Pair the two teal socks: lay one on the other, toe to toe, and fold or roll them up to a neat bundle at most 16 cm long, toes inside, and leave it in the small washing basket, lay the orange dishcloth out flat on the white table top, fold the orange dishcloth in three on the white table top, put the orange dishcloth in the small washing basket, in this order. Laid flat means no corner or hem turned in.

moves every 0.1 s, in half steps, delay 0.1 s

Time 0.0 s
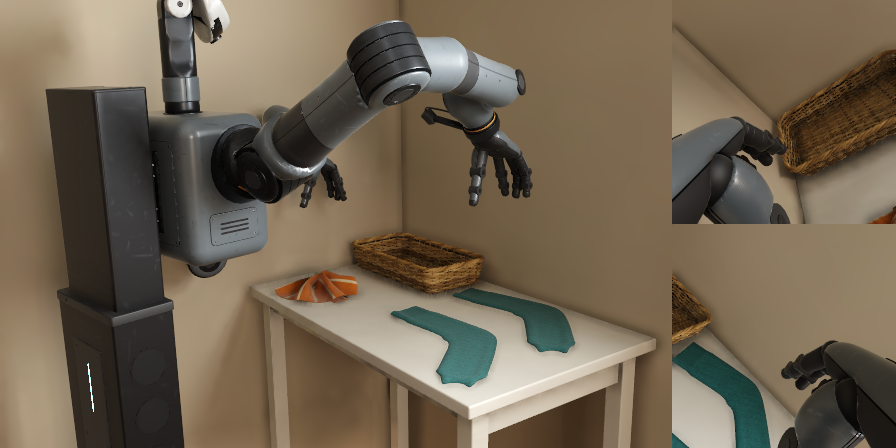C513 R573567591500600500573500569096t517487622i529606624m506607625r482607621e518505495 L487586689500600499428499431096t517513622i529394623m506393625r482393621e421607647

hold
R500496500 L500496500
R500484500e500484500 L500484500e500484500
R500468500e500468500 L500468500e498468499
R498456499e500458500 L498456499e500458500
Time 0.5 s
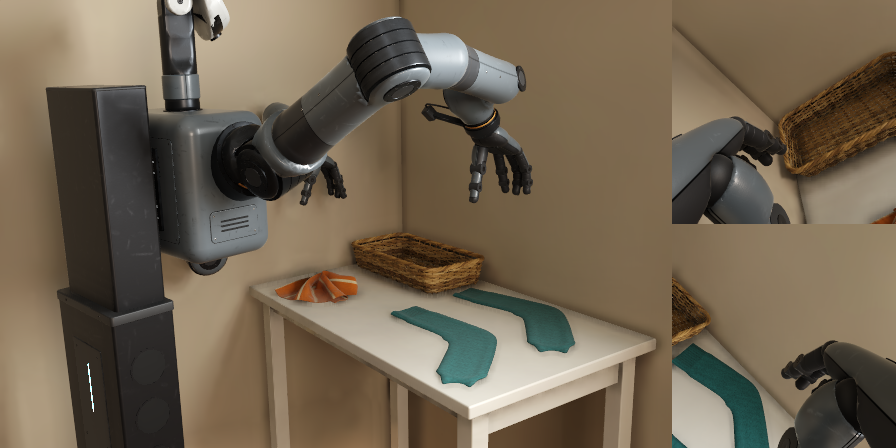C513 R573565591500600500573500569096t517487622i529606624m506607625r482607621e518504495 L488584689500600499428499431096t517513622i529394623m506393625r482393621e421605647

R498448499e498456499 L498448499e507454505
R500450500e498456499 L500448500e507454505
R500456500e500458500 L500458500e502458501
R500462500e500460500 L500462500e498460499
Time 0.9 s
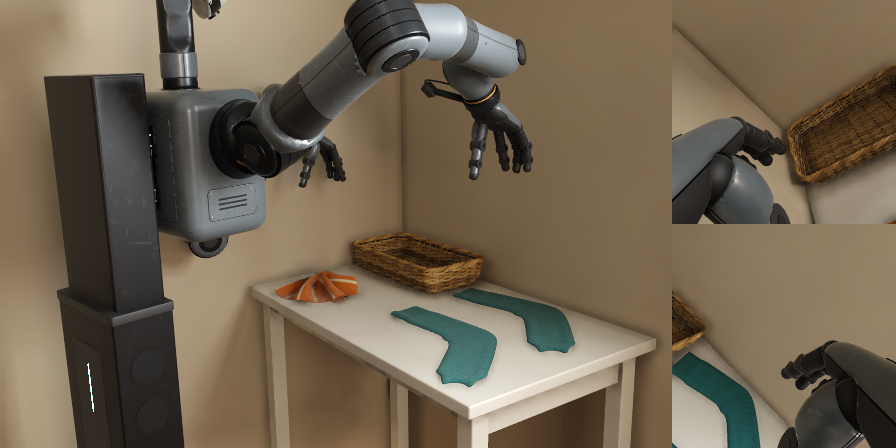C513 R573554591500600500573500569096t517487622i529606624m506607625r482607621e518494495 L487573688500600499428499431096t517513622i529394623m506393625r482393621e422596648

R500462500e500460500 L500462500e498460499
R500460500e500460500 L500460500e500460500
R498460499e500460500 L500460500e500460500
R500460500e500460500 L500460500e498460499
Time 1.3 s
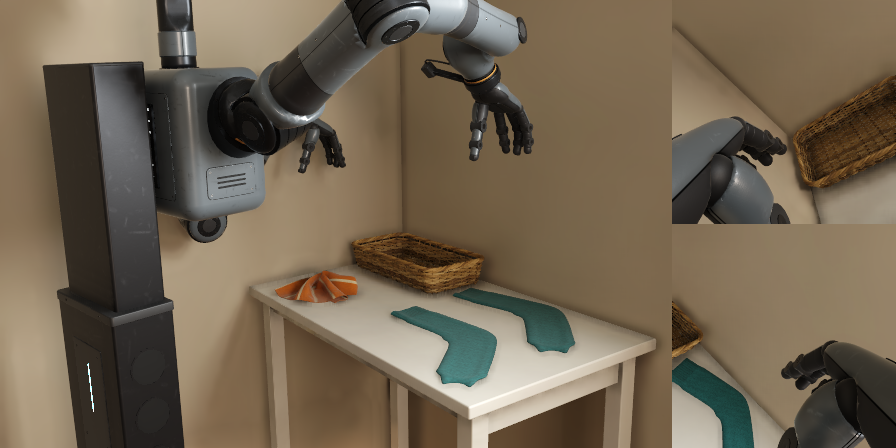C513 R573545591500600500573500569096t517487622i529606624m506607625r482607621e518485495 L487564688500600499428499431096t517513622i529394623m506393625r482393621e422587647

R500466500e502460501 L500468500e495462496
R500480500e502470501 L498480499e492474494
Le495488496
hold
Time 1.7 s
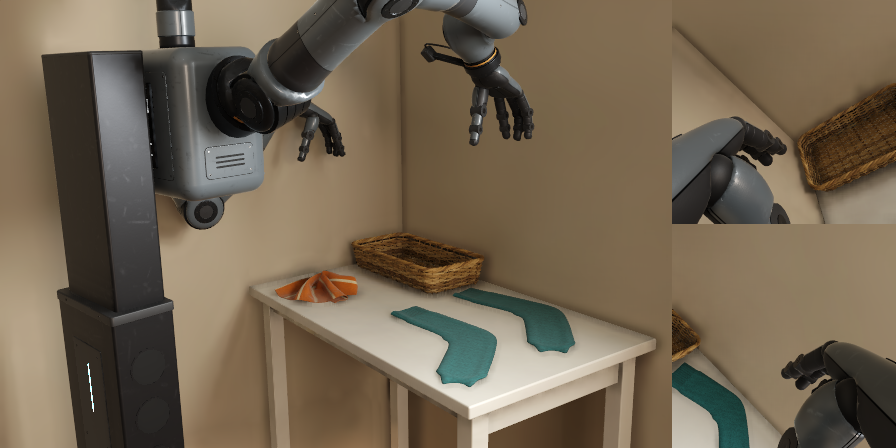C513 R573540591500600500573500569096t517487622i529606623m506607625r482607621e518477495 L487558688500600499428499431096t517513622i529394623m506393625r482393621e421579647

L502500501
hold
hold
hold
R497502503504500502500
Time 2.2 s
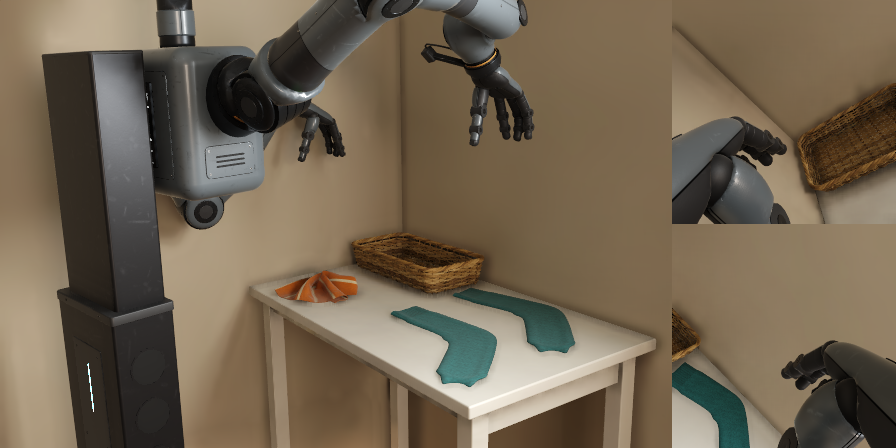C513 R573540591500600500573500569096t517487622i529606623m506607625r482607621e518477495 L487558688500600499428499431096t517513622i529394623m506393625r482393621e421579647

R495508511508502506500
R493512521513506510500
R491518527518508514500
R486522533525508519500
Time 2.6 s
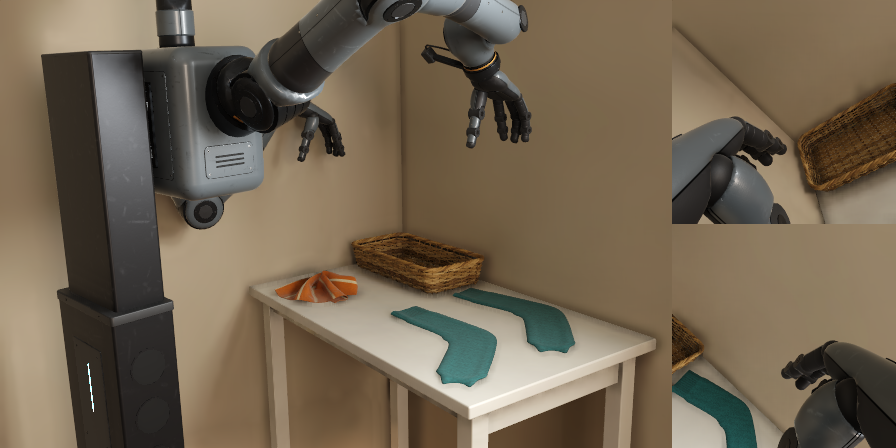C513 R572541594496600506574499567096t517487622i529606623m506607625r482607621e520479495 L487558688500600499428499431096t517513622i529394623m506393625r482393621e421579647

R480524542530512526500
R480524548536516533500
R480526552539520536500
R479526554544524540500
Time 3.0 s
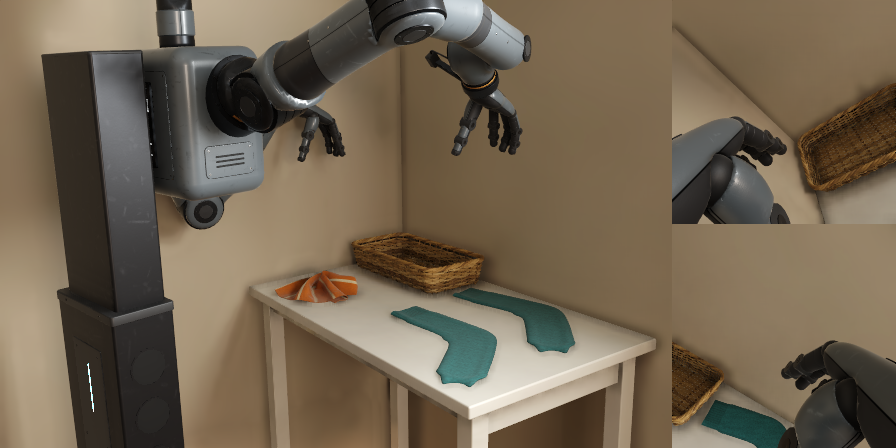C513 R567547605476592533581500558096t517487622i529606623m506607625r482607621e526490494 L487558688500600499428499431096t517513622i529394623m506393625r482393621e421579647

R479522554548526546500
R484520554549532553500
R489518552551536560500e520590500
R495520548553540566500
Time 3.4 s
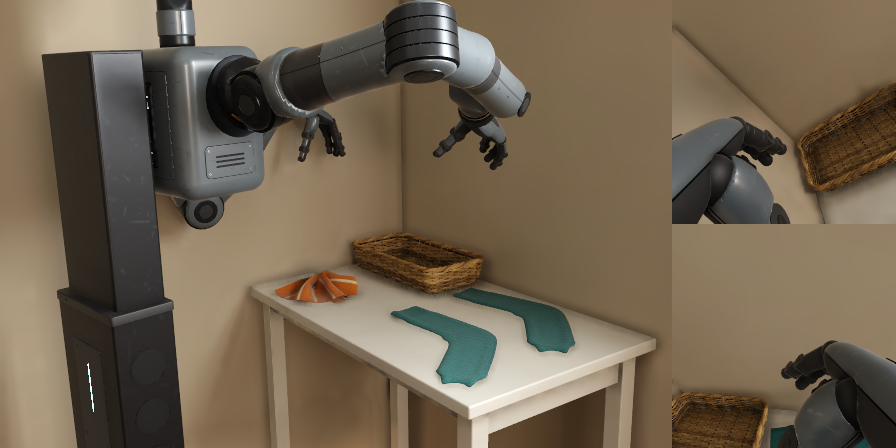C513 R563550616460566563589512544096t517487622i529606623m506607625r482607621e530500493 L487558688500600499428499431096t517513622i529394623m506393625r482393621e421579647

R503522538555546571500
R509526530554550577500
R516536518553552581500
R524548506553556585500
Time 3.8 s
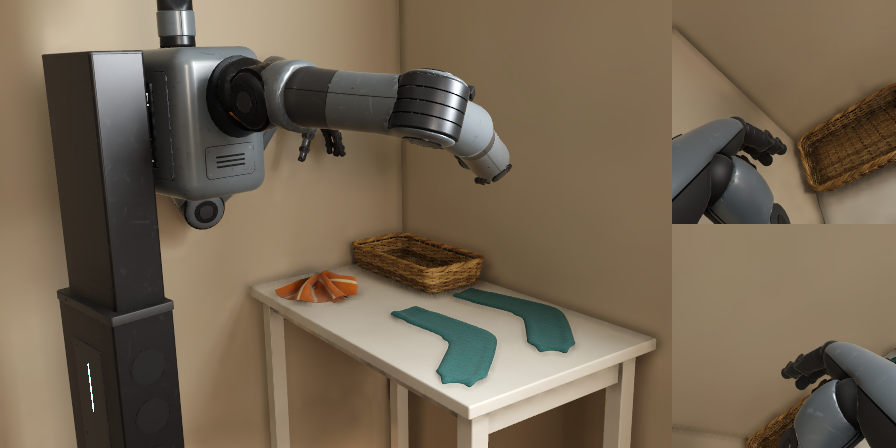C513 R564554626466511593585547525096t517487622i529606623m506607625r482607621e531522493 L488558688500600499428499431096t517513622i529394623m506393625r482393621e421579647

R528562495553562592500e466610509
R530574485554566599500e461602516
R529582477558570605500e454598522
R525582476562572606500e455590531
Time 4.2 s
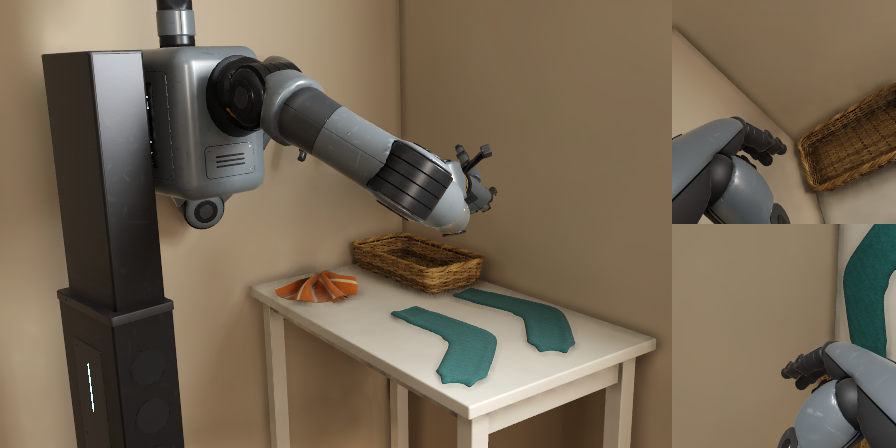C513 R572565625521466592546586522096t517487622i529606623m506607625r482607621e524547495 L487558688500600499428499431096t517513622i529394623m506393625r482393621e421579647

R520572478563570603500e462576538
R513562484564566594500e471562542
R506550492564562585500e481548544
R499544497563560578500e487540547
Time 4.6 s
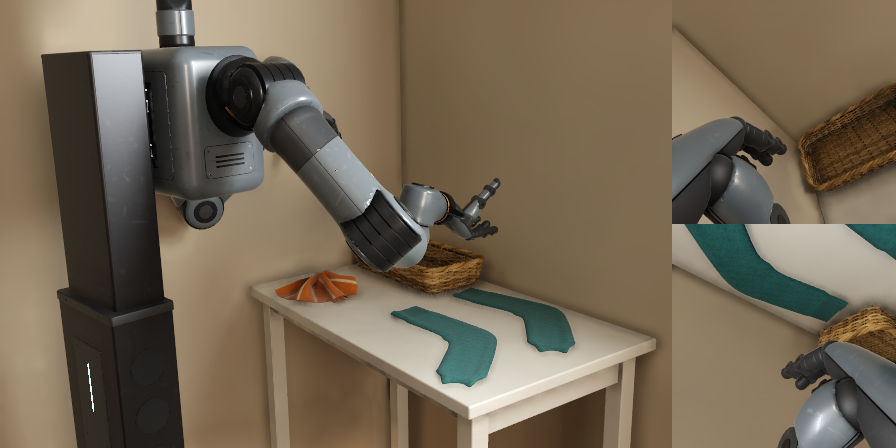C513 R579584618590479539493580559096t517487622i529606623m506607625r482607621e514566505 L487558688500600499428499431096t517513622i529394623m506393625r482393621e421579647

R491538505562558574500e491534548
R485534511560556569500e491530546
R478530517560554564500e493526547
R472526521557554561500e493522547
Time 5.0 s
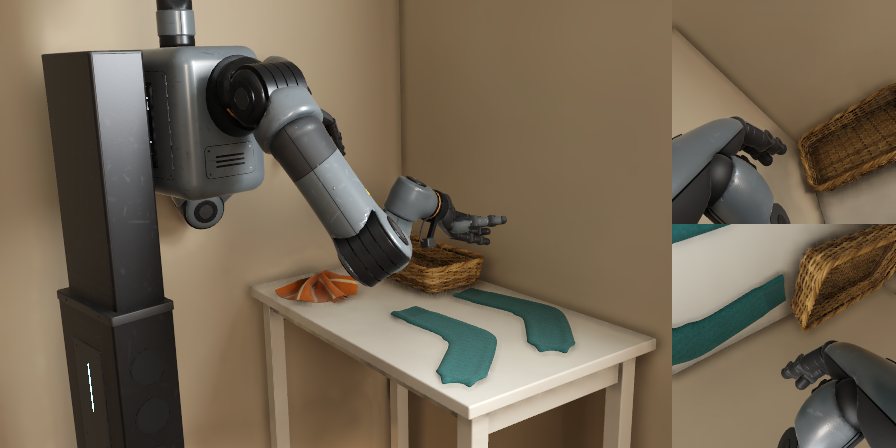C513 R577594618597524496494539592096t517487622i529606623m506607625r482607621e512573515 L487558688500600500428499431096t517513622i529394623m506393625r482393621e421579647

R466522525554554557500e493520547
R462518528551552554500e494518545
R459516530548550551500e495516543
R456512532543548548500e493512543
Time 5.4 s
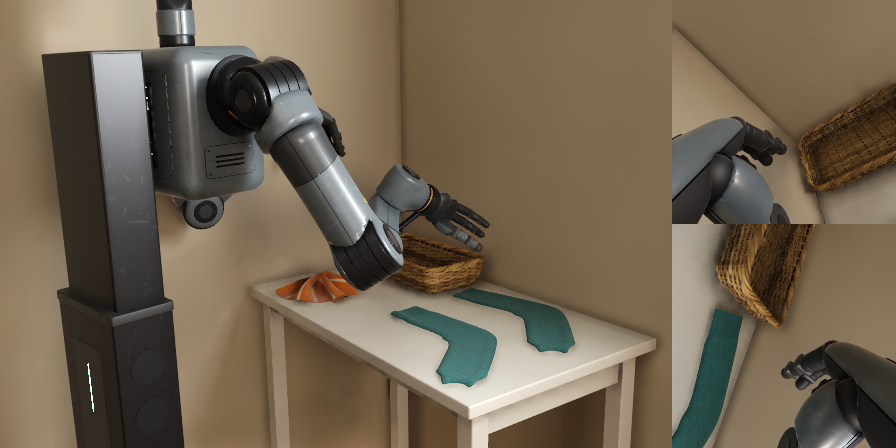C513 R568600623571567480525503597096t517487622i529606623m506607625r482607621e510577525 L487558688500600500428499431096t517513622i529394623m506393625r482393621e421579647

R456508533540546545500e493510543
R458504532535544541500e493510538
R459502530530542537500e493508536
R460500529527540533500e492506534
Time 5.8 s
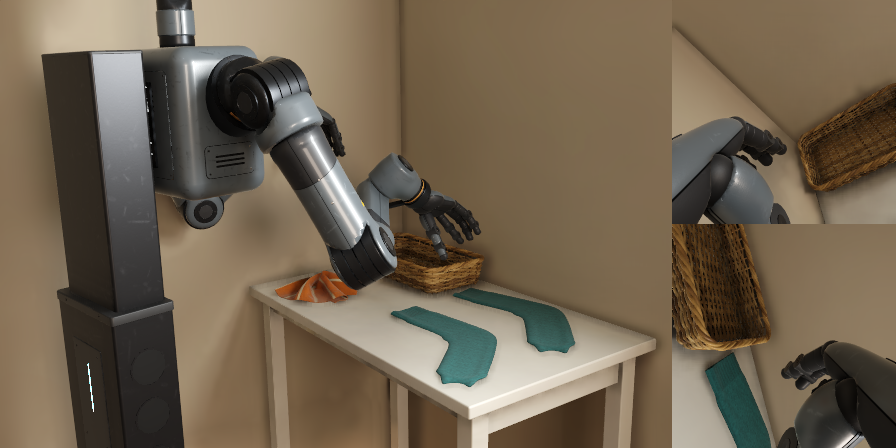C513 R558603629542589482554491583096t517487622i529606623m506607625r482607621e509579532 L487558688500600499428499431096t517513622i529394623m506393625r482393621e421579647

R462498528524536530500e494506530
R468498524521532526500e495504526
R472496521516528524500e494502524
R475494518513524521500e495502522
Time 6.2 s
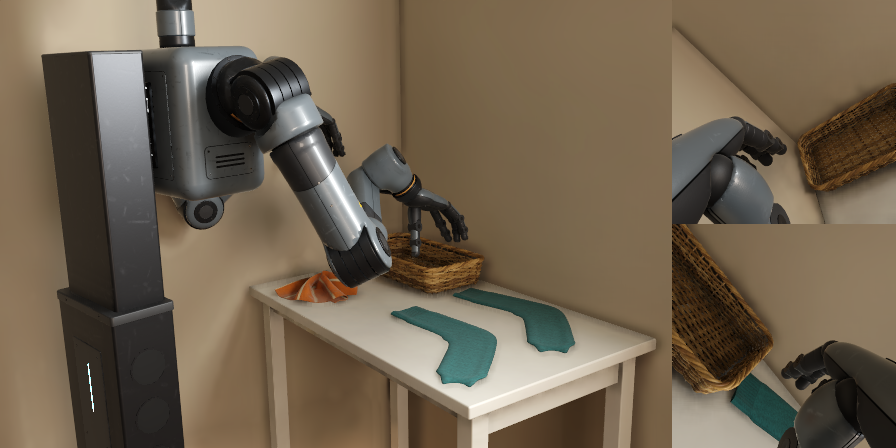C513 R548603636514599492579494561096t517487622i529606623m506607625r482607621e507580540 L487558689500600499428499431096t517513622i529394623m506393625r482393621e421579647

R479496515511520515500e496502516
R483498510508516512500e497502512
R488498508507512509500e498500510
R493498506504506506500
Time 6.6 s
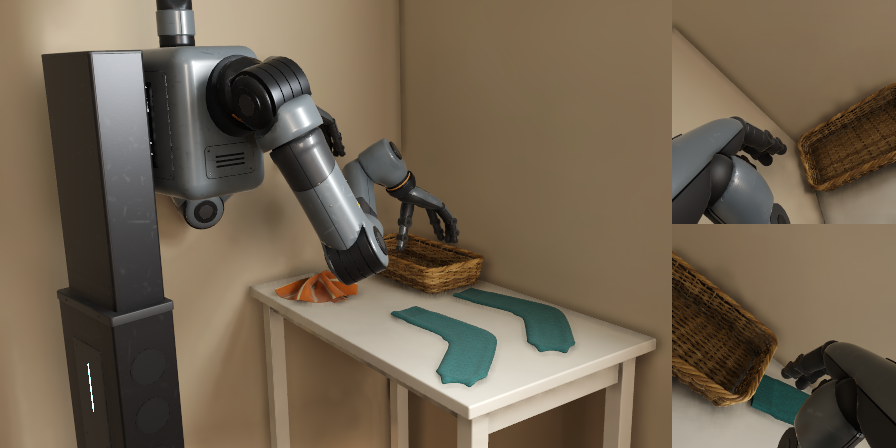C513 R544603639503600498587499549096t517487622i529606623m506607625r482607621e506581543 L487558689500600499428499431096t517513622i529394623m506393625r482393621e421579647

R497498503
hold
R500498500500500500500
hold
R500500500
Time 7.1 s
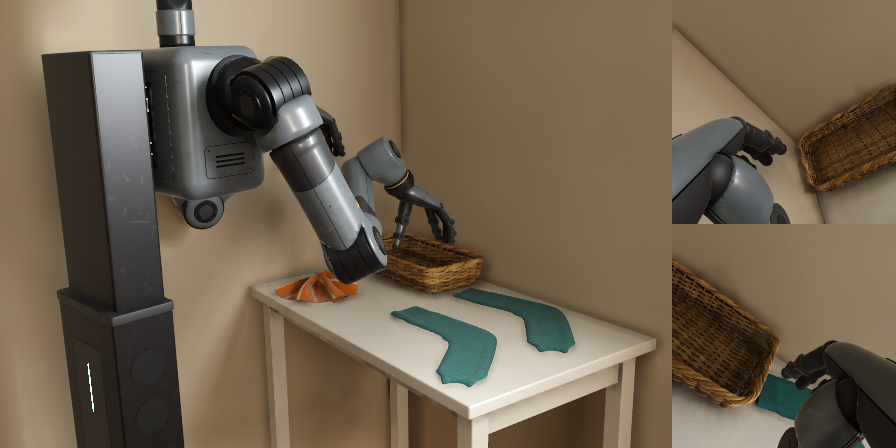C513 R543602640500600500588500547096t517487622i529606623m506607625r482607621e506581543 L487558688500600499428499431096t517513622i529394623m506393625r482393621e421579647

B496500498
B486500493
B471500486
B457501478
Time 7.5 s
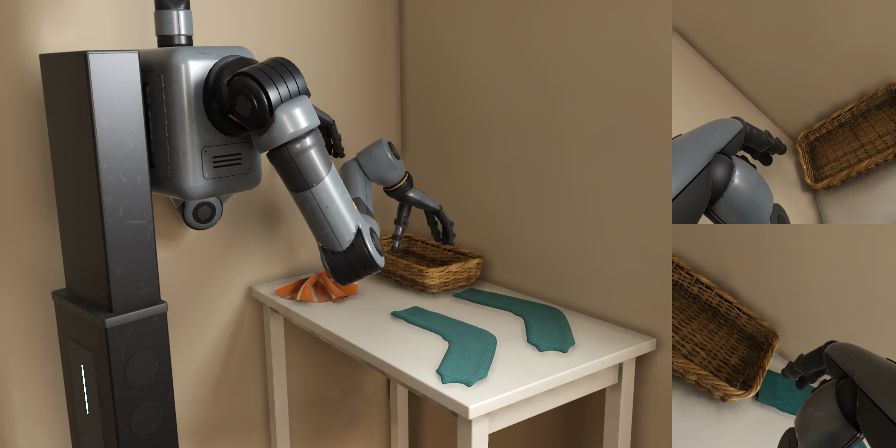C513 R542603637499600499589501546096t517487622i529606623m506607625r482607621e504581541 L487559686499600499427499431096t517513622i529394623m506393625r482393621e420579645

R492492488 B448501473
B444502472
B445501474
B451501477
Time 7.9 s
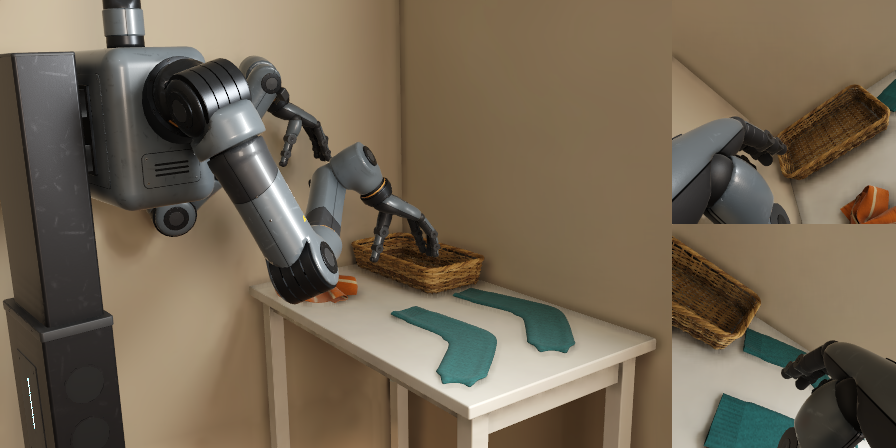C513 R529602610500600500592500538096t517487622i529606623m506607625r482607621e486581521 L478558664500600500422500438096t517513622i529394623m506393625r482393621e410579631

B461501483
R502502505 B475500488
B489500495
B500500494
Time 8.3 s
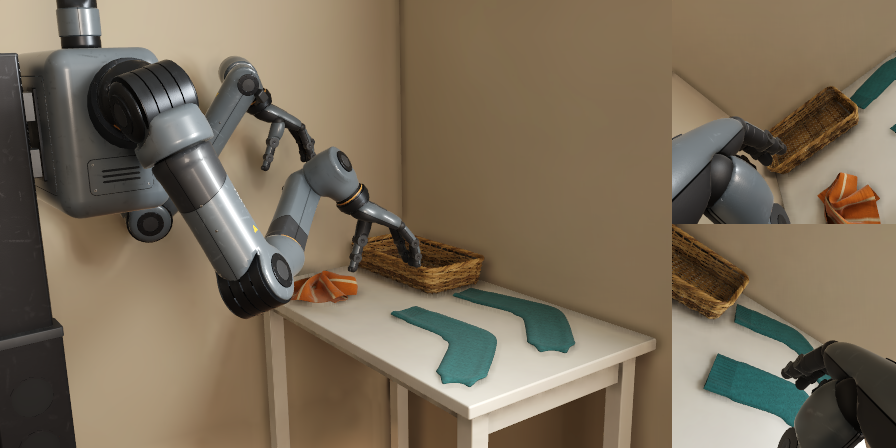C513 R519602595500600500594500534096t517487622i529606623m506607625r482607621e470581506 L471558651500600500419500441096t517513622i529394623m506393625r482393621e400579620

B504500485
B506500472
B507500460
R499498493 L499496493 B509500449
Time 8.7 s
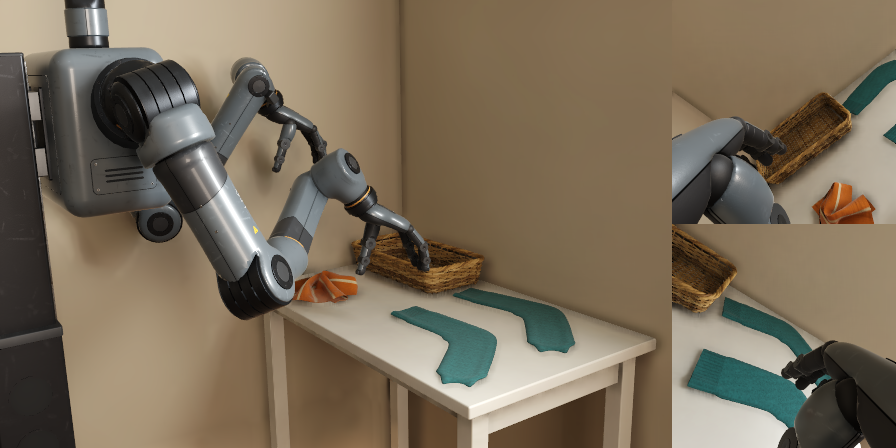C513 R525602588500600500596500527096t517487622i529606623m506607625r482607621e469581501 L482559647500600499415499447096t517513622i529394623m506393625r482393621e408579620

L502498494 B510500441
R503502499500502500500 B512499435
B513499430
B513499426
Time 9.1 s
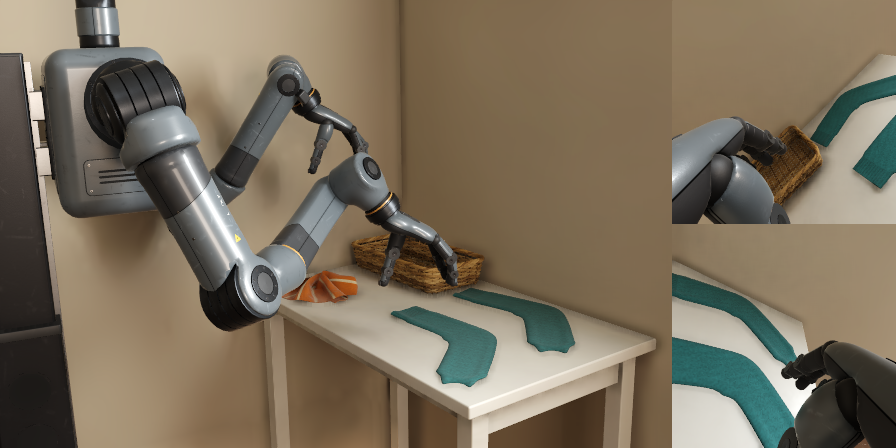C513 R537602563500600500600500507096t517487622i529606623m506607625r482607621e464581489 L505558630499600500406499465096t517513622i529394623m506393625r482393621e428579618

B514499423
R499498497 L499498497 B514499421
B514499422
B513499426
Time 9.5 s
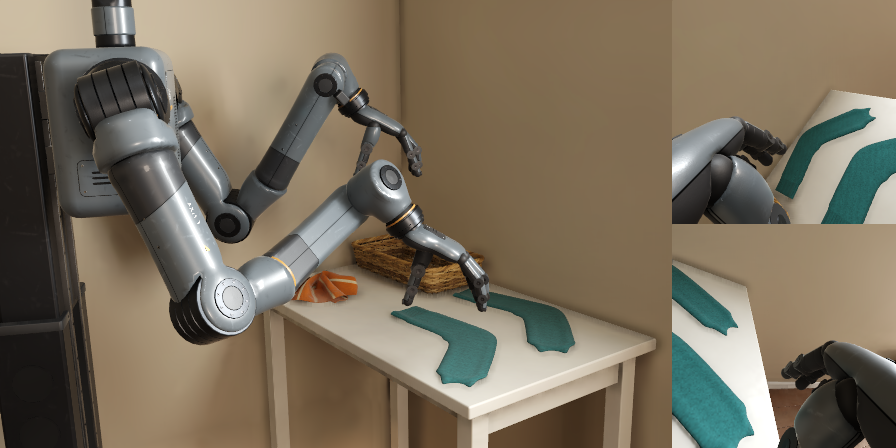C513 R543602535500600500599500486096t517487622i529606623m506607625r482607621e458581479 L526558607499600500401499485096t517513622i529394623m506393625r482393621e445579612

B513499431
B512499437
B510499445
B508499454
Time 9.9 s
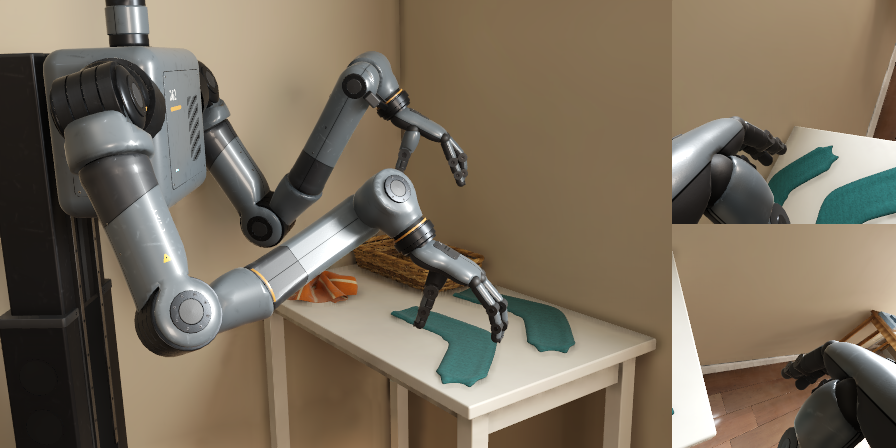C513 R543602504500600500593500464096t517487622i529606623m506607625r482607621e447581468 L543558578499600500400499507096t517513622i529394623m506393625r482393621e467579599

L497500503 B506500464
R498498504 B505500475
B503500487
R500500504 L500498504 B502500499
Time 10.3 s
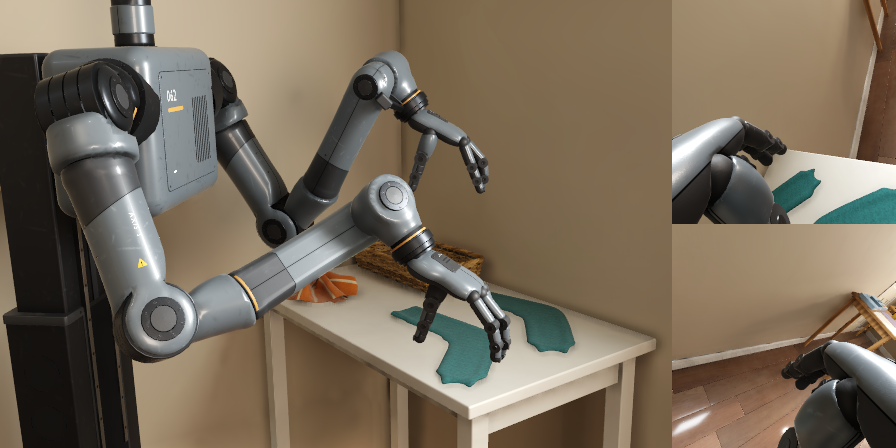C513 R542602493500600500590500457096t517487622i529606623m506607625r482607621e443581465 L547558566499600500401499515096t517513622i529394623m506393625r482393621e473579595

B504500513
B509500528
R503500503500498500500 L501502503 B514500544
B518501556
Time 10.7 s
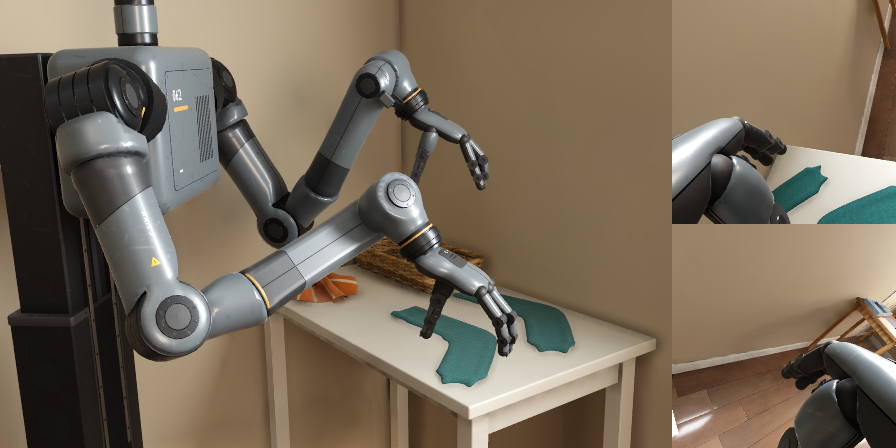C513 R546602499500600500592500462096t517487622i529606623m506607625r482607621e447581465 L548558573500600500401500510096t517513622i529394623m506393625r482393621e474579596

B521501564
R501500503 L500500504 B523501569
B524501572
R499498502 B524502573
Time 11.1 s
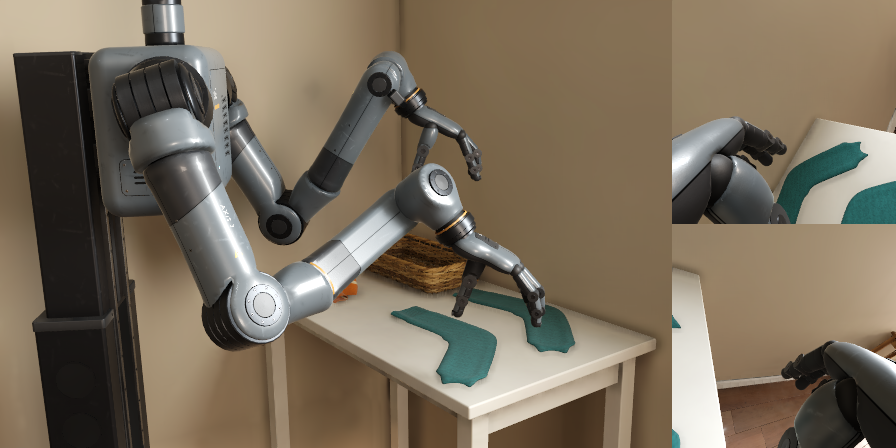C513 R562602526500600500598500481096t517487622i529606623m506607625r482607621e470581473 L549558599499600500400499491096t517513622i529394623m506393625r482393621e472579606

B523501569
B520501560
B517501549
R497498497 L497498497 B512501537
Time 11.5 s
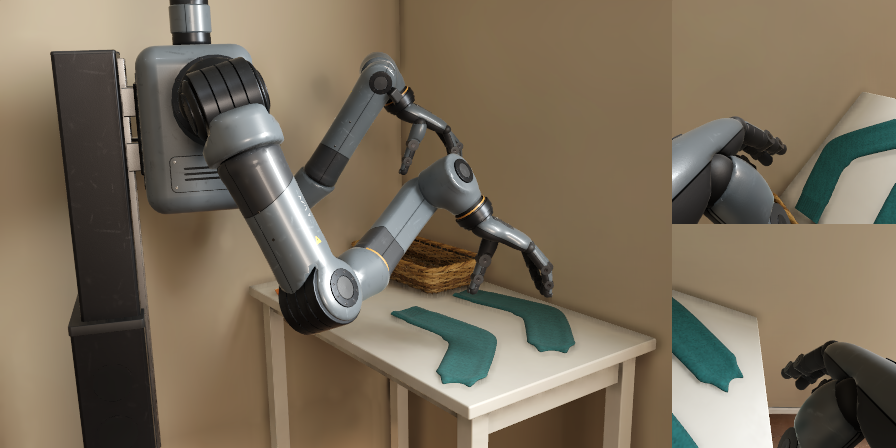C513 R573602556500600500600500501096t517487622i529606623m506607625r482607621e493581486 L546559625499600499404499472096t517513622i529394623m506393625r482393621e468579617

R498498495 B507500521
L498498495
R498498495 L500498494
hold
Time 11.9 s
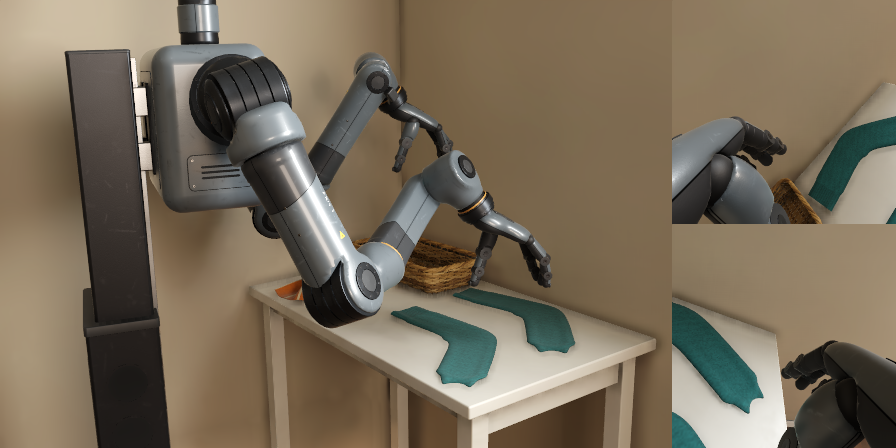C513 R574602564500600500600500506096t517487622i529606623m506607625r482607621e501581492 L543558631499600500406499466096t517513622i529394623m506393625r482393621e466579620

hold
hold
L499500502
hold
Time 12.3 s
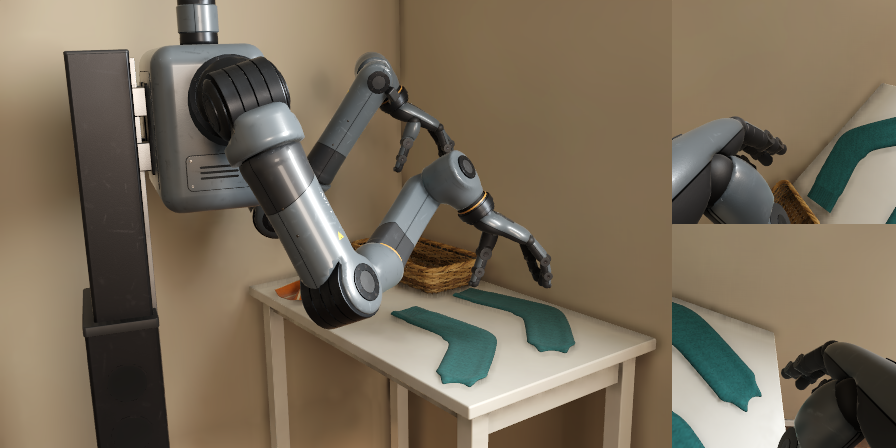C513 R574602564500600500600500506096t517487622i529606623m506607625r482607621e500581491 L544558631499600500406499466096t517513622i529394623m506393625r482393621e466579620

hold
R506500502500502500500t500503501i500497501m500496500r500496500 L507516503500496500500t500497501i500503501m500504500r500504500e489502515
R514502508500504500500t500509502i499491501m500491500r501491500 L520536509500490500500t500491502i499509501m500509500r501510500e476502531
R522506516500506500500t500511501i499489501m500488500r501488500 L532560516500484500500t500489501i499511501m500512500r501512500e468502541
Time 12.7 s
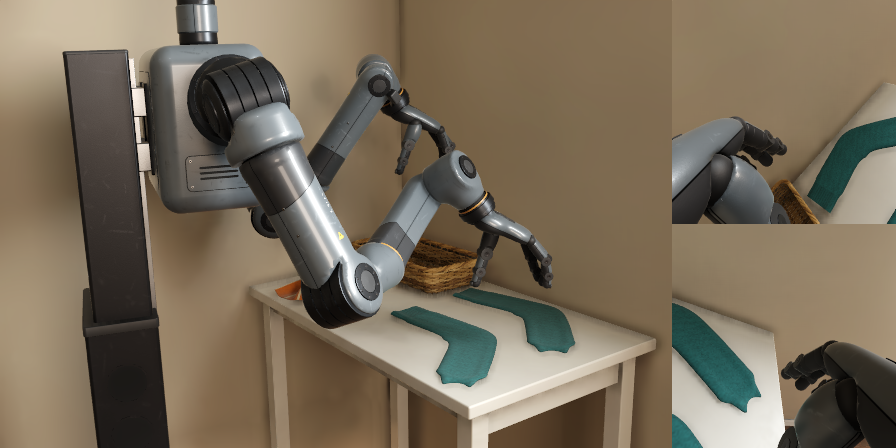C513 R575602564500600500600500505096t517489622i529604624m506605625r482604621e501581492 L545561631499600500407499464096t517511622i529396624m506395625r482396621e465579622

R528508521500508500500t500511501i499488500m500488500r501488500 L542582520500478500500t500489501i499512500m500512500r501512500e469504526
R534508523500510500500t500511500i499489500m500488500r501488500 L547592522500476500500t500489500i499511500m500512500r501512500
R535506521500510500500t500511500i499488500m500488500r501488500 L550592521501476498500t500489500i499512500m500512500r501512500
R533508520500510500500t500511500i499488500m500488500r501488500 L551592519501476498500t500489500i499512500m500512500r501512500
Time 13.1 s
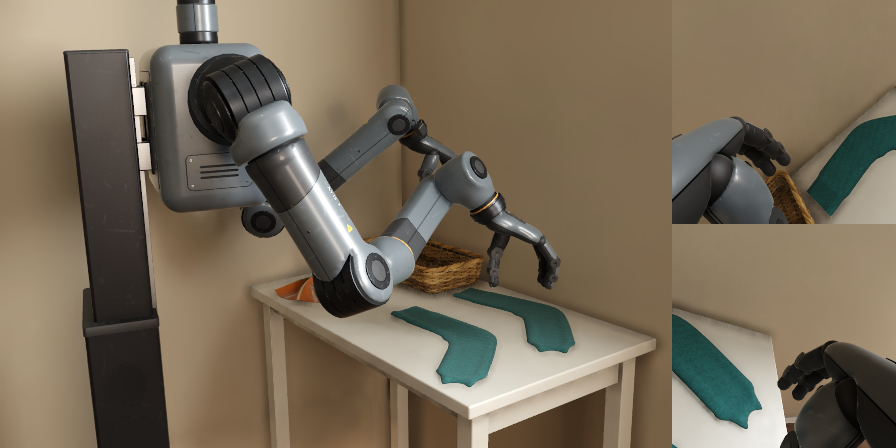C513 R581604569500600500600500498069t517503624i527588625m506589625r484588621e505579497 L554578636499600500414499450069t517497624i527412625m506411625r484412621e460579627

R533508520501510498500t500511500i499489500m500488500r501489500 L549592518501476498500t500489500i499511500m500512500r501511500e504498506
R534508523501510498500t500510500i500495500m500495500r500495500 L548592520501476498500t500490500i500505500m500505500r500505500e509492515
R532512522500510500500t500502500i500496500m500495500r500496500e530480521 L546590524501476498500t500498500i500504500m500505500r500504500e516492503
R530526521t500502500e533478509 L545586523499482497500t500498500e520494493
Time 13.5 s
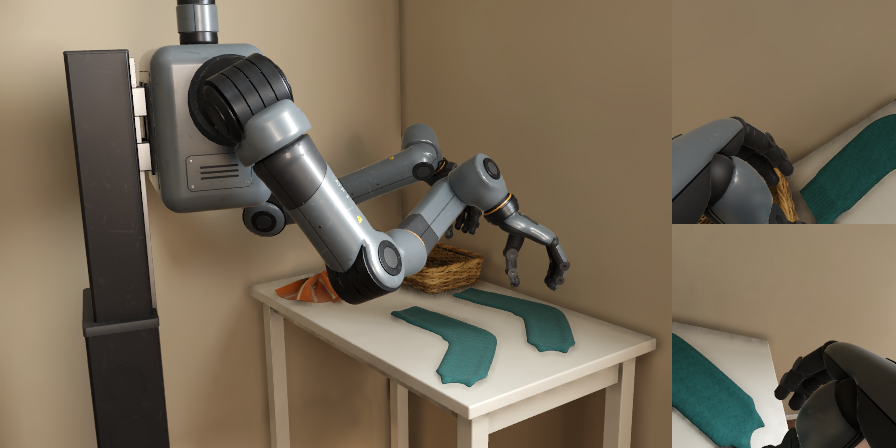C513 R589606574500600500599500490044t517516624i526577625m506577625r485577621e511575506 L566601642499600500426500433044t517484624i526423625m506423625r485423621e462579627

R528542516501504498500m500499500e521484511 L541582517499488497500m500501500e520494493
R524556515t500508499i500495499m500498499e508492516 L535574515t500493499i500505499m500502499
R518562514t500501500i500499500m500499500e506494518 L529566514t500499500i500501500m500501500
R512550512t500501500i500501500m500499500e511492509 L521552513t500499500i500499500m500500501
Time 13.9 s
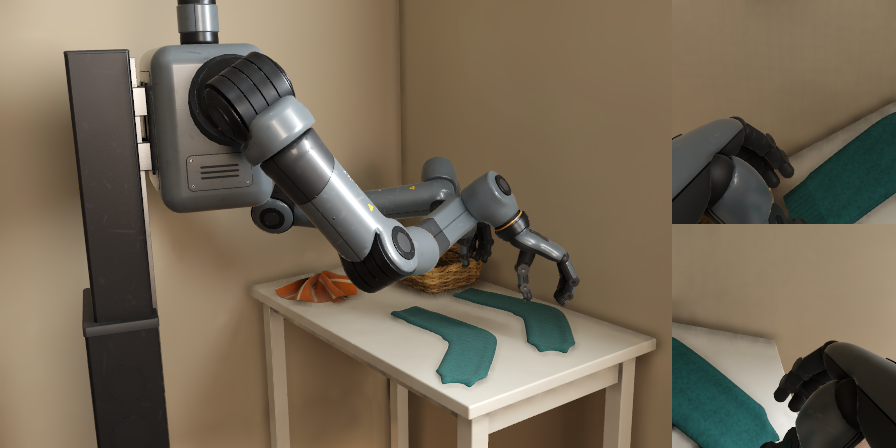C513 R595616577500600500599500488038t517520624i526573624m506575624r485575621e514573508 L573616645500600500430500429038t517481624i526427624m506426624r485425621e465577626

R510534506m500501500e515490500 L514532508m500499500
R506518500e512492498 L506516502
L503504499
R498498499
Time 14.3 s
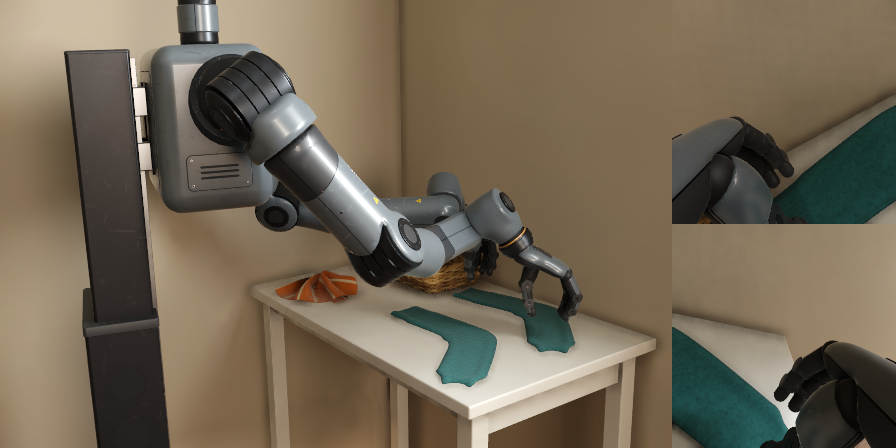C513 R597623579500600500599500488040t517519624i526575625m506575624r485575621e517571509 L575623647500600500429500429040t517481624i526425625m506425624r485425621e468576626

hold
hold
hold
R500506500 L500506500
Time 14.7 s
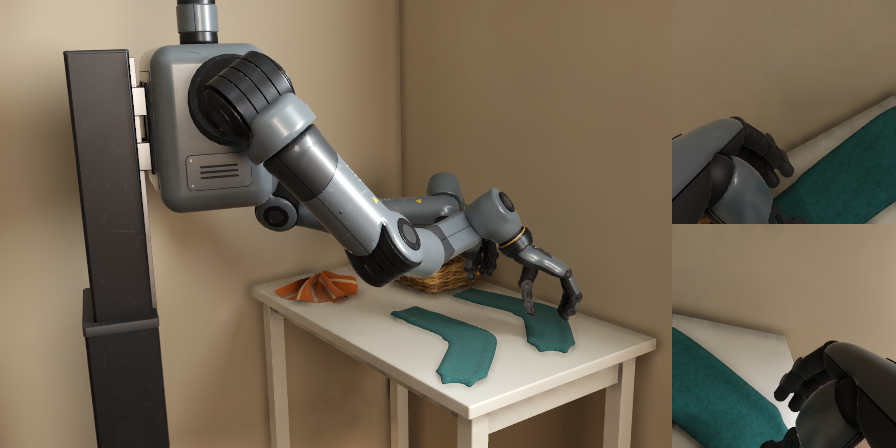C513 R596622579501600500599499488040t517519624i526575625m506575624r485575621e517571509 L575623647500600500429500429040t517481624i526425625m506425624r485425621e468576626

R500518500 L500518500
R499530502499502502500 L500530500
R498538504 L502538501502502501500
R498536504 L502536501
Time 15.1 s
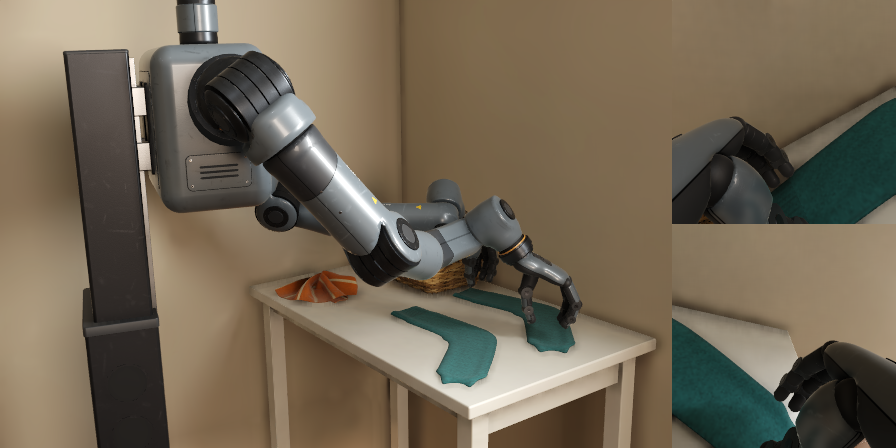C513 R596627579500600500599500487040t517519624i526575625m506575624r485575621e516571510 L575627647500600500429500429040t517481624i526425625m506425624r485425621e468576625

R500530500 L502528501
R498520499 L500518500
R498512499 L498510499
R500508500 L498506499
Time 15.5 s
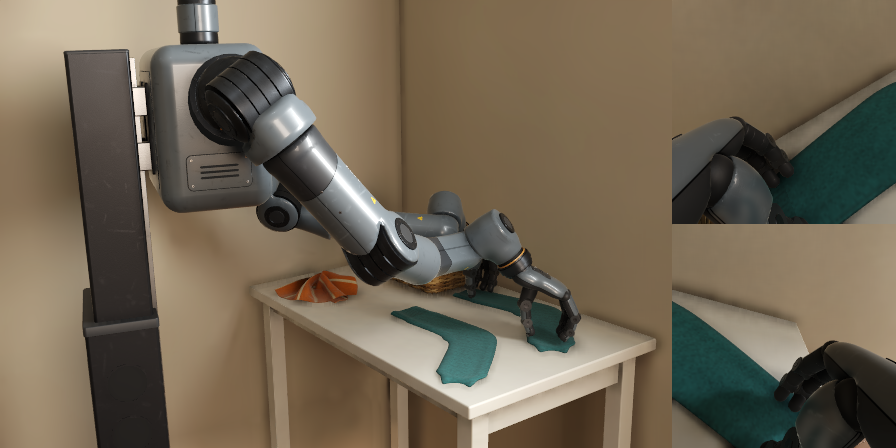C513 R596633579500600500599500487040t517519624i526575625m506575624r485575621e515571512 L576633647500600501429500430040t517481624i526425625m506425624r485425621e469576625

R500506500 L500506500
R500504500 L500506500
R500506500 L500506500
R500504500
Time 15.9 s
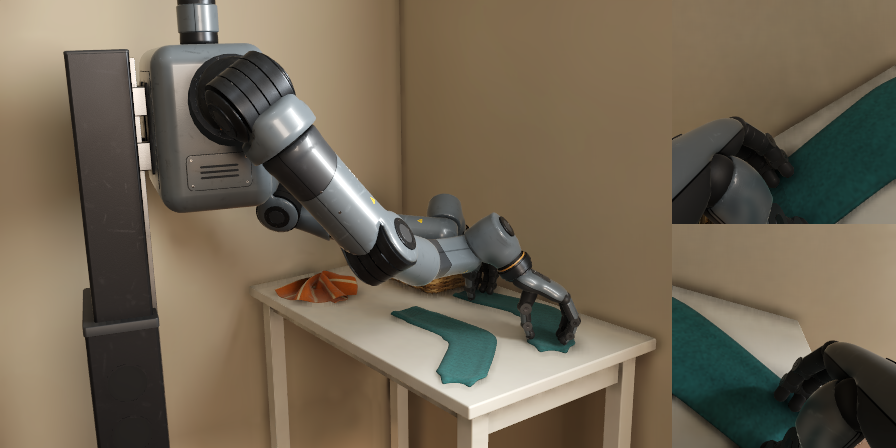C513 R596635579500600500599500487040t517519624i526575625m506575624r485575621e515572512 L576634647500600501429500430040t517481624i526425625m506425624r485425621e469576624

hold
L500502500
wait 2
R500502500
R500506500 L500504500
R500506500 L500506500
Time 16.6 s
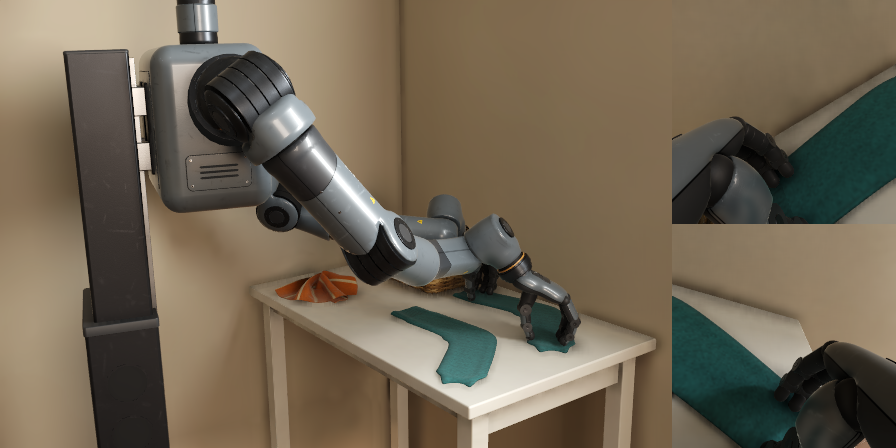C513 R596635579500600500599500487040t517519624i526575625m506575624r485575621e515571513 L576634647500600501429501430040t517481624i526425625m506425624r485425621e469576624

R500508500m500500501
Lm500500501
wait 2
Rt500505500i500495500m500495500r500495500 L500506500t500495500i500505500m500505500r500505500
hold
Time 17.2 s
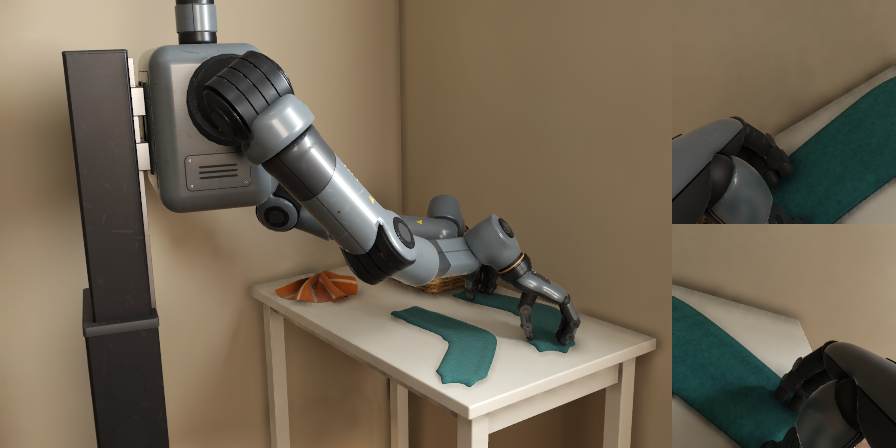C513 R596635579500600500599500487039t517519624i526575625m506575625r485575621e515571513 L576634647500600501429501430039t517481624i526425625m506425625r485425621e469576624

Rt500505500i500495500m500495500r500495500 Lt500495500i500505500m500505500r500505500
Rt500505500i500495500m500495500r500494500 Lt500495500i500505500m500505500r500505500
Rt500505500i500495500m500495500 Li500505500m500505500r500505500
Rt500505500i500495500m500495500r500494500 Lt500495500i500505500m500505500r500505500
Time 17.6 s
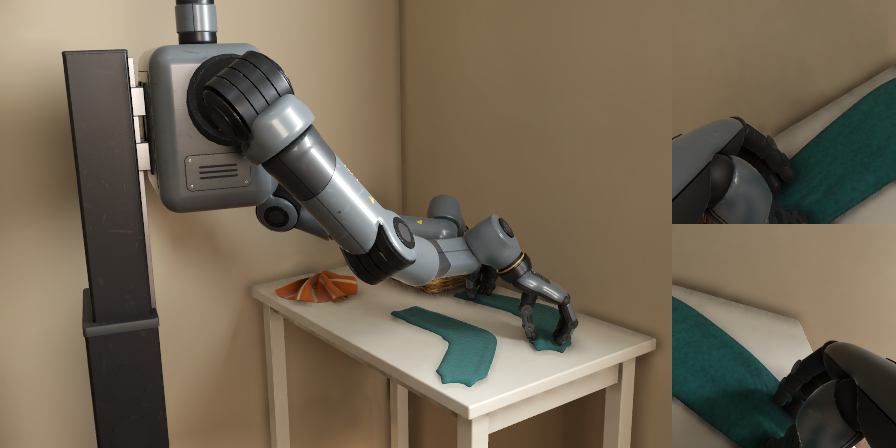C513 R596635579500600500599500487027t517524624i525568625m506567624r486567621e515571513 L576634647501600501429501430026t517475624i525432625m506433625r486433621e469576624

Rt500505500i500495500m500495500r500494500 Lt500495500i500505500m500505500r500505500
Rt500505500i500495500m500495500r501494500 Lt500495500i500505500m500505500r500505500
Rt500506500i500495500m500495500r501494500 Lt500495500i500505500m500505500r500505500
Rt500506500i499495500m500495500r501494500 Lt500495500i499505500m500505500r500505500
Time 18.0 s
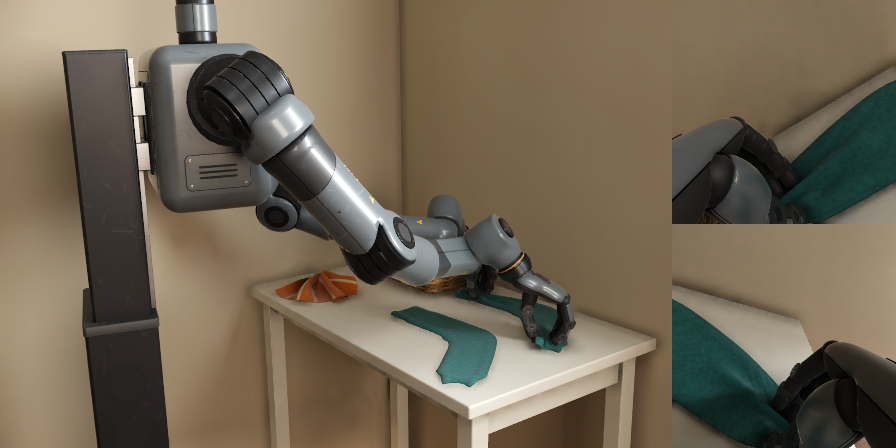C513 R596635579500600500599500487018t516528624i525563625m506562624r486561621e515571513 L576634647501600501429501430016t517470624i525437625m506438625r486438621e469576624

Rt500507500i499494500m500495500r501494500 Lt500495500i499506500m500505500r500505500
Rt500507499i499494500m500495500r501494500 Lt500494500i499506500m500505500r500506500
Rt501507499i499494499m500495500r501494500 Lt500494500i499506500m500505500r501506500
Rt501507499i499494499m500495500r501494499 Lt500494500i499507500m500505500r501506500
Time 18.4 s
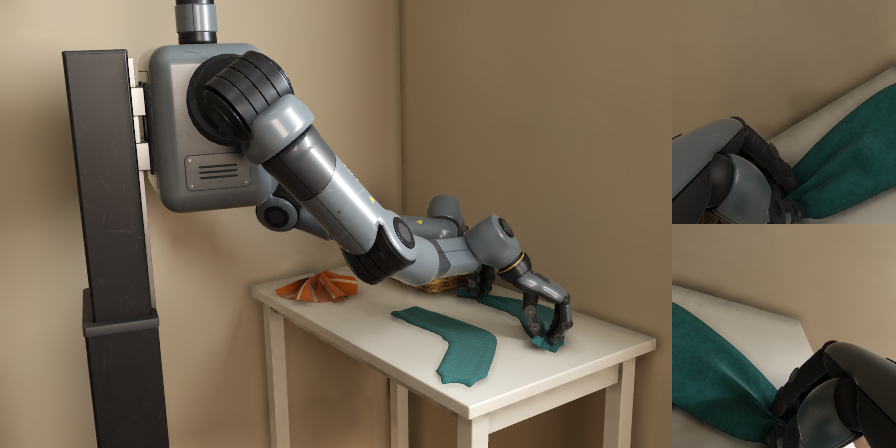C513 R596635579500600500599500487004t516535624i524555625m506555625r487552622e515571513 L576634647501600501429501430004t517464624i524444625m506444625r487446621e469576624

Ri499494500m500495500 Lt500493499i499507499m500506499r501506500
Rt500502500m500495500 Lt500492499i499508498m500506499r500505500
Rt500501500i499494499m500499500r500499500 Lt500495499i500505498m500504499
Rt501514496i499493497m500496498 Lt502484495i499510497m500504498
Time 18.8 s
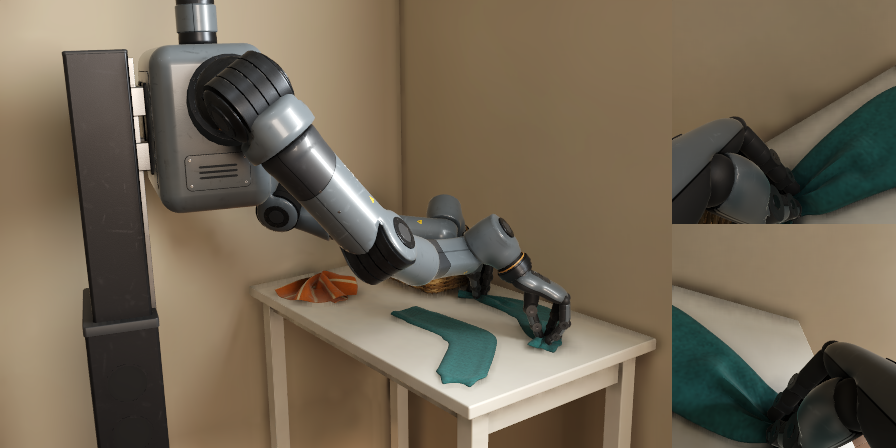C513 R596635579500600500599500487000t517535624i524551625m506552625r487548621e515571513 L576634647501600501429501430000t516463625i524447626m506448626r487452621e469576624

Rt503525490i499487494m500493496 Lt503472489i499517493m500508496
Rt504534485i499483492m500490495 Lt505465483i498522490m500510494
R497502497 L498502499
R497490492 L499490497e496498516
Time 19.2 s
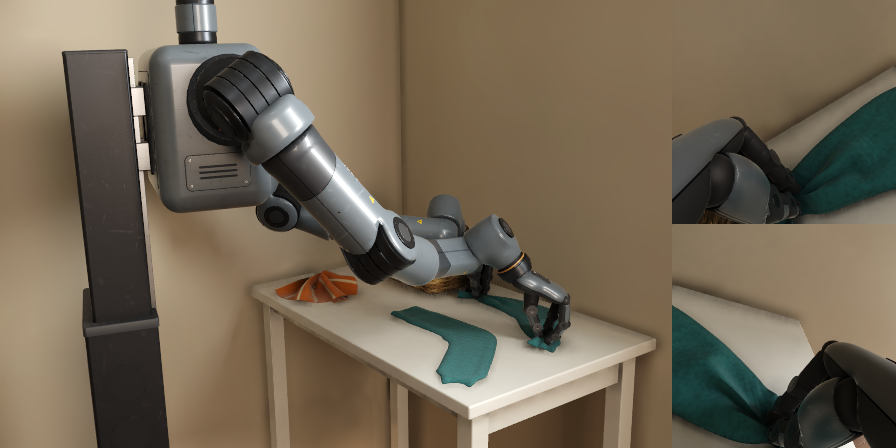C513 R596635579500600500599500487000t515538624i524550625m506552625r487548621e515571513 L576634647501600501429501430000t517462625i524447626m506448625r487452621e469576624

R495472487e505502472 L499470491e495496522
R492450484e507500464 L497448486e495498513
R487438475e501502461 L495438476t505467484e494500504
R483436469502502501500e495506461 L495436472500502500500
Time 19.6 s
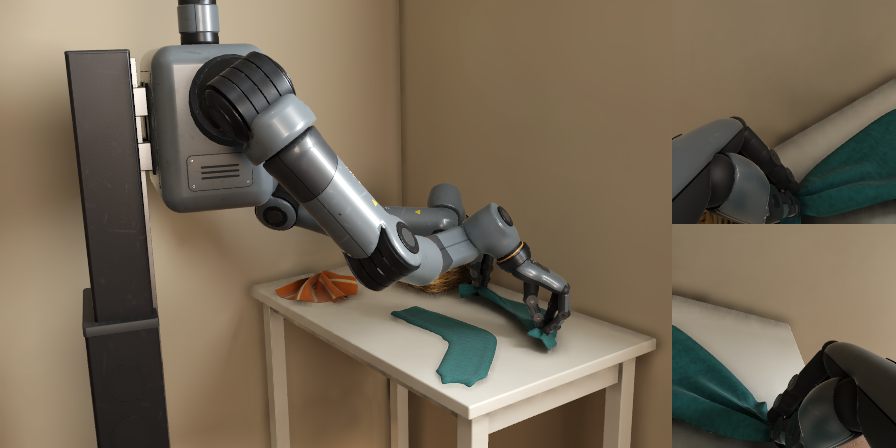C513 R595627576500600500599500487000t515539624i524550625m506552625r487548621e516572508 L575627645500600500429500430000t516461624i524446626m506449624r487452621e467576627

R478440458500506500500e492508458 L496438464500506500500
R475444446499510502500 L495442450499510502500
R471446436499512502500 L493446440499512502500
R467446430500514500500 L491446438500514500500
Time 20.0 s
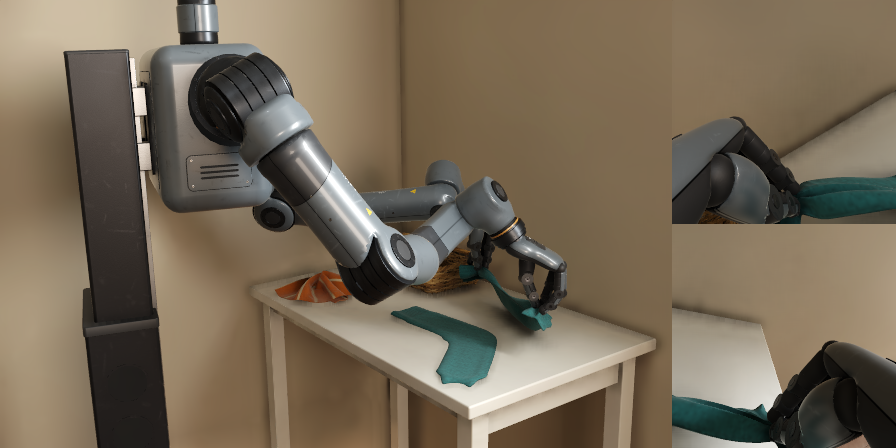C513 R590614566500600500598501482000t515539624i524550625m506552625r487548621e514574498 L574613635500600500425500434000t516461624i524446626m506449624r487452621e467577627

R471454440500512500500 L492454447500512500500e503500499
R479468457499510502500 L495466461500508500500e506496507
R489482476 L499482478500504500500
R495494491
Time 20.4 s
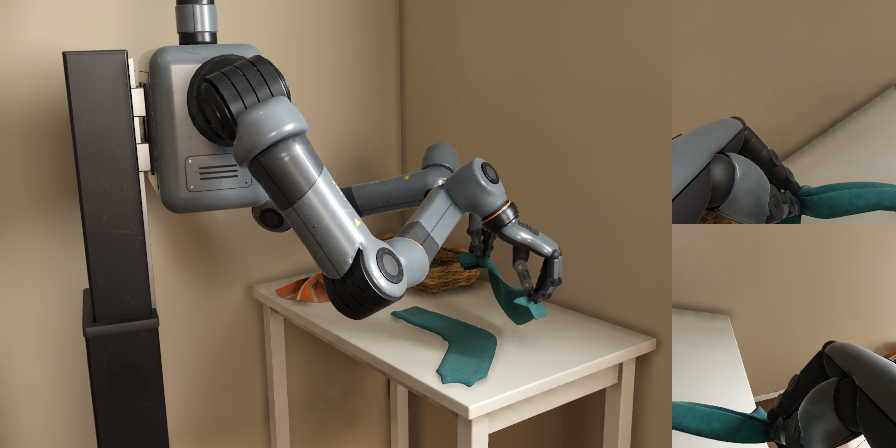C513 R584605554500600501597501474000t515539624i524550625m506552625r487548621e509576488 L573604624500600501420501440000t516461624i524446626m506449624r487452621e467577626

L501500498499502502500
hold
L500498500
hold
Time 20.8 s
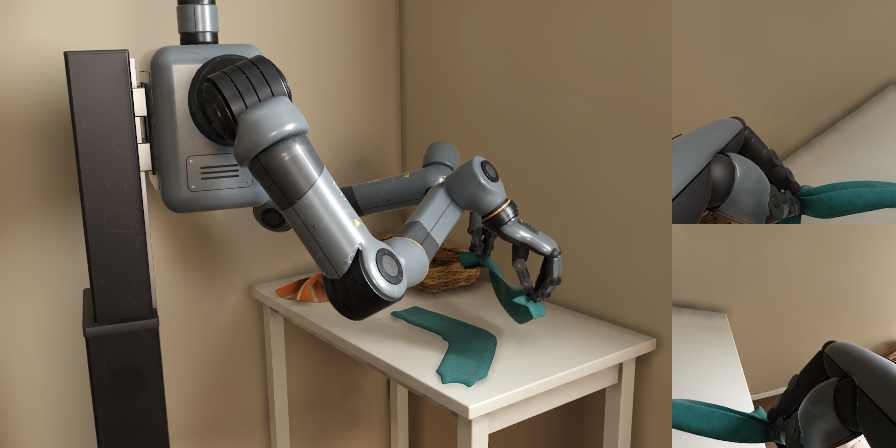C513 R584605554499600500597501474000t515539624i524550625m506552625r487548621e509576488 L573604624500600500420500440000t516461624i524446626m506449624r487452621e467577626

hold
hold
hold
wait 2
R487506499 L486506498501500498500
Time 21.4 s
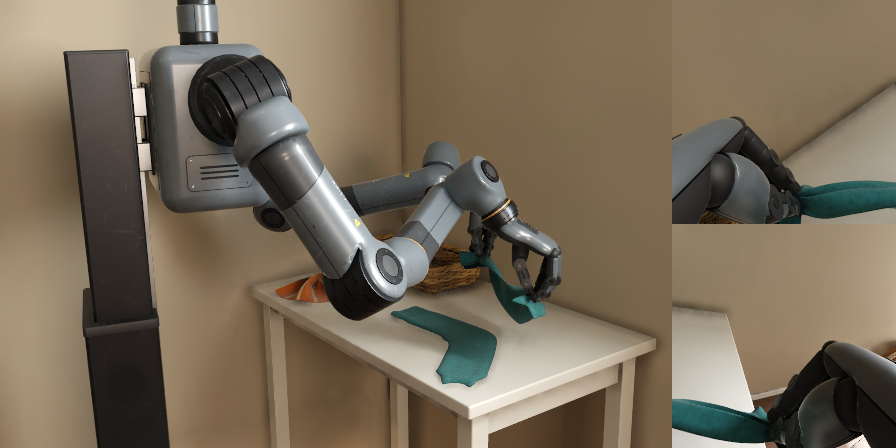C513 R584605554499600500597501474000t515539624i524550625m506552625r487548621e509576488 L573604624500600500420500440000t516461624i524446626m506449624r487452621e467576626

R471514497499502497500 L469516496
R449522492 L447526491
R432532487 L431532488
R426540486e451514466 L427540489
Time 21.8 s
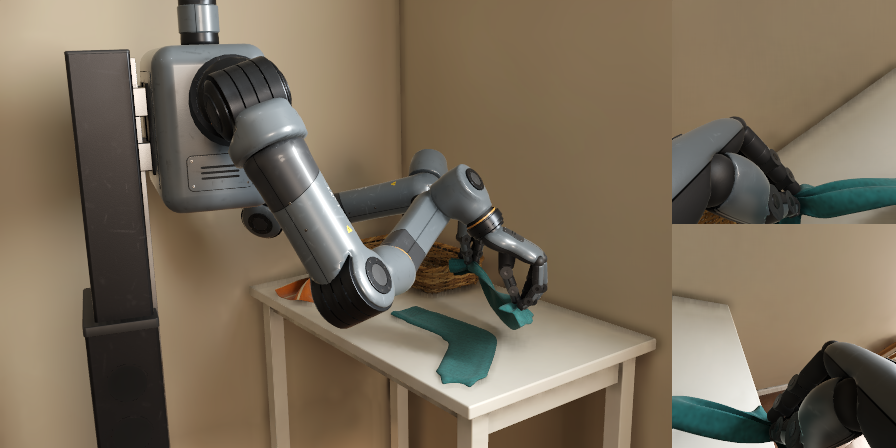C513 R574610552500600500596499473000t515539624i524550625m506552625r487548621e501579484 L563609622501600501420501440000t516461624i524446626m506449624r487452621e457581626

R427546489 L427546487500500500500
R435548490 L434550487
R441550490 L440550492
R450550490 L451548492e446504504
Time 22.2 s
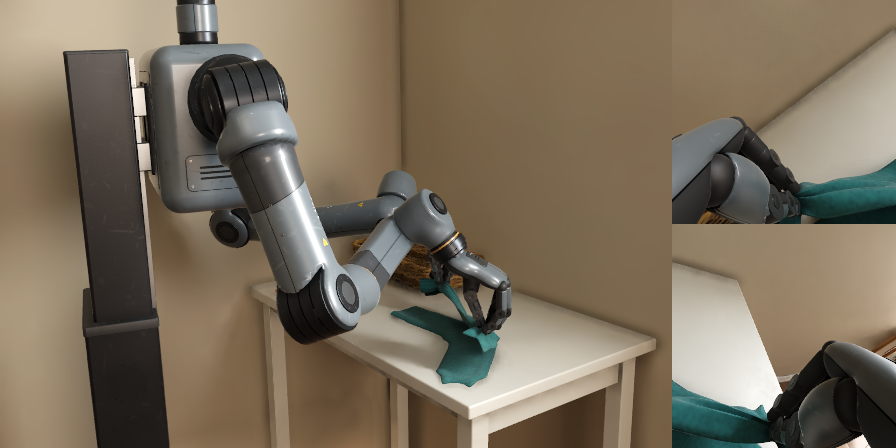C513 R559620550501600500596499473000t515539624i524550625m506552625r487548621e491581478 L548619620501600501420501440000t516461624i524446626m506449624r487452621e441585625

R457546493 L459546494e456502506
R464544493499500502500 L464544493
R468542493 L467542495
R474532495 L474532495
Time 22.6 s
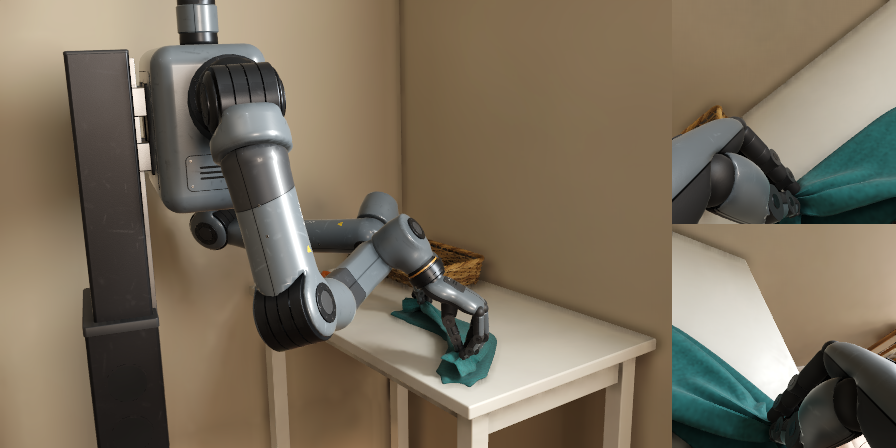C513 R551630548500600499596500473000t515539624i524550625m506552625r487548621e484582475 L540629618501600501420501440000t516461624i524446626m506449624r487452621e432585625

R484520497 L482522497
R492510499 L492512499
hold
hold
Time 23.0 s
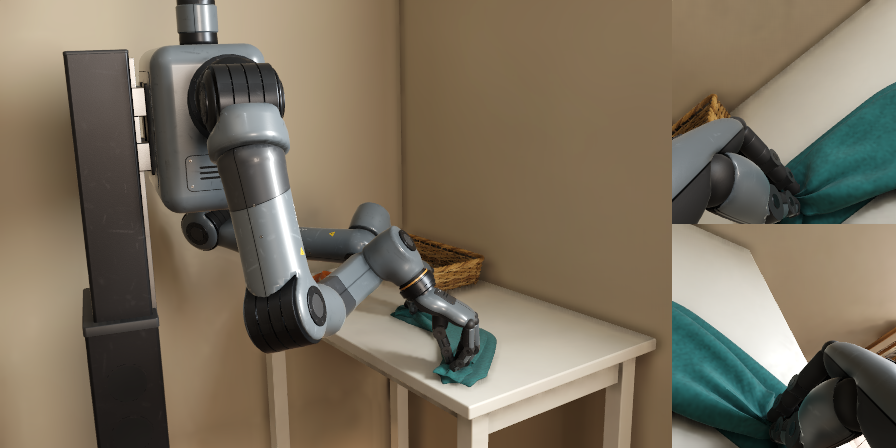C513 R548633547500600499596500473000t515539624i524550625m506552625r487548621e483582474 L537632618501600501420501440000t516461624i524446626m506449624r487452621e430585625

R500500500
Rt506530486 Lm500508496
R500500500t504519491i499492496m500497497r499506501 Lt503479491i499513495m500501499r499494500
Rt503498498i501510500m500511499r499513501 Lt501501498i501493500m500489500r499485501
Rt502482500i502521500m500519500r498523501 Lt500518500i502483499m500479501r498477500
Rt502478501i502520500m500516500r498517500 Lt501521500i502482499m500483500
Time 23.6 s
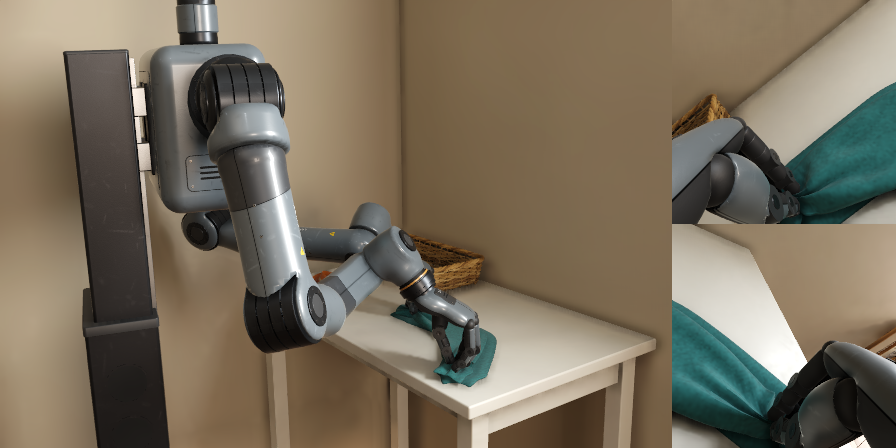C513 R548633547500600499596500473000t515540622i524553625m506555624r487554621e483582474 L537632618501600501420501440000t516460624i524445626m506446624r487446621e430585625

Ri502516499m500513500r499509499 Li501485499m500487500r499490499
Rt500493500i501506500m500505500r499506499 Lt500507499i501494499m500495500r500495499
Lt500501500i500499500
hold
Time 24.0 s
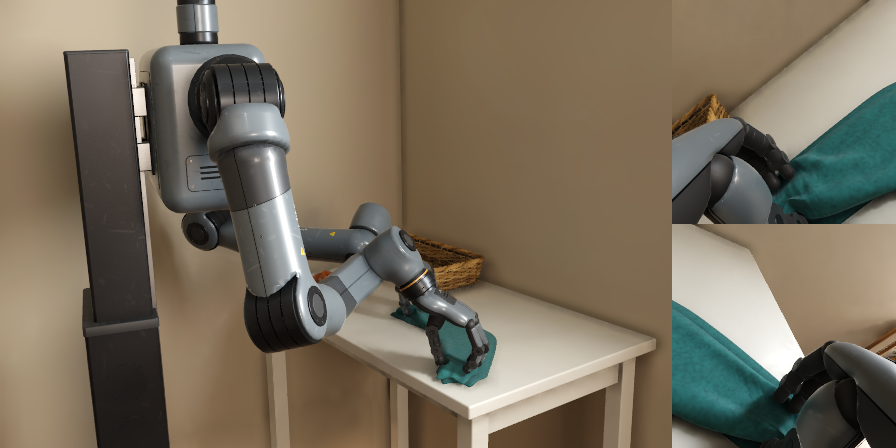C513 R548633547500600499596500473038t517519623i526574625m506574625r485572621e483582474 L537632618501600501420501440036t517480623i526427624m506427624r485428621e430585625

hold
hold
L500498500
R500498500
L500498500
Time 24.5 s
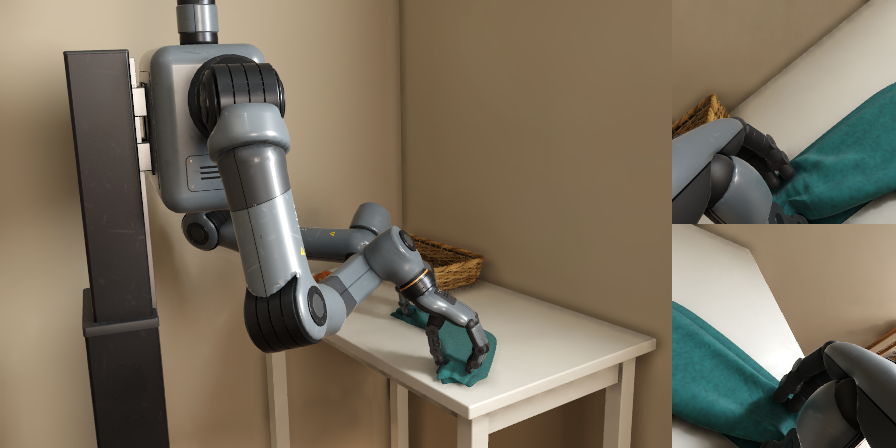C513 R548633547500600499596500473038t517519623i526574625m506574625r485574621e483582474 L537632618501600501420501440036t517479624i526427625m506427624r485427621e430585625

R500496500 L500496500
R500490500 L500490500
R500480500e507496494 L500480500
R499466502500498500500 L497466501
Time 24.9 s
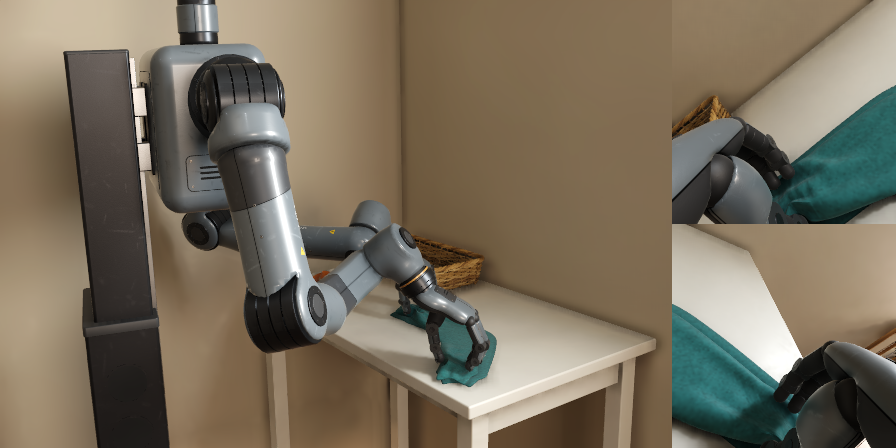C513 R548631548500600499596500473038t517519623i526574625m506574625r485574621e483582474 L537630618501600501420501440036t517479624i526427625m506427624r485427621e430585625

R498458506500492500500 L495456507500498500500
R496460520500478500500 L487460514500494500500
R494470534500464500500 L479470524500490500500
R491480546500454500500 L473478532500488500500
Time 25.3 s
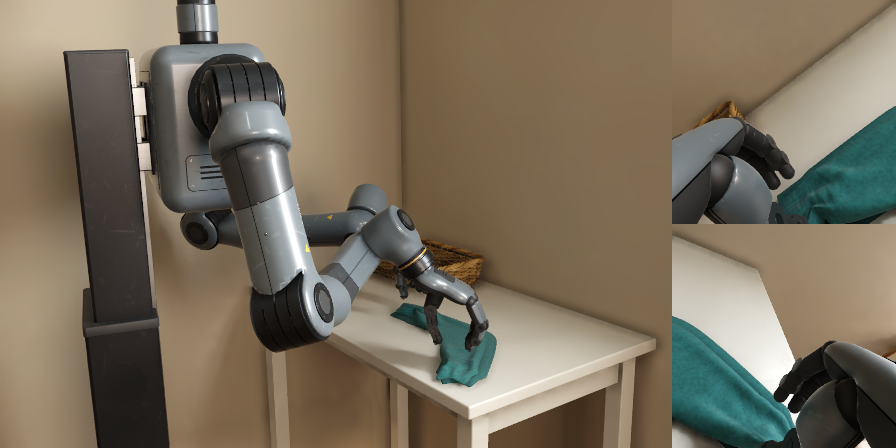C513 R548623551500600499599500485038t517519623i526574625m506574625r485574621e485581473 L535622620501600500422501438036t517479624i526427625m506427624r485427621e429585625

R491486553500446500500e537484485 L470482535500486500500
R490486554500444500500e540482487 L469486537500486500500
R491488553500444500500e541482491 L469486537500486500500
R491488553502444501500e542480494 L469484537499486502500e479494509
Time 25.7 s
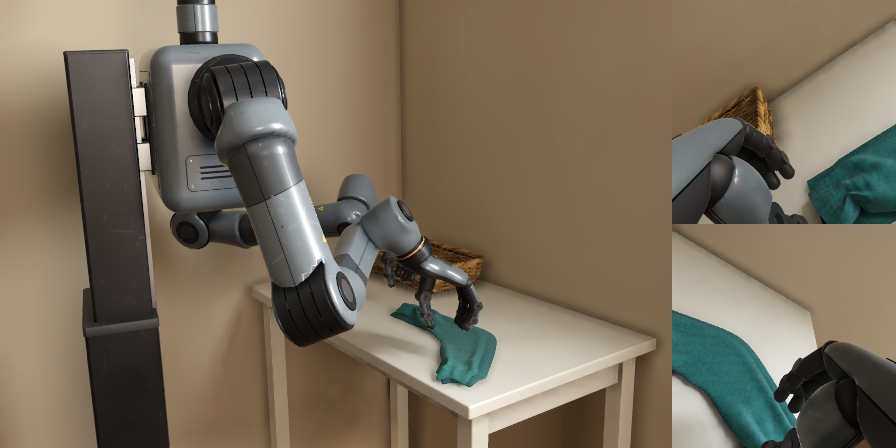C513 R546619564501600499595500530038t517519623i526574625m506574625r485574621e494577470 L528618629501600500429501429036t517479624i526427625m506427624r485427621e422584626

R491486553502444501500 L469484537499486502500
R490488554500442500500 L468486539500484500500
R490488554500442500500 L469486537500484500500
R491488553502444501500 L468486539502486501500
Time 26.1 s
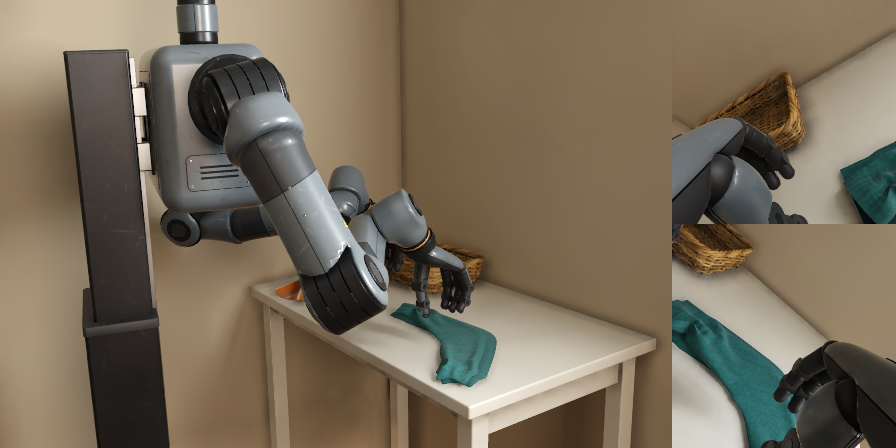C513 R544617574501600499577500563038t517519623i526574625m506574625r485574621e502574471 L522615636501600500437500422036t517479624i526427625m506427624r485427621e418583626

R491488553502444501500 L469486537502486501500
R492490555500444500500 L473486532499488502500
R491494557500444500500 L477488529499490502500
R490504559501444503500 L485494520500492500500
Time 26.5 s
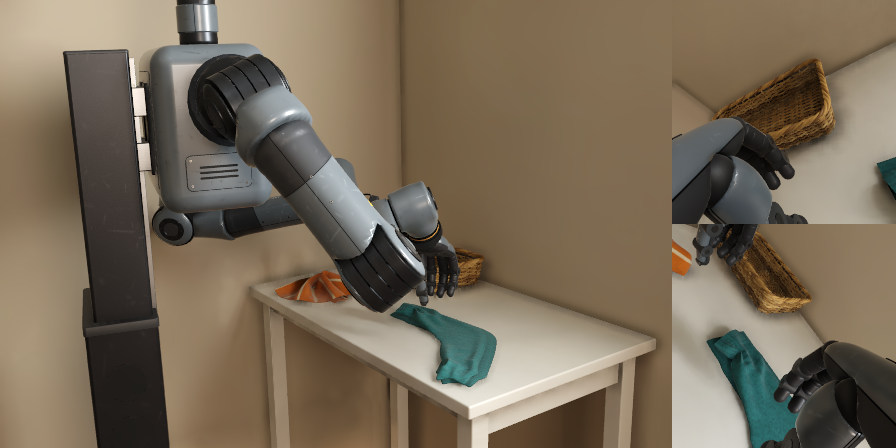C513 R541614588501600500539500592038t517519623i526574625m506574625r485574621e517566477 L515611644500600500446500416036t517479624i526427625m506427624r485427621e413582626

R491514563501444503500 L492498508
R490518565500444500500
R489520567500444500500 L499500502
R489520567500444500500
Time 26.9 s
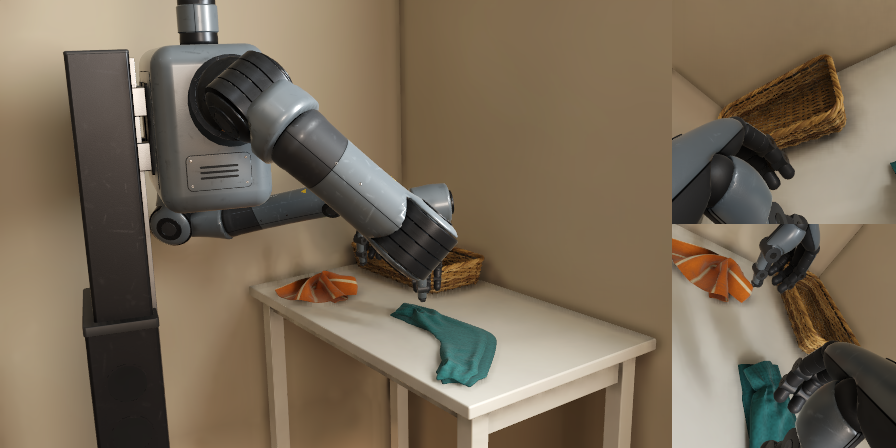C513 R539617600500600500502500600038t517519623i526574625m506574625r485574621e525561486 L514611645500600500447500415036t517479624i526427625m506427624r485427621e412582626

R492520566500444500500 L500500500
R492520566500444500500
R491518562500446500500
R491512548502458501500
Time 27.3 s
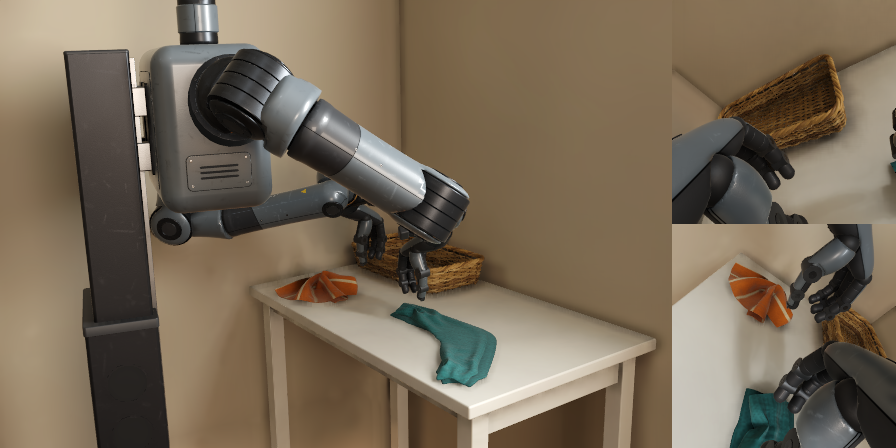C513 R537622615500600500461500592038t517519623i526574625m506574625r485574621e533554506 L514611645500600500447500415036t517479624i526427625m506427624r485427621e412582626

R492508534502472501500
R496504514500486500500
hold
R501500498
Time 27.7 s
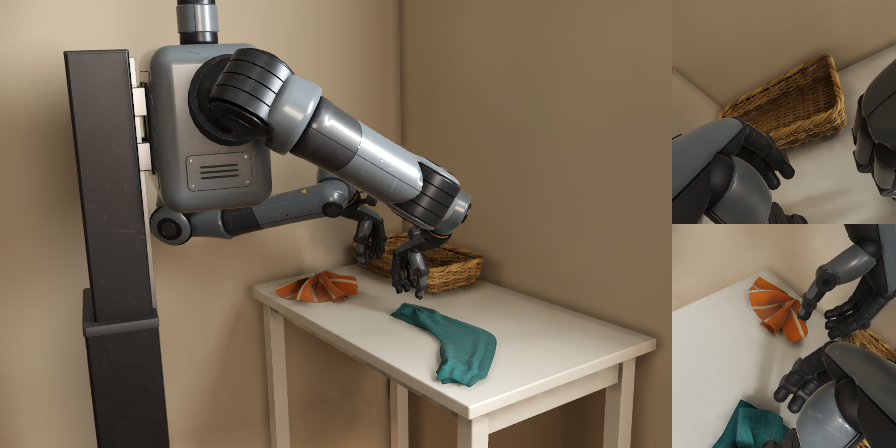C513 R536623621499600500445500583038t517519623i526574625m506574625r485574621e532552519 L514611645500600500447500415036t517479624i526427625m506427624r485427621e412582626

hold
R500502500
R502512501500502500500
R503526499
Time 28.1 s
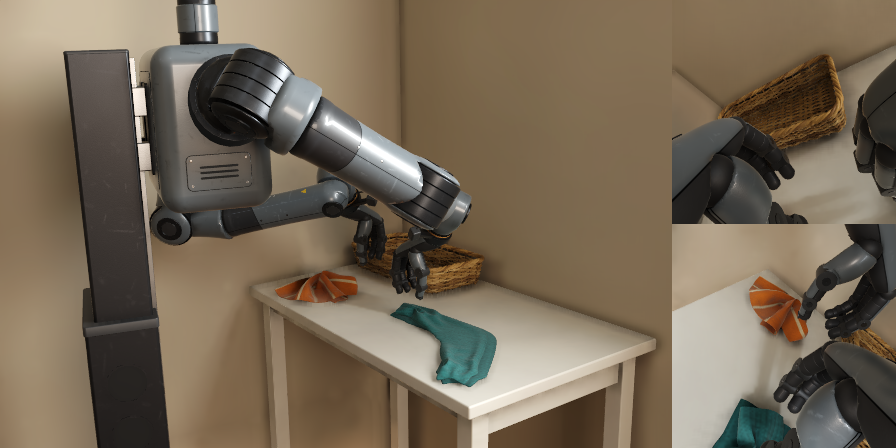C513 R536624621500600500445500584038t517519623i526574625m506574625r485574621e531553519 L514611645500600500447500415036t517479624i526427625m506427624r485427621e412582626

R503536497501502498500
R503540497501504498500
R501534498
R500526500
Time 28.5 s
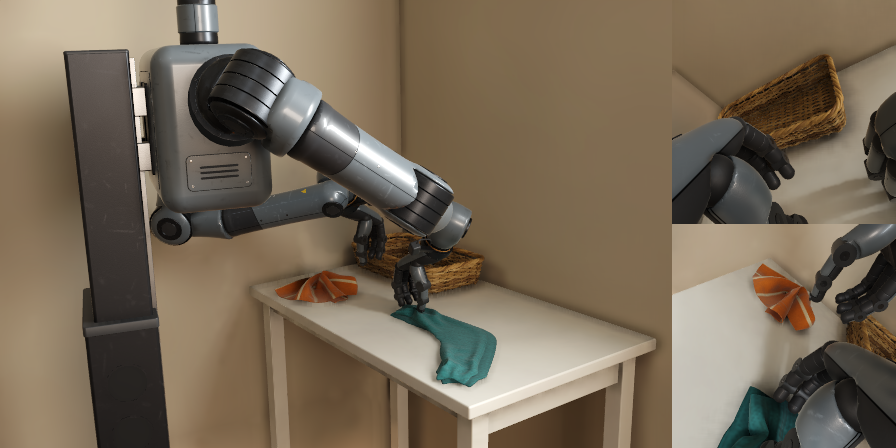C513 R537633620500600500447500585038t517519623i526574625m506574625r485574621e529556521 L514611645500600500447500415036t517479624i526427625m506427624r485427621e412582626

R500516500
R500508500
R501508498
R501506498t500501501
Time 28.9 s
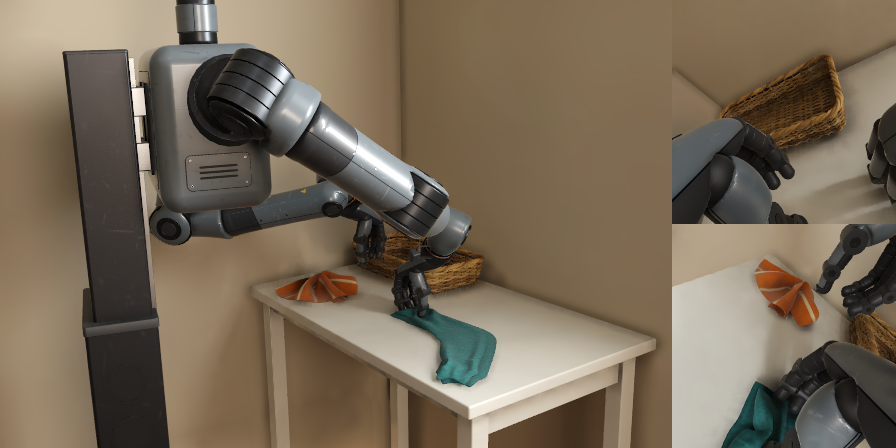C513 R537634620500600501447500585038t517519623i526573625m506573624r485574621e528556521 L514611645500600500447500415036t517479624i526427625m506427624r485427621e412582626

Rm500501501
Rt500502501m500502501
Rt500502500
hold
Rm500502500
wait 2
Rt500502499
Rt500504499i500499499r500499500
R501506498t500506500i499495500m500496501r500495500
R502504496498500499500t500505500
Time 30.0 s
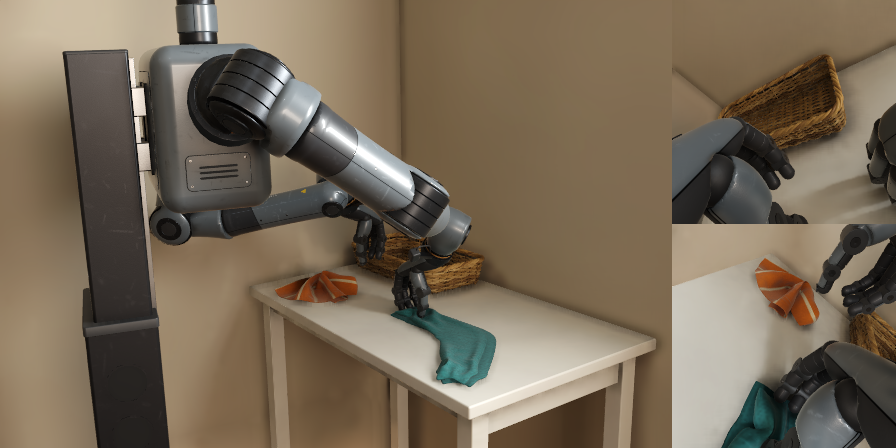C513 R537634620500600500447500585036t517521623i526573624m506574624r485574621e528556521 L514611645500600500447500415036t517479624i526427625m506427624r485427621e412582626

R503504493m500495500r500495500
R504506491t500505500i499495500m500494500r500495500
R504506491i499494500r500495500
R506506492t500504500i499494500m500495500r500495500
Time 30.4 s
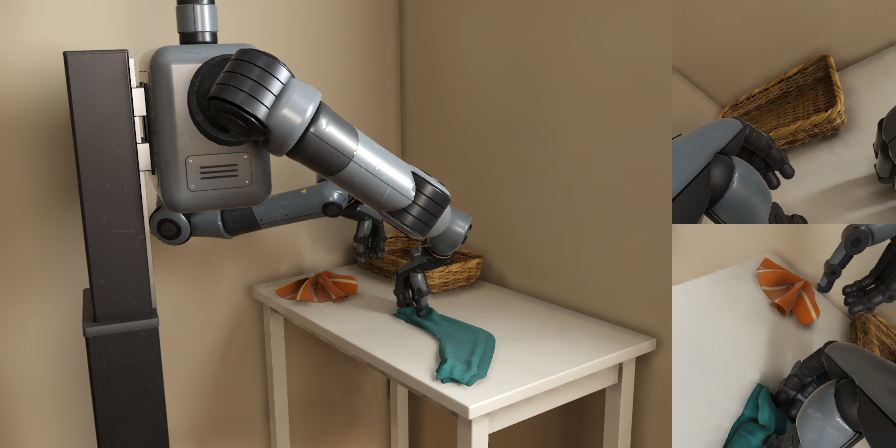C513 R537634619501600500447501585023t516527624i525566625m506566625r486566621e528556520 L514611645500600500447500415036t517479624i526427625m506427624r485427621e412582626

R506506492t500504500i499494500m500495500r500495500
R506506492t500504500i499494500m500495500r500495500
R504506491t500504500i499493499m500495500r500495500
R504506491t500504500i499493499m500495500r500495500
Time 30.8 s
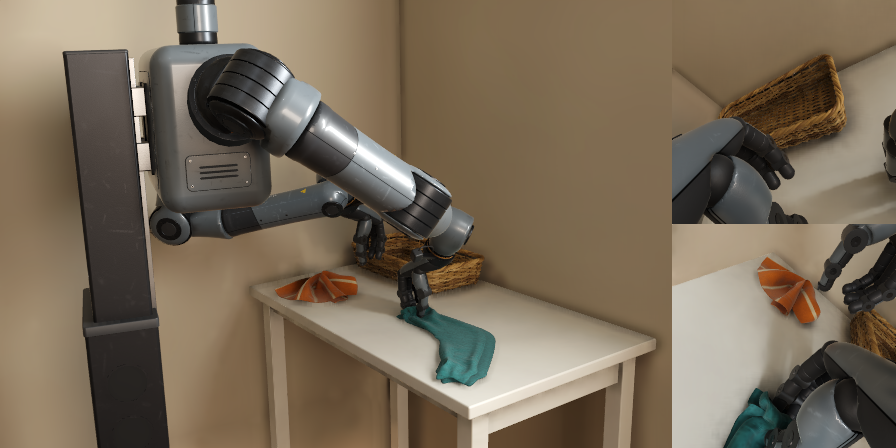C513 R538634618501600500447501585013t517531623i525560625m506561624r486561621e529556520 L514611645500600500447500415036t517479624i526427625m506427624r485427621e412582626

R506506492t500504500i499493499m500495500r500495500
R506506490t500504500m500495500r500495500
Rt501505500i499494500m500495500r500495500
R502506494t501506500i499493500m500495500r500495500
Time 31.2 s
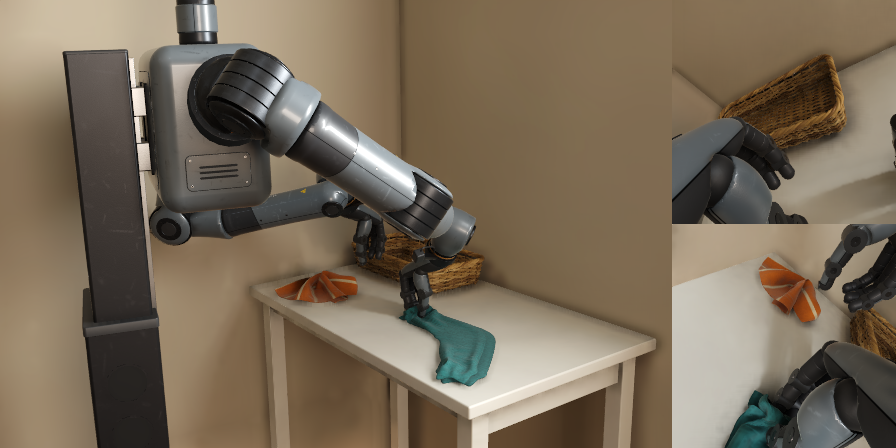C513 R539634617501600500447501585006t516534624i524556625m506557625r487554621e529556518 L514611645500600500447500415036t517479624i526427625m506427624r485427621e412582626

Rt501503499i499492498m500494499r500495500
Rt501502499i500496499m500493499r500495500
R502498494t501512497i499492497m500497498
R501484492t503524493i499486495m500495497
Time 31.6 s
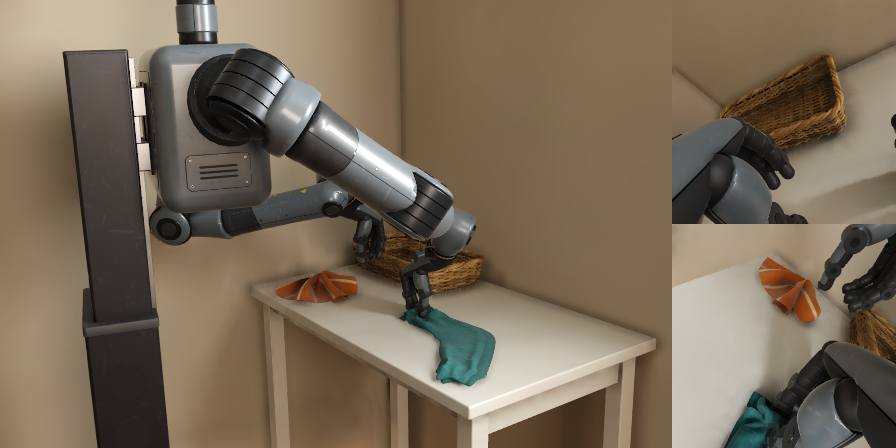C513 R539633616501600500447501585004t516533624i524553626m506553625r487548621e529556518 L514611645500600500447500415036t517479624i526427625m506427624r485427621e412582626

R502462490499502502500t504533486i498481491m500492495
R501438487t505534485i498480491m500490495
R501424477502506501500i498479491
R506420461502510501500
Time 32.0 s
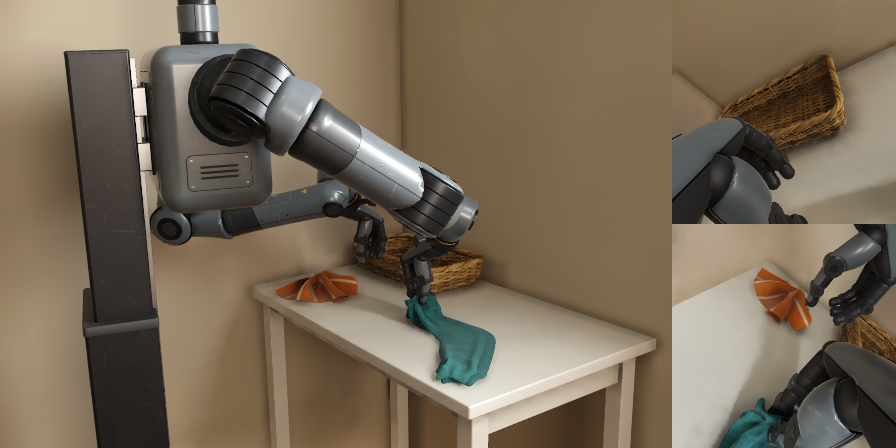C513 R539624614500600500448500586002t516536624i524553626m506555625r487547621e532554513 L514611645500600500447500415036t517479624i526427625m506427624r485427621e413582626

R508420445499512502500e523468425
R511420437499514502500t505534485m500489495
R513426427499518502500
R513438419499520502500
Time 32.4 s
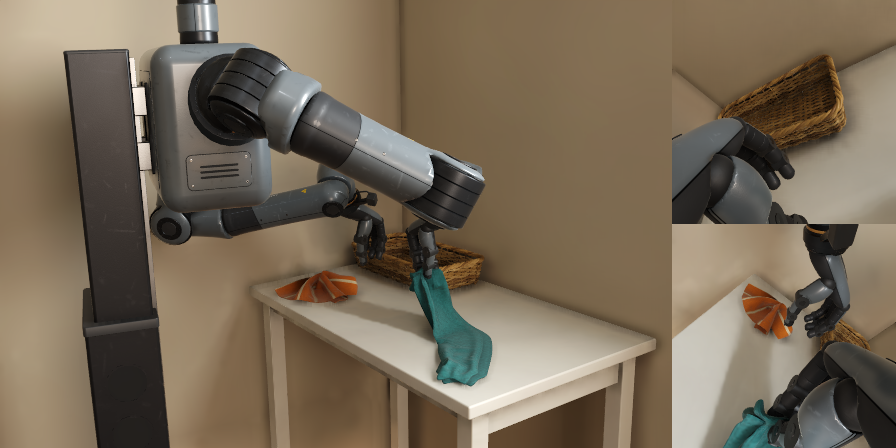C513 R542606602500600500457500591001t514536624i524552625m506555626r487547621e537548497 L514611645500600500447500415036t517479624i526427625m506427624r485427621e412582626

R512450410499520502500m500488494
R515462402499522502500
R514480400497524501500
R510500400497524501500
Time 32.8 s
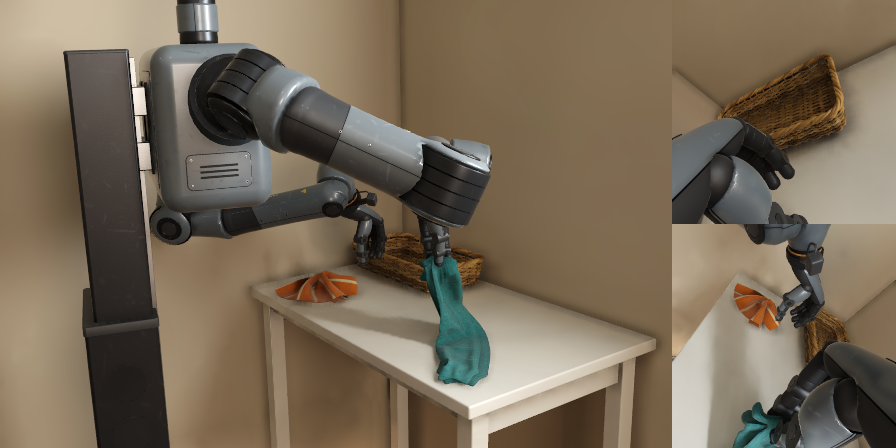C513 R545596582500600500473500596000t513536624i524551625m506555626r487547621e534542475 L514611645500600500447500415036t517479624i526427625m506427624r485427621e412582626

R506518403500524500500
R504534404500524500500
R500548407499524502500e448474428
R500556413499524502500e449476440
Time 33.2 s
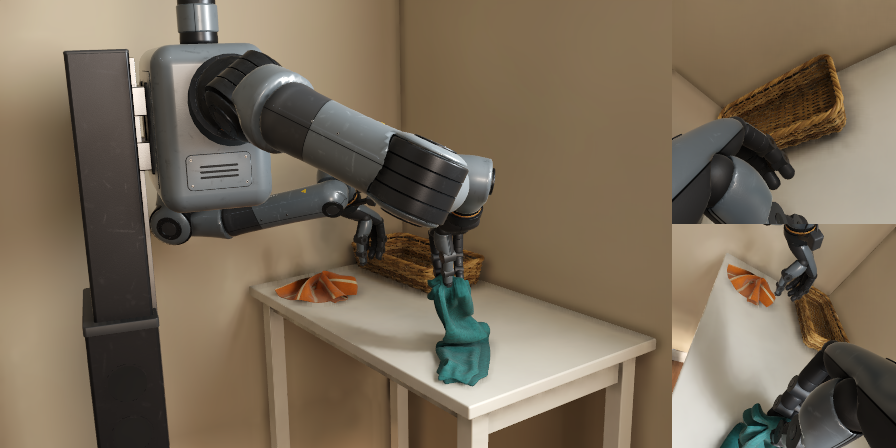C513 R546602558500600500494500600000t513536624i524550625m506555626r487547621e521535451 L514611645500600500447500415036t517479624i526427625m506427624r485427621e412582626

R498562421500522500500
R496568431500518500500
R494568441500516500500
R495566450498514499500
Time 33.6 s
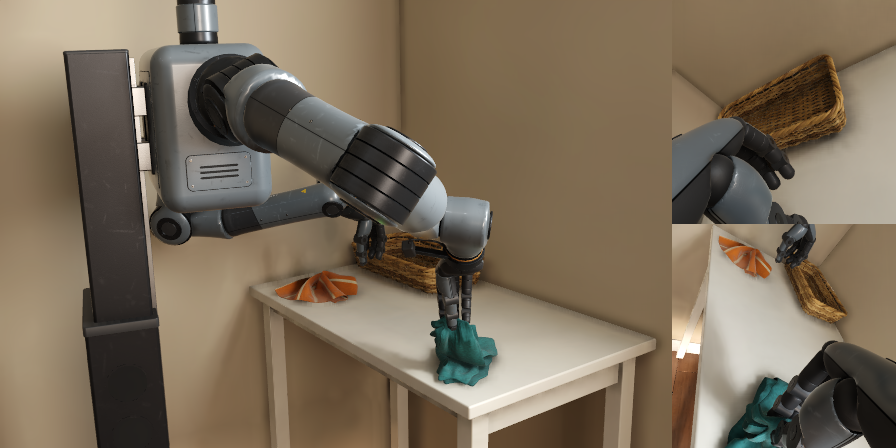C513 R545617542499600501509500600000t512537624i524550625m506555626r487547621e512534443 L514611645500600500447500415036t517479624i526427625m506427624r485427621e412582626

R495560461498510499500
R495554472500506500500
R497542481500504500500
R497530488
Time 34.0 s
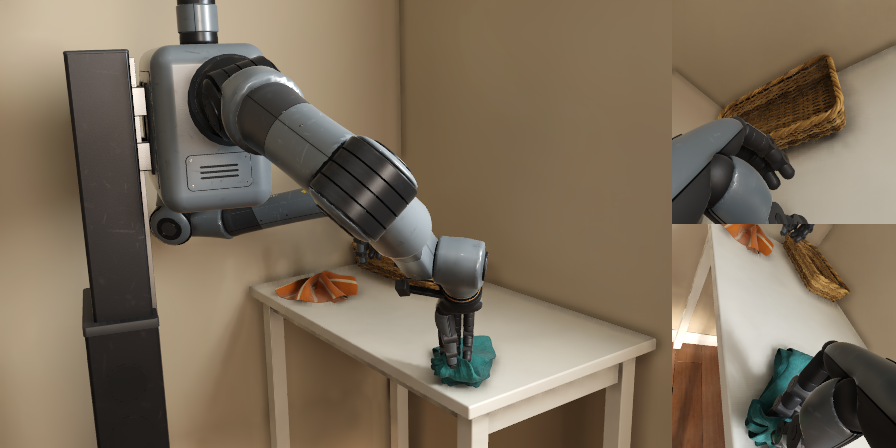C513 R544628535500600500514500599000t512537624i524550625m506555626r487547621e508537441 L514611645500600500447500415036t517479624i526427625m506427624r485427621e412582626

R496516494500502500500
R501506498
hold
hold
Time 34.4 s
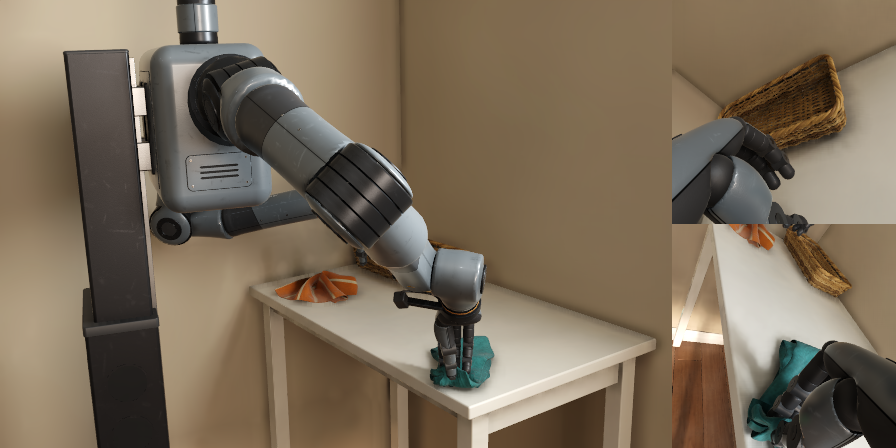C513 R544630534500600500515500599000t512537624i524550625m506555626r487547621e507538441 L514611645500600500447500415036t517479624i526427625m506427624r485427621e412582626

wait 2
R499498497
R500498496t507522491i499491496m500496496r499508501
R499500493t505497499i501513501m500514500r498520502
R498500490t504476500i503529500m500526499r497533500
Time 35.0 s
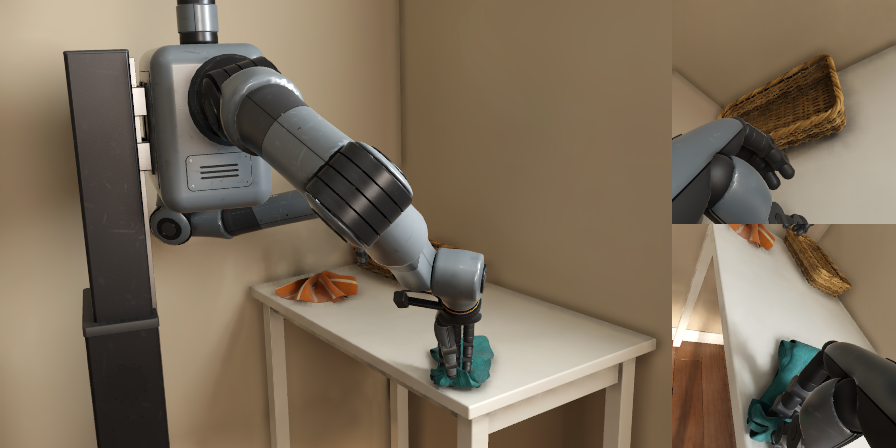C513 R544630534500600500515500599000t512537624i524551625m506556626r487549621e507538441 L514611645500600500447500415036t517479624i526427625m506427624r485427621e412582626

R498498488t504469501i503528500m500522500
R498498488t502475500i502518499m500514499
R498498488t501490499i501510499m500507499r499507499
R497496488t500499499i500504499
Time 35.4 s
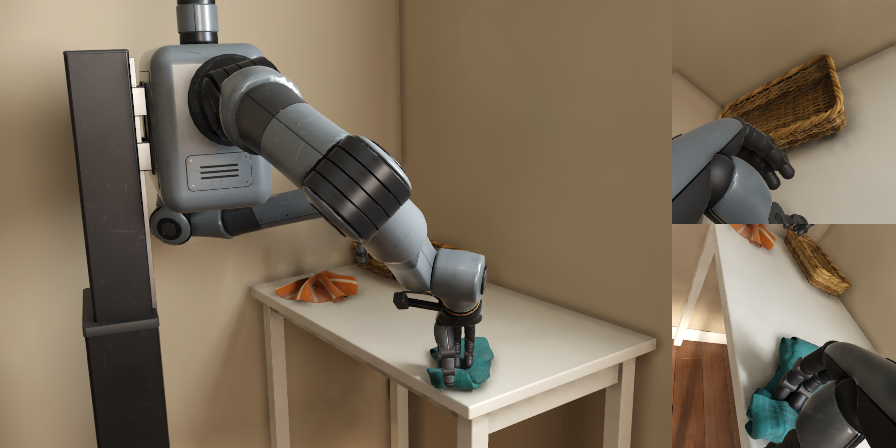C513 R544630531500600500515500599054t517510624i527580625m506581625r484581622e506535440 L514611645500600500447500415036t517479624i526427625m506427624r485427621e412582626

R497486492m500502500
R500474496
R503464503
R506460518500502500500
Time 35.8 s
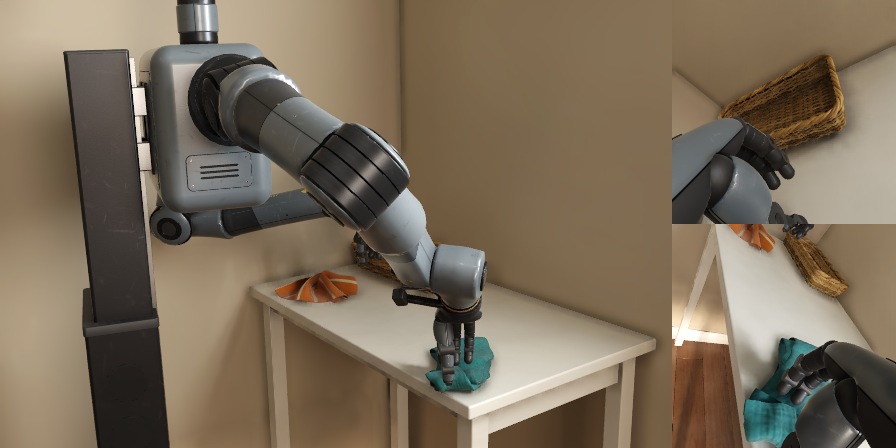C513 R544627529500600500515500599057t517510623i527583624m506584624r484584621e506532439 L514611645500600500447500415036t517479624i526427625m506427624r485427621e412582626

R516472544500506500500
R527486570500508500500
R534496584500510500500
R535498586500510500500
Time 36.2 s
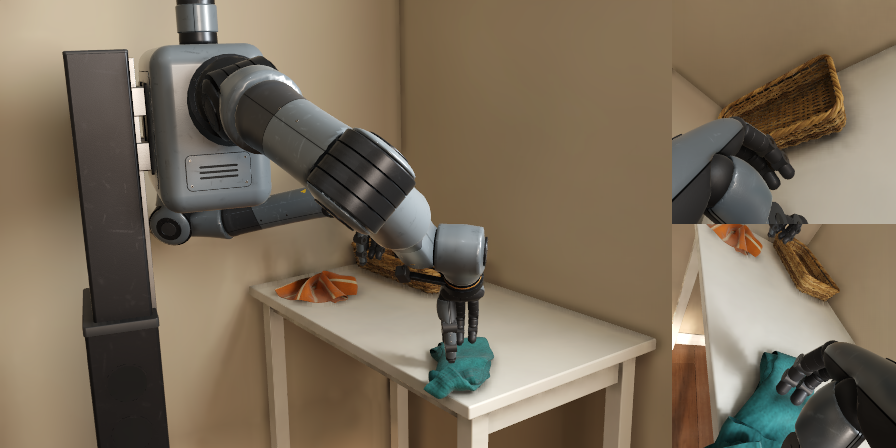C513 R547621538500600500519500598057t517510623i527583624m506584625r484584621e508536441 L514611645500600500447500415036t517479624i526427625m506427624r485427621e412582626

R527500570501508498500
R517500546501506498500
R507500520
R500500504
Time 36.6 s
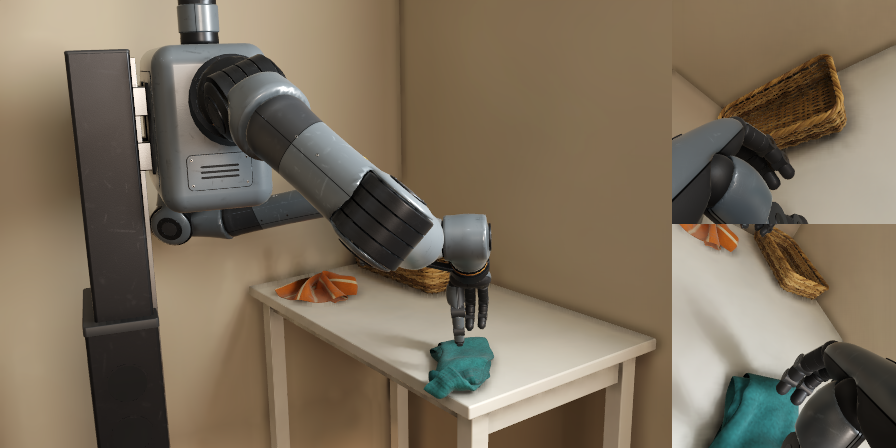C513 R553621554500600500525500597057t517510623i527583624m506584625r484584621e514549452 L514611645500600500447500415036t517479624i526427625m506427624r485427621e412582626

hold
hold
hold
R497510492500502500500
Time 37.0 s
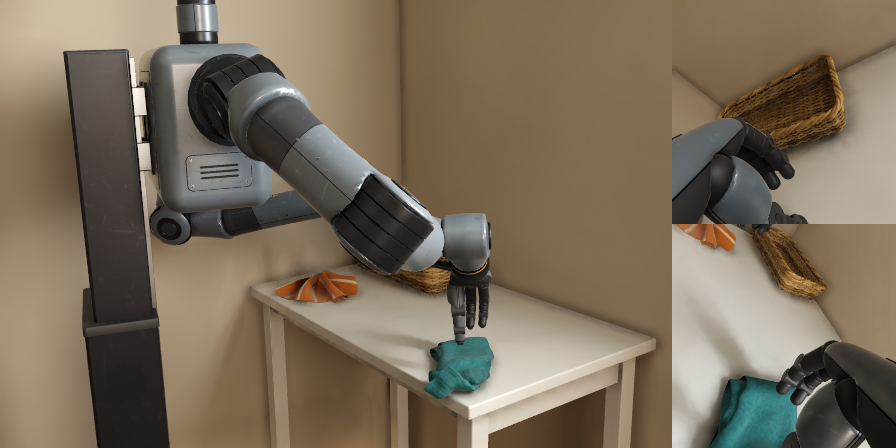C513 R553621554500600500525500597057t517510623i527583624m506584625r484584621e514549452 L514611645500600500447500415036t517479624i526427625m506427624r485427621e412582626

R494520484500504500500
R491530479500506500500
R492534477500508500500
R494536482
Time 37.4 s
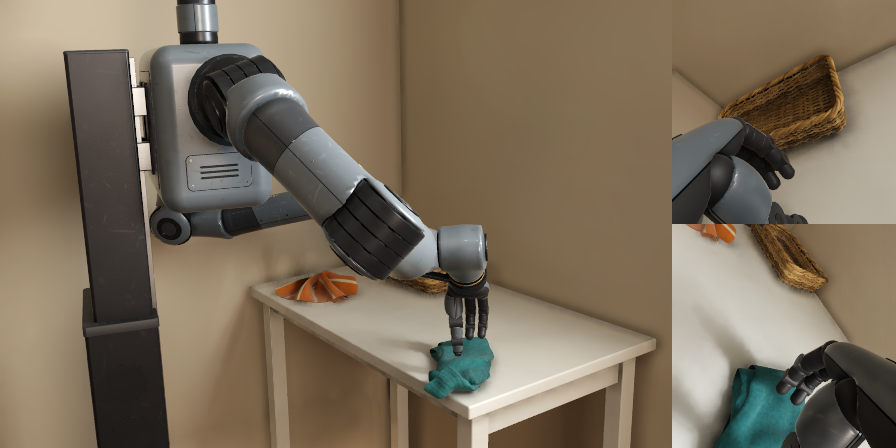C513 R551627550500600500529500596057t517510623i527583624m506584625r484584621e510551450 L514611645500600500447500415036t517479624i526427625m506427624r485427621e412582626

R496534490500502500500
R498530495
R498524499
R500516500
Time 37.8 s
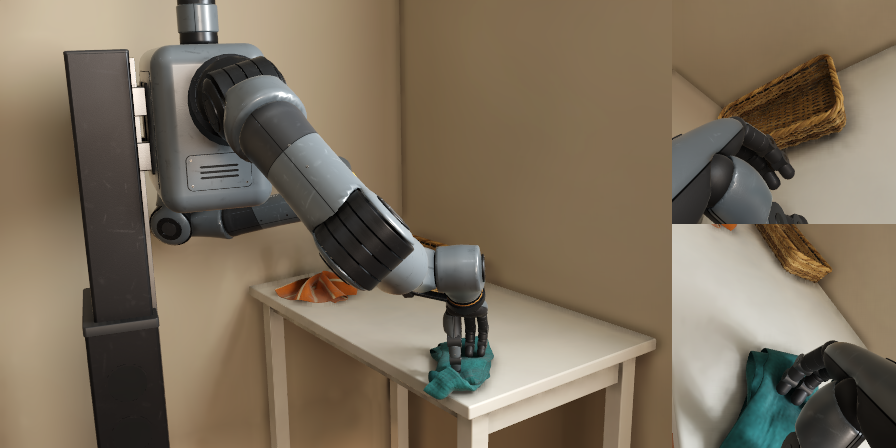C513 R551633549500600500530500595057t517510623i527583624m506584624r484584621e508553451 L514611645500600500447500415036t517479624i526427625m506427624r485427621e412582626

R501510498
R499508497t500500501
hold
R501506498
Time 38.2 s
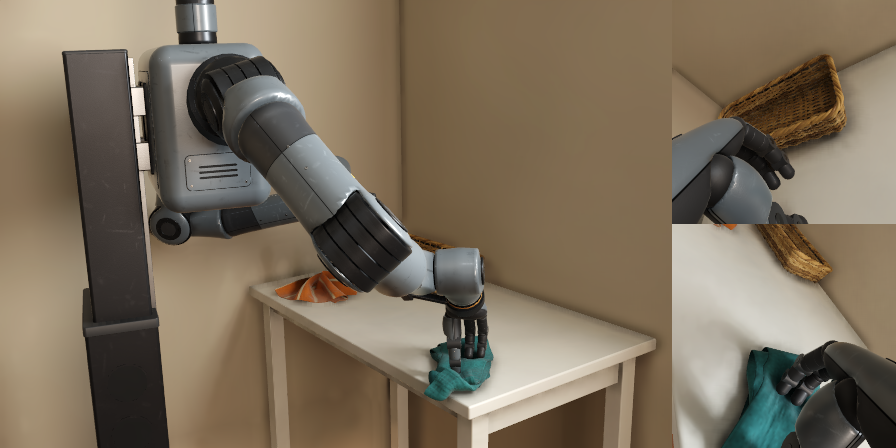C513 R551633549500600501530499595057t517510623i527583624m506583624r484584621e508554451 L514611645500600500447500415036t517479624i526427625m506427624r485427621e412582626

Ri500501501
Rt499500500
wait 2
Ri500502500m500501501 L502500501
Ri500501500m500500501r500499500
Rt500504500i500496500m500495501r500495500
Rm500495500
Rt500504500i500496500m500494500r500495500
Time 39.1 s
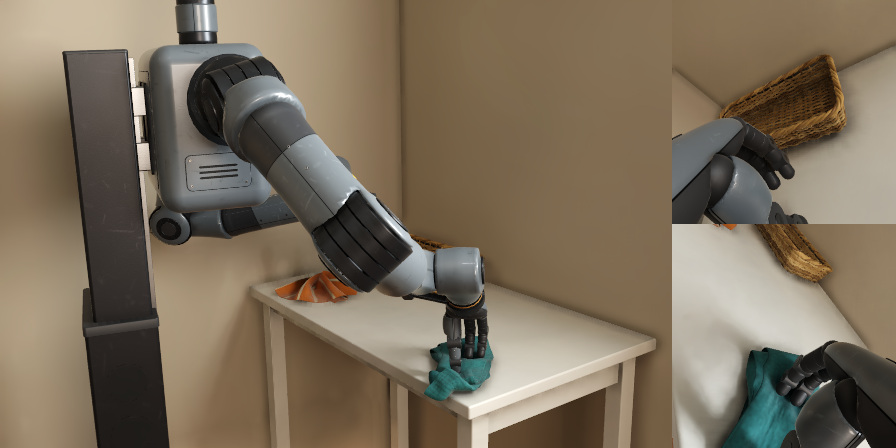C513 R551633549500600500530500595056t517510624i527582625m506582625r484583621e508553451 L514611645500600500447500415036t517479624i526427625m506427624r485427621e412582626

Rt500504500i500495500m500494500r500495500
Rt500505500i500495500m500494500r500495500
Ri499494500m500494500r500495500
Rt500505500i499493500m500494500r500495500
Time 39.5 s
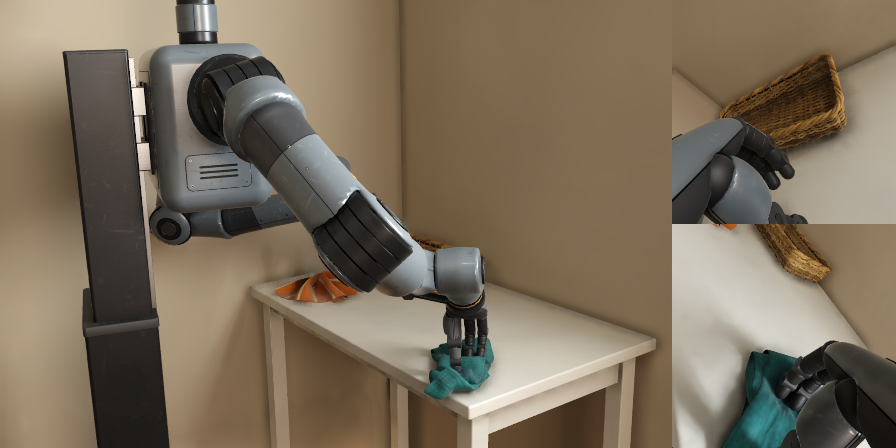C513 R551633549500600501530499595047t517513624i526577625m506575625r485575621e508553451 L514611645500600500447500415036t517479624i526427625m506427624r485427621e412582626

Rt500505500i499493500m500494500r500495500
Rt500505500i499492500m500494500r500495500
Rt500506500i499492500m500494500r500495500
Rt500506500i499492499m500494500r500495500
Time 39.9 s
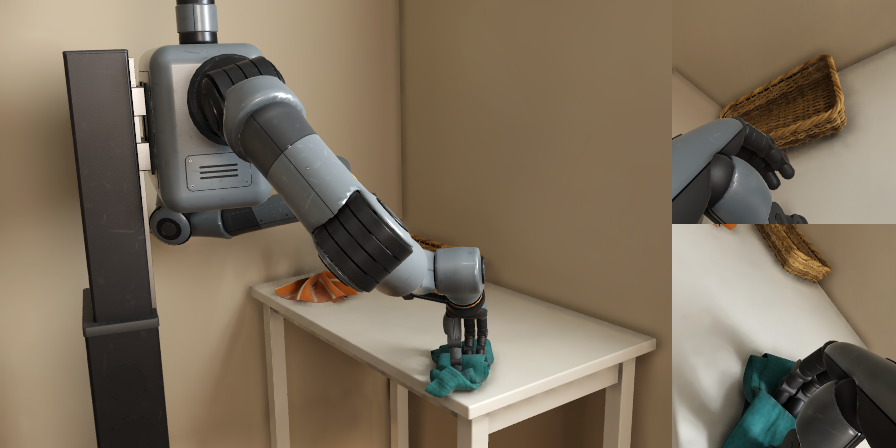C513 R551633549500600501530499595039t516515624i526571626m506570625r485570621e508553451 L514611645500600500447500415036t517479624i526427625m506427624r485427621e412582626

Rt500507500i499491499m500494500r500495500
Rt500507499i499492499m500494499r500495500
Rt500508500i499493500m500494500r500494500
Rt501508500i499494500m500495500r500494500
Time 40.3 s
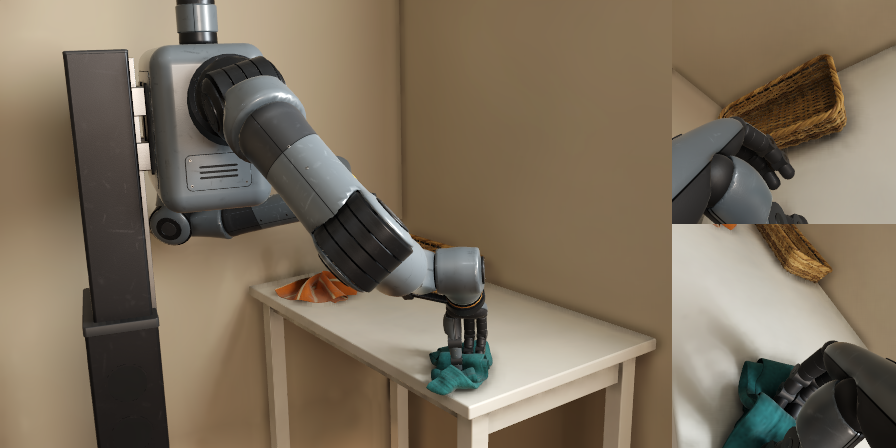C513 R551633549500600500530500595027t516519624i525562625m506562625r486564621e508553451 L514611645500600500447500415036t517479624i526427625m506427624r485427621e412582626

Rt501507500i499493500m500495500r501494500
Rt501509499i499492499m500494499r501494500
Rt500504499i499491499m500494500r501494500
Ri499491498m500495500r501494500
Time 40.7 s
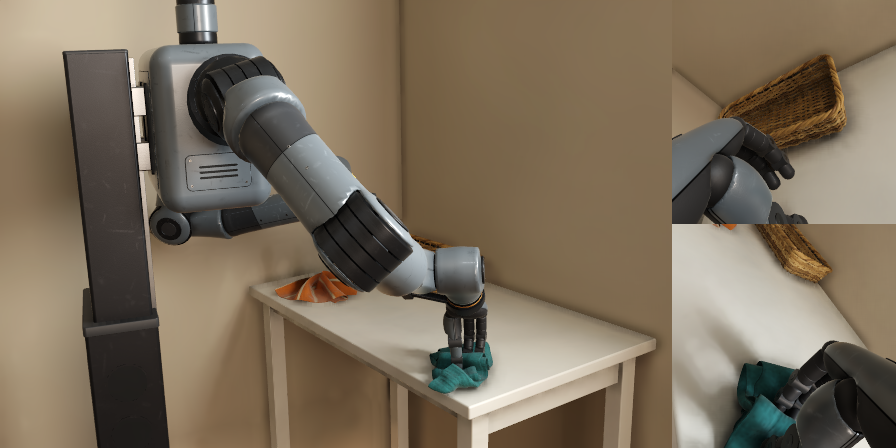C513 R551633549500600500530500595016t516523624i524555626m506556625r487555621e508553451 L514611645500600500447500415036t517479624i526427625m506427624r485427621e412582626

Ri500497499m500494500r501494499
Rm500494499r500495499
Rt501507499i500497499m500498499
Rt502518496i499489496m500496497
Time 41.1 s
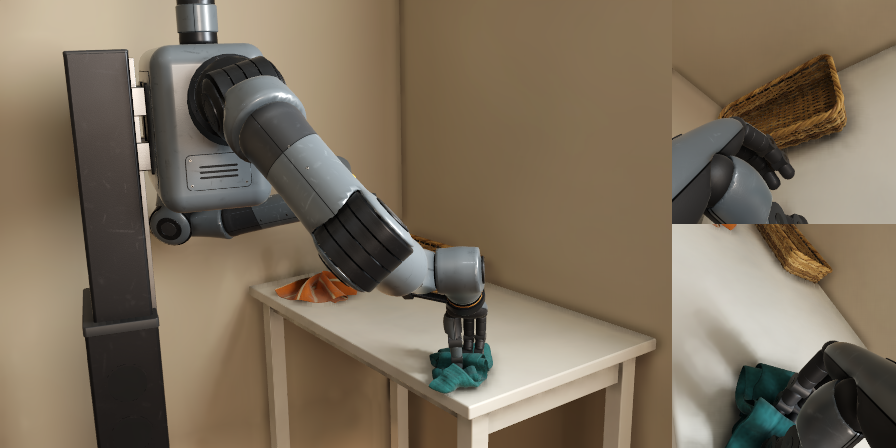C513 R551633549500600500530499595014t516522624i524553625m506552625r487549621e508553451 L514611645500600500447500415036t517479624i526427625m506427624r485427621e412582626

Rt503529492i499483494m500493496
Rt504534488i498481491m500491495
Rt504533488
R499500497t504533488i498481491m500490495
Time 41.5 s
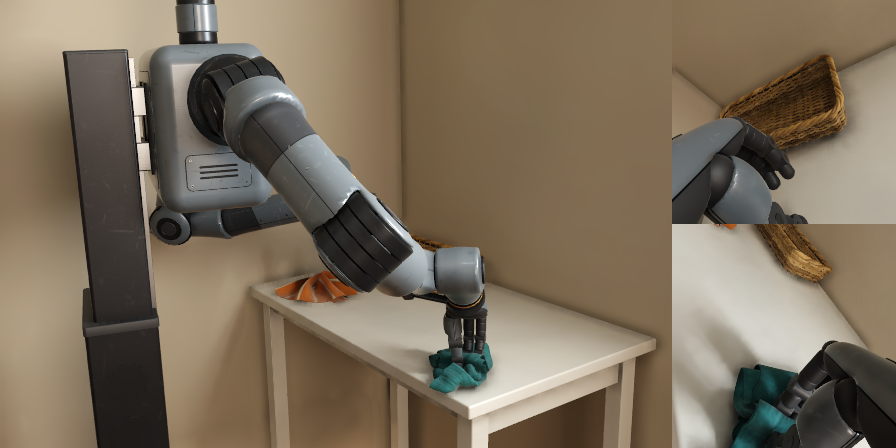C513 R551633549500600500530500595008t516526624i524550625m506552624r487549621e508553451 L514611645500600500447500415036t517479624i526427625m506427624r485427621e412582626

R499488497
R499468497t504533488m500489495
R500448500t505534488
R504434506501498498500m500488495
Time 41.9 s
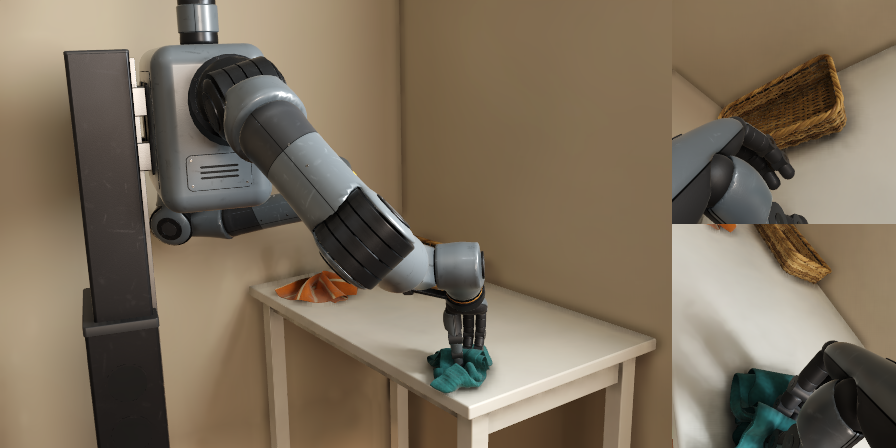C513 R551630548500600500530500595007t515527624i524549624m506552625r487549621e508552450 L514611645500600500447500415036t517479624i526427625m506427624r485427621e412582626

R511430511502494496500
R521428522502490494500t505535487m500487494
R535424534505484493500
R543426542508480492500
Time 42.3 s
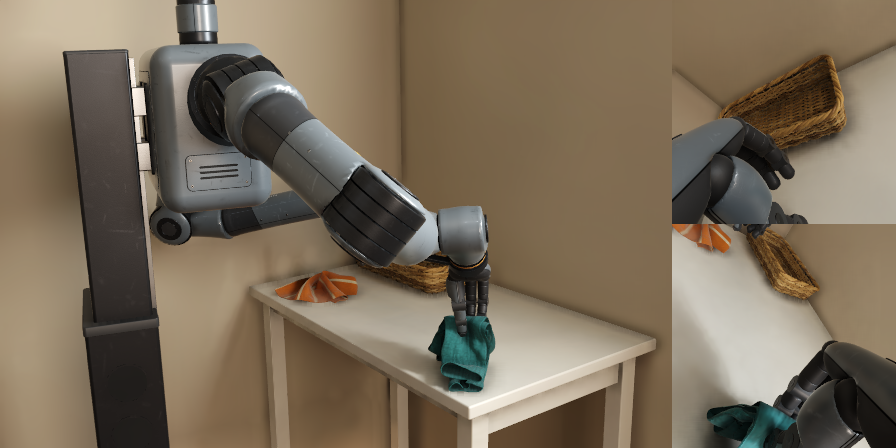C513 R554613552503600502525497597007t516527624i524549625m506551626r487549621e514543449 L514611645500600500447500415036t517479624i526427625m506427624r485427621e413582626

R546428545508480490500
R551436550509484489500
R555444556512488488500
R558452559512490488500
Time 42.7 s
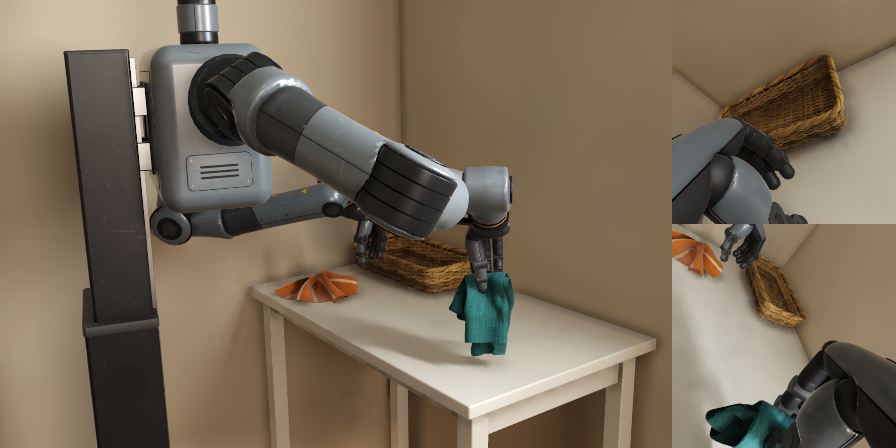C513 R565598563510599510511489599007t516527624i524549625m506551626r487549621e523540456 L514611645500600500447500415036t517479624i526427625m506427624r485427621e412582626

R559456560512492488500
R551464550511494489500
R535476534508496492500
R518488519
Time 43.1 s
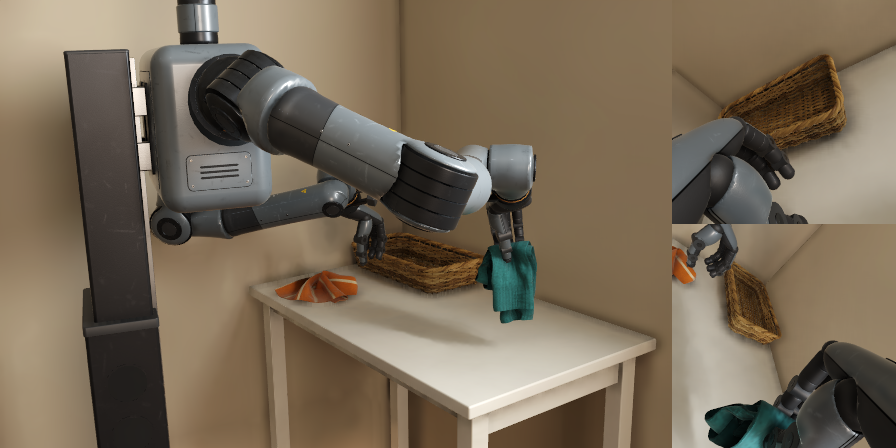C513 R576590574517597518505481598007t516527624i524549625m506551626r487549621e529540463 L514611645500600500447500415036t517479624i526427625m506427624r485427621e412582626

hold
hold
hold
hold
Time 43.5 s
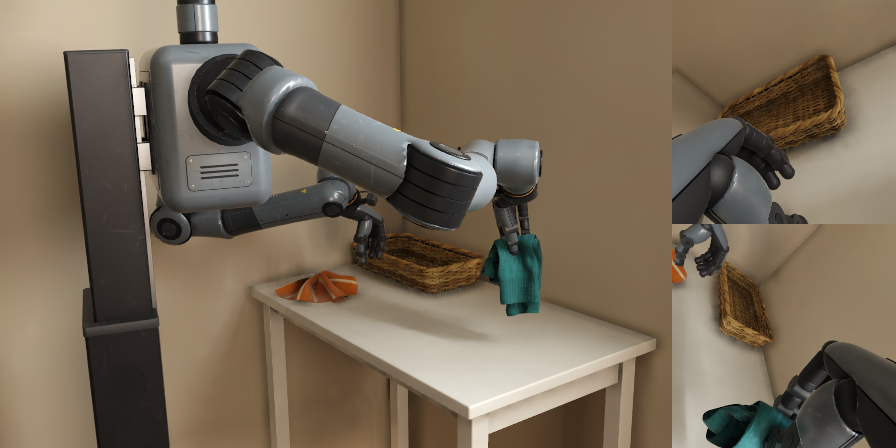C513 R579588577518596519504480598007t516527624i524549625m506551626r487549621e530540465 L514611645500600500447500415036t517479624i526427625m506427624r485427621e412582626

hold
hold
hold
hold
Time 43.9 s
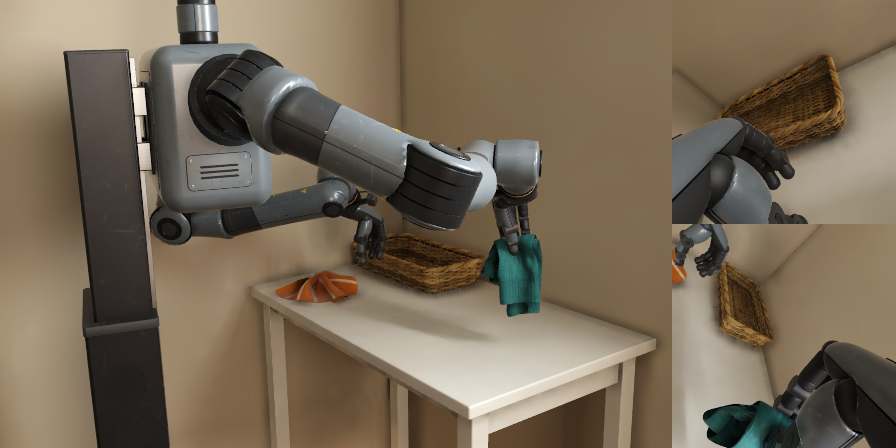C513 R579588577518596519504480598007t516527624i524549625m506551626r487549621e530540465 L514611645500600500447500415036t517479624i526427625m506427624r485427621e412582626

hold
R500498500
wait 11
L501500498
L505504493499508502500
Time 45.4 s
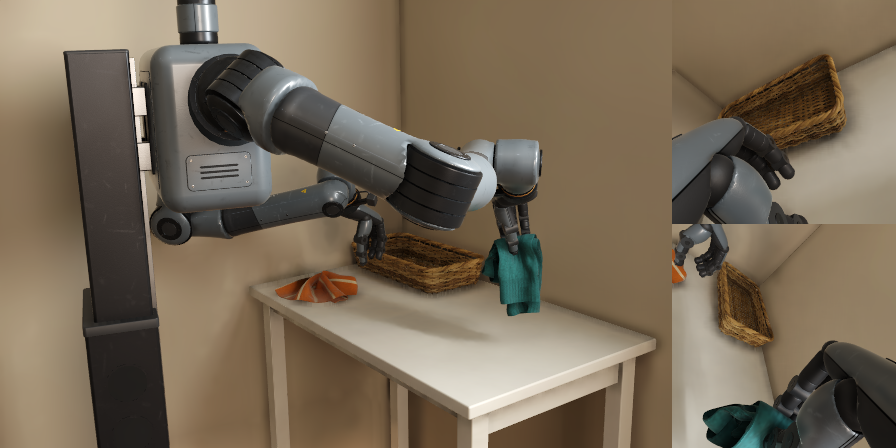C513 R579588577518596519504480598007t516527624i524549625m506551626r487549621e530540465 L514611645500600500447500415036t517479624i526427625m506427624r485427621e413582626

L511508485498520506500e506502500
L519512475494532508500e513508490
L527516468492544510500e518510484
L534516460492556508500e519510480
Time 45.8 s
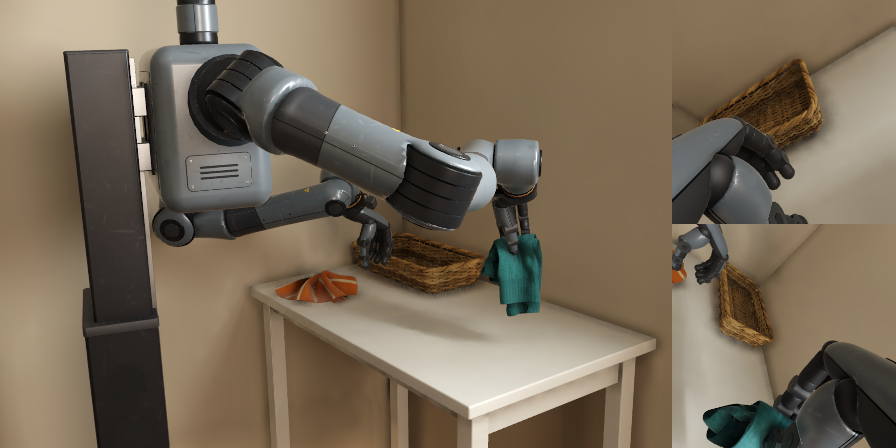C513 R579588577518596519504480598007t516527624i524549625m506551626r487549621e530541465 L517613641495600497433495426036t517479624i526427625m506427624r485427621e414583625

L537514453496562505500e523512477
L540510452498564499500e523512475
L542506452498562495500e523510475
L540502456499556491500e521508476
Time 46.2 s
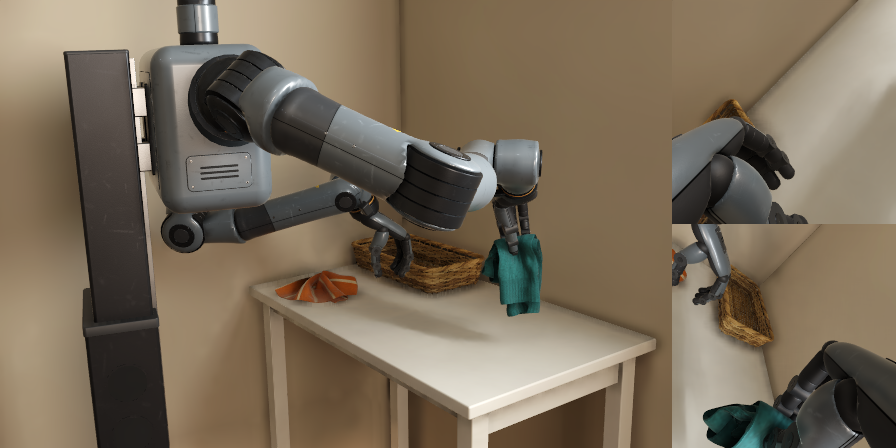C513 R579588577518596519504480598007t516527624i524549625m506551626r487549621e530540465 L527616630492600498405492471036t517479624i526427625m506427624r485427621e421586619

L535500463500548489500e517506479
L528498470501540487500e513504484
L519498480502526490500e509504489
L508498490502512496500e505502493
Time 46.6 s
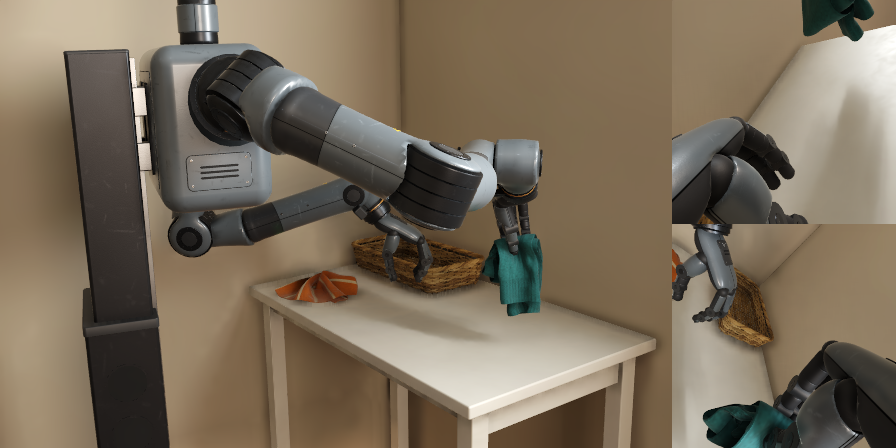C513 R579588577518596519504480598007t516527624i524549625m506551626r487549621e530540465 L533616624499600500400499498036t517479624i526427625m506427624r485427621e423586616

hold
L500500500
L500502500500500500500
L500500500
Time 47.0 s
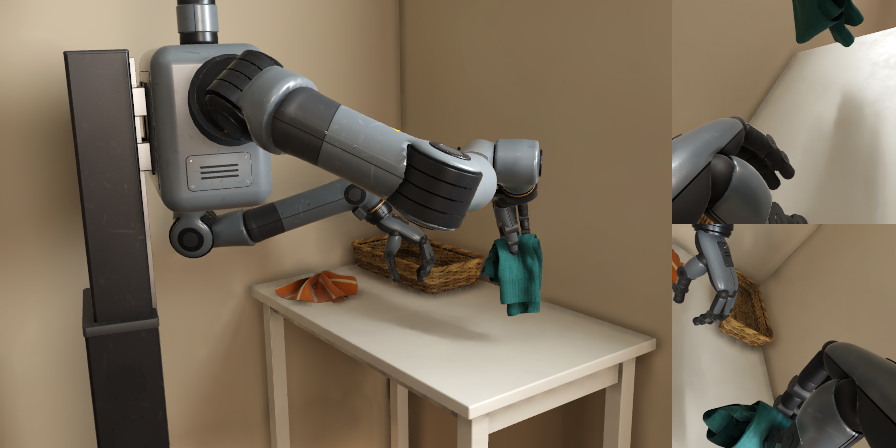C513 R579588577518596519504480598007t516527624i524549625m506551626r487549621e530540465 L534616623500600500400500502036t517479624i526427625m506427624r485427621e424587616

B500500501
B500500507
B500500519
R499500502 L499500502 B500500534
B500500547
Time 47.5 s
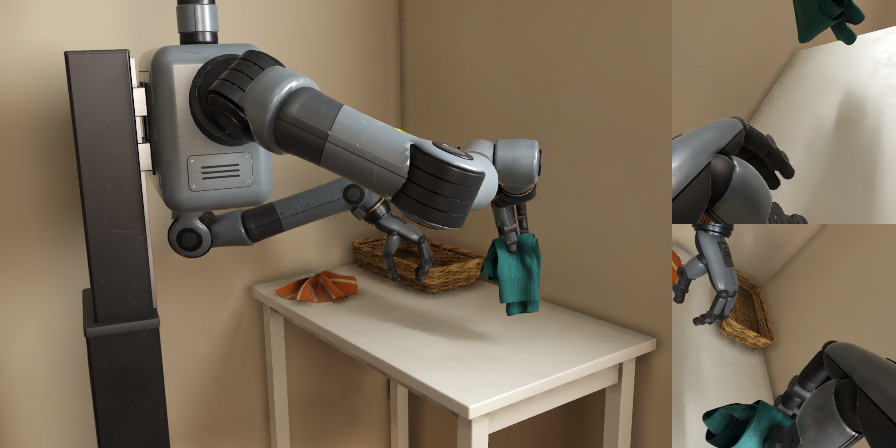C513 R578588580518596520502480598007t516527624i524549625m506551626r487549621e532540467 L532616625500600500400500500036t517479624i526427625m506427624r485427621e423587615

B500500557
R498500504 L497500503 B500500564
B500500569
R497498501501498498500 B500500574
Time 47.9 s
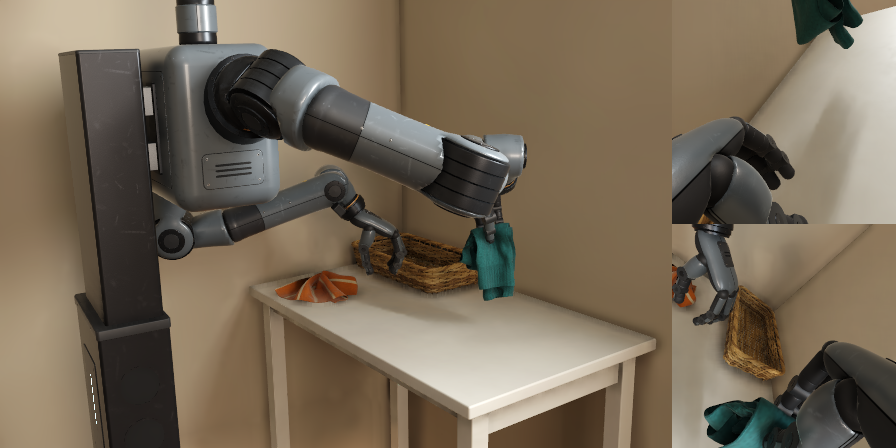C513 R571588603514596522486480597007t517527624i524550625m506551626r487549621e543541484 L518616640499600500401500483036t517479624i526427625m506427624r485427621e411587613

B500500576
B500500575
R500500500 B501500572
B501500566
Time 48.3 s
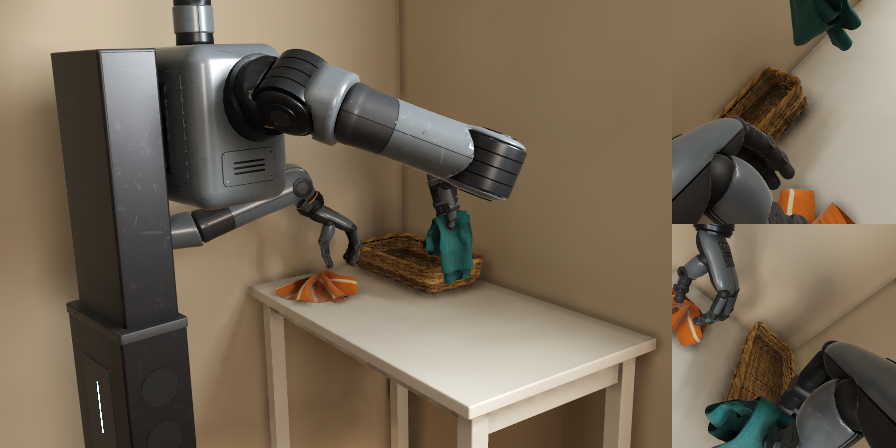C513 R554588633509596525464480591007t517527624i524550625m506551626r487549621e554541510 L494616656500600500408500461036t517479624i526427625m506427624r485427621e397587606

B500500557
B500500548
R502498496 B500500537
L503500499 B500500525
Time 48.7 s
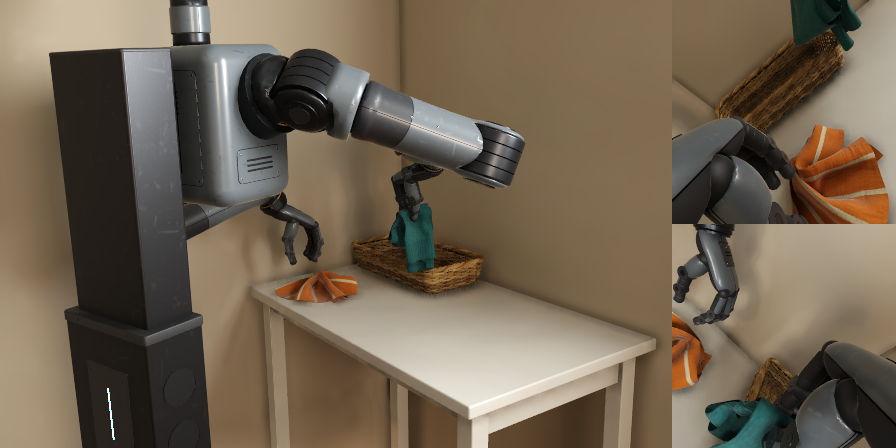C513 R536588653504596526448480583006t518527624i524550625m506551626r487549621e559541533 L473616666500600500416500445036t517479624i526427625m506427624r485427621e387587598

B500500511
R503500497
L503498499
hold
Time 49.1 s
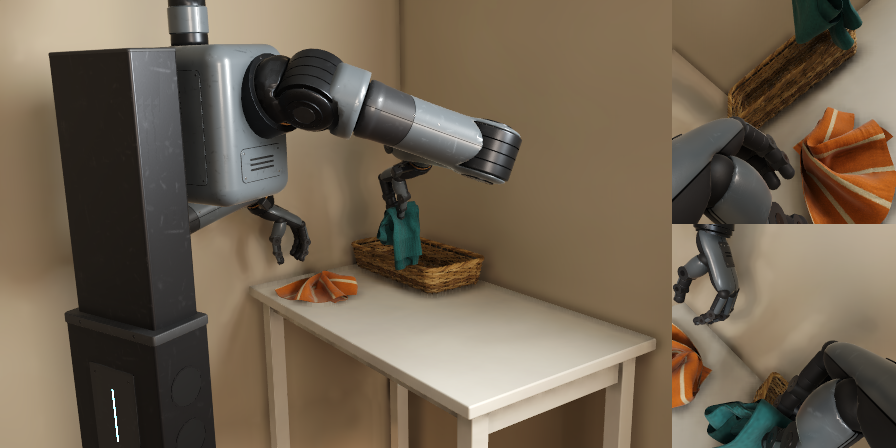C513 R532588657503596527444480580006t518527624i524550625m506551626r487549621e559540539 L468616667500600500419500441036t517479624i526427625m506427624r485427621e384587596

R498500499
hold
hold
hold
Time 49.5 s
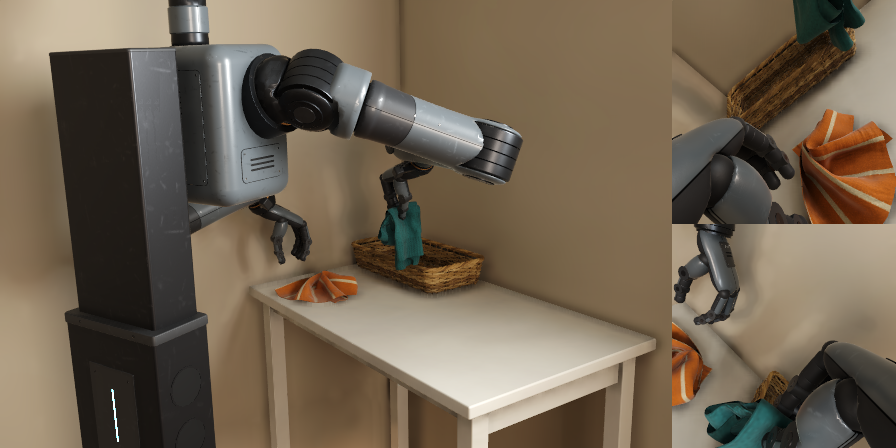C513 R532588657503596527444479581006t518527624i524550625m506551626r487549621e559540538 L468616667500600500419500442036t517479624i526427625m506427624r485427621e385587596

hold
hold
R506500518502500501500
R512502540504502500500
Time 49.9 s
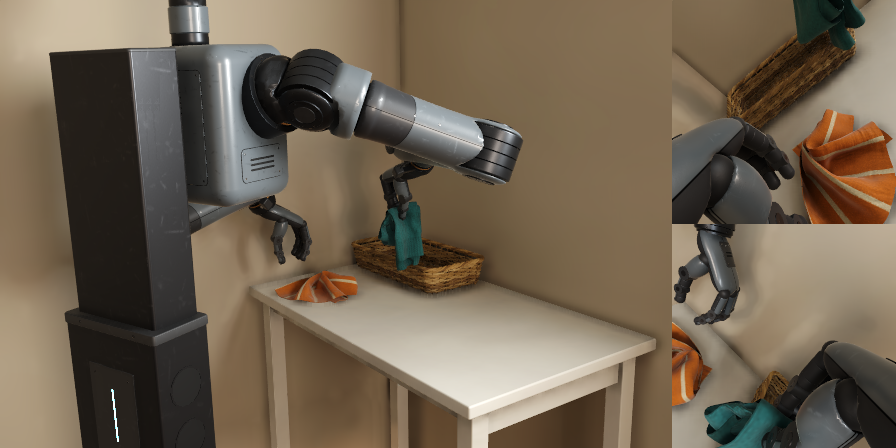C513 R532588657503596527444479581006t518527624i524550625m506551626r487549621e559540538 L468616667500600500419500442036t517479624i526427625m506427624r485427621e385587596

R520504567506502500500
R526506587509502499500
R531504597511504500500
R530506599513504501500
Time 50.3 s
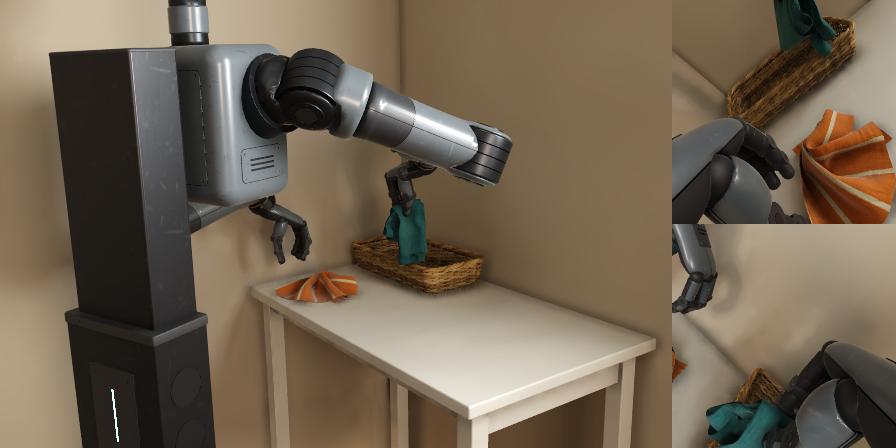C513 R536589670503595531446476580006t518528624i524550625m506551626r487549621e557543549 L468616667500600500419500442036t517479624i526427625m506427624r485427621e385587596

R525516591511504500500
R519530578509504499500
R510552554
R504568536
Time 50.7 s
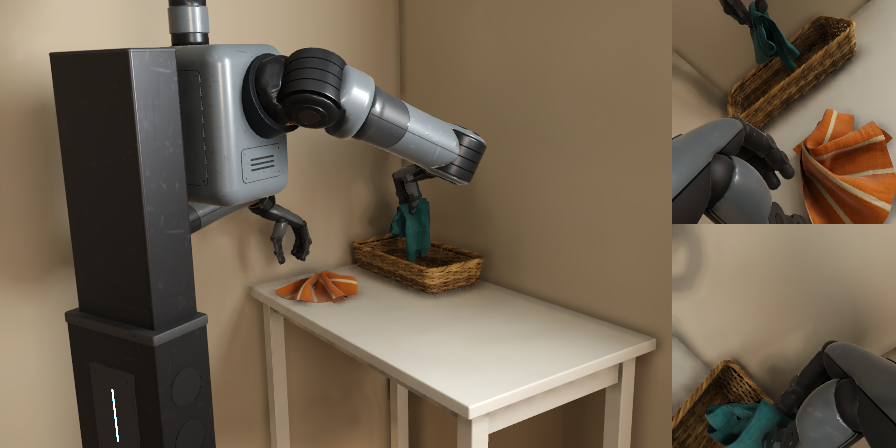C513 R541595692503593538448469580006t518528624i524550625m506551626r487549621e546546569 L468616667500600500419500442036t517479624i526427625m506427624r485427621e385587596

R505572515
R507570499
R515564480
R522552468
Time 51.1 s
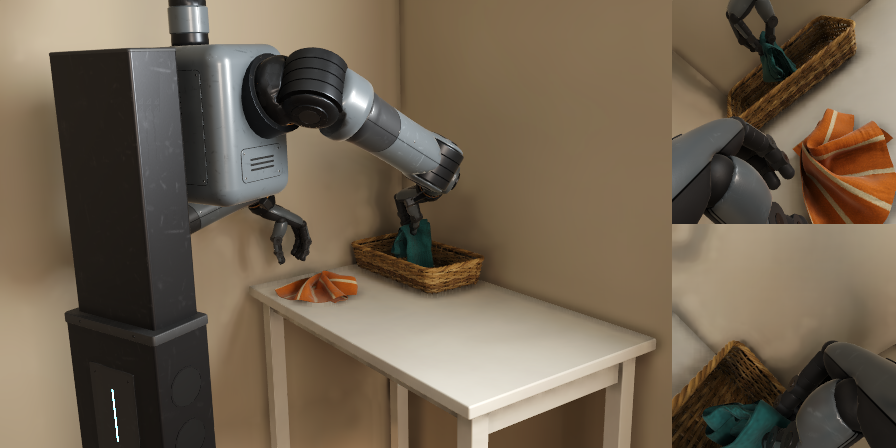C513 R542610694503593538449469580006t518528624i524550625m506551626r487549621e540551573 L468616667500600500419500442036t517479624i526427625m506427624r485427621e385587596

R528544460
R529538458501500498500
R524534458e513510469
R525530461498500499500
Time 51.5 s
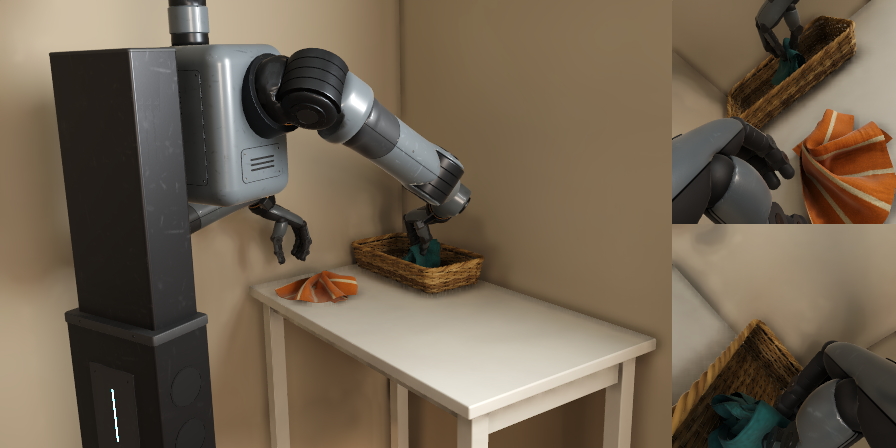C513 R548619687504592538448469580006t518528624i524550625m506551626r487549621e541554568 L468616667500600500419500442036t517479624i526427625m506427624r485427621e385587596

R524526463496500500500
R522526464496500500500
R516518472496498500500
R512514481
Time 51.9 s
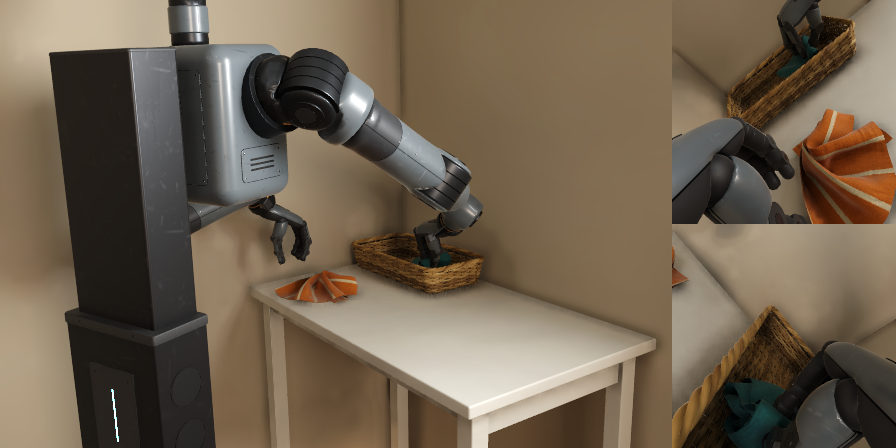C513 R553625678505593536449471581006t518528624i524550625m506551626r487549621e543555563 L468616667500600500419500442036t517479624i526427625m506427624r485427621e385587596

R508506492
hold
hold
hold
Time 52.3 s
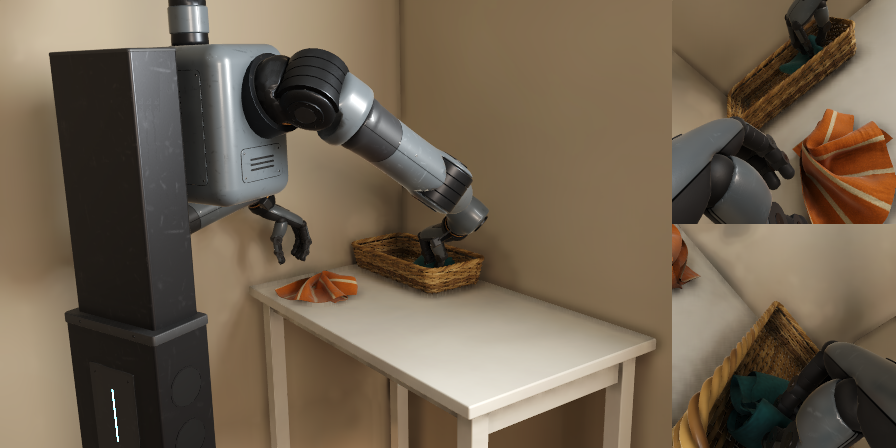C513 R554627676504594535448472581006t518528624i524550625m506551626r487549621e543556562 L468616667500600500419500442036t517479624i526427625m506427624r485427621e385587596

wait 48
Rr500499500
Rt502527491i499489495m500494496r500504501
R501500498t500510497i501506500m500510500r499514501
Rt499496500i502517501m500518499r498524501
Rt499491500i502519499m500514499r499516500
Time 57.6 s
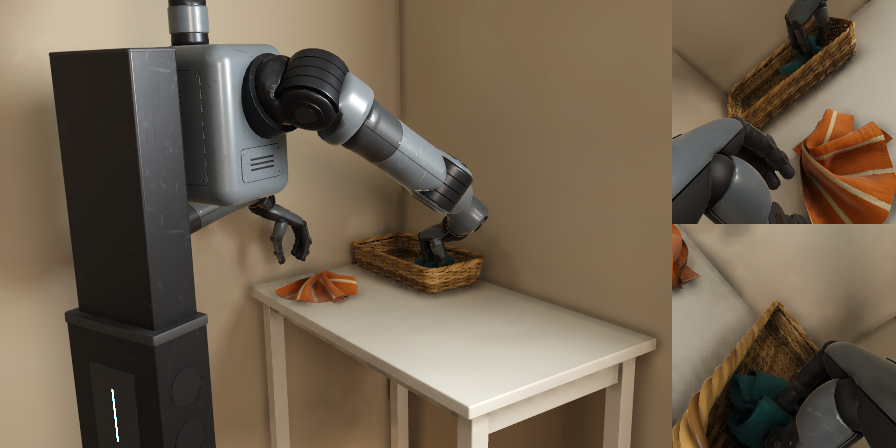C513 R555627676504594535448472581010t518530623i524556626m506558626r487557622e543556562 L468616667500600500419500442036t517479624i526427625m506427624r485427621e385587596

Rt499489500i502516498m500514498r499507499
Rt500494500m500507499r500504499
Rt500499500i500502500m500503500
hold
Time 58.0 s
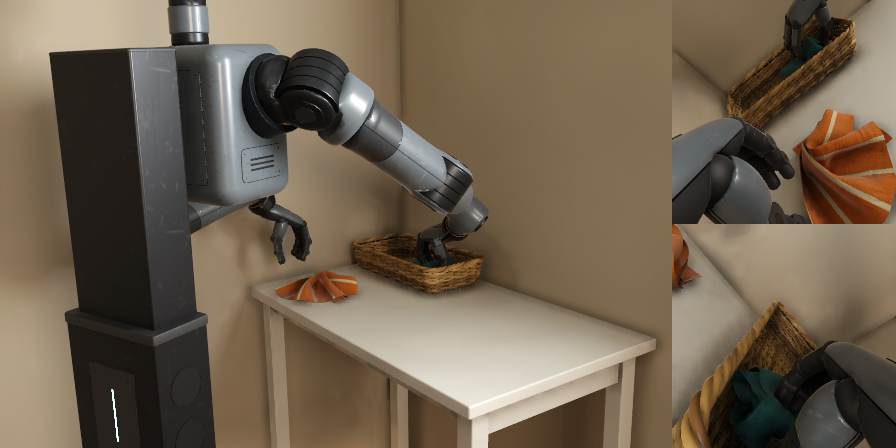C513 R555627676504594535448472581037t517520624i526574624m506573624r485572621e543556562 L468616667500600500419500442036t517479624i526427625m506427624r485427621e385587596

hold
R501498498t500501500i500499500
R502498496
R502498496
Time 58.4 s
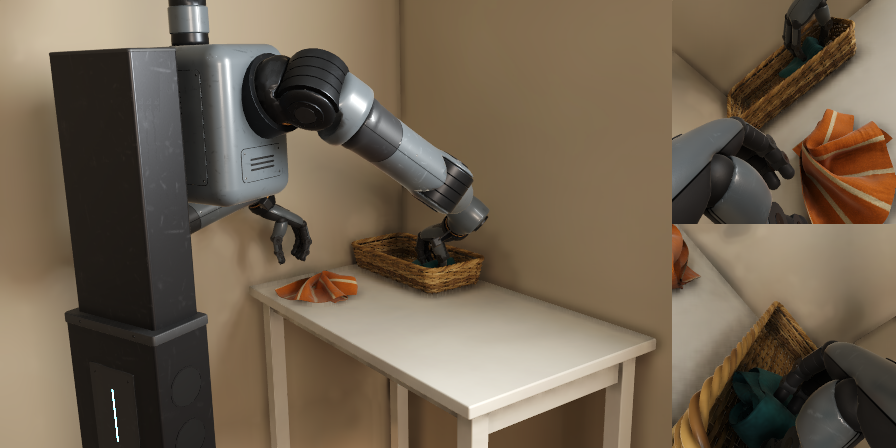C513 R555627675504594535448472581035t517521624i526573625m506572625r485573621e544556561 L468616667500600500419500442036t517479624i526427625m506427624r485427621e385587596

R501496498
R501494498
R499482497
R499466497
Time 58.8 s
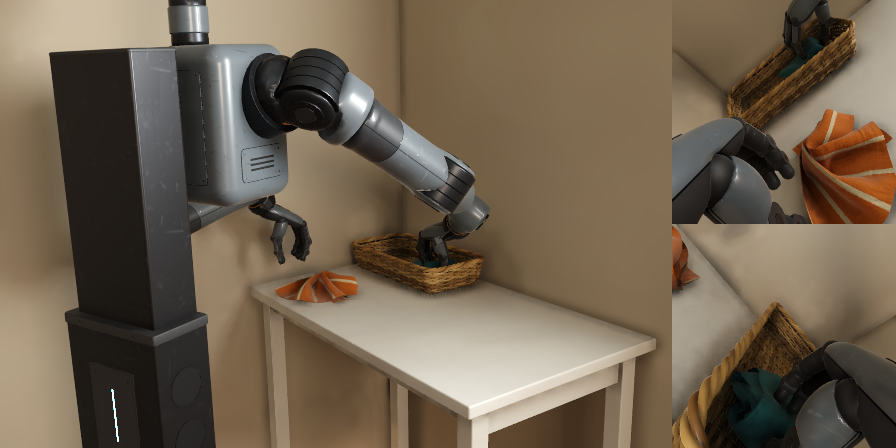C513 R555625675504594535448472581035t517521624i526572625m506572625r485573621e544556561 L468616667500600500419500442036t517479624i526427625m506427624r485427621e385587596

R501452498
R498446499
R483448495498500499500
R463454491494502500500e525474476 L500502500500502500500
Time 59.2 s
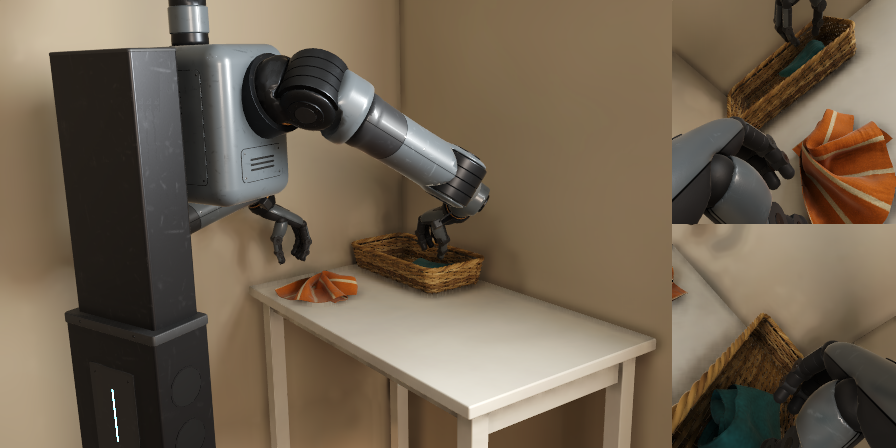C513 R554614674504594534448473581035t517521624i526572625m506572625r485573621e550552556 L468616667500600500419500442036t517479624i526427625m506427624r485427621e385587596

R435466484489502500500 L500506500500506500500
R413476481489500500500 L500506500500506500500
R399486477487502501500 L499506497501506498500
R397486476485502500500 L499506497501508498500
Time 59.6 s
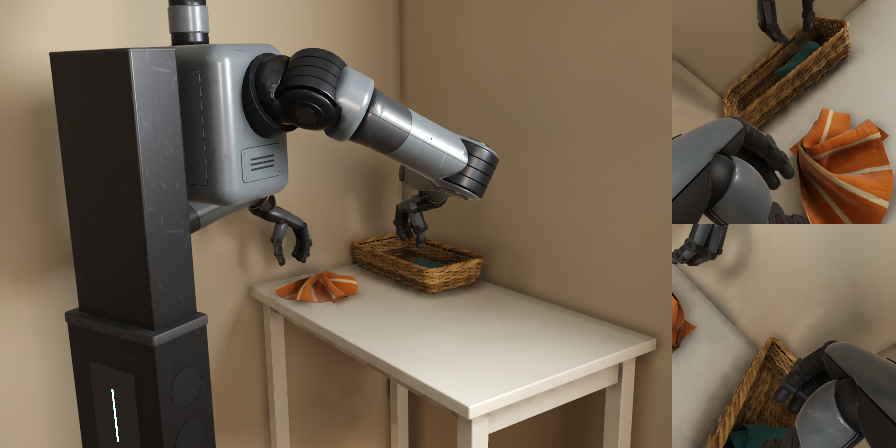C513 R539608671505596527448479583035t517521624i526572625m506572625r485573621e553549552 L468617667500600500417500445036t517479624i526427625m506427624r485427621e384586597

R400492475486504503500 L500508500500506500500
R402504476488506503500 L500508500500504500500
R403518477490510504500 L501506498
R404528475489512506500 L501506498500502500500
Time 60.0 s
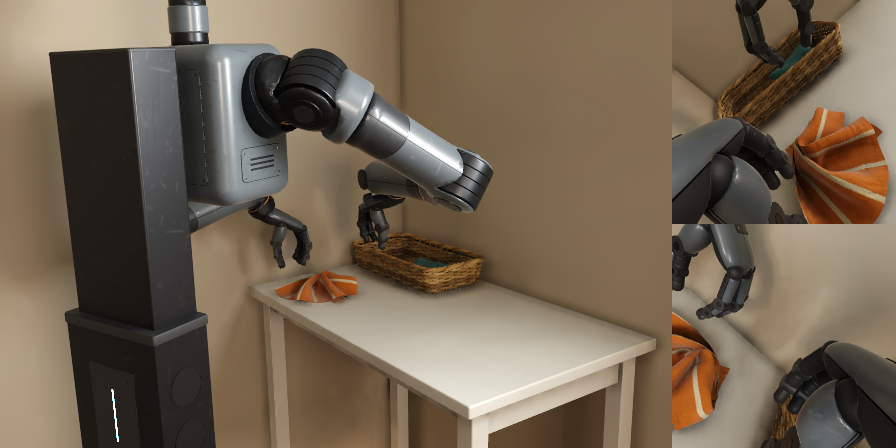C513 R517608665505598517452487587035t517521624i526572625m506572625r485573621e550553550 L468619667500600500414500448036t517479624i526427625m506427624r485427621e383586597

R403534472491514507500 L501506498
R404536475491514507500 L500506500
R406536476491514507500 L498506499
R412534476493514506500 L498504499
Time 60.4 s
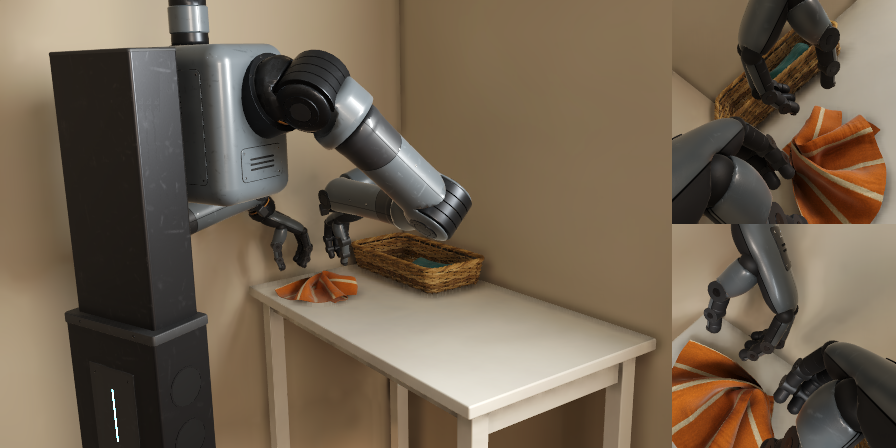C513 R494617658501600508463493593035t517521624i526572625m506572625r485573621e538567550 L468620667500600500414500449036t517479624i526427625m506427624r485427621e383586597

R428526481494510504500 L501504498
R450518485494506504500
R474510494
L506498500i500496500
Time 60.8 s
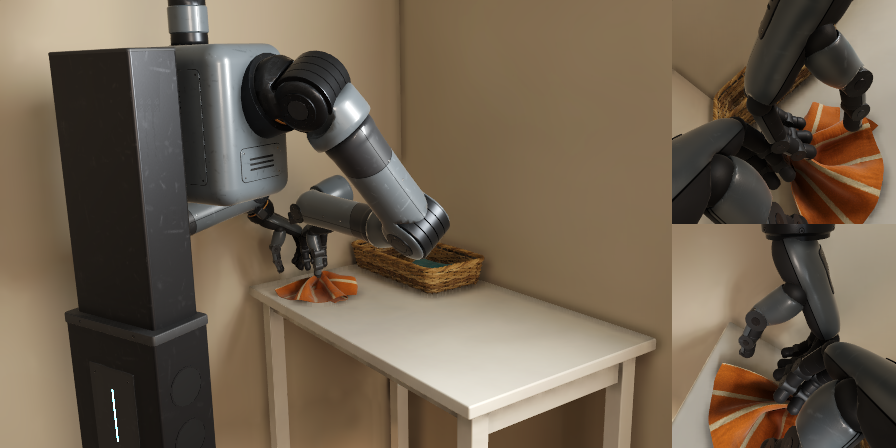C513 R483621655499600505470495595034t517521624i526572625m506571625r485573621e531573549 L467621667500600500414500448033t517479624i525432625m506427624r485427621e382586596

R492502499500498500500m500502500 Li501494500
Rm500503500 Li501493500
hold
Rm500504500 Li501494500
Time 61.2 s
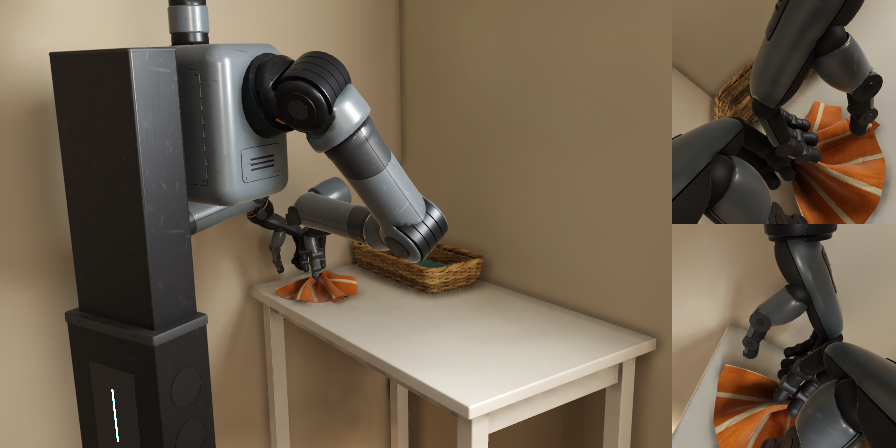C513 R483621655498600505471495596034t517521624i526572625m506570624r485573621e531573549 L467621667500600500415500448035t517479624i526429624m506427624r485427621e382586597

R496502500 L508498497
R498508499m500505500 L508504497i501494500
R502514496499494497500 L505510498
R504518495 L503516499
R506518496 L502514501
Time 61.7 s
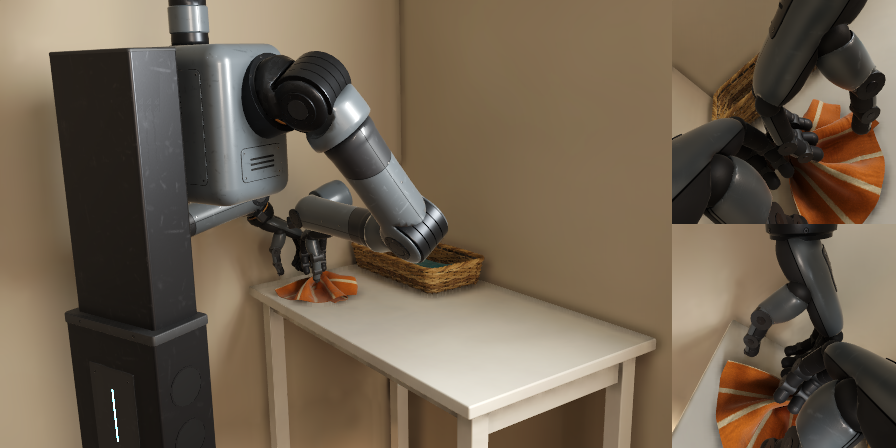C513 R483623654499600505470495595035t517521624i526572625m506573624r485573621e531573548 L468623667501600500414500448037t517479624i526425624m506427624r485427621e382586596

R506514496 L500510500
Rm500501501 L500504500i500500501
Rm500499500 L500502500i500503501
Rm500498500 Li500504500
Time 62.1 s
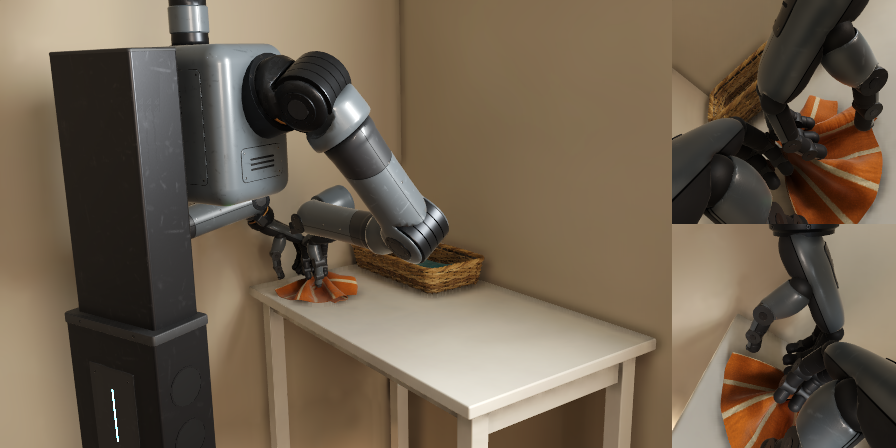C513 R484625653499600505469495595036t517521624i526572625m506575625r485573621e531573548 L468625667500600500414500449038t517479624i526423625m506427624r485427621e382586596

Rm500497500
R502502501 L500502500
R502516501 L500516500i500501500
R501532503502502501500 L500532500
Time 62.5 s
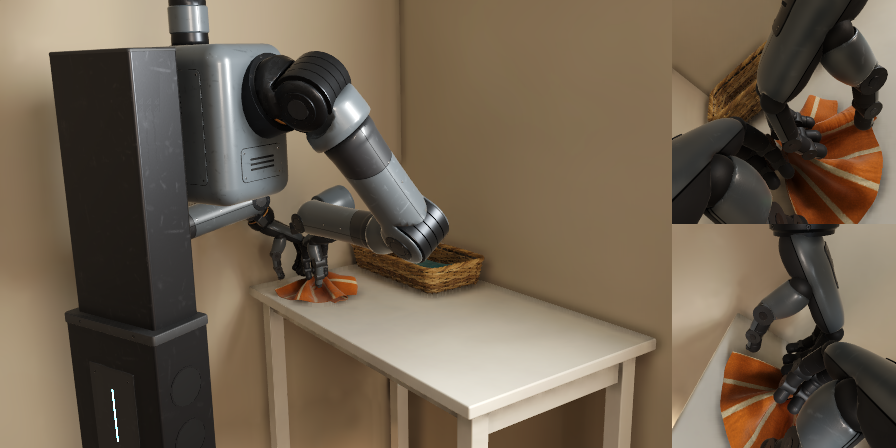C513 R484627653499600505469495595035t517521624i526572625m506572625r485573621e531573548 L468627667500600500414500449036t517479624i526427625m506427624r485427621e382586596

R499538502 L500538500
R500534500502502501500 L500534500
R500524500 L500522500
R500512500 L500510500
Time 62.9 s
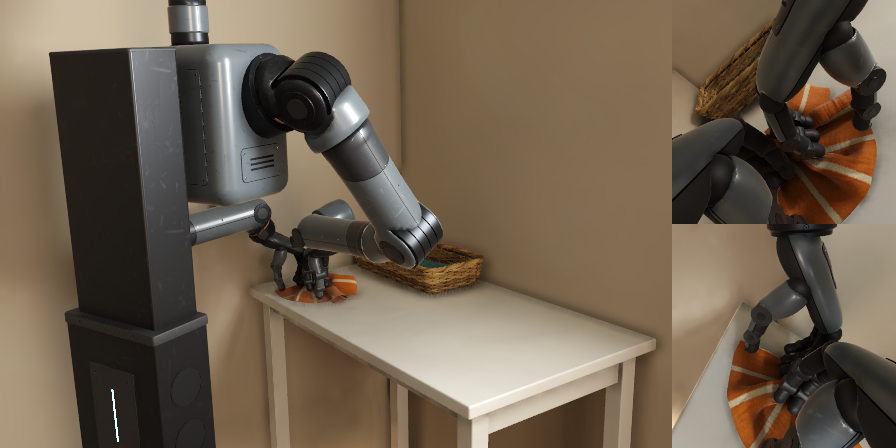C513 R484634654499600505470494595035t517521624i526572625m506572625r485573621e528575547 L468634667500600500414500449036t517479624i526427625m506427624r485427621e382586596

R500506500 L500506500
R500506500 L498506499
R500508500 L498506499
R502508501
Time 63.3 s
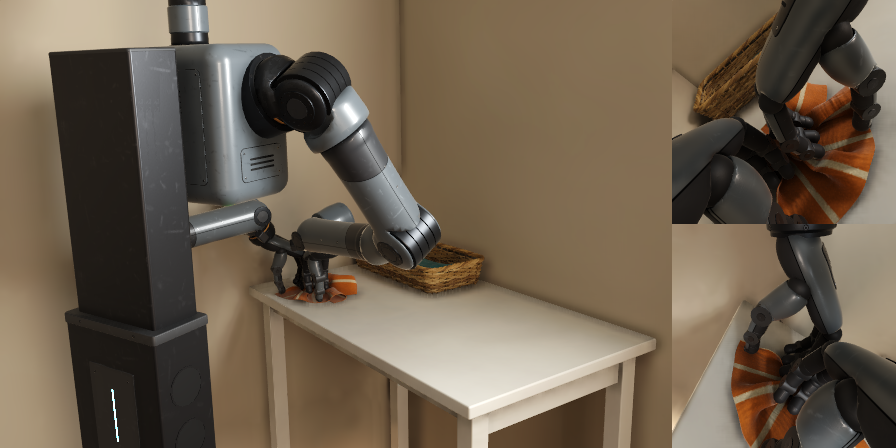C513 R484634654499600506470494595035t516521624i526572625m506572625r485573621e528576547 L468634667500600500414500449035t517479624i526427625m506427624r485427621e382586596

hold
hold
L503508503499500502500t500495500i500505500m500505500r500504500
L505508504498500504500
L507508505i499505500m500505500r500504500
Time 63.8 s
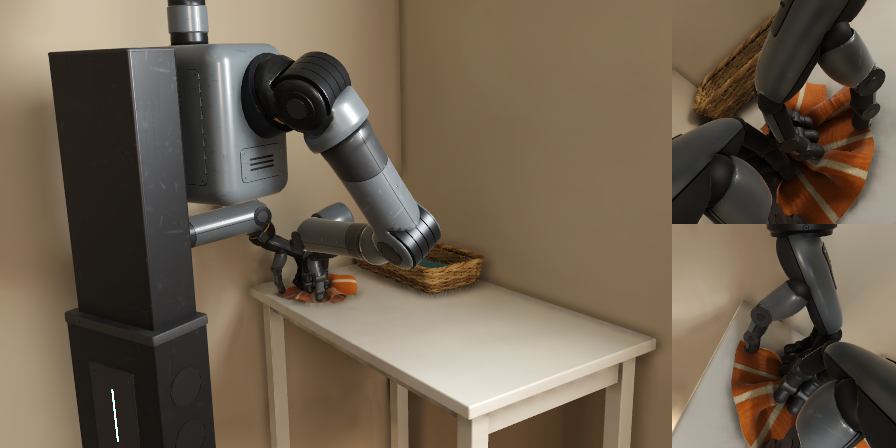C513 R484635654499600506470494595035t516521624i526572625m506572625r485573621e528575547 L468634667499600500414499449032t516478624i526430625m506429624r485429621e383586597

L505508504t500495500i499506500m500505500r500504500
Rt501501500 L505508504t501495500m500504500r500504500
L505508504i499505500m500505500r500504500
L505508504t501495500i499506500m500505500r500504500
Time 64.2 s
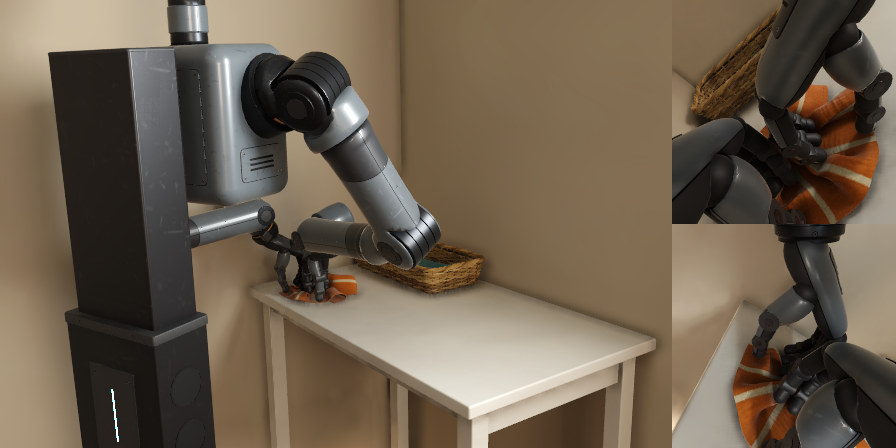C513 R484635654499600506470494595035t517521623i526572625m506572625r485573621e528575547 L469634668499600500414499449021t516473624i525436625m506436624r486434621e384586597

L505508504t500495500i499506500m500504500r500504500
L505508504t500494500i499506500m500505500r500504500
L505508504t500494499i499506499m500505500r500504500
L504508506t500494499i499506499m500505500r500504500
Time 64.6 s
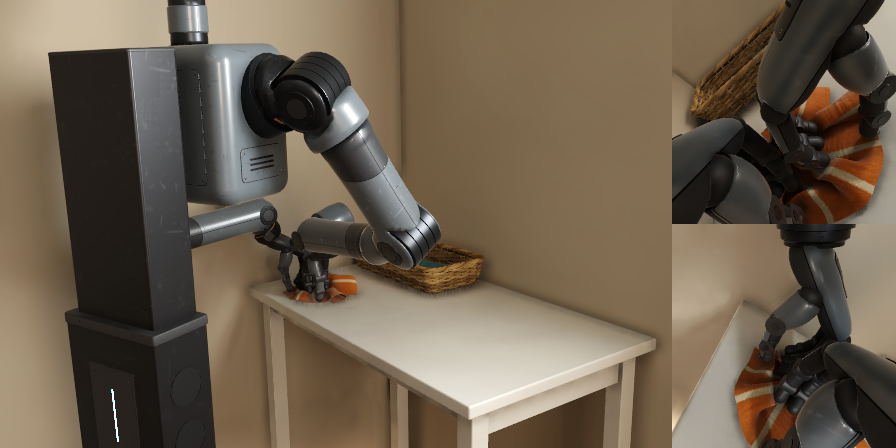C513 R484635654499600506470494595035t517521623i526572625m506572625r485573621e528575547 L471634669499600500414499449010t516468624i524443625m506441624r486439621e385586598

L504508506t501494500i499506500m500505500r500504500
Lm500505500r500504500
Lt500495500i500505499m500505500r500504500
Lt500499500m500505500r500504500
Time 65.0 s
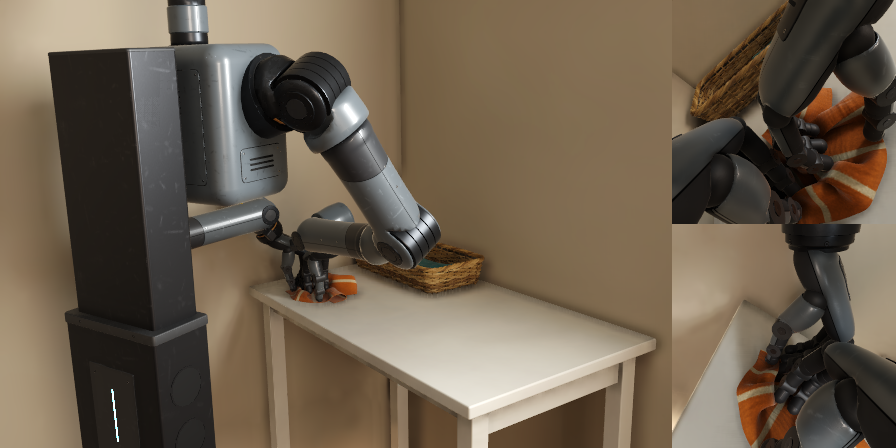C513 R484635654499600506470494595035t517521623i526572625m506572625r485573621e528575547 L471634669499600500414499449001t516465624i524448625m506447625r487444621e386586599

Lt500496499i500503499m500501500r500505500
Lt502485495i499509497m500503498r501507500
Lt503473490i499515494m500506496
Rt500503500i500498500m500497500r500497500 Lt505466485i498519491m500509495
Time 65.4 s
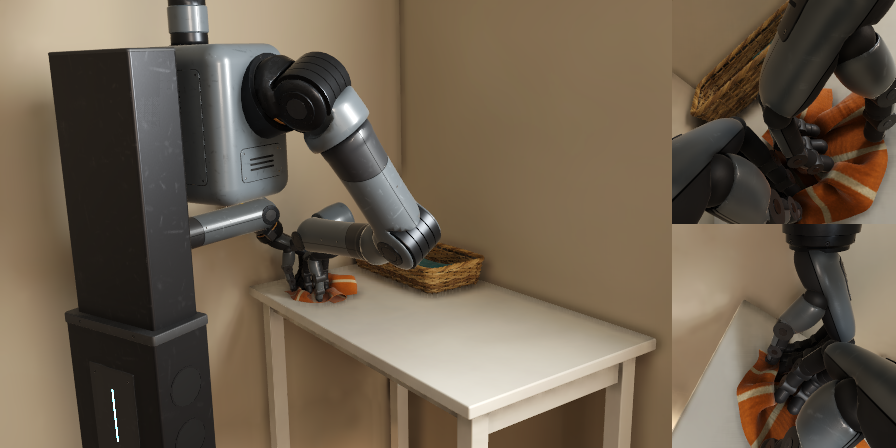C513 R484635654499600506470494595035t517521623i526572625m506572625r485573621e528575547 L471634669499600500414499449000t516464624i524449625m506449625r487450621e386586599

Rt500505500i500495500m500495500r500494500
Rm500494500
Rt500504500i500495500m500494500r501494500
Rt500504500i500495500m500494500r501494500
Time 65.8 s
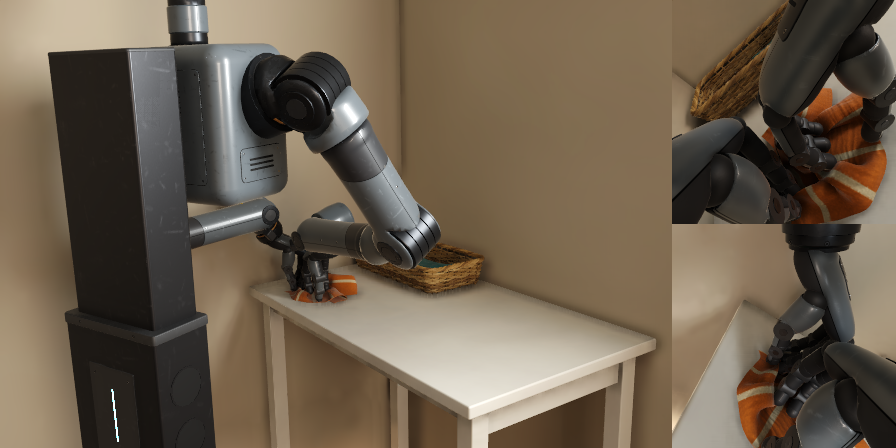C513 R484635654499600506470494595026t516524623i525568625m506567625r486567621e528576547 L471634669499600500414499449000t516463624i524449625m506449625r487452621e386586599

Rt500504500i500495500m500494500r501494500
Rt500504500i500495500m500494500r501494500
Rt501505500i500495500m500494500r501494500
Rt501505500i500495500m500494500r501494500
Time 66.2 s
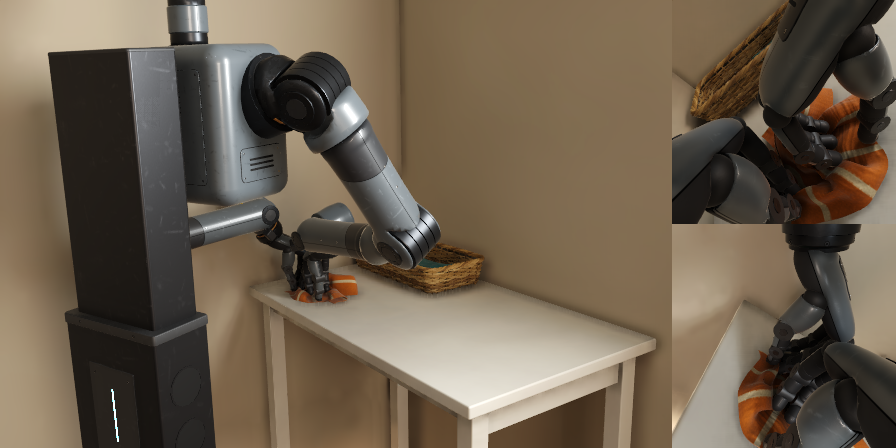C513 R484635654499600506470494595017t516528624i525562625m506559625r486560621e528576547 L471634669499600500414499449000t516463624i524449625m506449625r487452621e386586599

Rt501505500i500495500m500494500r501494499
Rt500505500i500495500m500494500r501494499
Rt500505500i499495500m500494500r501494500
Rt500506500i499494500m500494499
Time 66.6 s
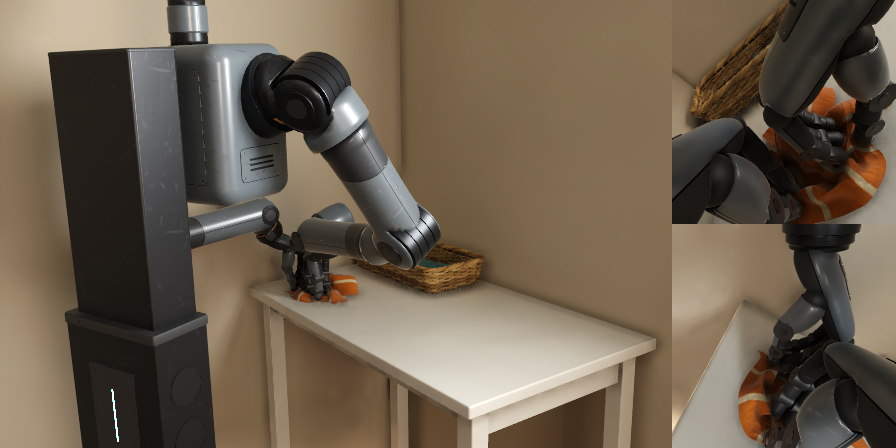C513 R484635654499600506470494595005t517533624i524556625m506552625r487552621e528576547 L471634669499600500414499449000t516463624i524449625m506449625r487452621e386586599

Rt500506500i499494500r500496500
Rt500506500i499494499
Rt500506500
Rt500507500i500497499
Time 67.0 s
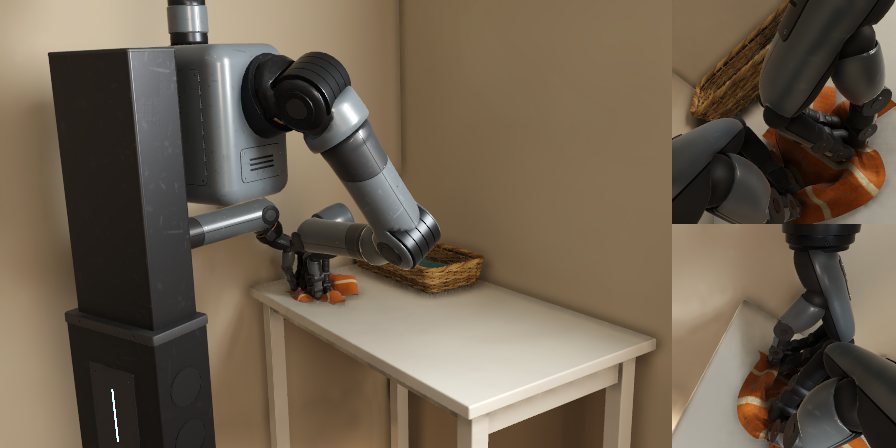C513 R484635654499600506470494595000t516537624i524550625m506548625r487548621e528576547 L471634669499600500414499449000t516463624i524449625m506449625r487452621e386586599

Rt500509499
Rt502515495i499493497m500496498
Rt503526489i499486494m500492496
Rt505533483i498481491m500489494
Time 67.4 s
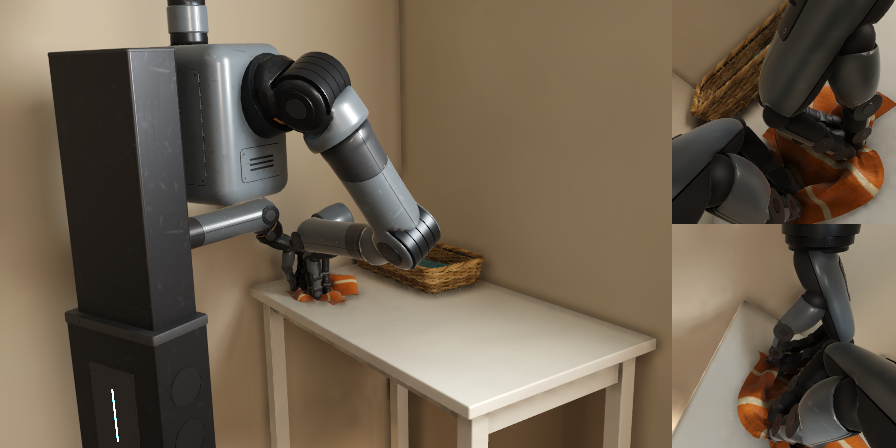C513 R484635654499600506470494595000t516541625i524550625m506549625r487548621e528576547 L471634669499600500414499449000t516463624i524449625m506449625r487452621e386586599

Rt505531485m500491495
Rt505529485
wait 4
R501504503
hold
hold
hold
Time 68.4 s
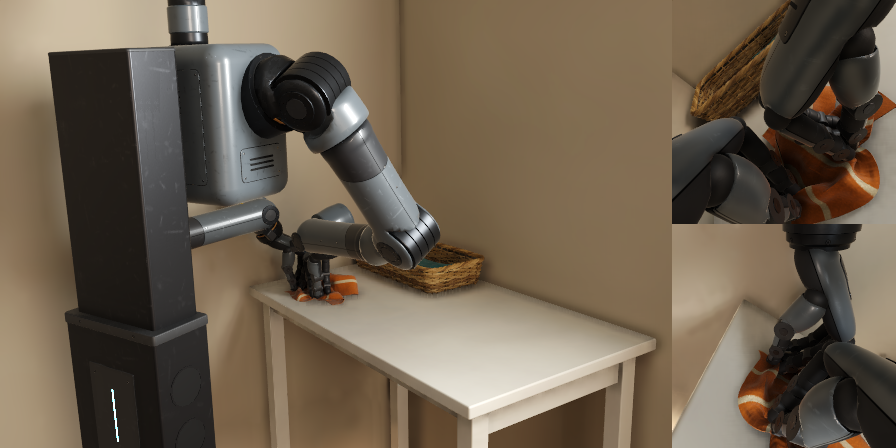C513 R484635654499600506470494595000t516544623i524550625m506547624r487548621e528576547 L471634669499600500414499449000t516463624i524449625m506449625r487452621e386586599

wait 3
R502502501 L500506500
R504496500 L503498499
R509484499 L505488498
R512468498 L506470496
R512458497 L508458492i498520491
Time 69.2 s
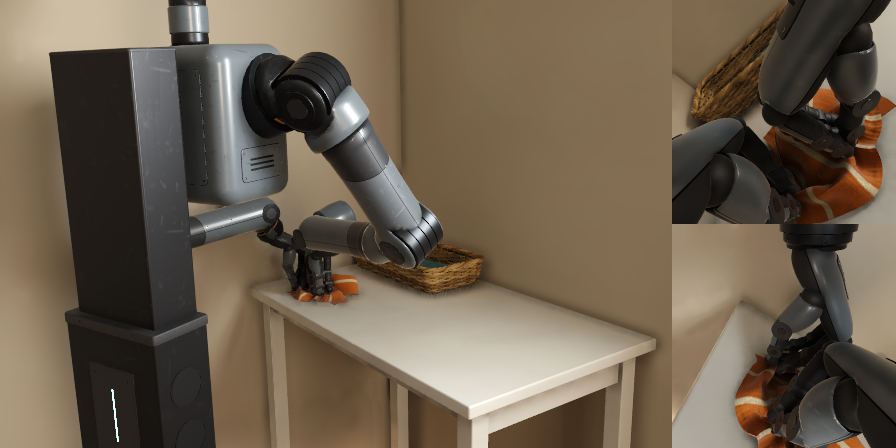C513 R486631654499600506470494595000t516544623i524550625m506547625r487548621e530575547 L472631669498600499414498449000t516463624i524449625m506448625r487452621e386587599

R510464496t505528486 L507462494
R510474498 L506474496
R504488500 L503488499
Rt501498500i500501500m500504500r500504500
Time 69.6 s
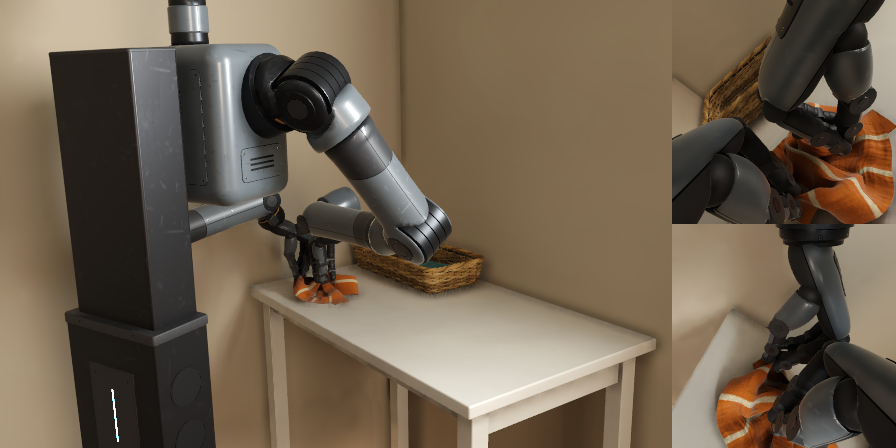C513 R488625653499600506470494595000t516544623i524550625m506547625r487548621e532573546 L473625668498600500414498449000t516463624i524450625m506449625r487452621e387587599

hold
hold
R500500500t501511497i499493497m500499499
Rt502512496i499492497
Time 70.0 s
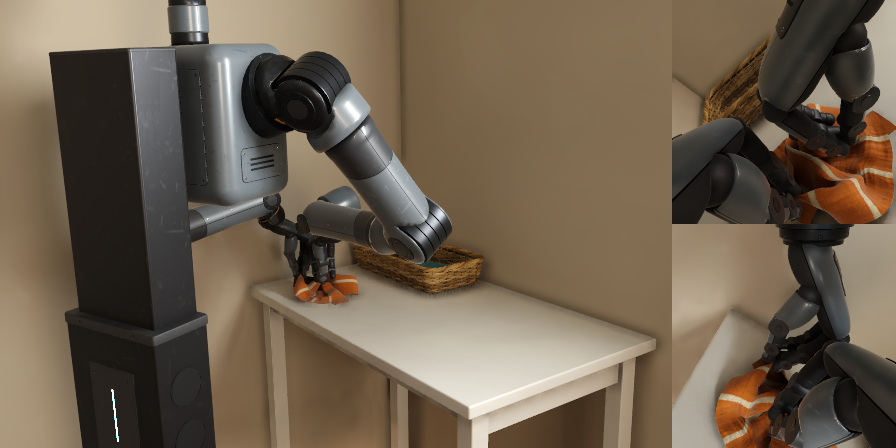C513 R487626653499600506470494595000t516542623i524552625m506550624r487551621e532573546 L473625668499600499414498449000t516463624i524450625m506449625r487452621e387587599

Rt501505499i500496499m500499500
Rt501500499i500499499m500501500
hold
Rt500501499i500499499
Rt500504499i500497499m500499500
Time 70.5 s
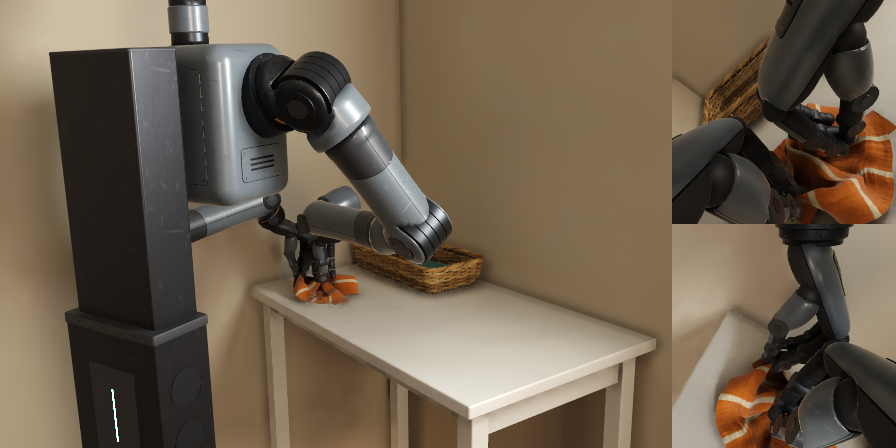C513 R488626653499600506470494595000t516542623i524553625m506551624r487552621e532573546 L473625668498600499414498449000t516463624i524450625m506449625r487452621e387587599

Rt500503499i500498499
R500500500497504501500t500496500i500504500m500505500r499506500
R501500498497508501500t500486501i501515502m500510501r499510500 L499498502
R501500498498512499500t500482500i502516500m500514500r499513500 L498498504
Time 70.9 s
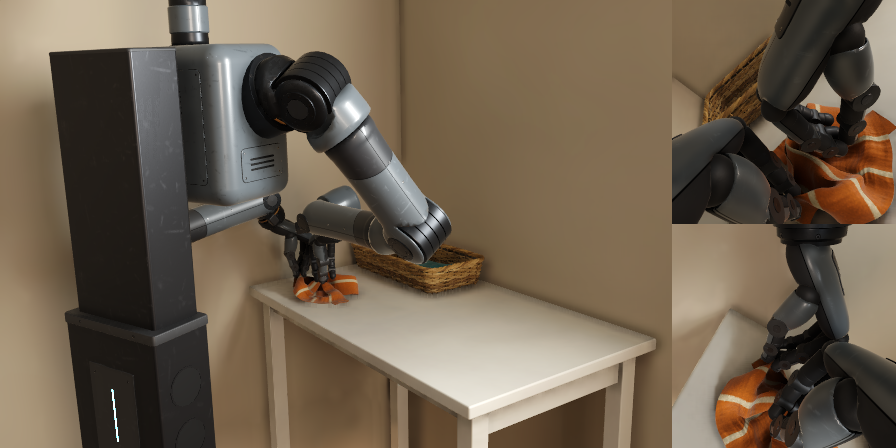C513 R488626653498600504473495596002t516538623i524558625m506556625r487557621e531573546 L473625668498600499414498449000t516463624i524450625m506449625r487452621e387587600

R499500497498514499500m500512500r499508500 L497498503
R500502496498514499500m500509500r499509500 L497498503
R500502496498514499500t500497500m500505500 L497496503
R500502496496516500500t501500501 L498496504
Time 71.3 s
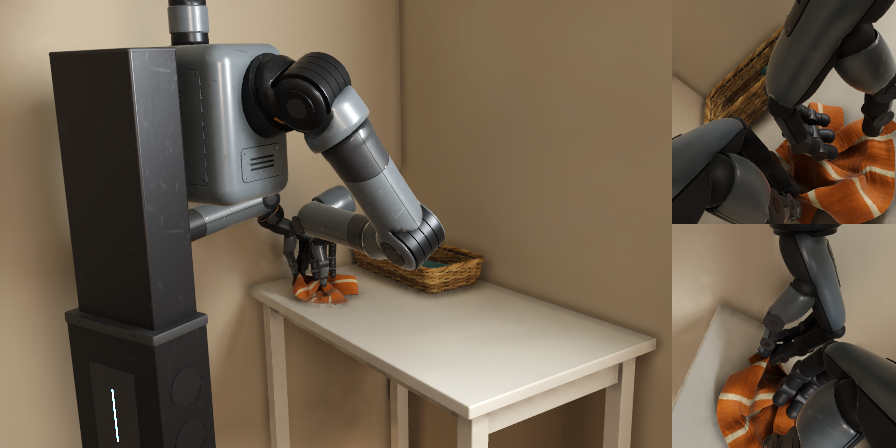C513 R488626652499600503484497599028t516524623i526569625m506568625r486568621e528576545 L473625669499600499414498449000t516463624i524450625m506449625r487452621e386586600

R499502497496516500500r500501500 L498498504
R501502498498516499500 L497498503
R501502498498514499500 L497498503
R499502497498510499500 L497498503
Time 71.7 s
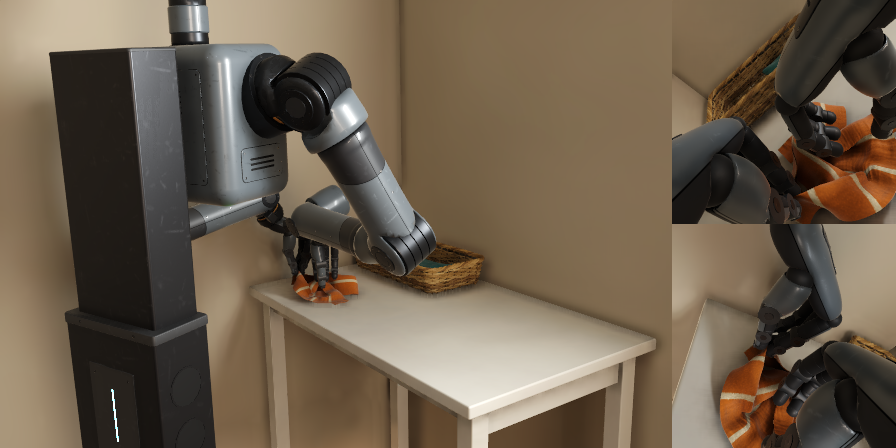C513 R488626652500600501494499600028t517525624i526570625m506569625r485569621e525578544 L472624669499600499414498449000t516463624i524450625m506449625r487452621e386586600

R499500497498506499500
hold
R500500500
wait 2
R500504500
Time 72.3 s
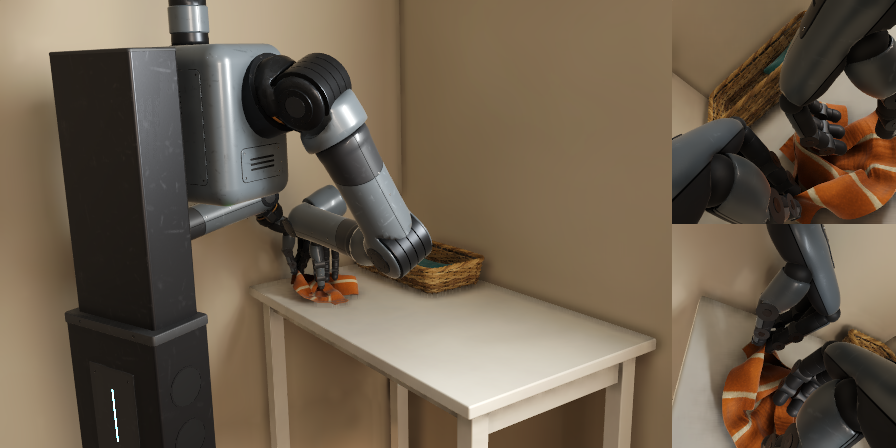C513 R488626651500600500498500600028t517525624i526570625m506569625r485569621e524578544 L472624670498600499414498449000t516463624i524450625m506449625r487452621e386586601

R498518499500494500500
R494530498500490500500
R497534497500492500500
R499528497500494500500
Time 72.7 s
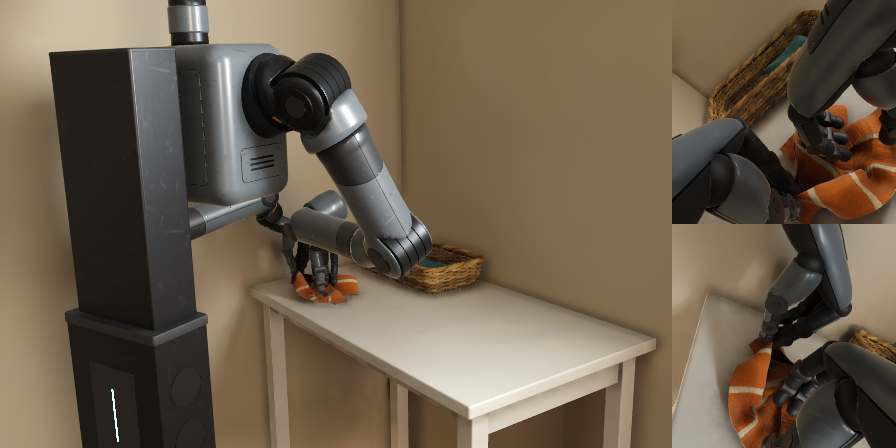C513 R487630651500600500494500600028t517525624i526570625m506569625r485569621e524578544 L472624670498600499414498449000t516463624i524450625m506449625r487452621e386586601

R500518500
R500510500
R500506500
R500506500
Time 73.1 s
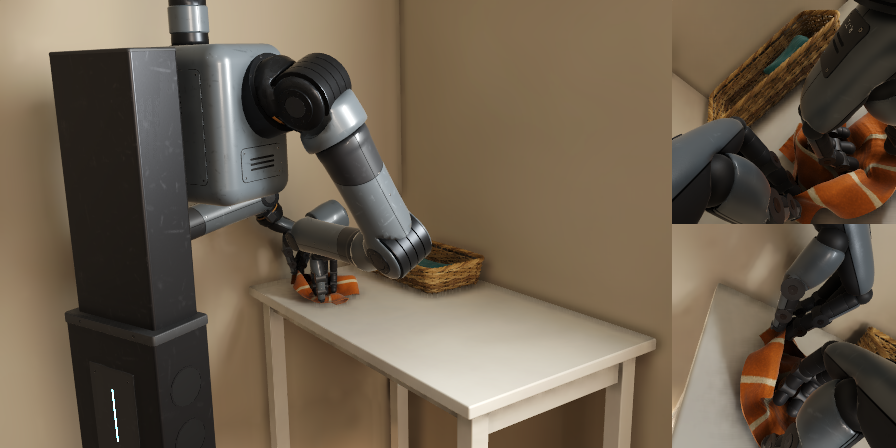C513 R487635651500600500492500600028t517525624i526570625m506569624r485569621e523579544 L472624670498600499414498449000t516463624i524450625m506449625r487452621e386586601

R500506500
hold
Rm500501501
Rt500500499
hold
Rm500502501
Ri500499500m500501501r500499500
R500506500t500503500i500495500m500496500r500495500
R498506504
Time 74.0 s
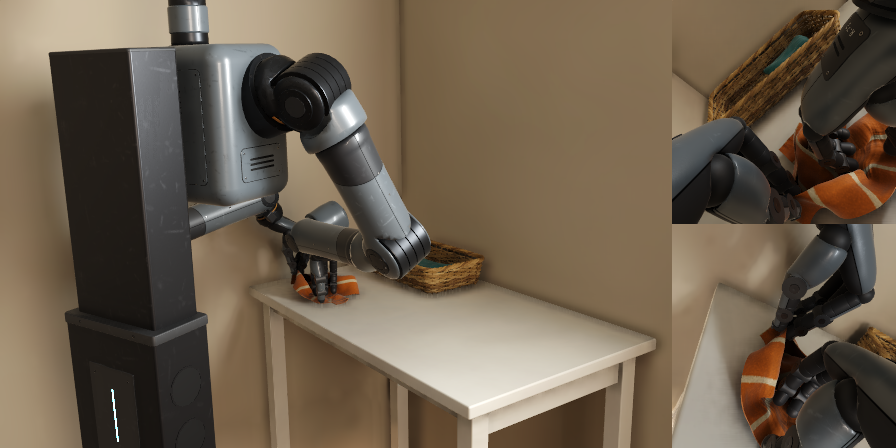C513 R487635651500600500492500600028t517525623i526569625m506568624r485569621e523579544 L472624670499600499414498449000t516463624i524450625m506449625r487452621e386586601

R500506504t500503501i500495500m500496501r500495500
R500506504t500503501i500495500m500497501r500495500
R500506504t500504500i500495500m500497501r500495500
R500506504t500506500i500495500m500496501r500495500
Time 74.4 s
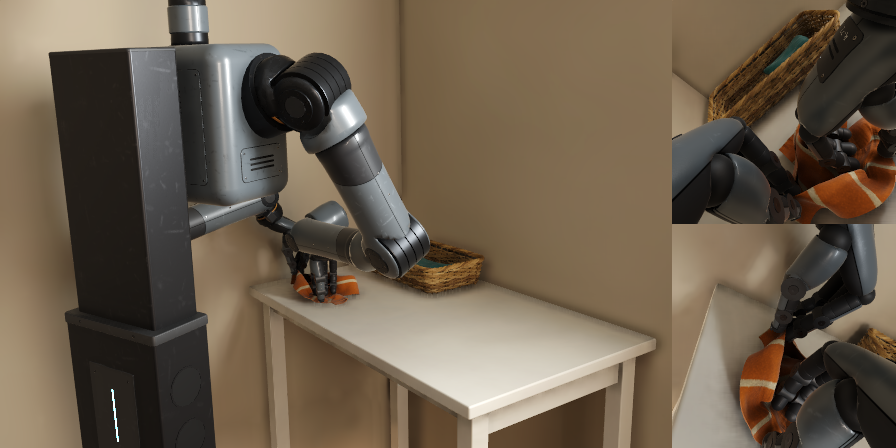C513 R487635652500600500491500600018t517528624i525562625m506562624r486562621e523579546 L472624670499600500414498449000t516463624i524450625m506449625r487452621e386586601

R500506506t500506500i500495500m500496501r500495500
R500506506t500505500i499495500m500496501r500495500
R500506504t500506500i499495500m500496501r500495500
R500506504t500507500i499494500m500496501r500495500
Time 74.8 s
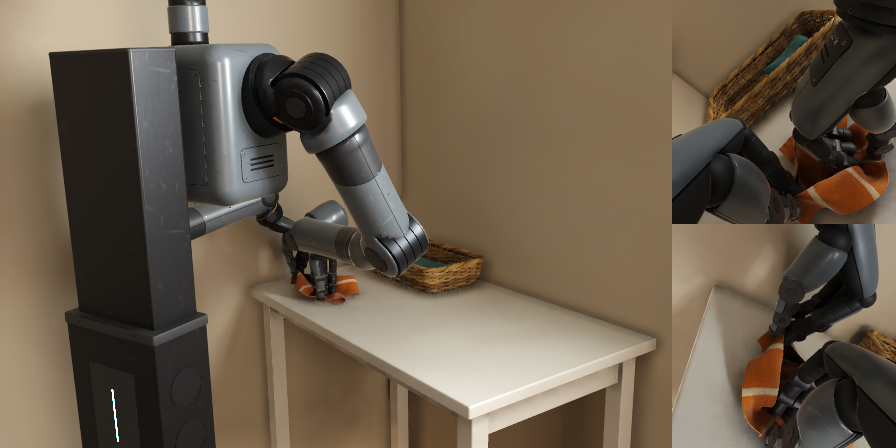C513 R487635654500600500491500600008t517533624i524557625m506557624r487557621e523579547 L472624670498600500414498449000t516463624i524450625m506449625r487452621e386586601

Rt500507499i499494499m500495500r500495500
Rt500508499i499493499m500495500r500495500
Rt500504499m500495500r500495500
Rt501510497i500495498m500499499
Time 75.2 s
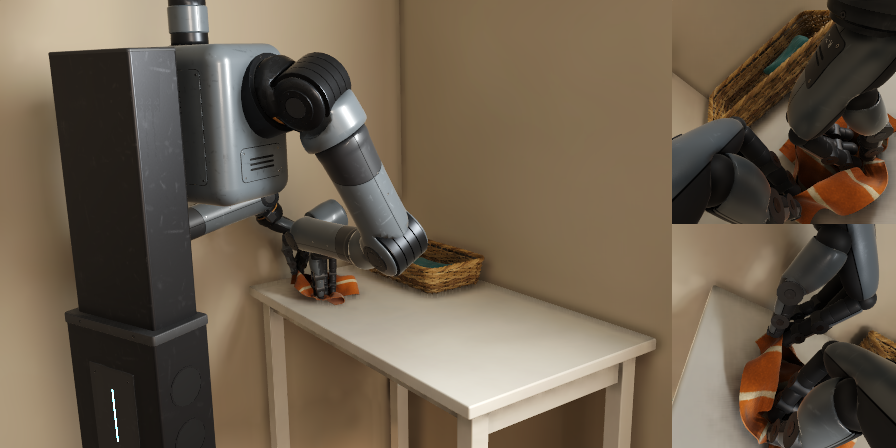C513 R487635655500600500491500600000t517537624i524551625m506551624r487551621e522578547 L472624670499600500414498449000t516463624i524450625m506449625r487452621e386586601

R501500498t503521492i499489496m500496498
R503490497t504531486i499484493m500493496
R503472497t505530486i499482492m500492496
R503458497
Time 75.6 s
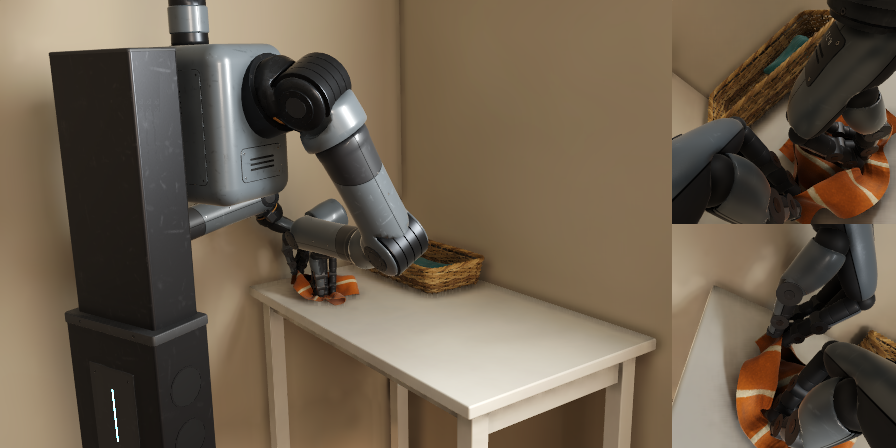C513 R487634654500600500492500600000t516542623i524550625m506549624r487547621e523578547 L472624670498600499414498449000t516463624i524450625m506449625r487452621e386586601

R503458497
R503468499
R502482501
Rt502504499i500499499m500501500r500504500
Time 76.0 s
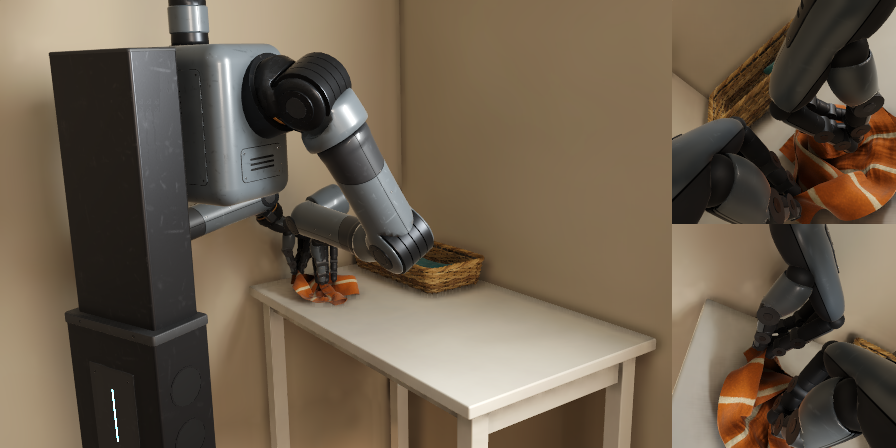C513 R488625654500600500492500600000t515543623i524549625m506549624r487547621e525577547 L472624670499600499414498449000t516463624i524450625m506449625r487452621e386586601

hold
Rt503513496i499493497m500498499
Rt502514494i499492496
Rt501507497i500495498m500498499
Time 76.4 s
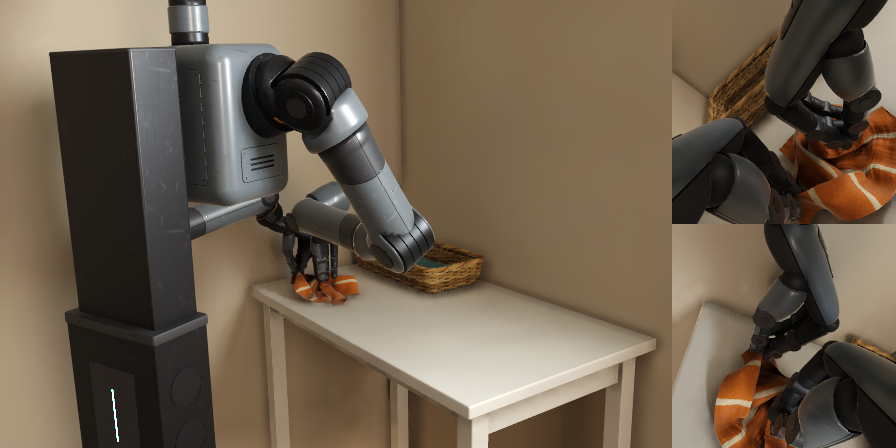C513 R488625654500600500492500600000t516543623i524552625m506551624r487551621e525577547 L472624670498600499414498449000t516463624i524450625m506449625r487452621e386586601

Rt501501499i500498499m500500499
Rt500497500i500502500m500503500r500504500 L500498500
R499500497t500488501i501512502m500512502r499511500 L500496500
R500498496500498500500t500479501i502519501m500523503r498520500 L500492500
R500496494t500479500i502519500m500516500r499516500 L498488499
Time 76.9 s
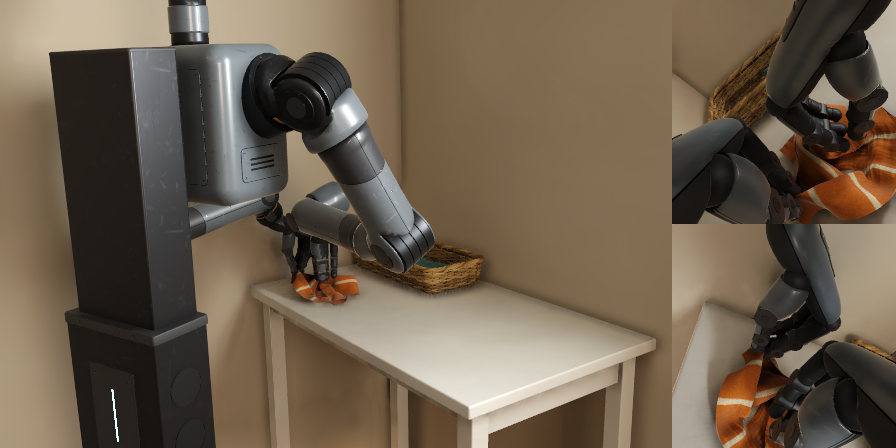C513 R488625654500600500491500600006t516536623i525559626m506558625r486558621e525577547 L472624670498600499414498449000t516463624i524450625m506449625r487452621e386586601

R500496496501496498500i501513499m500512499 L498486499
R498498495i501505499r499505500 L497488501
R498496495500496500500t501498500 L497488501
R499496493 L498486499
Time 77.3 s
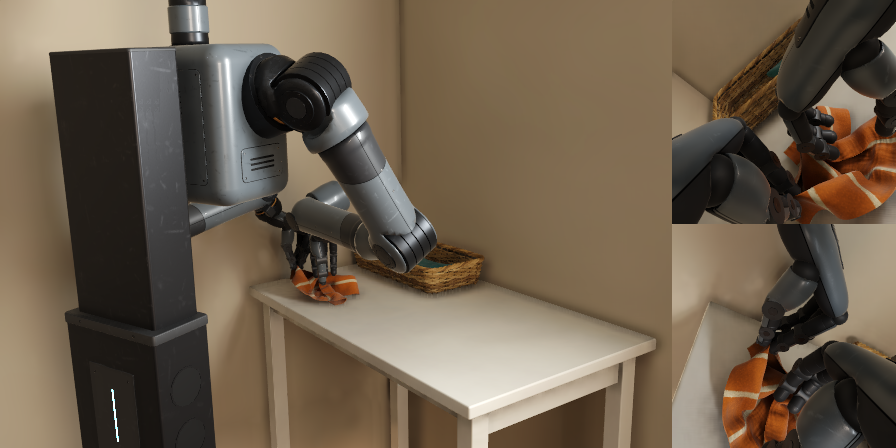C513 R487624653500600500489500599039t516519623i526574625m506574625r485572621e526577546 L471621670498600500414498449000t516463624i524450625m506449625r487452621e386586601

R500496496500496500500t501501501m500500499r500501500 L498486499
R500498494 L498486499
R500496496500498500500t500501500 L498486499
R500496496500496500500 L500486500
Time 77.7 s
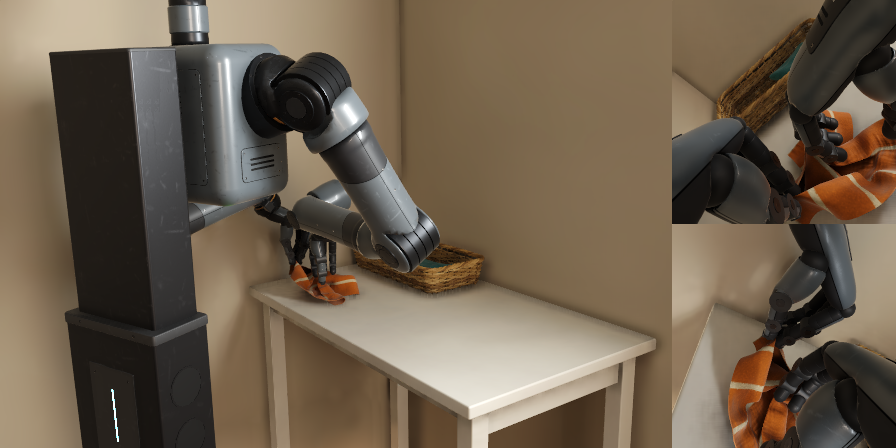C513 R487624651500600500487500599038t517519624i526574625m506574624r485574621e527576545 L471618670498600499414498449000t516463624i524450625m506449625r487452621e385586601

R500498496 L500490500
R500498496 L498492499
hold
hold
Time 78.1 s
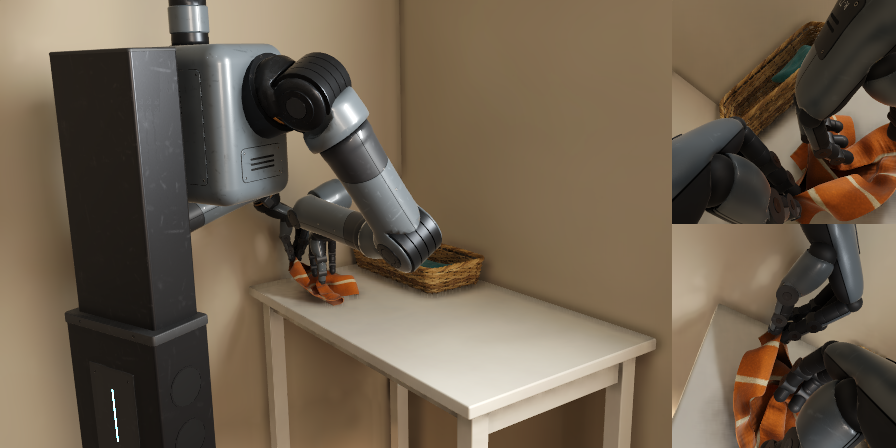C513 R487623650500600500485500599038t517520624i526574625m506574624r485574621e528576545 L471616670498600499414498449000t516463624i524450625m506449625r487452621e385586602

hold
R500496494502502501500t500504500i500495500m500497501r500496500 L500498500
R500492485506504500500t500505500m500496501
R499488476511508500500m500495500 L499496497501500498500
R501484468514512502500t500505499i500497499m500498499 L495492496502500496500
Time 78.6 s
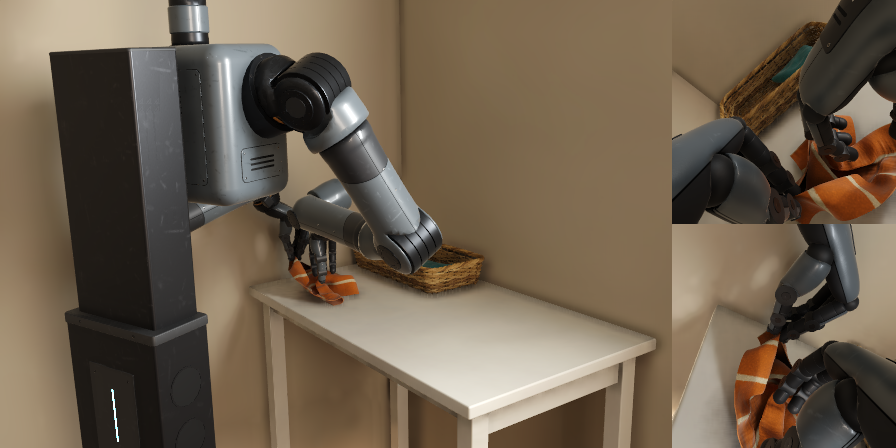C513 R487622649500600502486498599032t517523624i526571625m506572625r485571621e528577542 L471616670498600499414498449000t516463624i524450625m506449625r487452621e385586602

R500482463516514503500t500501500i500499500m500499500r500499500 L493492495
R499482465514514502500 L494492498501500498500
R502488470515514500500i500501500 L493488497502500496500
R501494477515514500500t500499500 L490484494502500494500
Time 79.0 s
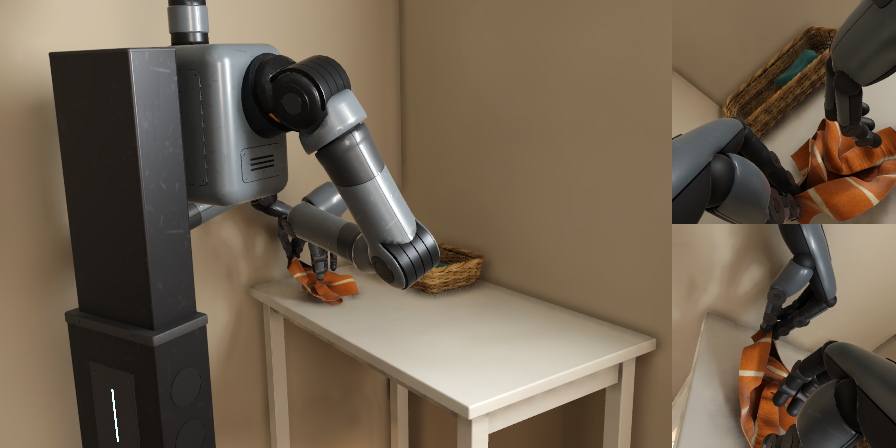C513 R487618641500599515498485599028t517525623i525569625m506570625r485569621e523580527 L470613669501600501414501449000t516463624i524450625m506449625r487452621e384586600

R499502482512512498500e479508463 L486480492504500495500
R499506487512512498500e479508472 L484476491504500495500
R500506489511512500500e474508469 L484474491502500494500
R500506489511512500500 L485476489502500494500
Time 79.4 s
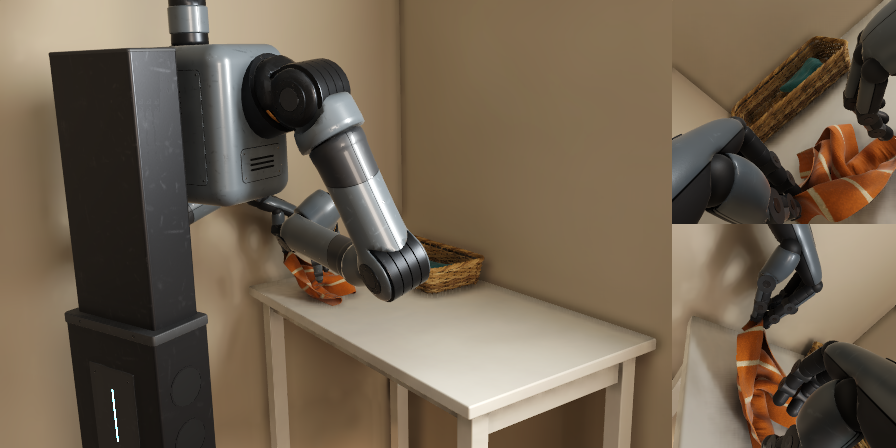C513 R488618638502597523506477597028t517524623i526569624m506570625r485569621e520581521 L467609667504600503414505449000t516463624i524450625m506449625r487452621e381586598

R498506488512512498500 L487474490502500494500
R498506488512510498500 L487476490502500494500
R499504491509508499500 L488482493502500494500
R498504495 L491488496
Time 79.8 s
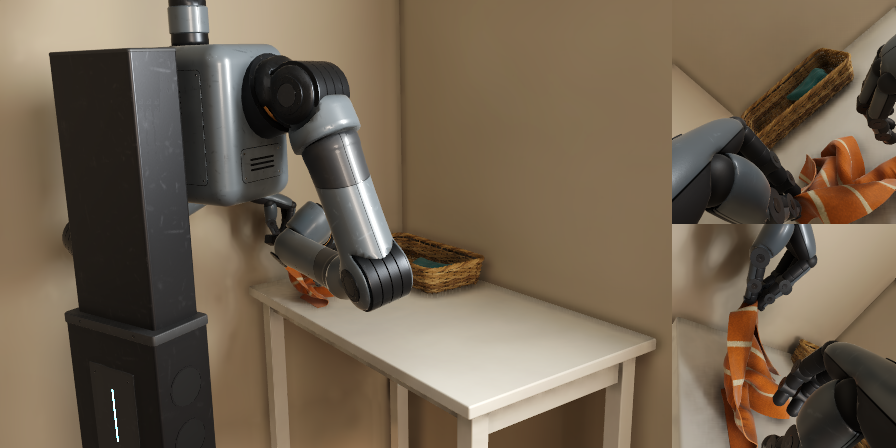C513 R487619636505595532514468594029t517524623i526569624m506570625r485569621e511583513 L464603665509599505415511449000t516463624i524450625m506449625r487452621e377585593

R499502497503502499500 L496494498
L500498500
hold
hold
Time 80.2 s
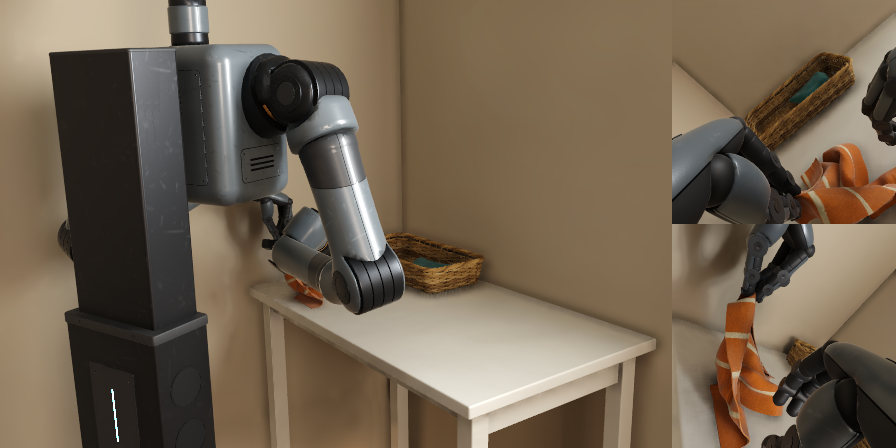C513 R487620635506594534516466593029t517524623i526569624m506570625r485569621e510583512 L463602665510599505415511449000t516463624i524450625m506449625r487452621e376585593

R500500500
R497502501500502500500
R492504503500508500500
R483508504502514501500 L500500500503500499500
R472514504504522500500
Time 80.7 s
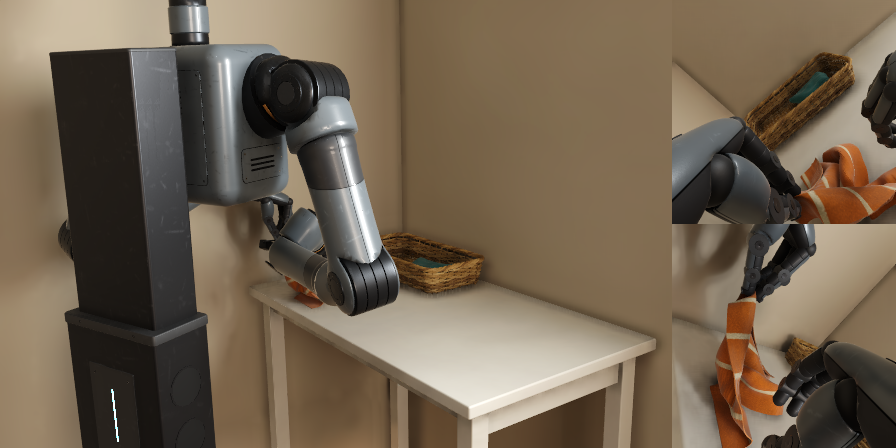C513 R486620636507594534520466592029t517524623i526569624m506570625r485569621e508584512 L463602665510599506415512449000t516463624i524450625m506449625r487452621e376585593

R469516507504524500500 L498500499500500500500
R472518510503520499500
R482518512503514499500
R491518511 L502500501
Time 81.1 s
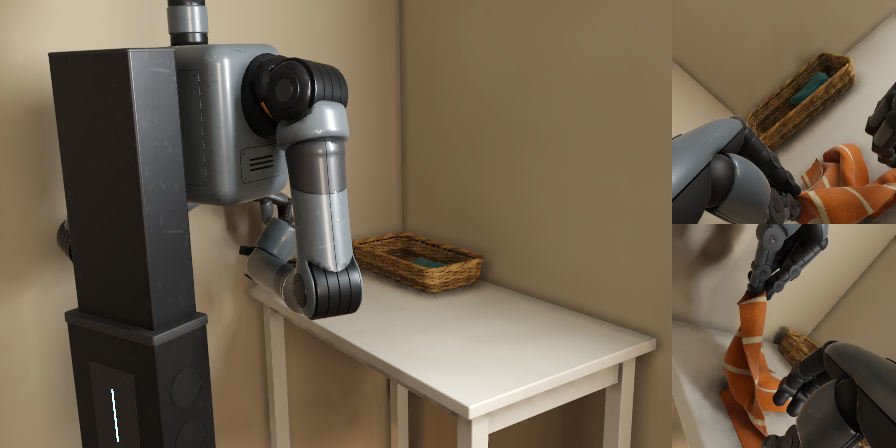C513 R480625638514593534534463586029t517524623i526569624m506570625r485569621e494586515 L463602665510599506415512449000t516463624i524450625m506449625r487452621e376585593

R497518512500502500500
R498518514
R498518514e507502518
R498518514e517502520
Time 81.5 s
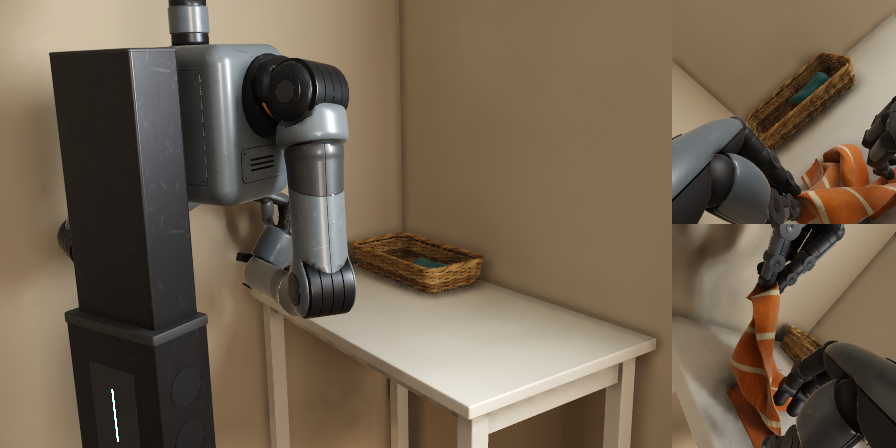C513 R479629640514593534535463586029t517524623i526569624m506570625r485569621e493587519 L463602665510599506415512449000t516463624i524450625m506449625r487452621e376585593

R499518513e518502519
R499512508e517502516
R500506504e515500511
hold
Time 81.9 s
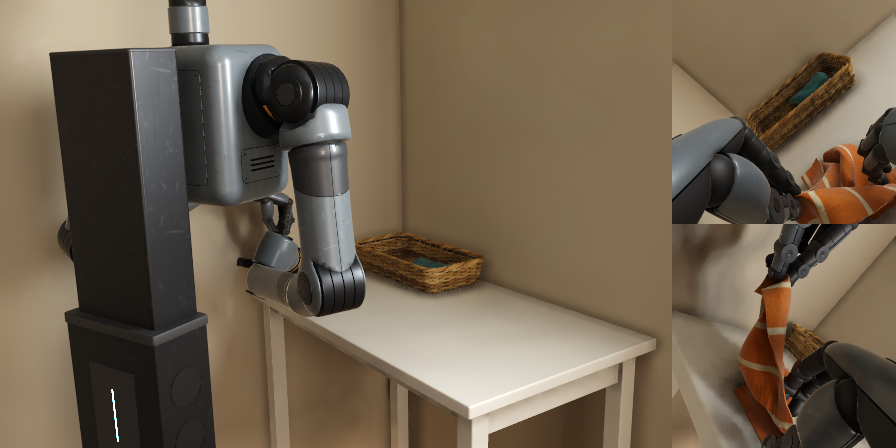C513 R479631642514593534535463586029t517524623i526569624m506570625r485569621e496587522 L463602665510599506415512449000t516463624i524450625m506449625r487452621e376585593

hold
hold
Rt500505500i500496500m500494499r500495500
R500500500
Ri500496500m500495500r500495500
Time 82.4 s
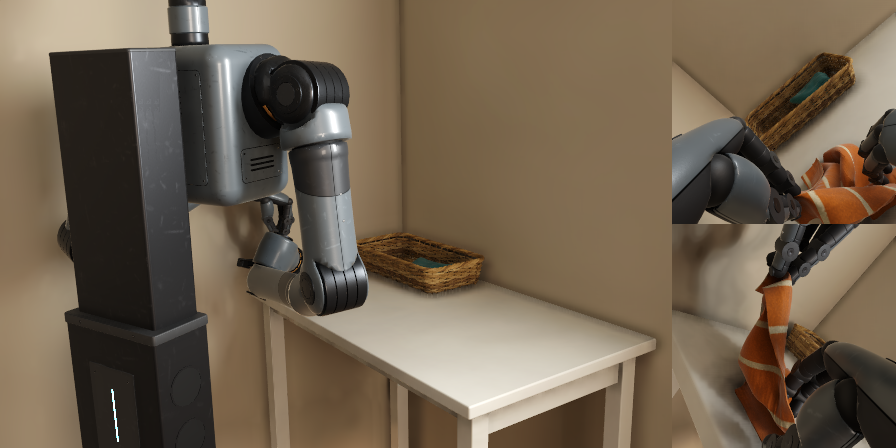C513 R479632643514593534535463586022t517528623i525566624m506565624r486566621e497587522 L463602665510599506415512449000t516463624i524450625m506449625r487452621e376585593

Rt500504500i500496500m500496500r500494500
Ri500496500m500496500r500495500
Rt500504500i500496500m500495500r501494500
Rt500504500i500496500m500495500r501494500
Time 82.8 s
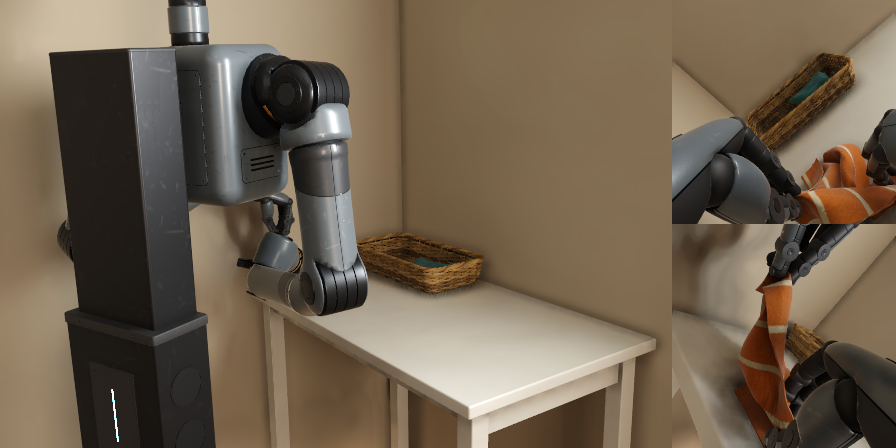C513 R479632643514593534535463586014t517531623i525562624m506561624r486560621e497587522 L463602665510599506415512449000t516463624i524450625m506449625r487452621e376585593

Rt500504500i500496500m500495500r501494500
Rt500504500i500495500m500495500r501494500
Rt500504500i500495500m500495500r501494500
Rt500504500i500495500m500495500r501494499
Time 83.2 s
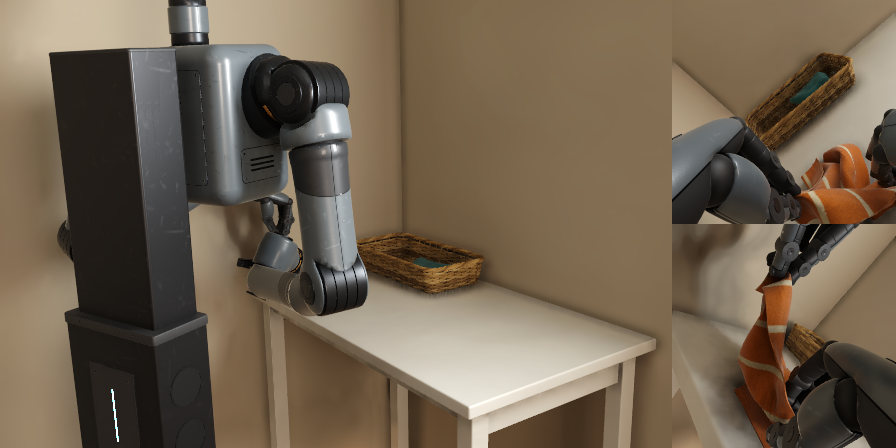C513 R479632643514593534535463586004t517536623i524557625m506555625r487553621e497587522 L463602665510599506415512449000t516463624i524450625m506449625r487452621e376585593

Rt500504500i500495500m500495500
Rt500505500i499495500m500495500
Ri499494499r500499500
Rt500506499i499494498m500496499
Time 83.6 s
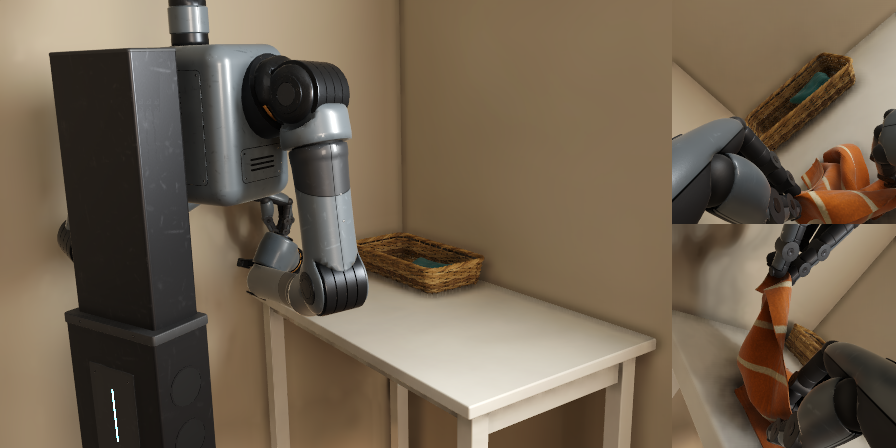C513 R479631643514593534535463586000t517537625i524553626m506551626r487548621e497587522 L463602665510599506415512449000t516463624i524450625m506449625r487452621e376585593

Rt501514495i499492497m500494497
Rt503525490i499486494m500491495
Rt505534484i498480491m500488493
R500496500
R503490499497498501500
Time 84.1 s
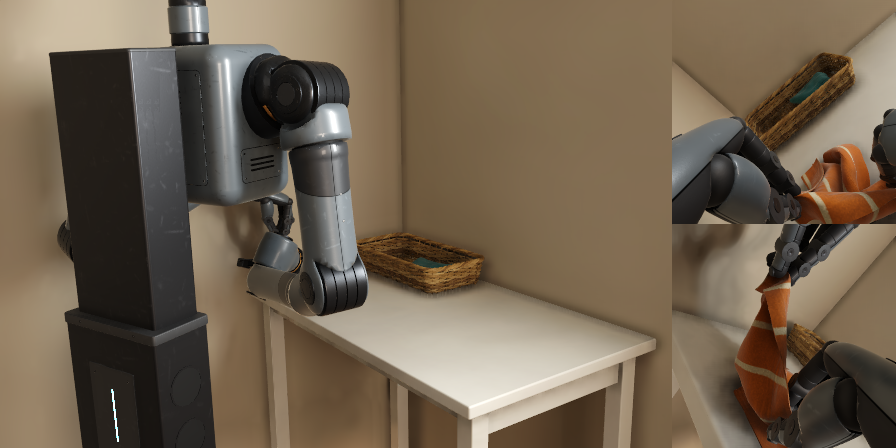C513 R479631643514593534535463586000t516537624i524552625m506550626r487547621e497587522 L463602665510599506415512449000t516463624i524449625m506449625r487452621e376585593

R507480499
R512470498495496502500
R514462497492494503500
R514460497492494503500
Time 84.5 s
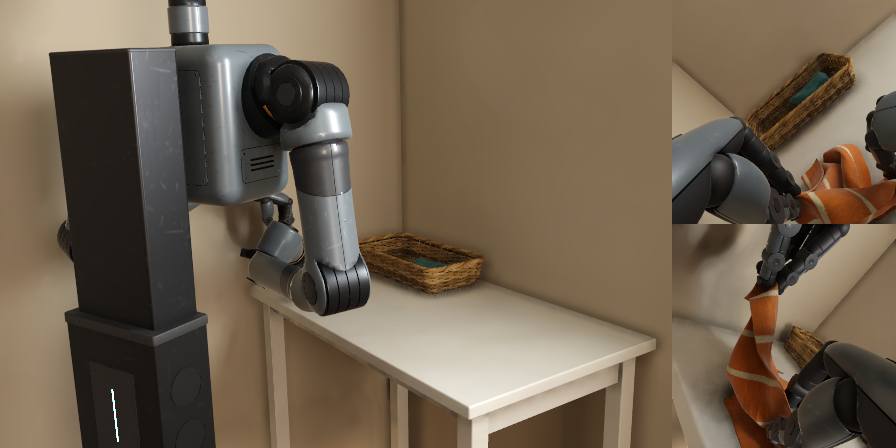C513 R481626642512594532533466588000t516537624i524551625m506550626r487547621e498587522 L463602665510599506415512449000t516463624i524450625m506449625r487452621e376585593

R512464498495496502500
R509474499496498500500
R505484498
R503492499
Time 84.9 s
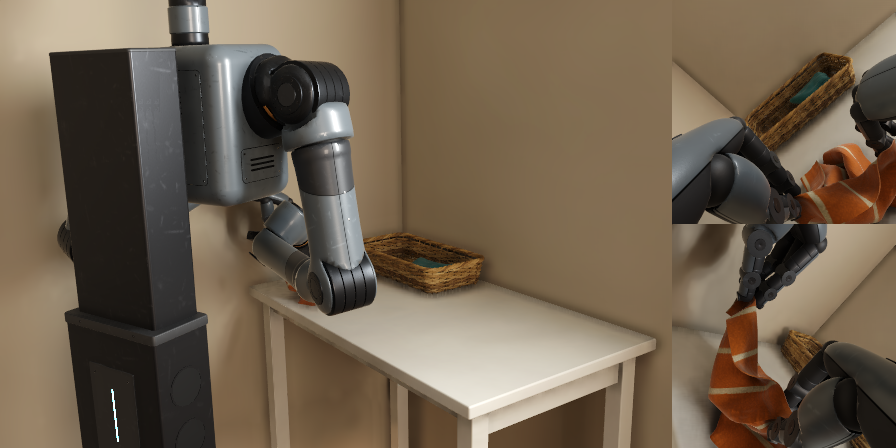C513 R483620642510595528531470590000t516538624i524551625m506550626r487547621e500587522 L463602665510599506415512449000t516463624i524450625m506449625r487452621e376585593

hold
hold
hold
R511486500499496502500 L507492499500496500500
R523468501497492501500 L515482495501490498500
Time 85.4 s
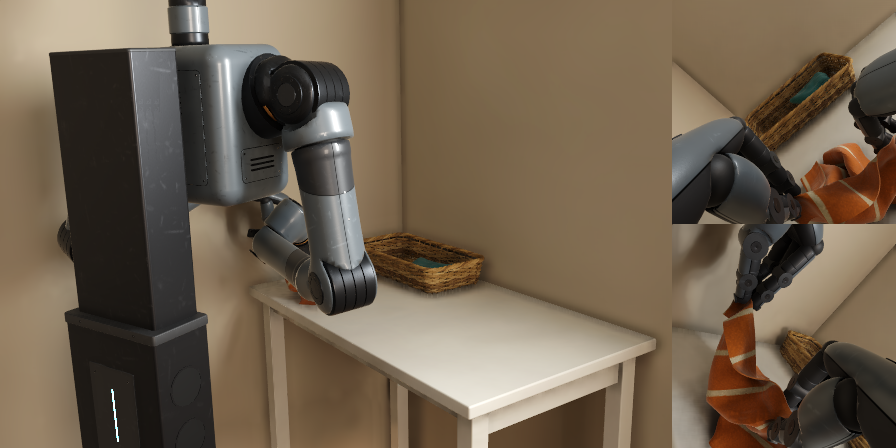C513 R484618642509596528530471591000t516538624i524551625m506550626r487547621e502587522 L464602665510599506415512448000t516463624i524450625m506449625r487452621e377585593

R540444504497486501500e552490506 L526470494503482497500
R552426505498482499500e570484510 L534460492503476497500e531508498
R559418505498480499500 L539456490504474495500e528506512
R559418505496480500500 L539456490504474495500e522504525
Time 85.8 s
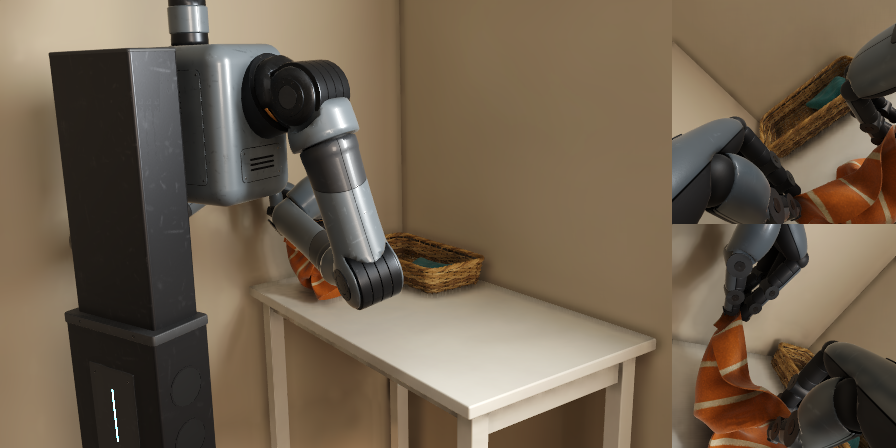C513 R495603643506596527519472594000t516538624i524551625m506550626r487547621e515584524 L470594663512599511425516435000t516463624i524450625m506449625r487452621e383586593

R559416505496478500500 L537454490504474495500t505467485e526504531
R559416505497478501500 L536456491504474495500e530502537
R563420505497480501500 L541458491503474497500e537500542
R565420506497480501500 L543458490505476498500e541498548
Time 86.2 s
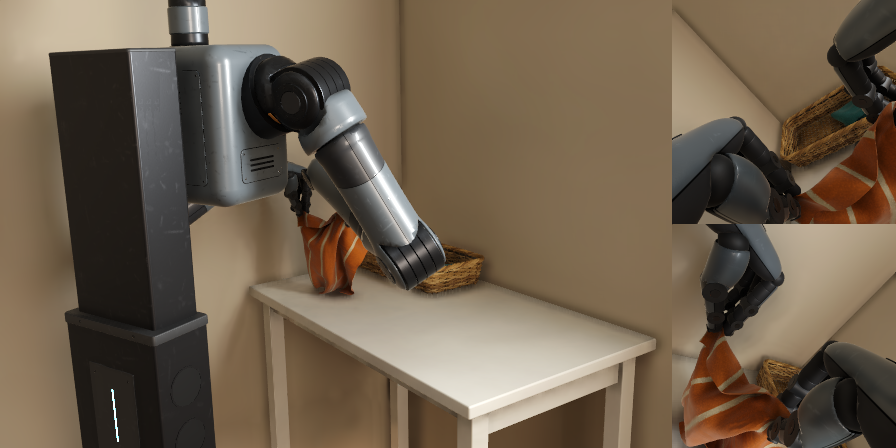C513 R506587644501597526505474596000t516538624i524551625m506550626r487547621e527578527 L478585662512598516438520424000t516463624i524450625m506449625r487452621e388587598

R563424505497480501500 L543458490503478497500e540494556
R560428506496482498500 L539462490503478497500e540490560
R546444504498486499500 L529470493503482497500e537492542
R532462502499490502500 L519480495501488498500t505467485e532496518
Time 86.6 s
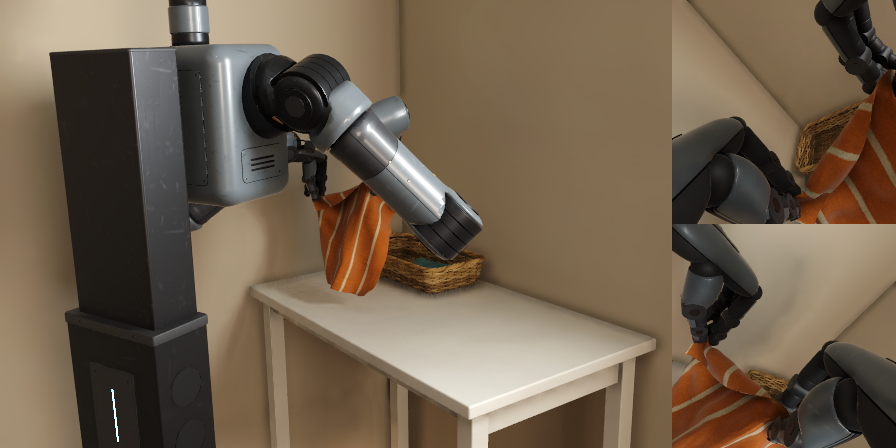C513 R520571646499597524492476597000t516538624i524551625m506550626r487547621e542567531 L487577660511597521453523415000t516463624i524450625m506449625r487452621e397586610

R515480500 L510490498501494498500
L503496499
hold
hold
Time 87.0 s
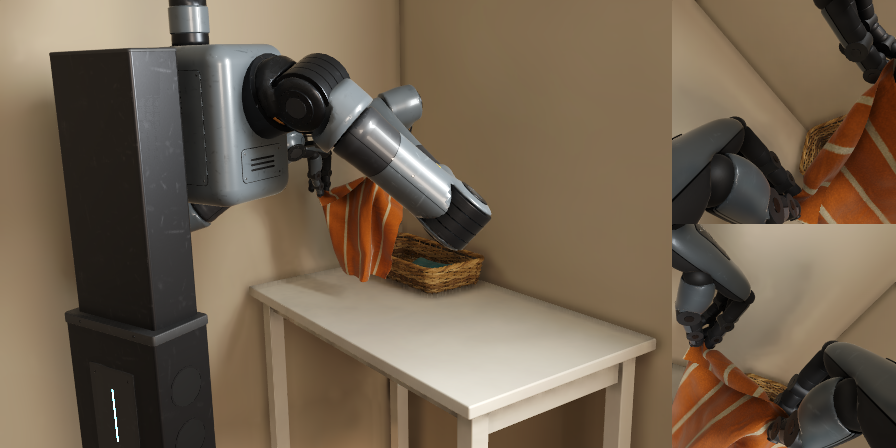C513 R523567646497597524489476596000t516538624i524551625m506550626r487547621e545564531 L489575660511597522457525413000t516463624i524450625m506449625r487452621e401585613

hold
hold
R500500500
hold
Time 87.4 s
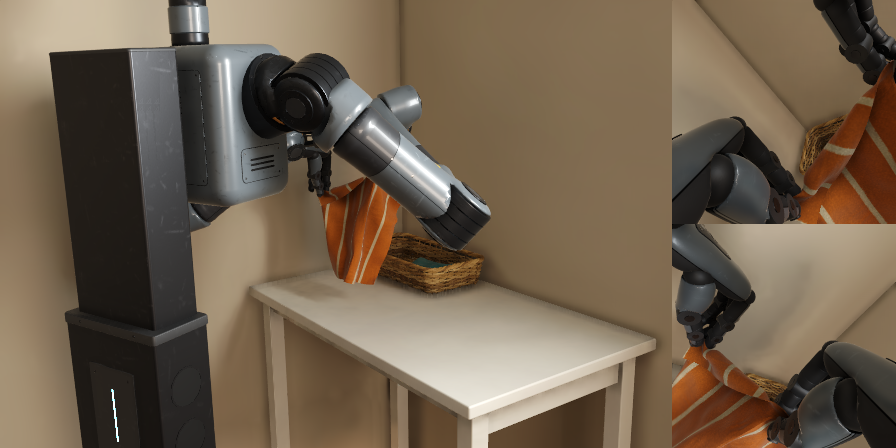C513 R523567646497597524489476596000t516538624i524551625m506550626r487547621e545564531 L489575660511597522457524413000t516463624i524450625m506449625r487452621e401585613

B500500494
B500500483
B500500469
R503500497 L503500497 B500500456
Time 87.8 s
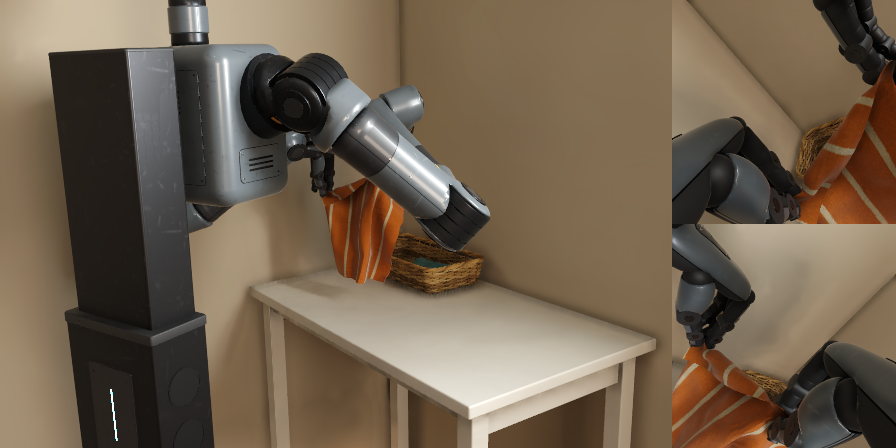C513 R527567642498597524493476597000t516538624i524551625m506550626r487547621e544564526 L493575658512597521453524415000t516463624i524450625m506449625r487452621e404585614

B500500445
B500500436
R501500498 L501500498 B500500431
B500500427
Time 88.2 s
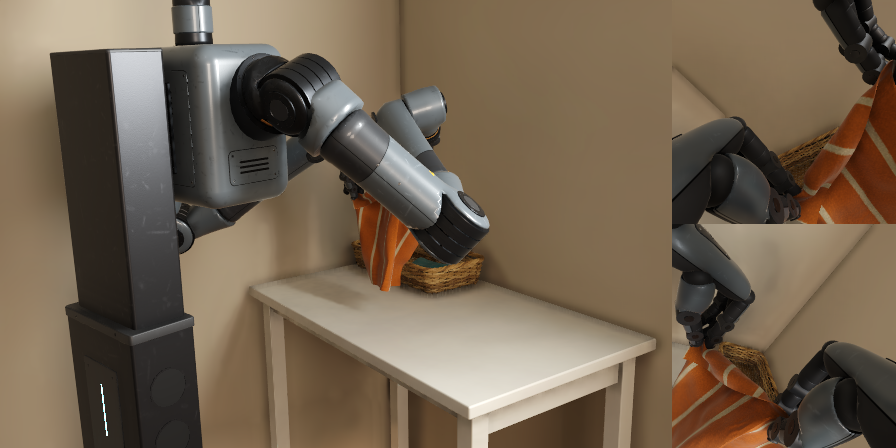C513 R543567623502597524511476596000t516538624i524551625m506550626r487547621e539564506 L513575644516597519438524426000t516463624i524450625m506449625r487452621e417585619

B500500425
R499498497 L501498498 B500500427
B500500430
B500500436
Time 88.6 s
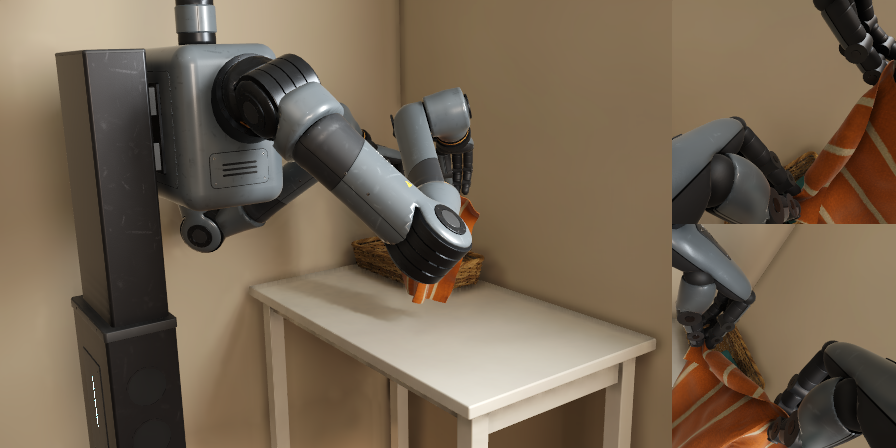C513 R556567600507597523530476592000t516538624i524551625m506550626r487547621e531564489 L531575627519597515425524439000t516463624i524450625m506449625r487452621e430585620

B500500446
B500500457
R498500504 L498500504 B500500469
B500500483
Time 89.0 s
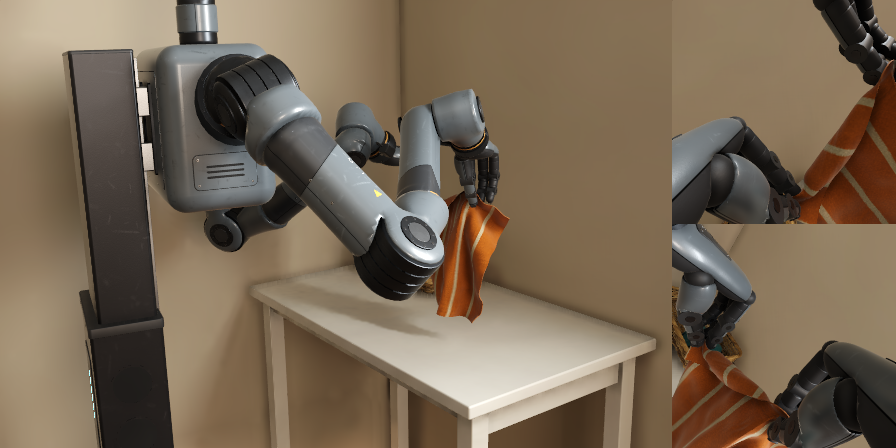C513 R563567580510597522544476587000t516538624i524551625m506550626r487547621e519564473 L543575610521597512416524452000t516463624i524450625m506449625r487452621e442585620

R500500504 L498500504
R500500504498500499500
hold
hold
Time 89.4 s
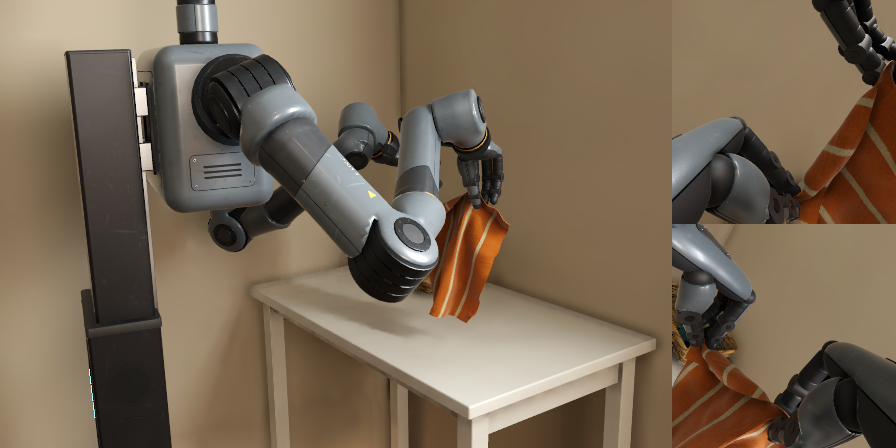C513 R563567578511597521545476586000t516538624i524551625m506550626r487547621e517564471 L544575609521597512415524453000t516463624i524450625m506449625r487452621e445585620

L498500499
hold
hold
hold
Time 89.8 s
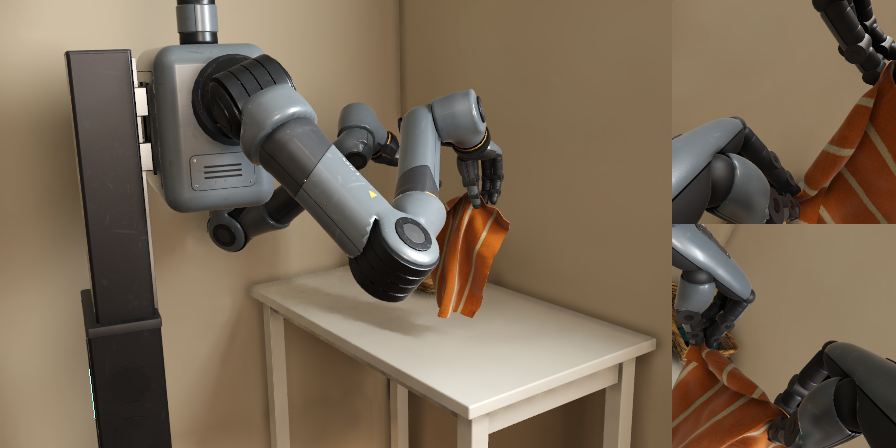C513 R563567578511597521545476586000t516538624i524551625m506550626r487547621e518564471 L543575609521597512415524453000t516463624i524450625m506449625r487452621e444585620

hold
R515498506 L515498506
R531498513500502500500 L531498513500502500500e525490517
R555498523500504500500 L555498523e541482530
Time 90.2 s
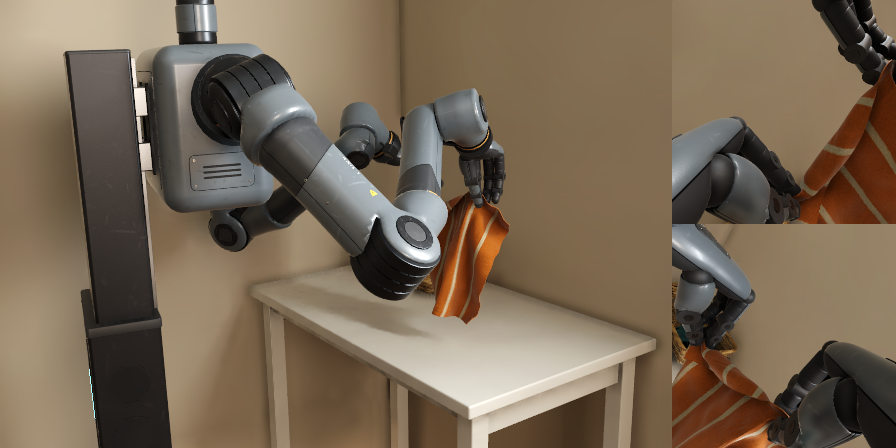C513 R566567580511597521546476586000t516538624i524551625m506550626r487547621e519563473 L546574610521597512415524453000t516463624i524450625m506449625r487452621e447584621

R573496533500506500500 L573498533500502500500e553476533
R580494536500508500500 L580496536500504500500e557476524
R580494536501506498500 L580496536e554476516
R575494534501506498500 L577498534498502499500
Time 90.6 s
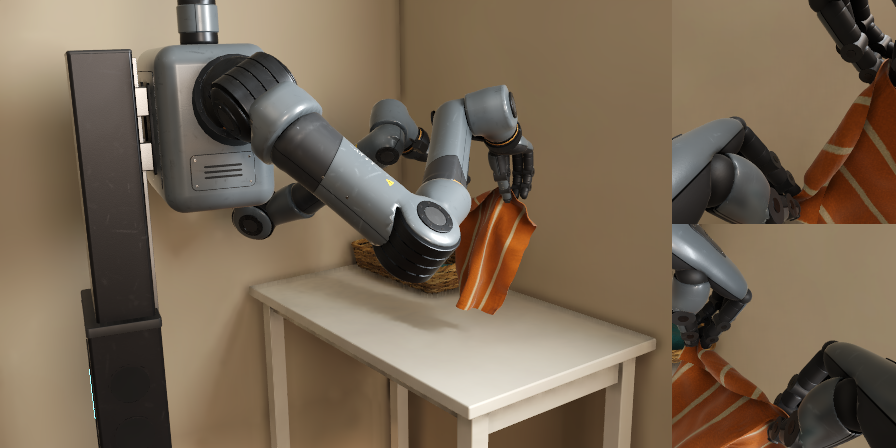C513 R581566586512597520549477584000t516538624i524551625m506550626r487547621e526561481 L561574617521597512414524455000t516463624i524450625m506449625r487452621e456580626

R569496531 L571498532
R561502530 L561504530501502498500
R551506528501502498500 L552508526
R537506520 L537508520
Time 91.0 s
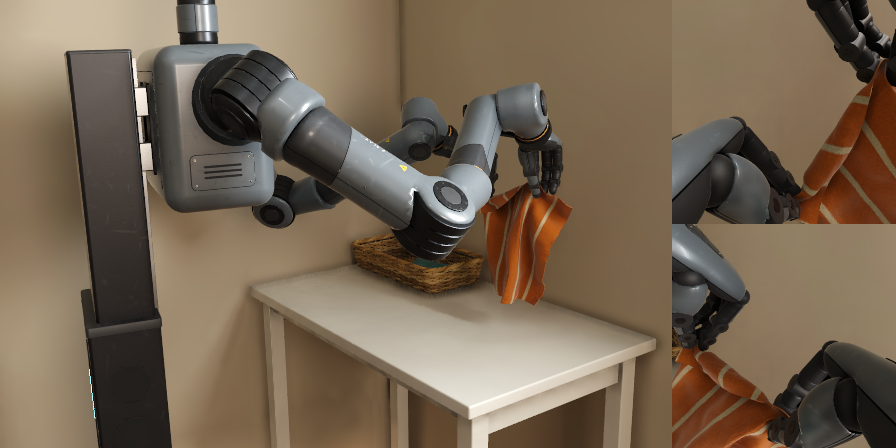C513 R596567593512597520551476583000t516538624i524551625m506550626r487547621e532556491 L576575624521597511413524456000t516463624i524450625m506449625r487452621e466575628

R523502512 L521504511
R509500504 L508500506
R500500500 L502500501
hold
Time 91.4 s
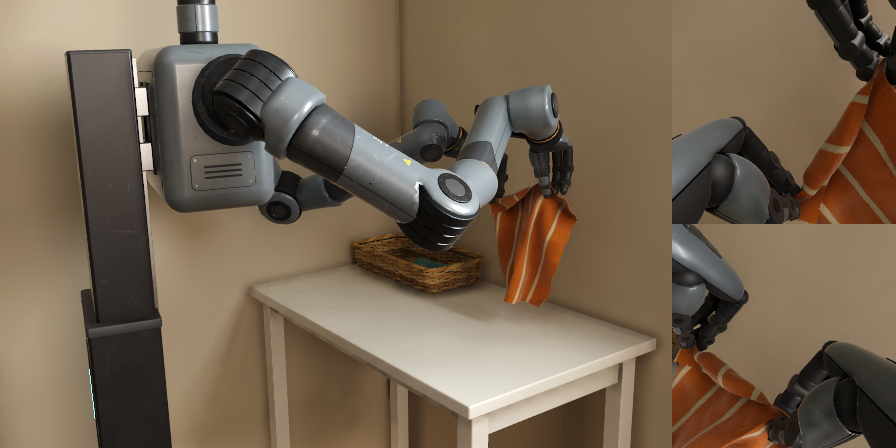C513 R600567596513597520551476582000t516538624i524551625m506550626r487547621e534554496 L580575627521597511414524456000t516463624i524450625m506449625r487452621e469573629

L500500500
hold
hold
R500502500 L498502499
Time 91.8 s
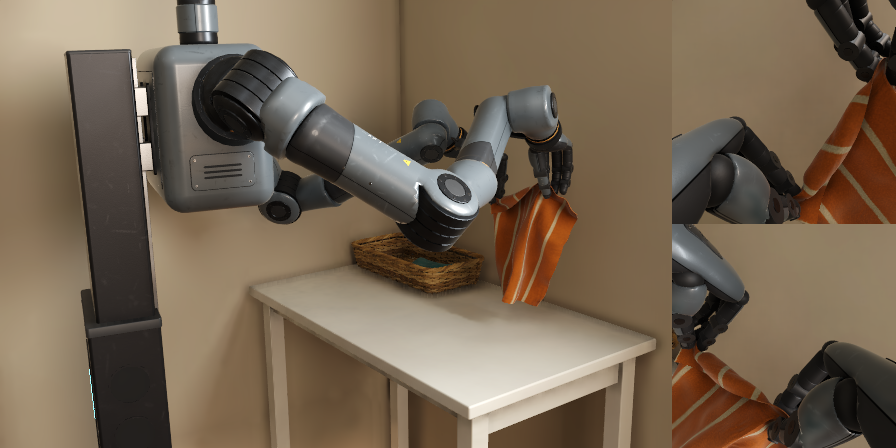C513 R600567596513597520551476582000t516538624i524551625m506550626r487547621e534554496 L580576627522597511414524456000t516463624i524450625m506449625r487452621e469573629

R497514497 L495512496
R490530494 L492528494
R478546486502500501500 L481546488
R464558476 L469556481499502502500
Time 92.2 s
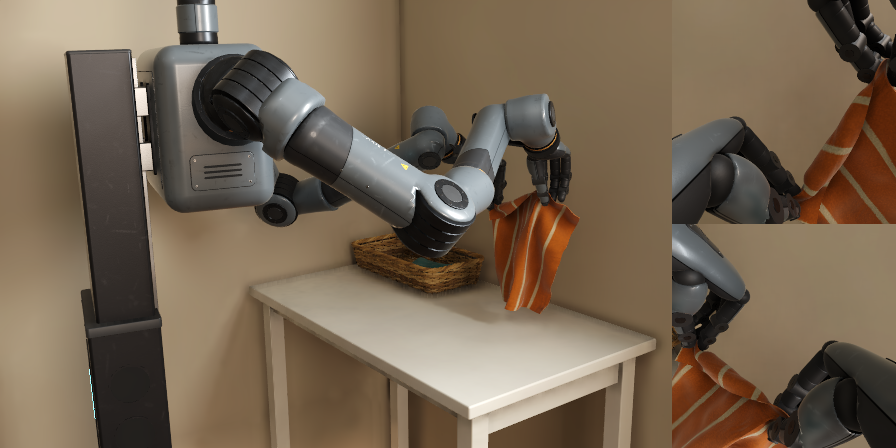C513 R599572595513597520551476582000t516538624i524551625m506550626r487547621e533556495 L579580626522597511414524456000t516463624i524450625m506449625r487452621e468574628

R449558466 L455554472498504504500
R436552460503502499500 L446548464498504504500e447524497
R431550458 L438546461498504504500
R432548456503502499500 L438544463498504504500
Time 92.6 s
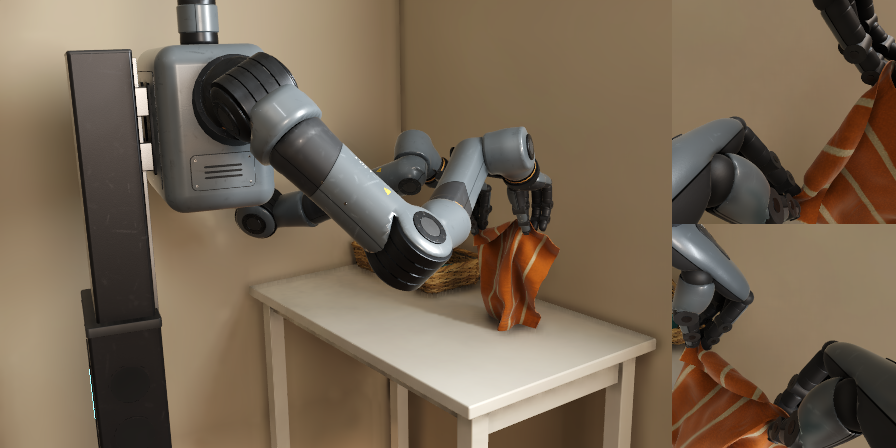C513 R585586586514597522552474581000t516538624i524551625m506550626r487547621e520567482 L567593618520598509412522458000t516463624i524450625m506449625r487452621e454581626

R434552457503504499500 L441546464498502506500
R433556459503504499500 L446550464498502506500
R435558459503502499500 L446552464498502506500
R436556460505502498500 L445550466498502506500
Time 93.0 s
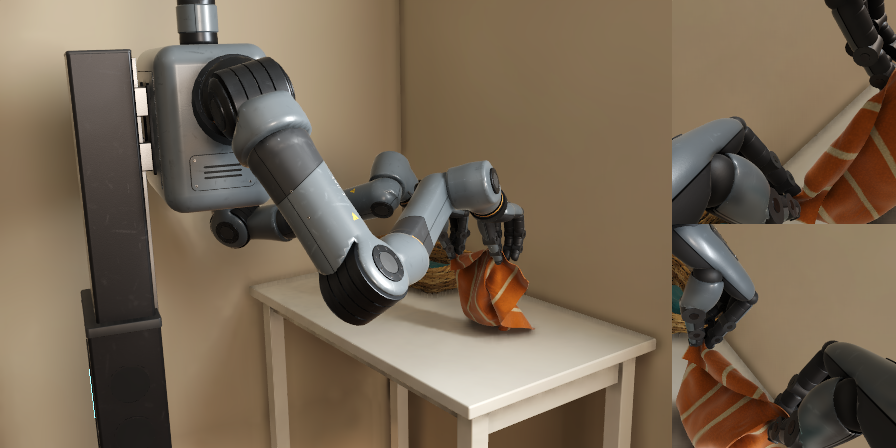C513 R570598576516596524554471579000t516538624i524550625m506550626r487547621e504573471 L554604610516598507410518459000t516463624i524450625m506449625r487452621e442585623

R440556462505504498500 L449548468498502506500
R446558464503504499500 L453546472498502506500e458504496
R451556471503502499500 L459544474498502506500e463502500
R457556473503502499500 L463544476498502506500
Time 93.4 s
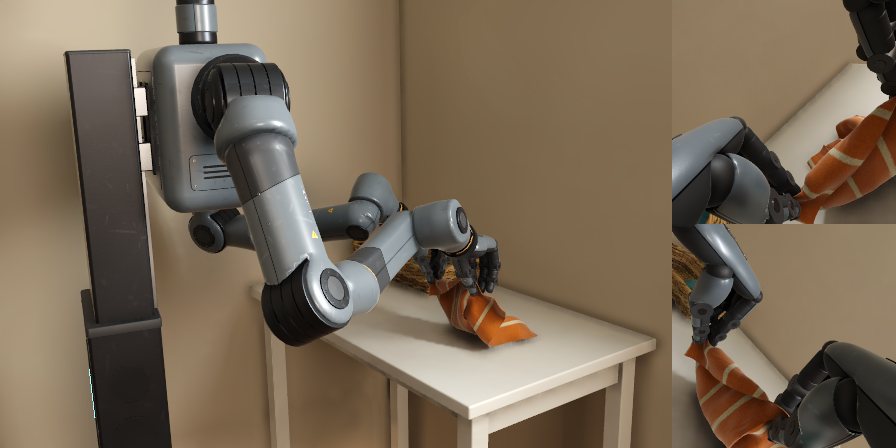C513 R558610569518595526555468577000t516538624i524550625m506550626r487547621e487576464 L543614603513599506409514460000t516463624i524450625m506449625r487452621e432586621

R459556474503504499500 L464544476
R463552476501504498500 L467540480498502504500
R469540481501502498500 L472530484
R479526487501502498500 L483520489498500504500
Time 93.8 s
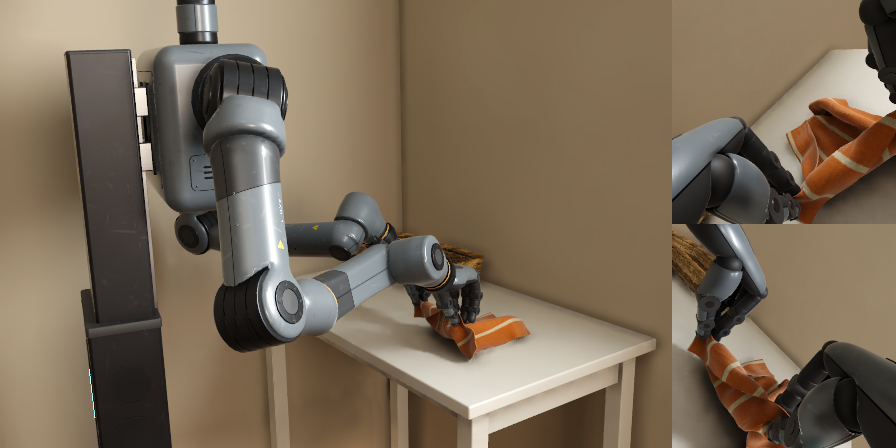C513 R551620564520594527556467576000t516538624i524550625m506550626r487547621e476577462 L537621599510599504408511461000t516463624i524450625m506449625r487452621e427586620

R492514492 L493512495
R499506497 L498504499
hold
hold
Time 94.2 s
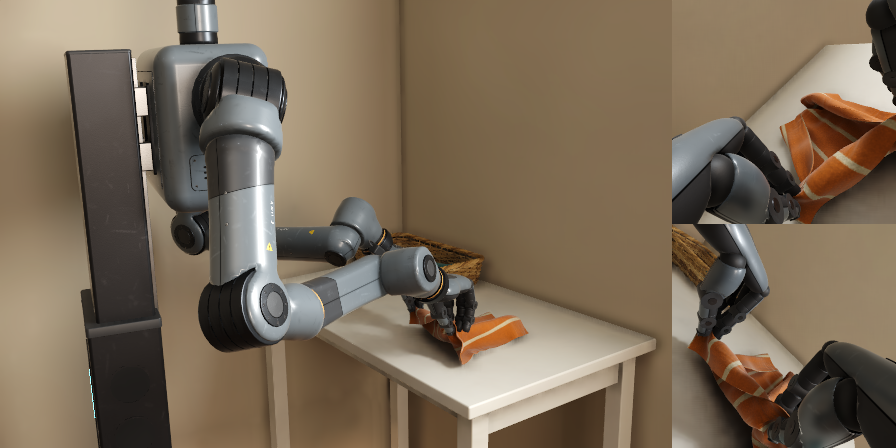C513 R549623562520594527557466575000t516538624i524550625m506550626r487547621e471577462 L535623597509600504408510461000t516463624i524450625m506449625r487452621e425586619

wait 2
R500504500 L500506500
R496512498503502499500 L502514501
R494522500503506499500 L501522503499500502500
R492526499501508498500 L501528503
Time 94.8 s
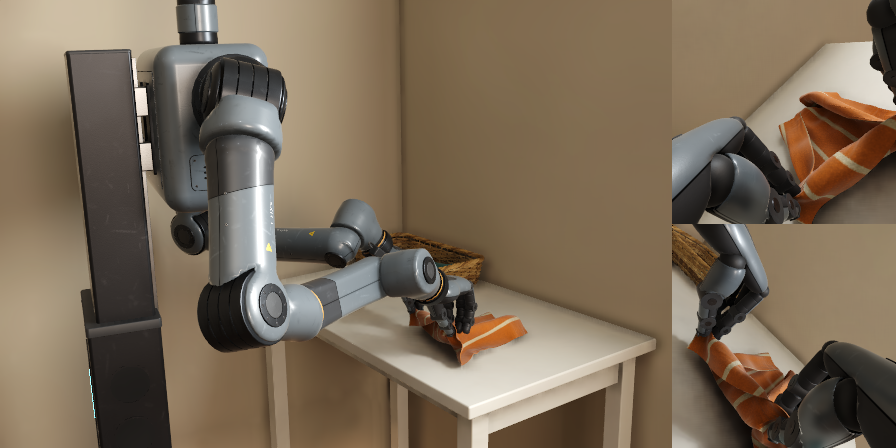C513 R549624562521594528557465575000t516538624i524550625m506550626r487547621e470577462 L535625598509600504408510461000t516463624i524450625m506449625r487452621e425586619

R493528497501506498500 L501528503
R494526498503506499500 L502526501501502498500
R498524499500506500500 L504522502502500494500
R499520502500504500500 L504518502504500491500
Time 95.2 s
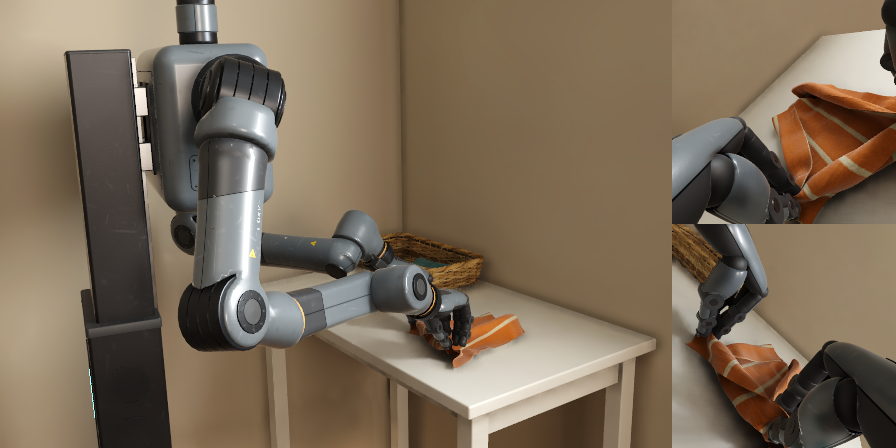C513 R547630562523593528560464571000t516538624i524550625m506550626r487547621e463579466 L536631598509600504408509461000t516463624i524450625m506449625r487452621e425586619

R499516502500504500500 L502514501501500492500
R500510500 L499510502502500494500
R500504500
hold
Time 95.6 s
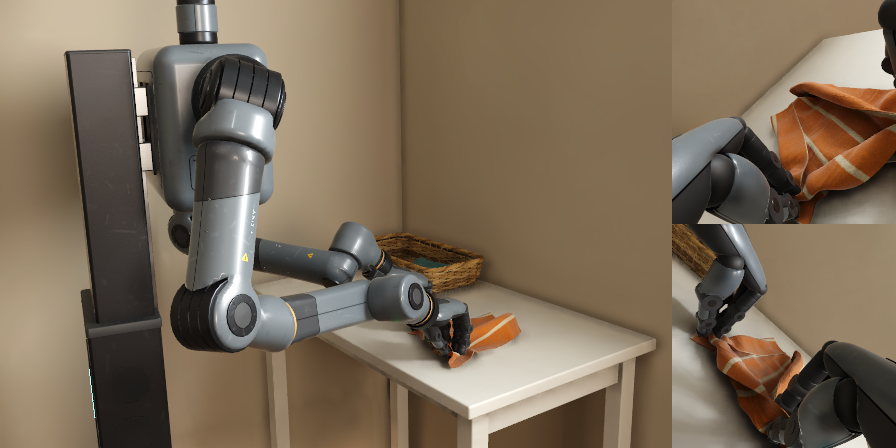C513 R547633562524593527562464569000t516538624i524550625m506550626r487547621e461580470 L536634599514599506409516462000t515462624i524450625m506449625r487452621e424586619

L500502500
hold
R500500500t505532485i499483492m500489494
R499500497t503522491i499491496m500497496r499506501
R496500494497500501500t501500498i501509500m500511499r498517502
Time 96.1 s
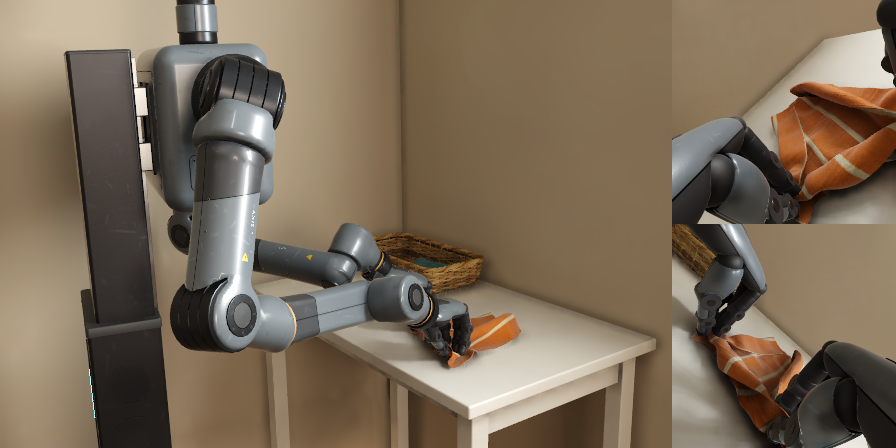C513 R547633562524593527562464569000t516538624i524550625m506551626r487548621e461580469 L536634598514599506409516462000t515462624i524450625m506449625r487452621e424586619

R492500492497500503500t501484500i502518501m500517500r498521501
R489498489496500505500t501480500i502521499m500520500r498518499
R488498488496500505500m500513499
R488500488494500504500t500493499i501507499m500506499r500505499
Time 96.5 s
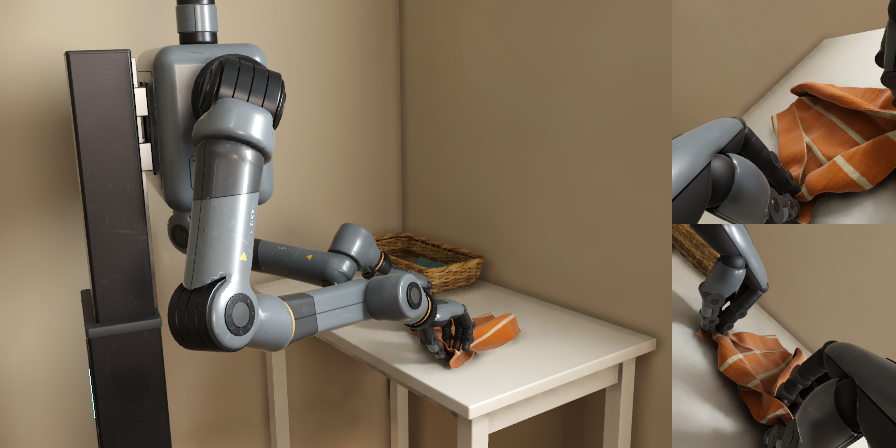C513 R545633560522595524563467570029t517524624i526569625m506570625r485569621e460579467 L536634598514599506409516462000t515462624i524450625m506449625r487452621e424586619

R488500486494500504500t500498500
R489498489496500505500
R489492489496500505500
R491484490494500504500t500501500
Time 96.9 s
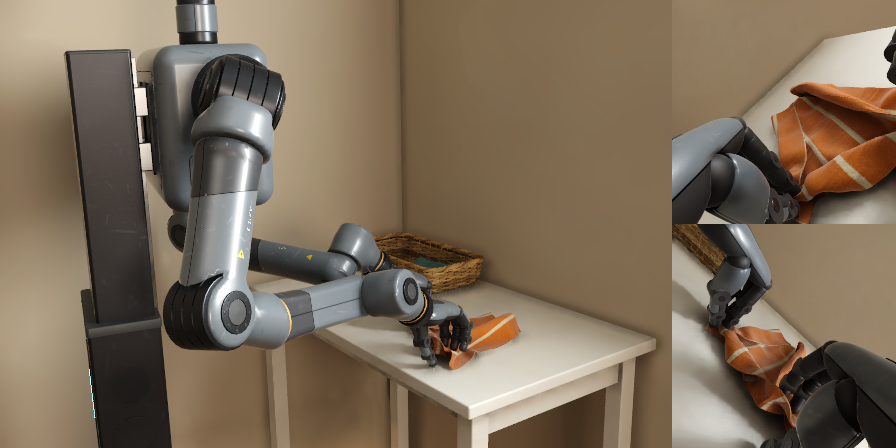C513 R542633557519596521564472571036t517520624i526573624m506573624r485572621e460578465 L536634598514599506409516462000t515462624i524450625m506449625r487452621e424586619

R496468494497498503500
R502456501497494501500
R521458517497492501500
R542464535499492502500
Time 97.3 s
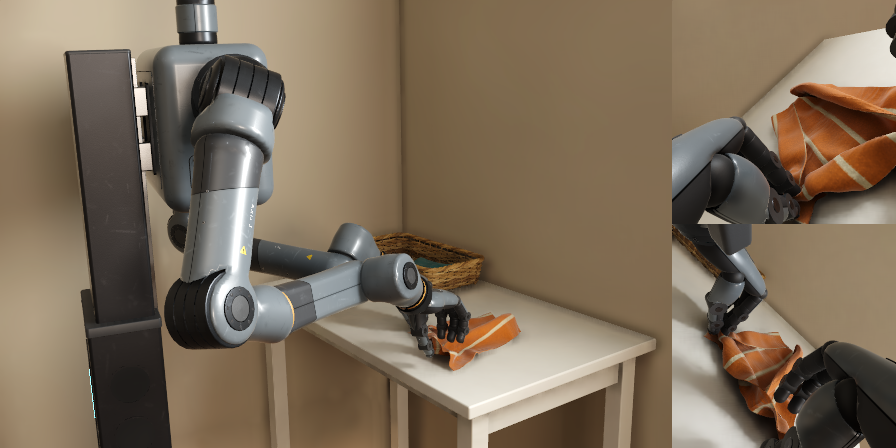C513 R542627556517597519563475573036t517521624i526573624m506573624r485573621e462576461 L536634598514599506409516462000t515462624i524450625m506449625r487452621e424586619

R563474551500494500500 Lm500510495
R577484560501494498500
R581486566503492499500
R581488566503492499500
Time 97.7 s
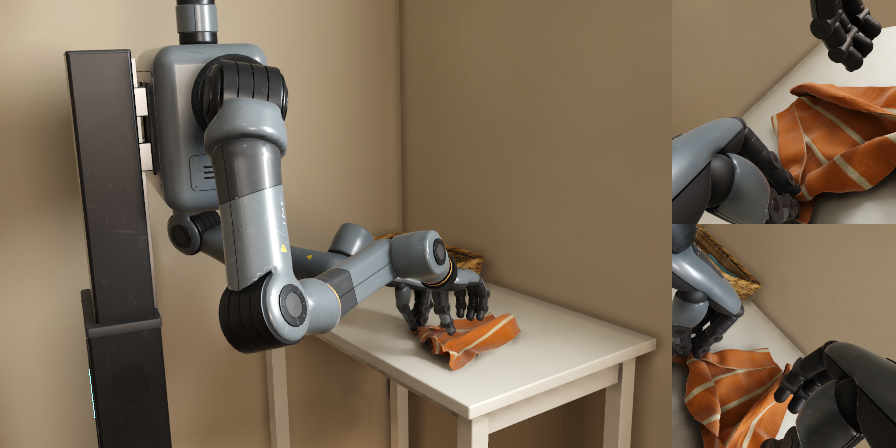C513 R554621566516597519559475577035t517521624i526573624m506573624r485573621e479579467 L536634598514599506409516462000t515462624i524450625m506449625r487452621e424586619

R581494565503492499500
R582500563503492499500
R583506561503494497500
R578510557503494497500
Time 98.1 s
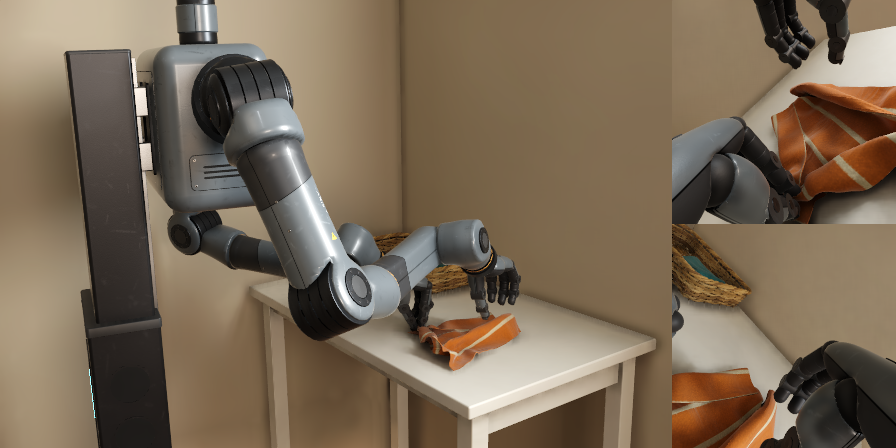C513 R572619580515596522554474580035t517521624i526573624m506573624r485573621e500579479 L536634598514599506409516461000t515462624i524450625m506449625r487452621e424586619

R561510545503496497500
R542506529503498497500
R519504512
R506502502
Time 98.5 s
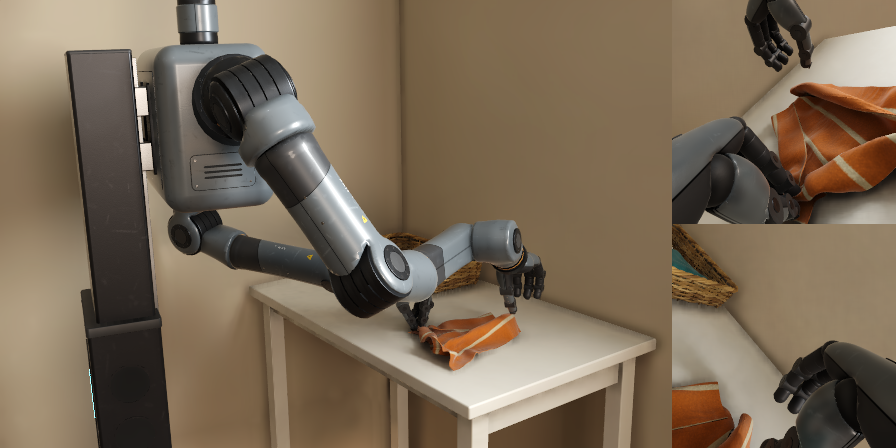C513 R586621591515596525551471581035t517521624i526573624m506573624r485573621e512575490 L536634598514599506409516461000t515462624i524450625m506449625r487452621e424586619

hold
hold
R495508496500504500500
R489518489503514499500
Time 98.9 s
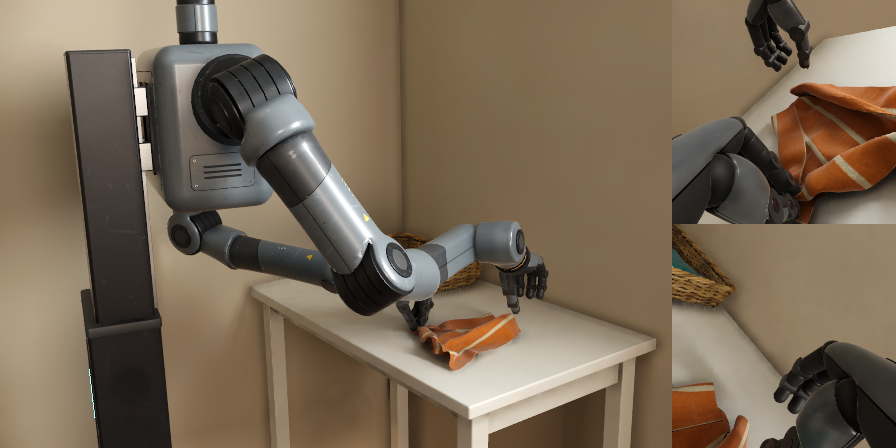C513 R587621591516596525551470581035t517521624i526573624m506573624r485573621e512575490 L536634598514599506409516462000t515462624i524450625m506449625r487452621e424586619

R484530482504522495500
R483540480505524493500
R487542484504520495500
R495536491
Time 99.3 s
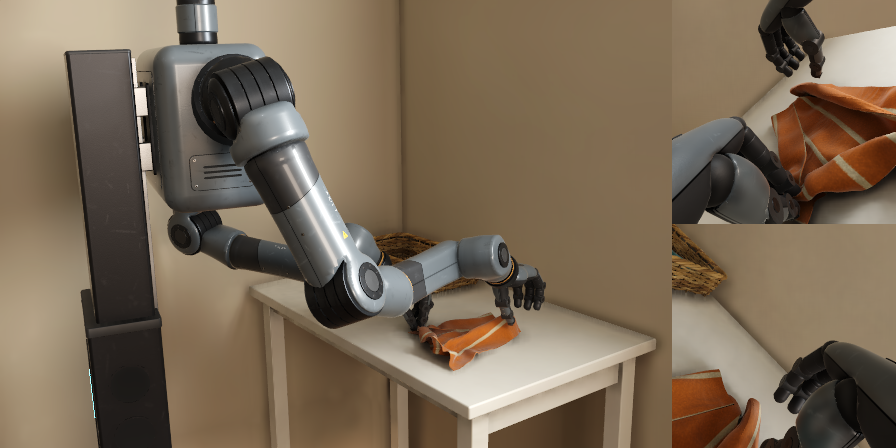C513 R583629587522594525562467571035t517521624i526573624m506573624r485573621e497583494 L536634598514599506409516462000t515462624i524450625m506449625r487452621e424586619

R500526500500504500500
R502514501
R502506501500500500500
R500506500
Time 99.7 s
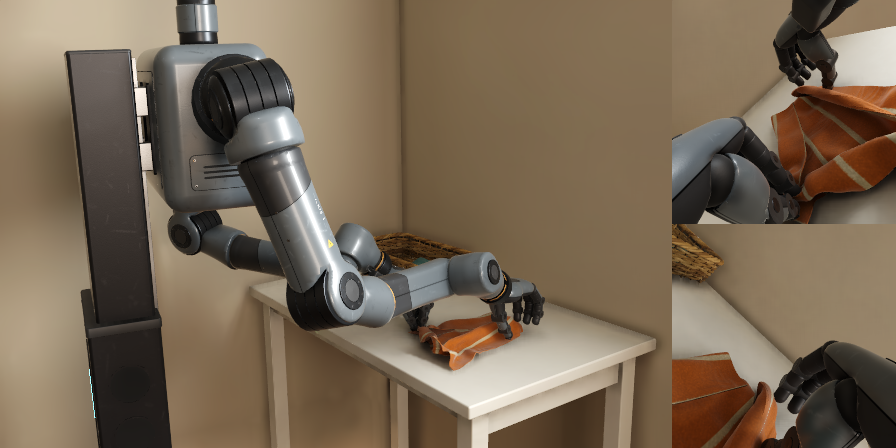C513 R583633587523594525564466569035t517521623i526573624m506573624r485573621e495584496 L536634598514599506409516462000t515462624i524450625m506449625r487452621e424586619

Rt500499500
R500504500
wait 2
R503504499t500498500 L500502500t505472487i499516493m500507496r500498501
R504504495 L498502499501500498500t503489495i500501499m500495499r499489501
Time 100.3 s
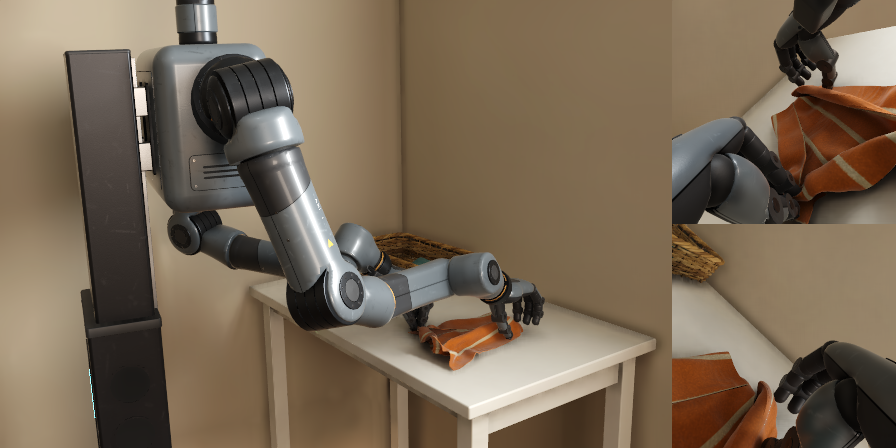C513 R583633587523594525564466569034t517522623i526573624m506573624r485573621e495584496 L536634598514599506409516462000t515462624i524450625m506449625r487452621e424586619

R506504492t499497501 L494502498502500496500t502510500i502483502m500487500r498479501
R510502487 L491500496500500494500t501518500i502483499m500483500r498478500
R511504483 L487498495500500494500t501520501i502479499m500487500r499486499
R512504481 L486500496502500494500t500514500i501488499m500490500r499493499
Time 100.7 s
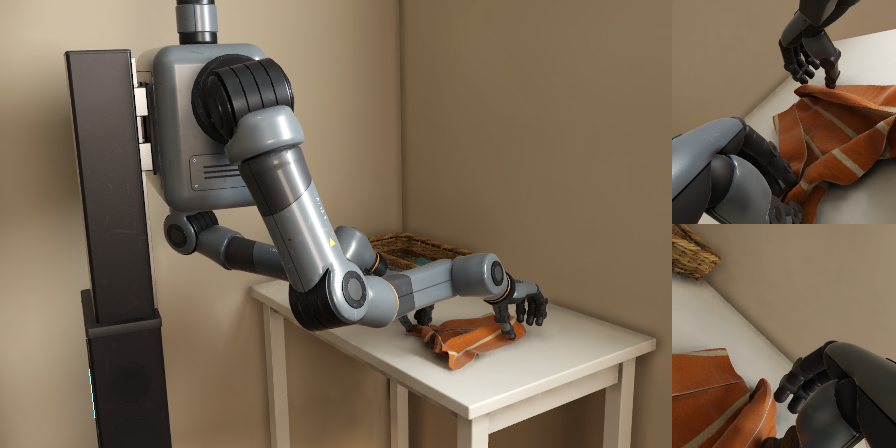C513 R585633584523594525564466569034t517522624i526573624m506573624r485573621e497583494 L534634598518598507410520462025t517474623i525432625m506433624r485429621e421586619

R512504481t499496500 L486500496502500494500t500510500i501495500
R514506482 L487502495502500494500r500499500
R514506482t498495500 L487502495502500494500t500506500
R512504481 L486502496502500494500
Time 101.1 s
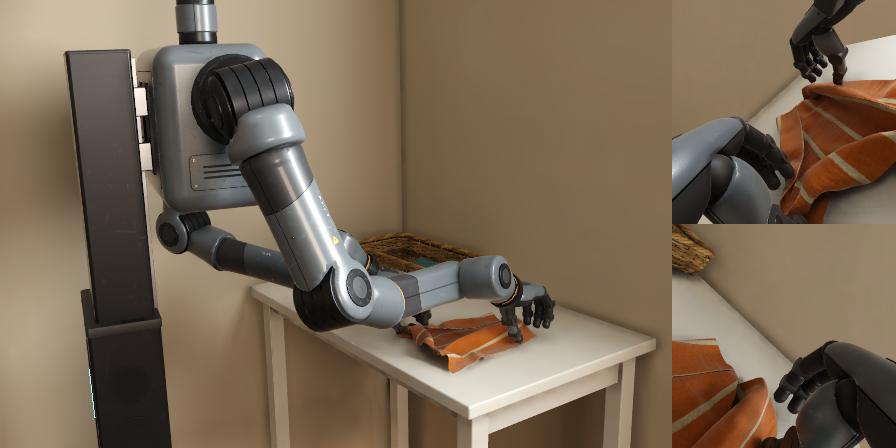C513 R587633581523594525564466569034t517522623i526573624m506573624r485573621e499582491 L532633597523597509411524462036t517480623i526427625m506427625r485427621e417585619

R512504481t498495501 L486502496502500494500
R514506482 L487502495502500494500t500503501i500501500r500502500
R514506482 L487502495502500494500t500496500i500503499m500502499r501506500
R513506479 L486502496502500494500t500492499i500505499
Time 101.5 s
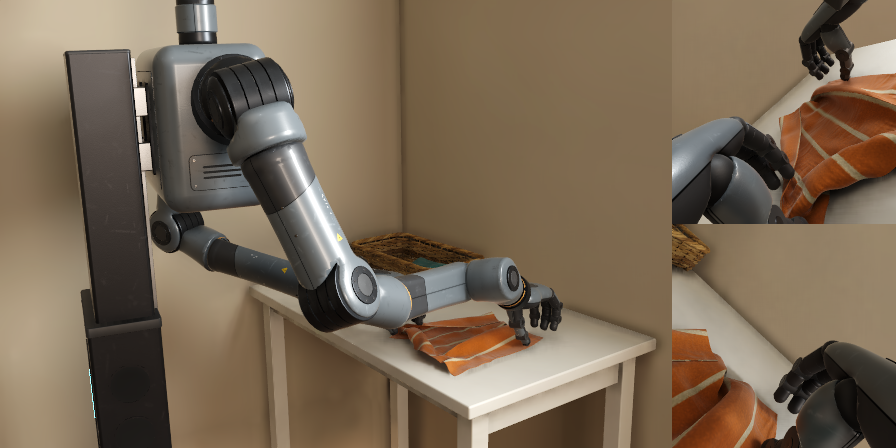C513 R590633577523594525564466569035t517521624i526573624m506573624r485573621e500581489 L529633596527596511412529463035t517479623i526428625m506428624r485429621e414585619

R513506479 L486502496502500494500m500502500
R512506481 L489500495502500494500t499503501i500497501m500499501r500495500
R509506484t499495500 L491500496502500494500
R507506488 L494502498502500496500
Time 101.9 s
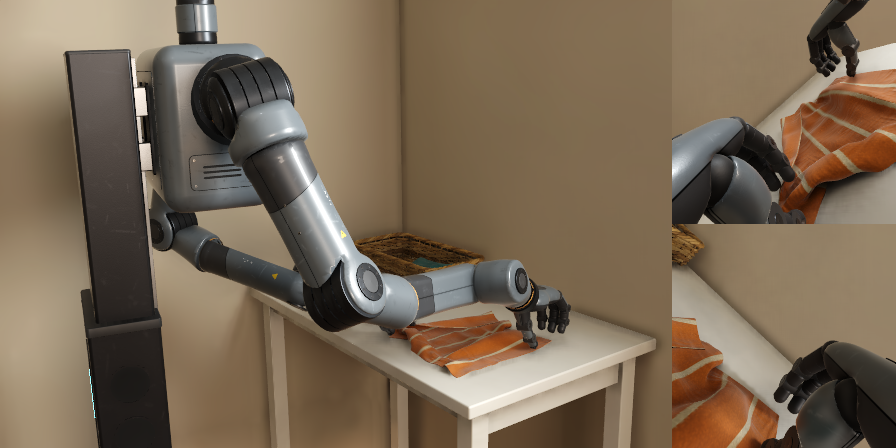C513 R592633574524594525564466569035t517521624i526573624m506573624r485573621e502580486 L526633595531594512413533463032t517476623i526428625m506428625r485429621e410584619

R506506492 L496504498501500498500i500499500m500499500
Lt500504501
Lt500505501
hold
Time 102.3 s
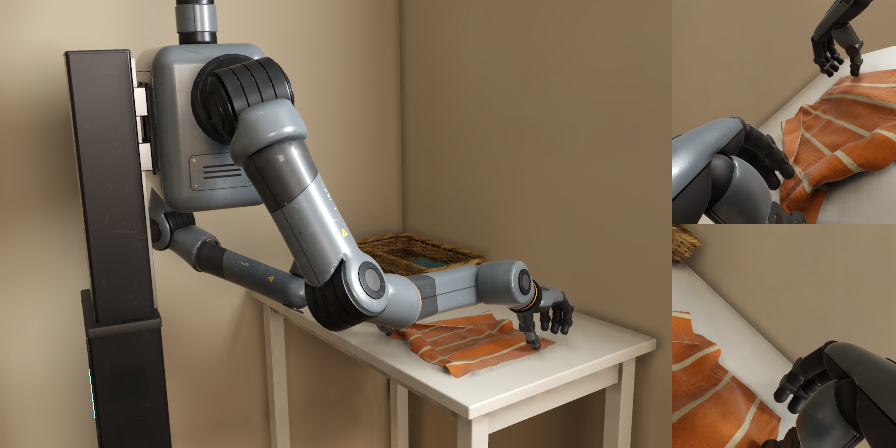C513 R593633573523594525564466569036t517520623i526573624m506573624r485573621e503579485 L526633595532594513414534463032t517476623i526427625m506427625r485427621e410584619

Lt500506501
Lt500507501
L499504502
Rt499497500 L497504503t500507501
R501506498t499497500 L491504505t500507501
Rt499497501 L484506506t499507501
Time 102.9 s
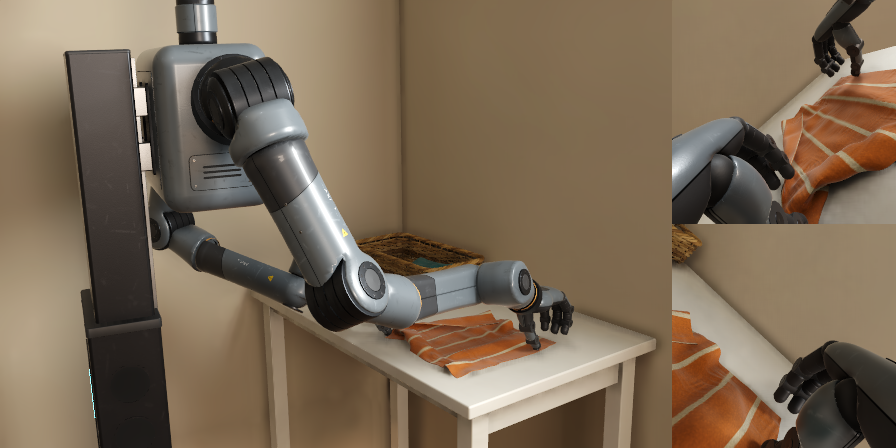C513 R593633573523594525564466569036t517520623i526573624m506573624r485573621e503579485 L525632595532594513414534463034t518478624i526427625m506427625r485427621e409583619

L481504509t499507500
L483502510
L487492510t498507500
L492478508
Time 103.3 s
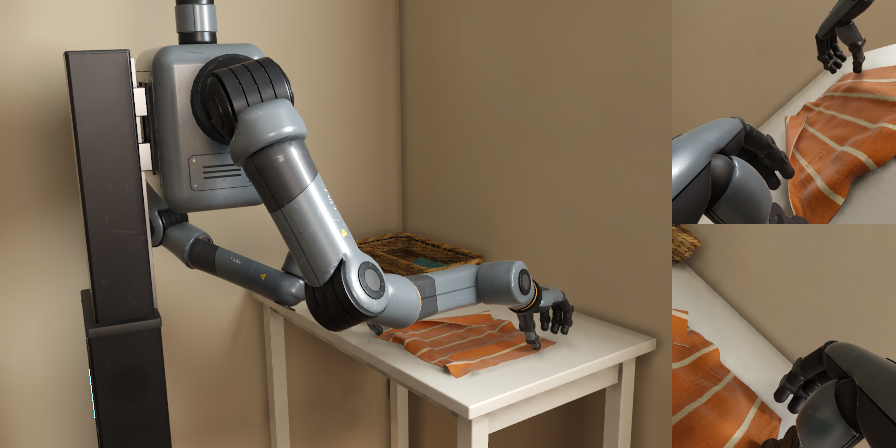C513 R593633573524594525564466569036t517521624i526573624m506573624r485573621e503579485 L521632597532594513413534463038t517482624i526427625m506427625r485427621e406582620

L515466506500502500500t499499500
L543464505500506500500t500495500
L575468503502508501500t501495500e563516509
L597474502501510503500t501496500e588518509
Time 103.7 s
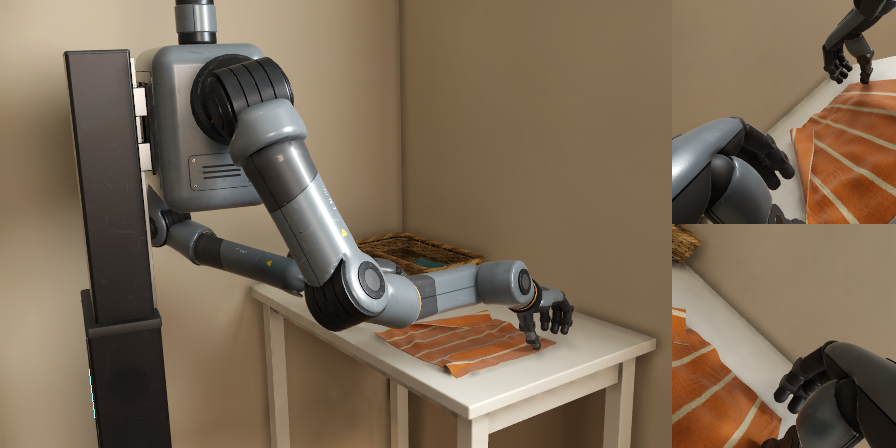C513 R593633573524594525564466569036t517521624i526573624m506573624r485573621e503579485 L529624598532594512412534467037t516481624i526427625m506427625r485427621e412583622

L608480502499510502500e597516506
L608480502499510502500e599508507
L606486501499512502500
L602498500500512500500
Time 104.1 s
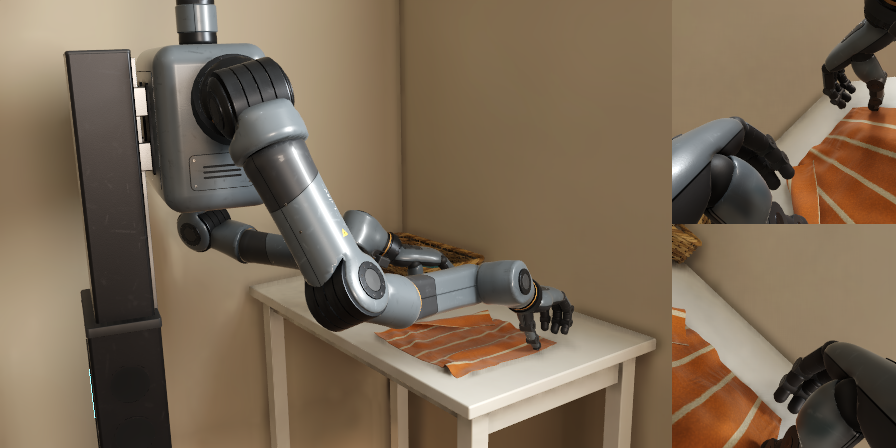C513 R593633573524594525564466569036t517521624i526573624m506573624r485573621e503579485 L550620599531595509409533473036t517479624i526427625m506427625r485427621e428586623

Rt500497499 L600508499500512500500
L596512499500512500500
L583520498500510500500
L564530497500508500500e560482501
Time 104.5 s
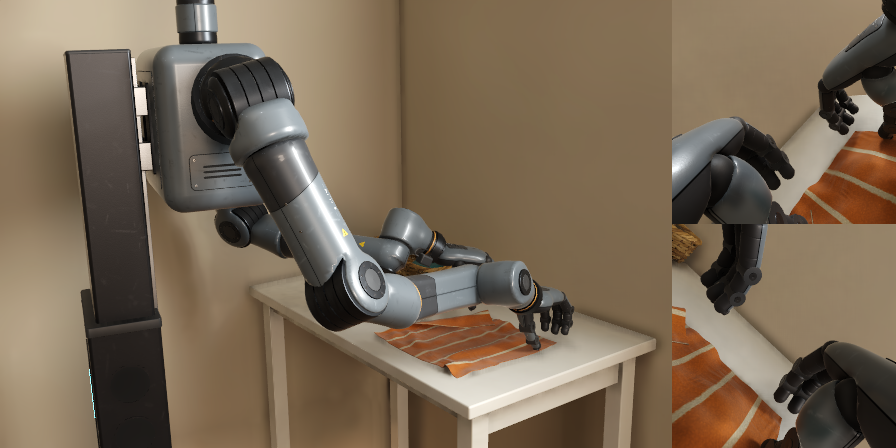C513 R593633573523594525564466569036t517521623i526573624m506573624r485573621e503579485 L571622598531595507407532481036t517479624i526427625m506427625r485427621e448584623

L538536497e543482512
Rt499497501 L517540501e522490509
L506536502
L501524503
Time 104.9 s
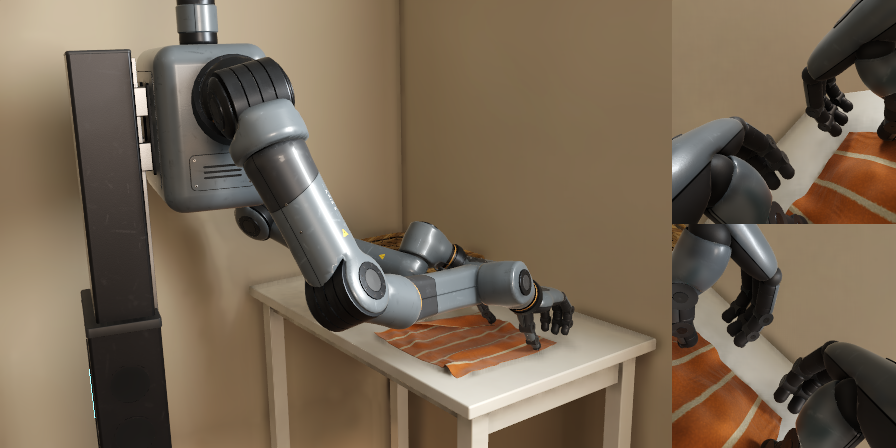C513 R593633573524594525564466569036t517520623i526573624m506573624r485573621e503579485 L579630598531595506407532483036t517479624i526427625m506427625r485427621e458580624

Rt499498501 L499512502
hold
hold
hold
L498502504500502500500
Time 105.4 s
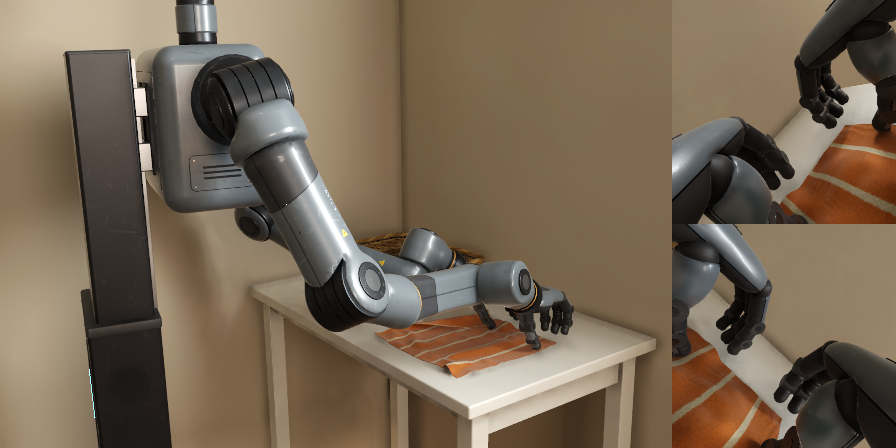C513 R593633573523594525564466569036t517521624i526573624m506573624r485573621e503579485 L579632598532595506407532483036t517479624i526427625m506427625r485427621e458580623

L496502509
L492500518498500499500
L487500527
L482500532500498500500
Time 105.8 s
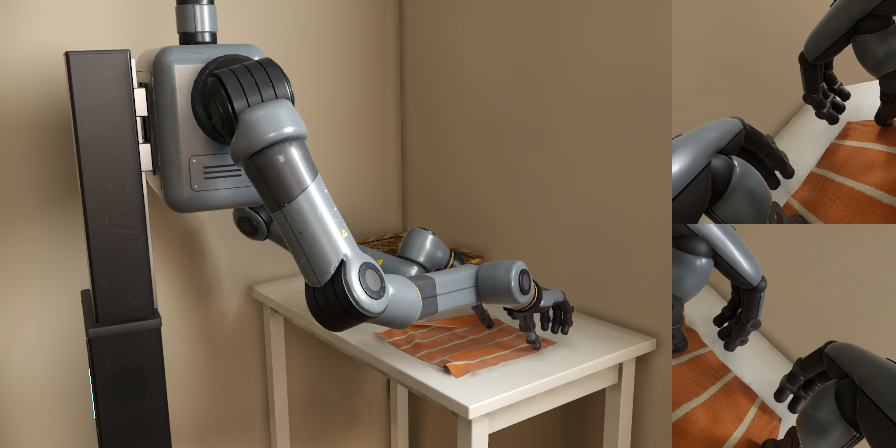C513 R593633573523594525564466569036t517521624i526573624m506573624r485573621e503579485 L577632601532595505407533484035t517479624i526427625m506427625r485427621e456581626

L482502533500496500500
L481502535500494500500
L483500536
L481502535500496500500
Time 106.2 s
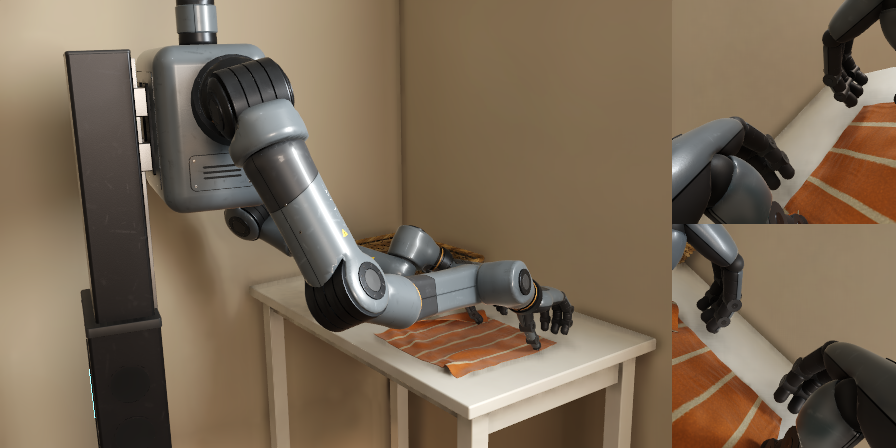C513 R593633573523594525564466569036t517521624i526573624m506573624r485573621e503579485 L573632609532595506407533481035t517479624i526427625m506427625r485427621e450581629

L481502535500494500500e479496519
L481500535
L481502535500496500500
L481502535500494500500
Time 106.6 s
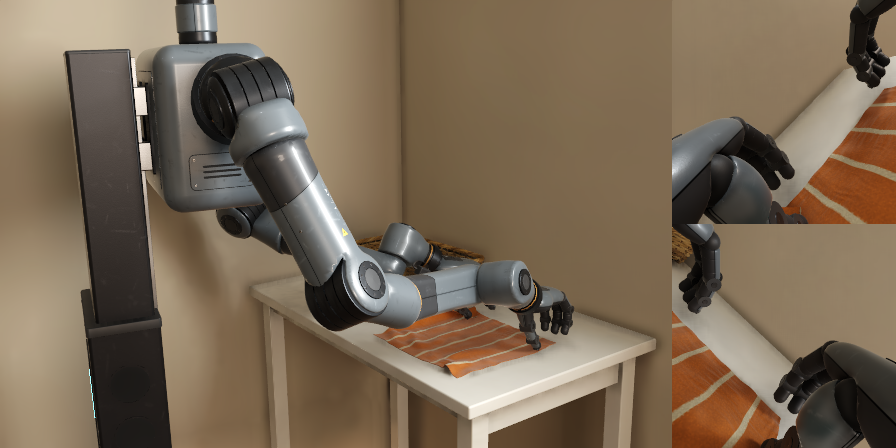C513 R593633573523594525564466569035t517521624i526573624m506573624r485573621e503579485 L569632615532594507408533478035t517479624i526427625m506427625r485427621e447581632

Rt499497500 L481502535
L483500536500496500500
L481500535500494500500
L482498533501492503500
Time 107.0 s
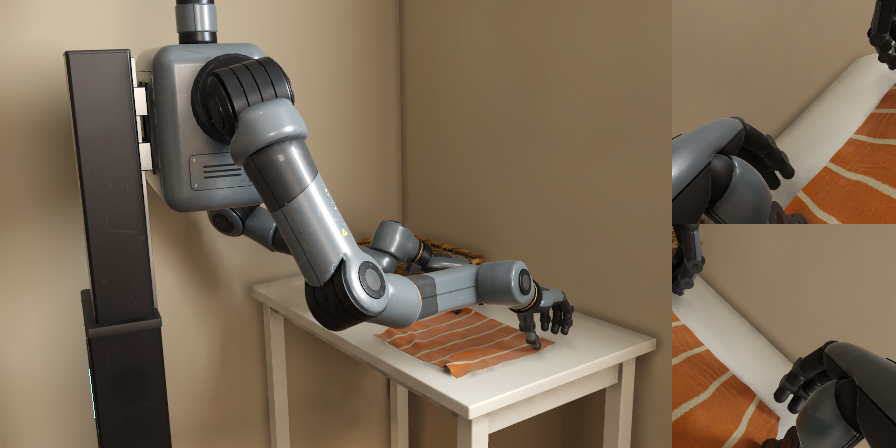C513 R593633573523594525564466569035t517521624i526573624m506573624r485573621e503579485 L564632623532594508409533475035t517479624i526427625m506427625r485427621e442580635

L481490529501492503500
L484478522498492506500
L489466517497492507500e496488524
L494466510497494507500
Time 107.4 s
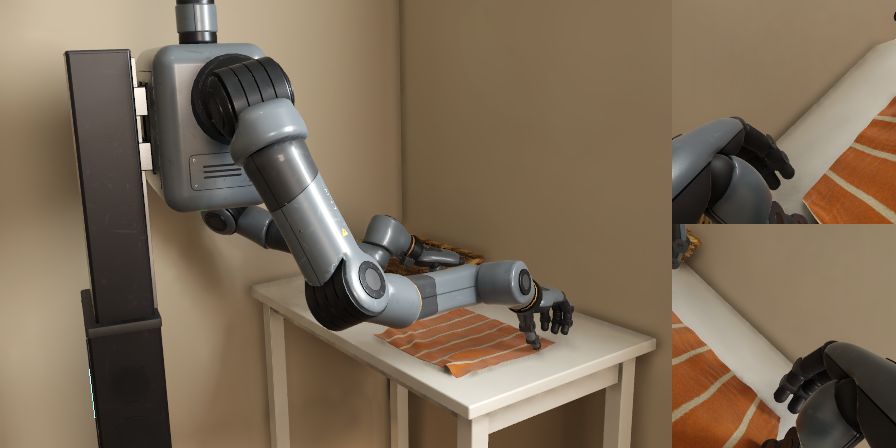C513 R593633573523594525564466569036t517521623i526573624m506573624r485573621e503579485 L560630630529595509410531470035t517479624i526427625m506427625r485427621e437580638

L496478505500496506500
L497488501500498504500
L500496500499498502500
hold
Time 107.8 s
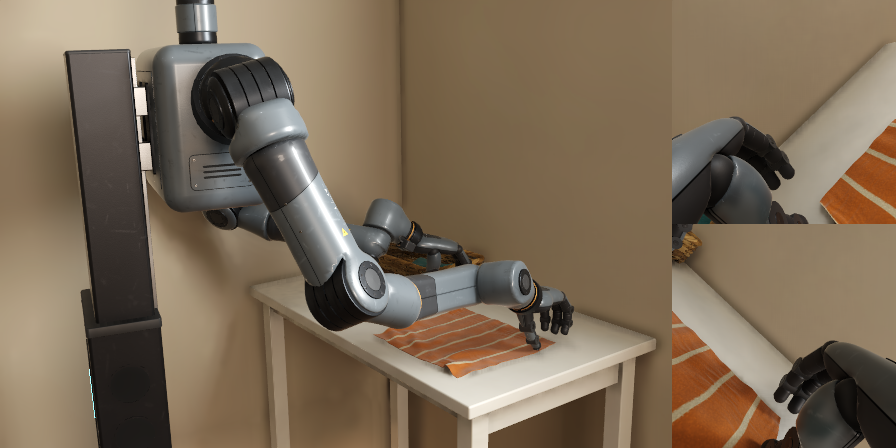C513 R593633573523594525564466569036t517521623i526573624m506573624r485573621e503579485 L558624631525596509410526466035t517479624i526427625m506427625r485427621e438578641

hold
R498496499 L501502498
R498486499 L500502496
R496474498496502505500t500499500 L497498492498498504500
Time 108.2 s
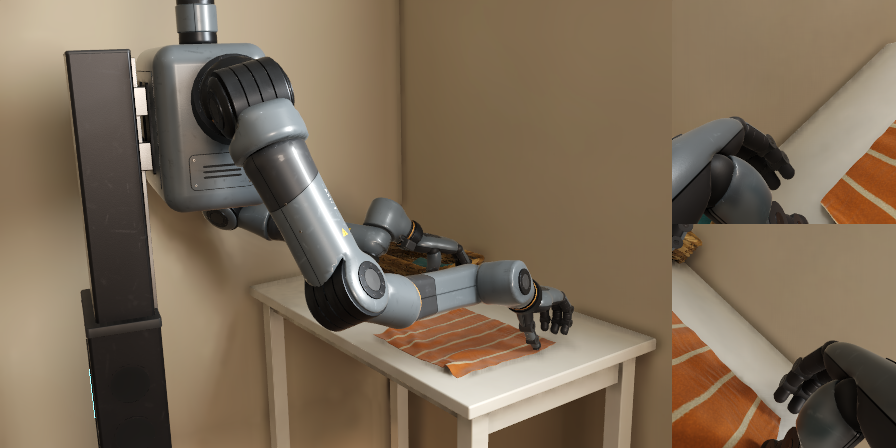C513 R593633573523594525564466569037t516520624i526573624m506573624r485573621e502579485 L558624631525596509410526466035t517479624i526427625m506427625r485427621e438578641

R489466500492504510500t501502500 L495494487496496509500
R485468500487506516500 L495492481494494515500
R485474500481510520500 L495490476491490520500
R484478502479512524500 L494488474491490522500
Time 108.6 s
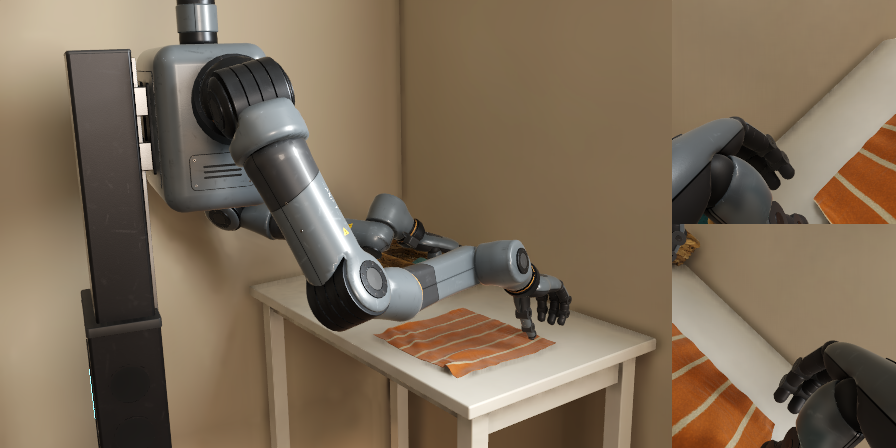C513 R590626572515597516569478568036t517520624i526573624m506573624r485573621e505578485 L557623627516598506409517461035t517479624i526427625m506427625r485427621e441578639

R480482502479512524500 L491490470493490523500
R470488498483508519500 L487498460494492519500
R463498495488506512500 L482504451495494511500
R463504495 L481506453498498506500
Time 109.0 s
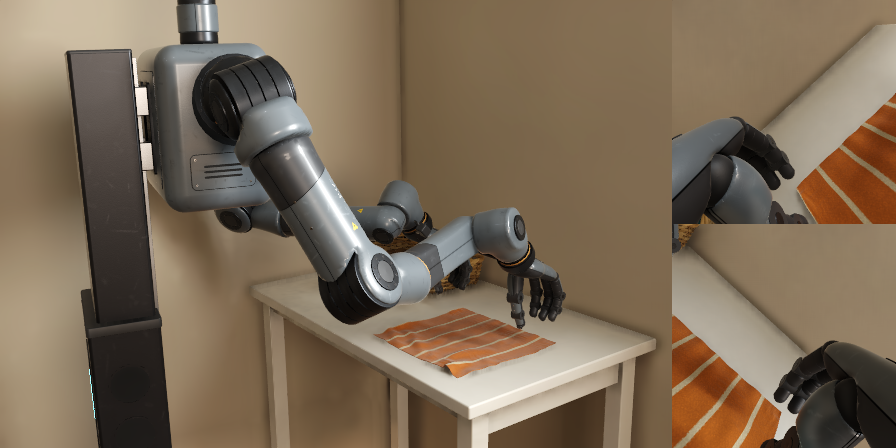C513 R585623572502600503576497565036t517520624i526573624m506573624r485573621e507577487 L555622621502600501411502455035t517479624i526427625m506427625r485427621e446579636

R470508498 L483508463
R483506499 L491506481e499502497
Le501498503
hold
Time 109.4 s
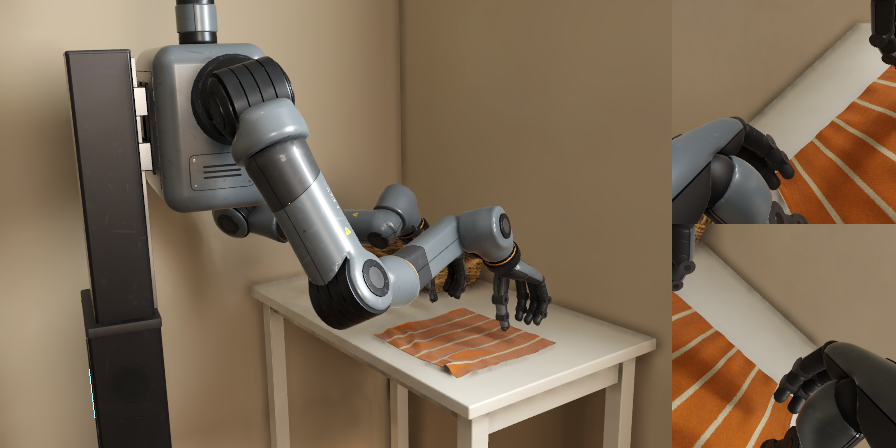C513 R579624571500600501577500564036t517520624i526573624m506573624r485573621e504579486 L551623613500600500411500454035t517479624i526427625m506427625r485427621e445581633

hold
R501502498 L500502500
R503514497 L500514500
R505526498 L502526501500498500500
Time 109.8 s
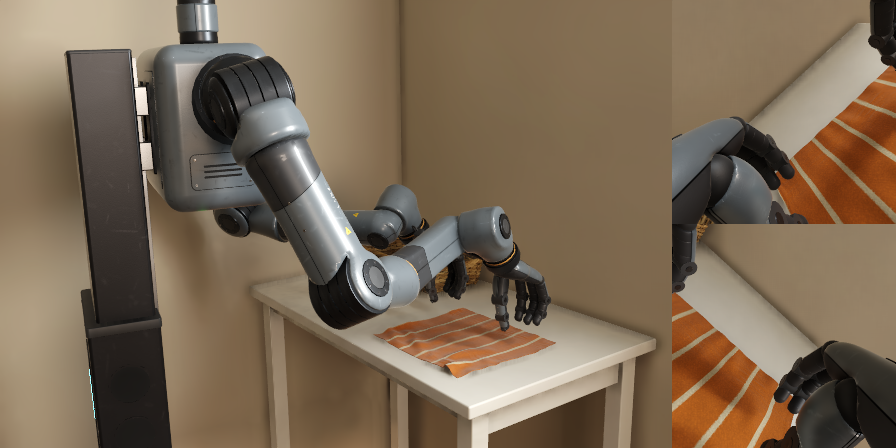C513 R579625571500600501577500564036t517520624i526573624m506573624r485573621e504579486 L552624613500600500411500454035t517479624i526427625m506427625r485427621e445580633

R506536496498500499500 L502536501
R506540496 L503540499
R503536497 L503536499
R501528498 L500526500
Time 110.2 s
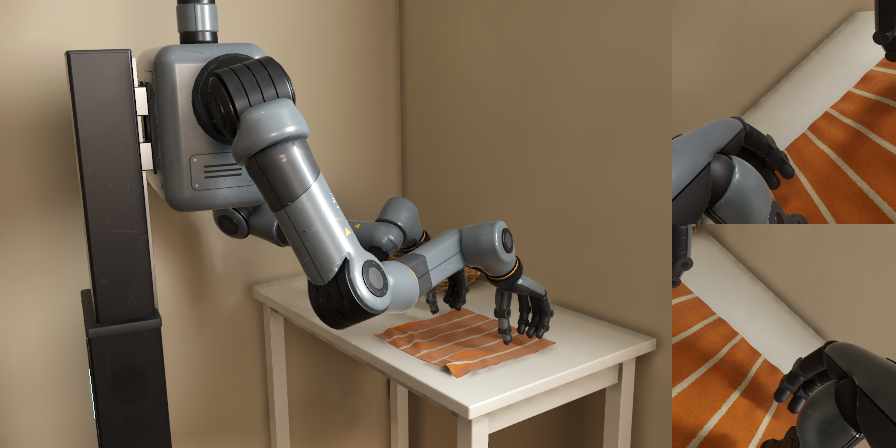C513 R580631570500600500577500564036t517520624i526573624m506573624r485573621e503579487 L552631613499600500412500453035t517479624i526427625m506427625r485427621e445581632

R500518500 L500516500
R500508500 L500508500
R500508500 L500506500
hold
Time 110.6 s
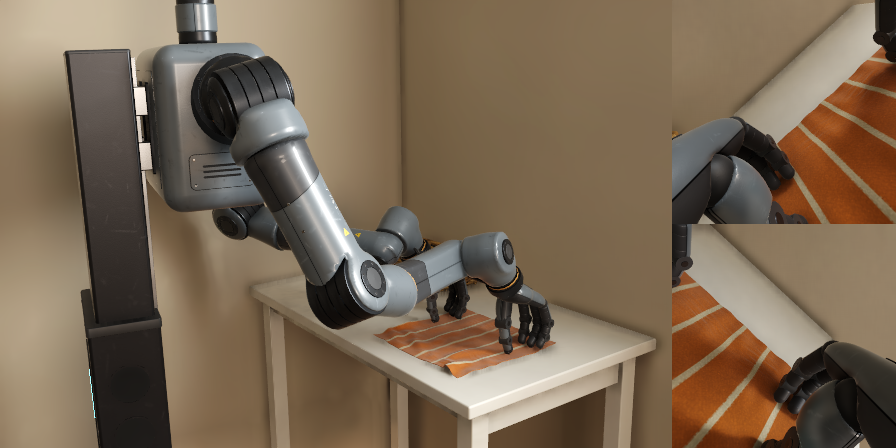C513 R581635570500600500577500564036t517520624i526573624m506573624r485573621e503579488 L552635613500600500412500453035t517479624i526427625m506427625r485427621e445581631

Rt500501500 L500508500
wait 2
R500508500499500502500 Lt500501500
R500508500498500504500t501501500 L500506500499500502500
R502508501498500504500t501501500
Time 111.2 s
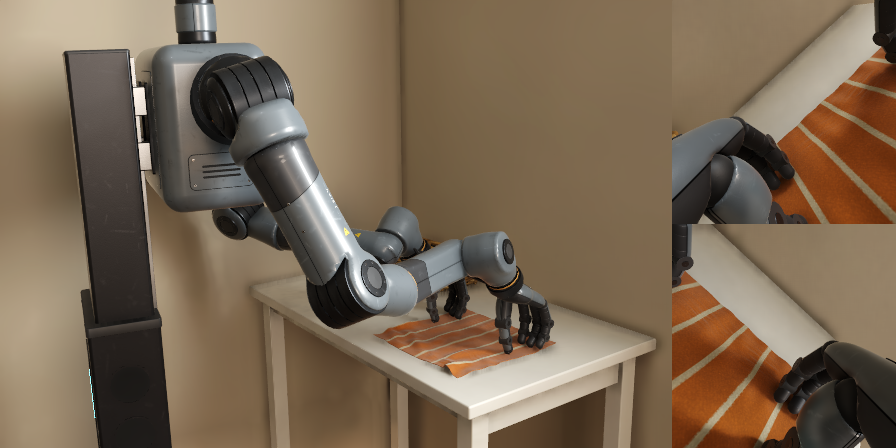C513 R580635570499600499577501564036t516521624i526573624m506573624r485573621e504579489 L552635613500600500412500453035t517479624i526427625m506427625r485427621e446581631

hold
Ri500500501 L500506500
hold
Rm500501501
hold
R499508497t500505500i500496500m500496500r500496500 Lt500496500i500504500m500504500r500504500
R495508496i500495500m500495500r500495500 L496506498t500495500i500505500m500505500r500505500
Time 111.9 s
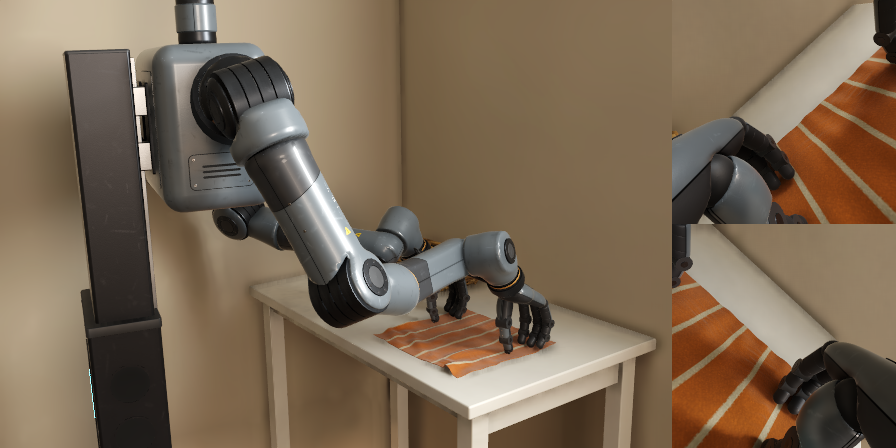C513 R581635570499600499577502564034t517521624i526572625m506572624r485573621e504579489 L552635613500600500412500453035t517479624i526428625m506427624r485427621e446581631

R493508495t500505500i499494500m500495500 L494506498t500495500m500505500r500505500
R492508492t500504500i499494500m500495500r500495500 L493506497t500495500i500505500m500505500r500505500
R492508492t500504500i499494500m500495500r500495500 L493506497t500495500i500505500m500505500r500505500
R494508493t500504500i499494500m500495500r500495500 L493506497t500496500i500505500m500505500r500505500
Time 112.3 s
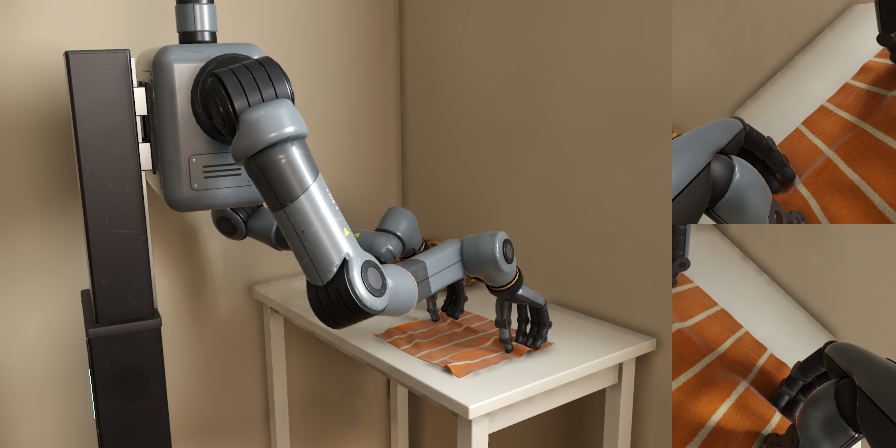C513 R580635570499600499577501564022t517527624i525566625m506566625r486566621e503580488 L551635612500600500412500453024t516474624i525433625m506434625r486434621e445582631

R494508493498502499500t500504500i499494500m500495500r500495500 L492506499t501495500i499506500m500505500r500505500
R493508491t500504500i499493500m500495500r500495500 L492506499t501495500i499506500m500505500r500505500
R493508491t500504500i499493499m500495500r500495500 L492506499t500495500i499506500m500505500r500505500
R495508491t500504500i499492499m500495500r500495500 L492508499t500495500i499507500m500505500r500505500
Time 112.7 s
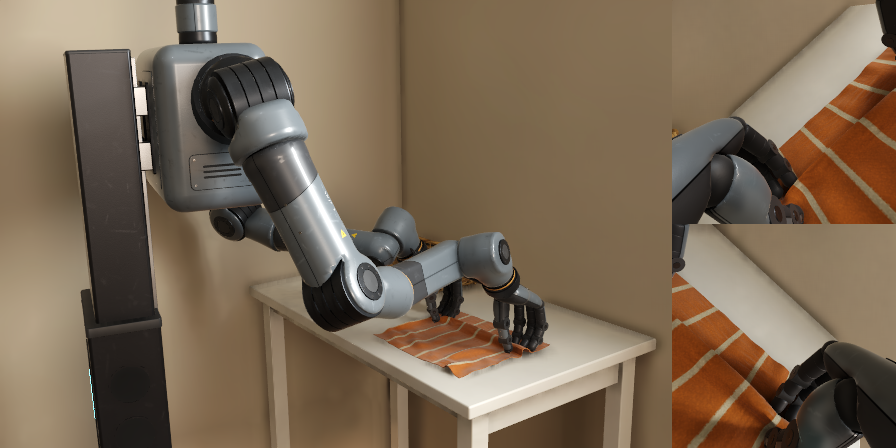C513 R579635569500600500577500564013t517531624i525561626m506560625r486561621e501580487 L550635611500600500411500454014t517469624i525438625m506439625r486439621e444582631

R495508491t500505500i499492499m500495500r500495500 L492508499t500495500i499507499m500505500r500505500
R495508491t500505500m500494500r500495500 L489508500t500495500i499508499m500505500r500505500
R495508491t500506499i499492498m500493499r500495500 L491508501t500495500i499508499m500506500r500505500
Ri500496499m500497499r501494500 Lt500495500m500506500r500505500
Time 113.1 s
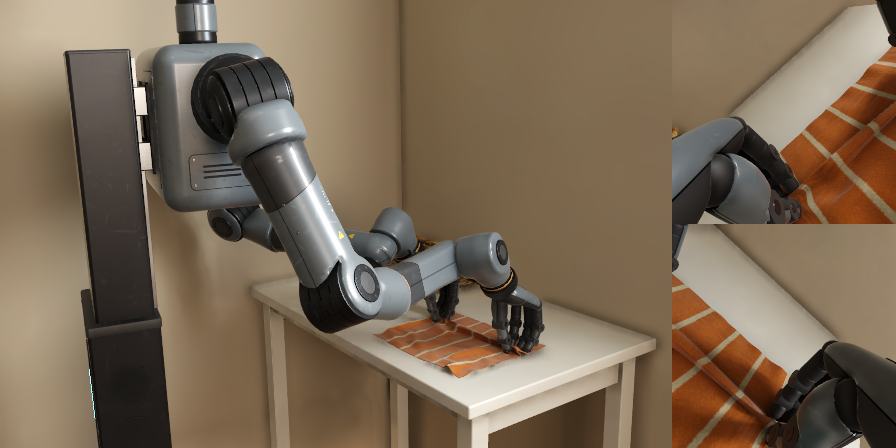C513 R577635568500600500577501564005t517534624i524554625m506557626r487554621e501580486 L549635611500600500411500454002t517463624i524445625m506445625r487445621e443582630

Rt501517495i499491497m500493497r500494500 Lt500493499i499507498m500506499r500505500
R500510494499500502500t503528489i499486494m500490495 Lt501489496i499508497m500504498r500504500
R500506494t504532485i499483492m500488494 L495506502t502477491i499515494m500508496
R497496492t503532485 L494496500t504467485i498521491m500511494
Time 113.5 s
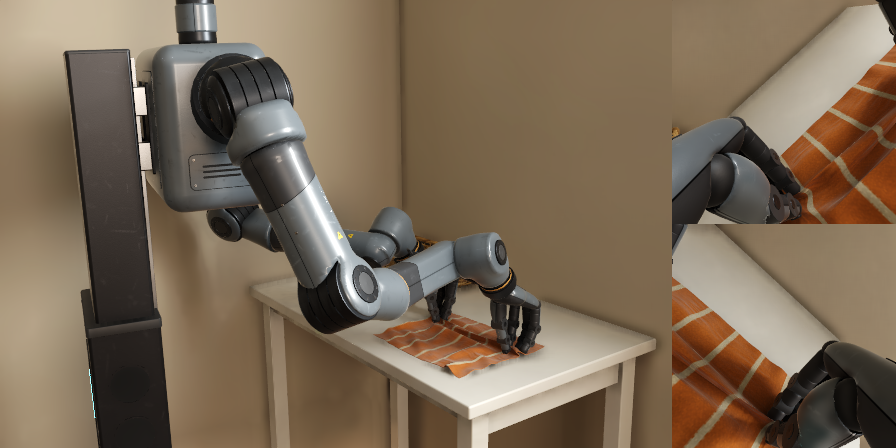C513 R577635568500600500577501564001t517535624i524550625m506556625r487548621e500580485 L549634610500600500411500454000t517463625i524447626m506447626r487451621e443582630

R492480492 L490480498t504467485
R487458490 L486460492
R476446485 L478446486
R466444477t503528487i498481492 L467444480
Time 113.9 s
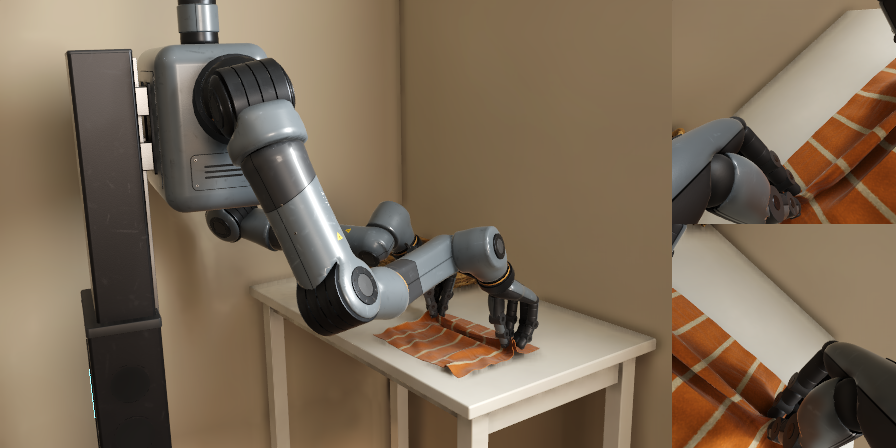C513 R575631567499600499577501564000t517539623i524552625m506552624r487547621e499580483 L547630609499600500412499453000t517462624i524448625m506448625r487452621e441582631

R460450470 L459452474e477502503
R452462465 L450464468e471504501
R445476462i498481491 L446478464e466506494
R441496460 L442498463e458504491
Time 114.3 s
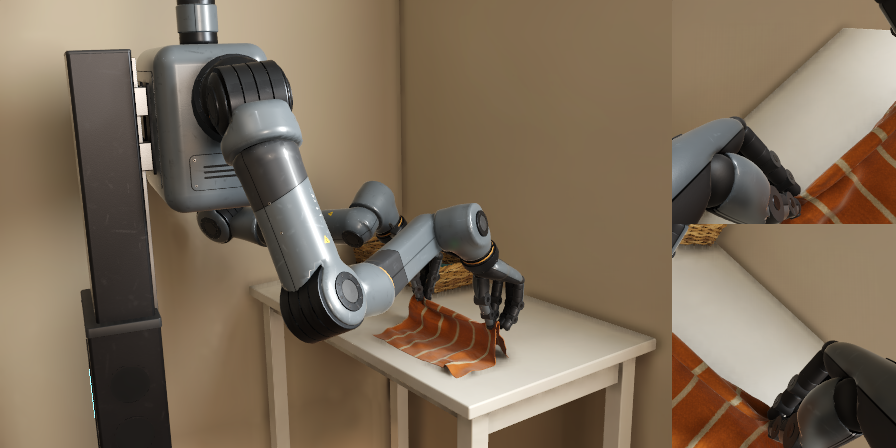C513 R566620561499600499577501564000t517540623i524552625m506552624r487547621e493580475 L538619603500600500412500453000t517462624i524448625m506448625r487452621e436583631

R444514459 L443514465e456502490
R450528464 L449530468e460502492
R460538472 L460540472
R472546479 L469548481
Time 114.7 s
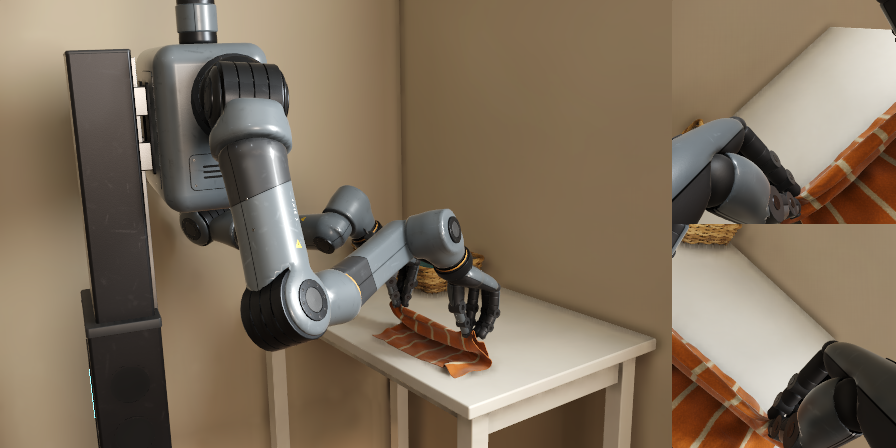C513 R553623552499600499577501564000t517540623i524552625m506552624r487547621e480578466 L525623594499600500412499453000t517462624i524448625m506448625r487452621e425584628

R480544485 L478546486
R485536489 L486536492
R490524492 L491524496
L496512498
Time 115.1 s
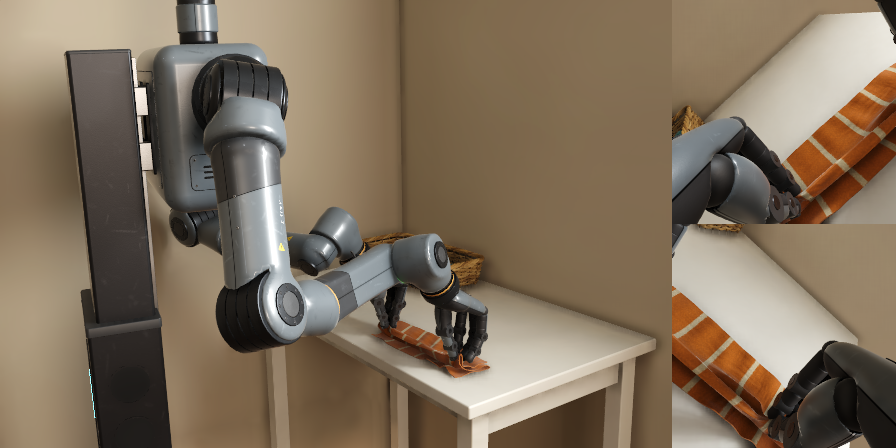C513 R549631550499600499577501564000t517540623i524552625m506552624r487547621e476578464 L521630592499600500412499453000t517462624i524448625m506448625r487452621e422584627

hold
hold
R501500498 L499502502
R497500497t502520491i499487494m500497498r500505501 L498502499t503475489i499513494m500505496r500495501
R494498493t500500498i500504499m500509500r499514501 L494500498t501497497i501494500m500491499r499484501
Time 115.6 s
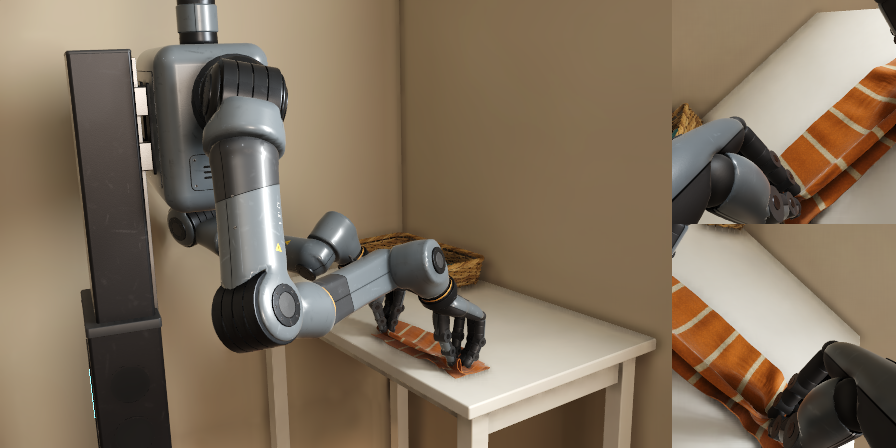C513 R548633549499600499577501564000t517540623i524552625m506552624r487547621e475578464 L520632591499600500412499453000t517462624i524448625m506448625r487452621e422584627

R492498492t499483501i502518500m500517501r498523501 L491500496t500516499i502481500m500484500r498476500
R492498492t500478501i502518500m500515500r498517500 L489500495t500521500i502481500m500480500r498482500
R491498496i502516500m500513501r499508499 L490498494t500521501i501484499m500485500r499491499
R489498495t500491500r499507499 L492498494t500509500i501492499r499494499
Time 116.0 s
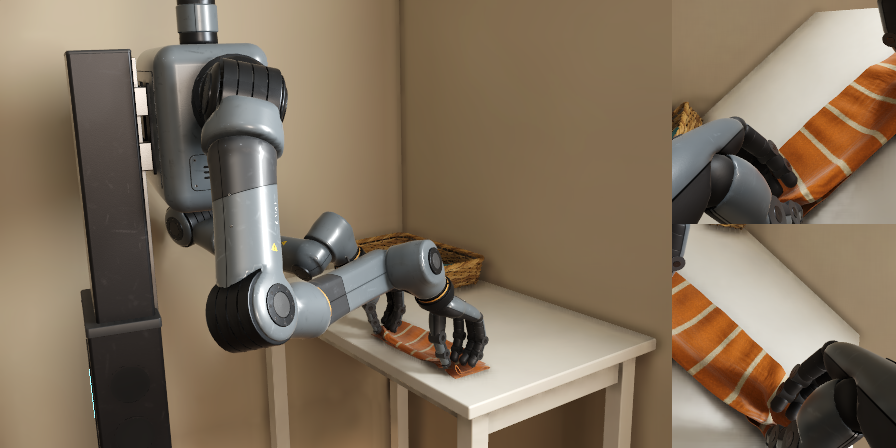C513 R546632547499600499577501564028t517524623i526569625m506569624r486568622e473577463 L518632590499600500412499453030t517476624i526430626m506430625r485430622e420584626

R490496494t500498500 L492496494
R492488494m500501500 L492488494i500499500
R493478497 L493478495
R497466501500496500500 L499464497e505500504
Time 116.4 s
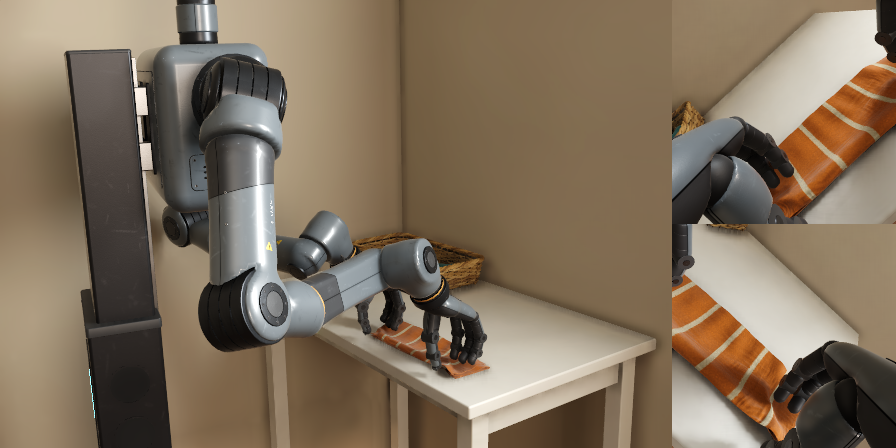C513 R544630546499600499577501564037t517520623i526574625m506574625r485574621e471576461 L516630589499600500412499453040t517481623i526425625m506425625r485425621e419584626

R506456507500488500500 L504454502e510500506
R517462520500474500500 L514456508
R530476532500458500500 L524464515
R537486542500448500500 L529470519
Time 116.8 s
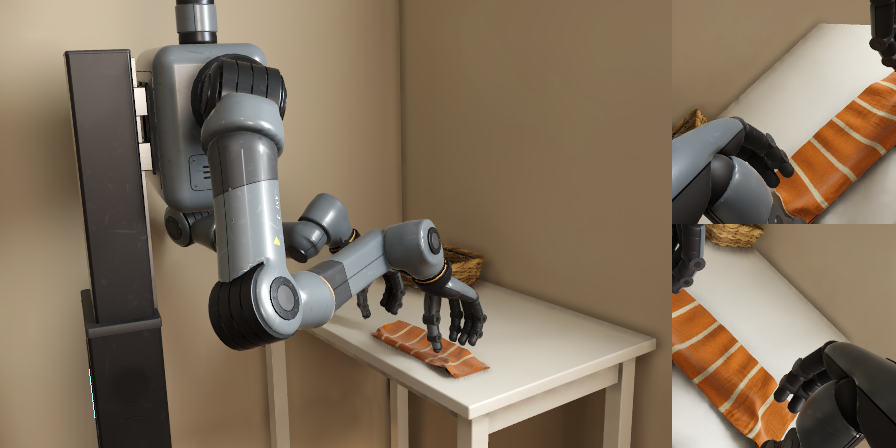C513 R546623548500600499570501571037t517520623i526574625m506574625r485574621e477574459 L517621589499600500412499453040t517481623i526425625m506425625r485425621e421584627

R538490544500444500500 L529474519
R530494537502442501500 L525476519498498499500
R520496524502440501500 L518480519498496499500
R503502508500440500500 L509484515500494500500
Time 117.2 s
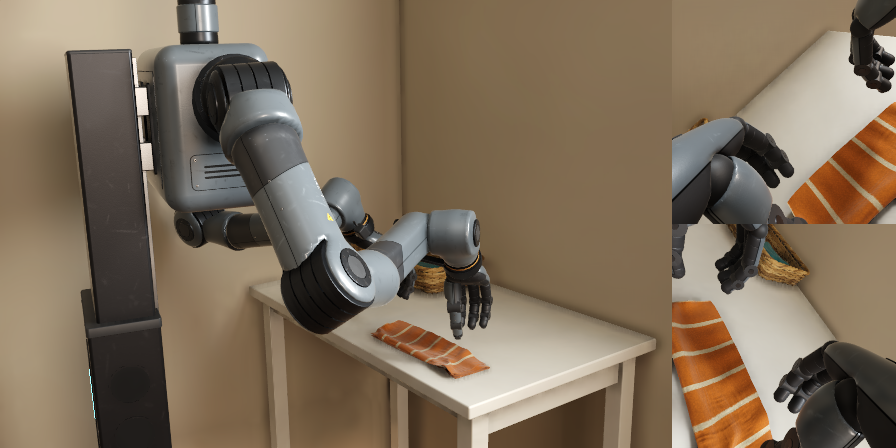C513 R553621557500600499535501594037t517520623i526574625m506574625r485574621e499568459 L523616594499600499412499453040t517481623i526425625m506425625r485425621e425584627

R489508495500442500500 L503488514501490498500
R485510489500442500500e534474501 L498490514501490498500
R483508489500442500500 L496492514500490500500
R483508489500442500500 L499492513500490500500
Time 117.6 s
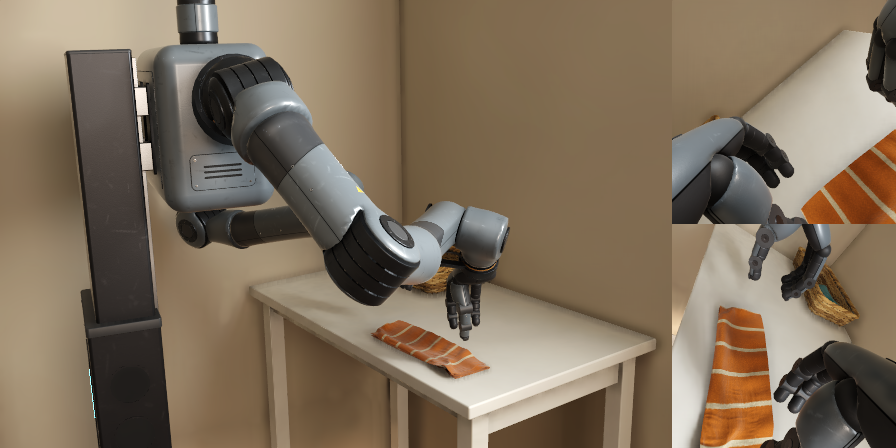C513 R552622557501600499486501599037t517520623i526574625m506574625r485574621e513559460 L524612597500600499415500447040t517481623i526425625m506425625r485425621e426584626

R483510489499444502500 L499492513500490500500
R487508490499456502500 L498494510500492500500
R492504494500472500500 L500496506500494500500
R494502498500486500500
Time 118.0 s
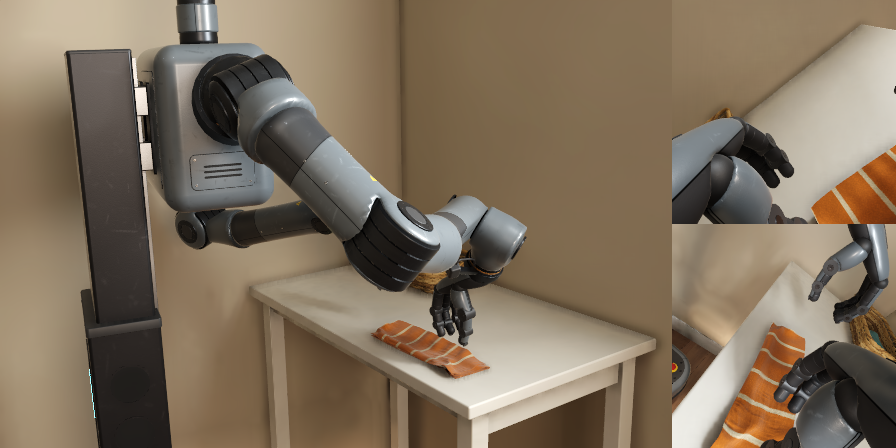C513 R549623555500600500451500587037t517520623i526574625m506574625r485574621e517557463 L524611600500600499419499441040t517481623i526425625m506425625r485425621e426585625

L499498502
R500500500
L500500500
R500502500
R500514500
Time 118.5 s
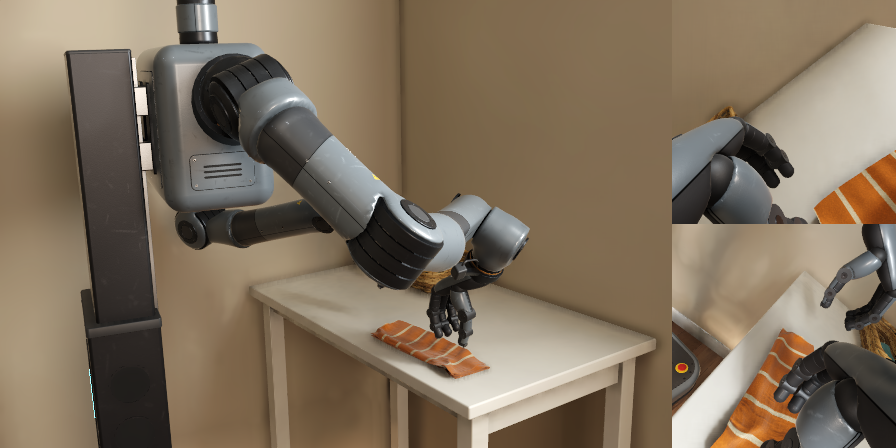C513 R549623555500600500448500585037t517520623i526574625m506574625r485574621e518557463 L524611600500600499420499441040t517481623i526425625m506425625r485425621e426585625

R501526498
R501534498500502500500
R501538498
R501536498
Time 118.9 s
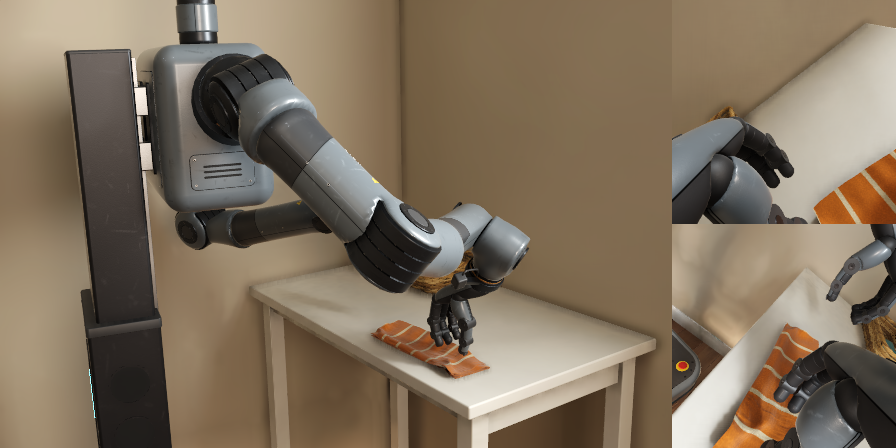C513 R549628554500600500448500586037t517520623i526574625m506574625r485574621e517559464 L524611600500600499420499441040t517481623i526425625m506425625r485425621e426585625

R500526500
R500516500
R500508500498500499500
R500506500
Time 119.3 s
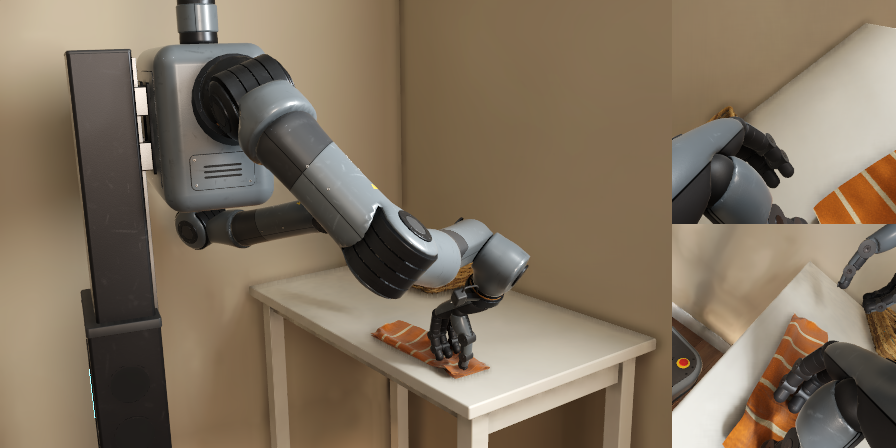C513 R549634554500600500449501586037t517520623i526573625m506573625r485574621e516561466 L524611600500600499420499441040t517481623i526425625m506425625r485425621e426585625

hold
hold
Rm500501500
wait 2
R499506502t500505500i500495500m500496500r500495500
R498504504
R498504506i500495500m500495500r500495500
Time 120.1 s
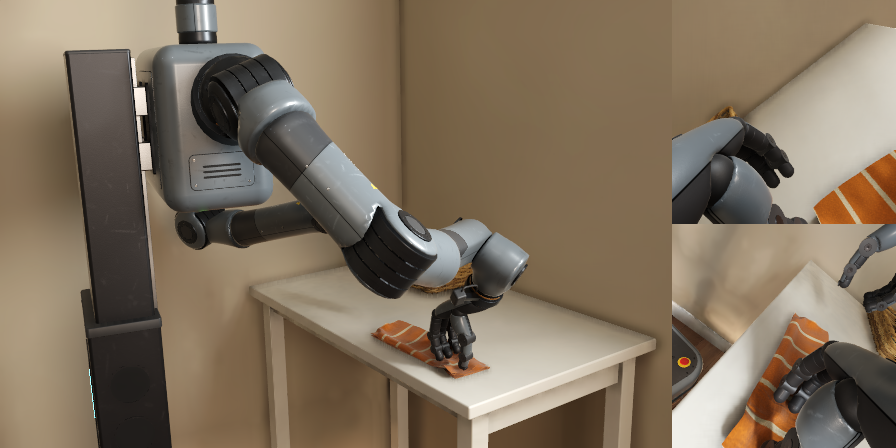C513 R548634554501600499448501586036t517520623i526573625m506573624r485573621e517561466 L524611600500600499420499441040t517481623i526425625m506425625r485425621e426585625

R496506505t500504500i499495500m500495500r500495500
R496504505t500504500i500495500m500495500r500495500
R496504505t500504500i500495500m500495500r500495500
R496506505t500505500i499494500m500495500r500495500
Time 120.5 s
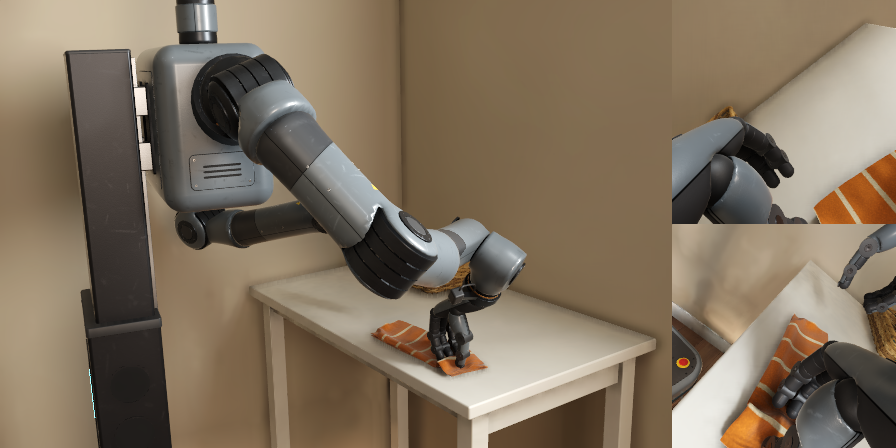C513 R548634556501600499449501586026t517524624i525566625m506566624r486566621e517561467 L524611600500600499420499441040t517481623i526425625m506425625r485425621e426585625

R496506505t500505500i499495500m500495500r500495500
R496506505t500505500i499494500m500495500r500495500
R498506506t500505500i499494500m500495500r500495500
R498506504t500506500i499494500m500495500r500495500
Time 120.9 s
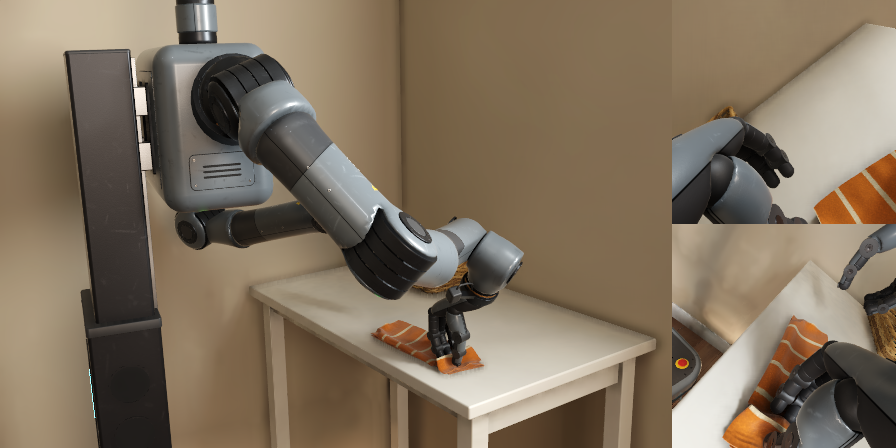C513 R547634557501600499449501586015t516528624i525559625m506560625r486559621e517562467 L524611600500600499420499441040t517481623i526425625m506425625r485425621e426585625

R497506503t500507500i499493500m500495500r500494500
R496506505t501502499i499493499m500495500r501494500
R496506505t501502499i499492498m500494500r501494500
R497506503m500494499r501494500
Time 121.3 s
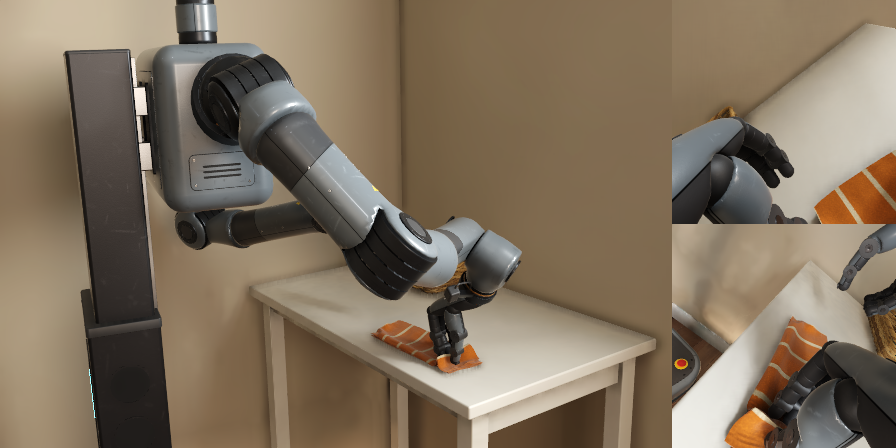C513 R547634558501600499449502586008t516529624i524553625m506554625r487552621e517562468 L524611600500600499420499441040t517481623i526425625m506425625r485425621e426585625

Rm500494500
Rt502515497i500494498m500497498
R498504499t503526492i499488495m500495496
R497496501t505534487i499483492m500493495
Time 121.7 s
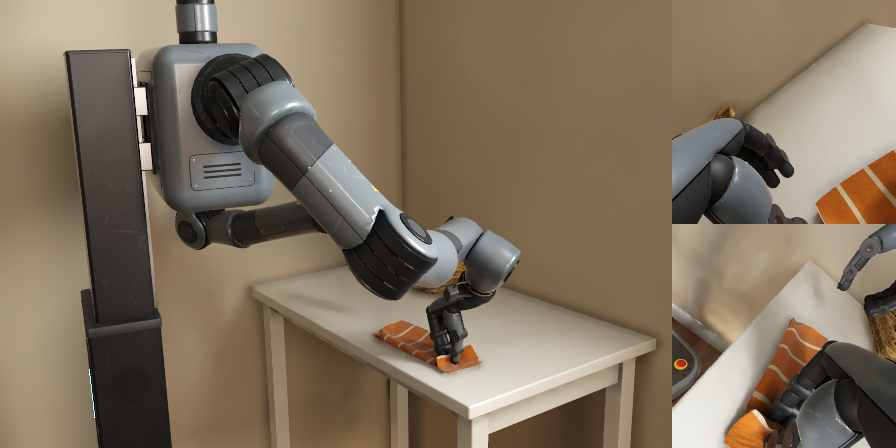C513 R546634558501600499449502586005t516528624i524550625m506549625r487548621e517562468 L524611600500600499420499441040t517481623i526425625m506425625r485425621e426585625

R496482505
R492466508i498482492
R492454510i498482492m500492496
R494458508t505527488i498481491m500491496
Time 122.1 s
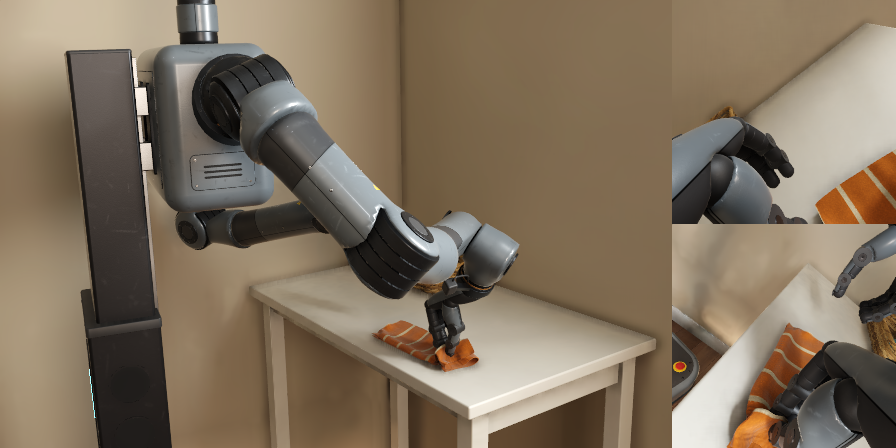C513 R546630559501600499449501586000t516536622i524550625m506550624r487547621e517561467 L524611600500600499420499441040t517481623i526425625m506425625r485425621e426585625

R495470507t505528488
R498486504m500490495
hold
hold
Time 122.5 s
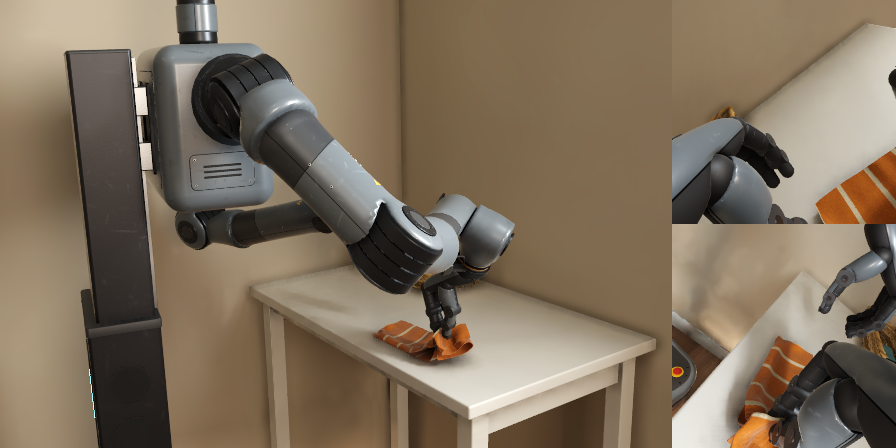C513 R545624561501600499449501586000t515536623i524549625m506550625r487547621e518559466 L524611600500600499420499441040t517481623i526425625m506425625r485425621e426585625

hold
R497482507503500499500i498481491
R495462517504500500500
R492436529508498501500
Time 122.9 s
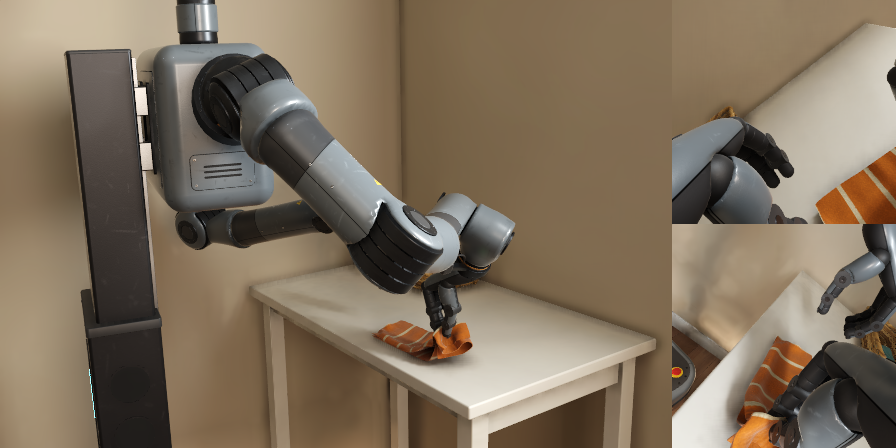C513 R544622561501600500449501586000t515536623i524549625m506550625r487547621e518559466 L524611600500600499420499441040t517481623i526425625m506425625r485425621e426585625

R491418537511498500500t505528488
R489408541511498500500
R488404543511498500500
R498406545513500501500
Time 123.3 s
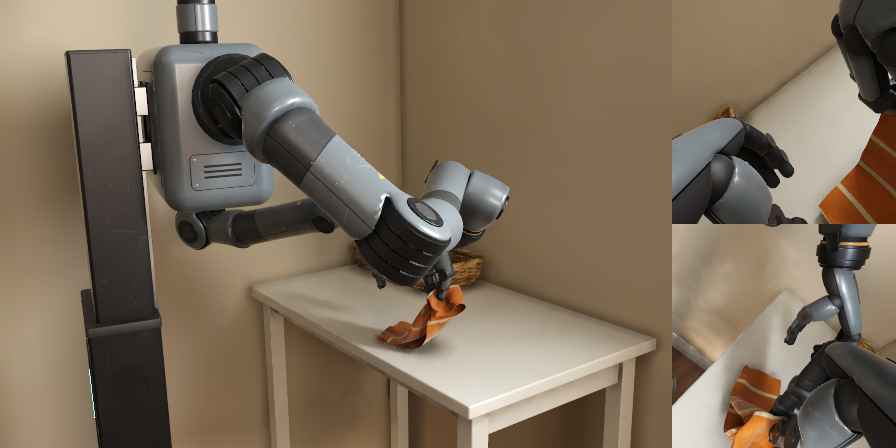C513 R543605569501600507448495585000t515536623i524549625m506550625r487547621e521557467 L524611600500600499420499441040t517481623i526425625m506425625r485425621e426585625

R513412547513502501500
R533420551512506498500
R550426551512510498500
R559430551513514499500
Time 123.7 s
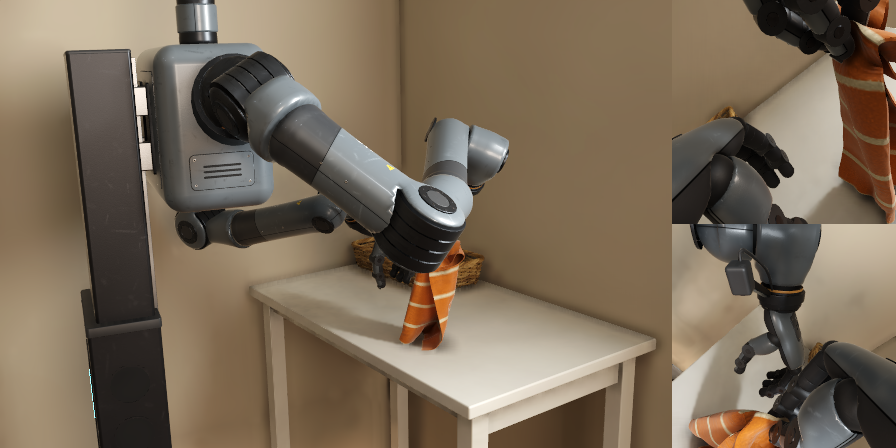C513 R547584582502599517450486585000t515537623i524549625m506550625r487547621e529553475 L524611600500600499420499441040t517481623i526425625m506425625r485425621e426585625

R559430551513514499500
R557430550512514497500
R553434548512512497500
R542448539510510498500
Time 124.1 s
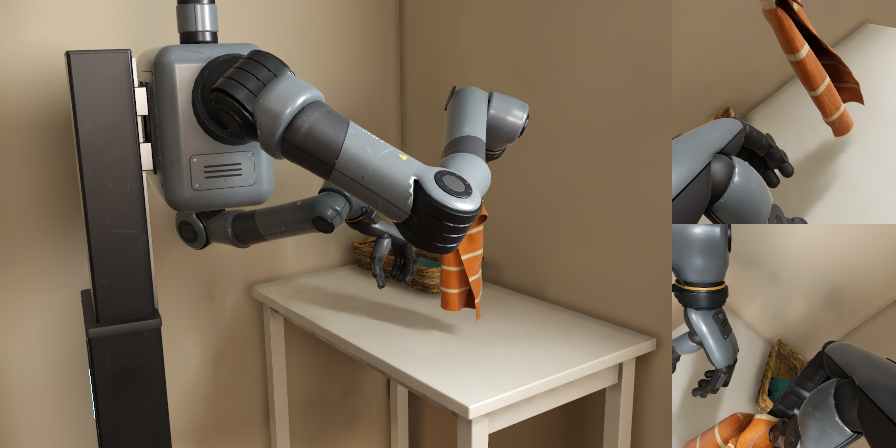C513 R558570592504597524458480588000t515537623i524549625m506550625r487547621e533551482 L524611600500600499420499441040t517481623i526425625m506425625r485425621e426585625

R529466525507508499500
R515484511
hold
hold
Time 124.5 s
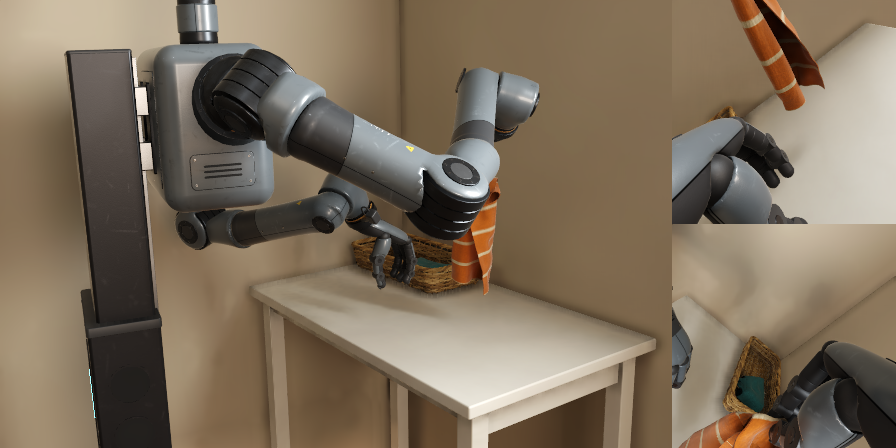C513 R565562598506595529463475589000t515537623i524549625m506550625r487547621e536548488 L524611600500600499420499441040t517481623i526425625m506425625r485425621e426585625

hold
hold
hold
hold
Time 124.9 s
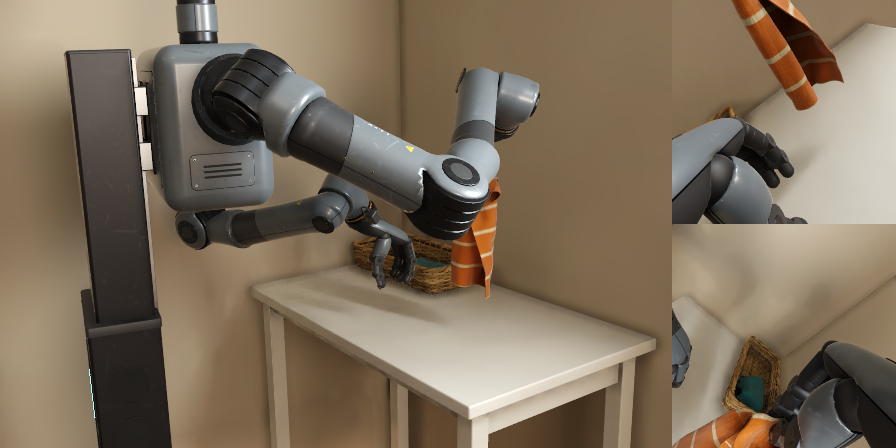C513 R565562598507595529463475589000t515537623i524549625m506550625r487547621e536548488 L524611600500600499420499441040t517481623i526425625m506425625r485425621e426585625

hold
hold
hold
hold
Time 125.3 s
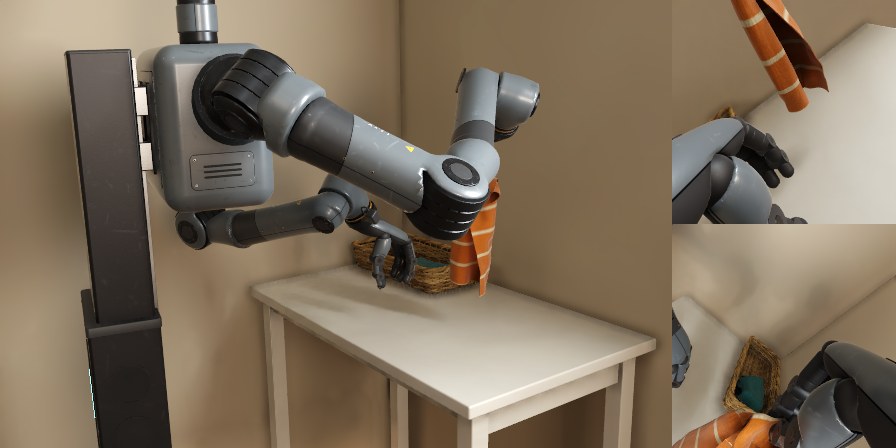C513 R565562598507595529463475589000t515537623i524549625m506550625r487547621e536548488 L524611600500600499420499441040t517481623i526425625m506425625r485425621e426585625

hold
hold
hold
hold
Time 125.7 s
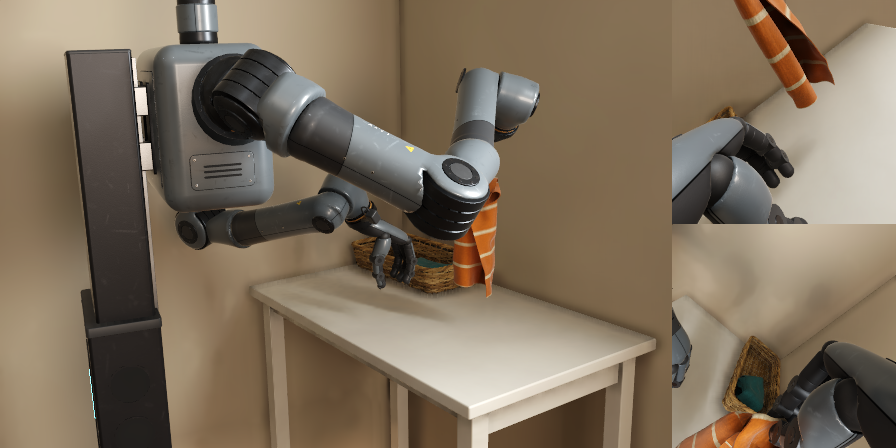C513 R565562598507595529463475589000t515537623i524549625m506550625r487547621e536548488 L524611600500600499420499441040t517481623i526425625m506425625r485425621e426585625

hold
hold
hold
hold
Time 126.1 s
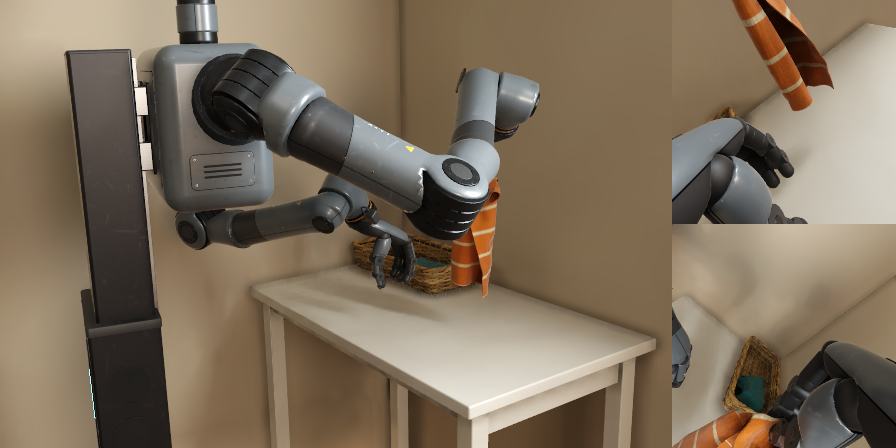C513 R565562598507595529463475589000t515537623i524549625m506550625r487547621e536548488 L524611600500600499420499441040t517481623i526425625m506425625r485425621e426585625

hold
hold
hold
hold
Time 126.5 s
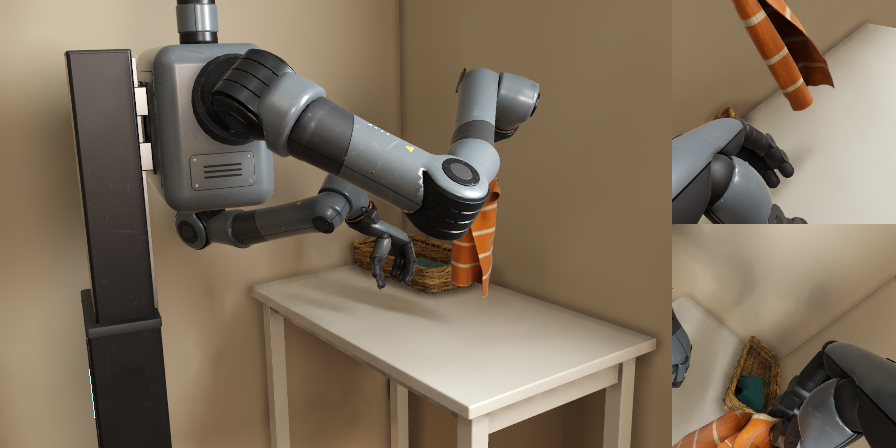C513 R565562598507595529463475589000t515537623i524549625m506550625r487547621e536548488 L524611600500600499420499441040t517481623i526425625m506425625r485425621e426585625

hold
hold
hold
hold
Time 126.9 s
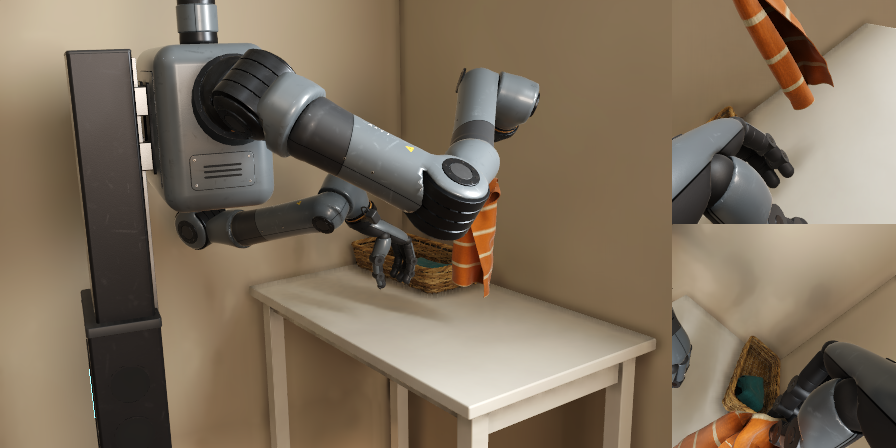C513 R565562598507595529463475589000t515537623i524549625m506550625r487547621e536548488 L524611600500600499420499441040t517481623i526425625m506425625r485425621e426585625

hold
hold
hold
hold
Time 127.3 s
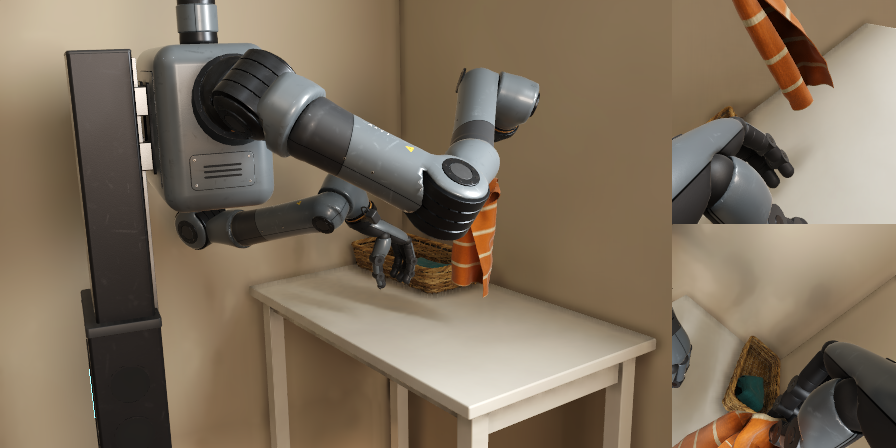C513 R565562598507595529463475589000t515537623i524549625m506550625r487547621e536548488 L524611600500600499420499441040t517481623i526425625m506425625r485425621e426585625

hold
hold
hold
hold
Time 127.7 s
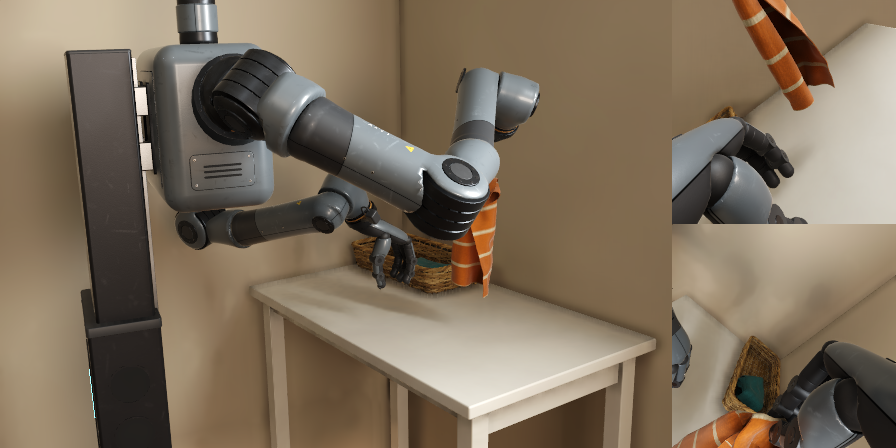C513 R565562598507595529463475589000t515537623i524549625m506550625r487547621e536548488 L524611600500600499420499441040t517481623i526425625m506425625r485425621e426585625

B500500501
B500500506
B500500518
B500500533
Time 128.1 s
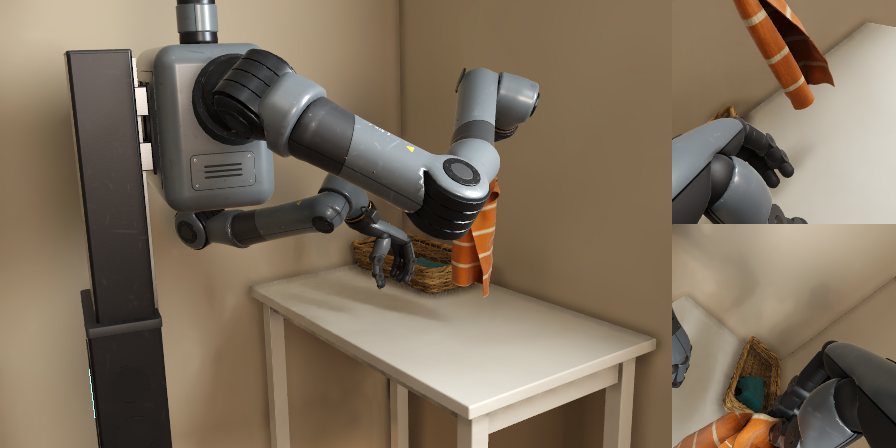C513 R565562599506595529462475589000t515537623i524549625m506550625r487547621e537548488 L524611601500600499420499440040t517481623i526425625m506425625r485425621e426585625

R498500506 L498500504 B500500546
B500500556
B500500564
B500500570
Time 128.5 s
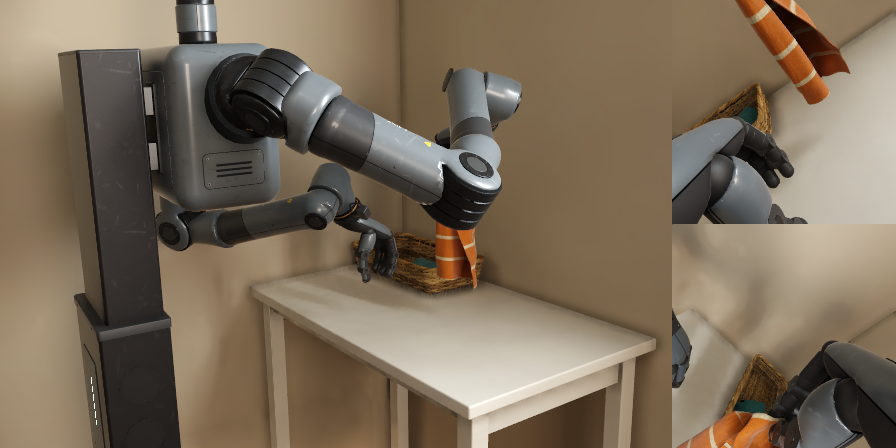C513 R554562621501595530447475581000t515537623i524549625m506550625r487547621e545549507 L513611615500600499431499427040t517481623i526425625m506425625r485425621e412585622

B500500574
R497498501 B500500575
L497500501 B500500574
B500500570
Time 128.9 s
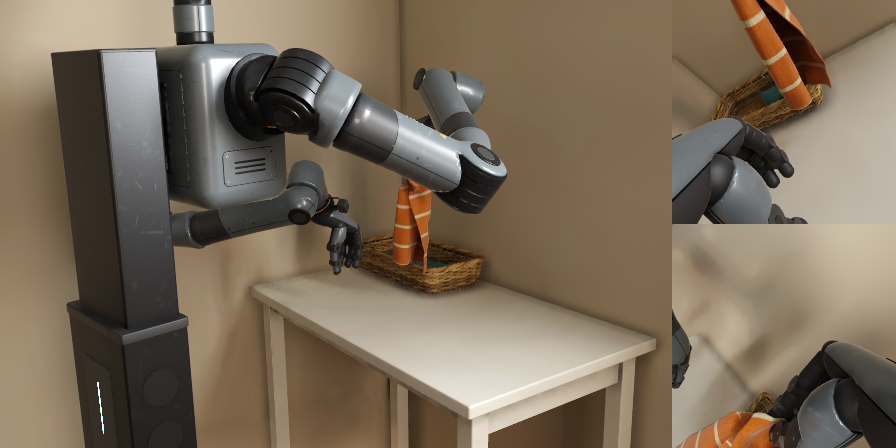C513 R534562646494595529430475567000t515537623i524549625m506550625r487547621e551548533 L495611631500600499450499414040t517481623i526425625m506425625r485425621e395585616

B500500564
R501500498 L501498498 B500500554
R503500497 B500500543
B500500531
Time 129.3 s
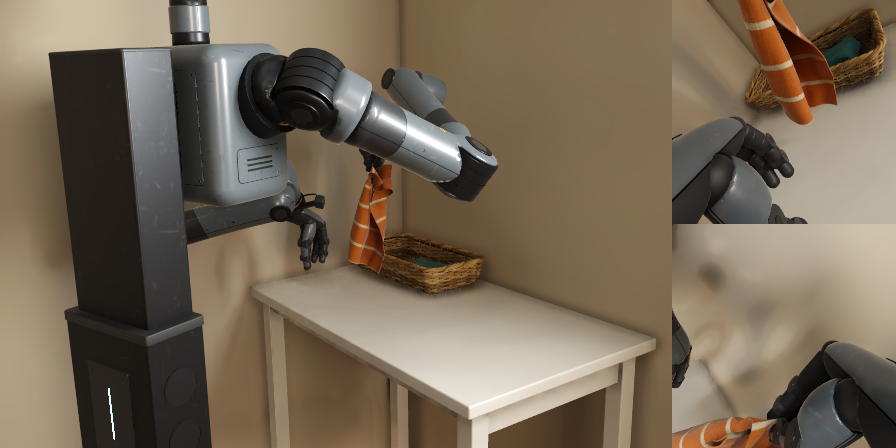C513 R517562660490595528421475556000t515537623i524549624m506550625r487547621e552548550 L481611640501600499464499407040t517481623i526425625m506425625r485425621e386585609

L503500497 B500500517
R503500497
hold
hold
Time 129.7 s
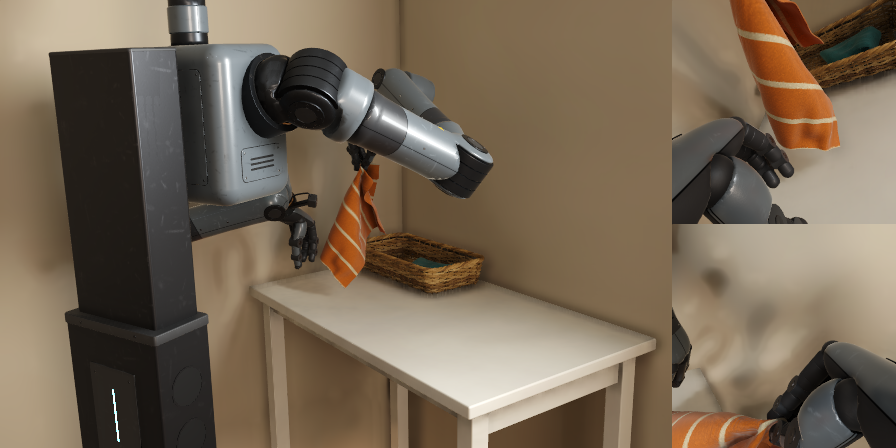C513 R512562664489595528418475552000t515537623i524549624m506550625r487547621e551548557 L477611642501600499468499405040t517481623i526425625m506425625r485425621e382585606

hold
hold
hold
hold
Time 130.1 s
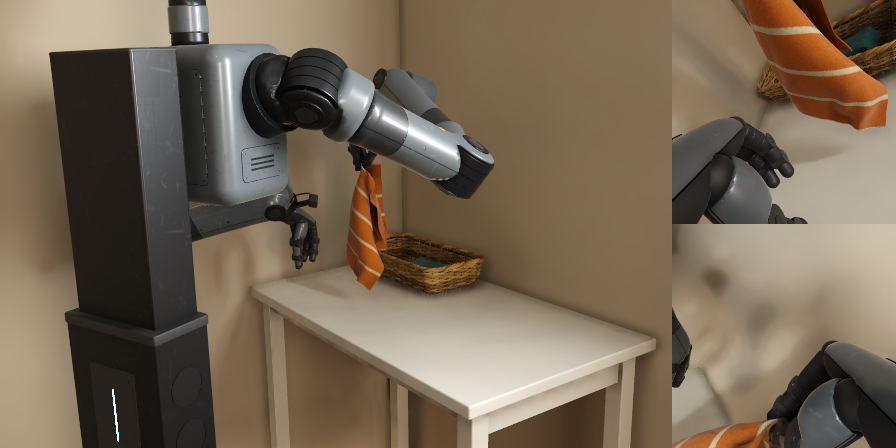C513 R512562663489595528418475552000t515537623i524549624m506550625r487547621e551549556 L477611642500600499468499405040t517481623i526425625m506425625r485425621e383585606

R506498518502504501500
R510498539504510502500
R516496565507518503500
R524494588511524505500
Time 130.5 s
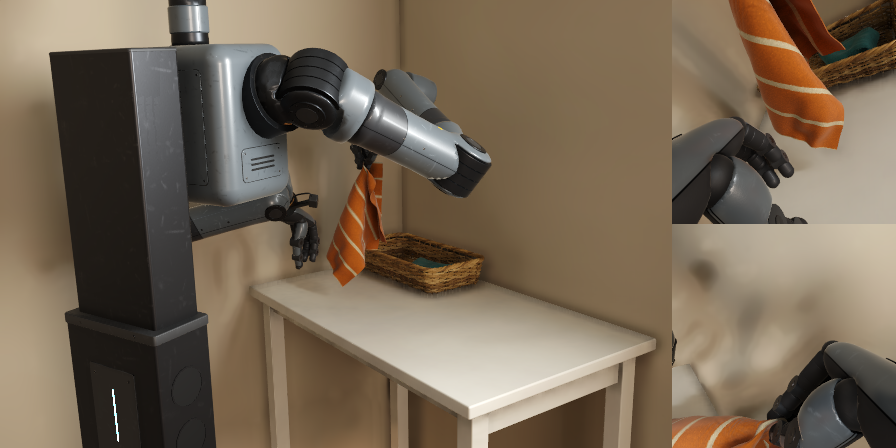C513 R514562669489595530421474556000t515537623i524549624m506550625r487547621e550548559 L477611641500600499468499405040t517481623i526425625m506425625r485425621e383585606

R526494598512526503500
R525492600514528504500
R525492600514528504500
R525494600514528504500
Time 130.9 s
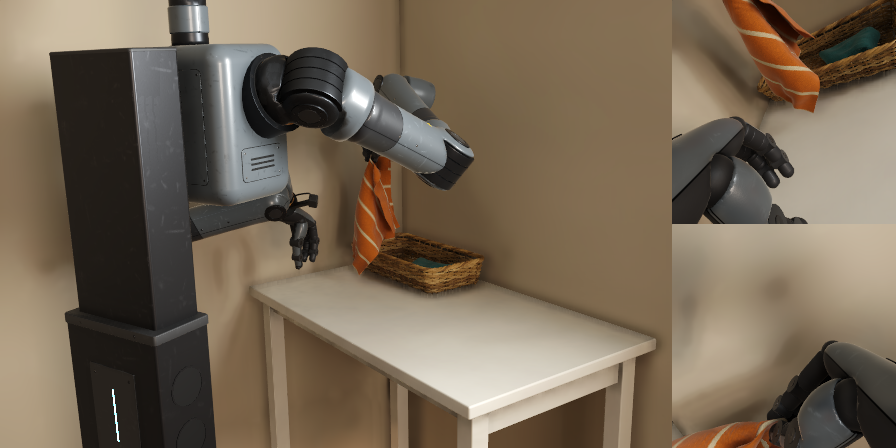C513 R520561691493592539435466568000t515537623i524549624m506550625r487547621e545547570 L477611642500600499468499405040t517481623i526425625m506425625r485425621e383585606

R524498599514528504500
R521506594512524503500
R514526580510516502500
R506548563510510502500
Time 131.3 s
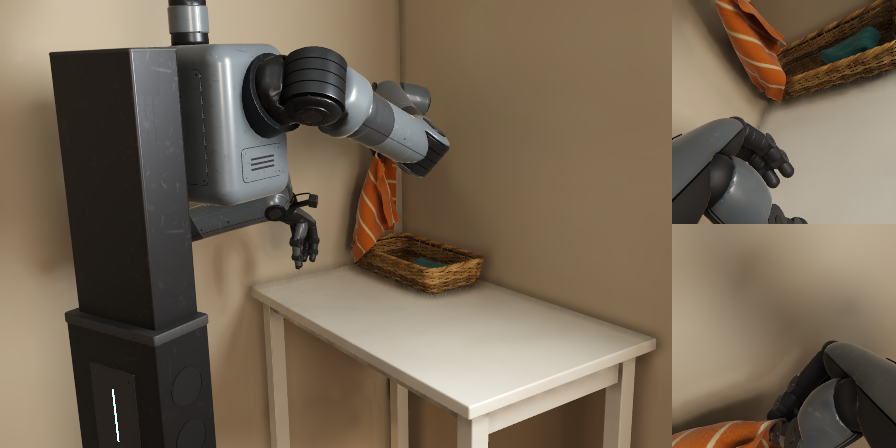C513 R525562712498588547449459575000t515537623i524549624m506550625r487547621e536543583 L477611642500600499468499405040t517481623i526425625m506425625r485425621e383585606

R503562545509506499500
R504568528
R509570504501502498500
R516570483
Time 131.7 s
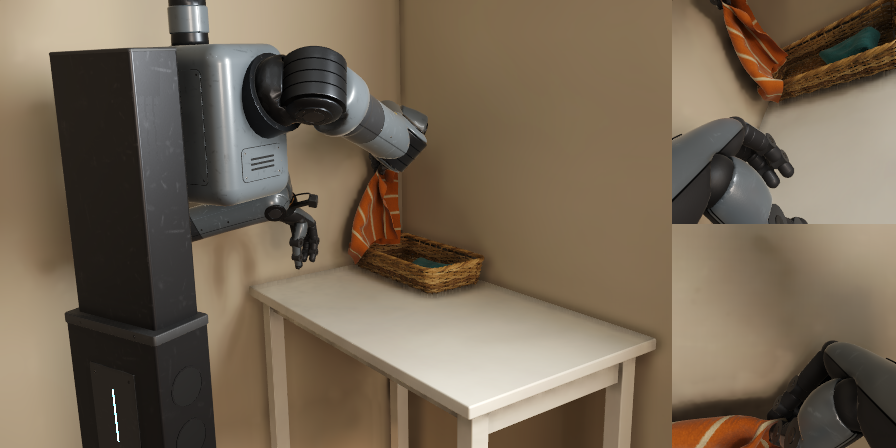C513 R525576720500586551451456575000t515537623i524549624m506549625r487547621e527541591 L477611642500600499468499405040t517481623i526425625m506425625r485425621e383585606

R526566463497500497500
R533560453
R533558447494500498500
R534556445494500498500
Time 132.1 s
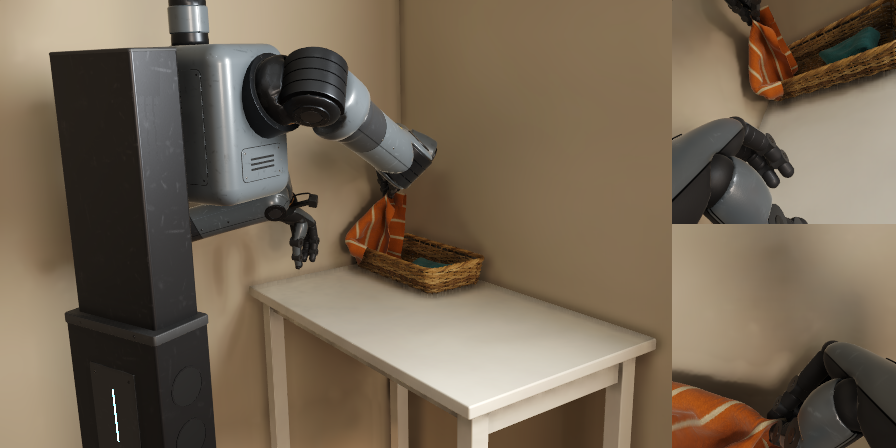C513 R531590712501587549451458576000t515537623i524549624m506549625r487547621e529548585 L477611641500600499468499405040t517481623i526425625m506425625r485425621e383585606

R535554443493500497500
R536550441493500497500e528522453
R537548442493500497500
R538546440491500496500
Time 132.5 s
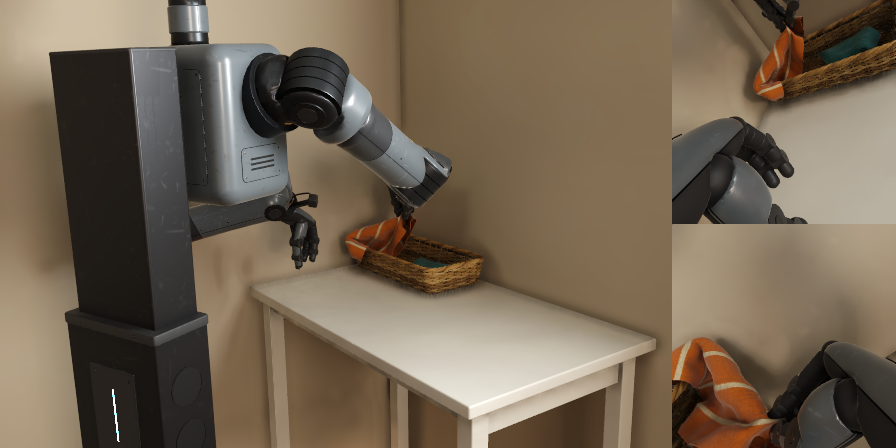C513 R539601699504589544450463578000t515537623i524549624m506550625r487547621e534555575 L477611642501600499468499405040t517481623i526425625m506425625r485425621e383585606

R537544442490498498500
R536544446490498498500
R532542450492500499500
R527538457492498499500
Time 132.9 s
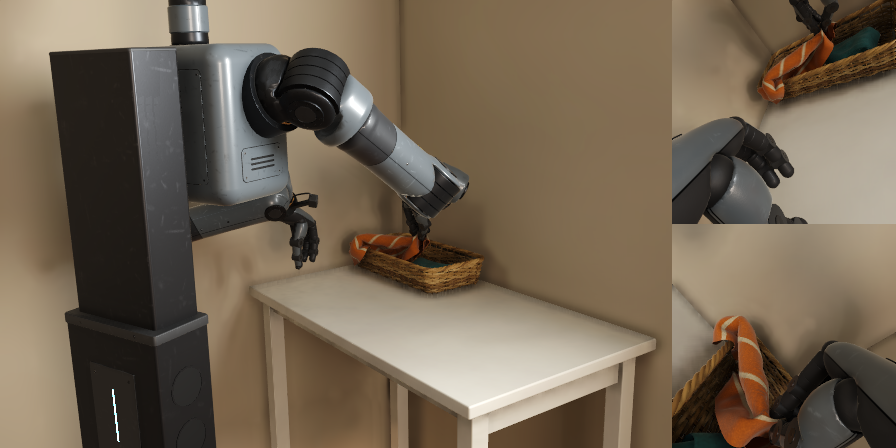C513 R548613685506593538449470581000t515537623i524549624m506550625r487547621e539559564 L477611641500600499468499405040t517481623i526425625m506425625r485425621e383585606

R523536466493498501500
R517536475493500501500
R508534490497500503500
R498530504
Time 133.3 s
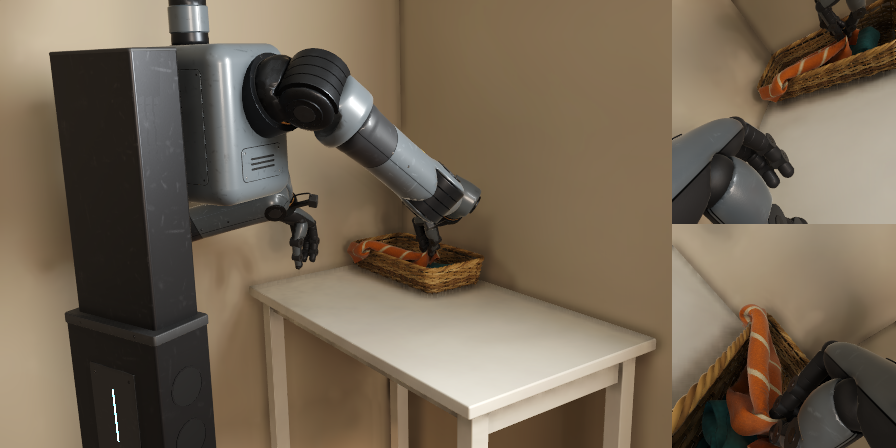C513 R552621679504594534448473581000t515537623i524549624m506550625r487547621e539560563 L477611641500600499468499405040t517481623i526425625m506425625r485425621e383585606

R494522508
R497514507499500502500
hold
R500502500
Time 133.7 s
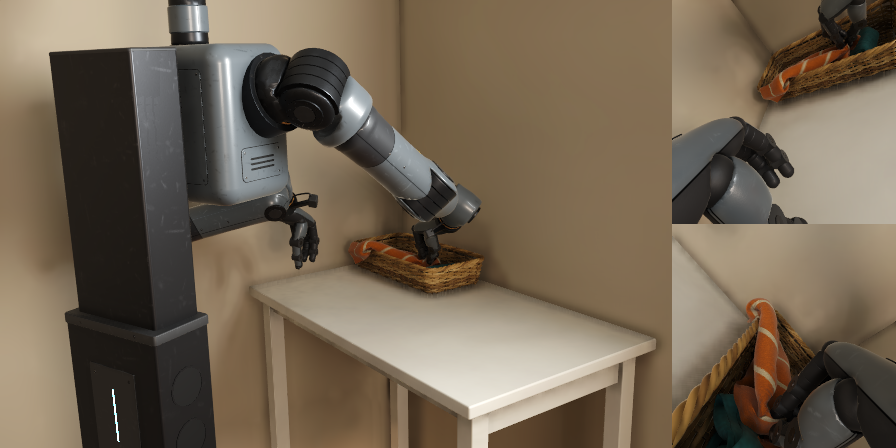C513 R551624681503594534448473581000t515537623i524549624m506550625r487547621e537560566 L477611642500600499468499405040t517481623i526425625m506425625r485425621e383585606

hold
hold
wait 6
R498486506503500499500
R494470510
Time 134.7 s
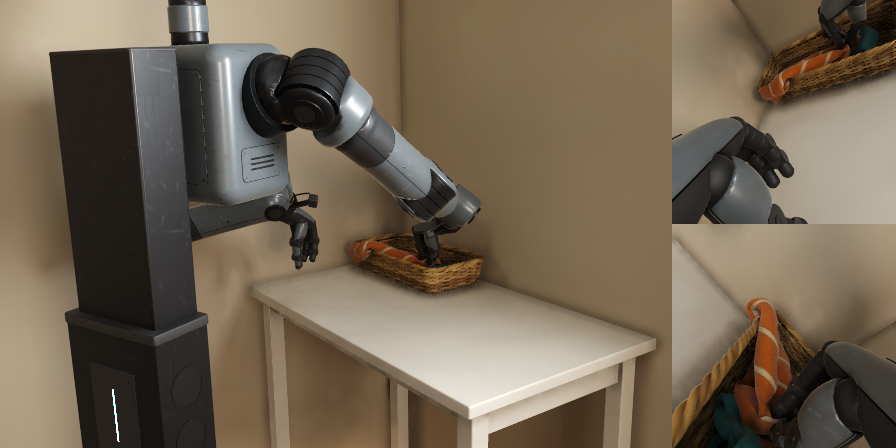C513 R551623681503594534448472581000t515537623i524549624m506550625r487547621e537560566 L477611641500600499468499405040t517481623i526425625m506425625r485425621e383585606

R491452516504500500500
R486436522507500499500
R483428530507500499500
R480428537506502500500
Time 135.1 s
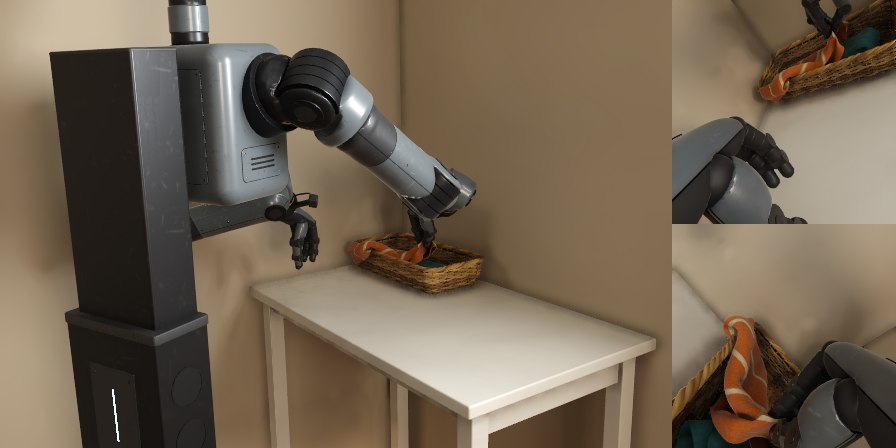C513 R548610686504592538448469580000t515537623i524549624m506550625r487547621e539558566 L477611641500600499468499405040t517481623i526425625m506425625r485425621e383585606

R474426547506502500500
R469428554506500502500
R468428556506500502500
R469428554508500501500
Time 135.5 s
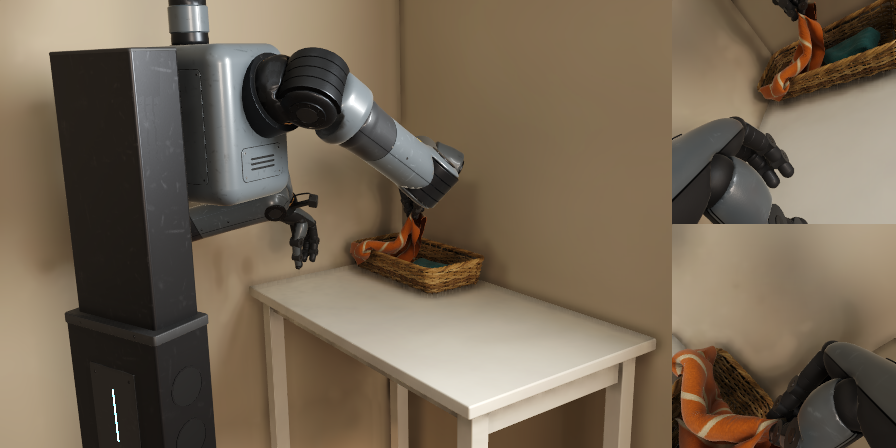C513 R543596696503591541449466579000t515537623i524549624m506550625r487547621e539555571 L477611641500600499468499405040t517481623i526425625m506425625r485425621e383585606

R469432552508500501500
R473436549
R474440547504500502500
R474446546504500502500
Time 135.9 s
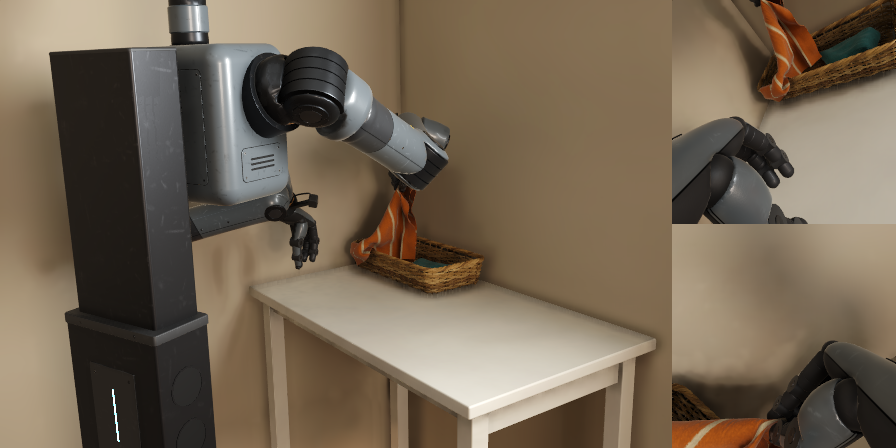C513 R536580709502589546449462577000t515537623i524549624m506550625r487547621e534546582 L477611641500600499468499405040t517481623i526425625m506425625r485425621e383585606

R476448542503502503500
R480450537504502502500
R484460528504500502500
R487468521504500502500
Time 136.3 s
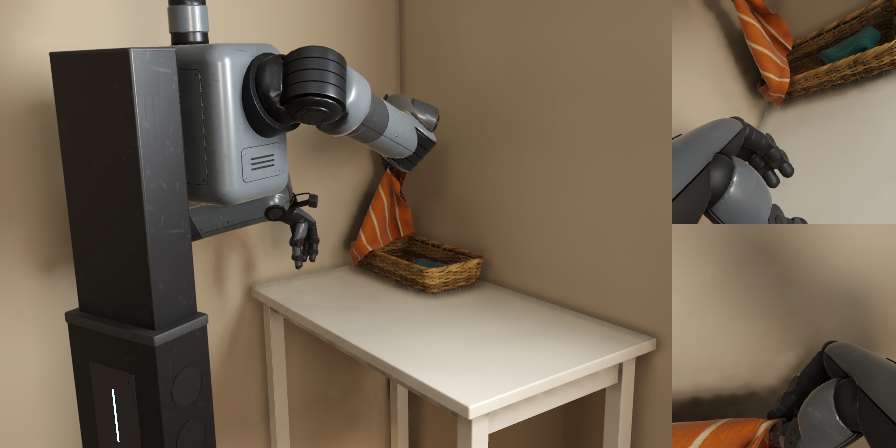C513 R531571717501588547450459577000t515537623i524549624m506550625r487547621e531541588 L477611642500600499468499405040t517481623i526425625m506425625r485425621e383585606

R492476514
R494484508502500501500
hold
hold
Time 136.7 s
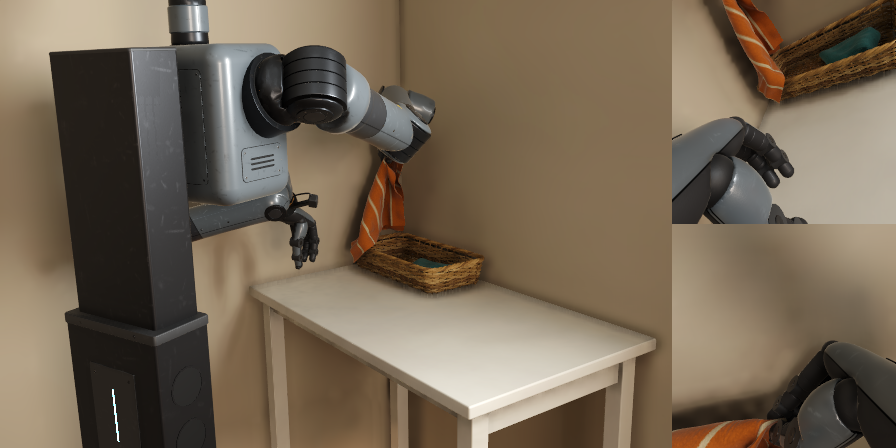C513 R530566719500587549451458576000t515537623i524549624m506550625r487547621e529537591 L477611642500600499468499405040t517481623i526425625m506425625r485425621e383585606

hold
hold
hold
R500498500
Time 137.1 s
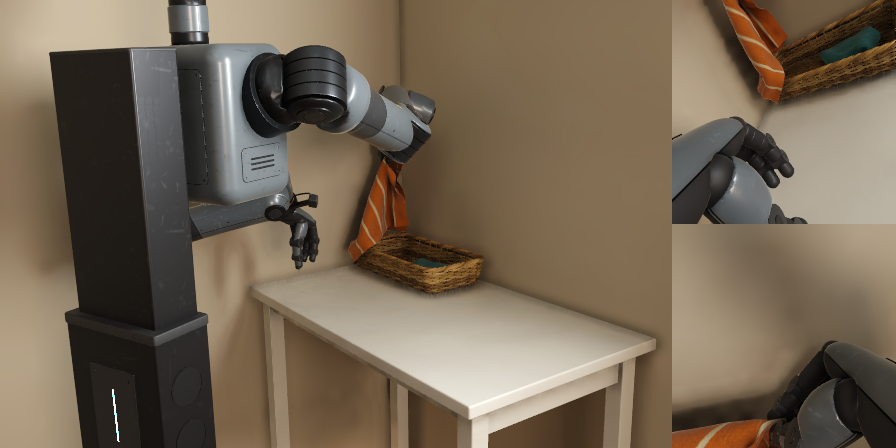C513 R530566719500587549451458576000t515537623i524549624m506549625r487547621e529537591 L477611641500600499468499405040t517481623i526425625m506425625r485425621e383585606

hold
hold
hold
hold
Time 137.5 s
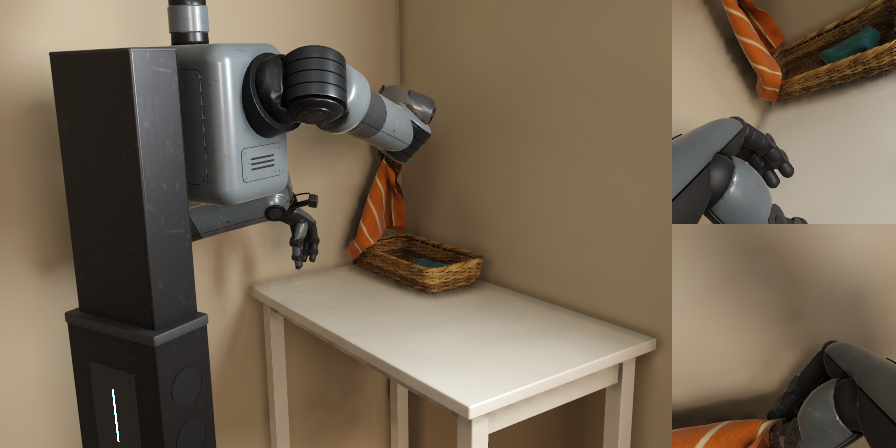C513 R530566719500587549451458576000t515537623i524549624m506550625r487547621e529537592 L477611641500600499468499405040t517481623i526425625m506425625r485425621e383585606

hold
hold
hold
hold
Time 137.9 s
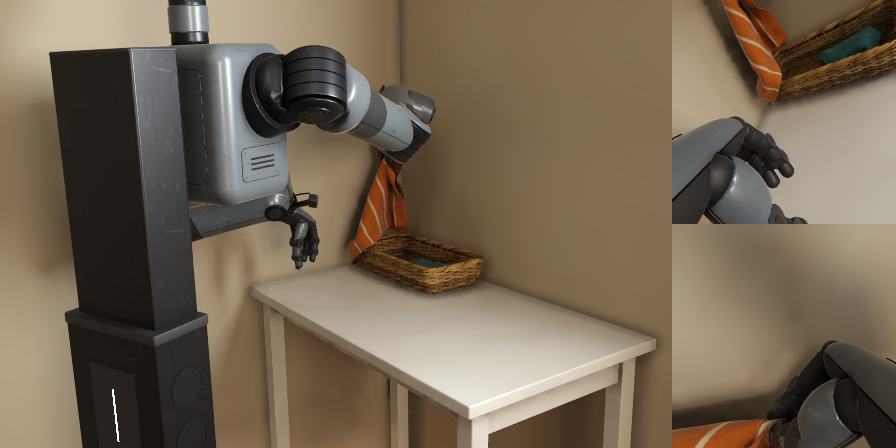C513 R530566719500587549451458576000t515537623i524549624m506549625r487547621e529537592 L477611641500600499468499405040t517481623i526425625m506425625r485425621e383585606

hold
hold
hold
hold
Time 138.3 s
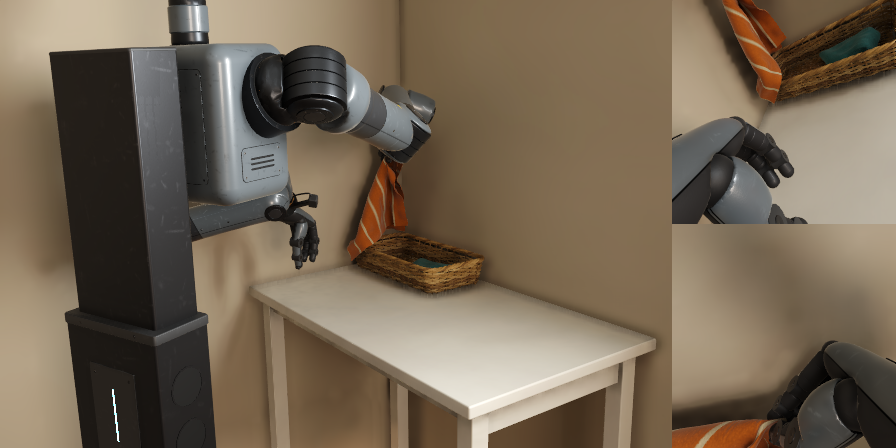C513 R530566719500587549451458576000t515537623i524549624m506549625r487547621e529537592 L477611641500600499468499405040t517481623i526425625m506425625r485425621e383585606

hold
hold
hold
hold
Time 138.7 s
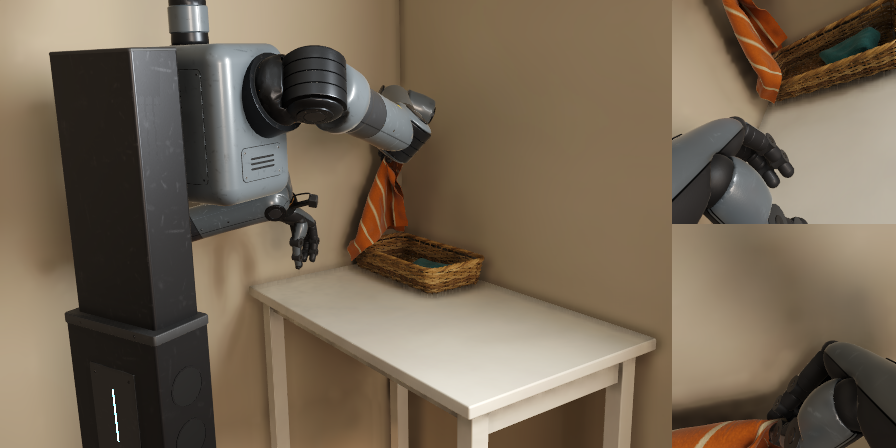C513 R530566719500587549451458576000t515537623i524549624m506549625r487547621e529537592 L477611641500600499468499405040t517481623i526425625m506425625r485425621e383585606

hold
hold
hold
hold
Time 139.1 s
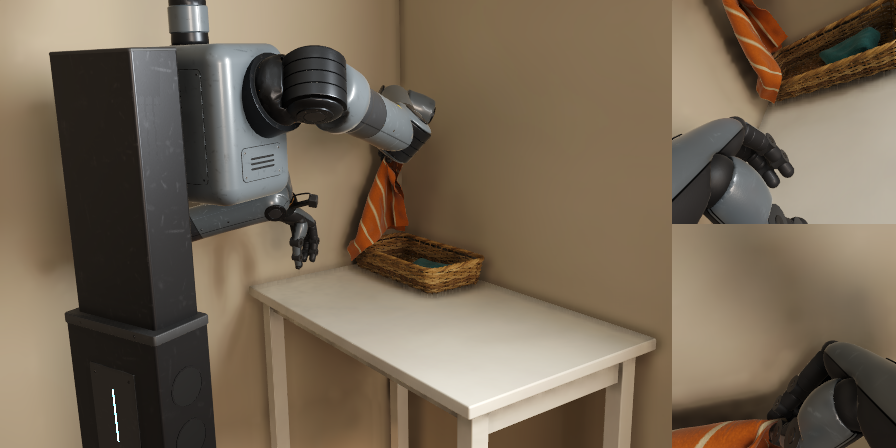C513 R530566719500587549451458576000t515537623i524549624m506549625r487547621e529537592 L477611641500600499468499405040t517481623i526425625m506425625r485425621e383585606

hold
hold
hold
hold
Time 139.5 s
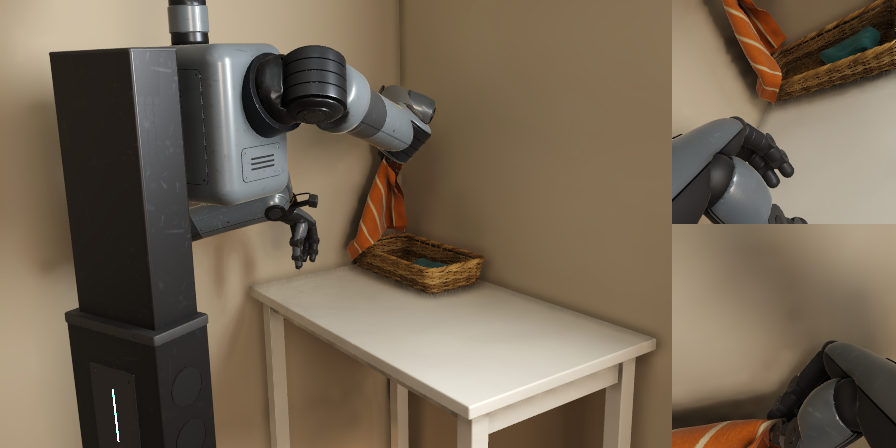C513 R530566719500587549451458576000t515537623i524549624m506549625r487547621e529537592 L477611641500600499468499405040t517481623i526425625m506425625r485425621e383585606

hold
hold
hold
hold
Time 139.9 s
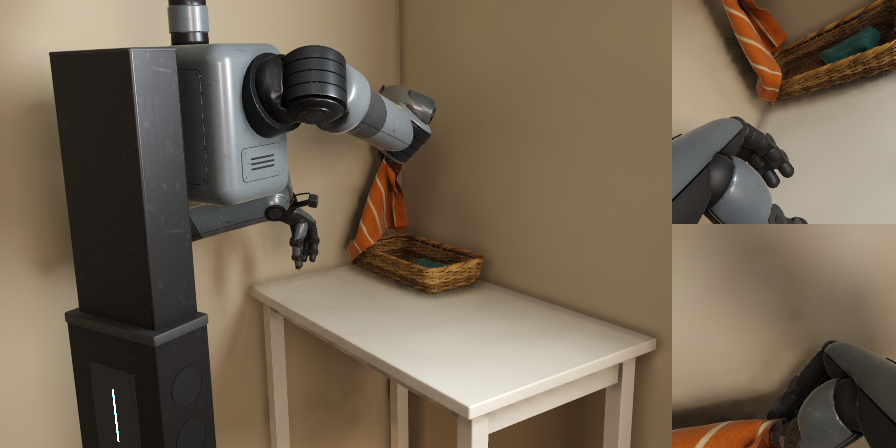C513 R530566719500587549451458576000t515537623i524549624m506549625r487547621e529537592 L477611641500600499468499405040t517481623i526425625m506425625r485425621e383585606

R495492491497502501500e515502491
R488484482497506503500e525512478
R480474470496510505500
R473466461494512504500
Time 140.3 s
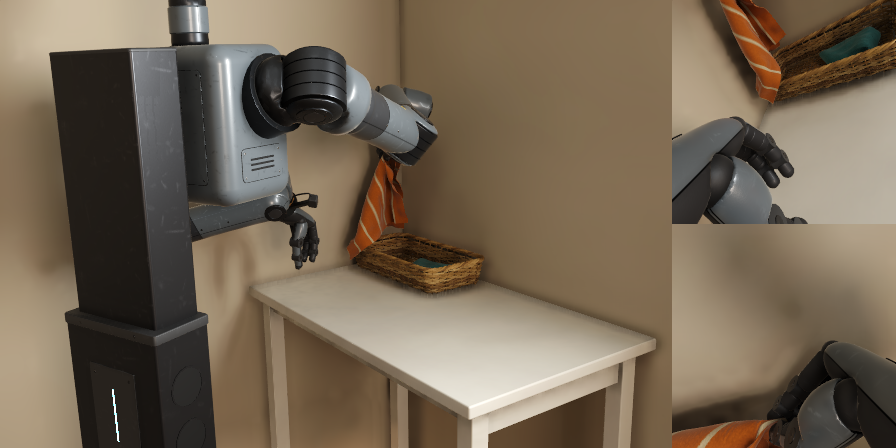C513 R528564717500588547454458578000t515537623i524549624m506549625r487547621e532538589 L477611642500600499468499405040t517481623i526425625m506425625r485425621e383585606

R469460455491514505500
R469460455491516505500
R469460455491516505500
R469464455491516507500 L500500500503500499500
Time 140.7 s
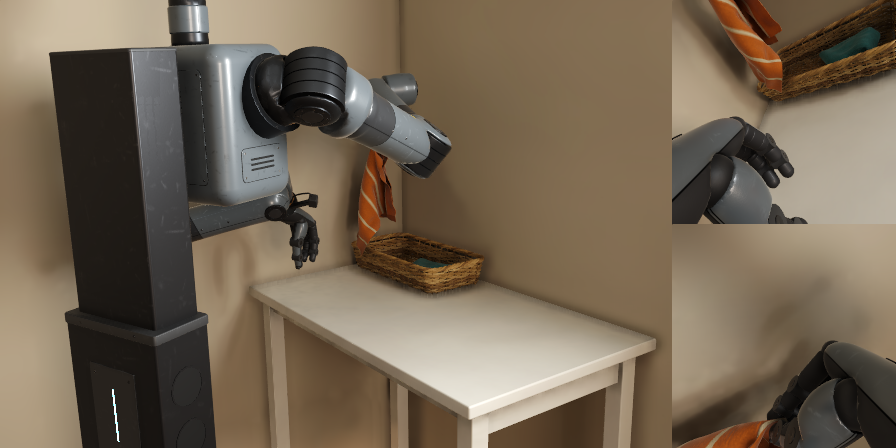C513 R522555707503591542464462585000t515537623i524549624m506549625r487547621e537543582 L477611641500600499468499405040t517481623i526425625m506425625r485425621e383585606

R470468453492518510500 L501500498508502497500
R468474452492520510500 L501500498513502495500
R466478451492522510500 L503500497518504494500
R465482449492526510500 L502502496520506493500
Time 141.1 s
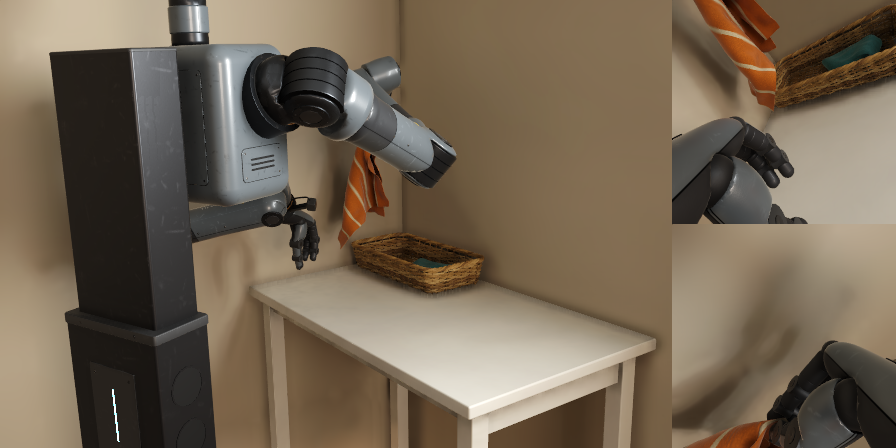C513 R514548695502594535482466592000t515537623i524549624m506549625r487547621e539548577 L478611641504600508466509406040t517481623i526425625m506425625r485425621e380584606

R465486449491526511500 L502502496523504492500
R467486454490522509500 L502502496521504491500
R476488464492518508500 L503502499516504494500
R484492476496512505500 L503500499510502496500
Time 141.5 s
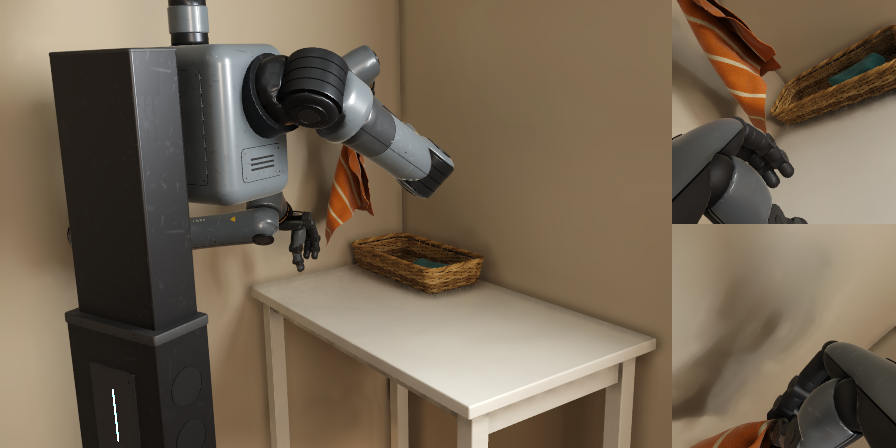C513 R508545685502595530499470596000t515537623i524549624m506549625r487547621e537551576 L478611641509597522464524410040t517481623i526425625m506425625r485425621e377583607

R492498488497506503500
L500500500503500499500
R500500500
hold
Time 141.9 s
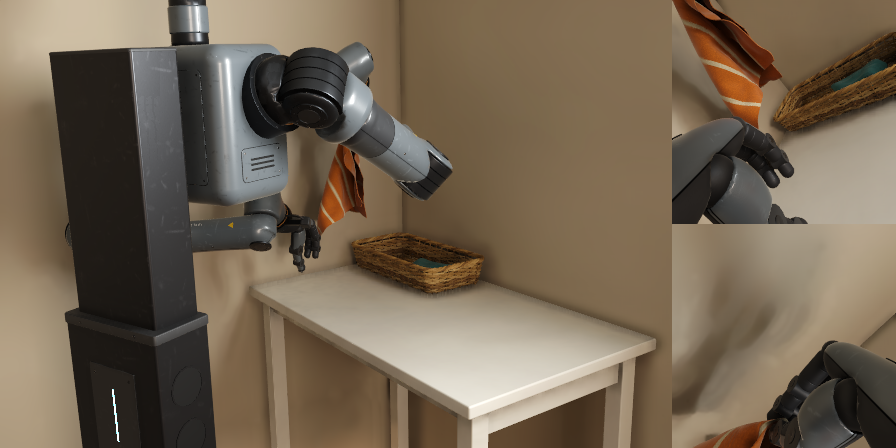C513 R507545683501596528504472596000t515537623i524549624m506549625r487547621e537552576 L479611642510596526464528411040t517481623i526425625m506425625r485425621e376583607

L500500500
B500500496
B500500485
B500500471
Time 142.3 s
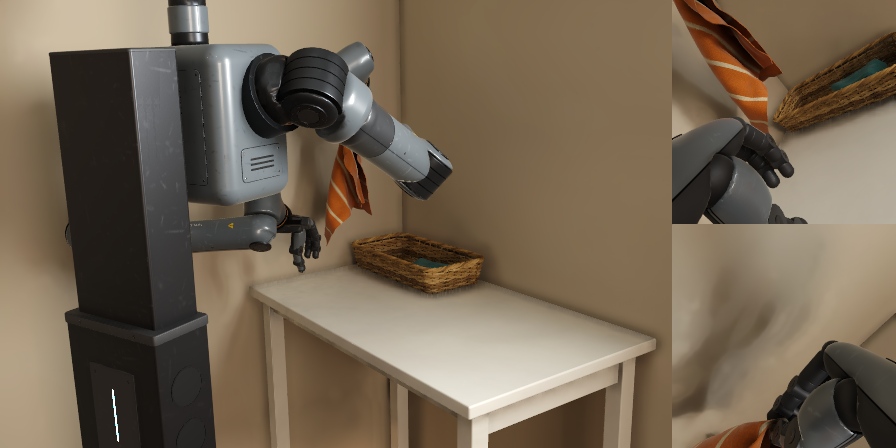C513 R508545682502596528505472596000t515537623i524549624m506549625r487547621e537552574 L480611641511596526463528411040t517481623i526425625m506425625r485425621e376583608

R503500497 L503500499 B500500457
L503500497 B500500446
B500500437
R503498497 L501500498500502500500 B500500431
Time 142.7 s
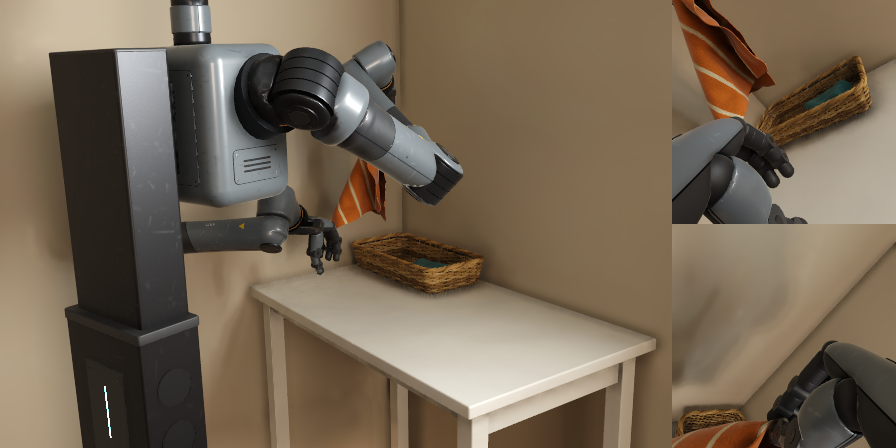C513 R526545671505596527517472595000t515537623i524549624m506549625r487547621e540552563 L492611634514596524452528417040t517481623i526425625m506425625r485425621e383583613

B500500427
B500500425
L501498498 B500500426
R501500498500502500500 B500500429
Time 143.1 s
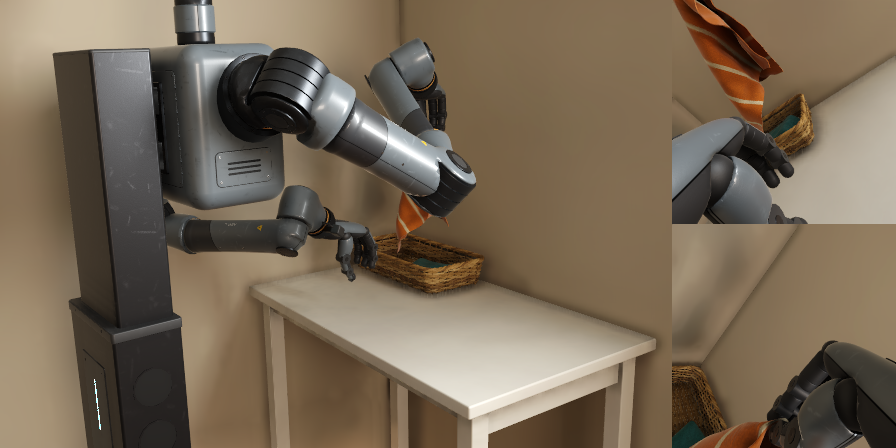C513 R551545648511596526537472588000t515537623i524549624m506549625r487547621e541552540 L510611619519596520434528430040t517481623i526425625m506425625r485425621e399583623

B500500434
R497500501m500490495 B500500443
B500500453
R497500503 B500500465
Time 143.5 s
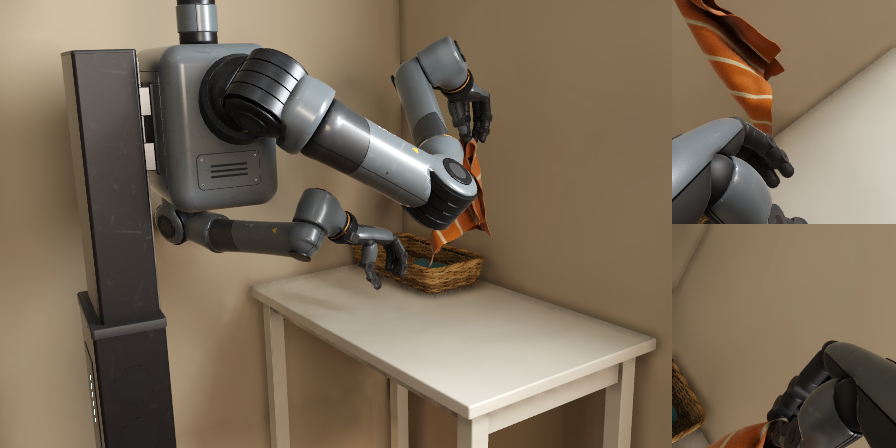C513 R569545623516596523554472579000t515537623i524549624m506549625r487547621e537552519 L523611603523596516422528444040t517481623i526425625m506425625r485425621e415583628

Rt506528488 L498500504 B500500478
R498500504 B500500491
R498500506 L498500504500498500500
hold
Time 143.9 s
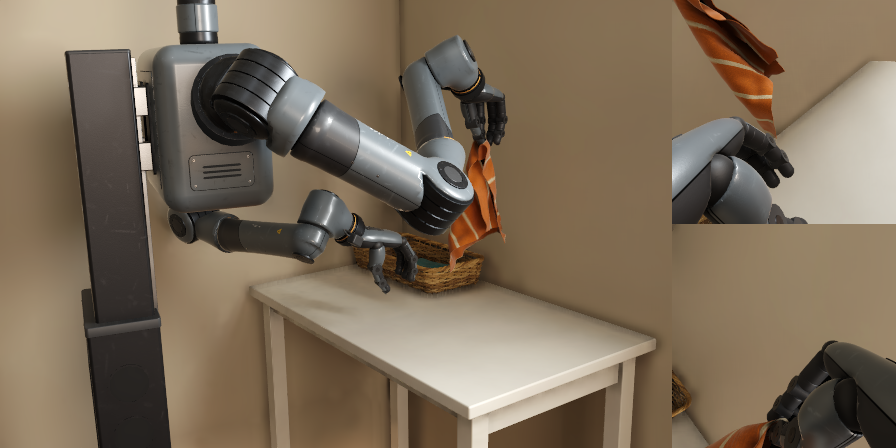C513 R573545616517596522559472576000t515537623i524549624m506549625r487547621e535552511 L526611598523596515419528449040t517481623i526425625m506425625r485425621e421583630

hold
R501498498500498500500
hold
hold
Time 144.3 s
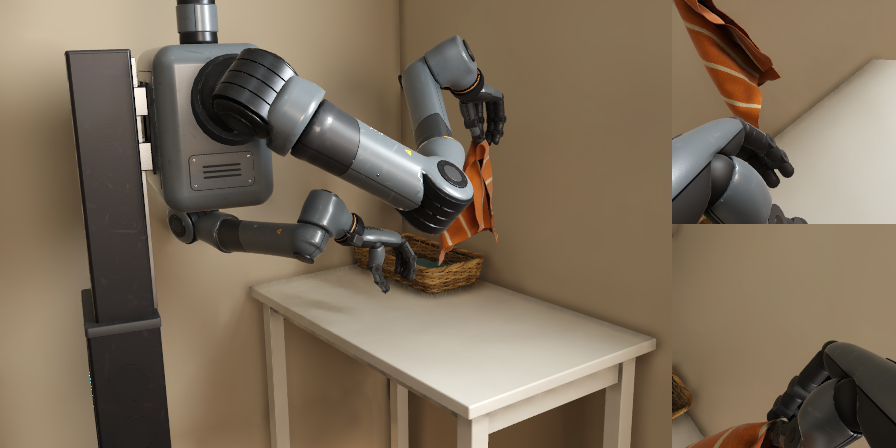C513 R572545616517596522558472577000t515537623i524549624m506549625r487547621e535552511 L526611599523596515419528448040t517481623i526425625m506425625r485425621e421583629

hold
hold
hold
hold
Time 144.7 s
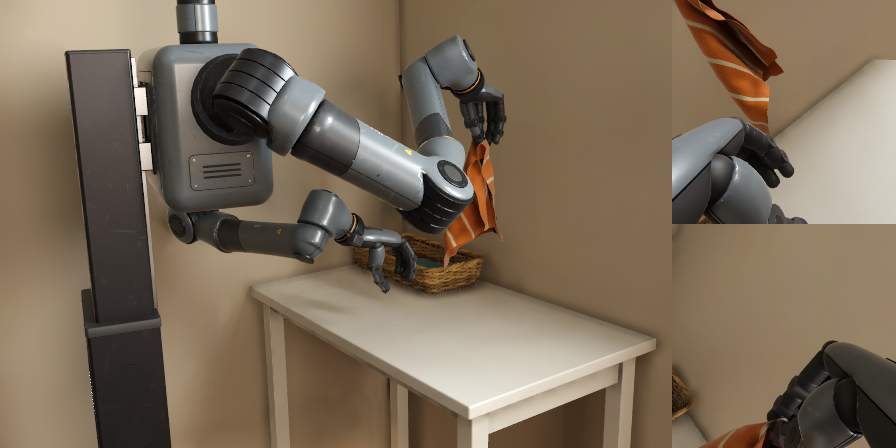C513 R572545616517596522558472577000t515537623i524549624m506549625r487547621e535552511 L526611599523596515419528448040t517481623i526425625m506425625r485425621e421583629

hold
hold
hold
hold
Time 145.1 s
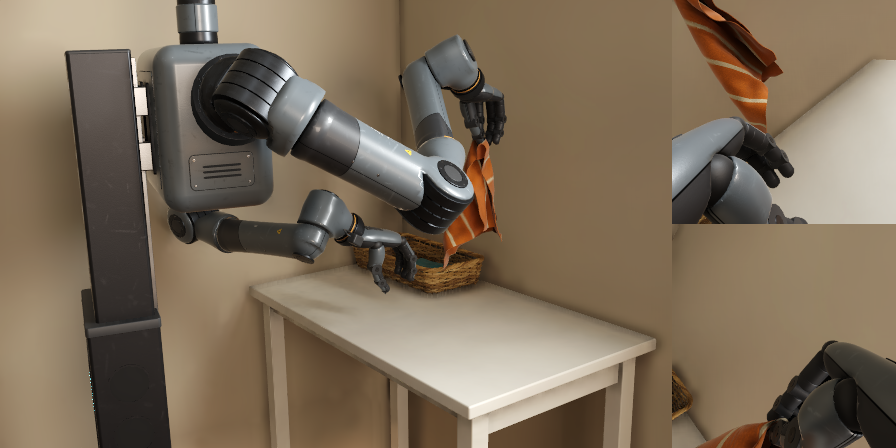C513 R572545616517596522558472577000t515537623i524549624m506549625r487547621e535552511 L526611599523596515419528448040t517481623i526425625m506425625r485425621e421583629

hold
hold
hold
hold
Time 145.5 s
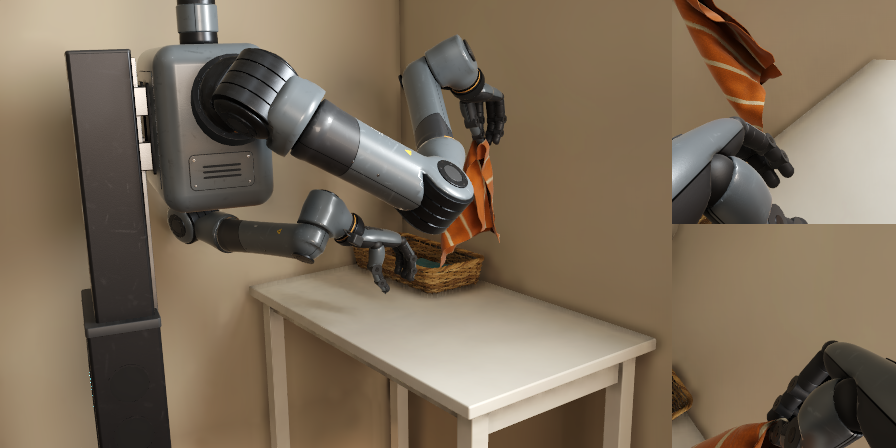C513 R572545616517596522558472577000t515537623i524549624m506549625r487547621e535552511 L526611598523596515419528448040t517481623i526425625m506425625r485425621e421583629

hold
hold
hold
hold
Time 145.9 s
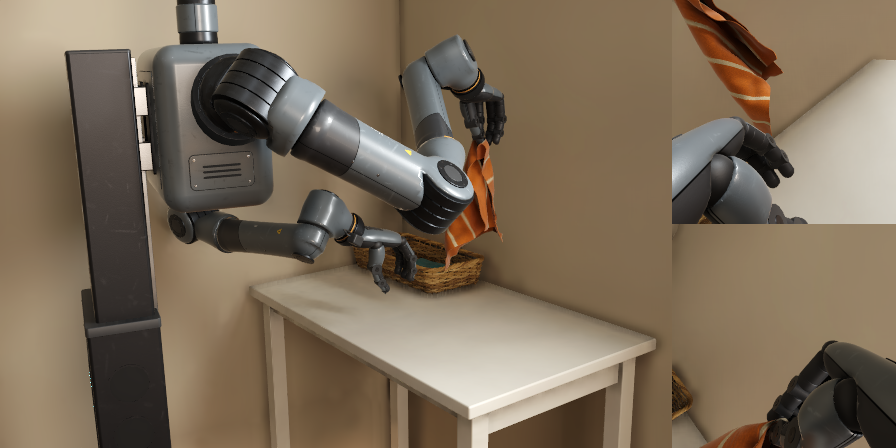C513 R572545616517596522558472577000t515537623i524549624m506549625r487547621e535552511 L526611598523596515419528448040t517481623i526425625m506425625r485425621e421583629

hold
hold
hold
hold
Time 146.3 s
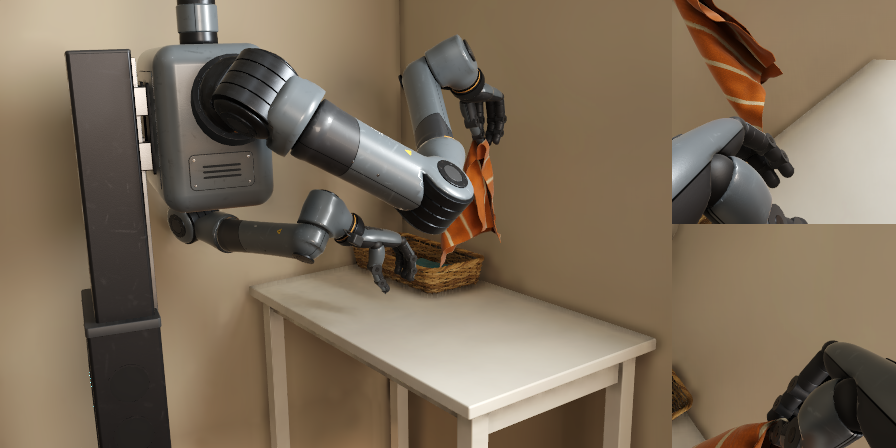C513 R572545616517596522558472577000t515537623i524549624m506549625r487547621e535552511 L526611598523596515419528448040t517481623i526425625m506425625r485425621e421583629

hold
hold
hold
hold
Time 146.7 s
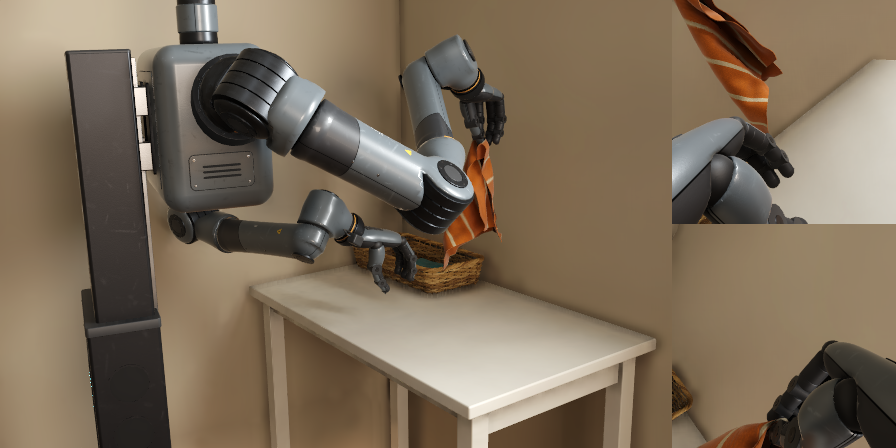C513 R572545616517596522558472577000t515537623i524549624m506549625r487547621e535552511 L526611598523596515419528448040t517481623i526425625m506425625r485425621e421583629

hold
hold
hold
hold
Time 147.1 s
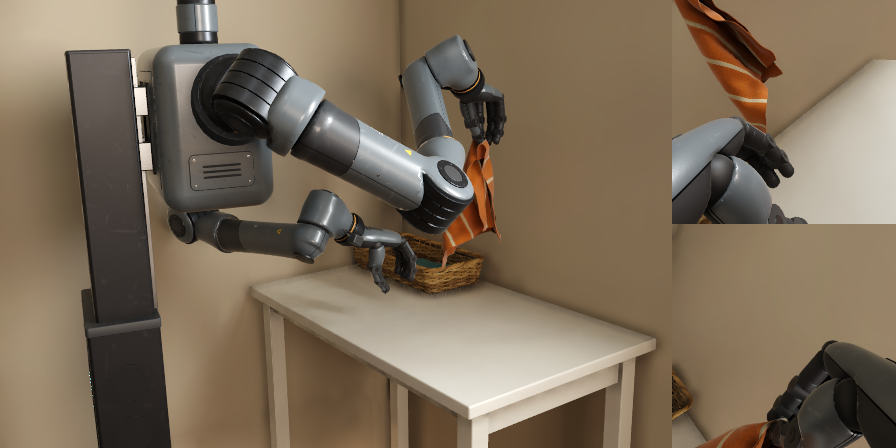C513 R572545616517596522558472577000t515537623i524549624m506549625r487547621e535552511 L526611598523596515419528448040t517481623i526425625m506425625r485425621e421583629

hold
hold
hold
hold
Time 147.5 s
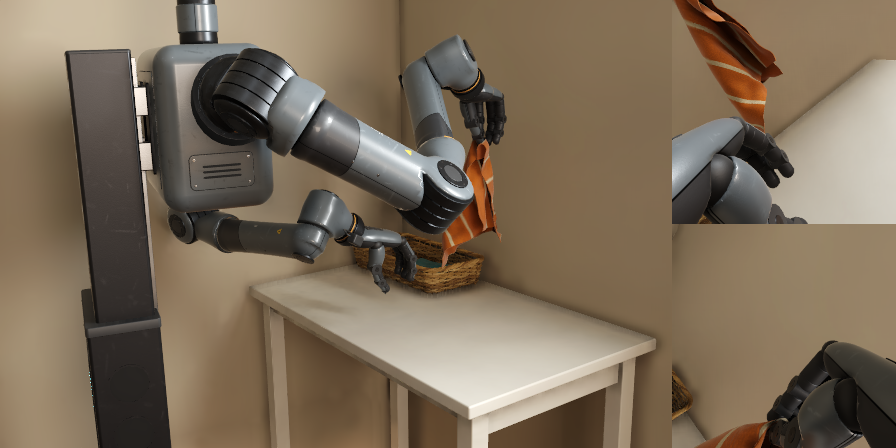C513 R572545616517596522558472577000t515537623i524549624m506549625r487547621e535552511 L526611598523596515419528448040t517481623i526425625m506425625r485425621e421583629

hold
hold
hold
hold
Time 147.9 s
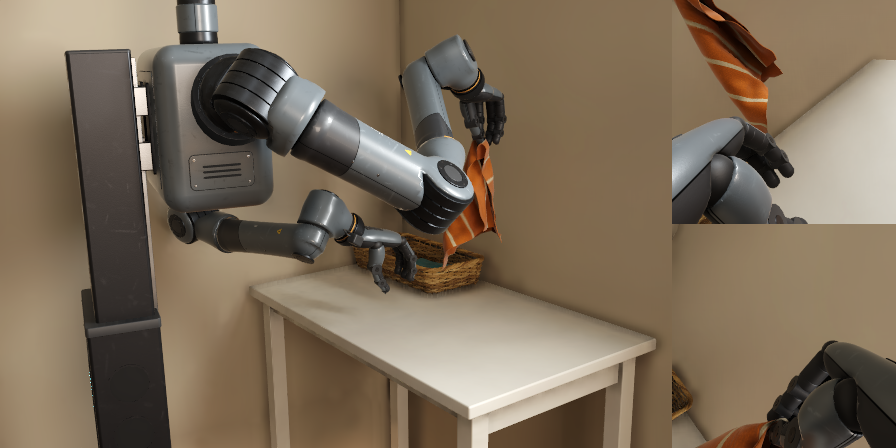C513 R572545616517596522558472577000t515537623i524549624m506549625r487547621e535552511 L526611598523596515419528448040t517481623i526425625m506425625r485425621e421583629

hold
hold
L504494495504504502500t500495500i500505500m500505500r500505500
L510486491510510506500
L519476486517516511500t500495500m500505500
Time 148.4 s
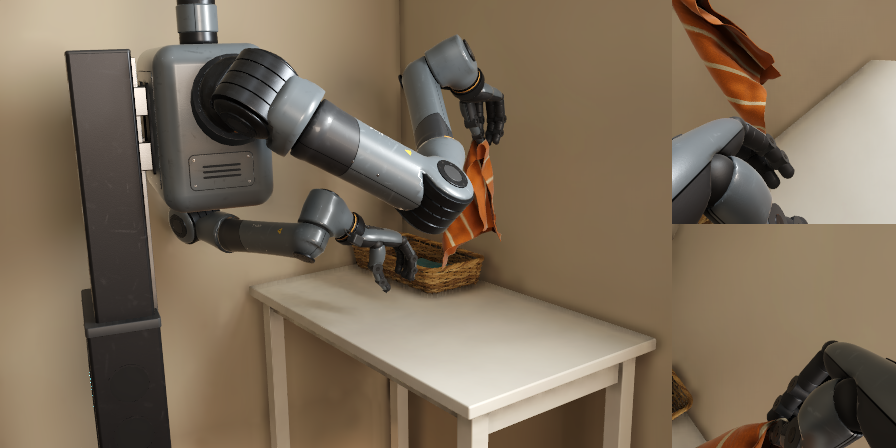C513 R572544616517596522558472577000t515537623i524549624m506549625r487547621e535552511 L527610598522596518417528452033t517478623i526429625m506428625r485429621e423583629

L525468482521520513500t500495499i500503499m500501499r500502500
L529464477522522516500t500499500i500501500m500501500
L529464477523524516500t500497500i500502500m500501500
L527464477523524516500t501493499i500505500m500503500
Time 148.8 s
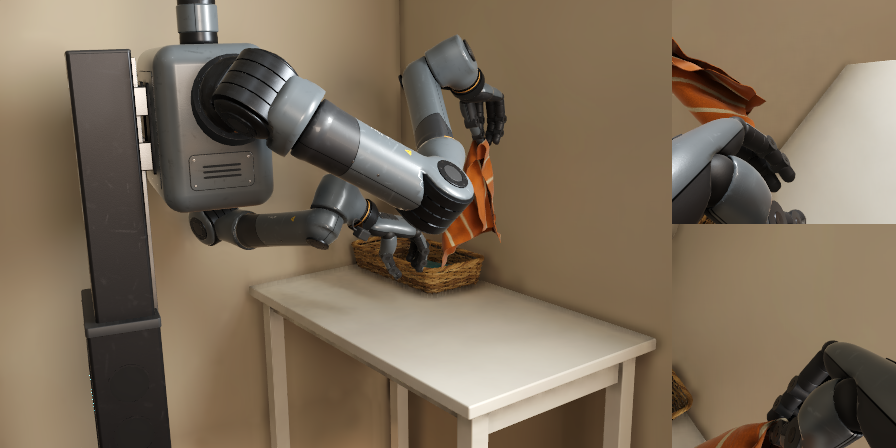C513 R572545616517596522558472577000t515537623i524549624m506549625r487547621e535552511 L532603594516595528409525468028t517475623i526431624m506430624r485430621e432584629

L526464479523524516500t500499500i500501500m500501500
L526464479524524515500t500503500i500498500
L526464479524524515500t499505501m500499500e566486497
L527464477523524516500
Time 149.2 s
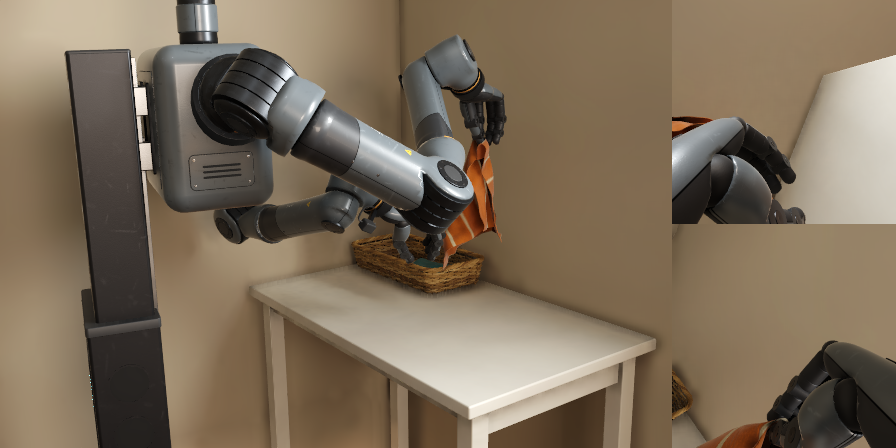C513 R572545616517596522558472577000t515537623i524549624m506549625r487547621e535552511 L537595590511589543402517490025t517474623i525432624m506432624r485430621e446583627

L526466479523524516500
L527466481524524515500
L529468484522524514500
L533474494524524510500
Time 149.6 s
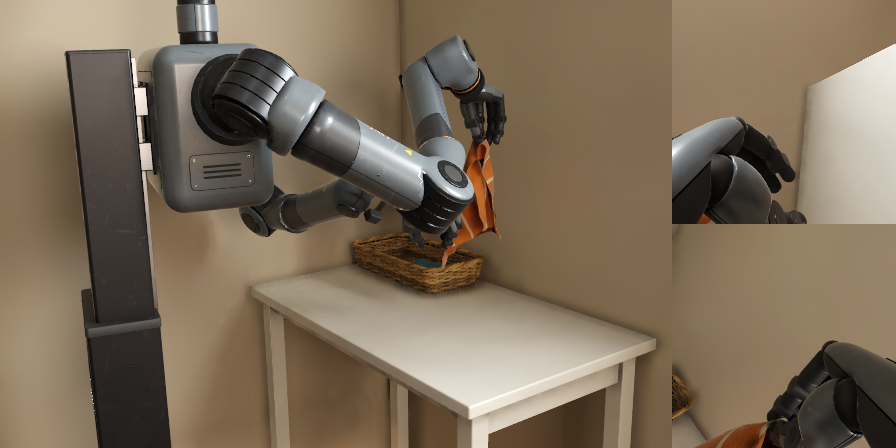C513 R572545616517596522558472577000t515537623i524549624m506549625r487547621e535552511 L544587586510581557401505510028t517476624i526431624m506431624r485430621e460579626

L538480507526526506500
L544486519525526502500
L546490524523526501500
L545492528526526500500
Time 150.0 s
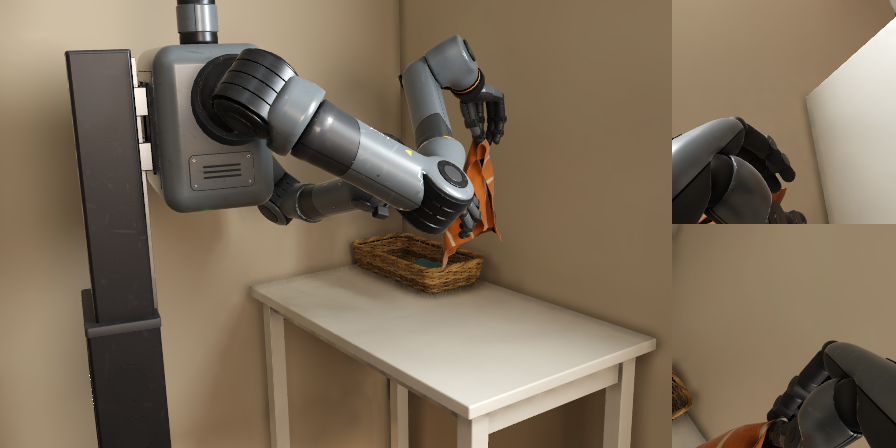C513 R572545616517596522558472577000t515537623i524549624m506549625r487547621e535552511 L554583590520568570405495531028t517476624i526431624m506431624r485430621e470572631

L543490527524526499500
L533492518518520499500e514474530
L522496514513514501500
L510498506
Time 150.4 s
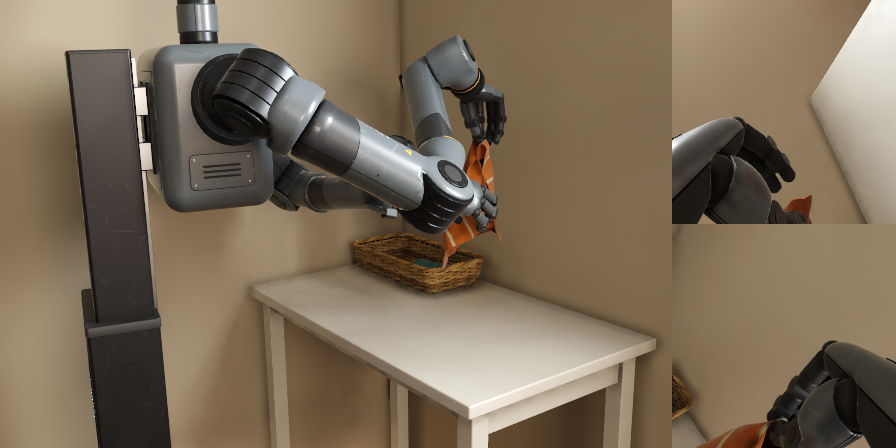C513 R572545616517596522558472577000t515537623i524549624m506549625r487547621e535552511 L562581595531557576411489545028t517476624i526431624m506431624r485430621e473567637

hold
hold
hold
L500500500501500498500
L502500501
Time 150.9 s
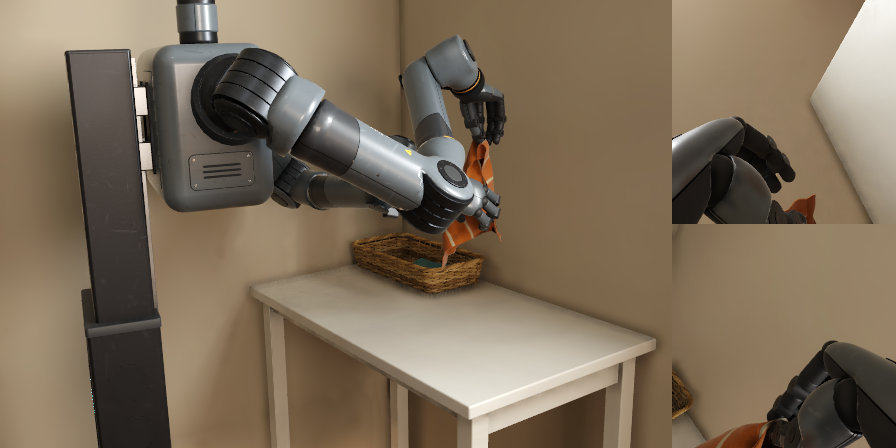C513 R572545616517596522558472577000t515537623i524549624m506549625r487547621e535552511 L562581595532557576411489545028t517476624i526431624m506431624r485430621e473567637

L507502505498500499500
L512504507499500497500
L517506511500500496500
L520506515498500495500
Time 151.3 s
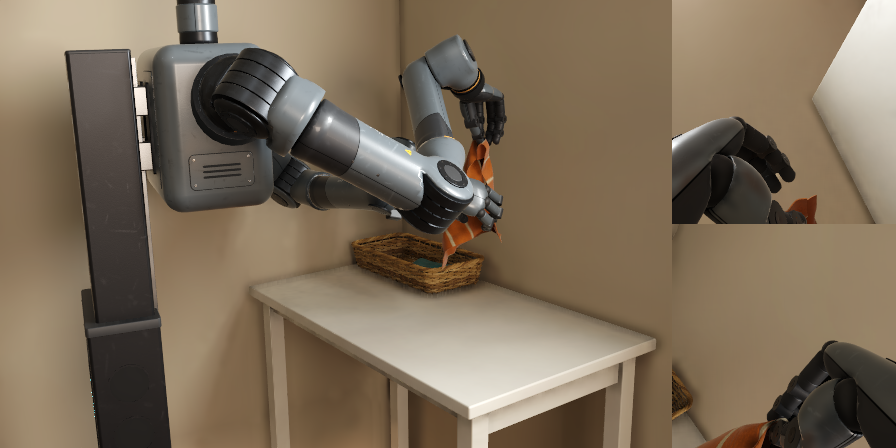C513 R572545616517596522558472577000t515537623i524549624m506549625r487547621e535552511 L565582596533557575411491545028t517476624i526431624m506431624r485430621e473566638

L520506519
L517508520
L513506521
L511506520
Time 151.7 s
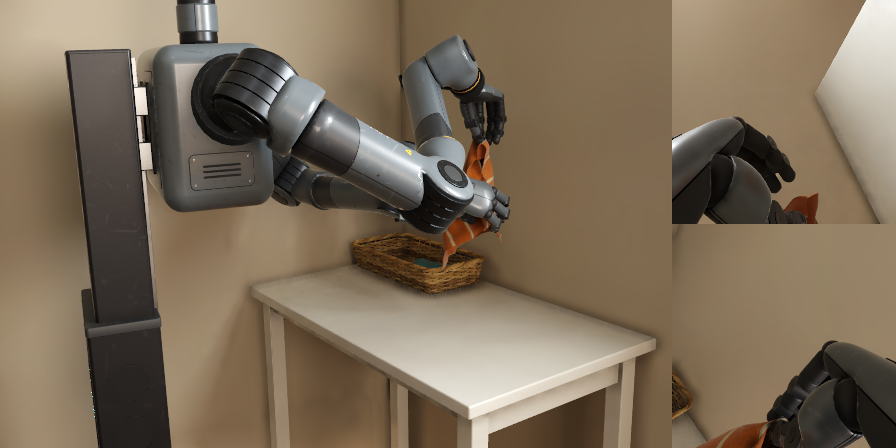C513 R572545616517596522558472577000t515537623i524549624m506549625r487547621e535552511 L569583601534557575411493545028t517476624i526431624m506431624r485430621e472566639

L510506522
L509504519
L507504514
L504502506
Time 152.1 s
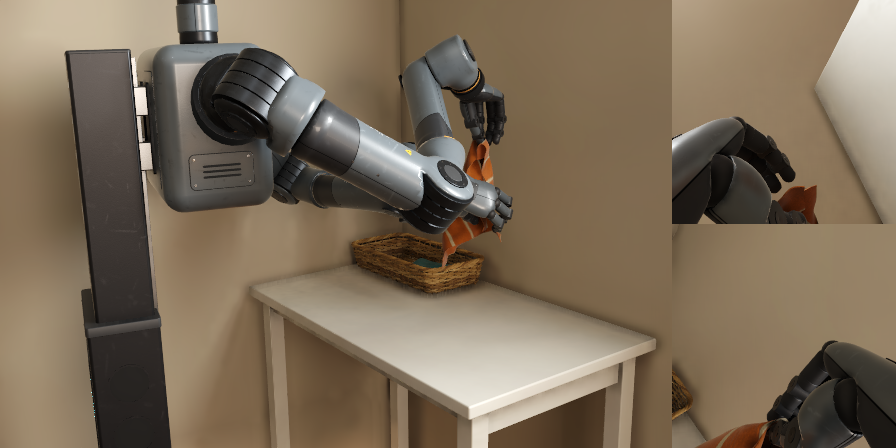C513 R572545616517596522558472577000t515537623i524549624m506549625r487547621e535552511 L571584604534557575411493545028t517476624i526431624m506431624r485430621e471565641

hold
hold
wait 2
Lt500494500i500504500m500504500r500504500
hold
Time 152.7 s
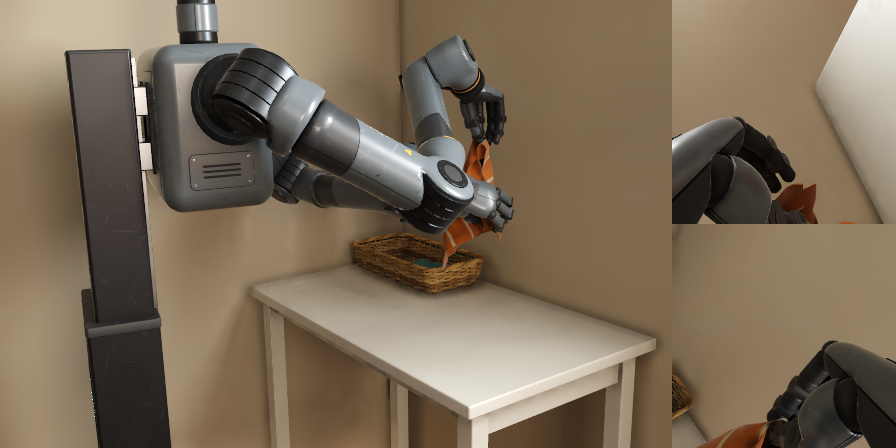C513 R572545616517596522558472577000t515537623i524549624m506549625r487547621e535552511 L571584605534557575411493545028t517476624i526431624m506431624r485431621e471565641

Lt500494500i500504500m500504500r500504500
Lt500495500i500504500m500504500r500504500
Lt500496500i500504500m500504500r500504500
Lt500495500i500504500m500504500r500504500
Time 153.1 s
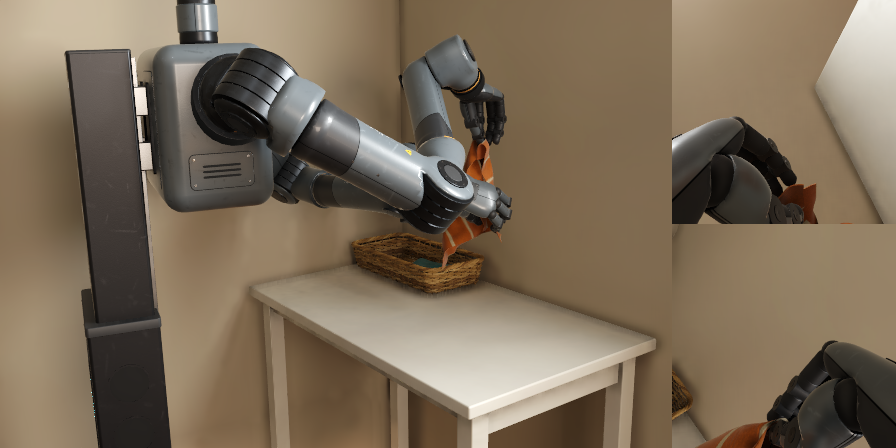C513 R572545616517596522558472577000t515537623i524549624m506549625r487547621e535552511 L571584605534557575411493545015t517468624i525437625m506437624r486436621e471565641

Lt500495500i500504500m500504500r500504500
Lt500495500i500504500m500504500r500504500
Lt500495500i500505500m500504500r500505500
Lt500495500i500505500m500505500r500505500
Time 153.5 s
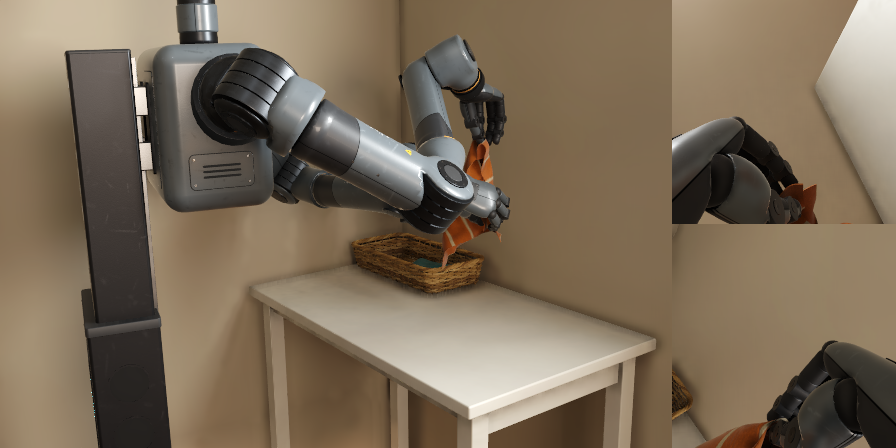C513 R572545616517596522558472577000t515537623i524549624m506549625r487547621e535552511 L571584605534557575411493545005t517463624i525441625m506442624r486441621e471565641

Lt500496500i500505500m500505500r500505500
L499500502t500495500i500505500m500505500r500505500
Lt500493500i499506500m500505500r500505500
Lt500495499i499508498m500506499r500505500
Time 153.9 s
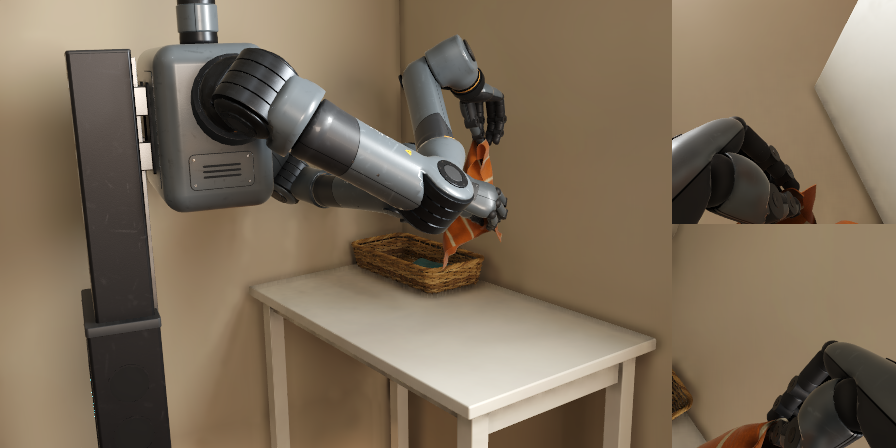C513 R572545616517596522558472577000t515537623i524549624m506549625r487547621e535552511 L571584605534557575411493545000t516461625i524445626m506446626r487448621e471565641

Lt501494498i499506498m500502499r500504500
Lt502482494i499511496m500505497r500503500
Lt504470489i499516494m500508496
Lt506463484i498521491m500511495
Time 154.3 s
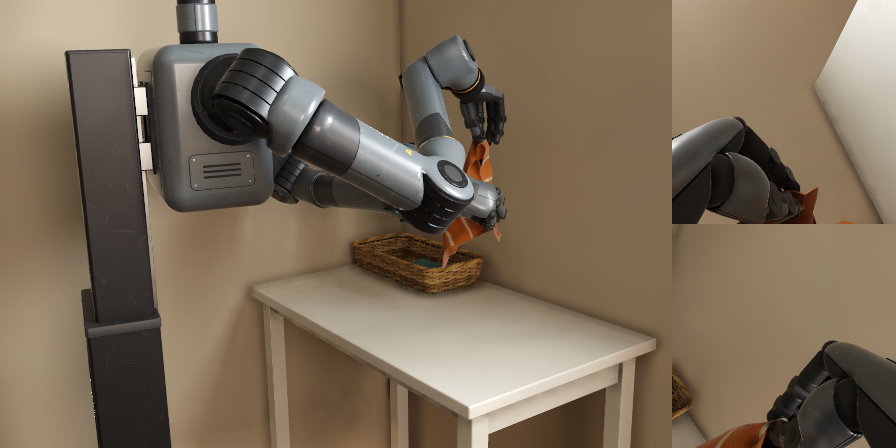C513 R572545616517596522558472577000t515537623i524549624m506549625r487547621e535552511 L571584605534557575411493545000t515459625i524446626m506447625r487452621e471565641

R499502502500496500500 L496498500496500500500t506465484
R501506503499492502500 L487494501492500503500m500511494
R505514504500484504500 L472490504486498507500
R506520507500476504500 L458486506477496512500
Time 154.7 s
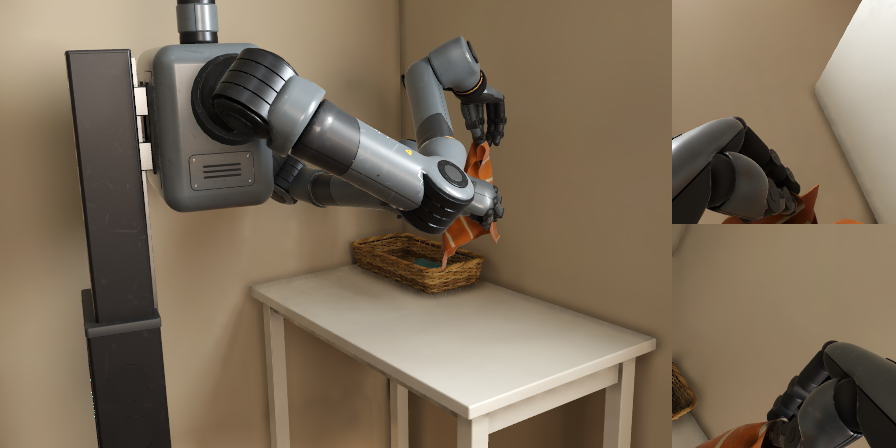C513 R573546617515596523555473579000t515537623i524549624m506549625r487547621e535552511 L569584605532561573411493545000t514458624i524446626m506447625r487452621e470565642

R507526509500470504500 L451482508472494514500
R506526511500468506500 L449482509470494514500e469508517
R506526511500468506500 L448482511470496515500
R506528511500470506500 L450482511470496515500
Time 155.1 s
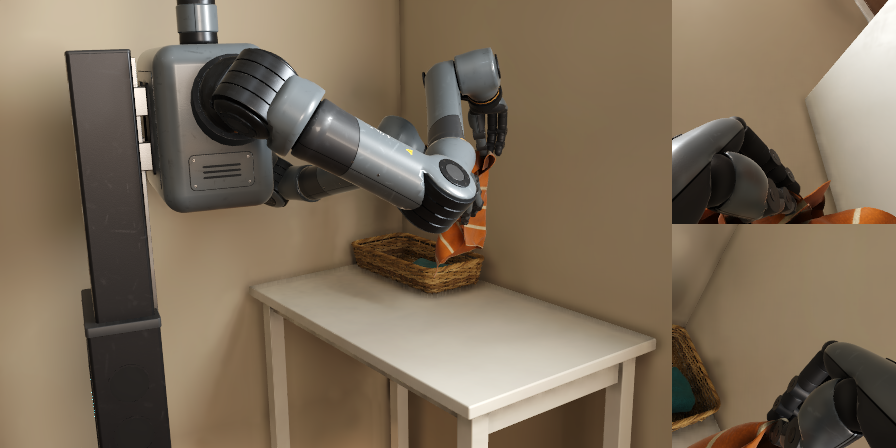C513 R574552619504597525534475591000t515537623i524549624m506549625r487547621e536551510 L556580606522580556410494544000t513457624i524446626m506447626r487452621e462568646

R506530511500472504500 L454482511471500516500
R504534510498474504500 L461482510473504517500
R502540510498476504500 L467484512473508517500
R501542509498478504500 L471484512473510517500
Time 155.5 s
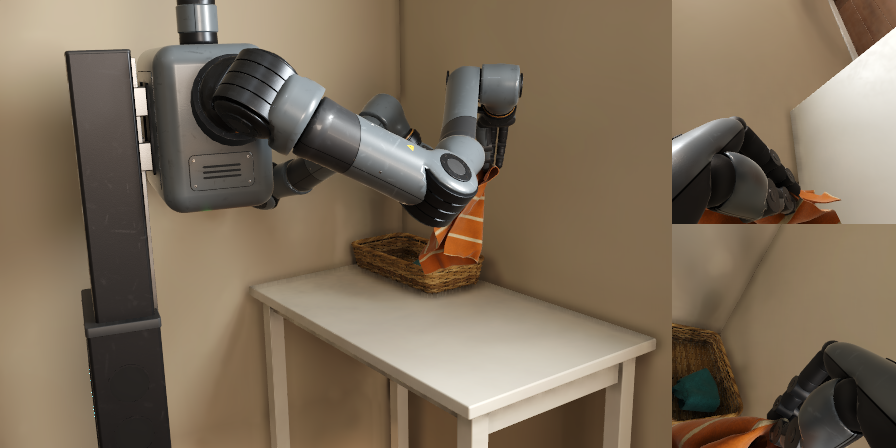C513 R574560622496597524516477596000t515537623i524549624m506549625r487547621e537549512 L547577608513592538412493547000t513457624i524448625m506446626r487452621e455569648

R501542509498480506500 L471484512473512519500
R500542511498480506500 L471484512473512519500
R500544511498480504500 L471484512473512517500
R501542509498480504500 L471486512475512518500
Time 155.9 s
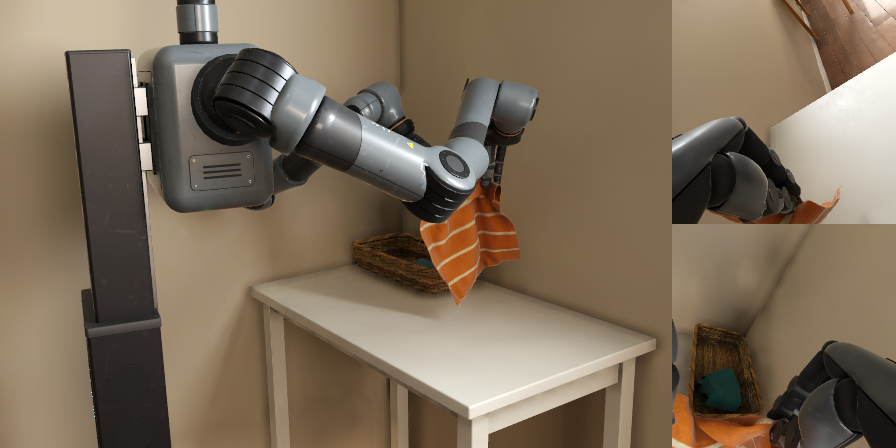C513 R574568623489597522503478598000t514537623i524549624m506550625r487547621e536549515 L541574609504598519417493556000t513456624i524449625m506446626r487452621e453569649

R501534509498482504500 L476488510479510515500
R501526507499488502500 L484490506485508511500
R501516503499492502500 L490494502491504507500
L496496500
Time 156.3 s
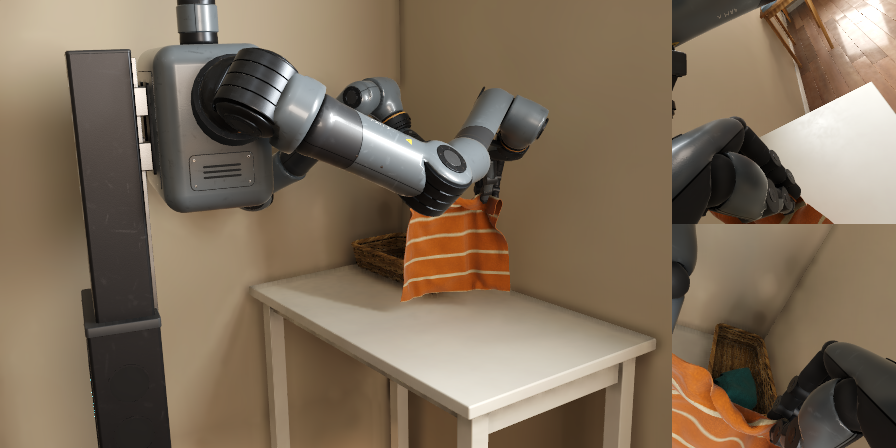C513 R574575625484597520492479597000t514537623i524548624m506550625r487547621e536547520 L536572611496600505422493563000t512456624i524450625m506446626r487452621e451570649

R498498499
hold
hold
hold
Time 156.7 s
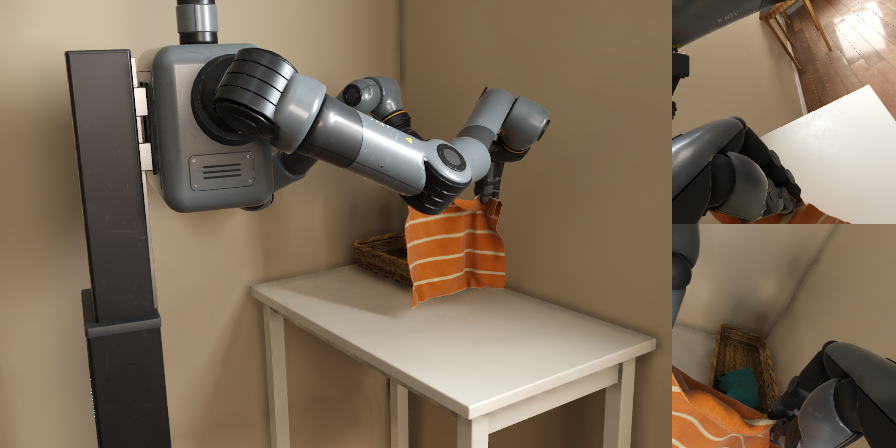C513 R574575625484597519491479597000t514537623i524548624m506550625r487547621e536547521 L536571611495600504422493563000t512456624i524450625m506446626r487452621e451570649

hold
hold
hold
hold
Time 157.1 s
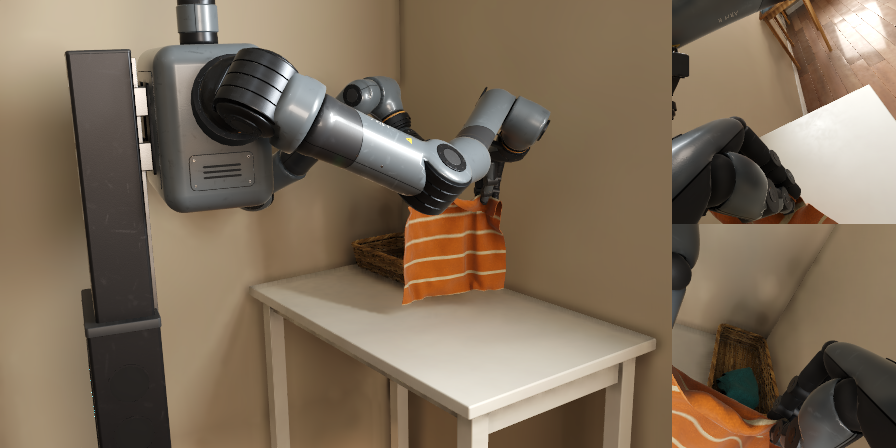C513 R574575625484597519491479597000t514537623i524548624m506550625r487547621e536547521 L536571611495600504422493563000t512456624i524450625m506446626r487452621e451570649

hold
hold
hold
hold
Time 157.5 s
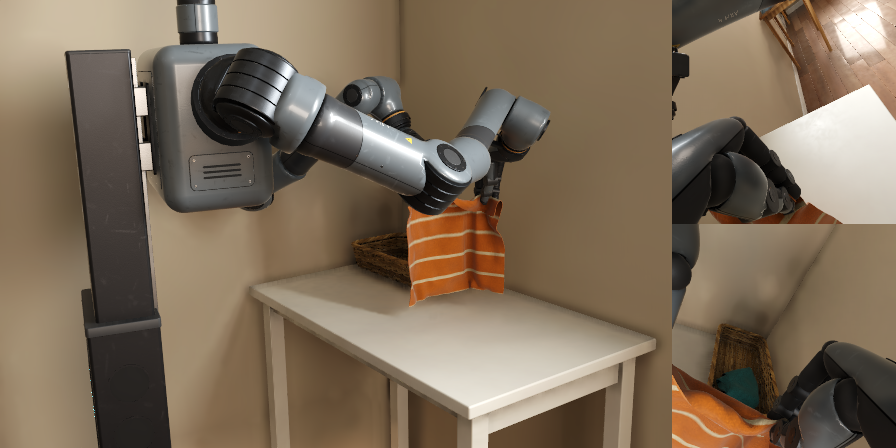C513 R574575625484597519491479597000t514537623i524548624m506550625r487547621e536547521 L536571611495600504422493563000t512456624i524450625m506446626r487452621e451570649

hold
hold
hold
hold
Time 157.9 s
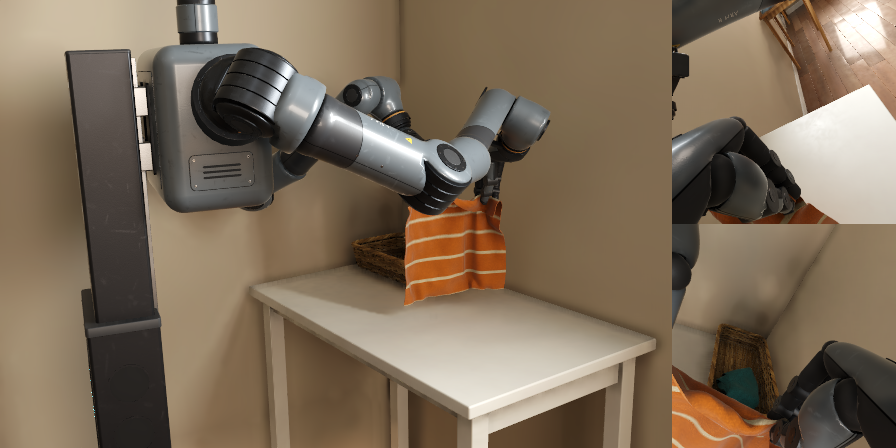C513 R574575625484597519491479597000t514537623i524548624m506550625r487547621e536547521 L536571611495600504422493563000t512456624i524450625m506446626r487452621e451570649

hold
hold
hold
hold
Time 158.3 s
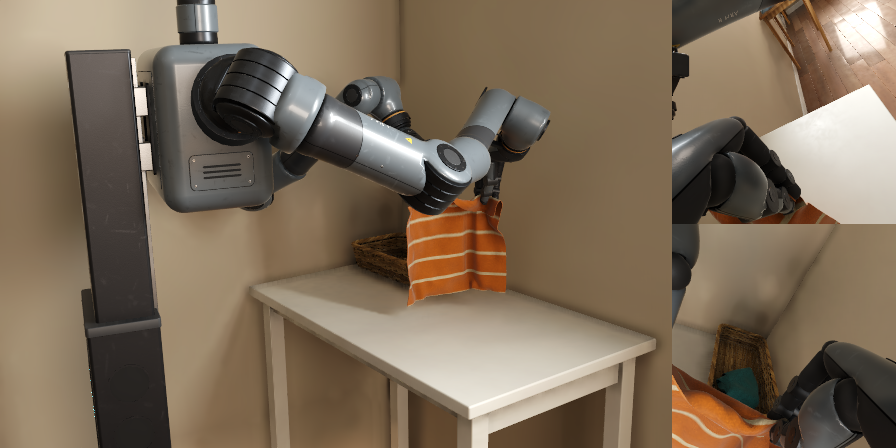C513 R574575625484597519491479597000t514537623i524548624m506550625r487547621e536547521 L536571611495600504422493563000t512456624i524450625m506446626r487452621e451570649

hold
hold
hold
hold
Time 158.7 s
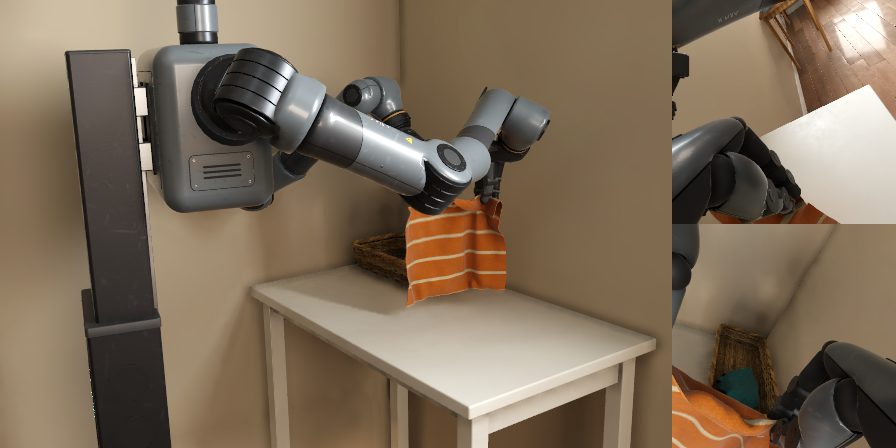C513 R574575625484597519491479597000t514537623i524548624m506550625r487547621e536547521 L536571611495600504422493563000t512456624i524450625m506446626r487452621e451570649

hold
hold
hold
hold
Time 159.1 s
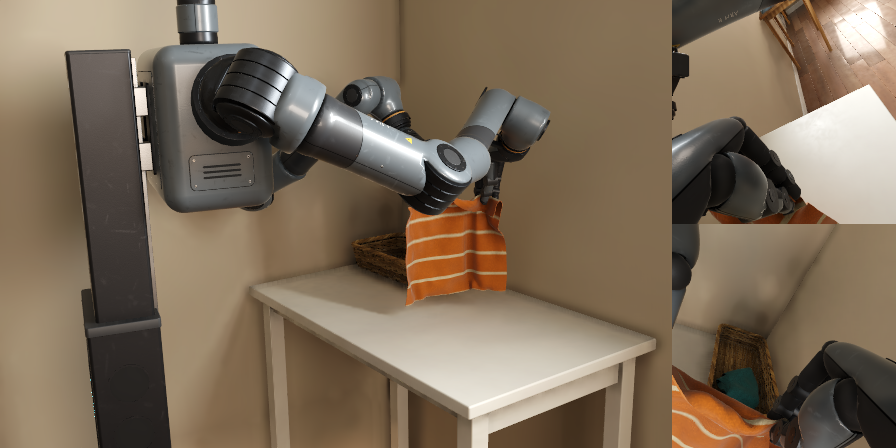C513 R574575625484597519491479597000t514537623i524548624m506550625r487547621e536547521 L536571611495600504422493563000t512456624i524450625m506446626r487452621e451570649

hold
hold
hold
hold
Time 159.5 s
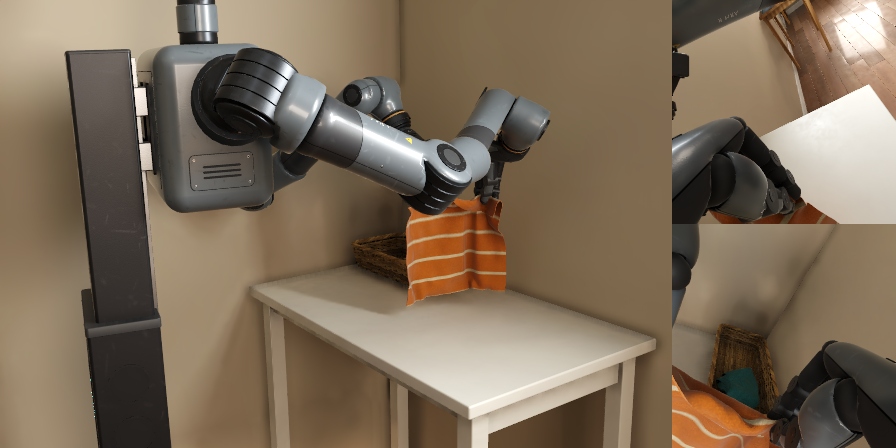C513 R574575625484597519491479597000t514537623i524548624m506550625r487547621e536547521 L536571611495600504422493563000t512456624i524450625m506446626r487452621e451570649

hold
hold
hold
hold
R502514494 L500514496498500499500
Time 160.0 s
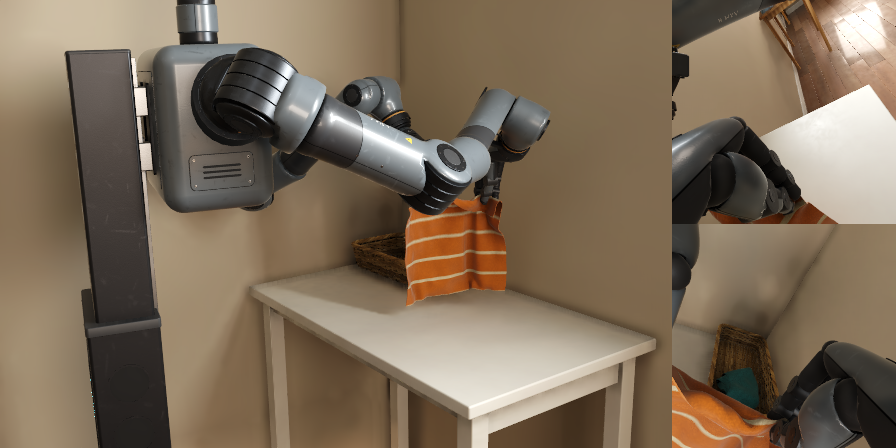C513 R574575625484597519491479597000t514537623i524548624m506550625r487547621e536547521 L536571611495600504422493563000t512456624i524450625m506445626r487452621e451570649

R505532489 L503530488
R508548475498502499500 L509546473499500497500
R512558462 L513556458499500497500
R517558444498500499500 L518558442
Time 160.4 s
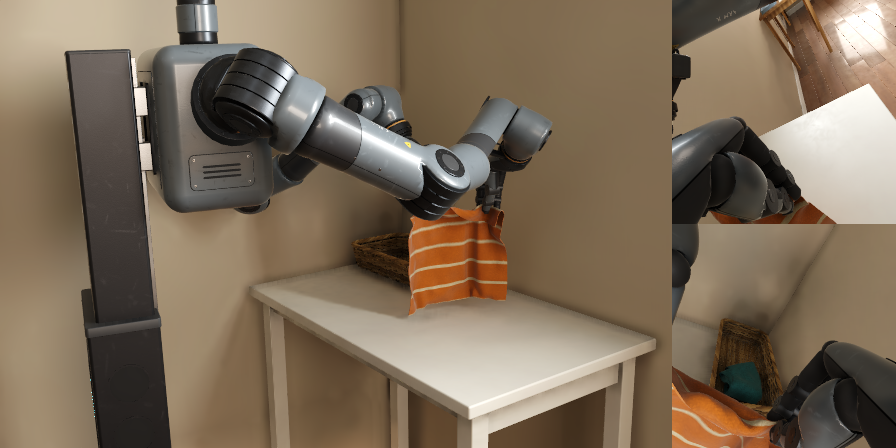C513 R575583621484597519492480598000t514537623i524548624m506550625r487547621e534551517 L537579607496600503422495563000t511456624i524451625m506445626r487452621e449573646

R522550431 L521552429502500501500
R523548429498500499500 L524550423
R523550429 L525552426501500503500
R522554433 L523558429501500503500
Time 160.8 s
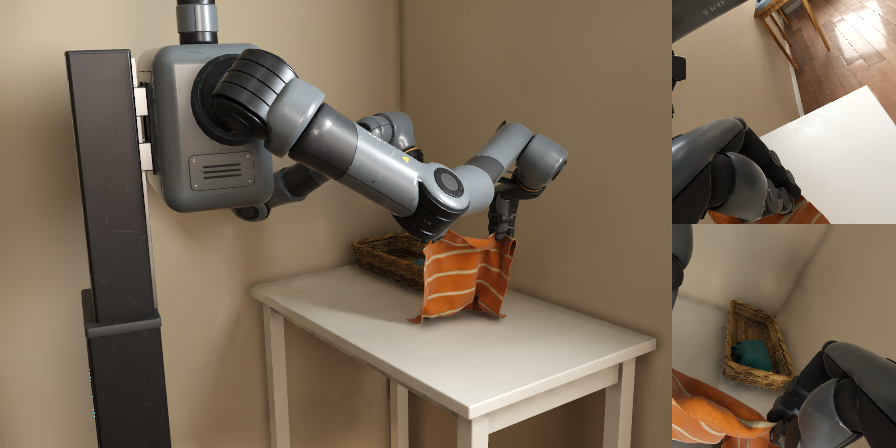C513 R579594609485597518492481598000t514537623i524548624m506550625r487547621e533555510 L542590593495600504422494563000t511456624i524451625m506445626r487452621e452575642

R520558437 L521562431503500503500
R519560439 L520562432503500503500
R518560442 L521560435
R518558447 L519562441503500503500
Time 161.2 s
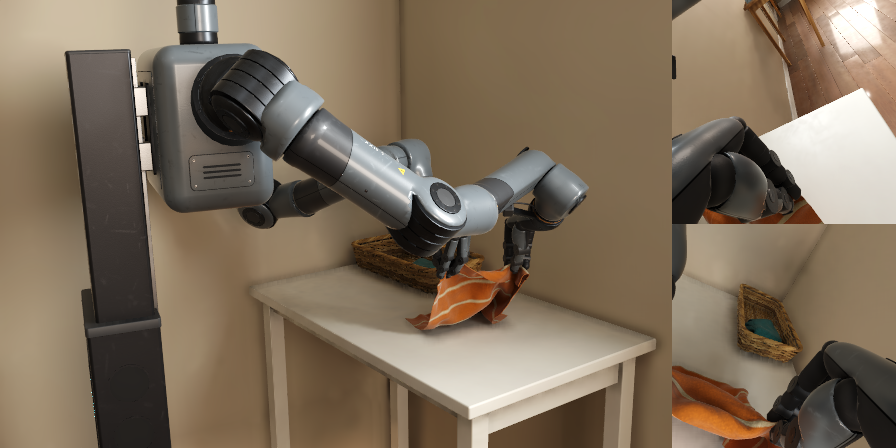C513 R584608593485597518492481598000t514537623i524548624m506550625r487547621e530559502 L547605577492599506423490563000t511456624i524450625m506445626r487452621e460577631

R516554452 L515562448505500504500
R513556458502500501500 L515560454503500503500
R511556463 L513560458503500503500e526492480
R507554479503500499500 L511560470505500504500e529486497
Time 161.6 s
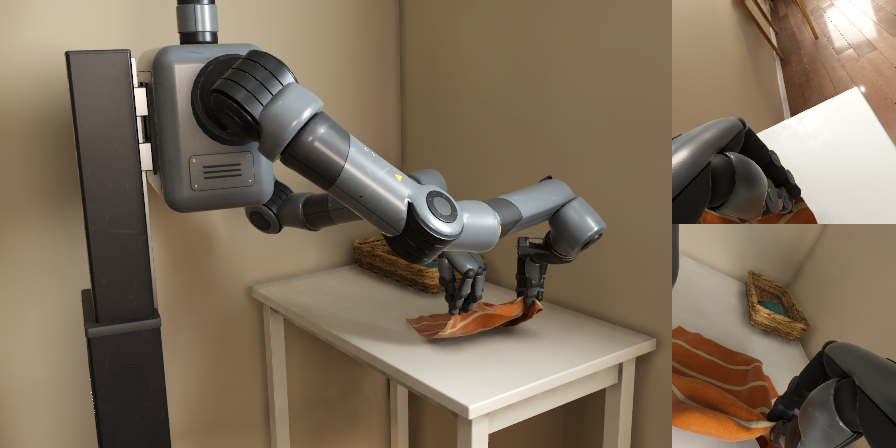C513 R587619583485597518492480598000t514537623i524548624m506550625r487547621e529561501 L550617566489599509423486562000t511456623i524450625m506445626r487452621e464578625

R504554491503500499500 L504558484505500504500e528484505
R499548502 L502550496503500503500e516490503
R499538508 L501538503501500503500e506496496
R497526507 L499524502501500503500
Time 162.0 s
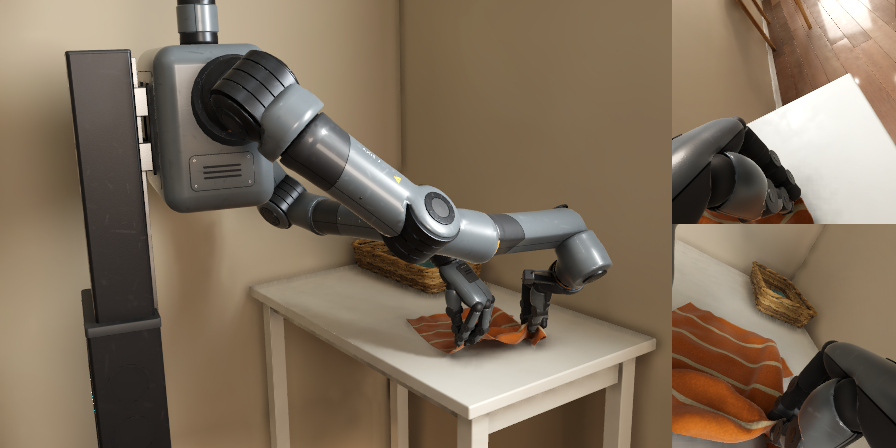C513 R588630581485597520492478597000t514537623i524548624m506550625r487547621e529561506 L552629562485598512424481562000t511456623i524450625m506445626r487452621e470574625

R498512504 L497514501
R500508500500500500500
hold
L502500501
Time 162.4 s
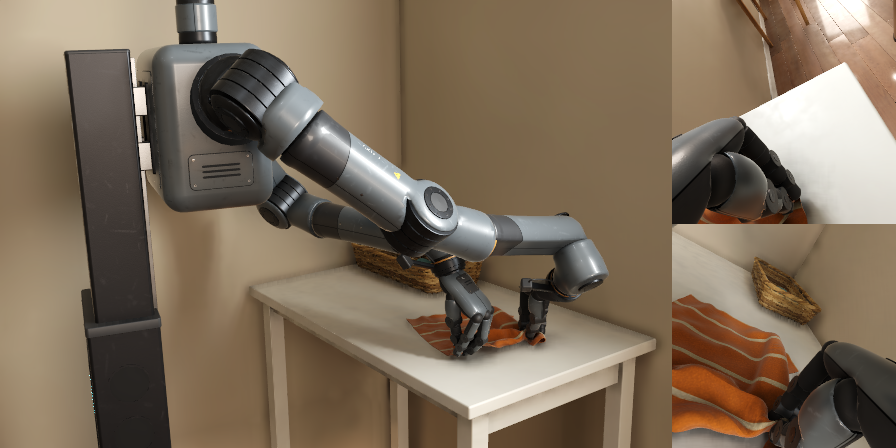C513 R588634582485597521492478597000t514537623i524548624m506550625r487547621e529560510 L551633562484598513424479562000t511456623i524450625m506445626r487452621e470574624

hold
hold
hold
Rt506526489i499484492m500491495r500501500 L501500498498500499500t509471487i499515493m500512494r500499500
R500502500t504513495i500500499m500502498r499510501 L500500494497500497500t507488495i500503498m500502497r499492501
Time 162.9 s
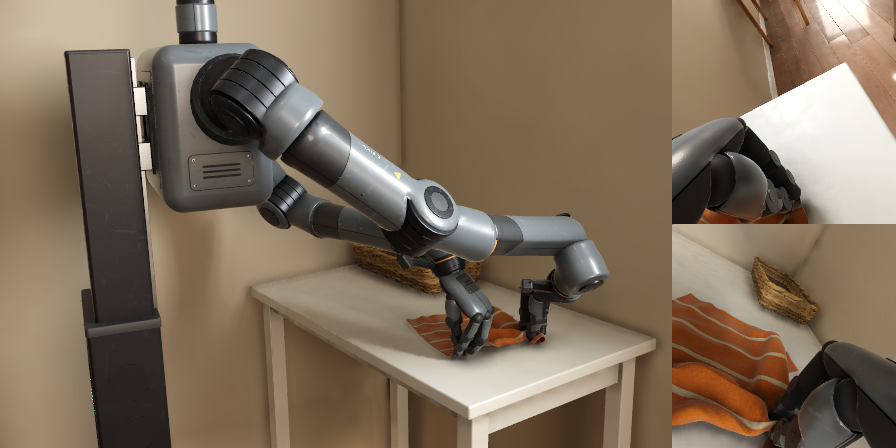C513 R588634582485597521492478597000t514537623i524549624m506550625r487548621e529560510 L552633562484598512424480562000t511456623i524450625m506445626r487452621e470575624

R504500502t503493500i501516502m500516500r498520500 L501500492498500495500t505511500i501487501m500489499r498482501
R506500502502498501500t502483501i502522500m500520500r498522500 L500500489496500494500t506519500i502478501m500486499r498479501
R507496503t502479502i502521499m500517500 L499500487494500493500t506524500i502478500m500488498r499487500
R507496503t500486501i501512499m500510500r499508499 L499500487494500493500t502518500m500491499r499492499
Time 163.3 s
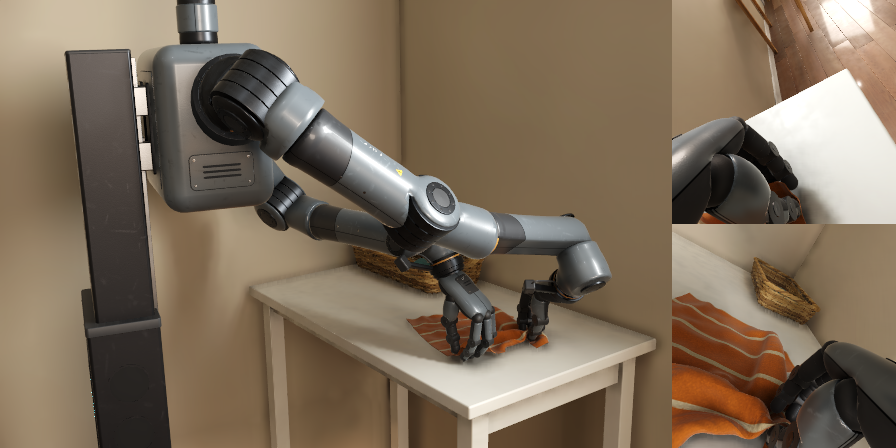C513 R589634582485596521491477597020t517530623i525565625m506566625r486568622e530559511 L552633560488599510423484562017t517467623i525435625m506433625r486434622e469575624

R508498501499500502500t500491501i500504500 L500500485494500493500t500509500i500495499r500495499
R508496501t500493500 L502500486494498493500t499502500
R509488499500502500500t499495500 L501492487494498493500i500501500
R509480499501504498500 L499480491494496493500
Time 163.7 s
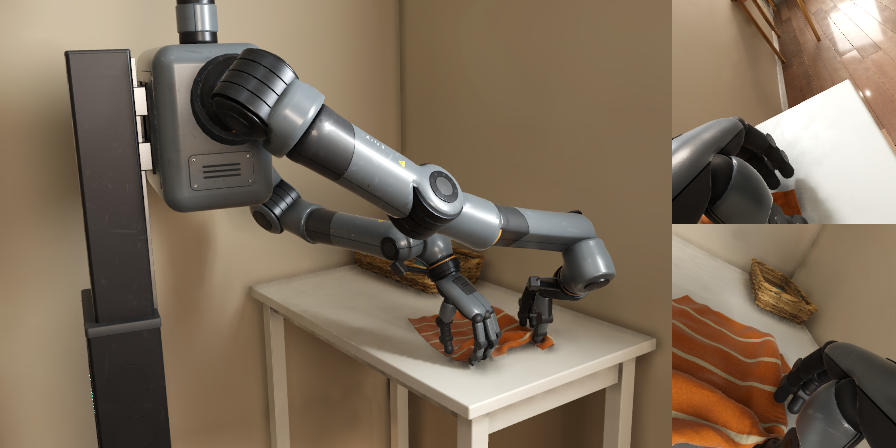C513 R591633583484596521492477597038t517518623i526573625m506573625r485573621e532555515 L552633557493600506422491562036t517480623i526427624m506427624r485427621e466577623

R507466499500510496500t500502500 L500464496493492491500
R505454498500514496500t500504500 L500454506493488491500
R501460492500518496500e485522433 L503456534495482491500
R501472492500522496500 L510464563495474491500
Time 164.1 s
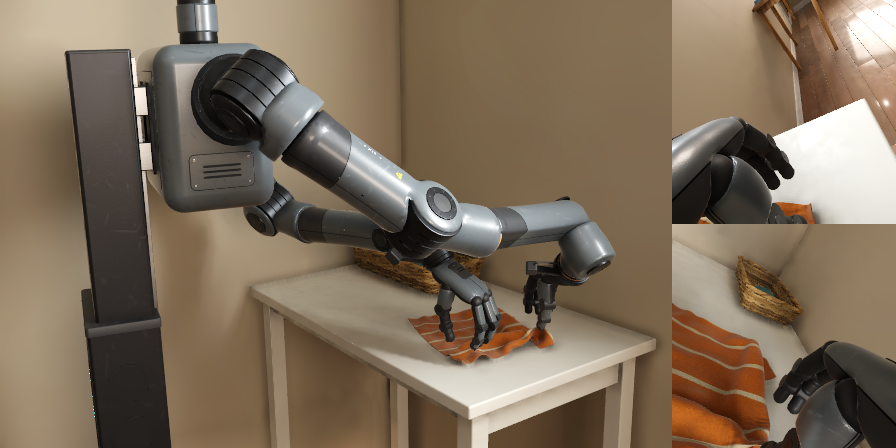C513 R593625582488597522499478598037t517519623i526573625m506573625r485573621e530560506 L553624557500600501418499557036t517479623i526427624m506427624r485427621e463578624

R502484490498524495500 L515474589495470491500
R503490488497526497500 L518478601495468491500
R501492487497528497500 L520480606497468492500
R501492487497528497500 L525484601497468492500
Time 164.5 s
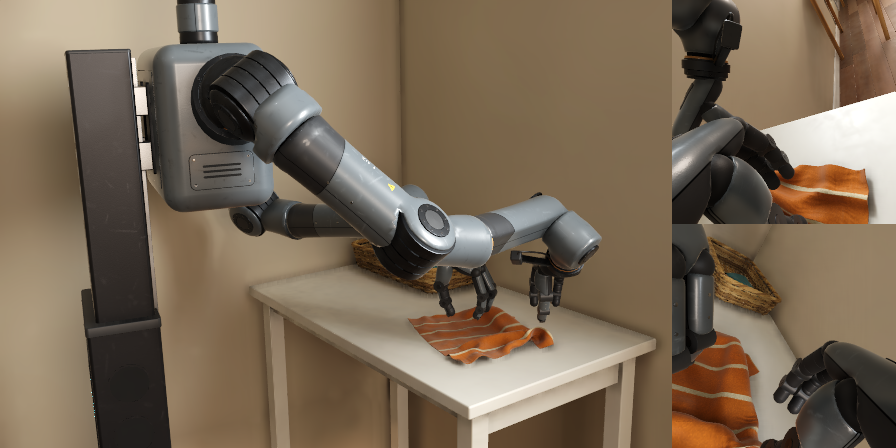C513 R594621579497598521520480596036t517520623i526573625m506573625r485573621e525565492 L557618580507600498406508534036t517479623i526427624m506427624r485427621e452579631

R499496491497526497500 L540492591499470493500
R500502496497526497500 L557502580500472496500
R499506502497526497500 L574512572500472496500
R498506504495524496500 L583516565500472496500
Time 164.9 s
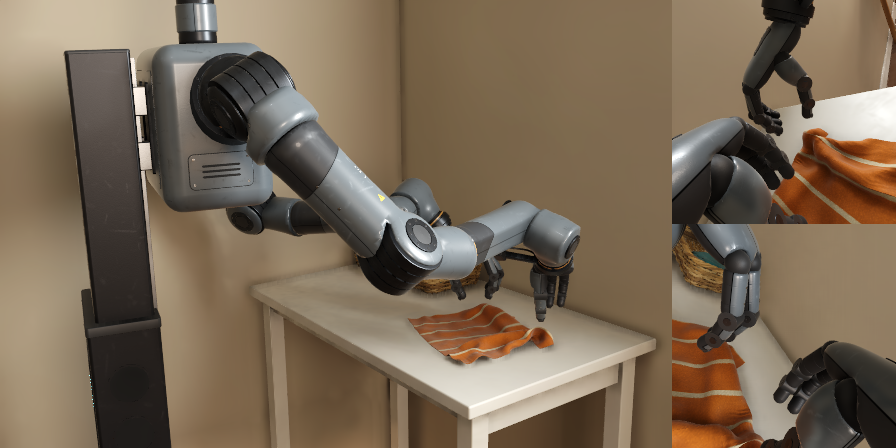C513 R594621578502598519536482592036t517520623i526573625m506573625r485573621e521567488 L566618597511599498402511514036t517479623i526428624m506427624r485427621e453579632

R497504503494522498500 L583516561500474496500
R497504503496522498500 L578514557500476494500
R497504503499518497500 L561512545500482494500
R497502501499512497500 L541508530502488496500
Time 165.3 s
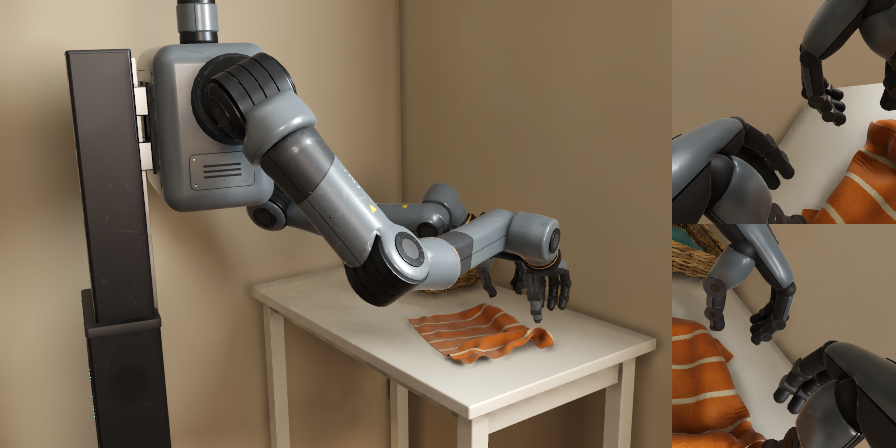C513 R594622579507599515552484584036t517520623i526573625m506573625r485573621e515572489 L585621611515599500401515494036t517479623i526428624m506427624r485427621e466575627

R497500501498506499500 L522504514501492498500
hold
hold
L498500499
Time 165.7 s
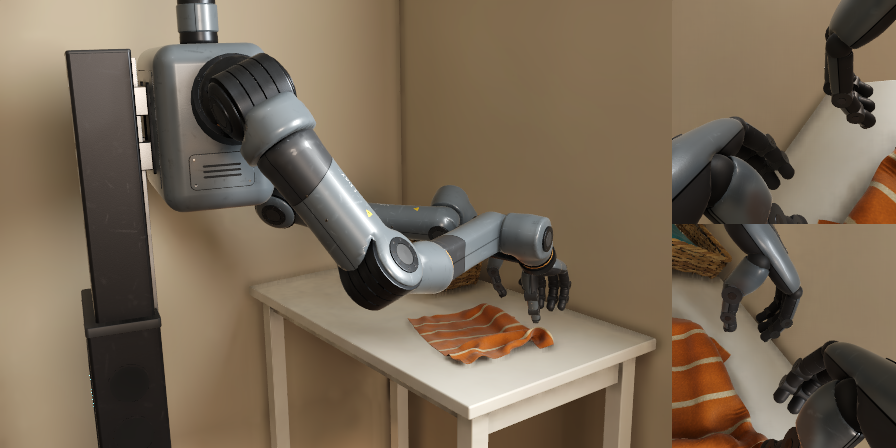C513 R593622579508599514554484583036t517520623i526573625m506573625r485573621e514573490 L588622613516599501402516491036t517479623i526428624m506427624r485427621e468575626

R501502498501500498500 L500502500501502498500
R502512494507500494500 L503512499501502492500
R504524491513500490500 L504524500503504484500
R504534486516500487500 L506534496502506479500
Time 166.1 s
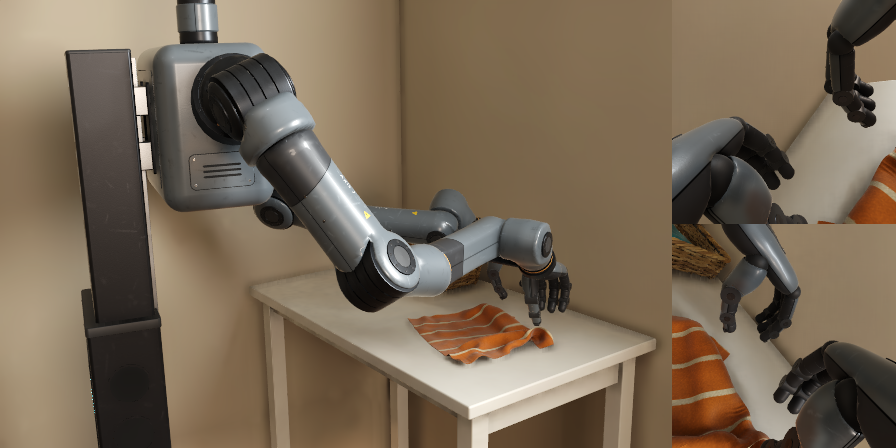C513 R594625578512598518553478582036t517520623i526573625m506573625r485573621e512574488 L589625613522598502403522493036t517479623i526428624m506427624r485427621e467576625

R504538486518500488500 L508538497501506477500
R504536491512500492500 L505534498500504485500
R502530496506500496500 L503526499500502494500
R501518503 L503516499
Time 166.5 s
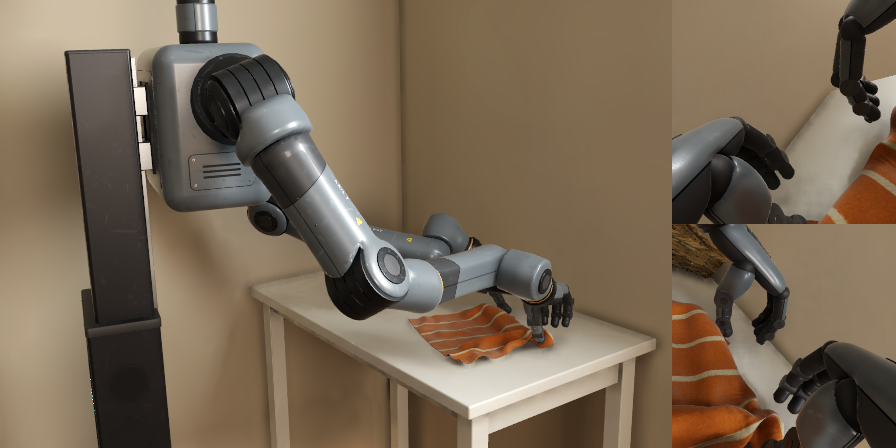C513 R595632576518595527551467579036t517520623i526573625m506573625r485573621e509575487 L590632613532595502405532496036t517479623i526428624m506427624r485427621e465578621

L502508501
R499504502 L502504501
L500504500
L500504500
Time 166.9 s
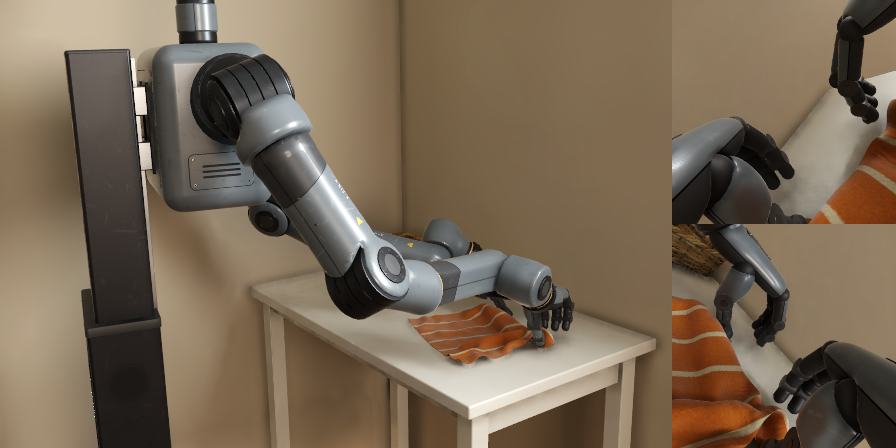C513 R595633576518594527551467579035t517521623i526573625m506573625r485573621e510575487 L590633613533595502406533496035t517479623i526428624m506427624r485427621e466578620

R500504500 L502504501
Rt500499501 Lt500501501
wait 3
Rt501498500
R503506497 L502506505t501502500
R509506495 L502504512
R513504490 L501504518
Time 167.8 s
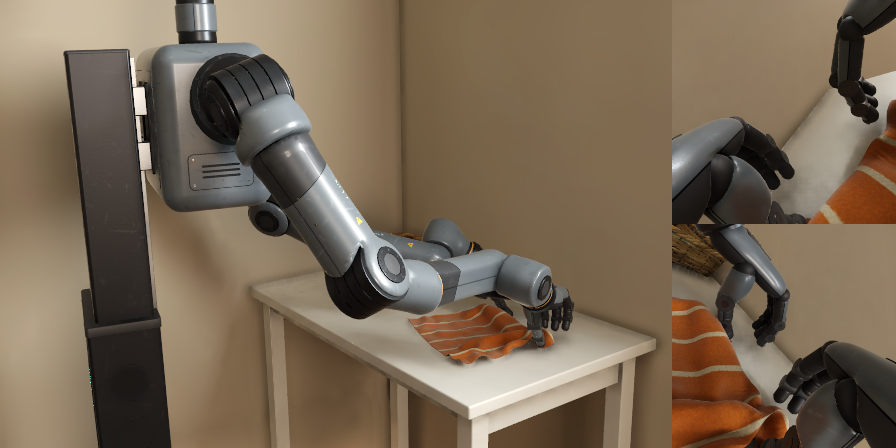C513 R595633576518594527551467579034t517522624i526573625m506573625r485573621e510575487 L591633613533595502406533496035t517478624i526428624m506427624r485427621e466577620

R517504485t499497500 L503504523
R520506483 L504504526t499503500
R522506483 L504504526
R521504485t498496501 L505502524
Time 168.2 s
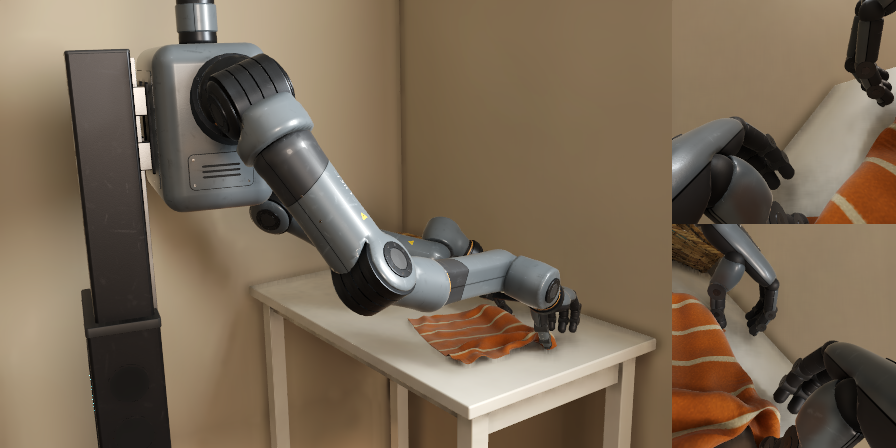C513 R599633573518594527551467579034t518523623i526573625m506573625r485573621e513573486 L591633618533595502406533496035t518479623i526428624m506427624r485427621e467576623

R522504490t498495501 L505504524t498503500
R522504499 L508504523
R519504506t498496500 L509502521
R519504512 L509502521
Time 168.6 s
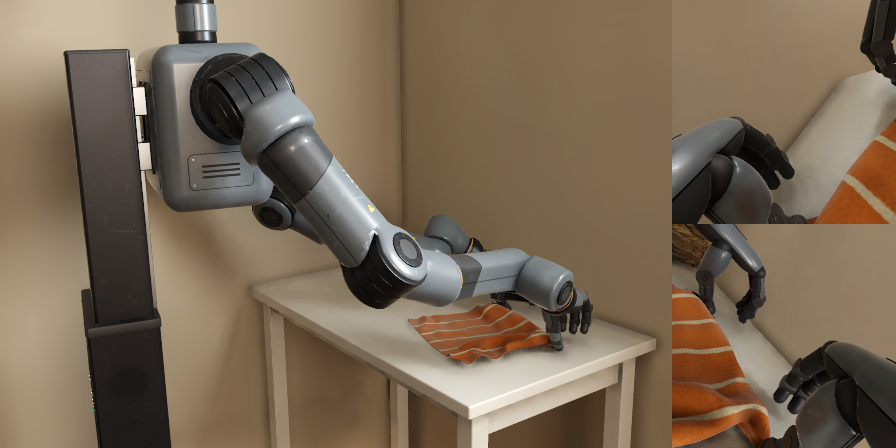C513 R603633572518594528551467579035t518521624i526573625m506573625r485573621e516571487 L592633622533595502406533496036t517480623i526428624m506427624r485427621e468575625

R520502515t498497500 L509502519t499501501
R519500517 L509502519
R519500517t499499500 L509502519
R519498517 L509502519t499500500
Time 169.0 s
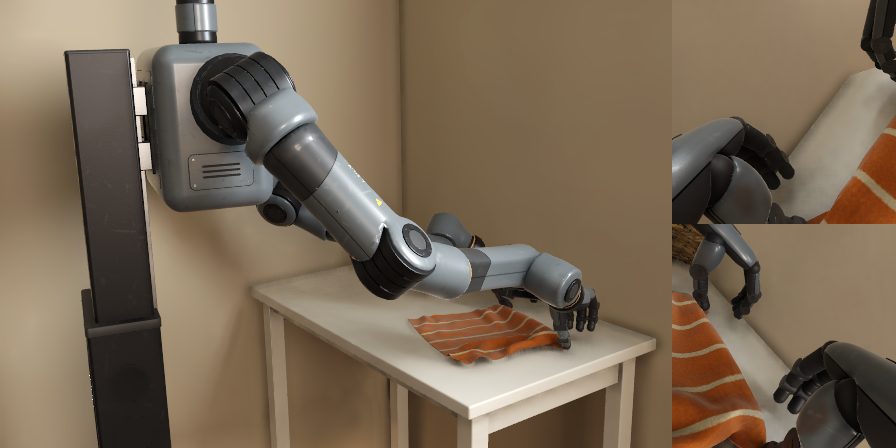C513 R607633575518595527551467579038t516518624i526573625m506573625r485573621e519569491 L594632626532595502406532496036t516480624i526428624m506427624r485427621e470573627

R519498517t500501500 L507502518
R513498514t501502500 L505502513
R510498508 L505500509t500501500
Rt501502500 L502500505
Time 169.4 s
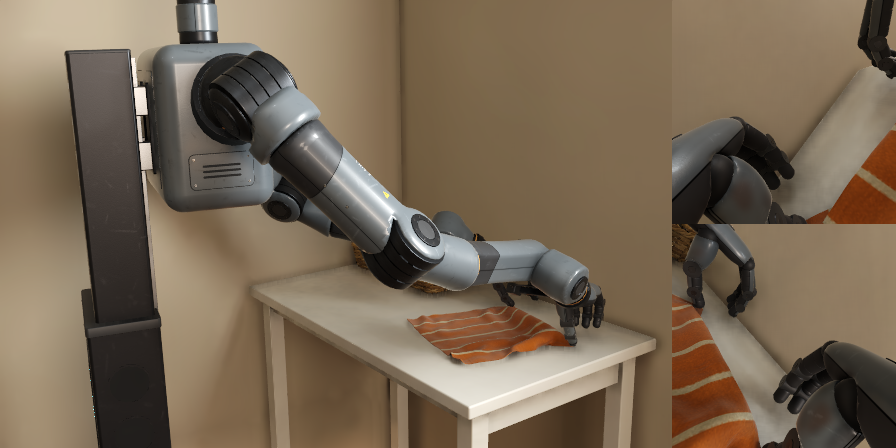C513 R610632578518594527551467579038t516519624i526573625m506573625r485573621e523567495 L595632629532595502405532496036t516479624i526428624m506427624r485427621e471572628

R502498501
hold
Lt501501500
R500498500 L500500500
R500490500 L500492500
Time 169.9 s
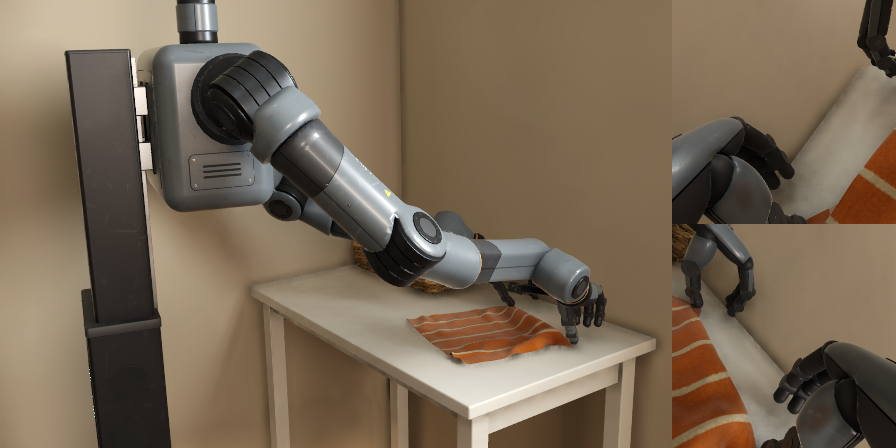C513 R611632579518594527551467579036t516520624i526573625m506573625r485573621e523567496 L596632630532595502406532496036t517480624i526428624m506427624r485427621e472571628

R498482499 L498482499
R492472499 L493470497t500499500
R478466495497502501500 L481464494
R455472488497504503500 L456472486498502504500
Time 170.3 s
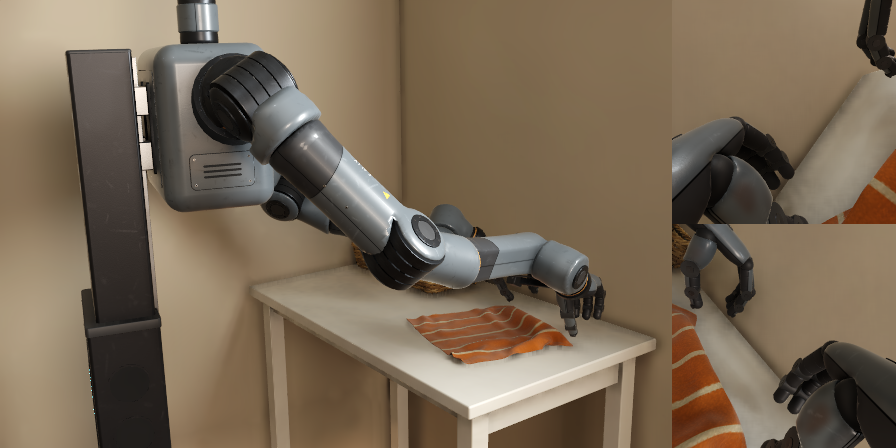C513 R610628578518595527552467579036t516520624i526573625m506573625r485573621e522567494 L595628629532595502406533496036t517480624i526428624m506427624r485427621e470572630

R431482479496508505500 L431482478500504506500
R415490475496510505500 L416490473500506506500
R409492475496510505500 L410492471500506506500
R409496475494508504500 L408496472501506509500
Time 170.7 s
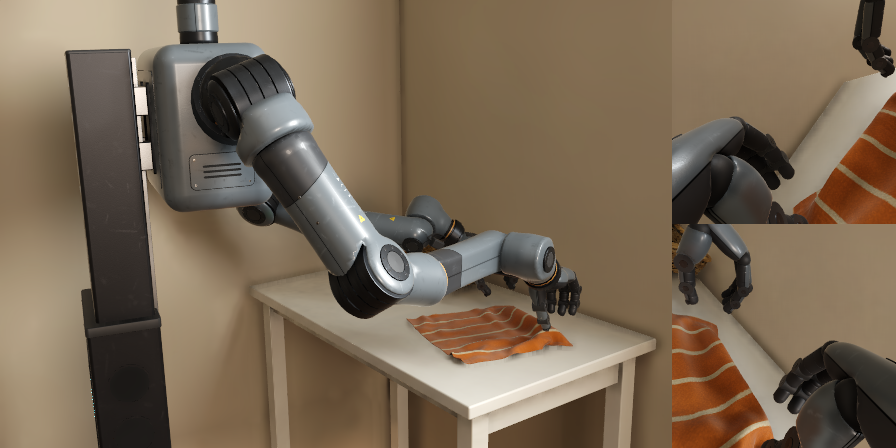C513 R595624573517596523557472577036t516520624i526573625m506573625r485573621e511574485 L579624624529596501404529499036t517479624i526428624m506427624r485427621e457576637

R409498475493508506500 L408496470501506509500
R409498475493510506500 L408498470499506508500e428502522
R407496474493510506500 L408498470499506508500e428498522
R408496476495508507500 L409496473499504508500e430496516
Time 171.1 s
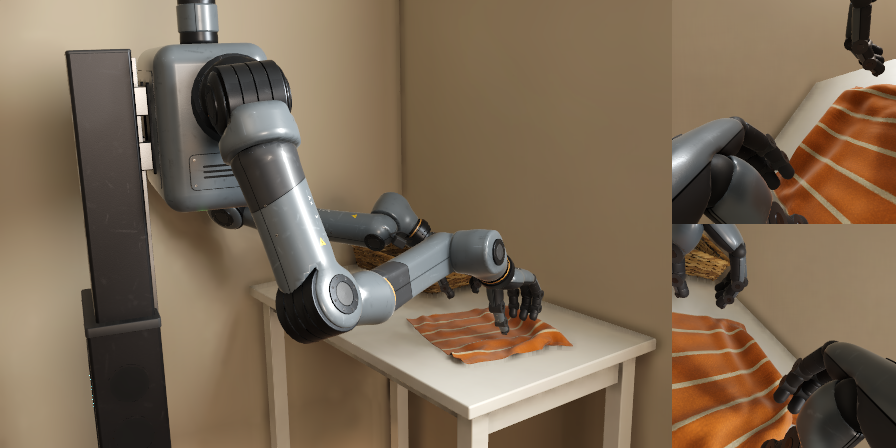C513 R574623567515597517564478574036t516520624i526573625m506573625r485573621e493580478 L559623618523597500403523503036t517479624i526428624m506427624r485427621e440578641

R413498479496508505500 L416496473499504508500
R433500483496506505500 L434498477500504506500
R457500488497504503500 L456500486500504504500
R479500493 L481500494
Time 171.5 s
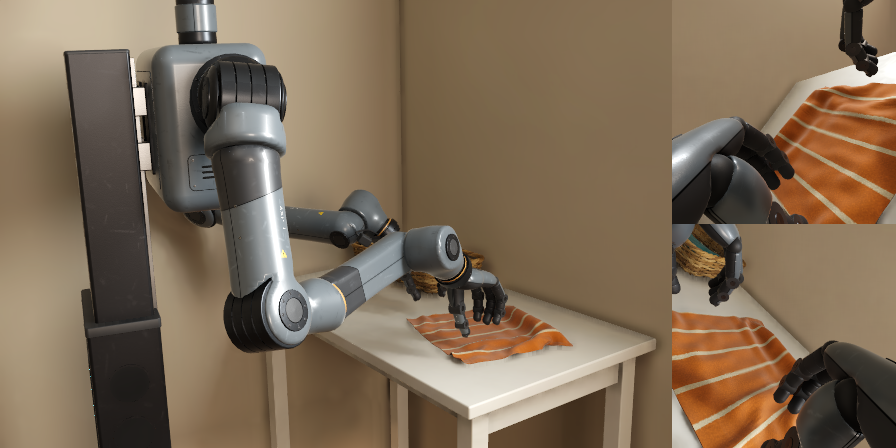C513 R557622562513598513569482571036t516520624i526573625m506573625r485573621e475582473 L541622612519598499402519506036t517479624i526428624m506427624r485427621e424576643

L494502498
hold
hold
R499502502 L502500501
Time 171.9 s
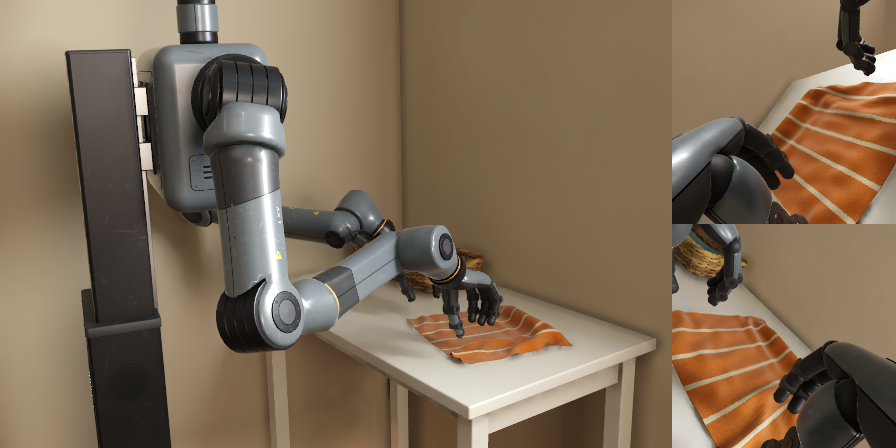C513 R556622562512598512569482571036t516520624i526573625m506573625r485573621e474582473 L541622612518598499402518507036t517479624i526428624m506427624r485427621e424576643

R503514503503496497500 L504512502500496494500
R504528506509492493500 L506526502499492487500
R505538504511490489500 L506536502500492485500
R505540504511490489500 L504538500499492487500
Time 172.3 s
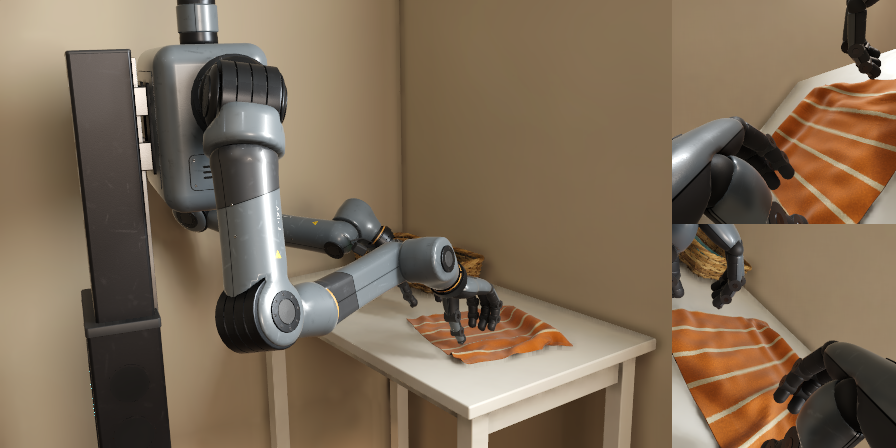C513 R557627563516597518564476573036t516520624i526573625m506573625r485573621e474582472 L542627612525597499403525503036t517479624i526428624m506427624r485427621e421579637

R503536503507494494500 L502532501499494491500
R504526502 L502522501
R502514501 L502514501
R501508503
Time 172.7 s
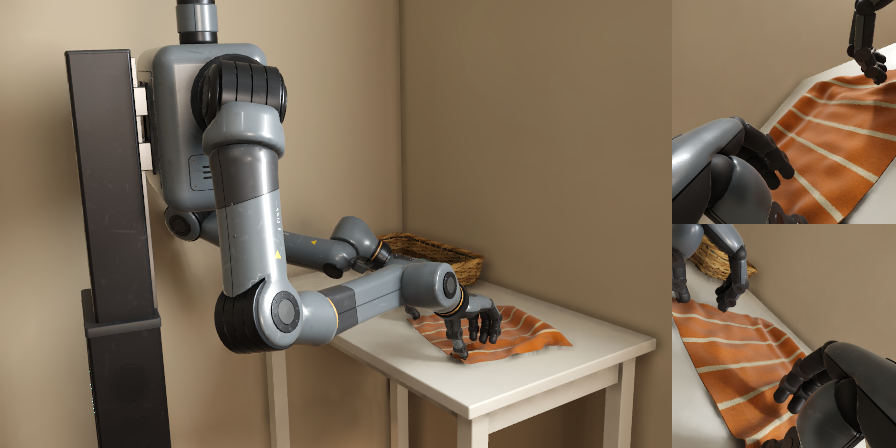C513 R558633564518596522562472574036t516520624i526573625m506573625r485573621e474582472 L543632612529596500404529500036t517479624i526428624m506427624r485427621e420582632

L500504500
R500504500
Rt501500500
hold
Rt501499500 Lt500501500
R500504500
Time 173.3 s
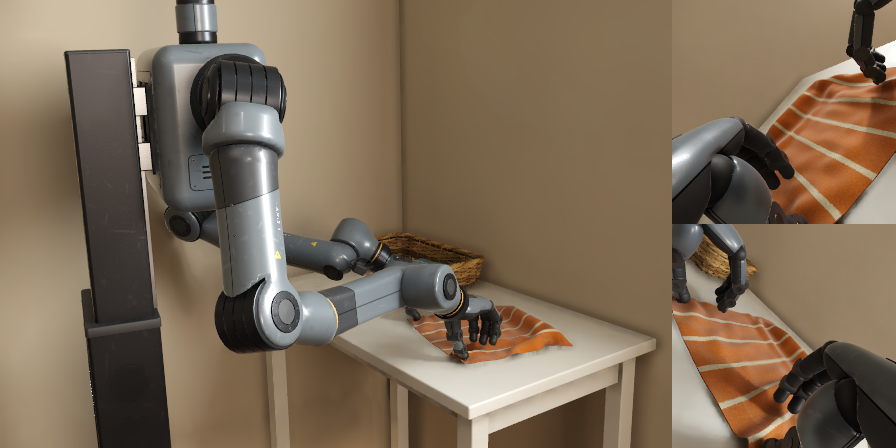C513 R558633564518596521561472574034t517522623i526573625m506573625r485573621e474582472 L542633612529596500404529500035t517479623i526428624m506427624r485427621e420582632

hold
Lt500502500
hold
R499504497t501498501 L499502497
R496504494 L493504495
R493504491 L489504491
R490504487t501496500 L484504487
R488506486t500495500 L482504486
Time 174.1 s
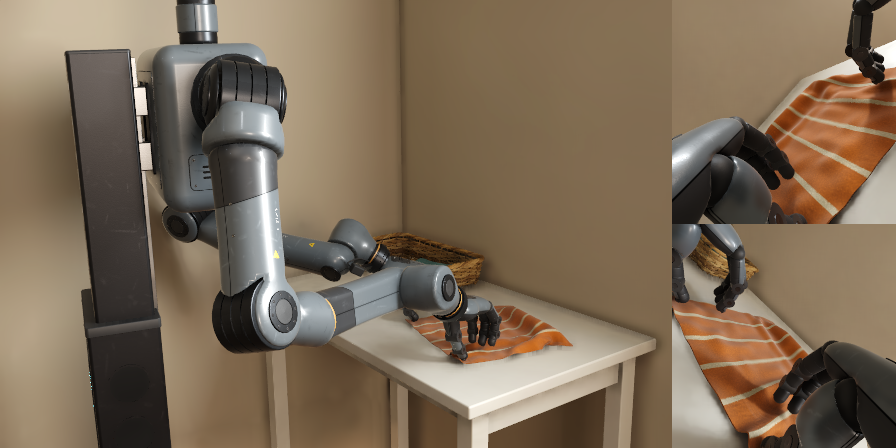C513 R556633562518596522561472574033t518523624i526573625m506573625r485573621e473582471 L540633611529596500404529500034t517478623i526428624m506427624r485427621e418582630

R488506486 L482506486t500503500
R491508485500500500500t499494501 L482506486
R491508485 L483506484t500505501
R489508485t499493501 L483508484
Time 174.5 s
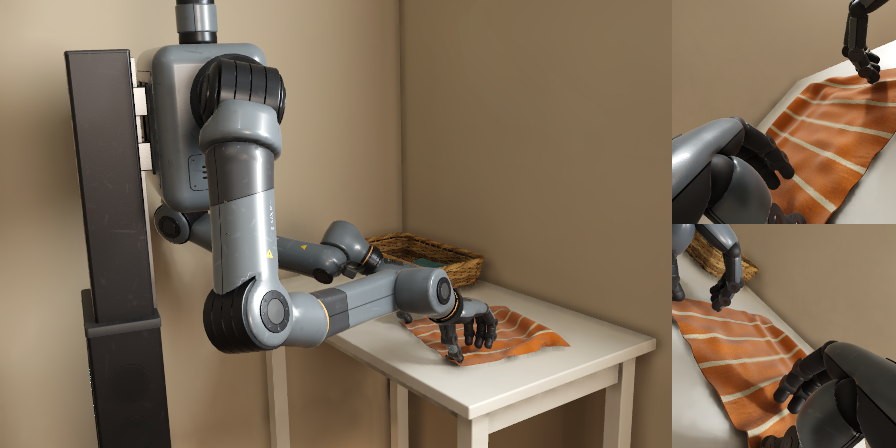C513 R555634560519596522561471574033t518524623i526573625m506573625r485573621e471581469 L537633608529596500404529500033t516477623i526428624m506427624r485427621e415582628

R487508484 L482508486
R489510485t499492501 L480508485t501507501
R489510485t499491501 L480508485
R487510484 L482508486t501509501
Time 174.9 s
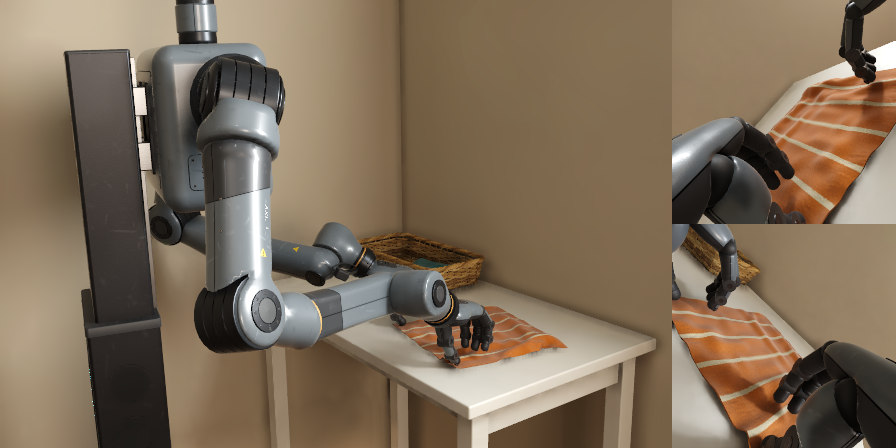C513 R552634557519596522561471574033t517524623i526573625m506573625r485573621e469579466 L533633605529596500404529500032t516476623i526428624m506427624r485427621e411582625

R487510484t499490501 L482510486
R487510484 L481510483t501510501
R487512484t499489501 L480510485t501510502
R490512483 L480510485t502511502
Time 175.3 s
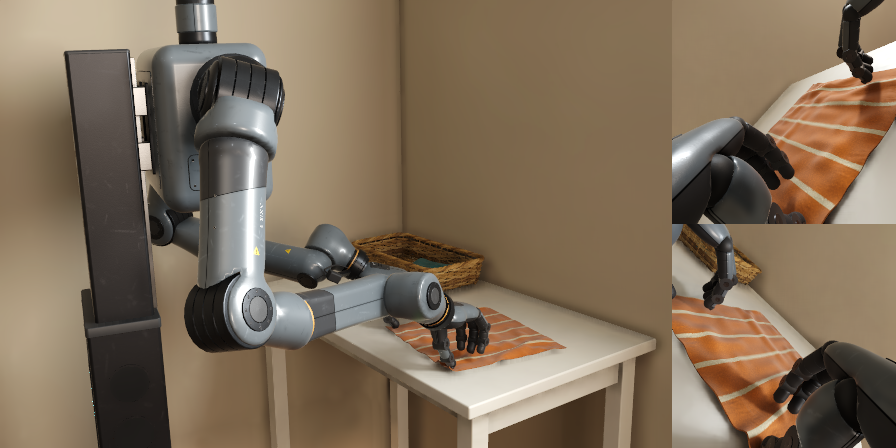C513 R550634555519596522561471574033t517523623i526573625m506573625r485573621e467578464 L530633602529596500404529500033t516476623i526428624m506427624r485427621e408582623

R490512483t498488501 L482510486
R490512487 L485510489t502511501
R493510491t499487501 L490510494t502511501
R497510492t499487501 Lt501512501
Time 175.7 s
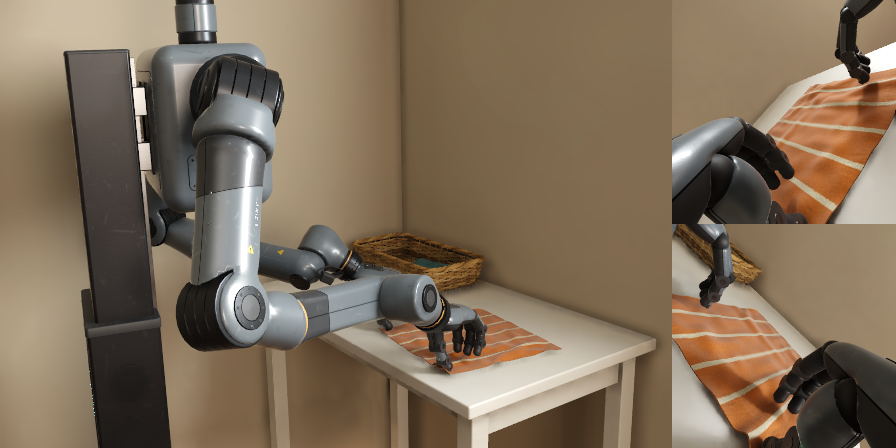C513 R548633552519596522561471574034t516522623i526573625m506573625r485573621e465577462 L527633599529596500404529500034t517478624i526428624m506427624r485427621e404581620

R498512495t499487501 L496512498
Rt499488501
hold
R498512495 L498510499t501512501
R500504496t500488501 L500504500
R503494497 L504494502
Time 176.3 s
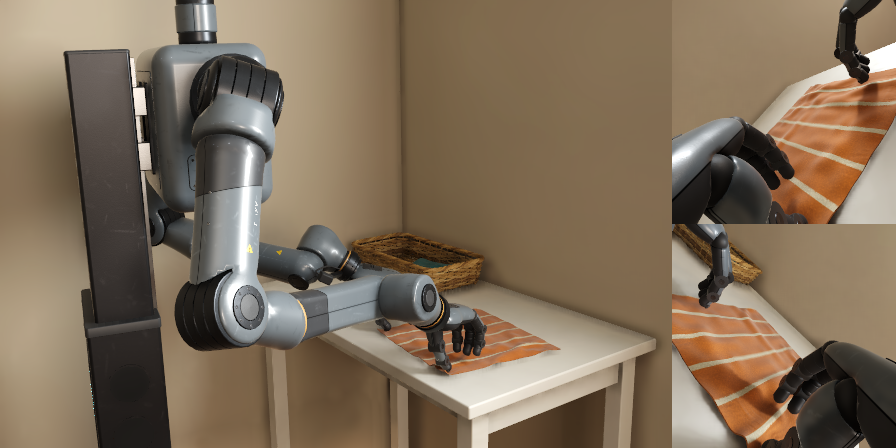C513 R548633552519596522561471574036t516521624i526573625m506573625r485573621e465577462 L526633599529596500404529500035t517478624i526428624m506427624r485427621e404581620

R512480503498504504500 L512482507500496504500
R522468509495510507500t500496500 L521472511499490508500t499505500
R532468518491518511500t500507500 L531472513496484514500t499495499
R537476520487524516500t501510499 L539476514496478520500t499491499
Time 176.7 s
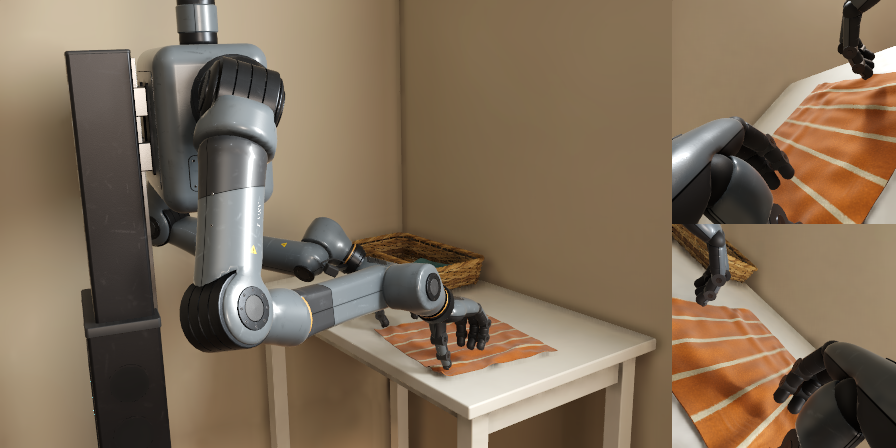C513 R551629553517597519565475572046t516510624i526573625m506573625r485573621e466578463 L529629600526597501403526496046t518489625i526428624m506427624r485427621e407582622

R542480520484528517500t501509499 L545478517496474524500t499491499
R543480520484528517500t500505499 L547480518498472525500
R549484523487524516500 L551484519497476523500
R555490525487520514500 L555490523497480518500t500499500
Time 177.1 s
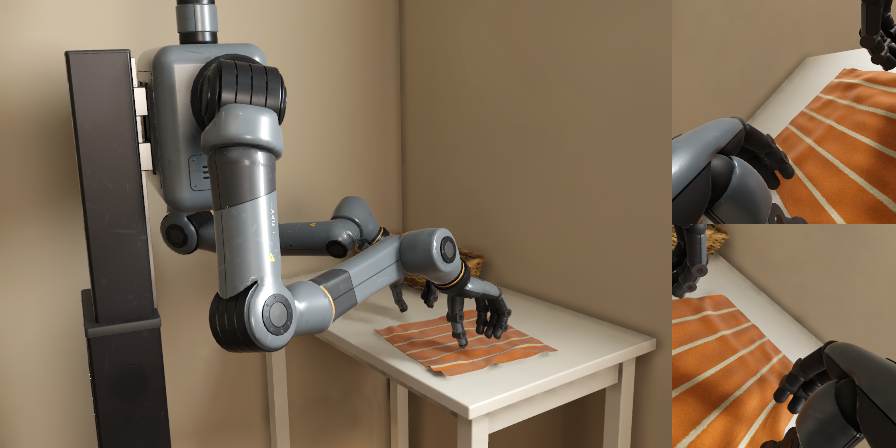C513 R559624557506600506580491559037t517519624i526573625m506573625r485573621e473584477 L537624604509600501403509478037t517480624i526428624m506427624r485427621e423586618

R565500532492512508500 L566498530500488511500e583496513
R570508534497506503500 L569506531500494504500e577486539
R558508527 L558508527e558486533
R538504518 L540506519
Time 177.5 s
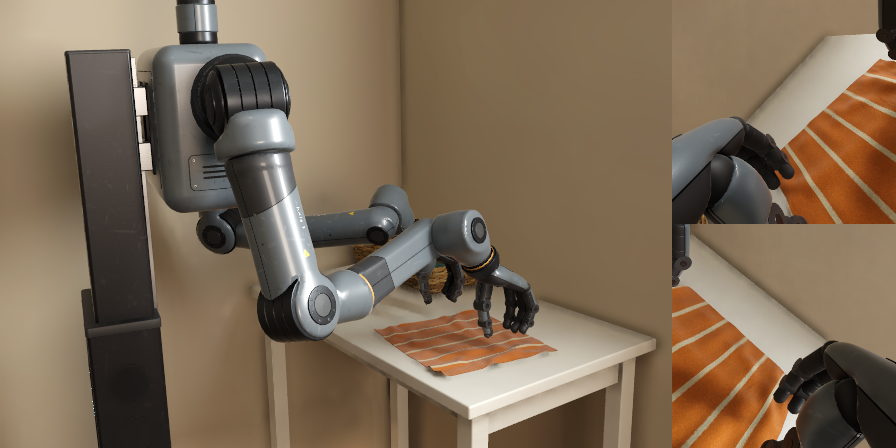C513 R574624564499600500586501551036t517520623i526573625m506573625r485573621e490585491 L552624611499600500405499467036t517480624i526428624m506427624r485427621e443585622

R518502508 L518502508
hold
L498500499
hold
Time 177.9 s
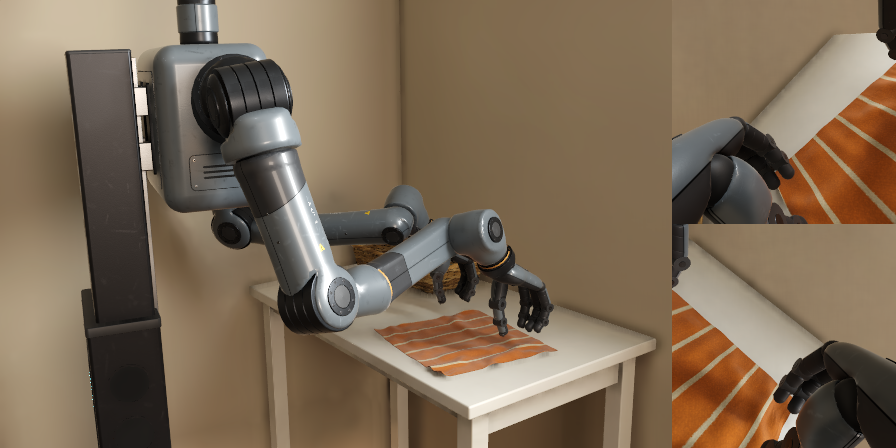C513 R578625566499600500586501551036t517520623i526573625m506573625r485573621e492584493 L556625613499600500405499467036t517480624i526428624m506427624r485427621e446584622

hold
hold
R498506499 L500506500
R498518499 L501516498
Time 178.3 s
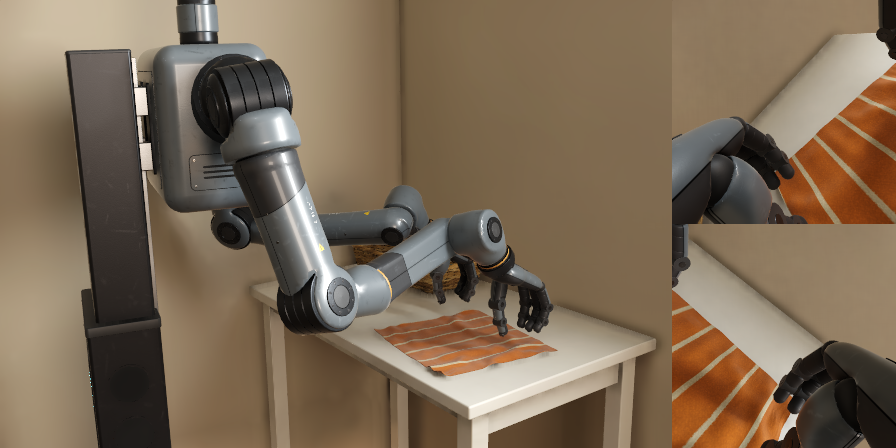C513 R578625566500600500586500551036t517520623i526573625m506573625r485573621e492584493 L556625613500600500405500467036t517480624i526428624m506427624r485427621e445584622

R497530501 L499526497500502500500
R497536501499500502500 L499532497
R500534500 L500532500
R500528500 L501526498
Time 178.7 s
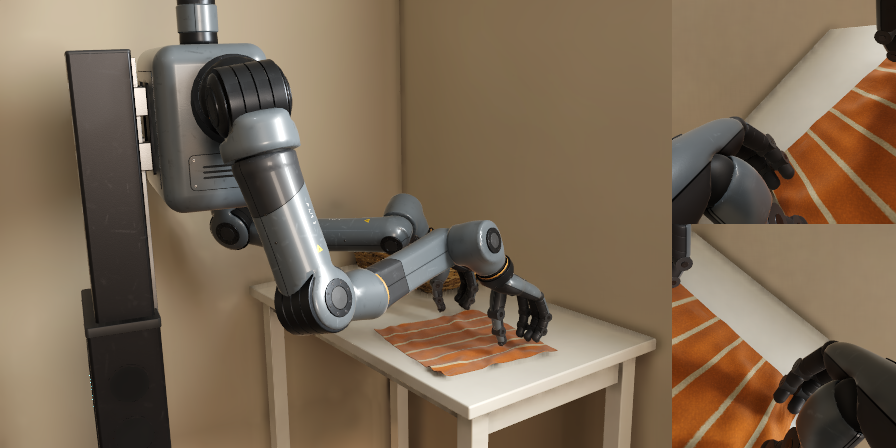C513 R577632566499600499586501551036t517520623i526573625m506573625r485573621e491585493 L556631612500600500405500468036t517480624i526428624m506427624r485427621e445585622

R500520500 L501518498
R498512499 L500512500
R500506500 L500506500
R500506500 L500506500
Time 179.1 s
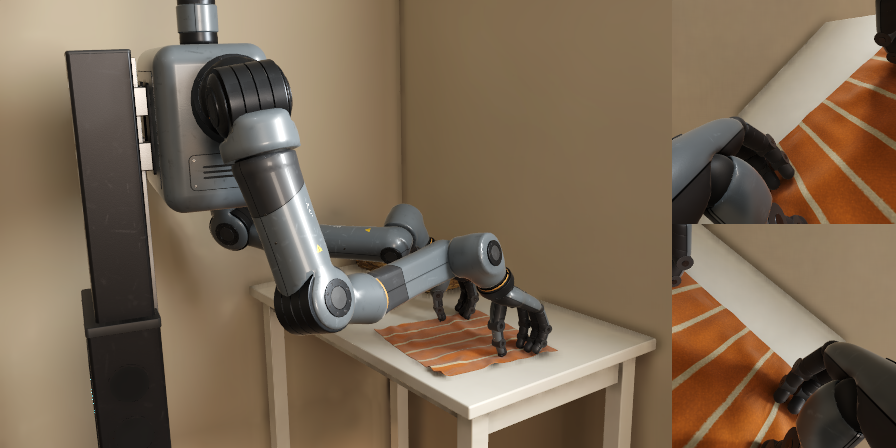C513 R577635566499600500586501551036t516520623i526573625m506573625r485573621e491585493 L556635612500600500405500468036t517480624i526428624m506427624r485427621e445585621

L500506500
R500508500 L500508500499500502500
R500508500t501501500
hold
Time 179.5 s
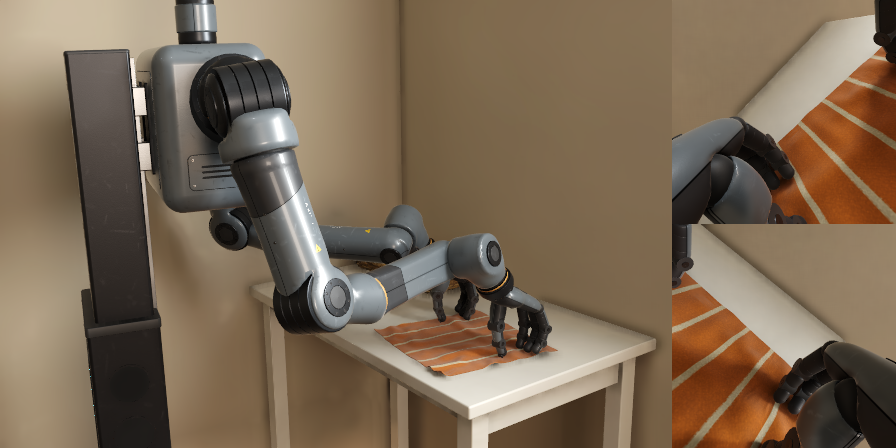C513 R577635566499600500586501551036t516520623i526572625m506572624r485573621e491585494 L556635612500600500405500468036t516479623i526428624m506427624r485427621e445585621

Lt501500500
Lm500500501
Rt501501501
R498508499t501505500i500495500m500495500r500496500 L497508501t501495500i500504500m500505500r500505500
R496508498499500502500 L496508500
R494508498t501506500i500495500m500495500r500496500 L494508500i500504500m500505500r500505500
R493508495499500502500i499495500m500495500r500496500 L494508500t500496500i500504500m500504500r500505500
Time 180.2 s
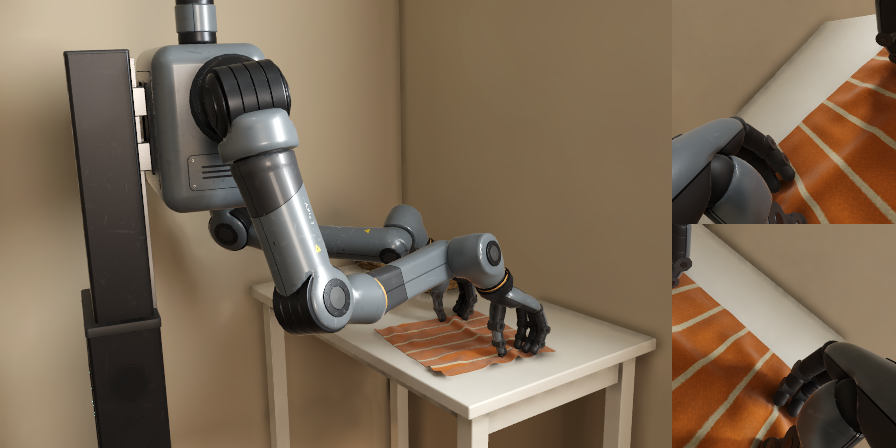C513 R577635565499600500586501551028t517524624i525568625m506568624r485569621e491585493 L556635612500600500405500468028t517476623i526431624m506432624r486432621e445585621

R493508495t500504500i500495500m500495500r500496500 L494508500t500496500i500504500m500504500r500505500
R493508495t500504500i499494500m500495500r500496500 L492508499t500496500i500504500m500505500r500505500
R493508495t500504500i499494500m500495500r500496500 L492508499t500496500i500504500m500504500r500505500
R493508495t500504500i499494500m500495500r500496500 L492508499t500496500i500504500m500504500r500505500
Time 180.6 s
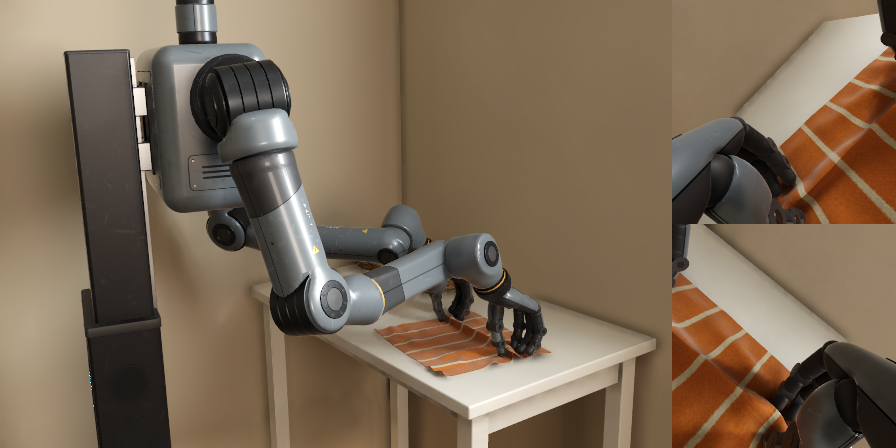C513 R576635565499600500586501551018t517529624i525563625m506563624r486565621e490585493 L555635612500600500405500468020t517472623i525435624m506436624r486437621e444585621

R492508494t500504500i499494500m500495500r500496500 L492508499t500496500i500504500m500504500r500505500
R492508494t500504500i499494500m500495500r500496500 L494508500t500496500i500504500m500504500r500505500
R493508495t500504500i499493499m500495500r500496500 L494508500t500496500i500504500m500505500r500506500
R493508495t500505500i499493499m500495500r500496500 L492508499t500496500i500505500m500505500r501506500
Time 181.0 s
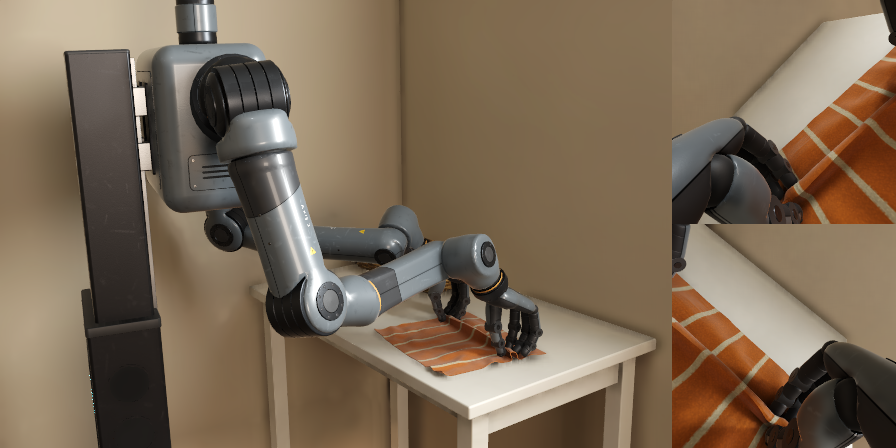C513 R574635564499600500586501551007t517533624i524556625m506557625r486559621e488585492 L553635611500600500405500468010t516467623i525440625m506442624r487444621e442585621

R494508493t500505500i499493499m500494500r500496500 L492510499t500496500i500505500m500505500r501506500
Rt500501499i499494499m500499499r500496500 L492510499t500496500i500505500m500505500r501506500
Rt500508498m500497499r501493500 L491510501t500496500i500505500m500505500
Rt501520493i499490496m500493497r501492500 Lt500496500i499505500m500505500
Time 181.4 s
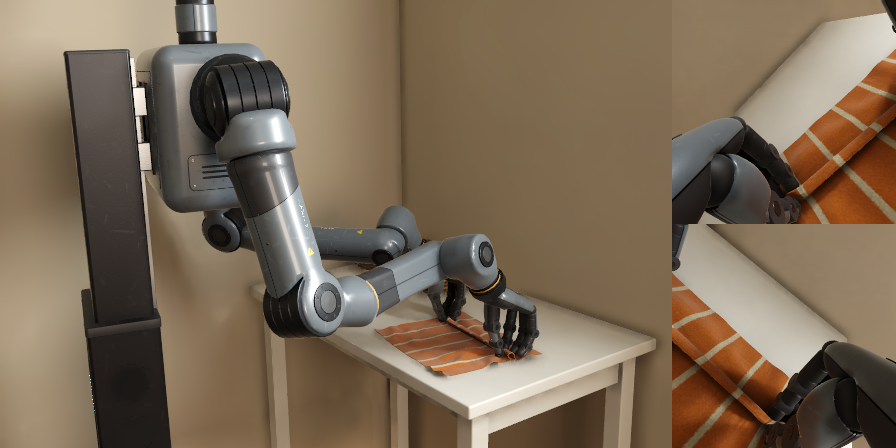C513 R573635564499600500586501551004t518533624i524552625m506555625r487555621e488585491 L552635611500600500405500468001t516463624i524444625m506447625r487451622e442585621

Rt503530488i499484493m500490496 Lt500495500i499506500m500505500
Rt503531486i499482491m500491495 Li499506499
R499502497 L496506500t502486496i499509497m500505498
R496492498 L494496500t503474490i499516494m500509496
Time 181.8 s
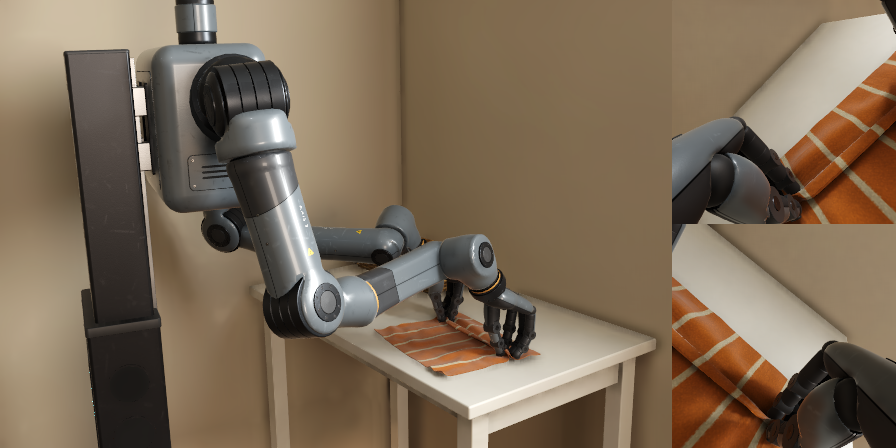C513 R573635563498600500586502551000t517537623i524552625m506553625r487548621e487585491 L552634610500600500405500469000t516463625i524447626m506449626r487452621e441585621

R491474496 L488478497t505465484i498520491m500512494
R483454493 L483456493t505466484
R472446488 L473446487
R461444484 L462446482i498520491
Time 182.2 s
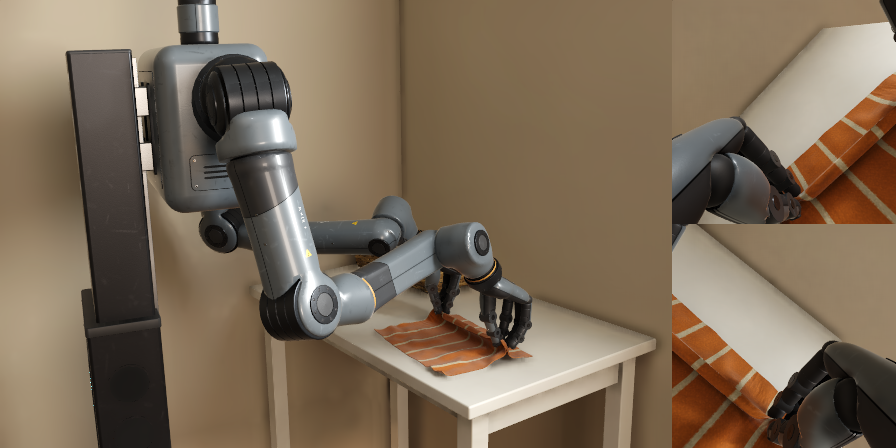C513 R569627562498600499586502551000t517538623i524552625m506554625r487548621e485586489 L548626609499600500405499468000t516463625i524448625m506449626r487452621e438586620

R452454480 L452454480
R445466477 L445466477
R440484473 L440484473
R438502472 L438502472e445498496
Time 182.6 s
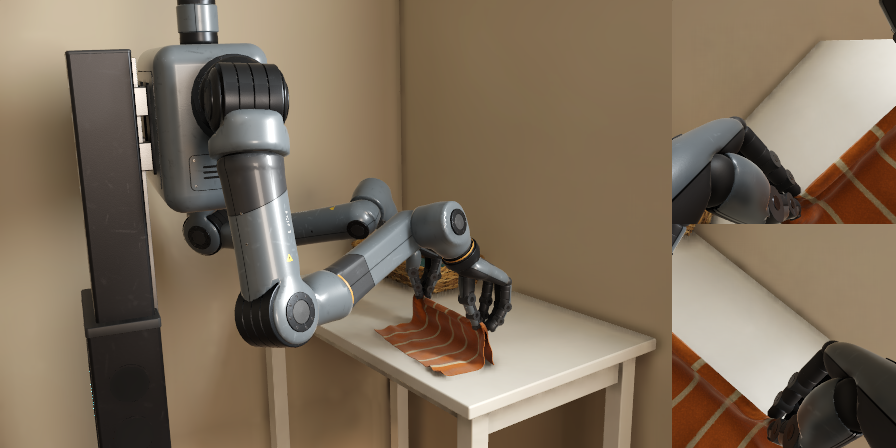C513 R560619558498600499586502551000t517538623i524552625m506554625r487548621e478586484 L538619604499600500405499468000t516463625i524448625m506449626r487452621e431586619

R440518473 L440518473e444496498
R448532478 L447532478
R458542482 L458542482
R469548487 L471548488
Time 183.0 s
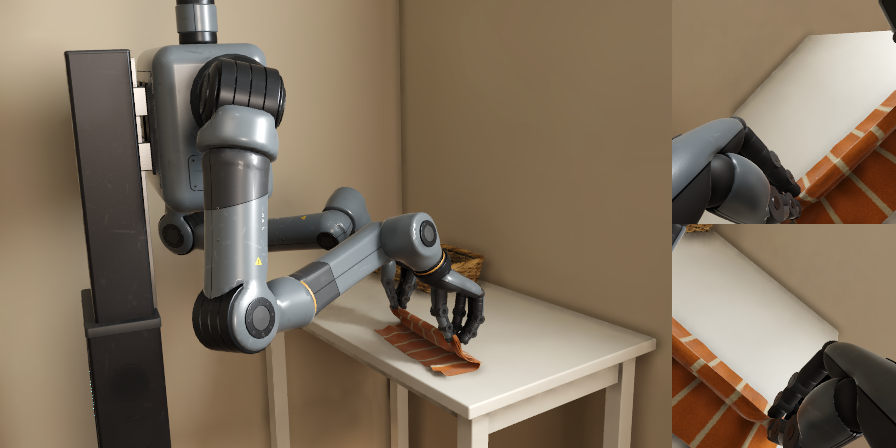C513 R547624552498600499586502551000t517538623i524552625m506554625r487548621e466584478 L526624598499600500405499468000t516463625i524448625m506449626r487452621e419586618

R480544490 L480544491
R487532495 L486534492
R491520496 L491520496
hold
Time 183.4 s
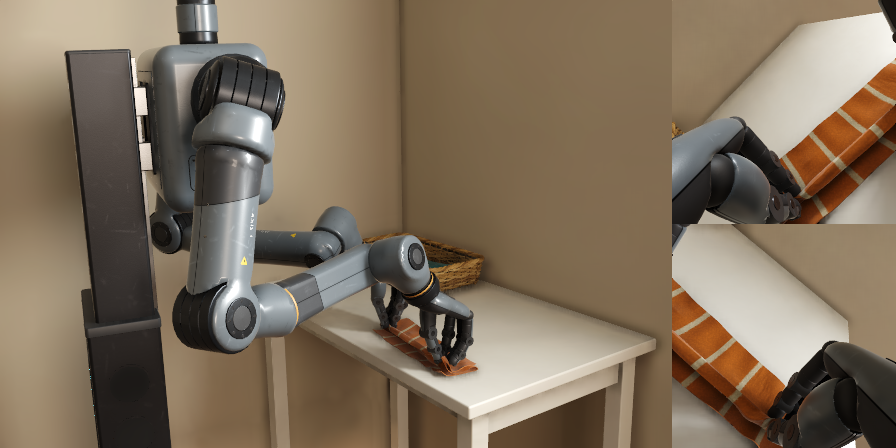C513 R543632550498600499586502551000t517538623i524552625m506554625r487548621e459583475 L522632596499600500405499468000t516463625i524449625m506449626r487452621e414585617

hold
hold
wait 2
R498500499t503524490i499486494m500494497r500503501 L498500499t504470487i499516493m500509495r500498500
R496500498t501505497i500504500m500508500r499511501 L496500498t502488495i500501499m500495499r499489501
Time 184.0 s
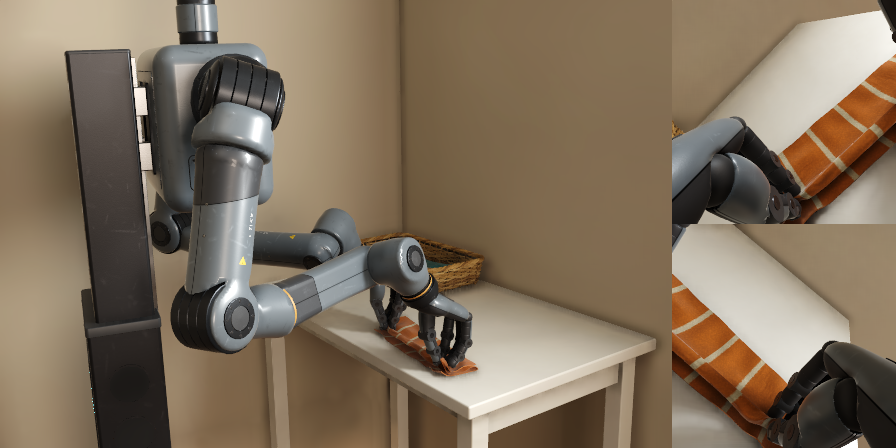C513 R542632550498600499586502551000t517538623i524552625m506554625r487548621e459583475 L521632596499600500405499468000t516463625i524448625m506449626r487452621e413585617

R493500495t500482501i502522501m500521501r497529502 L493500497t501511499i502483500m500485500r498480502
R492500494t500473501i503527500m500525500r497531501 L491498496t500520500i502478500m500475501r498480500
R489498495t499472501i502523499m500520500r498519499 L489498495t500523500i502479499m500481499r499488499
R488498497t500485500i501513499m500511500r499508498 L489498495t500512500i501489499m500490498r499493498
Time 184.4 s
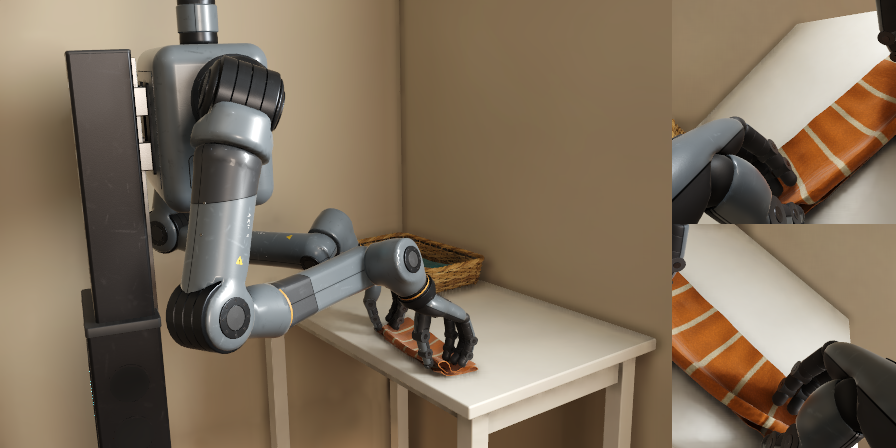C513 R541632549498600499586502551046t517516624i526577625m506578625r485579622e457582474 L519632595499600500405499468034t517478624i526428625m506427626r485431622e412584616

R489498495t500495500m500505500r500504499 L489498495i500497499r499494499
R489496495t500499500i500502500 L490498494
R491488496 L490490494
R493478497 L493478497
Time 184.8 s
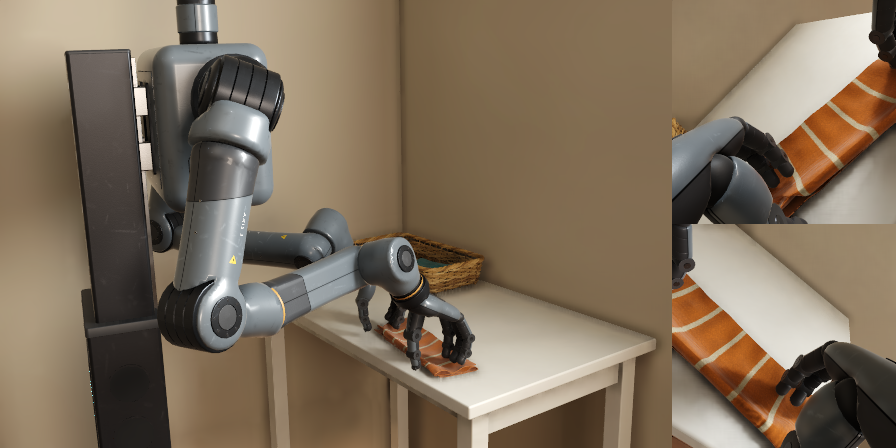C513 R538632548498600499586502551056t517511624i527583625m506583625r484582621e456581473 L517631594499600500405499468041t517482624i526425624m506425624r485426621e410584616

R497466501500496500500 L497462501
R506456507500490500500 L504452502
R522464520500474500500 L515456506e519504506
R535476534501458498500 L526464511
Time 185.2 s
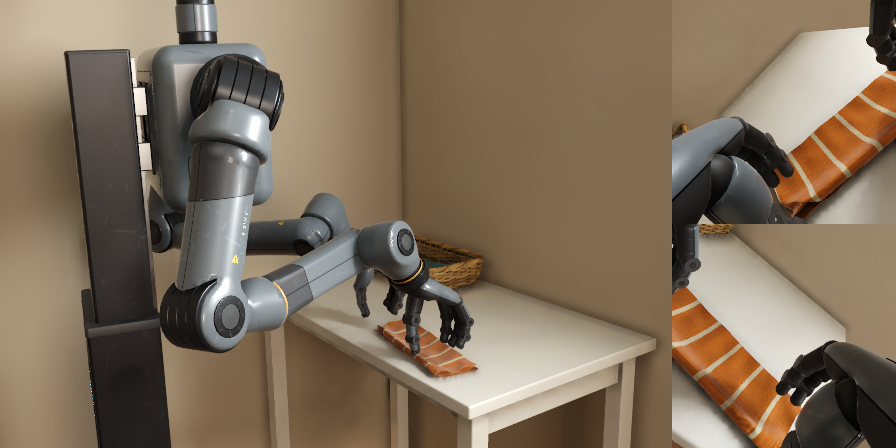C513 R540623550499600499580502559056t517511624i527583625m506583625r484583621e461581471 L518622595499600500405499468041t517482624i526425624m506425624r485425621e411584616

R545484543501448498500 L531470513
R546488545501444498500 L533474514
R536494539500442500500 L529478514500496500500
R521498528500440500500 L521480513500492500500
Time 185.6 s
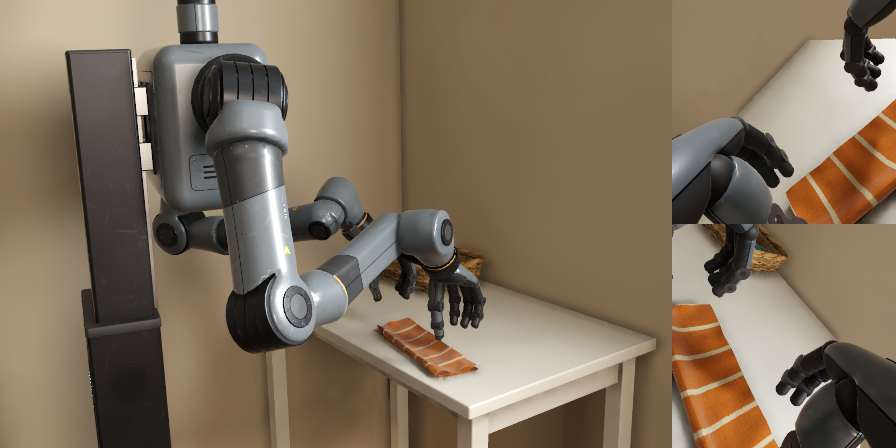C513 R548621558500600499555501584056t517511624i527583625m506583625r484583621e478580469 L524617597499600500405499468041t517482624i526425624m506425624r485425621e416585617

R503502512500440500500 L510484513501486498500
R488506497500442500500 L503488514501482498500
R482508492502442501500 L497492512500480500500
R480510491500442500500 L497490512500478500500
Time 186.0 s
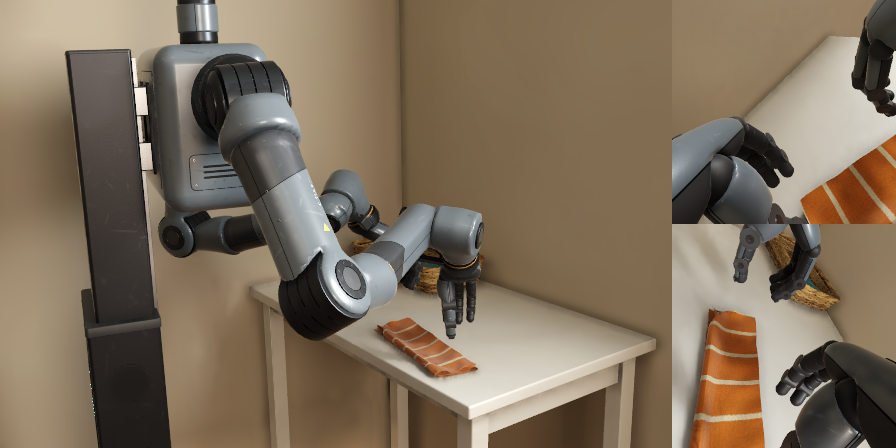C513 R548621560501600499507501600056t517511624i527583625m506583625r484583621e498572464 L526613601500600500410499456041t517482624i526425624m506425624r485425621e420587614

R480512491499442502500 L499490513500478500500
R482510492499444502500e537482505 L500492511501480498500e511502505
R485508494499456502500 L501494509503486499500e511500520
R489506495500472500500 L499496508502490501500e510498517
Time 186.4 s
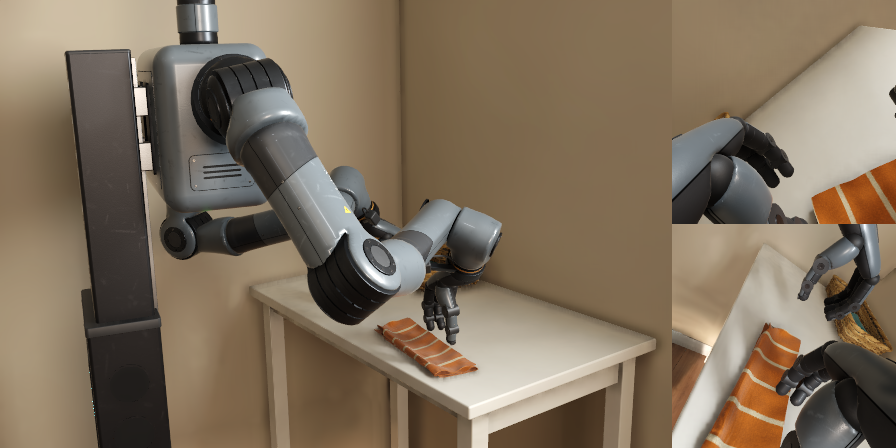C513 R544623559501600499471501596056t517511624i527583625m506583625r484583621e505568463 L526612603500600500417500444041t517482624i526425624m506425624r485425621e421587612

R494504498500486500500 Le505498509
R498500499 L498500499500498500500
hold
L500500500
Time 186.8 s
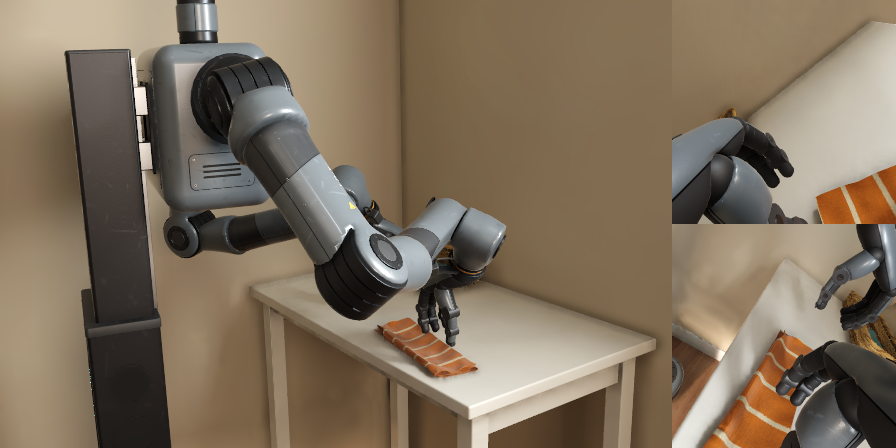C513 R543624558501600499462501592056t517511624i527583625m506583625r484583621e507567464 L526611603500600500419500441041t517482624i526425624m506425624r485425621e423587614

R500502500
R499514502
R497528503
R495538502499498502500
R495540502
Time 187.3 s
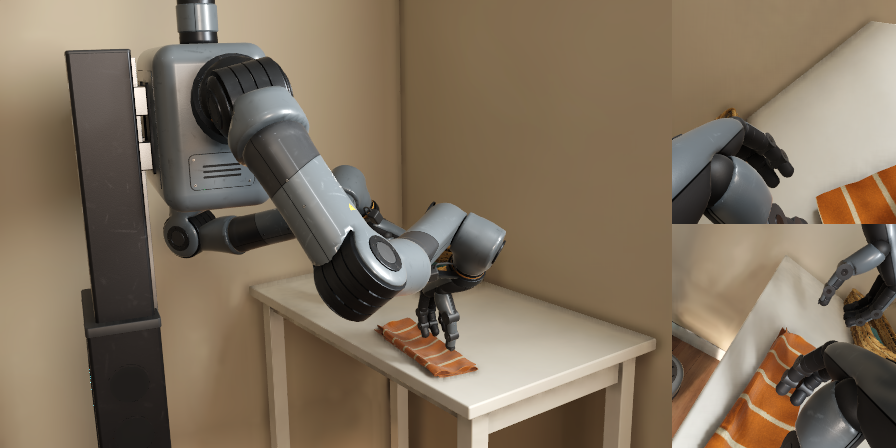C513 R543628559500600499462501592056t517511624i527583625m506583625r484583621e507568465 L526611604500600500419500441041t517482624i526425624m506425624r485425621e423587614

R497534503
R497528501
R500518500
R501510498
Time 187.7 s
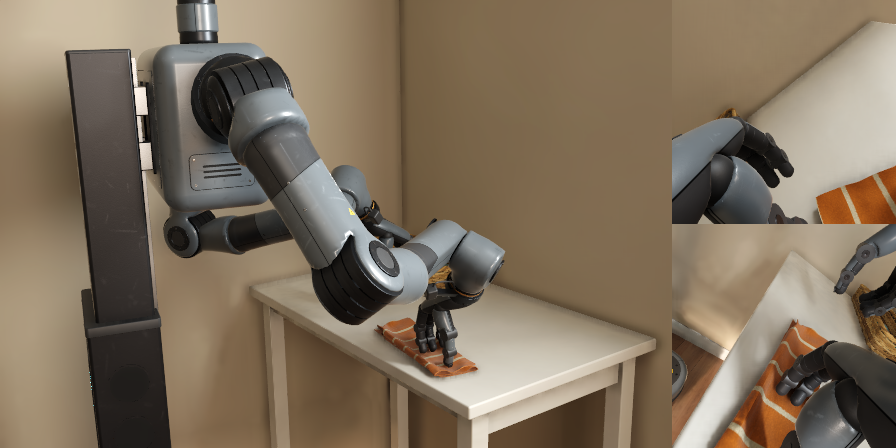C513 R542634559500600499461501592056t517511624i527583625m506583625r484583621e506569467 L526611604500600500419500441041t517482624i526425624m506425624r485425621e423587614

R501510498498500499500
R501508498
hold
Rt500501500m500499500
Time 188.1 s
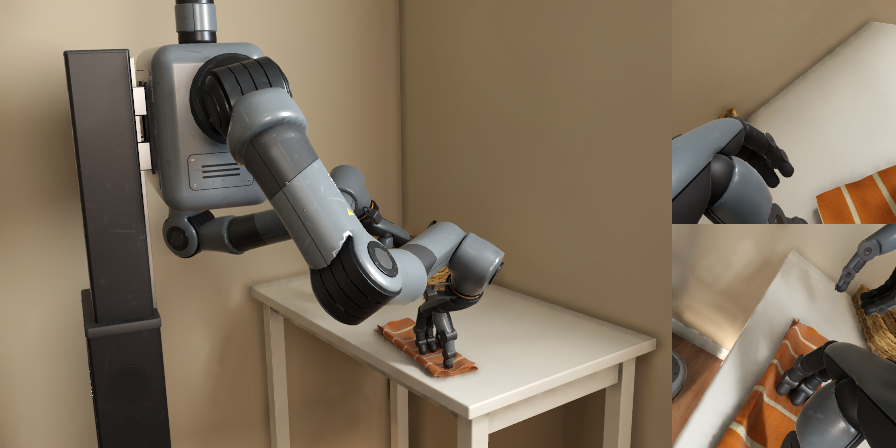C513 R542634559500600499461501592056t517510624i527582625m506583624r484583621e506569467 L525611603500600500419501441041t517482624i526425624m506425624r485425621e423587614

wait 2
R500506500t500506500i500495500m500495500r500495500
R499506502500500500500t500505500
R498506504t500505500m500495500r500495500
R498506506t500505500i500495500m500495500r500495500
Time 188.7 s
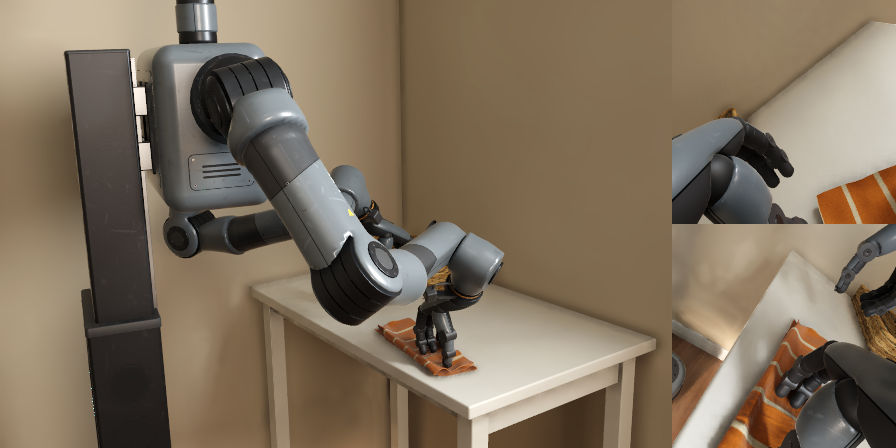C513 R542634560500600500461500592050t517513624i526579625m506579624r485578621e506570467 L525611604500600500419500441041t517482624i526425624m506425624r485425621e423587614

R498506506i500495500m500495500r500495500
R498506506i500495500m500495500r501494500
R498506506t500505500i500495500m500495500r501494500
R498506506i500495500m500495500r501494500
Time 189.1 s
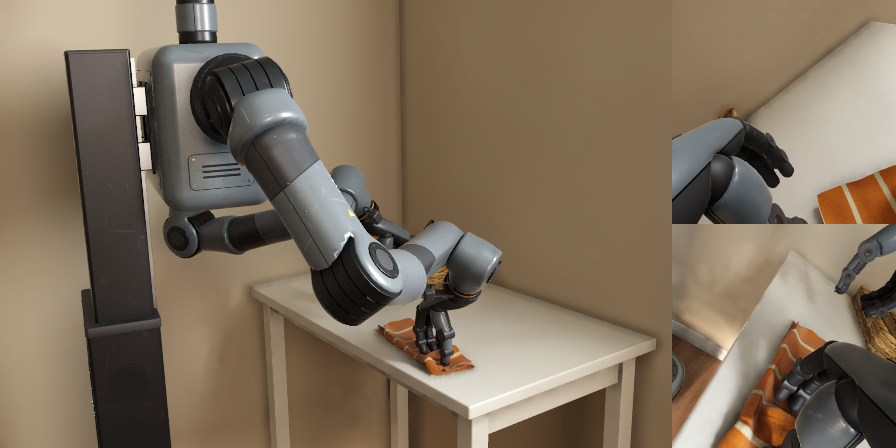C513 R541634561500600500461500592042t516515624i526574625m506573624r485572621e506570468 L525611604500600500419500441041t517482624i526425624m506425624r485425621e423587614

R498506506t500505500i500495500m500495500r501494499
R498506506t500506500i500495500m500495500r501494499
R498506504i500495500m500495500r501494500
R498506504t501506500i500495500m500495500
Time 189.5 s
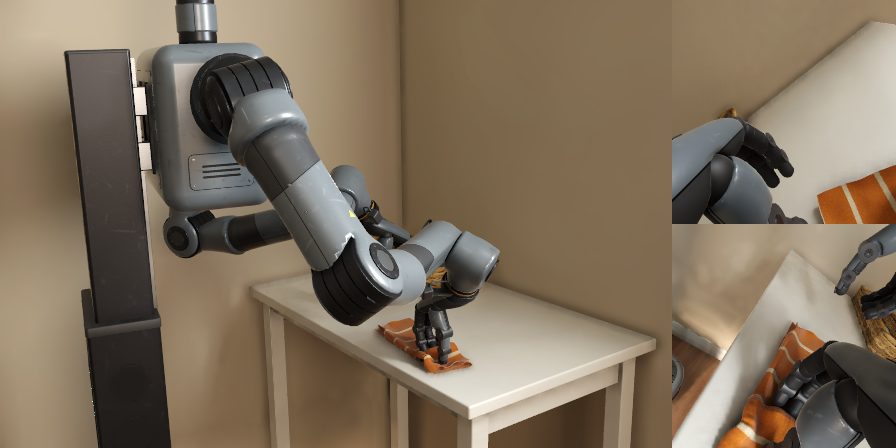C513 R541634562500600499461501592033t516519624i525568625m506567624r486564621e506570469 L525611604500600500419500441041t517482624i526425624m506425624r485425621e423587614

R498506506t501507500i500495500m500495500r500495500
R498506506t501507500i500495500m500495500r500494500
R496508505t501508500i500495500m500495500
R496508505t500508499i499495500m500495500r500495500
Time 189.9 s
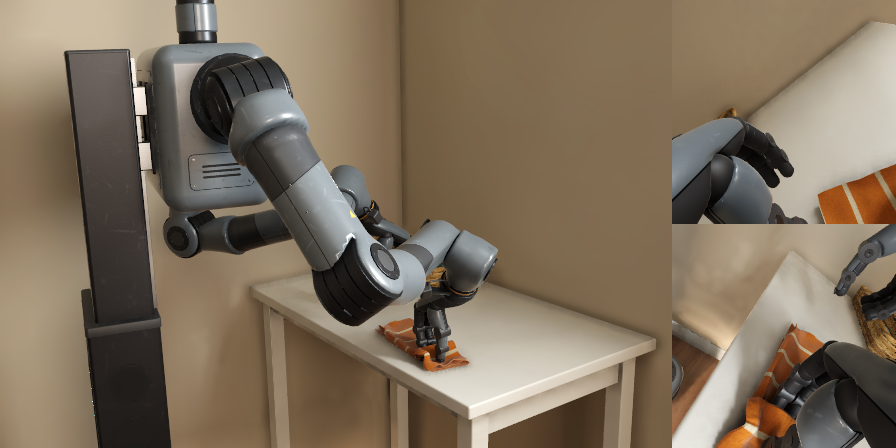C513 R541634563500600499461501592022t516523624i525562625m506561625r486558621e506571470 L525611603500600500419500441041t517482624i526425624m506425624r485425621e423587614

R498508506t500509499i499494500m500495500r500494500
R498508506t501508499i499494500m500495500r500494500
R498506506t501507500i499494500m500495500r501494500
R498506506t501506500i499494500m500495500r500495500
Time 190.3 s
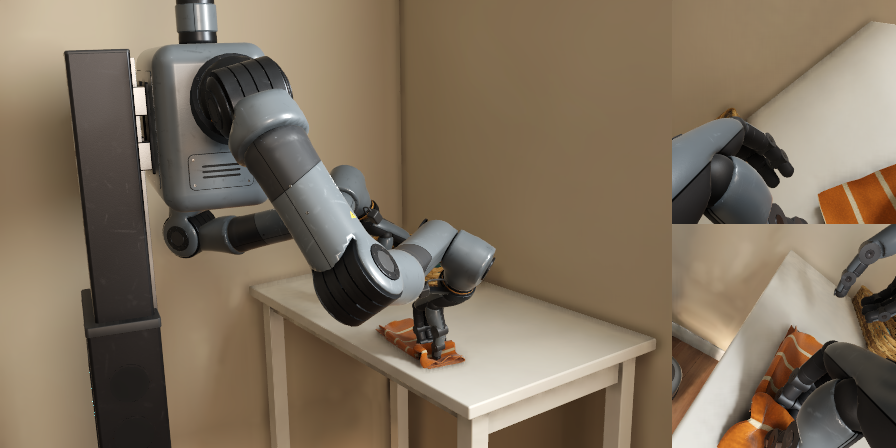C513 R540634565500600499461501592007t516531624i524555625m506555625r487551621e506571470 L525611604500600500419500441041t517482624i526425624m506425624r485425621e423587614

Rt500506500i499494499m500495500
Rt500502500i500494499m500494500
Rt501510498m500498499
Rt502522493i499488495m500495497
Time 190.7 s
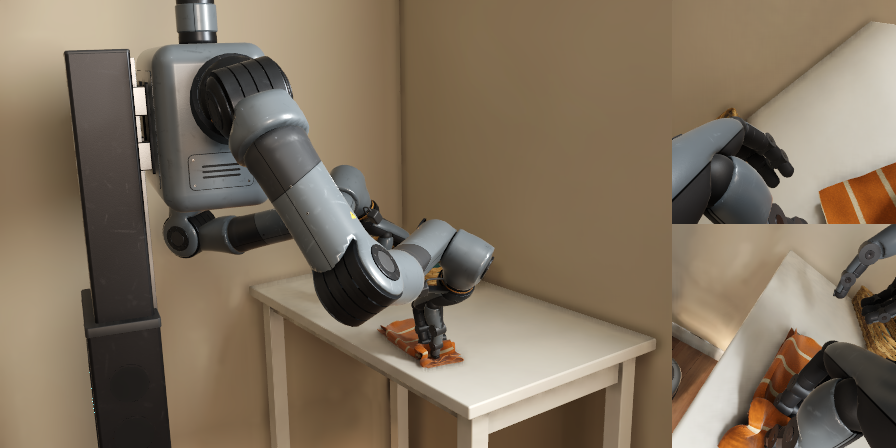C513 R540634565500600499461501592003t516531625i524550625m506550625r487548622e507571471 L525611604500600500419500441041t517482624i526425624m506425624r485425621e423587614

R500500500t504533487i499483492m500492495
R499492502t504536485i499482491m500490495
R498478506
R494464508
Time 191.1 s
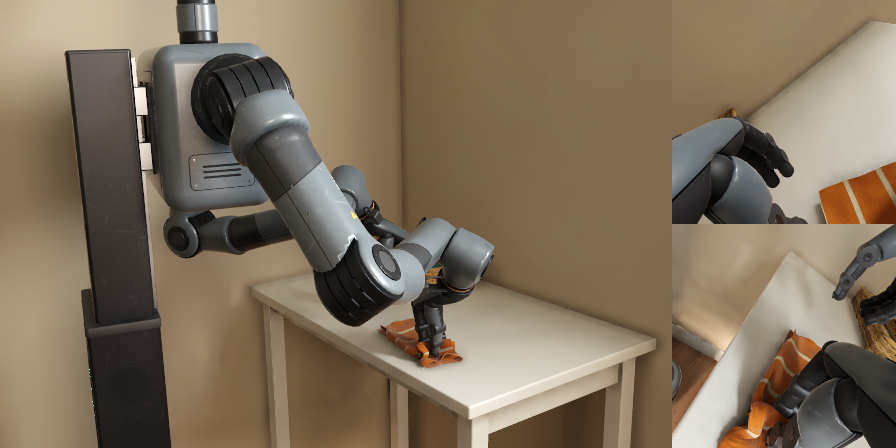C513 R539632566500600499461501592001t516533624i524551625m506551625r487548622e507571471 L526611604500600500419500441041t517482624i526425624m506425624r485425621e423587614

R494458508
R496460509
R498470506
R498482504
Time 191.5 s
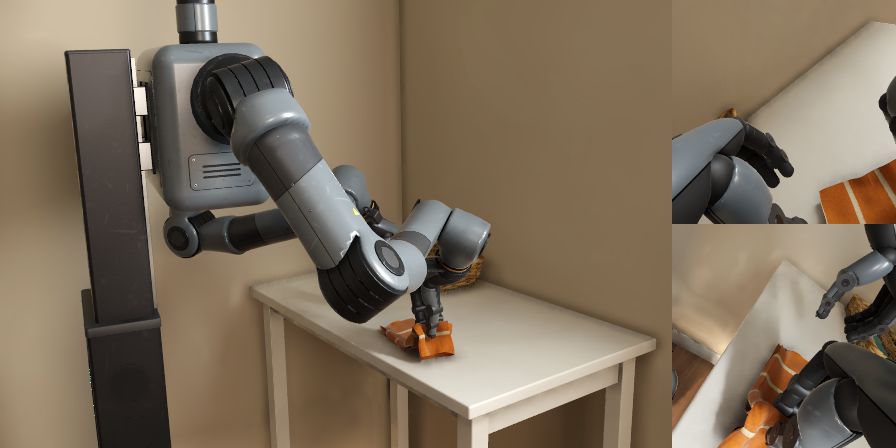C513 R539624568500600499461501592001t516533624i524551625m506551625r487548622e508570470 L526611604500600500419500441041t517482624i526425624m506425624r485425621e423587614

R499490502
hold
hold
hold
R500492504
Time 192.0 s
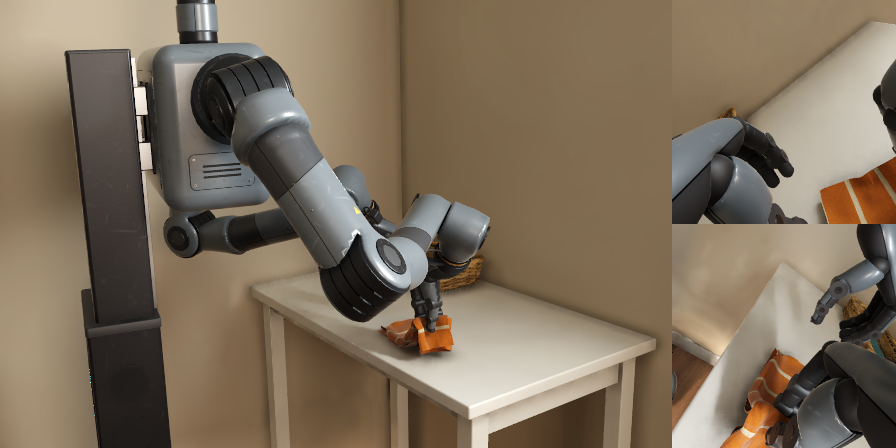C513 R538623568500600499461501592001t516534624i524551625m506551625r487548622e509569470 L526611604500600500419500441041t517482624i526425624m506425624r485425621e423587614

R501478509502498501500
R502460516504496500500
R502446520507496499500
R503432525507496499500
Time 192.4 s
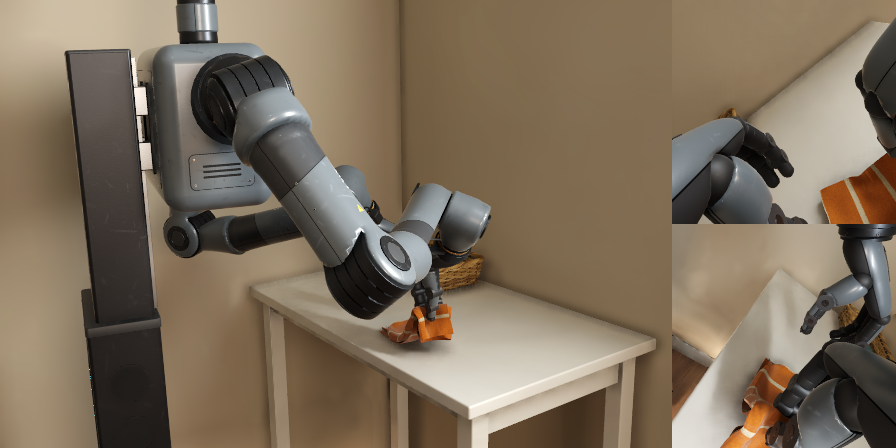C513 R539615571500600503459498591001t516534624i524551625m506551625r487548622e511568471 L526611604500600500419500441041t517482624i526425624m506425624r485425621e423587614

R503424529508496497500
R506420533510496498500
R510422532510496498500
R518426534510498498500
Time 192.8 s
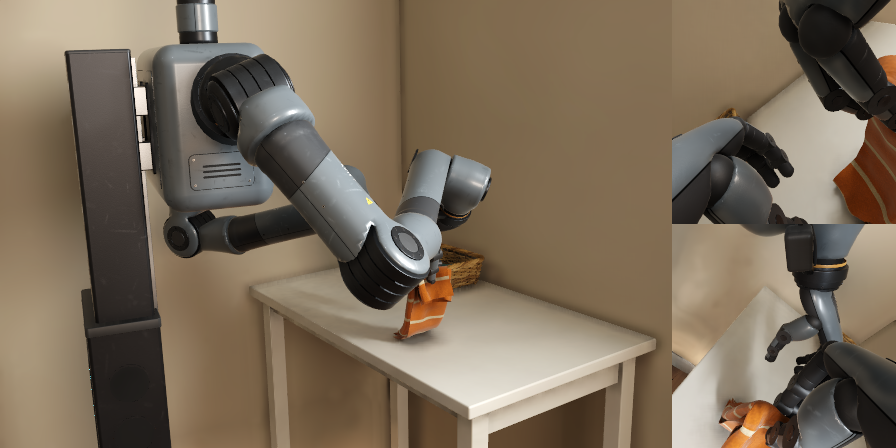C513 R540600577502600508457493590001t516534624i524551625m506551625r487548622e515567473 L526611604500600500419500441041t517482624i526425624m506425624r485425621e423587614

R528430538512500498500
R536434539513502499500
R545438538513506499500
R548440540513506499500
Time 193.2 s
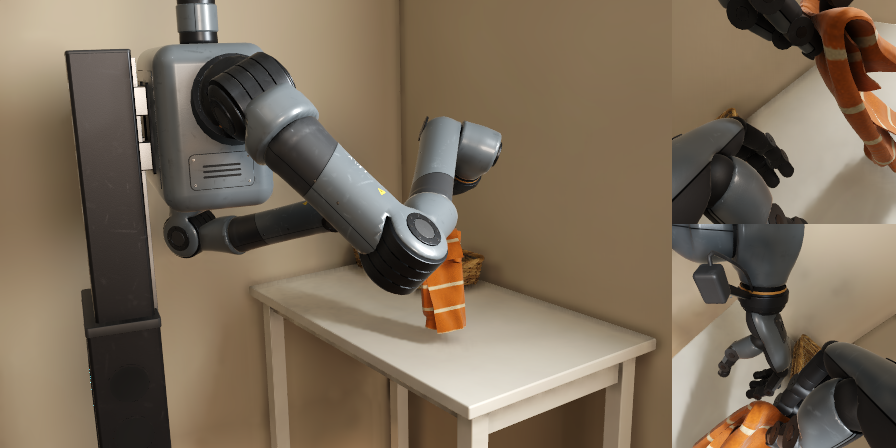C513 R547584586503598517457486589001t516534624i524551625m506551625r487548622e521564480 L526611604500600500419500441041t517482624i526425624m506425624r485425621e423587614

R546442539512506497500
R544448536512506497500e521492537
R537456531510504498500
R526468522507504499500
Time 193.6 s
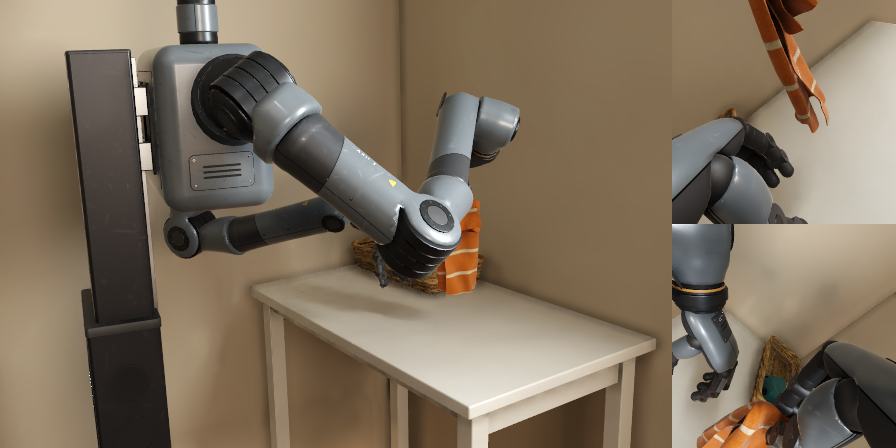C513 R557572595505596526461478589001t516534624i524551625m506552626r487548622e527561488 L526611604500600501419500441041t517482624i526425624m506425624r485425621e423587614

R516480513
R507492505503502499500
R502496501503500499500
hold
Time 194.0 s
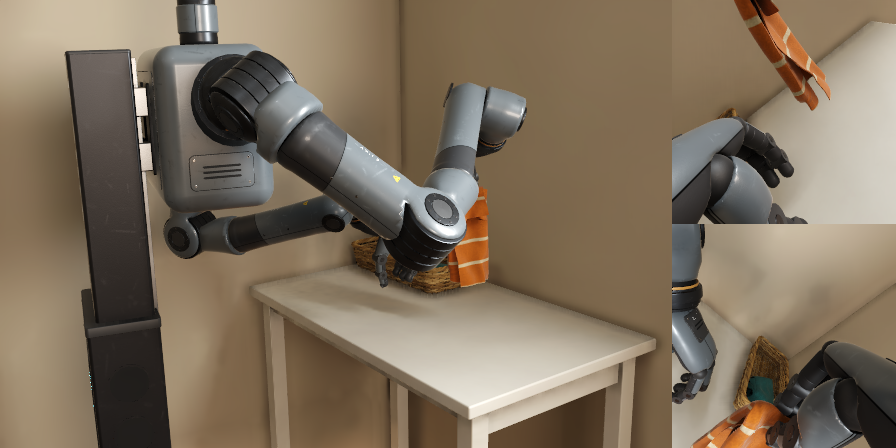C513 R560569597507596529462476589001t516534624i524551625m506552626r487548622e529560491 L526611604500600500419500441041t517482624i526425624m506425624r485425621e423587614

hold
hold
hold
hold
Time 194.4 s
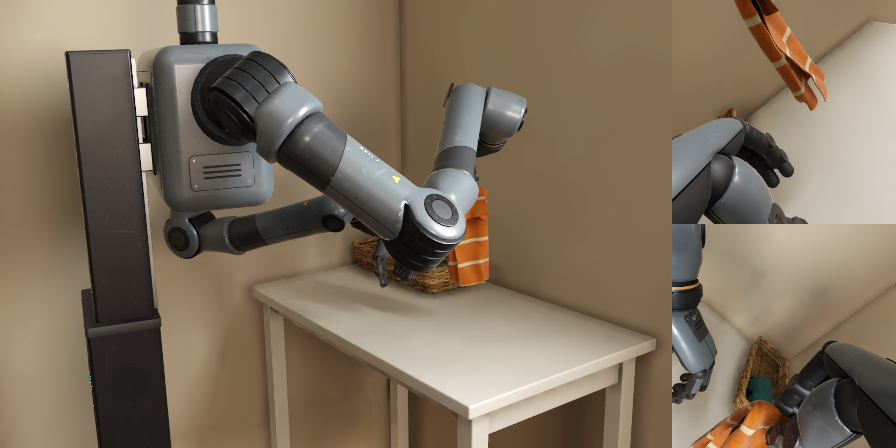C513 R560569597507596529462476589001t516534624i524551625m506552626r487548622e529560491 L526611604500600500419500441041t517482624i526425624m506425624r485425621e423587614

hold
hold
hold
hold
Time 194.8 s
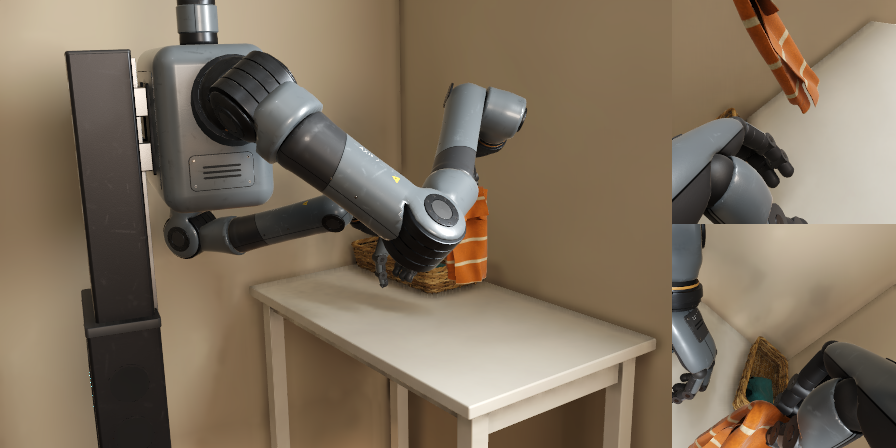C513 R560569597507596529462476589001t516534624i524551625m506552626r487548622e529560491 L526611604500600500419500441041t517482624i526425624m506425624r485425621e423587614

hold
hold
hold
hold
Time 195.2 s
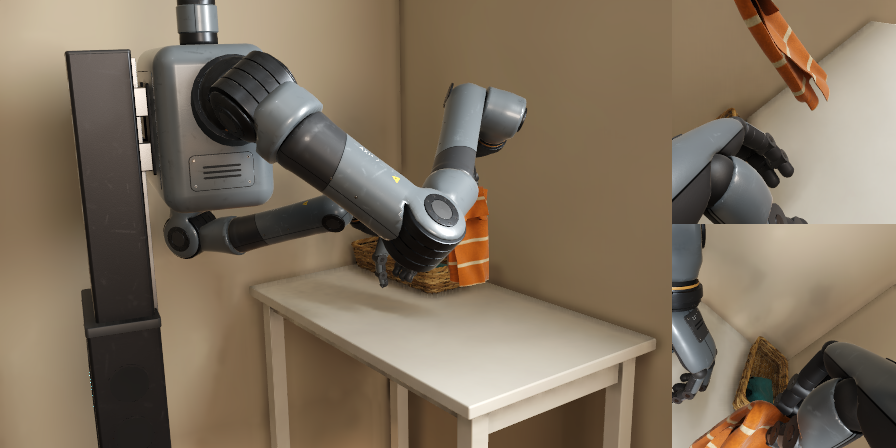C513 R560569597507596529462476589001t516534624i524551625m506552626r487548622e529560491 L526611604500600500419500441041t517482624i526425624m506425624r485425621e423587614

hold
hold
hold
B500500504
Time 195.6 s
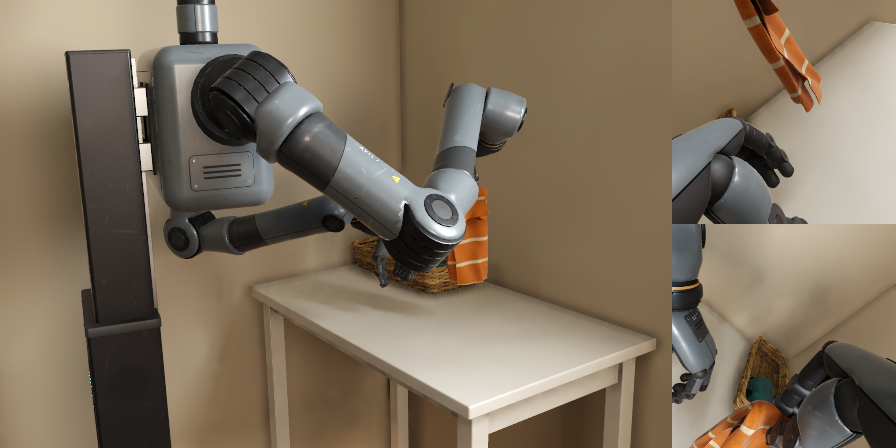C513 R560569597507596529462476589001t516534624i524551625m506552626r487548622e529560491 L526611604500600500419500441041t517482624i526425624m506425624r485425621e423587614

B500500514
B500500528
R498500504 L498500504 B500500541
R498500506 B500500552
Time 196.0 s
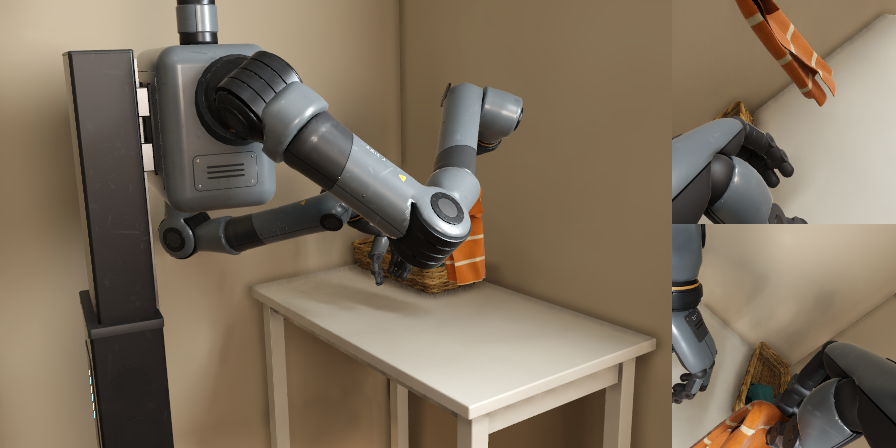C513 R556569606504596529456476586001t516534624i524551625m506552626r487548622e533560498 L521611610500600501424500436041t517482624i526425624m506425624r485425621e418587613

B500500562
R497500501 B500500569
R497500501 B500500573
B500500574
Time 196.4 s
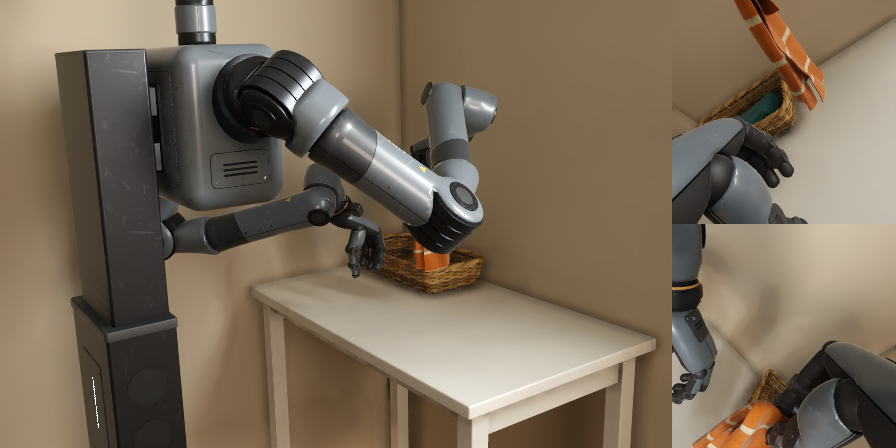C513 R543569627499596530441476577001t516534624i524551625m506552626r487548622e539560513 L509611624500600500436500423041t517482624i526425624m506425624r485425621e408587610

B500500574
B500500572
B500500567
B500500559
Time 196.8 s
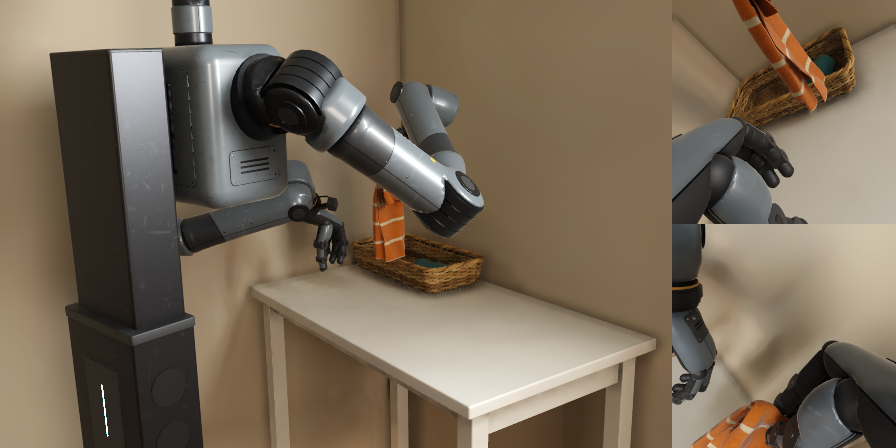C513 R523569649493596529426476563001t517534624i524551625m506552626r487548622e543560537 L490611639500600500454500411041t517482624i526425624m506425624r485425621e394587603

B500500549
B500500536
R503498497 B500500523
B500500510
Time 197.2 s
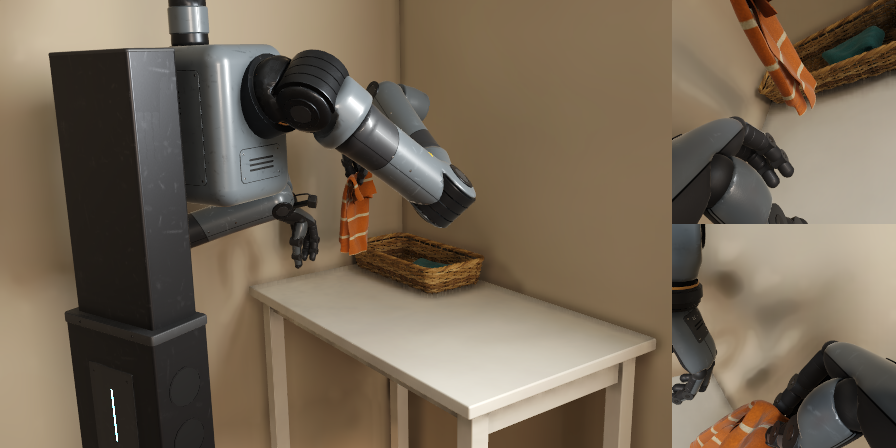C513 R507569661489596527418476551001t517534624i524551625m506551626r487548622e543560556 L476611646500600500468500405041t517482624i526425624m506425624r485425621e385587595

R503500497 L503500497
hold
hold
hold
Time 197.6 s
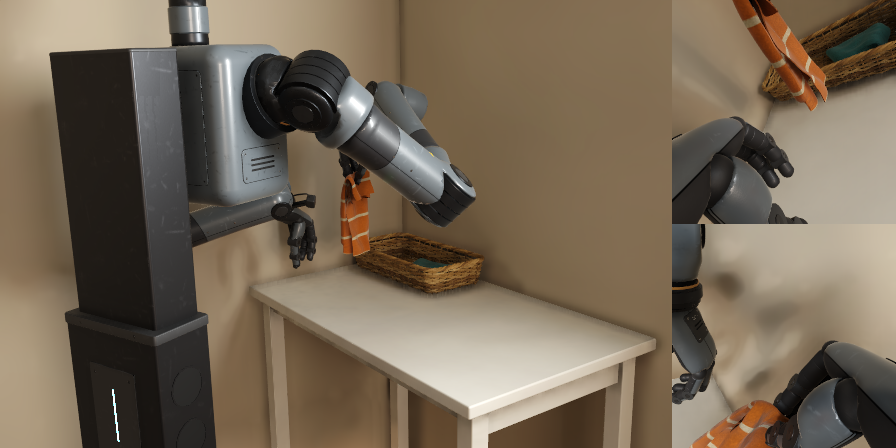C513 R507569660489596527418476551001t517534624i524551625m506551626r487548622e543560556 L476611646500600500468500405041t517482624i526425624m506425624r485425621e385587595

hold
hold
hold
hold
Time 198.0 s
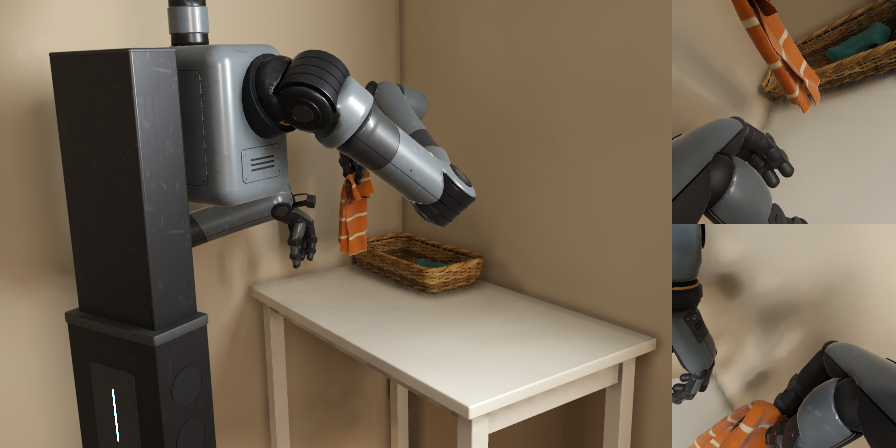C513 R507569660489596527418476551001t517534624i524551625m506551626r487548622e544560556 L476611646500600500468500405041t517482624i526425624m506425624r485425621e386587595

R503500508502502501500
R507500520502504501500
R513498536504508502500
R518498549506512502500
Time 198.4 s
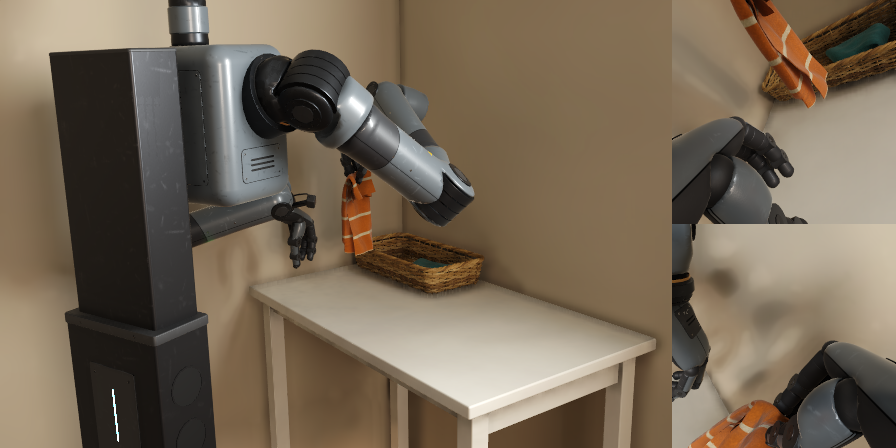C513 R508568663489595529419475553001t517534624i524551625m506551626r487548622e543560557 L476611646500600501468500405041t517482624i526425624m506425624r485425621e386587595

R523498564506516502500
R529498575507520503500
R529498580509520504500
R531498582510522502500
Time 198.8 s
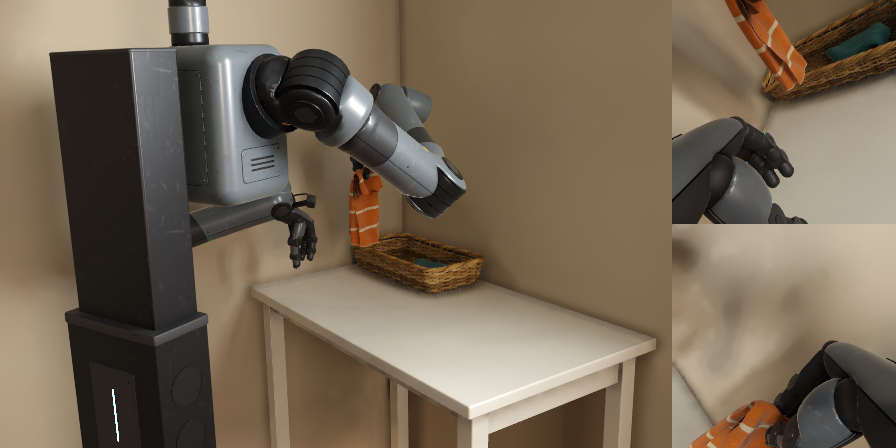C513 R515568681491593535428469562001t517534624i524551625m506552626r487548622e540557567 L476611646500600501468500405041t517482624i526425624m506425624r485425621e386587595

R531498582510522502500
R529498580510520502500
R528500577510520502500
R525504575510520502500
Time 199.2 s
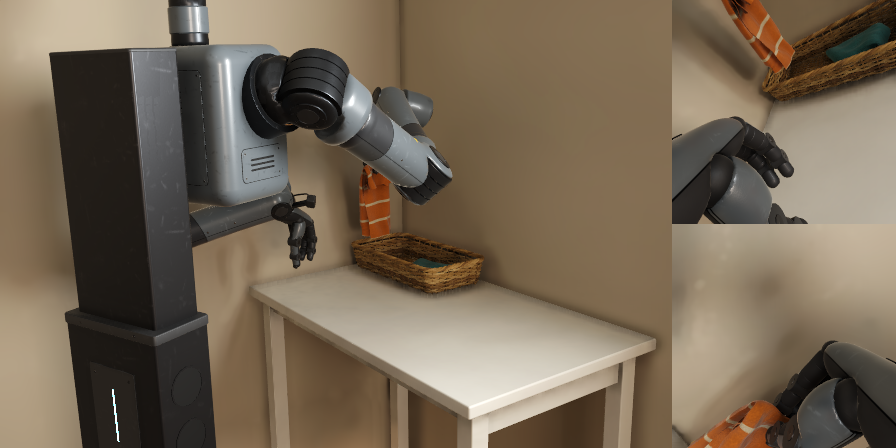C513 R521568698495591542439464571001t516534624i524551625m506552626r487548622e535553577 L476611646500600501468500405041t517482624i526425624m506425624r485425621e386587595

R523506570510518502500
R519508564510516502500
R516508555511514500500
R513508542509510499500
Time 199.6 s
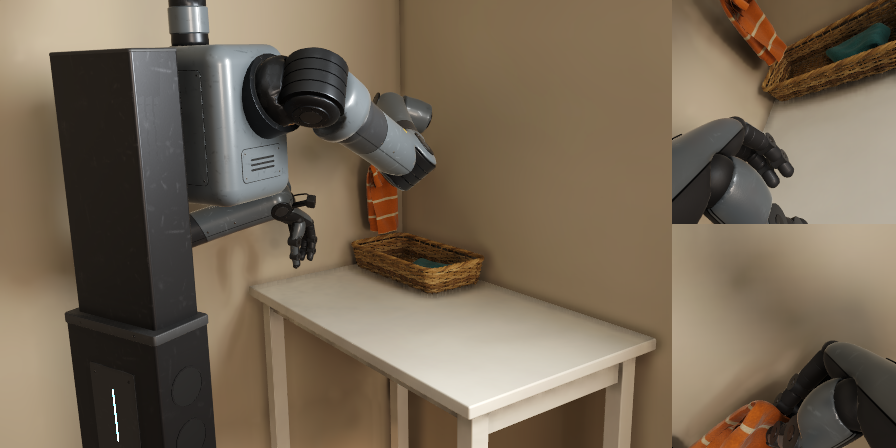C513 R525570711498588547448459575001t516534624i524551625m506552626r487548622e530549584 L476611646500600501468500405041t517482624i526425624m506425624r485425621e386587595

R507506529506508500500
R505504519
hold
hold
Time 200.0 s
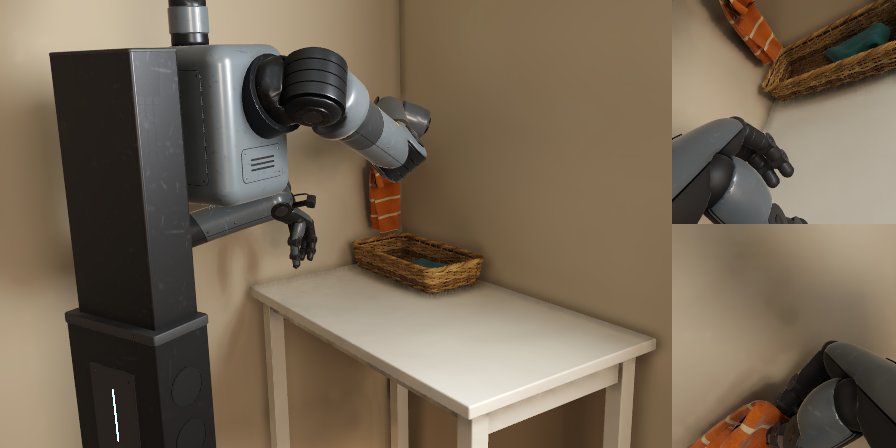C513 R527571717500586550451456575001t516534624i524551625m506552626r487548622e527545589 L476611646500600500468500405041t517482624i526425624m506425624r485425621e386587595

R500500500500502500500
R500500500
hold
hold
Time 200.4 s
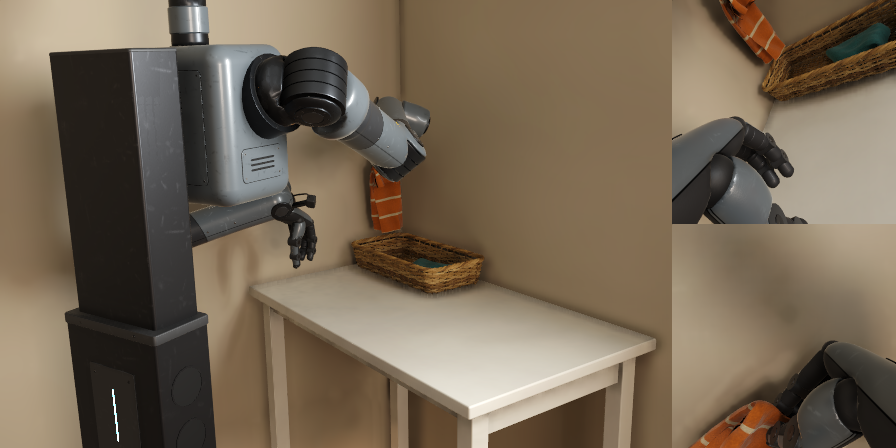C513 R527571717500587550452456576001t516534624i524551625m506552626r487548622e526545589 L476611646500600500468500405041t517482624i526425624m506425624r485425621e386587595

hold
R498512499
R496526500
R491544501
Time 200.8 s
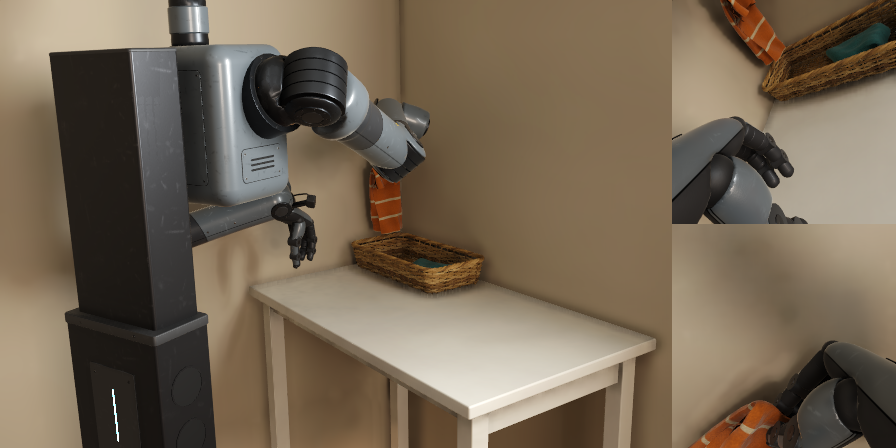C513 R526573717500587550452456576001t516534624i524551625m506552626r487548622e526546589 L476611646500600500468500405041t517482624i526425624m506425624r485425621e386587595

R489558500
R494566498
R501566492
R512566481
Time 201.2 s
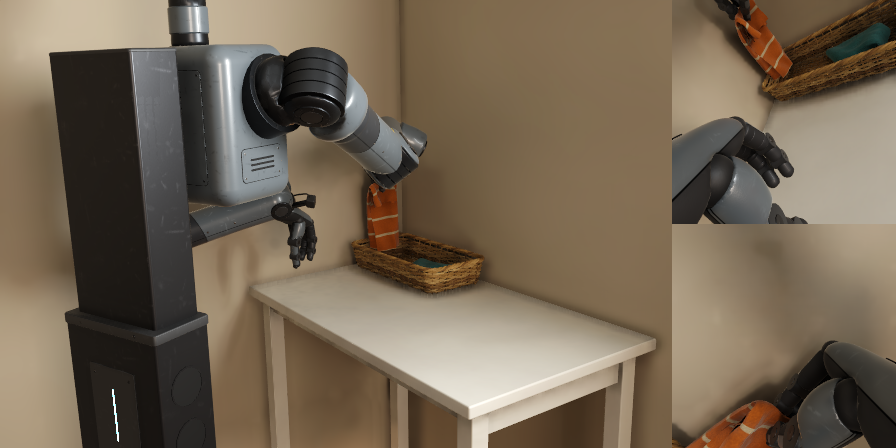C513 R525586717500587550451456576001t516534624i524551625m506552626r487548622e523549589 L476611646500600500468500405041t517482624i526425624m506425624r485425621e386587595

R523562471498500499500
R532558459495500496500
R536554450493498495500
R538550445491498496500
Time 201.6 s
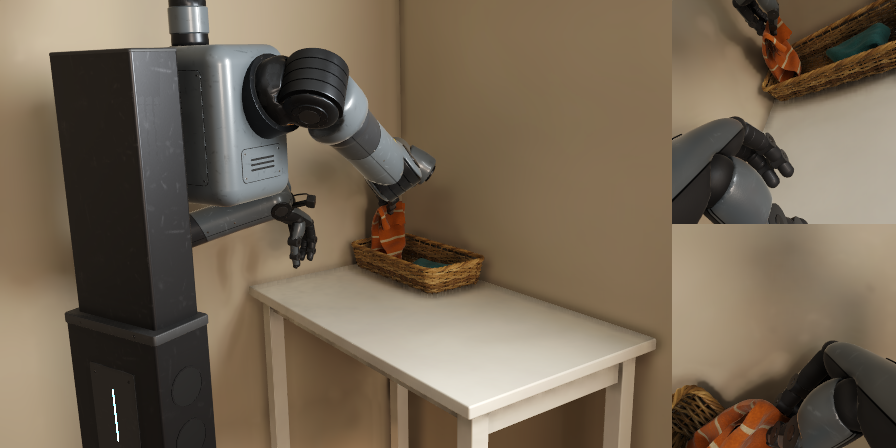C513 R531601708502588547450460577001t516534624i524551625m506552626r487548622e525556583 L476611646500600500468500405041t517482624i526425624m506425624r485425621e386587595

R542546442491500496500
R543544440491500496500
R542542442489500495500
R540538447488498497500
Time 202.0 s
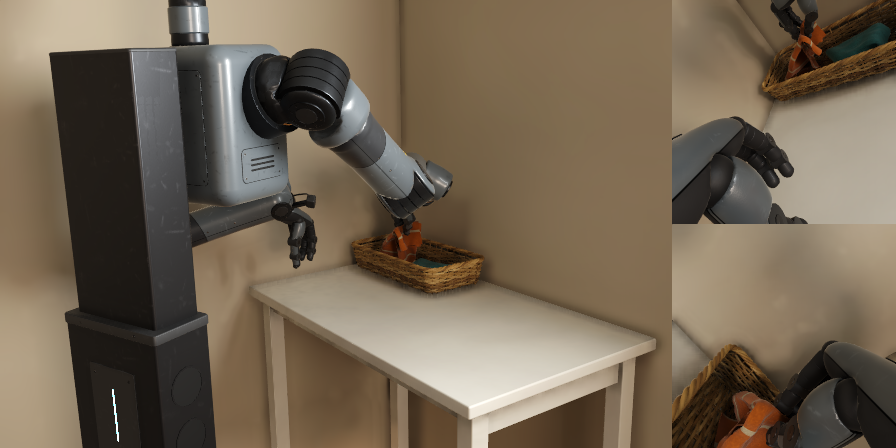C513 R540610697505591542449466579001t516534624i524551625m506552626r487548622e529560575 L476611646500600500468500405041t517482624i526425624m506425624r485425621e386587595

R536536450489498500500
R533536457491498501500
R525534467493498501500
R514532482
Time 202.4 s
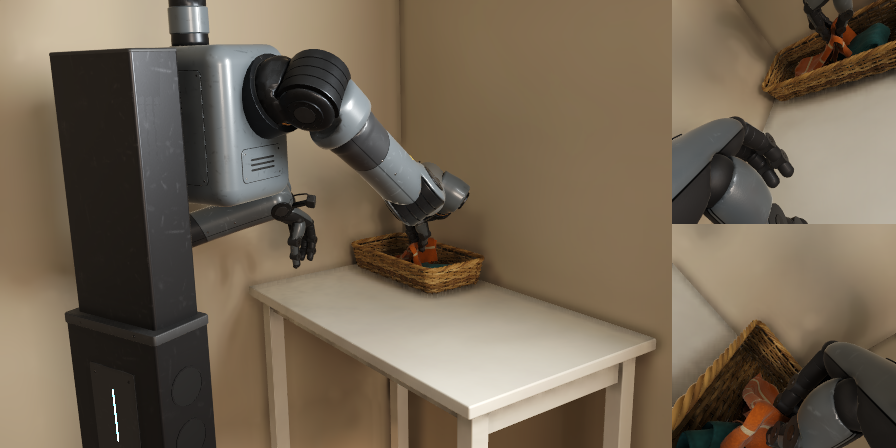C513 R547618686505593536448472580001t516534624i524551625m506552626r487548622e533562569 L476611646500600500468500405041t517482624i526425624m506425624r485425621e386587595

R503530497497500501500
R498522506499500502500
R498514506
R498508504
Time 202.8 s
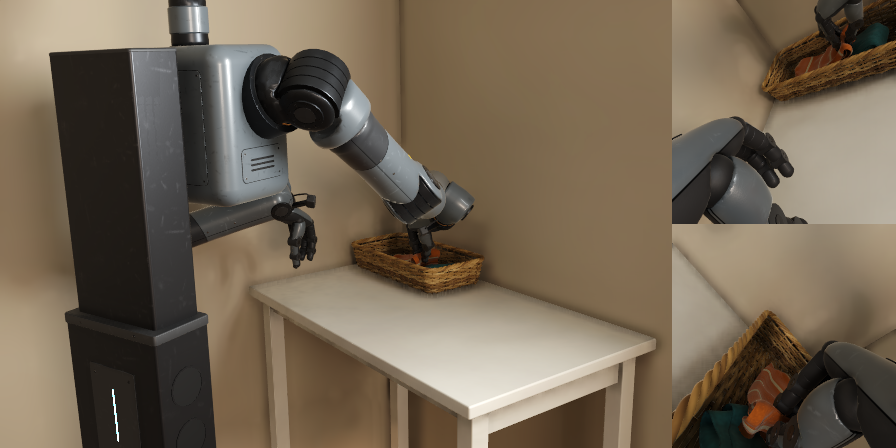C513 R548624685503594534448472581001t516534624i524551625m506552626r487548622e532562571 L476611646500600500468500405041t517482624i526425624m506425624r485425621e386587595

hold
R501500498
hold
hold
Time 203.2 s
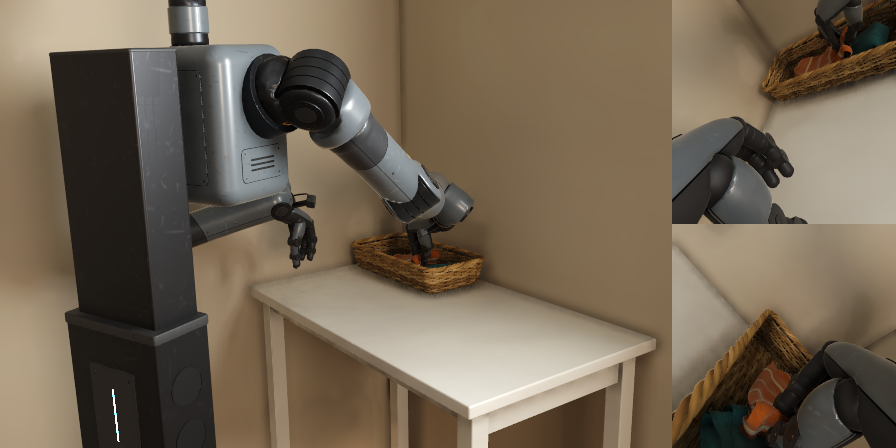C513 R548624686503594534448472581001t516534624i524551625m506552626r487548622e531561572 L476611646500600500468500405041t517482624i526425624m506425624r485425621e386587595

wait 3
R499492502496500498500
R498482506493500497500
R494470510490500494500
R494460510484500491500
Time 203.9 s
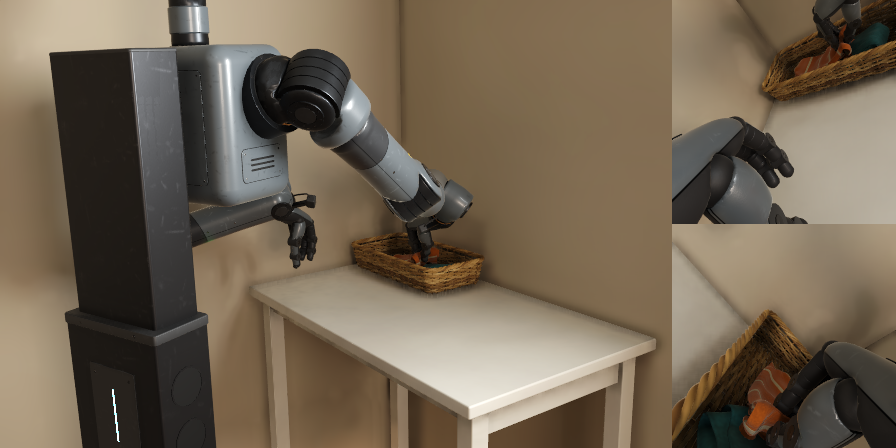C513 R548622686504595532448475581001t516534624i524551625m506552626r487548622e532561572 L476611646500600500468500405041t517482624i526425624m506425624r485425621e386587595

R495454507480500490500
R497456503481500488500
R501466498485502489500
R503476497488502493500
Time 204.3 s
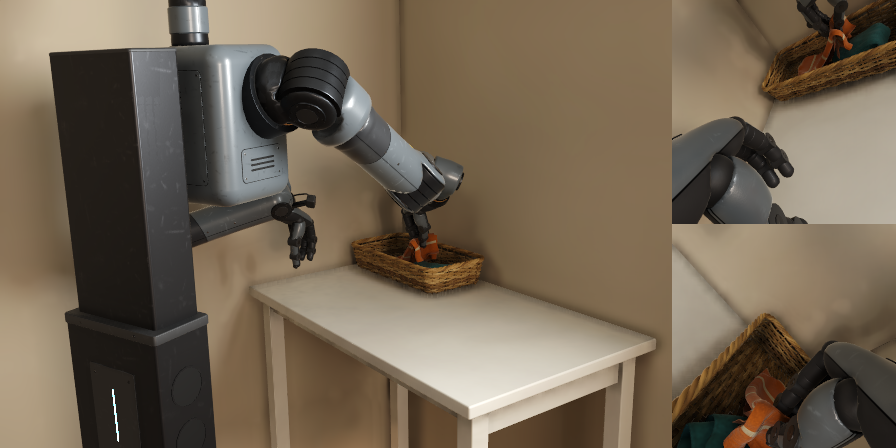C513 R547614687512597519446490584001t516534624i524551625m506552626r487548622e534557575 L476611646500600500468500405041t517482624i526425624m506425624r485425621e386587595

R501488498
hold
hold
hold
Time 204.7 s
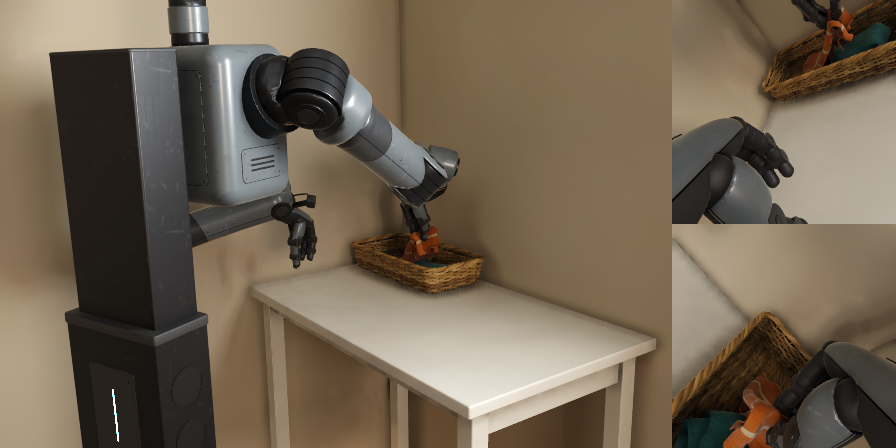C513 R548610686515598514447496584001t516534624i524551625m506552626r487548622e534555575 L476611646500600500468500405041t517482624i526425624m506425624r485425621e386587595

hold
R505504493498498499500
R510508487
R518514477497500497500
R521516472497500497500
R519520475
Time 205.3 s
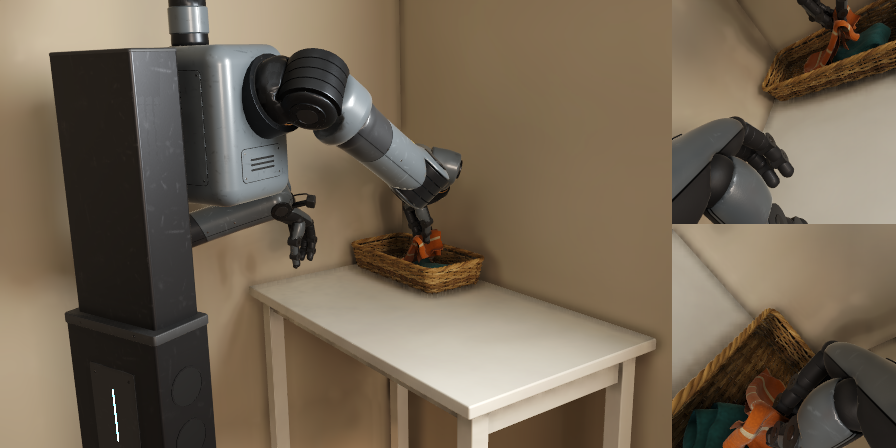C513 R550613683517598512446499584001t516534624i524551625m506552626r487548622e536556572 L476611646500600500468500405041t517482624i526425624m506425624r485425621e386587595

R513522486
R504526495499500502500
R498526504501498503500
R495528507503500503500
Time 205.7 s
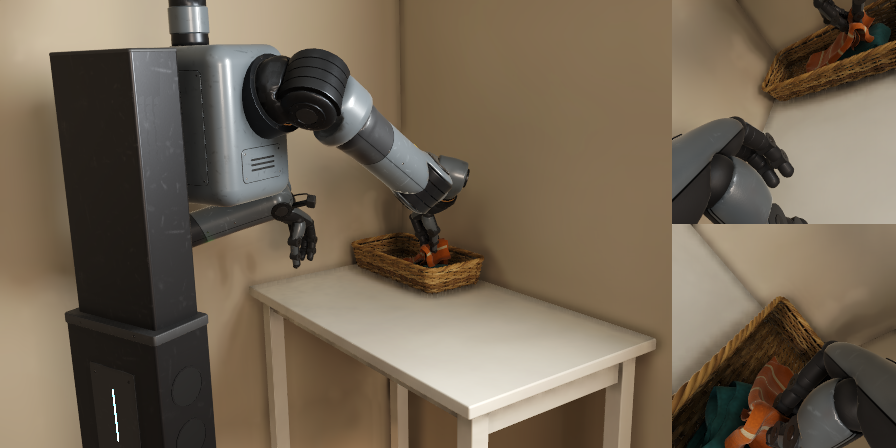C513 R552618680516598512446498584001t516534624i524551625m506552626r487548622e535557572 L476611646500600500468500405041t517482624i526425624m506425624r485425621e386587595

R495528507503500503500
R498522504503500503500
R498514504
hold
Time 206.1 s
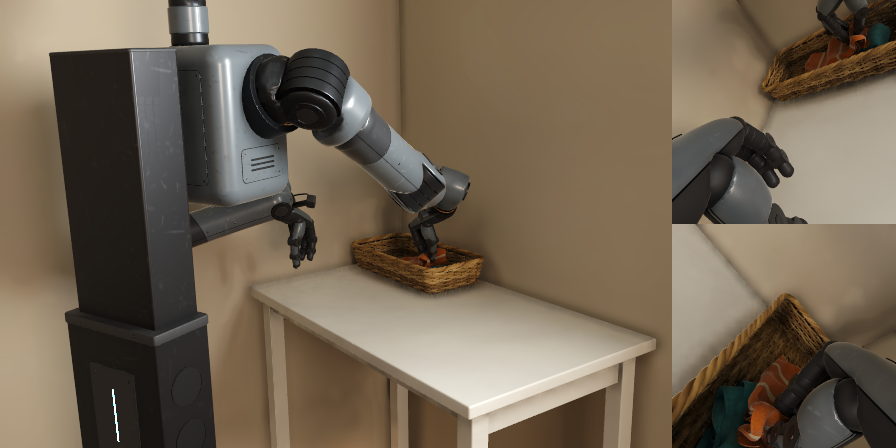C513 R552623682514598514446495584001t516534624i524551625m506552626r487548622e533557574 L476611646500600500468500405041t517482624i526425624m506425624r485425621e386587595

hold
R500502500
hold
hold
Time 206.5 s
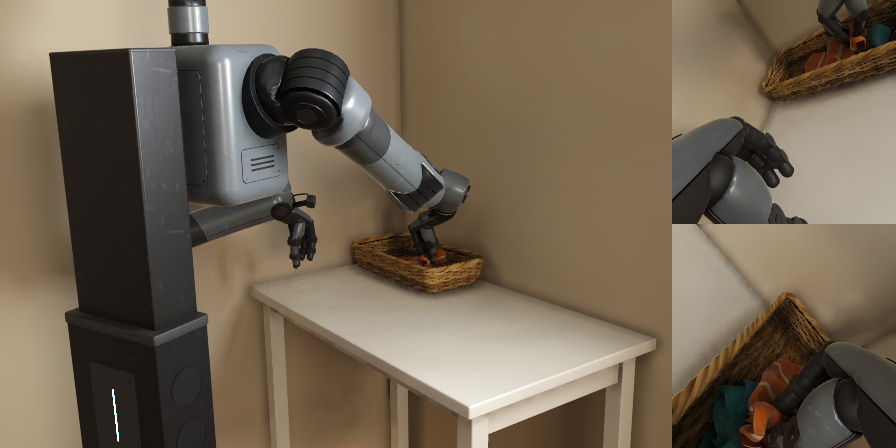C513 R552624682513598514446495584001t516534624i524551625m506552626r487548622e533557575 L476611646500600500468500405041t517482624i526425624m506425624r485425621e386587595

R501500498
R502498496t504526489i499487494m500495496r500504500
R505500493t502506497i500505500m500509500r499512500
R506500492t501488500i502521501m500516500r498521500
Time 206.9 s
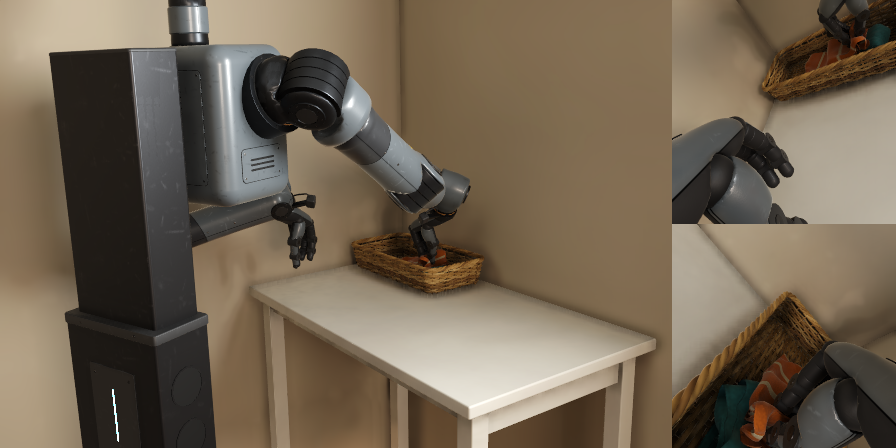C513 R552624681513598515446495584001t516535624i524552625m506553625r487550622e533558574 L476611646500600500468500405041t517482624i526425624m506425624r485425621e386587595

R506500490t500483500i502519500m500520500r498520499
R506498490t500482500i502516499m500515499
R506498492t500492500m500507499r499507499
R506498492t500498500
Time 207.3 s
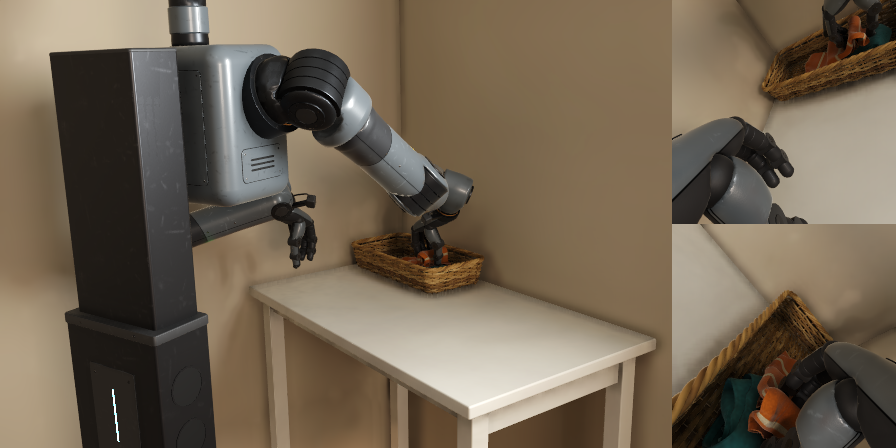C513 R553624679513598514446495584038t517519623i526573625m506574625r485573621e534559572 L476611646500600500468500405041t517482624i526425624m506425624r485425621e386587595

R506498490t500501500i500501500
R506498490
R504494491
R503484493
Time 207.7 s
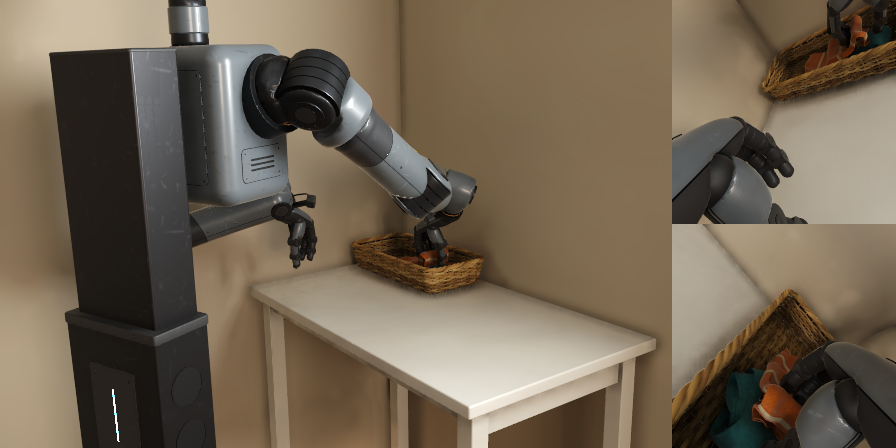C513 R555623677513598515446495584038t517520623i526574625m506574624r485574621e536559569 L476611646500600500468500405041t517482624i526425624m506425624r485425621e386587595

R502468494e517494485
R502454496e521490485
R499444497
R496442494
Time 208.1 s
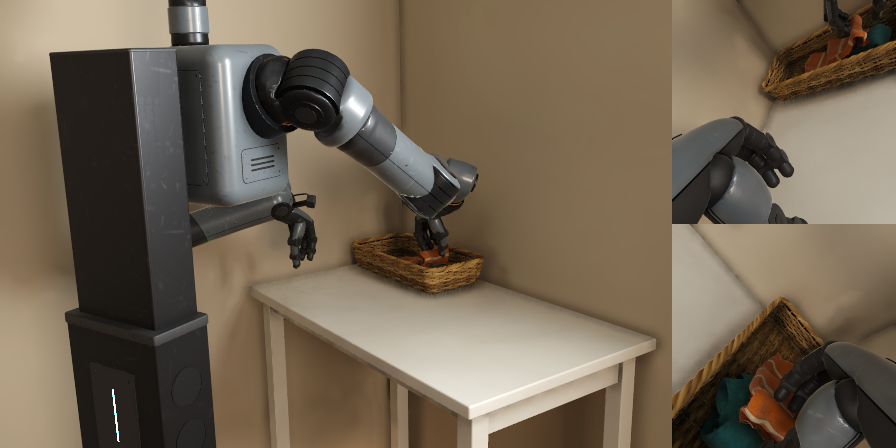C513 R555614676514598515446495584038t517520623i526574625m506574624r485574621e540558566 L476611646500600500468500405041t517482624i526425624m506425624r485425621e386587595

R489446476501502503500
R478452454500504504500
R468456432502504505500
R459460418501504507500
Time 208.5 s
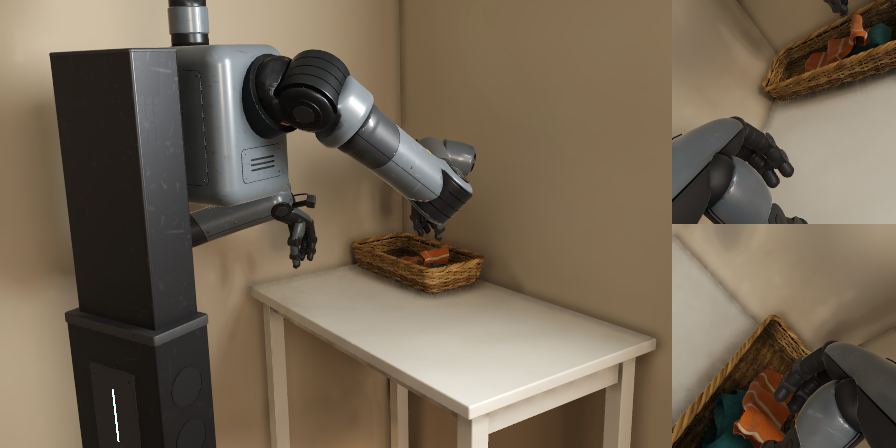C513 R551602667512598515448493585038t517520623i526574625m506574624r485574621e544561554 L476611646500600500468500405041t517482624i526425624m506425624r485425621e386587595

R455464412501506507500
R459464418501506507500
R466472436500504506500
R478482458500502504500
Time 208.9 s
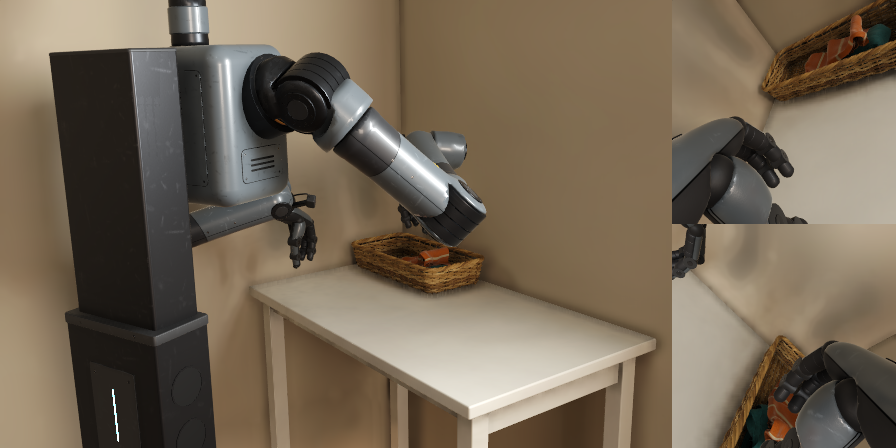C513 R543595651509598516451490587038t517520623i526574625m506574624r485574621e545564538 L476611646500600500468500405041t517482624i526425624m506425624r485425621e386587595

R490492478
hold
hold
hold
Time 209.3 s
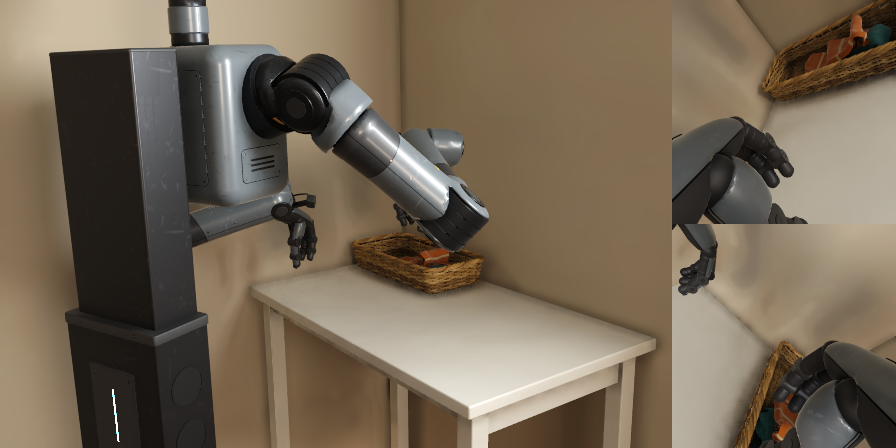C513 R541594647507598516452489587038t517520623i526574625m506574624r485574621e545565532 L476611646500600500468500405041t517482624i526425624m506425624r485425621e386587595

B501500500
B509500500
B524500500
B540500500
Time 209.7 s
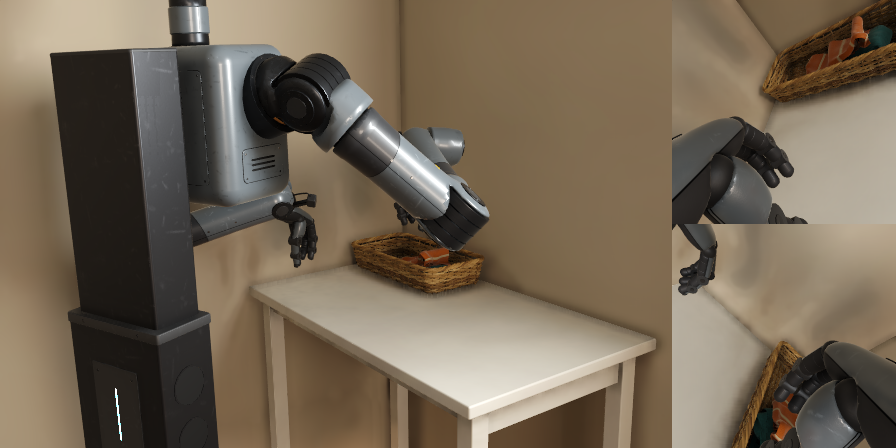C513 R541593648508598517452489587038t517520623i526574625m506574624r485574621e545565534 L477611647500600501468501405041t517482624i526425624m506425624r485425621e386587596

B548500500
B549500500
B541500500
B527500500
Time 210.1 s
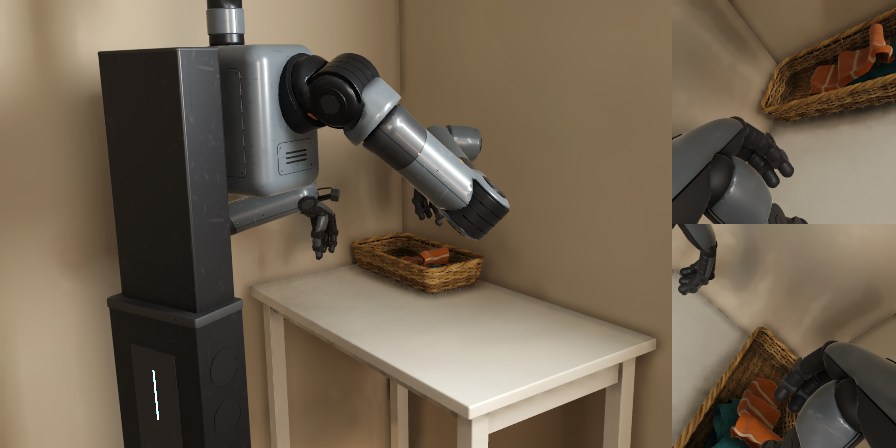C513 R555595669507599516452489587038t517520623i526574625m506574624r485574621e558564553 L490612667499600500468500405040t517482624i526425624m506425624r485425621e399587616

hold
hold
hold
hold
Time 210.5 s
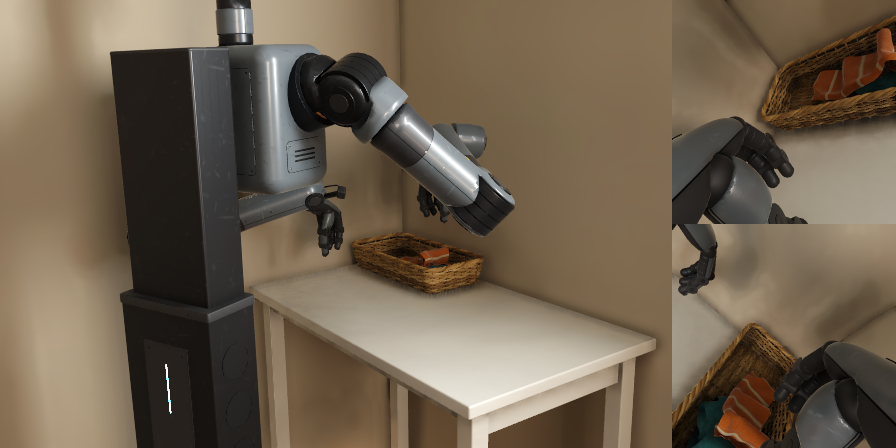C513 R555593669507598517452489587038t517520623i526574625m506574624r485574621e560564555 L491611668500600501468501405040t517482624i526425624m506425624r485425621e401587618

hold
hold
hold
hold
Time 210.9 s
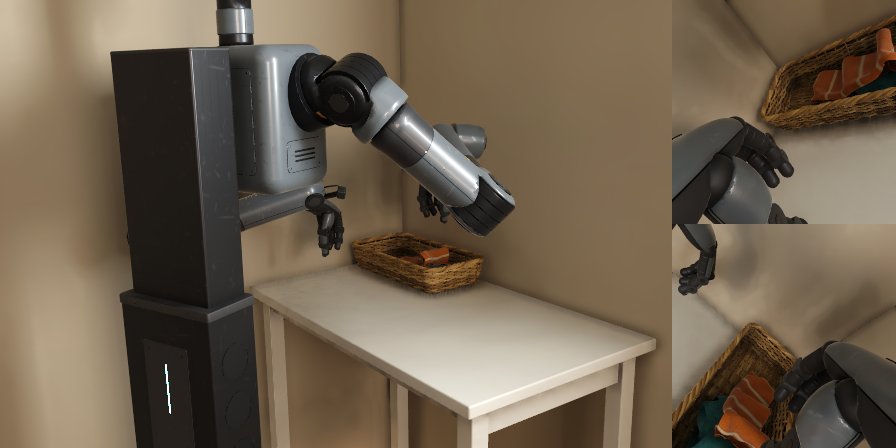C513 R556594670507598516452489587038t517520623i526574625m506574624r485574621e560565555 L491611669500600500468500405040t517482624i526425624m506425624r485425621e401587618

R491504516502504501500t500503500i500497500m500497500r500497500 L495498496
R484512539503508503500t500505500i500495500m500495500r500496500 L495500496
R475520565503512503500r500496500 L491502496
R465526587505516504500t500504500i500495500m500495500r500496500 L485500494
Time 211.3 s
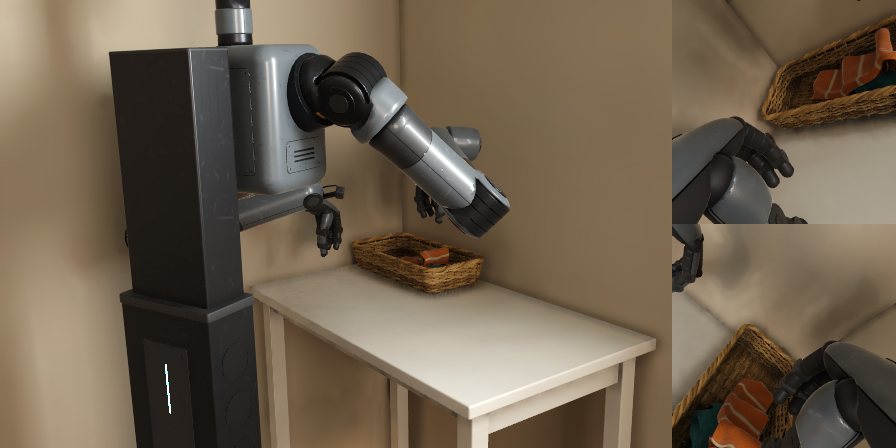C513 R553596678506598517457487589029t517524623i526570625m506569624r485571621e557567562 L490611667500600500468500405040t517482624i526425624m506425624r485425621e399587617

R460528596507518505500t500503500i500495500m500495500r500496500 L482500490
R457530597509520504500t500503500i500495500m500495500r500496500 L483500489
R461534592509520504500t500503500i500495500m500495500r500496500 L485500489
R469540585507518503500t500503500i500495500m500495500r500496500 L485500489
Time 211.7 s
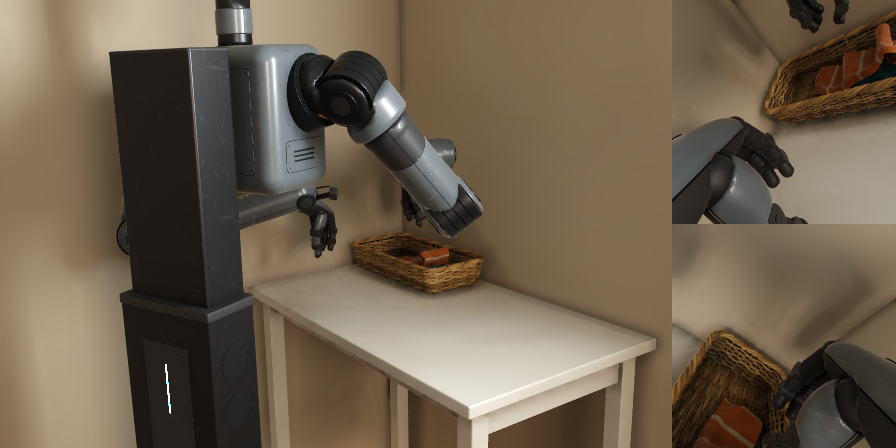C513 R545602696505598520469482593021t517527623i525565625m506564624r486566621e550570574 L487611666500600501468501405040t517482624i526425624m506425624r485425621e397586615

R481552570504516502500t500503500i500495500m500495500r500496500 L483500489
R492564551502514501500t500504500i500495500m500495500r500496500 L483500489
R498568532503510499500t500504500i500495500m500495500r500496500 L484500491
R499564517503506499500t500504500i499495500m500495500r500496500 L488500493
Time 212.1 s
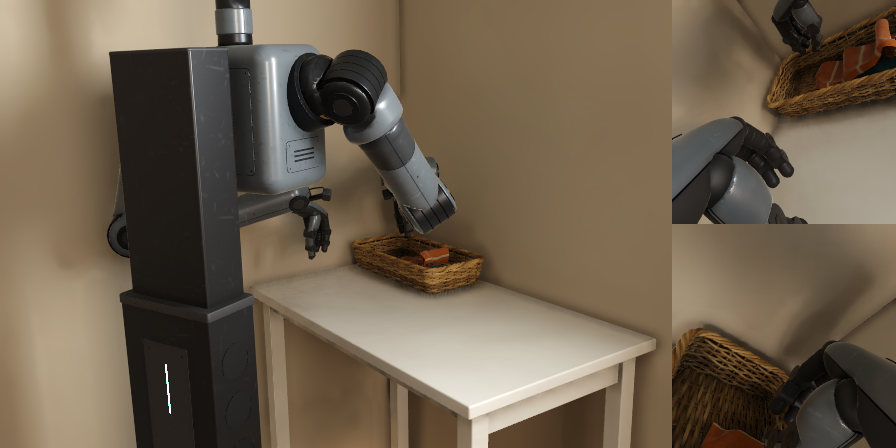C513 R541615710506597521480480596011t517531623i525559625m506558625r486561621e540570587 L483611663500600500468500405040t517482624i526425624m506425624r485425621e393585613

R502548505t500504500i499494500m500495500r500496500 L493500495
R502532501t500504500i500495500m500495500r500496500e498500504 L495500496
R500516500t500504500r500496500e504498500
Rt500504500r500496500
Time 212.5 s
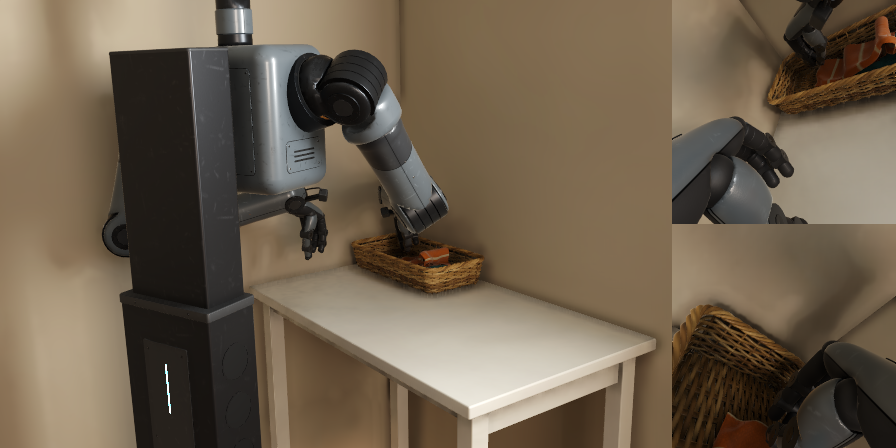C513 R541624711507597522481479596000t517536623i524552625m506551625r487556621e537571590 L481611662500600500468500405040t517482624i526425624m506425624r485425621e391585612

Rt500504500r500496500
R501500498t500504500r500497500
Rt500502500i500499500
R500500500t500507498i500495498m500498499
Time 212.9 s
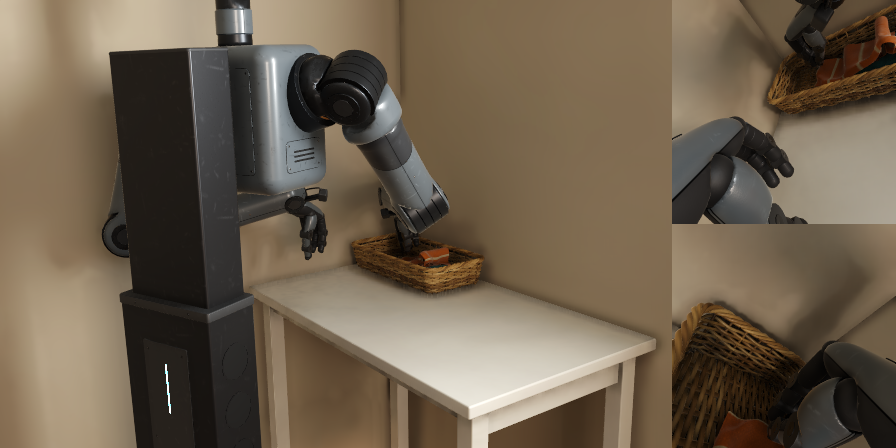C513 R541624711507597522481479596000t517539624i524552625m506551625r487552621e537571590 L481611662500600500468500405040t517482624i526425624m506425624r485425621e391585612

R502508501t502518493i499488495m500495497
R504522500t502520491i499488494m500494497
R504532500499502502500t502511496i499493497m500497499
R503532499t501502499i500497499m500500501
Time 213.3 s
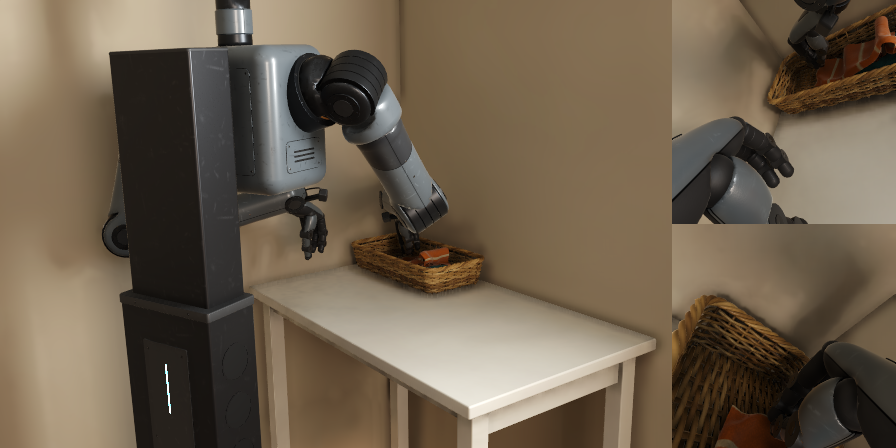C513 R542627711507597522482479596000t516543622i524551624m506550624r487552621e537571590 L481611662500600500468500405040t517482624i526425624m506425624r485425621e391585612

R503524499t501499500i500499500
R500512500i500497499m500499499r500496500
R500504500t502512496i499490497m500496498
R500502500t503523490i499484493m500493496
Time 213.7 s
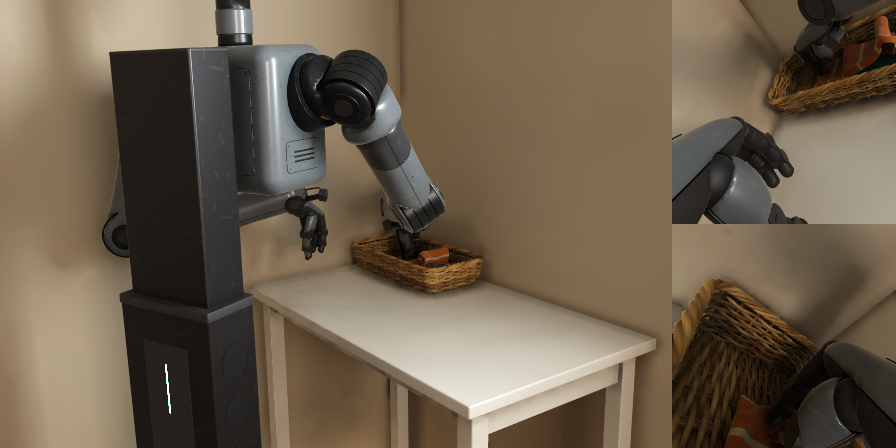C513 R542632711506597522482480596000t517540623i524551625m506549624r487550621e536571591 L482611662500600500468500405040t517482624i526425624m506425624r485425621e391585612

R500502500t504527487i499482492m500492496
R499502502t505527487i499482492m500492496
hold
R500502500
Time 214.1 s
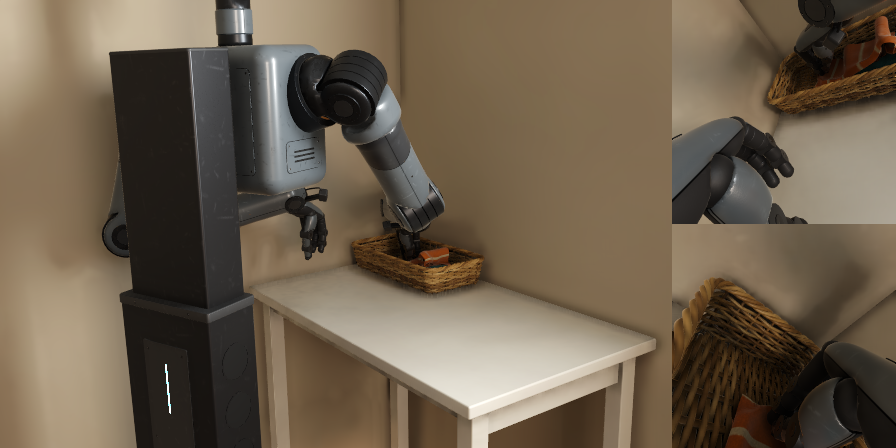C513 R542632711506597522482480596000t515543622i524549624m506549624r487548621e536570592 L481611662500600500468500405040t517482624i526425624m506425624r485425621e391585612

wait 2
Rm500491496
hold
R500502500
hold
R500502500
R500504500
hold
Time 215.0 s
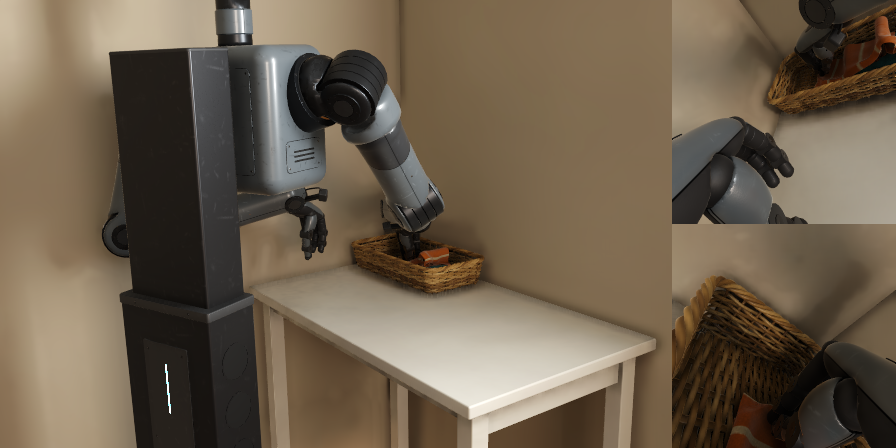C513 R542633711506597522483479596000t515543622i524549624m506548624r487548621e535570592 L481611662500600500468500405040t517482624i526425624m506425624r485425621e391585612

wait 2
R499502502
R498502506
R494502510
R490502513
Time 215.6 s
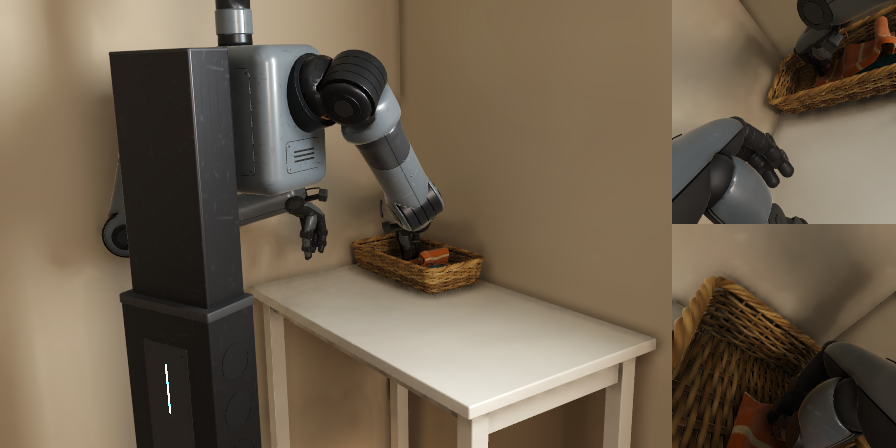C513 R541633712506597522482480596000t515543622i524549624m506548625r487548621e535570593 L482611662500600501468500405040t517482624i526425624m506425624r485425621e391585612

R487502516
R486502518
R486500518
R486500518
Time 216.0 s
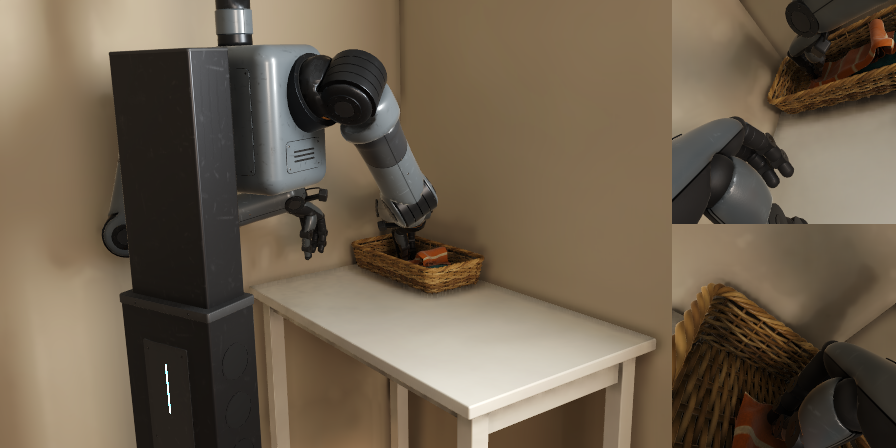C513 R539633715506597522482480596000t515543622i524549624m506548625r487548621e533569596 L481611662500600501468500405040t517482624i526425624m506425624r485425621e391585612

R486500518
R486500518
R484500517
R486500518
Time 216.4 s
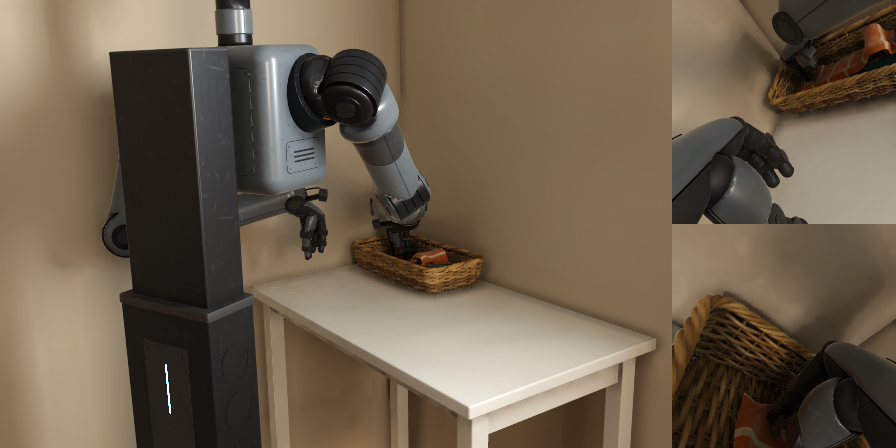C513 R535633719506597522483480596000t515543622i524549624m506548625r487548621e529566601 L481611662500600500468500405040t517482624i526425624m506425624r485425621e391585612

R489500515
R494500510
R495500507
R497500503
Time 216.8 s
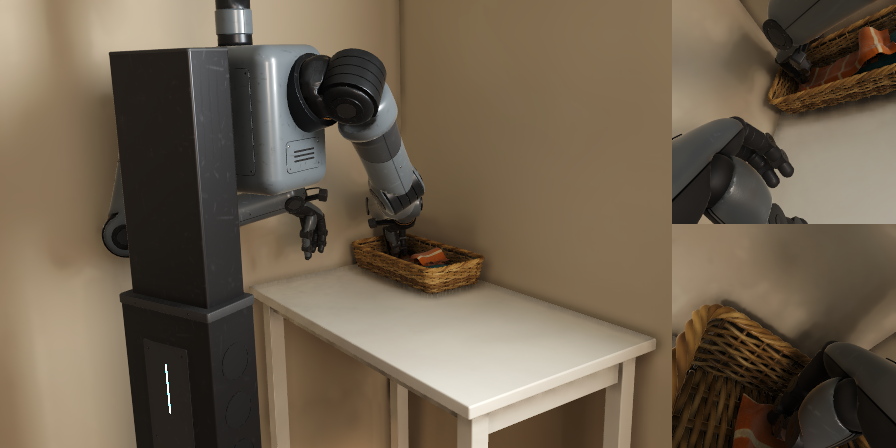C513 R533633722506597522483480596000t515543622i524549624m506548625r487548621e527564604 L481611662500600500468500405040t517482624i526425624m506425624r485425621e391585612

hold
hold
R501490498
R501478498t504517493i499491496m500499498r500505501
R503458493t502495500i501508500m500515502r498517502
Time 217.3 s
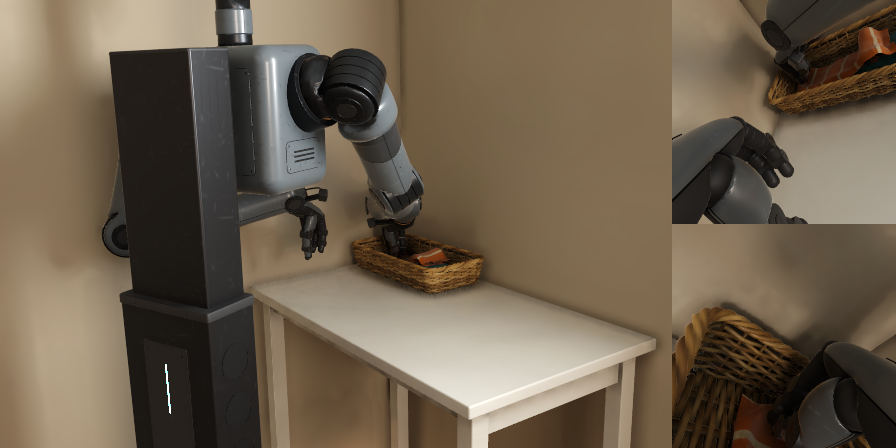C513 R533632722506597522482480596000t515543622i524549624m506548625r487548621e527565604 L481611662500600500468500405040t517482624i526425624m506425624r485425621e391585612

R504442484t501481501i502522500m500522500r498522502
R505428474t501479502i502520500m500521500r498520499e542516457
R505422463502498501500t500482501m500514499
R502426449500496500500i501507500
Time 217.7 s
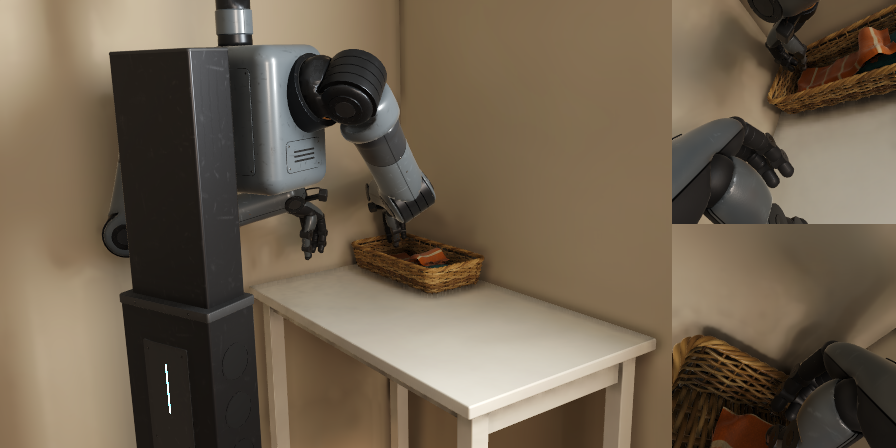C513 R534618718506597522482479596027t517526624i526569625m506570625r485571622e536569594 L481611662500600500468500405040t517482624i526425624m506425624r485425621e391585612

R501432435498496499500
R495444418498494499500
R492458406498492499500
R492464399497490501500
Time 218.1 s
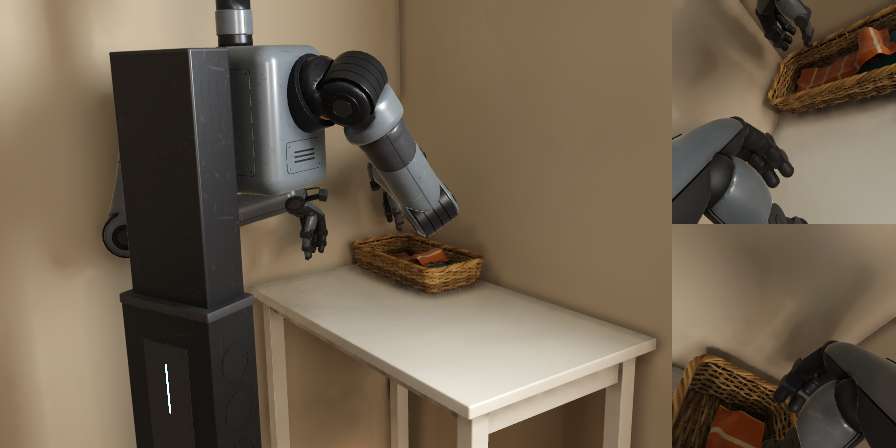C513 R534605705506597523479479596037t517520623i526573625m506574625r485574621e542572583 L482611662500600500468500405040t517482624i526425624m506425624r485425621e391585612

R491466397497490501500
R491468398496490500500
R491466398496490500500
R491466398497488501500
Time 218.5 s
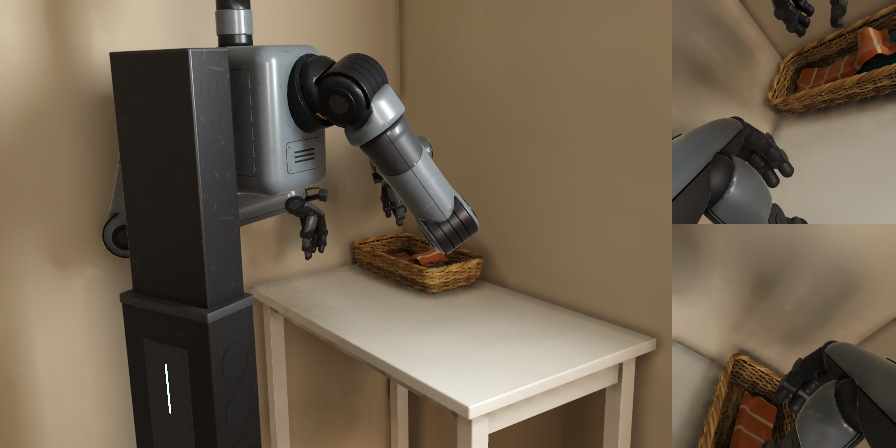C513 R533597683505597522473480594037t517520623i526573625m506574625r485574621e548575564 L482611662500600500468500405040t517482624i526425624m506425624r485425621e391585612

R493468404497490501500
R494476426496492500500
R495484450
R497492477498498499500
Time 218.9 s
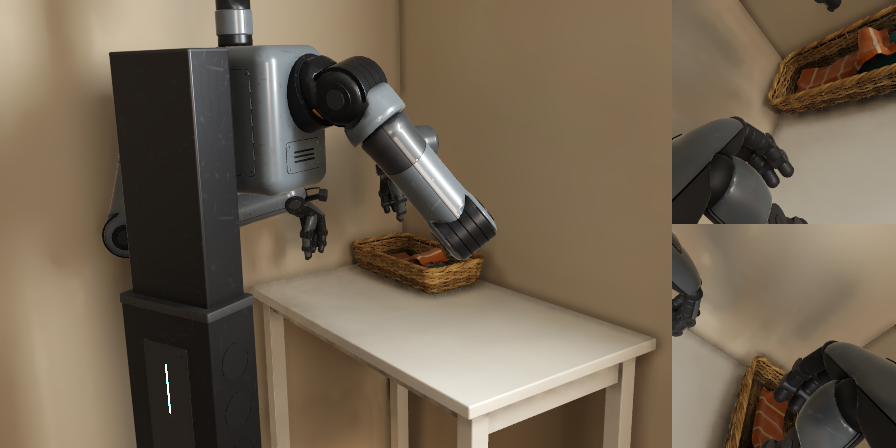C513 R531590662504598521466482592037t517520623i526573625m506574625r485574621e552572545 L482611662500600500468500405040t517482624i526425624m506425624r485425621e391585612

hold
hold
hold
R501500498
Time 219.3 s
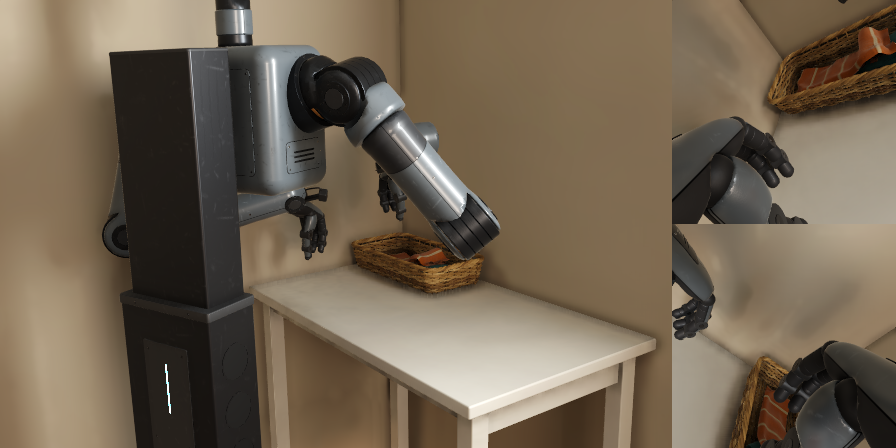C513 R531589660504598520465482592037t517520623i526573625m506574625r485574621e552571544 L481611662500600500468500405040t517482624i526425624m506425624r485425621e391585612

hold
R500500500
hold
hold
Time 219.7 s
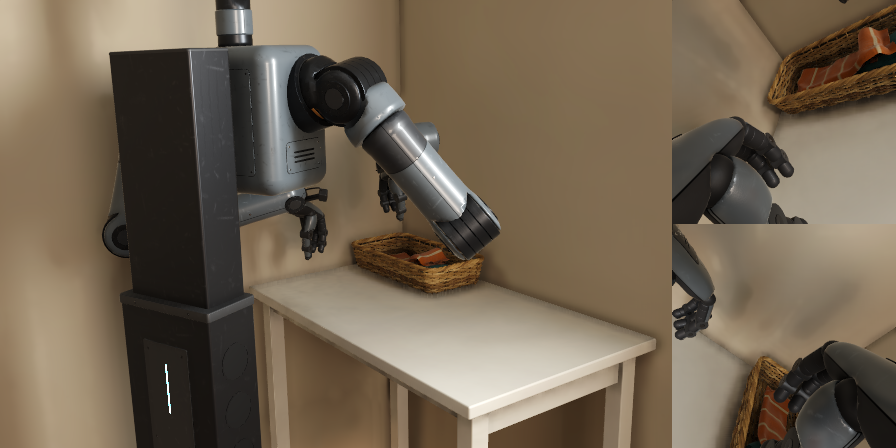C513 R531589660504598520465482592037t517520623i526573625m506574625r485574621e552571544 L481611662500600500468500405040t517482624i526425624m506425624r485425621e391585612

hold
hold
hold
hold
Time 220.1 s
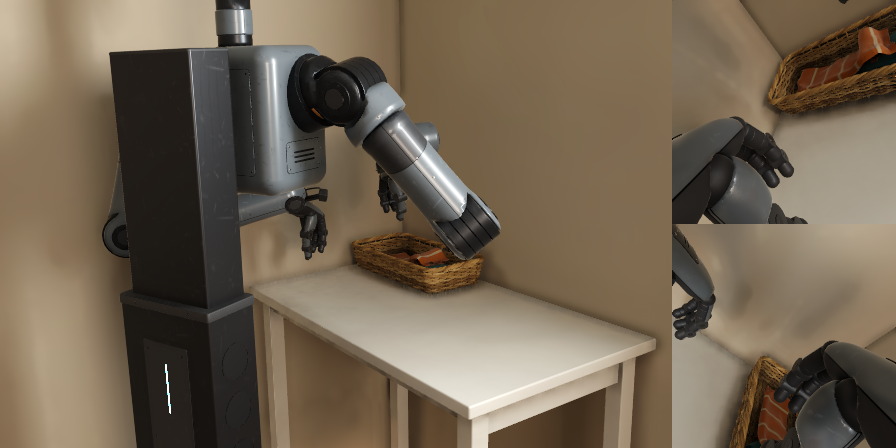C513 R531589660504598520465482592037t517520623i526573625m506574625r485574621e552571544 L482611662500600500468500405040t517482624i526425624m506425624r485425621e391585612

hold
hold
hold
hold
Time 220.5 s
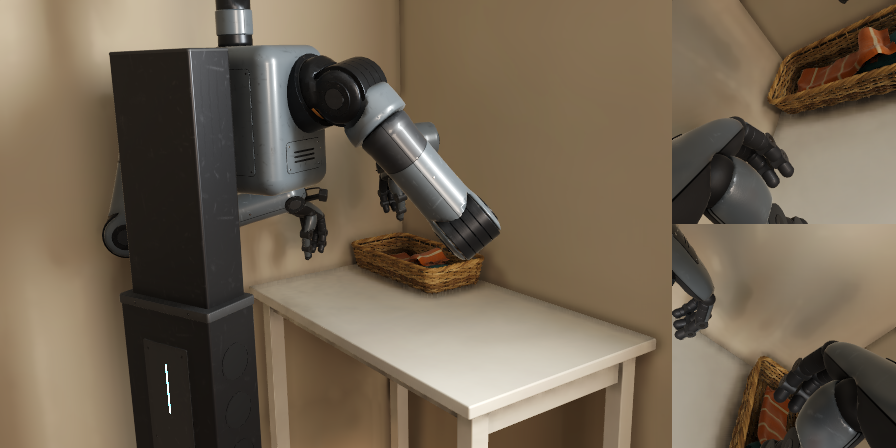C513 R531589660504598520465482592037t517520623i526573625m506574625r485574621e552571544 L482611662500600500468500405040t517482624i526425624m506425624r485425621e391585612

done
